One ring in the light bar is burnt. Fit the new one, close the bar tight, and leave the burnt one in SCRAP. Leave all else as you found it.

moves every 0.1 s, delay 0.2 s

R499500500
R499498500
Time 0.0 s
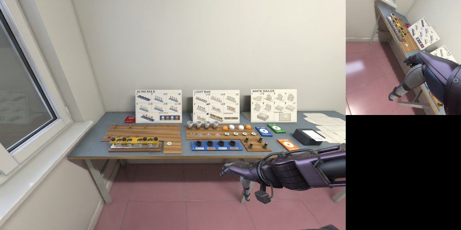C530 R555610319500600500449500586081t513490603i518589604m503590605r489590602l476588586e597515269 E470530

R499493500e500493500
R498485500e500486501
R498478500e500479500
R498473500e497473498
R499474500e498474498
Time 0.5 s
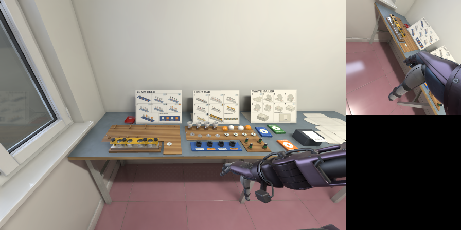C530 R555609319499600500449500586081t513490603i518589604m503590605r489590602l476588586e596514268 E470530

R499475500e499476499
R499477500e501478500
R499478500e501478500
R499478500e501479500
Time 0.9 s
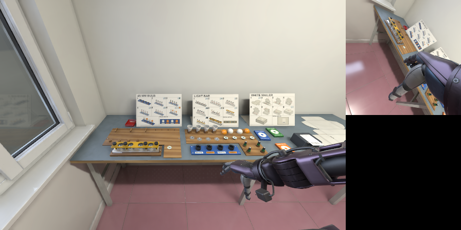C530 R555608319500600500449500586081t513490603i518589604m503590605r489590602l476588586e596513268 E470530

R498478500e501478500
R498477500e500478500
R498478499e500478500
R499478500e500478500
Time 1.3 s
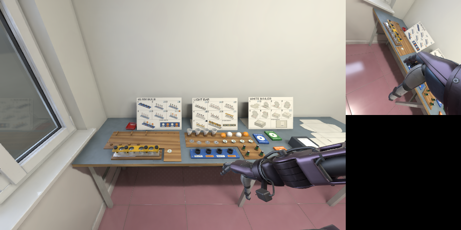C530 R555608320499600500449500586081t513490603i518589604m503590605r489590602l476588586e596513268 E470530

R499479500e501479501
R499482500e503482502
R499487500e505488503
hold
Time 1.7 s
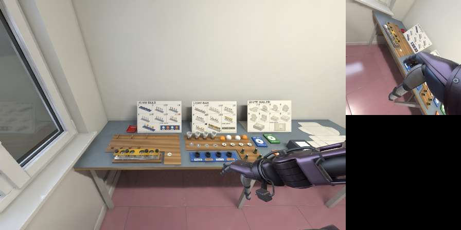C530 R555608319500600500449500586081t513490603i518589604m503590605r489590602l476588586e596513268 E470530

hold
R498500500
hold
hold
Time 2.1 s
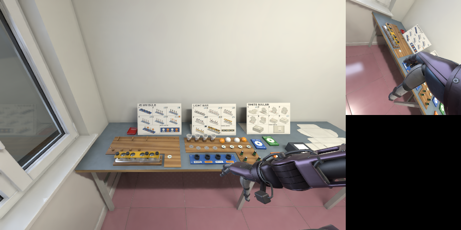C530 R555610319499600500449500586081t513490603i518589604m503590605r489590602l476588586e597515269 E470530

hold
R499501500
R498504501500501501500
R496509504500503503500
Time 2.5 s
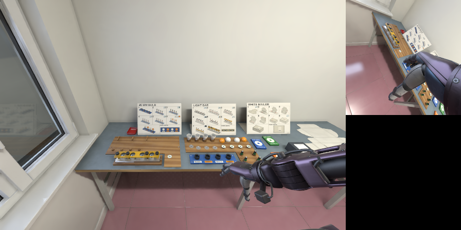C530 R555610319500600500449500586081t513490603i518589604m503590605r489590602l476588586e597515269 E470530

R493515506501504504500
R490522508500504505500
R484528510500504506500e519547516
R476533511499504506500e517556521
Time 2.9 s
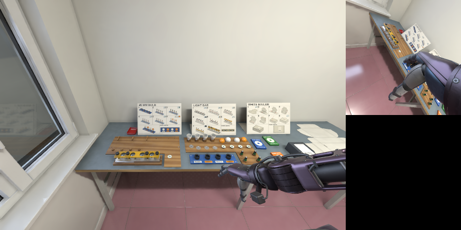C530 R554613321496600500452498588081t513490603i518589604m503590605r489590602l476588586e600520270 E470530

R467536510498503505500e511560528
R459537509497500504500e502562534
R452535508497498502500e494558539
R446532506498495500500e483554544
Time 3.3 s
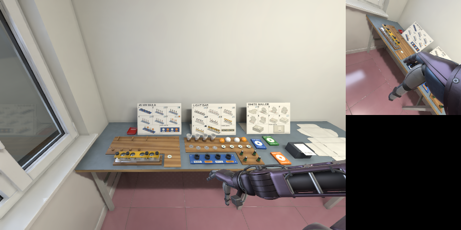C530 R543628325487599498457496590081t513490603i518589604m503590605r489590602l476588586e606541279 E470530

R444527504499493498500e475548544
R445521503500491496500e470540543
R448516502502490495500e464529542
R454510502503490494500e463519538
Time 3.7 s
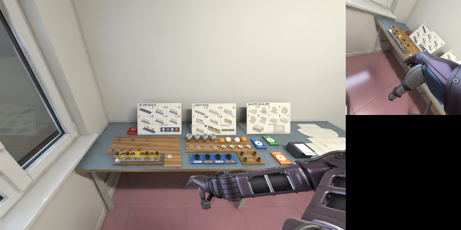C530 R525639327487599495451498587081t513490603i518589604m503590605r489590602l476588586e600563295 E470530

R462506501504491494500e465512531
R470503500504492494500e471507524
R479501500504494495500e479503517
R488500499
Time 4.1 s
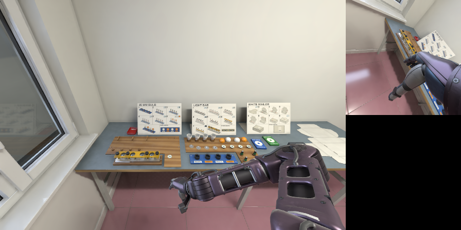C530 R506644328496600497439500579081t513490603i518589604m503590605r489590602l476588586e586572310 E470530

hold
R499499499500499500500
hold
R499500500500500500500
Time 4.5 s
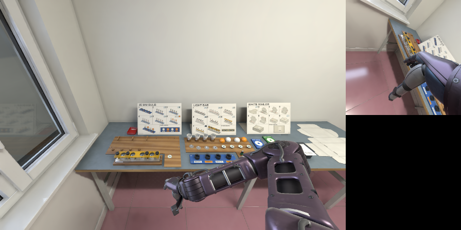C530 R502644328500600500436500577081t513490603i518589604m503590605r489590602l476588586e580573315 E470530

hold
R499500499 B502501499
B506502498
B513504496
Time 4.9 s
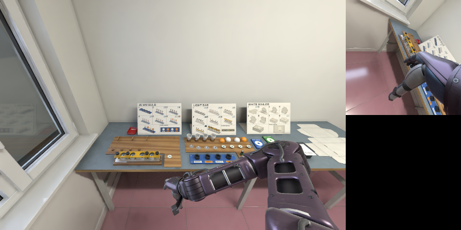C530 R502644328500600500436500577081t513490603i518589604m503590605r489590602l476588586e579573315 E470530

B521507493
B529510490
B535512488
B541513486
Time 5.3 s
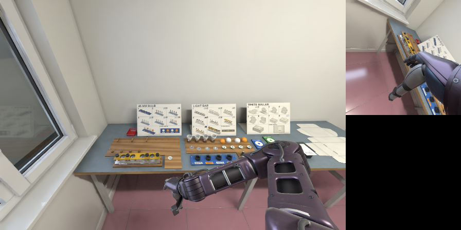C530 R502644328500600500436500577081t513490603i518589604m503590605r489590602l476588586e579573315 E470530

B547515484
B552517482
B557519481
B562520479
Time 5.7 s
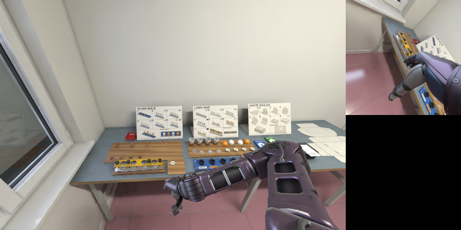C530 R502644328500600500436500577081t513490603i518589604m503590605r489590602l476588586e581573314 E470530

B565521478
B568522477
B570523476
B571523476
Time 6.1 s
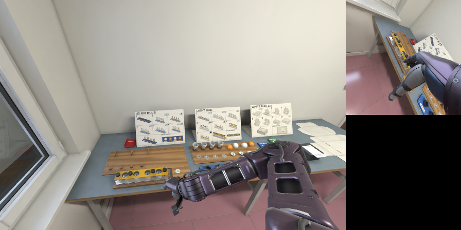C530 R502644328500600500436500577081t513490603i518589604m503590605r489590602l476588586e582573314 E470530

B571523476
B571522476
B571522476
B568522477
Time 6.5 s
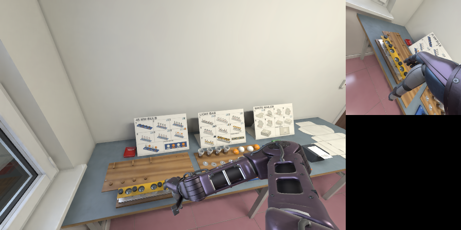C530 R502644328500600500436500577081t513490603i518589604m503590605r489590602l476588586e580573315 E470530

B566522478
B562520479
B558519480
B554517481
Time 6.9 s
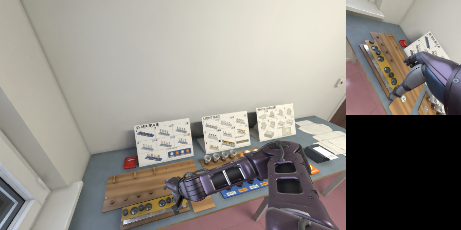C530 R503644328500600500436500577081t513490603i518589604m503590605r489590602l476588586e582573313 E470530

B549516483
B543514486
B536512488
B529510490
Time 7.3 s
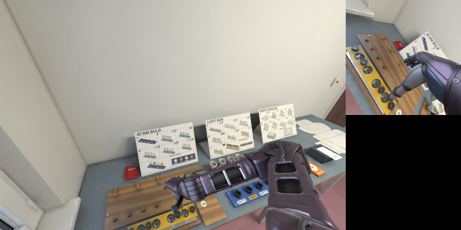C530 R503644328500600500436500577081t513490603i518589604m503590605r489590602l476588586e581573313 E470530

B523508492
B515505495
B508502497
hold
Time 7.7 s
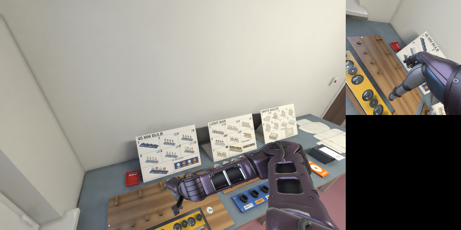C530 R503644328500600500436500577081t513490603i518589604m503590605r489590602l476588586e581573314 E470530

hold
hold
hold
hold
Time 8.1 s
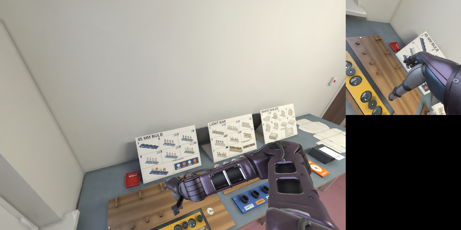C530 R502644328500600500436500577081t513490603i518589604m503590605r489590602l476588586e579573315 E470530

hold
hold
hold
E504510
E513535
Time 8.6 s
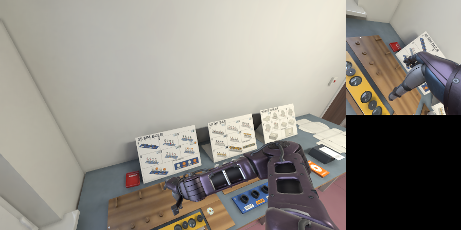C530 R502644328500600500436500577081t513490603i518589604m503590605r489590602l476588586e580573315 E470530

E525568
E536596
E540606
E535594
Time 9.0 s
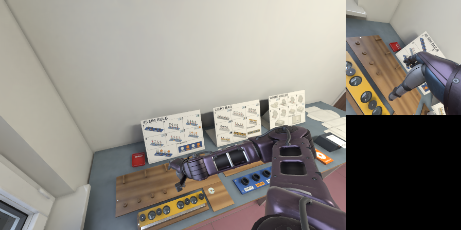C539 R508641329500600500440500580081t513490603i518589604m503590605r489590602l476588586e584570312 E474539

E523563
hold
hold
hold
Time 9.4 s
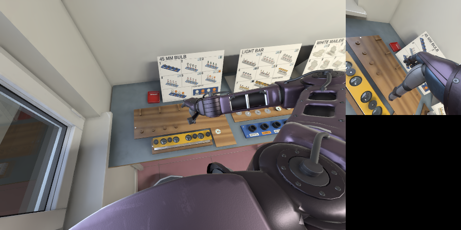C560 R521634332500600500452500587081t513490603i518589604m503590605r489590602l476588586e595563305 E481561

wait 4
Rr500499500
Ri501500500r500485501l500495502
Ri502500500m501500500r500459492l502472506
Rm502500500r502447467l506450491
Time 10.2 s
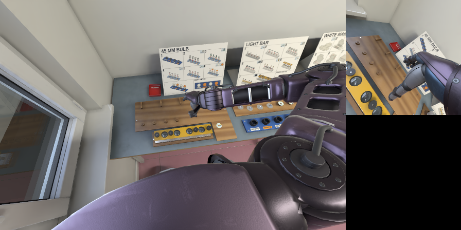C561 R522634332500600500452500588081t513490603i518589604m503590605r489589602l476588586e595563305 E482562

Rr502463457l506452467
Rr502485466l502474462
Rl501495475
Rr500499494l501501490
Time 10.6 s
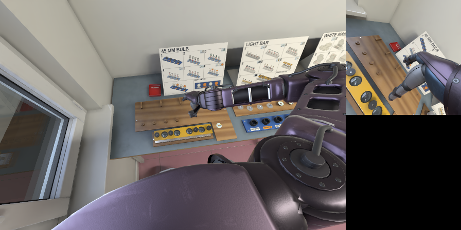C561 R522634332500600500452500588081t513490603i520589604m505590605r491534566l481532568e595563305 E482562

R498500499t500504501i500495501m500495500r500500496l501501496
R491505495500502500500t500512501i500485501m500488500
R481512490500504500500t500511501m500488500
R469520484500505500500t500512500i500489500m500488500
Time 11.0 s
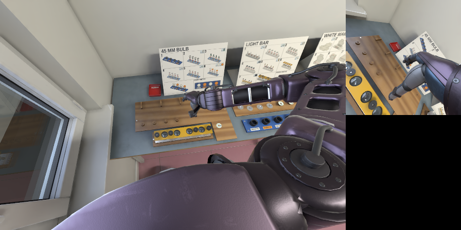C561 R522634332500600500452500588081t513490603i520588605m505589605r492533557l482532551e595563305 E482562

R462526481500507499500t500511500i500489500m500488500
R457529478500508499500t500512500i500495500m500489500
R457529478501508500500t500506500i500496500m500495500e451539515
R461526480501507500500t500504500i500497500m500496500
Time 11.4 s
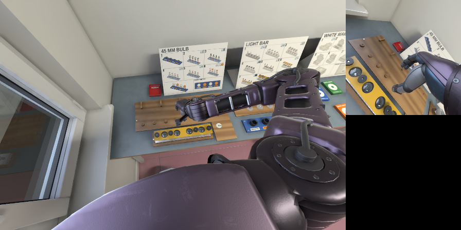C561 R510642326500600500460500592050t513507605i520569606m505571605r492533556l482533550e585572311 E482562

R465522481500507500500t500508499i500494499m500496499r500500499l500500499e450516516
R467521481499506501500t500502500i500498500m500498500l500499500e429485532
R465523482500506500500t501514498i500493499m500493498l500500499e402466537
R465526484501507499500t500498500i500502500m500501500l500500501e398474521
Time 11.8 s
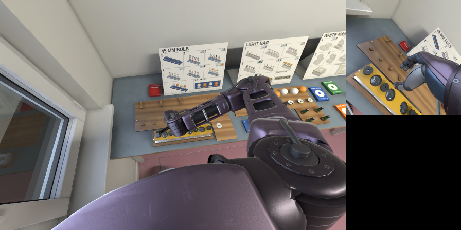C561 R495652318500600499469500595036t513515604i520564605m505564605r492533555l482533550e566585316 E482562

R469530486501507499500r500500501e426499500
R477532488500505499500m500504501e464522487
R489528492e490527486
R497520496500501500500e501521490
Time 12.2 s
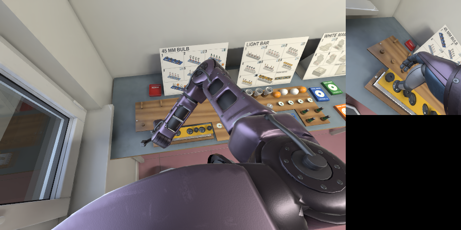C561 R484664312500600500477500597036t513516604i520565605m505564605r492533555l482533550e532577324 E482562

R500510499t500499500l500500499e504511495
hold
hold
hold
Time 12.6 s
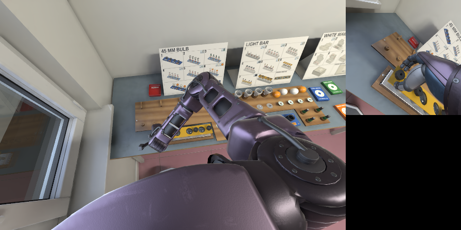C561 R481671310500600500479500598039t513514604i520565605m505565605r492533556l482533550e529586319 E482562

hold
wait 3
R498500498
hold
hold
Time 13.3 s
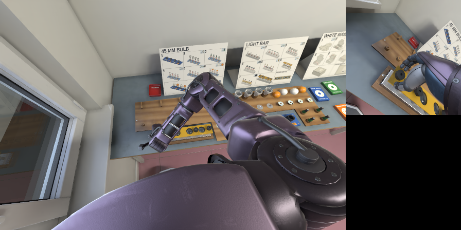C561 R481671310500600500479500598039t513514604i520565605m505565605r492533556l482533550e529586319 E482562

hold
R499501500
R498502500e504505498
R498503499e507508497
R499503499e507508497
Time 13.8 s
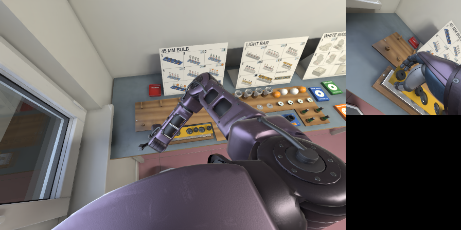C561 R481671310500600500479500598039t513514604i520565605m505565605r492533556l482533550e529586319 E482562

Re504504498
hold
hold
hold
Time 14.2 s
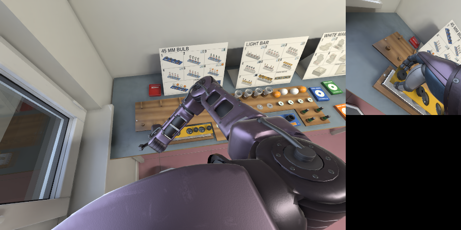C561 R481672310500600500479500598039t513514604i520565605m505565605r492533556l482533550e531589318 E482562

hold
hold
hold
R500501499
hold
hold
R499501499
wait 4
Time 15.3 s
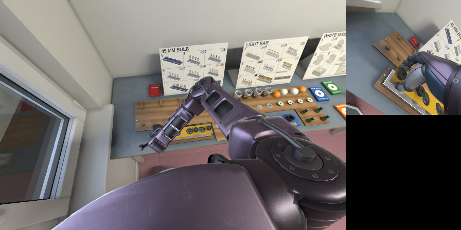C561 R481672310500600501479499598039t513514604i520565605m505565605r492533556l482533550e531589318 E482562

Ri501500501m500500501
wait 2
R499499500t500512500i500488500m500489500
R499496500i500487500m500488500
Rt500511500i500492499m500489499
Rt500503500i500495499m500500499
Rt501512496i499491497m500491496r500501499
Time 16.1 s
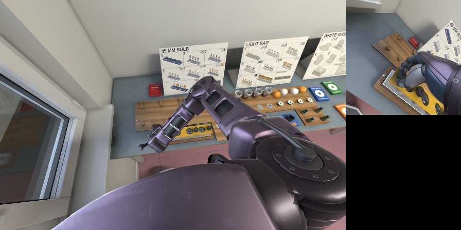C561 R481671310500600500479500598022t513522604i520555606m505558606r492533556l482533550e531589318 E482562

Rt503527489i497484495m499484493r500500497l500500498
R500499499500499500500t505537480i496479491m499478489l501500498
R500499498500498500500m499479490
R500498498500496500500i497479491m499478489r500500498l501501498
R500498499500493500500r500500498
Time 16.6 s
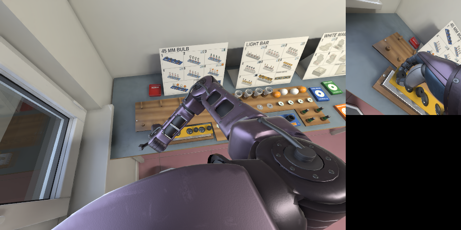C561 R481671310500600500478500598018t513524604i520553605m506556605r492533554l482533548e532589318 E482562

R501499499500487500500t504535481m500480490r500500498l500500498
R501499499500481500500t501533483m505484492r500500498l500500498e516496504
R501499499500473500500t498531485i501479492m506486493r500500498e527499502
R501499499500467500500t496530486r500500498l500500498e534499501
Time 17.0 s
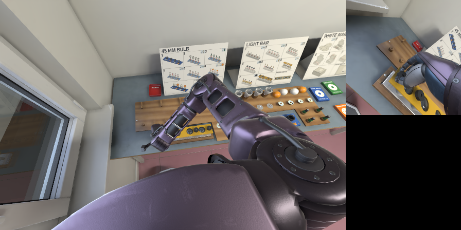C561 R481672310500600500465500594016t517525604i515554605m499553605r492533551l482534546e533587319 E482562

R500499499500460500500t494529487i501480493m503487494r500501498e537497500
R499499499500454500500t493527488i501483494m500487495l500501498e535494500
R499499500500447500500t494525490i500485495m499488495
R499499501500441501500t497522491i500489496m499489495r500501499
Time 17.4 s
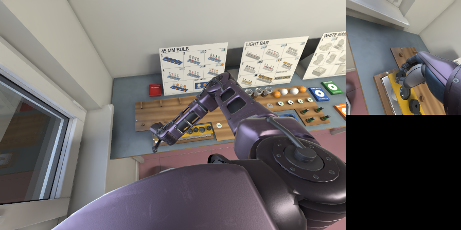C561 R481671310500600500427500568018t514524604i518553606m505555605r492534549l482534544e544587320 E482562

R498499502500438501500t499519494i499493498m500490496
R498499502500438500500t500517495i499495499m500492497
R498498502500437500500t501520493i499495498m500491496r499501499
R497498502500438500500t501523492e461489504
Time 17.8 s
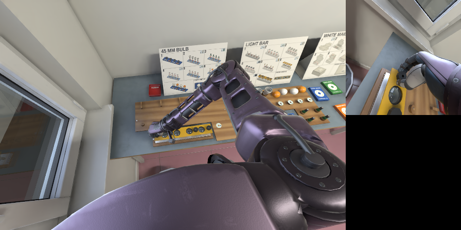C561 R480672310500600500400500496019t510521604i520550605m505555605r492535548l482535543e545578324 E482562

R496498501500437500500t501526491i499493497m500490496e469503497
R497498500500437500500t503532487i498489496m499486494r500501500e475517492
R497498499500437500500t503536483i497487495m499485493e476525487
R497499499501438500500t502535484e473528484
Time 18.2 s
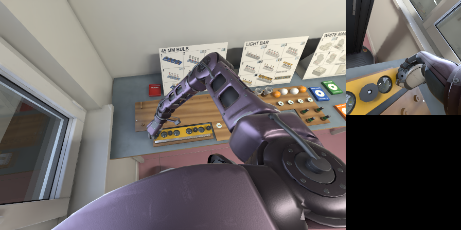C561 R481671310499600500437499422019t512521604i521551605m506554605r491536547l482535543e532573325 E482562

R496499498501438499500t501532486i497487495m499486494e465521482
R496499498501438499500t500530487i498487495m499487494
R496499497500438500500t500528489i498489496m499488495
R496499496500437500500t499526490i498490496m500489495e463502484
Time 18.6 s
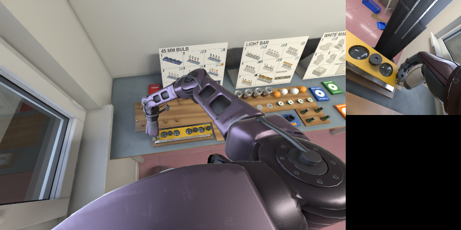C561 R481671310500600500517500401018t513523604i520551605m505554605r491536547l482535543e522583319 E482562

R496499496500437500500t498524491i498490497e468497487
R496499496500438500500i498490497m500490496e471492490
R497499496500438500500e477489493
R498499496500441500500i498489496m499488495e485491496
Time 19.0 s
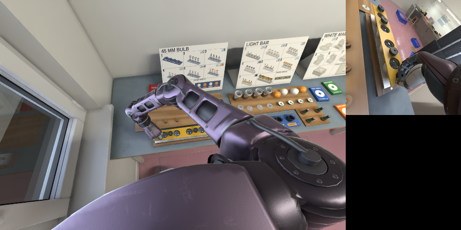C561 R481671311500600500579500438018t513523604i520552605m506555606r491536547l482535543e508583313 E482562

R498499496500460500500t499524491i498488496e492495498
hold
Rt500525490m499486494
hold
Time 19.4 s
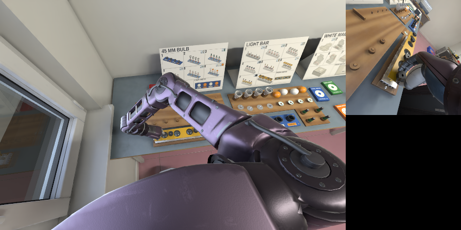C561 R481671311500600500600500509018t512524604i521552606m505556606r491536547l482535543e502580312 E482562

hold
Rt500513496i499494498m500493497
Rt501500500i500499500m501500500
R499500497500501500500t500498500i500502500m500502500
R499500497500503500500t499496500i500504500m500504500
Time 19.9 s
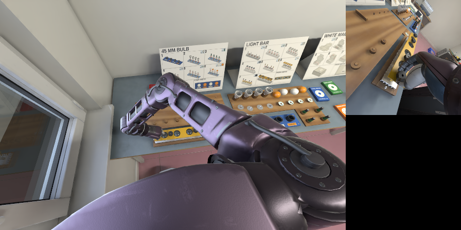C561 R481671311500600500600500510018t512524604i521552606m505556606r491536547l482535543e502580312 E482562

R499500497500509500500t499494499i500509499m500506499r500500501l500500501
R500499497500517500500t499495500i499508499m500504499r500500503l500499504
R500499499500536500500t500498500i498506499r500499504e506504502
R500500500500553500500i499501500m500499500r500498506l500499502
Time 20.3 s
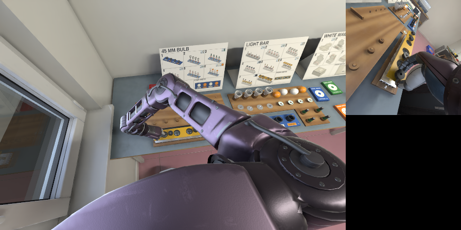C561 R481671310500600500600500502030t512518604i522560605m505561605r491536548l482535543e502580312 E482562

R499500500500563500500i499498500l501498503
R500500499500565500500l501499503
R500500499500564500500r500500502
R501500499500565500500
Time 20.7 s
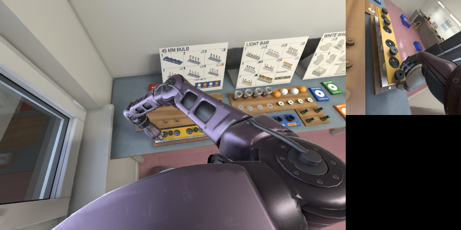C561 R481671310500600500577500436032t512517604i520562605m505561605r492534554l482532548e507583313 E482562

R500499500500565500500l500500501
R500499500500565501500
R500500499500565501500
R500500499500565501500
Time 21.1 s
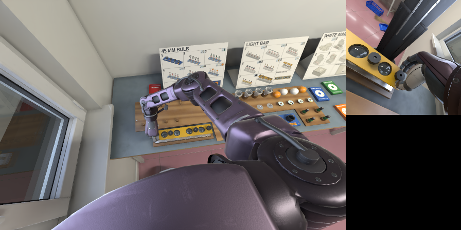C561 R481671311501600500499500400032t512517604i520561605m505561605r492534555l482532549e523585319 E482562

R500499498500562501500e541487506
R499499498500558501500
R499499497500548501500
R498498497499535501500
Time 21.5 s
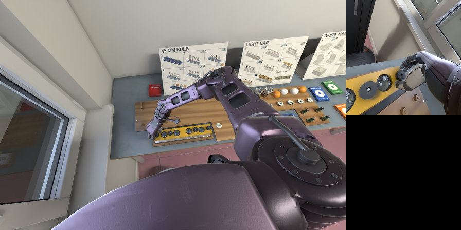C561 R481671311501600500423501436032t512517604i520561605m505561605r492534555l482532550e542582322 E482562

R499498498499526501500e477478508
R500499499500523500500e487488504
R501500500501523500500e496497501
R501500500501526500500e502504499
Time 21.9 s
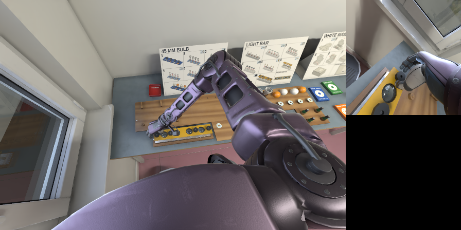C561 R481671310500600499402499479032t512517604i520561605m505561605r492534555l482532550e538572326 E482562

R499500499500540500500e513516495
R499500498500555500500e524533488
R501501498500564499500
R502500499500562499500
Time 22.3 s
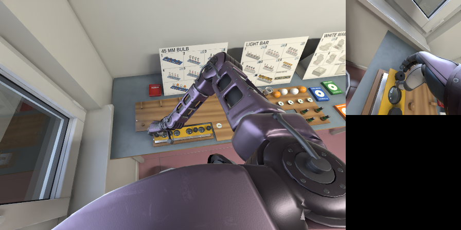C561 R480671311499600500401499515032t512517604i520561605m505561605r492534555l482532550e539573326 E482562

R500500498500550499500e494531484
R498500499501537500500
R497500499501530500500
R497500498500528500500e479508495
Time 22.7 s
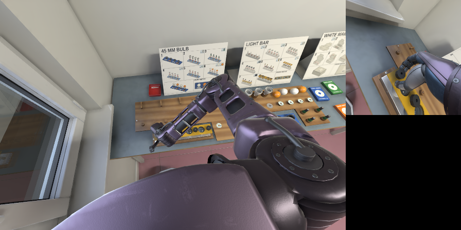C561 R481671310500600499442501581032t512517604i520561605m505561605r492534555l482532550e543588319 E482562

R499499499500522500500e466490505
R498499501501512500500
R499499501
Re497498501
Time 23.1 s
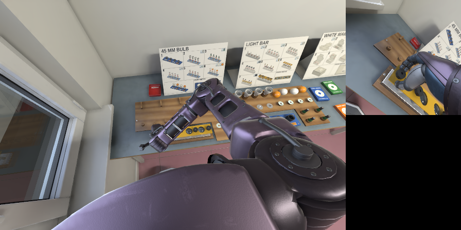C561 R481671310500600499478501598032t512517604i520561605m505561605r492534555l482532550e535591318 E482562

hold
hold
Rt500504500i500496500m500495500
R498500500500499500500
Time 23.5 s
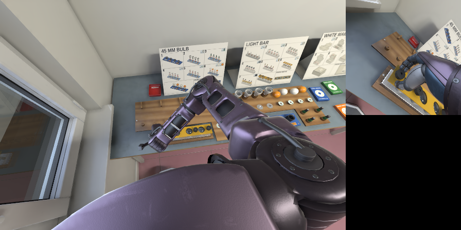C561 R481671310500600500480500598032t512517604i520561605m505561605r492534555l482532550e532589318 E482562

R499500500500498500500i500496500m500495500
R499500499500497500500t500503500i500501500m500499500
R499500498500492500500t500503500m500501499
R499500498500483500500m500501499
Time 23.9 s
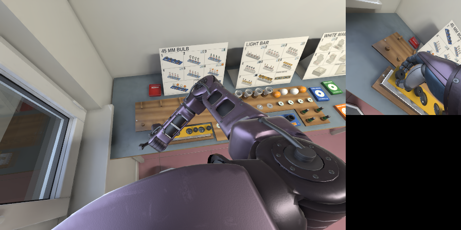C561 R481671311500600500478500598024t512521604i520558605m505557606r492534555l482532550e532588318 E482562

R500500499500465500500i500498500m500497499e527493505
R499500499500448500500t501505499i500495499m500494499r500500498l500501499e546495503
R500499499500437500500t501507498l501500498e552495500
R500499499500434501500t500509497i499496499m500494498r500500497
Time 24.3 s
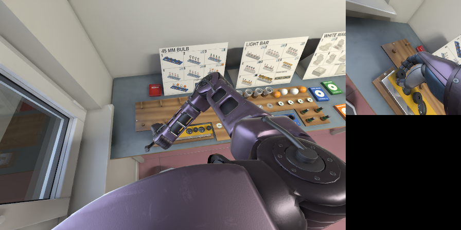C561 R481671310500600500456501590024t513523604i520559605m505558605r492534555l482532550e536586320 E482562

R499499499500434501500t500510497i499496499m500494498l501500498
R498499499500434501500t499511497i499495499m500492498r500500498l500500498
R498498499499434501500t499513497i500495499r500500498l500500498
R498498499499434500500t500516495i500495499m500492497r500500498l500500498
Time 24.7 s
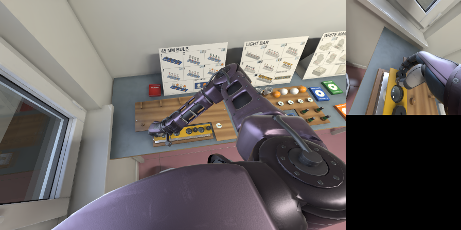C561 R480671310500600501401500513020t514524604i519556605m505556605r492534553l483533547e547580323 E482562

R498498499500434500500m500493497r500500498e460492502
R497498498500434500500r500500498l500501498e468508495
R498499498500435499500t499516495i499497499r500500498e475521489
R498499498500434499500e471528485
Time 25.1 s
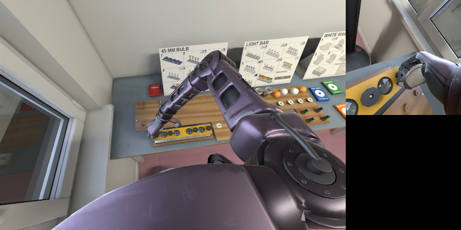C561 R481671310499600500428499431020t514523604i520555605m505555605r492534550l482533545e534572325 E482562

R498499498501434499500t498516495r500501498l500501499e467526482
R498499497501434499500t498516495
R498499497501435499500t497516495
R498499497500435499500r500501499l500501499e461504483
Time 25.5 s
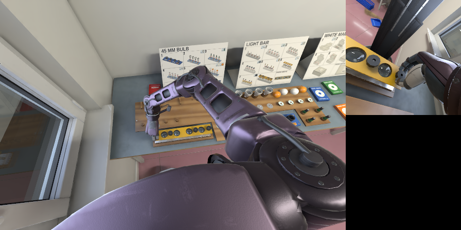C561 R481671310499600500498500400020t514523604i519555605m505555605r492534548l482534544e523581320 E482562

R498499497500434500500
R498499496500435500500
R499499496500434500500
R499499497500438499500
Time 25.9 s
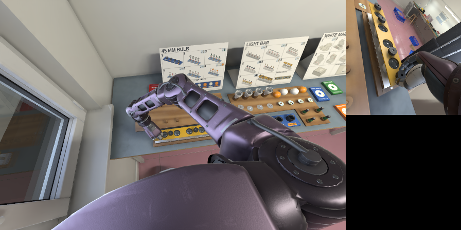C561 R481671311500600500576500435020t514523604i519555605m505555605r492536547l482535542e509583314 E482562

R499499497500459499500
hold
R500499497
hold
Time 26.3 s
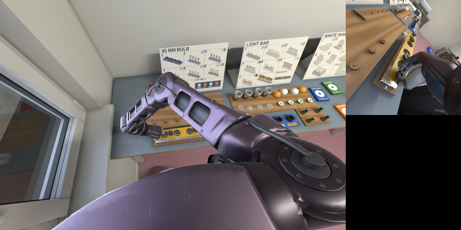C561 R481671311500600500600500509020t514523604i520555605m505556605r492536547l482535542e502579312 E482562

R500499497500500500500
Rt498508498i500498500m500496499
Rt501500500i500499500m500499500
R500499497500505501500t500498500i500502500m500502500
R499499497500512501500t500496500i500504500m500504500
R499500498500527500500
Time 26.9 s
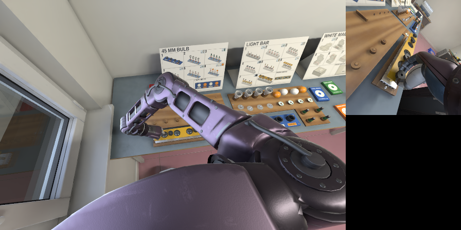C561 R481671311501600500599499510021t514522604i520556605m505556605r492536547l482535542e502579312 E482562

R499500499500545500500
R500500500500559500500t499499500m500502500r500500502l500499503
R500500500500565500500t499499500r500499503
R500500500500565500500i500501500r500499506l501498505
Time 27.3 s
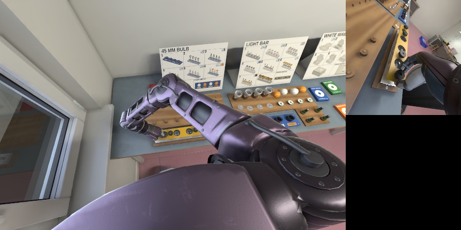C561 R481671311500600500597500476029t514519604i520560605m505560605r492536547l482535542e504581313 E482562

R500500499500565500500r500499505l500499502
R500499499500565501500l500500501
R500499499500565501500l500500501
R500499499500565501500r500500502
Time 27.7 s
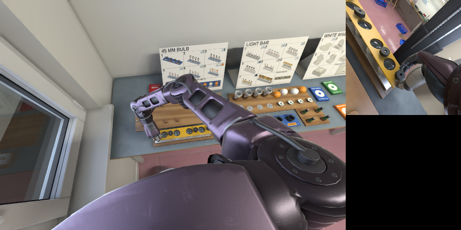C561 R481671311501600500543500410030t513518604i520560605m505561605r492534552l482533547e516585316 E482562

R500500499500566500500
R500499499500564500500l500500501
R499499499500562501500l500500501e533481508
R498499498500554502500l500500501
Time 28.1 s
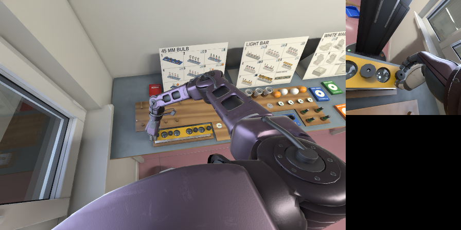C561 R481671311501600501457501410031t513518604i520561605m505561605r492534555l482533548e537585321 E482562

R498499497500540501500l501500502
R498498497500528501500
R499498499500522501500e480482506
R500499500500521500500e493493502
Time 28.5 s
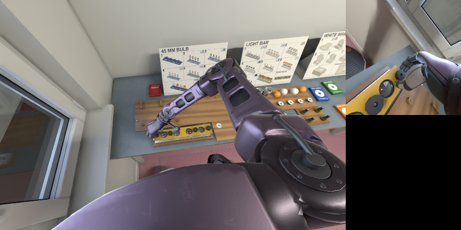C561 R480671311501600500407500462031t513518604i520561605m505561605r492534555l482533549e542576325 E482562

R502500499500521500500e502501500
R501500498500525500500e503504499
R499500499500539500500e513516495
R498500499500554500500e523532488
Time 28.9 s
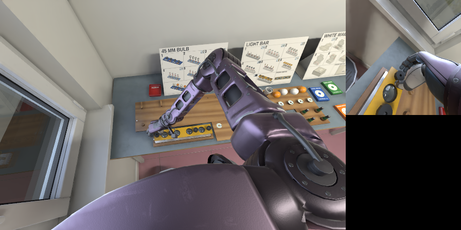C561 R481670311500600500400500492031t513517604i520561605m505561605r492534555l483533550e537571326 E482562

R501501499500563499500
R502500498500562499500
R500500498501551499500e494533483
R498500498501538499500
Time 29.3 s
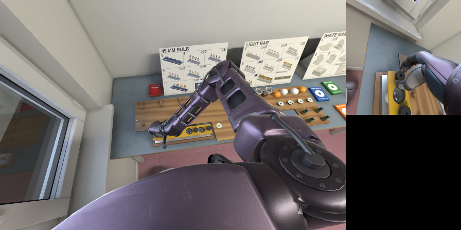C561 R480671311499600499416500554031t513517604i520561605m505561605r492534555l483533550e543580323 E482562

R498500499501531500500
R498500499500530501500e475504497
R499499500501522501500e466489506
hold
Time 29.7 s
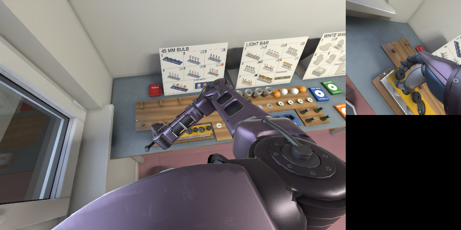C561 R481671311501600500456501590031t513518604i520561605m505561605r492534555l483533550e541592317 E482562

hold
R499500500500500499500
hold
hold
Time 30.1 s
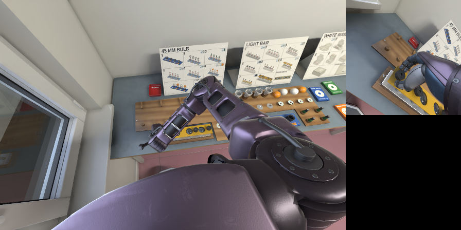C561 R481671311500600500479500598031t513518604i520561605m505561605r492534555l483533550e533589318 E482562

Rt500504500i500496500m500495500
hold
R499500499500499500500t500504500i500496500m500495500
R500500499500497500500t500504500i500496500m500497500
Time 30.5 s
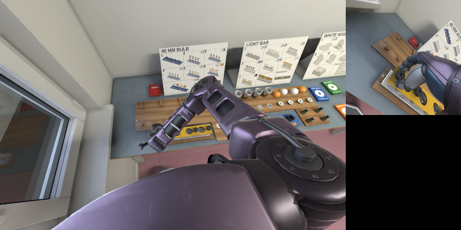C561 R481671311500600500479500598030t513518604i520560605m505560605r492534555l483533550e532589318 E482562

R500500499500491500500t500499500i500499500m500499499
R500500499500483500500t500505499i500498500m500496499l500500499
R499500499499465500500t500512497i499495499m500493498r500500497l500500498e526493505
R499500499499447500500t501517495i499493498m500492497e545494503
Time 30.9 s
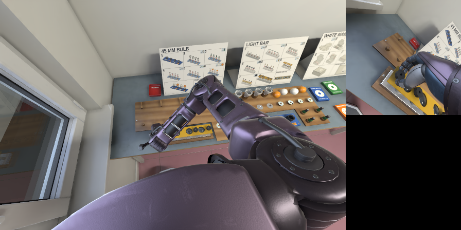C561 R481671311500600500474500597023t513521604i520556605m505556606r492534555l483533550e533588319 E482562

R500499499500437501500m500492497l500500498e551494500
R500499499500434501500t501518495i499492498m500491497r500500498l500500498e533485505
R499499499500434501500t500517495r500500498
R498499499500435501500t499516495m500490496r499500498l500500498
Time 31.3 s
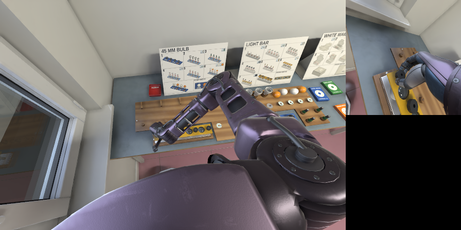C561 R481671311501600499423501564020t514523604i520555605m505555605r492534553l482533548e546585320 E482562

R498499499500435501500r499500498
R498499499499434500500e459478508
R498498499499434500500i499493498m499492497r500501498l500501498
R499498499500434499500e466506496
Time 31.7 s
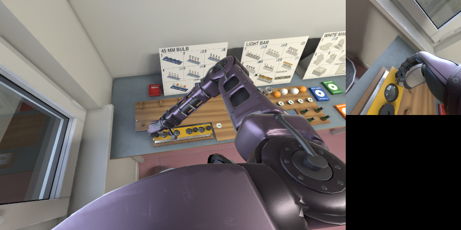C561 R480671310499600501402500480020t514522604i520554605m506555605r491534550l482533546e542574325 E482562

R498498499500434500500e472519490
R499499499501435499500i499494498r500501498l500501499e472527486
R499499499501435499500e468527482
R499499499501435499500
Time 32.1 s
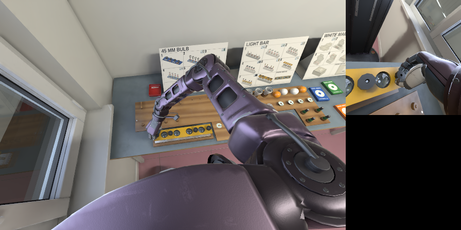C561 R481671310499600500455499411020t514522604i520554605m505554605r492535548l482534544e529575324 E482562

R499499499500435499500
R499499498500435500500e461504484
R498499498501435500500t498517495
R498499498501435500500
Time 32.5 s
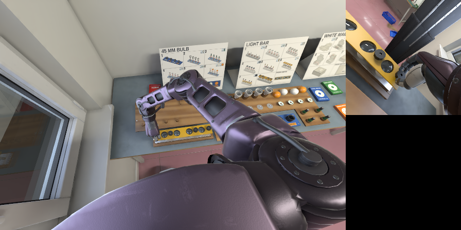C561 R481671311500600500541500409020t514523604i519555605m504555605r492536547l481535543e515583317 E482562

R499499498501434499500
R499499498500438499500
R499499498500459500500
R499499498500482500500e498498500
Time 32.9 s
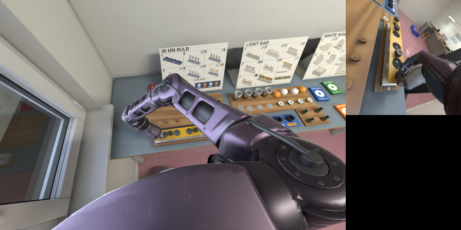C561 R481671311500600500593500463020t513523604i519555605m504555605r492536547l481535543e504581313 E482562

Rt498514496i500494498m501493497r500501500
Rt498511497i500495499m501494498
hold
hold
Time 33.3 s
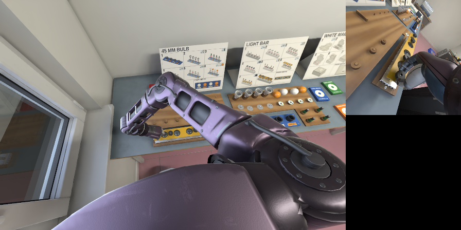C561 R481671311500600500599500510020t513523604i520555605m505555605r492536547l481535543e502579312 E482562

hold
R499499497
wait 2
R500499497t499510498i499495499m499494498
R500499497500502500500t500503499i500498499m500498499
R500499498500508500500t500499500i500501500m500501500
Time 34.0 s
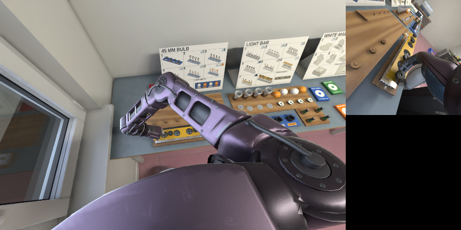C561 R481670311500600500599500510020t513523604i521555605m506556606r492536547l481535543e502579312 E482562

R500499498500518500500t500497500i500503500m500503500
R500499498500536500500t499495500i500505500m500505500e507504501
R500500499500553500500
R499500500500563500500t500498500i500503500r500500501l500500501
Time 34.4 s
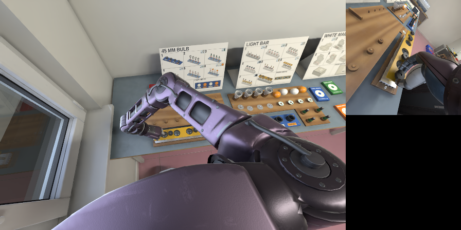C561 R481670310500600500600500499024t513521604i521557606m506557606r492536547l481535543e503580312 E482562

R500500500500564500500i499501500r500498503l500499503
R500499500500565500500r500498506l501498504
R501500500500565500500r500499503l500499503
R501500499500566501500r500500502
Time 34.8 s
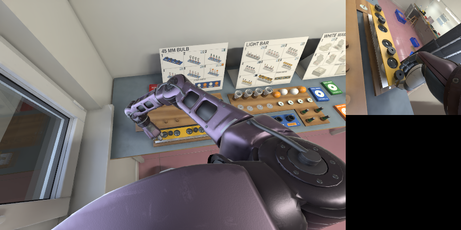C561 R481671310500600500570500429032t513517604i521561605m506562606r492536548l481535544e510583314 E482562

R500499499500566501500r500500502l500500501
R500499499500566501500l500500501
R500499499500565500500
R500499499500562500500r500500502l500500501
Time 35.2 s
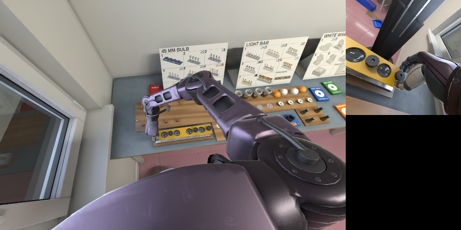C561 R481671310500600500488500401032t513517604i520561605m506562606r492535552l481534547e529584320 E482562

R499499499500559501500
R498499498500548502500r500499502l501499502
R498498497500535502500
R498498497500525501500e472473510
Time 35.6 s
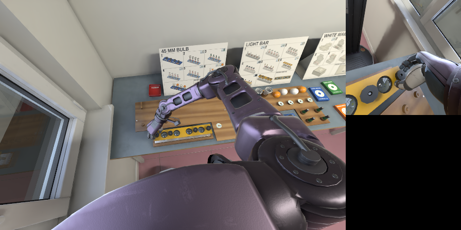C561 R481671311502600500418501443032t513517604i520561605m506562606r492534555l481534549e544580323 E482562

R500499499500522500500e486488504
R502500500500522499500e499498501
R502500499500522500500
R500500499500535500500e509510497
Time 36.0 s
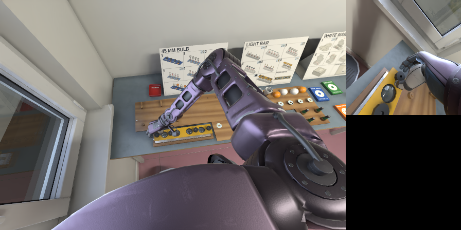C561 R480670310499600500402499478032t513517604i520561605m506562606r492534556l482533550e537571326 E482562

R498500498500551500500e522530489
R500501498500561499500
R502501498500564499500
R501500499501552499500
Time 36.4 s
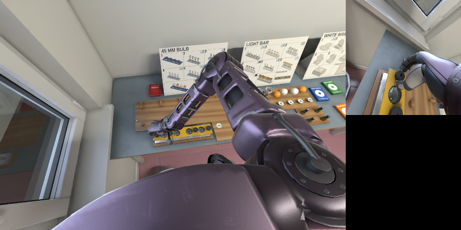C561 R480670310499600499402499519032t513517604i520561605m506562606r492533556l482533550e541575325 E482562

R499499499501537500500e493523488
R498499499501526500500
R498500499500523500500
R498500498500523500500e489511493
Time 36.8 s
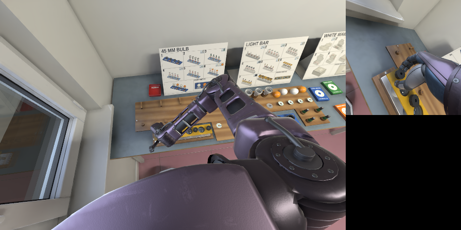C561 R481670311500600500446500584032t513517604i520561605m506562606r492533556l482533550e543588319 E482562

R497500498500521501500e465489505
R498499500501514500500e463480510
R499499502
hold
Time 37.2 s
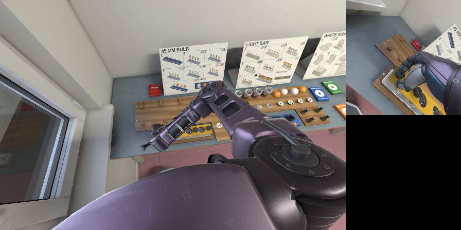C561 R481670310500600499471501596032t513517604i520561605m506562606r492533556l482533550e536591317 E482562

hold
hold
hold
hold
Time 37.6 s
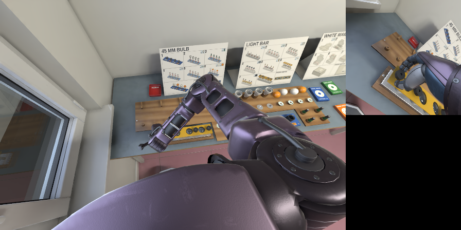C561 R481671310500600500480500598032t513517604i520561605m506562606r492533556l482533550e531587319 E482562

R498500500
hold
R499500500
hold
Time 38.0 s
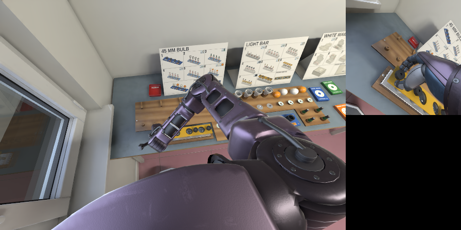C561 R481671310500600500479500598032t513517604i520561605m506562606r492533556l482533550e531587319 E482562

hold
Rt500505500i500495500m500494499
R499500499500499500500
R499500499500498500500t500505500i500494500m500494500
R500500500500497500500t500502500i500498500m500499500
R500500499500492500500t500506499i499497499m499498499r500500499l500500499e500494504
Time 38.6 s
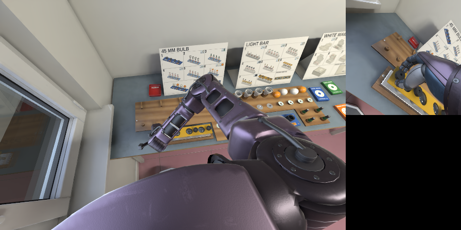C561 R481671311500600500479500598025t513521604i520558606m506558605r492533556l482533550e531587319 E482562

R500500499500483500500t501513496i499494498m499495497r500500497l500500498
R499500499500465500500t501517495i499491498m499492497l501500498e526493505
R499500499499448500500i499492498l501500498e548496503
R500499500500437501500t500516495i499491498m500492498r500500498l501500498e547490504
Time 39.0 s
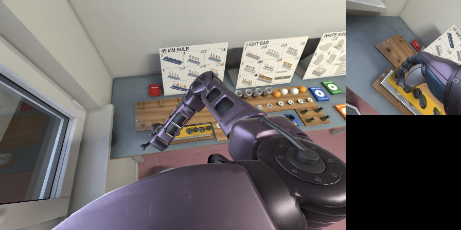C561 R481670311500600500468500595021t513523604i520556605m505556605r492534555l482533549e531585320 E482562

R499499500500435501500r500500498
R498499500501434501500i499491497r500500498l500500498
R498499499500434500500r500500498l500500498
R499499499500433500500
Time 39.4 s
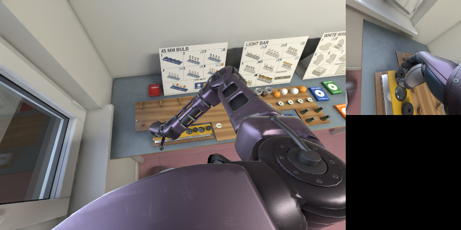C561 R480671311500600500411500545019t513524604i520556606m504555605r492533552l483533547e545581323 E482562

R499499499499434500500t500517495i499493498r500500498l500501498
R498499499499435500500e471500499
R498499499500434500500e473513494
R498499499500434500500r500501499l500501499e475524489
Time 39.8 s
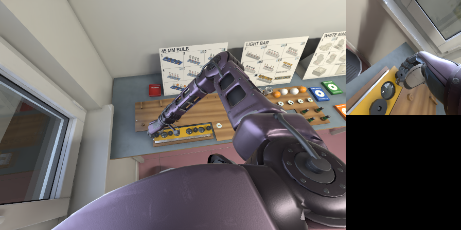C561 R481671310500600501405500469019t513523604i520554605m504554605r492533550l482533545e538572326 E482562

R498499499501435499500e472529485
R499500499501436499500e465525483
R499500499501436499500r499501499l500501499
R499500498500435499500
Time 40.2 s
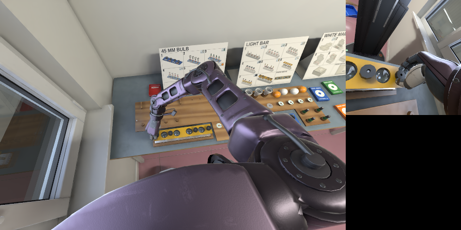C561 R481670310499600499466499406019t513523604i520555605m505554605r492534549l482534543e528580322 E482562

R499500498500434499500
R499500498501435500500
R499499498501434500500i499492498r500501499
R499499498501434500500
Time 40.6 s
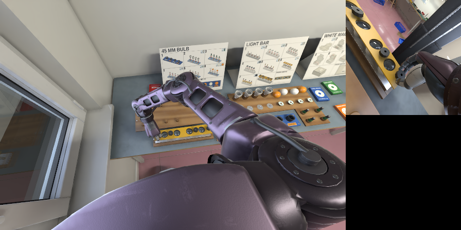C561 R481670311500600499559500419019t513523604i520555605m504555605r491535548l482535542e512583316 E482562

R499500499500438499500e483491494
R499500499500459499500
hold
hold
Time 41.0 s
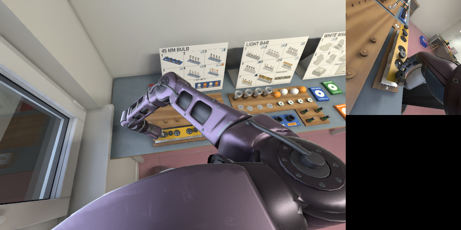C561 R481670311500600500599500485019t513523604i520555605m504555605r491536547l482535542e503579313 E482562

R500500499
hold
Rt500508498i499496499m500497499
Rt500501500i500500501m500499500
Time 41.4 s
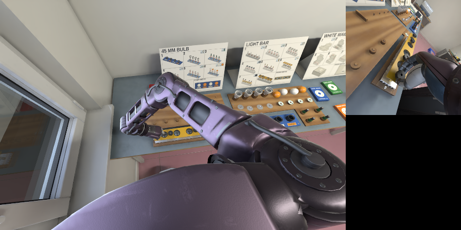C561 R481670311501600500599499510019t513523604i520555605m504555605r491536547l482535542e502579312 E482562

R499500498500504501500t500498500i500502500m500502500
R499500498500511501500t500496500i500504500m500504500
R499500499500527500500t500496500i500504499m500505500
R500500499500545500500e509507502
R500500500500559500500i500503500r500499501l500499501
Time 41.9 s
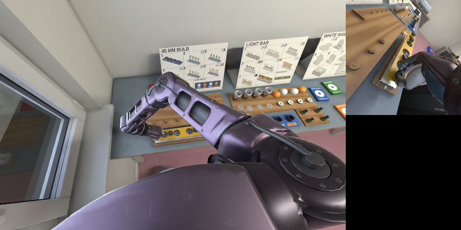C561 R481670311500600500600500504024t513521604i521557606m504557605r491536547l482535542e502579312 E482562

R500500500500564500500i500502500r500498503l501498502
R501500500500565500500m501500500r500499505l500499503
R500500500500566500500l501498504
R500500499500565500500i499500500r500500502l500499505
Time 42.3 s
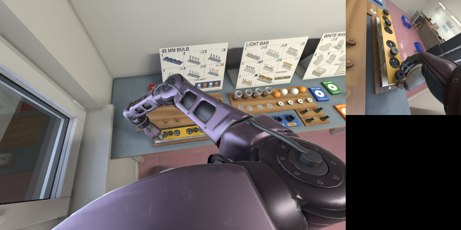C561 R481671311500600500578500437031t513518604i521561605m504561605r491534548l482534543e508583314 E482562

R500499499500565500500r500500502
R500499499500565501500
R500499499500566501500r500500502l500500501
R500499499500564501500r500500502
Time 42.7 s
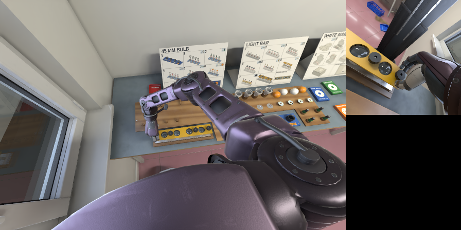C561 R481671311501600500511500401031t513518604i520562605m505561605r492534552l482533548e525584319 E482562

R500499499500562501500l501500501
R499499498500555501500r500500502
R498498497500540501500r500500501
R498498497500527501500
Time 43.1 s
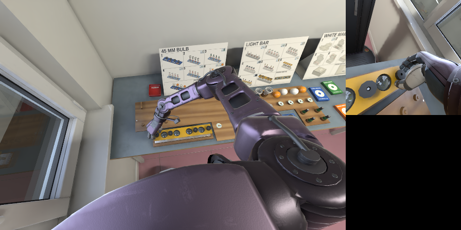C561 R481671311501600500423501436031t513518604i520561605m505561605r492534554l482533550e543581322 E482562

R499499498500521501500e480482506
R500499499500521501500e494494502
R501500499500521500500e502501500
R501500499500525499500e503504499
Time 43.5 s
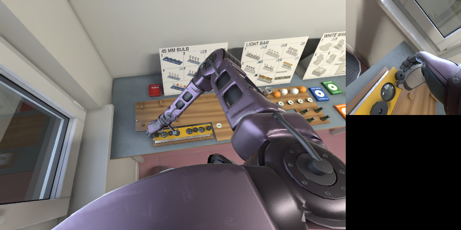C561 R480671310500600500404500474031t513518604i520561605m505561605r492534555l482533550e537571326 E482562

R499500499500539500500e512515495
R499500499500554500500e523532488
R501500499500563499500
R502500498500562499500
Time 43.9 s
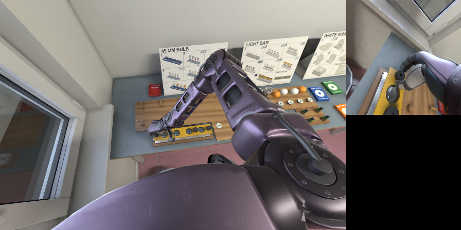C561 R480670311499600499401499515031t513518604i520561605m505561605r492534555l482533550e539573326 E482562

R500500498501551499500e495533483
R498500498501538500500
R497500500501530500500
R497500498500528500500e478507496
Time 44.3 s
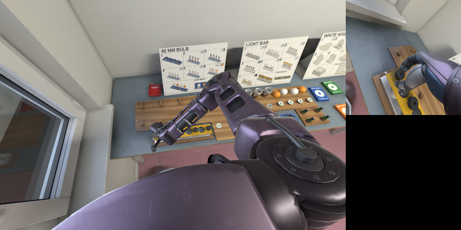C561 R481671311500600499442501581032t513517605i520561605m505561605r492534555l482533550e543587320 E482562

R498500499501522500500e465490506
R498499500501512500500
R499499501501504500500e488492504
hold
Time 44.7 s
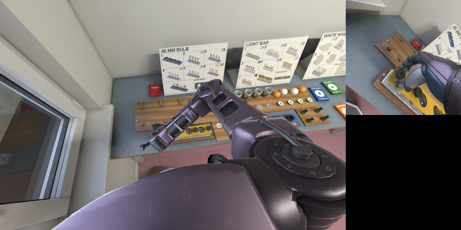C561 R481671310500600499473501596032t513517604i520561605m505561605r492534555l482533550e535590318 E482562

hold
Rt500505500i500495500m500495500
R498500500500499500500
Rt500505500i500495500m500495500
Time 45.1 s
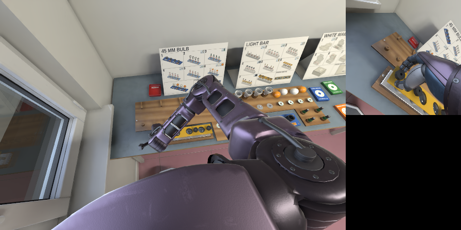C561 R481670311500600500479500598032t513517604i520561605m505561605r492534555l482533550e532588319 E482562

R499500500500497500500t500501500i500499500m500499500
R500499499500492500500t501507498i500497499m500497498r500500499l500500499
R500500499500483500500t501512497i500495499m500495498r500500497l500500498
R499500499500465500500t501513497m500495498e527493505
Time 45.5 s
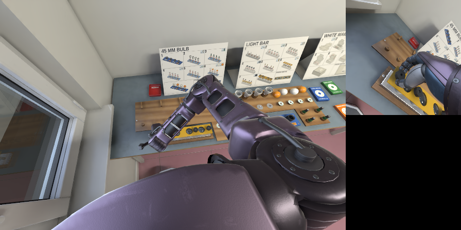C561 R481671311500600500478500597023t512521605i520557605m505556606r492534555l482533550e532588319 E482562

R499500499499447500500i499493498m500494498l501500498e546495503
R499500499500437500500t501514496i499493498r500500498l501500498e552495500
R499499499500434501500t501515496i499492498m499493498r500500498e533484505
R498499499500434501500t501517495i499491498m499492498r500500498l500500498
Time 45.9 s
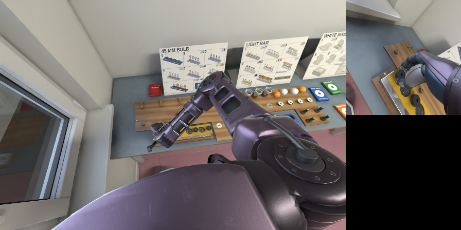C561 R481671311501600499439501579021t513523604i520556605m505555605r492534553l482533548e541586321 E482562

R498499499500434501500r500500498l500500498
R498499499500434501500m500492497r500500498
R498499499499434500500r500500498l500501498
R498499499499434499500e459491502
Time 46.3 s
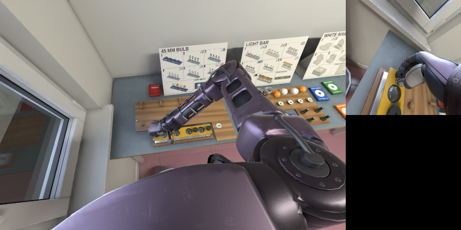C561 R480671311500600501400500502019t513523604i520555605m504554605r492534550l482533546e545577324 E482562

R498499498500435499500t500517495i499493498m501494498r500501498e468508495
R499499498500434499500e475521489
R499499498500435499500t499516495i499494498m500496498l500501499e473527485
R499500498501435499500t499515496r500501499e468527482
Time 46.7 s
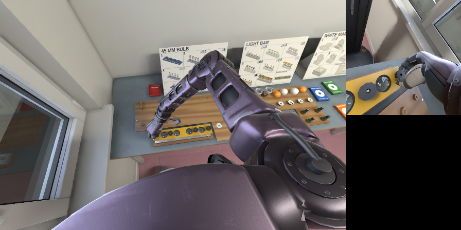C561 R481670310499600500436499423019t514522605i520555605m505553605r492534548l482534544e532573325 E482562

R499500498501435499500t499513496i499494498m500495498
R499499498501434499500t500515496i499493498m500494498r499501500
R499499498500434499500t500517495i499492498m500493498e460504483
R499499498500435500500m500493497
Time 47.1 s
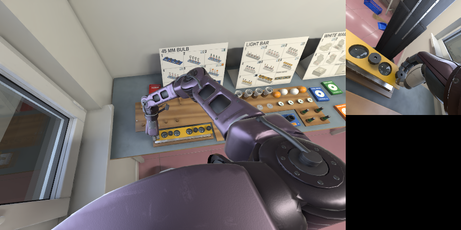C561 R481671311499600500508500400020t513523604i520556605m505555605r492535547l482535543e520582319 E482562

R499499498501435500500
R499499498501434500500
R499499499501439499500
R500499499500459499500
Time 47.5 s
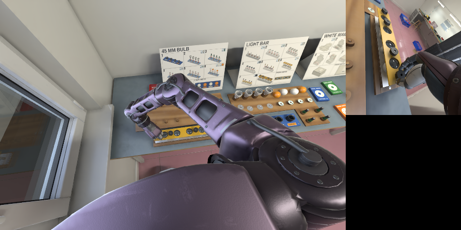C561 R481670311499600499589500454019t512523604i520555605m505554605r491535547l482535543e507582313 E482562

Rt501515495i498493498r500501499
R500499499500497500500t500513496i498494498m500495498
Rt500510497i499495499m500496499
Rt500511497
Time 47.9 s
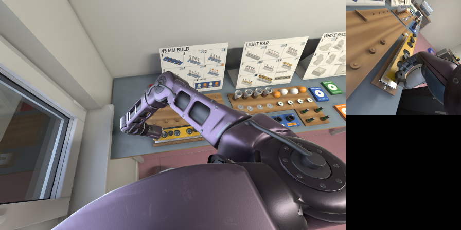C561 R481670311500600500599500510020t512523604i520555605m505555605r491536547l482535543e502579312 E482562

Rt500506498i500497499m500498499
R499500499t500501500i499500500m500499500
R499500499500505500500t500498500i500502500m500502500
R499499499500512500500t500496500i500504500m500504500
R500500499500526500500t500496500i500504500m500504500
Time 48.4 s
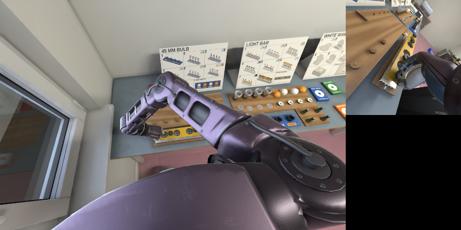C561 R481670311500600500600500510022t512522604i520557606m505556605r491536547l482535543e501579312 E482562

R500500499500545500500
R500500499500559500500m500502500r500500501l500499502
R500500499500564500500r500498505l500499505
R500500500500565500500r500499504l501498505
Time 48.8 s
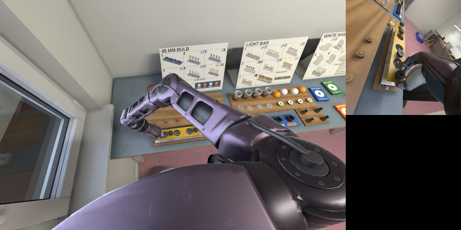C561 R481670311500600500594500466030t512518604i520561606m505560605r491536547l482535543e504581313 E482562

R500500500500565500500r500498506l500500502
R500499500500566500500l501499502
R500499499500566500500l500500501
R500499499500565501500r500500502l501499502
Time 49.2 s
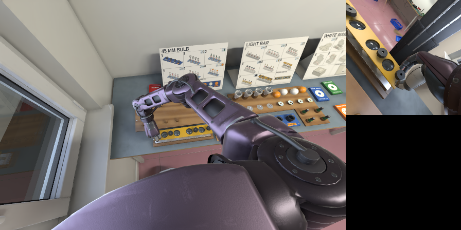C561 R481670311500600500543500410031t512518604i520561606m505561605r491535552l482533547e516585316 E482562

R500500499501566501500l500500501
R500499499500563501500l500500501
R500499498500561501500
R499499498500554501500e512474511
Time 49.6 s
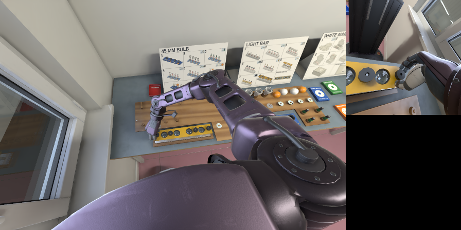C561 R481671311501600501447501415031t512518604i520561606m505561605r491534555l482532549e536584321 E482562

R498499496500541501500
R498498497499528501500
R499498498500522501500e479479507
R500499500500521500500e492493502
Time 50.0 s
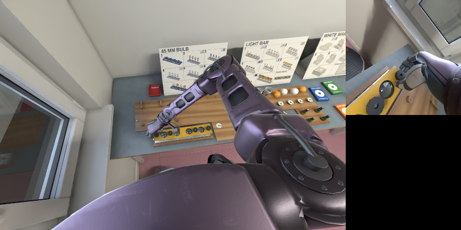C561 R480671311501600500408501462031t512518604i520561606m505561605r491534555l482532550e542575325 E482562

R502500500501521499500
R501500499500523500500e502503499
R499500499500537500500e512514496
R498500499500553500500e525534488
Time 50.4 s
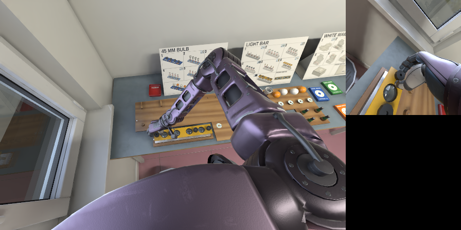C561 R481670311500600500400500495031t512517604i520561606m505561605r491534555l482532550e537570327 E482562

R501501498500563499500
R502500498500563499500e507542481
R500500498501551500500
R498500498501538500500
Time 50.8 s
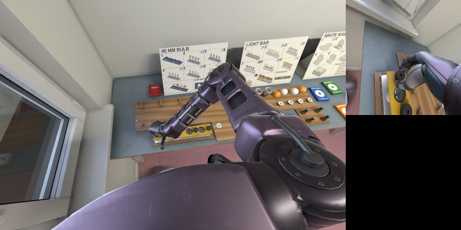C561 R481670311500600499421500561031t512517604i520561606m505561605r491534555l482532550e543580323 E482562

R498500499501529500500e491517490
R498500499500527500500e486512492
R498500499500524500500e466492504
R499499499501515500500e467484508
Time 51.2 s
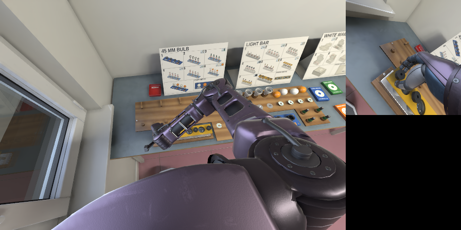C561 R481670311500600500462500593031t512517604i520561606m505561605r491534555l482532550e541591318 E482562

hold
hold
R500500500
R500500500500500500500t500501500i500498500m501499500
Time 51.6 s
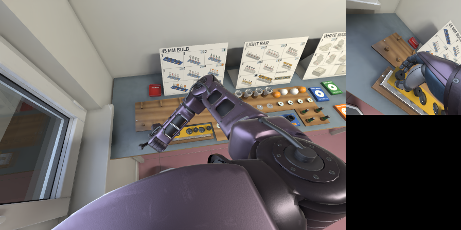C561 R481670311500600500479500598031t512517604i520561606m505561605r491534555l482532550e532588319 E482562

Rt500505500i500494500m501495500
hold
R499500499500499500500t500505500i500495500m500495500
R499500499500498500500t500501500i500498500m500499500
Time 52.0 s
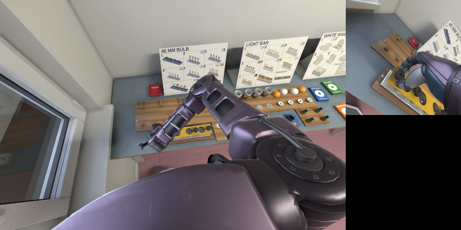C561 R481670311500600500479500598026t512520604i520558606m506558605r491534555l482532550e532588319 E482562

R499500499500494500500t501508498i499495498m499497498r500500499
R499500499500488500500t502515496i499492497m499494497r500500497l501501498
R499500499500472500500t502518495i499491497m499493497e517492506
R499500499499454500500t501516495e538494505
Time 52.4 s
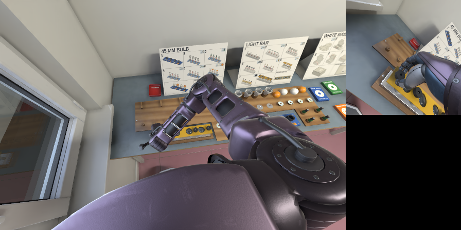C561 R481670311500600500476500597022t512521605i520556606m505556605r491534555l482532550e532587319 E482562

R499500499499440500500t502517495i499490498m500493498r500500498l501500498e551494502
R499499499500436501500r500500498e542489502
R498499499501434501500i499490497r500500498l500500498
R498499499500434501500
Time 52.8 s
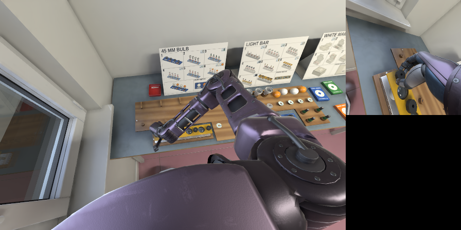C561 R481670311501600499422501562020t512523604i520556606m505555605r492534552l482533547e544585321 E482562

R498499499500435500500t501517495r500500498l500500498
R499499499499435500500
R499499498499435500500e461488504
R498499498499435500500r500501498l500501499e467504497
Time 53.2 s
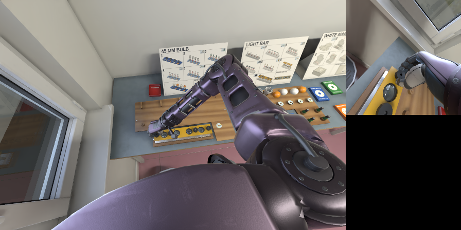C561 R480670311499600501403500477020t512522604i520555605m505554605r492534550l482533545e543575325 E482562

R498499498500435499500e472517492
R499499498501435499500e473526487
R499500498501434499500e472529482
R499500499501435499500
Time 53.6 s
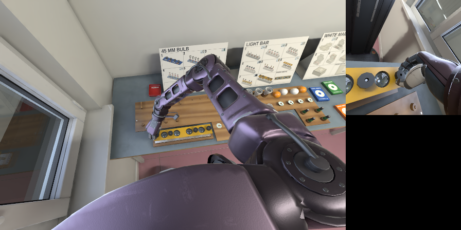C561 R481670310499600500457499410020t512522604i520555605m505554605r492534548l482534544e530574324 E482562

R499500499501435499500
R499500499501435499500t502516495m500495498r500501499l500501499e457504483
R499500499501435500500
R499500498500435500500
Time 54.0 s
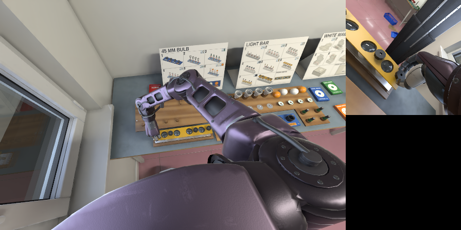C561 R481670311500600500543500410020t511523604i520555605m505554605r492535548l482534543e517582318 E482562

R499500499500435500500
R499500499501436499500t503517494m500493497r500501500
R499499499501451500500e489492498
R499497499500475500500
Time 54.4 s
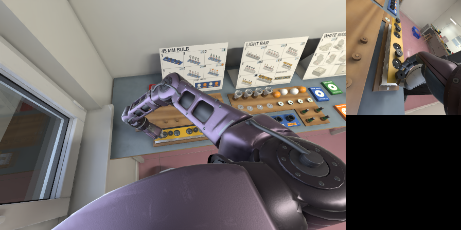C561 R481670311500600499597500477020t511523604i520555605m505554605r492535547l482535543e505581313 E482562

R499497499500493500500
hold
hold
R499494499500513500500t503520494i498488497m500492497
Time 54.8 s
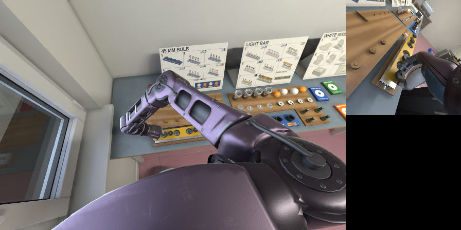C561 R481669311500600500599500511019t512523604i521555605m505554605r492536547l482535543e502578313 E482562

R500489499500527500500t504526490i497485495m500488495e503493505
R501489501500544500500t504527489i497484494
R502494502500555500500t505528489i497483494m499487495
R503498502500560500500
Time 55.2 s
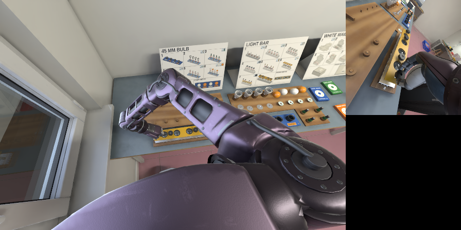C561 R481667311500600500599500487019t512523604i520555605m506554605r492536547l482535543e503577314 E482562

R503498502500562500500t505529488
R503498502500562500500t504529488
R503498502500562500500
R503499502500562501500t503527489m500489495
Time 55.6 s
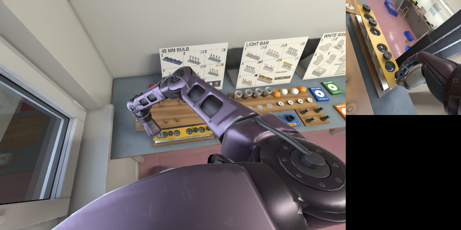C561 R482666312500600500558500419019t513523604i519555605m505553605r492536547l482535543e512579318 E482562

R503498502500563501500
R504498502500564501500t503526490i498484495m500490496e555493509
R504498502500563501500
R503498501500562501500t502525491i498485495
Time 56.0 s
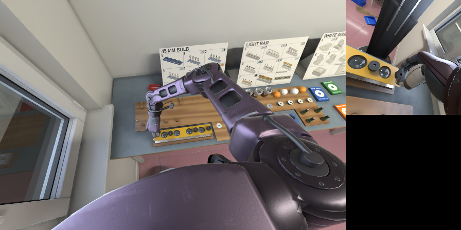C561 R483665313501600501477501403019t513523604i519555605m505553605r492536547l482535543e531580323 E482562

R502498501500561501500t502524491
R502498501500550501500t502523492i498486495m500491496
R503498501499537501500t502522492i499486495
R503498502499529501500t502521493m500492497e486478507
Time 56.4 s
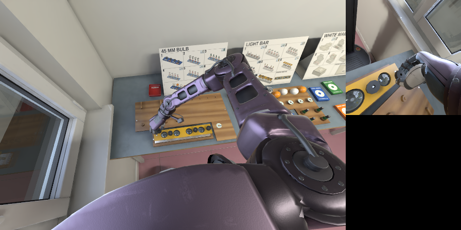C561 R484665315501600500412501452019t512523604i519555606m505553605r492536547l482535543e547574325 E482562

R504499503500527501500e492486504
R512499511501534500500i498487496e509496500
R524499522501547499500e533505495
R538500534500554499500e552513488
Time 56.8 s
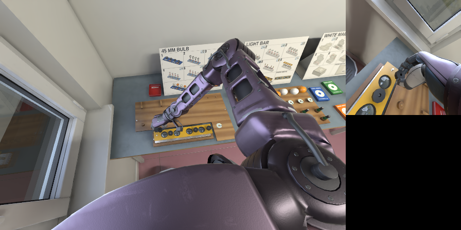C561 R485664316499600499401499487019t512523604i520554606m505554605r492536547l482535543e544565328 E482562

R548501542500554499500e560518481
R551502547500550500500e557520476
R552504549500549500500e546520475
R544518542501542500500
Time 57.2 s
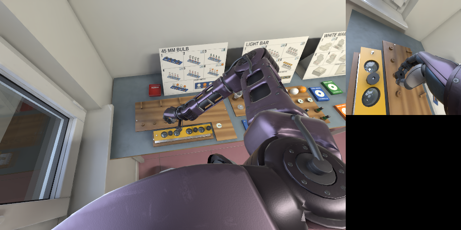C561 R501664331500600500419500559019t512523604i520554606m505554605r492536547l482535543e560569324 E482562

R529541528501529500500
R514553515501515500500
R504547506
R499532501501501500500e485523493
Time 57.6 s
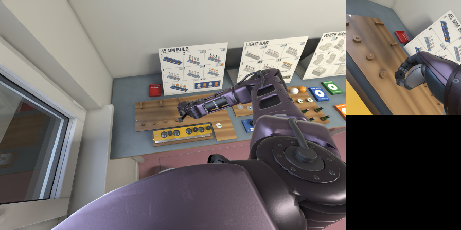C561 R516675345500600499457501590019t512523604i520554606m505554605r492536547l482535543e571579317 E482562

R498519498
R498509498
hold
hold
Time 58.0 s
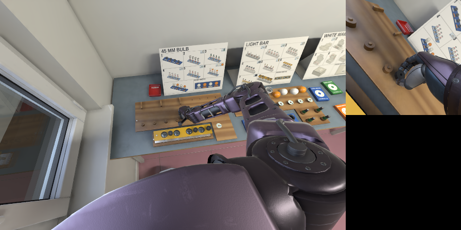C561 R517687346500600500459500591019t512523604i520554606m505554605r492536547l482535543e565589313 E482562

Rt503516496i498490497m500494498
Rt501505499i499497499m500498499
Rt500499500i500501500m500501500
Rt500497500i500503500m500503500
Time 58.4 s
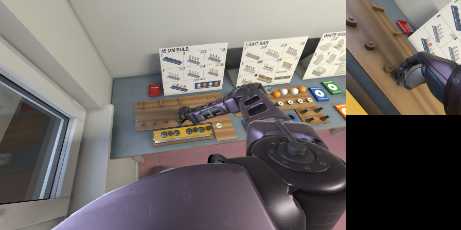C561 R517687346500600500459500591020t512522604i520554606m505554605r492536547l482535543e565590313 E482562

Rt500496500i500505500m500505500
R499500500t501491500i500512500m500512500r500498502l500499503
Rt501493500i500509500m500509500r500498505
Rt501496500i500505500r500499504l501498505
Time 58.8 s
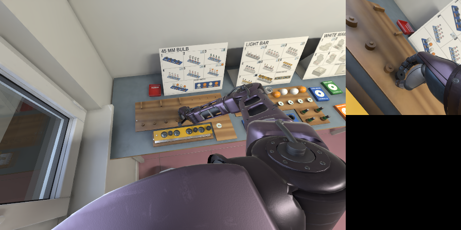C561 R516687346500600500459500591028t511518604i520558606m505558605r492536547l482535543e565590313 E482562

Rm500501500r500500502l500500503
Rt500501500r500500502l500500502
Rl500500501
Rl500500501
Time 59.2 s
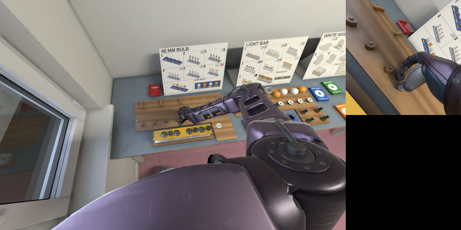C561 R516687346500600500459500591040t512513604i520566606m505565605r492534552l482534548e565590313 E482562

R500497499r500500502l500500501
R500492499
R499486499r500500502l501499502
R499479499
R499473499
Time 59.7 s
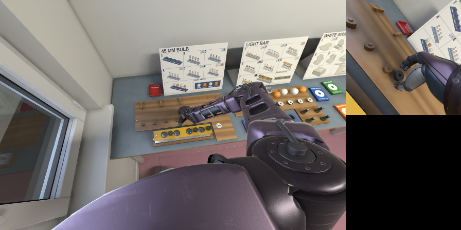C561 R517685346500600500459500591040t512514604i520566606m505565605r492534554l481534549e566589313 E482562

R498462497500501500500e514473508
R495455492500502500500e515470508
R488460479500504500500e510479505
R481472466499506500500e502494502
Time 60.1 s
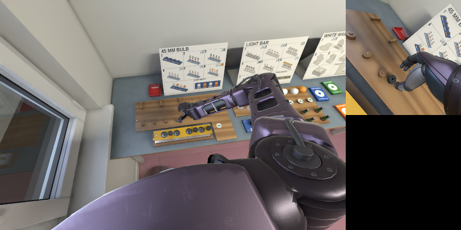C561 R516676346500600500460500592040t512514604i520566606m505565605r492534555l482533550e570582315 E482562

R476486457499507500500e492508500
R474495453500508500500e483518500
R473500451500508500500
R473502453500508500500
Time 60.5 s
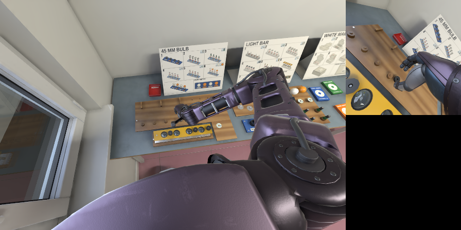C561 R509663333500600500468500595040t512514604i520566606m505565605r492534555l482533550e572578317 E482562

R477510460500507499500
R483519470500505499500
R491521484500503500500
R497516494e492509496
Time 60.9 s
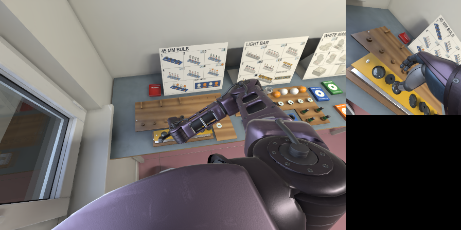C561 R500665316500600500478500598040t512514604i520566606m505565605r492534555l482533550e562588315 E482562

R499509499
hold
hold
hold
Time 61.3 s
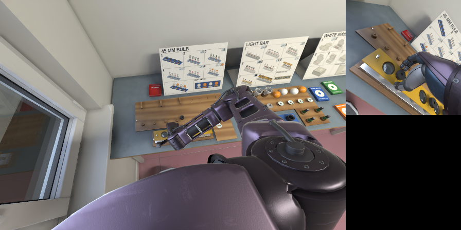C561 R499671313500600500480500598040t512514604i520566606m505565605r492534555l482533550e558593313 E482562

hold
Rt500512500i500487500m500488500
R499500501
Rt500511500i500492499m500489500
Rt500501500i499496499m500500499
Rt502514495i498491497m499493496r500500499l500500499
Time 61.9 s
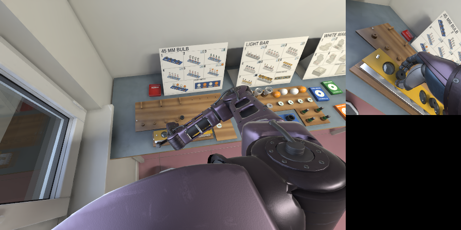C561 R499671313500600500479500598023t512522605i520557606m506558606r492534555l482533550e558593313 E482562

R499500499500499500500t503529488i498484495m499486493r500500497l500500498
Rt504534484i497482493m499483492
R499499499500498500500t503527489i498485495m500486495l501500498
R499499499500496499500r500500498l501500498
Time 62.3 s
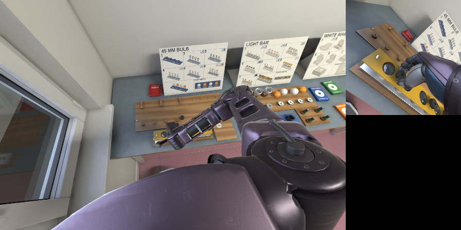C561 R499671314500600500479500598019t513524604i520553605m505556605r492534553l482533549e558593313 E482562

R500500499500493499500r500500498
R499500499500487500500t503527488m499486494r500500498l500500498
R499500499500480500500
R499500500500473500500t502525489i497486495m500487494r500500498l500500498
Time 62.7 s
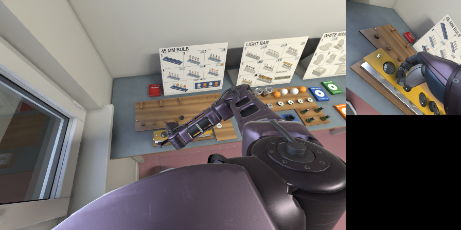C561 R499671313500600500474500597018t513524604i521553605m505556605r492534551l483533547e558593314 E482562

R499500500499467500500
R499499500499460500500e518482504
R499499500500454500500t503530487i497485494m499486494r499501498l500501499
R499500500500447500500t504535483i497483493m499484493e511479506
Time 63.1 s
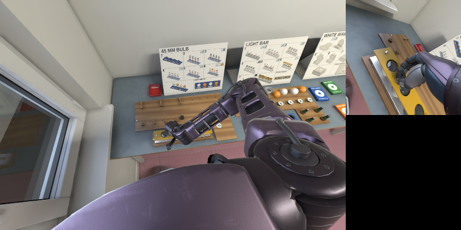C561 R499671314500600500437500578019t513523604i521553605m505555605r492534549l482533545e562587316 E482562

R498499500500442500500t505537480i496481492m499482492l500501499
R498499500499439501500m500483492r500501499l500501499
R497499500499438501500t505536481i497482492
R498499501500439500500t503536482m500484493r500501499l500501499
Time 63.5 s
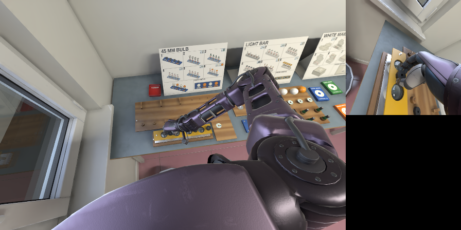C561 R498672313500600501401500516018t513523604i519553605m504555605r491535548l482534544e565579319 E482562

R497499500500438500500e459491512
R497499499500437500500t501534484i496485494m499486494e467505504
R497499498500438499500t500531486i495487495m499488494e474517498
R497499498501438499500t500528488i495488495m499489495e473521495
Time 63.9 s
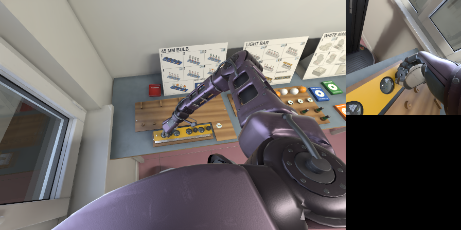C561 R499671313499600500423499437018t514523604i523551605m506554605r492536547l482535543e551572325 E482562

R497499499501439499500t500526490i497488496m499490496e467519495
R497499499501438499500t500525490
R496500498500438500500t501527489i498486495m500488495
R496499498500438500500t501528489i497486495
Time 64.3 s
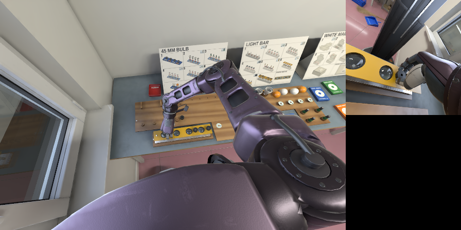C561 R499671313500600500496500400018t513523604i521553605m505555605r492536547l482535543e541578324 E482562

R497499497500438500500t501528488i496485494m500487494
R497499497501438500500
R497500497501438500500
R497500497500438500500t502530487
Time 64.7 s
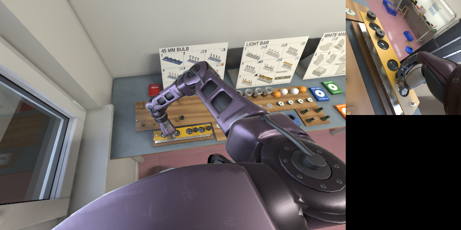C561 R500671314500600500564500424018t513524604i521553605m505555605r492536547l482535543e525578322 E482562

R497499497500442500500t502531486i498484494m500486494
R497499497500461500500t502532485i498483493m500485493
hold
R498500497500497501500
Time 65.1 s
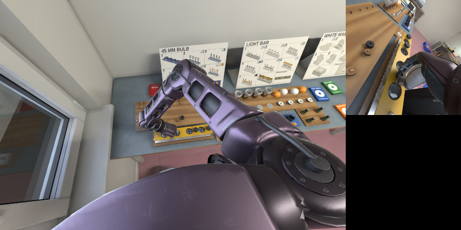C561 R500671314501600500600499504018t512524604i520553605m505555605r492536547l482535543e514575320 E482562

hold
R498499497t504530486i496484494
Rt502516495i498492498m499492497
Rt501500500i500500501m500499500
R499499497500501500500t500498500i500502500m500502500
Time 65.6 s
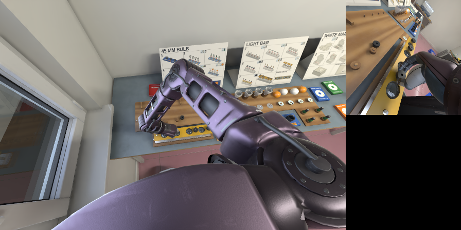C561 R499671314500600500599500511018t511524604i522553605m506556605r492536547l482535543e512574319 E482562

R499500497500502500500t500496500i500503499m500503500
R499500498500506500500t500494500i500507499m500506500r500500501l500500501
R499500498500512500500t501495500i499507499r500499503l501497503
R500500499500526500500i498506500m500501500r500498506l500499503
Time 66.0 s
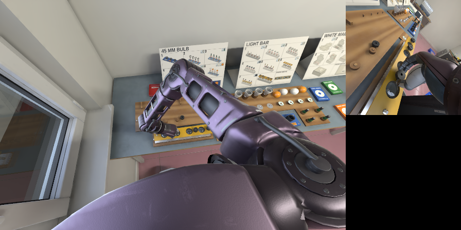C561 R499671314500600500600500509025t511521604i522556605m506559605r492536547l482535543e512574320 E482562

R500500499500545500500t501499500i498501500r500499504l501498503
R500500500500559500500l500500504
R500500500500565500500r500500502
R500500500500565500500t501501501m499500500l500500503
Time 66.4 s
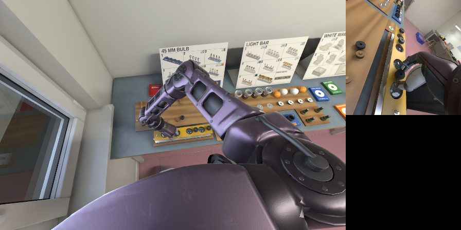C561 R499671313500600500594500466033t512517604i520562605m506562606r492534552l482533546e516576321 E482562

R500499499500565500500
R499499499500566500500r500500502e545501504
R499499499500565500500
R500500499501565500500
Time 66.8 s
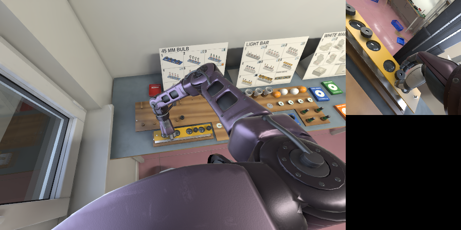C561 R499671313501600500542500409032t513517605i520561605m505561606r492534553l482533550e530580322 E482562

R500500499501565501500r500500501
R500499499501566501500
R499499499500566501500
R499499498500564501500
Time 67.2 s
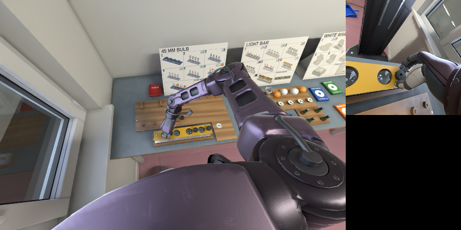C561 R499671314501600500446501416031t513518605i520561605m505561606r492534555l482533550e549579323 E482562

R497499497500565502500e498476509
R497498498500565502500e493486507
R500499500500566500500e508508495
R502500498500565499500t501502499e527533479
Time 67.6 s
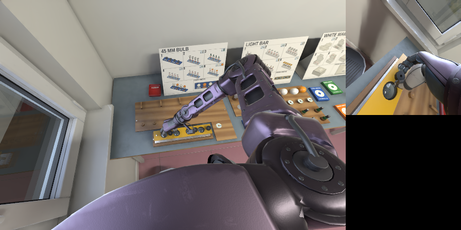C561 R498671313499600499401499488032t513517605i520561605m505561606r492534555l482533550e557573324 E482562

R503500496500565499500t502503499e529549468
R503500497500565498500e514551468
R501500498500565498500
R499500498501552499500
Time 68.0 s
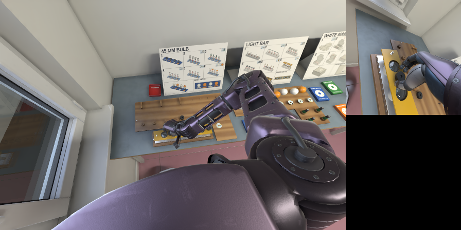C561 R498671314499600499429500570032t513517604i520561605m505561606r492534555l482533550e564582318 E482562

R499500498501528499500e488518491
R499500499t500499500
R499500499501501500500
hold
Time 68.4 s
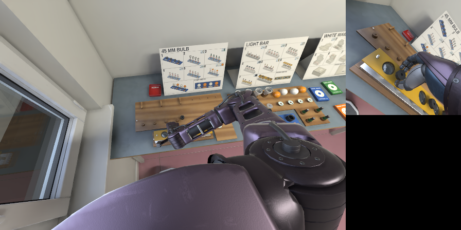C561 R499671314500600499479501598031t513518604i520561605m505561606r492534555l482533550e562596310 E482562

hold
Rt500504500i500496500m500494499
R499500500500499500500
R499500500500498500500i500496500
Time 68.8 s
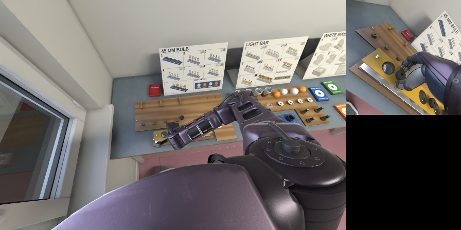C561 R499671313500600500479500598032t513517604i520561605m505561606r492534555l482533550e561596310 E482562

R499499500500497500500t500503500i500496500m500501500
R499499499500492500500t500503500
R499500499500483500500t500501500i500499500m500499500
R499500500500465500500t500508498i499497499m500495499r500500498l500500499e514478510
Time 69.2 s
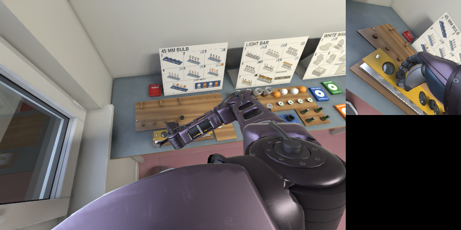C561 R499671314500600500477500597024t513521604i520557605m505557605r492534555l482533550e561596310 E482562

R499500500500448500500t501512497i499495498m500493498l501500498
R500499500500437500500t501513496i499494498m500493497r500500497
R500499500500434500500t500515496m500493498l501501498
R499499500499435500500m500493498r500500498l501500498
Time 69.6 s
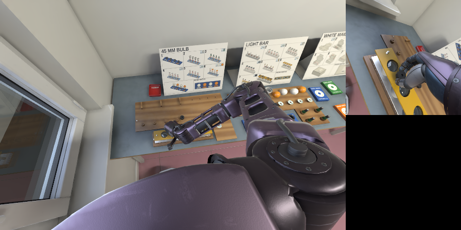C561 R499672314501600500430500572020t514523604i520555604m505556605r492534554l482533549e565589314 E482562

R498499500499434501500t498516495i499494498m500492497r500500498l500500498
R498498500499434501500r500500498l500500498
R498498500500434500500i499494499r500500498l500500498e458483517
R497498500500434500500e460496510
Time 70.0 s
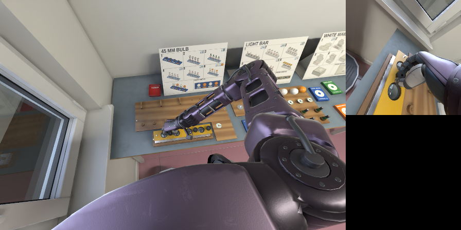C561 R499671313500600500400500491019t515523604i519554604m505555605r492534551l483533546e562576321 E482562

R497498500500433499500t497516495m500493498r500500498l500501498e468511502
R497499499500434499500e473520496
R497499500501435499500e466520496
R497499499501435500500t496517495r500501499l500501499
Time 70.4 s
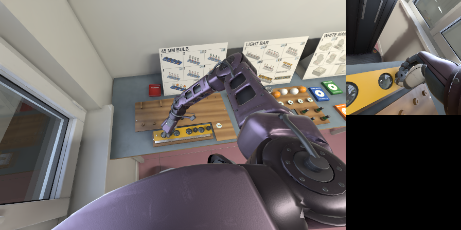C561 R499671313499600500445499416020t515523604i519554605m505555605r492534549l482534544e548573325 E482562

R496499499500435500500e456509495
R496499499500434499500
R497499498500434499500
R497499498501435500500t496516495i500494498m500492497r499501499
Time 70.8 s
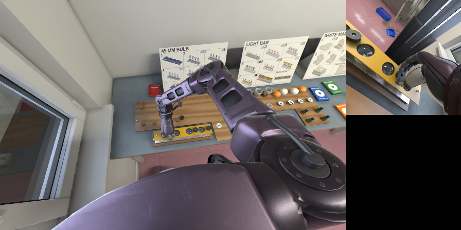C561 R500671314500600500530500405019t515523604i519554605m505555605r492535548l482535543e534579323 E482562

R497499497500434500500
R497499497500433500500
R497499497500438500500
R498499497500459500500
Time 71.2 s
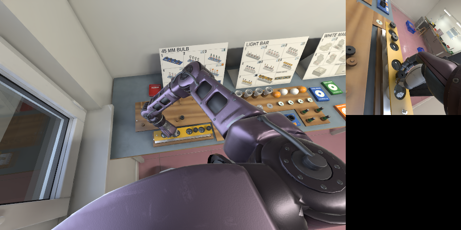C561 R500671314500600500593500464019t513523604i520554605m505556605r491535547l482535543e520578321 E482562

R498499496500482500500
hold
hold
R499499497t498512497i499496499m500493497r500501500
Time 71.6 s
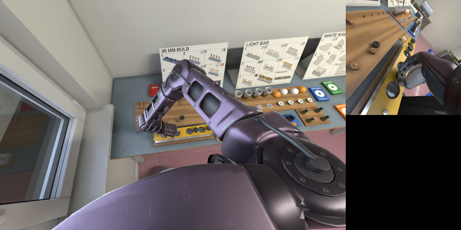C561 R499671314501600500599499511019t513524604i520554605m505556606r491535547l482535543e513575320 E482562

R499499497500503501500t499504499i500499500m500497499r500501500
R499499497500509501500t500499500i500501500m500501500r500499500
R499500497500518500500t500497500i500503500m500503500r500499500
R499500497500536500500t500496500i500505500m500504500e511505502
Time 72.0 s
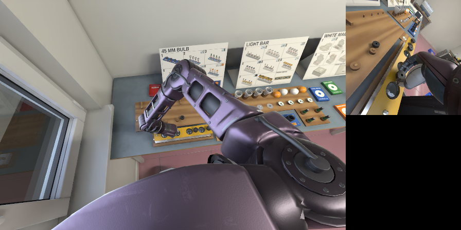C561 R499671314500600500600500509021t513523604i521555605m505557606r491536547l482535543e513575320 E482562

R499500498500553500500m500504500
R499499499500563500500i500502500
R500500500500565500500i500501500r500498502l500499501
R500500500500565500500t500499500i499501500r500499505l500498505
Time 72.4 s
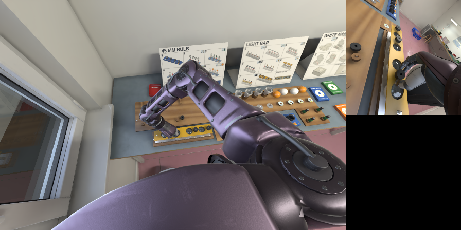C561 R499671314500600500590500456029t513519604i521560605m505561606r491535547l482535543e518577321 E482562

R500500500500565500500l500499503
R499499499500566501500m500499500r500500503
R499499499500566501500r500500502l501499502
R500500499500565500500l501499503e552496498
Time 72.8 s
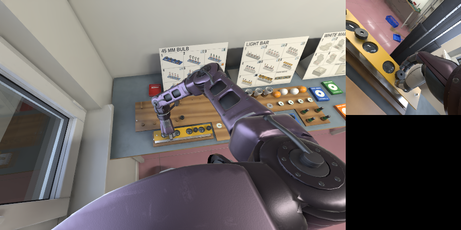C561 R499671314501600500522500403031t513518604i520561605m505562606r491534552l482533546e532580323 E482562

R500500499500566500500r500500502
R499499499501566500500r500500502
R499499498501566501500l500500501
R498499498500564501500r500500501
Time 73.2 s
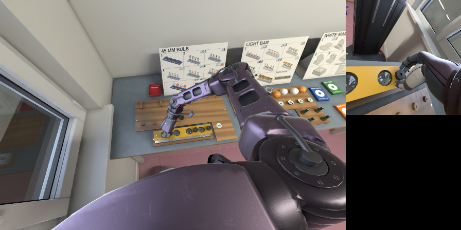C561 R499671314501600500438501421031t513518604i520561605m505561606r492534554l482532549e551579323 E482562

R497498497499563502500r500500501e490478510
R497498499500564502500e493493504
R501500500501565500500e513517490
R503501498501565499500e530540475
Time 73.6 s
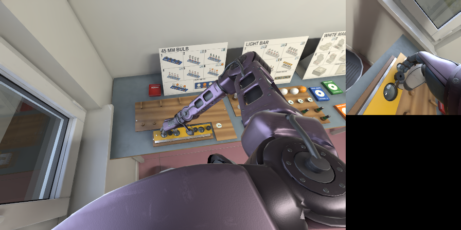C561 R498671313499600499401499486031t512517604i520561605m505561606r492534555l482532550e556572324 E482562

R503500497500565498500e525551468
R503500497500565498500t502503500
R500500498500563499500t501501500e488543478
R498500498501542500500
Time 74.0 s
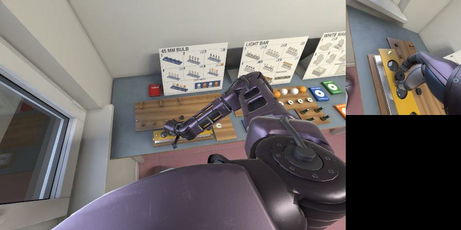C561 R498671314500600499435500576031t512517604i520561605m505561606r492534555l482532550e563583318 E482562

R498500499501519500500t500499500
hold
hold
hold
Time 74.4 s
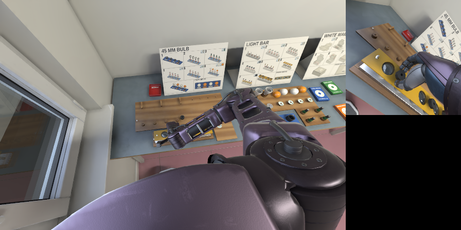C561 R499671314500600499479501598031t513518604i520561605m505561606r492534555l482532550e561595312 E482562

Rt500505500i500496500m500494500
hold
R499500499500499500500i500496500
R499500499500497500500t499500500i500501500m500499499
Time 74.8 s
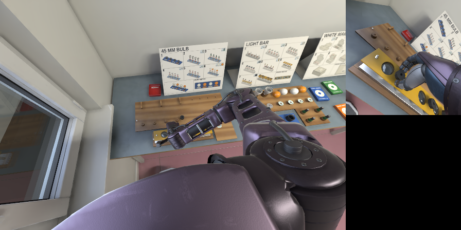C561 R499671314500600500479500598027t513519604i520559605m505558606r492534555l482532550e560595312 E482562

R499500499500491500500t500505499i500498500m500497499r500500499
R499500500500483500500t500508498i500497499m500496498r500500497l501500498
R499499500500465500500e513477510
R499499500500448500500i500497499m500495498
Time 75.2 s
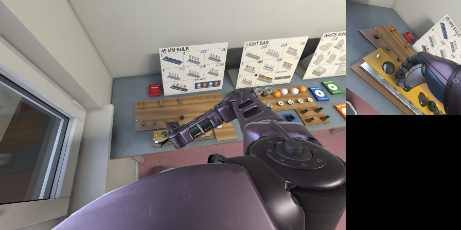C561 R499671314500600500474500597023t513521604i520558605m505556605r492534555l482532550e561594312 E482562

R499499500500437500500t500509498i499496500r500500498l500500498
R499499500499435500500t500511497i499496499m500494498r500500498e510469513
R498499499499434500500t500513497i499495499m500494498r500500498l500500498
R498499499500435501500t500515496i499494498m500493498r500500498l501501498
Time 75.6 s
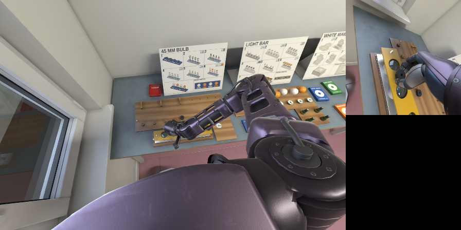C561 R499671314501600500416500554021t513522604i520556605m505555605r492533552l482533547e566584316 E482562

R498498499500435501500t500516495i499493498m500492497r500500498
R498498500499434500500t500517494r500500498l500501498e455481518
R497498499499434500500r500501498e457494511
R498498499500434499500e466509503
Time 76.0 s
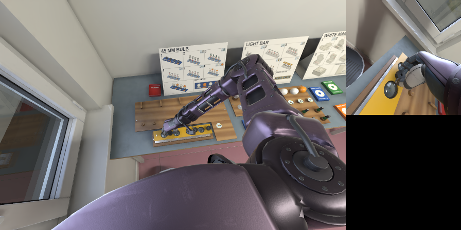C561 R499671313499600501405500469020t514523604i520555605m505554605r492533550l483533545e559573323 E482562

R498498498500434500500e473520496
R499499499501434499500e471523494
R499499499501435499500
R498499499501435499500
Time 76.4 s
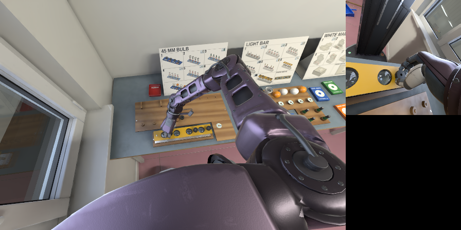C561 R499671313499600500455499411020t514523604i520555605m504554605r492534548l482534544e545575325 E482562

R498499498500435499500t498516495r500501499l500501499
R498499498500435500500
R499499498500434500500
R499499498501434500500
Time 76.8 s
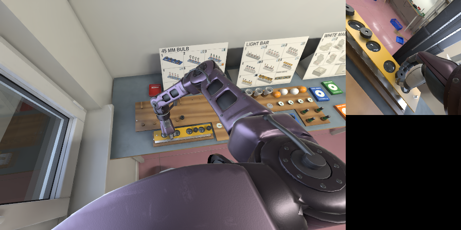C561 R500671314500600500550500414020t514523604i520556605m504554605r492535548l482534543e530578323 E482562

R498499498501434500500
R498499498500438500500e477491495
R499499498500459500500
R499499498500482500500
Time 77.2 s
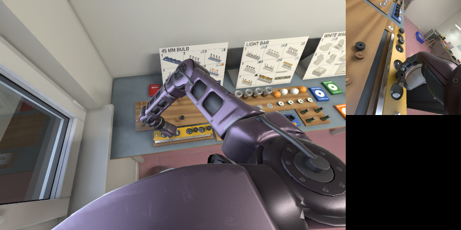C561 R500671314500600500599500485020t513523604i520555605m504555605r492535547l482535543e516575321 E482562

hold
Rt499511498i500496499m501494498r499501499
hold
hold
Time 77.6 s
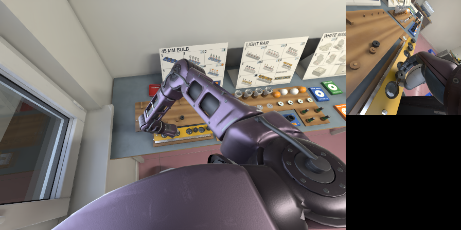C561 R499671314500600500599500511020t513523604i520555605m504554605r492535547l482535543e513574320 E482562

Rt499511497
R499499498
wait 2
Rt500505499i499498500m500496499
R500499498500502500500t500499500i500499500m500499500
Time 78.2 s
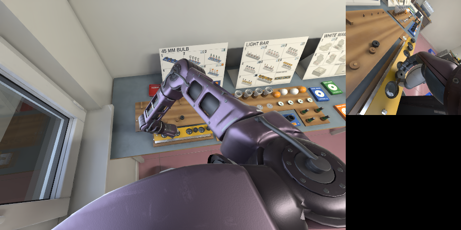C561 R499671313500600500599500511020t513523604i521556605m506555605r491536547l482535543e512574320 E482562

R500499499500508500500t500498500i500502500m500502500
R500499499500518500500t499496500i500504500m500504500
R499499499500536500500t499496500i500504500m500504500
R500499499500553500500t500497500i500502500m500504500r500500501l500500501
R500500499500563500500r500499503l500499503
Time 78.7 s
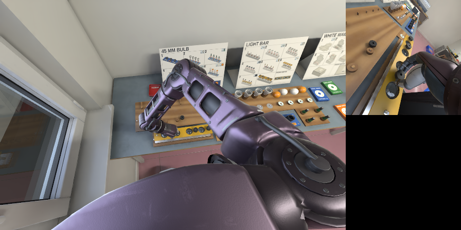C561 R499671313500600500600500499025t513520605i521558605m506557606r491536547l482535543e514575320 E482562

R500500500500565500500i499500500r501497504l501498503
R500500500500565500500r500499505l501499504
R500499500500565500500
R500500499500566500500r500500502l500500502
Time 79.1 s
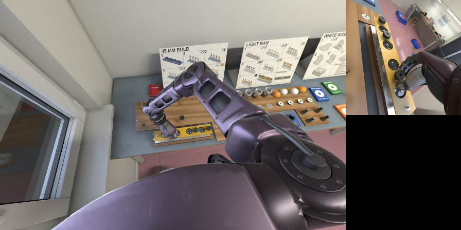C561 R499671313500600500570500429031t513518605i521560605m506561606r491534549l482534545e525579322 E482562

R500500499500565500500r500500502
R500500499500566500500i500501500l500500501e552497498
R500499499500565500500r500500502l500500501
R499499499500565501500l500500501
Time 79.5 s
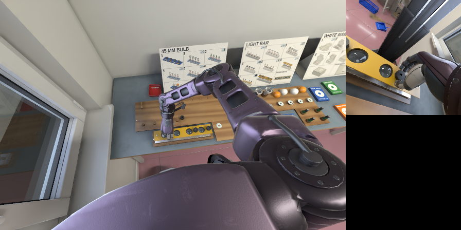C561 R499671313501600500489500401031t513518605i520561605m506561606r492534553l482533548e543580323 E482562

R499499498501565501500l500500501
R499499498501560501500r500500501
R498498497500553502500
R497498498500551502500l501500501e487486508
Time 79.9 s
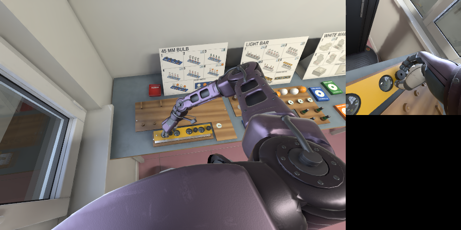C561 R499671314501600500423501437031t513518605i520561605m506561606r492534555l482533549e559577322 E482562

R499499500500556501500e503506497
R502501499500562499500e524529483
R502501497500564499500e531547471
R503500497500564498500
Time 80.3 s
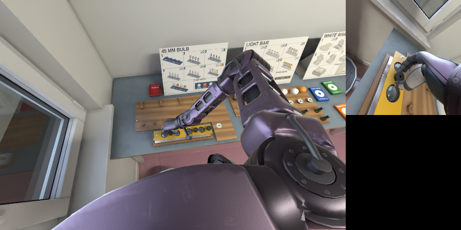C561 R498670314499600500402499518033t512516605i520561605m506561606r492534556l482533550e557571324 E482562

R502500499500566498500
R499500499501556499500
R498500499501533500500
hold
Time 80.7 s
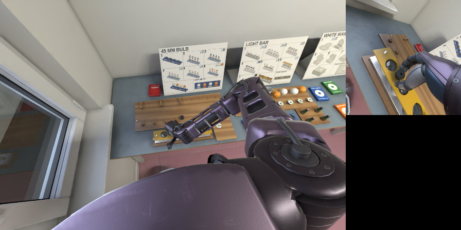C561 R499670314500600499452501588032t513517605i520561605m506561606r492534556l482533550e563589315 E482562

hold
R499500500501500500500
hold
R498499499
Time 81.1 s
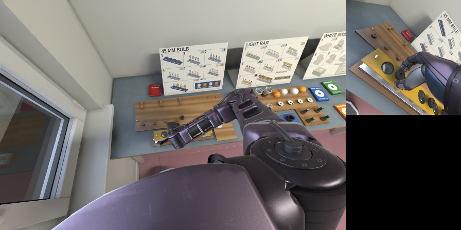C561 R500670314500600499479501598032t513517605i520561605m506561606r492534556l482533550e561595311 E482562

Rt500504500i500497500m500495500
Rt500505500i500495500m500494500
R499500500500499500500t500505500i500495500m500494500
R499500500500498500500t500504500i500495500
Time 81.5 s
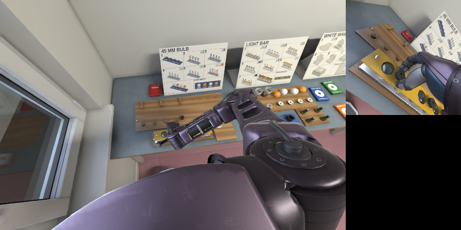C561 R499670313500600500479500598030t513518605i520561605m506560606r492534556l482533550e561595311 E482562

R499500499500497500500t500504499i500499500m500497499
R499500499500493500500t501510498i499497499m499495498r500500498l500500498
R499500499500486500500t501515495i499494498m499493496e505490505
R499500499500469500500m500492497r500500497
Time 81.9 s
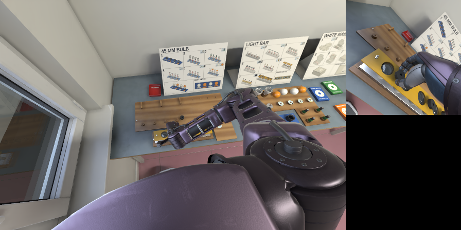C561 R499670314500600500477500597023t513522605i520557606m506556606r492534556l482533550e561594311 E482562

R499500500500451500500t501516495i499491498m500491497l501500498
R499499500500439500500r500500498
R499499499499435500500t501517495m500491497r500500498l500500498e512468513
R498500499499435500500r500500498l500500498
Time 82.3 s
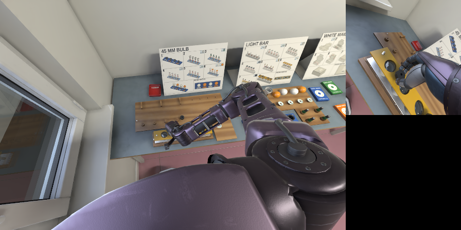C561 R499671314500600500442500581020t513523604i519556605m505555605r492534553l482533548e565588314 E482562

R498500498499434501500r500500498
R498499498500435501500r500500498l500500498
R498499498500435500500
R498499498499435499500r500501498l500501498e457492512
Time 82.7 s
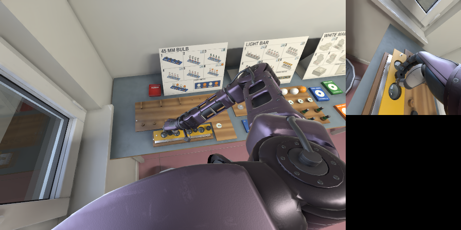C561 R499671314500600501400500506020t513523604i519555605m505554605r492534551l482533545e563576321 E482562

R498499498499435499500e465506504
R499500498500435499500e473519497
R499500498500435499500t500517495i500493498m500493497r500501499l500501499e472524494
R500500498501435499500t500516495i500494498m500494497e465520494
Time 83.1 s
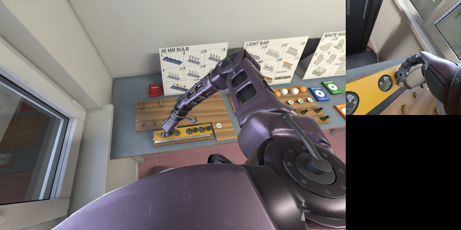C561 R499670313499600500425499434020t513522604i519555605m505554605r492534549l482534544e548572325 E482562

R499500498501435499500
R499500498500435499500r499501499
R499500498500436499500t501517495i499493498m499492497
R500500498500435500500t501518495
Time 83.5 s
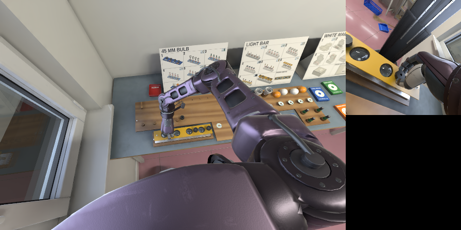C561 R499671314499600500516500401020t512523604i520555605m506555605r492535547l482535542e536579323 E482562

R500500498501435500500
R500500498501435500500i499492498
R500500498500437500500t502518494
R500500499500456499500
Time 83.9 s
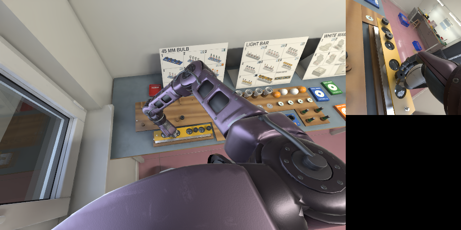C561 R500671314500600500587500451020t512523604i520555605m505554605r491536547l482535542e520577321 E482562

R499500499500479499500
hold
hold
hold
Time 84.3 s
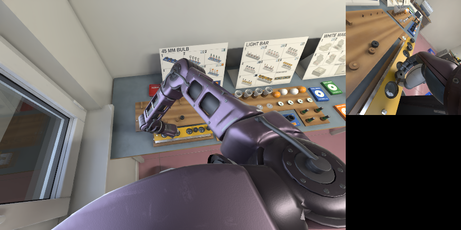C561 R500671314500600500599500511019t513523604i520556605m505554605r491536547l482535542e512574320 E482562

hold
Rt500511497i499495498m500495498
R500500499500502500500t500502500i500499500m500499500
R500500499500508500500t500498500i500502500m500502500
R499500499500517500500t500496500i500504500m500504500
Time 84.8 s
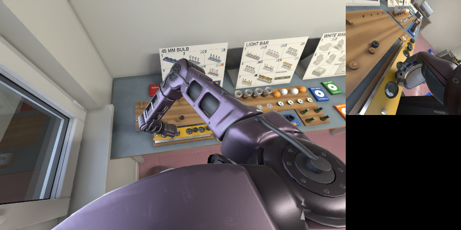C561 R499671314501600500599499510020t513523604i520556605m505555605r491536547l482535542e512574320 E482562

R499500499500536500500t500496500i500505500m500504500
R500500499500553500500i500503500m500503500
R500500499500562500500m500503500r500499502l500499502
R500500500500565500500r500499503l500499503
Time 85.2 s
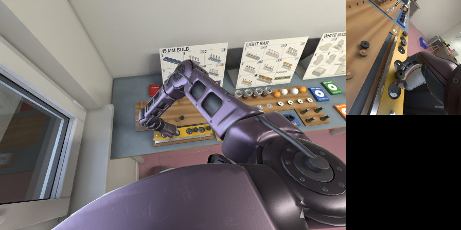C561 R499671314501600500597499476029t513519604i520561605m505559605r491536547l482535542e515575321 E482562

R500500500500566500500r501497504l501498505
R500499500501566500500r500499505l500500503
R500499499501565500500l500500502
R499499499500565501500r500501503l500500501
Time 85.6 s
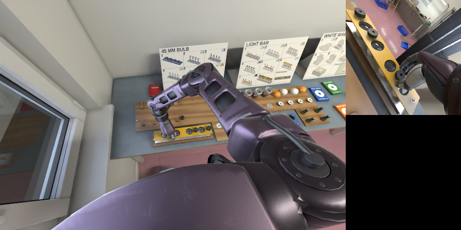C561 R499671313501600500543499410031t513518604i520561605m505561605r492534551l482533546e528580322 E482562

R499500499500565501500r500500502l500500501
R500500499500565501500r500500502l500500501
R500499498500566500500l500500501e546490495
R500499498500565500500
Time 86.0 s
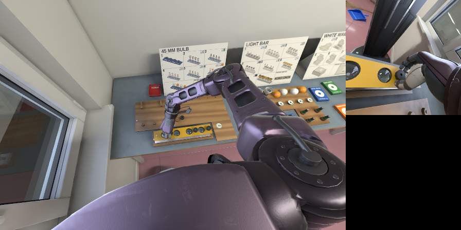C561 R499671314501600500457500410031t513518604i520561605m505561605r492534554l481534548e547580323 E482562

R498499498500559501500l501500501
R497498497500553502500e489477511
R497498498500554502500e486485509
R499499500501559500500e503504498
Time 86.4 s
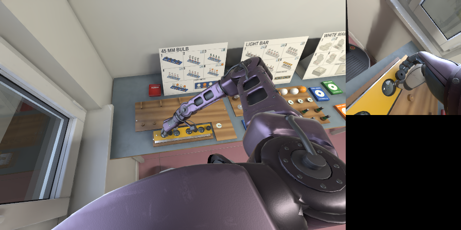C561 R499671314500600499404500472031t513518604i520561605m505561605r492534555l482533549e559575323 E482562

R501501499501562499500t500501500l500499501e524531482
R503501498500564498500e531548470
R503500498500565499500
R502500499501565499500
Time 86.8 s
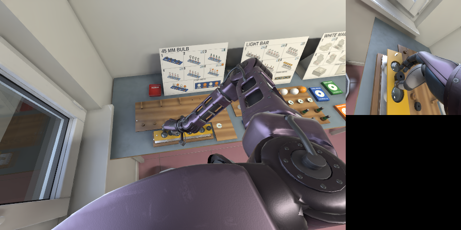C561 R498670314499600500414499551032t512517605i520561605m505561605r492534555l482533550e560575322 E482562

R499499499501554499500e485536482
R498500498501531499500
R498499499501511500500
R499500500
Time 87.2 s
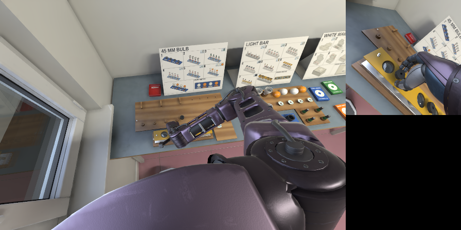C561 R500670314501600499475501597032t513517605i520561605m505561605r492534555l482533550e562593313 E482562

hold
Rt500505500i500495500m500495500
hold
R498499499500499500500t500505500i500495500m500495500
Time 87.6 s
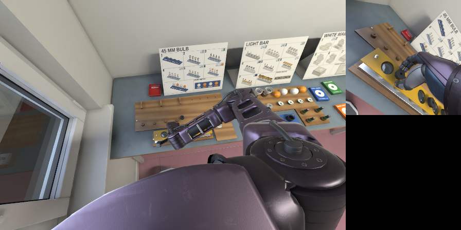C561 R499670313500600500480500598032t513517605i520561605m505561605r492534555l482533550e560594312 E482562

R499500499500498500500t500502499i499499499m500499499
R499500499500497500500t501508498i499496499m500496498r500500499l500500499
R499500499500492500500t501515496i499493498m500493497r500500497l501500498
R499499500500485500500t501517495i499491498m500492497
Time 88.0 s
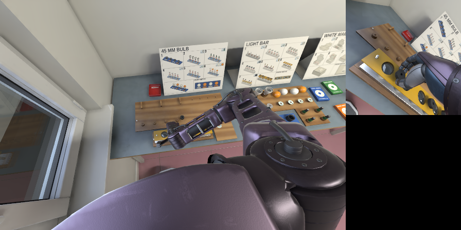C561 R499670313500600500478500597023t513522604i520557605m505557605r492534555l482533550e560594312 E482562

R499499500500467500500i499491498m500492497l501500498e512478510
R499499500500449500500t501517495r500500498l501500498
R499499500500438500500r500500498e519467512
R499499500500435500500r500500498l500500498
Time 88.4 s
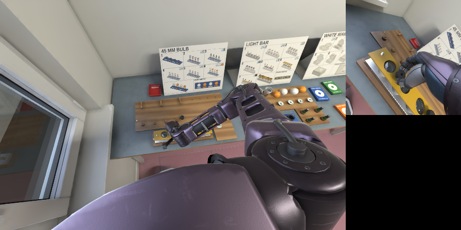C561 R499671314500600500449500586020t513523604i520556605m505556605r492534553l483533548e563591314 E482562

R499499499500434501500
R498499499499434501500r500500498l500500498
R498499499499435500500
R498499499499434500500
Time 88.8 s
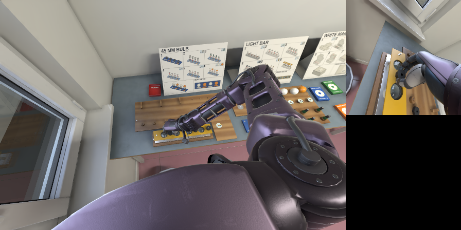C561 R499670313500600501401500515020t512523604i520555605m505556605r492533551l482533545e566578319 E482562

R497499499500434500500i499493498m500493498r500501498l500501499e458493511
R497499498500434500500e466508503
R498499498500434499500e472520497
R499500498500434499500e471524494
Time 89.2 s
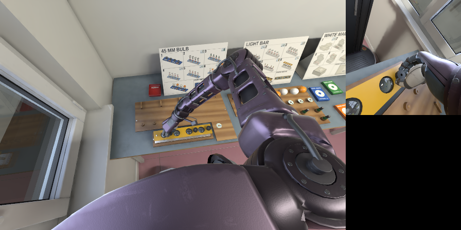C561 R499670313499600500426499433020t513522605i520555605m505555605r492534549l482533544e551570325 E482562

R499500498501434499500e464519494
R498500498501434499500
R498500498500435499500
R498500498500435499500
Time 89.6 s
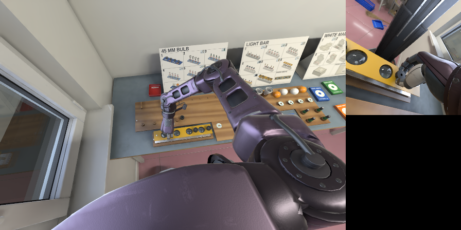C561 R499670313499600500507500400020t513523605i520555605m505555605r492534548l482534544e540578324 E482562

R499500498500434500500
R499500498500433500500
R499500498500434500500
R499500498500437500500
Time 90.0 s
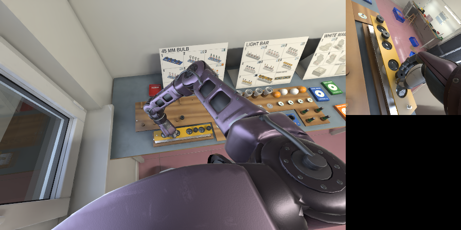C561 R500670314500600500582500442020t513523605i520555605m505555605r492534548l482534544e523578322 E482562

R499500498500457500500
R499500498500481500500
Rt499515495i499494498m500495498r500501499l500501499
Rt499512497i499495499m500496499
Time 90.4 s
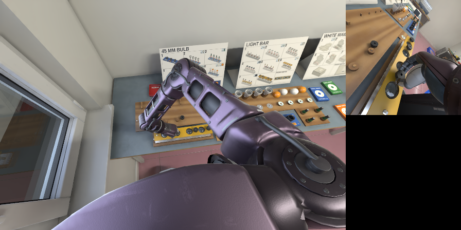C561 R500670314500600500600500507020t513523605i520555605m505555605r492534548l482534544e513574320 E482562

hold
Rt500507498i500497499m500497499
Rt500501500i500499500m500499500
R500500499501504500500t500498500i500502500m500502500r500499500l500499501
R500500499501511500500t500496500i500504500m500504500
R500500499500525500500t500496500i500504500m500504500
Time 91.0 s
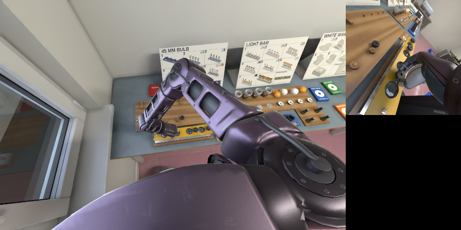C561 R499670314500600499599500510022t513522604i520556605m505556605r492535547l482535543e513574320 E482562

R499500499500543500500
R499500500500558500500r500500502l500500502
R500500499500564500500r500500504
R500499500500566500500
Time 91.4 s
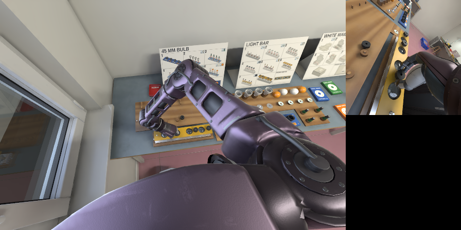C561 R499671314500600500598500479030t513518605i520560605m505560605r492534547l482534543e516576321 E482562

R500499500500565500500l501499504
R500500500500565500500r499501503
R500500499500566501500
R499499499500566501500r500500503
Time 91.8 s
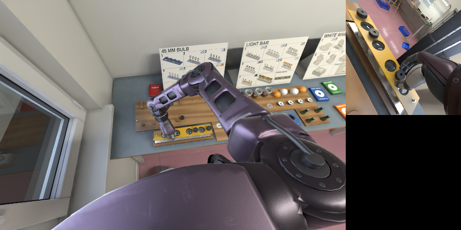C561 R499671313501600500546500411031t513518605i520561605m505561606r492534551l482533546e530580322 E482562

R500499499500565501500l500500501e552495497
R499499499500566500500l500500501
R499499499500566500500r500499501
R499499498500562501500
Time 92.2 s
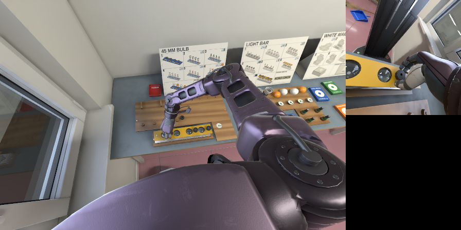C561 R499671314501600500459500409031t513518605i520561605m505561606r492534554l482533549e549580323 E482562

R498499497500556501500
R498498497500551502500e485477512
R498498499501554501500e490491506
R500499500501560500500e512514492
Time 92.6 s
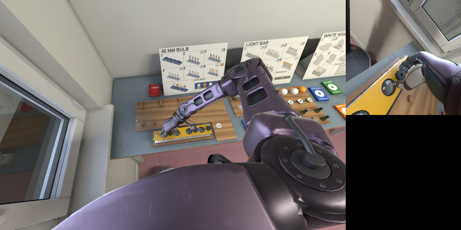C561 R499671313501600499405501470031t513518605i520561605m505561606r492534555l482533550e558574323 E482562

R502501499501563499500e529537478
R503501498500565499500e529550469
R502501498500564499500
R500500499500565499500
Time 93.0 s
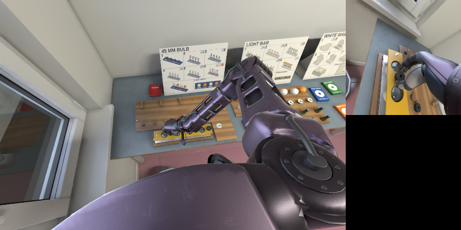C561 R499670314499600500412499547032t512517605i520561605m505561606r492533555l482533550e561577321 E482562

R498499499501547499500e485530485
R498499499501523499500
hold
hold
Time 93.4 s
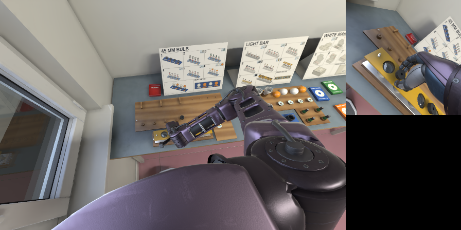C561 R499670313500600499474501597031t513517605i520561605m505561606r492533555l482533550e561593312 E482562

hold
hold
hold
R498500501
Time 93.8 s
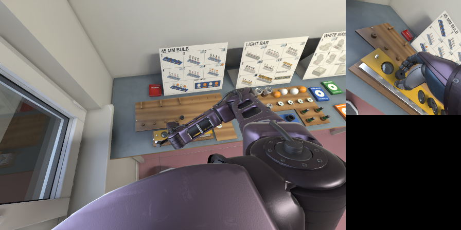C561 R499670313501600499479501598031t513517605i520561605m505561606r492533555l482533550e560594312 E482562

R498500501
hold
hold
Rt500503500i500497500m500497500
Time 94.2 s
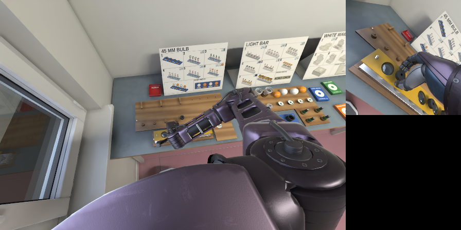C561 R499670314501600500479501598031t513517605i520561605m505561606r492533555l482533550e560594312 E482562

Rt500506500i500495500m500494500
R499500499500499500500i500495500
R499500499500497500500t500502500i499499500m500499500
R499500500500492500500t500506498i499498499m500497498r500500499
R499500500500483500500t501513496i499495498m500494497r500500498l500500498
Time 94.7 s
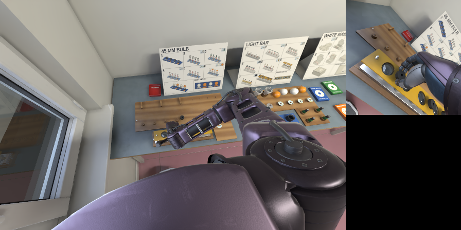C561 R499670314500600500478501598023t513521605i520556605m505557606r492533555l482533550e560594312 E482562

R499500500500465500500t501518495i499492498m500492497r500500497l501500498e514478510
R499499500500447501500t501515496i499494499m500493498
R500499501500437501500t500516495r500500498l501501498e519467512
R499499501500435500500t500517495r500500498e511470512
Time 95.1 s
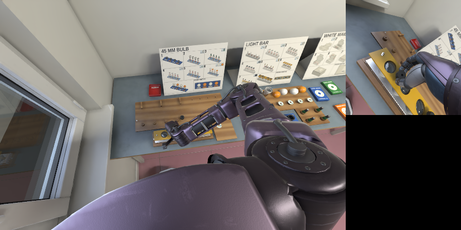C561 R499671314501600500447500585020t514523604i519554605m505555605r492533553l482533548e563591314 E482562

R499499500500435500500i500494498r500500498l500500498
R498499501500435501500t499516495r500500498l500500498
R498499501499434501500
R498499501499434500500r500500498l500500498e454481518
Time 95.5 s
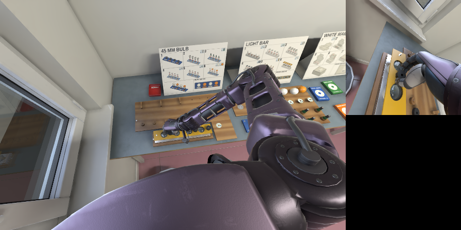C561 R498670314500600501403500524020t514523604i519554605m505555605r492533551l483533546e565578319 E482562

R497498500500433500500e459495510
R497499500500434499500e467509502
R497499500501434499500e471519497
R498499500501435499500t497517495r500501499l500501499e468522495
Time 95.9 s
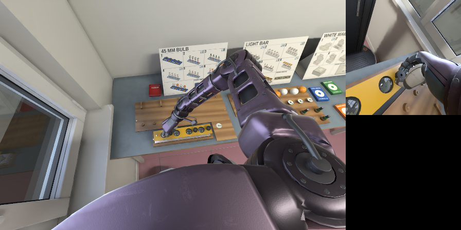C561 R499671313499600500428499430020t515522604i520554605m505554605r492533549l482533544e551571325 E482562

R498499500501435499500e463517495
R498499499500435499500
R497499499500435500500
R497500499500435500500t499515495m499492497r499501499l500501500
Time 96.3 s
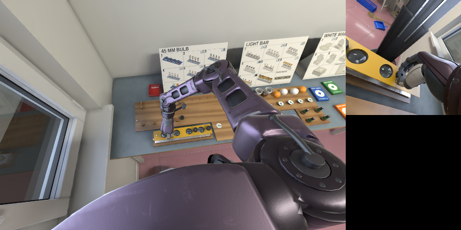C561 R499670314500600500509500400020t513523604i520555605m506556605r492534548l482534543e539578324 E482562

R497500498501434500500
R498499498501434500500
R498499498500434500500e467487495
R498499498500438499500
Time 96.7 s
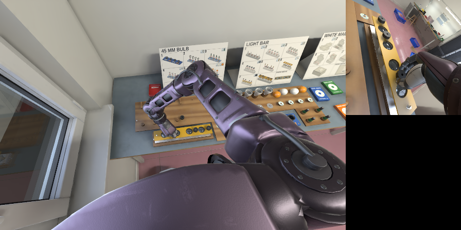C561 R499670314500600500583500444019t513524604i520555605m505556605r491535547l482535543e523578322 E482562

R498498498500458499500e487495497
R499497498
hold
Rt500508498i499495499m500493497r500501500
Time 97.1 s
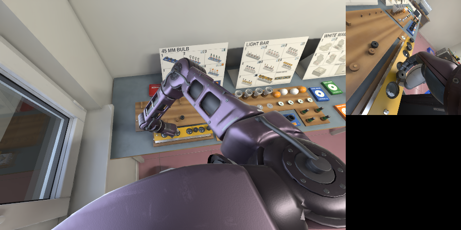C561 R499670314501600500600500510019t512524604i520555605m505557605r491535547l482535543e513574320 E482562

hold
hold
Rt500510498i499496499m500494498
R499498498500502500500t501512496i499495498m500493497
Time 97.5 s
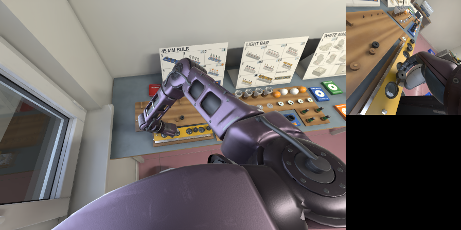C561 R499670314500600500599500510020t512523604i520555605m505556605r491536547l482535543e514574320 E482562

R499494499500511500500t501517494i499492497m500491496
R499489499500524500500t501518494
R500490500500541500500t501519494i499490497m500489496
R501494501501553500500
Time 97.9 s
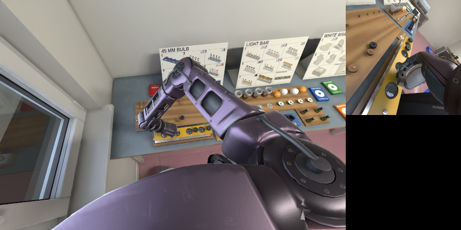C561 R499668314500600500600500501019t512524604i520554604m505556605r491536547l482535543e514574321 E482562

R502497502500560500500t502520493
R502497503500560500500t502523492i498490497m500488496
R502498502500561500500t503526490i498488496m499486494
R502498502500561500500t503527489
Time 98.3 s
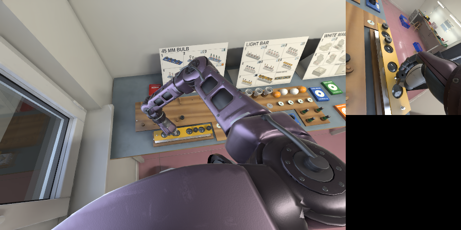C561 R500666315500600500576500435019t512523604i520554604m505556605r491536547l482535543e523575323 E482562

R502499502500561500500i498487496m499485494
R502499502500561500500
R502498501500562501500
R502498501500561501500
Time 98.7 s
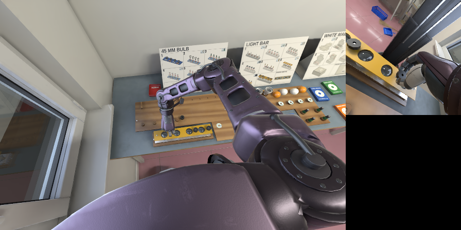C561 R500665316501600500503500400018t512524604i520553605m505556605r491536547l482535543e539577324 E482562

R502498501501561500500e546490493
R502498502501561500500
R502498503501560501500
R503498503500558501500
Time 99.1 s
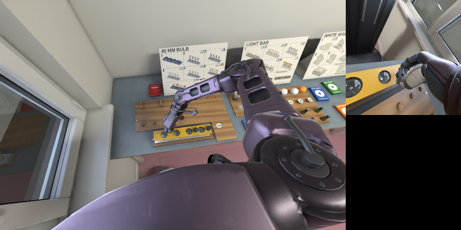C561 R501665317501600500428501431018t512524604i520553605m505556605r491536547l482535543e558575323 E482562

R507497507500550502500e491470511
R511497513500542501500e500484504
R515500516501537500500e511497497
R522500524500540499500e522504491
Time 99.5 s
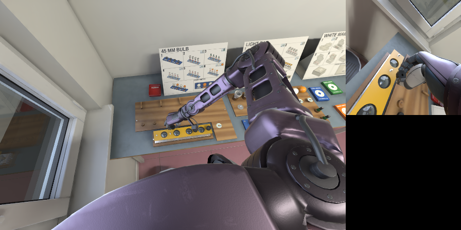C561 R503664320500600500400499499018t512524604i520553605m505556605r491536547l482535543e562565325 E482562

R532500537500547500500e534508484
R540502548500552500500t504523491i498488495m500487494e540516477
R544505552501554499500t504525490m500486494e535522475
R537520544500545499500t504527489i497487495m499485493e518531479
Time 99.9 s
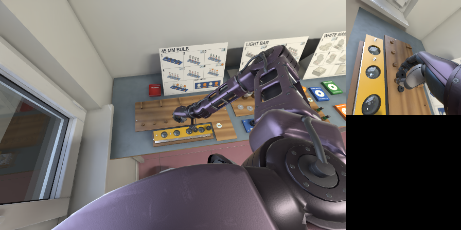C561 R513664332499600499417500555018t512524604i520553605m505556605r491536547l482535543e570565322 E482562

R525542529501530499500m499486494e497542485
R511552514501516500500e483543490
R502546504
R498531500
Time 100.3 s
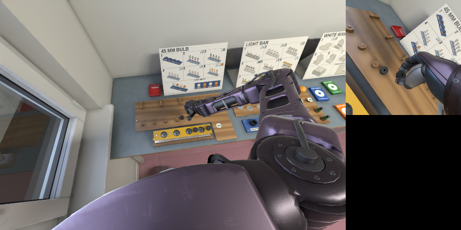C561 R526675348501600499457501590018t514524604i519554605m505555605r491536547l482535543e577576314 E482562

R498519499
R499509499
Rt500520494i500490497m500490496
Rt500519494m500491496
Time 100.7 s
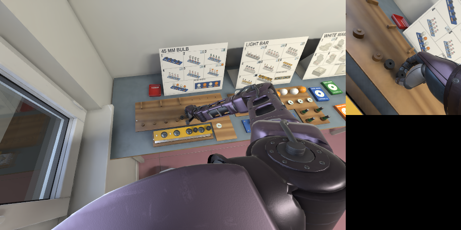C561 R526687348500600500459500591019t514524604i518554605m505555605r491536547l482535543e571588311 E482562

hold
Ri499491497
hold
hold
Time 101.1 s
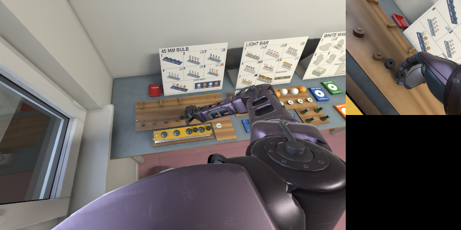C561 R526687348500600500459500591019t513523604i520553605m505555605r491536547l482535543e571589311 E482562

hold
R500499499
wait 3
Rt500510498i499496499m500495499
Rt499500500i500499500m500499500
Rt500498500i500502500m500502500
Rt500496500i500504500m500504500
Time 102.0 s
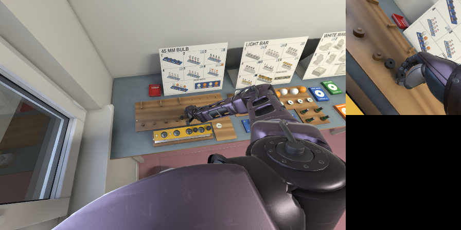C561 R526687348500600500459500591019t513523604i520553605m505555605r491536547l482535543e571589311 E482562

Rt500492500i500510500m500510500r500500501l500500501
Rr500499504l500500503
Rm500505500r500499503l500499503
Rt500499500r500499505l501498505
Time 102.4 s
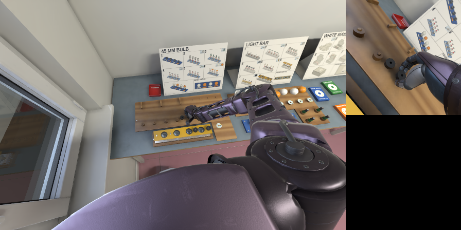C561 R526687348500600500459500591026t513519605i520556605m505558605r491536547l482535543e571589311 E482562

Ri500501501r500500503l501498503
Rr500501503
Ri500501500r500500502l500500501
R500498499l500500502
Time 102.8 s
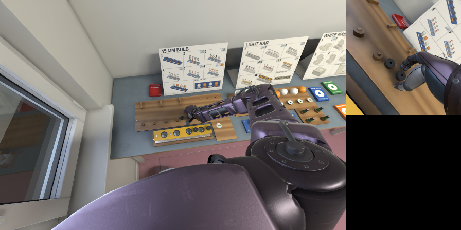C561 R526687348500600500459500591039t512513605i520564605m505565605r491534552l482533547e571589311 E482562

R500495500
R500490500r500499501
R499482499
R499474499
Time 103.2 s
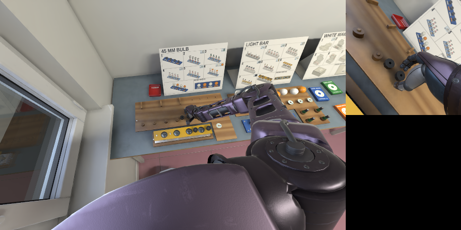C561 R527686348500600500459500591039t513514605i520565605m505565605r491534555l482533550e572588311 E482562

R500464497500501500500e515472507
R501455493500502500500
R503456482500506500500
R506467465499511500500
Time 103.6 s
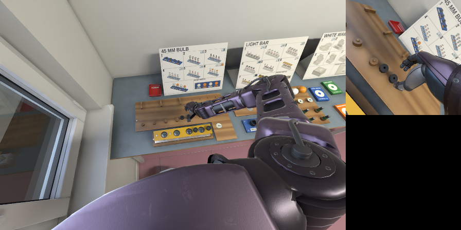C561 R527675348500600500460500592039t513514605i520565605m505565605r492534555l482533550e576581313 E482562

R509481452499516500500e520497486
R511492445500518500500e515507485
R510504449500517500500e507515487
R508515457500515500500
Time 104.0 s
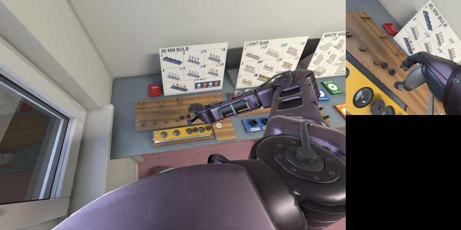C561 R529663337500600500472500596039t513514605i520565605m505565605r492534555l482533550e585573310 E482562

R505521471500510499500
R502520485500505499500
R499514496
hold
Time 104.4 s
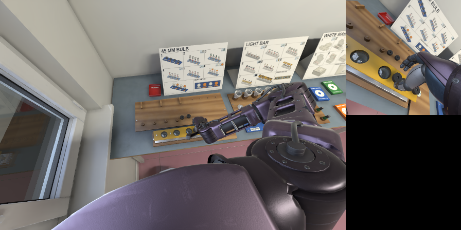C561 R533668320500600500492500600039t513514605i520565605m505565605r492534555l482533550e586580306 E482562

hold
hold
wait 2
R500500499t500512500i500488500m500488500
hold
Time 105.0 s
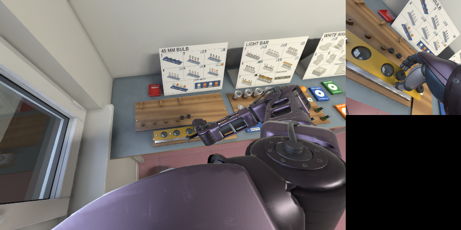C561 R533671319500600500493500600039t513514605i520565605m505565605r492534555l482533550e585583306 E482562

Rt500511500i500489500m500489500
Rt501510497i499496499m500496498r500500499l500500499
R499500499500499500500t503524490i498490496m499489494r500500498l500500498
Rt505536482i497483493m499483491r500500497l501500498
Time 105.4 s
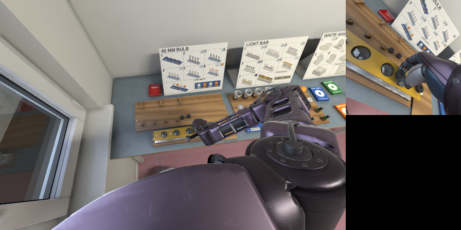C561 R533671319500600500493500600021t512522605i521556606m505556606r492534555l482533550e585583305 E482562

R499500500500499500500t505536481i497482493m499482491l501500498
R499499500500499500500t505536481i497480493m500480491r500500498l501501498
R499499500500496500500i497480492r500500498l501500498
R499499500500493500500r500500498l500500498
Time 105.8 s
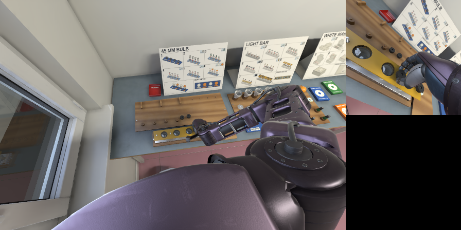C561 R533671319500600500491500600018t512525604i520555605m504556605r492534553l482533548e585583306 E482562

R498499500500487500500r500500498l500500498
R498499500500480500500t505533483i495483493m498482491r500500498l500500498
R498500500499473501500t505531485i496485494m498483492r500501498
R498499500499467501500t505529487i496486495m498484493r500501498l500501498
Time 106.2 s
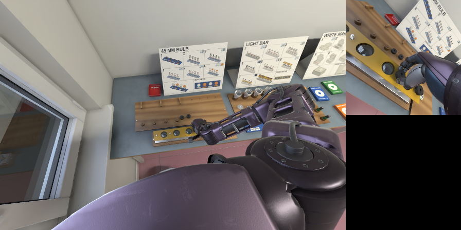C561 R533671319500600500479500598018t511525604i522554605m507556605r492534550l482533545e586582305 E482562

R499499500500460500500
R498499500500455500500t506530486r500501499e507484501
R498499500500448500500l500501499
R497499500500442501500t505532485i498485495r500501499
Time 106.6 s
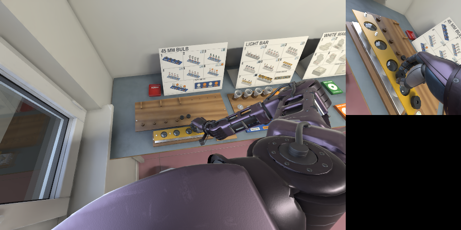C561 R533671319500600500436500577019t512524604i520555605m505555605r492534548l482534543e590576304 E482562

R497499500500439500500
R498499499500439500500t504534484m500485493r499501499
R497499499500438500500
R497499499500438500500t503532485
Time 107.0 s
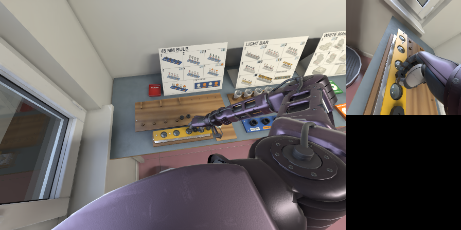C561 R533671319500600500400500509018t513524604i520554605m505555605r492536547l482535543e591573305 E482562

R497499499500438500500
R497499498500439500500t503531486i497486495m500486494
R497499498500439500500
R497499498500438500500
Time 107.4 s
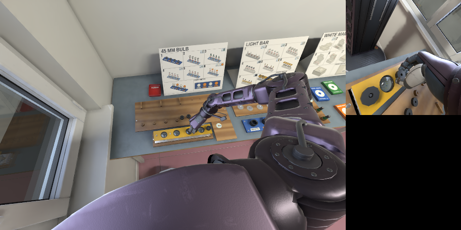C561 R533671319500600500427500431018t514524604i520554605m505555605r491536547l482535542e583576310 E482562

R497499498500438499500t502530487i498486495m499487494
R498499498500438499500
R498499498500438500500
R498499497500438500500
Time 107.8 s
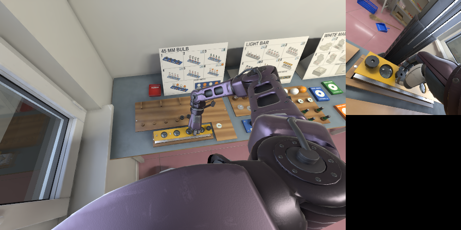C561 R534671319500600500503500400019t514524604i520555605m505555605r491536547l482535542e568578318 E482562

R498499497500438500500
R498499497500439500500t501531486i498485495m501486494
R498499497500438500500e474492508
R498499497500442500500
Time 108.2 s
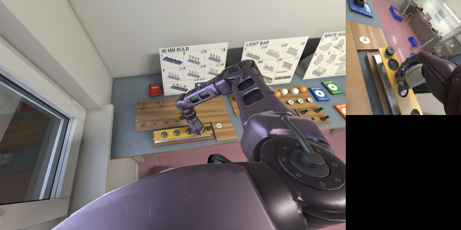C561 R534671319500600500577500436018t514524604i520555605m504554605r491536547l482535542e555577322 E482562

R498500498500461500500
Rt501529487i497486495m499486493
hold
R499500498t501527488i497487495
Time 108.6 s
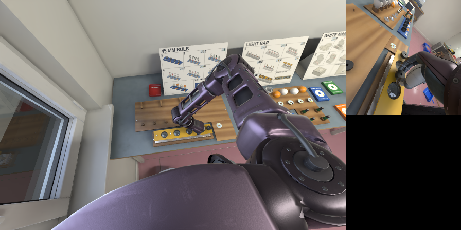C561 R534671319500600500600500494018t513524604i521555605m506555606r491536547l482535542e547574325 E482562

hold
Rt501515495i498493498m500493497
Rt501500500i500500501m500499500
Rt500498500i500502500m500502500
R500499498500502500500t500496500i500503500m500504500
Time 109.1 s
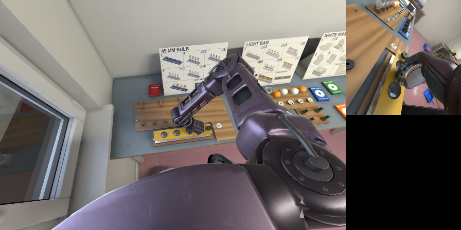C561 R533671319500600500600500496019t513524604i521555605m506556605r491536547l482535542e547574325 E482562

R499499499500506500500t499493500i500506500m500506500r500500501l500500501
R499500499500512500500i499506500r501497503l500498504
R499500499501526500500t500497500i499503500m500502500r500498505l500499503
R500500499501545500500i499500500m500499500r500499503l501499505
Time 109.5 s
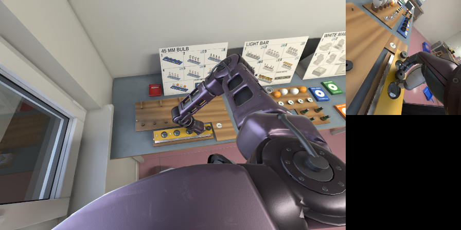C561 R534671319500600499600500491030t512518604i521560606m506561605r491536547l481535543e547574325 E482562

R500499500500559500500t500501500r500500502
R500499500499564500500r500501503l501499503
R499499500500565500500l500499502e528504491
R499500499500566500500r500500503l500500501
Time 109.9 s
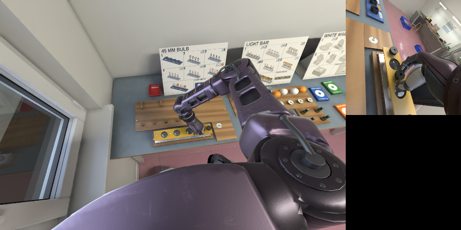C561 R534671319500600500575500434032t512517604i520562606m506561605r492534552l482533548e553576323 E482562

R499500499500565500500l500500501
R500500499500565500500
R500499499501564500500
R500499499501565500500
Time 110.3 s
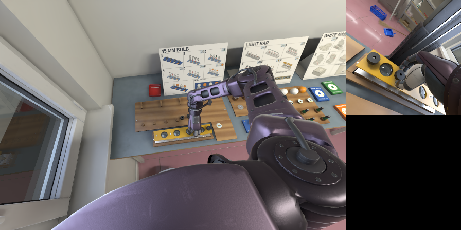C561 R533671319501600500496500400032t512517604i520562606m506561605r492534555l482533550e565578319 E482562

R500499499500565501500
R500499498500565501500e539492475
R500500498500565500500
R499500498501565500500
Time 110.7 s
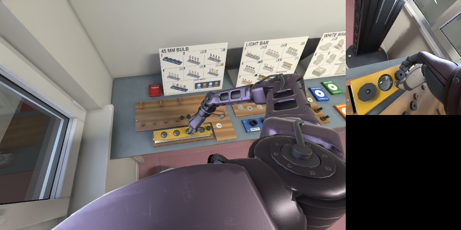C561 R533671319500600499420500440032t512517604i520562606m506561605r492534555l482533550e581577311 E482562

R498499498501565501500
R497498498501564502500e505493498
R498498499500565501500e505506492
R500500498500565499500
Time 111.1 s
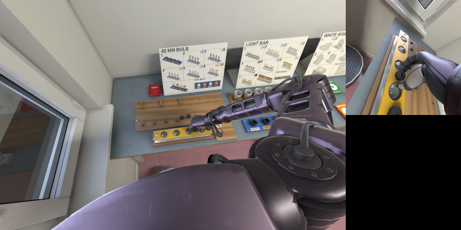C561 R533671319500600500401500514032t512517604i520562606m506561605r492534555l482533550e591573306 E482562

R501500496500565498500
R499500497500564499500e485528499
R499500497500551499500
R498499498501528500500
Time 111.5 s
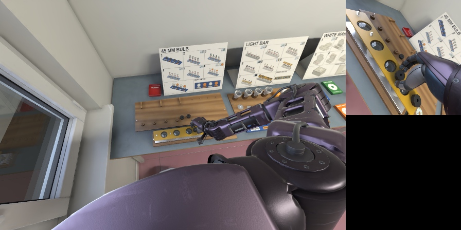C561 R533671319500600499458501591032t512517604i520562606m506561605r492534555l482533550e591577303 E482562

hold
hold
R498500499
Rt500505500i500493500m500494500
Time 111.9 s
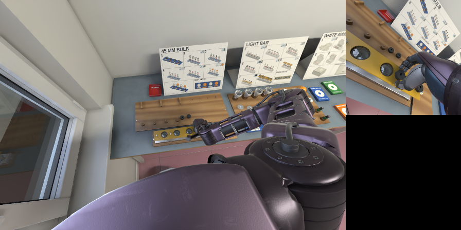C561 R534671319500600500493500600032t512517604i520562606m506561605r492534555l482533550e587584303 E482562

hold
Rt500505500m500494500
R499500499500499500500t500502500m499499499
R499500499500497500500t501506498i499495498m499496498l500500499
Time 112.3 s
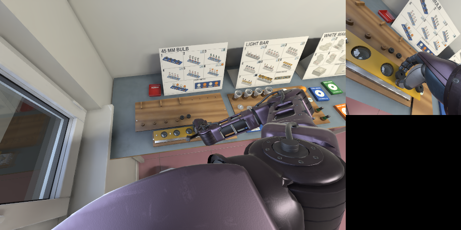C561 R533671319500600500493500600024t512521604i521557606m506557606r492534555l482533550e587584303 E482562

R499500499500491499500t501513496i498492497m499493497r500500498l501500498
R499499499500483499500t502517495i498489497m500491497
R499499500500465500500r500500498l501500498e512481500
R499499500500448501500r500500498l501500498
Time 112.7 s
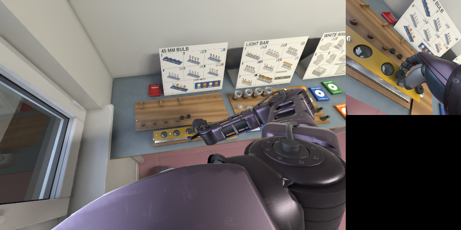C561 R533671319500600500485500599021t513523604i520556605m505555605r492534554l482533549e587583303 E482562

R498499499500437501500t501516495r500500498
R498499499500434500500r500500498l500500498
R498499499500434500500r500500498l500500498
R498499499499434500500
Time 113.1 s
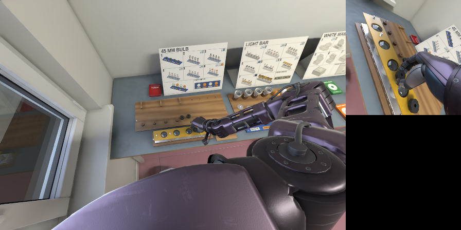C561 R533671319500600500425499566020t512522604i520555606m505554605r492534552l483533547e592576303 E482562

R499499499499435500500t502517495i499491497r500500498l500500498e487504511
R498499499499436500500
R499499499500435500500
R498499499500435500500t501517495r500501498l500501499
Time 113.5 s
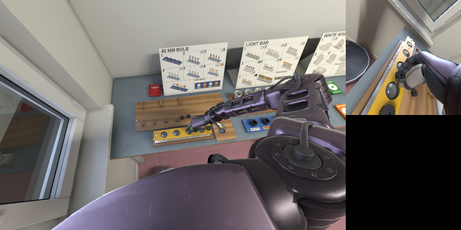C561 R533671319500600500402500482020t512522604i520555606m505554605r492534549l482533544e590573306 E482562

R498499499500435500500
R498499498500435499500
R498500498500435499500
R498500498500435499500
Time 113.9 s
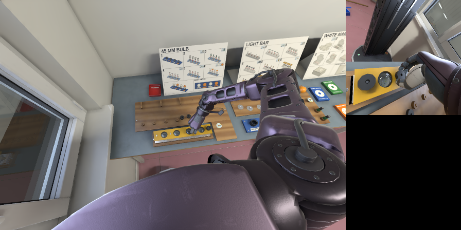C561 R534671319499600500452500412020t512522604i520555605m505554605r492534548l482534543e577576314 E482562

R498499498500435499500r500501499l500501500e458497517
R498499498500435500500
R498500498500434500500
R498500498500434500500
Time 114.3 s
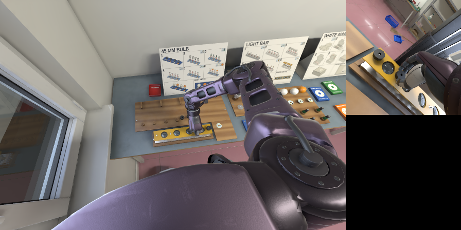C561 R534671319500600500538500408020t512522604i520555605m505554605r492535547l482534543e561576321 E482562

R498500498500435500500
R498500498500439500500e474492506
R498499498500460500500
R498500498500483500500
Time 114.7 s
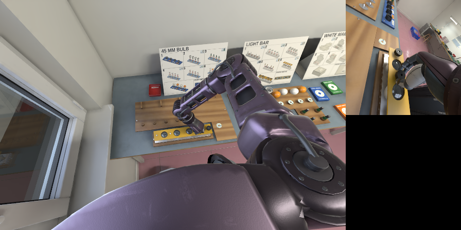C561 R534671319500600500592500462020t512522604i520555605m505554605r492535547l482535543e549574325 E482562

R498500498
hold
hold
R499500498500501500500t500508498i499495499m500497499
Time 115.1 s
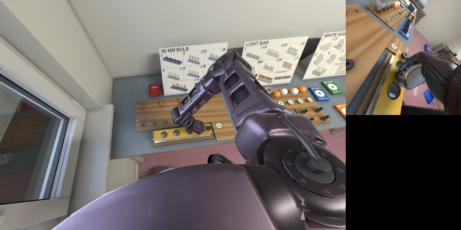C561 R534671319500600500600500497020t512523604i520555605m505555605r492535547l482535543e544572326 E482562

R499500498500503500500t500499500i500499500m500499500
R499500498500509500500t500498500i500502500m500502500
R499500498500517500500t500496500i500504500m500504500
R499500499500536500500t500496500i500504500m500504500
R500499499500553500500t500497500
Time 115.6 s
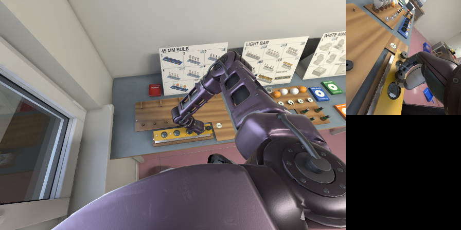C561 R534671319500600500600500492023t512521604i521556606m505556605r492535547l482535543e545573326 E482562

R500499500500563500500i500502500m500502500r500499502l500499502
R500500500500565500500r500499505l500499503
R500500499500565500500m500501500r500499504e532505490
R499500499500565500500l501499504
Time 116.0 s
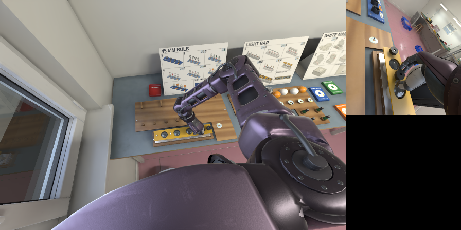C561 R534671319500600500583500444030t512518604i521560606m505560605r492535547l482535543e553575324 E482562

R499499500500566500500r500500502
R500499499500565500500l501499503
R500499499500565500500r500500502
R500499499500566500500
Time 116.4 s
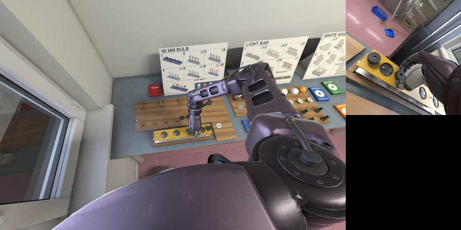C561 R533671319500600500497500400031t512517604i520561606m505561605r492534552l482533548e566577320 E482562

R500500499501565500500r500500502l500500501
R500500498501566500500e538491475
R499499498501565501500
R499499499500566501500r500500501
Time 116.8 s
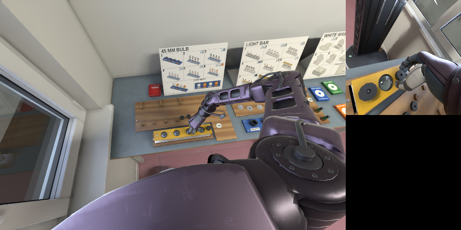C561 R533671319501600500420500440031t512517604i520561606m505561605r492534554l482532550e583576311 E482562

R499499499500566501500
R498499499500566500500
R498499498501566500500e505512489
R499500497500565499500
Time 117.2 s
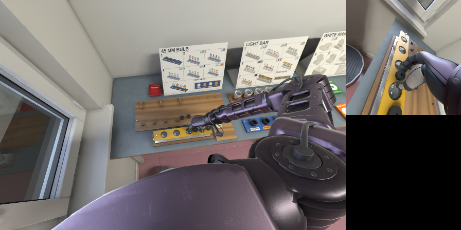C561 R533671319500600499403500524031t512517604i520561606m505561605r492534555l482532550e591572305 E482562

R501500497500565499500
R499499497501561499500e483528500
R499499497501540499500
R498499498501517499500
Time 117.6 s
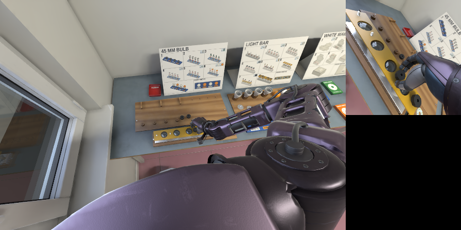C561 R533671320500600499458501591031t512517604i520561606m505561605r492534555l482532550e591579302 E482562

hold
R498500499500500500500
hold
hold
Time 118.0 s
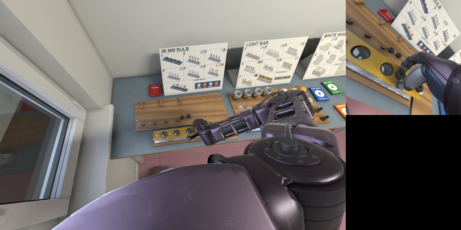C561 R534671319500600500493500600031t512517604i520561606m505561605r492534555l482532550e587584302 E482562

R499499500t500504501i499493500m500495500
hold
R499499500500499500500t500505500m500495500
R499500499500497500500t500502499i500497499m500499499
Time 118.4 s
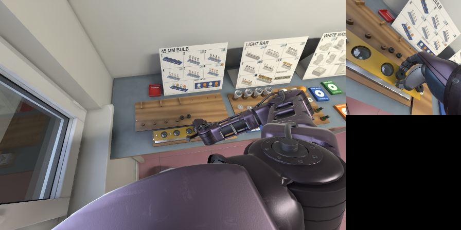C561 R534671319500600500493500600027t512519605i520558606m505559605r492534555l482532550e587584303 E482562

R499500499500491500500t501506498i500495498m500497498r500500499l500500499
R499500499500483500500t501511497i499493498m500495498r500500497l500500498
R499499499500465500500t501515496i499491498m500493498
R499499499500448500500i499491498l501500498e515476500
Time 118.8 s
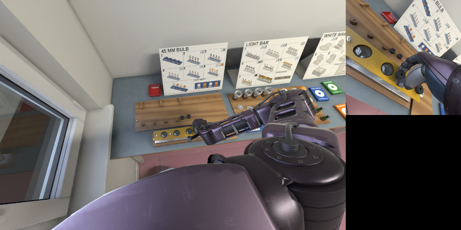C561 R533671319500600499485501599022t513522604i520556605m505556605r492534555l482533550e588584302 E482562

R499499499500437501500t501515496i499491498m499493498r499500498l501501498
R499499499500435501500t501517495i499490497m499492497r499500498
R499499499500434500500t502517495r500500498l500500498
R499499499500434500500r500500498l500500498
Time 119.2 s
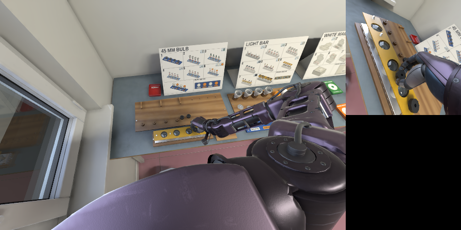C561 R533671319500600500425500566020t512523604i520554606m505555605r492534552l483533547e592576303 E482562

R499499499500434500500i498491497r500500498e485501514
R499499499499434500500
R499499499499435500500r500501498l500501498
R498499499499435500500
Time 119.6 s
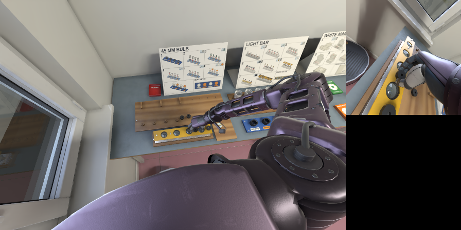C561 R533671319500600501402500482020t513523604i520554605m505555605r492534549l482533545e590572307 E482562

R498499499500434500500
R498499499500435499500
R498499499500435499500
R498499498500435499500t500517495r500501499l500501499
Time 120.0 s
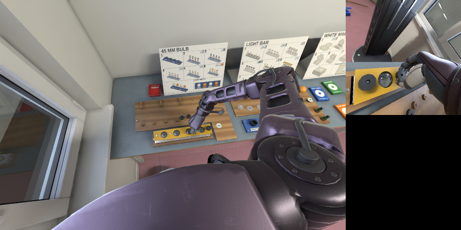C561 R534671319499600500452500412020t513522604i520554605m505555605r492535548l482534543e577575315 E482562

R498499498500434500500
R498499498500435500500
R498499498500435500500e462493512
R498499498500435500500
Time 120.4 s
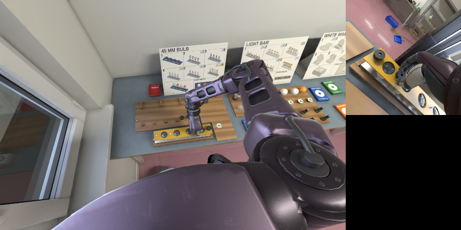C561 R534671319500600500539500408020t513522604i520554605m505555605r492536547l482535542e561576322 E482562

R498499497500435500500
R498499497500438500500
R498499497500459500500
R498499497500483500500
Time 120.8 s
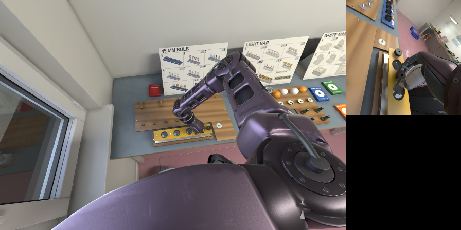C561 R534671319500600500596500472020t512522604i520554605m505555605r492536547l482535542e548573325 E482562

hold
hold
R499499497t500513496i499493498m500495498
R499499498500502500500t500504499i500498499m500498499
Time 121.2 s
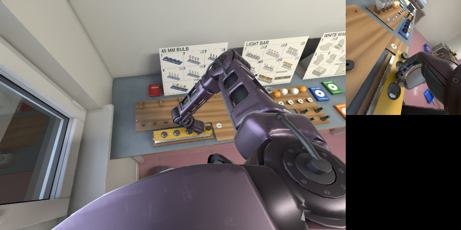C561 R534671319500600500600500497020t513523604i520554605m505555605r492536547l482535542e543572326 E482562

R499499498500508500500t500499500i500501500m500501500
R499499498500518500500t500497500i500503500m500503500
R500499498500536500500t500495500i500504500m500504500
R500500498500553500500
R500500499500563500500t500498500i500503500
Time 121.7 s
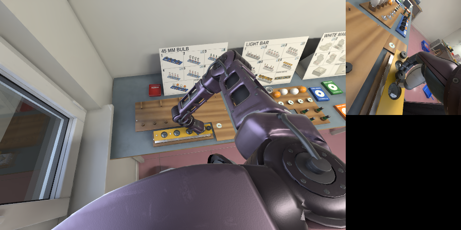C561 R534671319500600500599500486024t512521604i520557606m505557605r492536547l482535542e545572326 E482562

R499500500500565500500r500498502l500500502e529506492
R499499500500566500500m500501500r500498505l500499503
R499499499500565500500r500499504l501498505
R500500499500565500500r500500503l500499503
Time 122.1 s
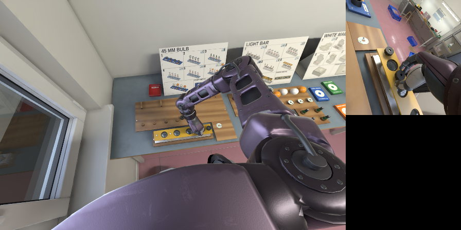C561 R534671319500600500560500420031t512517604i520560606m505560605r492535547l482535543e555575324 E482562

R500500499500565500500r500501503l501498503
R500500499500566500500r500500503l500499502
R500499499501565500500l500499502
R500499499501565500500r500500502e542492476
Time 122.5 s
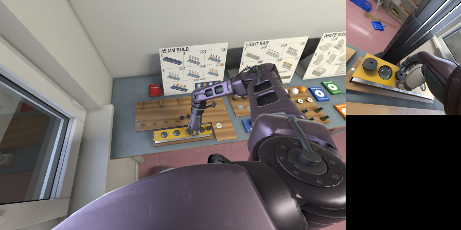C561 R534671319500600500475500403031t512517604i520561606m505561605r492534552l482533547e570576318 E482562

R500499499500565501500l500500501
R499499499500565501500
R499499498500566500500
R499499497501566500500
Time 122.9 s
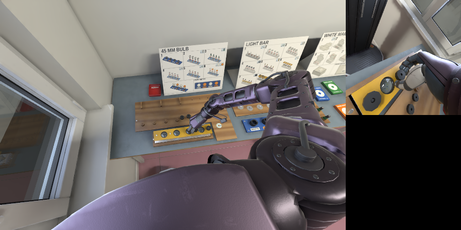C561 R533671319500600500409500458031t512517604i520561606m505561605r492534555l482532549e585574310 E482562

R499499498501566500500
R499499498501566500500
R499500498500565500500
R499500498500565500500e489526497
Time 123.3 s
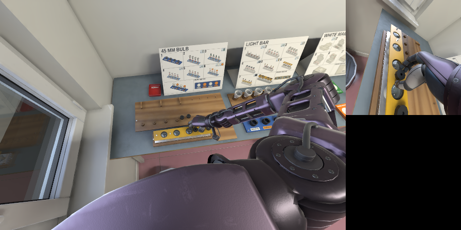C561 R533671319500600500411500545031t512517604i520561606m505561605r492534555l482532550e592572305 E482562

R499500498500561499500
R498499497501540499500
R498499497501517499500
hold
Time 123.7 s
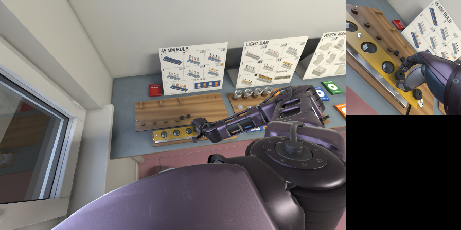C561 R534671320499600499469501595031t512517604i520561606m505561605r492534555l482532550e589581303 E482562

hold
hold
R498500500500499500500t500505500i500494500m500495500
hold
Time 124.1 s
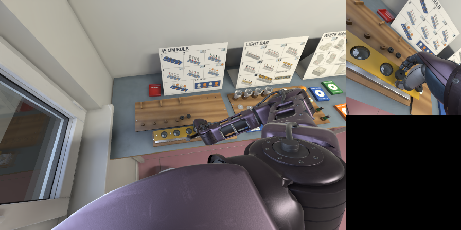C561 R534671319500600500493500600031t512517604i520561606m505561605r492534555l482532550e587584303 E482562

R499500500500498500500i500494500
R499500499500497500500t500504500i500499499m500497500
R500500499500492500500i499496499m500499499
R499500499500483500500t501508498i499494498m500497498r500500498l501501499
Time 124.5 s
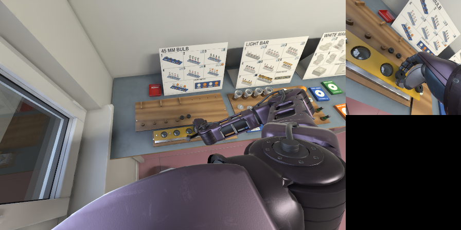C561 R534671319500600500492500600023t513521604i520557606m505557605r492534555l482532550e587584303 E482562

R499499500500465500500t501511497i499492498m500495498l501501498e511481500
R499499500500448500500r500500498
R499499500500437500500t500511497i499492498m500494499r500500498l500500498
R498499499500435501500t500513496i499491498r500500498l500500498
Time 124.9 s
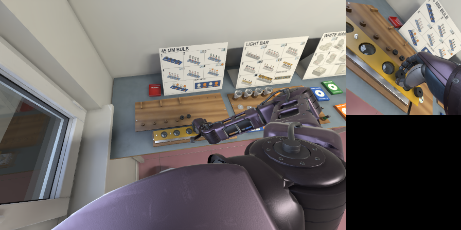C561 R534671319500600500468500595021t513523604i520556605m505556604r492534554l482533549e590580303 E482562

R498499499500434501500t501515496m500494498r499500498
R499499499500434500500t502517495i498491498m500493498r499500498l500500498
R499499499500434500500r500500498e487503512
R499499499499435500500m500493497r500500498l500501498
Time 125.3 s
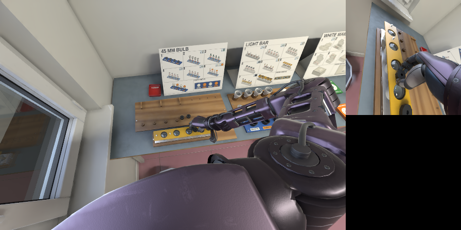C561 R533671319500600500407500537020t512523604i520554605m505555605r492534551l482533546e592573304 E482562

R499499499499435499500i499491497r500501498
R499499499500435499500t501515495m501494497r500501498l500501498
R499499498500435500500
R499499498499436500500
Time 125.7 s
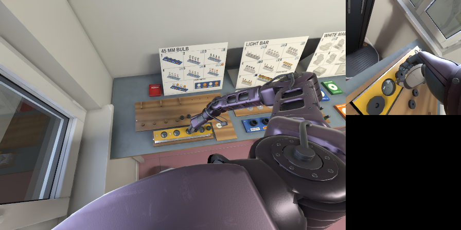C561 R534671319500600500413500451019t513523604i520555606m504555605r492534549l482534544e585574310 E482562

R499499498500435499500t501514496i499492498m500494498r500501499l500501500
R499499498500435499500t501516496
R499499498500435499500t501517495i498491498m500493498
R499499498500436499500e461494514
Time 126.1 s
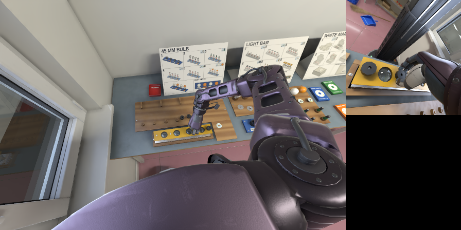C561 R534671319499600500484500401020t512523604i520554605m505555605r492535548l482535543e569576318 E482562

R499499498500435500500t502516495
R499499498500435500500t502515496i499492498m500494498
R500499498500436500500t501513497i499493498m500495498
R500499498501439500500t500512497m500496498
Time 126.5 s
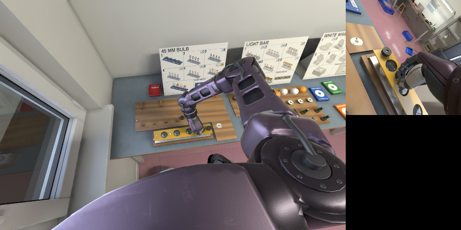C561 R534671319500600500567500426020t512523604i520555606m505555605r492536547l482535543e554575324 E482562

R499499499500459500500t500511497i499494498
Rt500510497i499495498m500497499
hold
Rt500508498i499495499m500497499
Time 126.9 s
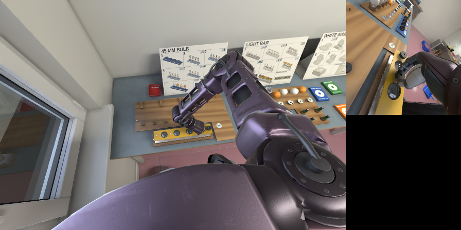C561 R534670319500600500600500494020t513522604i520555606m505555605r492536547l482535543e546572326 E482562

Rt500511497i499494498m500496498
Rt500506499i499497499m500498499
Rt501500500i500499500m500499500
R499499499501505500500t500498500i500502500m500502500
R499499499501511500500t500496500i500504500m500504500
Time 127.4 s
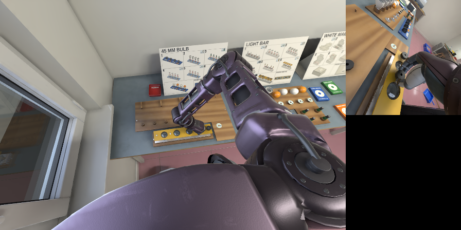C561 R534671319500600499600500496021t513522604i520555605m505555605r492536547l482535543e545572326 E482562

R499500499500526500500t500496500i500504500m500504500e507501499
R500500499500545500500t500497500i500503500m500503500
R500500499500559500500i500502500m500502500r500499502l500500501
R500500499500564500500r500499503l501498504
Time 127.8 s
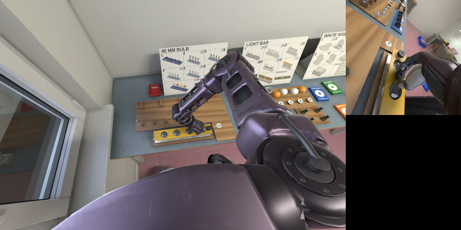C561 R534671319500600500596500472029t513518604i521559606m505559605r492536547l482535543e546573326 E482562

R499499499500566500500r500497504l500499503
R499499499500566500500i499500500r500499505l500498504
R500499499500565500500l500499503
R500500499500565500500r500501503e540500484
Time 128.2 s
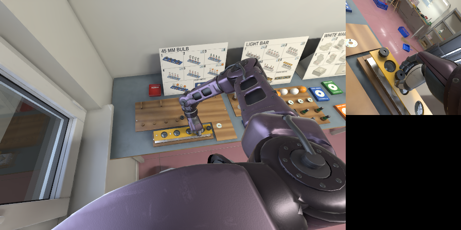C561 R534670319500600500540500408031t513517604i521561606m505561605r492534551l482534546e557575323 E482562

R500500499500565501500r500500502
R500500499500565501500l501500501
R500499499500566500500
R500499499500566500500
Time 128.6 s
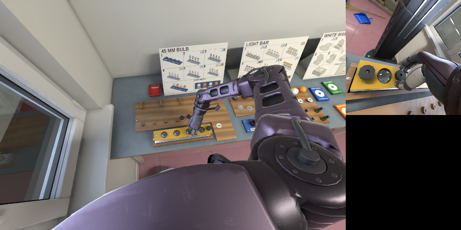C561 R533671319501600500465500406031t513517604i520561606m505561605r492534554l482533549e572576317 E482562

R500499498501565500500
R500500498501565500500
R499499498501565501500
R498499499501565501500e509496493
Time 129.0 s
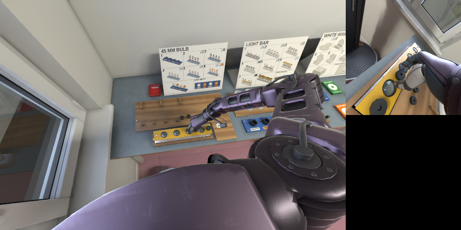C561 R534671319501600500402501480031t513517604i520561606m505561605r492534555l482533550e587574308 E482562

R498498499500565501500
R499500498500565500500
R500500497500565499500
R499500497500565499500
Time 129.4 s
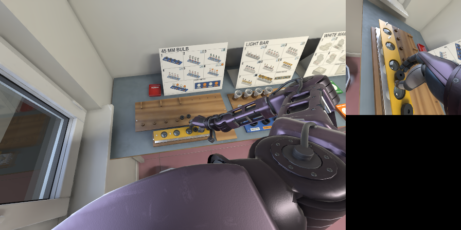C561 R533670320499600499423500564031t513517604i520561606m505561605r492534555l483533550e592572304 E482562

R499499497500552499500
R498499497501528499500
hold
hold
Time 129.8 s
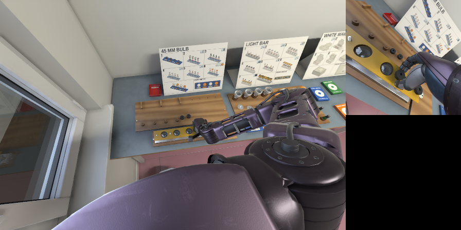C561 R534670319500600499490501600031t513517604i520561606m505561605r492534555l483533550e589582302 E482562

hold
Rt500505500i500494500m500495500
hold
R499500500500499500500i500494500m500495500
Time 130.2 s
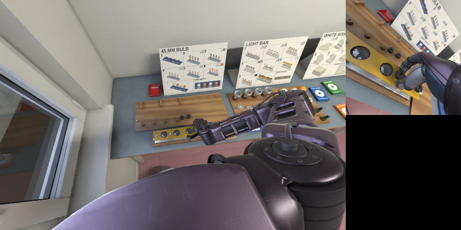C561 R534670319500600500493500600031t513517604i520561606m505561605r492534555l483533550e588584302 E482562

R499500500500497500500t500504500i500499499m500497500
R499500499500491500500t500504499i500496499m500498499
R499500499500483500500t501511497i499493498m500496498r500500498l500500498e506490501
R499500499500465500500t501514496i499490498m500494498
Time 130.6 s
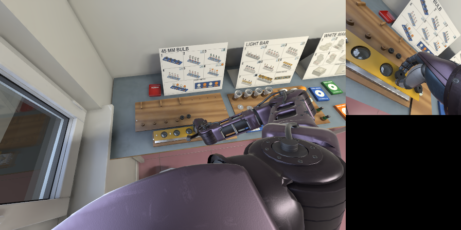C561 R534670319500600500490500600023t513522605i520557606m505556605r492534555l483533550e588584302 E482562

R498500500500448500500t500510497i499492498m500496498r500500497
R498499500500437500500t501511497i499491498m500495498l500500498e512474502
R499499499500435501500t501513496m500495498r500500498
R499499499499434501500t502516495i499491497m500494498r500500498l501501498
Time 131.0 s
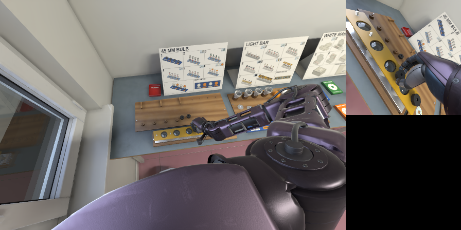C561 R533671319500600500441500581020t512522604i520555605m505555604r492534553l482533548e591578302 E482562

R499499499499435500500t502518495i499490497r500500498l501501498
R498499499499434499500t502517495r500500498
R498499498500435500500r500500498l500500498
R499499498499435500500m499493498
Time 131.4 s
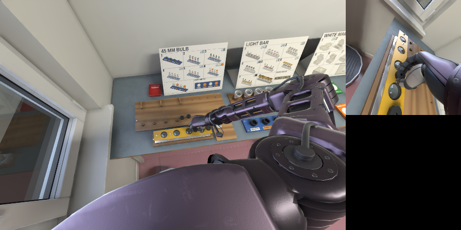C561 R533671319500600500400500504020t513523604i520555605m505555604r492534550l483534545e591572305 E482562

R499500498499435500500
R498500498500435499500r499501499l500501499
R498500498500435500500
R499500498500436499500
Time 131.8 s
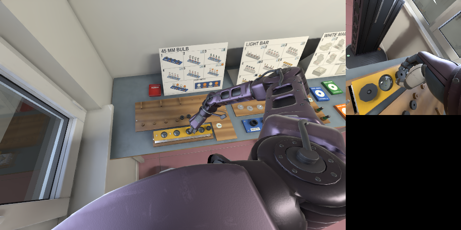C561 R534671319499600500434500424019t513523604i520555605m504554605r492534549l482534544e581574313 E482562

R499500498500435499500
R499500498500434499500m501494498r500501499l500501500
R499500498500435499500
R499500498500436500500
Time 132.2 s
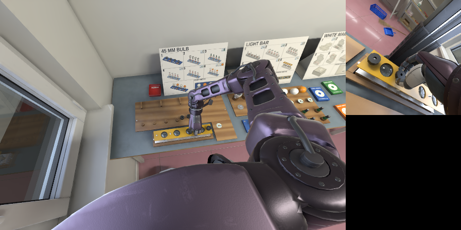C561 R534670319499600500518500402019t513523604i520555605m504554605r491535548l482535543e564575321 E482562

R500500499500436500500
R500500499500435500500
R499500499501439499500e472492506
R499500499500460500500
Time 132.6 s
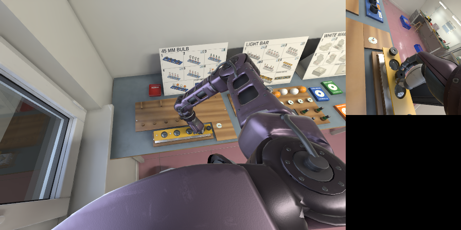C561 R534670319499600499587500451019t513523604i521555605m505554605r491535547l482536543e551574325 E482562

R499500499500483500500t500516495r500501500
R499500499500497500500
hold
hold
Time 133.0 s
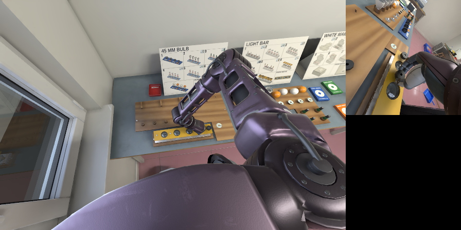C561 R534670319500600500600500497020t513523604i521555605m505554605r492536547l482536543e544571326 E482562

hold
Rt500511497i498493498m500496498
R499500499500502500500t500504499i499498499m500499499
R499500499500508500500t500499500i500501500m500501500
R500500499500518500500t500497500i500503500m500503500
R500500499500536500500t500495500i500504500m500505500
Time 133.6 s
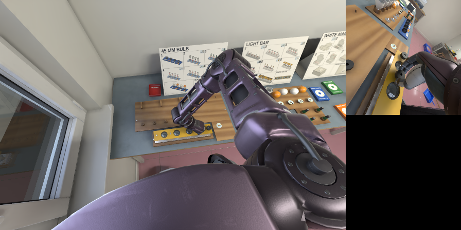C561 R534670319500600500600500496021t513523604i520556606m505555605r492536547l482536543e543571326 E482562

R500500499500553500500
R500500499500563500500i500503500
R499499500500565500500t500499500r500500503l500500502
R499499500500565500500m500501500r500498505l501498504e533504490
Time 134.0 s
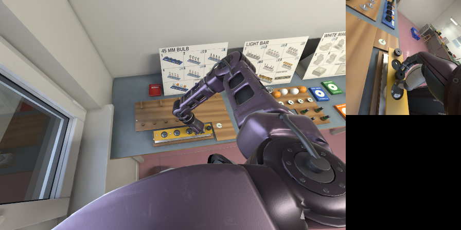C561 R534670319500600500588500453029t513518604i520560605m505559605r492536547l482536543e549573325 E482562

R499499499500565500500r500499503l501498505
R500500499500565500500r500498503l500499503
R500500499500565500500r500499503l500500502
R500500499500565500500r500499503
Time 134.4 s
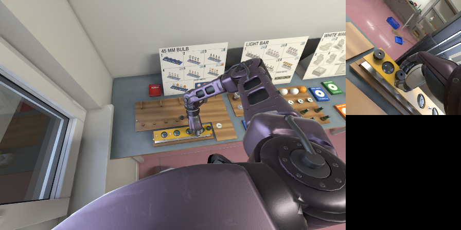C561 R534670319500600500519500402032t513517604i520561606m505561605r492535551l482534547e561575322 E482562

R500499499500565500500l500500501
R500499499500565500500r500500502
R500499499501566500500r500500501e538492475
R499499498501566500500l500499501
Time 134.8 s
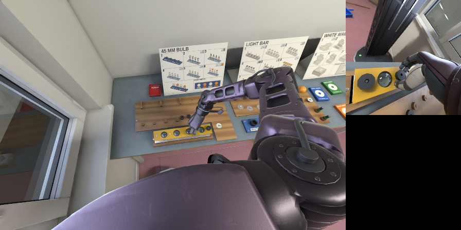C561 R533671319501600500436500423032t513517604i520562606m505561605r492534554l482534549e578575314 E482562

R499499498501566501500
R498499498501565501500
R499499498500565501500
R499499498500566500500
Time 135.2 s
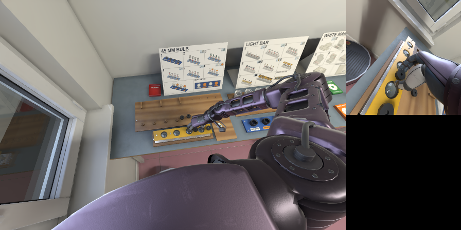C561 R533671319501600500400501502032t513517604i520562606m505561605r492533555l482533550e590572306 E482562

R499500498500566500500
R499500497500566499500
R499499497501560499500e482528501
R499499497501540499500
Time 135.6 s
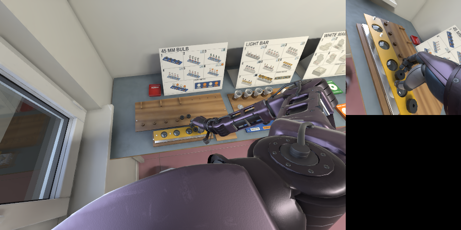C561 R534670320499600499440500580032t513517604i520562606m505561605r492533555l482533550e592576303 E482562

hold
hold
hold
Rt499504501i499494500m500496501
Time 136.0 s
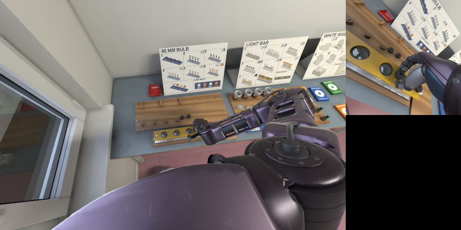C561 R534670319500600500493500600032t513517604i520562606m505561605r492533555l482533550e587583303 E482562

hold
R498500500500499500500t500505500i500494500m500495500
R498500500500497500500t500502499i500498499m500499499
R499500499500491500500t501506499i500496499m500498499r500500499
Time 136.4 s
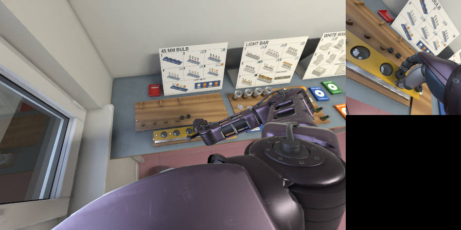C561 R534670319500600500493500600026t512520605i520558606m505558606r492533555l482533550e587583303 E482562

R499499499500483500500t501512497i499494498m500495498r500500498l501500498
R499499500500465500500t502517495i499491498m499492497r500500497
R498499500500447500500t501516495i499490497e515475500
R498499500500437500500t501514496i499491498m500494498r500500498l500500498
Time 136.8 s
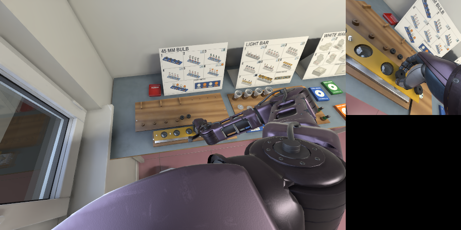C561 R534671319500600500485500599022t513522604i520557605m505556605r492533555l482533550e588582303 E482562

R498499499500435500500t501516495i499490497m500493498r500500498
R498499499500435501500r500500498l500500498
R498499499499434500500t502517495r500500498l501501498
R499499499499434500500r500500498e487503511
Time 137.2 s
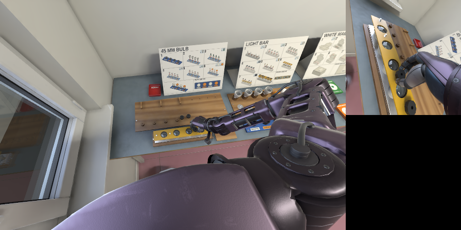C561 R533670319500600501418500557020t512523604i520555605m505555605r492533552l482533547e592573304 E482562

R499499498499435500500
R499499498499436500500r500501498l500500498
R499499498500435500500
R499499498500435500500
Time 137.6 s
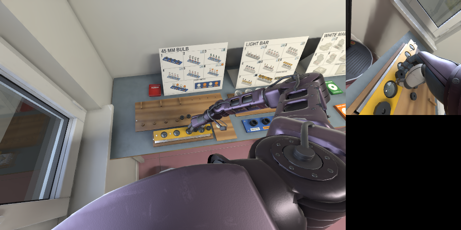C561 R534671319500600500404500471020t513523604i520555605m505554605r492533550l483534545e588573308 E482562

R499499498500435499500
R499499498500436499500r499501499l500501500
R499499498500435499500
R499499498500435499500e458496517
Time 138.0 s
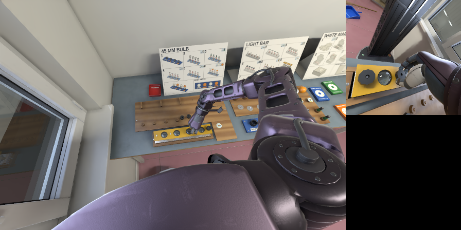C561 R534671319499600500453500412020t513523604i520555605m505554605r492534548l482534543e573576316 E482562

R499499498500435499500
R499499498500435499500
R500500498500436499500
R500500498500436500500
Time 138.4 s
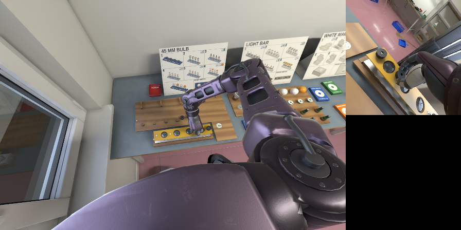C561 R534670319499600500549500413020t512523604i520555605m505554605r491535547l482535543e557575323 E482562

R500499498500440500500e475491506
R499497499500460500500
R499497499501483500500
R499498499
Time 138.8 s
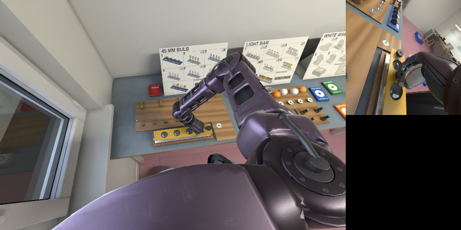C561 R534670319500600499596500472020t512523604i520555605m505554605r491535547l482535543e547572326 E482562

Rt501512497i498493499m500496498r500501499l500501499
R499499499
hold
hold
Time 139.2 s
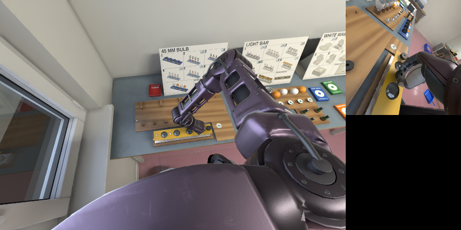C561 R534670319500600500600500497020t512523604i520555605m505554605r491535547l482535543e544571326 E482562

R499494499500512500500t502517494i499490496m500493497l500499501
R500489499500527500500t502520493i499489496m500492496
R500489500500544500500t502521493i499488496m500490496
R500493501500555500500t502522492i499487496
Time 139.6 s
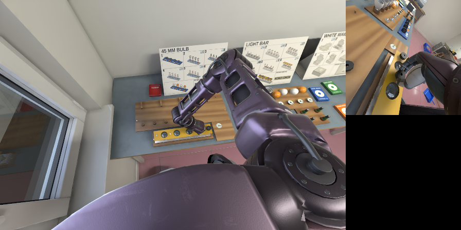C561 R534669319500600500600500492020t512523604i519556606m505555605r491536547l482535542e545571326 E482562

R500497502499562500500t503525491i498485496m500489496
R500498502499563500500t504527489i497484495m500488495
R500498502500563500500t504529488m499487494
R500498502500563500500m499487495e535501488
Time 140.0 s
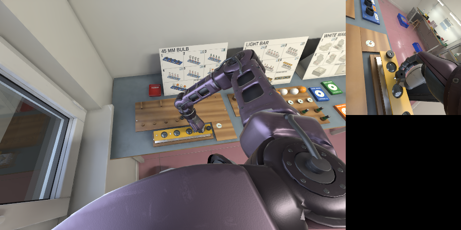C561 R534666319500600500571500430019t512523604i520555605m505554604r491536547l481535543e555571325 E482562

R500498502500564500500i498484494
R500498502500563500500
R500498501500563500500t504527489m500488495
R500498501500563500500t504526490i499485495m500489495
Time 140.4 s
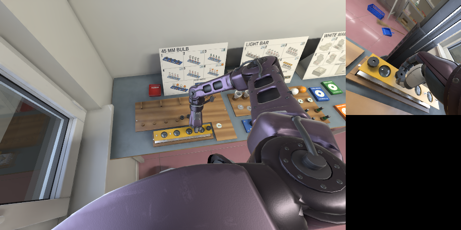C561 R534665321500600500492500400019t512524604i519555606m505554605r491536547l481535543e568572320 E482562

R500498502501563500500t503525490i499486495
R500498503501563500500t503524491m499490495
R501499507501564501500t503523492i498487496m499490496
R501499514500563501500t503522492i498488496m499491496
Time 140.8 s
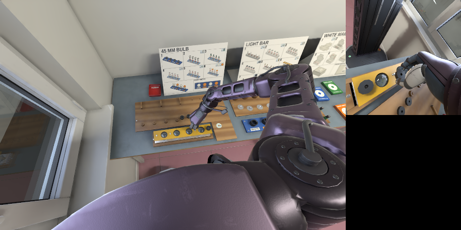C561 R534665322501600500420500441019t512523604i520555606m506554605r491536547l481535543e584571312 E482562

R502499526500563501500
R503499539501563500500e491489512
R504501548501563500500i498487496e488497512
R506508551501561499500t503523492m500490496e487514507
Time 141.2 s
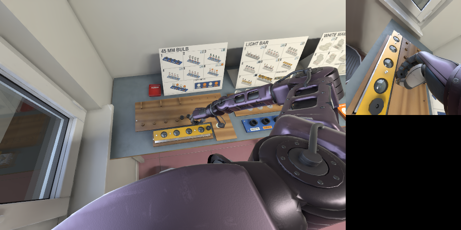C561 R534665327500600499401500513019t512523604i520555606m505554605r491536547l481535543e591567308 E482562

R505529539500547499500e483534502
R504550524500530499500
R501553510501514499500
R499543502501505499500
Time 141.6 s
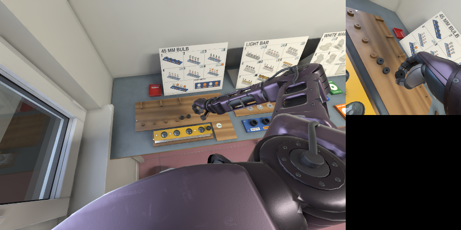C561 R537668347499600499448500585019t512523604i520555606m505554605r491536547l481535543e586571311 E482562

R498526498
R498515498t503522492m500491496
R498505499t503518494i498489496m500493497l500501500
Rt503515496i498490497m500494498
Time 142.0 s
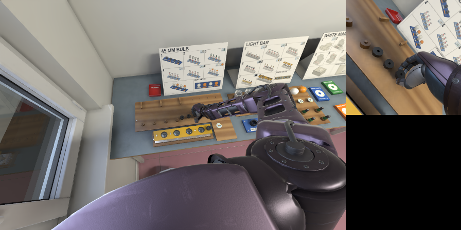C561 R537686350500600499460501592019t512523604i520555606m505554605r491536547l481535543e578586309 E482562

Rt503516496
Rt503518494m500493497
Rt502520494i498489497
Rt501510498i499494499m500496499
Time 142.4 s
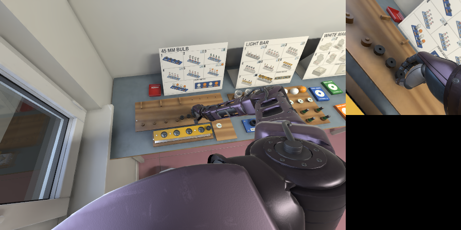C561 R537687350500600500459500591020t513523605i520555606m505554605r491536547l481536543e577587308 E482562

Rt500499500i500499500m499500500
Rt500497500i500502500m500502500
Rt500496500i500504500m500504500
Rt500491499i500510499m500511500r500500501l500500501
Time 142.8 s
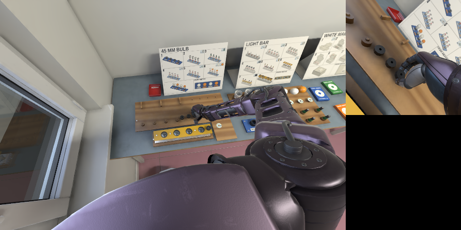C561 R537687350500600500459500591020t513522605i520555606m505554605r491536547l481536543e577587308 E482562

Rm500509500r500498505l501498503
Rt500495500i500505500r500499504l501499503
Rt500499500r500498504l501498504
Rr500499504l500500503
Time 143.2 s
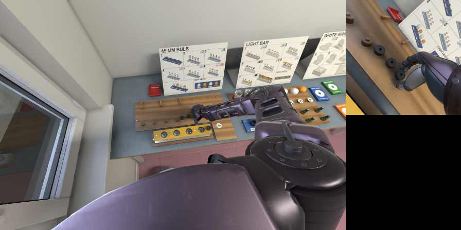C561 R537687350500600500459500591037t513514604i520564605m505563605r491535548l481535544e577587308 E482562

R499498499t500501500r500500504l500500501
R499495499l500500501
R500489500l500500501
R500481499r500500501
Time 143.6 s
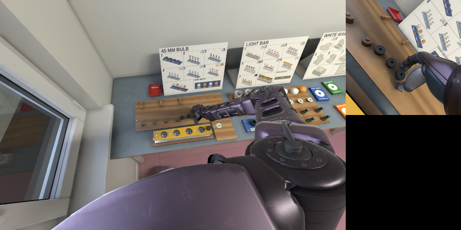C561 R537687350500600500459500591040t513513604i520565606m505565605r491533554l482534548e577587308 E482562

R500472499e511476506
R501462496500501500500e516468505
R504452491500504500500e524464499
R510455479500509500500e530468490
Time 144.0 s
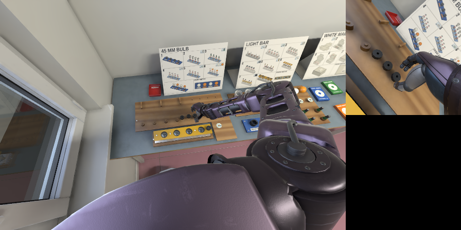C561 R537680350500600500459500591040t513513604i520565606m505565605r491534555l481534549e580582310 E482562

R516469465500515500500e529481482
R521485455500519500500e526492478
R523495452499521500500
R522504455499520500500
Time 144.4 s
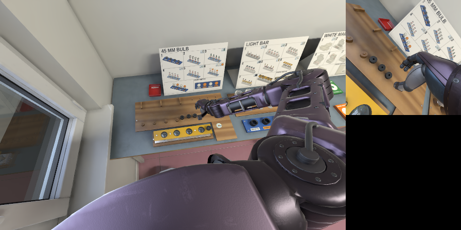C561 R540665344500600500467500594039t513513604i520565606m505565605r491534556l481534549e591570307 E482562

R519514460500518500500
R514520471500512500500
R506520486500506500500
R501515496
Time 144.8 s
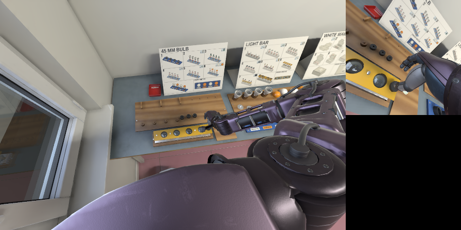C561 R550665325500600500496500600039t513513604i520565606m505565605r491534556l481534549e597572300 E482562

hold
R499502500
hold
hold
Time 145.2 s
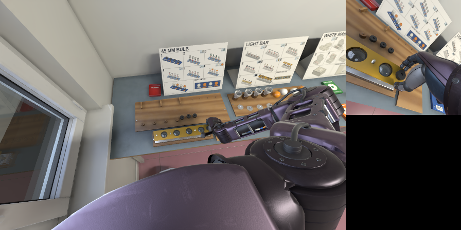C561 R552671322499600500502500600039t513513604i520565606m505565605r491534556l481534549e595576299 E482562

hold
Rt500512500i500487499m500489500l501499501
R499499500500500499500
Rt500511500i500493500m500489500
Rt500504500i499500500m500498500
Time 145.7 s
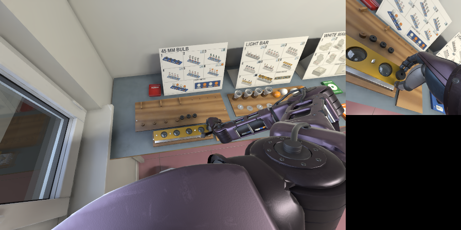C561 R552671322500600500502500600028t513519605i520559606m505560605r491534556l482533549e595576299 E482562

Rt501513496i498492498m500494497r500500499l500500499
R500500499500499500500t503526489i498484495m500487494r500500497l500500498
Rt503527489m500486494l501500498
R499500500500498500500t503527489i498483494m499485494l501500498
R499499500500496500500i497483494r500500498l501500498
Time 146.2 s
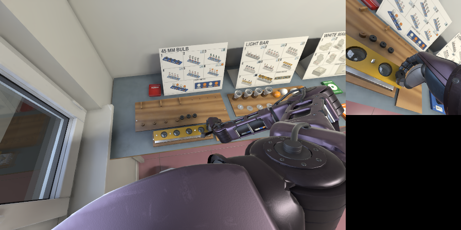C561 R552671322500600500501500600020t512524604i520556606m505556605r491534555l482533549e595576299 E482562

R499499500500493500500r500500498
R500500500500487500500t504528488r500500498l500500498e503493500
R499500500500481500500
R499499499500473500500t503529487i497483494r500500498l500500498
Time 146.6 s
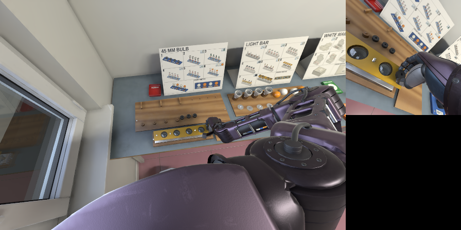C561 R552671322500600500494500600018t513524604i520555605m504554605r492534552l483533546e596575299 E482562

R499499500500467500500t502531486i497482494m501486494r500500498e512491489
R498499500500460500500i497482493m501485493r500501498l500501498
R498499500500457500500t502533483i497480492m501484492r500501498
R498499500500465500500t503534483
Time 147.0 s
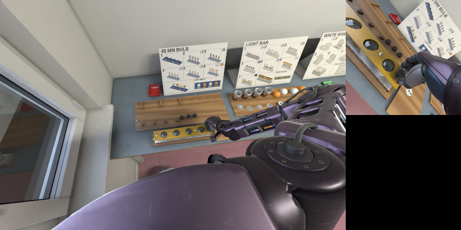C561 R552671322500600500457500590018t514524604i520555606m504554605r492534549l482533544e598572297 E482562

R498499499500477500500t503533484i497481493r500501499l500501499
R498499499499485500500t503532485i497482493m499485493
R498499499499487501500t503529487i498484494m498487494
R497499499500486501500t503529488r500501499
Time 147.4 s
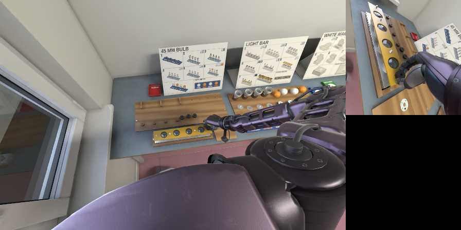C561 R552671322500600500423500564019t512524604i519555605m506554605r492535548l482535543e601570295 E482562

R498500499500486500500t503525490i499486495m500489495
R498500500500486499500t502522492i498488496m501490496
R498500500500487499500t502523492i498488496e505514482
R498500499500481500500t502526489i498486495m500488494
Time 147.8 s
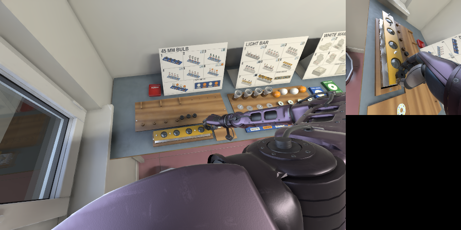C561 R552671322500600500412500548019t512524604i520554605m504554605r492536547l482535542e602572292 E482562

R499500499500465500500t503532486i497483494m500486494
R498499499500448501500t504534484i497482493m500484492
R498499500500439501500t505535482i496481492m499482491
R497499500500438501500
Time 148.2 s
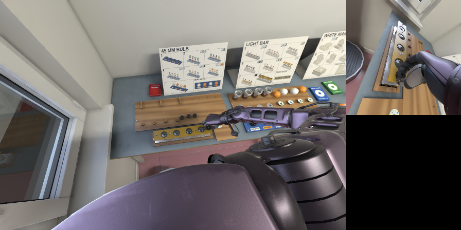C561 R552671322501600500401501513019t511524604i520554605m505555605r492536547l482535542e603578286 E482562

R497499499500438500500
R497499500500438499500t505536481i498479492e468511531
R497499499500437499500e466502537
R496499499500438499500e466491540
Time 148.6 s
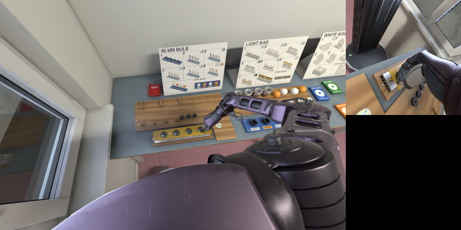C561 R552671322499600501424500435018t513524604i518555605m502553604r492536547l482535542e594585293 E482562

R497499499500438500500t500535482m503486493e466484541
R497499498500438500500e465479539
R498499498500438499500t495533484i501479492m502488494e464476536
R500499499500438499500t494533484m500488494e468479528
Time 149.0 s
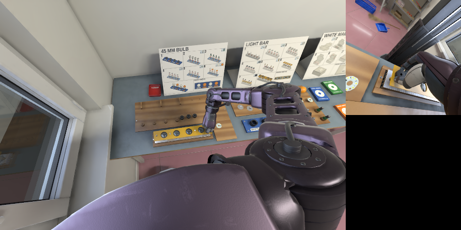C561 R551671322499600500499500400018t518524604i516556606m503552604r492536547l482535542e581583307 E482562

R501499499500438499500t493531485i501480492
R500499499500438500500t495529487i499482493m500488494
R499499498500438500500t498527488i497485494
R498499497500445500500t502526489i496488496e489493507
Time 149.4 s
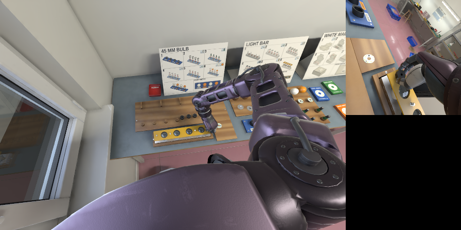C561 R552671322500600500566500425018t512524604i521555606m504554605r492536547l482535542e570576318 E482562

R498499497500466500500t505526490
Rt506528488i497485495m500484493
R499499497500498500500t506530487i497483494
hold
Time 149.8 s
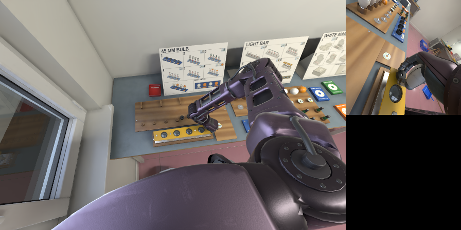C561 R552671322501600499599499487018t509525603i521554605m505555605r492536547l482535542e565574321 E482562

Rt504527489i496485495m499485494
Rt502513496i497494498m499493497
R500499498t500499500i499501500m500501500
R500499498501502501500t500498500i500503500m500503500
R500499498501503501500t500496500i500504500m500504500
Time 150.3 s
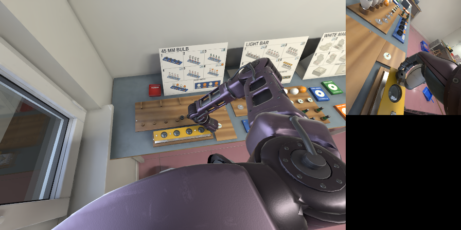C561 R552671322501600499599499488018t509524604i522554606m505556605r492536547l482535542e565574321 E482562

R500499498500507500500t501494500i500506500m500506500r500499502l500500502
R500500499500514500500t502495500i499505499m500503500r500498505l500499502
R500500500500531500500i499502500r500500504l500498505
R500500499500549500500t502499501i499500500r500499503l500499503
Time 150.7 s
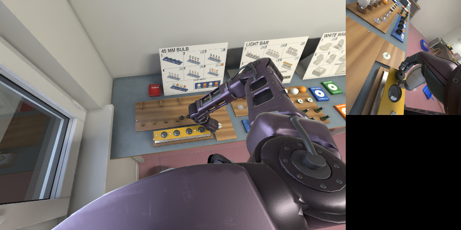C561 R552671322500600500599500484028t510520604i522559606m505560605r492536547l482535543e565574321 E482562

R499499499500561500500t501500501i499499500
R499499499500565500500r500500502l501500501
R499499500500565500500r500500502
R499500499500564500500l500500501e522502487
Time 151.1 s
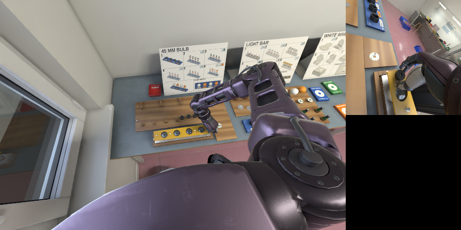C561 R552671322500600500574500433033t512517605i521561605m505562605r492534552l481533547e569576319 E482562

R500500499500565500500r500500502l500500501
R500500499501565500500l500500501
R500499499501564500500l500500501
R500499499500565500500r500500501l500500501
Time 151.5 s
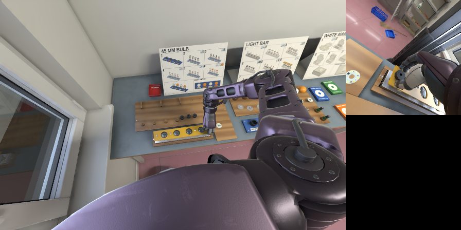C561 R552671322500600499493499400032t512517605i520561605m505562605r492534554l482533548e577577314 E482562

R500499499500565500500l500500501
R500499499501565500500
R499499499501565500500
R499499498501565501500
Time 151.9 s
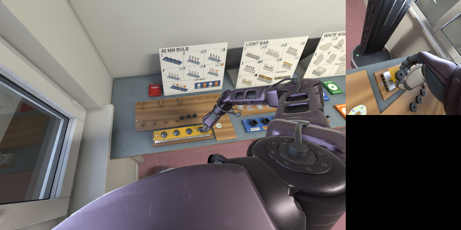C561 R552671322501600499419500442032t512517605i520561605m505562605r492534555l482533549e591576304 E482562

R499499498501565501500
R499500498500566500500
R499500498500565499500
R499499498500565499500
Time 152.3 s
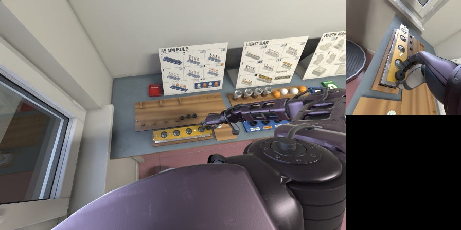C561 R552671322500600500401500516032t512517605i520561605m505562605r492534555l482533549e601572293 E482562

R498498499501564500500
R498499499501564500500
R498500498501547499500
R498500498501523499500
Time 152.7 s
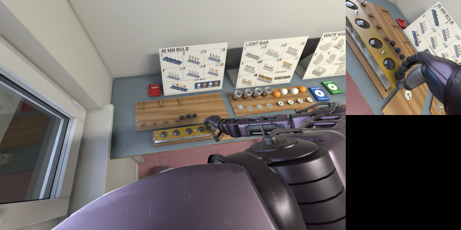C561 R552671322500600499460501592032t512517605i520561605m505562605r492534555l482533549e604577286 E482562

hold
hold
R498499499500500500500
hold
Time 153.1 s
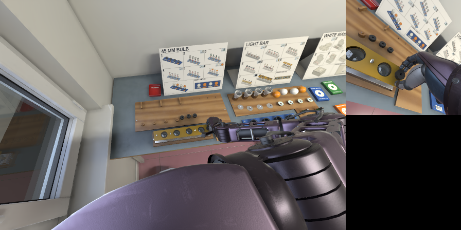C561 R552671322500600500502500600032t512517605i520561605m505562605r492534555l482533549e602583284 E482562

Rt500506500i500496500m500495500
hold
R499500500500499500500t500506500i500495500m500495500
R499500500500498500500t501502500i499500500m500499500
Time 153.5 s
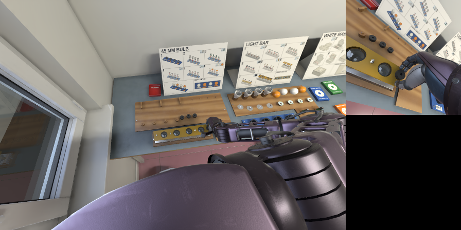C561 R552671322500600500502500600030t512518605i520560605m505560605r492534555l482533549e602583284 E482562

R499500500500496500500t501508497i499497499m500497498r500500499
R499500500500491500500t502515495i499494498m500494497r500500497l500500498
R499500500500480500500t501517494i499492498m500492497l501500498
R499499501500461500500t500513497i500494499m500494499
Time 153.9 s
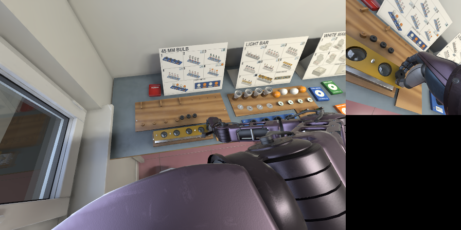C561 R552671322500600500499500600023t513523605i519558605m505557605r492534555l482533549e602583284 E482562

R499499501500445500500t499510497i500495499m500495499r500500498l501501498
R499499500500436500500t500512497r500500498l500500498
R498500500500435500500t500514496i499495499m500494498r499500498l500500498
R498499500500440501500t501516495i499493498m500493497r499500498l500500498
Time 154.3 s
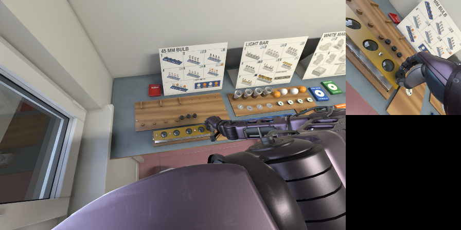C561 R552671322500600500464500593021t513523604i520556605m505556605r492534553l483533548e604577285 E482562

R498499501500445501500r500500498e485492529
R498499500499444500500r500501498l500501498
R498499499499440499500t500517495r500501498
R498499499499436499500
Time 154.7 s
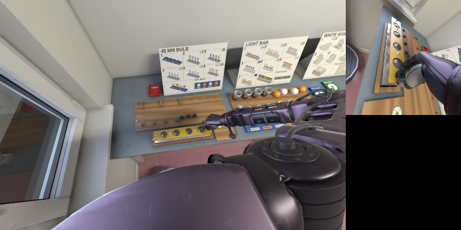C561 R552671322499600501404499526020t513523604i520556605m505556605r492534550l482534545e601571294 E482562

R498499499500434500500
R497499499500434500500
R497499498500434499500
R497499498499435499500
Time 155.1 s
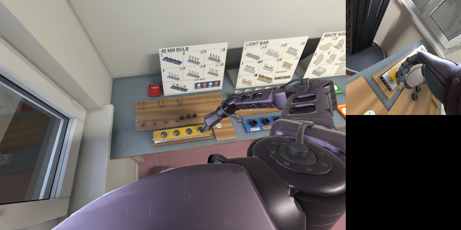C561 R552671322500600500416500445020t512523604i520556605m505556605r492535548l482534543e591574304 E482562

R498499498499434499500
R498499498500435499500e468498521
R498499498500435500500
R498499498500434500500
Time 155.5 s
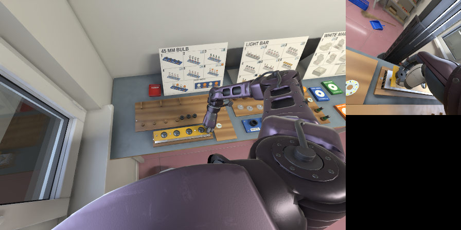C561 R552671322500600500490500400020t512523604i520555605m505556605r492535548l482534543e578576314 E482562

R498499498500434500500
R499499498500434500500e481492511
R499499498500436500500
R499499498500452500500
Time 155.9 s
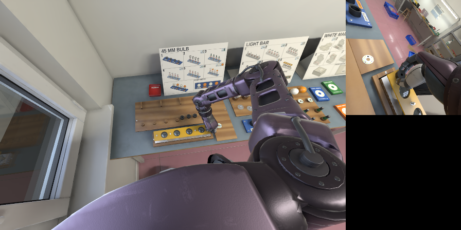C561 R552671322500600500572500430020t512523604i520555605m505556605r492535548l482534543e568574320 E482562

R499499498500477500500
hold
hold
Rt501511497i500497499m500496499r500501499
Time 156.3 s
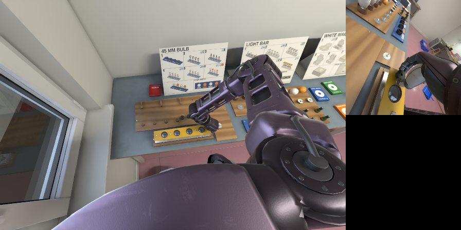C561 R552671322500600500599500488020t512523604i520555605m505556605r492535548l482534543e564572322 E482562

R499499498500503500500t500503500i500499500m500499500r500500499
R499499499500509500500t500498500i500502500m500501500r500499500
R499500499500518500500t500497500i500504500m500503500r500500501
R499500499501536500500t500497500m500504500
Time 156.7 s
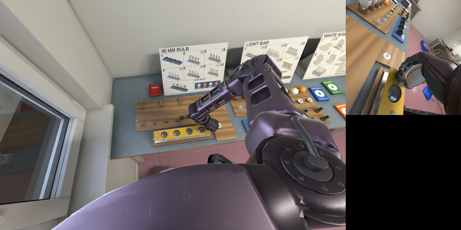C561 R552671322500600499599500486022t512522605i520556605m505557605r492535547l482534543e564572322 E482562

R499500499501553500500t500498500i500501500
R499500499500563500500t500497500i500501500m500501500r500500502l500499502
R499499499500565500500r500499504l500499503
R499499499500565500500r500499503e521504488
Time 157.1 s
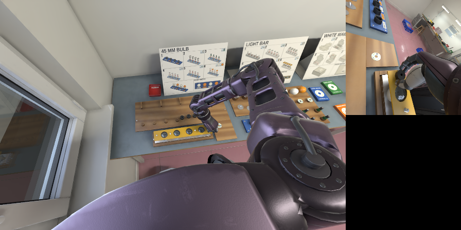C561 R552671322500600500577500437028t512519605i520559605m505561605r492535548l482534543e567574321 E482562

R499499499500565500500i500501500m500501500l500499504
R499500499500565501500t501500500r500500502
R500500499501566501500l501500503
R500499499501566500500
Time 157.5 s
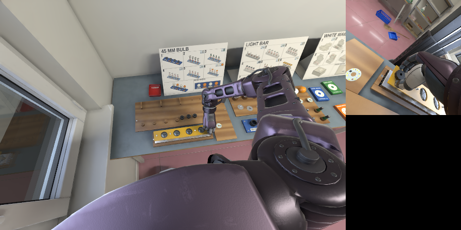C561 R552671322501600500500500400031t512517605i520560605m505561605r492534552l482533548e574576316 E482562

R500499499500566500500r500500502
R499499499500566500500
R499499499501565500500
R499499499501566500500r500500501
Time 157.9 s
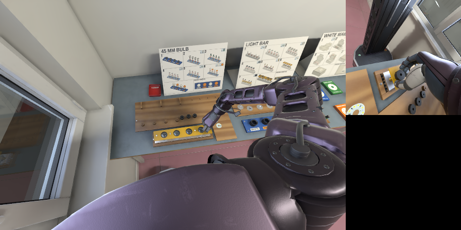C561 R552671322501600499422500438031t513517605i520561605m505561605r492534554l482533550e588575307 E482562

R500499499501565501500
R499500499501563501500
R499500498500561500500
R499499498500561499500
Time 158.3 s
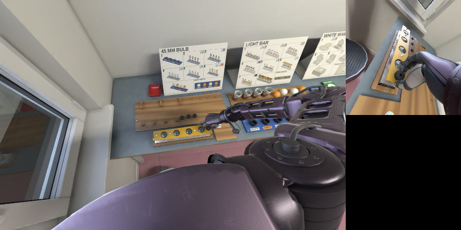C561 R552671323500600500402500522031t513517605i520561605m505561605r492534555l483533550e599572296 E482562

R499498498500563499500
R498499499501566500500
R498499499502564500500e491527494
R498500498501545499500
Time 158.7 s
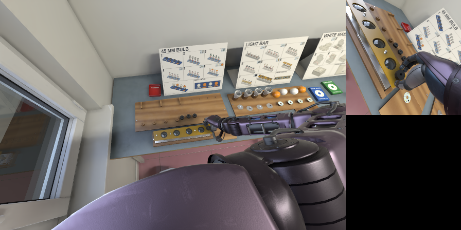C561 R552671322500600499452501588031t513517605i520561605m505561605r492534555l483533550e604575286 E482562

R498500498501521499500
hold
hold
R499499500500500500500
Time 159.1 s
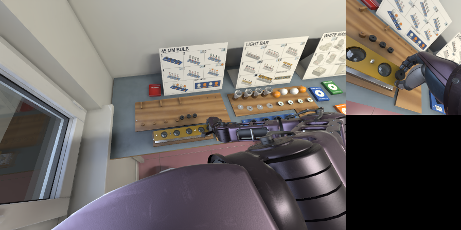C561 R552671322500600500502500600031t513517605i520561605m505561605r492534555l483533550e602583285 E482562

hold
Rt500505500i500496500m500495500
R498500500500499500500
Rt500505500m500495500
R499500500500498500500t500504500i500496500m500496500
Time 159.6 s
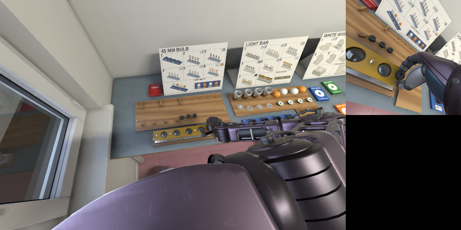C561 R552671322500600500502500600030t513518605i520560605m505561605r492534555l483533550e601583285 E482562

R499499500500496500500t500505499i500499500m500498499
R499499500500490500500t501511497i499496499m500495498r500500498l500500498
R499500500500478500500t501518494i499494498m500493497
R499500500500459500500i499493498r500500498l500500498
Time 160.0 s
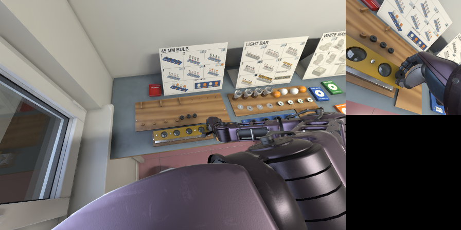C561 R552671322500600500499500600022t513522605i520557605m505556605r492534555l483533550e602583285 E482562

R499499500500445500500t501517494i499492498m500491497r500500498l500500498
R499499501500440500500t501517495r500500498
R498499500500441500500r500500498l500500498
R497499501500443501500r500500498
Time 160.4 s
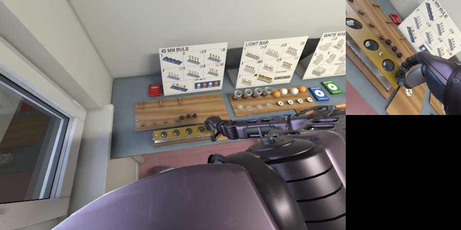C561 R552671322500600500453500588020t513524604i520556605m505556605r492534553l482533547e604577285 E482562

R498499500500444501500e486492528
R498499500499443500500i499494498m500493497r500500498l500501498
R498499498499439499500
R498499499499435499500
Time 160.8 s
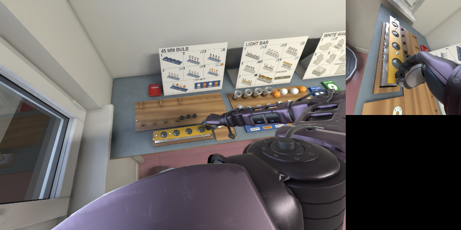C561 R551671322499600501404499529020t514523605i520555605m505554605r492534550l482533546e601571294 E482562

R498499499499434500500r500501498l500501499
R498499499500434500500
R498499498500434500500
R498499498500434499500
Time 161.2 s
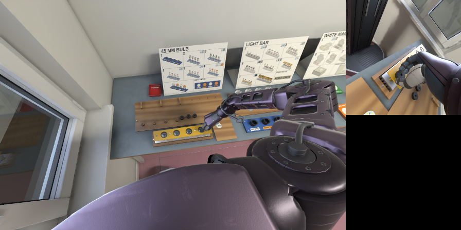C561 R552671322500600500415500447020t513523604i520555605m505555605r492534549l482534544e591574304 E482562

R498499498500434499500t500518494r499501499e464500526
R498499498500435499500
R498499498500434500500
R498499498500435500500
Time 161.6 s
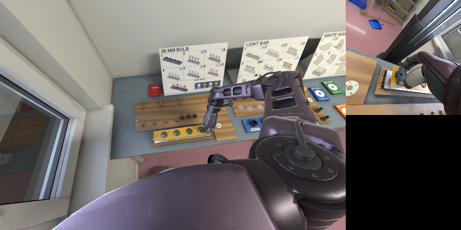C561 R552671322500600500488500401020t513523604i520555605m505555605r492535547l482535543e578576313 E482562

R499499498500435500500
R499499498500434499500e481492511
R499499498500435499500
R499499498500450500500
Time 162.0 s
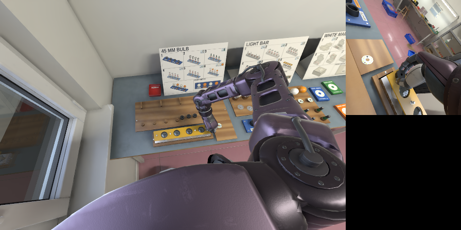C561 R552671322500600500570500428020t513524604i520556605m505556605r491536547l482535543e569574319 E482562

R499499498500475500500
hold
hold
Rt500516495r500501500
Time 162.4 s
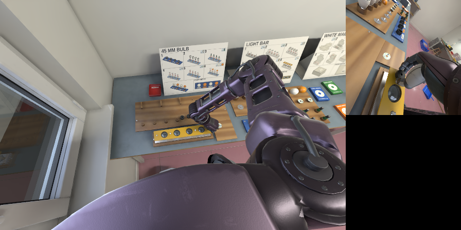C561 R552671322500600500599500488020t513524604i520556605m505555605r491536547l482535543e564572322 E482562

R499499499500501500500t500508498i500497499m500496499
R499499499500502500500t500499500i500501500m500501500r500499500
R499499499500508500500t500498500i500502500m500502500r500499500
R499499499500518500500t500496500i500504500m500504500
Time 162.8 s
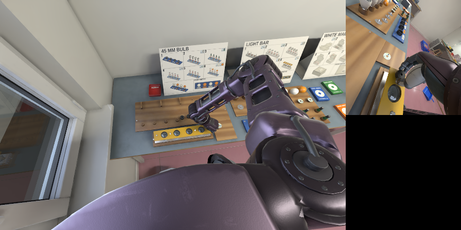C561 R552671322500600500599500488020t513523604i520556605m505556605r491536547l482535543e564572322 E482562

R500500499500536500500
R500500499500553500500
R500500499500563500500t500498500i499500500m500501500r500500502l500499502
R499499500500566500500t500498500m500501500r500499503l500499503
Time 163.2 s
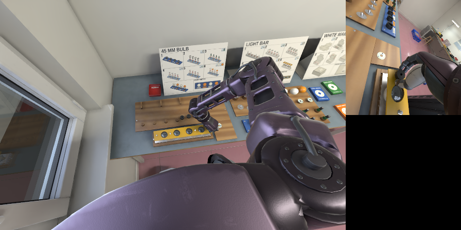C561 R552671322500600500590500455028t513520604i520560605m505560605r491535547l482535543e565573321 E482562

R499499500500565500500i500500501r500499506
R499499500501565500500l500500503
R499500499501565500500i500501500l501499504
R499500499500565500500r500500502l501499503
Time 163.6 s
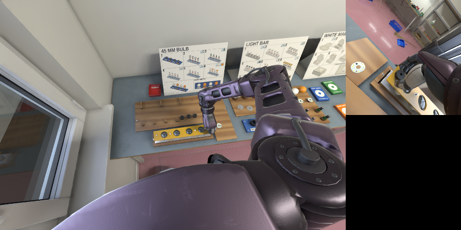C561 R552670322500600499521499402031t513518604i520560605m505561605r492534552l481534546e573576317 E482562

R500499499500566500500r500500502l501499502
R500499499501565500500
R500499499501565501500e535490472
R500499499501566501500
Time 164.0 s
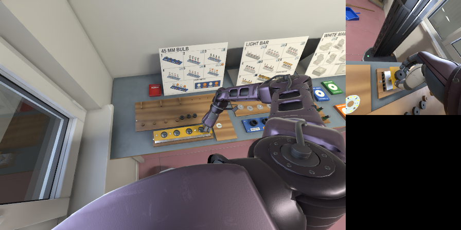C561 R552670322501600499437500422031t513518604i520561605m505561605r492534555l482533550e585576309 E482562

R500499499501565500500
R499499498500565500500
R499499498501566500500
R499500498501566500500
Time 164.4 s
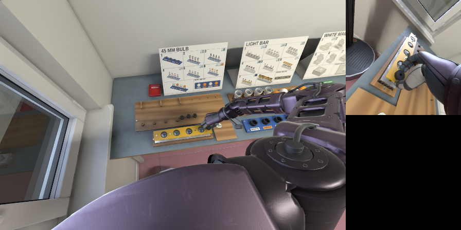C561 R552670323501600500400501499031t513518604i520561605m505561605r492534555l482533550e597572299 E482562

R500499498500565500500
R499499498500565500500
R498499499501566500500
R497499499501561499500e489526498
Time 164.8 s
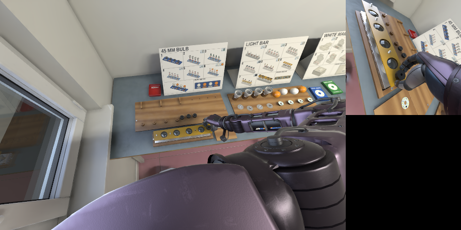C561 R552670323500600499437501578031t513518604i520561605m505561605r492534555l482533550e604573288 E482562

R498499498501541499500
hold
hold
hold
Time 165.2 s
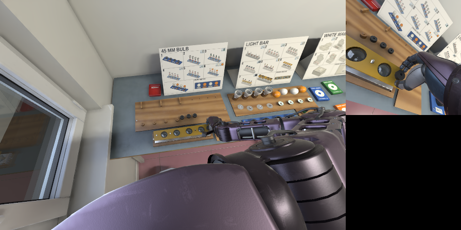C561 R552670322500600500501500600031t513518604i520561605m505561605r492534555l482533550e602582286 E482562

hold
R498500500500500500500
R497500501
hold
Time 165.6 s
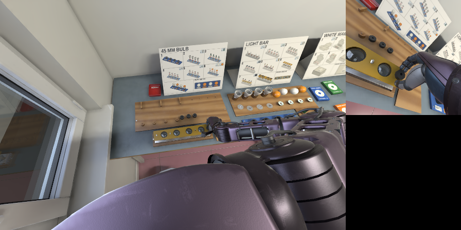C561 R552670322500600500502500600031t513518604i520561605m505561605r492534555l482533550e601582286 E482562

hold
hold
Rt500505500i500496500m500495500
hold
R499500499500498500500i500496500m500495500
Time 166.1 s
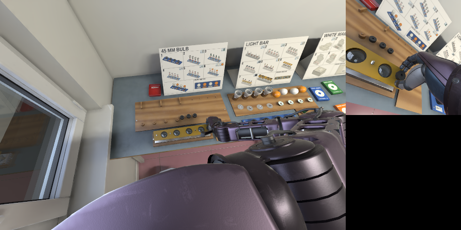C561 R551670322500600500502500600031t513518604i520561605m505561605r492534555l482533550e601583286 E482562

R499500500500497500500t500499500i500496500m500497500
R499500500500492500500t500503499i500501500m500498499
R499499500500483500500t500508498i500498499m500496498r500500499l500500499
R499499500500465500500t501513497i499496499m500495498r500500497l500500498
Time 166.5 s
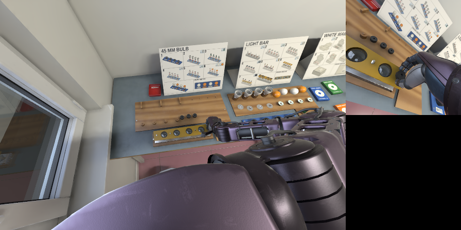C561 R551670322500600500499500600024t513520605i520556605m505556606r492534555l482533550e601582286 E482562

R499499500500448500500t500510498i500497500
R499499500500438500500t500510498i500498500l501500498
R498500500500435500500t500512497i500497499m500495498r500500498l501501498
R497499501500440501500t500513497i499496499m500494498r500500498
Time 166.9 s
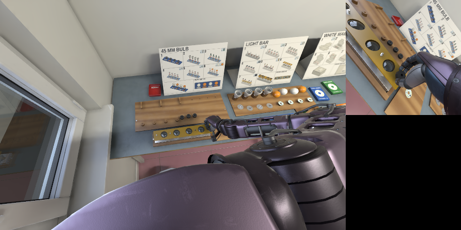C561 R551670322500600500459500591021t514522604i520556605m505556605r492534553l482533548e604577286 E482562

R498499501500446501500t500515495i499495498m500493497r500500498l500500498e486490529
R497499501500446500500t500517495m500493498r500500498l500500498
R497499500499442499500r500500498
R497499501499437500500t499516495r500501498l500500498
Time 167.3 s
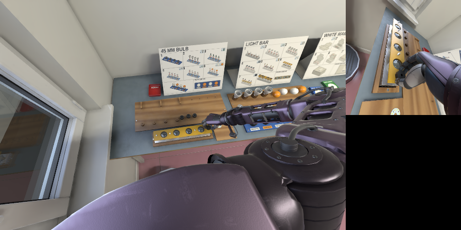C561 R551671322500600501403500522020t514523604i520555604m505555605r492534550l482533546e601571294 E482562

R497499500499435500500
R497499500500434500500
R496499500500435499500
R496499500500434499500t498516495m500493497r500501499l500501500
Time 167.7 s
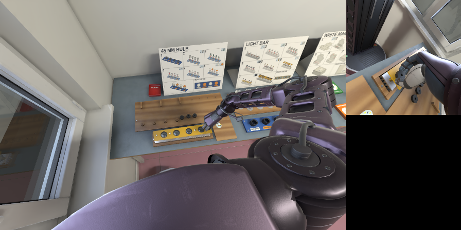C561 R552670322500600500413500451020t514523604i520555604m505555605r492535548l482533544e591573305 E482562

R496499499500435499500
R496500499500434500500
R497500499500435500500
R497499499500434500500e470495517
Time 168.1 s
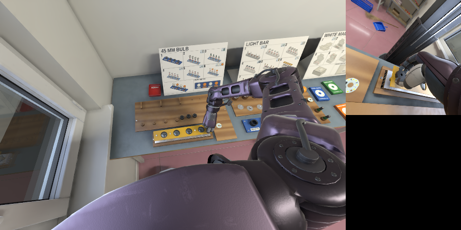C561 R552670322500600500484500401020t514523604i520555604m505555605r492535548l482534543e578575314 E482562

R497499498500434499500
R497500498500433500500
R497500498500433500500
R497499498500445500500t497515495l500501499
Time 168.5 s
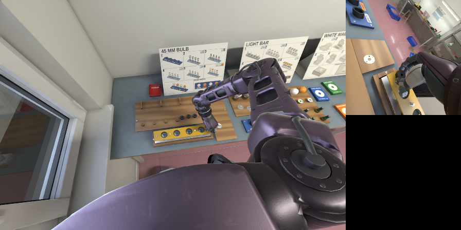C561 R552671322501600500574500433020t514523604i520556604m505555605r492536548l482534543e567573320 E482562

R497499498500469500500
hold
R498500498
hold
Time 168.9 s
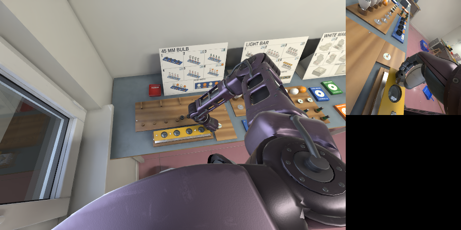C561 R552671323501600500599499486020t513524604i520556604m505556605r492536547l482535543e562572323 E482562

Rt498511497m500493498
Rt499504499i500498500m500497499
R499500498500501500500t500499500i500501500m500501500
R499500498500507500500t500497500i500503500m500503500
R499500498500516500500t500497500i500503500m500503500
R499499498500534500500
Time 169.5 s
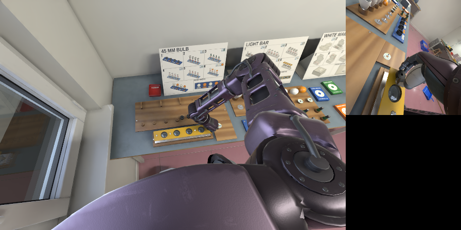C561 R552671322501600500599499486022t514523604i520557605m505558605r492536547l482535542e562572323 E482562

R500499499500551500500e511504495
R500499500501562500500t500497500m500501500r500499503l500499501
R499500500501565500500t499497500l500498504
R499500500500566500500i500501501m501501500r500498504l500499503
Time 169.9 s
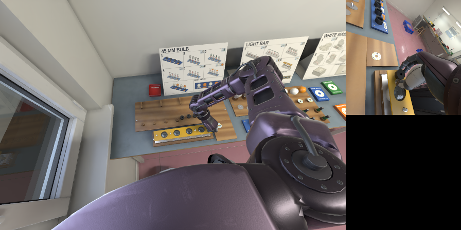C561 R552671322501600500579499439027t513520604i520560605m505560605r492536547l482535542e565573322 E482562

R499500499500566501500r500499505l501499505
R500499499500564501500
R500499499500565500500l501499503
R500499499500565500500r500500502
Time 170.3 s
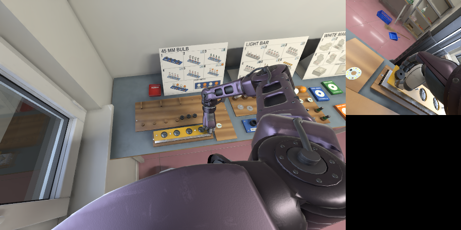C561 R552671322500600500501500400031t513518604i520561606m505561605r492534553l482533547e574575317 E482562

R500500499501565500500l500500501e535493475
R500500499501566500500l500500501
R500499498500565500500
R499499498500565501500
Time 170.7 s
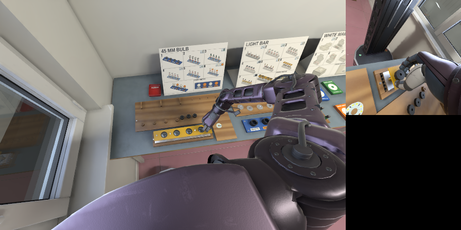C561 R551671322501600500423500436031t512518604i520561606m506561605r492534555l482533549e587575308 E482562

R499499499501565500500
R499499498501564500500
R499499498501563500500
R500499498500563499500e514512469
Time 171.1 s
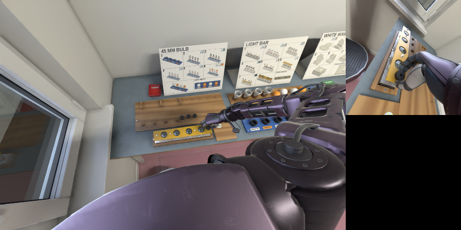C561 R551671323500600499402500520031t512518604i520561606m506561605r492534556l482533550e599571297 E482562

R500499499500564499500
R497499500501565500500
R497499499502564500500
R498499498501544499500
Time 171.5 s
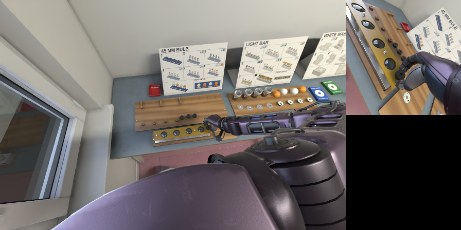C561 R552671323500600499453501588031t512518604i520561606m506561605r492534556l482533550e604575287 E482562

R498499498501521499500
hold
hold
hold
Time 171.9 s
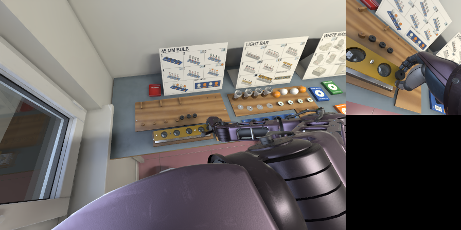C561 R552670322500600500502500600031t512518604i520561606m506561605r492534556l482533550e602583284 E482562

R498500500500499500500t500504501i500494500m500495500
hold
R499500500500498500500t500504500m500495500
R499500500500497500500m500499500
R499500499500492500500t501508498i499495499m500497499r500500499l500500499
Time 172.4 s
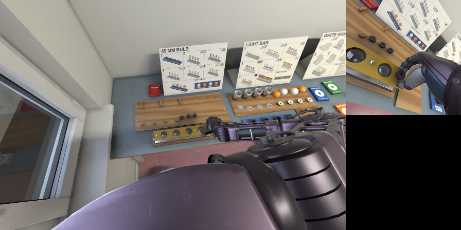C561 R552671322500600500502500600025t512520605i520557606m506558605r492534556l482533550e601583284 E482562

R499499499500483500500t501514496i499492497m499494497r500500497l500500498
R499499500500465500500t501517495i498490497m499492497
R498499500500448500500l501500498
R499499500500441500500t501517495i499490497r500500498l501501498
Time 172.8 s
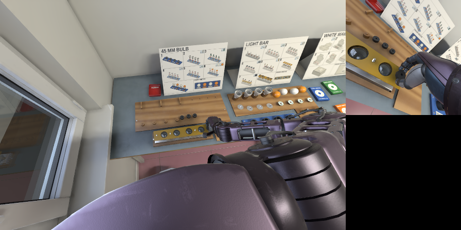C561 R552671322500600500490500599021t513522604i520556606m505556605r492534555l482533549e602582284 E482562

R499499500500442501500i499490497r500500498
R498499500500446501500r500500498l500500498
R498498501500448501500r500500498l500500498e488488528
R498498501500449500500
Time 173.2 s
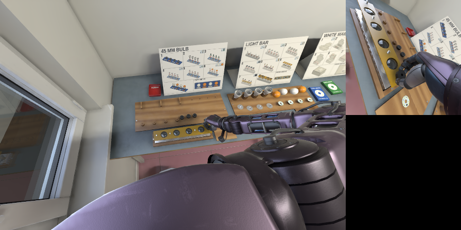C561 R551671322501600500433501574020t513523604i520555605m504555605r492534552l483533547e604574287 E482562

R498499500499444499500t500517495r500500498l500500498
R498499500499439499500
R498499500500436500500
R497499500500435500500t499517495r499501499l500501499
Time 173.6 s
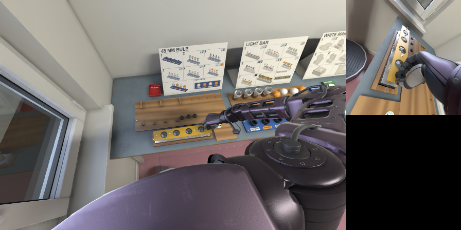C561 R551671322500600500400500501020t513522604i520554605m504554605r492533550l482533545e598572297 E482562

R497499499500434500500
R497499499500434499500
R497499499500434499500e463502527
R497499499500435499500m501494498r500501499l500501500
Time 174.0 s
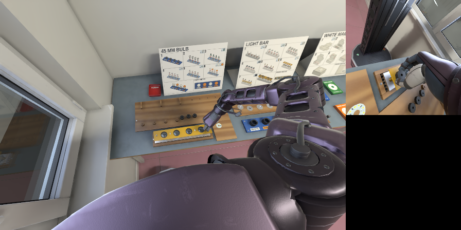C561 R552671322499600500435500424020t513522604i520554605m504554605r492534548l482534543e587575308 E482562

R497499499500434500500
R497499499500434500500
R497499499500434500500
R497499498500435500500e477494513
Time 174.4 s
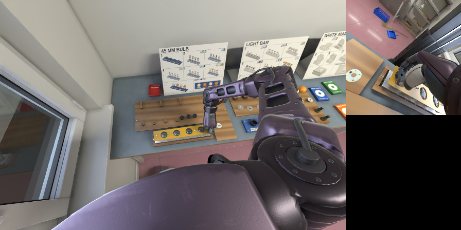C561 R552670322500600500508500400020t513523604i520554605m505555605r491535548l482535543e574575316 E482562

R497499498500435500500
R497499498500439500500t499516495i499492497r500501499
R497499498500458500500
Rt499515496i498492498
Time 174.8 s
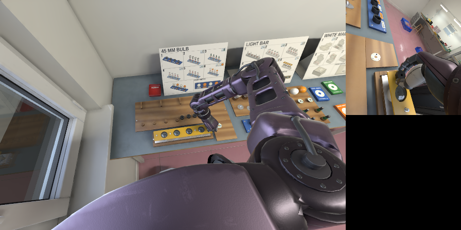C561 R552670322500600499588499453020t513523604i520554605m505555605r491535547l482535543e566573321 E482562

Rt499516495
Rt500517495i498491498
Rt500516495
Rt500508498i499495499m500496499
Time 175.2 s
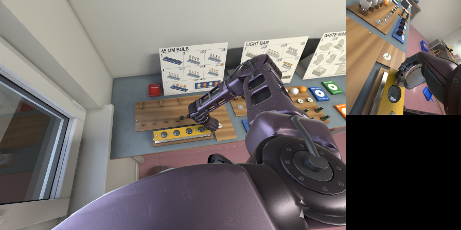C561 R552670322501600500599499488020t512523604i520555606m505555605r492536547l482535543e564572322 E482562

Rt500499500i499500500m500499500
R499499498500505501500t500497500i500502500m500502500
R499499498500512501500t499496500i500504500m500504500
R499500499501526500500t500495500i500505499m500505499r500500501l500500501
R499500499501545499500t500497500r500498505l500500503
R500500500500559500500m500502500r500499504l500499503
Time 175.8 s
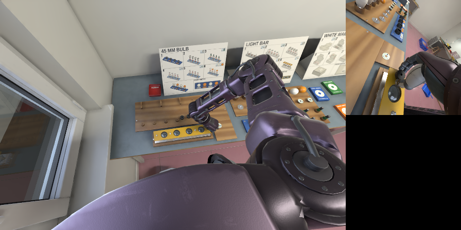C561 R552670322500600499598500481025t512520604i520558606m506558606r492536547l482535543e564572322 E482562

R500499500500565500500r500498504l501498505e517505491
R500499499500565500500i500499500r500499504l501498503
R499500499500565500500r500499504
R499500499500565501500r500500503l500500501
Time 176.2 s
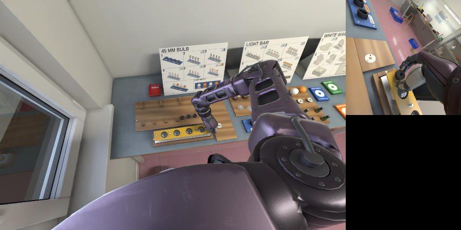C561 R552670322501600500561500421032t512518604i520562605m506562605r492534551l482534547e569574319 E482562

R500500499501565500500l500500502
R500499499501565500500
R500499499500565500500
R500499499500566501500e535492473
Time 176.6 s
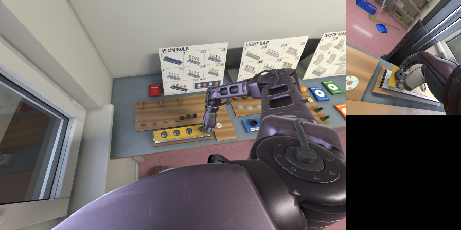C561 R552670322501600500477500403032t512517604i520561605m506561605r492533555l482533549e579576313 E482562

R500500499501565501500
R500500499501565500500
R500499499500565500500
R500499498500565500500
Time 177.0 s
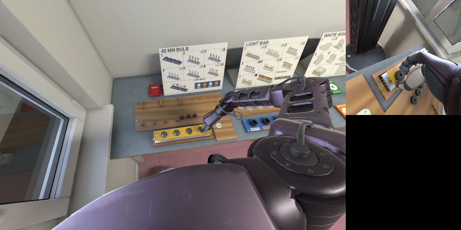C561 R551670323500600500410500457032t512517604i520561605m506561605r492534555l482533550e593573303 E482562

R499499498501564500500
R499499498501564499500
R500499498500564499500e509514475
R499499499501565500500
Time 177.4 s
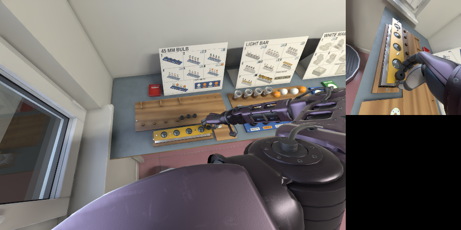C561 R551671323500600499409500542032t512517604i520561605m506561605r492534555l482533550e602571293 E482562

R498499500502565500500
R498499499501555499500e489524499
R498499498500531499500
hold
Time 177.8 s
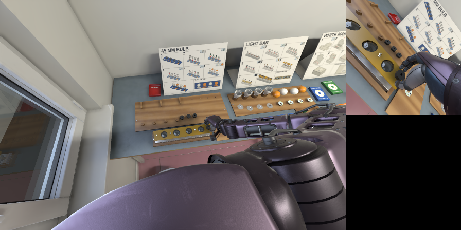C561 R552670323500600499475500597032t512517604i520561605m506561605r492534555l482533550e603578286 E482562

hold
hold
Rt500505500i500496500m500495500
hold
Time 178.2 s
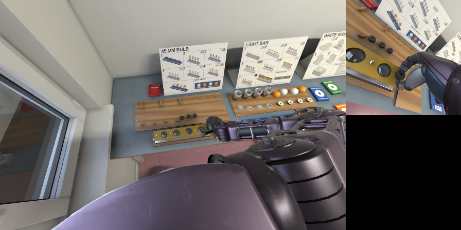C561 R552670322500600499502501600032t512517604i520561605m506561605r492534555l482533550e601582286 E482562

R499500500501499500500i500495500m500495500
R499500500501497500500t500504500i500496500m500496500
R499500499500491500500t501505499i499498500m500497499l500500499
R499500499500483500500t501512497i499496499m499495498r500500498l500500498
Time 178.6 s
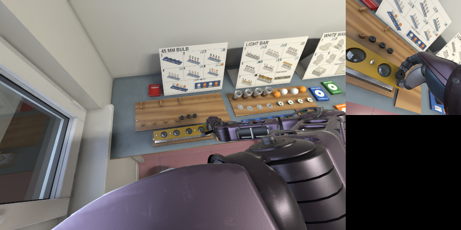C561 R552670322500600500501500600024t512521604i520557605m506557606r492534555l482533550e601582286 E482562

R499500500500465500500t502517494i499493497m499492496l501500498
R498500501500448500500t501513496i499493498m500494497r500500497l501500498
R498499500500438500500i499493498m500494498l501500498
R498499500499437500500t501515496i499492498m500493498r500500498
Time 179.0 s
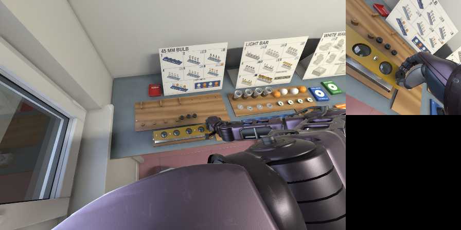C561 R552670322500600500477500597020t513523604i520556605m505556605r492534554l482533549e603579286 E482562

R497499500499438501500t501517495i499491498m500492498r500500498l500500498
R497499500499441501500r500500498l500500498e485490530
R498499500500439501500t501518495r500500498
R498500499499437499500i499493498m500494498r500500498l500500498
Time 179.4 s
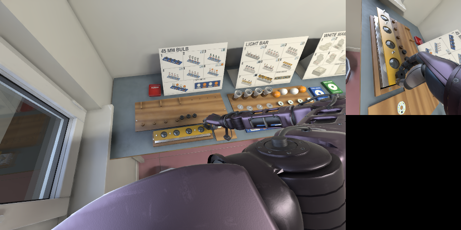C561 R551671322501600500412500548020t513523604i520555605m505554605r492533552l483533546e602572292 E482562

R498499499499435499500
R498500499499434499500
R498500499499434500500t500518494r500501499l500501499
R498500499500435500500
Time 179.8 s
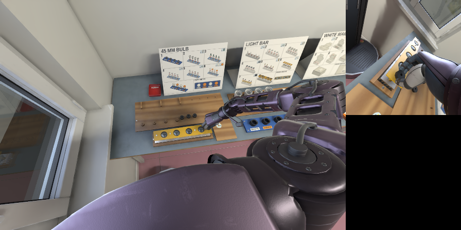C561 R552670322500600500406500465020t513523604i520555605m505554605r492533549l482533544e594572302 E482562

R498500498500435500500
R498500498500434499500e464501524
R497500498500435499500m500492497r500501499l500501499
R497500498500435499500
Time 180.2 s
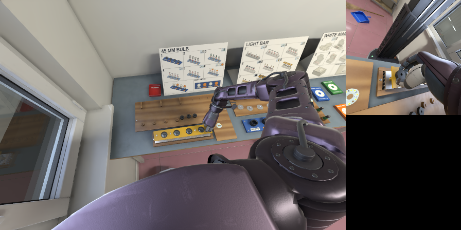C561 R552670322499600500469500405020t512523604i520556605m505555606r492534548l482534543e581575312 E482562

R498500498500435500500
R498501498500435500500e477494513
R498501498500435500500t501516495r499501499
R498500498500436500500
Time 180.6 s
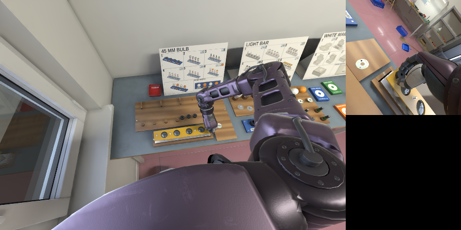C561 R552670322500600500554500416020t511523604i520556605m505555606r492535547l482535542e570574319 E482562

R498499498500453500500
R498497499500477500500
hold
hold
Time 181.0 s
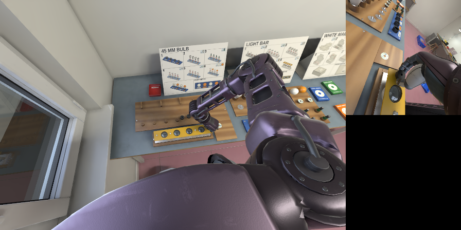C561 R552670322500600499597500477020t511523604i520556605m505555606r491536547l482535542e564571322 E482562

Rt501511497i499494498m500494497
hold
hold
hold
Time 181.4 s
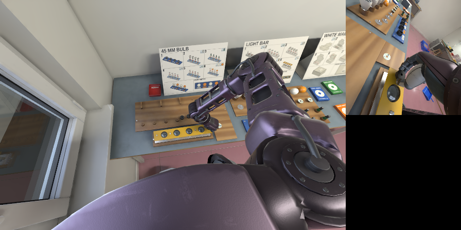C561 R552669322500600499599500488020t511523604i520556605m505555606r491536547l482535542e563571323 E482562

hold
R500499498
hold
hold
R500500499
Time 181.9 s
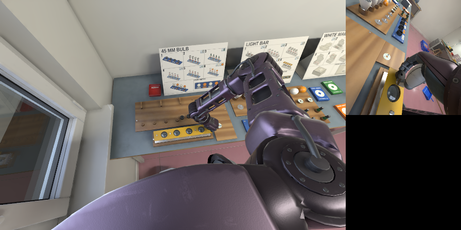C561 R552669322500600499599500488020t511523604i520556605m506556605r491536547l482535542e563571323 E482562

hold
hold
R499494499500512500500t502514496i499493498m499493497
R499489499501526500500t502519494i499491498m499491497
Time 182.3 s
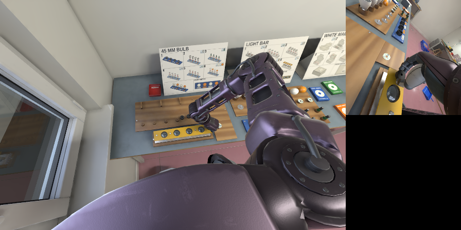C561 R552669322500600499599500488020t512523604i520556605m506555605r491536547l482535542e564571323 E482562

R500489500501543499500t502520494i499490498m499490497
R500493501500554499500t502521493i499489497m500490496e512500495
R499496502500561500500t503524491i498487496m500488495
R498497502500562501500t503526490i498486495m500487494
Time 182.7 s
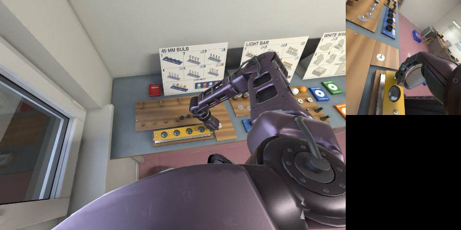C561 R552667322500600500591500458020t512524604i520556605m505555605r491536547l482535542e567570322 E482562

R499498502500562500500t503527489i498485495m500486494
R499498502500562500500
R499498502500562500500
R500498502501561501500
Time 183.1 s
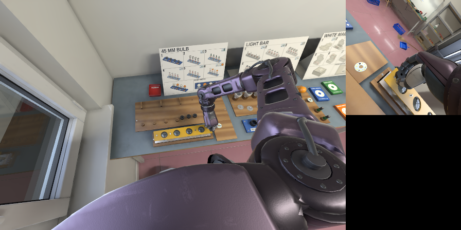C561 R552666323500600500529500404019t512524604i520555605m505555605r491536547l482535542e574571318 E482562

R500498501501561500500
R500498501500561500500e532493476
R499498501500562500500
R499498503501563500500
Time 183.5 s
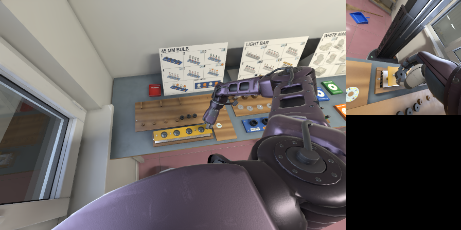C561 R552665324501600500447500415019t512524604i521555605m506555605r491536547l482535542e585572310 E482562

R498498508501563500500t504526489i497487495m499487494
R497498515501562501500
R495499526501561501500
R493500537501562500500
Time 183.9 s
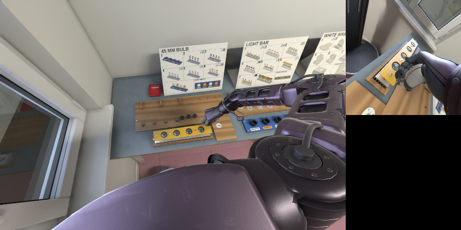C561 R551665327501600500401501484019t512524604i521555605m506555605r491536547l482535542e597568301 E482562

R491502546501562500500t504527489i498485495
R491508548501559500500
R493529537500546499500
R495549522500529499500
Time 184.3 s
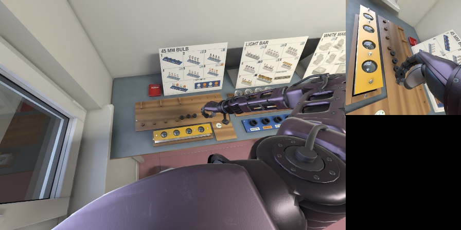C561 R550665338500600499416501555019t512524604i520555605m506555605r491536547l482535542e596567302 E482562

R497552509501513499500
R498541502
R498526498
R498514497501500500500
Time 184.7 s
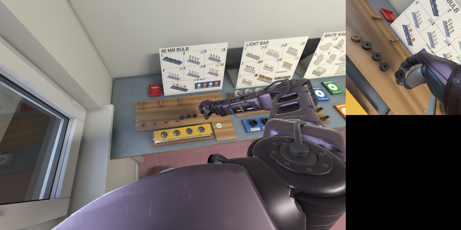C561 R548680351500600499459501591019t513524604i520555605m506555605r491536547l482535542e585580307 E482562

R498506498t503524491i498487496m499489496
Rt502519494i498490497m499491497
Rt502521493i498489497
Rt503524491i498487496m499489496
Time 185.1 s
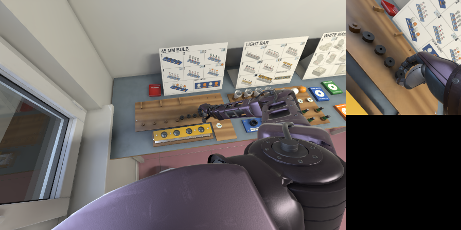C561 R548687351500600500460500592019t513524604i521555605m506555605r491536547l482535542e582587305 E482562

Rt503527489i498486495m499488495
Rt501514496i499493498m500494498
R499500499t500499500i499500500m501500500
Rt500498500i500502500m501502500
Rt500496500i500504500m500504500
Rt500490500i500511500m500511500r500500501l500500501
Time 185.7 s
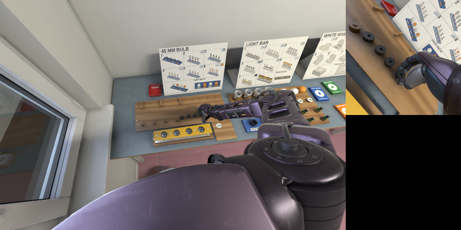C561 R548687352500600500460500592020t512523604i521555605m505555605r491536547l482535542e582587305 E482562

Rt500478500i500522500m500523500r500498505l500499502
Rr500499504l501498505
Rr500498504l500499503
Rr500500504
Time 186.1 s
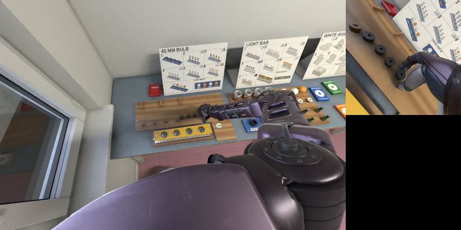C561 R548687351500600500460500592044t512512605i520568606m506567606r491535548l481535543e582587305 E482562

Rr500500504l500500501
Rl501500502
R499498500
R499495500
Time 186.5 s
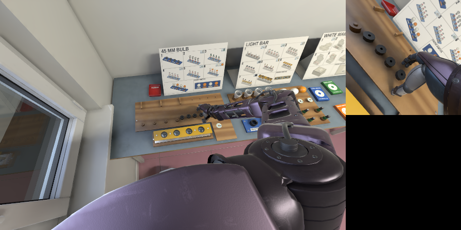C561 R547687351500600500460500592068t512499604i520579605m506580605r491534554l481534547e582587305 E482562

R499489500l500500501
R499482499l500500501
R500475499l500500501e510476507
R498465498
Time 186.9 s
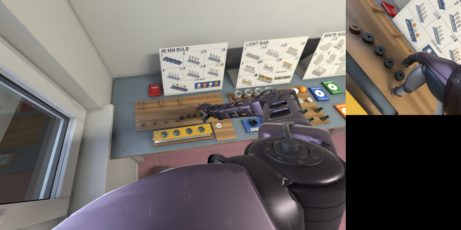C561 R547686351500600500460500592069t512499604i520579605m506580605r491534555l482533548e583586305 E482562

R495455496
R487456487500502500500
R477467474499505500500
R468481464499507500500e499496502
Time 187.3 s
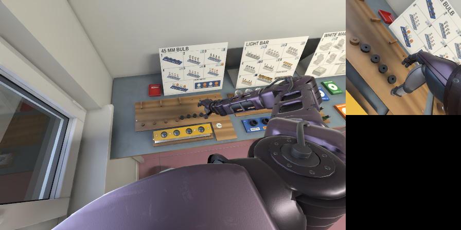C561 R547675351500600500460500592069t512499604i520579605m506580605r491534555l482533549e588574307 E482562

R463492460499508499500e491507505
R461498459500509500500e485516507
R461500459500509500500e481521508
R462502458500509500500e476525508
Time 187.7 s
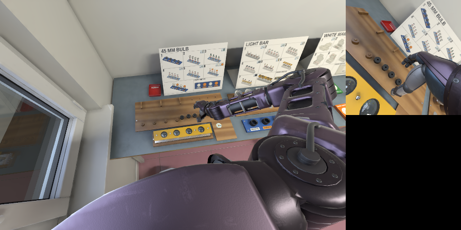C561 R536663339500600500468500595069t512499604i520579605m506580605r491534555l482533549e589570308 E482562

R462504459500508500500e471529507
R468512466500507500500
R478523477500505500500
R489528488
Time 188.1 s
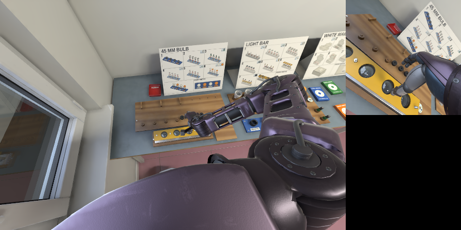C561 R522664322500600500480500598069t512499604i520579605m506580605r491534555l482533549e580580311 E482562

R496524495
R499514498
R500506500
hold
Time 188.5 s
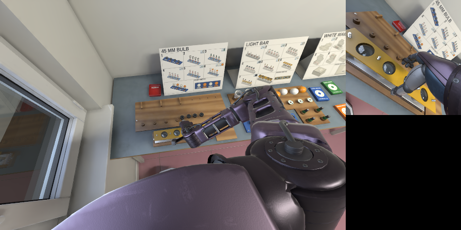C561 R516673316500600500484500599069t512499604i520579605m506580605r491534555l482533549e572590310 E482562

hold
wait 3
R499499500t500507500i499493500m500494500l500499501
R499499501t500513500i499487500m500488500
Rt500513500i500488500m500488500
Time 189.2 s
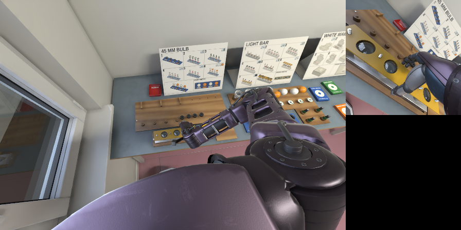C561 R516675316500600500484500599069t512499604i520579605m506580605r491534555l482533549e572590309 E482562

Rt500503500i500499500m499500500
Rt501513500i500496500m499497499r500500499l501501498
Rt502525497i499490500m500492498r500500497
Rt502529495i499486499m500488498
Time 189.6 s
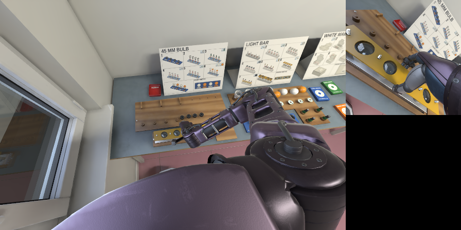C561 R516674316500600500484500599053t512506604i520571605m506572606r491534555l482532550e572590309 E482562

Rt502530494i499482498m500484497l500500498
Rt502530493r500500498
Rr500500498l500500498
Rr500500498l501501498
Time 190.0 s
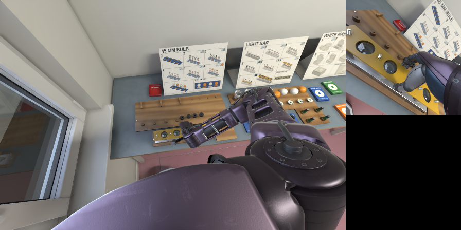C561 R516674316500600500484500599051t512509605i520572605m505572605r491534552l482533547e572590309 E482562

hold
Rr500500498l500501498
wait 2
R500499499r500501498l500501498
R500498499
R499497500
R499495500e499495504
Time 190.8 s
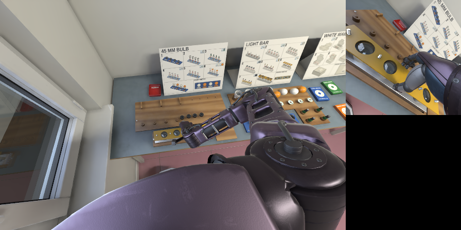C561 R516674316500600500484500599051t513509605i520571605m506572605r492534548l482535544e572590309 E482562

R499493499r500501500e500494504
R499491499
R499490500
R499489500
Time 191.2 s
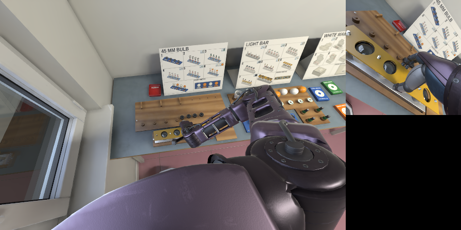C561 R516673317500600500484500599051t512509605i520571605m506572605r492535547l482535542e572589310 E482562

R499491499
R499492499
hold
hold
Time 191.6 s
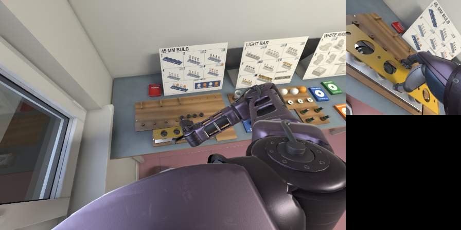C561 R516669316500600500484500599051t512509605i520571605m506572605r492536547l482535542e573587311 E482562

hold
hold
hold
R497494503
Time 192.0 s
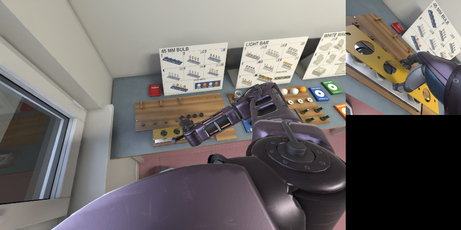C561 R516668316500600500484500599051t512509605i520571605m506572605r492536547l482535542e574587311 E482562

R493491508
R485492519
R479497528e484495512
R474499535e478495514
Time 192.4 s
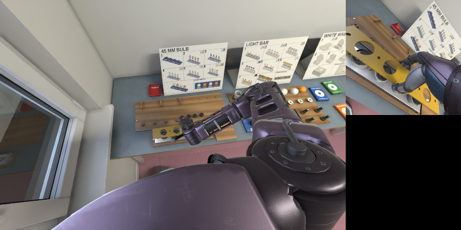C561 R516667317500600500484500599051t512509605i520571605m506572605r492536547l482535542e573586312 E482562

R473500537e476495514
R472499537500500501500e476496512
R473499536e476497510
R473499536e474498509
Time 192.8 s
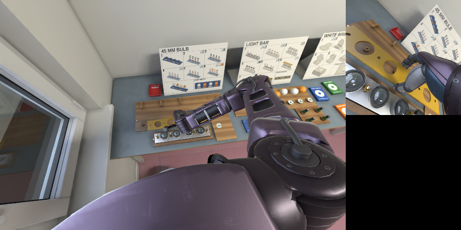C561 R507666329500600500484500599051t512509605i520571605m506572605r492536547l482535542e565584316 E482562

R473499537e472498509
R472500537e471498508
R473500536e470499506
R473499536e468500504
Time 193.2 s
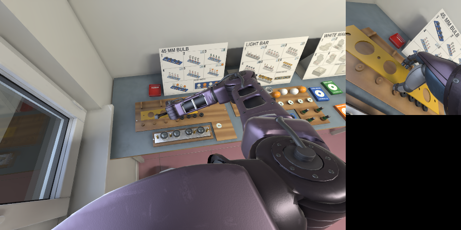C561 R495667345499600499484501599051t512509605i520571605m506572605r492536547l482535542e555583320 E482562

R473499536501501501500e466500502
R474499535
R476499531
R482499524
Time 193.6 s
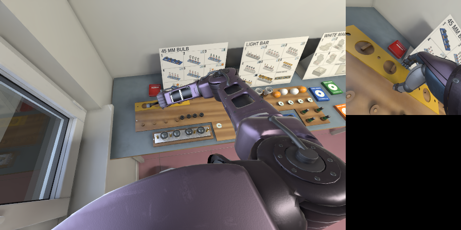C561 R484667360499600499484501599051t512509605i520571605m506572605r492536547l482535542e542583322 E482562

R487499516
R494499508
Rt503530493i497482498
hold
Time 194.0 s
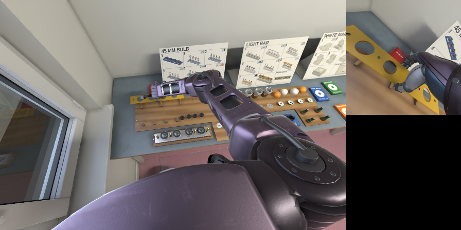C561 R477667370498600499485500599051t512509605i520571605m506572605r492536547l482535542e531584320 E482562

hold
hold
R499500499
R499504499e498503501
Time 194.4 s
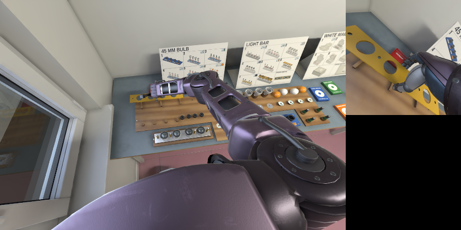C561 R476667371498600500485500599051t513509605i519571605m505571605r492536547l482535542e529585320 E482562

R499511499e499511501
R500520499e499520500
R500526499e498526498
R499526499e497526498
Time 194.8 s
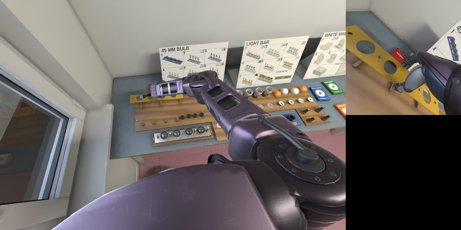C561 R476667371498600500485500599051t513509605i519571605m505571605r492536547l482535542e529584320 E482562

R499523498t501531493i500483498e499523499
R499519498e500520501
R500518499e501520501
R499515499e502518502
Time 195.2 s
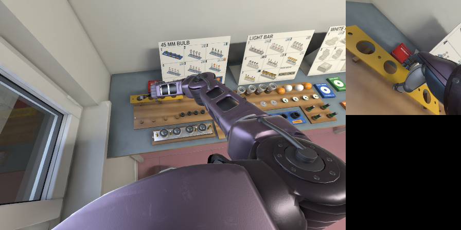C561 R476669371498600500485500599051t513509605i519571605m505571605r492536547l482535542e528586319 E482562

R499508499e503511503
hold
hold
hold
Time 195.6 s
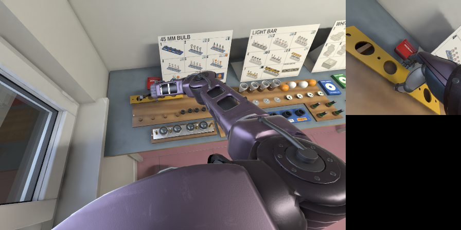C561 R476667371498600500485500599050t512509605i520571605m505571605r492536547l482535542e529584320 E482562

R500501498500500499500t501518498i499490499m500492499
R500500498500500498500t500502500i500499500m500499500
Rt500498500i500502500m500502500
R499500499t500496500i500504500m500504500
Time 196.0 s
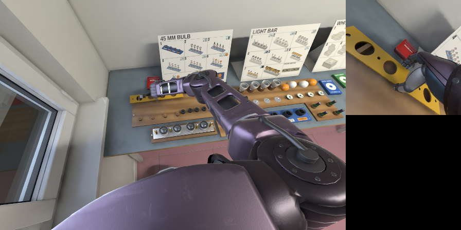C561 R476667371499600500485500599051t512508605i520571605m506572605r492536547l482535542e529584320 E482562

Rt500491499i500507500m500507500r500500501l500500501
R499499499t501493500m500505500l500499503
R499497499t501497500i500501500m500501500r500498505l501498505
R500495499t501501500i500498500r500499503l500499503
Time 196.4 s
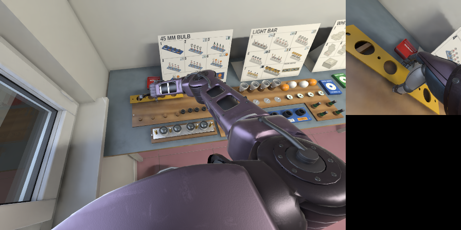C561 R476667371500600500485500599060t512504604i520576605m506576605r492536547l482536543e528584320 E482562

R500491499m500498500l501498503
R500486499t500502500r500500502l501499503
R499478499
R500470498
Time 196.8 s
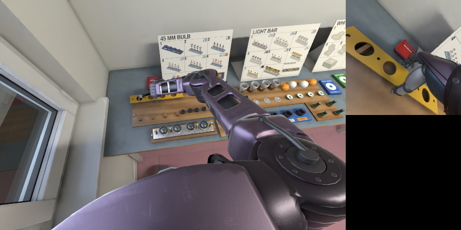C561 R476665371500600500485500599064t513501604i520577605m506577605r492534551l482534547e529583321 E482562

R505462492500499499500r500500502l500500501
R512459484500497499500e532469512
R522468472500495500500r500500502
R531483463499493500500
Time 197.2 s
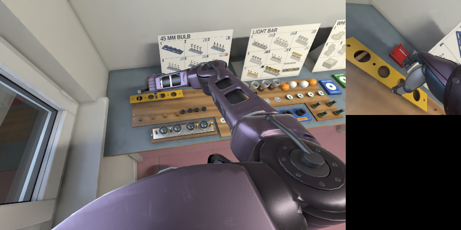C561 R477655370500600500485500599063t513502604i520577605m506577605r492534553l483533549e535577324 E482562

R536494458499492500500
R537498457499492500500
R537500456499492500500e544496489
R536501455499492499500e542496487
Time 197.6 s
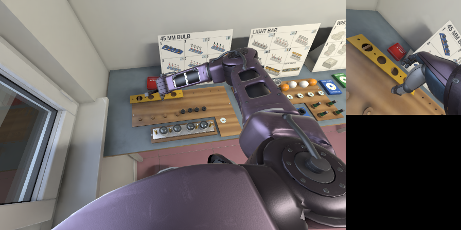C561 R488646358500600500476500597062t513502604i520577605m506577605r492534555l482533550e553569326 E482562

R536501456500491499500e542497484
R536501456500492500500e542498481
R537501456499492500500e541497478
R536501457499492500500e540498475
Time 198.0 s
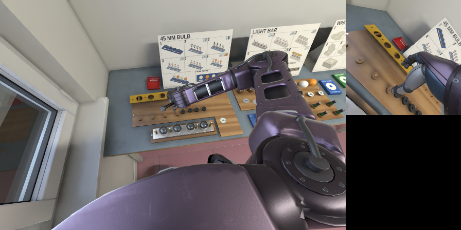C561 R503646342500600500466500594062t513502604i520577605m506577605r492534555l482533550e570568321 E482562

R535506459499492500500e537500473
R532513461499493500500e531503474
R523525471500495499500e517509483
R512533484500497499500
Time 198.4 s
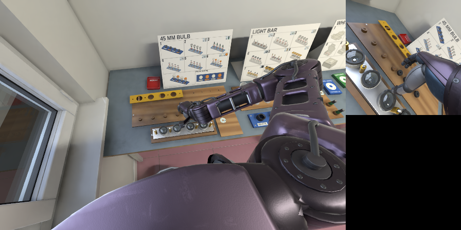C561 R515646327500600500457500590062t513502604i520577605m506577605r492534555l482533550e586568312 E482562

R504531494
R501522498
R500511499
hold
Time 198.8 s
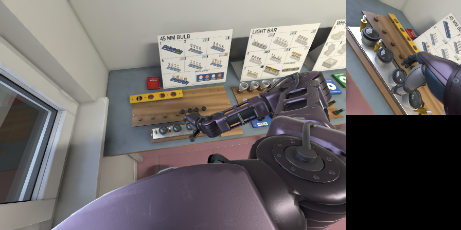C561 R524656318501600500451500587062t513502604i520577605m506577605r492534555l482533550e589573308 E482562

R499500500
hold
hold
hold
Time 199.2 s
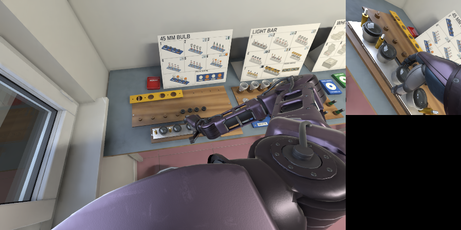C561 R524660318501600500451501587062t513502604i520577605m506577605r492534555l482533550e588575307 E482562

R499500500500499501500t500506500i500495500m500494500
R498500500t500512500i500489500m500488500
Rt500512500i500489500m500488500
Rt500507500
Rt500504500i500499500m500498500
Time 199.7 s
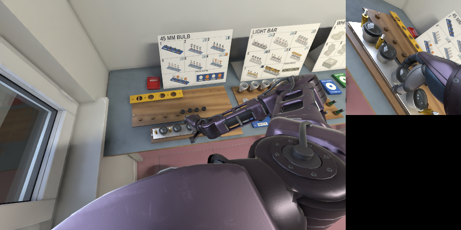C561 R524660318500600500450500587052t513507604i520572606m506571605r492534555l482533550e588574307 E482562

Rt500508499i500498500m500497499r500500498l500500498
Rt500511498i499497499m500495498
Rr500500498l501500498
Rt500511498i500494499m499491498r500500498l501500498
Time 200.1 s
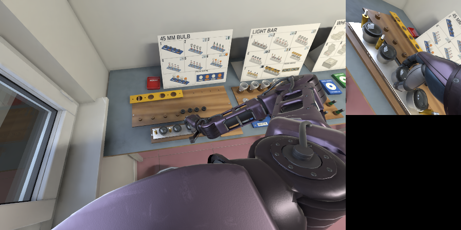C561 R524660318500600500450500587040t513513605i520565605m506566606r492534555l482533550e588574307 E482562

Rr500500498
R499499500r500500498l500500498
Rr500500498l500500498
R499497500
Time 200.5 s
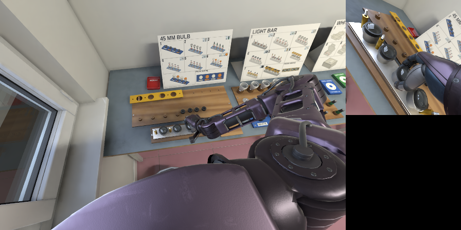C561 R524660318500600500450500587037t513515604i520563605m505565605r492534552l483533547e588574307 E482562

R500494500i499496500r500500498l500500498
R500483501
R500472506r500500498l500501499
R500468520e509475501
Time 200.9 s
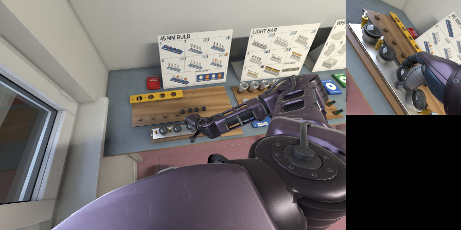C561 R524659318500600500450500587037t513515604i520563605m505565605r492534550l483533545e589574307 E482562

R502472536e505475503
R502483548r499501499l500501499e499479507
R503492553e493485510
R502498555
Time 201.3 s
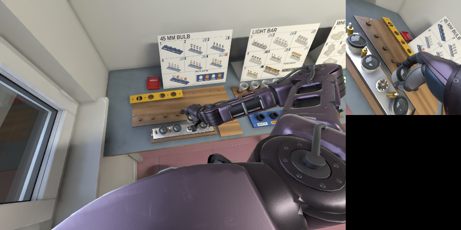C561 R525648328500600500451500587037t513515604i520563605m505565605r492534548l482534544e592566308 E482562

R503500554
R503503555r500501499l500501500
R503509550
R502524540
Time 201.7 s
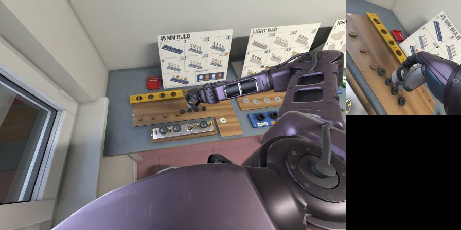C561 R526647349500600499450501587037t513515604i520563605m505565605r491535548l482534543e588560312 E482562

R501539526
R500540512
R500531502
R500520498
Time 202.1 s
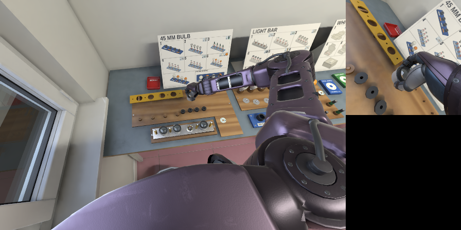C561 R526655363500600499450501587037t513515604i520563605m505565605r491536547l482535543e579565317 E482562

R500514497
hold
R499502499
hold
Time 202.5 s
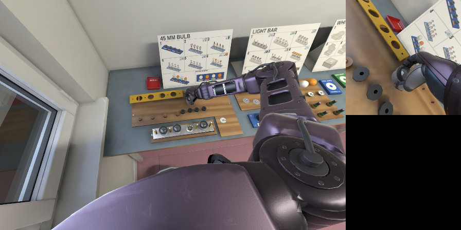C561 R526666364500600500450500587037t513515604i520563605m505565605r491536547l482535543e575572317 E482562

hold
Rt499511498m501493498
Rt499506499i500498499m501496499
Rt501500500i500500501m499500500
Rt501498500i500502500m499502500
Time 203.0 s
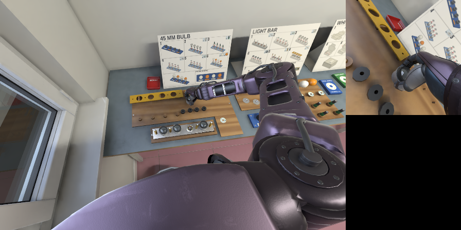C561 R526666364500600500450500587037t513515604i520563605m505565605r491536547l482535543e575573317 E482562

Rt501496500i500504500m499504500
Rt500490500i500511499m500510500r500500501l500500501
Rt500489500i500511500m501510500r500497503l500498504
Rt500492500m501507500r500498505l500499503
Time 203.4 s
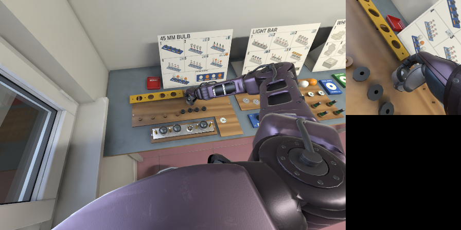C561 R526666364500600500450500587041t513513604i520565606m504567605r491536547l482535543e575573317 E482562

Rt500497500m501502500r500499503l501498504
Rr500500502l500500502
Rr500500502
Rl500500501
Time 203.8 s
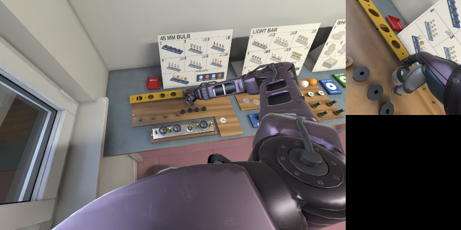C561 R526666364500600500450500587062t513502604i520576606m505577605r492534551l482533547e575573317 E482562

R500499499r500500502
R500497499r500500502l501500501
R499493499l501500501
R499487499r500500502
R500480499
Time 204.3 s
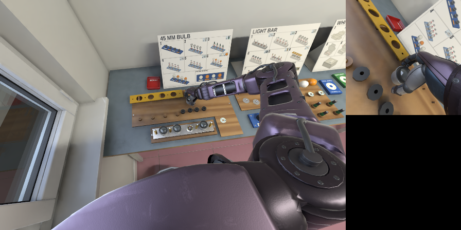C561 R526665364500600500450500587062t513502604i520576606m505577605r492533554l482533549e575573317 E482562

R500472499l500499501
R499468499
R499473499
R499485499
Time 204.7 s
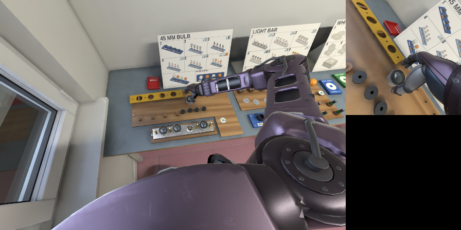C561 R527657364500600500451500587062t513502604i520576606m505577605r492533556l482533550e578567317 E482562

hold
hold
hold
Ri500501500m500499500
Rt500497500i498504500m499489497
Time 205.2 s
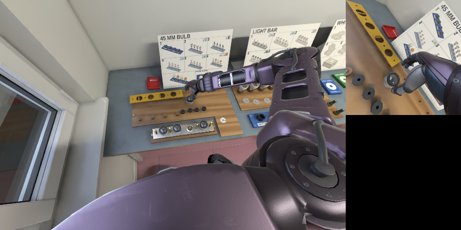C561 R526651364500600500450500587062t513502604i520576606m505577605r492533556l482532550e580562317 E482562

Rt500492500i496508499m499471485
Rt500489500i494510499m499465469
Rt500491499i495509498m500474462
Ri498505499m500488474
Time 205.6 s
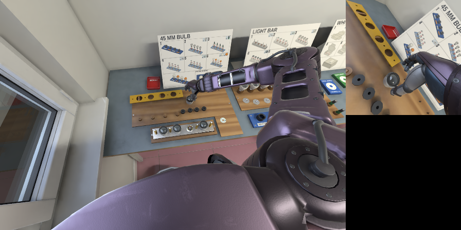C561 R526651364500600500450500587060t513497604i517582605m505555596r492533556l482532550e580562317 E482562

Ri499501500m500497491
Rm501499496
hold
R499496495t500508500i499492500
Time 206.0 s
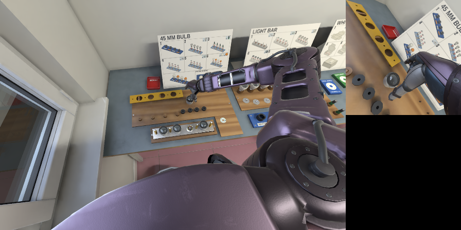C561 R526651364500600500450500587061t513490603i514589604m504537565r492533556l482532550e580562317 E482562

R499490489500498500500t500513496i499485493
R498488480500495500500t500515490i500484489
R498492471500493500500t500513487i500489488
R498498465500492500500t500508493i500497497
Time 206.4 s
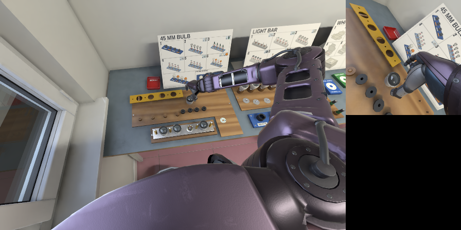C561 R526649362500600500449500586044t513500602i513576601m505536562r492533556l482532550e581561316 E482562

R497500463500491500500t500503499i500498499m500500499r500501499l500501499
R497500463500491500500t500501499i500498498m499500500r500501500l500501500e513500489
R497500463500491500500t500500499i500499499e512499490
R497500463500491500500t500504498i500498499m500500499r500500499l500500499
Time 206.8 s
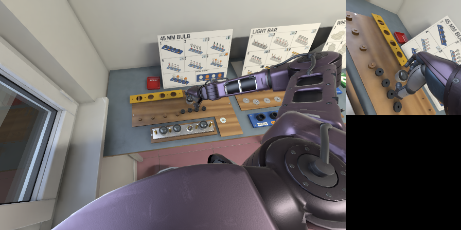C561 R526648349500600500440500580030t513510593i513569594m505536562r492534555l482533550e587561312 E482562

R497500464500491500500t500502498i500499499m501500500r500499500l500499500
R497500464499492500500t500498502
R497501463499492500500t500500499m500500501r500500501
R497507465500492500500t500500499
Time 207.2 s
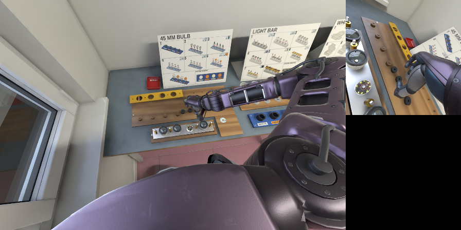C561 R525648334500600500430500572027t513512591i513566592m505536562r492534555l482533549e592561308 E482562

R497516468500492500500
R498526475500494500500
R498535485500496500500
R498534493e490521502
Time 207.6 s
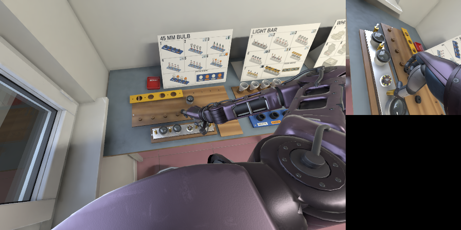C561 R524652321500600500423500564027t513512591i513567591m505536562r492534556l482532550e595565305 E482562

R499523497e492514502
R499513499
R500509499
R499506500
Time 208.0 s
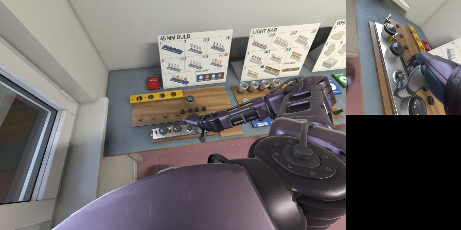C561 R524664318500600500422500562027t513512591i513567591m505536562r492534556l482532550e591573305 E482562

R500503500500500500500
R499500500
hold
hold
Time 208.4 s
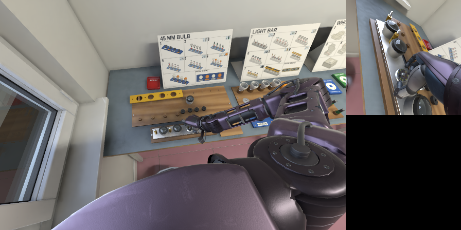C561 R524666318500600500422500562027t513512591i513567591m505536562r492534556l482532550e591575305 E482562

hold
Rt501505500i501495500
R500500499
Rt500504500i500495500
Rt500502500i500495500
Ri500495500
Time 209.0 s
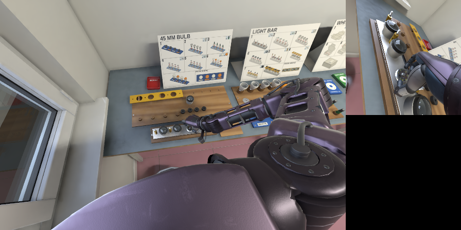C561 R525666318500600500422500562021t514516591i514562591m505536562r492534556l482532550e591575305 E482562

Rt500498500i501495500
Rt500499500i500499500
Rt500503499i500498499m500500498r500500498l501501499
Ri500497498m500500497l501501498
Rt500505499i501495499r500500497
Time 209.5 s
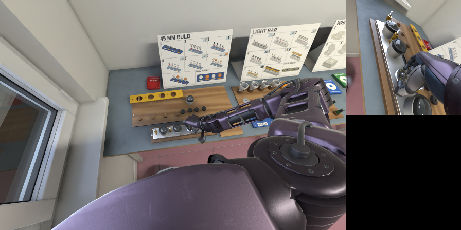C561 R525666318500600500422500562019t514516591i514558592m505536562r492534556l482532550e591575305 E482562

Ri501495499m500500497l500500498
Rm500500497r500500498l500500498
Rr500500498
Rm500500497r500500498l500500498
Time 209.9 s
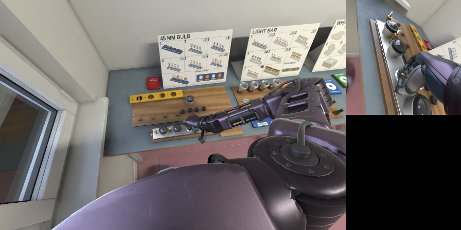C561 R525665318500600500422500562016t514518590i514558591m505536559r492534553l482533547e591574305 E482562

hold
Rr500500498l500501498
Rm500501499r500501498
hold
R499500500
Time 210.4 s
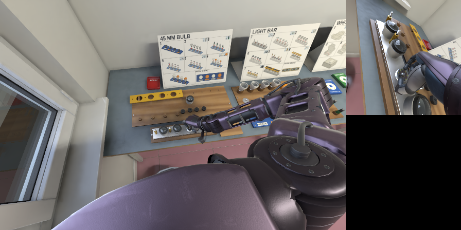C561 R525665318500600500422500562016t514519590i514558591m505537555r492534550l482534545e591574305 E482562

hold
R499499500r500501499
R499498500
R499497500
R499495500
R500494500
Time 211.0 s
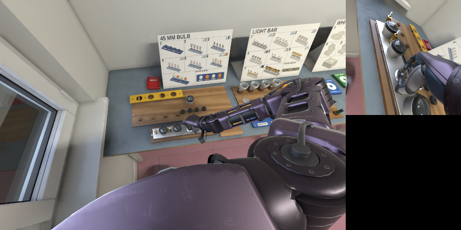C561 R525665318500600500422500562016t514519591i514558592m505537555r492535549l482534544e591574305 E482562

R499493500
R499491499
R499485500
R501477501
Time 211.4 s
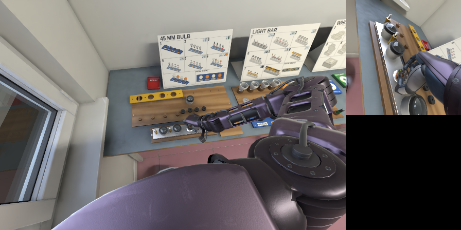C561 R525663318500600500422500562016t514519591i514558592m505537555r492535548l482534544e592573305 E482562

R504471506
R508470514
R512477519
R513486521
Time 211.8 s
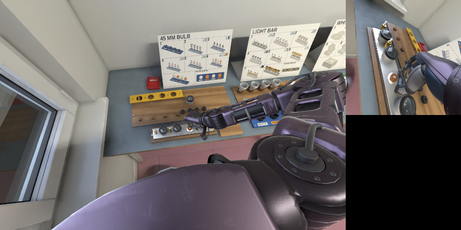C561 R525655319500600500422500562016t514519591i514558592m505537555r492535548l482534544e595567304 E482562

R511493517
R505498509
hold
R499500500
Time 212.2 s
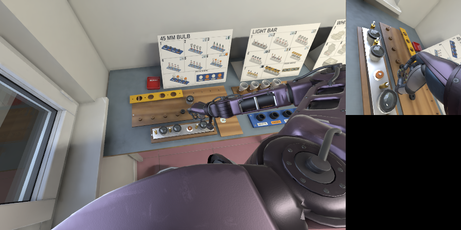C561 R530648326500600500422500562016t514519591i515558592m505537555r492535548l482534544e598560302 E482562

hold
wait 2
B501500500
B508499500
B522497500
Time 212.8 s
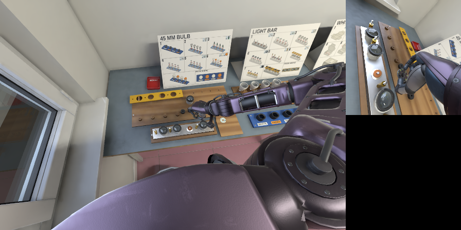C561 R530648328500600500422500562016t514519591i515558592m505537555r492535548l482534544e598560302 E482562

B538496500
B550495500
B556494500
B558493500
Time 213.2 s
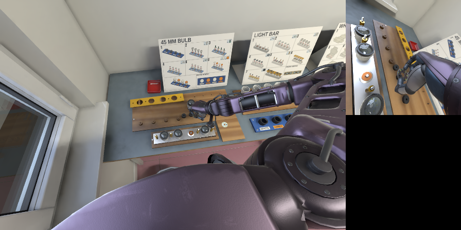C561 R530648329500600500422499562016t514519591i515558592m505537555r492535548l482534544e598560302 E482562

B554493500
B544495500
B531497500
B516498500
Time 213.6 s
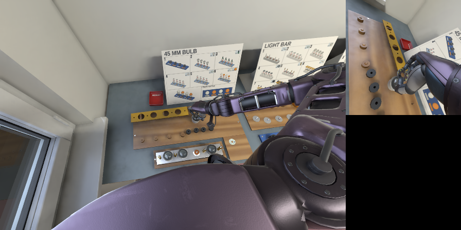C562 R531648327500600500422500562016t514519591i515558592m505537555r492535548l482534544e599560299 E482562

hold
hold
hold
hold
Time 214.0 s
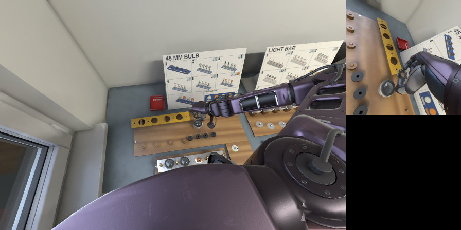C561 R531648327500600500422500562016t514519591i515558592m505537555r492535548l482534544e599560301 E482562

hold
hold
hold
hold
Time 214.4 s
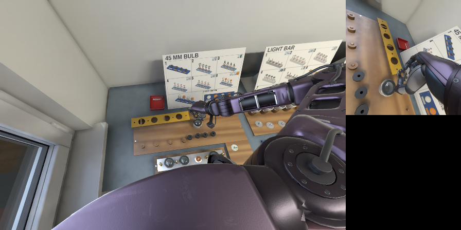C561 R530648328500600500422500562016t514519591i515558592m505537555r492535548l482534544e598560302 E482562

R487500501501501499500
R473500504501502499500
R459500506502502498500
R452499508503503497500
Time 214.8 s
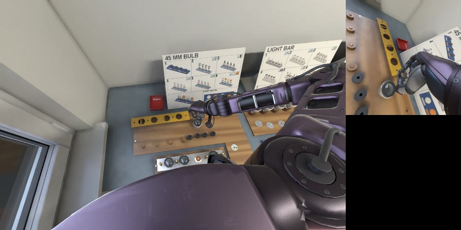C561 R527648328500600501422500563016t514519591i515558592m505537555r492535548l482534544e597561303 E482562

R448499508504503496500e457514531
R448500508505503496500e452513530
R448500508505503496500
R448499510505503496500
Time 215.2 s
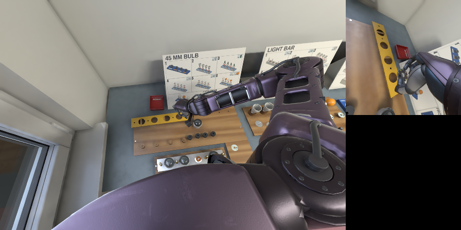C561 R509648331505600504425500566016t514519591i515557592m505537555r492535548l482534544e584566314 E482562

R450499514504504496500
R453499519504503497500
R460500526503502498500e455499512
R467499533502502498500e462496509
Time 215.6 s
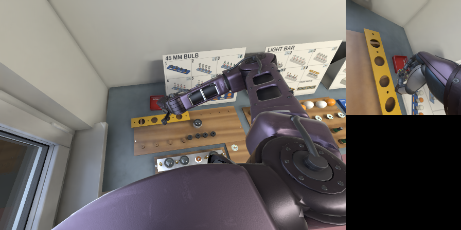C561 R490648336510599510428500569016t514519591i515557592m505537555r492535548l482534544e563571323 E482562

R478500539e473495506
R487504541e481498503
R494516539e483506500
R497528532e482516496
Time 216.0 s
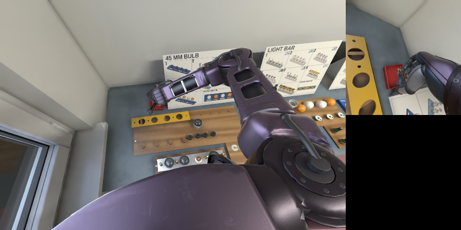C561 R478649350513598512430501571016t514519591i515558592m505537555r492535548l482534544e548570326 E482562

R498537519e482524493
R499538508e484526491
R500531501
R500521499
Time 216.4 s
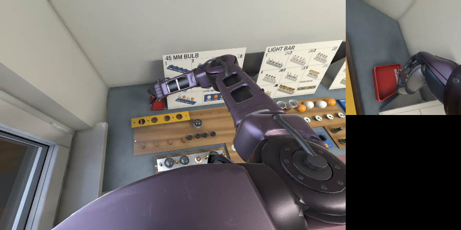C561 R477658361513599511430501571016t514519591i515558592m505537555r492535548l482534544e540575325 E482562

R500510498
R500503498
R500500499501500500500
hold
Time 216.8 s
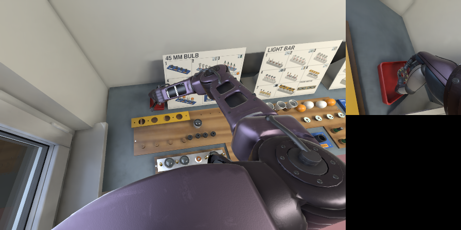C561 R477667361513599512429501571016t514519591i515558592m505537555r492535548l482534544e537581322 E482562

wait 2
R499501499
R498502500
R498504501
R498504502
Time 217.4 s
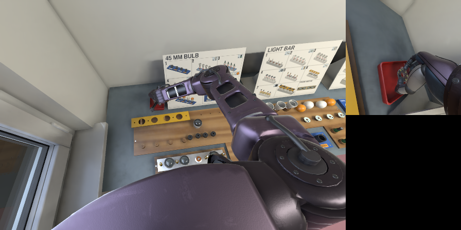C561 R477668362513598512429500571016t514519591i515558592m505537555r492535548l482534544e537582322 E482562

R499505501
R499505500
R499505499
R499505499
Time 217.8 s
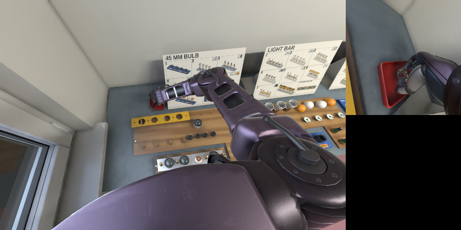C561 R476669362513598512429500571016t514519591i515558592m505537555r492535548l482534544e535583322 E482562

R499505499
R499505499
R499505499
R500505499
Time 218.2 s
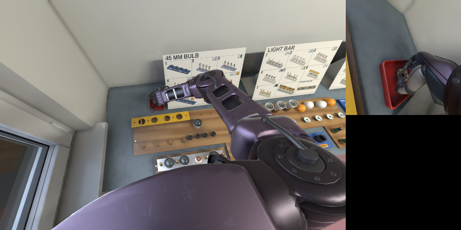C561 R476672362513598512429500571016t514519591i515558592m505537555r492535548l482534544e534585321 E482562

R500504499
R499499499
hold
hold
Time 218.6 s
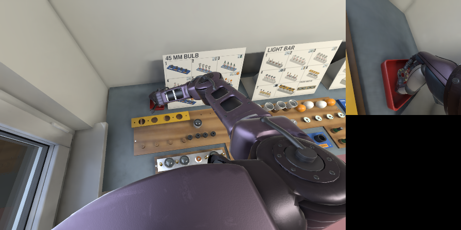C561 R476673363512598513429500571016t514519591i515558591m505537555r492535548l482534544e533586320 E482562

hold
hold
hold
R500500498t500501499i500497499
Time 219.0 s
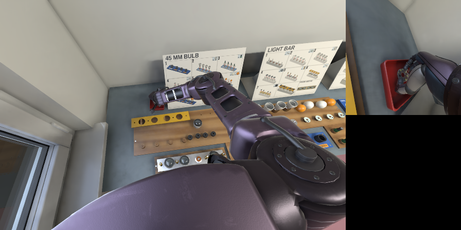C561 R476673363512598512429500571016t514519591i515558591m505537555r492535548l482534544e534586320 E482562

Ri500499500
Rt500499500i500501500
Rt500496500i500504500
Rt499493501i499506500
Rt498490501i499511500m500499504r500500502l500500502
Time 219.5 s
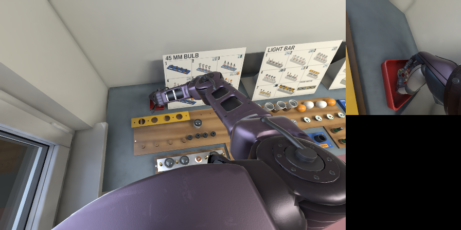C561 R476673362512598512429500571016t514519590i514558592m505537555r492535548l482534544e534586320 E482562

Rt498495500i498510500m500500505r500499503l500499503
Ri499509499m500500505
Rt500501499m500500504
Rt501501500i500502500r500500502l500500501
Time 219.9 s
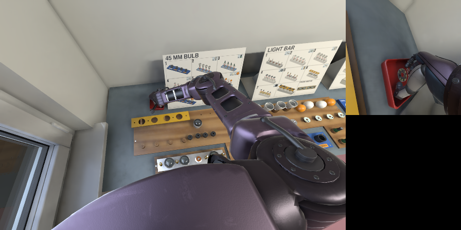C561 R476673362513598512429500571030t512510591i513567591m505537558r492535550l482534546e534586320 E482562

R499499499i500498501l500500501
R499498499t501500500i500497501m500500501l500500501
R499497499i500496500r500500502l500500501
R500495499l500500501
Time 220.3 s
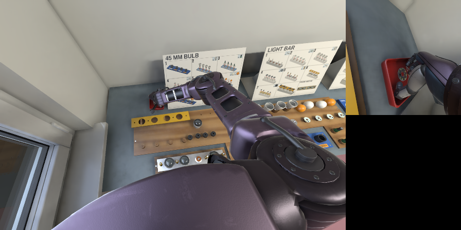C561 R476673362513598512429500571031t513511591i512572591m505537562r492534552l482533547e534586320 E482562

R500493499r500499502l501499502
R500489499
R499483499
R499474499
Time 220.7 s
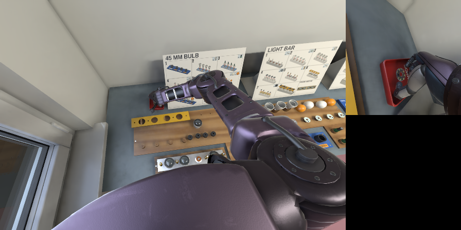C561 R476671362513598512429500571029t513511591i513568591m505537562r492534555l482533549e535585321 E482562

R500465498
R500456492e518469512
R502453483e521467511
R504464467e522477506
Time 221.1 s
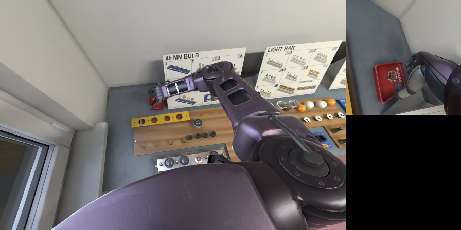C561 R476660362512598513429500571029t513511591i513568591m505537562r492534555l482532550e539579324 E482562

R508481454499500500500
R515494449
R525499451498499501500
R536501460498498502500e540501491
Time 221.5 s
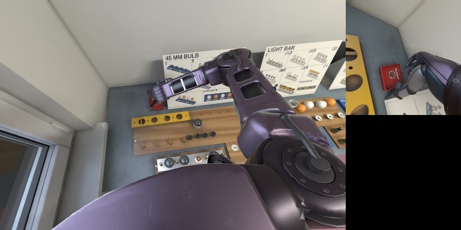C561 R479648349512598513429500571029t513511591i513568591m505537562r492534555l482532550e547570326 E482562

R544501469497497503500
R550500478496497503500
R553500483495497503500
R554501487495496504500
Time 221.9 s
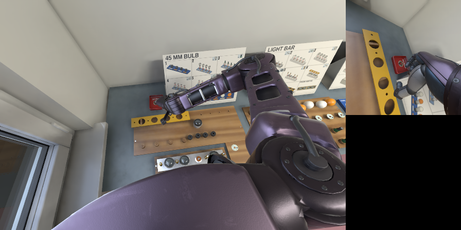C561 R491648336509599511428499569029t513511591i513568591m505537562r492534555l482532550e563571323 E482562

R555501489495496504500
R554500490495497504500e547482468
R552500490496497503500e541481468
R544500491497497502500
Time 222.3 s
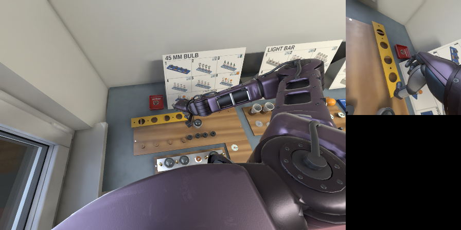C561 R515648330503600504424500565029t513511591i513568591m505537562r492534555l482532550e585567313 E482562

R534500493498498501500
R520500496
hold
hold
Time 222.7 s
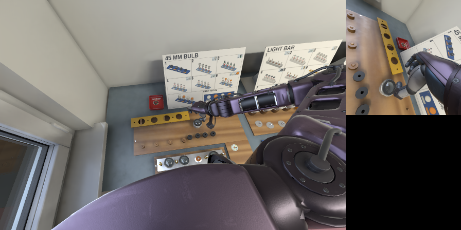C561 R531648327500600500422500563029t513511591i513568591m505537562r492534555l482532550e598561302 E482562

R498500501500500500500
R499500500
hold
B495501500
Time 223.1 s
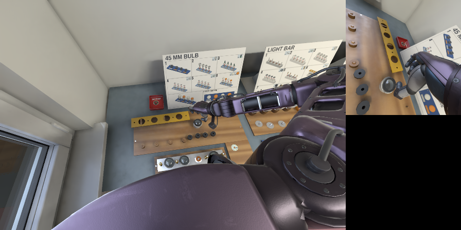C561 R532648327500600500422500562029t513511591i513568591m505537562r492534555l482532550e599560300 E482562

B484503500
B468505500
B454507500
B446508500
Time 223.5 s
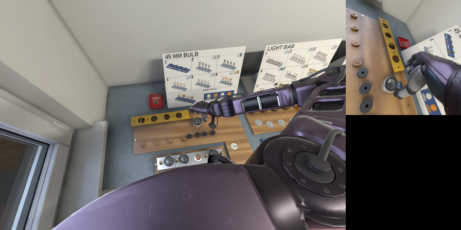C562 R532649326500600500422500562029t513511591i513568591m505537562r492534555l482532550e600560300 E482562

B442509500
B444509500
B451508500
B465506500
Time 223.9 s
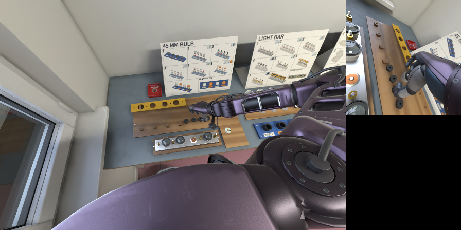C561 R532648327500600500422500562029t513511591i513568591m505537562r492534555l482532550e599560304 E482562

B480503500
hold
hold
hold
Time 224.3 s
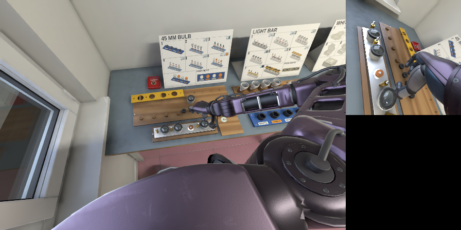C561 R532648328500600501422499562029t513511591i513568591m505537562r492534555l482532550e599560303 E482562

hold
hold
hold
hold
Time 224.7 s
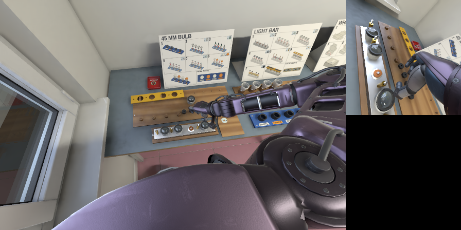C561 R532648327500600500422500562029t513511591i513568591m505537562r492534555l482532550e599560300 E482562

hold
hold
Re503504495
Re505508491
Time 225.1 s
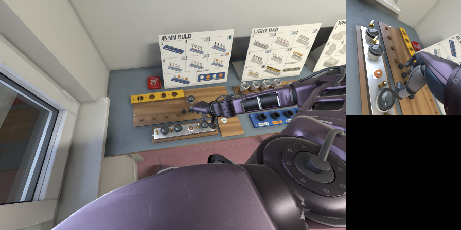C561 R532648327500600500422500562029t513511591i513568591m505537562r492534555l482532550e599560300 E482562

Re506512488
Re506511488
Re505512488
Re505510489
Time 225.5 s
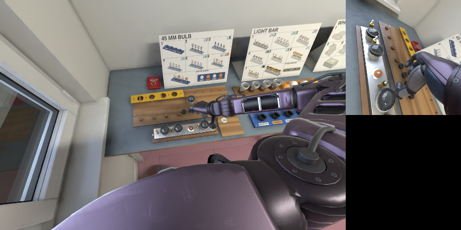C561 R532648327500600500422500563029t513511591i513568591m505537562r492534555l482532550e601563298 E482562

Re504510490
Re503510490
Re503511489
Re503511489
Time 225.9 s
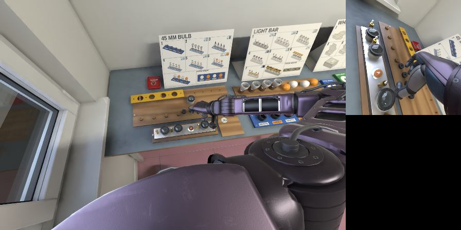C561 R532648327500600500422500562029t513511591i513568591m505537562r492534555l482532550e603567294 E482562

Re503511489
Re502512488
Re502513487
Re501514487
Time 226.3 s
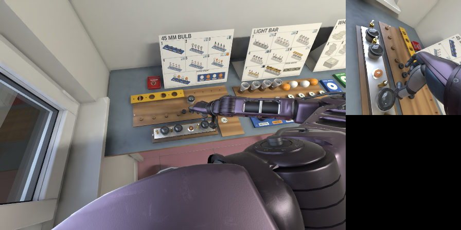C561 R532648327500600500422500562029t513511591i513568591m505537562r492534555l482532550e604572290 E482562

Re501516485
Re500518483
R498500499e498520482
Re496523480
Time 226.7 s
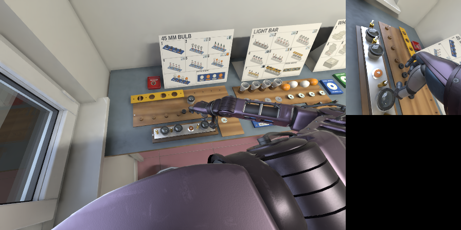C561 R532648327500600500422500562029t513511591i513568591m505537562r492534555l482532550e604577284 E482562

Re494526478
Re491530475
R507500501e495519479
R519500503e505498488
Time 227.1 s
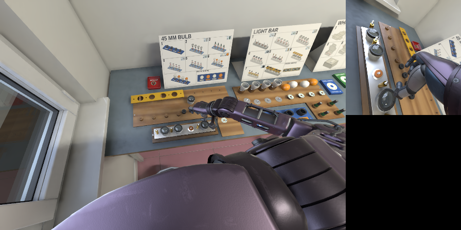C561 R532648327500600500422500563029t513511591i513568591m505537562r492534555l482532550e603586277 E482562

R534502505e516475497
R546502507499500500500e522459503
R553503508
R556502509
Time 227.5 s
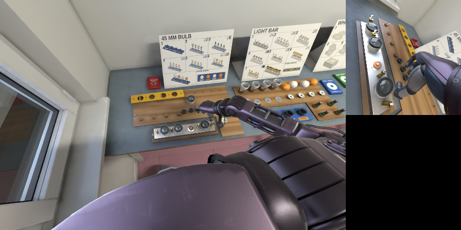C561 R542649329500600500422500562029t513511591i513568591m505537562r492534555l482532550e605587271 E482562

R555504509
R555508510e505481501
R547520508501500499500e498518488
R532536504e490546481
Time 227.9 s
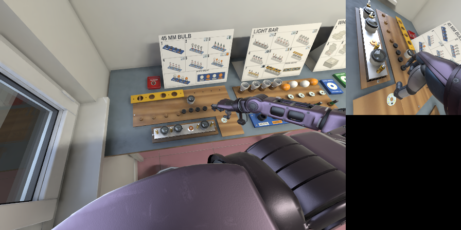C561 R564650333500600499422500562029t513511591i513568591m505537562r492534555l482532550e611568275 E482562

R516544502e483552487
R503540500e482543495
R498530500e485530498
R497520500500500500500e489520500
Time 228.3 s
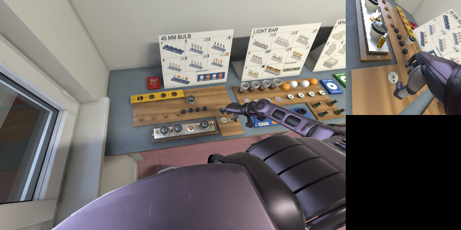C561 R576664335500600500422500562029t513511591i513568591m505537562r492534555l482532550e608580270 E482562

R498512499
hold
R499501500
hold
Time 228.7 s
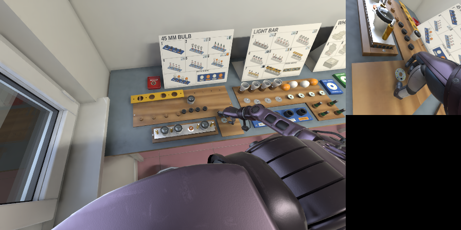C561 R575672335500600500422500562029t513511591i513568591m505537562r492534555l482532550e604589269 E482562

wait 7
R499500499501500501500
R498501499
R498502499
R499502499
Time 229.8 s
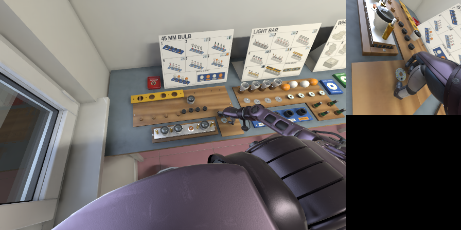C561 R575672335499600500422499562029t513511591i513568591m505537562r492534555l482532550e604590269 E482562

R499502500
R499502500
R499500500
hold
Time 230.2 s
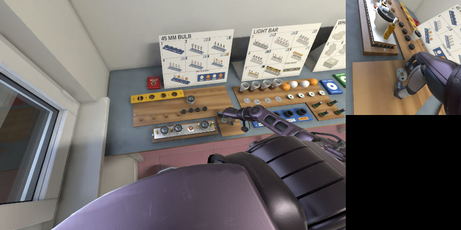C561 R575672335499600501422498562029t513511591i513568591m505537562r492534555l482532550e603591268 E482562

hold
hold
Rt499500500
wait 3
R499501500
hold
hold
Rt501505500i501495500
hold
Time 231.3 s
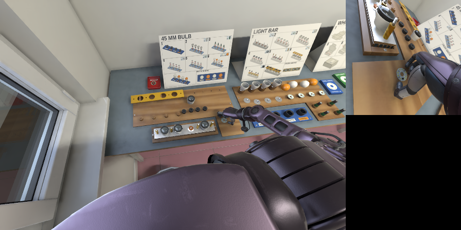C561 R575672335499600501422499562029t513511591i513568591m505537562r492534555l482532550e603591269 E482562

Ri501495500
Rt500503500i500495500
Ri500495500
Rt500502500i500495500
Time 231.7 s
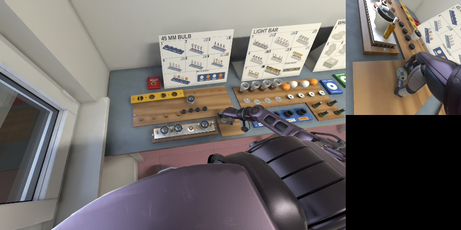C561 R575673335499600501422499562023t513515590i514562591m505537562r492534555l482532550e603591269 E482562

Rt500497500i501495500
Ri501495500
Ri501495500
Ri500495500
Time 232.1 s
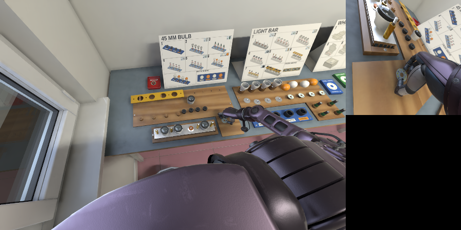C561 R575673335499600501422499562019t513515590i514556591m505537562r492534555l482532550e603591269 E482562

Rt500501500i499500500
Rt500504500i500498499m500500498r500500499l500501499
Rt500505499m500500497r500500497l500500498
Rt501505499i501496498
Rt500504499i501495498m500500497l501500498
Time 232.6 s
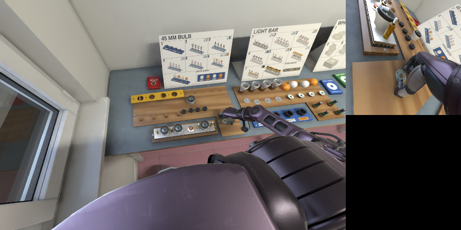C561 R575673335499600501422499562019t513514591i515554592m505537562r492534555l482533550e603591269 E482562

Rt500503499r500500498l501500498
hold
Rm500500497r500500498l500500498
hold
hold
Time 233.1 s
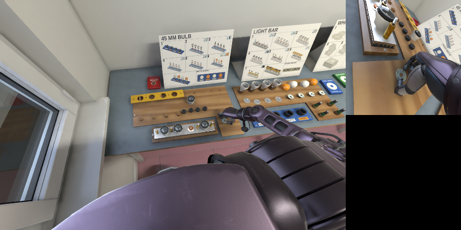C561 R575672335499600501422499562018t514516591i515556592m505537558r492533552l483533547e603591269 E482562

R499500500m500501498r499501499l500501499
R498499500499500499500
R498497500
R499495500
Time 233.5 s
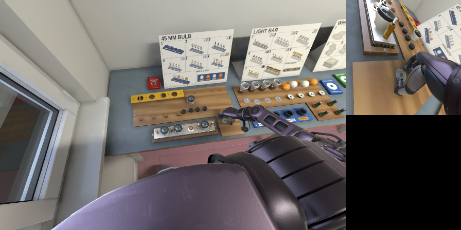C561 R575672335499600501422499562018t514516591i515556592m505537554r492534550l482533545e603591269 E482562

R499491500r500501499l500501499
R499487500
R500478500
R498468499
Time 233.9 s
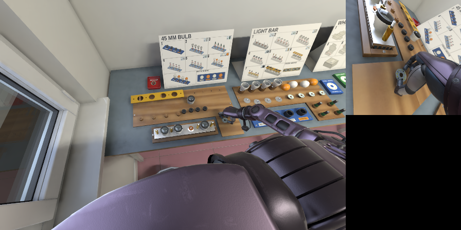C561 R575670335500600500422500562019t514516591i515556592m505538554r491535549l482534544e604589269 E482562

R491459498
R481456495500500500500
R467468492
R456483489
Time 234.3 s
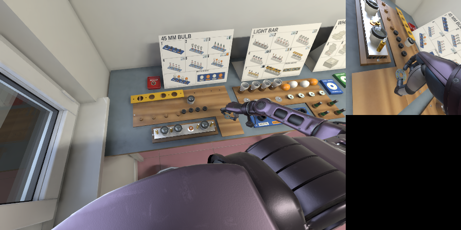C561 R573657334500600500422500562019t514516591i515556592m505538554r491535549l482535544e610577270 E482562

R451494488
R450497488
R450500487
R450499488
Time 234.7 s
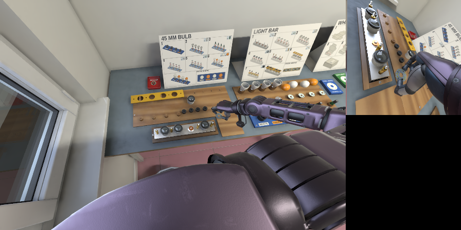C561 R557650329500600500422500562018t514516591i515556592m505538554r491535549l482535544e612566276 E482562

R450499488
R451500488
R455507489
R459513490
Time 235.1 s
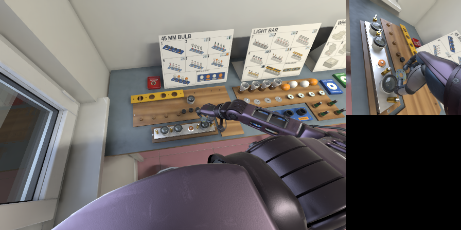C561 R538650325500600500422500563018t514516591i515556592m505538554r491535549l482535544e606584270 E482562

R474518494
R488518497
R497513499
Rt499502498
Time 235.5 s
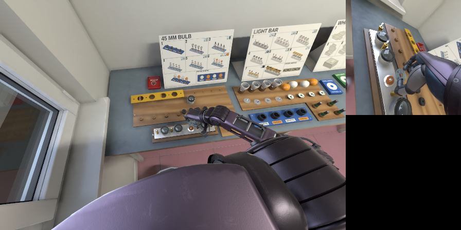C561 R525654321500600500422500563018t514516591i515556592m505538554r491535549l482535544e597599268 E482562

hold
hold
hold
R500501499t499500499i501495498m500499501l500500501
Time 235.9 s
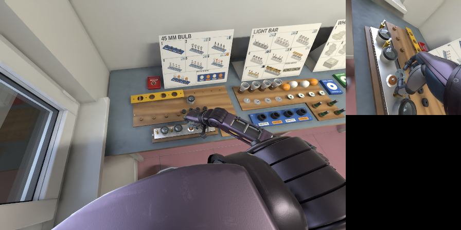C561 R525658321500600500422500562019t513516591i515556592m505538554r491535548l482535544e595601267 E482562

R501503498m500499502r500500501
R501505498l500499502
R501505497m500500502r500500502
R501505497
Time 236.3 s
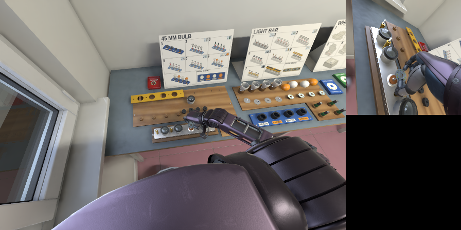C561 R525658321500600500422499562019t512515591i515555592m505537555r492535549l482535545e595601267 E482562

R501505497
R501505497
R500505497
R500505498
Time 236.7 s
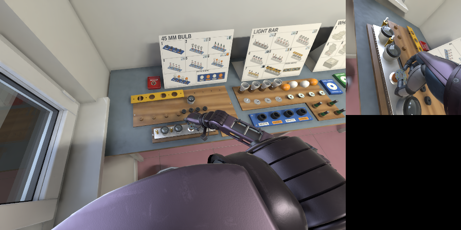C561 R526660320500600500422499562019t512515591i515555592m505537557r492535551l482534546e596601266 E482562

R500505499
R500504500
R499504500
R499504500
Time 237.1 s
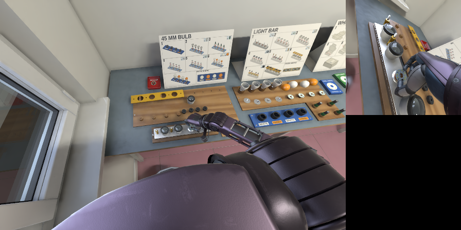C561 R526662319500600500422499562019t512515591i515555592m505537557r492535551l482534546e595602265 E482562

R499504500
R499503500
R499503500
R499504500
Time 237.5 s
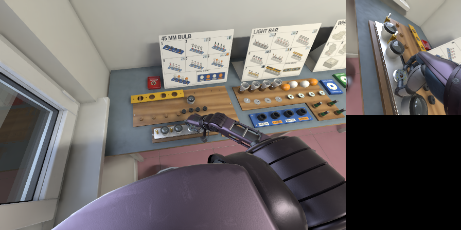C561 R526664319500600500422499562019t512515591i515555592m505537557r492535551l482534546e595602265 E482562

R499500500
Rt501503499i500497500l501500500
hold
hold
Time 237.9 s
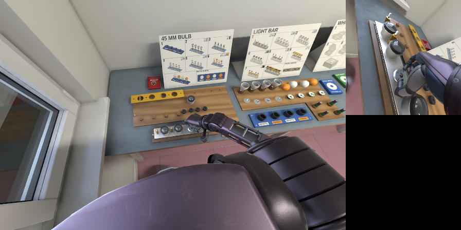C561 R526664319500600500422499562019t512515591i515555591m505537557r492535551l482534546e595602265 E482562

Rt500502499i501496498
hold
hold
hold
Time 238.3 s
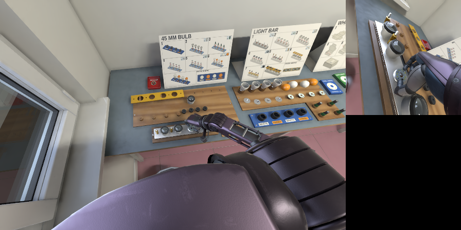C561 R526664319500600500422500562018t513516591i515556592m505537557r492535551l482534546e595602265 E482562

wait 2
R499500499
R499502499
R498503499
R499504499499500499500
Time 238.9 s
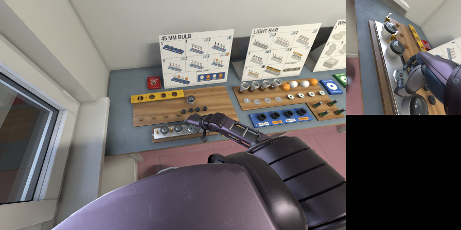C561 R526664319500600500422499562018t513516591i515556592m505537557r492535551l482534546e595602265 E482562

R499504499i500495498r500500499l500500499
Ri500494498m500500499
R499499499500500500500t500502499r500500498l500501499
Rm500500498l500501499
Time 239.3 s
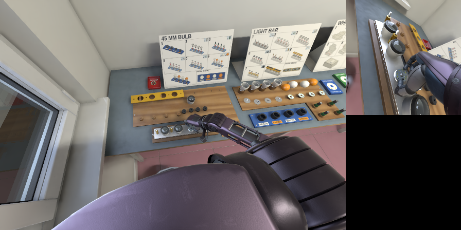C561 R526665319500600500422500562018t513516590i514556592m505537557r492535550l482534545e594603265 E482562

Rr500501499
hold
hold
hold
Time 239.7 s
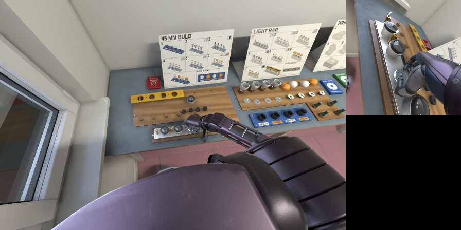C561 R526665319500600500422500562018t513516590i514556592m505537555r492536549l482535544e594603265 E482562

Rt500501500i501496499
Rt500501500i500499500
Rt500498500i500502500
R500499499t498496500i499504500
R500497499t499493500i499511499m500500502r500499501l500500501
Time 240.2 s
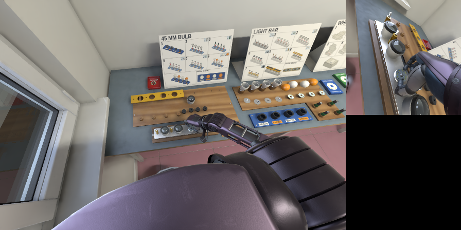C561 R526665319500600500422500562018t513516591i514556593m505537555r492536549l482535544e594603265 E482562

R499495500t500497500i499509499m500499504r500498503l500498502
R499490500m500500505r500499502l500499502
R499485500t501501500m500500505r500500502
R499479500r500500502l500500501
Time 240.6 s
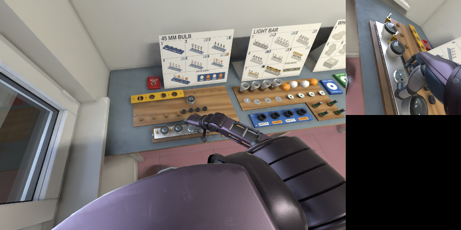C561 R526664319500600500422500562028t512511591i513565592m505537556r492535550l482534545e595602265 E482562

R499476500m500500502l500500501
R499475500m500500501r500500502l500500501
R499477500m500500501r500500502l500500501
R499486500l501500501
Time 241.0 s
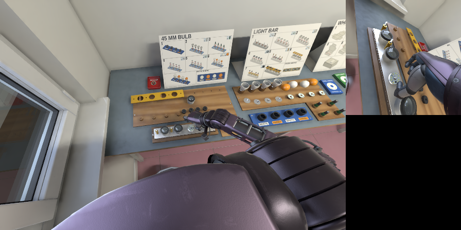C561 R526655319500600500422500562028t513512591i513567591m505537561r492534553l481533547e597599266 E482562

Rr500500502l501500501
Rl500500501
Rl500500501
Rl500500501
hold
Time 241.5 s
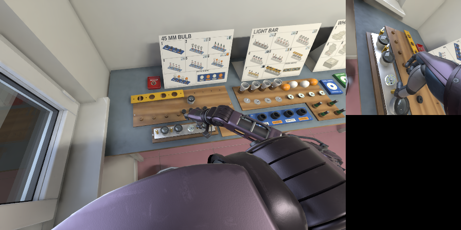C561 R526650319500600500422500562028t513512591i513567591m505537562r492534555l482533549e599597268 E482562

hold
Rt501499503i500502505m500500504
Rt501493510i501509511m499504519
Rt501485512i502517512m499523536
Rt502481509i504518507m500544537
Rt501485503i505509502m501547522
Rt499492500i505504500m501530506
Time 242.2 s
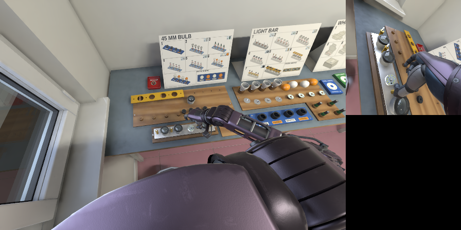C561 R526650319500600500422500562042t514505600i514578602m504541583r492534556l482533549e599597268 E482562

Rm501515500
hold
hold
R499491505500501500500t499503501i500498501m500498500l500499501
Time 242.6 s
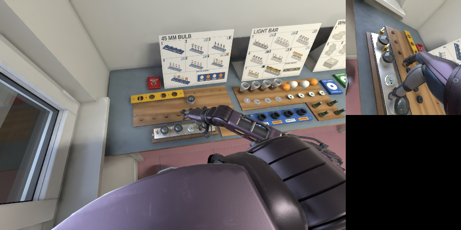C561 R526650319500600500422500562081t513490603i519589604m505587605r492534556l482533549e599597268 E482562

R500483512500503500500t500506501i500495501m500495500
R501484529500507500500
R502493542500510500500t500503501m500499500
R502498551500513500500t500506501i500498501m500497500r500500499l501501499
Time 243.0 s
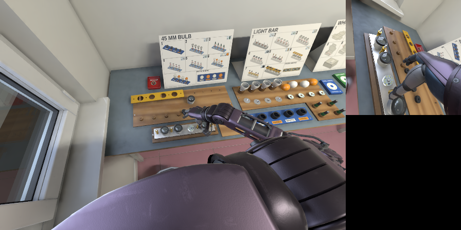C561 R526647321500600500423500564081t513492604i520587605m505587605r492534556l482533550e599596269 E482562

R502499553500513500500t499500500i500499500m499500500r500499500l501500500
R503499552501513500500t500504500i500497500m500498500r500500499l500500499
R503501552501513499500t500505500i500497500m500497500r500500497l500500498
R503505551501513499500t500506501i500497500
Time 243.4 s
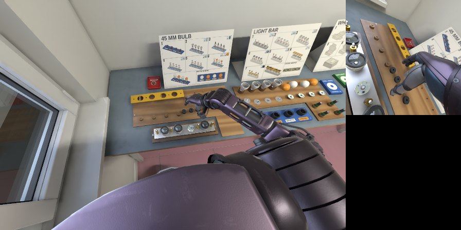C561 R527645339500600499434500575073t513498605i520583606m505584605r492534555l482533550e593600278 E482562

R502511547501512499500t500496499i500501499m500499500r500500501l500500501
R501520532501508500500t500494499m500501500r500500502
R501527517501504500500i500503500
R501525505r500500501
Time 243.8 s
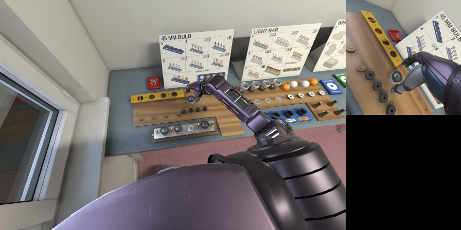C561 R528646357500600499446500584066t513502606i520580606m505581605r492534553l482533548e582604287 E482562

R500518500
R499509499
hold
hold
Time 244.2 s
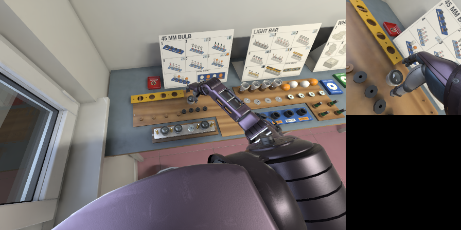C561 R529656364500600500451500587074t513496604i520583605m505582605r492534555l482533550e577606288 E482562

hold
hold
R499504500t500512500i500489500m500488500
R498510501
R497515501t500511500i500490500m500488500
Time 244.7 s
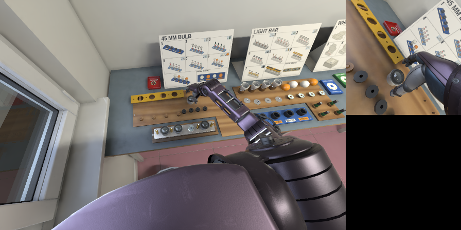C561 R529657364500600500451500587074t513496604i520583606m505582605r492534555l482533550e577607288 E482562

R498516500t500511500i500490500m500488500
R499515499500501500500t500510500i500490500m500495500
R500512499t500504500i500494500
R500508499t500499500i500499500m500499500
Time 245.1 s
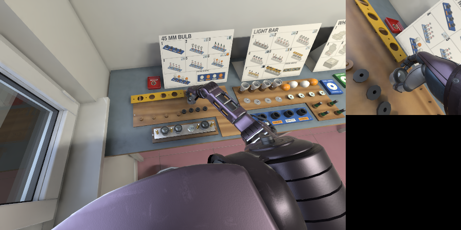C561 R528662364500600500451500587047t513510605i520570606m505568605r492534555l482533550e575608288 E482562

Rt500504499i500498499m500495499
Rt500508499i500495499m500494499r500500498l501500498
R499500499t501512498i500493498m500493498
Ri499494499r500500497
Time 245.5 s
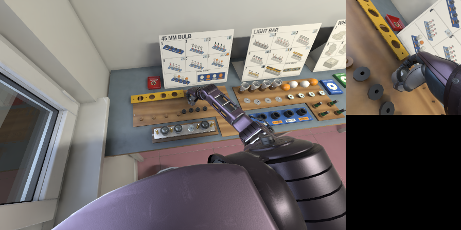C561 R528666364500600500451500587041t513511605i520564606m505566605r492534555l482533550e574609288 E482562

Rt500512498i499494499m500492498l501500498
Rr500500498
Rr500500498l500500498
Rr500500498l500500498
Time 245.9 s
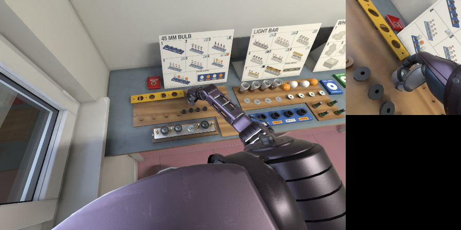C561 R528666364500600500451500587037t513514604i520562605m505564605r492534552l483533547e574609288 E482562

hold
Rm500493499r500500498l500500498
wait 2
R499498500r500501498l500501499
R499494500
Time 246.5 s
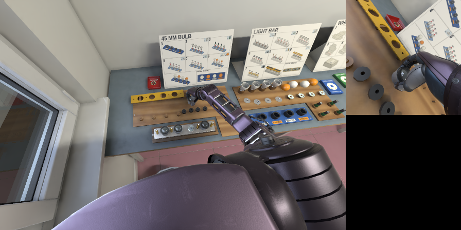C561 R528666364500600500451500587037t513514604i520562605m505564605r492534549l482533544e574609288 E482562

R499484500
R500473498
R499461491r499501499l500501500
R498456482
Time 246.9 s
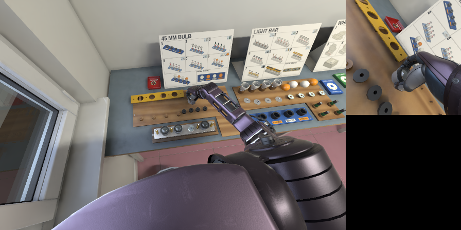C561 R528662364500600500451500587037t513514604i520562605m505564605r492535548l482534543e574609288 E482562

R497465468
R496480457
R496493449
R496498448
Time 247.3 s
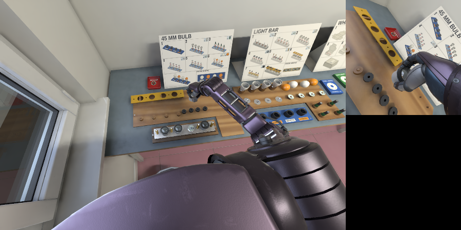C561 R528648356500600501452499587037t513514604i520561605m505564605r491535547l482535543e581605285 E482562

R496500447
R495500448
R495502448
R495506452
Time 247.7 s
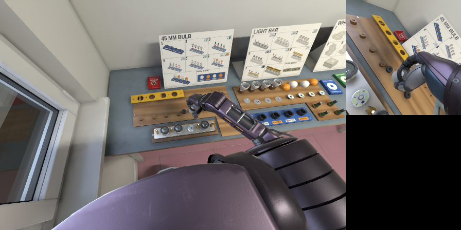C561 R527646336500600501452499587037t513514604i520561605m505564605r491535547l482535543e589606273 E482562

R496516464
R497524478
R498523491
R499517497
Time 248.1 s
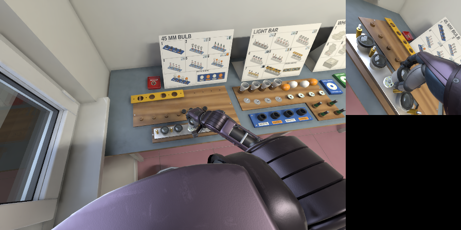C561 R526650319500600500452499587037t513514604i520561605m505564605r491535547l482535543e592606260 E482562

R499509500
hold
hold
hold
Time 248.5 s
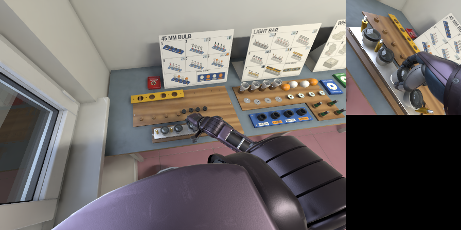C561 R526657317500600500451500587037t513514604i520561605m505564605r491535547l482535543e590608256 E482562

hold
R499501500
R499503501
R499505501
R499506501
R500506500
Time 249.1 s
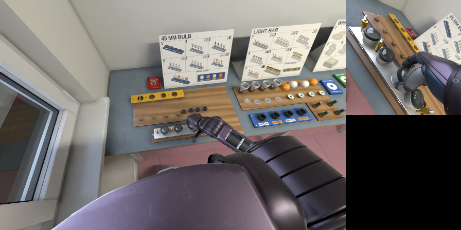C561 R525657318500600500451500587037t513514604i520561605m505564605r491535547l482535543e590608256 E482562

R500505500
R499505499
R499504500
R499503500
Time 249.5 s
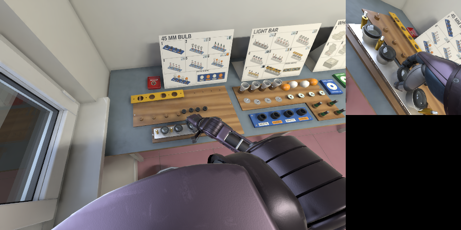C561 R526659318500600500451500587037t513514604i520561605m505564605r491535547l482535543e590608256 E482562

R499502500
R499502499
Rt501511499m500492498r500501500
hold
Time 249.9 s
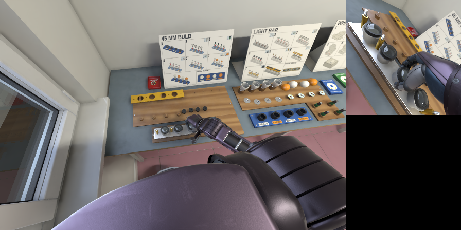C561 R526660318500600500451499587037t513514604i520562605m505564605r491535547l482535543e589609256 E482562

hold
Rt501506499i500497500m500496499
Rt500500499i500499500m500500501r500499500
Rt500498500i500502500m500502500
Rt500496500i500504500m500504500
Rt500490500i500512500m500510499r500500501l500500501
Rt500479500i500523500m500521500r500499503l500499503
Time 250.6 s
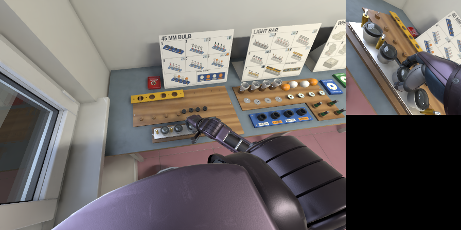C561 R526661318500600500451500587039t513513604i520563605m505566606r491535547l482535543e589609255 E482562

hold
Rr500499505l501498503
Rl501499503
Rr500500504
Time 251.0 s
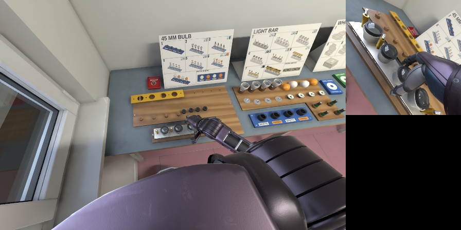C561 R526661318500600500451500587078t513494604i520585606m505584606r492534550l482534546e589609255 E482562

Rr500500502
Rr500500502l500500501
R499497500l500500501
R499494500l500500501
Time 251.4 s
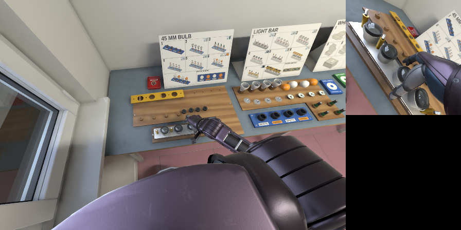C561 R526661318500600500451500587081t513491604i520587605m505588606r492534554l482533549e589609255 E482562

R499488500l500500501
R499481500
R497473503
R494469506
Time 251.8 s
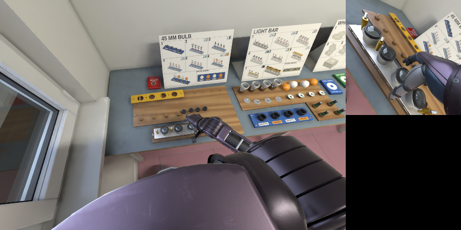C561 R526658318500600500451500587081t513491604i520587605m505588606r492534555l482533550e590608256 E482562

R486473516500502499500
R474483529499505499500
R463492541499508500500
R459497545500509500500
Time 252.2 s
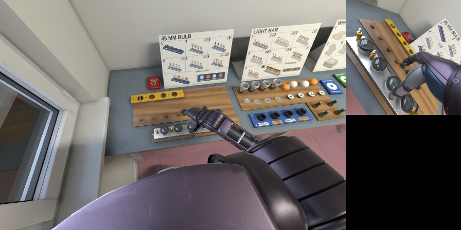C561 R522647322500600500453500588081t513491604i520587605m505588606r492534555l482533550e589608261 E482562

R459499545500508500500
R460499544501508500500
R460499545501508500500
R461500544501509500500
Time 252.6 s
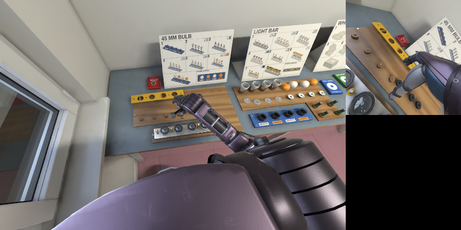C561 R507646339500600499463501593081t513491604i520587605m505588606r492534555l482533550e570617275 E482562

R460500545500509500500
R460500544501508500500
R461506542501508500500e459481535
R465517539501507500500e467476535
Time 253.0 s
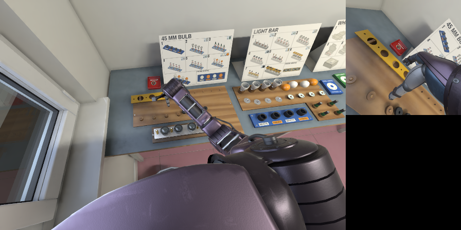C561 R491646356500600499475501597081t513491604i520587605m505588606r492534555l482533550e549617288 E482562

R475529530501506500500e473480525
R486538517
R495538505
R499529500501501501500
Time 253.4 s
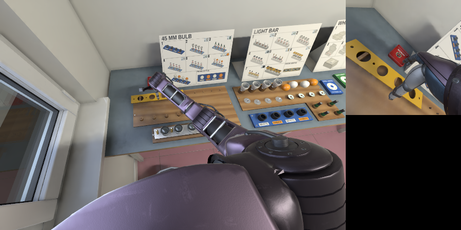C561 R479651369501600499482501598081t513491604i520587605m505588606r492534555l482533550e534609301 E482562

R501517498
R500507498
hold
hold
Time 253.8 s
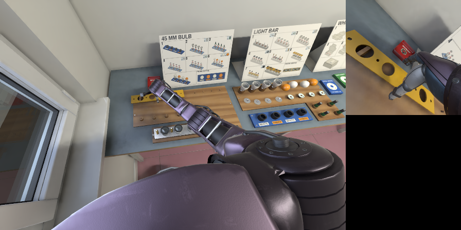C561 R478663371500600500484500599081t513491604i520587605m505588606r492534555l482533550e529609300 E482562

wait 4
R500500499
hold
hold
hold
Re504497504
R499499499e510493511
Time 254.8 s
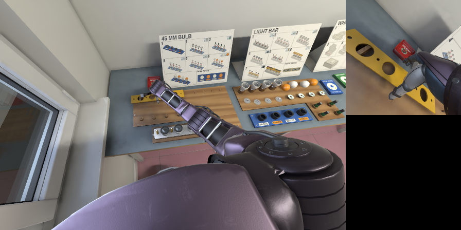C561 R478664371500600500484500599081t513491604i520587605m505588606r492534555l482533550e529609300 E482562

Re513488517
Re513485518
Re511483518
Re509482518
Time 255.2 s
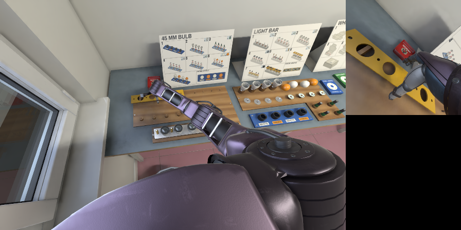C561 R478664371500600500484500599081t513491604i520587605m505588606r492534555l482533550e532606304 E482562

Re507481518
Re505480517
Re502479516
Re500479516
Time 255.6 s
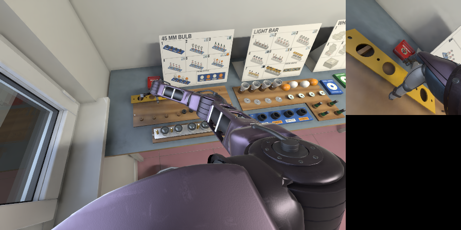C561 R478664371500600500484500599081t513491604i520587605m505588606r492534555l482533550e535600311 E482562

Re498478515
Re496479514
Re495480512
hold
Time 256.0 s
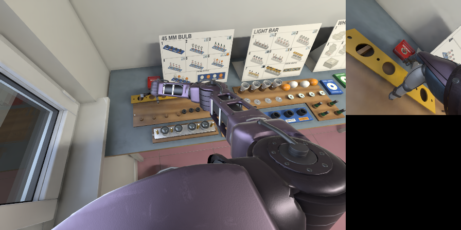C561 R478664371500600500484500599081t513491604i520587605m505588606r492534555l482533550e536592317 E482562

hold
hold
hold
R499503499500499499500t500513501i500491501m500491500
R499506499t500515501i500488501m500489500
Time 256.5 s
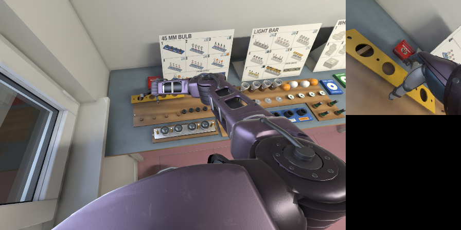C561 R478664371500600500484500599081t513491604i520587605m505588606r492534555l482533550e534586320 E482562

R499507499t500513500m500489499
R500505499t500510500i500492499m500489500
R500503499501500500500i500492499m500488500
Rt500506500i500501500m500499500
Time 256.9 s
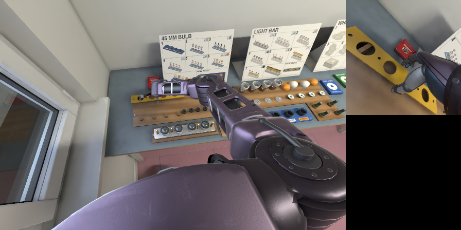C561 R478666371501600500483501599060t513505605i520576606m505577605r492534555l482533550e533587319 E482562

Rt500514499i500499500m500497499r500500499l500500499
Rt501526496i499494500m500492498r500500497l501500498
Rt502532492i499486499m499485497
Rt502530493l501501498
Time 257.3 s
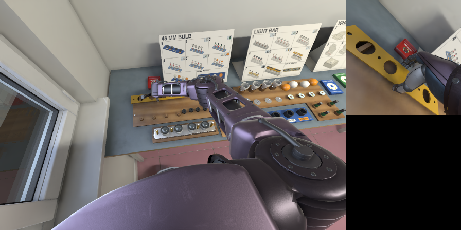C561 R478666371500600500483500599053t513508605i520574606m505573605r492534555l482533550e533588319 E482562

Rt503530493i499484499m499482497r500500498l501500498
Rr500500498l500500498
Rt503530492r500500498l500500498
hold
Rm500483497r500500498l500500498
hold
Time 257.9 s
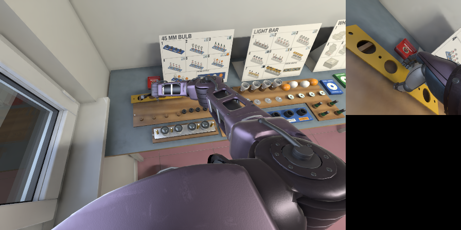C561 R478666371501600500483500599051t513511605i520573606m505573605r492534551l482533545e533588319 E482562

hold
R499497499t502530492r500501498l500501499e499495501
R499492499e499490501
R499483499e499483501
R499475499e501477501
R499469499e503473502
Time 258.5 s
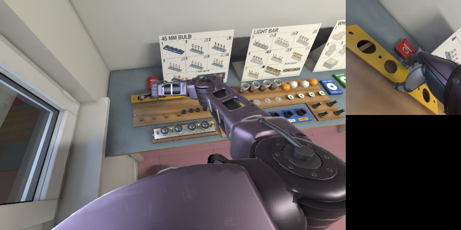C561 R478667371500600500483500599051t513511604i520573606m505573605r492534548l482534544e533587319 E482562

R500471499e503475502
R500475499e501477500
R500477499e500477500
R499477498e500477500
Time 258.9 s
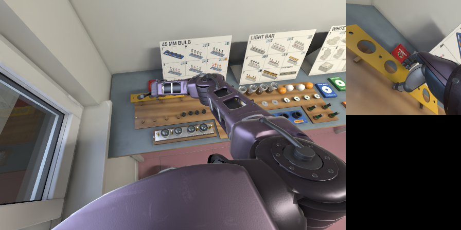C561 R478665371500600500483500599051t513511604i520573606m505573605r492535548l482534543e534586320 E482562

R499477498e500478500
R500481499e498480498
R500489499e496486498
hold
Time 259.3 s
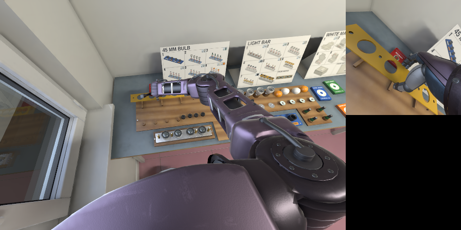C561 R478665371500600500483500599051t513511604i520573606m505573605r492535548l482534543e534587319 E482562

hold
hold
hold
hold
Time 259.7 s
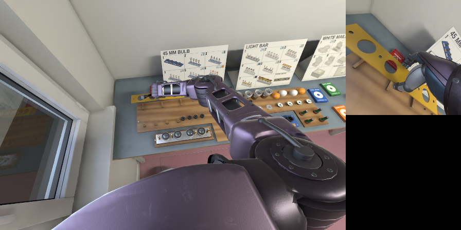C561 R478667371501600500483500599051t513511604i520573606m505573605r492535548l482534543e533588319 E482562

R505498492
R511498484
R521499475
R527499468500500499500
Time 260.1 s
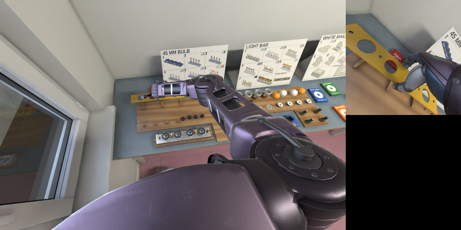C561 R479667370501600500483500599051t513511604i520573606m505573605r492535548l482534543e534587319 E482562

R531499463
R532499460e541499494
R533499461e539498493
R533500461500500499500e537499491
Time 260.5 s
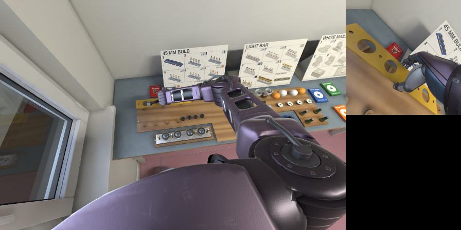C561 R489666359501600501483500599051t513511604i520573606m505573605r492535548l482534543e548588319 E482562

R533501460e535500488
R531501461e533500487
R527503464e527501487
R523506468e522503487
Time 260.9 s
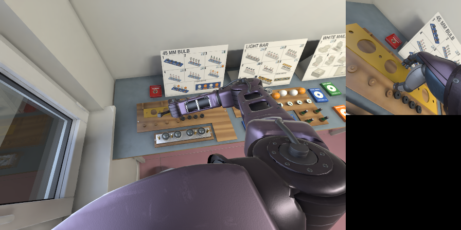C561 R502666344502600501483499599051t513511604i520573606m505573605r492535548l482534543e563587315 E482562

R519507471e517504488
R515509474500499499500e513505489
R511509478e509505491
R509508483e506505492
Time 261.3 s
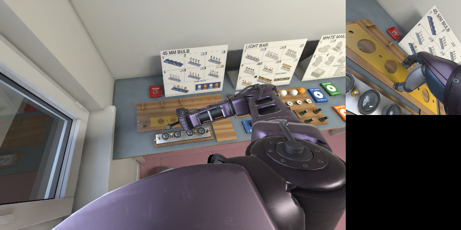C561 R511668333502600501483499599051t513511604i520573606m505573605r492535548l482534543e573588310 E482562

R505505490e504503495
R501502496e502501498
hold
hold
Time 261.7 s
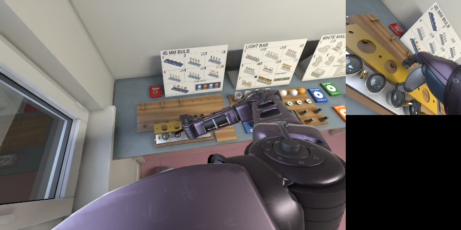C561 R516672325503600501482499598051t513511604i520573606m505573605r492535548l482534543e575590307 E482562

hold
hold
hold
R500500495
R500500490
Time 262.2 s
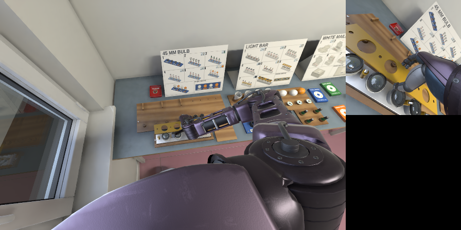C561 R516672325503600501482499598051t513511604i520573606m505573605r492535548l482534543e575590307 E482562

R501500487
R501500486501501500500
R502501486
R501502486
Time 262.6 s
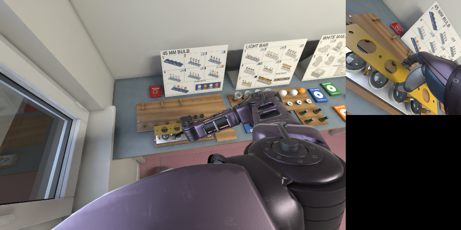C561 R516672322503600501483499598051t513511604i520573606m505573605r492535548l482534543e576591306 E482562

R501502489
R500502491
hold
hold
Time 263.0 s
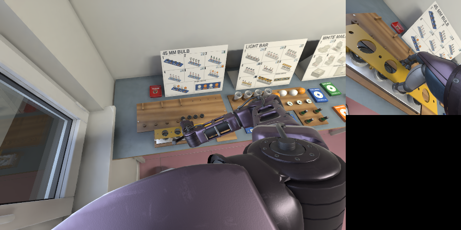C561 R517673317502600502483499599051t513511604i520573606m505573605r492535548l482534543e577593304 E482562

hold
hold
hold
hold
hold
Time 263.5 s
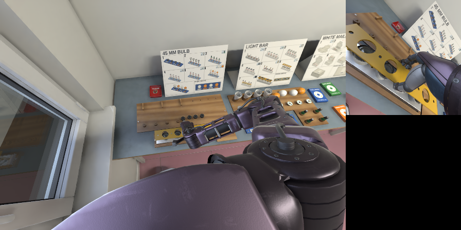C561 R518673316502600502483499599051t513511604i520573606m505573605r492535548l482534543e577594304 E482562

R499500499
R499501499
R499501499500499501500
R500501499
R500501499500500500500
R499501499
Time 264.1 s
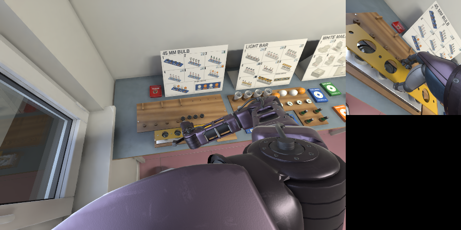C561 R517674316502600502483499599051t513511604i520573606m505573605r492535548l482534543e577594304 E482562

R499501499
R499501499e498499503
R499501500
R499501500
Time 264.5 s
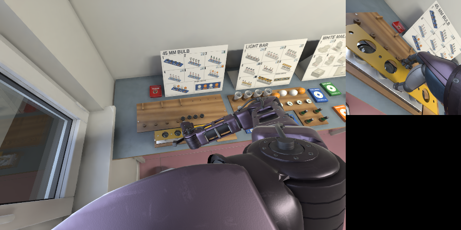C561 R518674316502600502483499599051t513511604i520573606m505573605r492535548l482534543e577594304 E482562

R500501500
R499501499
R499501499
R499502500
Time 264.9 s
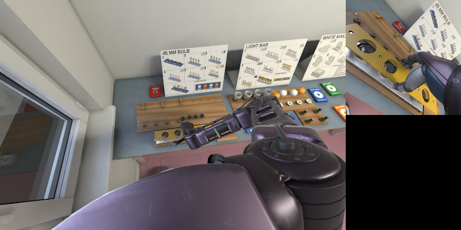C561 R518675316502600502483499599051t513511604i520573606m505573605r492535548l482534543e576594304 E482562

R500502500
R499502500
R499501499
R499501499
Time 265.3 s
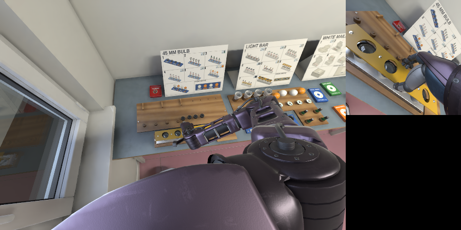C561 R518676316502600502483499599051t513511604i520573606m505573605r492535548l482534543e576594304 E482562

R500501499
R499501499
R499501499
R499501500
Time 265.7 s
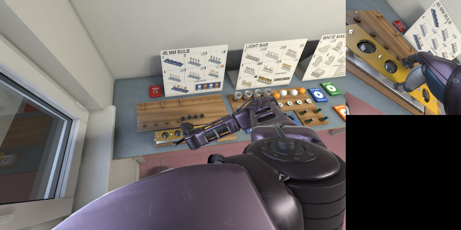C561 R518677316502600502483499599051t513511604i520573606m505573605r492535548l482534543e575595304 E482562

R500501500
R499501500
R499502499
hold
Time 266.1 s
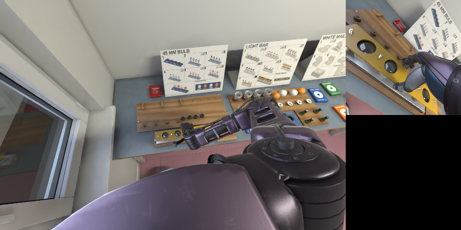C561 R518677316502600502483499599051t513511604i520573606m505573605r492535548l482534543e575595304 E482562

R499501499
R499499500
hold
hold
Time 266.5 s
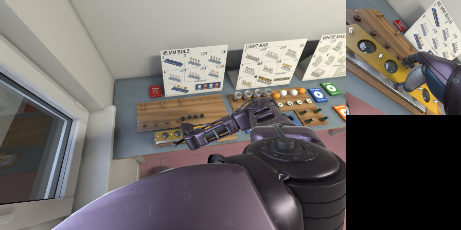C561 R518678316502600502483499599051t513511604i520573606m505573605r492535548l482534543e575595304 E482562

hold
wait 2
R499500499499500501500t500519497i499491500m500489498l500501500
R500500499499500502500t500503500i500498500m500498500l500501500
Rt500498500i500502500m500502500l500499500
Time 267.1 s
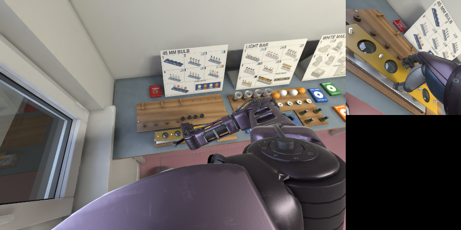C561 R518678316502600501483499599051t513511604i520573606m505573605r492535548l482534543e575595304 E482562

Rt500497500i500504500m500504500l500499500
Rt500490499i500508500m500508500r500500501l500499501
R499499500t500489499i500507500m500507500r500498502l500500503
R499498500t500494500i500502500m500502500r500499505l501499503
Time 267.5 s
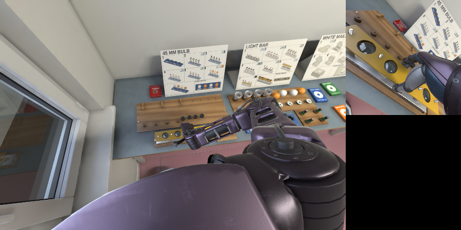C561 R518678316500600501483499599057t513507605i520577606m505577605r492535548l482534543e576595304 E482562

R499495500i500496500m500497500l501499505
R500491500t500502501r500500503
R500488500t500502500r500500502
R499491499499500500500m500499500r500500502
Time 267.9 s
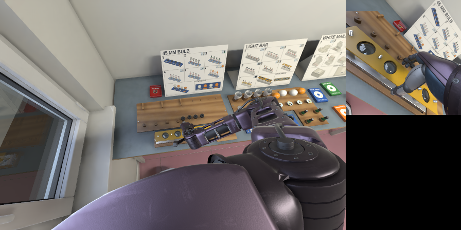C561 R518677316500600501483499599068t513499604i520579606m505579605r492533552l482533548e576594304 E482562

Rl500500501
hold
Rr500500501
hold
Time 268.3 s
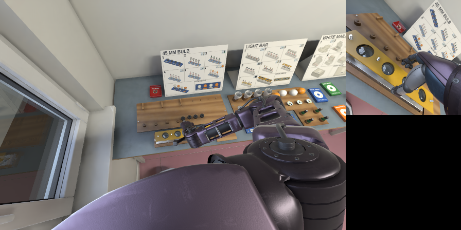C561 R518674316500600500483500599064t513501604i520577606m505578605r492533555l482533550e577593304 E482562

hold
R501489505500499500500t500506500i500496500m500495500
R504480513500497500500
R510481530501493500500t500506500m500495500
R515491543500490500500t500504500i500496500m500495500e513472509
R518497553500488500500e510473510
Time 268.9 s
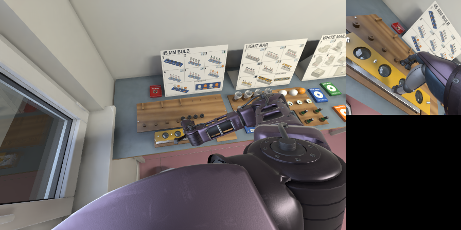C561 R518670318500600500481500598057t513505604i520575606m505574605r492533555l482533550e579590305 E482562

R517502553500488500500t500501500i500501500m500499500e505479509
R515515547500489500500t500509500i500498500m500496499r500501499l500500499
R513528538500491500500t500501500m500499500r500501500l500501500
R508537522t500499500
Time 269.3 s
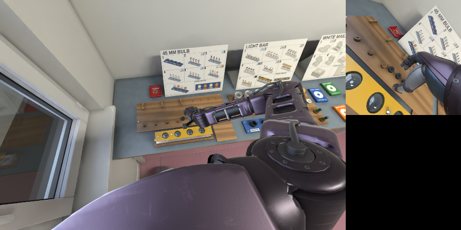C561 R524668337500600500467500594050t513509604i520572606m505570605r492533555l482533550e583580308 E482562

R503538509501498500500m500502500r500500501l500500501
R500532500m500501500
R499521498
R498510498
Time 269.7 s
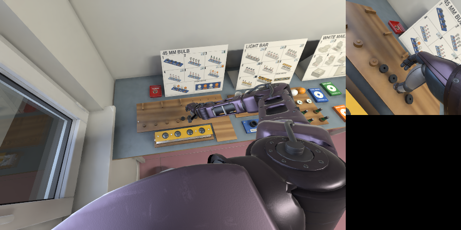C561 R528681348500600500459500591047t513510604i520570606m505569605r492534555l482533550e578586309 E482562

hold
R499500500
hold
hold
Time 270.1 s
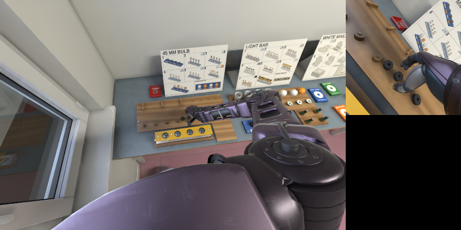C561 R528687348500600500459500591048t513509604i520570606m505570605r492534556l482533550e575591307 E482562

hold
R500505499t500512500i500489500m500488500
R500511499
R500511499t500512500i500488500m500488500
R499507499t500509500
R499503499t500503500i500494500m500495500
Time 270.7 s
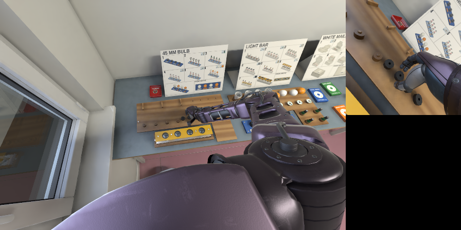C561 R528689348500600500459500591032t513517605i520562606m505561605r492534556l482533550e574592307 E482562

Rt500503499i500497499m500497499l500500499
Rt502514495i499492497m500492496r500500498l501500498
Rt503525490i498488495m500488494
Rt503527489i498488495m499487494r500500497l501500498
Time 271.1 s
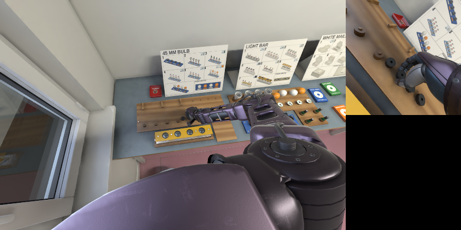C561 R528691348500600500459500591022t513522605i520555606m505556606r492534556l482533550e573594306 E482562

Rt501519494i499492498m499491497l501500498
Rt501517495r500500498
Rt501517494r500500498l500500498
Rr500500498l500500498
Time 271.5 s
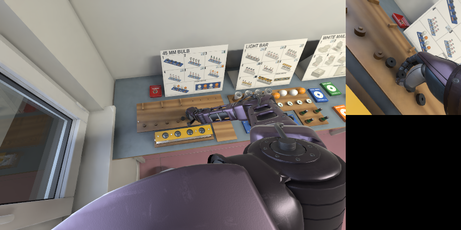C561 R528691348500600500459500591019t513524604i520554605m505555605r492534553l483533548e573594306 E482562

hold
Rr499500498l500500498
R499497500e500495504
R499491500r500500498
R499478500
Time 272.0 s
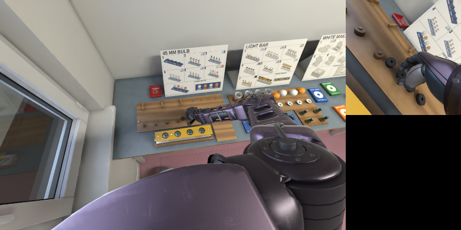C561 R528691348500600500459500591019t513523604i520554605m504556605r492534550l483533545e573594306 E482562

R499462499
R494451493500493500500
R485448480499481500500t501520493i498490496m500489495r500501499l500501499
R474460465499466500500t501522492i498489496m500488495e513467508
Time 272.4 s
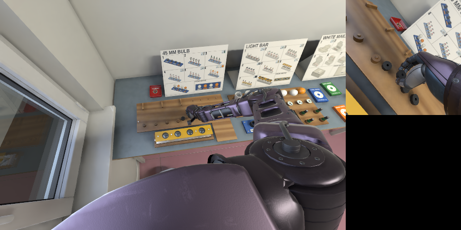C561 R528683348500600500459500591019t513524604i520554605m505556605r492534548l482533544e577588308 E482562

R464478452499454500500t502525490i498488495m500487494e499478511
R459493446500446500500t502525490i498488496r499501499l500501500e486486516
R458498446500442500500
R464499454499439500500
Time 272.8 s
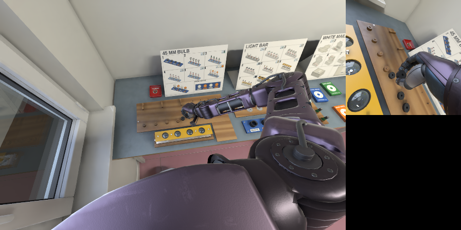C561 R522668339500600500433500575019t513524604i520554605m505555605r492534548l482534543e582575312 E482562

R474499467499438500500
R485500481499438500500
R492500489499437500500e449488520
R495500494499437500500e456498512
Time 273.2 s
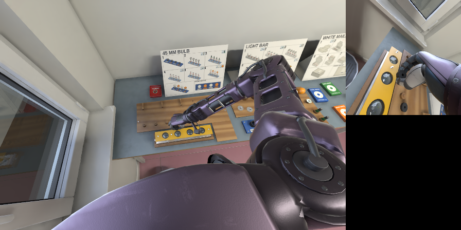C561 R507667318500600501400500495019t513524604i519554605m505555605r491535547l482535543e568570321 E482562

R497500495500437499500e468511504
R498501496500437499500e475521498
R499502497501437499500e474525496
R498501497501437499500e468522496
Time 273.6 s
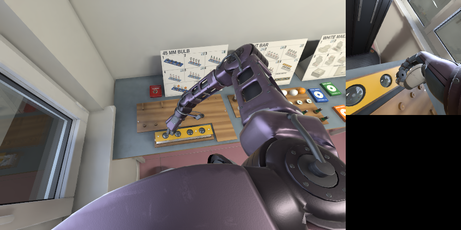C561 R504667314499600500438499422019t513524604i519554605m505555605r491535547l482535543e552568326 E482562

R497501497501437499500
R496501497501438499500
R496501496500438499500
R497500496500438499500
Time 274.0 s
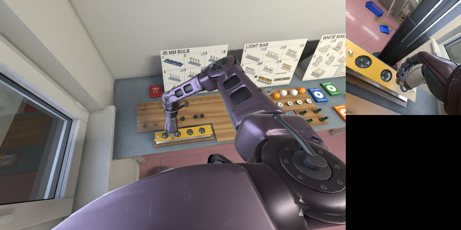C561 R504668314499600500517500401019t513524604i519554605m505555605r491535547l482535543e540576325 E482562

R498500496501437499500
R498501497501439499500
R497502497501442499500
R497503498501455500500t501525490r500501500
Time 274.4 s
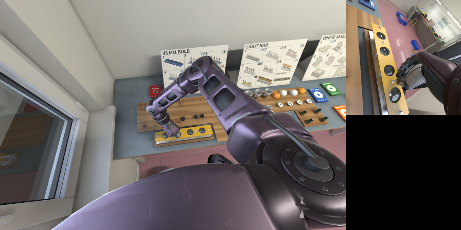C561 R504668313499600499585500447019t513524604i519554605m505555605r491535547l482535543e525575324 E482562

R498503498500472500500
R500502499500487500500
R500502499t501522492i499490497m500488496
Rt500516495i500493498m500491497l500501499
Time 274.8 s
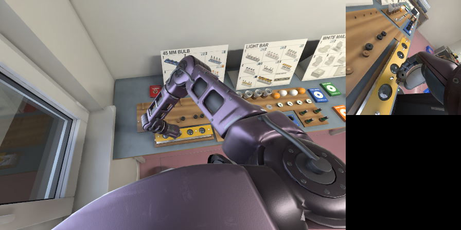C561 R503669312500600500600500507019t512524604i519554605m505555605r491536547l482535543e516573322 E482562

R499502499
Rm500490496
Rt502517495
hold
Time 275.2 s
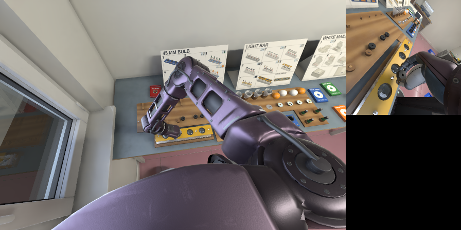C561 R503670312500600500599500511019t511524604i520554605m505556605r491536547l482535543e515573321 E482562

hold
hold
hold
hold
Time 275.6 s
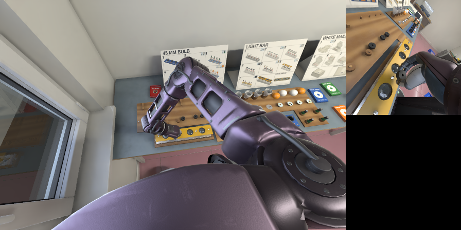C561 R503670312500600500599500511019t511523604i520554605m505556605r491536547l482536542e515574321 E482562

hold
R499500500
R498501501t503517494i498493498
R497502503
R496503504501499500500
R496503504
R497502503
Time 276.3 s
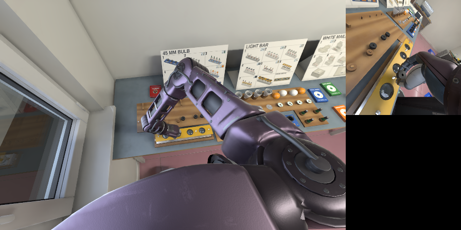C561 R502671313500600500599500511019t512523604i520554605m505556605r491536547l481536542e515574321 E482562

R497502502
R498502500
R499502499
R500502499
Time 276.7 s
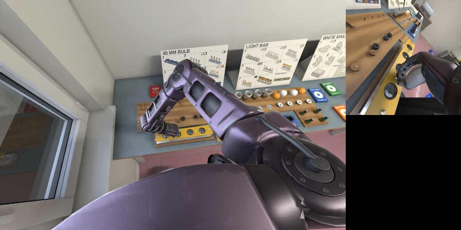C561 R501672315500600500599500512019t513524604i520554605m505556605r491536547l482536542e514575320 E482562

R500503499
hold
R499502499
R499502499
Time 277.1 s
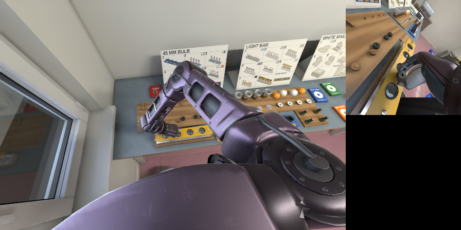C561 R501673315500600500599500512019t513523604i520554605m505556605r491536547l482536542e514576320 E482562

R499503499
R500502499
R500502499e503505499
R500502500e504507499
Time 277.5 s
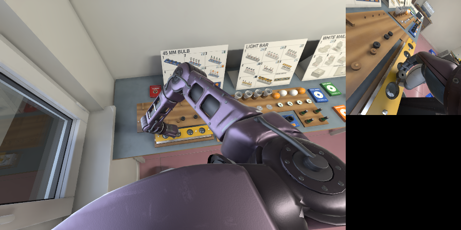C561 R501674314500600500599500512019t513523604i520554605m505556605r491536547l481536542e514577320 E482562

Re505505500
R499501499500500500500
Rt502520493i499491497m499489495
Rt503523492i499490497m499487495
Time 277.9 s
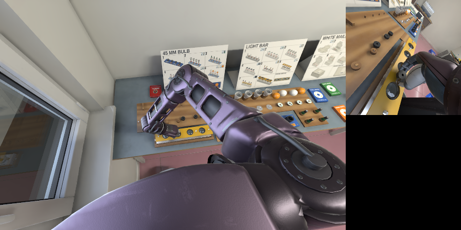C561 R501674315500600500599500512019t513523604i520554605m505556605r491536547l482536542e515578320 E482562

Rt503525490i498488496m499486494
Ri498489496
hold
R500500499500501500500t503523491m501487494
R500500499500503500500t502521492i499491497m501488495
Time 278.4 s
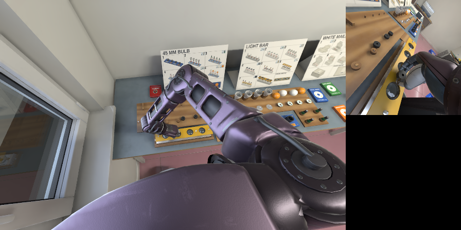C561 R501674315500600500599500512019t513524604i519554605m504555605r491536547l481536542e515579319 E482562

R500500499500507500500t502519494i499492498m500489496
R499501499500515500500t501512497i500496499m500493498r500500499
R500501499500525500500t501511497
R500501499500541500500
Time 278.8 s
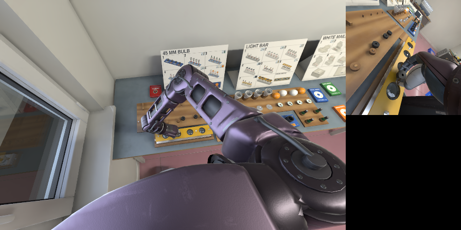C561 R501674315500600500600500507019t513523604i520554605m505555605r491536547l482536542e516579320 E482562

R499501499500554500500t502513496m499492497
R499501499500562500500t502515495i499495498
R499501498500564501500i499494498m499491496
R499500498500565501500t501515496
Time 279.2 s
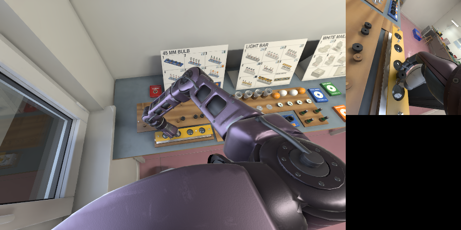C561 R501674314501600500591500458020t512523604i520554605m506556605r491536546l481536542e521582320 E482562

R499500498500565500500t501514496
R498500499500565500500
R498500499500564500500
R498500499500564501500e550497496
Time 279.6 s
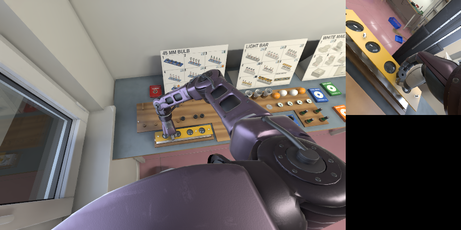C561 R501675314500600500527500404019t513523604i520554605m505556604r491536546l481536542e535585321 E482562

R498501499500564501500
R498500500500564500500
R497500500500563500500
R496500500500558501500
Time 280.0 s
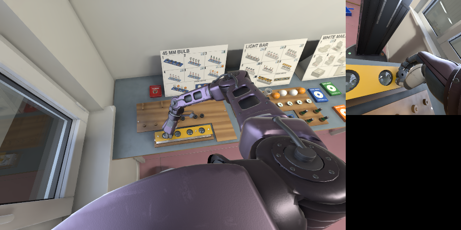C561 R501675314500600500443500418020t514523604i520554605m505555604r491536546l481536542e554584320 E482562

R495500499500554502500t499515496m500493498e482472517
R496500501500553501500e475481515
R497500502501555500500i499497499e491500503
R498501502501558499500i499498500m500495498e515523487
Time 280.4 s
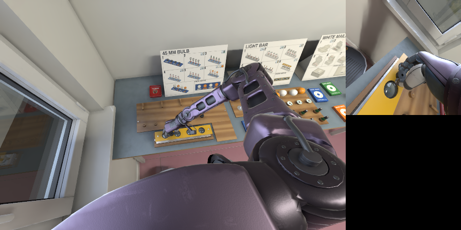C561 R500675314500600499403500476020t514522604i520553605m505555604r491536546l481536542e559576322 E482562

R498501502501561499500e528542472
R499501502500563499500t501518495e524551464
R500501502500564499500t502519494
R500501502500555499500t502518495
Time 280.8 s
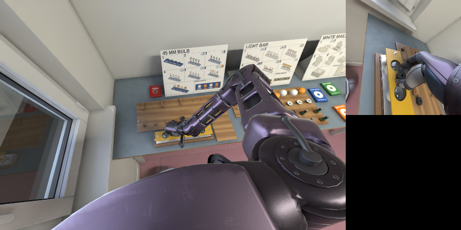C561 R500675314499600500419499559020t512521604i519552605m505554604r491536546l481536542e561582319 E482562

R500501501501532499500t501517495i499496499
Rt501516495
hold
R500501501500500500500
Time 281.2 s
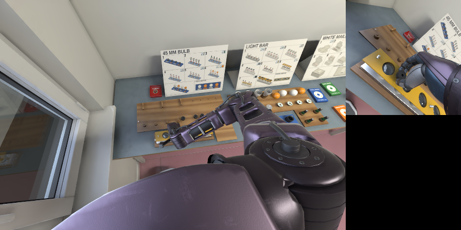C561 R501675314500600500477500597020t512522604i520553605m505555604r491536546l481536542e562597310 E482562

Rt501514496m500494498
Rt500506498i500498499m500497499
R500501500500498500500t500499500i500501500m500501500
R501501499500493500500t500497500i500503500m500503500
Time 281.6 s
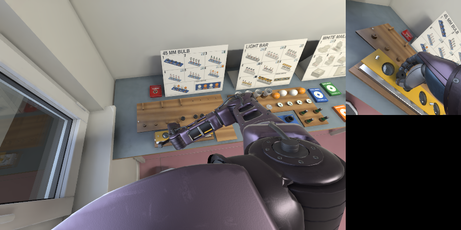C561 R500675314500600500479500598020t512522604i519554605m505555604r491536546l481536542e562597309 E482562

R501501499500485499500t500496500i500505500m500505500e505491505
R499501500500468500500
R498500500500449500500m500501500e513470516
R499499499500438500500i500503500m500501500r500499503l500500502
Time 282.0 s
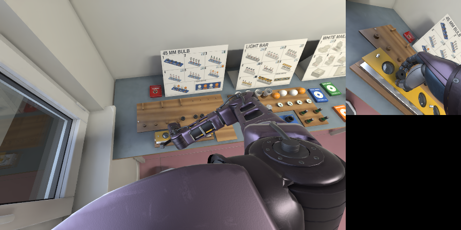C561 R501675314500600500473500596025t513520604i520556605m505557605r491536546l481536542e563596310 E482562

R499499499500435500500l500499503
R499499499499434500500r500498506l501498505
R499499500499433500500r500499503l500499503
R498498500499433500500l501499504
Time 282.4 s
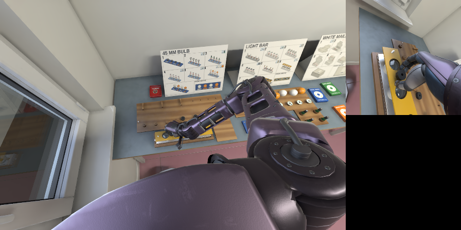C561 R500675314500600501413500549031t512517604i520560605m505560605r492535549l481535544e567584316 E482562

R498498500500433500500r500500502l501499503
R499498499500433500500t500500501m500501501e466499509
R499499499499433500500l500500501e471513501
R501500499500434499500r500500502l500500501e469518498
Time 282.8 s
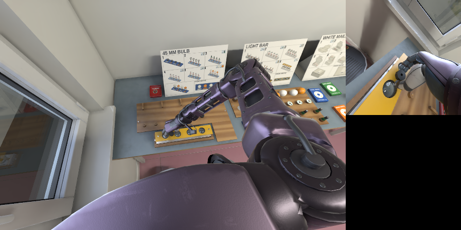C561 R500675314500600501407500463032t512517604i520561605m505561605r492534552l482533549e557575323 E482562

R501500499500434499500
R499499499500434499500e454511497
R498499499500434499500
R499500498500434499500
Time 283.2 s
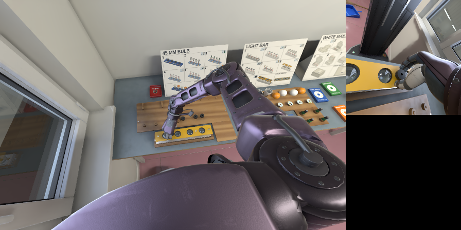C561 R501674314499600500461500408032t512517605i520561605m505562606r492534554l482533550e544580323 E482562

R499500499501433499500
R499499499501434500500
R499499498500434500500
R499499498500434499500
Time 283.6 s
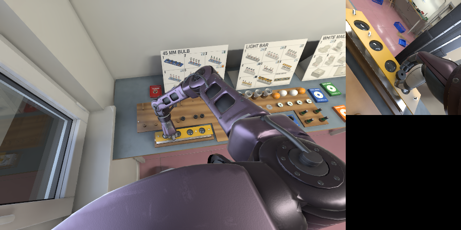C561 R501675314500600500557500417032t512517605i520561605m505562606r492534555l482533550e527581321 E482562

R499499498500435499500e477493496
R498499499500454500500
R498499499500478500500
R499499499
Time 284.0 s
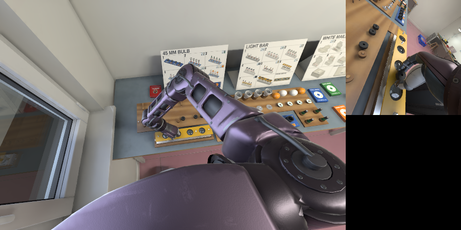C561 R501675314500600500598500481032t512517605i520561605m505562606r492534555l482533550e516578320 E482562

hold
hold
Rt500506500i500496501m500494500
hold
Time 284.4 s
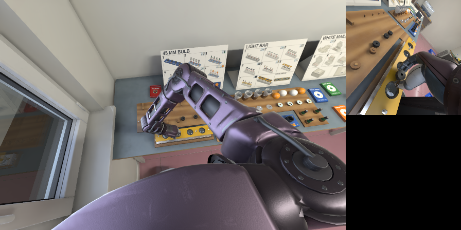C561 R501674314500600499599500511032t512517605i520561605m505562606r492534555l482533550e514577319 E482562

R500500499500501500500t500506500i500495500m500494500
R500500499500503500500t500503499m500498499
R499500499500508500500t501508497i500496498m500496498r500500499l500500499
R499500499501515500500t501513496i499495498m500495497r500500497l500500498
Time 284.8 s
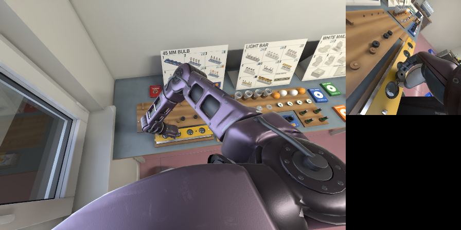C561 R501674314500600499599500510023t512522605i520557606m505557606r492534555l482533550e514577319 E482562

R499500499501534500500t502513497i499494499m500494498l501500498
R500499499500552500500l501500498
R500499499499563500500t502511497i499494499r500500498l501500498
R500500499500565500500t501513496i499493498m499492497r500500498
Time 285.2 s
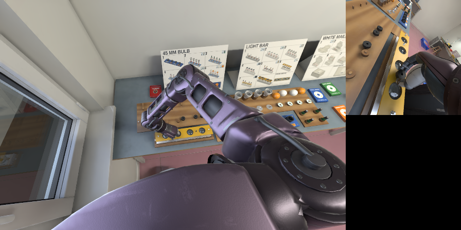C561 R501674314500600500599500488021t512523604i520557605m506557605r492534553l482533549e517579320 E482562

R499500499500565500500t501515495r500500498l500500498
R499499499500565500500t502517495i499492498m499491497r500500498l500500498
R499499499500565500500t501511497i499495498m500494498r500500498
R499499499500565500500r500501498l500500498
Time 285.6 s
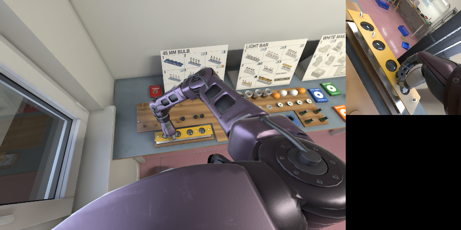C561 R501674314500600500544500410020t513524604i520556605m505556605r492534550l482533546e529583321 E482562

R499499498500565501500e552496498
R499499499500565501500l500501499
R499499499500566500500t501512497r500501499l500501499
R499499499500565500500
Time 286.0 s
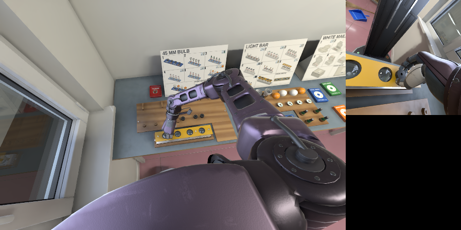C561 R501675314500600500458500409021t513523604i520556605m506556605r492534548l482533544e547584321 E482562

R497499498500564500500t501514496i499494499l500501499
R496498499500564502500t501517495i499493498m499493497r499501499e494476512
R496498500500564502500t502518494e493489507
R498499501501564500500t503520494i500496499e511514491
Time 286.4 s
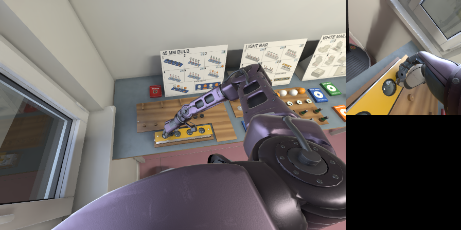C561 R500675314501600499403500475021t512522604i519555605m506555605r492535547l482534543e560579321 E482562

R499499500501565498500t503520494m500495498e526536475
R500500500500566498500
R500500500500565499500t503520494
R499500501501563499500t503518494i499494498
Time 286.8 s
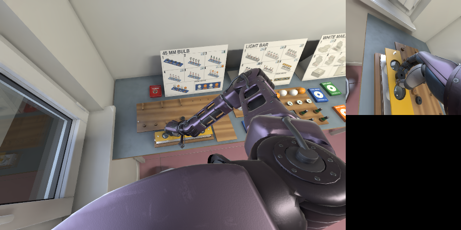C561 R500674314499600499420500559020t511522604i520554605m505555605r491536547l482535543e563581319 E482562

R499500500501543499500m499493497
hold
R499500500501504500500t502515496i499495499m500493498
Rt502512497i499496500m500495499
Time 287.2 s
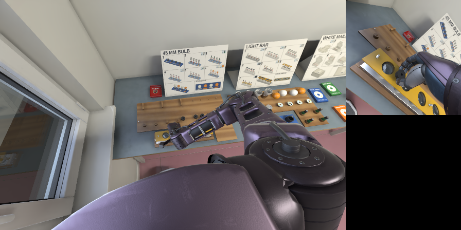C561 R501674314500600500477500597020t512523604i520555605m505556605r491536547l482535543e563596310 E482562

Rt502514496i499496499m500494498
Rt501508498i499497499m500497499
Rt500501500i500500499m500499500e498497503
R499499500500496500500t500498500i500502500m500502500
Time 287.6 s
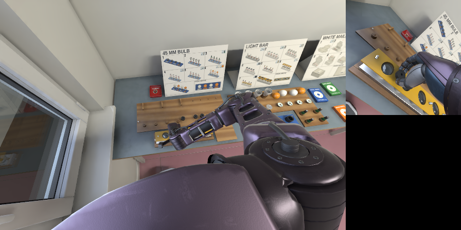C561 R501674314500600500478500598021t513523604i520555605m505556605r491536547l482535543e562597309 E482562

R499499500500489500500t500497500i500504500m500504500
R499500500500475500500t500497499
R499500500500457500500t500498500m500502500e514475512
R500500499499443500500t500499500
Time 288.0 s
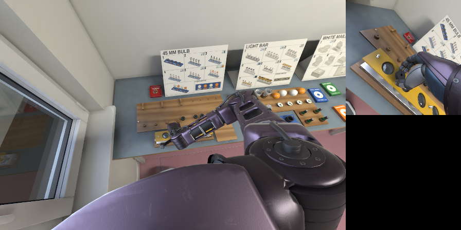C561 R501674314500600500469500595027t513519605i520558605m505559605r491536547l482535543e562595310 E482562

R500499499499436500500t500499500m500501500r500499504l500500502
R499499499499434500500i500501500r500499503l500499503
R499499499500434500500r500499506l501498505
R498499499500434500500r500500503l500499503
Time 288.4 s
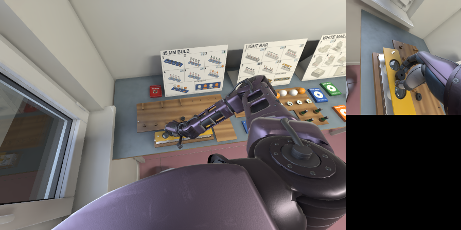C561 R500674314500600500412500547030t512518604i520560605m505560605r491535549l481535544e567585316 E482562

R499499500499433500500r500500503l500500502
R499499500499434500500r500500502l500500501e466495511
R499499499499434500500l501500501e469507504
R500500498500434499500l501500501e470516499
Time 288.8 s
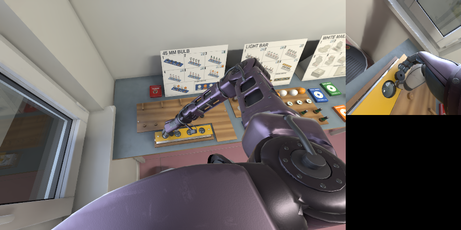C561 R500674314499600500408500460031t512518604i520561605m505561605r491535553l481533548e558575323 E482562

R501500499501435499500r500500501l500500501
R500500499501434499500l500500501e457514498
R499500499500434499500
R499500498500434499500r500499501
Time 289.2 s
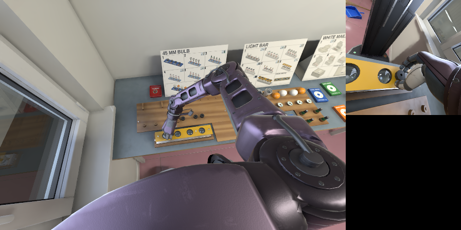C561 R501674314499600500474500404031t512518604i520561605m505561605r491535555l482533549e546579323 E482562

R499500499500434499500
R498500499501434499500
R499500499501434499500
R499499498500434500500
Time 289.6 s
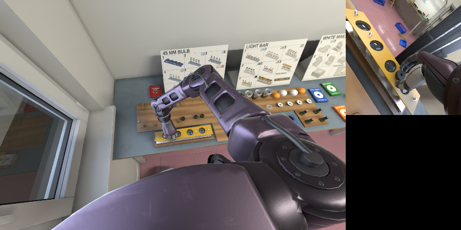C561 R501674314499600500549500413031t512518604i520561605m505561605r491534556l482533550e529581322 E482562

R499499498500434500500e477493496
R498499498500445500500
R498500498501469500500
R499500499501489499500
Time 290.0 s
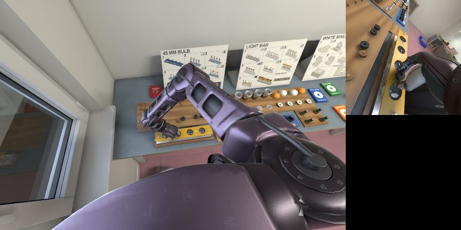C561 R501674314500600499600500494031t512518604i520561605m505561605r491534556l482533550e517578320 E482562

hold
hold
R500500499500501500500t500504500i500496500m500496500
hold
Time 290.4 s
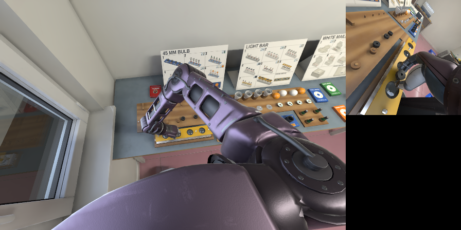C561 R501674314500600500599500512031t512518604i520561605m505561605r491534556l482533550e514577319 E482562

R500499499500502500500t500504500m500495500
R500499499500503500500t500504500i500496500m500496500
R499500499500507500500t500499500i500501500m500499500
R499500499500515500500t501506499i500498500m500498499r500500499
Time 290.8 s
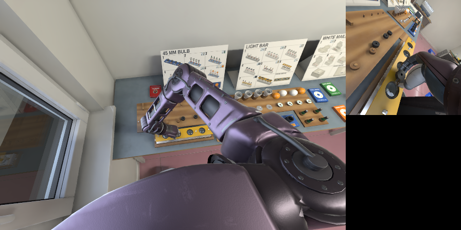C561 R501674314500600500600500510024t512521604i520557605m505557605r491534556l482533550e514578319 E482562

R499500499500534500500t502512497i499496499m500495498r500500497l501500498
R499500499500552500500t502515496i499493498m500493497
R500500499500563500500
R500500499500565500500t501514496i499493498m499492497r500500498l500500498
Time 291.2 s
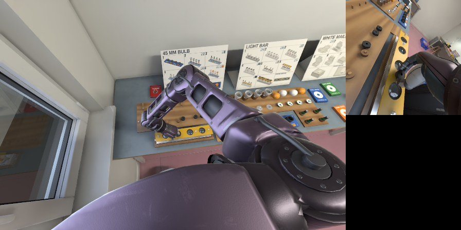C561 R501674314500600500598500478021t512523604i520557605m506557605r491534554l482533548e517579320 E482562

R500499499500565500500i499493498r500500498
R500499499500566500500t502516495i499491498m499491497r500500498l500500498
R499500498500565500500r500500498l500501498
R499499498500565500500
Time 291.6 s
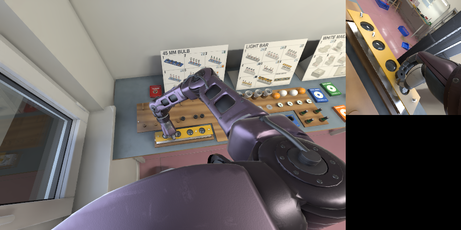C561 R501674314501600500554500416020t512523604i520556605m505556605r491533552l482533546e529583321 E482562

R499499498501565501500r500501498l500501498e554496498
R499499499501565501500
R499500499500566501500
R499500499500566500500t502517495m500493498r500501498l500501499
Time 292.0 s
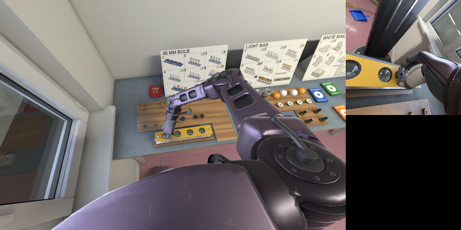C561 R501675314501600500458501409020t512523604i520555605m505555605r492534549l482534544e547583321 E482562

R498499498500564501500
R496498498500563502500e493476512
R496499499500563502500e492489507
R498500500500565499500i499495499m500495498r500501499e509513492
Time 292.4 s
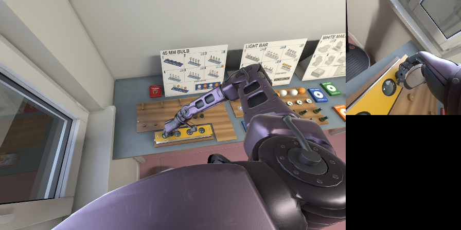C561 R500675314501600500406501465020t512523604i520555605m505555605r492535548l481535543e561579321 E482562

R499500499500565499500i499496499m500496498e526536475
R500500498500565498500t503519495i499497499
R500500499500565499500t504518495
R499500499501563499500t504517495i499494498m500494498
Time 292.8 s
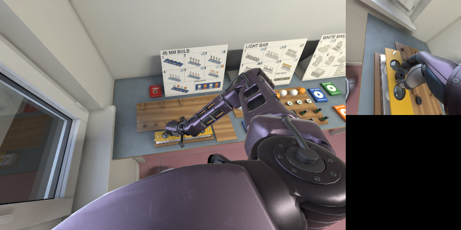C561 R500674314499600499419500559020t511522604i520554605m505554605r492536547l481536543e563581319 E482562

R498500499501543499500i499492497m500493497
R498500499
R498500499500504500500
hold
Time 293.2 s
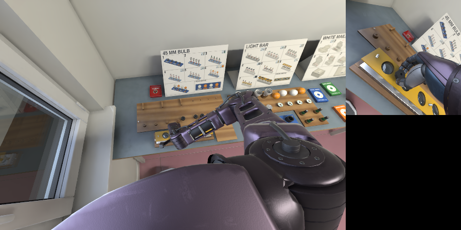C561 R501674314501600500478500597020t512523604i520555605m505555605r492536547l481536543e563596310 E482562

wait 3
R497500500
hold
hold
R498500500501499500500t502514496i499494499m500494498
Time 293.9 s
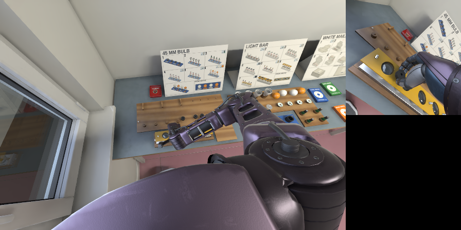C561 R501674314500600499479501598020t512523604i520555605m505555605r492536547l481536543e561597309 E482562

R498500500501498500500t501505499i500498500m500498500
R498500500500492500500t500499500i500501500m500501500
R498500500500482500500t500497500i500503500m500503500e507488507
R498500500500464500500t500496500i500504500m500504500
R499500500500447500500e515468516
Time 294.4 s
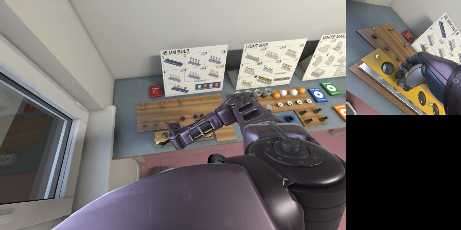C561 R500674314500600500475500597022t512521604i520556605m505555605r492536547l481536543e562596310 E482562

R501500500499437500500i500501500m500502500e516467514
R501499500499434500500m500502500r500499501l500499501
R499499500499434501500m500501500
R498499500500434501500t501500500i500501500m500501500r500499503l501499502
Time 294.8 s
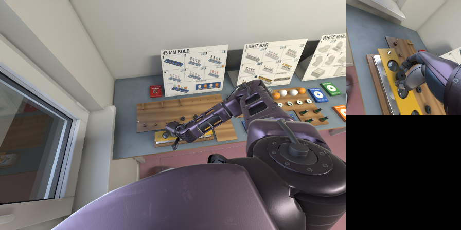C561 R500675314501600500423500563029t512518604i520559605m505559605r492536547l481536543e567586315 E482562

R499499500500435500500r500499506l501498503
R500499500500434500500e464488515
R499499500499435500500l500499502e467502507
R500499500500434499500e471514500
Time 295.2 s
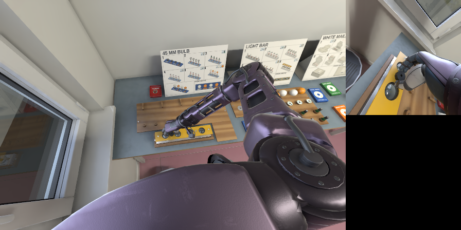C561 R500675314499600501402499479031t512517604i520560605m505561605r492534550l482534545e559576322 E482562

R501500500500434498500r500500501l500500501
R501501499501435499500r500500501l500500501e459514498
R498500499500434499500i500501500r500500502l500500501
R498500499500434499500l500500501
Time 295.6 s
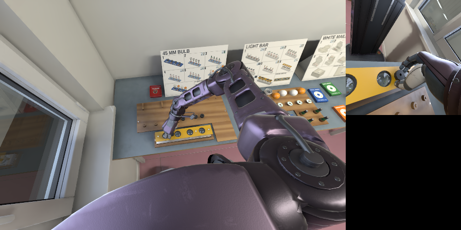C561 R501675314499600500455500411031t513517604i520560605m505561605r492534553l482533547e547579323 E482562

R498499500501434499500l500500501
R499500499501434500500l501500501
R499500498500434500500l501500501
R499499498500435499500l500500501
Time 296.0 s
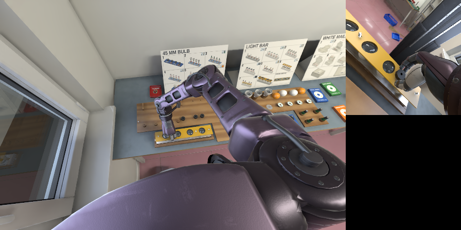C561 R501675314500600500541500409031t513517604i520561605m505561605r492534555l482533548e529581322 E482562

R499499499501434499500l500500501e477495495
R499499499501438500500
R498500498500459500500
R499500498500482500500
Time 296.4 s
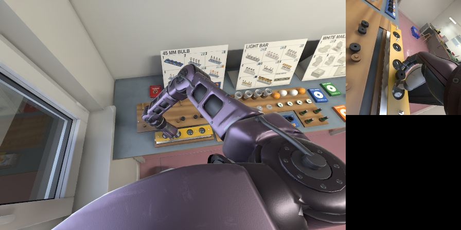C561 R501675314500600500597500475031t513518604i520561605m505561605r492534555l482533549e517579320 E482562

hold
hold
hold
hold
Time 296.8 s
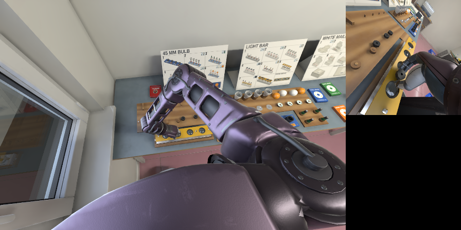C561 R501675314500600500599500512031t513518604i520561605m505561605r492534555l482533550e514578319 E482562

hold
R501500499
hold
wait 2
Rt500505500i500496500m500495500
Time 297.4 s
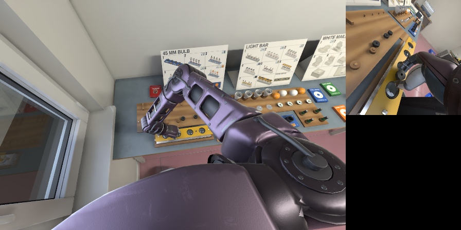C561 R501675314500600500599500511031t513518604i520561605m505561605r492534555l482533550e514578319 E482562

R499499499
R499499499500501500500t500505500i500496500m500495500
R499499499500503500500t500504500i500496500m500497500
R500500499500508500500t500505499i499498500m500498499
R500500499500515500500t501509497i499497499m500495498r500500498l500500498
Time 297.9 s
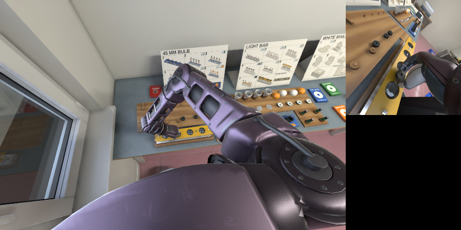C561 R501675314500600500599500511024t513521605i520558605m505557605r492534555l482533550e514578319 E482562

R499500499500534500500t502512496i499496498m500494497l501500498
R499500499500552500500r500500497
R500499500500563500500t502513497i499494499m500493498l501500498
R500499499500565500500t502514497i499492499m499492498r500500498
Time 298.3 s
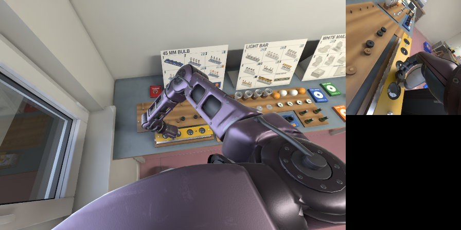C561 R501675314500600500599500488021t512523604i520557605m505556605r492534554l482533548e517579319 E482562

R500499499500566500500t502516495m499492497r500500498l500500498
R500499499500565500500t502517495i499492498m499491497r500500498l500500498
R500499499500565500500m500492497r500500498
R500499499500566500500r500500498l500501498
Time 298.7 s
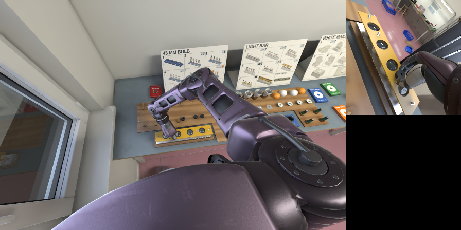C561 R501675314500600500554500416020t512523604i520556605m505555605r492534552l483533546e529583321 E482562

R500499499500566500500e553497498
R500499499500566500500
R499499499500566500500r500501498l500501499
R499499499501565501500
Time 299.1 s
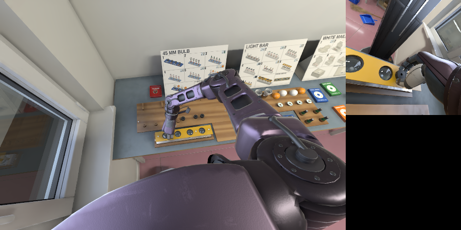C561 R501675314501600500469500405020t512523604i520556605m505555605r492534549l482534544e548584321 E482562

R498499498501564501500
R497498498500564502500e494476512
R497498499500564502500t503517495r499501499l500501500e493489507
R498499500500565500500e511513491
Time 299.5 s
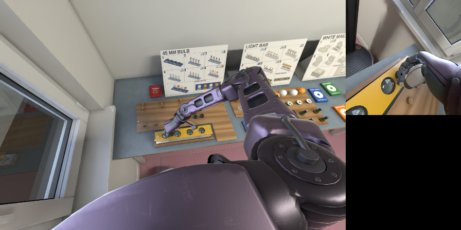C561 R500675314501600500406501465020t512523604i520556605m505555605r492535548l482535543e561579321 E482562

R499499498500564498500i499496499m500496498e526536474
R500499498500565498500
R500499498500564499500t503518495r500501500
R499500499501562499500e487539478
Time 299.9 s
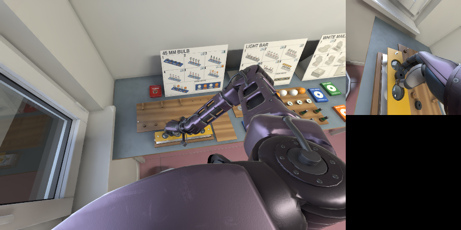C561 R500675314499600499409499541020t512521605i519554605m505553605r491535547l482535543e564581318 E482562

R499499499501543499500
R499499499501520500500
hold
Rt503516495i500493498m500493498
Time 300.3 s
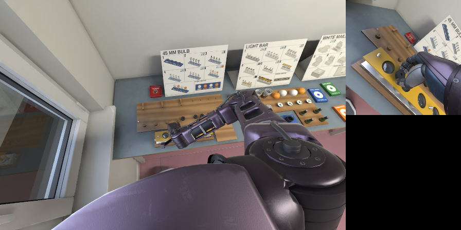C561 R501675314500600499470501595020t512523604i519556605m505555605r491536547l482536543e562596310 E482562

hold
Rt501509498i499496499m500496499
R498499499500499499500t500501500i499500500m500500499
R498499499500496500500t500498500i499502500m500502500
R499500499500489500500t500496500i500504500m500504500
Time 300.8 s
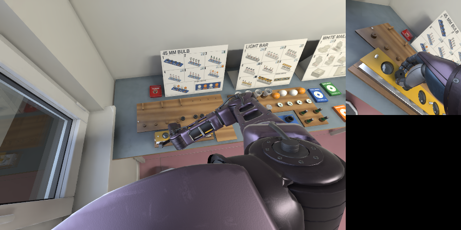C561 R501675314500600500479500598020t513523605i520556605m506555605r491536547l482536543e562597309 E482562

R499500499500476500500t500496500i500505500m500505500e509486508
R499500499500457500500i500503500
R499499500500442500500t500498500i500501500r500498502l500498502e514466517
R500500500500435500500r500497503l500499502
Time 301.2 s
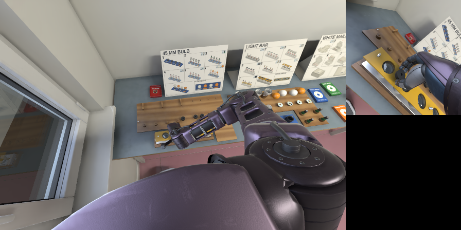C561 R501675314500600500464500593028t512519605i520560605m506559605r491536547l482536543e564594311 E482562

R500499500500434500500r500499505l500499503
R500499500499434500500r500500504l500499502
R499499500499434500500r500500503l501498503
R499499500499434500500l501499503
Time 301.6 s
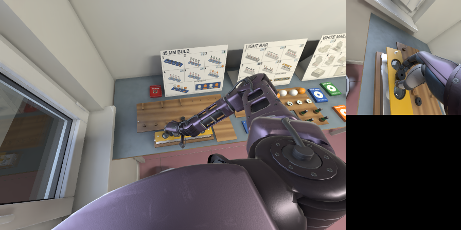C561 R500675314500600501407500537031t512518605i520561605m505561605r492534550l482534545e566582317 E482562

R499499499499434500500r500500502l501499502e466495511
R499499499500434500500e470507504
R500500499500435499500r500500502l500500501e470516499
R501500500500434499500
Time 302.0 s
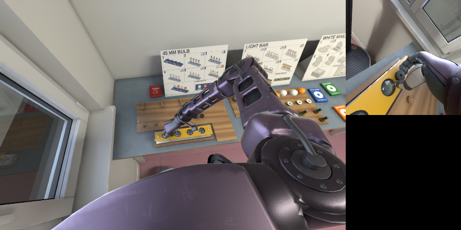C561 R500675313499600500414499450031t512517605i520561605m505561605r492534554l482533548e555575323 E482562

R500500499500434499500e456513498
R498500499500435499500l500500501
R498501498501434499500
R498500499501435500500
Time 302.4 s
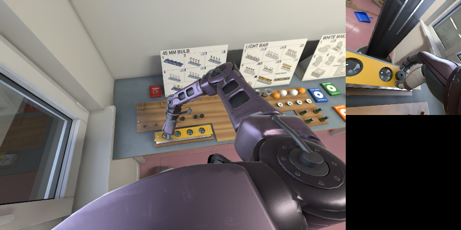C561 R501674314499600500485500401031t512517605i520561605m505561605r492534555l482532549e541580323 E482562

R499499499501434500500
R499499499500434499500
R499499499500433499500e470494495
R498500498500434499500
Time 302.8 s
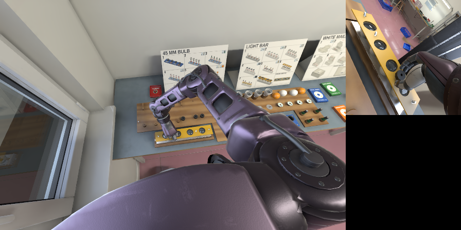C561 R501675314499600500567500426031t512517605i520561605m505561605r492534555l482532550e525580321 E482562

R498500498501446500500
R498500498501469500500
R499500498500489500500
hold
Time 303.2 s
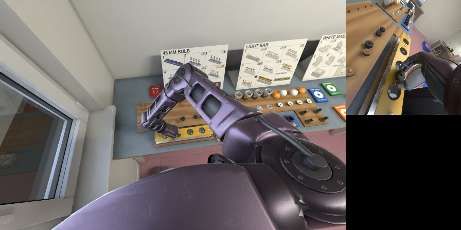C561 R501674314500600500600500502031t512517605i520561605m505561605r492534555l482532550e515577319 E482562

hold
R499500499500501500500t500506500i500495500m500496500
Rm500495500
R500499499500502500500t500506500i500495500m500495500
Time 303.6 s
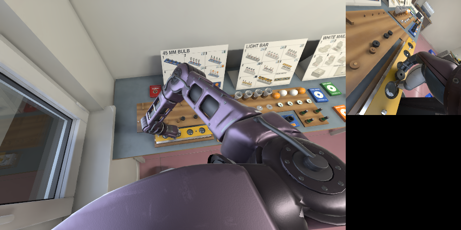C561 R501674314500600500599500512031t512517605i520561605m505561605r492534555l482532550e513577319 E482562

R500499499500503500500t500502500i500499500m499500500
R500500499500508500500t501507498i500497499m500498499r500500499l500501499
R499500499500515500500t501514496i499494498m500496498r500500497l501500498
R500500499501534500500t502516495i499492498m500494498
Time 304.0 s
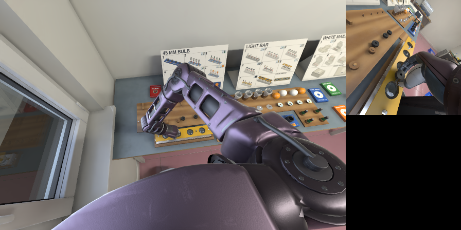C561 R501674314500600500600500509023t512522605i520557606m505557605r492534555l482532550e514577319 E482562

R500500499501552500500l501500498
R500499499500562500500t503513496i499492498m500494498r500500498l501500498
R500499499499565500500t503515496i499491498m500494498r500500498
R500499499500566500500t503517495m500493498r500500498l500500498
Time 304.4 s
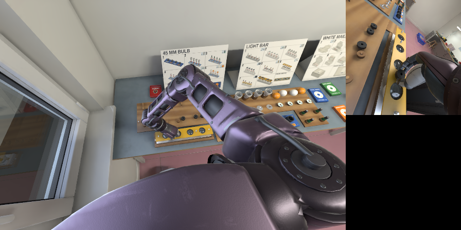C561 R501674314500600501595500468020t511524604i520557605m505556605r492534553l483533548e519580320 E482562

R500500499500566500500i499490498r500500498l500500498
R500499499500565500500t504518494r500500498
R500499499500566500500i498491497r500500498l500501498
R500500499500566500500t505517495r500501498
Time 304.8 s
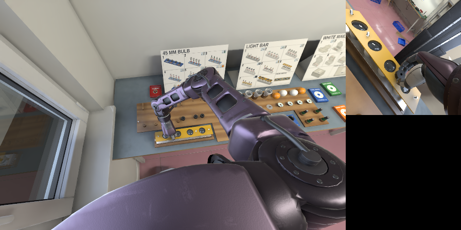C561 R501674314501600500534500406020t511524604i520556605m506555605r492534551l483533546e532583321 E482562

R500500498500566501500t505515496i498492498m499494498
R500499498501566501500t505516495i499492498l500501499
R500499498501566500500t505517494i499491497r500501499
R498500497500565500500
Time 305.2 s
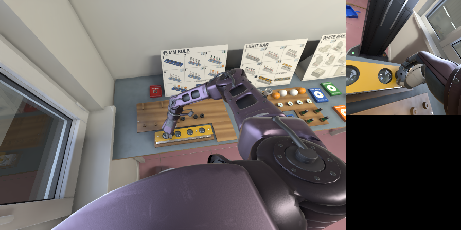C561 R501675314501600500448500414020t512524604i520556605m505555605r492534548l482534544e553583320 E482562

R497499497499563502500e493476512
R497498498500563503500m500494498r499501499l500501500e495490505
R499499499501565500500e512514490
R500499498500566498500t504520494i499494499m500497499e526536474
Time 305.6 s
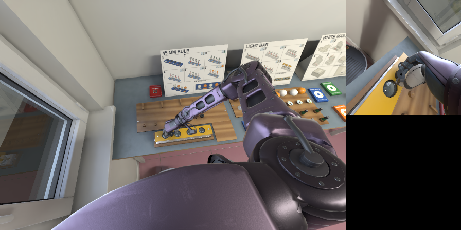C561 R500675314500600499401499485020t512522604i520555605m505553604r492535547l482534543e559576322 E482562

R500499497500566498500m500498499
R500500498500565499500
R499500498501562500500t504519494i498491497m500495498
R499500498501543500500
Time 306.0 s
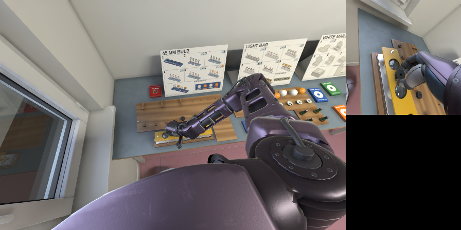C561 R500675314500600500420500560020t512522604i520555605m505553604r491536547l482535543e565586315 E482562

hold
R498499499500504500500
Rt504512497i499493498m500497499
hold
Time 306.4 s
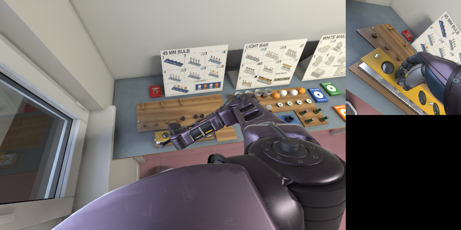C561 R501675314500600500478500598019t512524604i520556605m505554605r491536547l482535543e563597309 E482562

Rt502507498i499496499m500498499
Rt500501500i500499500m500499500
R499500499500496500500t500498500i500502500m500502500e500496504
R499500499500489500500t500497500i500504500m500504500e503492506
R499500500500476500500t500497500i500504500m500504500
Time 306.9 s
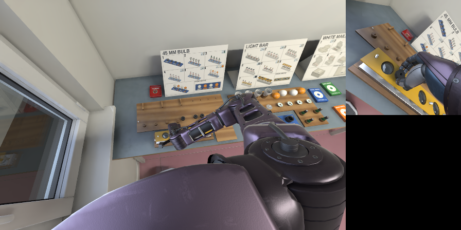C561 R501675314500600500478500598021t512523604i520557605m505555605r491536547l482535543e562597309 E482562

R499500500500457500500i500502500e514475512
R500500500500442500500t500498500m500502500r500499501l500499501
R500499500500435500500r501498503l500500502
R500499500500435500500r500499505l500498504
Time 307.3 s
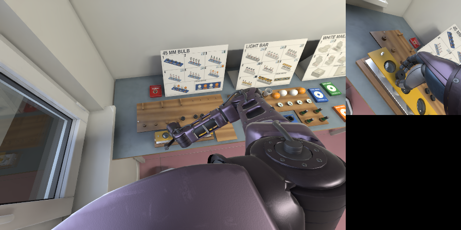C561 R501675314500600500449500586028t512519604i520561605m505559605r491536547l482535543e565592312 E482562

R500499500500434500500m500501500l501497503
R499499499500434500500r500500502l501499504
R499499500499435500500r500500502l501500503
R499499500499434500500e464494512
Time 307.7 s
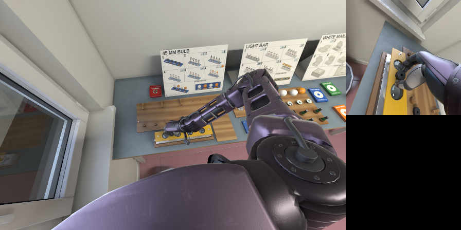C561 R500675314500600501401500514030t512518604i520561605m505560605r491534551l482533546e565579319 E482562

R499499500500433500500r500500502e468506505
R501500499500434499500r500500502l500500501e470516499
R501501499501435498500t500499500
R500500500501434499500e455513498
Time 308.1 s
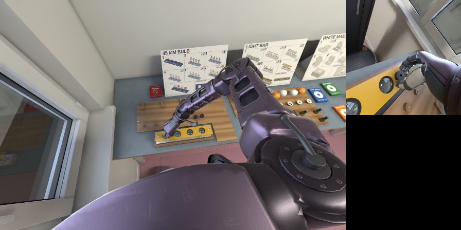C561 R500675313499600500419499441030t512518604i520561605m505561605r491534553l482533549e552577323 E482562

R498500500500435499500
R499500499500434499500
R499500499501434499500
R499499499501434500500
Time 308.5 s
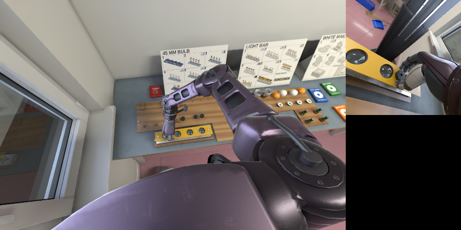C561 R501675314499600500496500400031t512517604i520561605m505561605r492534555l482533550e537581322 E482562

R499499498500435499500
R499499499500434499500e473496495
R499500499501434500500
R498500498501446500500
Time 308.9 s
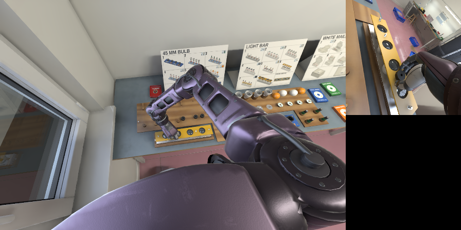C561 R501675314500600500582500443031t512517604i520561605m505561605r492534555l482533550e521580320 E482562

R499500498500469500500
R499500498500489500500
hold
hold
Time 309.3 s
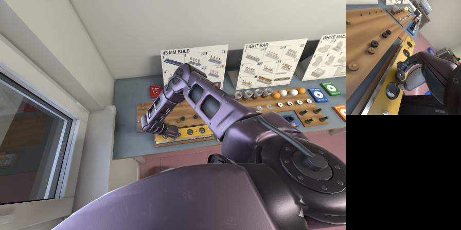C561 R501675314500600500600500510031t512517604i520561605m505561605r492534555l482533550e514578319 E482562

Rt500505500i500495500m500496500
R499500499500501500500m500491500
R499500499500502500500t500505500i500495500m500496500
R500500499500503500500t500504500i500497500m500496500
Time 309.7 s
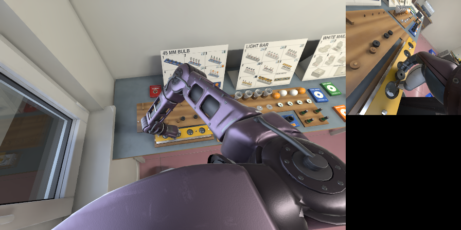C561 R501675314500600500599500512030t512518604i520560605m505560605r492534555l482533550e514577319 E482562

R499500499500507500500t501507499i500496499m500497499
R499500499500513499500t502521493i499490497m500490496r500500498l500500498
R499500499500532499500t504528488i498486495m500487494
R500500499500551500500t504527489r500500498l501500498
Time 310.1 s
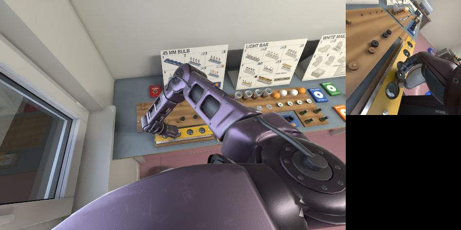C561 R501675314500600500600500508022t512521605i520556606m505556605r492534555l482533550e514578319 E482562

R500500499500563500500t504527489i497485495m499485494r500500498l501500498
R500500499500565500500t505530487i497483494m499483493r500500498
R500500499500566500500t505534484i497481493m499482492r500500498l500500498
R500500499501566500500t506537480i497480492m500481491r500500498l500500498
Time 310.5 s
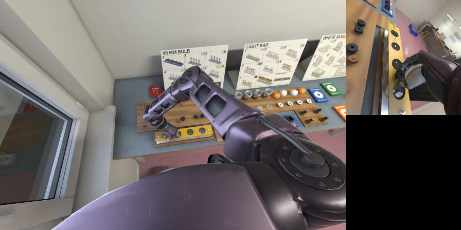C561 R501675314500600500586500449019t512524604i520555605m505555605r492534552l482533548e522581320 E482562

R500500499501566500500r500500498
R500500499500565500500t506536481m500483491r500500498l500501498
R500499499500565500500t507535483i496482493r500501498e552497498
R500499499500566500500t507532485i496484494m498484492l500501498
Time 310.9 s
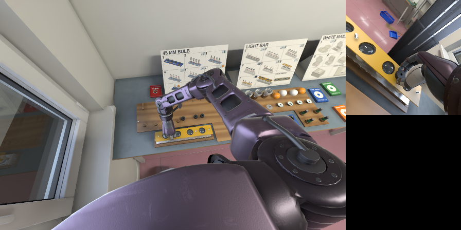C561 R501675314501600500514500401018t511524604i521554605m506554605r492534550l482533545e537584321 E482562

R499500499501566500500t507529487i497485495m500485493r500501499
R499499499501564501500t506528488m501486494r500501499l500501499
R500499498500552501500t504527489i498485495m500487494
R499499498500540501500t504526489
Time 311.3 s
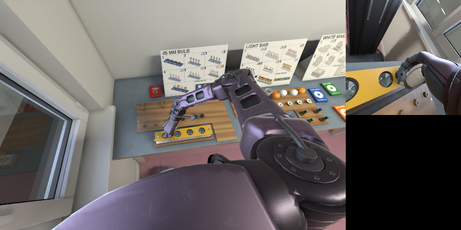C561 R501675314501600500431501427018t512524604i520555605m504553605r492535548l482534543e556582320 E482562

R499499498500533500500t504525490i497486495m500487494
R498499498500530500500
R498499499500530500500t505524491m501488495e488490507
R499499499501530500500t506523491i498488496m500489495
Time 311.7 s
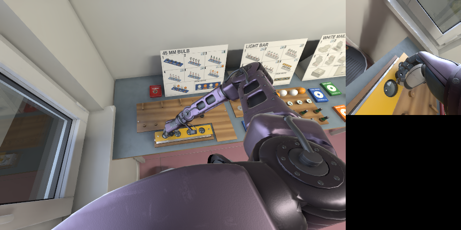C561 R501675314500600500403500475018t512524604i520555605m504554605r492536547l482535543e560577322 E482562

R500499499501530500500t506527489i498487495m499488494e505506496
R500499499500530500500t507530487i498485495m499486493e511512492
R500499499500530500500t508529488i497486495e516517488
R500499499500531500500t509533485i497484494m499483492e516520486
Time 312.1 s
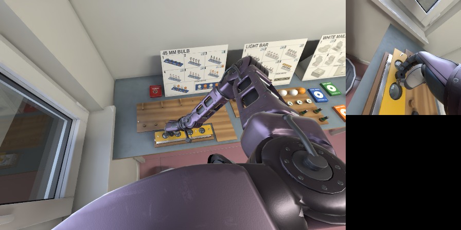C561 R501675314500600500402500522019t510523604i520554605m506554605r492536547l482535543e557575323 E482562

R500499499500531499500t510532485e516523483
R500499499500529499500e514524482
R500500499501523500500t511531486
R499500499500497500500t511530487m499484492e499497502
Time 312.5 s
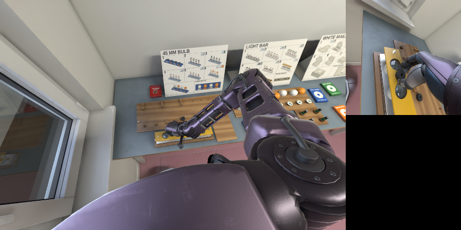C561 R501675314500600499420500559018t509524604i522553605m506555605r492536547l482535543e563583318 E482562

hold
Rt513530486
hold
hold
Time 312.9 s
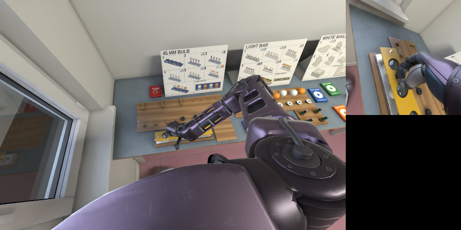C561 R501675314500600499424501565018t510524604i522553605m506554605r492536547l482535543e564585317 E482562

R499499498t509525490i496487495m498487494
R499499498501500500500t503510498i498495499m499495498e505503496
R499498499t500499500i500501500m500501500e507504495
R500497499t501497500i501503500m501503500e508503495
R500492499t501495500i501504500m501504500e508499497
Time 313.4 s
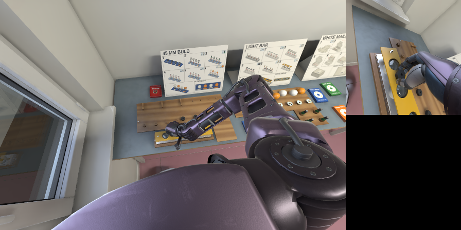C561 R501675314500600500424500565019t510523604i522554605m505555605r492536547l482535543e565585316 E482562

R501487500t502485500i501515500m501515500r500499503l500500502e510495498
R504484504500502500500t501487500i498514500m500516499l501498504e514492498
R510483510500504500500t501492500i498509500m499509500r500498504l500499503
R522488520500508500500i498502500r500499505l500498504
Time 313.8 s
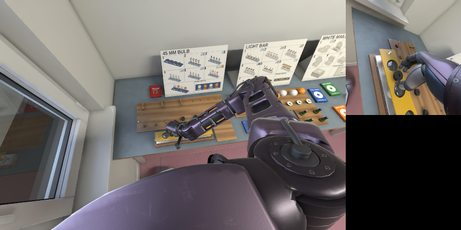C561 R501673314500600500424500565032t511517604i523560606m506561606r492535548l482535543e568585315 E482562

R533495530500511500500i499500500m499498500l500499503
R539500535500513500500
R540500536501513500500m500499500r500500502l501500501e522487492
R540500535500513500500l500500501e519487493
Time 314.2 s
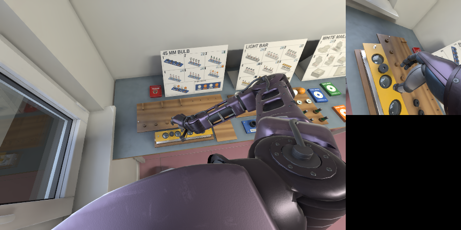C561 R511668323500600500432500573049t512509604i520570605m505570605r492534554l482533549e576580313 E482562

R539499535500513500500l500500501e516488494
R539501536500513500500e513491494
R538505534501512500500
R532518529501510500500
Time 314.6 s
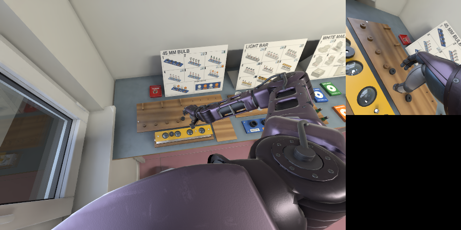C561 R526668338500600500446500584049t512509604i520570605m505570605r492534556l482533550e584575311 E482562

R524531521500508500500
R513538512500505499500
R504536504
R499528500
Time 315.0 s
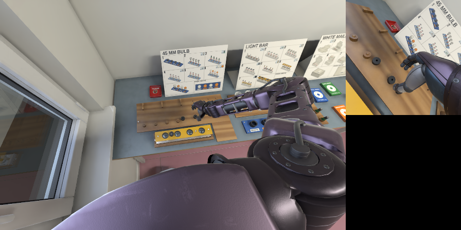C561 R537675348499600500457500590049t512509604i520570605m505570605r492534556l482533550e584578309 E482562

R498519498
R499509499
hold
hold
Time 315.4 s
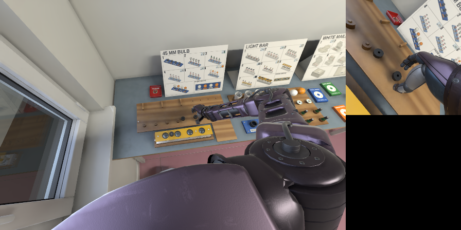C561 R539687349500600500458500591049t512509604i520570605m505570605r492534556l482533550e580587307 E482562

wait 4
R499499500
hold
hold
R498499499
hold
hold
R499506499t501512500i500488500m500488500
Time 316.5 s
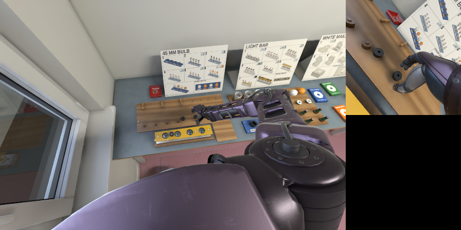C561 R539687349500600500458500591049t512509604i520570605m505570605r492534556l482533550e579588306 E482562

R499511499e493509498
R499512499t500512500i500488500m500488500e493510498
R499507500t500509500i500494500e495506499
R499503499t500503500i500495500m500495500e498504499
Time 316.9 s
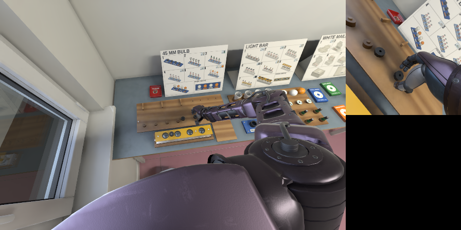C561 R538689349500600500458500591032t513517605i520561606m505561606r492534556l482533550e578590306 E482562

Rt500503499i499497499m500497499e500501499
Rt501514495i498492497m500492496r500500498l500500499
Rt503525490i498487495m499488494l501500498
Rt503528489i498486495m499487494r500500497
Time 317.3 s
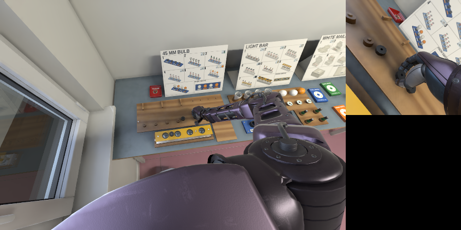C561 R538691349500600500458500591022t513521605i520555606m505556606r492534556l482533550e577591306 E482562

Rt503528489i498486495l501501498
Rr500500498l501500498
Ri498485495r500500498l500500498
Rr500500498l500500498
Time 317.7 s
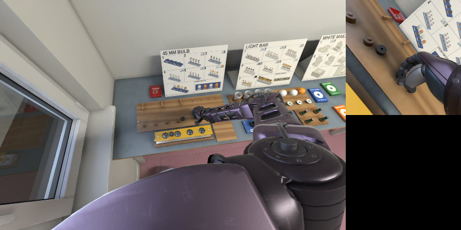C561 R538691349500600500458500591019t513523604i520554605m504554605r492534553l483533547e577591306 E482562

Rt501519494i498489497m501490497r500500498l500500498
Rt501518494i497490497m501491497r500500498
R499496499r500500498l500501498
R499490499
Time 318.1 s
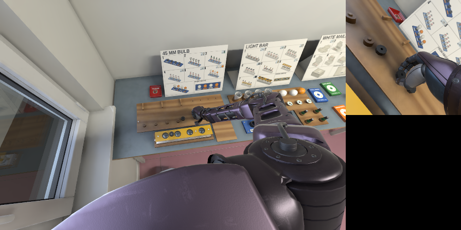C561 R538691349500600500458500591019t513523604i521554605m505555605r492533550l482533545e577591306 E482562

R500475500
R499458499r499501499l500501499
R499448490500490500500t501520493i499489496m500490496e527456505
R497450473500472500500t502523492i498487496m500488495e531455498
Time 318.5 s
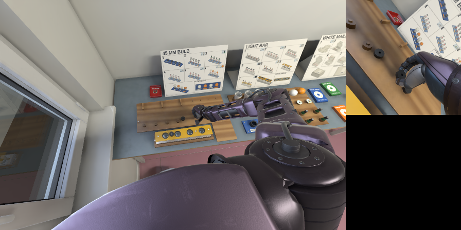C561 R538685349500600500458500591019t513523604i520555605m505555605r492533548l482534543e579588307 E482562

R496464457500454500500t502526490i498486495m499487494r500501499e529464491
R495481447499443500500t503527489i497486495m499486494
R495494449499437500500r500501499
R496499456499434500500i498485495r500501500
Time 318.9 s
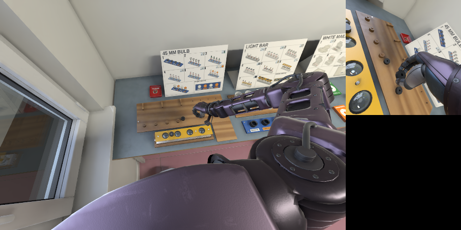C561 R538669341500600501432499573019t513523604i520554605m505555605r491534548l482535543e590572307 E482562

R497500468499435500500
R498501480499435500500
R499501489499435499500
R499501494499435499500
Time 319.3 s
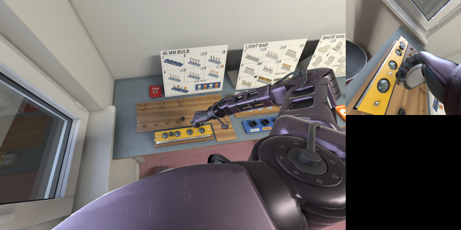C561 R536667323499600501401500485018t513523604i521554605m505554605r492536547l482535543e591569307 E482562

R499500496500435499500t502526490i497486495m500487494
R499500496500435499500e464510519
R500501496500435499500t502525490i497487495e463508517
R500502496500436498500t502524491m499488495
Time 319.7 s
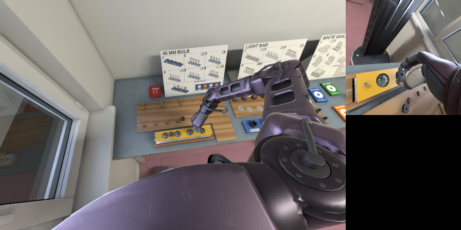C561 R536667320499600501448500414018t513523604i521554605m505554605r492536547l482535543e579571316 E482562

R499501497500435498500
R499500497500435499500
R499500497500435499500
R500500497501435499500
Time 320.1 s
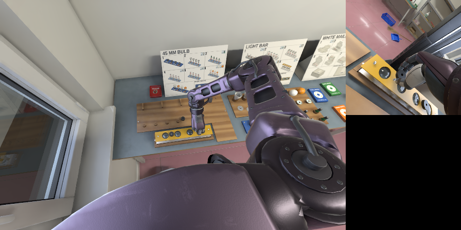C561 R536668319499600500533500405019t512523604i521554605m504554605r492536547l482535543e564572322 E482562

R499501497501438499500e467494509
R499502497501441499500
R499503498501454499500
R499503499500473499500
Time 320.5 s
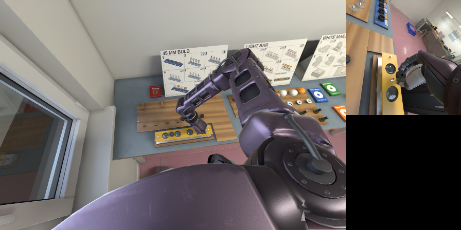C561 R537668318499600500593501463018t512523604i521554605m504554605r492536547l482535543e552570326 E482562

R499502499500488500500
R500502499t502522492i497488496m501489495
R499502499t501517495i498491497m501491497r500501499
hold
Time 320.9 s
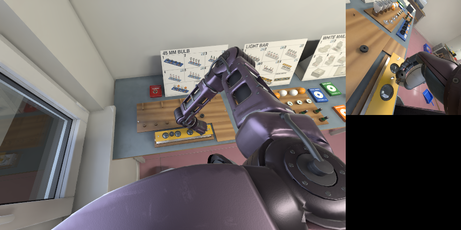C561 R537669318499600500600501498019t512523604i521554605m504554605r492536547l482535543e546570327 E482562

R499501499
Rt502518494
hold
Rt502520494i498490497
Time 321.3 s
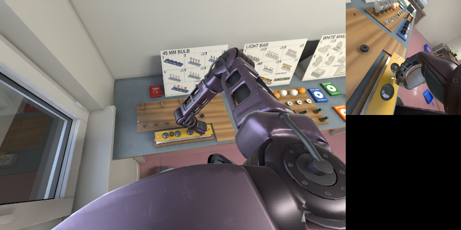C561 R537670318499600500600501498020t512522604i520554605m505554605r492536547l482535543e546570326 E482562

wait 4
R499500500
R498501501501500499500
R497502502
R497502502
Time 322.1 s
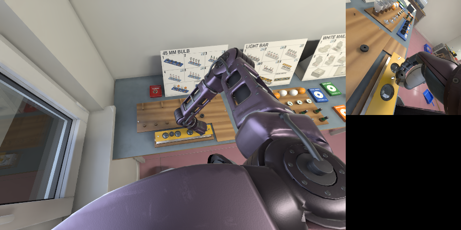C561 R537670318499600500600501497019t512523604i520554605m505554605r492536547l482535543e546570326 E482562

R497502502
R498502502
R498502502
R499502501
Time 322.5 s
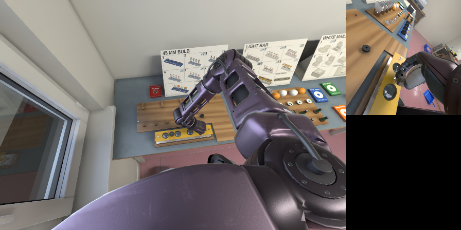C561 R536671319500600501600500498019t512523604i520554605m505554605r492536547l482535543e544571326 E482562

R499503499
hold
R499502499e505505498
R499502499e507506497
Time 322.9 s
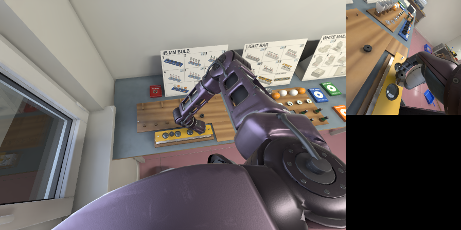C561 R535672320500600501600500497019t512523604i520554605m505554605r492536547l482535543e544572326 E482562

R500502499e506506497
R500502499
R499502499
R499502499
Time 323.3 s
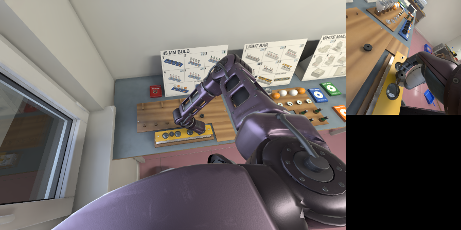C561 R535673320500600501600500497019t512523604i520554605m505554605r492536547l482535543e546574325 E482562

R499502499
R499502499
R499502499
hold
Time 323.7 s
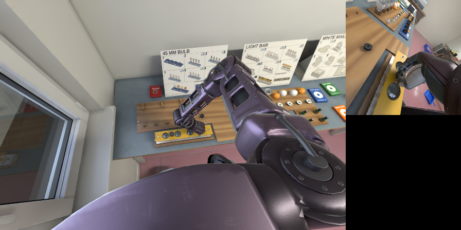C561 R536674320500600501600500497019t512523604i520554605m505554606r492536547l482535543e546575325 E482562

Rt503522492i498488496m499489495
Rt503525490i498487495m499487494
Rt503527489i497485495m499486494
Ri497486495
hold
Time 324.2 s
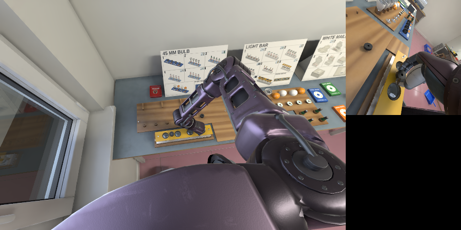C561 R535675320500600501600500498019t513523604i521554605m505554605r492536547l482535543e545576325 E482562

R499500499
hold
hold
hold
R499500499
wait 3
Rt502525491i498488496m501487495
R499500499500503500500t501513496i499493498m501494497
R499501499499508500500t500501500i500499500m500499500
R500501499499516500500t500501500i500499500m499499500
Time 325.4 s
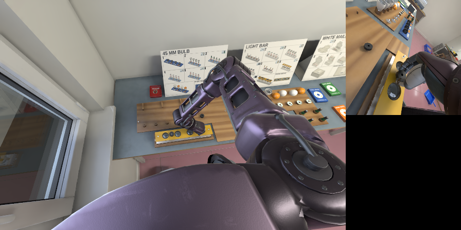C561 R535675320500600501600500498019t513523604i520554605m504554605r492536547l482535543e545576325 E482562

R500501499499525500500t500501500
R499501498500541500500t501503500m501499500r500497508l500498507
R499501498500554500500t501510498i499495499m501496498
R499500498500562500500t502516496i499492498m501493497r500499504l500499503
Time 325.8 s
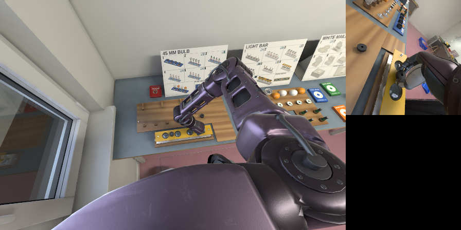C561 R535675320500600499598499478022t512521604i520556606m504555606r492536547l482535543e547576324 E482562

R499500499500564500500t502519494i498490497m500491496r500501498l501501498
R499500499500565500500t502518495m500492497r500500498l501501498
R499500498500565500500t502516495r500500498l501501498
R498500498500564500500r500500498l500500498e536500486
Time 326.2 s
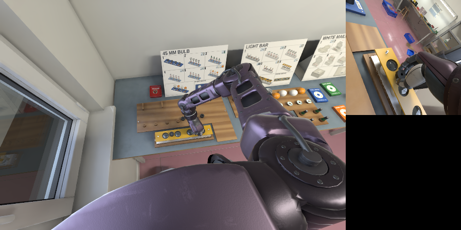C561 R535675319500600499554499416020t512523604i520555606m505555605r492534552l482533547e556580321 E482562

R498500499500564500500i499492498m500494498
R498500499500564500500t502516496r500500498l500500498
R498500499500564500500r500501498
R498500499500562500500t501515496
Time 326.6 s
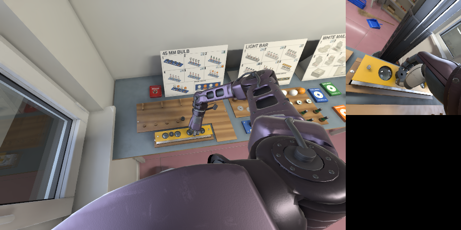C561 R535675319500600499480499402020t512522604i520555605m505554605r492534550l482534545e570580316 E482562

R498500499501563500500t501515496i499494498m499496498l500501499
R498500500501563500500t502513497m499497499r499501499
R498500500501564500500i499495499
R497500500500564501500m500497499
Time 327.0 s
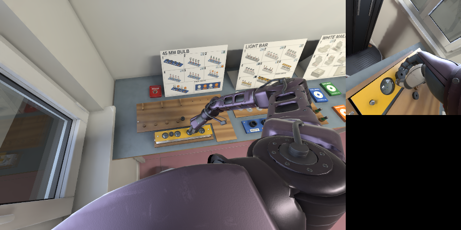C561 R534675320501600499407500463020t512522605i520554605m505553605r492535548l482534543e585578307 E482562

R497500500501563501500t502514497m500496499
R497500500500563500500m500497499
R498500501500563499500t502513497i499496499m500498499
R498501501500563499500t503511498i499497499m500499500
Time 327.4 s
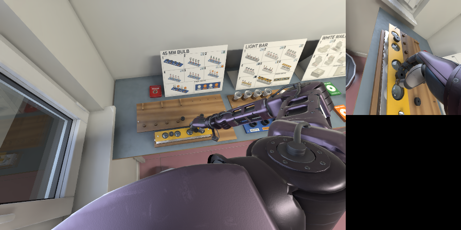C561 R534675320500600499412500548020t512521605i520554606m505554605r491536547l482535543e592577303 E482562

R498501500501559499500t503509498i499498499e484527498
R498500500501539499500t502508498m501500500r500500501l500499501
Rt502507499r500499502l500499502
R498501501501503500500t502509498i500496499m500498499r500499503
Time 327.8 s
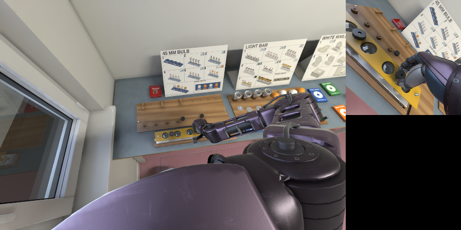C561 R535675320500600499479501598021t512521605i520555606m505554605r491536547l482535543e590585300 E482562

Rt503513497i499495499m499496499r500500501
Rt503516495i499494498m499495498r500501499l501501499
Ri499493498
R498500500t501508498i500497499m500498499l500500499
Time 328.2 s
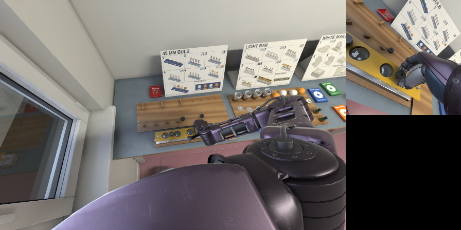C561 R535675320500600500494500600021t512522605i520555605m505554605r491535550l482534545e588587300 E482562

R498500500500499500500t500499500i501500500m501500500r500499501l500499501
R499500499500494500500t500497500i500502500m500503500
R499500499500488500500t500496500i500504500m500505500l500500501
R498500499500474500500t500495500i499506500m500507500r500500502l500500501
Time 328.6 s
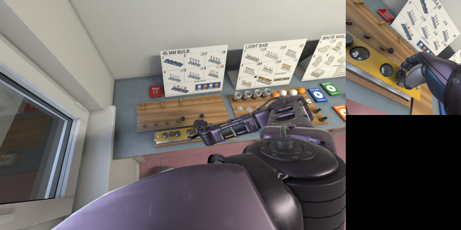C561 R535675320500600500493500600021t512521604i521555605m505555605r491535549l482534544e588587300 E482562

R498500500500455500500t501498500m500504500r500499504l500499502
R499499500500441500500l501498503e512474505
R500499499500435500500r500500504
R500499500500433500500m501500500r500500502l501499502
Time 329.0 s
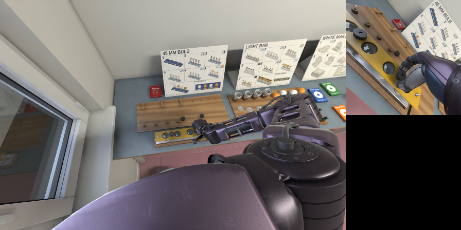C561 R535675320500600500460500592032t512517604i520561605m505561605r491534551l482534546e591583299 E482562

R500499499499434500500i500499500r500500502l500500501
R499499499499434500500
R499499499499434500500l500501501
R499499500500434500500
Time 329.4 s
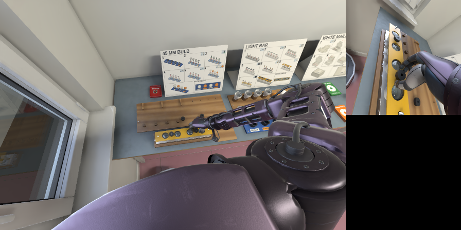C561 R535675320500600500404500527032t513517604i520562605m505561605r492534555l482532549e592576303 E482562

R499499500500434500500
R498499500500434500500l500500501
R499499499499434499500
R499499499499435499500
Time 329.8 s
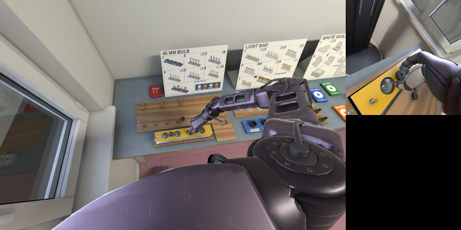C561 R535675320499600501418500442031t513517604i520561605m506561605r492534556l482533550e583579310 E482562

R499499499500434499500
R499499499500434500500
R499499499500434500500
R499499499500434499500
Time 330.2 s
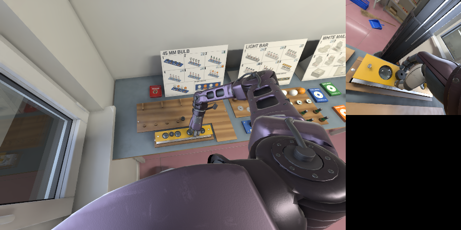C561 R535675319499600500494500400031t513517604i520561605m506561605r492534556l482533550e567581318 E482562

R498499499501434499500
R498499499501434500500
R499500499500434500500e475491508
R499499499500447500500
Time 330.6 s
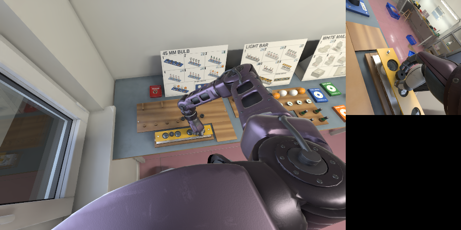C561 R535675319500600500574500433031t513517604i520561605m506561605r492534556l482533550e554579322 E482562

R499499499500472500500
hold
R499500499500499499500
hold
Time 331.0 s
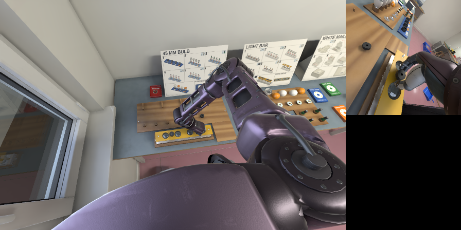C561 R535675320499600499600501496031t513517604i520561605m506561605r492534556l482533550e548576324 E482562

hold
Rt500505500i500495500m500495500
R500500499500501500500
R500500499500502500500t500505500i500495500m500495500
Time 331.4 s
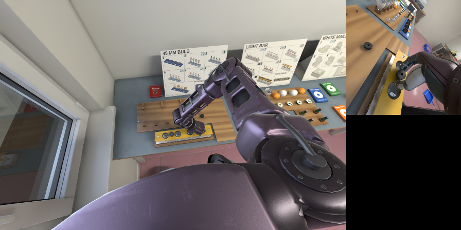C561 R535675320500600499600500497031t513517604i520561605m506561605r492534556l482533550e547577324 E482562

R499499499500503500500t500502500i500499500m500499500
R499499499501507500500t500504499i500497499m499498499r500500499l500500499
R499500499501515500500t501511497i499494498m499495498r500500498l501500498
R499500499500534500500t501517495i499491497m499491497r500500497
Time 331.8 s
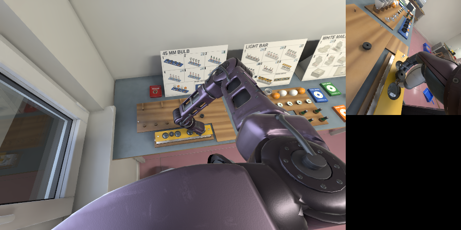C561 R535675319500600499600500495023t513522605i520557606m506557606r492534556l482533550e547577324 E482562

R499499499500552500500l501500498
R499499499500562500500i498490497m500492497r500500498l501500498
R499499499500565500500r500500498
R499499499500566500500r500500498l500500498
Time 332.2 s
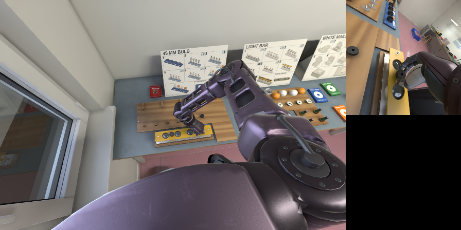C561 R535675319500600500589500454020t512524604i521556605m505556605r492534553l483533548e551578323 E482562

R499499499500565500500t502516495r500500498l500500498
R499499499500565500500e536500486
R498499499500564500500r500500498l500501498
R498499499500564500500
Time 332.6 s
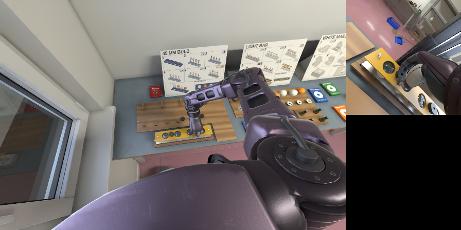C561 R535675319500600500519500402020t512524604i520556605m505555605r492533551l482533546e562581319 E482562

R499499499500565500500
R499499499500565500500m500494498r500501499l500501499
R499499499501566500500
R498499499501566500500
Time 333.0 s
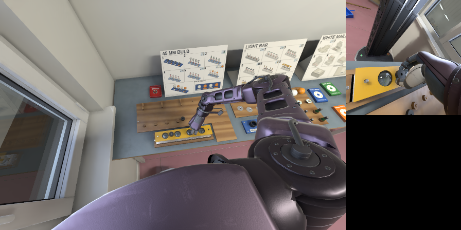C561 R535675320501600499436500423020t513523604i520556605m505555604r492533549l482534544e577580312 E482562

R498499499501565500500
R498499500500565501500i499491498r500501499l500501499
R498499500501565501500e507498494
R498499500501565500500
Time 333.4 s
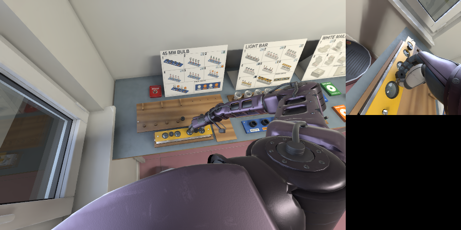C561 R535675320501600499400501502020t512523604i520555605m505555605r492534548l482534543e590577304 E482562

R498499500500565499500
R498499500500565499500r499501499
R499499500500561499500e484526499
R499499499501540499500
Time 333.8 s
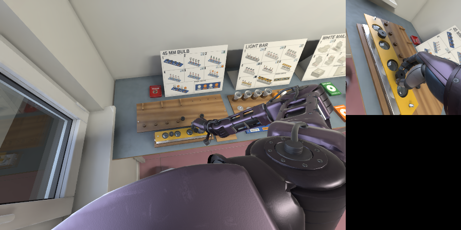C561 R535675320499600499439500579020t512523604i520555605m505555605r492535547l482535542e592579301 E482562

R499499499501517499500
hold
R499499500
hold
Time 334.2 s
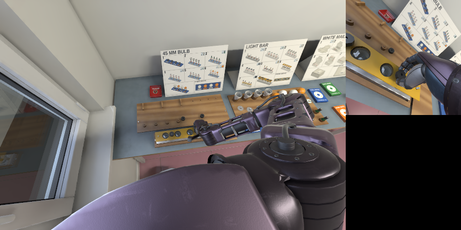C561 R535675319500600500493500600020t512523604i521555605m505555605r491536547l482535542e588586300 E482562

Rt501509498i499496499m500497499
R499499500500499500500t500501500i500501500m500500501
R499499500500495500500t500498500i500502500m500502500
R499499499500488500500t500496500i500504500m500504500
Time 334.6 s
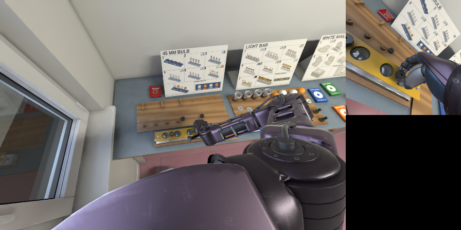C561 R535675320500600500493500600020t512523604i521555605m505555605r491536547l482535542e588586301 E482562

R498500500500474500500t500496500i500504500m500505500
R498500500500455500500m500503500e512479502
R499500500500441500500i500502500m500502500r500499503l500499503
R499499499500435500500l500499502
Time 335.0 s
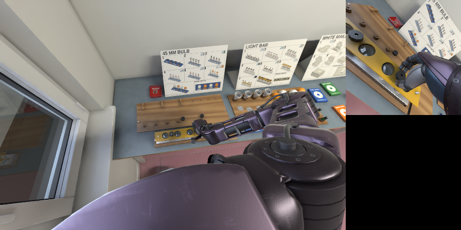C561 R535675320500600500469500595029t512519604i521560606m505560605r491536547l482535542e589584301 E482562

R499499499500434501500r500499506l501498505
R500499499499434501500i499500500r500499504l500500503
R500500499499434500500r500500503l500500503
R500500499499434499500r500500502l500500501
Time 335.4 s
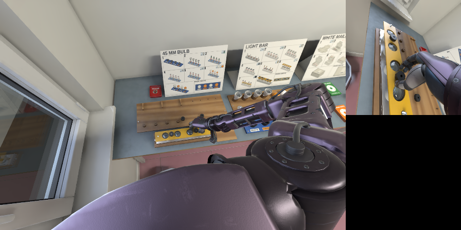C561 R534675320499600501407499538032t512517605i521561605m505561605r491534551l482534546e592576302 E482562

R499500500500434500500l500500501
R499499500500434500500r500500502l500500501
R498499499500434500500
R498499500500434499500
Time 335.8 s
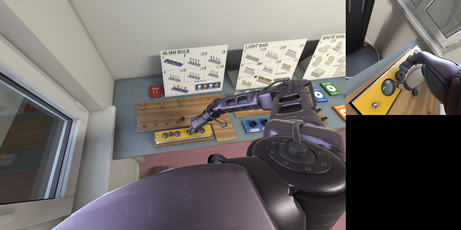C561 R535675319500600500413500451031t512517605i520561605m505561605r491534554l481534548e586578307 E482562

R499500500500434499500r500499501
R499500499500434499500
R499500499500434499500
R498499499500434499500
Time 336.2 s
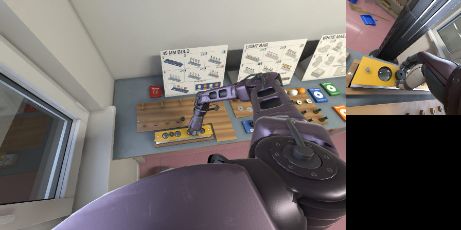C561 R535675319499600500483500401031t512517605i520561605m505561605r491534556l481534549e571581315 E482562

R499499499500433499500
R499499499500434499500
R499500498500434500500
R499500499500434500500e477492508
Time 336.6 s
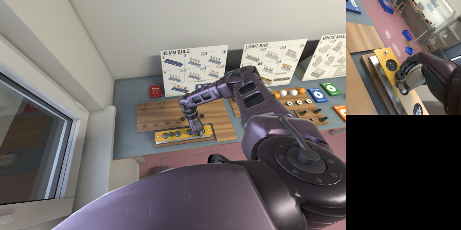C561 R535675319500600500567500425031t512517605i520561605m505561605r491533556l481534549e558580321 E482562

R499500499500448500500
R498499499500473499500
hold
R499500499500499500500
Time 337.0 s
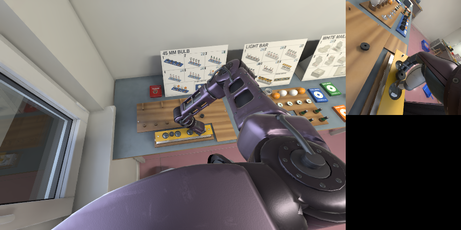C561 R535675320499600499599500489031t512517605i520561605m505561605r491533556l481534549e549577324 E482562

hold
hold
Rt500506500i500495500m500495500l501499501
hold
R500499499501501500500i500494500m500495500
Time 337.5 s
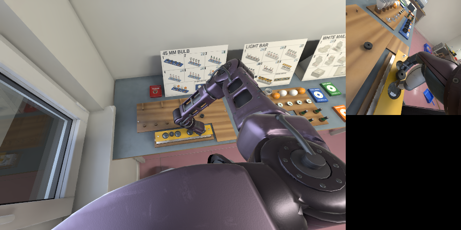C561 R535675320500600499600500497031t512517605i520561605m505561605r491533556l481534549e548577324 E482562

R500499499501503500500t501502499i500498499m500499499
R499499499500508500500t501508498i500496499m500496498r500501498l500500499
R499500499500516500500t502515496i499494498m500493497r500500497l500500498
R499500499500534499500i499493498
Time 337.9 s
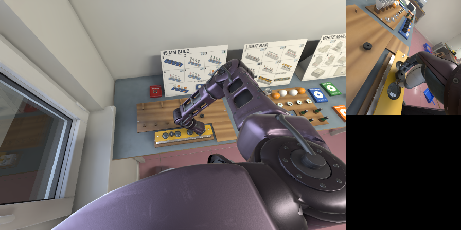C561 R535675320500600500600500495023t512522605i520557606m505557606r491533556l482533550e548577324 E482562

R499499499500552499500t502514496i499492498m500492498r500500498l501500498
R499499499500562500500t502515496i499491498r500500498l501501498
R499499499500565500500t502516495m500491497r500500498
R499499499500565500500r500500498l500500498
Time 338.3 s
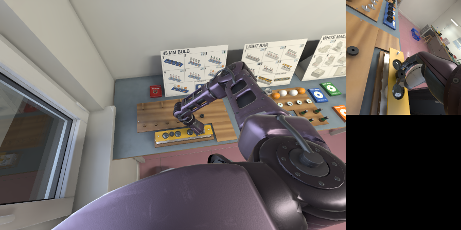C561 R535675320501600500589499454020t512524604i520556605m505557605r491533553l482533548e552579322 E482562

R499499499500565500500i498491497r500500498l500500498e532502488
R499499498500565500500m499492497r500500498
R499499498500565500500
R499499499500566500500r500501498l500501498
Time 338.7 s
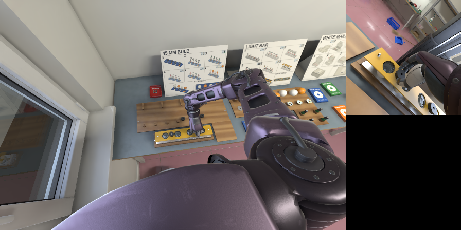C561 R535675319501600500531499405020t512524604i521556605m506556605r492533551l482534545e563581318 E482562

R498499499501564500500
R498499499501565500500
R498499499500565501500
R498499499500565501500t502518494m500494498r500501499
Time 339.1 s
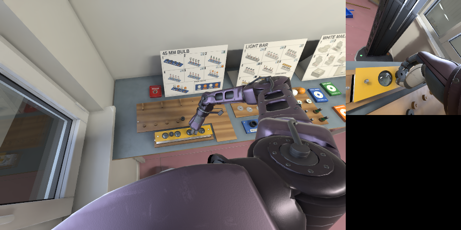C561 R535675319501600500436500423019t513523604i520555605m505555605r492534548l482535543e578581311 E482562

R498499499500564500500
R497499499501565500500
R497498500501565500500e503494500
R497498500501565500500
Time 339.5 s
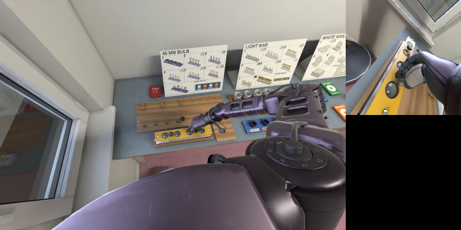C561 R535675320500600499400500491019t513523604i520555605m505555605r492535548l482535543e591577303 E482562

R498499500500565499500e496517495
R498499499500564499500
R498499500500561499500e483525501
R499499499501540499500
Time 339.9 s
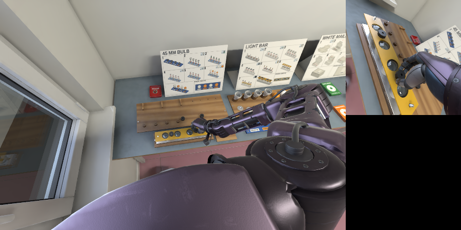C561 R535675320500600499439500579020t512523604i520554605m505555605r492535547l482535543e591578302 E482562

hold
hold
R498499500500500500500
hold
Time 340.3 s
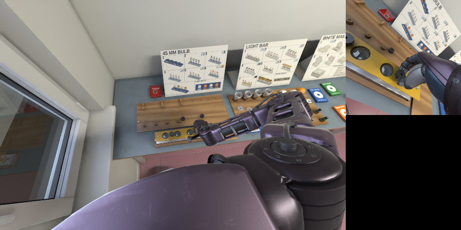C561 R535675319500600499492501600019t512523604i520555605m505555605r492535547l482535543e587586302 E482562

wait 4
R498498501
hold
hold
R499499500500499500500t502509498i499496499m500497499
R499499500500498500500t501500500i501500500m500499500
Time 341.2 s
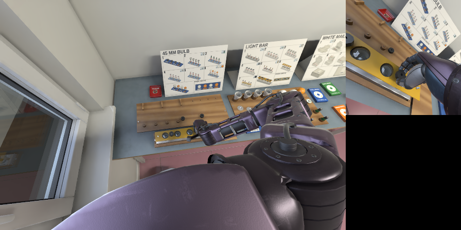C561 R535675320500600499493501600019t512523604i520555605m505555605r492535547l482535543e586586302 E482562

R499499500500492500500t500498500i500502500m500502500
R499499500500483500500t500496500i500504500m500504500
R499499500500464500500i500505500m500505500e512482500
R499499500500447501500i500503500
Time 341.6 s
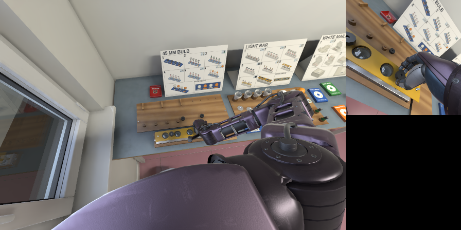C561 R535675320500600499486501599024t512521604i521556605m505557605r492535547l482535543e587585302 E482562

R500499500500437501500
R500500500500435501500
R500500499500434500500
R500500499500434500500
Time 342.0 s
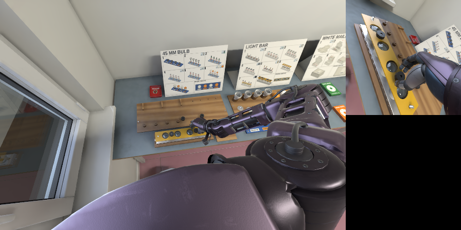C561 R534674320500600500432500574030t512518604i521560605m505561605r492535547l482535543e592578302 E482562

R500500499500434500500e490509505
R500500499500435500500r500500501l500500501
R500500499500435500500
R499499500500434499500r500499503l500499503
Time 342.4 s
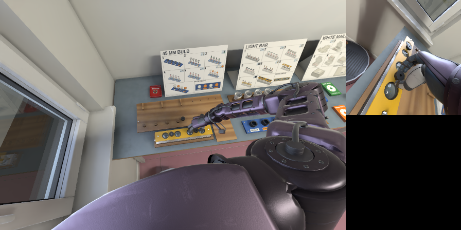C561 R535675320500600500402500482030t512518604i520560605m505561605r492535547l482535543e590577304 E482562

R498499500499434499500t500499500i500501500l501498503
R498500500499434499500r500499506l501499504
R499500499500434499500l500500503
R499500499500434499500l500500503
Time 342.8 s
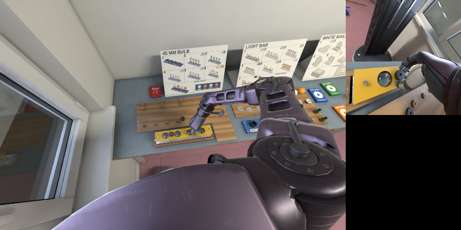C561 R535675320499600500452500413031t512518604i520560605m505561605r492534550l482533546e578581312 E482562

R499499499500434500500t501500500
R499499499500434500500r500500501
R499500498500434500500l500500501
R499500498501434499500i499500500
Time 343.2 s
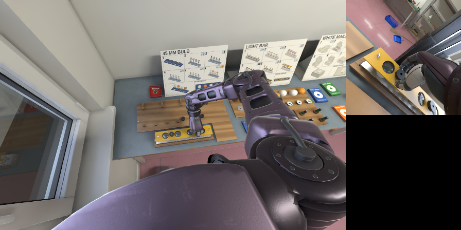C561 R535675320499600499538500407031t512517604i520561605m505561605r492534555l482533549e563582318 E482562

R499500499501434499500e476492509
R499500499500438500500
R498500498500460500500
R499499498500482500500
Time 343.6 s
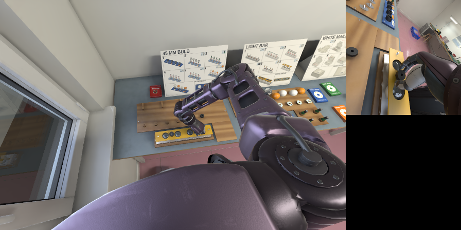C561 R535675320500600500596500472031t513517604i520561605m505561605r492534555l482533550e553580322 E482562

R499499499
hold
hold
hold
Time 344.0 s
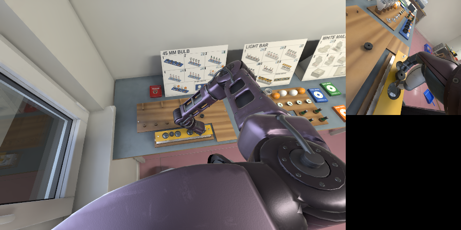C561 R535674320500600500600500497031t513517604i520561605m505561605r492534555l482533550e550578323 E482562

hold
R500500498
hold
R500500498
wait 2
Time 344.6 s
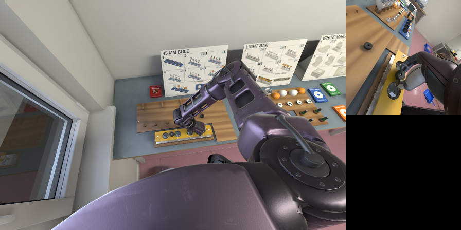C561 R535675320500600500600500497031t513517604i520561605m505561605r492534555l482533550e550578323 E482562

hold
Rt500505500i500496500m501495500
R500500499500501500500
R500500499500502500500i500496500m500494500
R499500499500503500500t500504500i500496500
R499500499500507500500t500504499i500499500m500498499
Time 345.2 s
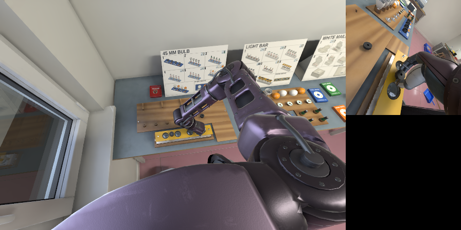C561 R535675319500600499600500496024t513521604i520558605m506557606r492534555l482533550e550578323 E482562

R499500499500515499500t501511497i500497499m500495497r500500498l500500498
R499500499500534499500t501517495i499494498m500491496
R499500499500552500500t502516495i499493498r500500497l501500498
R500499499500563500500t502516495i499492498m499490497l501501498
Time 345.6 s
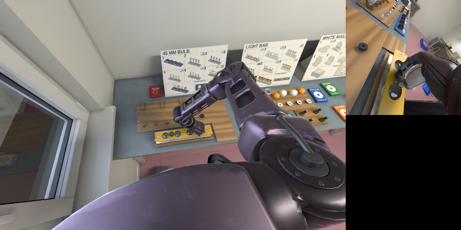C561 R535675319500600499599500486022t512522604i520557605m506556605r492534555l482533549e551579323 E482562

R500499499500565500500r500500498
R500499499500566500500t502516495r500500498l500500498e526503491
R499499499500566500500r500500498l500500498
R499499499500565500500
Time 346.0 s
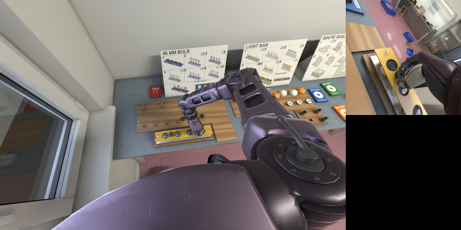C561 R535675319500600499551499414020t512523604i520556605m505555605r492534552l482534547e558582320 E482562

R499499498500565500500t502517495m500492497r500500498l500500498
R500499498500565500500
R500499498500565500500
R499500498500565500500r500501499l500501499
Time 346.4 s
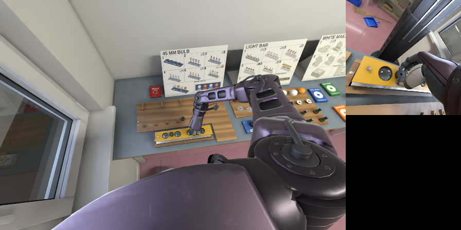C561 R535675319500600500465500406020t513523604i520555605m505554605r492534549l482534544e571582315 E482562

R499500498500565500500
R499499498501565500500
R499499498501565500500
R498499499500565500500t503517495r499501499
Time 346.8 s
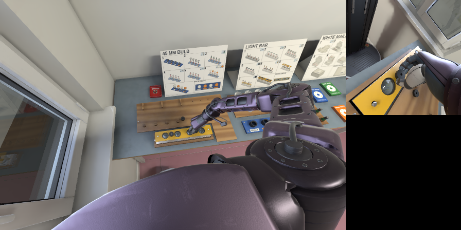C561 R535675320500600499405500469020t512523604i520555605m505554605r492534548l482535543e586580306 E482562

R497499499500566501500e501492504
R498499499501565500500
R499500498500566499500e495515497
R499500498500564499500
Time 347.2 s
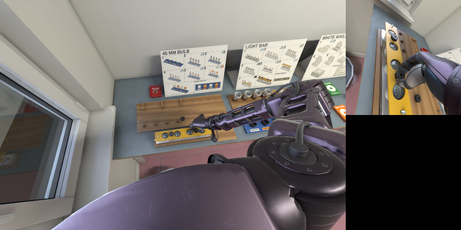C561 R535675320499600499417500555020t512522604i520555605m505554605r491535548l482535543e591575304 E482562

R498500498500561499500
R498500498500540499500e487518501
R498500498500517499500
hold
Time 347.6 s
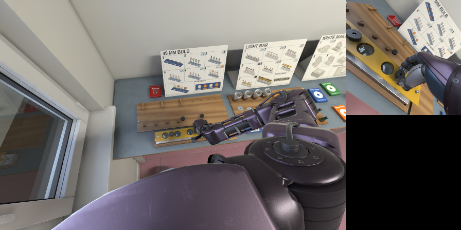C561 R535675320500600499487501599020t513523604i520555605m505554605r491535547l482535543e588583302 E482562

hold
hold
hold
Rt502509498i499496499m500496499
R498500500500498500500t500499500i500499500m500499500
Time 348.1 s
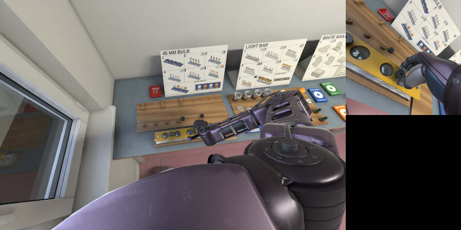C561 R535675319500600499493501600020t512523604i520556605m505554605r491535547l482535543e586585303 E482562

R499500500500492500500t500498500i500502500m500502500
R499500500500483500500t500496500i500504500m500504500
R498500500500464501500t500496500i500505500m500504500
R498499500501447501500t500497500i500502500m500503500e514477501
R500499500501437501500m500503500r500500501l500500501
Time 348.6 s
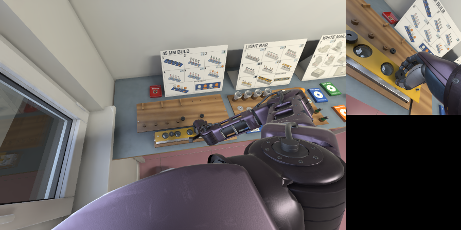C561 R535675319500600499482501598025t512521604i520558605m505557606r491535547l482535543e587584303 E482562

R500499500500435500500r500500503l500499503
R499499499500434500500i500501500r500499503
R500499499500434500500m501500500r501498503l501499504
R502500499500435499500r500498503
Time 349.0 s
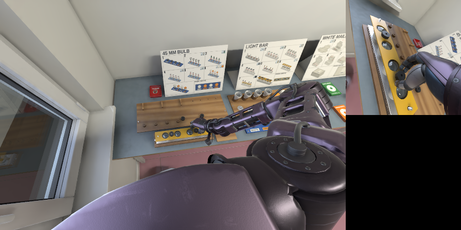C561 R534675320499600500418499557031t512518604i520560605m505561606r491535549l482535544e591576303 E482562

R501500499500435499500l501499502
R499499500499434500500r500500502l500500501
R498499501499435500500l500500501
R498499501500434500500r500500501l500500502
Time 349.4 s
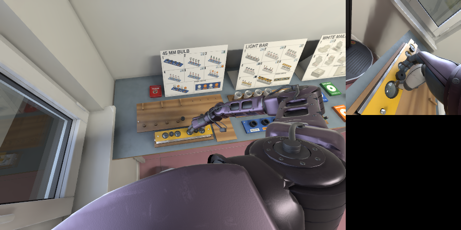C561 R535675319500600500404500471031t512517604i520561605m506561606r492533553l482533548e589580304 E482562

R498499500500434500500r500500501l500500501
R498499499500434500500r500500501
R498500499500434499500e458498521
R499500499500433499500r500501501e457492522
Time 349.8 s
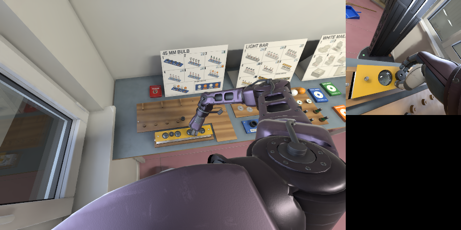C561 R535675319499600500462500408031t512517604i520561605m506561606r492533554l482533550e575583312 E482562

R499499500500434499500
R499499500500434500500
R499500499500435500500
R499500499501434500500
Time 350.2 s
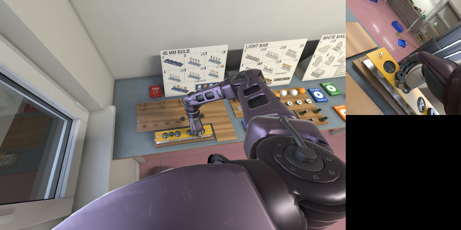C561 R535675319500600499539500408031t512517604i520561605m506561606r492533555l482533550e559581320 E482562

R498499499501439500500e480491507
R498499499500459500500
R498499499500482500500
hold
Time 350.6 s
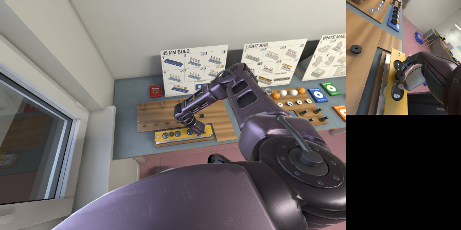C561 R536675320500600500598500481031t512517604i520561605m506561606r492534555l482533550e551579323 E482562

hold
Rt500505500i500496500m500494500
R499500499500501500500
R499500499500502500500t500505500i500496500m500494499
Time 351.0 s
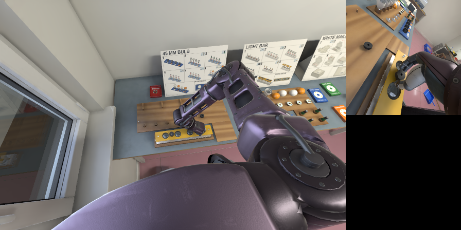C561 R535675319500600500600500497031t512517604i520561605m506561606r492534555l482533550e549578323 E482562

R499500499500503500500t500504500i500496500m500499499
R499499499500508500500t500505499i499498500m499496499
R499499499500515500500t501511497i499496499m499493498r500500498l500500498
R500500499500533500500t502512496m499492497
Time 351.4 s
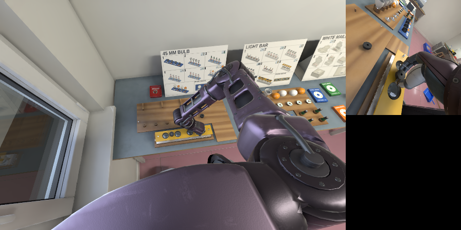C561 R535675320500600500600500495023t512522605i520557605m506557606r492534555l482533550e549579323 E482562

R500500499500552499500m500493497r500500497l501500498
R500500499500563499500t501512497i499494499m500491497l501501498
R499499499500565500500t501514496r500500498
R499499499500565500500t501516496i499493498m500490497r500500498l500500498
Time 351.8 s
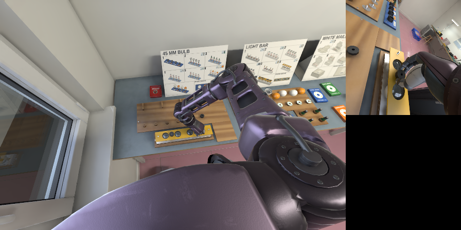C561 R535675319500600500589500455021t513523604i520556605m505556605r492534553l482533548e553580322 E482562

R499500499500565500500t501518495i499493498r500500498l500500498
R499500498500565500500r500500498e535500486
R499500498501565500500m499490496r500500498l500500498
R499499499500565500500r500501498
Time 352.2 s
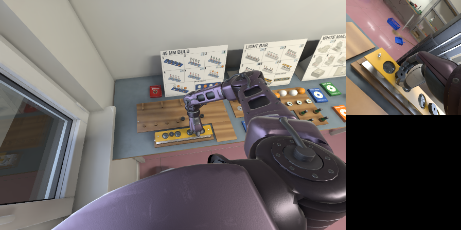C561 R535675319501600499520499402020t513523604i520555605m506555606r492534551l482534545e563583318 E482562

R499499499500565500500
R499500499500566500500t501515495i499495498m500492497l500501499
R499500499501565500500t501517495i499494498m500491497r499501499
R499500499501565500500t501518494
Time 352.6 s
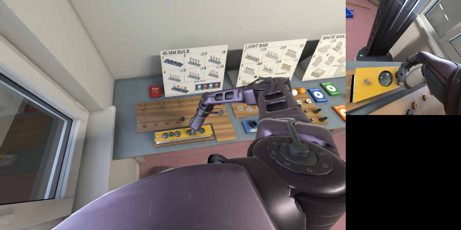C561 R535675319501600499436500423020t513523604i520555605m505555605r492535548l482534544e579582311 E482562

R499499499501565500500
R498499500500565501500m499490496r500501499
R498499500500565501500e502494501
R498499500501565500500
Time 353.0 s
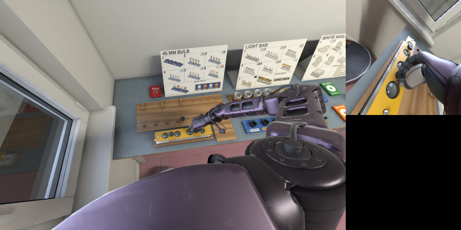C561 R535675320501600499400501502020t512523604i520555605m506555606r491535548l482535543e591578303 E482562

R499500499500564498500e494516497
R499500500500565499500
R499500500500561499500e483526500
R499500499501540499500
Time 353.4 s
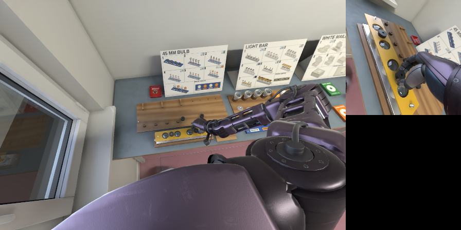C561 R535675320499600499439500579020t512523604i520555605m505555605r491536547l482535543e591579302 E482562

R499500499501517499500
Rt503515496i499495499m500491497
Rt502512497i499496499m500492497
hold
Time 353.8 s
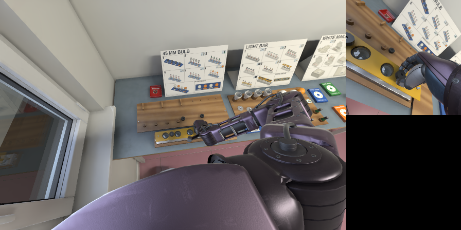C561 R535675319500600500493500600020t512523604i520555605m505555605r491536547l482535543e587586302 E482562

Rt500506499i500498500m500496499
Rt499500500i500499500m499500500
R499500499500495500500t500498500i500502500m500502500
R499500499500489500500t500496500i500504500m500504500
R499500500500474500500i500504500m500504500
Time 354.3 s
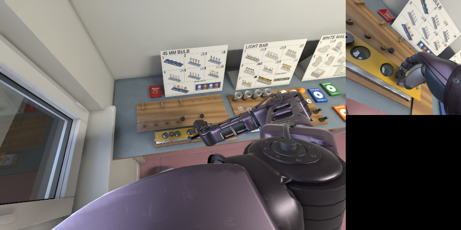C561 R535675319500600500492500600022t512522604i520556605m505556606r491536547l482535543e587586302 E482562

R499499501500455500500e513478502
R499499501500440500500m500502500r500499504l500500502
R499499500500435501500r500499503l500499503
R498499499500435501500i500501500r500498506l501498505
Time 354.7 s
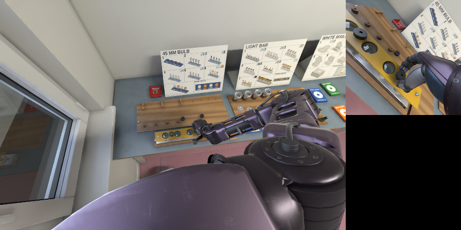C561 R535675320500600500460500592030t512518604i520560605m505560606r491536547l482535543e590582302 E482562

R499499499500434500500r500499504
R500499499500434499500r500499504l500500502
R501500499499434499500l500500501
R500499499499434500500l500500501
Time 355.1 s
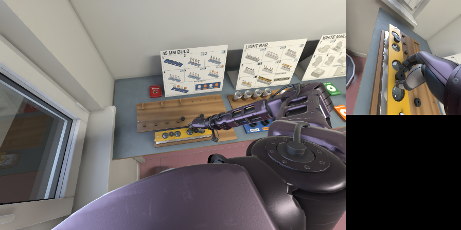C561 R534675320499600500404499527031t512518604i520561605m505561606r492534553l482533547e592577303 E482562

R498499500499435501500r500500501
R498499500500435500500l500500501
R498499500500435500500l500500501
R498499500500434500500
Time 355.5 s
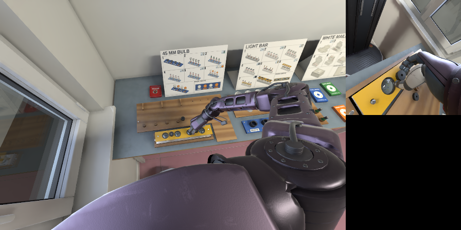C561 R535675319500600500419500441031t512518604i520561605m505561606r492534555l482533549e584581307 E482562

R498499500500434499500
R498500499500434499500e458497520
R499500499500434499500
R499499499500434500500e465491516
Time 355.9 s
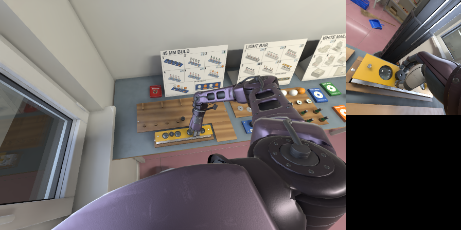C561 R535675319499600500483499401031t512518604i520561605m505561606r492534555l482533550e568583315 E482562

R499499499500434500500
R499499500501434500500
R499499499501434500500
R498499499500448500500
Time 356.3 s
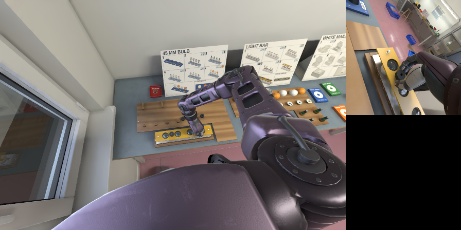C561 R535675319499600499574500433031t512518604i520561605m505561606r492534555l482533550e555580321 E482562

R498500498500472499500
hold
hold
R499499499500500500500
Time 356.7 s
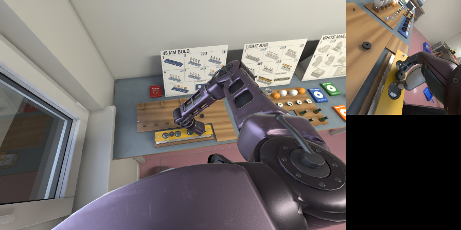C561 R535675320500600499600500496031t512518604i520561605m505561606r492534555l482533550e549578324 E482562

R499499499
Rt500505500i500495500m500494499
hold
R500499500500501500500t500505500i500495500m501494500
R500499500500502500500t500504500i499500500m501495500
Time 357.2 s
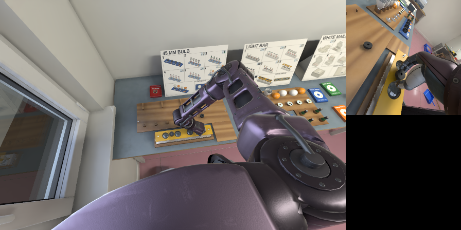C561 R535675319500600500600500497026t512520604i520559605m505558605r492534555l482533550e549578323 E482562

R499499499500503500500t501506499i499497499m500497499
R499500499500506500500t503521493i498489497m499491496r500500498l500500499
R499500499500513500500t505534484i498482494m499484492l501500498
R499500500500532500500t506537480i498480492m499481490r500500497
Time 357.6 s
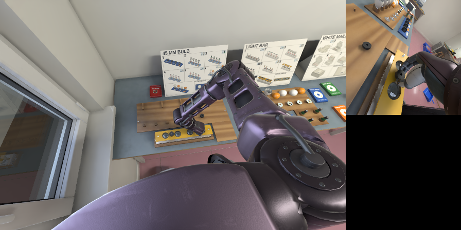C561 R535675319500600499600500494021t512523605i520557605m505556606r492534555l482533550e549578323 E482562

R500499500500552500500t506537480i498479492m499481490l501501498
R500499500500563500500t506536481i497479492r500500498l501500498e519505494
R500499500500566499500r500500498l500500498
R500499499500566499500t509535481m503487493r500500498l500500498
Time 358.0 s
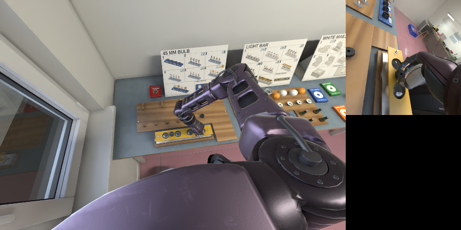C561 R535675319500600499585500447015t510526604i523555605m502552604r492534552l483533547e553580322 E482562

R500499498500567500500t510532484i494481493m504488495r500500498l500500498
R501499498500566500500t509530485m504489495r500500498
R501499498500565500500t508529487i495482494m502490496r500501498l500501498
R502499498500565499500t506526489i496483494m501491496
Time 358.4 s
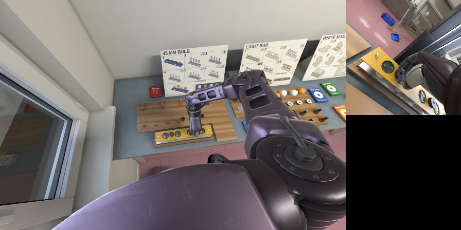C561 R535675319500600499511499401015t511526604i522556605m503551604r492534550l482533545e562582318 E482562

R502500497500566499500t505524490i496484495m501492497r500501499
R501500497500566500500t504522491i496485495m501493497r500501499l500501499
R501500497500564500500t504521492m501494497e537491476
R500499496500553500500t504522491
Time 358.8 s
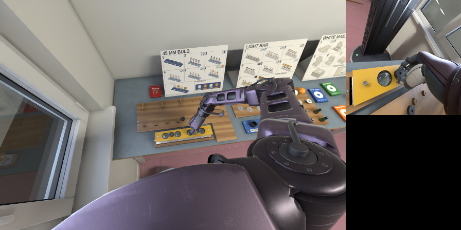C561 R535675320500600500429500429017t513525604i521557606m504551604r492535548l482534543e578581311 E482562

R499499496499541500500t504525490i497483494m501492497r499501499
R498499496499533500500t504528488i497481493m501491496
R498499496500531500500t505530486i496480492m500490495
R498499496500530500500i496481493
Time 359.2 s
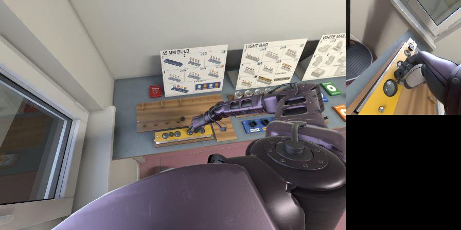C561 R535675320500600500401500489017t512525604i521556606m504552604r491536547l482535543e589578304 E482562

R497499496500530500500t506529487m500490495
R497499497499530500500
R497499497499530500500t508530486
R497499498499531500500t508529487
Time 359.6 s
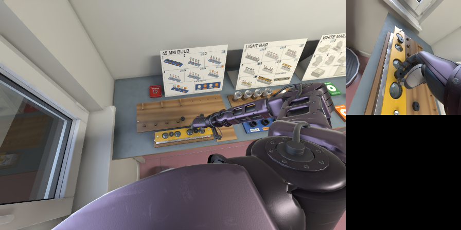C561 R535675320500600500405500530016t510525604i521555605m504552604r491536547l482535542e592576302 E482562

R497499498500531499500t509528488i496483494m501490496e498504500
R497499498500531499500
R497499498500531500500t510526489i496484494m500491496
R497499498500531500500t510525490m500492496e495510499
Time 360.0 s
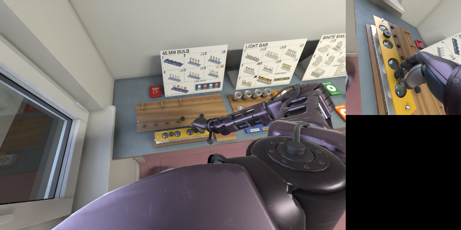C561 R535675320500600500425500566017t509525604i522555605m505552605r491536547l482535542e592577302 E482562

R497499498500531500500t511524491i496485495m500492497
R497499499500531500500
R497499499500530500500t512523491m500492497
R497499499500522500500t513523491i496486495m500493497
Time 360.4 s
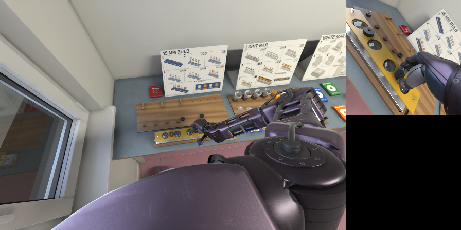C561 R535675320500600500458500591017t508524604i521555605m505553605r491536547l482535542e590580302 E482562

R499500500500494500500
hold
R498499499500491500500t515523491i498486495
hold
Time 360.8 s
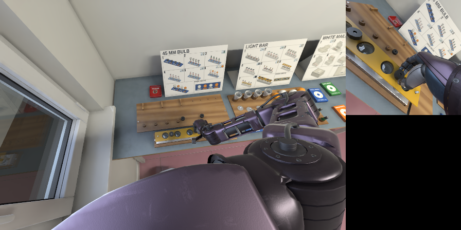C561 R536675320500600500470500595017t509524604i519555605m505552604r491536547l482535542e589584301 E482562

hold
R499500500500500500500t512527489i498484494m500494498
hold
hold
hold
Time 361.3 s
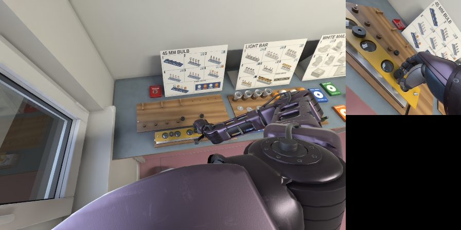C561 R536675320500600500467500595017t511524604i519555605m505551604r491536547l482535542e590583301 E482562

R497499499t510522492i498487496m500495498
R496499499t504508498i499495499m500498499
R496498499t500499500i500501500m500501500
R496497499t500497500i500503500m500503500
R497492498t501496500i500505500m500505500
R497487499t502486499i500515499m500517500r500498502l500499501
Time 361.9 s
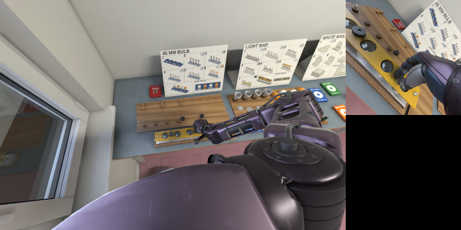C561 R536675320500600500468500595019t510523604i519556606m505552604r491536547l482535542e590583301 E482562

R495483505t503485500i501511500m500519500r500498505l500498504
R490484514500499500500t502490500m500512500r500499504l500499503
R481489528500497500500t501497500m500503500l501499505
R474496539500496500500t500501500r500500502e480497521
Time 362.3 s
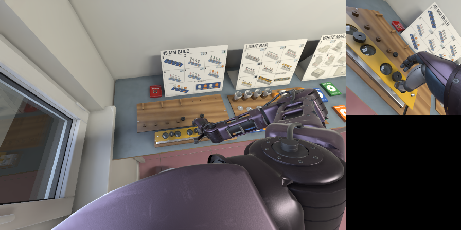C561 R535671320500600500468500595044t512511604i519568605m505567605r491534549l482534544e592580301 E482562

R469500545500495500500l501499503e473499525
R469504544500495500500r500500502e470502524
R474517537500496500500r500500502l500500501e469511517
R481531528500497500500l500500501e468519510
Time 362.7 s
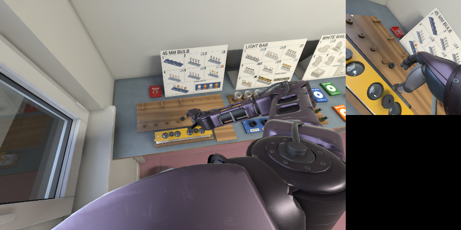C561 R527668332500600500464500593049t513508604i520570606m505570605r491534552l482533548e584579308 E482562

R489538515r500500502e472525502
R495537505e479525496
R499529499
R500519498
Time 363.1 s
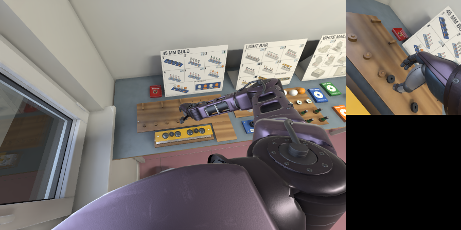C561 R518679346500600499459501591049t513509604i520570606m505570605r491534555l482533550e572585312 E482562

R500509498
hold
hold
hold
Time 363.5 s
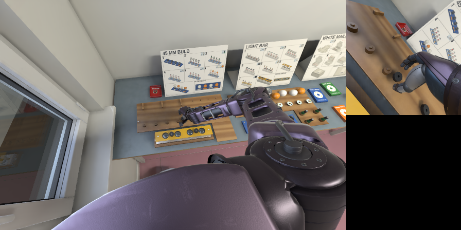C561 R518687346500600500459500591049t513509604i520570606m505570605r491534555l482533550e568592310 E482562

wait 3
R500500500
hold
hold
R499499500
hold
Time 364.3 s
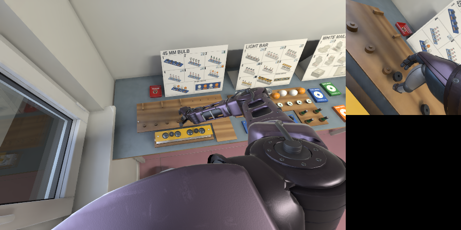C561 R518687346500600500459500591049t513509604i520570606m505570605r491534555l482533550e568592310 E482562

hold
R500506499t500512500i500489499m500488500
R500511498i500488499
R500511498t500512500i500488500m500488500
R499507499t500509500i500493500m500495500
R499503499t500503500m500496500
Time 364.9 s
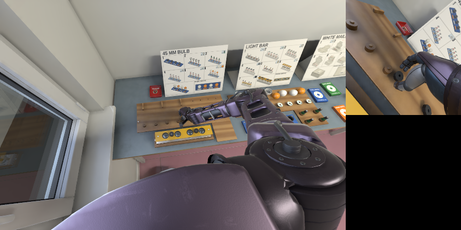C561 R518690346500600500459500591032t513517604i520561605m505561605r491534555l482533550e567593310 E482562

Rt500502499m500498499
Rt502513496i499493498m500493498r500500498l500501498
Rt503524491i498488496m499489495l501500498
Rt503527489i498487495m499488495r500500497l501500498
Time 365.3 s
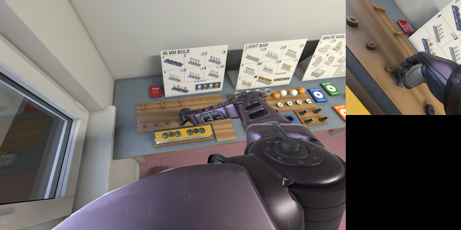C561 R518691346500600500459500591023t512521605i520556605m505556605r491534555l482533550e566595309 E482562

Rt503527489i498485495m499487495l501500498
Rr500500498
Rr500500498l500500498
Rr500500498l500500498
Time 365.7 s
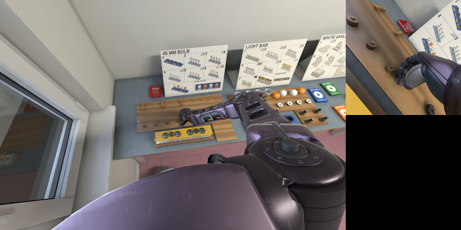C561 R518691346500600500459500591019t513524604i520555605m505554604r491534553l482533548e566595309 E482562

hold
Rr500500498l500501498
R499496499
R499490499
R499476500r500501498l500501499
R499459500e518471511
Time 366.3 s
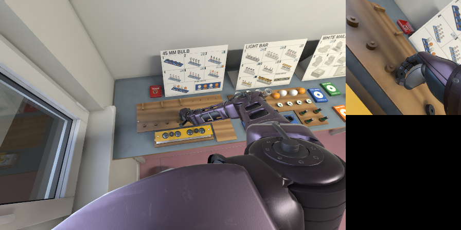C561 R518691346500600500459500591019t513524604i521555605m504554605r492534549l482534544e567595309 E482562

R492449492500493500500e520464513
R480451479500480500500e516465512
R466463465500467500500e505474511
R455480455500457500500r500501499e490484513
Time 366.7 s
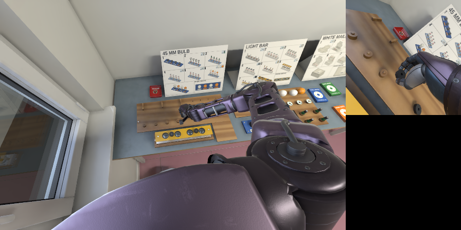C561 R517677345500600500457500590019t513524604i521555605m504554605r492535548l482535543e573585313 E482562

R449493449499450500500e473490518
R448499448499446500500e460490522
R454499454500443500500
R464499464500440500500
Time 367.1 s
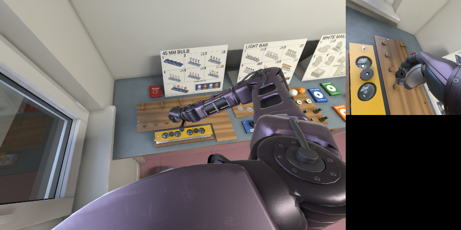C561 R502667329500600500417500556019t513524604i521555605m504554605r492535547l482535543e570577318 E482562

R477500477500438500500
R487500488500437500500
R493500493500436500500e450490505
R495500495500436499500e459505499
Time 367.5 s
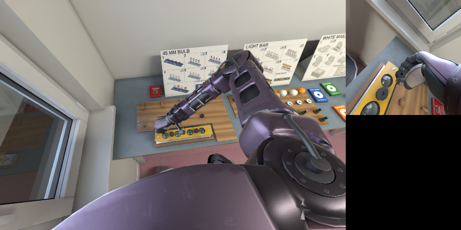C561 R489667315499600501400499490019t513524604i521555605m504554605r492535547l482535543e549570326 E482562

R497501495500436498500e469518493
R498501496500436498500e473527489
R498501497500436499500e472530486
R498501497501437499500e467525485
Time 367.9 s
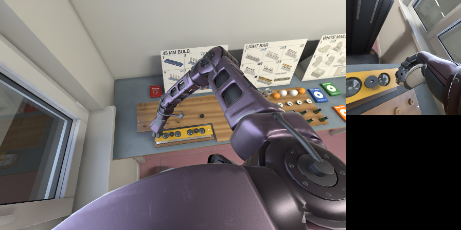C561 R486667312499600500452499412019t513524604i521555605m504554605r492535547l482535543e533571326 E482562

R497501497501437499500
R496501496501437499500
R495501495501436499500
R496500496501436499500t503526490i497484495r500501500e468499488
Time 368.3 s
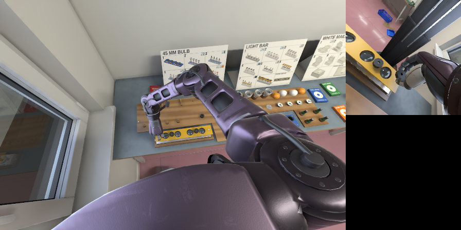C561 R485668311499600499535500406019t513524604i521555605m504554605r492535547l482535543e521580320 E482562

R497501497501437500500
R498502497501441500500
R498503498501453499500
R498503498501472499500
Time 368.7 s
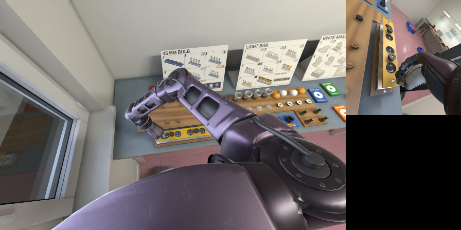C561 R484668310499600499594500465019t513524604i520555605m504554605r492536547l482535543e509579316 E482562

R499502499500488500500
R500502499500496500500
hold
R499502498
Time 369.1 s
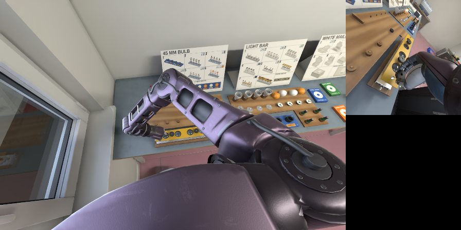C561 R484669310500600500599500510019t513523604i520555605m504554605r492536547l482535543e504578314 E482562

R499501499
hold
hold
hold
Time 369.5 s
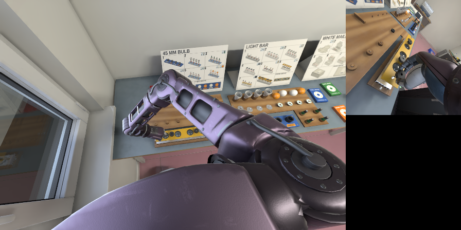C561 R484670309500600500599500511019t513523604i520555605m504554605r492536547l482535543e503578314 E482562

R500500499
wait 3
R499500500
R498501501e502504499
R498502501
R498502501
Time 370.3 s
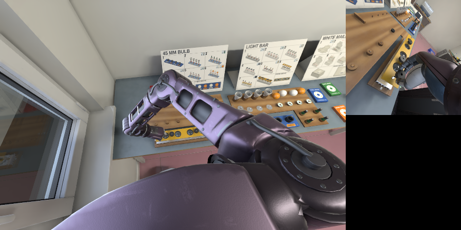C561 R484670310500600500599500511019t513523604i520555605m504554605r492536547l482535543e503578314 E482562

R498502501
R498502501
R498502501
R499503500
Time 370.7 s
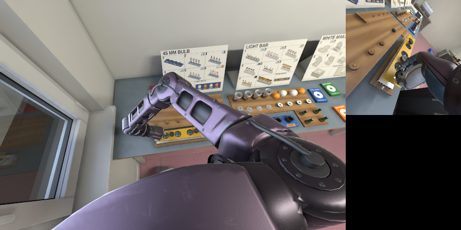C561 R483671310500600500599500511019t513523604i520555605m504554605r492536547l482535543e504580313 E482562

R500503499
R500503499
R500502499
R500502499t502526490i497484494
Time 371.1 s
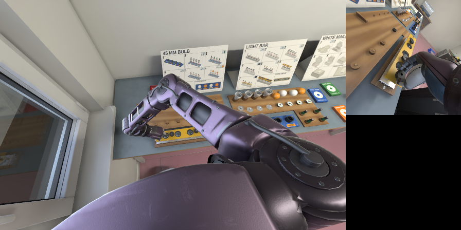C561 R483673311500600500599500511019t513523604i520555605m504554605r492536547l482535543e503581312 E482562

R500502499
R500502499
R499502499
R499503499
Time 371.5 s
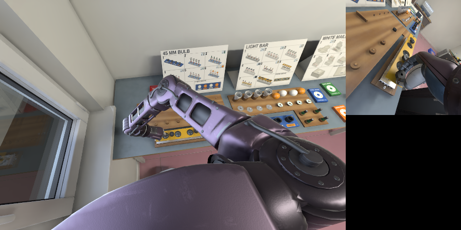C561 R483673311500600500599500511019t512523604i519555605m504554605r492536547l482535543e503582312 E482562

hold
R500502499
hold
R499501499
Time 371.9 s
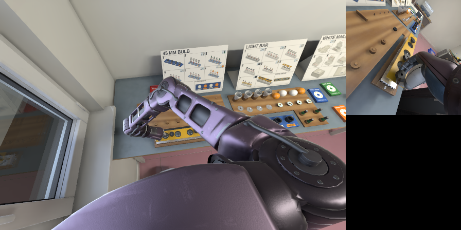C561 R483675311500600500599500511019t512523604i518555605m504554605r492536547l482535543e503583311 E482562

hold
R499501499500500501500
hold
hold
R499500499
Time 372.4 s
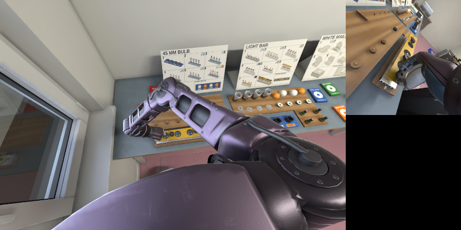C561 R483675311500600500599500511019t512523604i518555605m504554605r492536547l482535543e503583311 E482562

hold
Rt501526490i499484494
hold
hold
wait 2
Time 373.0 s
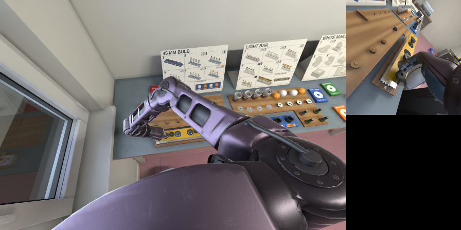C561 R483675311500600500599500511019t512523604i519555605m504554605r492536547l482535543e503583311 E482562

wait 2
R499500499500503500500t501521493i499487496m501491496
R499501498500507500500t500517495i499489497m501493497
R499501498500515500500t500514496i499491497m501494498
R499501499500525500500t500512497m500495498
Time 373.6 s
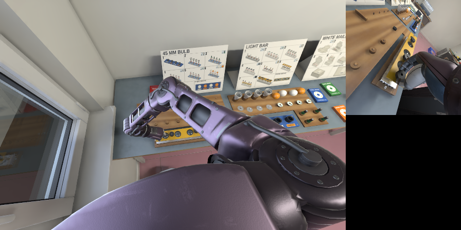C561 R483675311500600500600500508019t511523604i520555605m505554605r492536547l482535543e503583311 E482562

R499501498500541500500t501511497i498492497m500495498e507507500
R498501498500554500500t502514496i498491497m500494497
R498501498500562500500t503516496m500493498
R498501498500564500500
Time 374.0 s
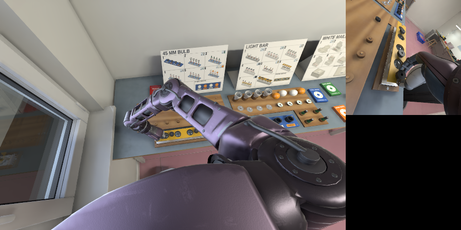C561 R483675311500600500595500468020t510523604i520555605m506555605r492536547l482535543e505585311 E482562

R498500498500564500500i499490497m499493498
R498501499499565500500
R498501499499565501500t502516495
R498501499500565501500
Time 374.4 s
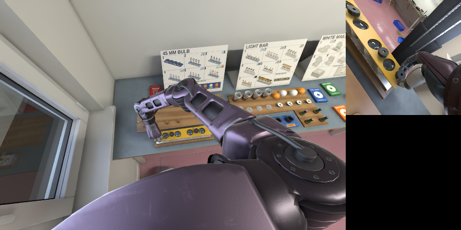C561 R482675311500600501537501407020t511523604i520555605m506554605r492536547l482535543e515588314 E482562

R498501500500565500500
R498501500499565500500e550494506
R498500500500563501500
R498501500500560501500
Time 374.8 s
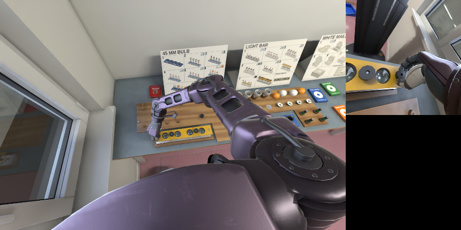C561 R482675311500600501462501407020t511522604i520554605m506554605r492536547l482535543e535588319 E482562

R497500499499553501500
R497499499499544502500t503517495e472467515
R497500500499539501500e475478509
R498500501500541500500t505519495i499494498m500496498e492496501
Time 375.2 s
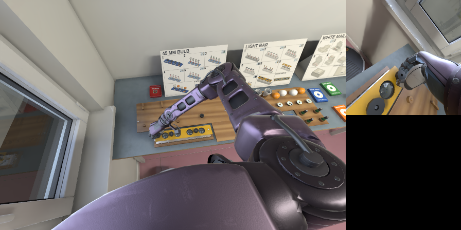C561 R481675311500600500407501462020t511521604i520553604m505553604r492536547l482535543e543580323 E482562

R499500501501551500500e512516494
R499501500501559500500e528536484
R500501500500564499500m500497499e532551473
R501501500499564499500t505519495
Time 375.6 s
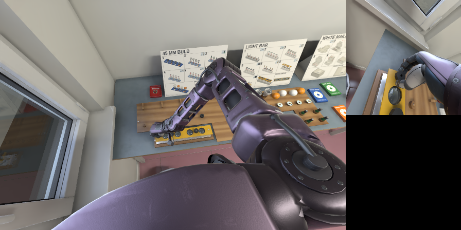C561 R481675311498600500405498530020t511520604i520552604m506552604r492536547l482535543e539577325 E482562

R501501500500564499500t506519495
R500501499500555499500t505519494e485534476
R500501499500533499500
R499501499501513500500
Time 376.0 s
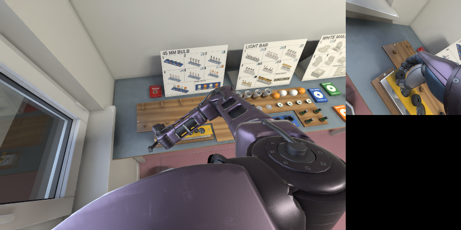C561 R482675311500600500460500592020t512521604i520553605m506553604r492536547l482535543e546595315 E482562

hold
Rt504517496i498491498m499494498
R499501500500500500500t504514496i498492498m499495498
R499501499t501506499i499497499m500498499
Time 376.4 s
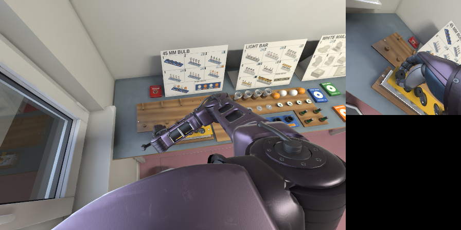C561 R482675311500600500479500598020t512522604i520554605m506554605r492536547l482535543e543600311 E482562

R499501499500499500500t499499500i501500500m501501500
R499501499500493500500t499497500i501503500m501503500
R499501499500485500500t500496500i500504500m500505500
R499500499500468500500m500504500e511482514
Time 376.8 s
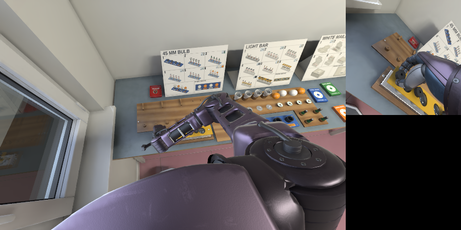C561 R482675311500600501478499597022t512521604i520555605m506555605r492536547l482535543e543600311 E482562

R499499499500450500500i500502500m500503500r500500501l500500501
R499499500499438500500i500502500m500502500r500499504
R500500500499435499500r500499503l501498505e515469516
R500499500500434500500m499501501r500498505l500499503
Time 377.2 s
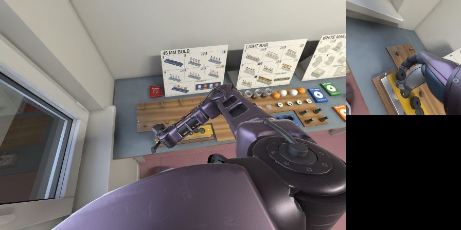C561 R482675311500600501433499575030t512517604i520559605m506559605r492536547l482535544e547593315 E482562

R499499499500434501500i500501500r500500503
R498498499500435501500r500500503l500500501
R499499500500435500500r500500502
R499499500499435499500l500500501e459490504
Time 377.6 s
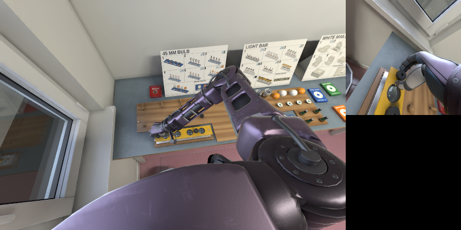C561 R482676311499600501400499495031t512517604i520561605m505561605r492535553l481534547e547582322 E482562

R499498499499434499500r500500501l500500501e466505497
R500499499500434499500r500500501l500500501e471518490
R501500499501434499500r500499501l501499502e471526485
R500500500501434499500l500500501e468527480
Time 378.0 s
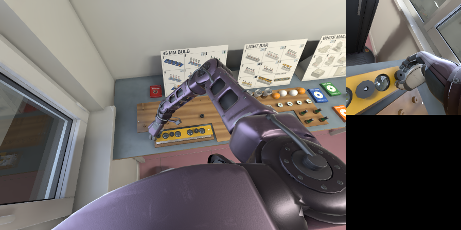C561 R482675310499600500432499426032t512517604i520561605m505561606r492534554l482533548e533577324 E482562

R500500499501434498500l500500501
R499500499501435499500
R499499499501434499500e459502483
R499499499501434499500
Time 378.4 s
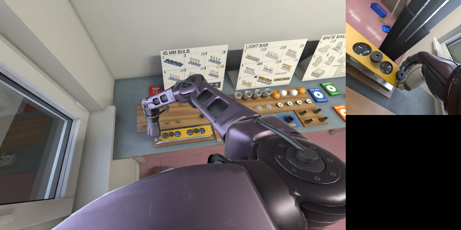C561 R483675311499600500526500403032t512517604i520561605m505561606r492534555l482533550e521586317 E482562

R499499498501434499500
R499499499501434500500
R499499499500435500500e486491498
R499500499500454499500
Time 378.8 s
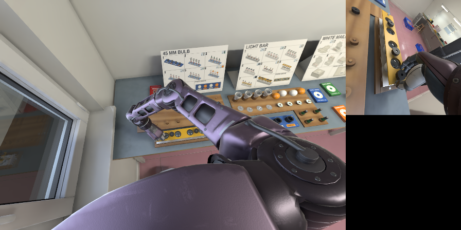C561 R483675311499600500592500460032t512517604i520561605m505561606r492534555l482533550e507586312 E482562

R499500498
R500500499501496500500
hold
R500500499500500500500
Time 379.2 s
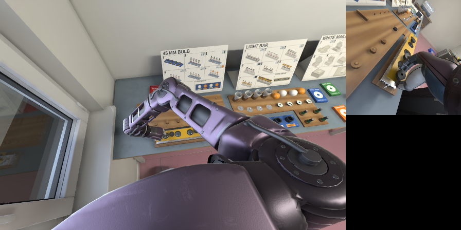C561 R482675311500600500599500511032t512517604i520561605m505561606r492534555l482533550e503583311 E482562

Rt500505500i500496500m500495500
hold
R499499499500501500500i500496500m500494500
R499499499500502500500t500504500i500496500
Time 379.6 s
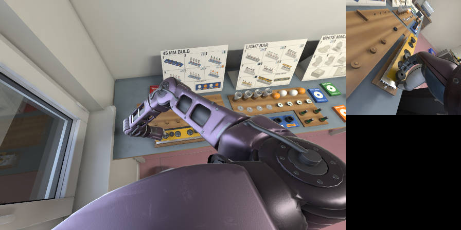C561 R483675311500600500599500511027t512519604i520559605m505558606r492534555l482533550e503583311 E482562

R500500499500504500500t501504499i500498499m500497498
R500500499500509500500t501510497i499496498m500494497r500500498l501500498
R499500499500520500500t501512497i499495499m500494497
R499499499500540500500t501510497i499496499r500500497e505505500
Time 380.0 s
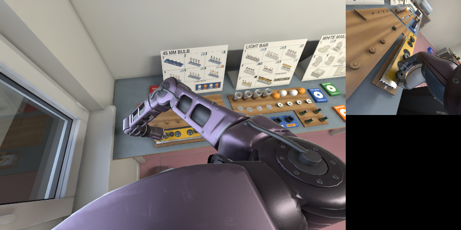C561 R483675311500600500600500507022t512522604i520557605m505556605r492534555l482533550e504583311 E482562

R499499499500556500500t502510497i499495499m500494498l500500498
R500499499500565500500t502511497i499494499r500500498
R500499499500566500500t501512497i499493499m500493498r500500498l500500498
R500499499500565500500t501515496i499492498m500492497r500500498l501501498
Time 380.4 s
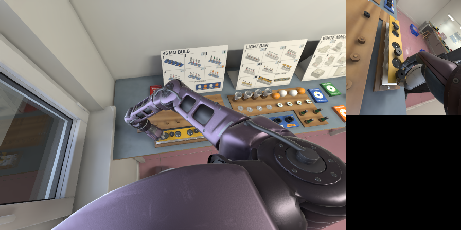C561 R483675311500600500592500462020t512524604i520557605m505556605r492533552l482533548e506586311 E482562

R500499499500565500500r500500498
R500499499500564500500t501514496i499493498m500493497r500500498l500500498
R500499499500565501500t502516495i499493498r500501498l500500498
R500499499500565501500
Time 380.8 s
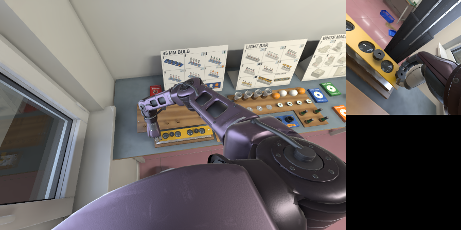C561 R483675311500600500516500401020t512523604i520556605m505555605r492533550l483534545e519588315 E482562

R499499499500566501500l500501499e554492507
R499499499500566500500m499492497r499501499
R499499499500560500500
R498498498500547501500
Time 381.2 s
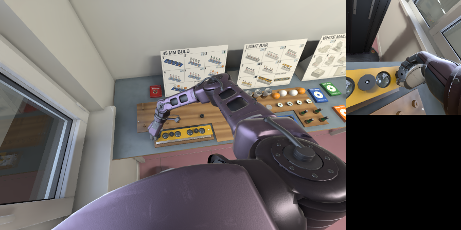C561 R482675311501600500442501419020t512523604i520556605m506555605r492534548l482534543e541587320 E482562

R497498497500535502500e472467515
R498498498500529501500e475478509
R499498500500529500500t503517495m500494498r500501499e488491503
R498498499501538500500e503505498
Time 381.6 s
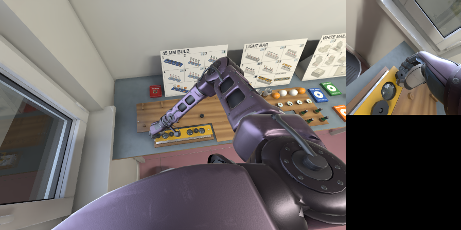C561 R482675310499600499402499478020t512522604i520555605m505554605r491535548l482535543e540576324 E482562

R498498499501551500500e518522491
R498499498500561499500e531542480
R499499499500564499500t503519494m500496498e526551472
R500499499500565499500
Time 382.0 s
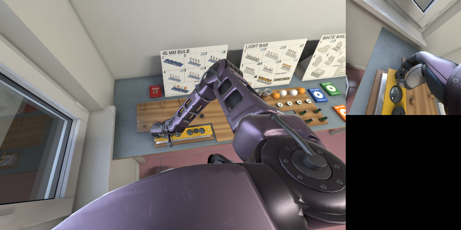C561 R482675311499600500407499536020t512522604i520555605m505553605r491536547l482535543e540578324 E482562

R499499499500565500500e489542472
R499499499501548500500
R499499499501524500500t504516495m500493498
hold
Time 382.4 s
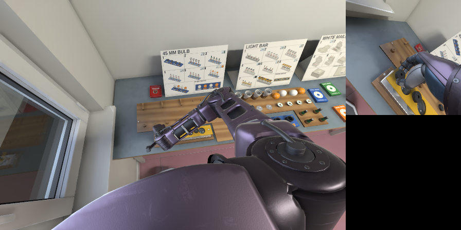C561 R482675311500600499468500595020t512523604i520556605m505555605r491536547l482535543e545596314 E482562

hold
hold
hold
hold
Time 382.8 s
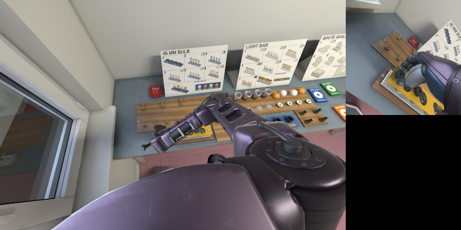C561 R483675311500600500479500598020t513523604i520556605m505554605r491536547l482535543e543600311 E482562

R498498499
R497498499
hold
hold
R499500499
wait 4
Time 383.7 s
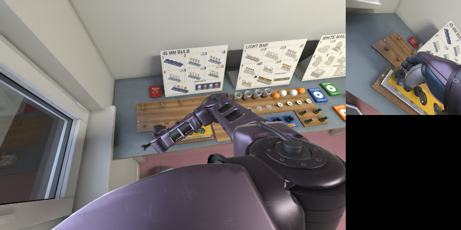C561 R482675311500600500479500598020t513523604i520556605m505554605r491536547l482535543e543600311 E482562

Rt502516495
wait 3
R499499500t501510498i499495499m500496499
R498498500500498500500t500502500i500499500m500499500
R498498500500492500500t500498500i500502500m500502500
R498499499500482500500t500497500i500504500m500504500
R498499500500464500500t500496500i500505500m500505500e513479515
R500500500500447500500i500502500
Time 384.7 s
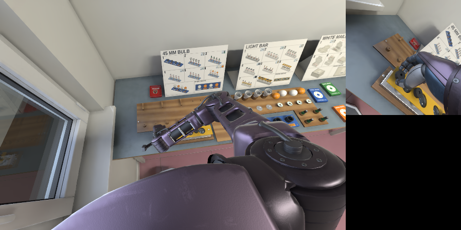C561 R482674311500600500472500596024t512521604i520557605m505556606r491536547l482535543e544599311 E482562

R501500500500437500500m500503500r500500501l500500501
R501500499500435499500e514470516
R500499499500435500500i500501500r500500503l500500502
R499499499499434500500r500499503l500499503
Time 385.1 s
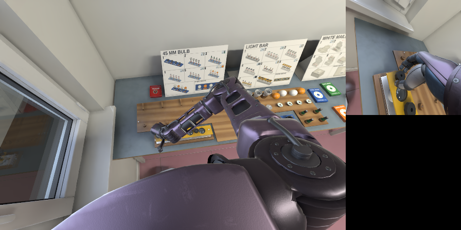C561 R482675311500600501416499554031t513518605i520560605m505561606r492536547l482535543e549589318 E482562

R499499500499434500500r500497504
R499499501500435500500r500498503l501499504
R499499500500435500500r500499503e461494502
R499499499500435499500l501499502e468509495
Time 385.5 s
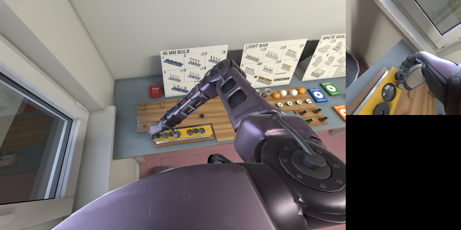C561 R482675311499600501402499479032t513517605i520561605m505561606r492534551l482534546e543578324 E482562

R501500499500435498500r500500502l500500501e472521489
R501500499501434498500l500500501e470527484
R501501499501435499500l500500501e466526481
R500501499501435499500r500501501
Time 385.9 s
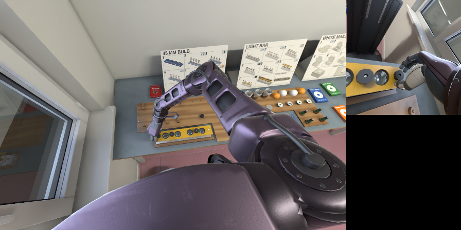C561 R482674311499600500465499406032t513517605i520561605m505561606r492533554l482533549e530579323 E482562

R499501499501435499500
R498500499501434499500e460504483
R499499498501434499500
R499499498501435499500
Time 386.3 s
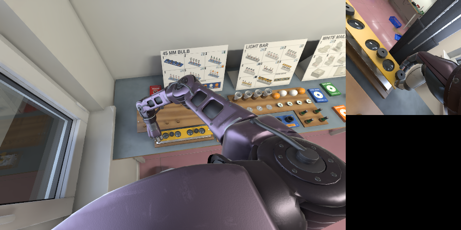C561 R483675311499600500551501414032t513517605i520561605m505561606r492534555l482533550e516586316 E482562

R500499499501434499500
R499500499500439499500e486492496
R499500499500459499500
hold
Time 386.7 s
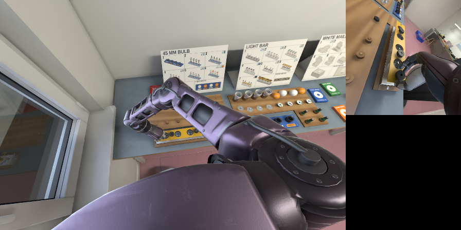C561 R483674311500600500599500486032t513517605i520561605m505561606r492534555l482533550e505584312 E482562

R500500499501497500500
hold
hold
hold
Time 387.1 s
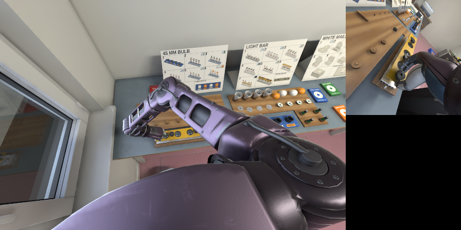C561 R482674311500600500599500511032t513517605i520561605m505561606r492534555l482533550e503583311 E482562

hold
hold
R501500499
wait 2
R500500499
hold
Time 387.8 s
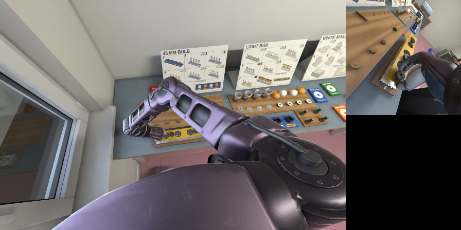C561 R483674311500600500599500511032t513517605i520561605m505561606r492534555l482533550e503583311 E482562

hold
Rt500505500i500495500m500494499
hold
R499500499500501500500t500505500m500494500
R499500499500503500500t500501500i499500500m501500500
R500500499500508500500t501508498i499498499m500497498r500500499l500500499
R500500499500515500500t501514496i499494499m500494497r500500497l500500498
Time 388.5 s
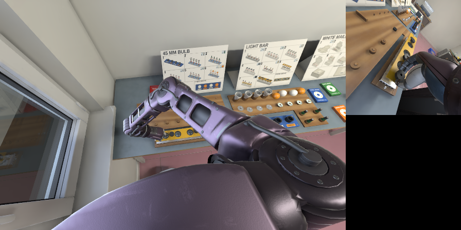C561 R483674311500600500599500510023t513521605i520557605m505556605r492534555l482533550e503583311 E482562

R500500499500534500500t501517495i499492498m499492497l501500498e505504500
R500500499500552500500t501510497i499496499m500495498l501500498
R500500499500563501500t502512497i499495499m500494499r500500498l501500498
R500500499500566501500t502514496i499493498m500493498r500500498
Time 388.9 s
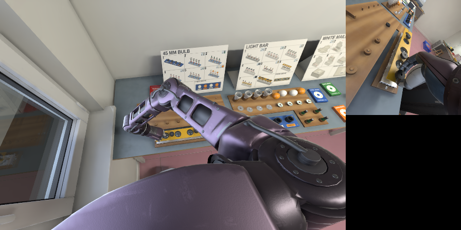C561 R483675311500600500599500487020t512523604i520556605m505555604r492534553l482533548e505584311 E482562

R500499499500565500500t503516496i499492498r500500498l500500498
R500500499500565500500t503517495m500493497r500500498l500500498
R500500499500565501500r500500498
R500500499500566501500r500500498l500501498
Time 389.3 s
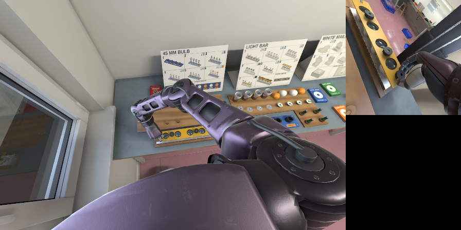C561 R483675311500600501554500416020t512523604i520555605m505555605r492534551l483533546e514587314 E482562

R500500499500565501500
R500500499500565500500
R500500499500564501500m499492497r500501499l500501499
R500500499500562501500
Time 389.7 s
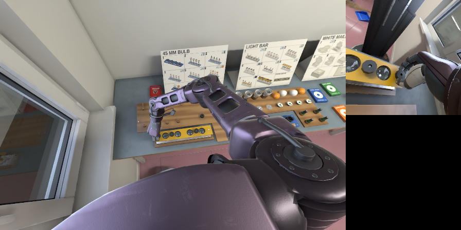C561 R482675311500600501468501405020t512523604i520555605m505555605r492534549l482534544e534588319 E482562

R499499498500550501500
R498499497500536501500
R498499497499527502500r499501499e468469514
R499499499500525501500e481485506
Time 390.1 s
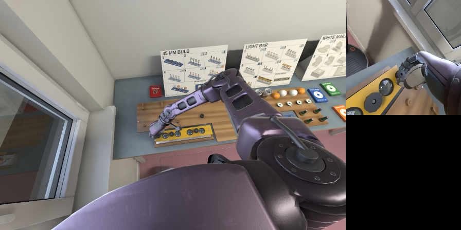C561 R482675311501600500409501459020t512523604i520556605m504555605r492535548l482535543e546582322 E482562

R500499499501525500500e496497501
R499499499501535499500m500494498r500501500e504506498
R499500499500550500500t502514496i499495499m500496499e518522491
R499500498500561500500e531542480
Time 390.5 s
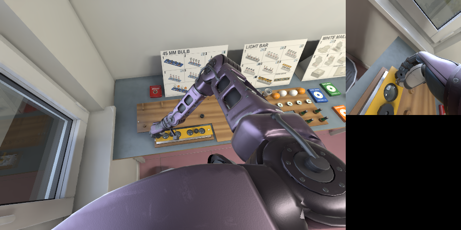C561 R482675311499600500400499494020t513523604i520555605m504554604r491535547l482535543e538575325 E482562

R500500498500564499500t502516495e526551472
R500500499500566499500t503518495i499494498m500494498
R500500499500565499500m500493497e489543471
R500500499501548499500t503518495i499491497m500492497
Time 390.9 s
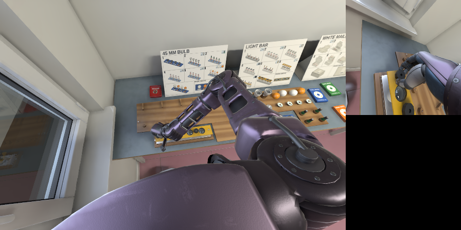C561 R482675311499600500417499556020t512522604i520555605m504554605r491536547l482535543e546587319 E482562

R500500499501524500500
Rt502516495
Rt501512497i498493498m501494498
R499500499
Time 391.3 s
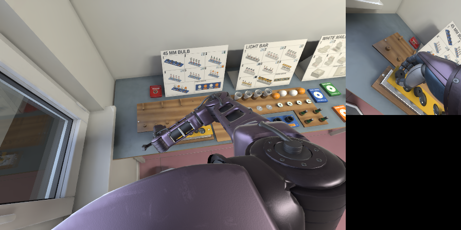C561 R483675311500600500478500598019t513524604i521556605m504554605r491536547l482535543e544600311 E482562

Rt501509498i499495499m500496499
R499500499500499499500t500503500i500499500m499499500
R499500499500497500500t500499500i501501500m499501500
R499500499500490500500t500497500i500503500m500503500
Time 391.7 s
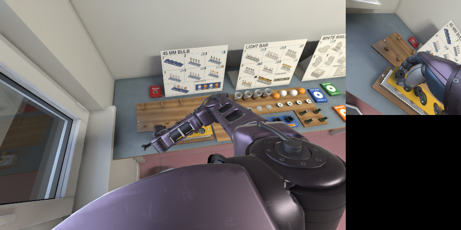C561 R483675311500600500479500598020t513523605i520556605m505555605r491536547l482535543e544600311 E482562

R499500499500479500500t500496500i500504500m500504500e507488509
R499500500500461500500
R499500500500445500500m500502500
R500500499500436500500m500502500r500499503l500498502e519469518
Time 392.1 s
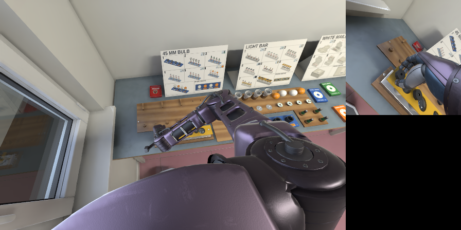C561 R482675311500600500460500592027t513519605i521559605m504558605r491536547l482535543e545598312 E482562

R500499499499434500500l500498504e510469517
R499499499499434500500m501501500r500497504l500498504
R498498500500435501500r500499504
R498499500500435501500i499501500r500500504
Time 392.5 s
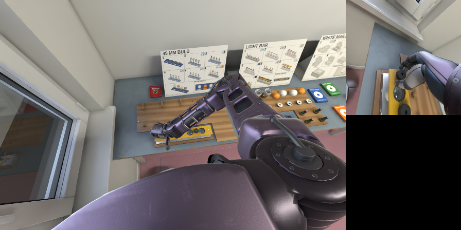C561 R482675310500600500405500530030t513518605i521561605m504560605r492535550l482533546e550587319 E482562

R498499500500434500500l501500501e458482509
R498498500500433499500r500500502l501500501e460496502
R499499499500434499500l501500501e468511494
R500500499500435499500l500500501e471522488
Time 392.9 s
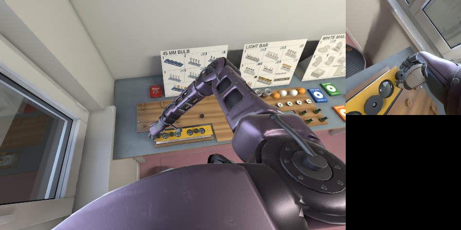C561 R482675310498600501417499445031t513518605i520561605m505561605r492534554l482532548e539576324 E482562

R501500499500434499500r500500501l500500501e469527483
R500500499501434498500l500500501e463524480
R499500499501434499500
R498500498501435499500l500500501
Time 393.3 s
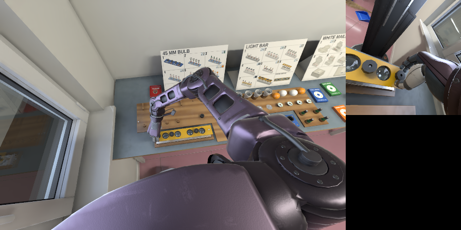C561 R483675310499600500491499400031t513518605i520561605m505561605r492534555l482532549e527583321 E482562

R498500499501435499500e463503484
R498499499501434499500
R499499499501435500500
R499499499501435500500
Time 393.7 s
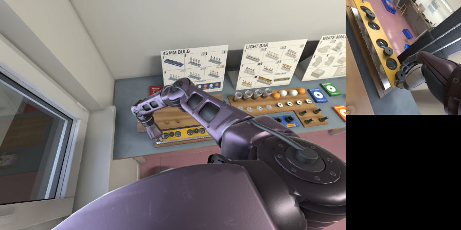C561 R483675311500600500572500431031t513518605i520561605m505561605r492534556l482532550e512586314 E482562

R499500499500441499500
R499500498500464499500
hold
hold
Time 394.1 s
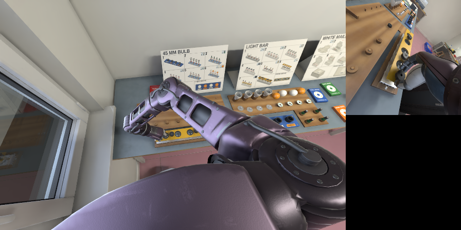C561 R483675311500600500600500499031t513518605i520561605m505561605r492534556l482532550e504583311 E482562

hold
Rt500506500i500495500m500495500
hold
R499499499500501500500t500506500i500495500m500495500
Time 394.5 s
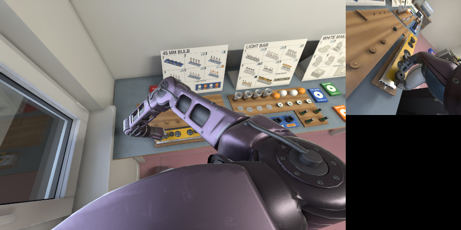C561 R483675311500600500599500511031t513518605i520561605m505561605r492534556l482532550e503583311 E482562

R499500499500503500500t500503499i500499500m500499500
R500500499500508500500t500509497i500497499m500497498r500500499l500501499
R500500499500515500500t501515495i499494498m500493497r500500497l501500498
R500500499500534500500t501518494i499492497m499492496
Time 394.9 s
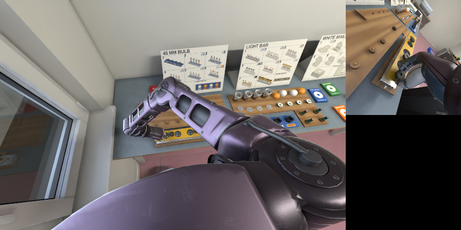C561 R483675311500600500600500508023t513522605i520557606m505557606r492534556l482532550e503583311 E482562

R500499499500552500500t502518495i499492498m499491497l501500498
R500499499500563500500r500500498l501500498
R501499499500565500500r500500498
R501499499500565500500r500500498l500500498
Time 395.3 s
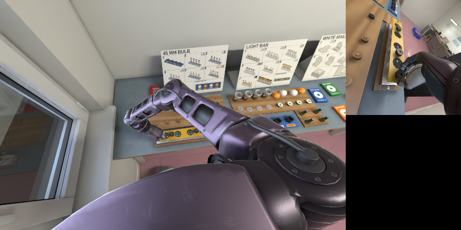C561 R483675311500600500590500457020t512523604i520556605m505555605r492534553l483533547e506585311 E482562

R501500498500566500500
R500500498500566500500t503518494m500493497r500500498l500500498
R500499498500566501500
R500499498500566501500
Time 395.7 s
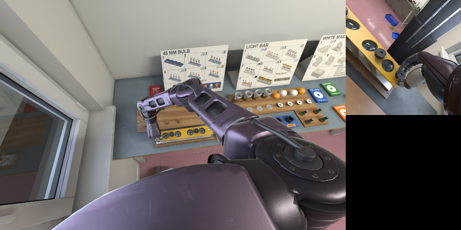C561 R483675311500600500523500403020t512523604i520555605m505555605r492534551l482533545e519588315 E482562

R500499498500566501500t504518495r500501498l500501499
R500499498500564500500
R499499498500562501500e529480508
R499499498500550501500
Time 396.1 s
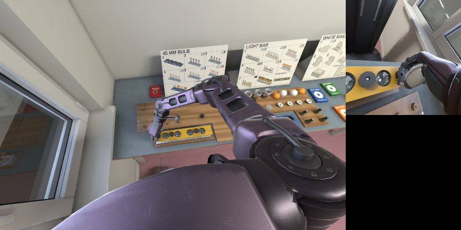C561 R482675311501600501439501421020t512523604i520555605m505555605r492534549l482533544e540588319 E482562

R498499497499536502500
R498499497499527501500t504517494r499501499l500501499e469470514
R498499498500525501500e477482508
R499499498501525500500e490493503
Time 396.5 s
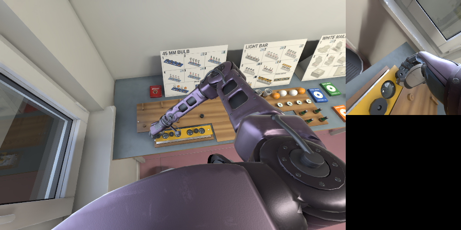C561 R482675311500600500405500468020t512523605i520556605m505555605r492535548l482534543e543579323 E482562

R499499498501534500500e504505498
R498499498500548500500e517519492
R498499498500560500500e530540481
R499500498500564499500t504519494m500495498r500501499l500501500e528551472
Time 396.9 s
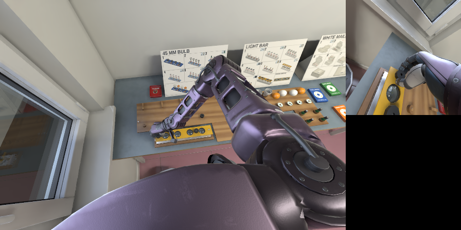C561 R482675311499600500401499514020t513523604i520555605m505554604r491535547l482535543e538575325 E482562

R500500498500565498500
R500500498500566499500e491544471
R499499498501550500500
R499499498501526500500
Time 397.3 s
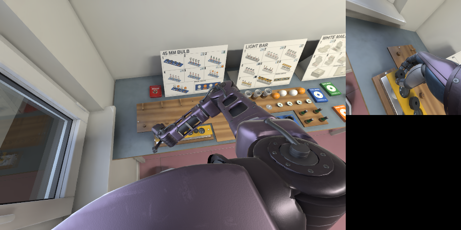C561 R482675311500600500447500585020t513523604i520556605m505555604r491536547l481535542e546592316 E482562

Rt503517495i498491498m501493498
R499499499500501500500
hold
hold
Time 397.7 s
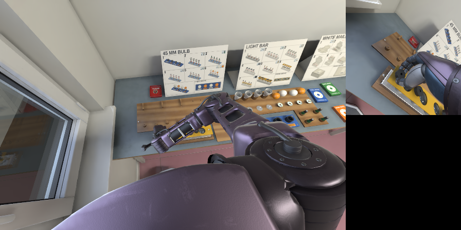C561 R483675311500600500479500598020t514524604i520556605m505555605r491536547l481535542e544600311 E482562

hold
hold
R498500499
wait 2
Rt502516495i499492497
R498499500500499500500t501508498i499496499m500497499
R499499500500498500500t500499500i500501500m500501500
R499499500500492500500t500498500i500503500m500502500
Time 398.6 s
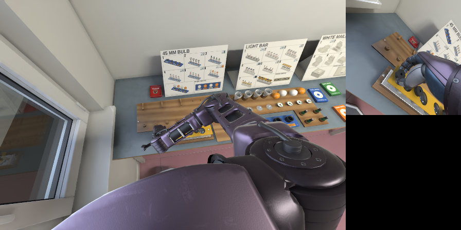C561 R482675311500600500479500598020t513523604i520556605m506555605r491536547l481535542e543600311 E482562

R499500500500483500500t500496500i500505500m500504500
R499500500500464500500m500504500e512479515
R500500500500447500500t501497500
R500500500500437500500t500498500r500500501l500499501e519467519
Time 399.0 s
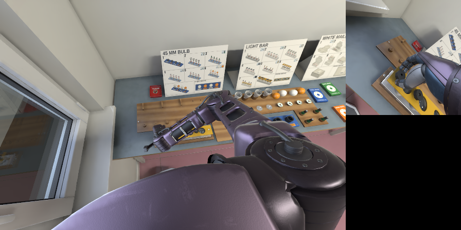C561 R482675311500600500468500595026t513520605i520559605m506558605r491536547l481535542e545598312 E482562

R500500499500435500500r500498505l501498503e514471515
R500499499500434500500r500499504l500499503
R499499499500434500500r500498504l501499505
R498499500500434500500r500499504
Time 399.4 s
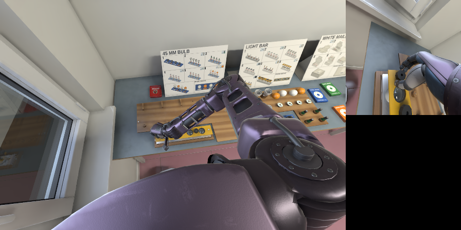C561 R482675311500600501406500535031t513518604i520561605m505561605r491535549l482534544e550587319 E482562

R499499500499435499500r500499504l500500502
R499499500499434499500r500500502l500500501e462493502
R499499500500433500500r500500502l500500501e468509495
R501500499500434499500e473522488
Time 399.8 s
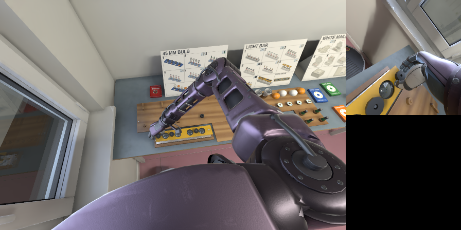C561 R482675310499600500414500449032t513517605i520561605m505561605r491534554l482534548e539577324 E482562

R501500499501435499500e471526484
R501500500501435498500l500500501e465525481
R500501499501434499500
R499500499501435499500
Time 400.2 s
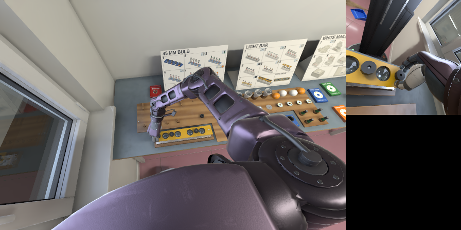C561 R482675311499600500487500401032t513517605i520561605m505561605r491534556l482533549e528583321 E482562

R498500498501434499500l501499500e460503483
R498499499501434499500
R499500498501434499500
R500499499501435499500
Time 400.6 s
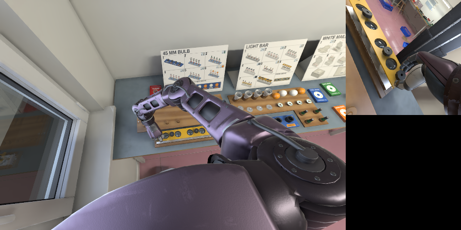C561 R483675311499600500569500428032t513517605i520561605m505561605r491534556l482533550e513586314 E482562

R500500499500439499500e485491496
R499499499500459500500
R499500499500483500500
hold
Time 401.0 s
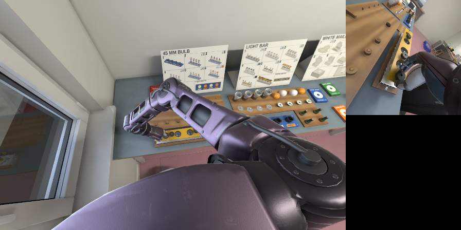C561 R483675311500600500600500504032t513517605i520561605m505561605r491533556l482533550e504584311 E482562

hold
hold
hold
hold
R500500498
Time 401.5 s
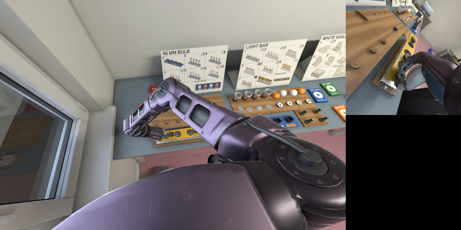C561 R483675311500600500599500511032t513517605i520561605m505561605r491533556l482533550e503583311 E482562

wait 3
Rt500505500i500495500m500495500
hold
R500499499500501500500t500505500i500495500m500495500
R500499499500503500500t500501500i500499500m500499500
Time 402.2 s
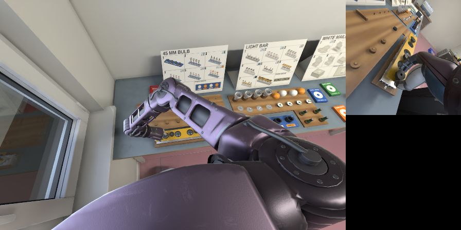C561 R483675311500600500599500511030t513518605i520560605m505560605r491533556l482533550e503583311 E482562

R500500499500508500500t500506499i500498499m500498499r500500499
R500500499500515500500t501513496i499495498m500495497r500500497l500500498
R500500500500534500500t501518495i499492498m499492497
R500499500500552500500t502517495l501500498
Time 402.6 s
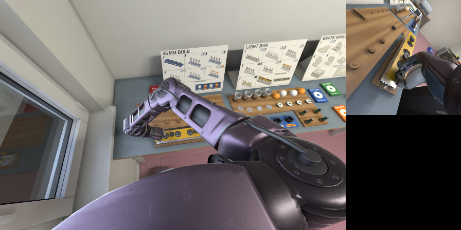C561 R483675311500600500600500506023t513521605i520557605m505556605r491533556l482532550e504584311 E482562

R500499499500563500500t502517495i499491498m499492498r500500498l501500498
R500499499500565500500t503517495m500492497r500500498
R500500499500565500500r500500498l500500498
R500499499500566500500r500500498l500500498e541501515
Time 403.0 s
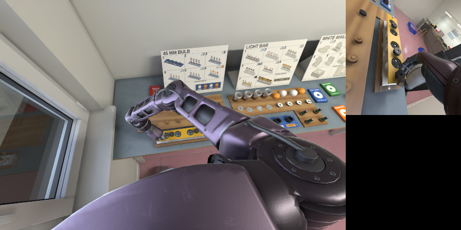C561 R483675311500600500585500447020t512523604i520556605m505555605r492533553l483533547e509587311 E482562

R501499499500566500500
R501499499500566500500r500500498l500501498
R501499499500566500500
R501499499500566501500
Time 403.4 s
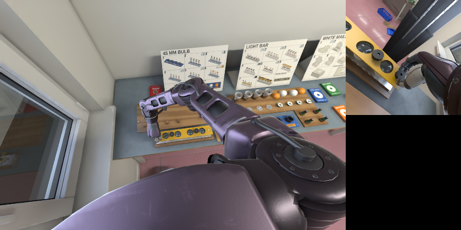C561 R483675311500600501513500401020t512522604i520555605m505554605r492533550l482533545e523588317 E482562

R501499499500566501500t504518495r500501499l500501499
R500499499500564501500
R499499498500552501500
R498498496499539502500e475464517
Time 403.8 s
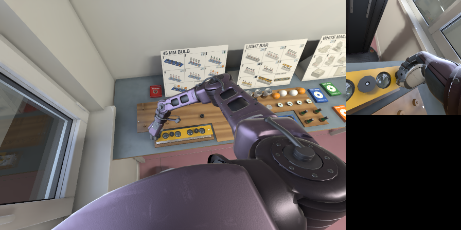C561 R483675311501600501430501428020t511523604i520555605m505555605r492533549l482534544e544587320 E482562

R499498497499530502500r500501499l500501500e470471513
R499499499500529500500e482485506
R499499499501535500500t504517495i499493498m500494498e497500500
R499499498501548500500e512515494
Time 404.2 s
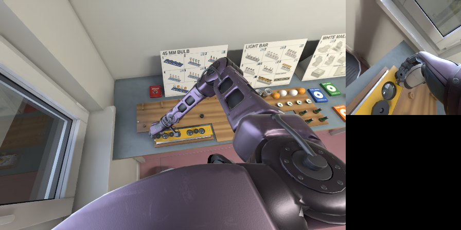C561 R482675310499600499402499480020t512522605i520555605m505554605r492534548l482535543e539576324 E482562

R499499498500559500500t504517495m500495498r499501499e527535484
R499499498500564499500t504516495i499494498e532551472
R500499498500565499500m500496498
R500499498500565499500r500501500
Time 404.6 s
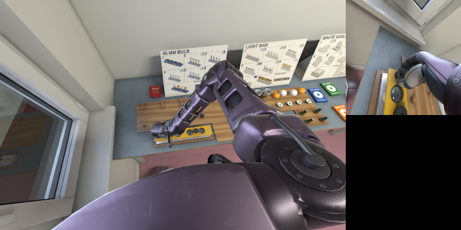C561 R482675311498600500409499541020t512522605i520554605m505554605r492535547l482535543e542581323 E482562

R499499498500554499500t503517495i499492498m500494498
R499499498501531499500
R499499498501511500500t503517495e493505496
Ri499490497m499493497
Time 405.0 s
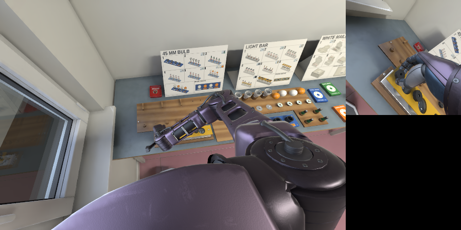C561 R483675311500600499469501595020t513523604i520556605m506555605r491536547l482535543e545599311 E482562

hold
R498499499t502513496i499492498m499494498
Rt501505499i499497500m500498500
R498499499500498500500t500499500i500501500m501501500
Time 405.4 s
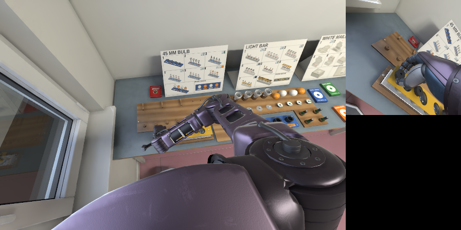C561 R483676311500600500479500598020t514523604i520556605m505555605r491536547l482535543e544600310 E482562

R499499499500493500500t500497500i500503500m501503500
R499500499500484500500t500496500i500505500m501505500
R499500500500466500500i500504500e513481515
R499500500500448500500i500502500
R500499500500438500500r500498502l500499503
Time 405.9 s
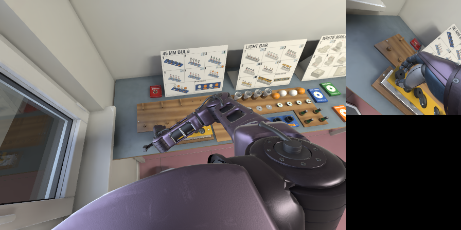C561 R483675311500600500469500595026t513520604i520559606m506558605r491536547l482535543e545599311 E482562

R500499499500434500500m499501500r500499502
R499499500500434500500r500498505l500499503
R499499500500435500500t499499500r500500504
R499499500499435500500r500500503l501498503
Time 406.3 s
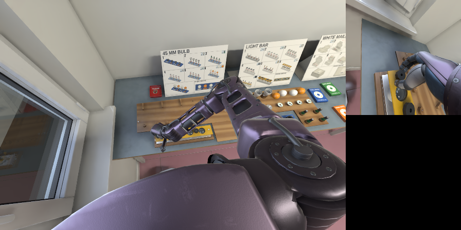C561 R482675311500600501412500547031t513518605i520561606m506561605r491535549l481534545e550587319 E482562

R500499500499435500500r500500502
R499499500500433500500r500500502l501499502e464495502
R499499499500433500500l500500501e469510495
R500500498501434499500r500500502l500500501e472521489
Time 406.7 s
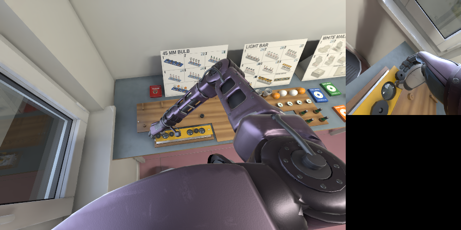C561 R482675310499600500408499461032t513517605i520561606m505561605r492534553l482533548e540577324 E482562

R501500499501435498500e470527484
R501500500501435498500e462523482
R500501500501435498500
R498500499501435499500
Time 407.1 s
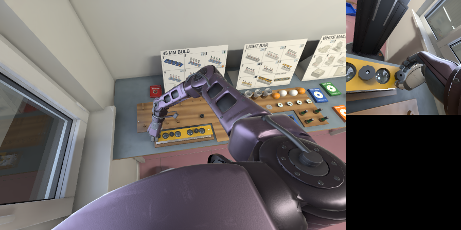C561 R482675310498600500463499407032t512517605i520561606m505561605r492534555l482532550e529583321 E482562

R498500498501435499500e459502483
R499499498501434499500
R499500498500434499500
R499499500500434500500
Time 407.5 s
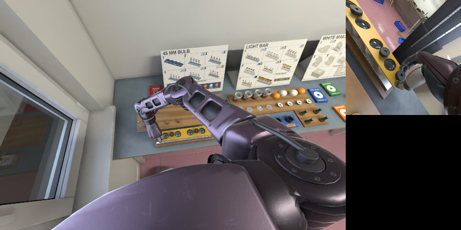C561 R483675311499600500558501419032t512517605i520561606m505561605r492534555l482532550e513586314 E482562

R499500499500437500500e487493497
R500500499501457500500
R499500498501480500500
hold
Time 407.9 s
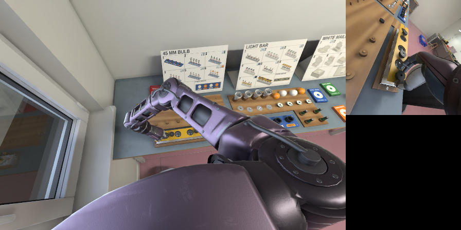C561 R483675311500600500600500494032t512517605i520561606m505561605r492534555l482532550e504584311 E482562

hold
hold
Rt500505500i500494500m500495500
R500501499500501500500
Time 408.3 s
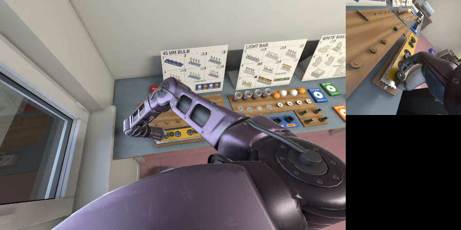C561 R483675311500600500599500511032t512517605i520561606m505561605r492534555l482532550e503583311 E482562

R500501499500502500500t500505500i500494500m500495500
R500500499500503500500t500505500m500495500
R500500499500506500500t501507498i499495498m500496498
R500500499500513500500t502523492i498487496m500490495r500500498l500501498
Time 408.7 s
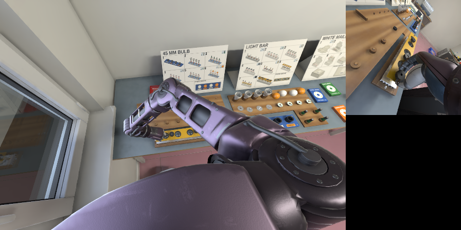C561 R483675311500600500599500510023t512521605i520557606m505557605r492534555l482532550e503583311 E482562

R499500499500533500500t504534484i497482493m499485492l501500498
R499499499500552500500t504528489i498485495m499489495r500500498l501501498e510508501
R500499499500563500500i498484495m500488495r500500498l501501498
R500499499500565500500t506531486i498482493m500486494r500500498
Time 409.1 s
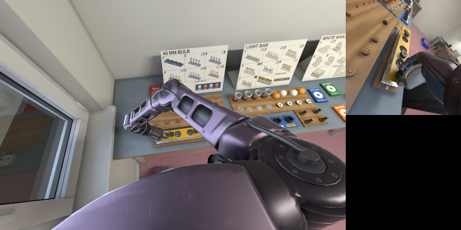C561 R483675311500600500598500479019t511524604i519555605m504554604r492534554l482533548e505585311 E482562

R500499499499565500500t506534483i497480492m500484493r500500498l500500498
R500499499500565501500t507537480i497478491m499483491r500500498l500500498
R500499499500564501500i497479491m500483492r500500498
R500499499500565500500t507536481r500500498l500500498
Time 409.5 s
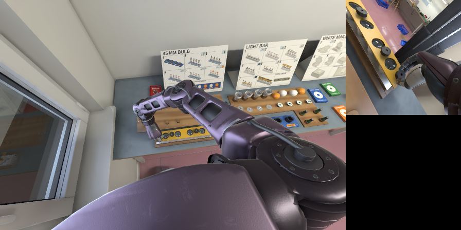C561 R483676311500600500545500411018t511524604i520555605m505554605r492534551l482534546e514588313 E482562

R500499498500565500500t507534482i496481492m500484492r500500498
R500499499500565500500t506533484i499480493m498484493r500501498l500501498e556494507
R500499499500566501500t506532485i499481493m499485493
R500499499501564501500t506530486i497482493m501487494r500501499
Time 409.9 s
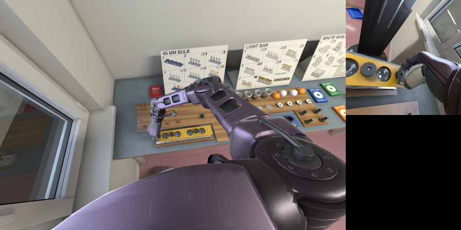C561 R483676311501600500459501409018t512524604i520555605m505554605r492534549l482534544e533589318 E482562

R499499498501553501500t505528488i496483494m500487494r500501499
R498498497500539502500t505527489i496484494m499488494
R499498497499530502500t505526490m499488495e471472513
R499498499500526501500i497485495m500489495e485487505
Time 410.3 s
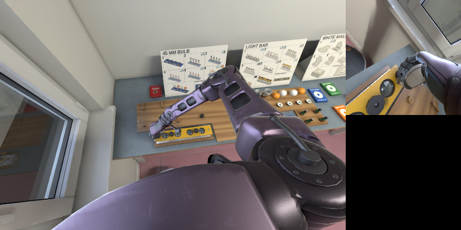C561 R482676311501600501406501465018t512524604i521555605m505554605r492536547l482535543e545582322 E482562

R500499499501526499500m500490496e497499500
R500499498501528499500t505527489
R500499498500529499500t504526490i498486495m500491496e505508497
R500499498500530500500t504520493i498488496m500493497e511514495
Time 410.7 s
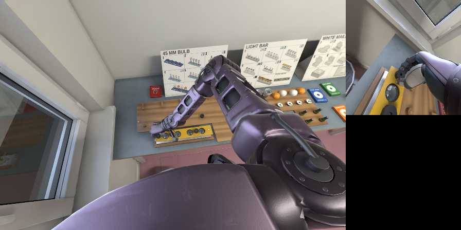C561 R482676311499600500400499503019t512523604i520555606m505553605r492536547l482535543e538575325 E482562

R500499499500530500500t505524491i498486495m500491496e516519492
R500499499500531500500t506521493i498487496e517523489
R500499499500531500500t507524491i498486495m499489495e518526486
R500499499501530500500t508527488i498484494m499487494e517529483
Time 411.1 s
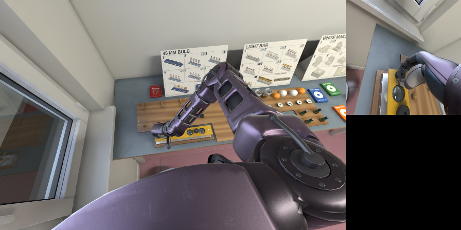C561 R483675311500600500409500542019t510524604i520555606m506555605r492536547l482535543e541580323 E482562

R500499499501525500500t509530487i497483494m499486494
R500499499500519500500t510531486i497482493m499485493
R500499499500513500500
R499500499500496500500
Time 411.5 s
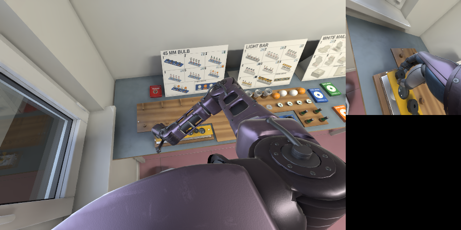C561 R483675311500600500431500573018t509524604i521554605m506555605r492536547l482535543e548590318 E482562

Rt512531485i495483493m499484492
R500499499
hold
hold
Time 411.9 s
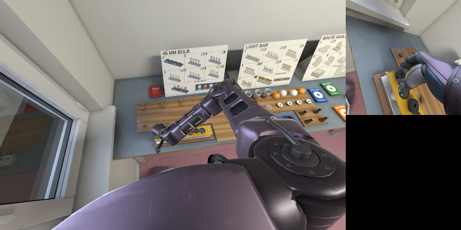C561 R483676311500600500431500572018t510524604i522554605m505554605r492536547l482535543e548591317 E482562

Rt507520493i497489496m499491496
Rt501504499i500498499m500498499
R499498499501500499500t500498500i500502500m500501500e504503497
R499497499t500496500i500503500m500503500e506504497
R500492499t501493500i500507500m500507500r500499501l500500501
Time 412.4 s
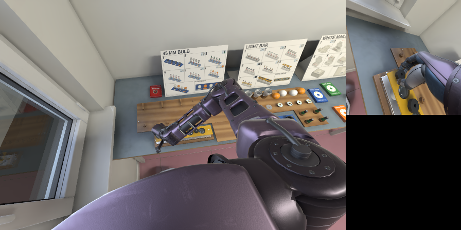C561 R483675311500600500430500572020t509523604i521556605m506556605r492536547l482535543e548590317 E482562

R501487499t503485500i500515499m500516499r500499504l501498502
R506483503500501500500t503488501i499512500m500511500r500499503l500499504
R514484508500503500500t502493500i499507500r500499506l500499503
R528489517500505500500i499501500e528483503
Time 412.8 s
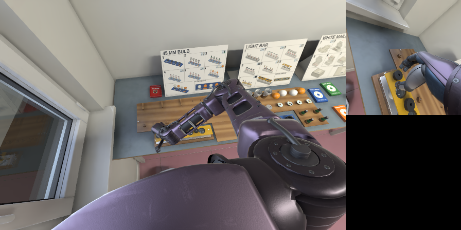C561 R483672311500600501430500572042t511513604i521567605m506567605r492535550l482534544e550590317 E482562

R540495523500506500500l500500503e536483499
R547499527500507500500r500500502e540482496
R549500527500507500500e540483493
R548500527500507500500l500500501e537483491
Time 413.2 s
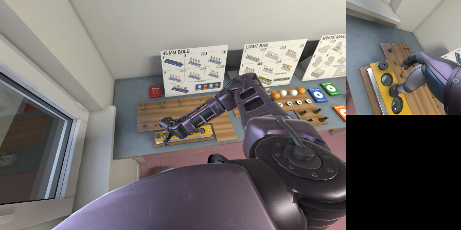C561 R495668318500600501435500576049t512509604i520570605m506570605r492534554l482533548e560585318 E482562

R548499527500507500500l501499501e535484489
R547499528500507500500e532485488
R548499527500507500500e529486488
R549500528500508500500e526486488
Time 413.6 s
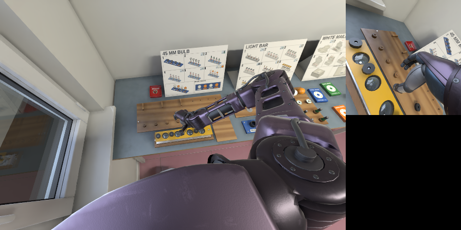C561 R514668330500600500443500582049t512509604i520570605m506570605r492534555l482533550e575578315 E482562

R548500527500507500500
R547500527500507499500
R546503526500507499500
R540516524501506500500
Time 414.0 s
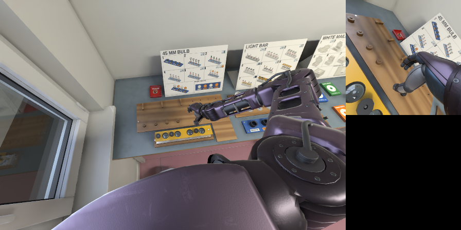C561 R533668341500600500451500587049t512509604i520570605m506570605r492534556l483532550e585573310 E482562

R532530519501505500500
R518538510
R507538504
R500530500
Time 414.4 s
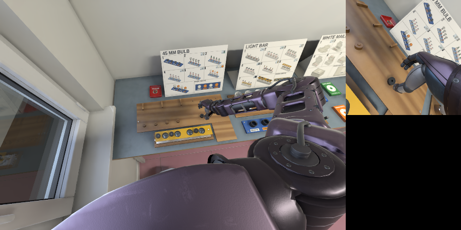C561 R548676350500600500458500591049t512509604i520570605m506570605r492534556l483532550e588575307 E482562

R499520498e489518498
R499509499e494508499
R498503499
hold
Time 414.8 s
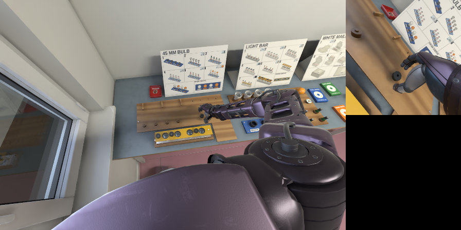C561 R550687351500600500458500591049t512509604i520570605m506570605r492534556l483532550e584586304 E482562

R499500499
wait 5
R499499500
hold
hold
hold
R498505499t500512500i500488500m500488500
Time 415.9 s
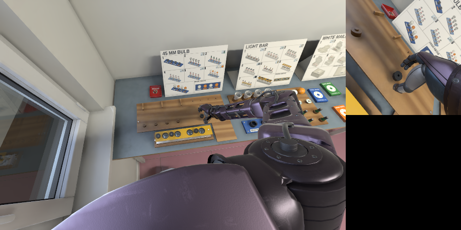C561 R549687351500600501458500591049t512509604i520570605m506570605r492534556l483532550e583587304 E482562

R498511499500501500500
R499511499t500512500i500488500m500488500
R499507500t500509500i500495500
Rt500502500i500495500m500495500
Rt501502499i499498499m500498499
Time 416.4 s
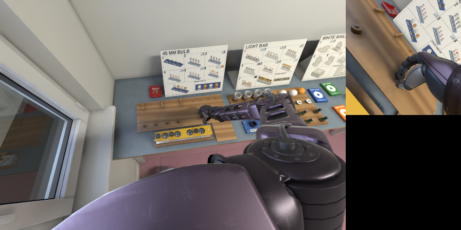C561 R549691351500600500459500591026t512520604i520558605m506558605r492534556l483532550e581590303 E482562

R499500499t502513496i499492498m499493497r500500498l500501499
Rt503525491i498488496m499489495l500500498
Rt503527490i498487496m499488495r500500497
Rt503527489i498485495m500487495l500500498
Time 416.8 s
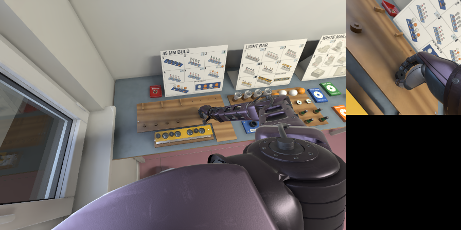C561 R549691351500600500459500591021t513522604i520556605m505555605r492534555l482533550e581591303 E482562

Rr500500498l501500498
Rr500500498
Rr500500498l500500498
hold
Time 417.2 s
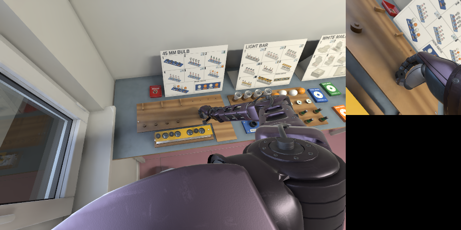C561 R549691351500600500459500591019t513524604i520555605m505554605r492534552l482533547e581591303 E482562

Rr499500498l500500498
R499496499
R499490499t502526490r500501498l500501499
R499477500
R499459501500499500500
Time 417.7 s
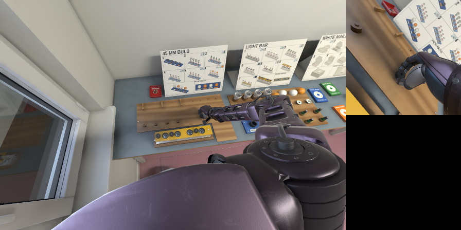C561 R549691351500600500459500591019t513524604i520555605m506554605r492534549l482533544e581591303 E482562

R501449491499490500500
R504449476499474500500r499501499l500501499
R506462461500458500500
R507479450500445500500
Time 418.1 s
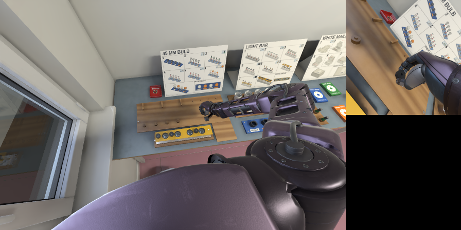C561 R549677350500600500455500589019t512524604i520555605m506555605r492534548l482534544e588578305 E482562

R508493450499439500500
R508498457499437499500
R506499469499436500500
R502500479499435500500t505526489r500501499
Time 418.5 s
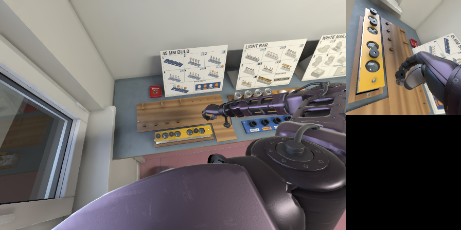C561 R552668334500600501409500542019t511523604i520555605m506554605r491535548l482535543e600571297 E482562

R501500488499436500500
R500500493499436500500
R500501496499435499500
R500501496500436499500
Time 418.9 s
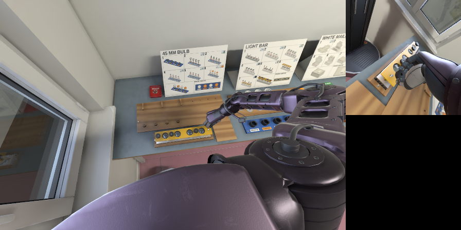C561 R554667324500600501409500459019t512523604i520555605m506554605r491536547l482535543e596574299 E482562

R500501497500436499500
R500500497500436499500e468496528
R500500497500435498500e466488530
R501500497500436498500e469486526
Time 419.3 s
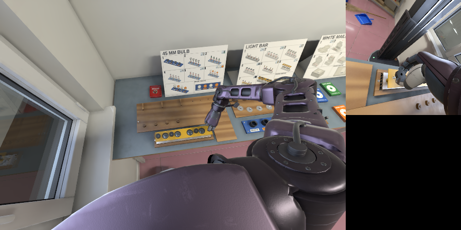C561 R554668322499600501472500404019t513524604i520555605m506554605r491536547l482535543e585577308 E482562

R501500497500436498500
R501500497500436499500
R500501497500439499500
R499502497500443499500e486496508
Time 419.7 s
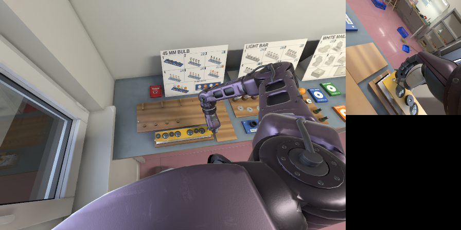C561 R555668321500600500556500417019t513524604i520555605m506554605r491536547l482535543e574573317 E482562

R499503498500456499500
R499502499500474500500
R499502500500489500500t502526490
R499502500
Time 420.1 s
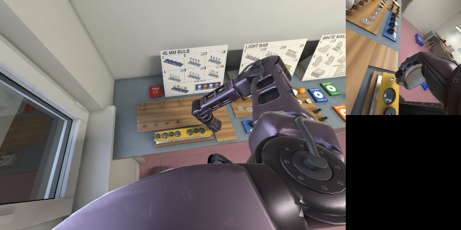C561 R555668321500600500598500479019t513524604i520555605m506554605r491536547l482535543e569571321 E482562

R499502499
R499501499
R499501499
hold
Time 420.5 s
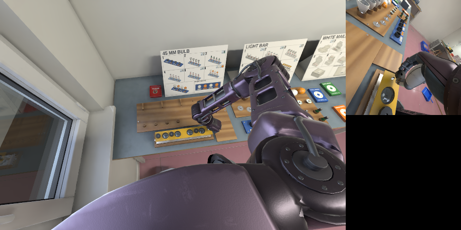C561 R555669321500600500599500489019t512523604i520555605m506554605r491536547l482535543e568572321 E482562

hold
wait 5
R499500500
R498501501501500500500
R497502501
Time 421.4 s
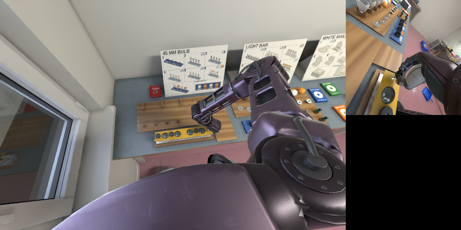C561 R555670321500600500599500488019t512523604i520555605m506554605r491536547l482535543e568572321 E482562

R497503501
R498503501
R498502501
R498502501
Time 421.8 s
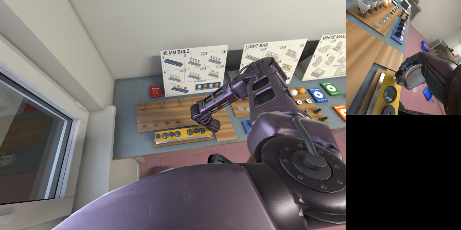C561 R554671321500600500599500488019t512523604i520555605m506554605r491536547l482535543e567573321 E482562

R498502500
R499502500
R499502500
R499502499
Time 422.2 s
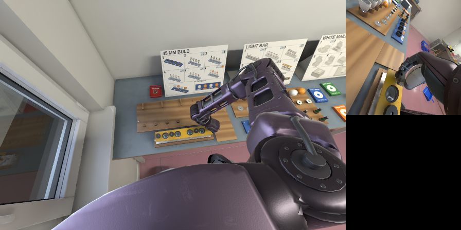C561 R554672322500600500599500488019t512523604i520555605m506554605r491536547l482535543e566574321 E482562

R499502499
R500502499
R500502499
R499502499
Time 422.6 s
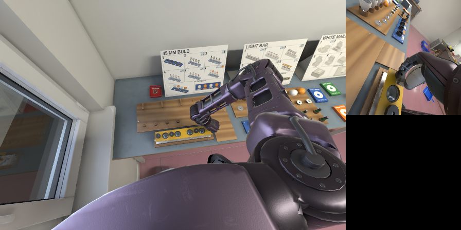C561 R554673322500600500599500488019t512523604i520555605m506554605r491536547l482535543e566574321 E482562

R499502499
R499502499
R499502499
hold
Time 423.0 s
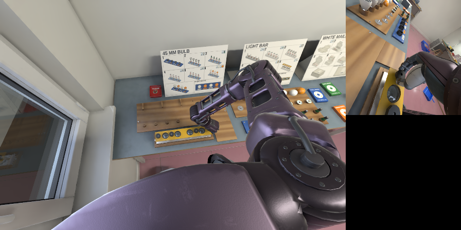C561 R554674322500600500599500488019t512523604i520555605m506554605r491536547l482535543e565575321 E482562

hold
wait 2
R499501499500503500500t503521492i498488496m499490496
R499501499500507500500t502517495i498490497m499492497
R499500499500515501500t502514496i499491498m499493498
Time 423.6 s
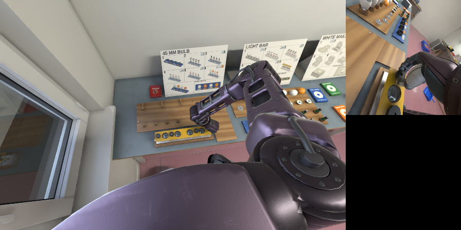C561 R554674322500600500599500488019t512523604i520555605m506554605r491536547l482535543e565576320 E482562

R499500499500525501500t502513496m500494498
R499501499500541500500t502512496i499492497
R499501499499554500500t502513496
R498501499499562500500t502514496
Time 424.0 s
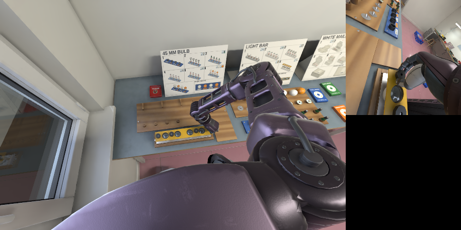C561 R554674322500600500595501469020t512523604i521555605m505555605r491536547l482535543e566576320 E482562

R498500499500565500500t502516496i498491498m500493498e516505490
R498500499500565500500
R498500499500565500500
R498500499500564501500t501517495
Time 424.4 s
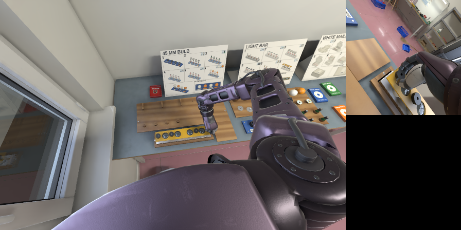C561 R553675322500600500535500406020t513523604i520555605m506554605r491536547l482535543e571579317 E482562

R498501499500564501500
R498501499500565500500
R498500499500565500500
R498500499500565500500
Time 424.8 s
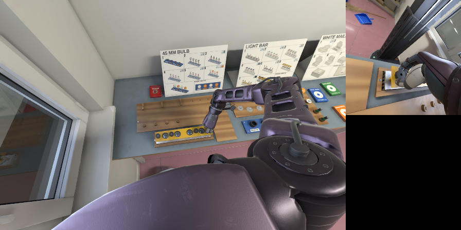C561 R553675322500600500452500412020t513522604i520554605m506553605r491536547l482535543e581580310 E482562

R498500500500564501500
R498500500500564501500t502516495m499496498
R498500500500564500500t502516496i499494498
R498501500500560500500
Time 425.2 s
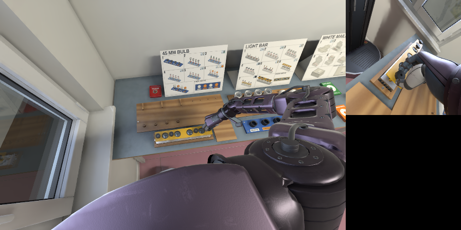C561 R553675322500600500402500480020t512521604i520554605m506553605r491536547l482535543e594577300 E482562

R498501500500556500500t503517495i499494498
R499501500500555500500t503519495
R499501500500559500500
R499500500500562500500e500523475
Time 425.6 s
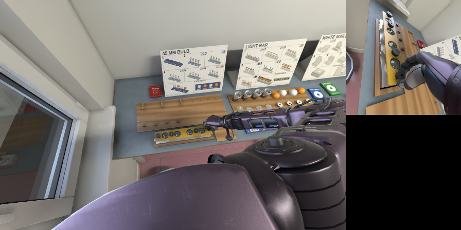C561 R553675323500600500418500557020t511521604i520553605m505553605r491536547l482535543e602576290 E482562

R499500500500564500500
R499501500501551500500t505517495i498491498m500493498
R499501500501529500500
hold
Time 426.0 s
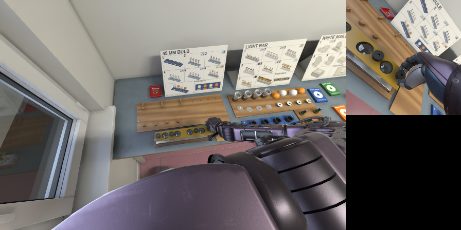C561 R553675323499600499486500599020t511523604i520555605m505555605r491536547l482535543e603584280 E482562

hold
Rt503515495i499491497m500494498
Rt502511497i499494498m500496499
R498501499t500504499i500498499m500499499
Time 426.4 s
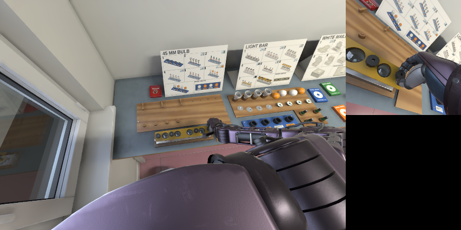C561 R554675323499600500501500600020t512522604i519555605m505554605r491536547l482535543e602588278 E482562

R498501499499498500500t500499500i500501500m500501500
R498501499499492500500t500497500i500503500m500503500
R499500499500482500500t500495500i500505500m500505500
R498500500501464500500t500495500i500506500m500506500r500499504l500500502
R498500500500448500500t500498500i500503500m500504500r500499503l500499503
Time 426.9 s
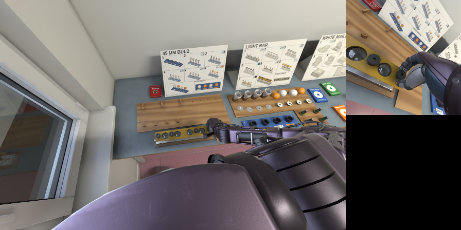C561 R553675322500600500495500600025t512520604i520557605m505557605r491536547l482535543e602588278 E482562

R499499500500443500500r500498506l500498505
R500499500500446500500r500500503l500499503
R499499501500449501500r500500503l500500503
R498498502500449501500r500500502e488487533
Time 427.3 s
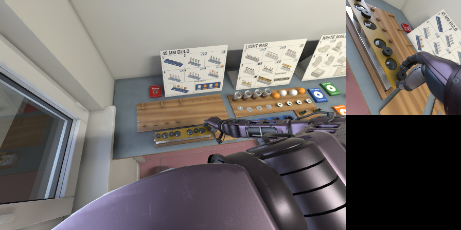C561 R553675322500600500434500576032t512517604i520562605m505562605r491534552l482533547e604581282 E482562

R499498502500446500500
R500500498500442499500l501500501
R500499499500437499500r500500501
R500499499500435499500
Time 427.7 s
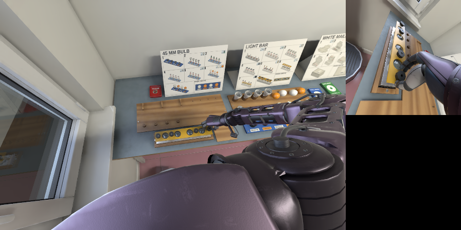C561 R553675322499600501401499514032t512517604i520561605m505562605r491534554l481533549e600576293 E482562

R499499501500435499500
R499500500499434499500
R498500500500434499500e462506530
R498499500500434499500
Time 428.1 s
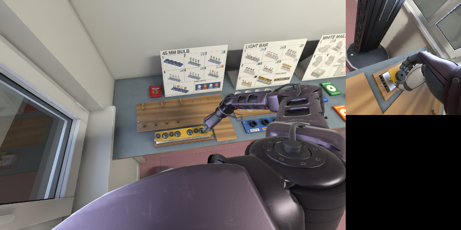C561 R553675322499600501426500433032t512517604i520561605m505562605r491534555l482533549e590579303 E482562

R499499501500434499500
R499499500500434499500
R499499499500434499500e474495517
R498499499501433499500
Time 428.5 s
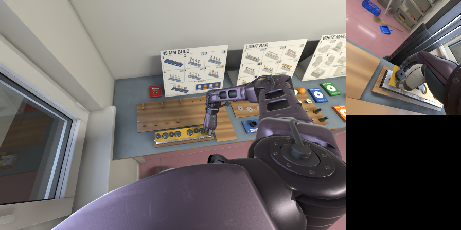C561 R554675322499600500506500400032t512517604i520561605m505562605r491534555l482533549e577580313 E482562

R498499500501434500500
R498500500500435500500
R499500499500438500500
R499499499500456500500
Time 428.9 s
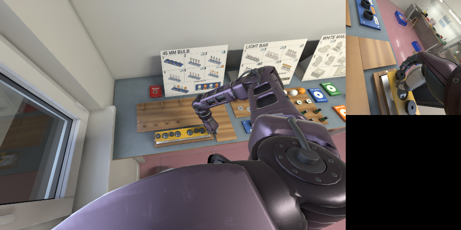C561 R554675322499600500582501442032t512517604i520561605m505562605r491534555l482533549e569578318 E482562

R498499499
R498499500501496500500
hold
R499500499
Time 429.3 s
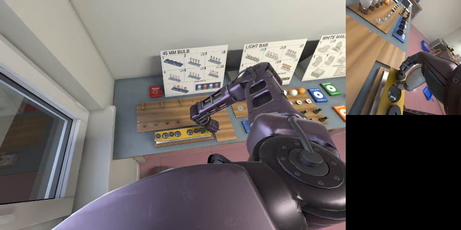C561 R554675322499600499599501488032t512517604i520561605m505562605r491534555l482533549e566576320 E482562

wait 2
Rt500504500i500495500m500495500
R500499499500501499500
Rt500504500i500495500m500495500
R499500499500503500500t500503500i500496500m500496500
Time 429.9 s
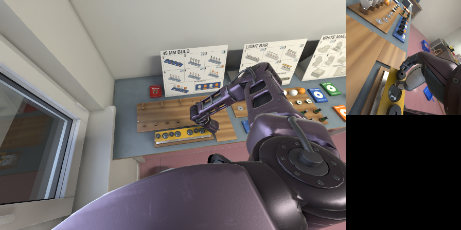C561 R553675322499600500599501488030t512518604i520560605m505561605r491534555l482533549e566577320 E482562

R498500499500508500500t500503500i500499500e499499501
R498500499500515500500t500501500i500498499m500498499
R499499500500533500500t501508498i499494498m500496498r500500499l500500499
R499499499500552500500t502514496i499490497m500492496r500500498l500500498
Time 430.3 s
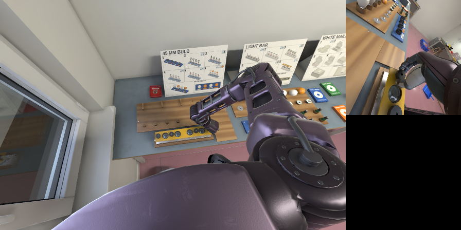C561 R554675322500600500599500485023t512521604i520557606m505556606r491534555l482533549e566577320 E482562

R499499499500563500500m500493497
R499499499500566500500t502514496m500492497r500500498l501500498
R499499499500565500500i498491498r500500498l501500498
R499499499500565501500t503515496r500500498
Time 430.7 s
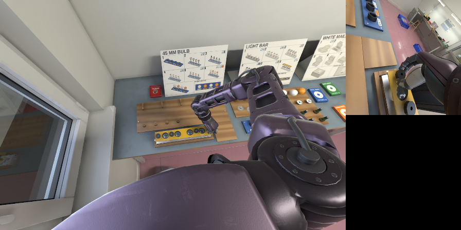C561 R553675322500600500579500438020t512523604i521556605m505555605r491534554l482533548e569578318 E482562

R499499499500565501500r500500498l500500498e525500485
R499499499500565501500
R499499499500565500500r500500498l500500498
R499498499500565500500
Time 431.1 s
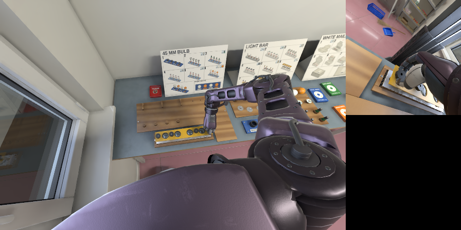C561 R553675322500600500489500401020t512523604i520556605m506555605r492534551l482533546e577580312 E482562

R499498499500565501500
R499499499500564501500t502516495m499494498r500501498l500501499
R498499499500565501500
R498498499500565500500
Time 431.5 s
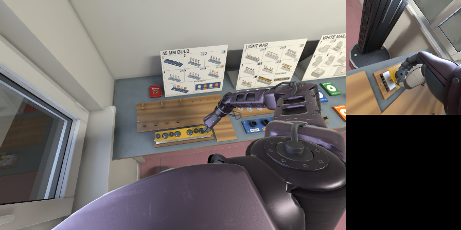C561 R553675322500600500416500446020t513523604i520555605m506554605r492534549l482533544e590578303 E482562

R498498499500562500500
R498499498500557500500
R498499498500557500500
R498498499501560500500e508518468
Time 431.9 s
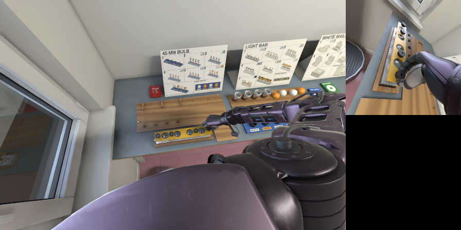C561 R553675323500600499405500531020t512523604i520555605m505554605r492535548l482534543e600575293 E482562

R498498499501563500500
R497498500501564500500
R497499499501550499500
R497498499501525499500
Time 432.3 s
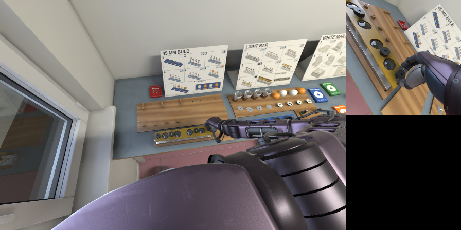C561 R554675322500600499458500591020t512523604i520556605m505555605r492535548l482534543e604581281 E482562

hold
R498499499500500500500t503510497i499493498m500496498r500501499l500501499
hold
Rt502507498i499495499m500497499
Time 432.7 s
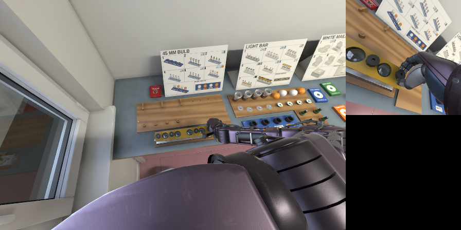C561 R554675322500600500502500600020t512523604i520556606m505555605r492535548l482534543e602588278 E482562

R498498500t500502500i500498500m500499500r500499500l500499501
R498498500500498500500t500499500i500501500m500501500r500499501
R499499500500491500500t500497500i500503500m500503500
R499499500500481500500t500496500i500505500m500504500
R499499500500462500500
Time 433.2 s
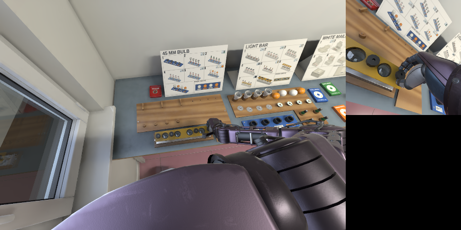C561 R553675322500600500500500600022t511522604i521557606m505556605r492535547l481534543e602588278 E482562

R499500500500447500500m500502500r500500502l500500501
R500500500500444500500t501499500m500501500r500500503
R500500500500447500500i499500499m500501500l501499504
R498499500500450501500r500499505l501499503
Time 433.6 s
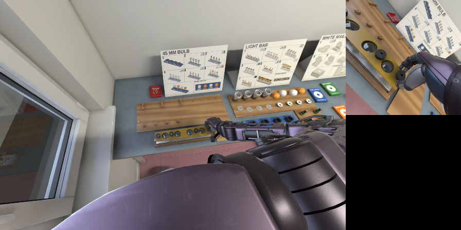C561 R553675322500600500457500590030t511518604i521561606m505560605r492535548l481534544e604582281 E482562

R498498501500448501500e488488531
R499498501500446500500r500499504l500500501
R501501499499442499500l500500501
R500500499500437499500l500500501
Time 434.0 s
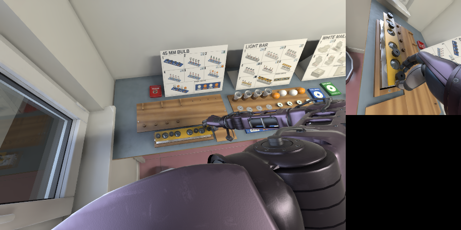C561 R552674323499600501408498539032t513517604i520561605m505561605r492534553l482533547e602575291 E482562

R500500499500435499500l500500501
R499500500500435499500l500500501
R499500500499434499500l500500502
R499500500500434499500e462504531
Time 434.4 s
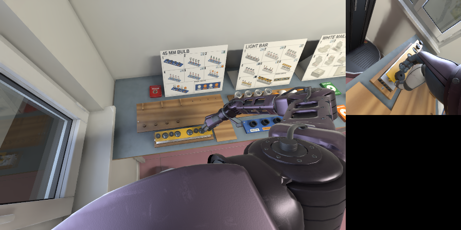C561 R553675322499600501409500459031t512518604i520561605m505561605r492533555l482533548e593578300 E482562

R499499500500434499500
R499499500500434499500
R498499499500434499500
R498500499500434499500
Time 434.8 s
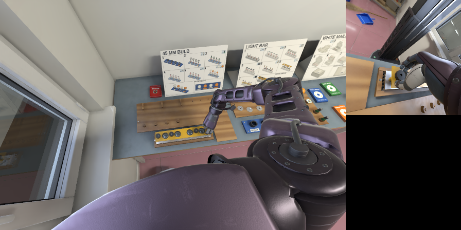C561 R553675322499600500475500403031t512518604i520561605m505561605r492533555l482533550e580580311 E482562

R499500500501434499500e478494514
R499500500501434500500
R498499499500433500500
R498500499500438500500
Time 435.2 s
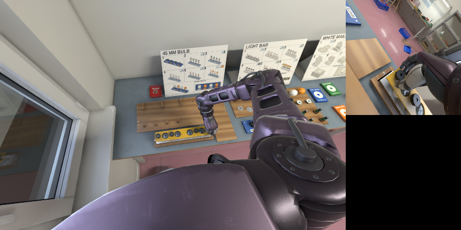C561 R554675322500600500559500419031t512518604i520561605m505561605r492533555l482533550e570579317 E482562

R498499499501459500500
hold
R499500499500497499500
R499500499
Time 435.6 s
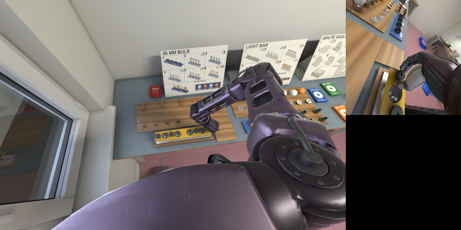C561 R554675322499600500599501486031t512518604i520561605m505561605r492533555l482533550e566576320 E482562

hold
hold
Rt500504500i500496500m500495500
R499500499500501500500
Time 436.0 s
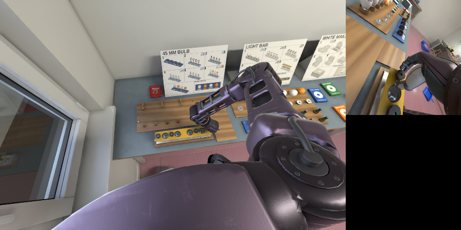C561 R553674322500600500599500489031t512518604i520561605m505561605r492533555l482533550e566576320 E482562

R499500499500502500500t500504500i500496500m500495500
R499500499500503500500t500504500i500496500m500497499
R499499500500507500500t500499500i500501500m500499499
R499499500501515500500t501505499i500498500m500496499r500501499l500500499
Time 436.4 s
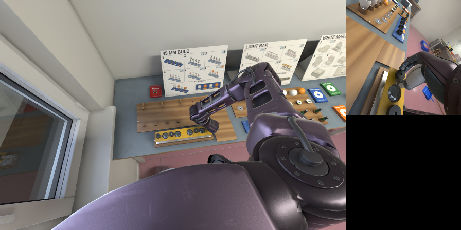C561 R553675322500600500599500487024t513522604i520558605m505557606r492533555l482533550e566577320 E482562

R499500499501534500500t501512497i499495499m500493498r500500498l500500498e503502498
R499500499500552500500t501514496i499493498m500492497r500500497l501500498
R499500500500563500500t501510498i499495499m500495498l501500498
R499500499500566500500t502511497m500494498r500500498l501500498
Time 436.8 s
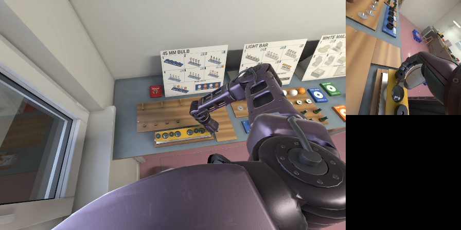C561 R553675322500600500590500457021t512523604i520557605m505555605r492534554l482533549e566577319 E482562

R499499499500565501500t502512496i499494498m500493497r500500498
R500499499500565501500t502514496i499493498m500492497r500500498l500500498
R500500499500564501500r500500498
R499500499500565500500t502516495i499492498m499491497r500500498l500500498
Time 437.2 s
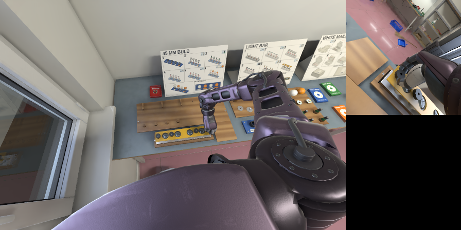C561 R553675322500600500522500403020t513524604i520557605m505555605r492533551l483533547e572580315 E482562

R499499498500566500500r500500498e533496478
R499499498500566501500
R499499498500565501500
R499499498500565501500t501517495m500493498r499501499l500501499
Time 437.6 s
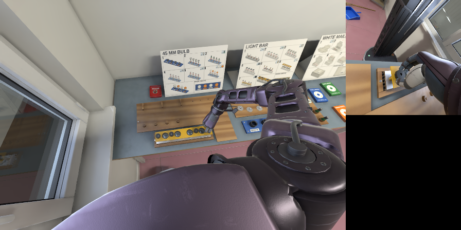C561 R553675322500600500438500422019t513523604i520556605m505554605r492533549l482533545e583580308 E482562

R498499498500565500500
R498499498500564500500
R497500499500562501500
R498500498500557500500t503517495m500492497r500501499l500501499
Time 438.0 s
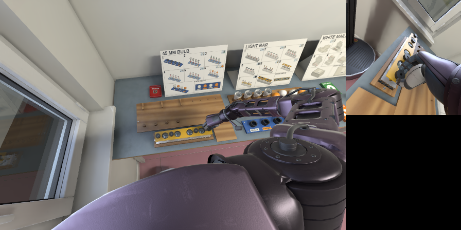C561 R553675323500600500400500499020t512523604i520556605m505554605r491534548l482534544e596576298 E482562

R498500498500557500500
R497500499500560500500e507519468
R498500499500564500500
R497500499501564500500
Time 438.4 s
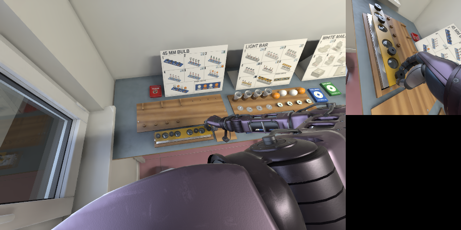C561 R554675323500600499431500572019t512523604i520556605m505554605r491535547l482535543e604577286 E482562

R497500498501550499500
R497500499501526499500
R497500499
Rt503515496i499495499m500493497r500501500
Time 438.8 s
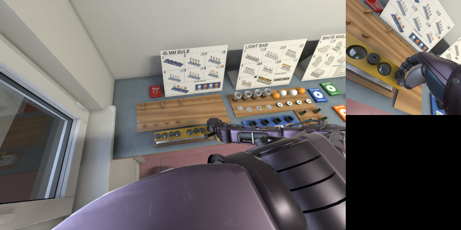C561 R554675323500600500499500600019t512523604i520556605m505554605r492535547l482535543e602587278 E482562

Rt503516495i499494499
Rt503512497i500496499m500494498
Ri500495499
Rt501506499i500497500m500497499
R498500500t500499500i499500500m500500499
R498500500500495500500t500498500i499502500m500502500
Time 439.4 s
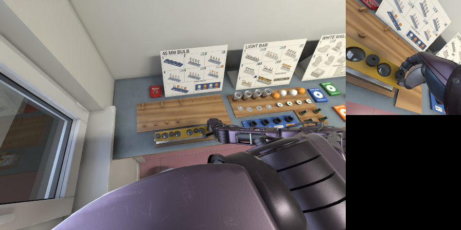C561 R553675322500600500501500600020t512523604i520557605m506555606r492536547l482535543e601588278 E482562

R498500500500487500500t500496500i500504500m500504500
R498500500500471500500i500504500m500504500
R499500501500453500500t500497500i500502500
R500499501500445500500m500503500r500499501l500499501
R500499500500445500500m500502500r500500503
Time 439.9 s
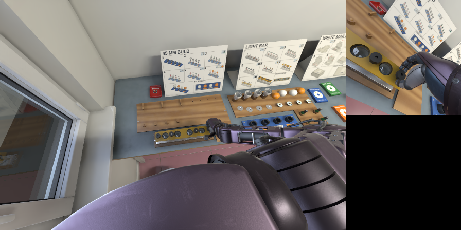C561 R553675322500600500483500598028t512520604i520560606m506559605r492536547l482535543e603586279 E482562

R499499500500449501500t501499500m500501500r500499503l500498504
R499499501500449501500r500499506l500499503
R499498502500447500500l501498503e486490533
R500498501500444499500r500499504l501500504
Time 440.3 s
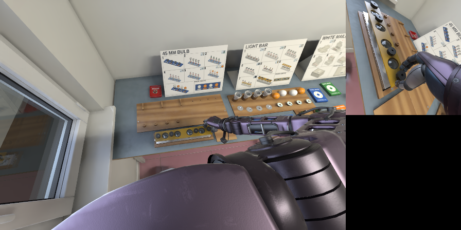C561 R553675322500600500422500562031t512518604i519561605m506561605r492535550l482534544e603578285 E482562

R501500499499439499500r500500502
R500500500500435499500
R499500500500434499500l500500501
R499500500500434499500
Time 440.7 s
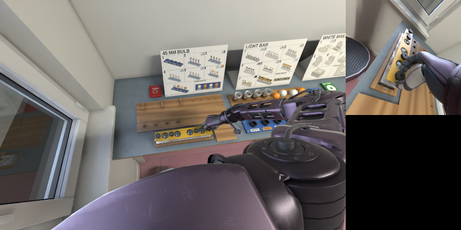C561 R553674322499600501400499491032t513517604i519561605m506561605r492534555l482533549e597576297 E482562

R499499500500435499500e463506530
R499499500500434499500
R498499500500434499500
R498500500500433499500
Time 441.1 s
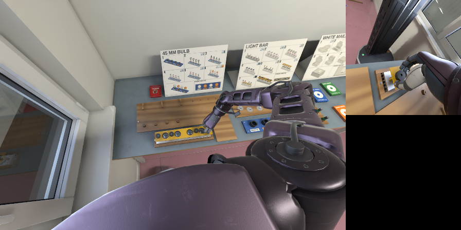C561 R553675322499600500445500417032t513517604i519561605m506561605r492534555l482533550e585580307 E482562

R499499501500434499500
R499499500501435499500
R499499500501435500500
R498500500501434500500e484492511
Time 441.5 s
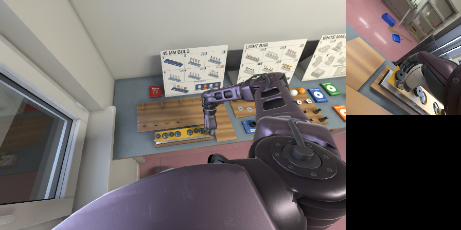C561 R554675322499600500530500405032t513517604i519561605m506561605r492534555l482533550e573580315 E482562

R499500499500433499500
R498499499500447499500
R498499499500472500500
hold
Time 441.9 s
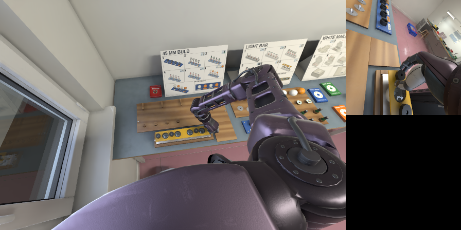C561 R554675322500600500593500464032t513517604i519561605m506561605r492534555l482533550e567577319 E482562

R499500499500499500500
hold
Rt500505500i500495500m500495500
hold
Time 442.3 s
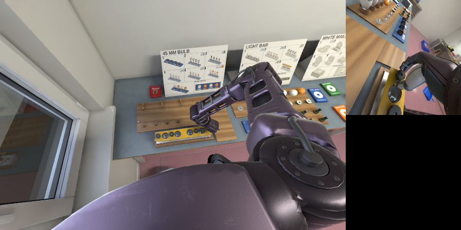C561 R554675322500600500599500488032t513517604i519561605m506561605r492534555l482533550e566576320 E482562

R500500499500501500500i500494500m500495500
R500500499500502500500t500504500i500499500m500499500
R499500499500503500500i500497499m500498499
R498500499500507500500t501510497i500495498m500495498r500500498l500500498
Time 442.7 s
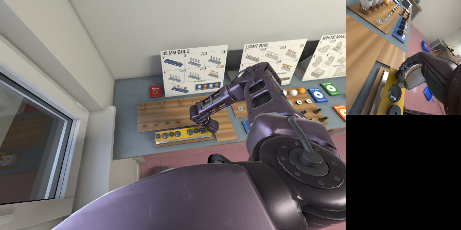C561 R554675322500600500599500488024t513521604i520557606m506558606r492534555l482533550e566577320 E482562

R499500500500515500500t501516495i499491497m499492497
R499499500500534500500i499491497m499492497r500500497l501500498
R500499499500552500500t502515495i498490497m499491497l501501498
R499499499500563500500r500500498
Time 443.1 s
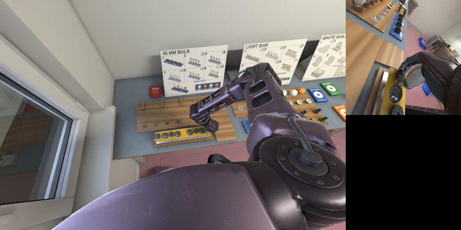C561 R554675322500600500598500481021t513523604i520556605m506557605r492534554l482533549e566577319 E482562

R499499499500566500500m500492497r500500498l500500498
R499499499500566500500r500500498l500500498
R499499499500565500500e521502487
R499499499500564500500i499490498r500500498l500500498
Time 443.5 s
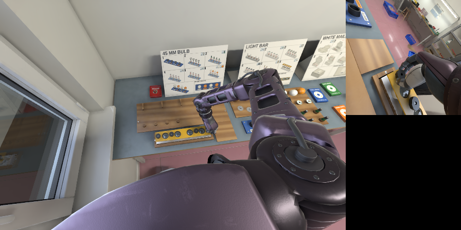C561 R554675322500600500563500422019t513524604i520556605m504555605r492534552l483534547e571580316 E482562

R499499499500565500500
R499499499500565501500
R499499499500565501500t502516495m500493498r500501499l500501499
R498499499500564500500
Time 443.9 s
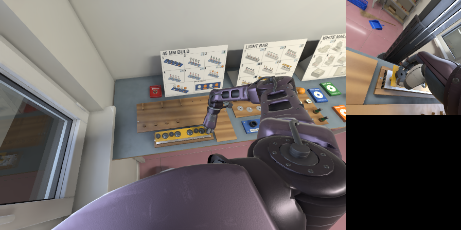C561 R554675322500600500467500406019t513523604i521555605m505555605r492534549l482534544e580580310 E482562

R498499499500564500500
R498499499500564500500
R499499499500564501500t502517495m500494498r499501499l500501499
R498499499501562501500
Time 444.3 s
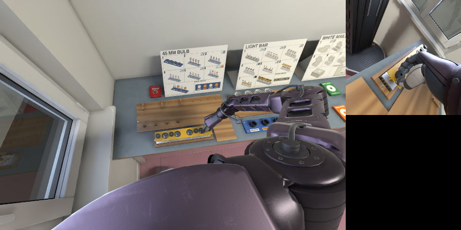C561 R553675322500600500406500466019t513523604i521555605m505554605r492535548l482534543e593578300 E482562

R498500499500559500500
R498500499500559499500t502516496i498493498m500495498r500501499
R498500499500560499500t502515496e507518469
R499500499500562500500t502514496m500496498
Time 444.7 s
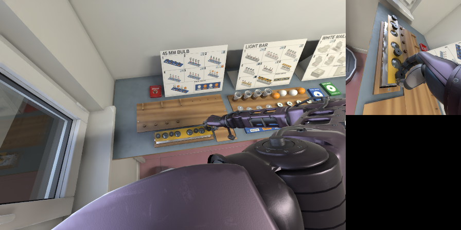C561 R553675323499600500413499549019t513523604i521554605m505554605r491535547l482535543e602576289 E482562

R498500500501563500500m500494498
R498500499501549500500t503515496
R498500499501525499500
Rt502516495i498491497m500493497
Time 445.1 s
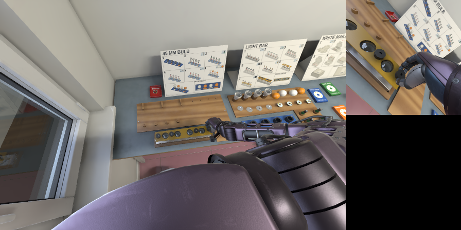C561 R554675323499600499480501598020t513523604i520555606m505555605r491536547l482535542e603585279 E482562

hold
hold
hold
Rt502516495i499490497
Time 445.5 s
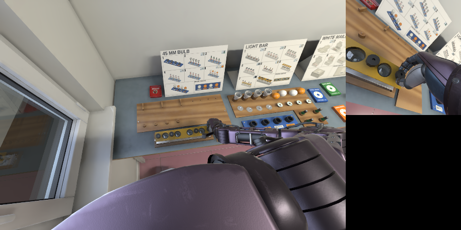C561 R554675322500600500502500600020t513523604i520555605m505555605r491536547l482535542e601589277 E482562

R498500500
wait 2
Rt502512497i498493498m500495498
R498500501500498500500t500503499i499498499m500498499
R499500500500492500500t500499500i500501500m500501500
R499500500500482500500t500497500i501503500m500504500
R498500501500464500500t500496500i501505500m500505500
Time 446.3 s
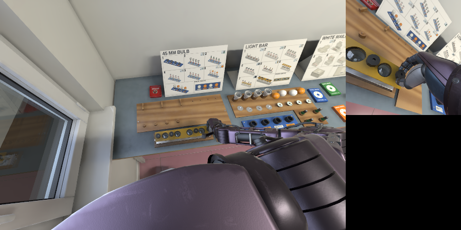C561 R553675323500600500501500600020t513523604i520555605m505555605r491536547l482535542e601589278 E482562

R498500501500448500500i500504500
R500499500500444500500
R501499500500447500500
R499499501500449501500r500500501l500499501
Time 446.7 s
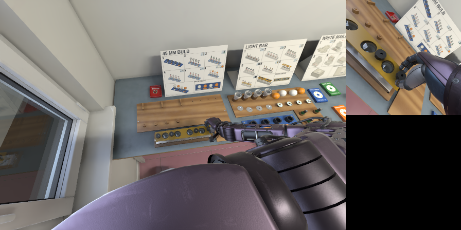C561 R553675323500600500468500595028t513519604i521559605m505559605r491536547l482535542e604583280 E482562

R499499502500448501500r500498505l500498504e488487533
R500499501500446500500r500499504l500499503
R501500499500442499500
R500499500500438499500r500500502l500500501
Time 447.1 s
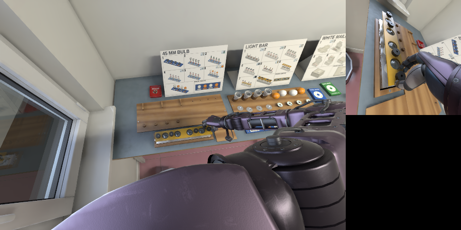C561 R552675323499600501409498541032t513517604i520561605m505561605r492535548l481534544e601576290 E482562

R500500500500435499500l500500501
R499500500500434499500l500500501
R499500500500434499500r500500502l500500501e463508531
R499499500500434499500m500501500l500500501
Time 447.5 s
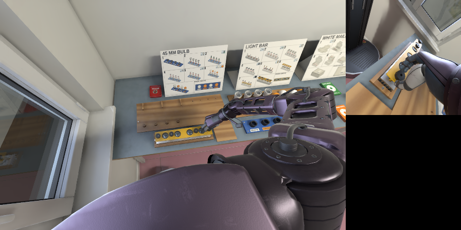C561 R553675322499600501408499461031t513517604i520561605m505561605r492535552l481534546e593578301 E482562

R499499500500434499500
R498500500500434499500r500500502l501500501
R498500500501435499500l501500501
R498499500501434499500l500500501
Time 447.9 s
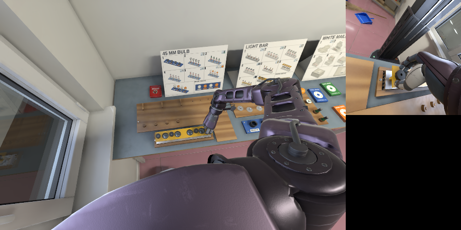C561 R554675322499600500473500404031t513518604i520561605m505561605r492535554l481534547e580580311 E482562

R499499500501434499500r500499501l500500501e478493515
R499499500500435499500
R499500500500435500500
R498500499500437500500
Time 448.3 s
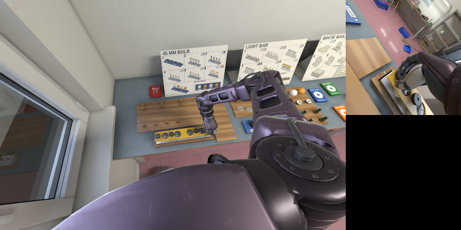C561 R554675322499600500558500419031t513518604i520561605m505561605r492534555l482534548e570579317 E482562

R498500499501456500500
hold
R499499499500496500500
R499499499
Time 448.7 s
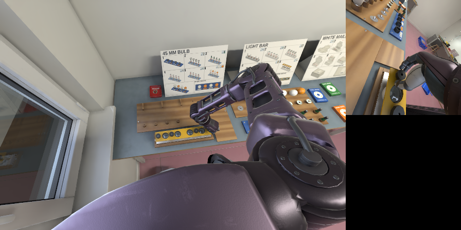C561 R554675322500600500599500485031t513518604i520561605m505561605r492534556l482534549e566577320 E482562

hold
Rt500504500i500495500m500496500l501499501
hold
R499500499501501500500t500504500i500495500m500496500
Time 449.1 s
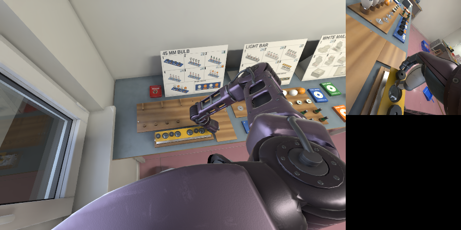C561 R553675322500600500599500489031t513518604i520561605m505561605r492534556l482534549e566577320 E482562

R499500499500502500500t500504500i499499500m500496500
R499500499500505500500t500499500i499499500m500499500
R499500500500510500500t500505499i499496499m500498499r500500499
R499500500500522500500t501510497i499493498m500495498r500500497l500500498
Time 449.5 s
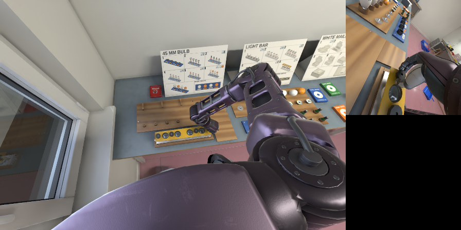C561 R553675322500600500599500487023t513522604i520557606m505558605r492534556l482533550e566577320 E482562

R499499499500542500500t501514496i499492498m500493498
R499499499500557500500m500493498e508504495
R499499499500564500500t502515496i499490498m499491497r500500498l501500498
R498499499500565500500r500500498
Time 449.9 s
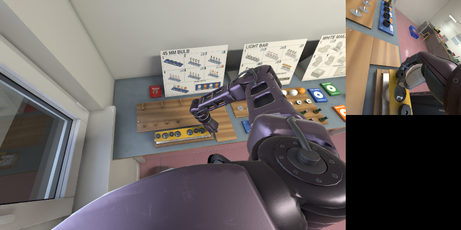C561 R554675322500600500586500449020t513524604i520556605m505557605r492533553l482533548e567578319 E482562

R498499499500565500500r500500498l501500498
R498499499500565500500i498490497r500500498l500500498
R498499499500565501500
R498499499500564501500t501515495m501494498r500500498l500500498
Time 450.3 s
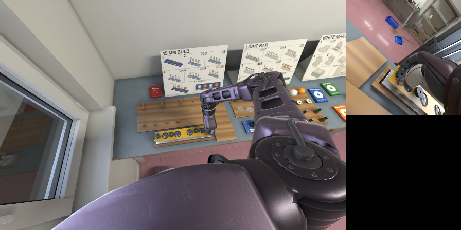C561 R553675322500600500513500401019t513524604i521555606m504556605r492533551l483533546e572580315 E482562

R498499499500565501500
R498499499500565500500
R498499500500565500500i498491497r500501499l500501499
R498499500500565500500
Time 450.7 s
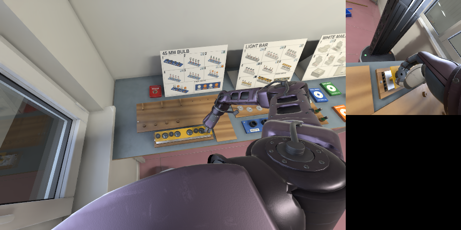C561 R553675322500600500440500420019t514523604i521555605m505555605r492533549l482533544e584580307 E482562

R498499500500565501500
R498499500501563501500
R498499500501561500500t501518495i498493498r500501499l500501500
R498499500500558499500
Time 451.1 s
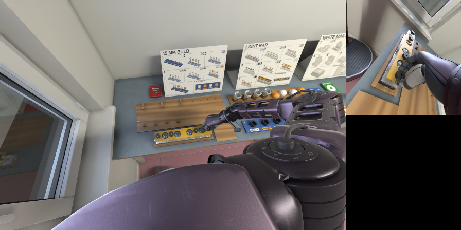C561 R553675323500600499400500496020t513522604i521554605m506554604r492534548l482534543e597577296 E482562

R498499500500559500500
R499499500500561500500
R499499500501563500500t504518495r499501499e497525479
R499499500501560499500
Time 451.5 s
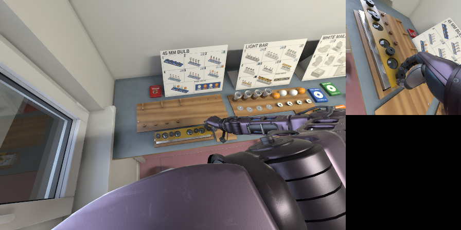C561 R553675322500600499438500579019t511523604i520554605m506555605r492535548l482535543e604579285 E482562

R498499500501540499500
R499500500501517499500t503516495i498491497
hold
R499499500500500500500t503512496i498492497m500495498
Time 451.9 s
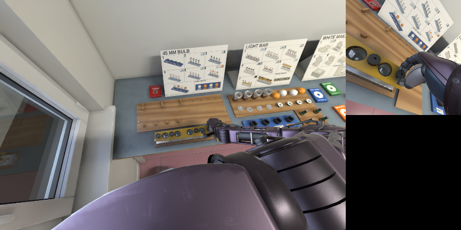C561 R554675322500600499499501600019t512524604i521555605m506556605r491536547l482535543e602588278 E482562

Ri498492498
Rt503513496
hold
hold
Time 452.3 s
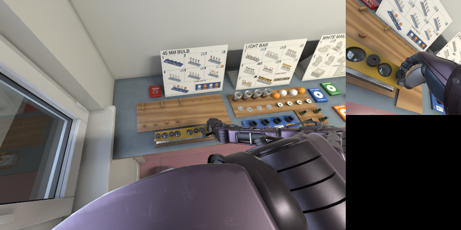C561 R553675322500600500502500600020t513523604i520555605m506556605r491536547l482535543e601588278 E482562

hold
R499499500
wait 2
Rt501507498i499496499m500497499
R499499500500498500500t500501500i500500501m500499500
R500498500500492500500t500498500i500502500m500502500
R499499500500482500500t500496500i500504500m500504500
R499499501500464500500t500496500i500504499m500505500
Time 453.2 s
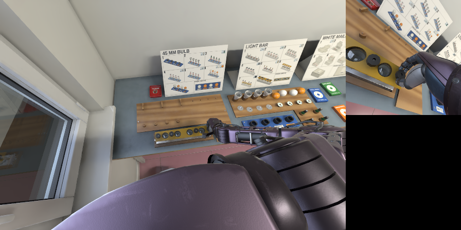C561 R553675322500600500499500600022t513522604i520556606m505556605r491536547l482535543e602588278 E482562

R499500500500448500500m500503500
R500500500500443500500i500503500m500501500r500498502l500499503
R499500499500447501500r500498503
R498499500500450501500i500501500r500499505l500499502
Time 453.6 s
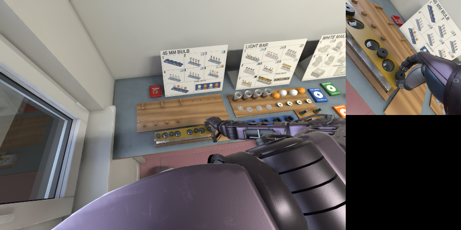C561 R553675323500600500449500586030t513518604i520560605m505561605r491536547l482535543e604582280 E482562

R498498501500449501500l501498503e487486534
R500498501500446500500r500500502l501499503
R500500499500442499500r500500502l501499502
R500500499500438499500l500500502
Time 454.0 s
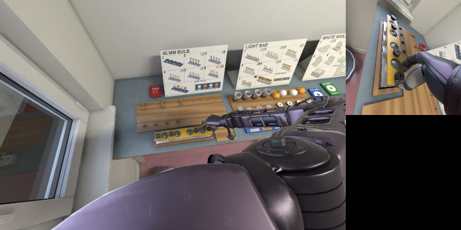C561 R553675323499600501405499533031t513518604i520562605m505561605r491534552l482533547e602576291 E482562

R500500499500434499500r500500502
R500500500499434499500r500500502
R499500500499434499500
R498500500500434499500
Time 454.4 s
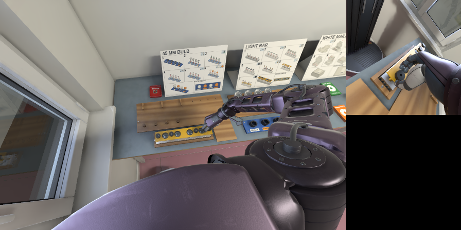C561 R553675322499600501408500461031t513518604i520562605m505561605r491534554l482533549e593577301 E482562

R498500499500434499500
R499500499500434499500
R499499499500434499500e470497520
R498499500501434499500
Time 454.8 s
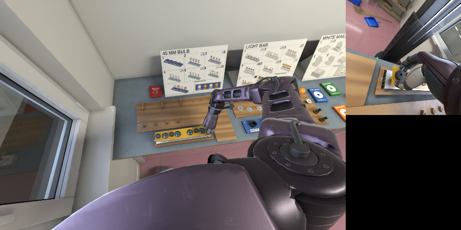C561 R554675322499600500483500401031t513518604i520562605m505561605r491534555l482533550e580580311 E482562

R498500500501433499500
R498500499500434499500
R499500499500435499500
R499500499500437500500e487492509
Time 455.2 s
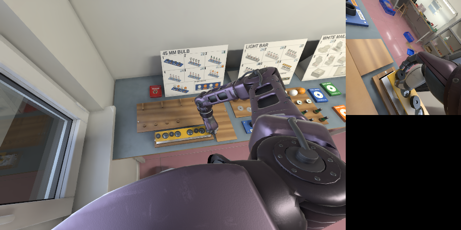C561 R554675323499600500567501426031t513518604i520562605m505561605r491534555l482533550e570578317 E482562

R498500499500456500500
R497499499500480500500
hold
hold
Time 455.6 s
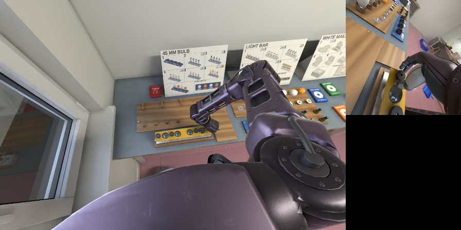C561 R554675323500600500599500485031t513518604i520562605m505561605r491534555l482533550e565576321 E482562

hold
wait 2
R500500498
hold
hold
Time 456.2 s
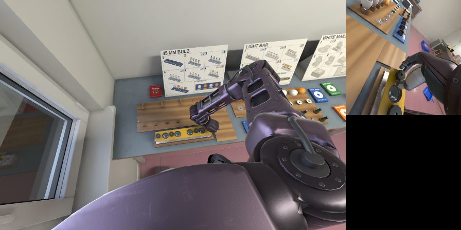C561 R554675323500600500599500489031t513518604i520562605m505561605r491534555l482533550e564575321 E482562

hold
R499500499t500505500i500494500m500495500
R499500499500501500500
R499500499500502500500i500494500m500495500
R499500499500503500500t500499500i500494500m500495500
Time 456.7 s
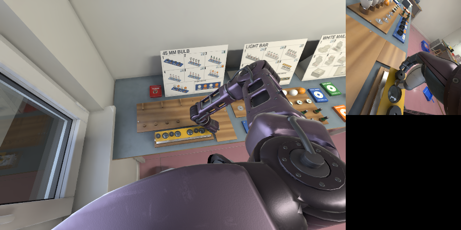C561 R554675322500600500599500488026t513520604i520559606m505559605r491534555l482533550e564576321 E482562

R499500499500506500500t500507499i499496499m500497499
R499500499500513500500t502523492i498489496m499490495r500500498l501501499
R499500500500532500500t504536483i497483493m499484492l501500498
R499500499500552500500t505538480i497481492m499482491r500500497l501500498
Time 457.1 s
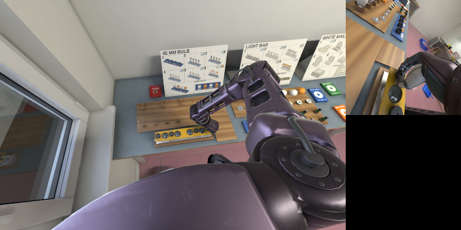C561 R554675322500600500598500482022t513522605i521555606m506556605r491534555l482533550e564576321 E482562

R500499499500564500500i496479492m499481491l500500498
R500499498500565500500t506536481r500500498l500500498
R499499498500565500500r500500498l500500498
R498499498500565500500i498478491m504484493r500500498
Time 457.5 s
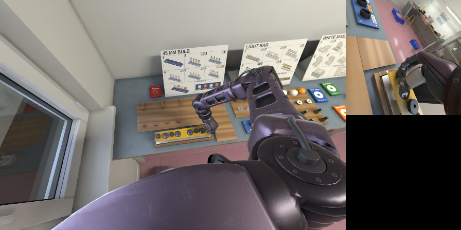C561 R554675322500600500563500423017t512525604i519555605m502554604r491534552l482533547e568578318 E482562

R498499498500565500500m505486493r500500498l501501498
R499499498500565500500t502535482m504487493r500500498e529498481
R500499499500565500500t499534483i502478491r500501498l500501498
R500499499500565500500i502479492m501487494
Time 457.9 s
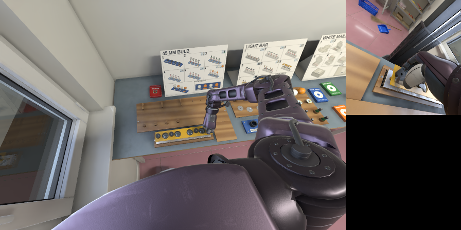C561 R553675322500600500480500402018t517524604i515556605m504552605r492534550l482534545e576580313 E482562

R500499498500565501500t498532485r500501499
R499499498501563501500t501530487i497483494m500487494r500501499l500501499
R499499499501552500500t504528489i497485495m499487494
R499499500500539500500t506526490i497486495r500501499
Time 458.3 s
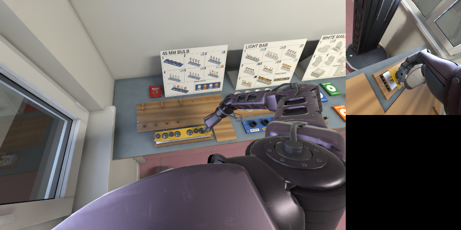C561 R553676322500600499411499455018t509524604i520554605m506555605r492535548l482534543e589579304 E482562

R499499500500532500500t507524491i497488496m499488495
R499499500500530500500t506517495i498491497m499491496r500501499
R498499500500530500500t506516495i498492497m499492497
R498499500500531500500t506518494i498491497
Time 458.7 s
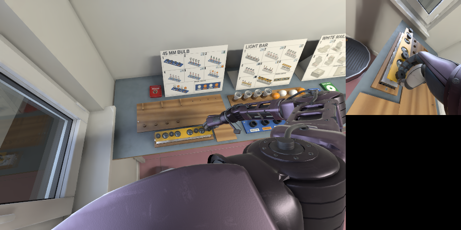C561 R554676322500600500400500508018t509524604i521554605m506555605r492536547l482535543e598576296 E482562

R498499499500531500500t505521493i497489496m500491496
R498499499500530500500t505525490i497487495m500489495
R498499499500529500500t506529488i497485495m500487494
R499499499500530500500t507533485i497482494m499485493
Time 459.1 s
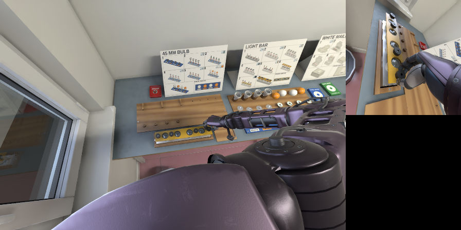C561 R553676322500600499413500549019t511524604i521554605m505554605r492536547l482535543e601576290 E482562

R499499499501530500500t508536482i496481493m499483492
R499499500501530500500t508537481i496480492m499482491
R499499500500531500500t508535482m500483491
R499499500500531500500t508533484i497481492m502484492
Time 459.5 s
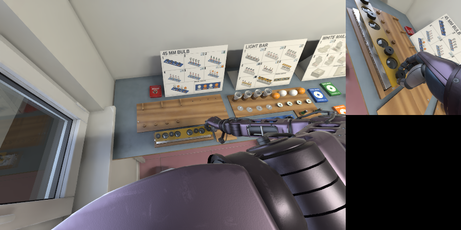C561 R553676322499600499435500576018t510525604i521554606m504554605r492536547l482535543e604580282 E482562

R499499500500531499500t509530486i496483493m503487494
R499499500500529499500t509528488i495484494m502487495
R499499500500521499500t510525490i496486495m500488495
R499499500500513500500t510523491i496487495
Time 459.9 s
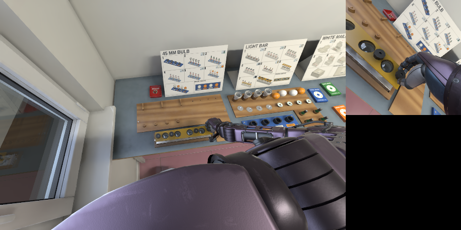C561 R553676322500600500477500597017t509525604i522553605m505555605r492536547l482535543e604585276 E482562

R500499500500508500500t511522492m500489495
R499500500500497500500
hold
Rt511523492
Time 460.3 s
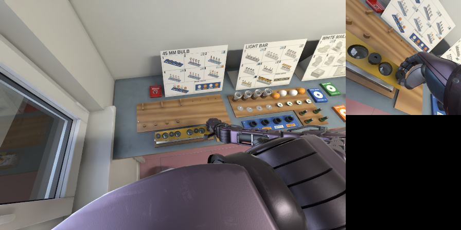C561 R553676322499600500494500600018t509524604i522554605m505555605r492536547l482535543e602589275 E482562

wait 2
Rt506512497i498493498m500495498
R499499499500500499500t500501500i500500501m500499500
R499498499t500498500i500502500m500502500
R499497499t501496500i500504500m500504500
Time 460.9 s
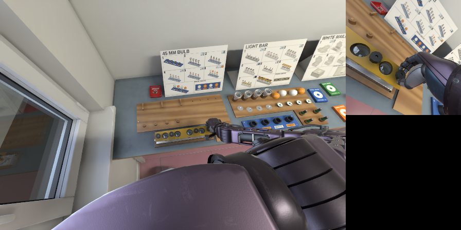C561 R553676322500600500488500599019t510523604i521554605m505555605r492536547l482535543e602588275 E482562

R499493500t502490500i500510499m500510500r500500501l500500501
R499487500t502480499i501522498m500523499r500497503l501497503
R498480500t502483500i498518499m500517500r500498505l500498504
R497474500500499500500t501490500i498510500m501509500r500499503
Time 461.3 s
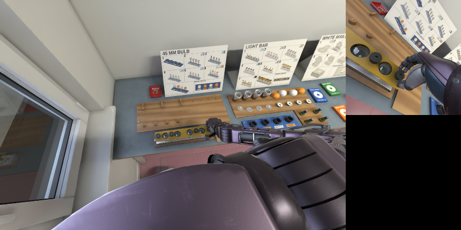C561 R553674322500600500488500599034t511516604i522562606m505563605r492536547l482535543e603588275 E482562

R490466502500497500500t501497500r500500502l500500502
R483460505500494500500r500501503l500501503
R474459507500490500500
R467462509499488500500r500500503l500500501
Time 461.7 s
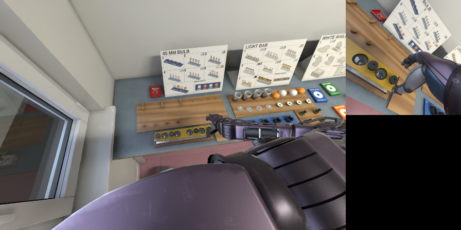C561 R551662323500600500486500599061t512503604i520576605m505576605r492534551l482533547e606581277 E482562

R463465510499486500500r500499502l501499501
R461466510500486500500l501499501
R461467510500486500500
R463468509500486500500
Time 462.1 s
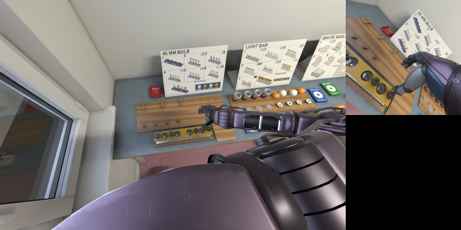C561 R539647326501600500469501595061t513503604i520576605m506576605r492534555l482533549e605578282 E482562

R470473508500488500500
R477480506500491501500
R487490503
hold
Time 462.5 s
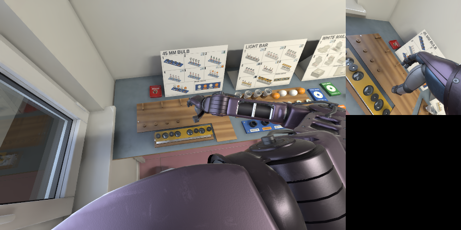C561 R526636329501600500453500588061t513503604i520576605m506576605r492534555l482533550e601580288 E482562

hold
hold
hold
hold
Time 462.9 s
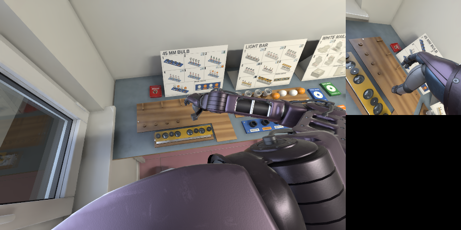C561 R524634330500600500451500587061t513503604i520576605m506576605r492534555l482533550e600581290 E482562

R499500500
hold
hold
R499500500
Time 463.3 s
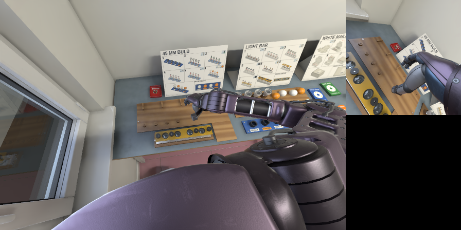C561 R524634330500600500451500587061t513503604i520576605m506576605r492534555l482533550e600581290 E482562

hold
hold
hold
hold
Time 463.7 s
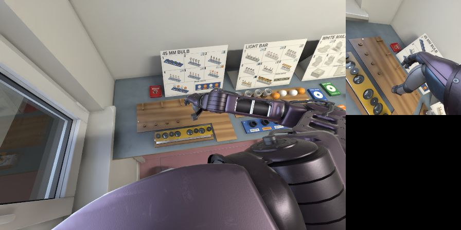C561 R524634330500600500451500587061t513503604i520576605m506576605r492534555l482533550e600581290 E482562

done
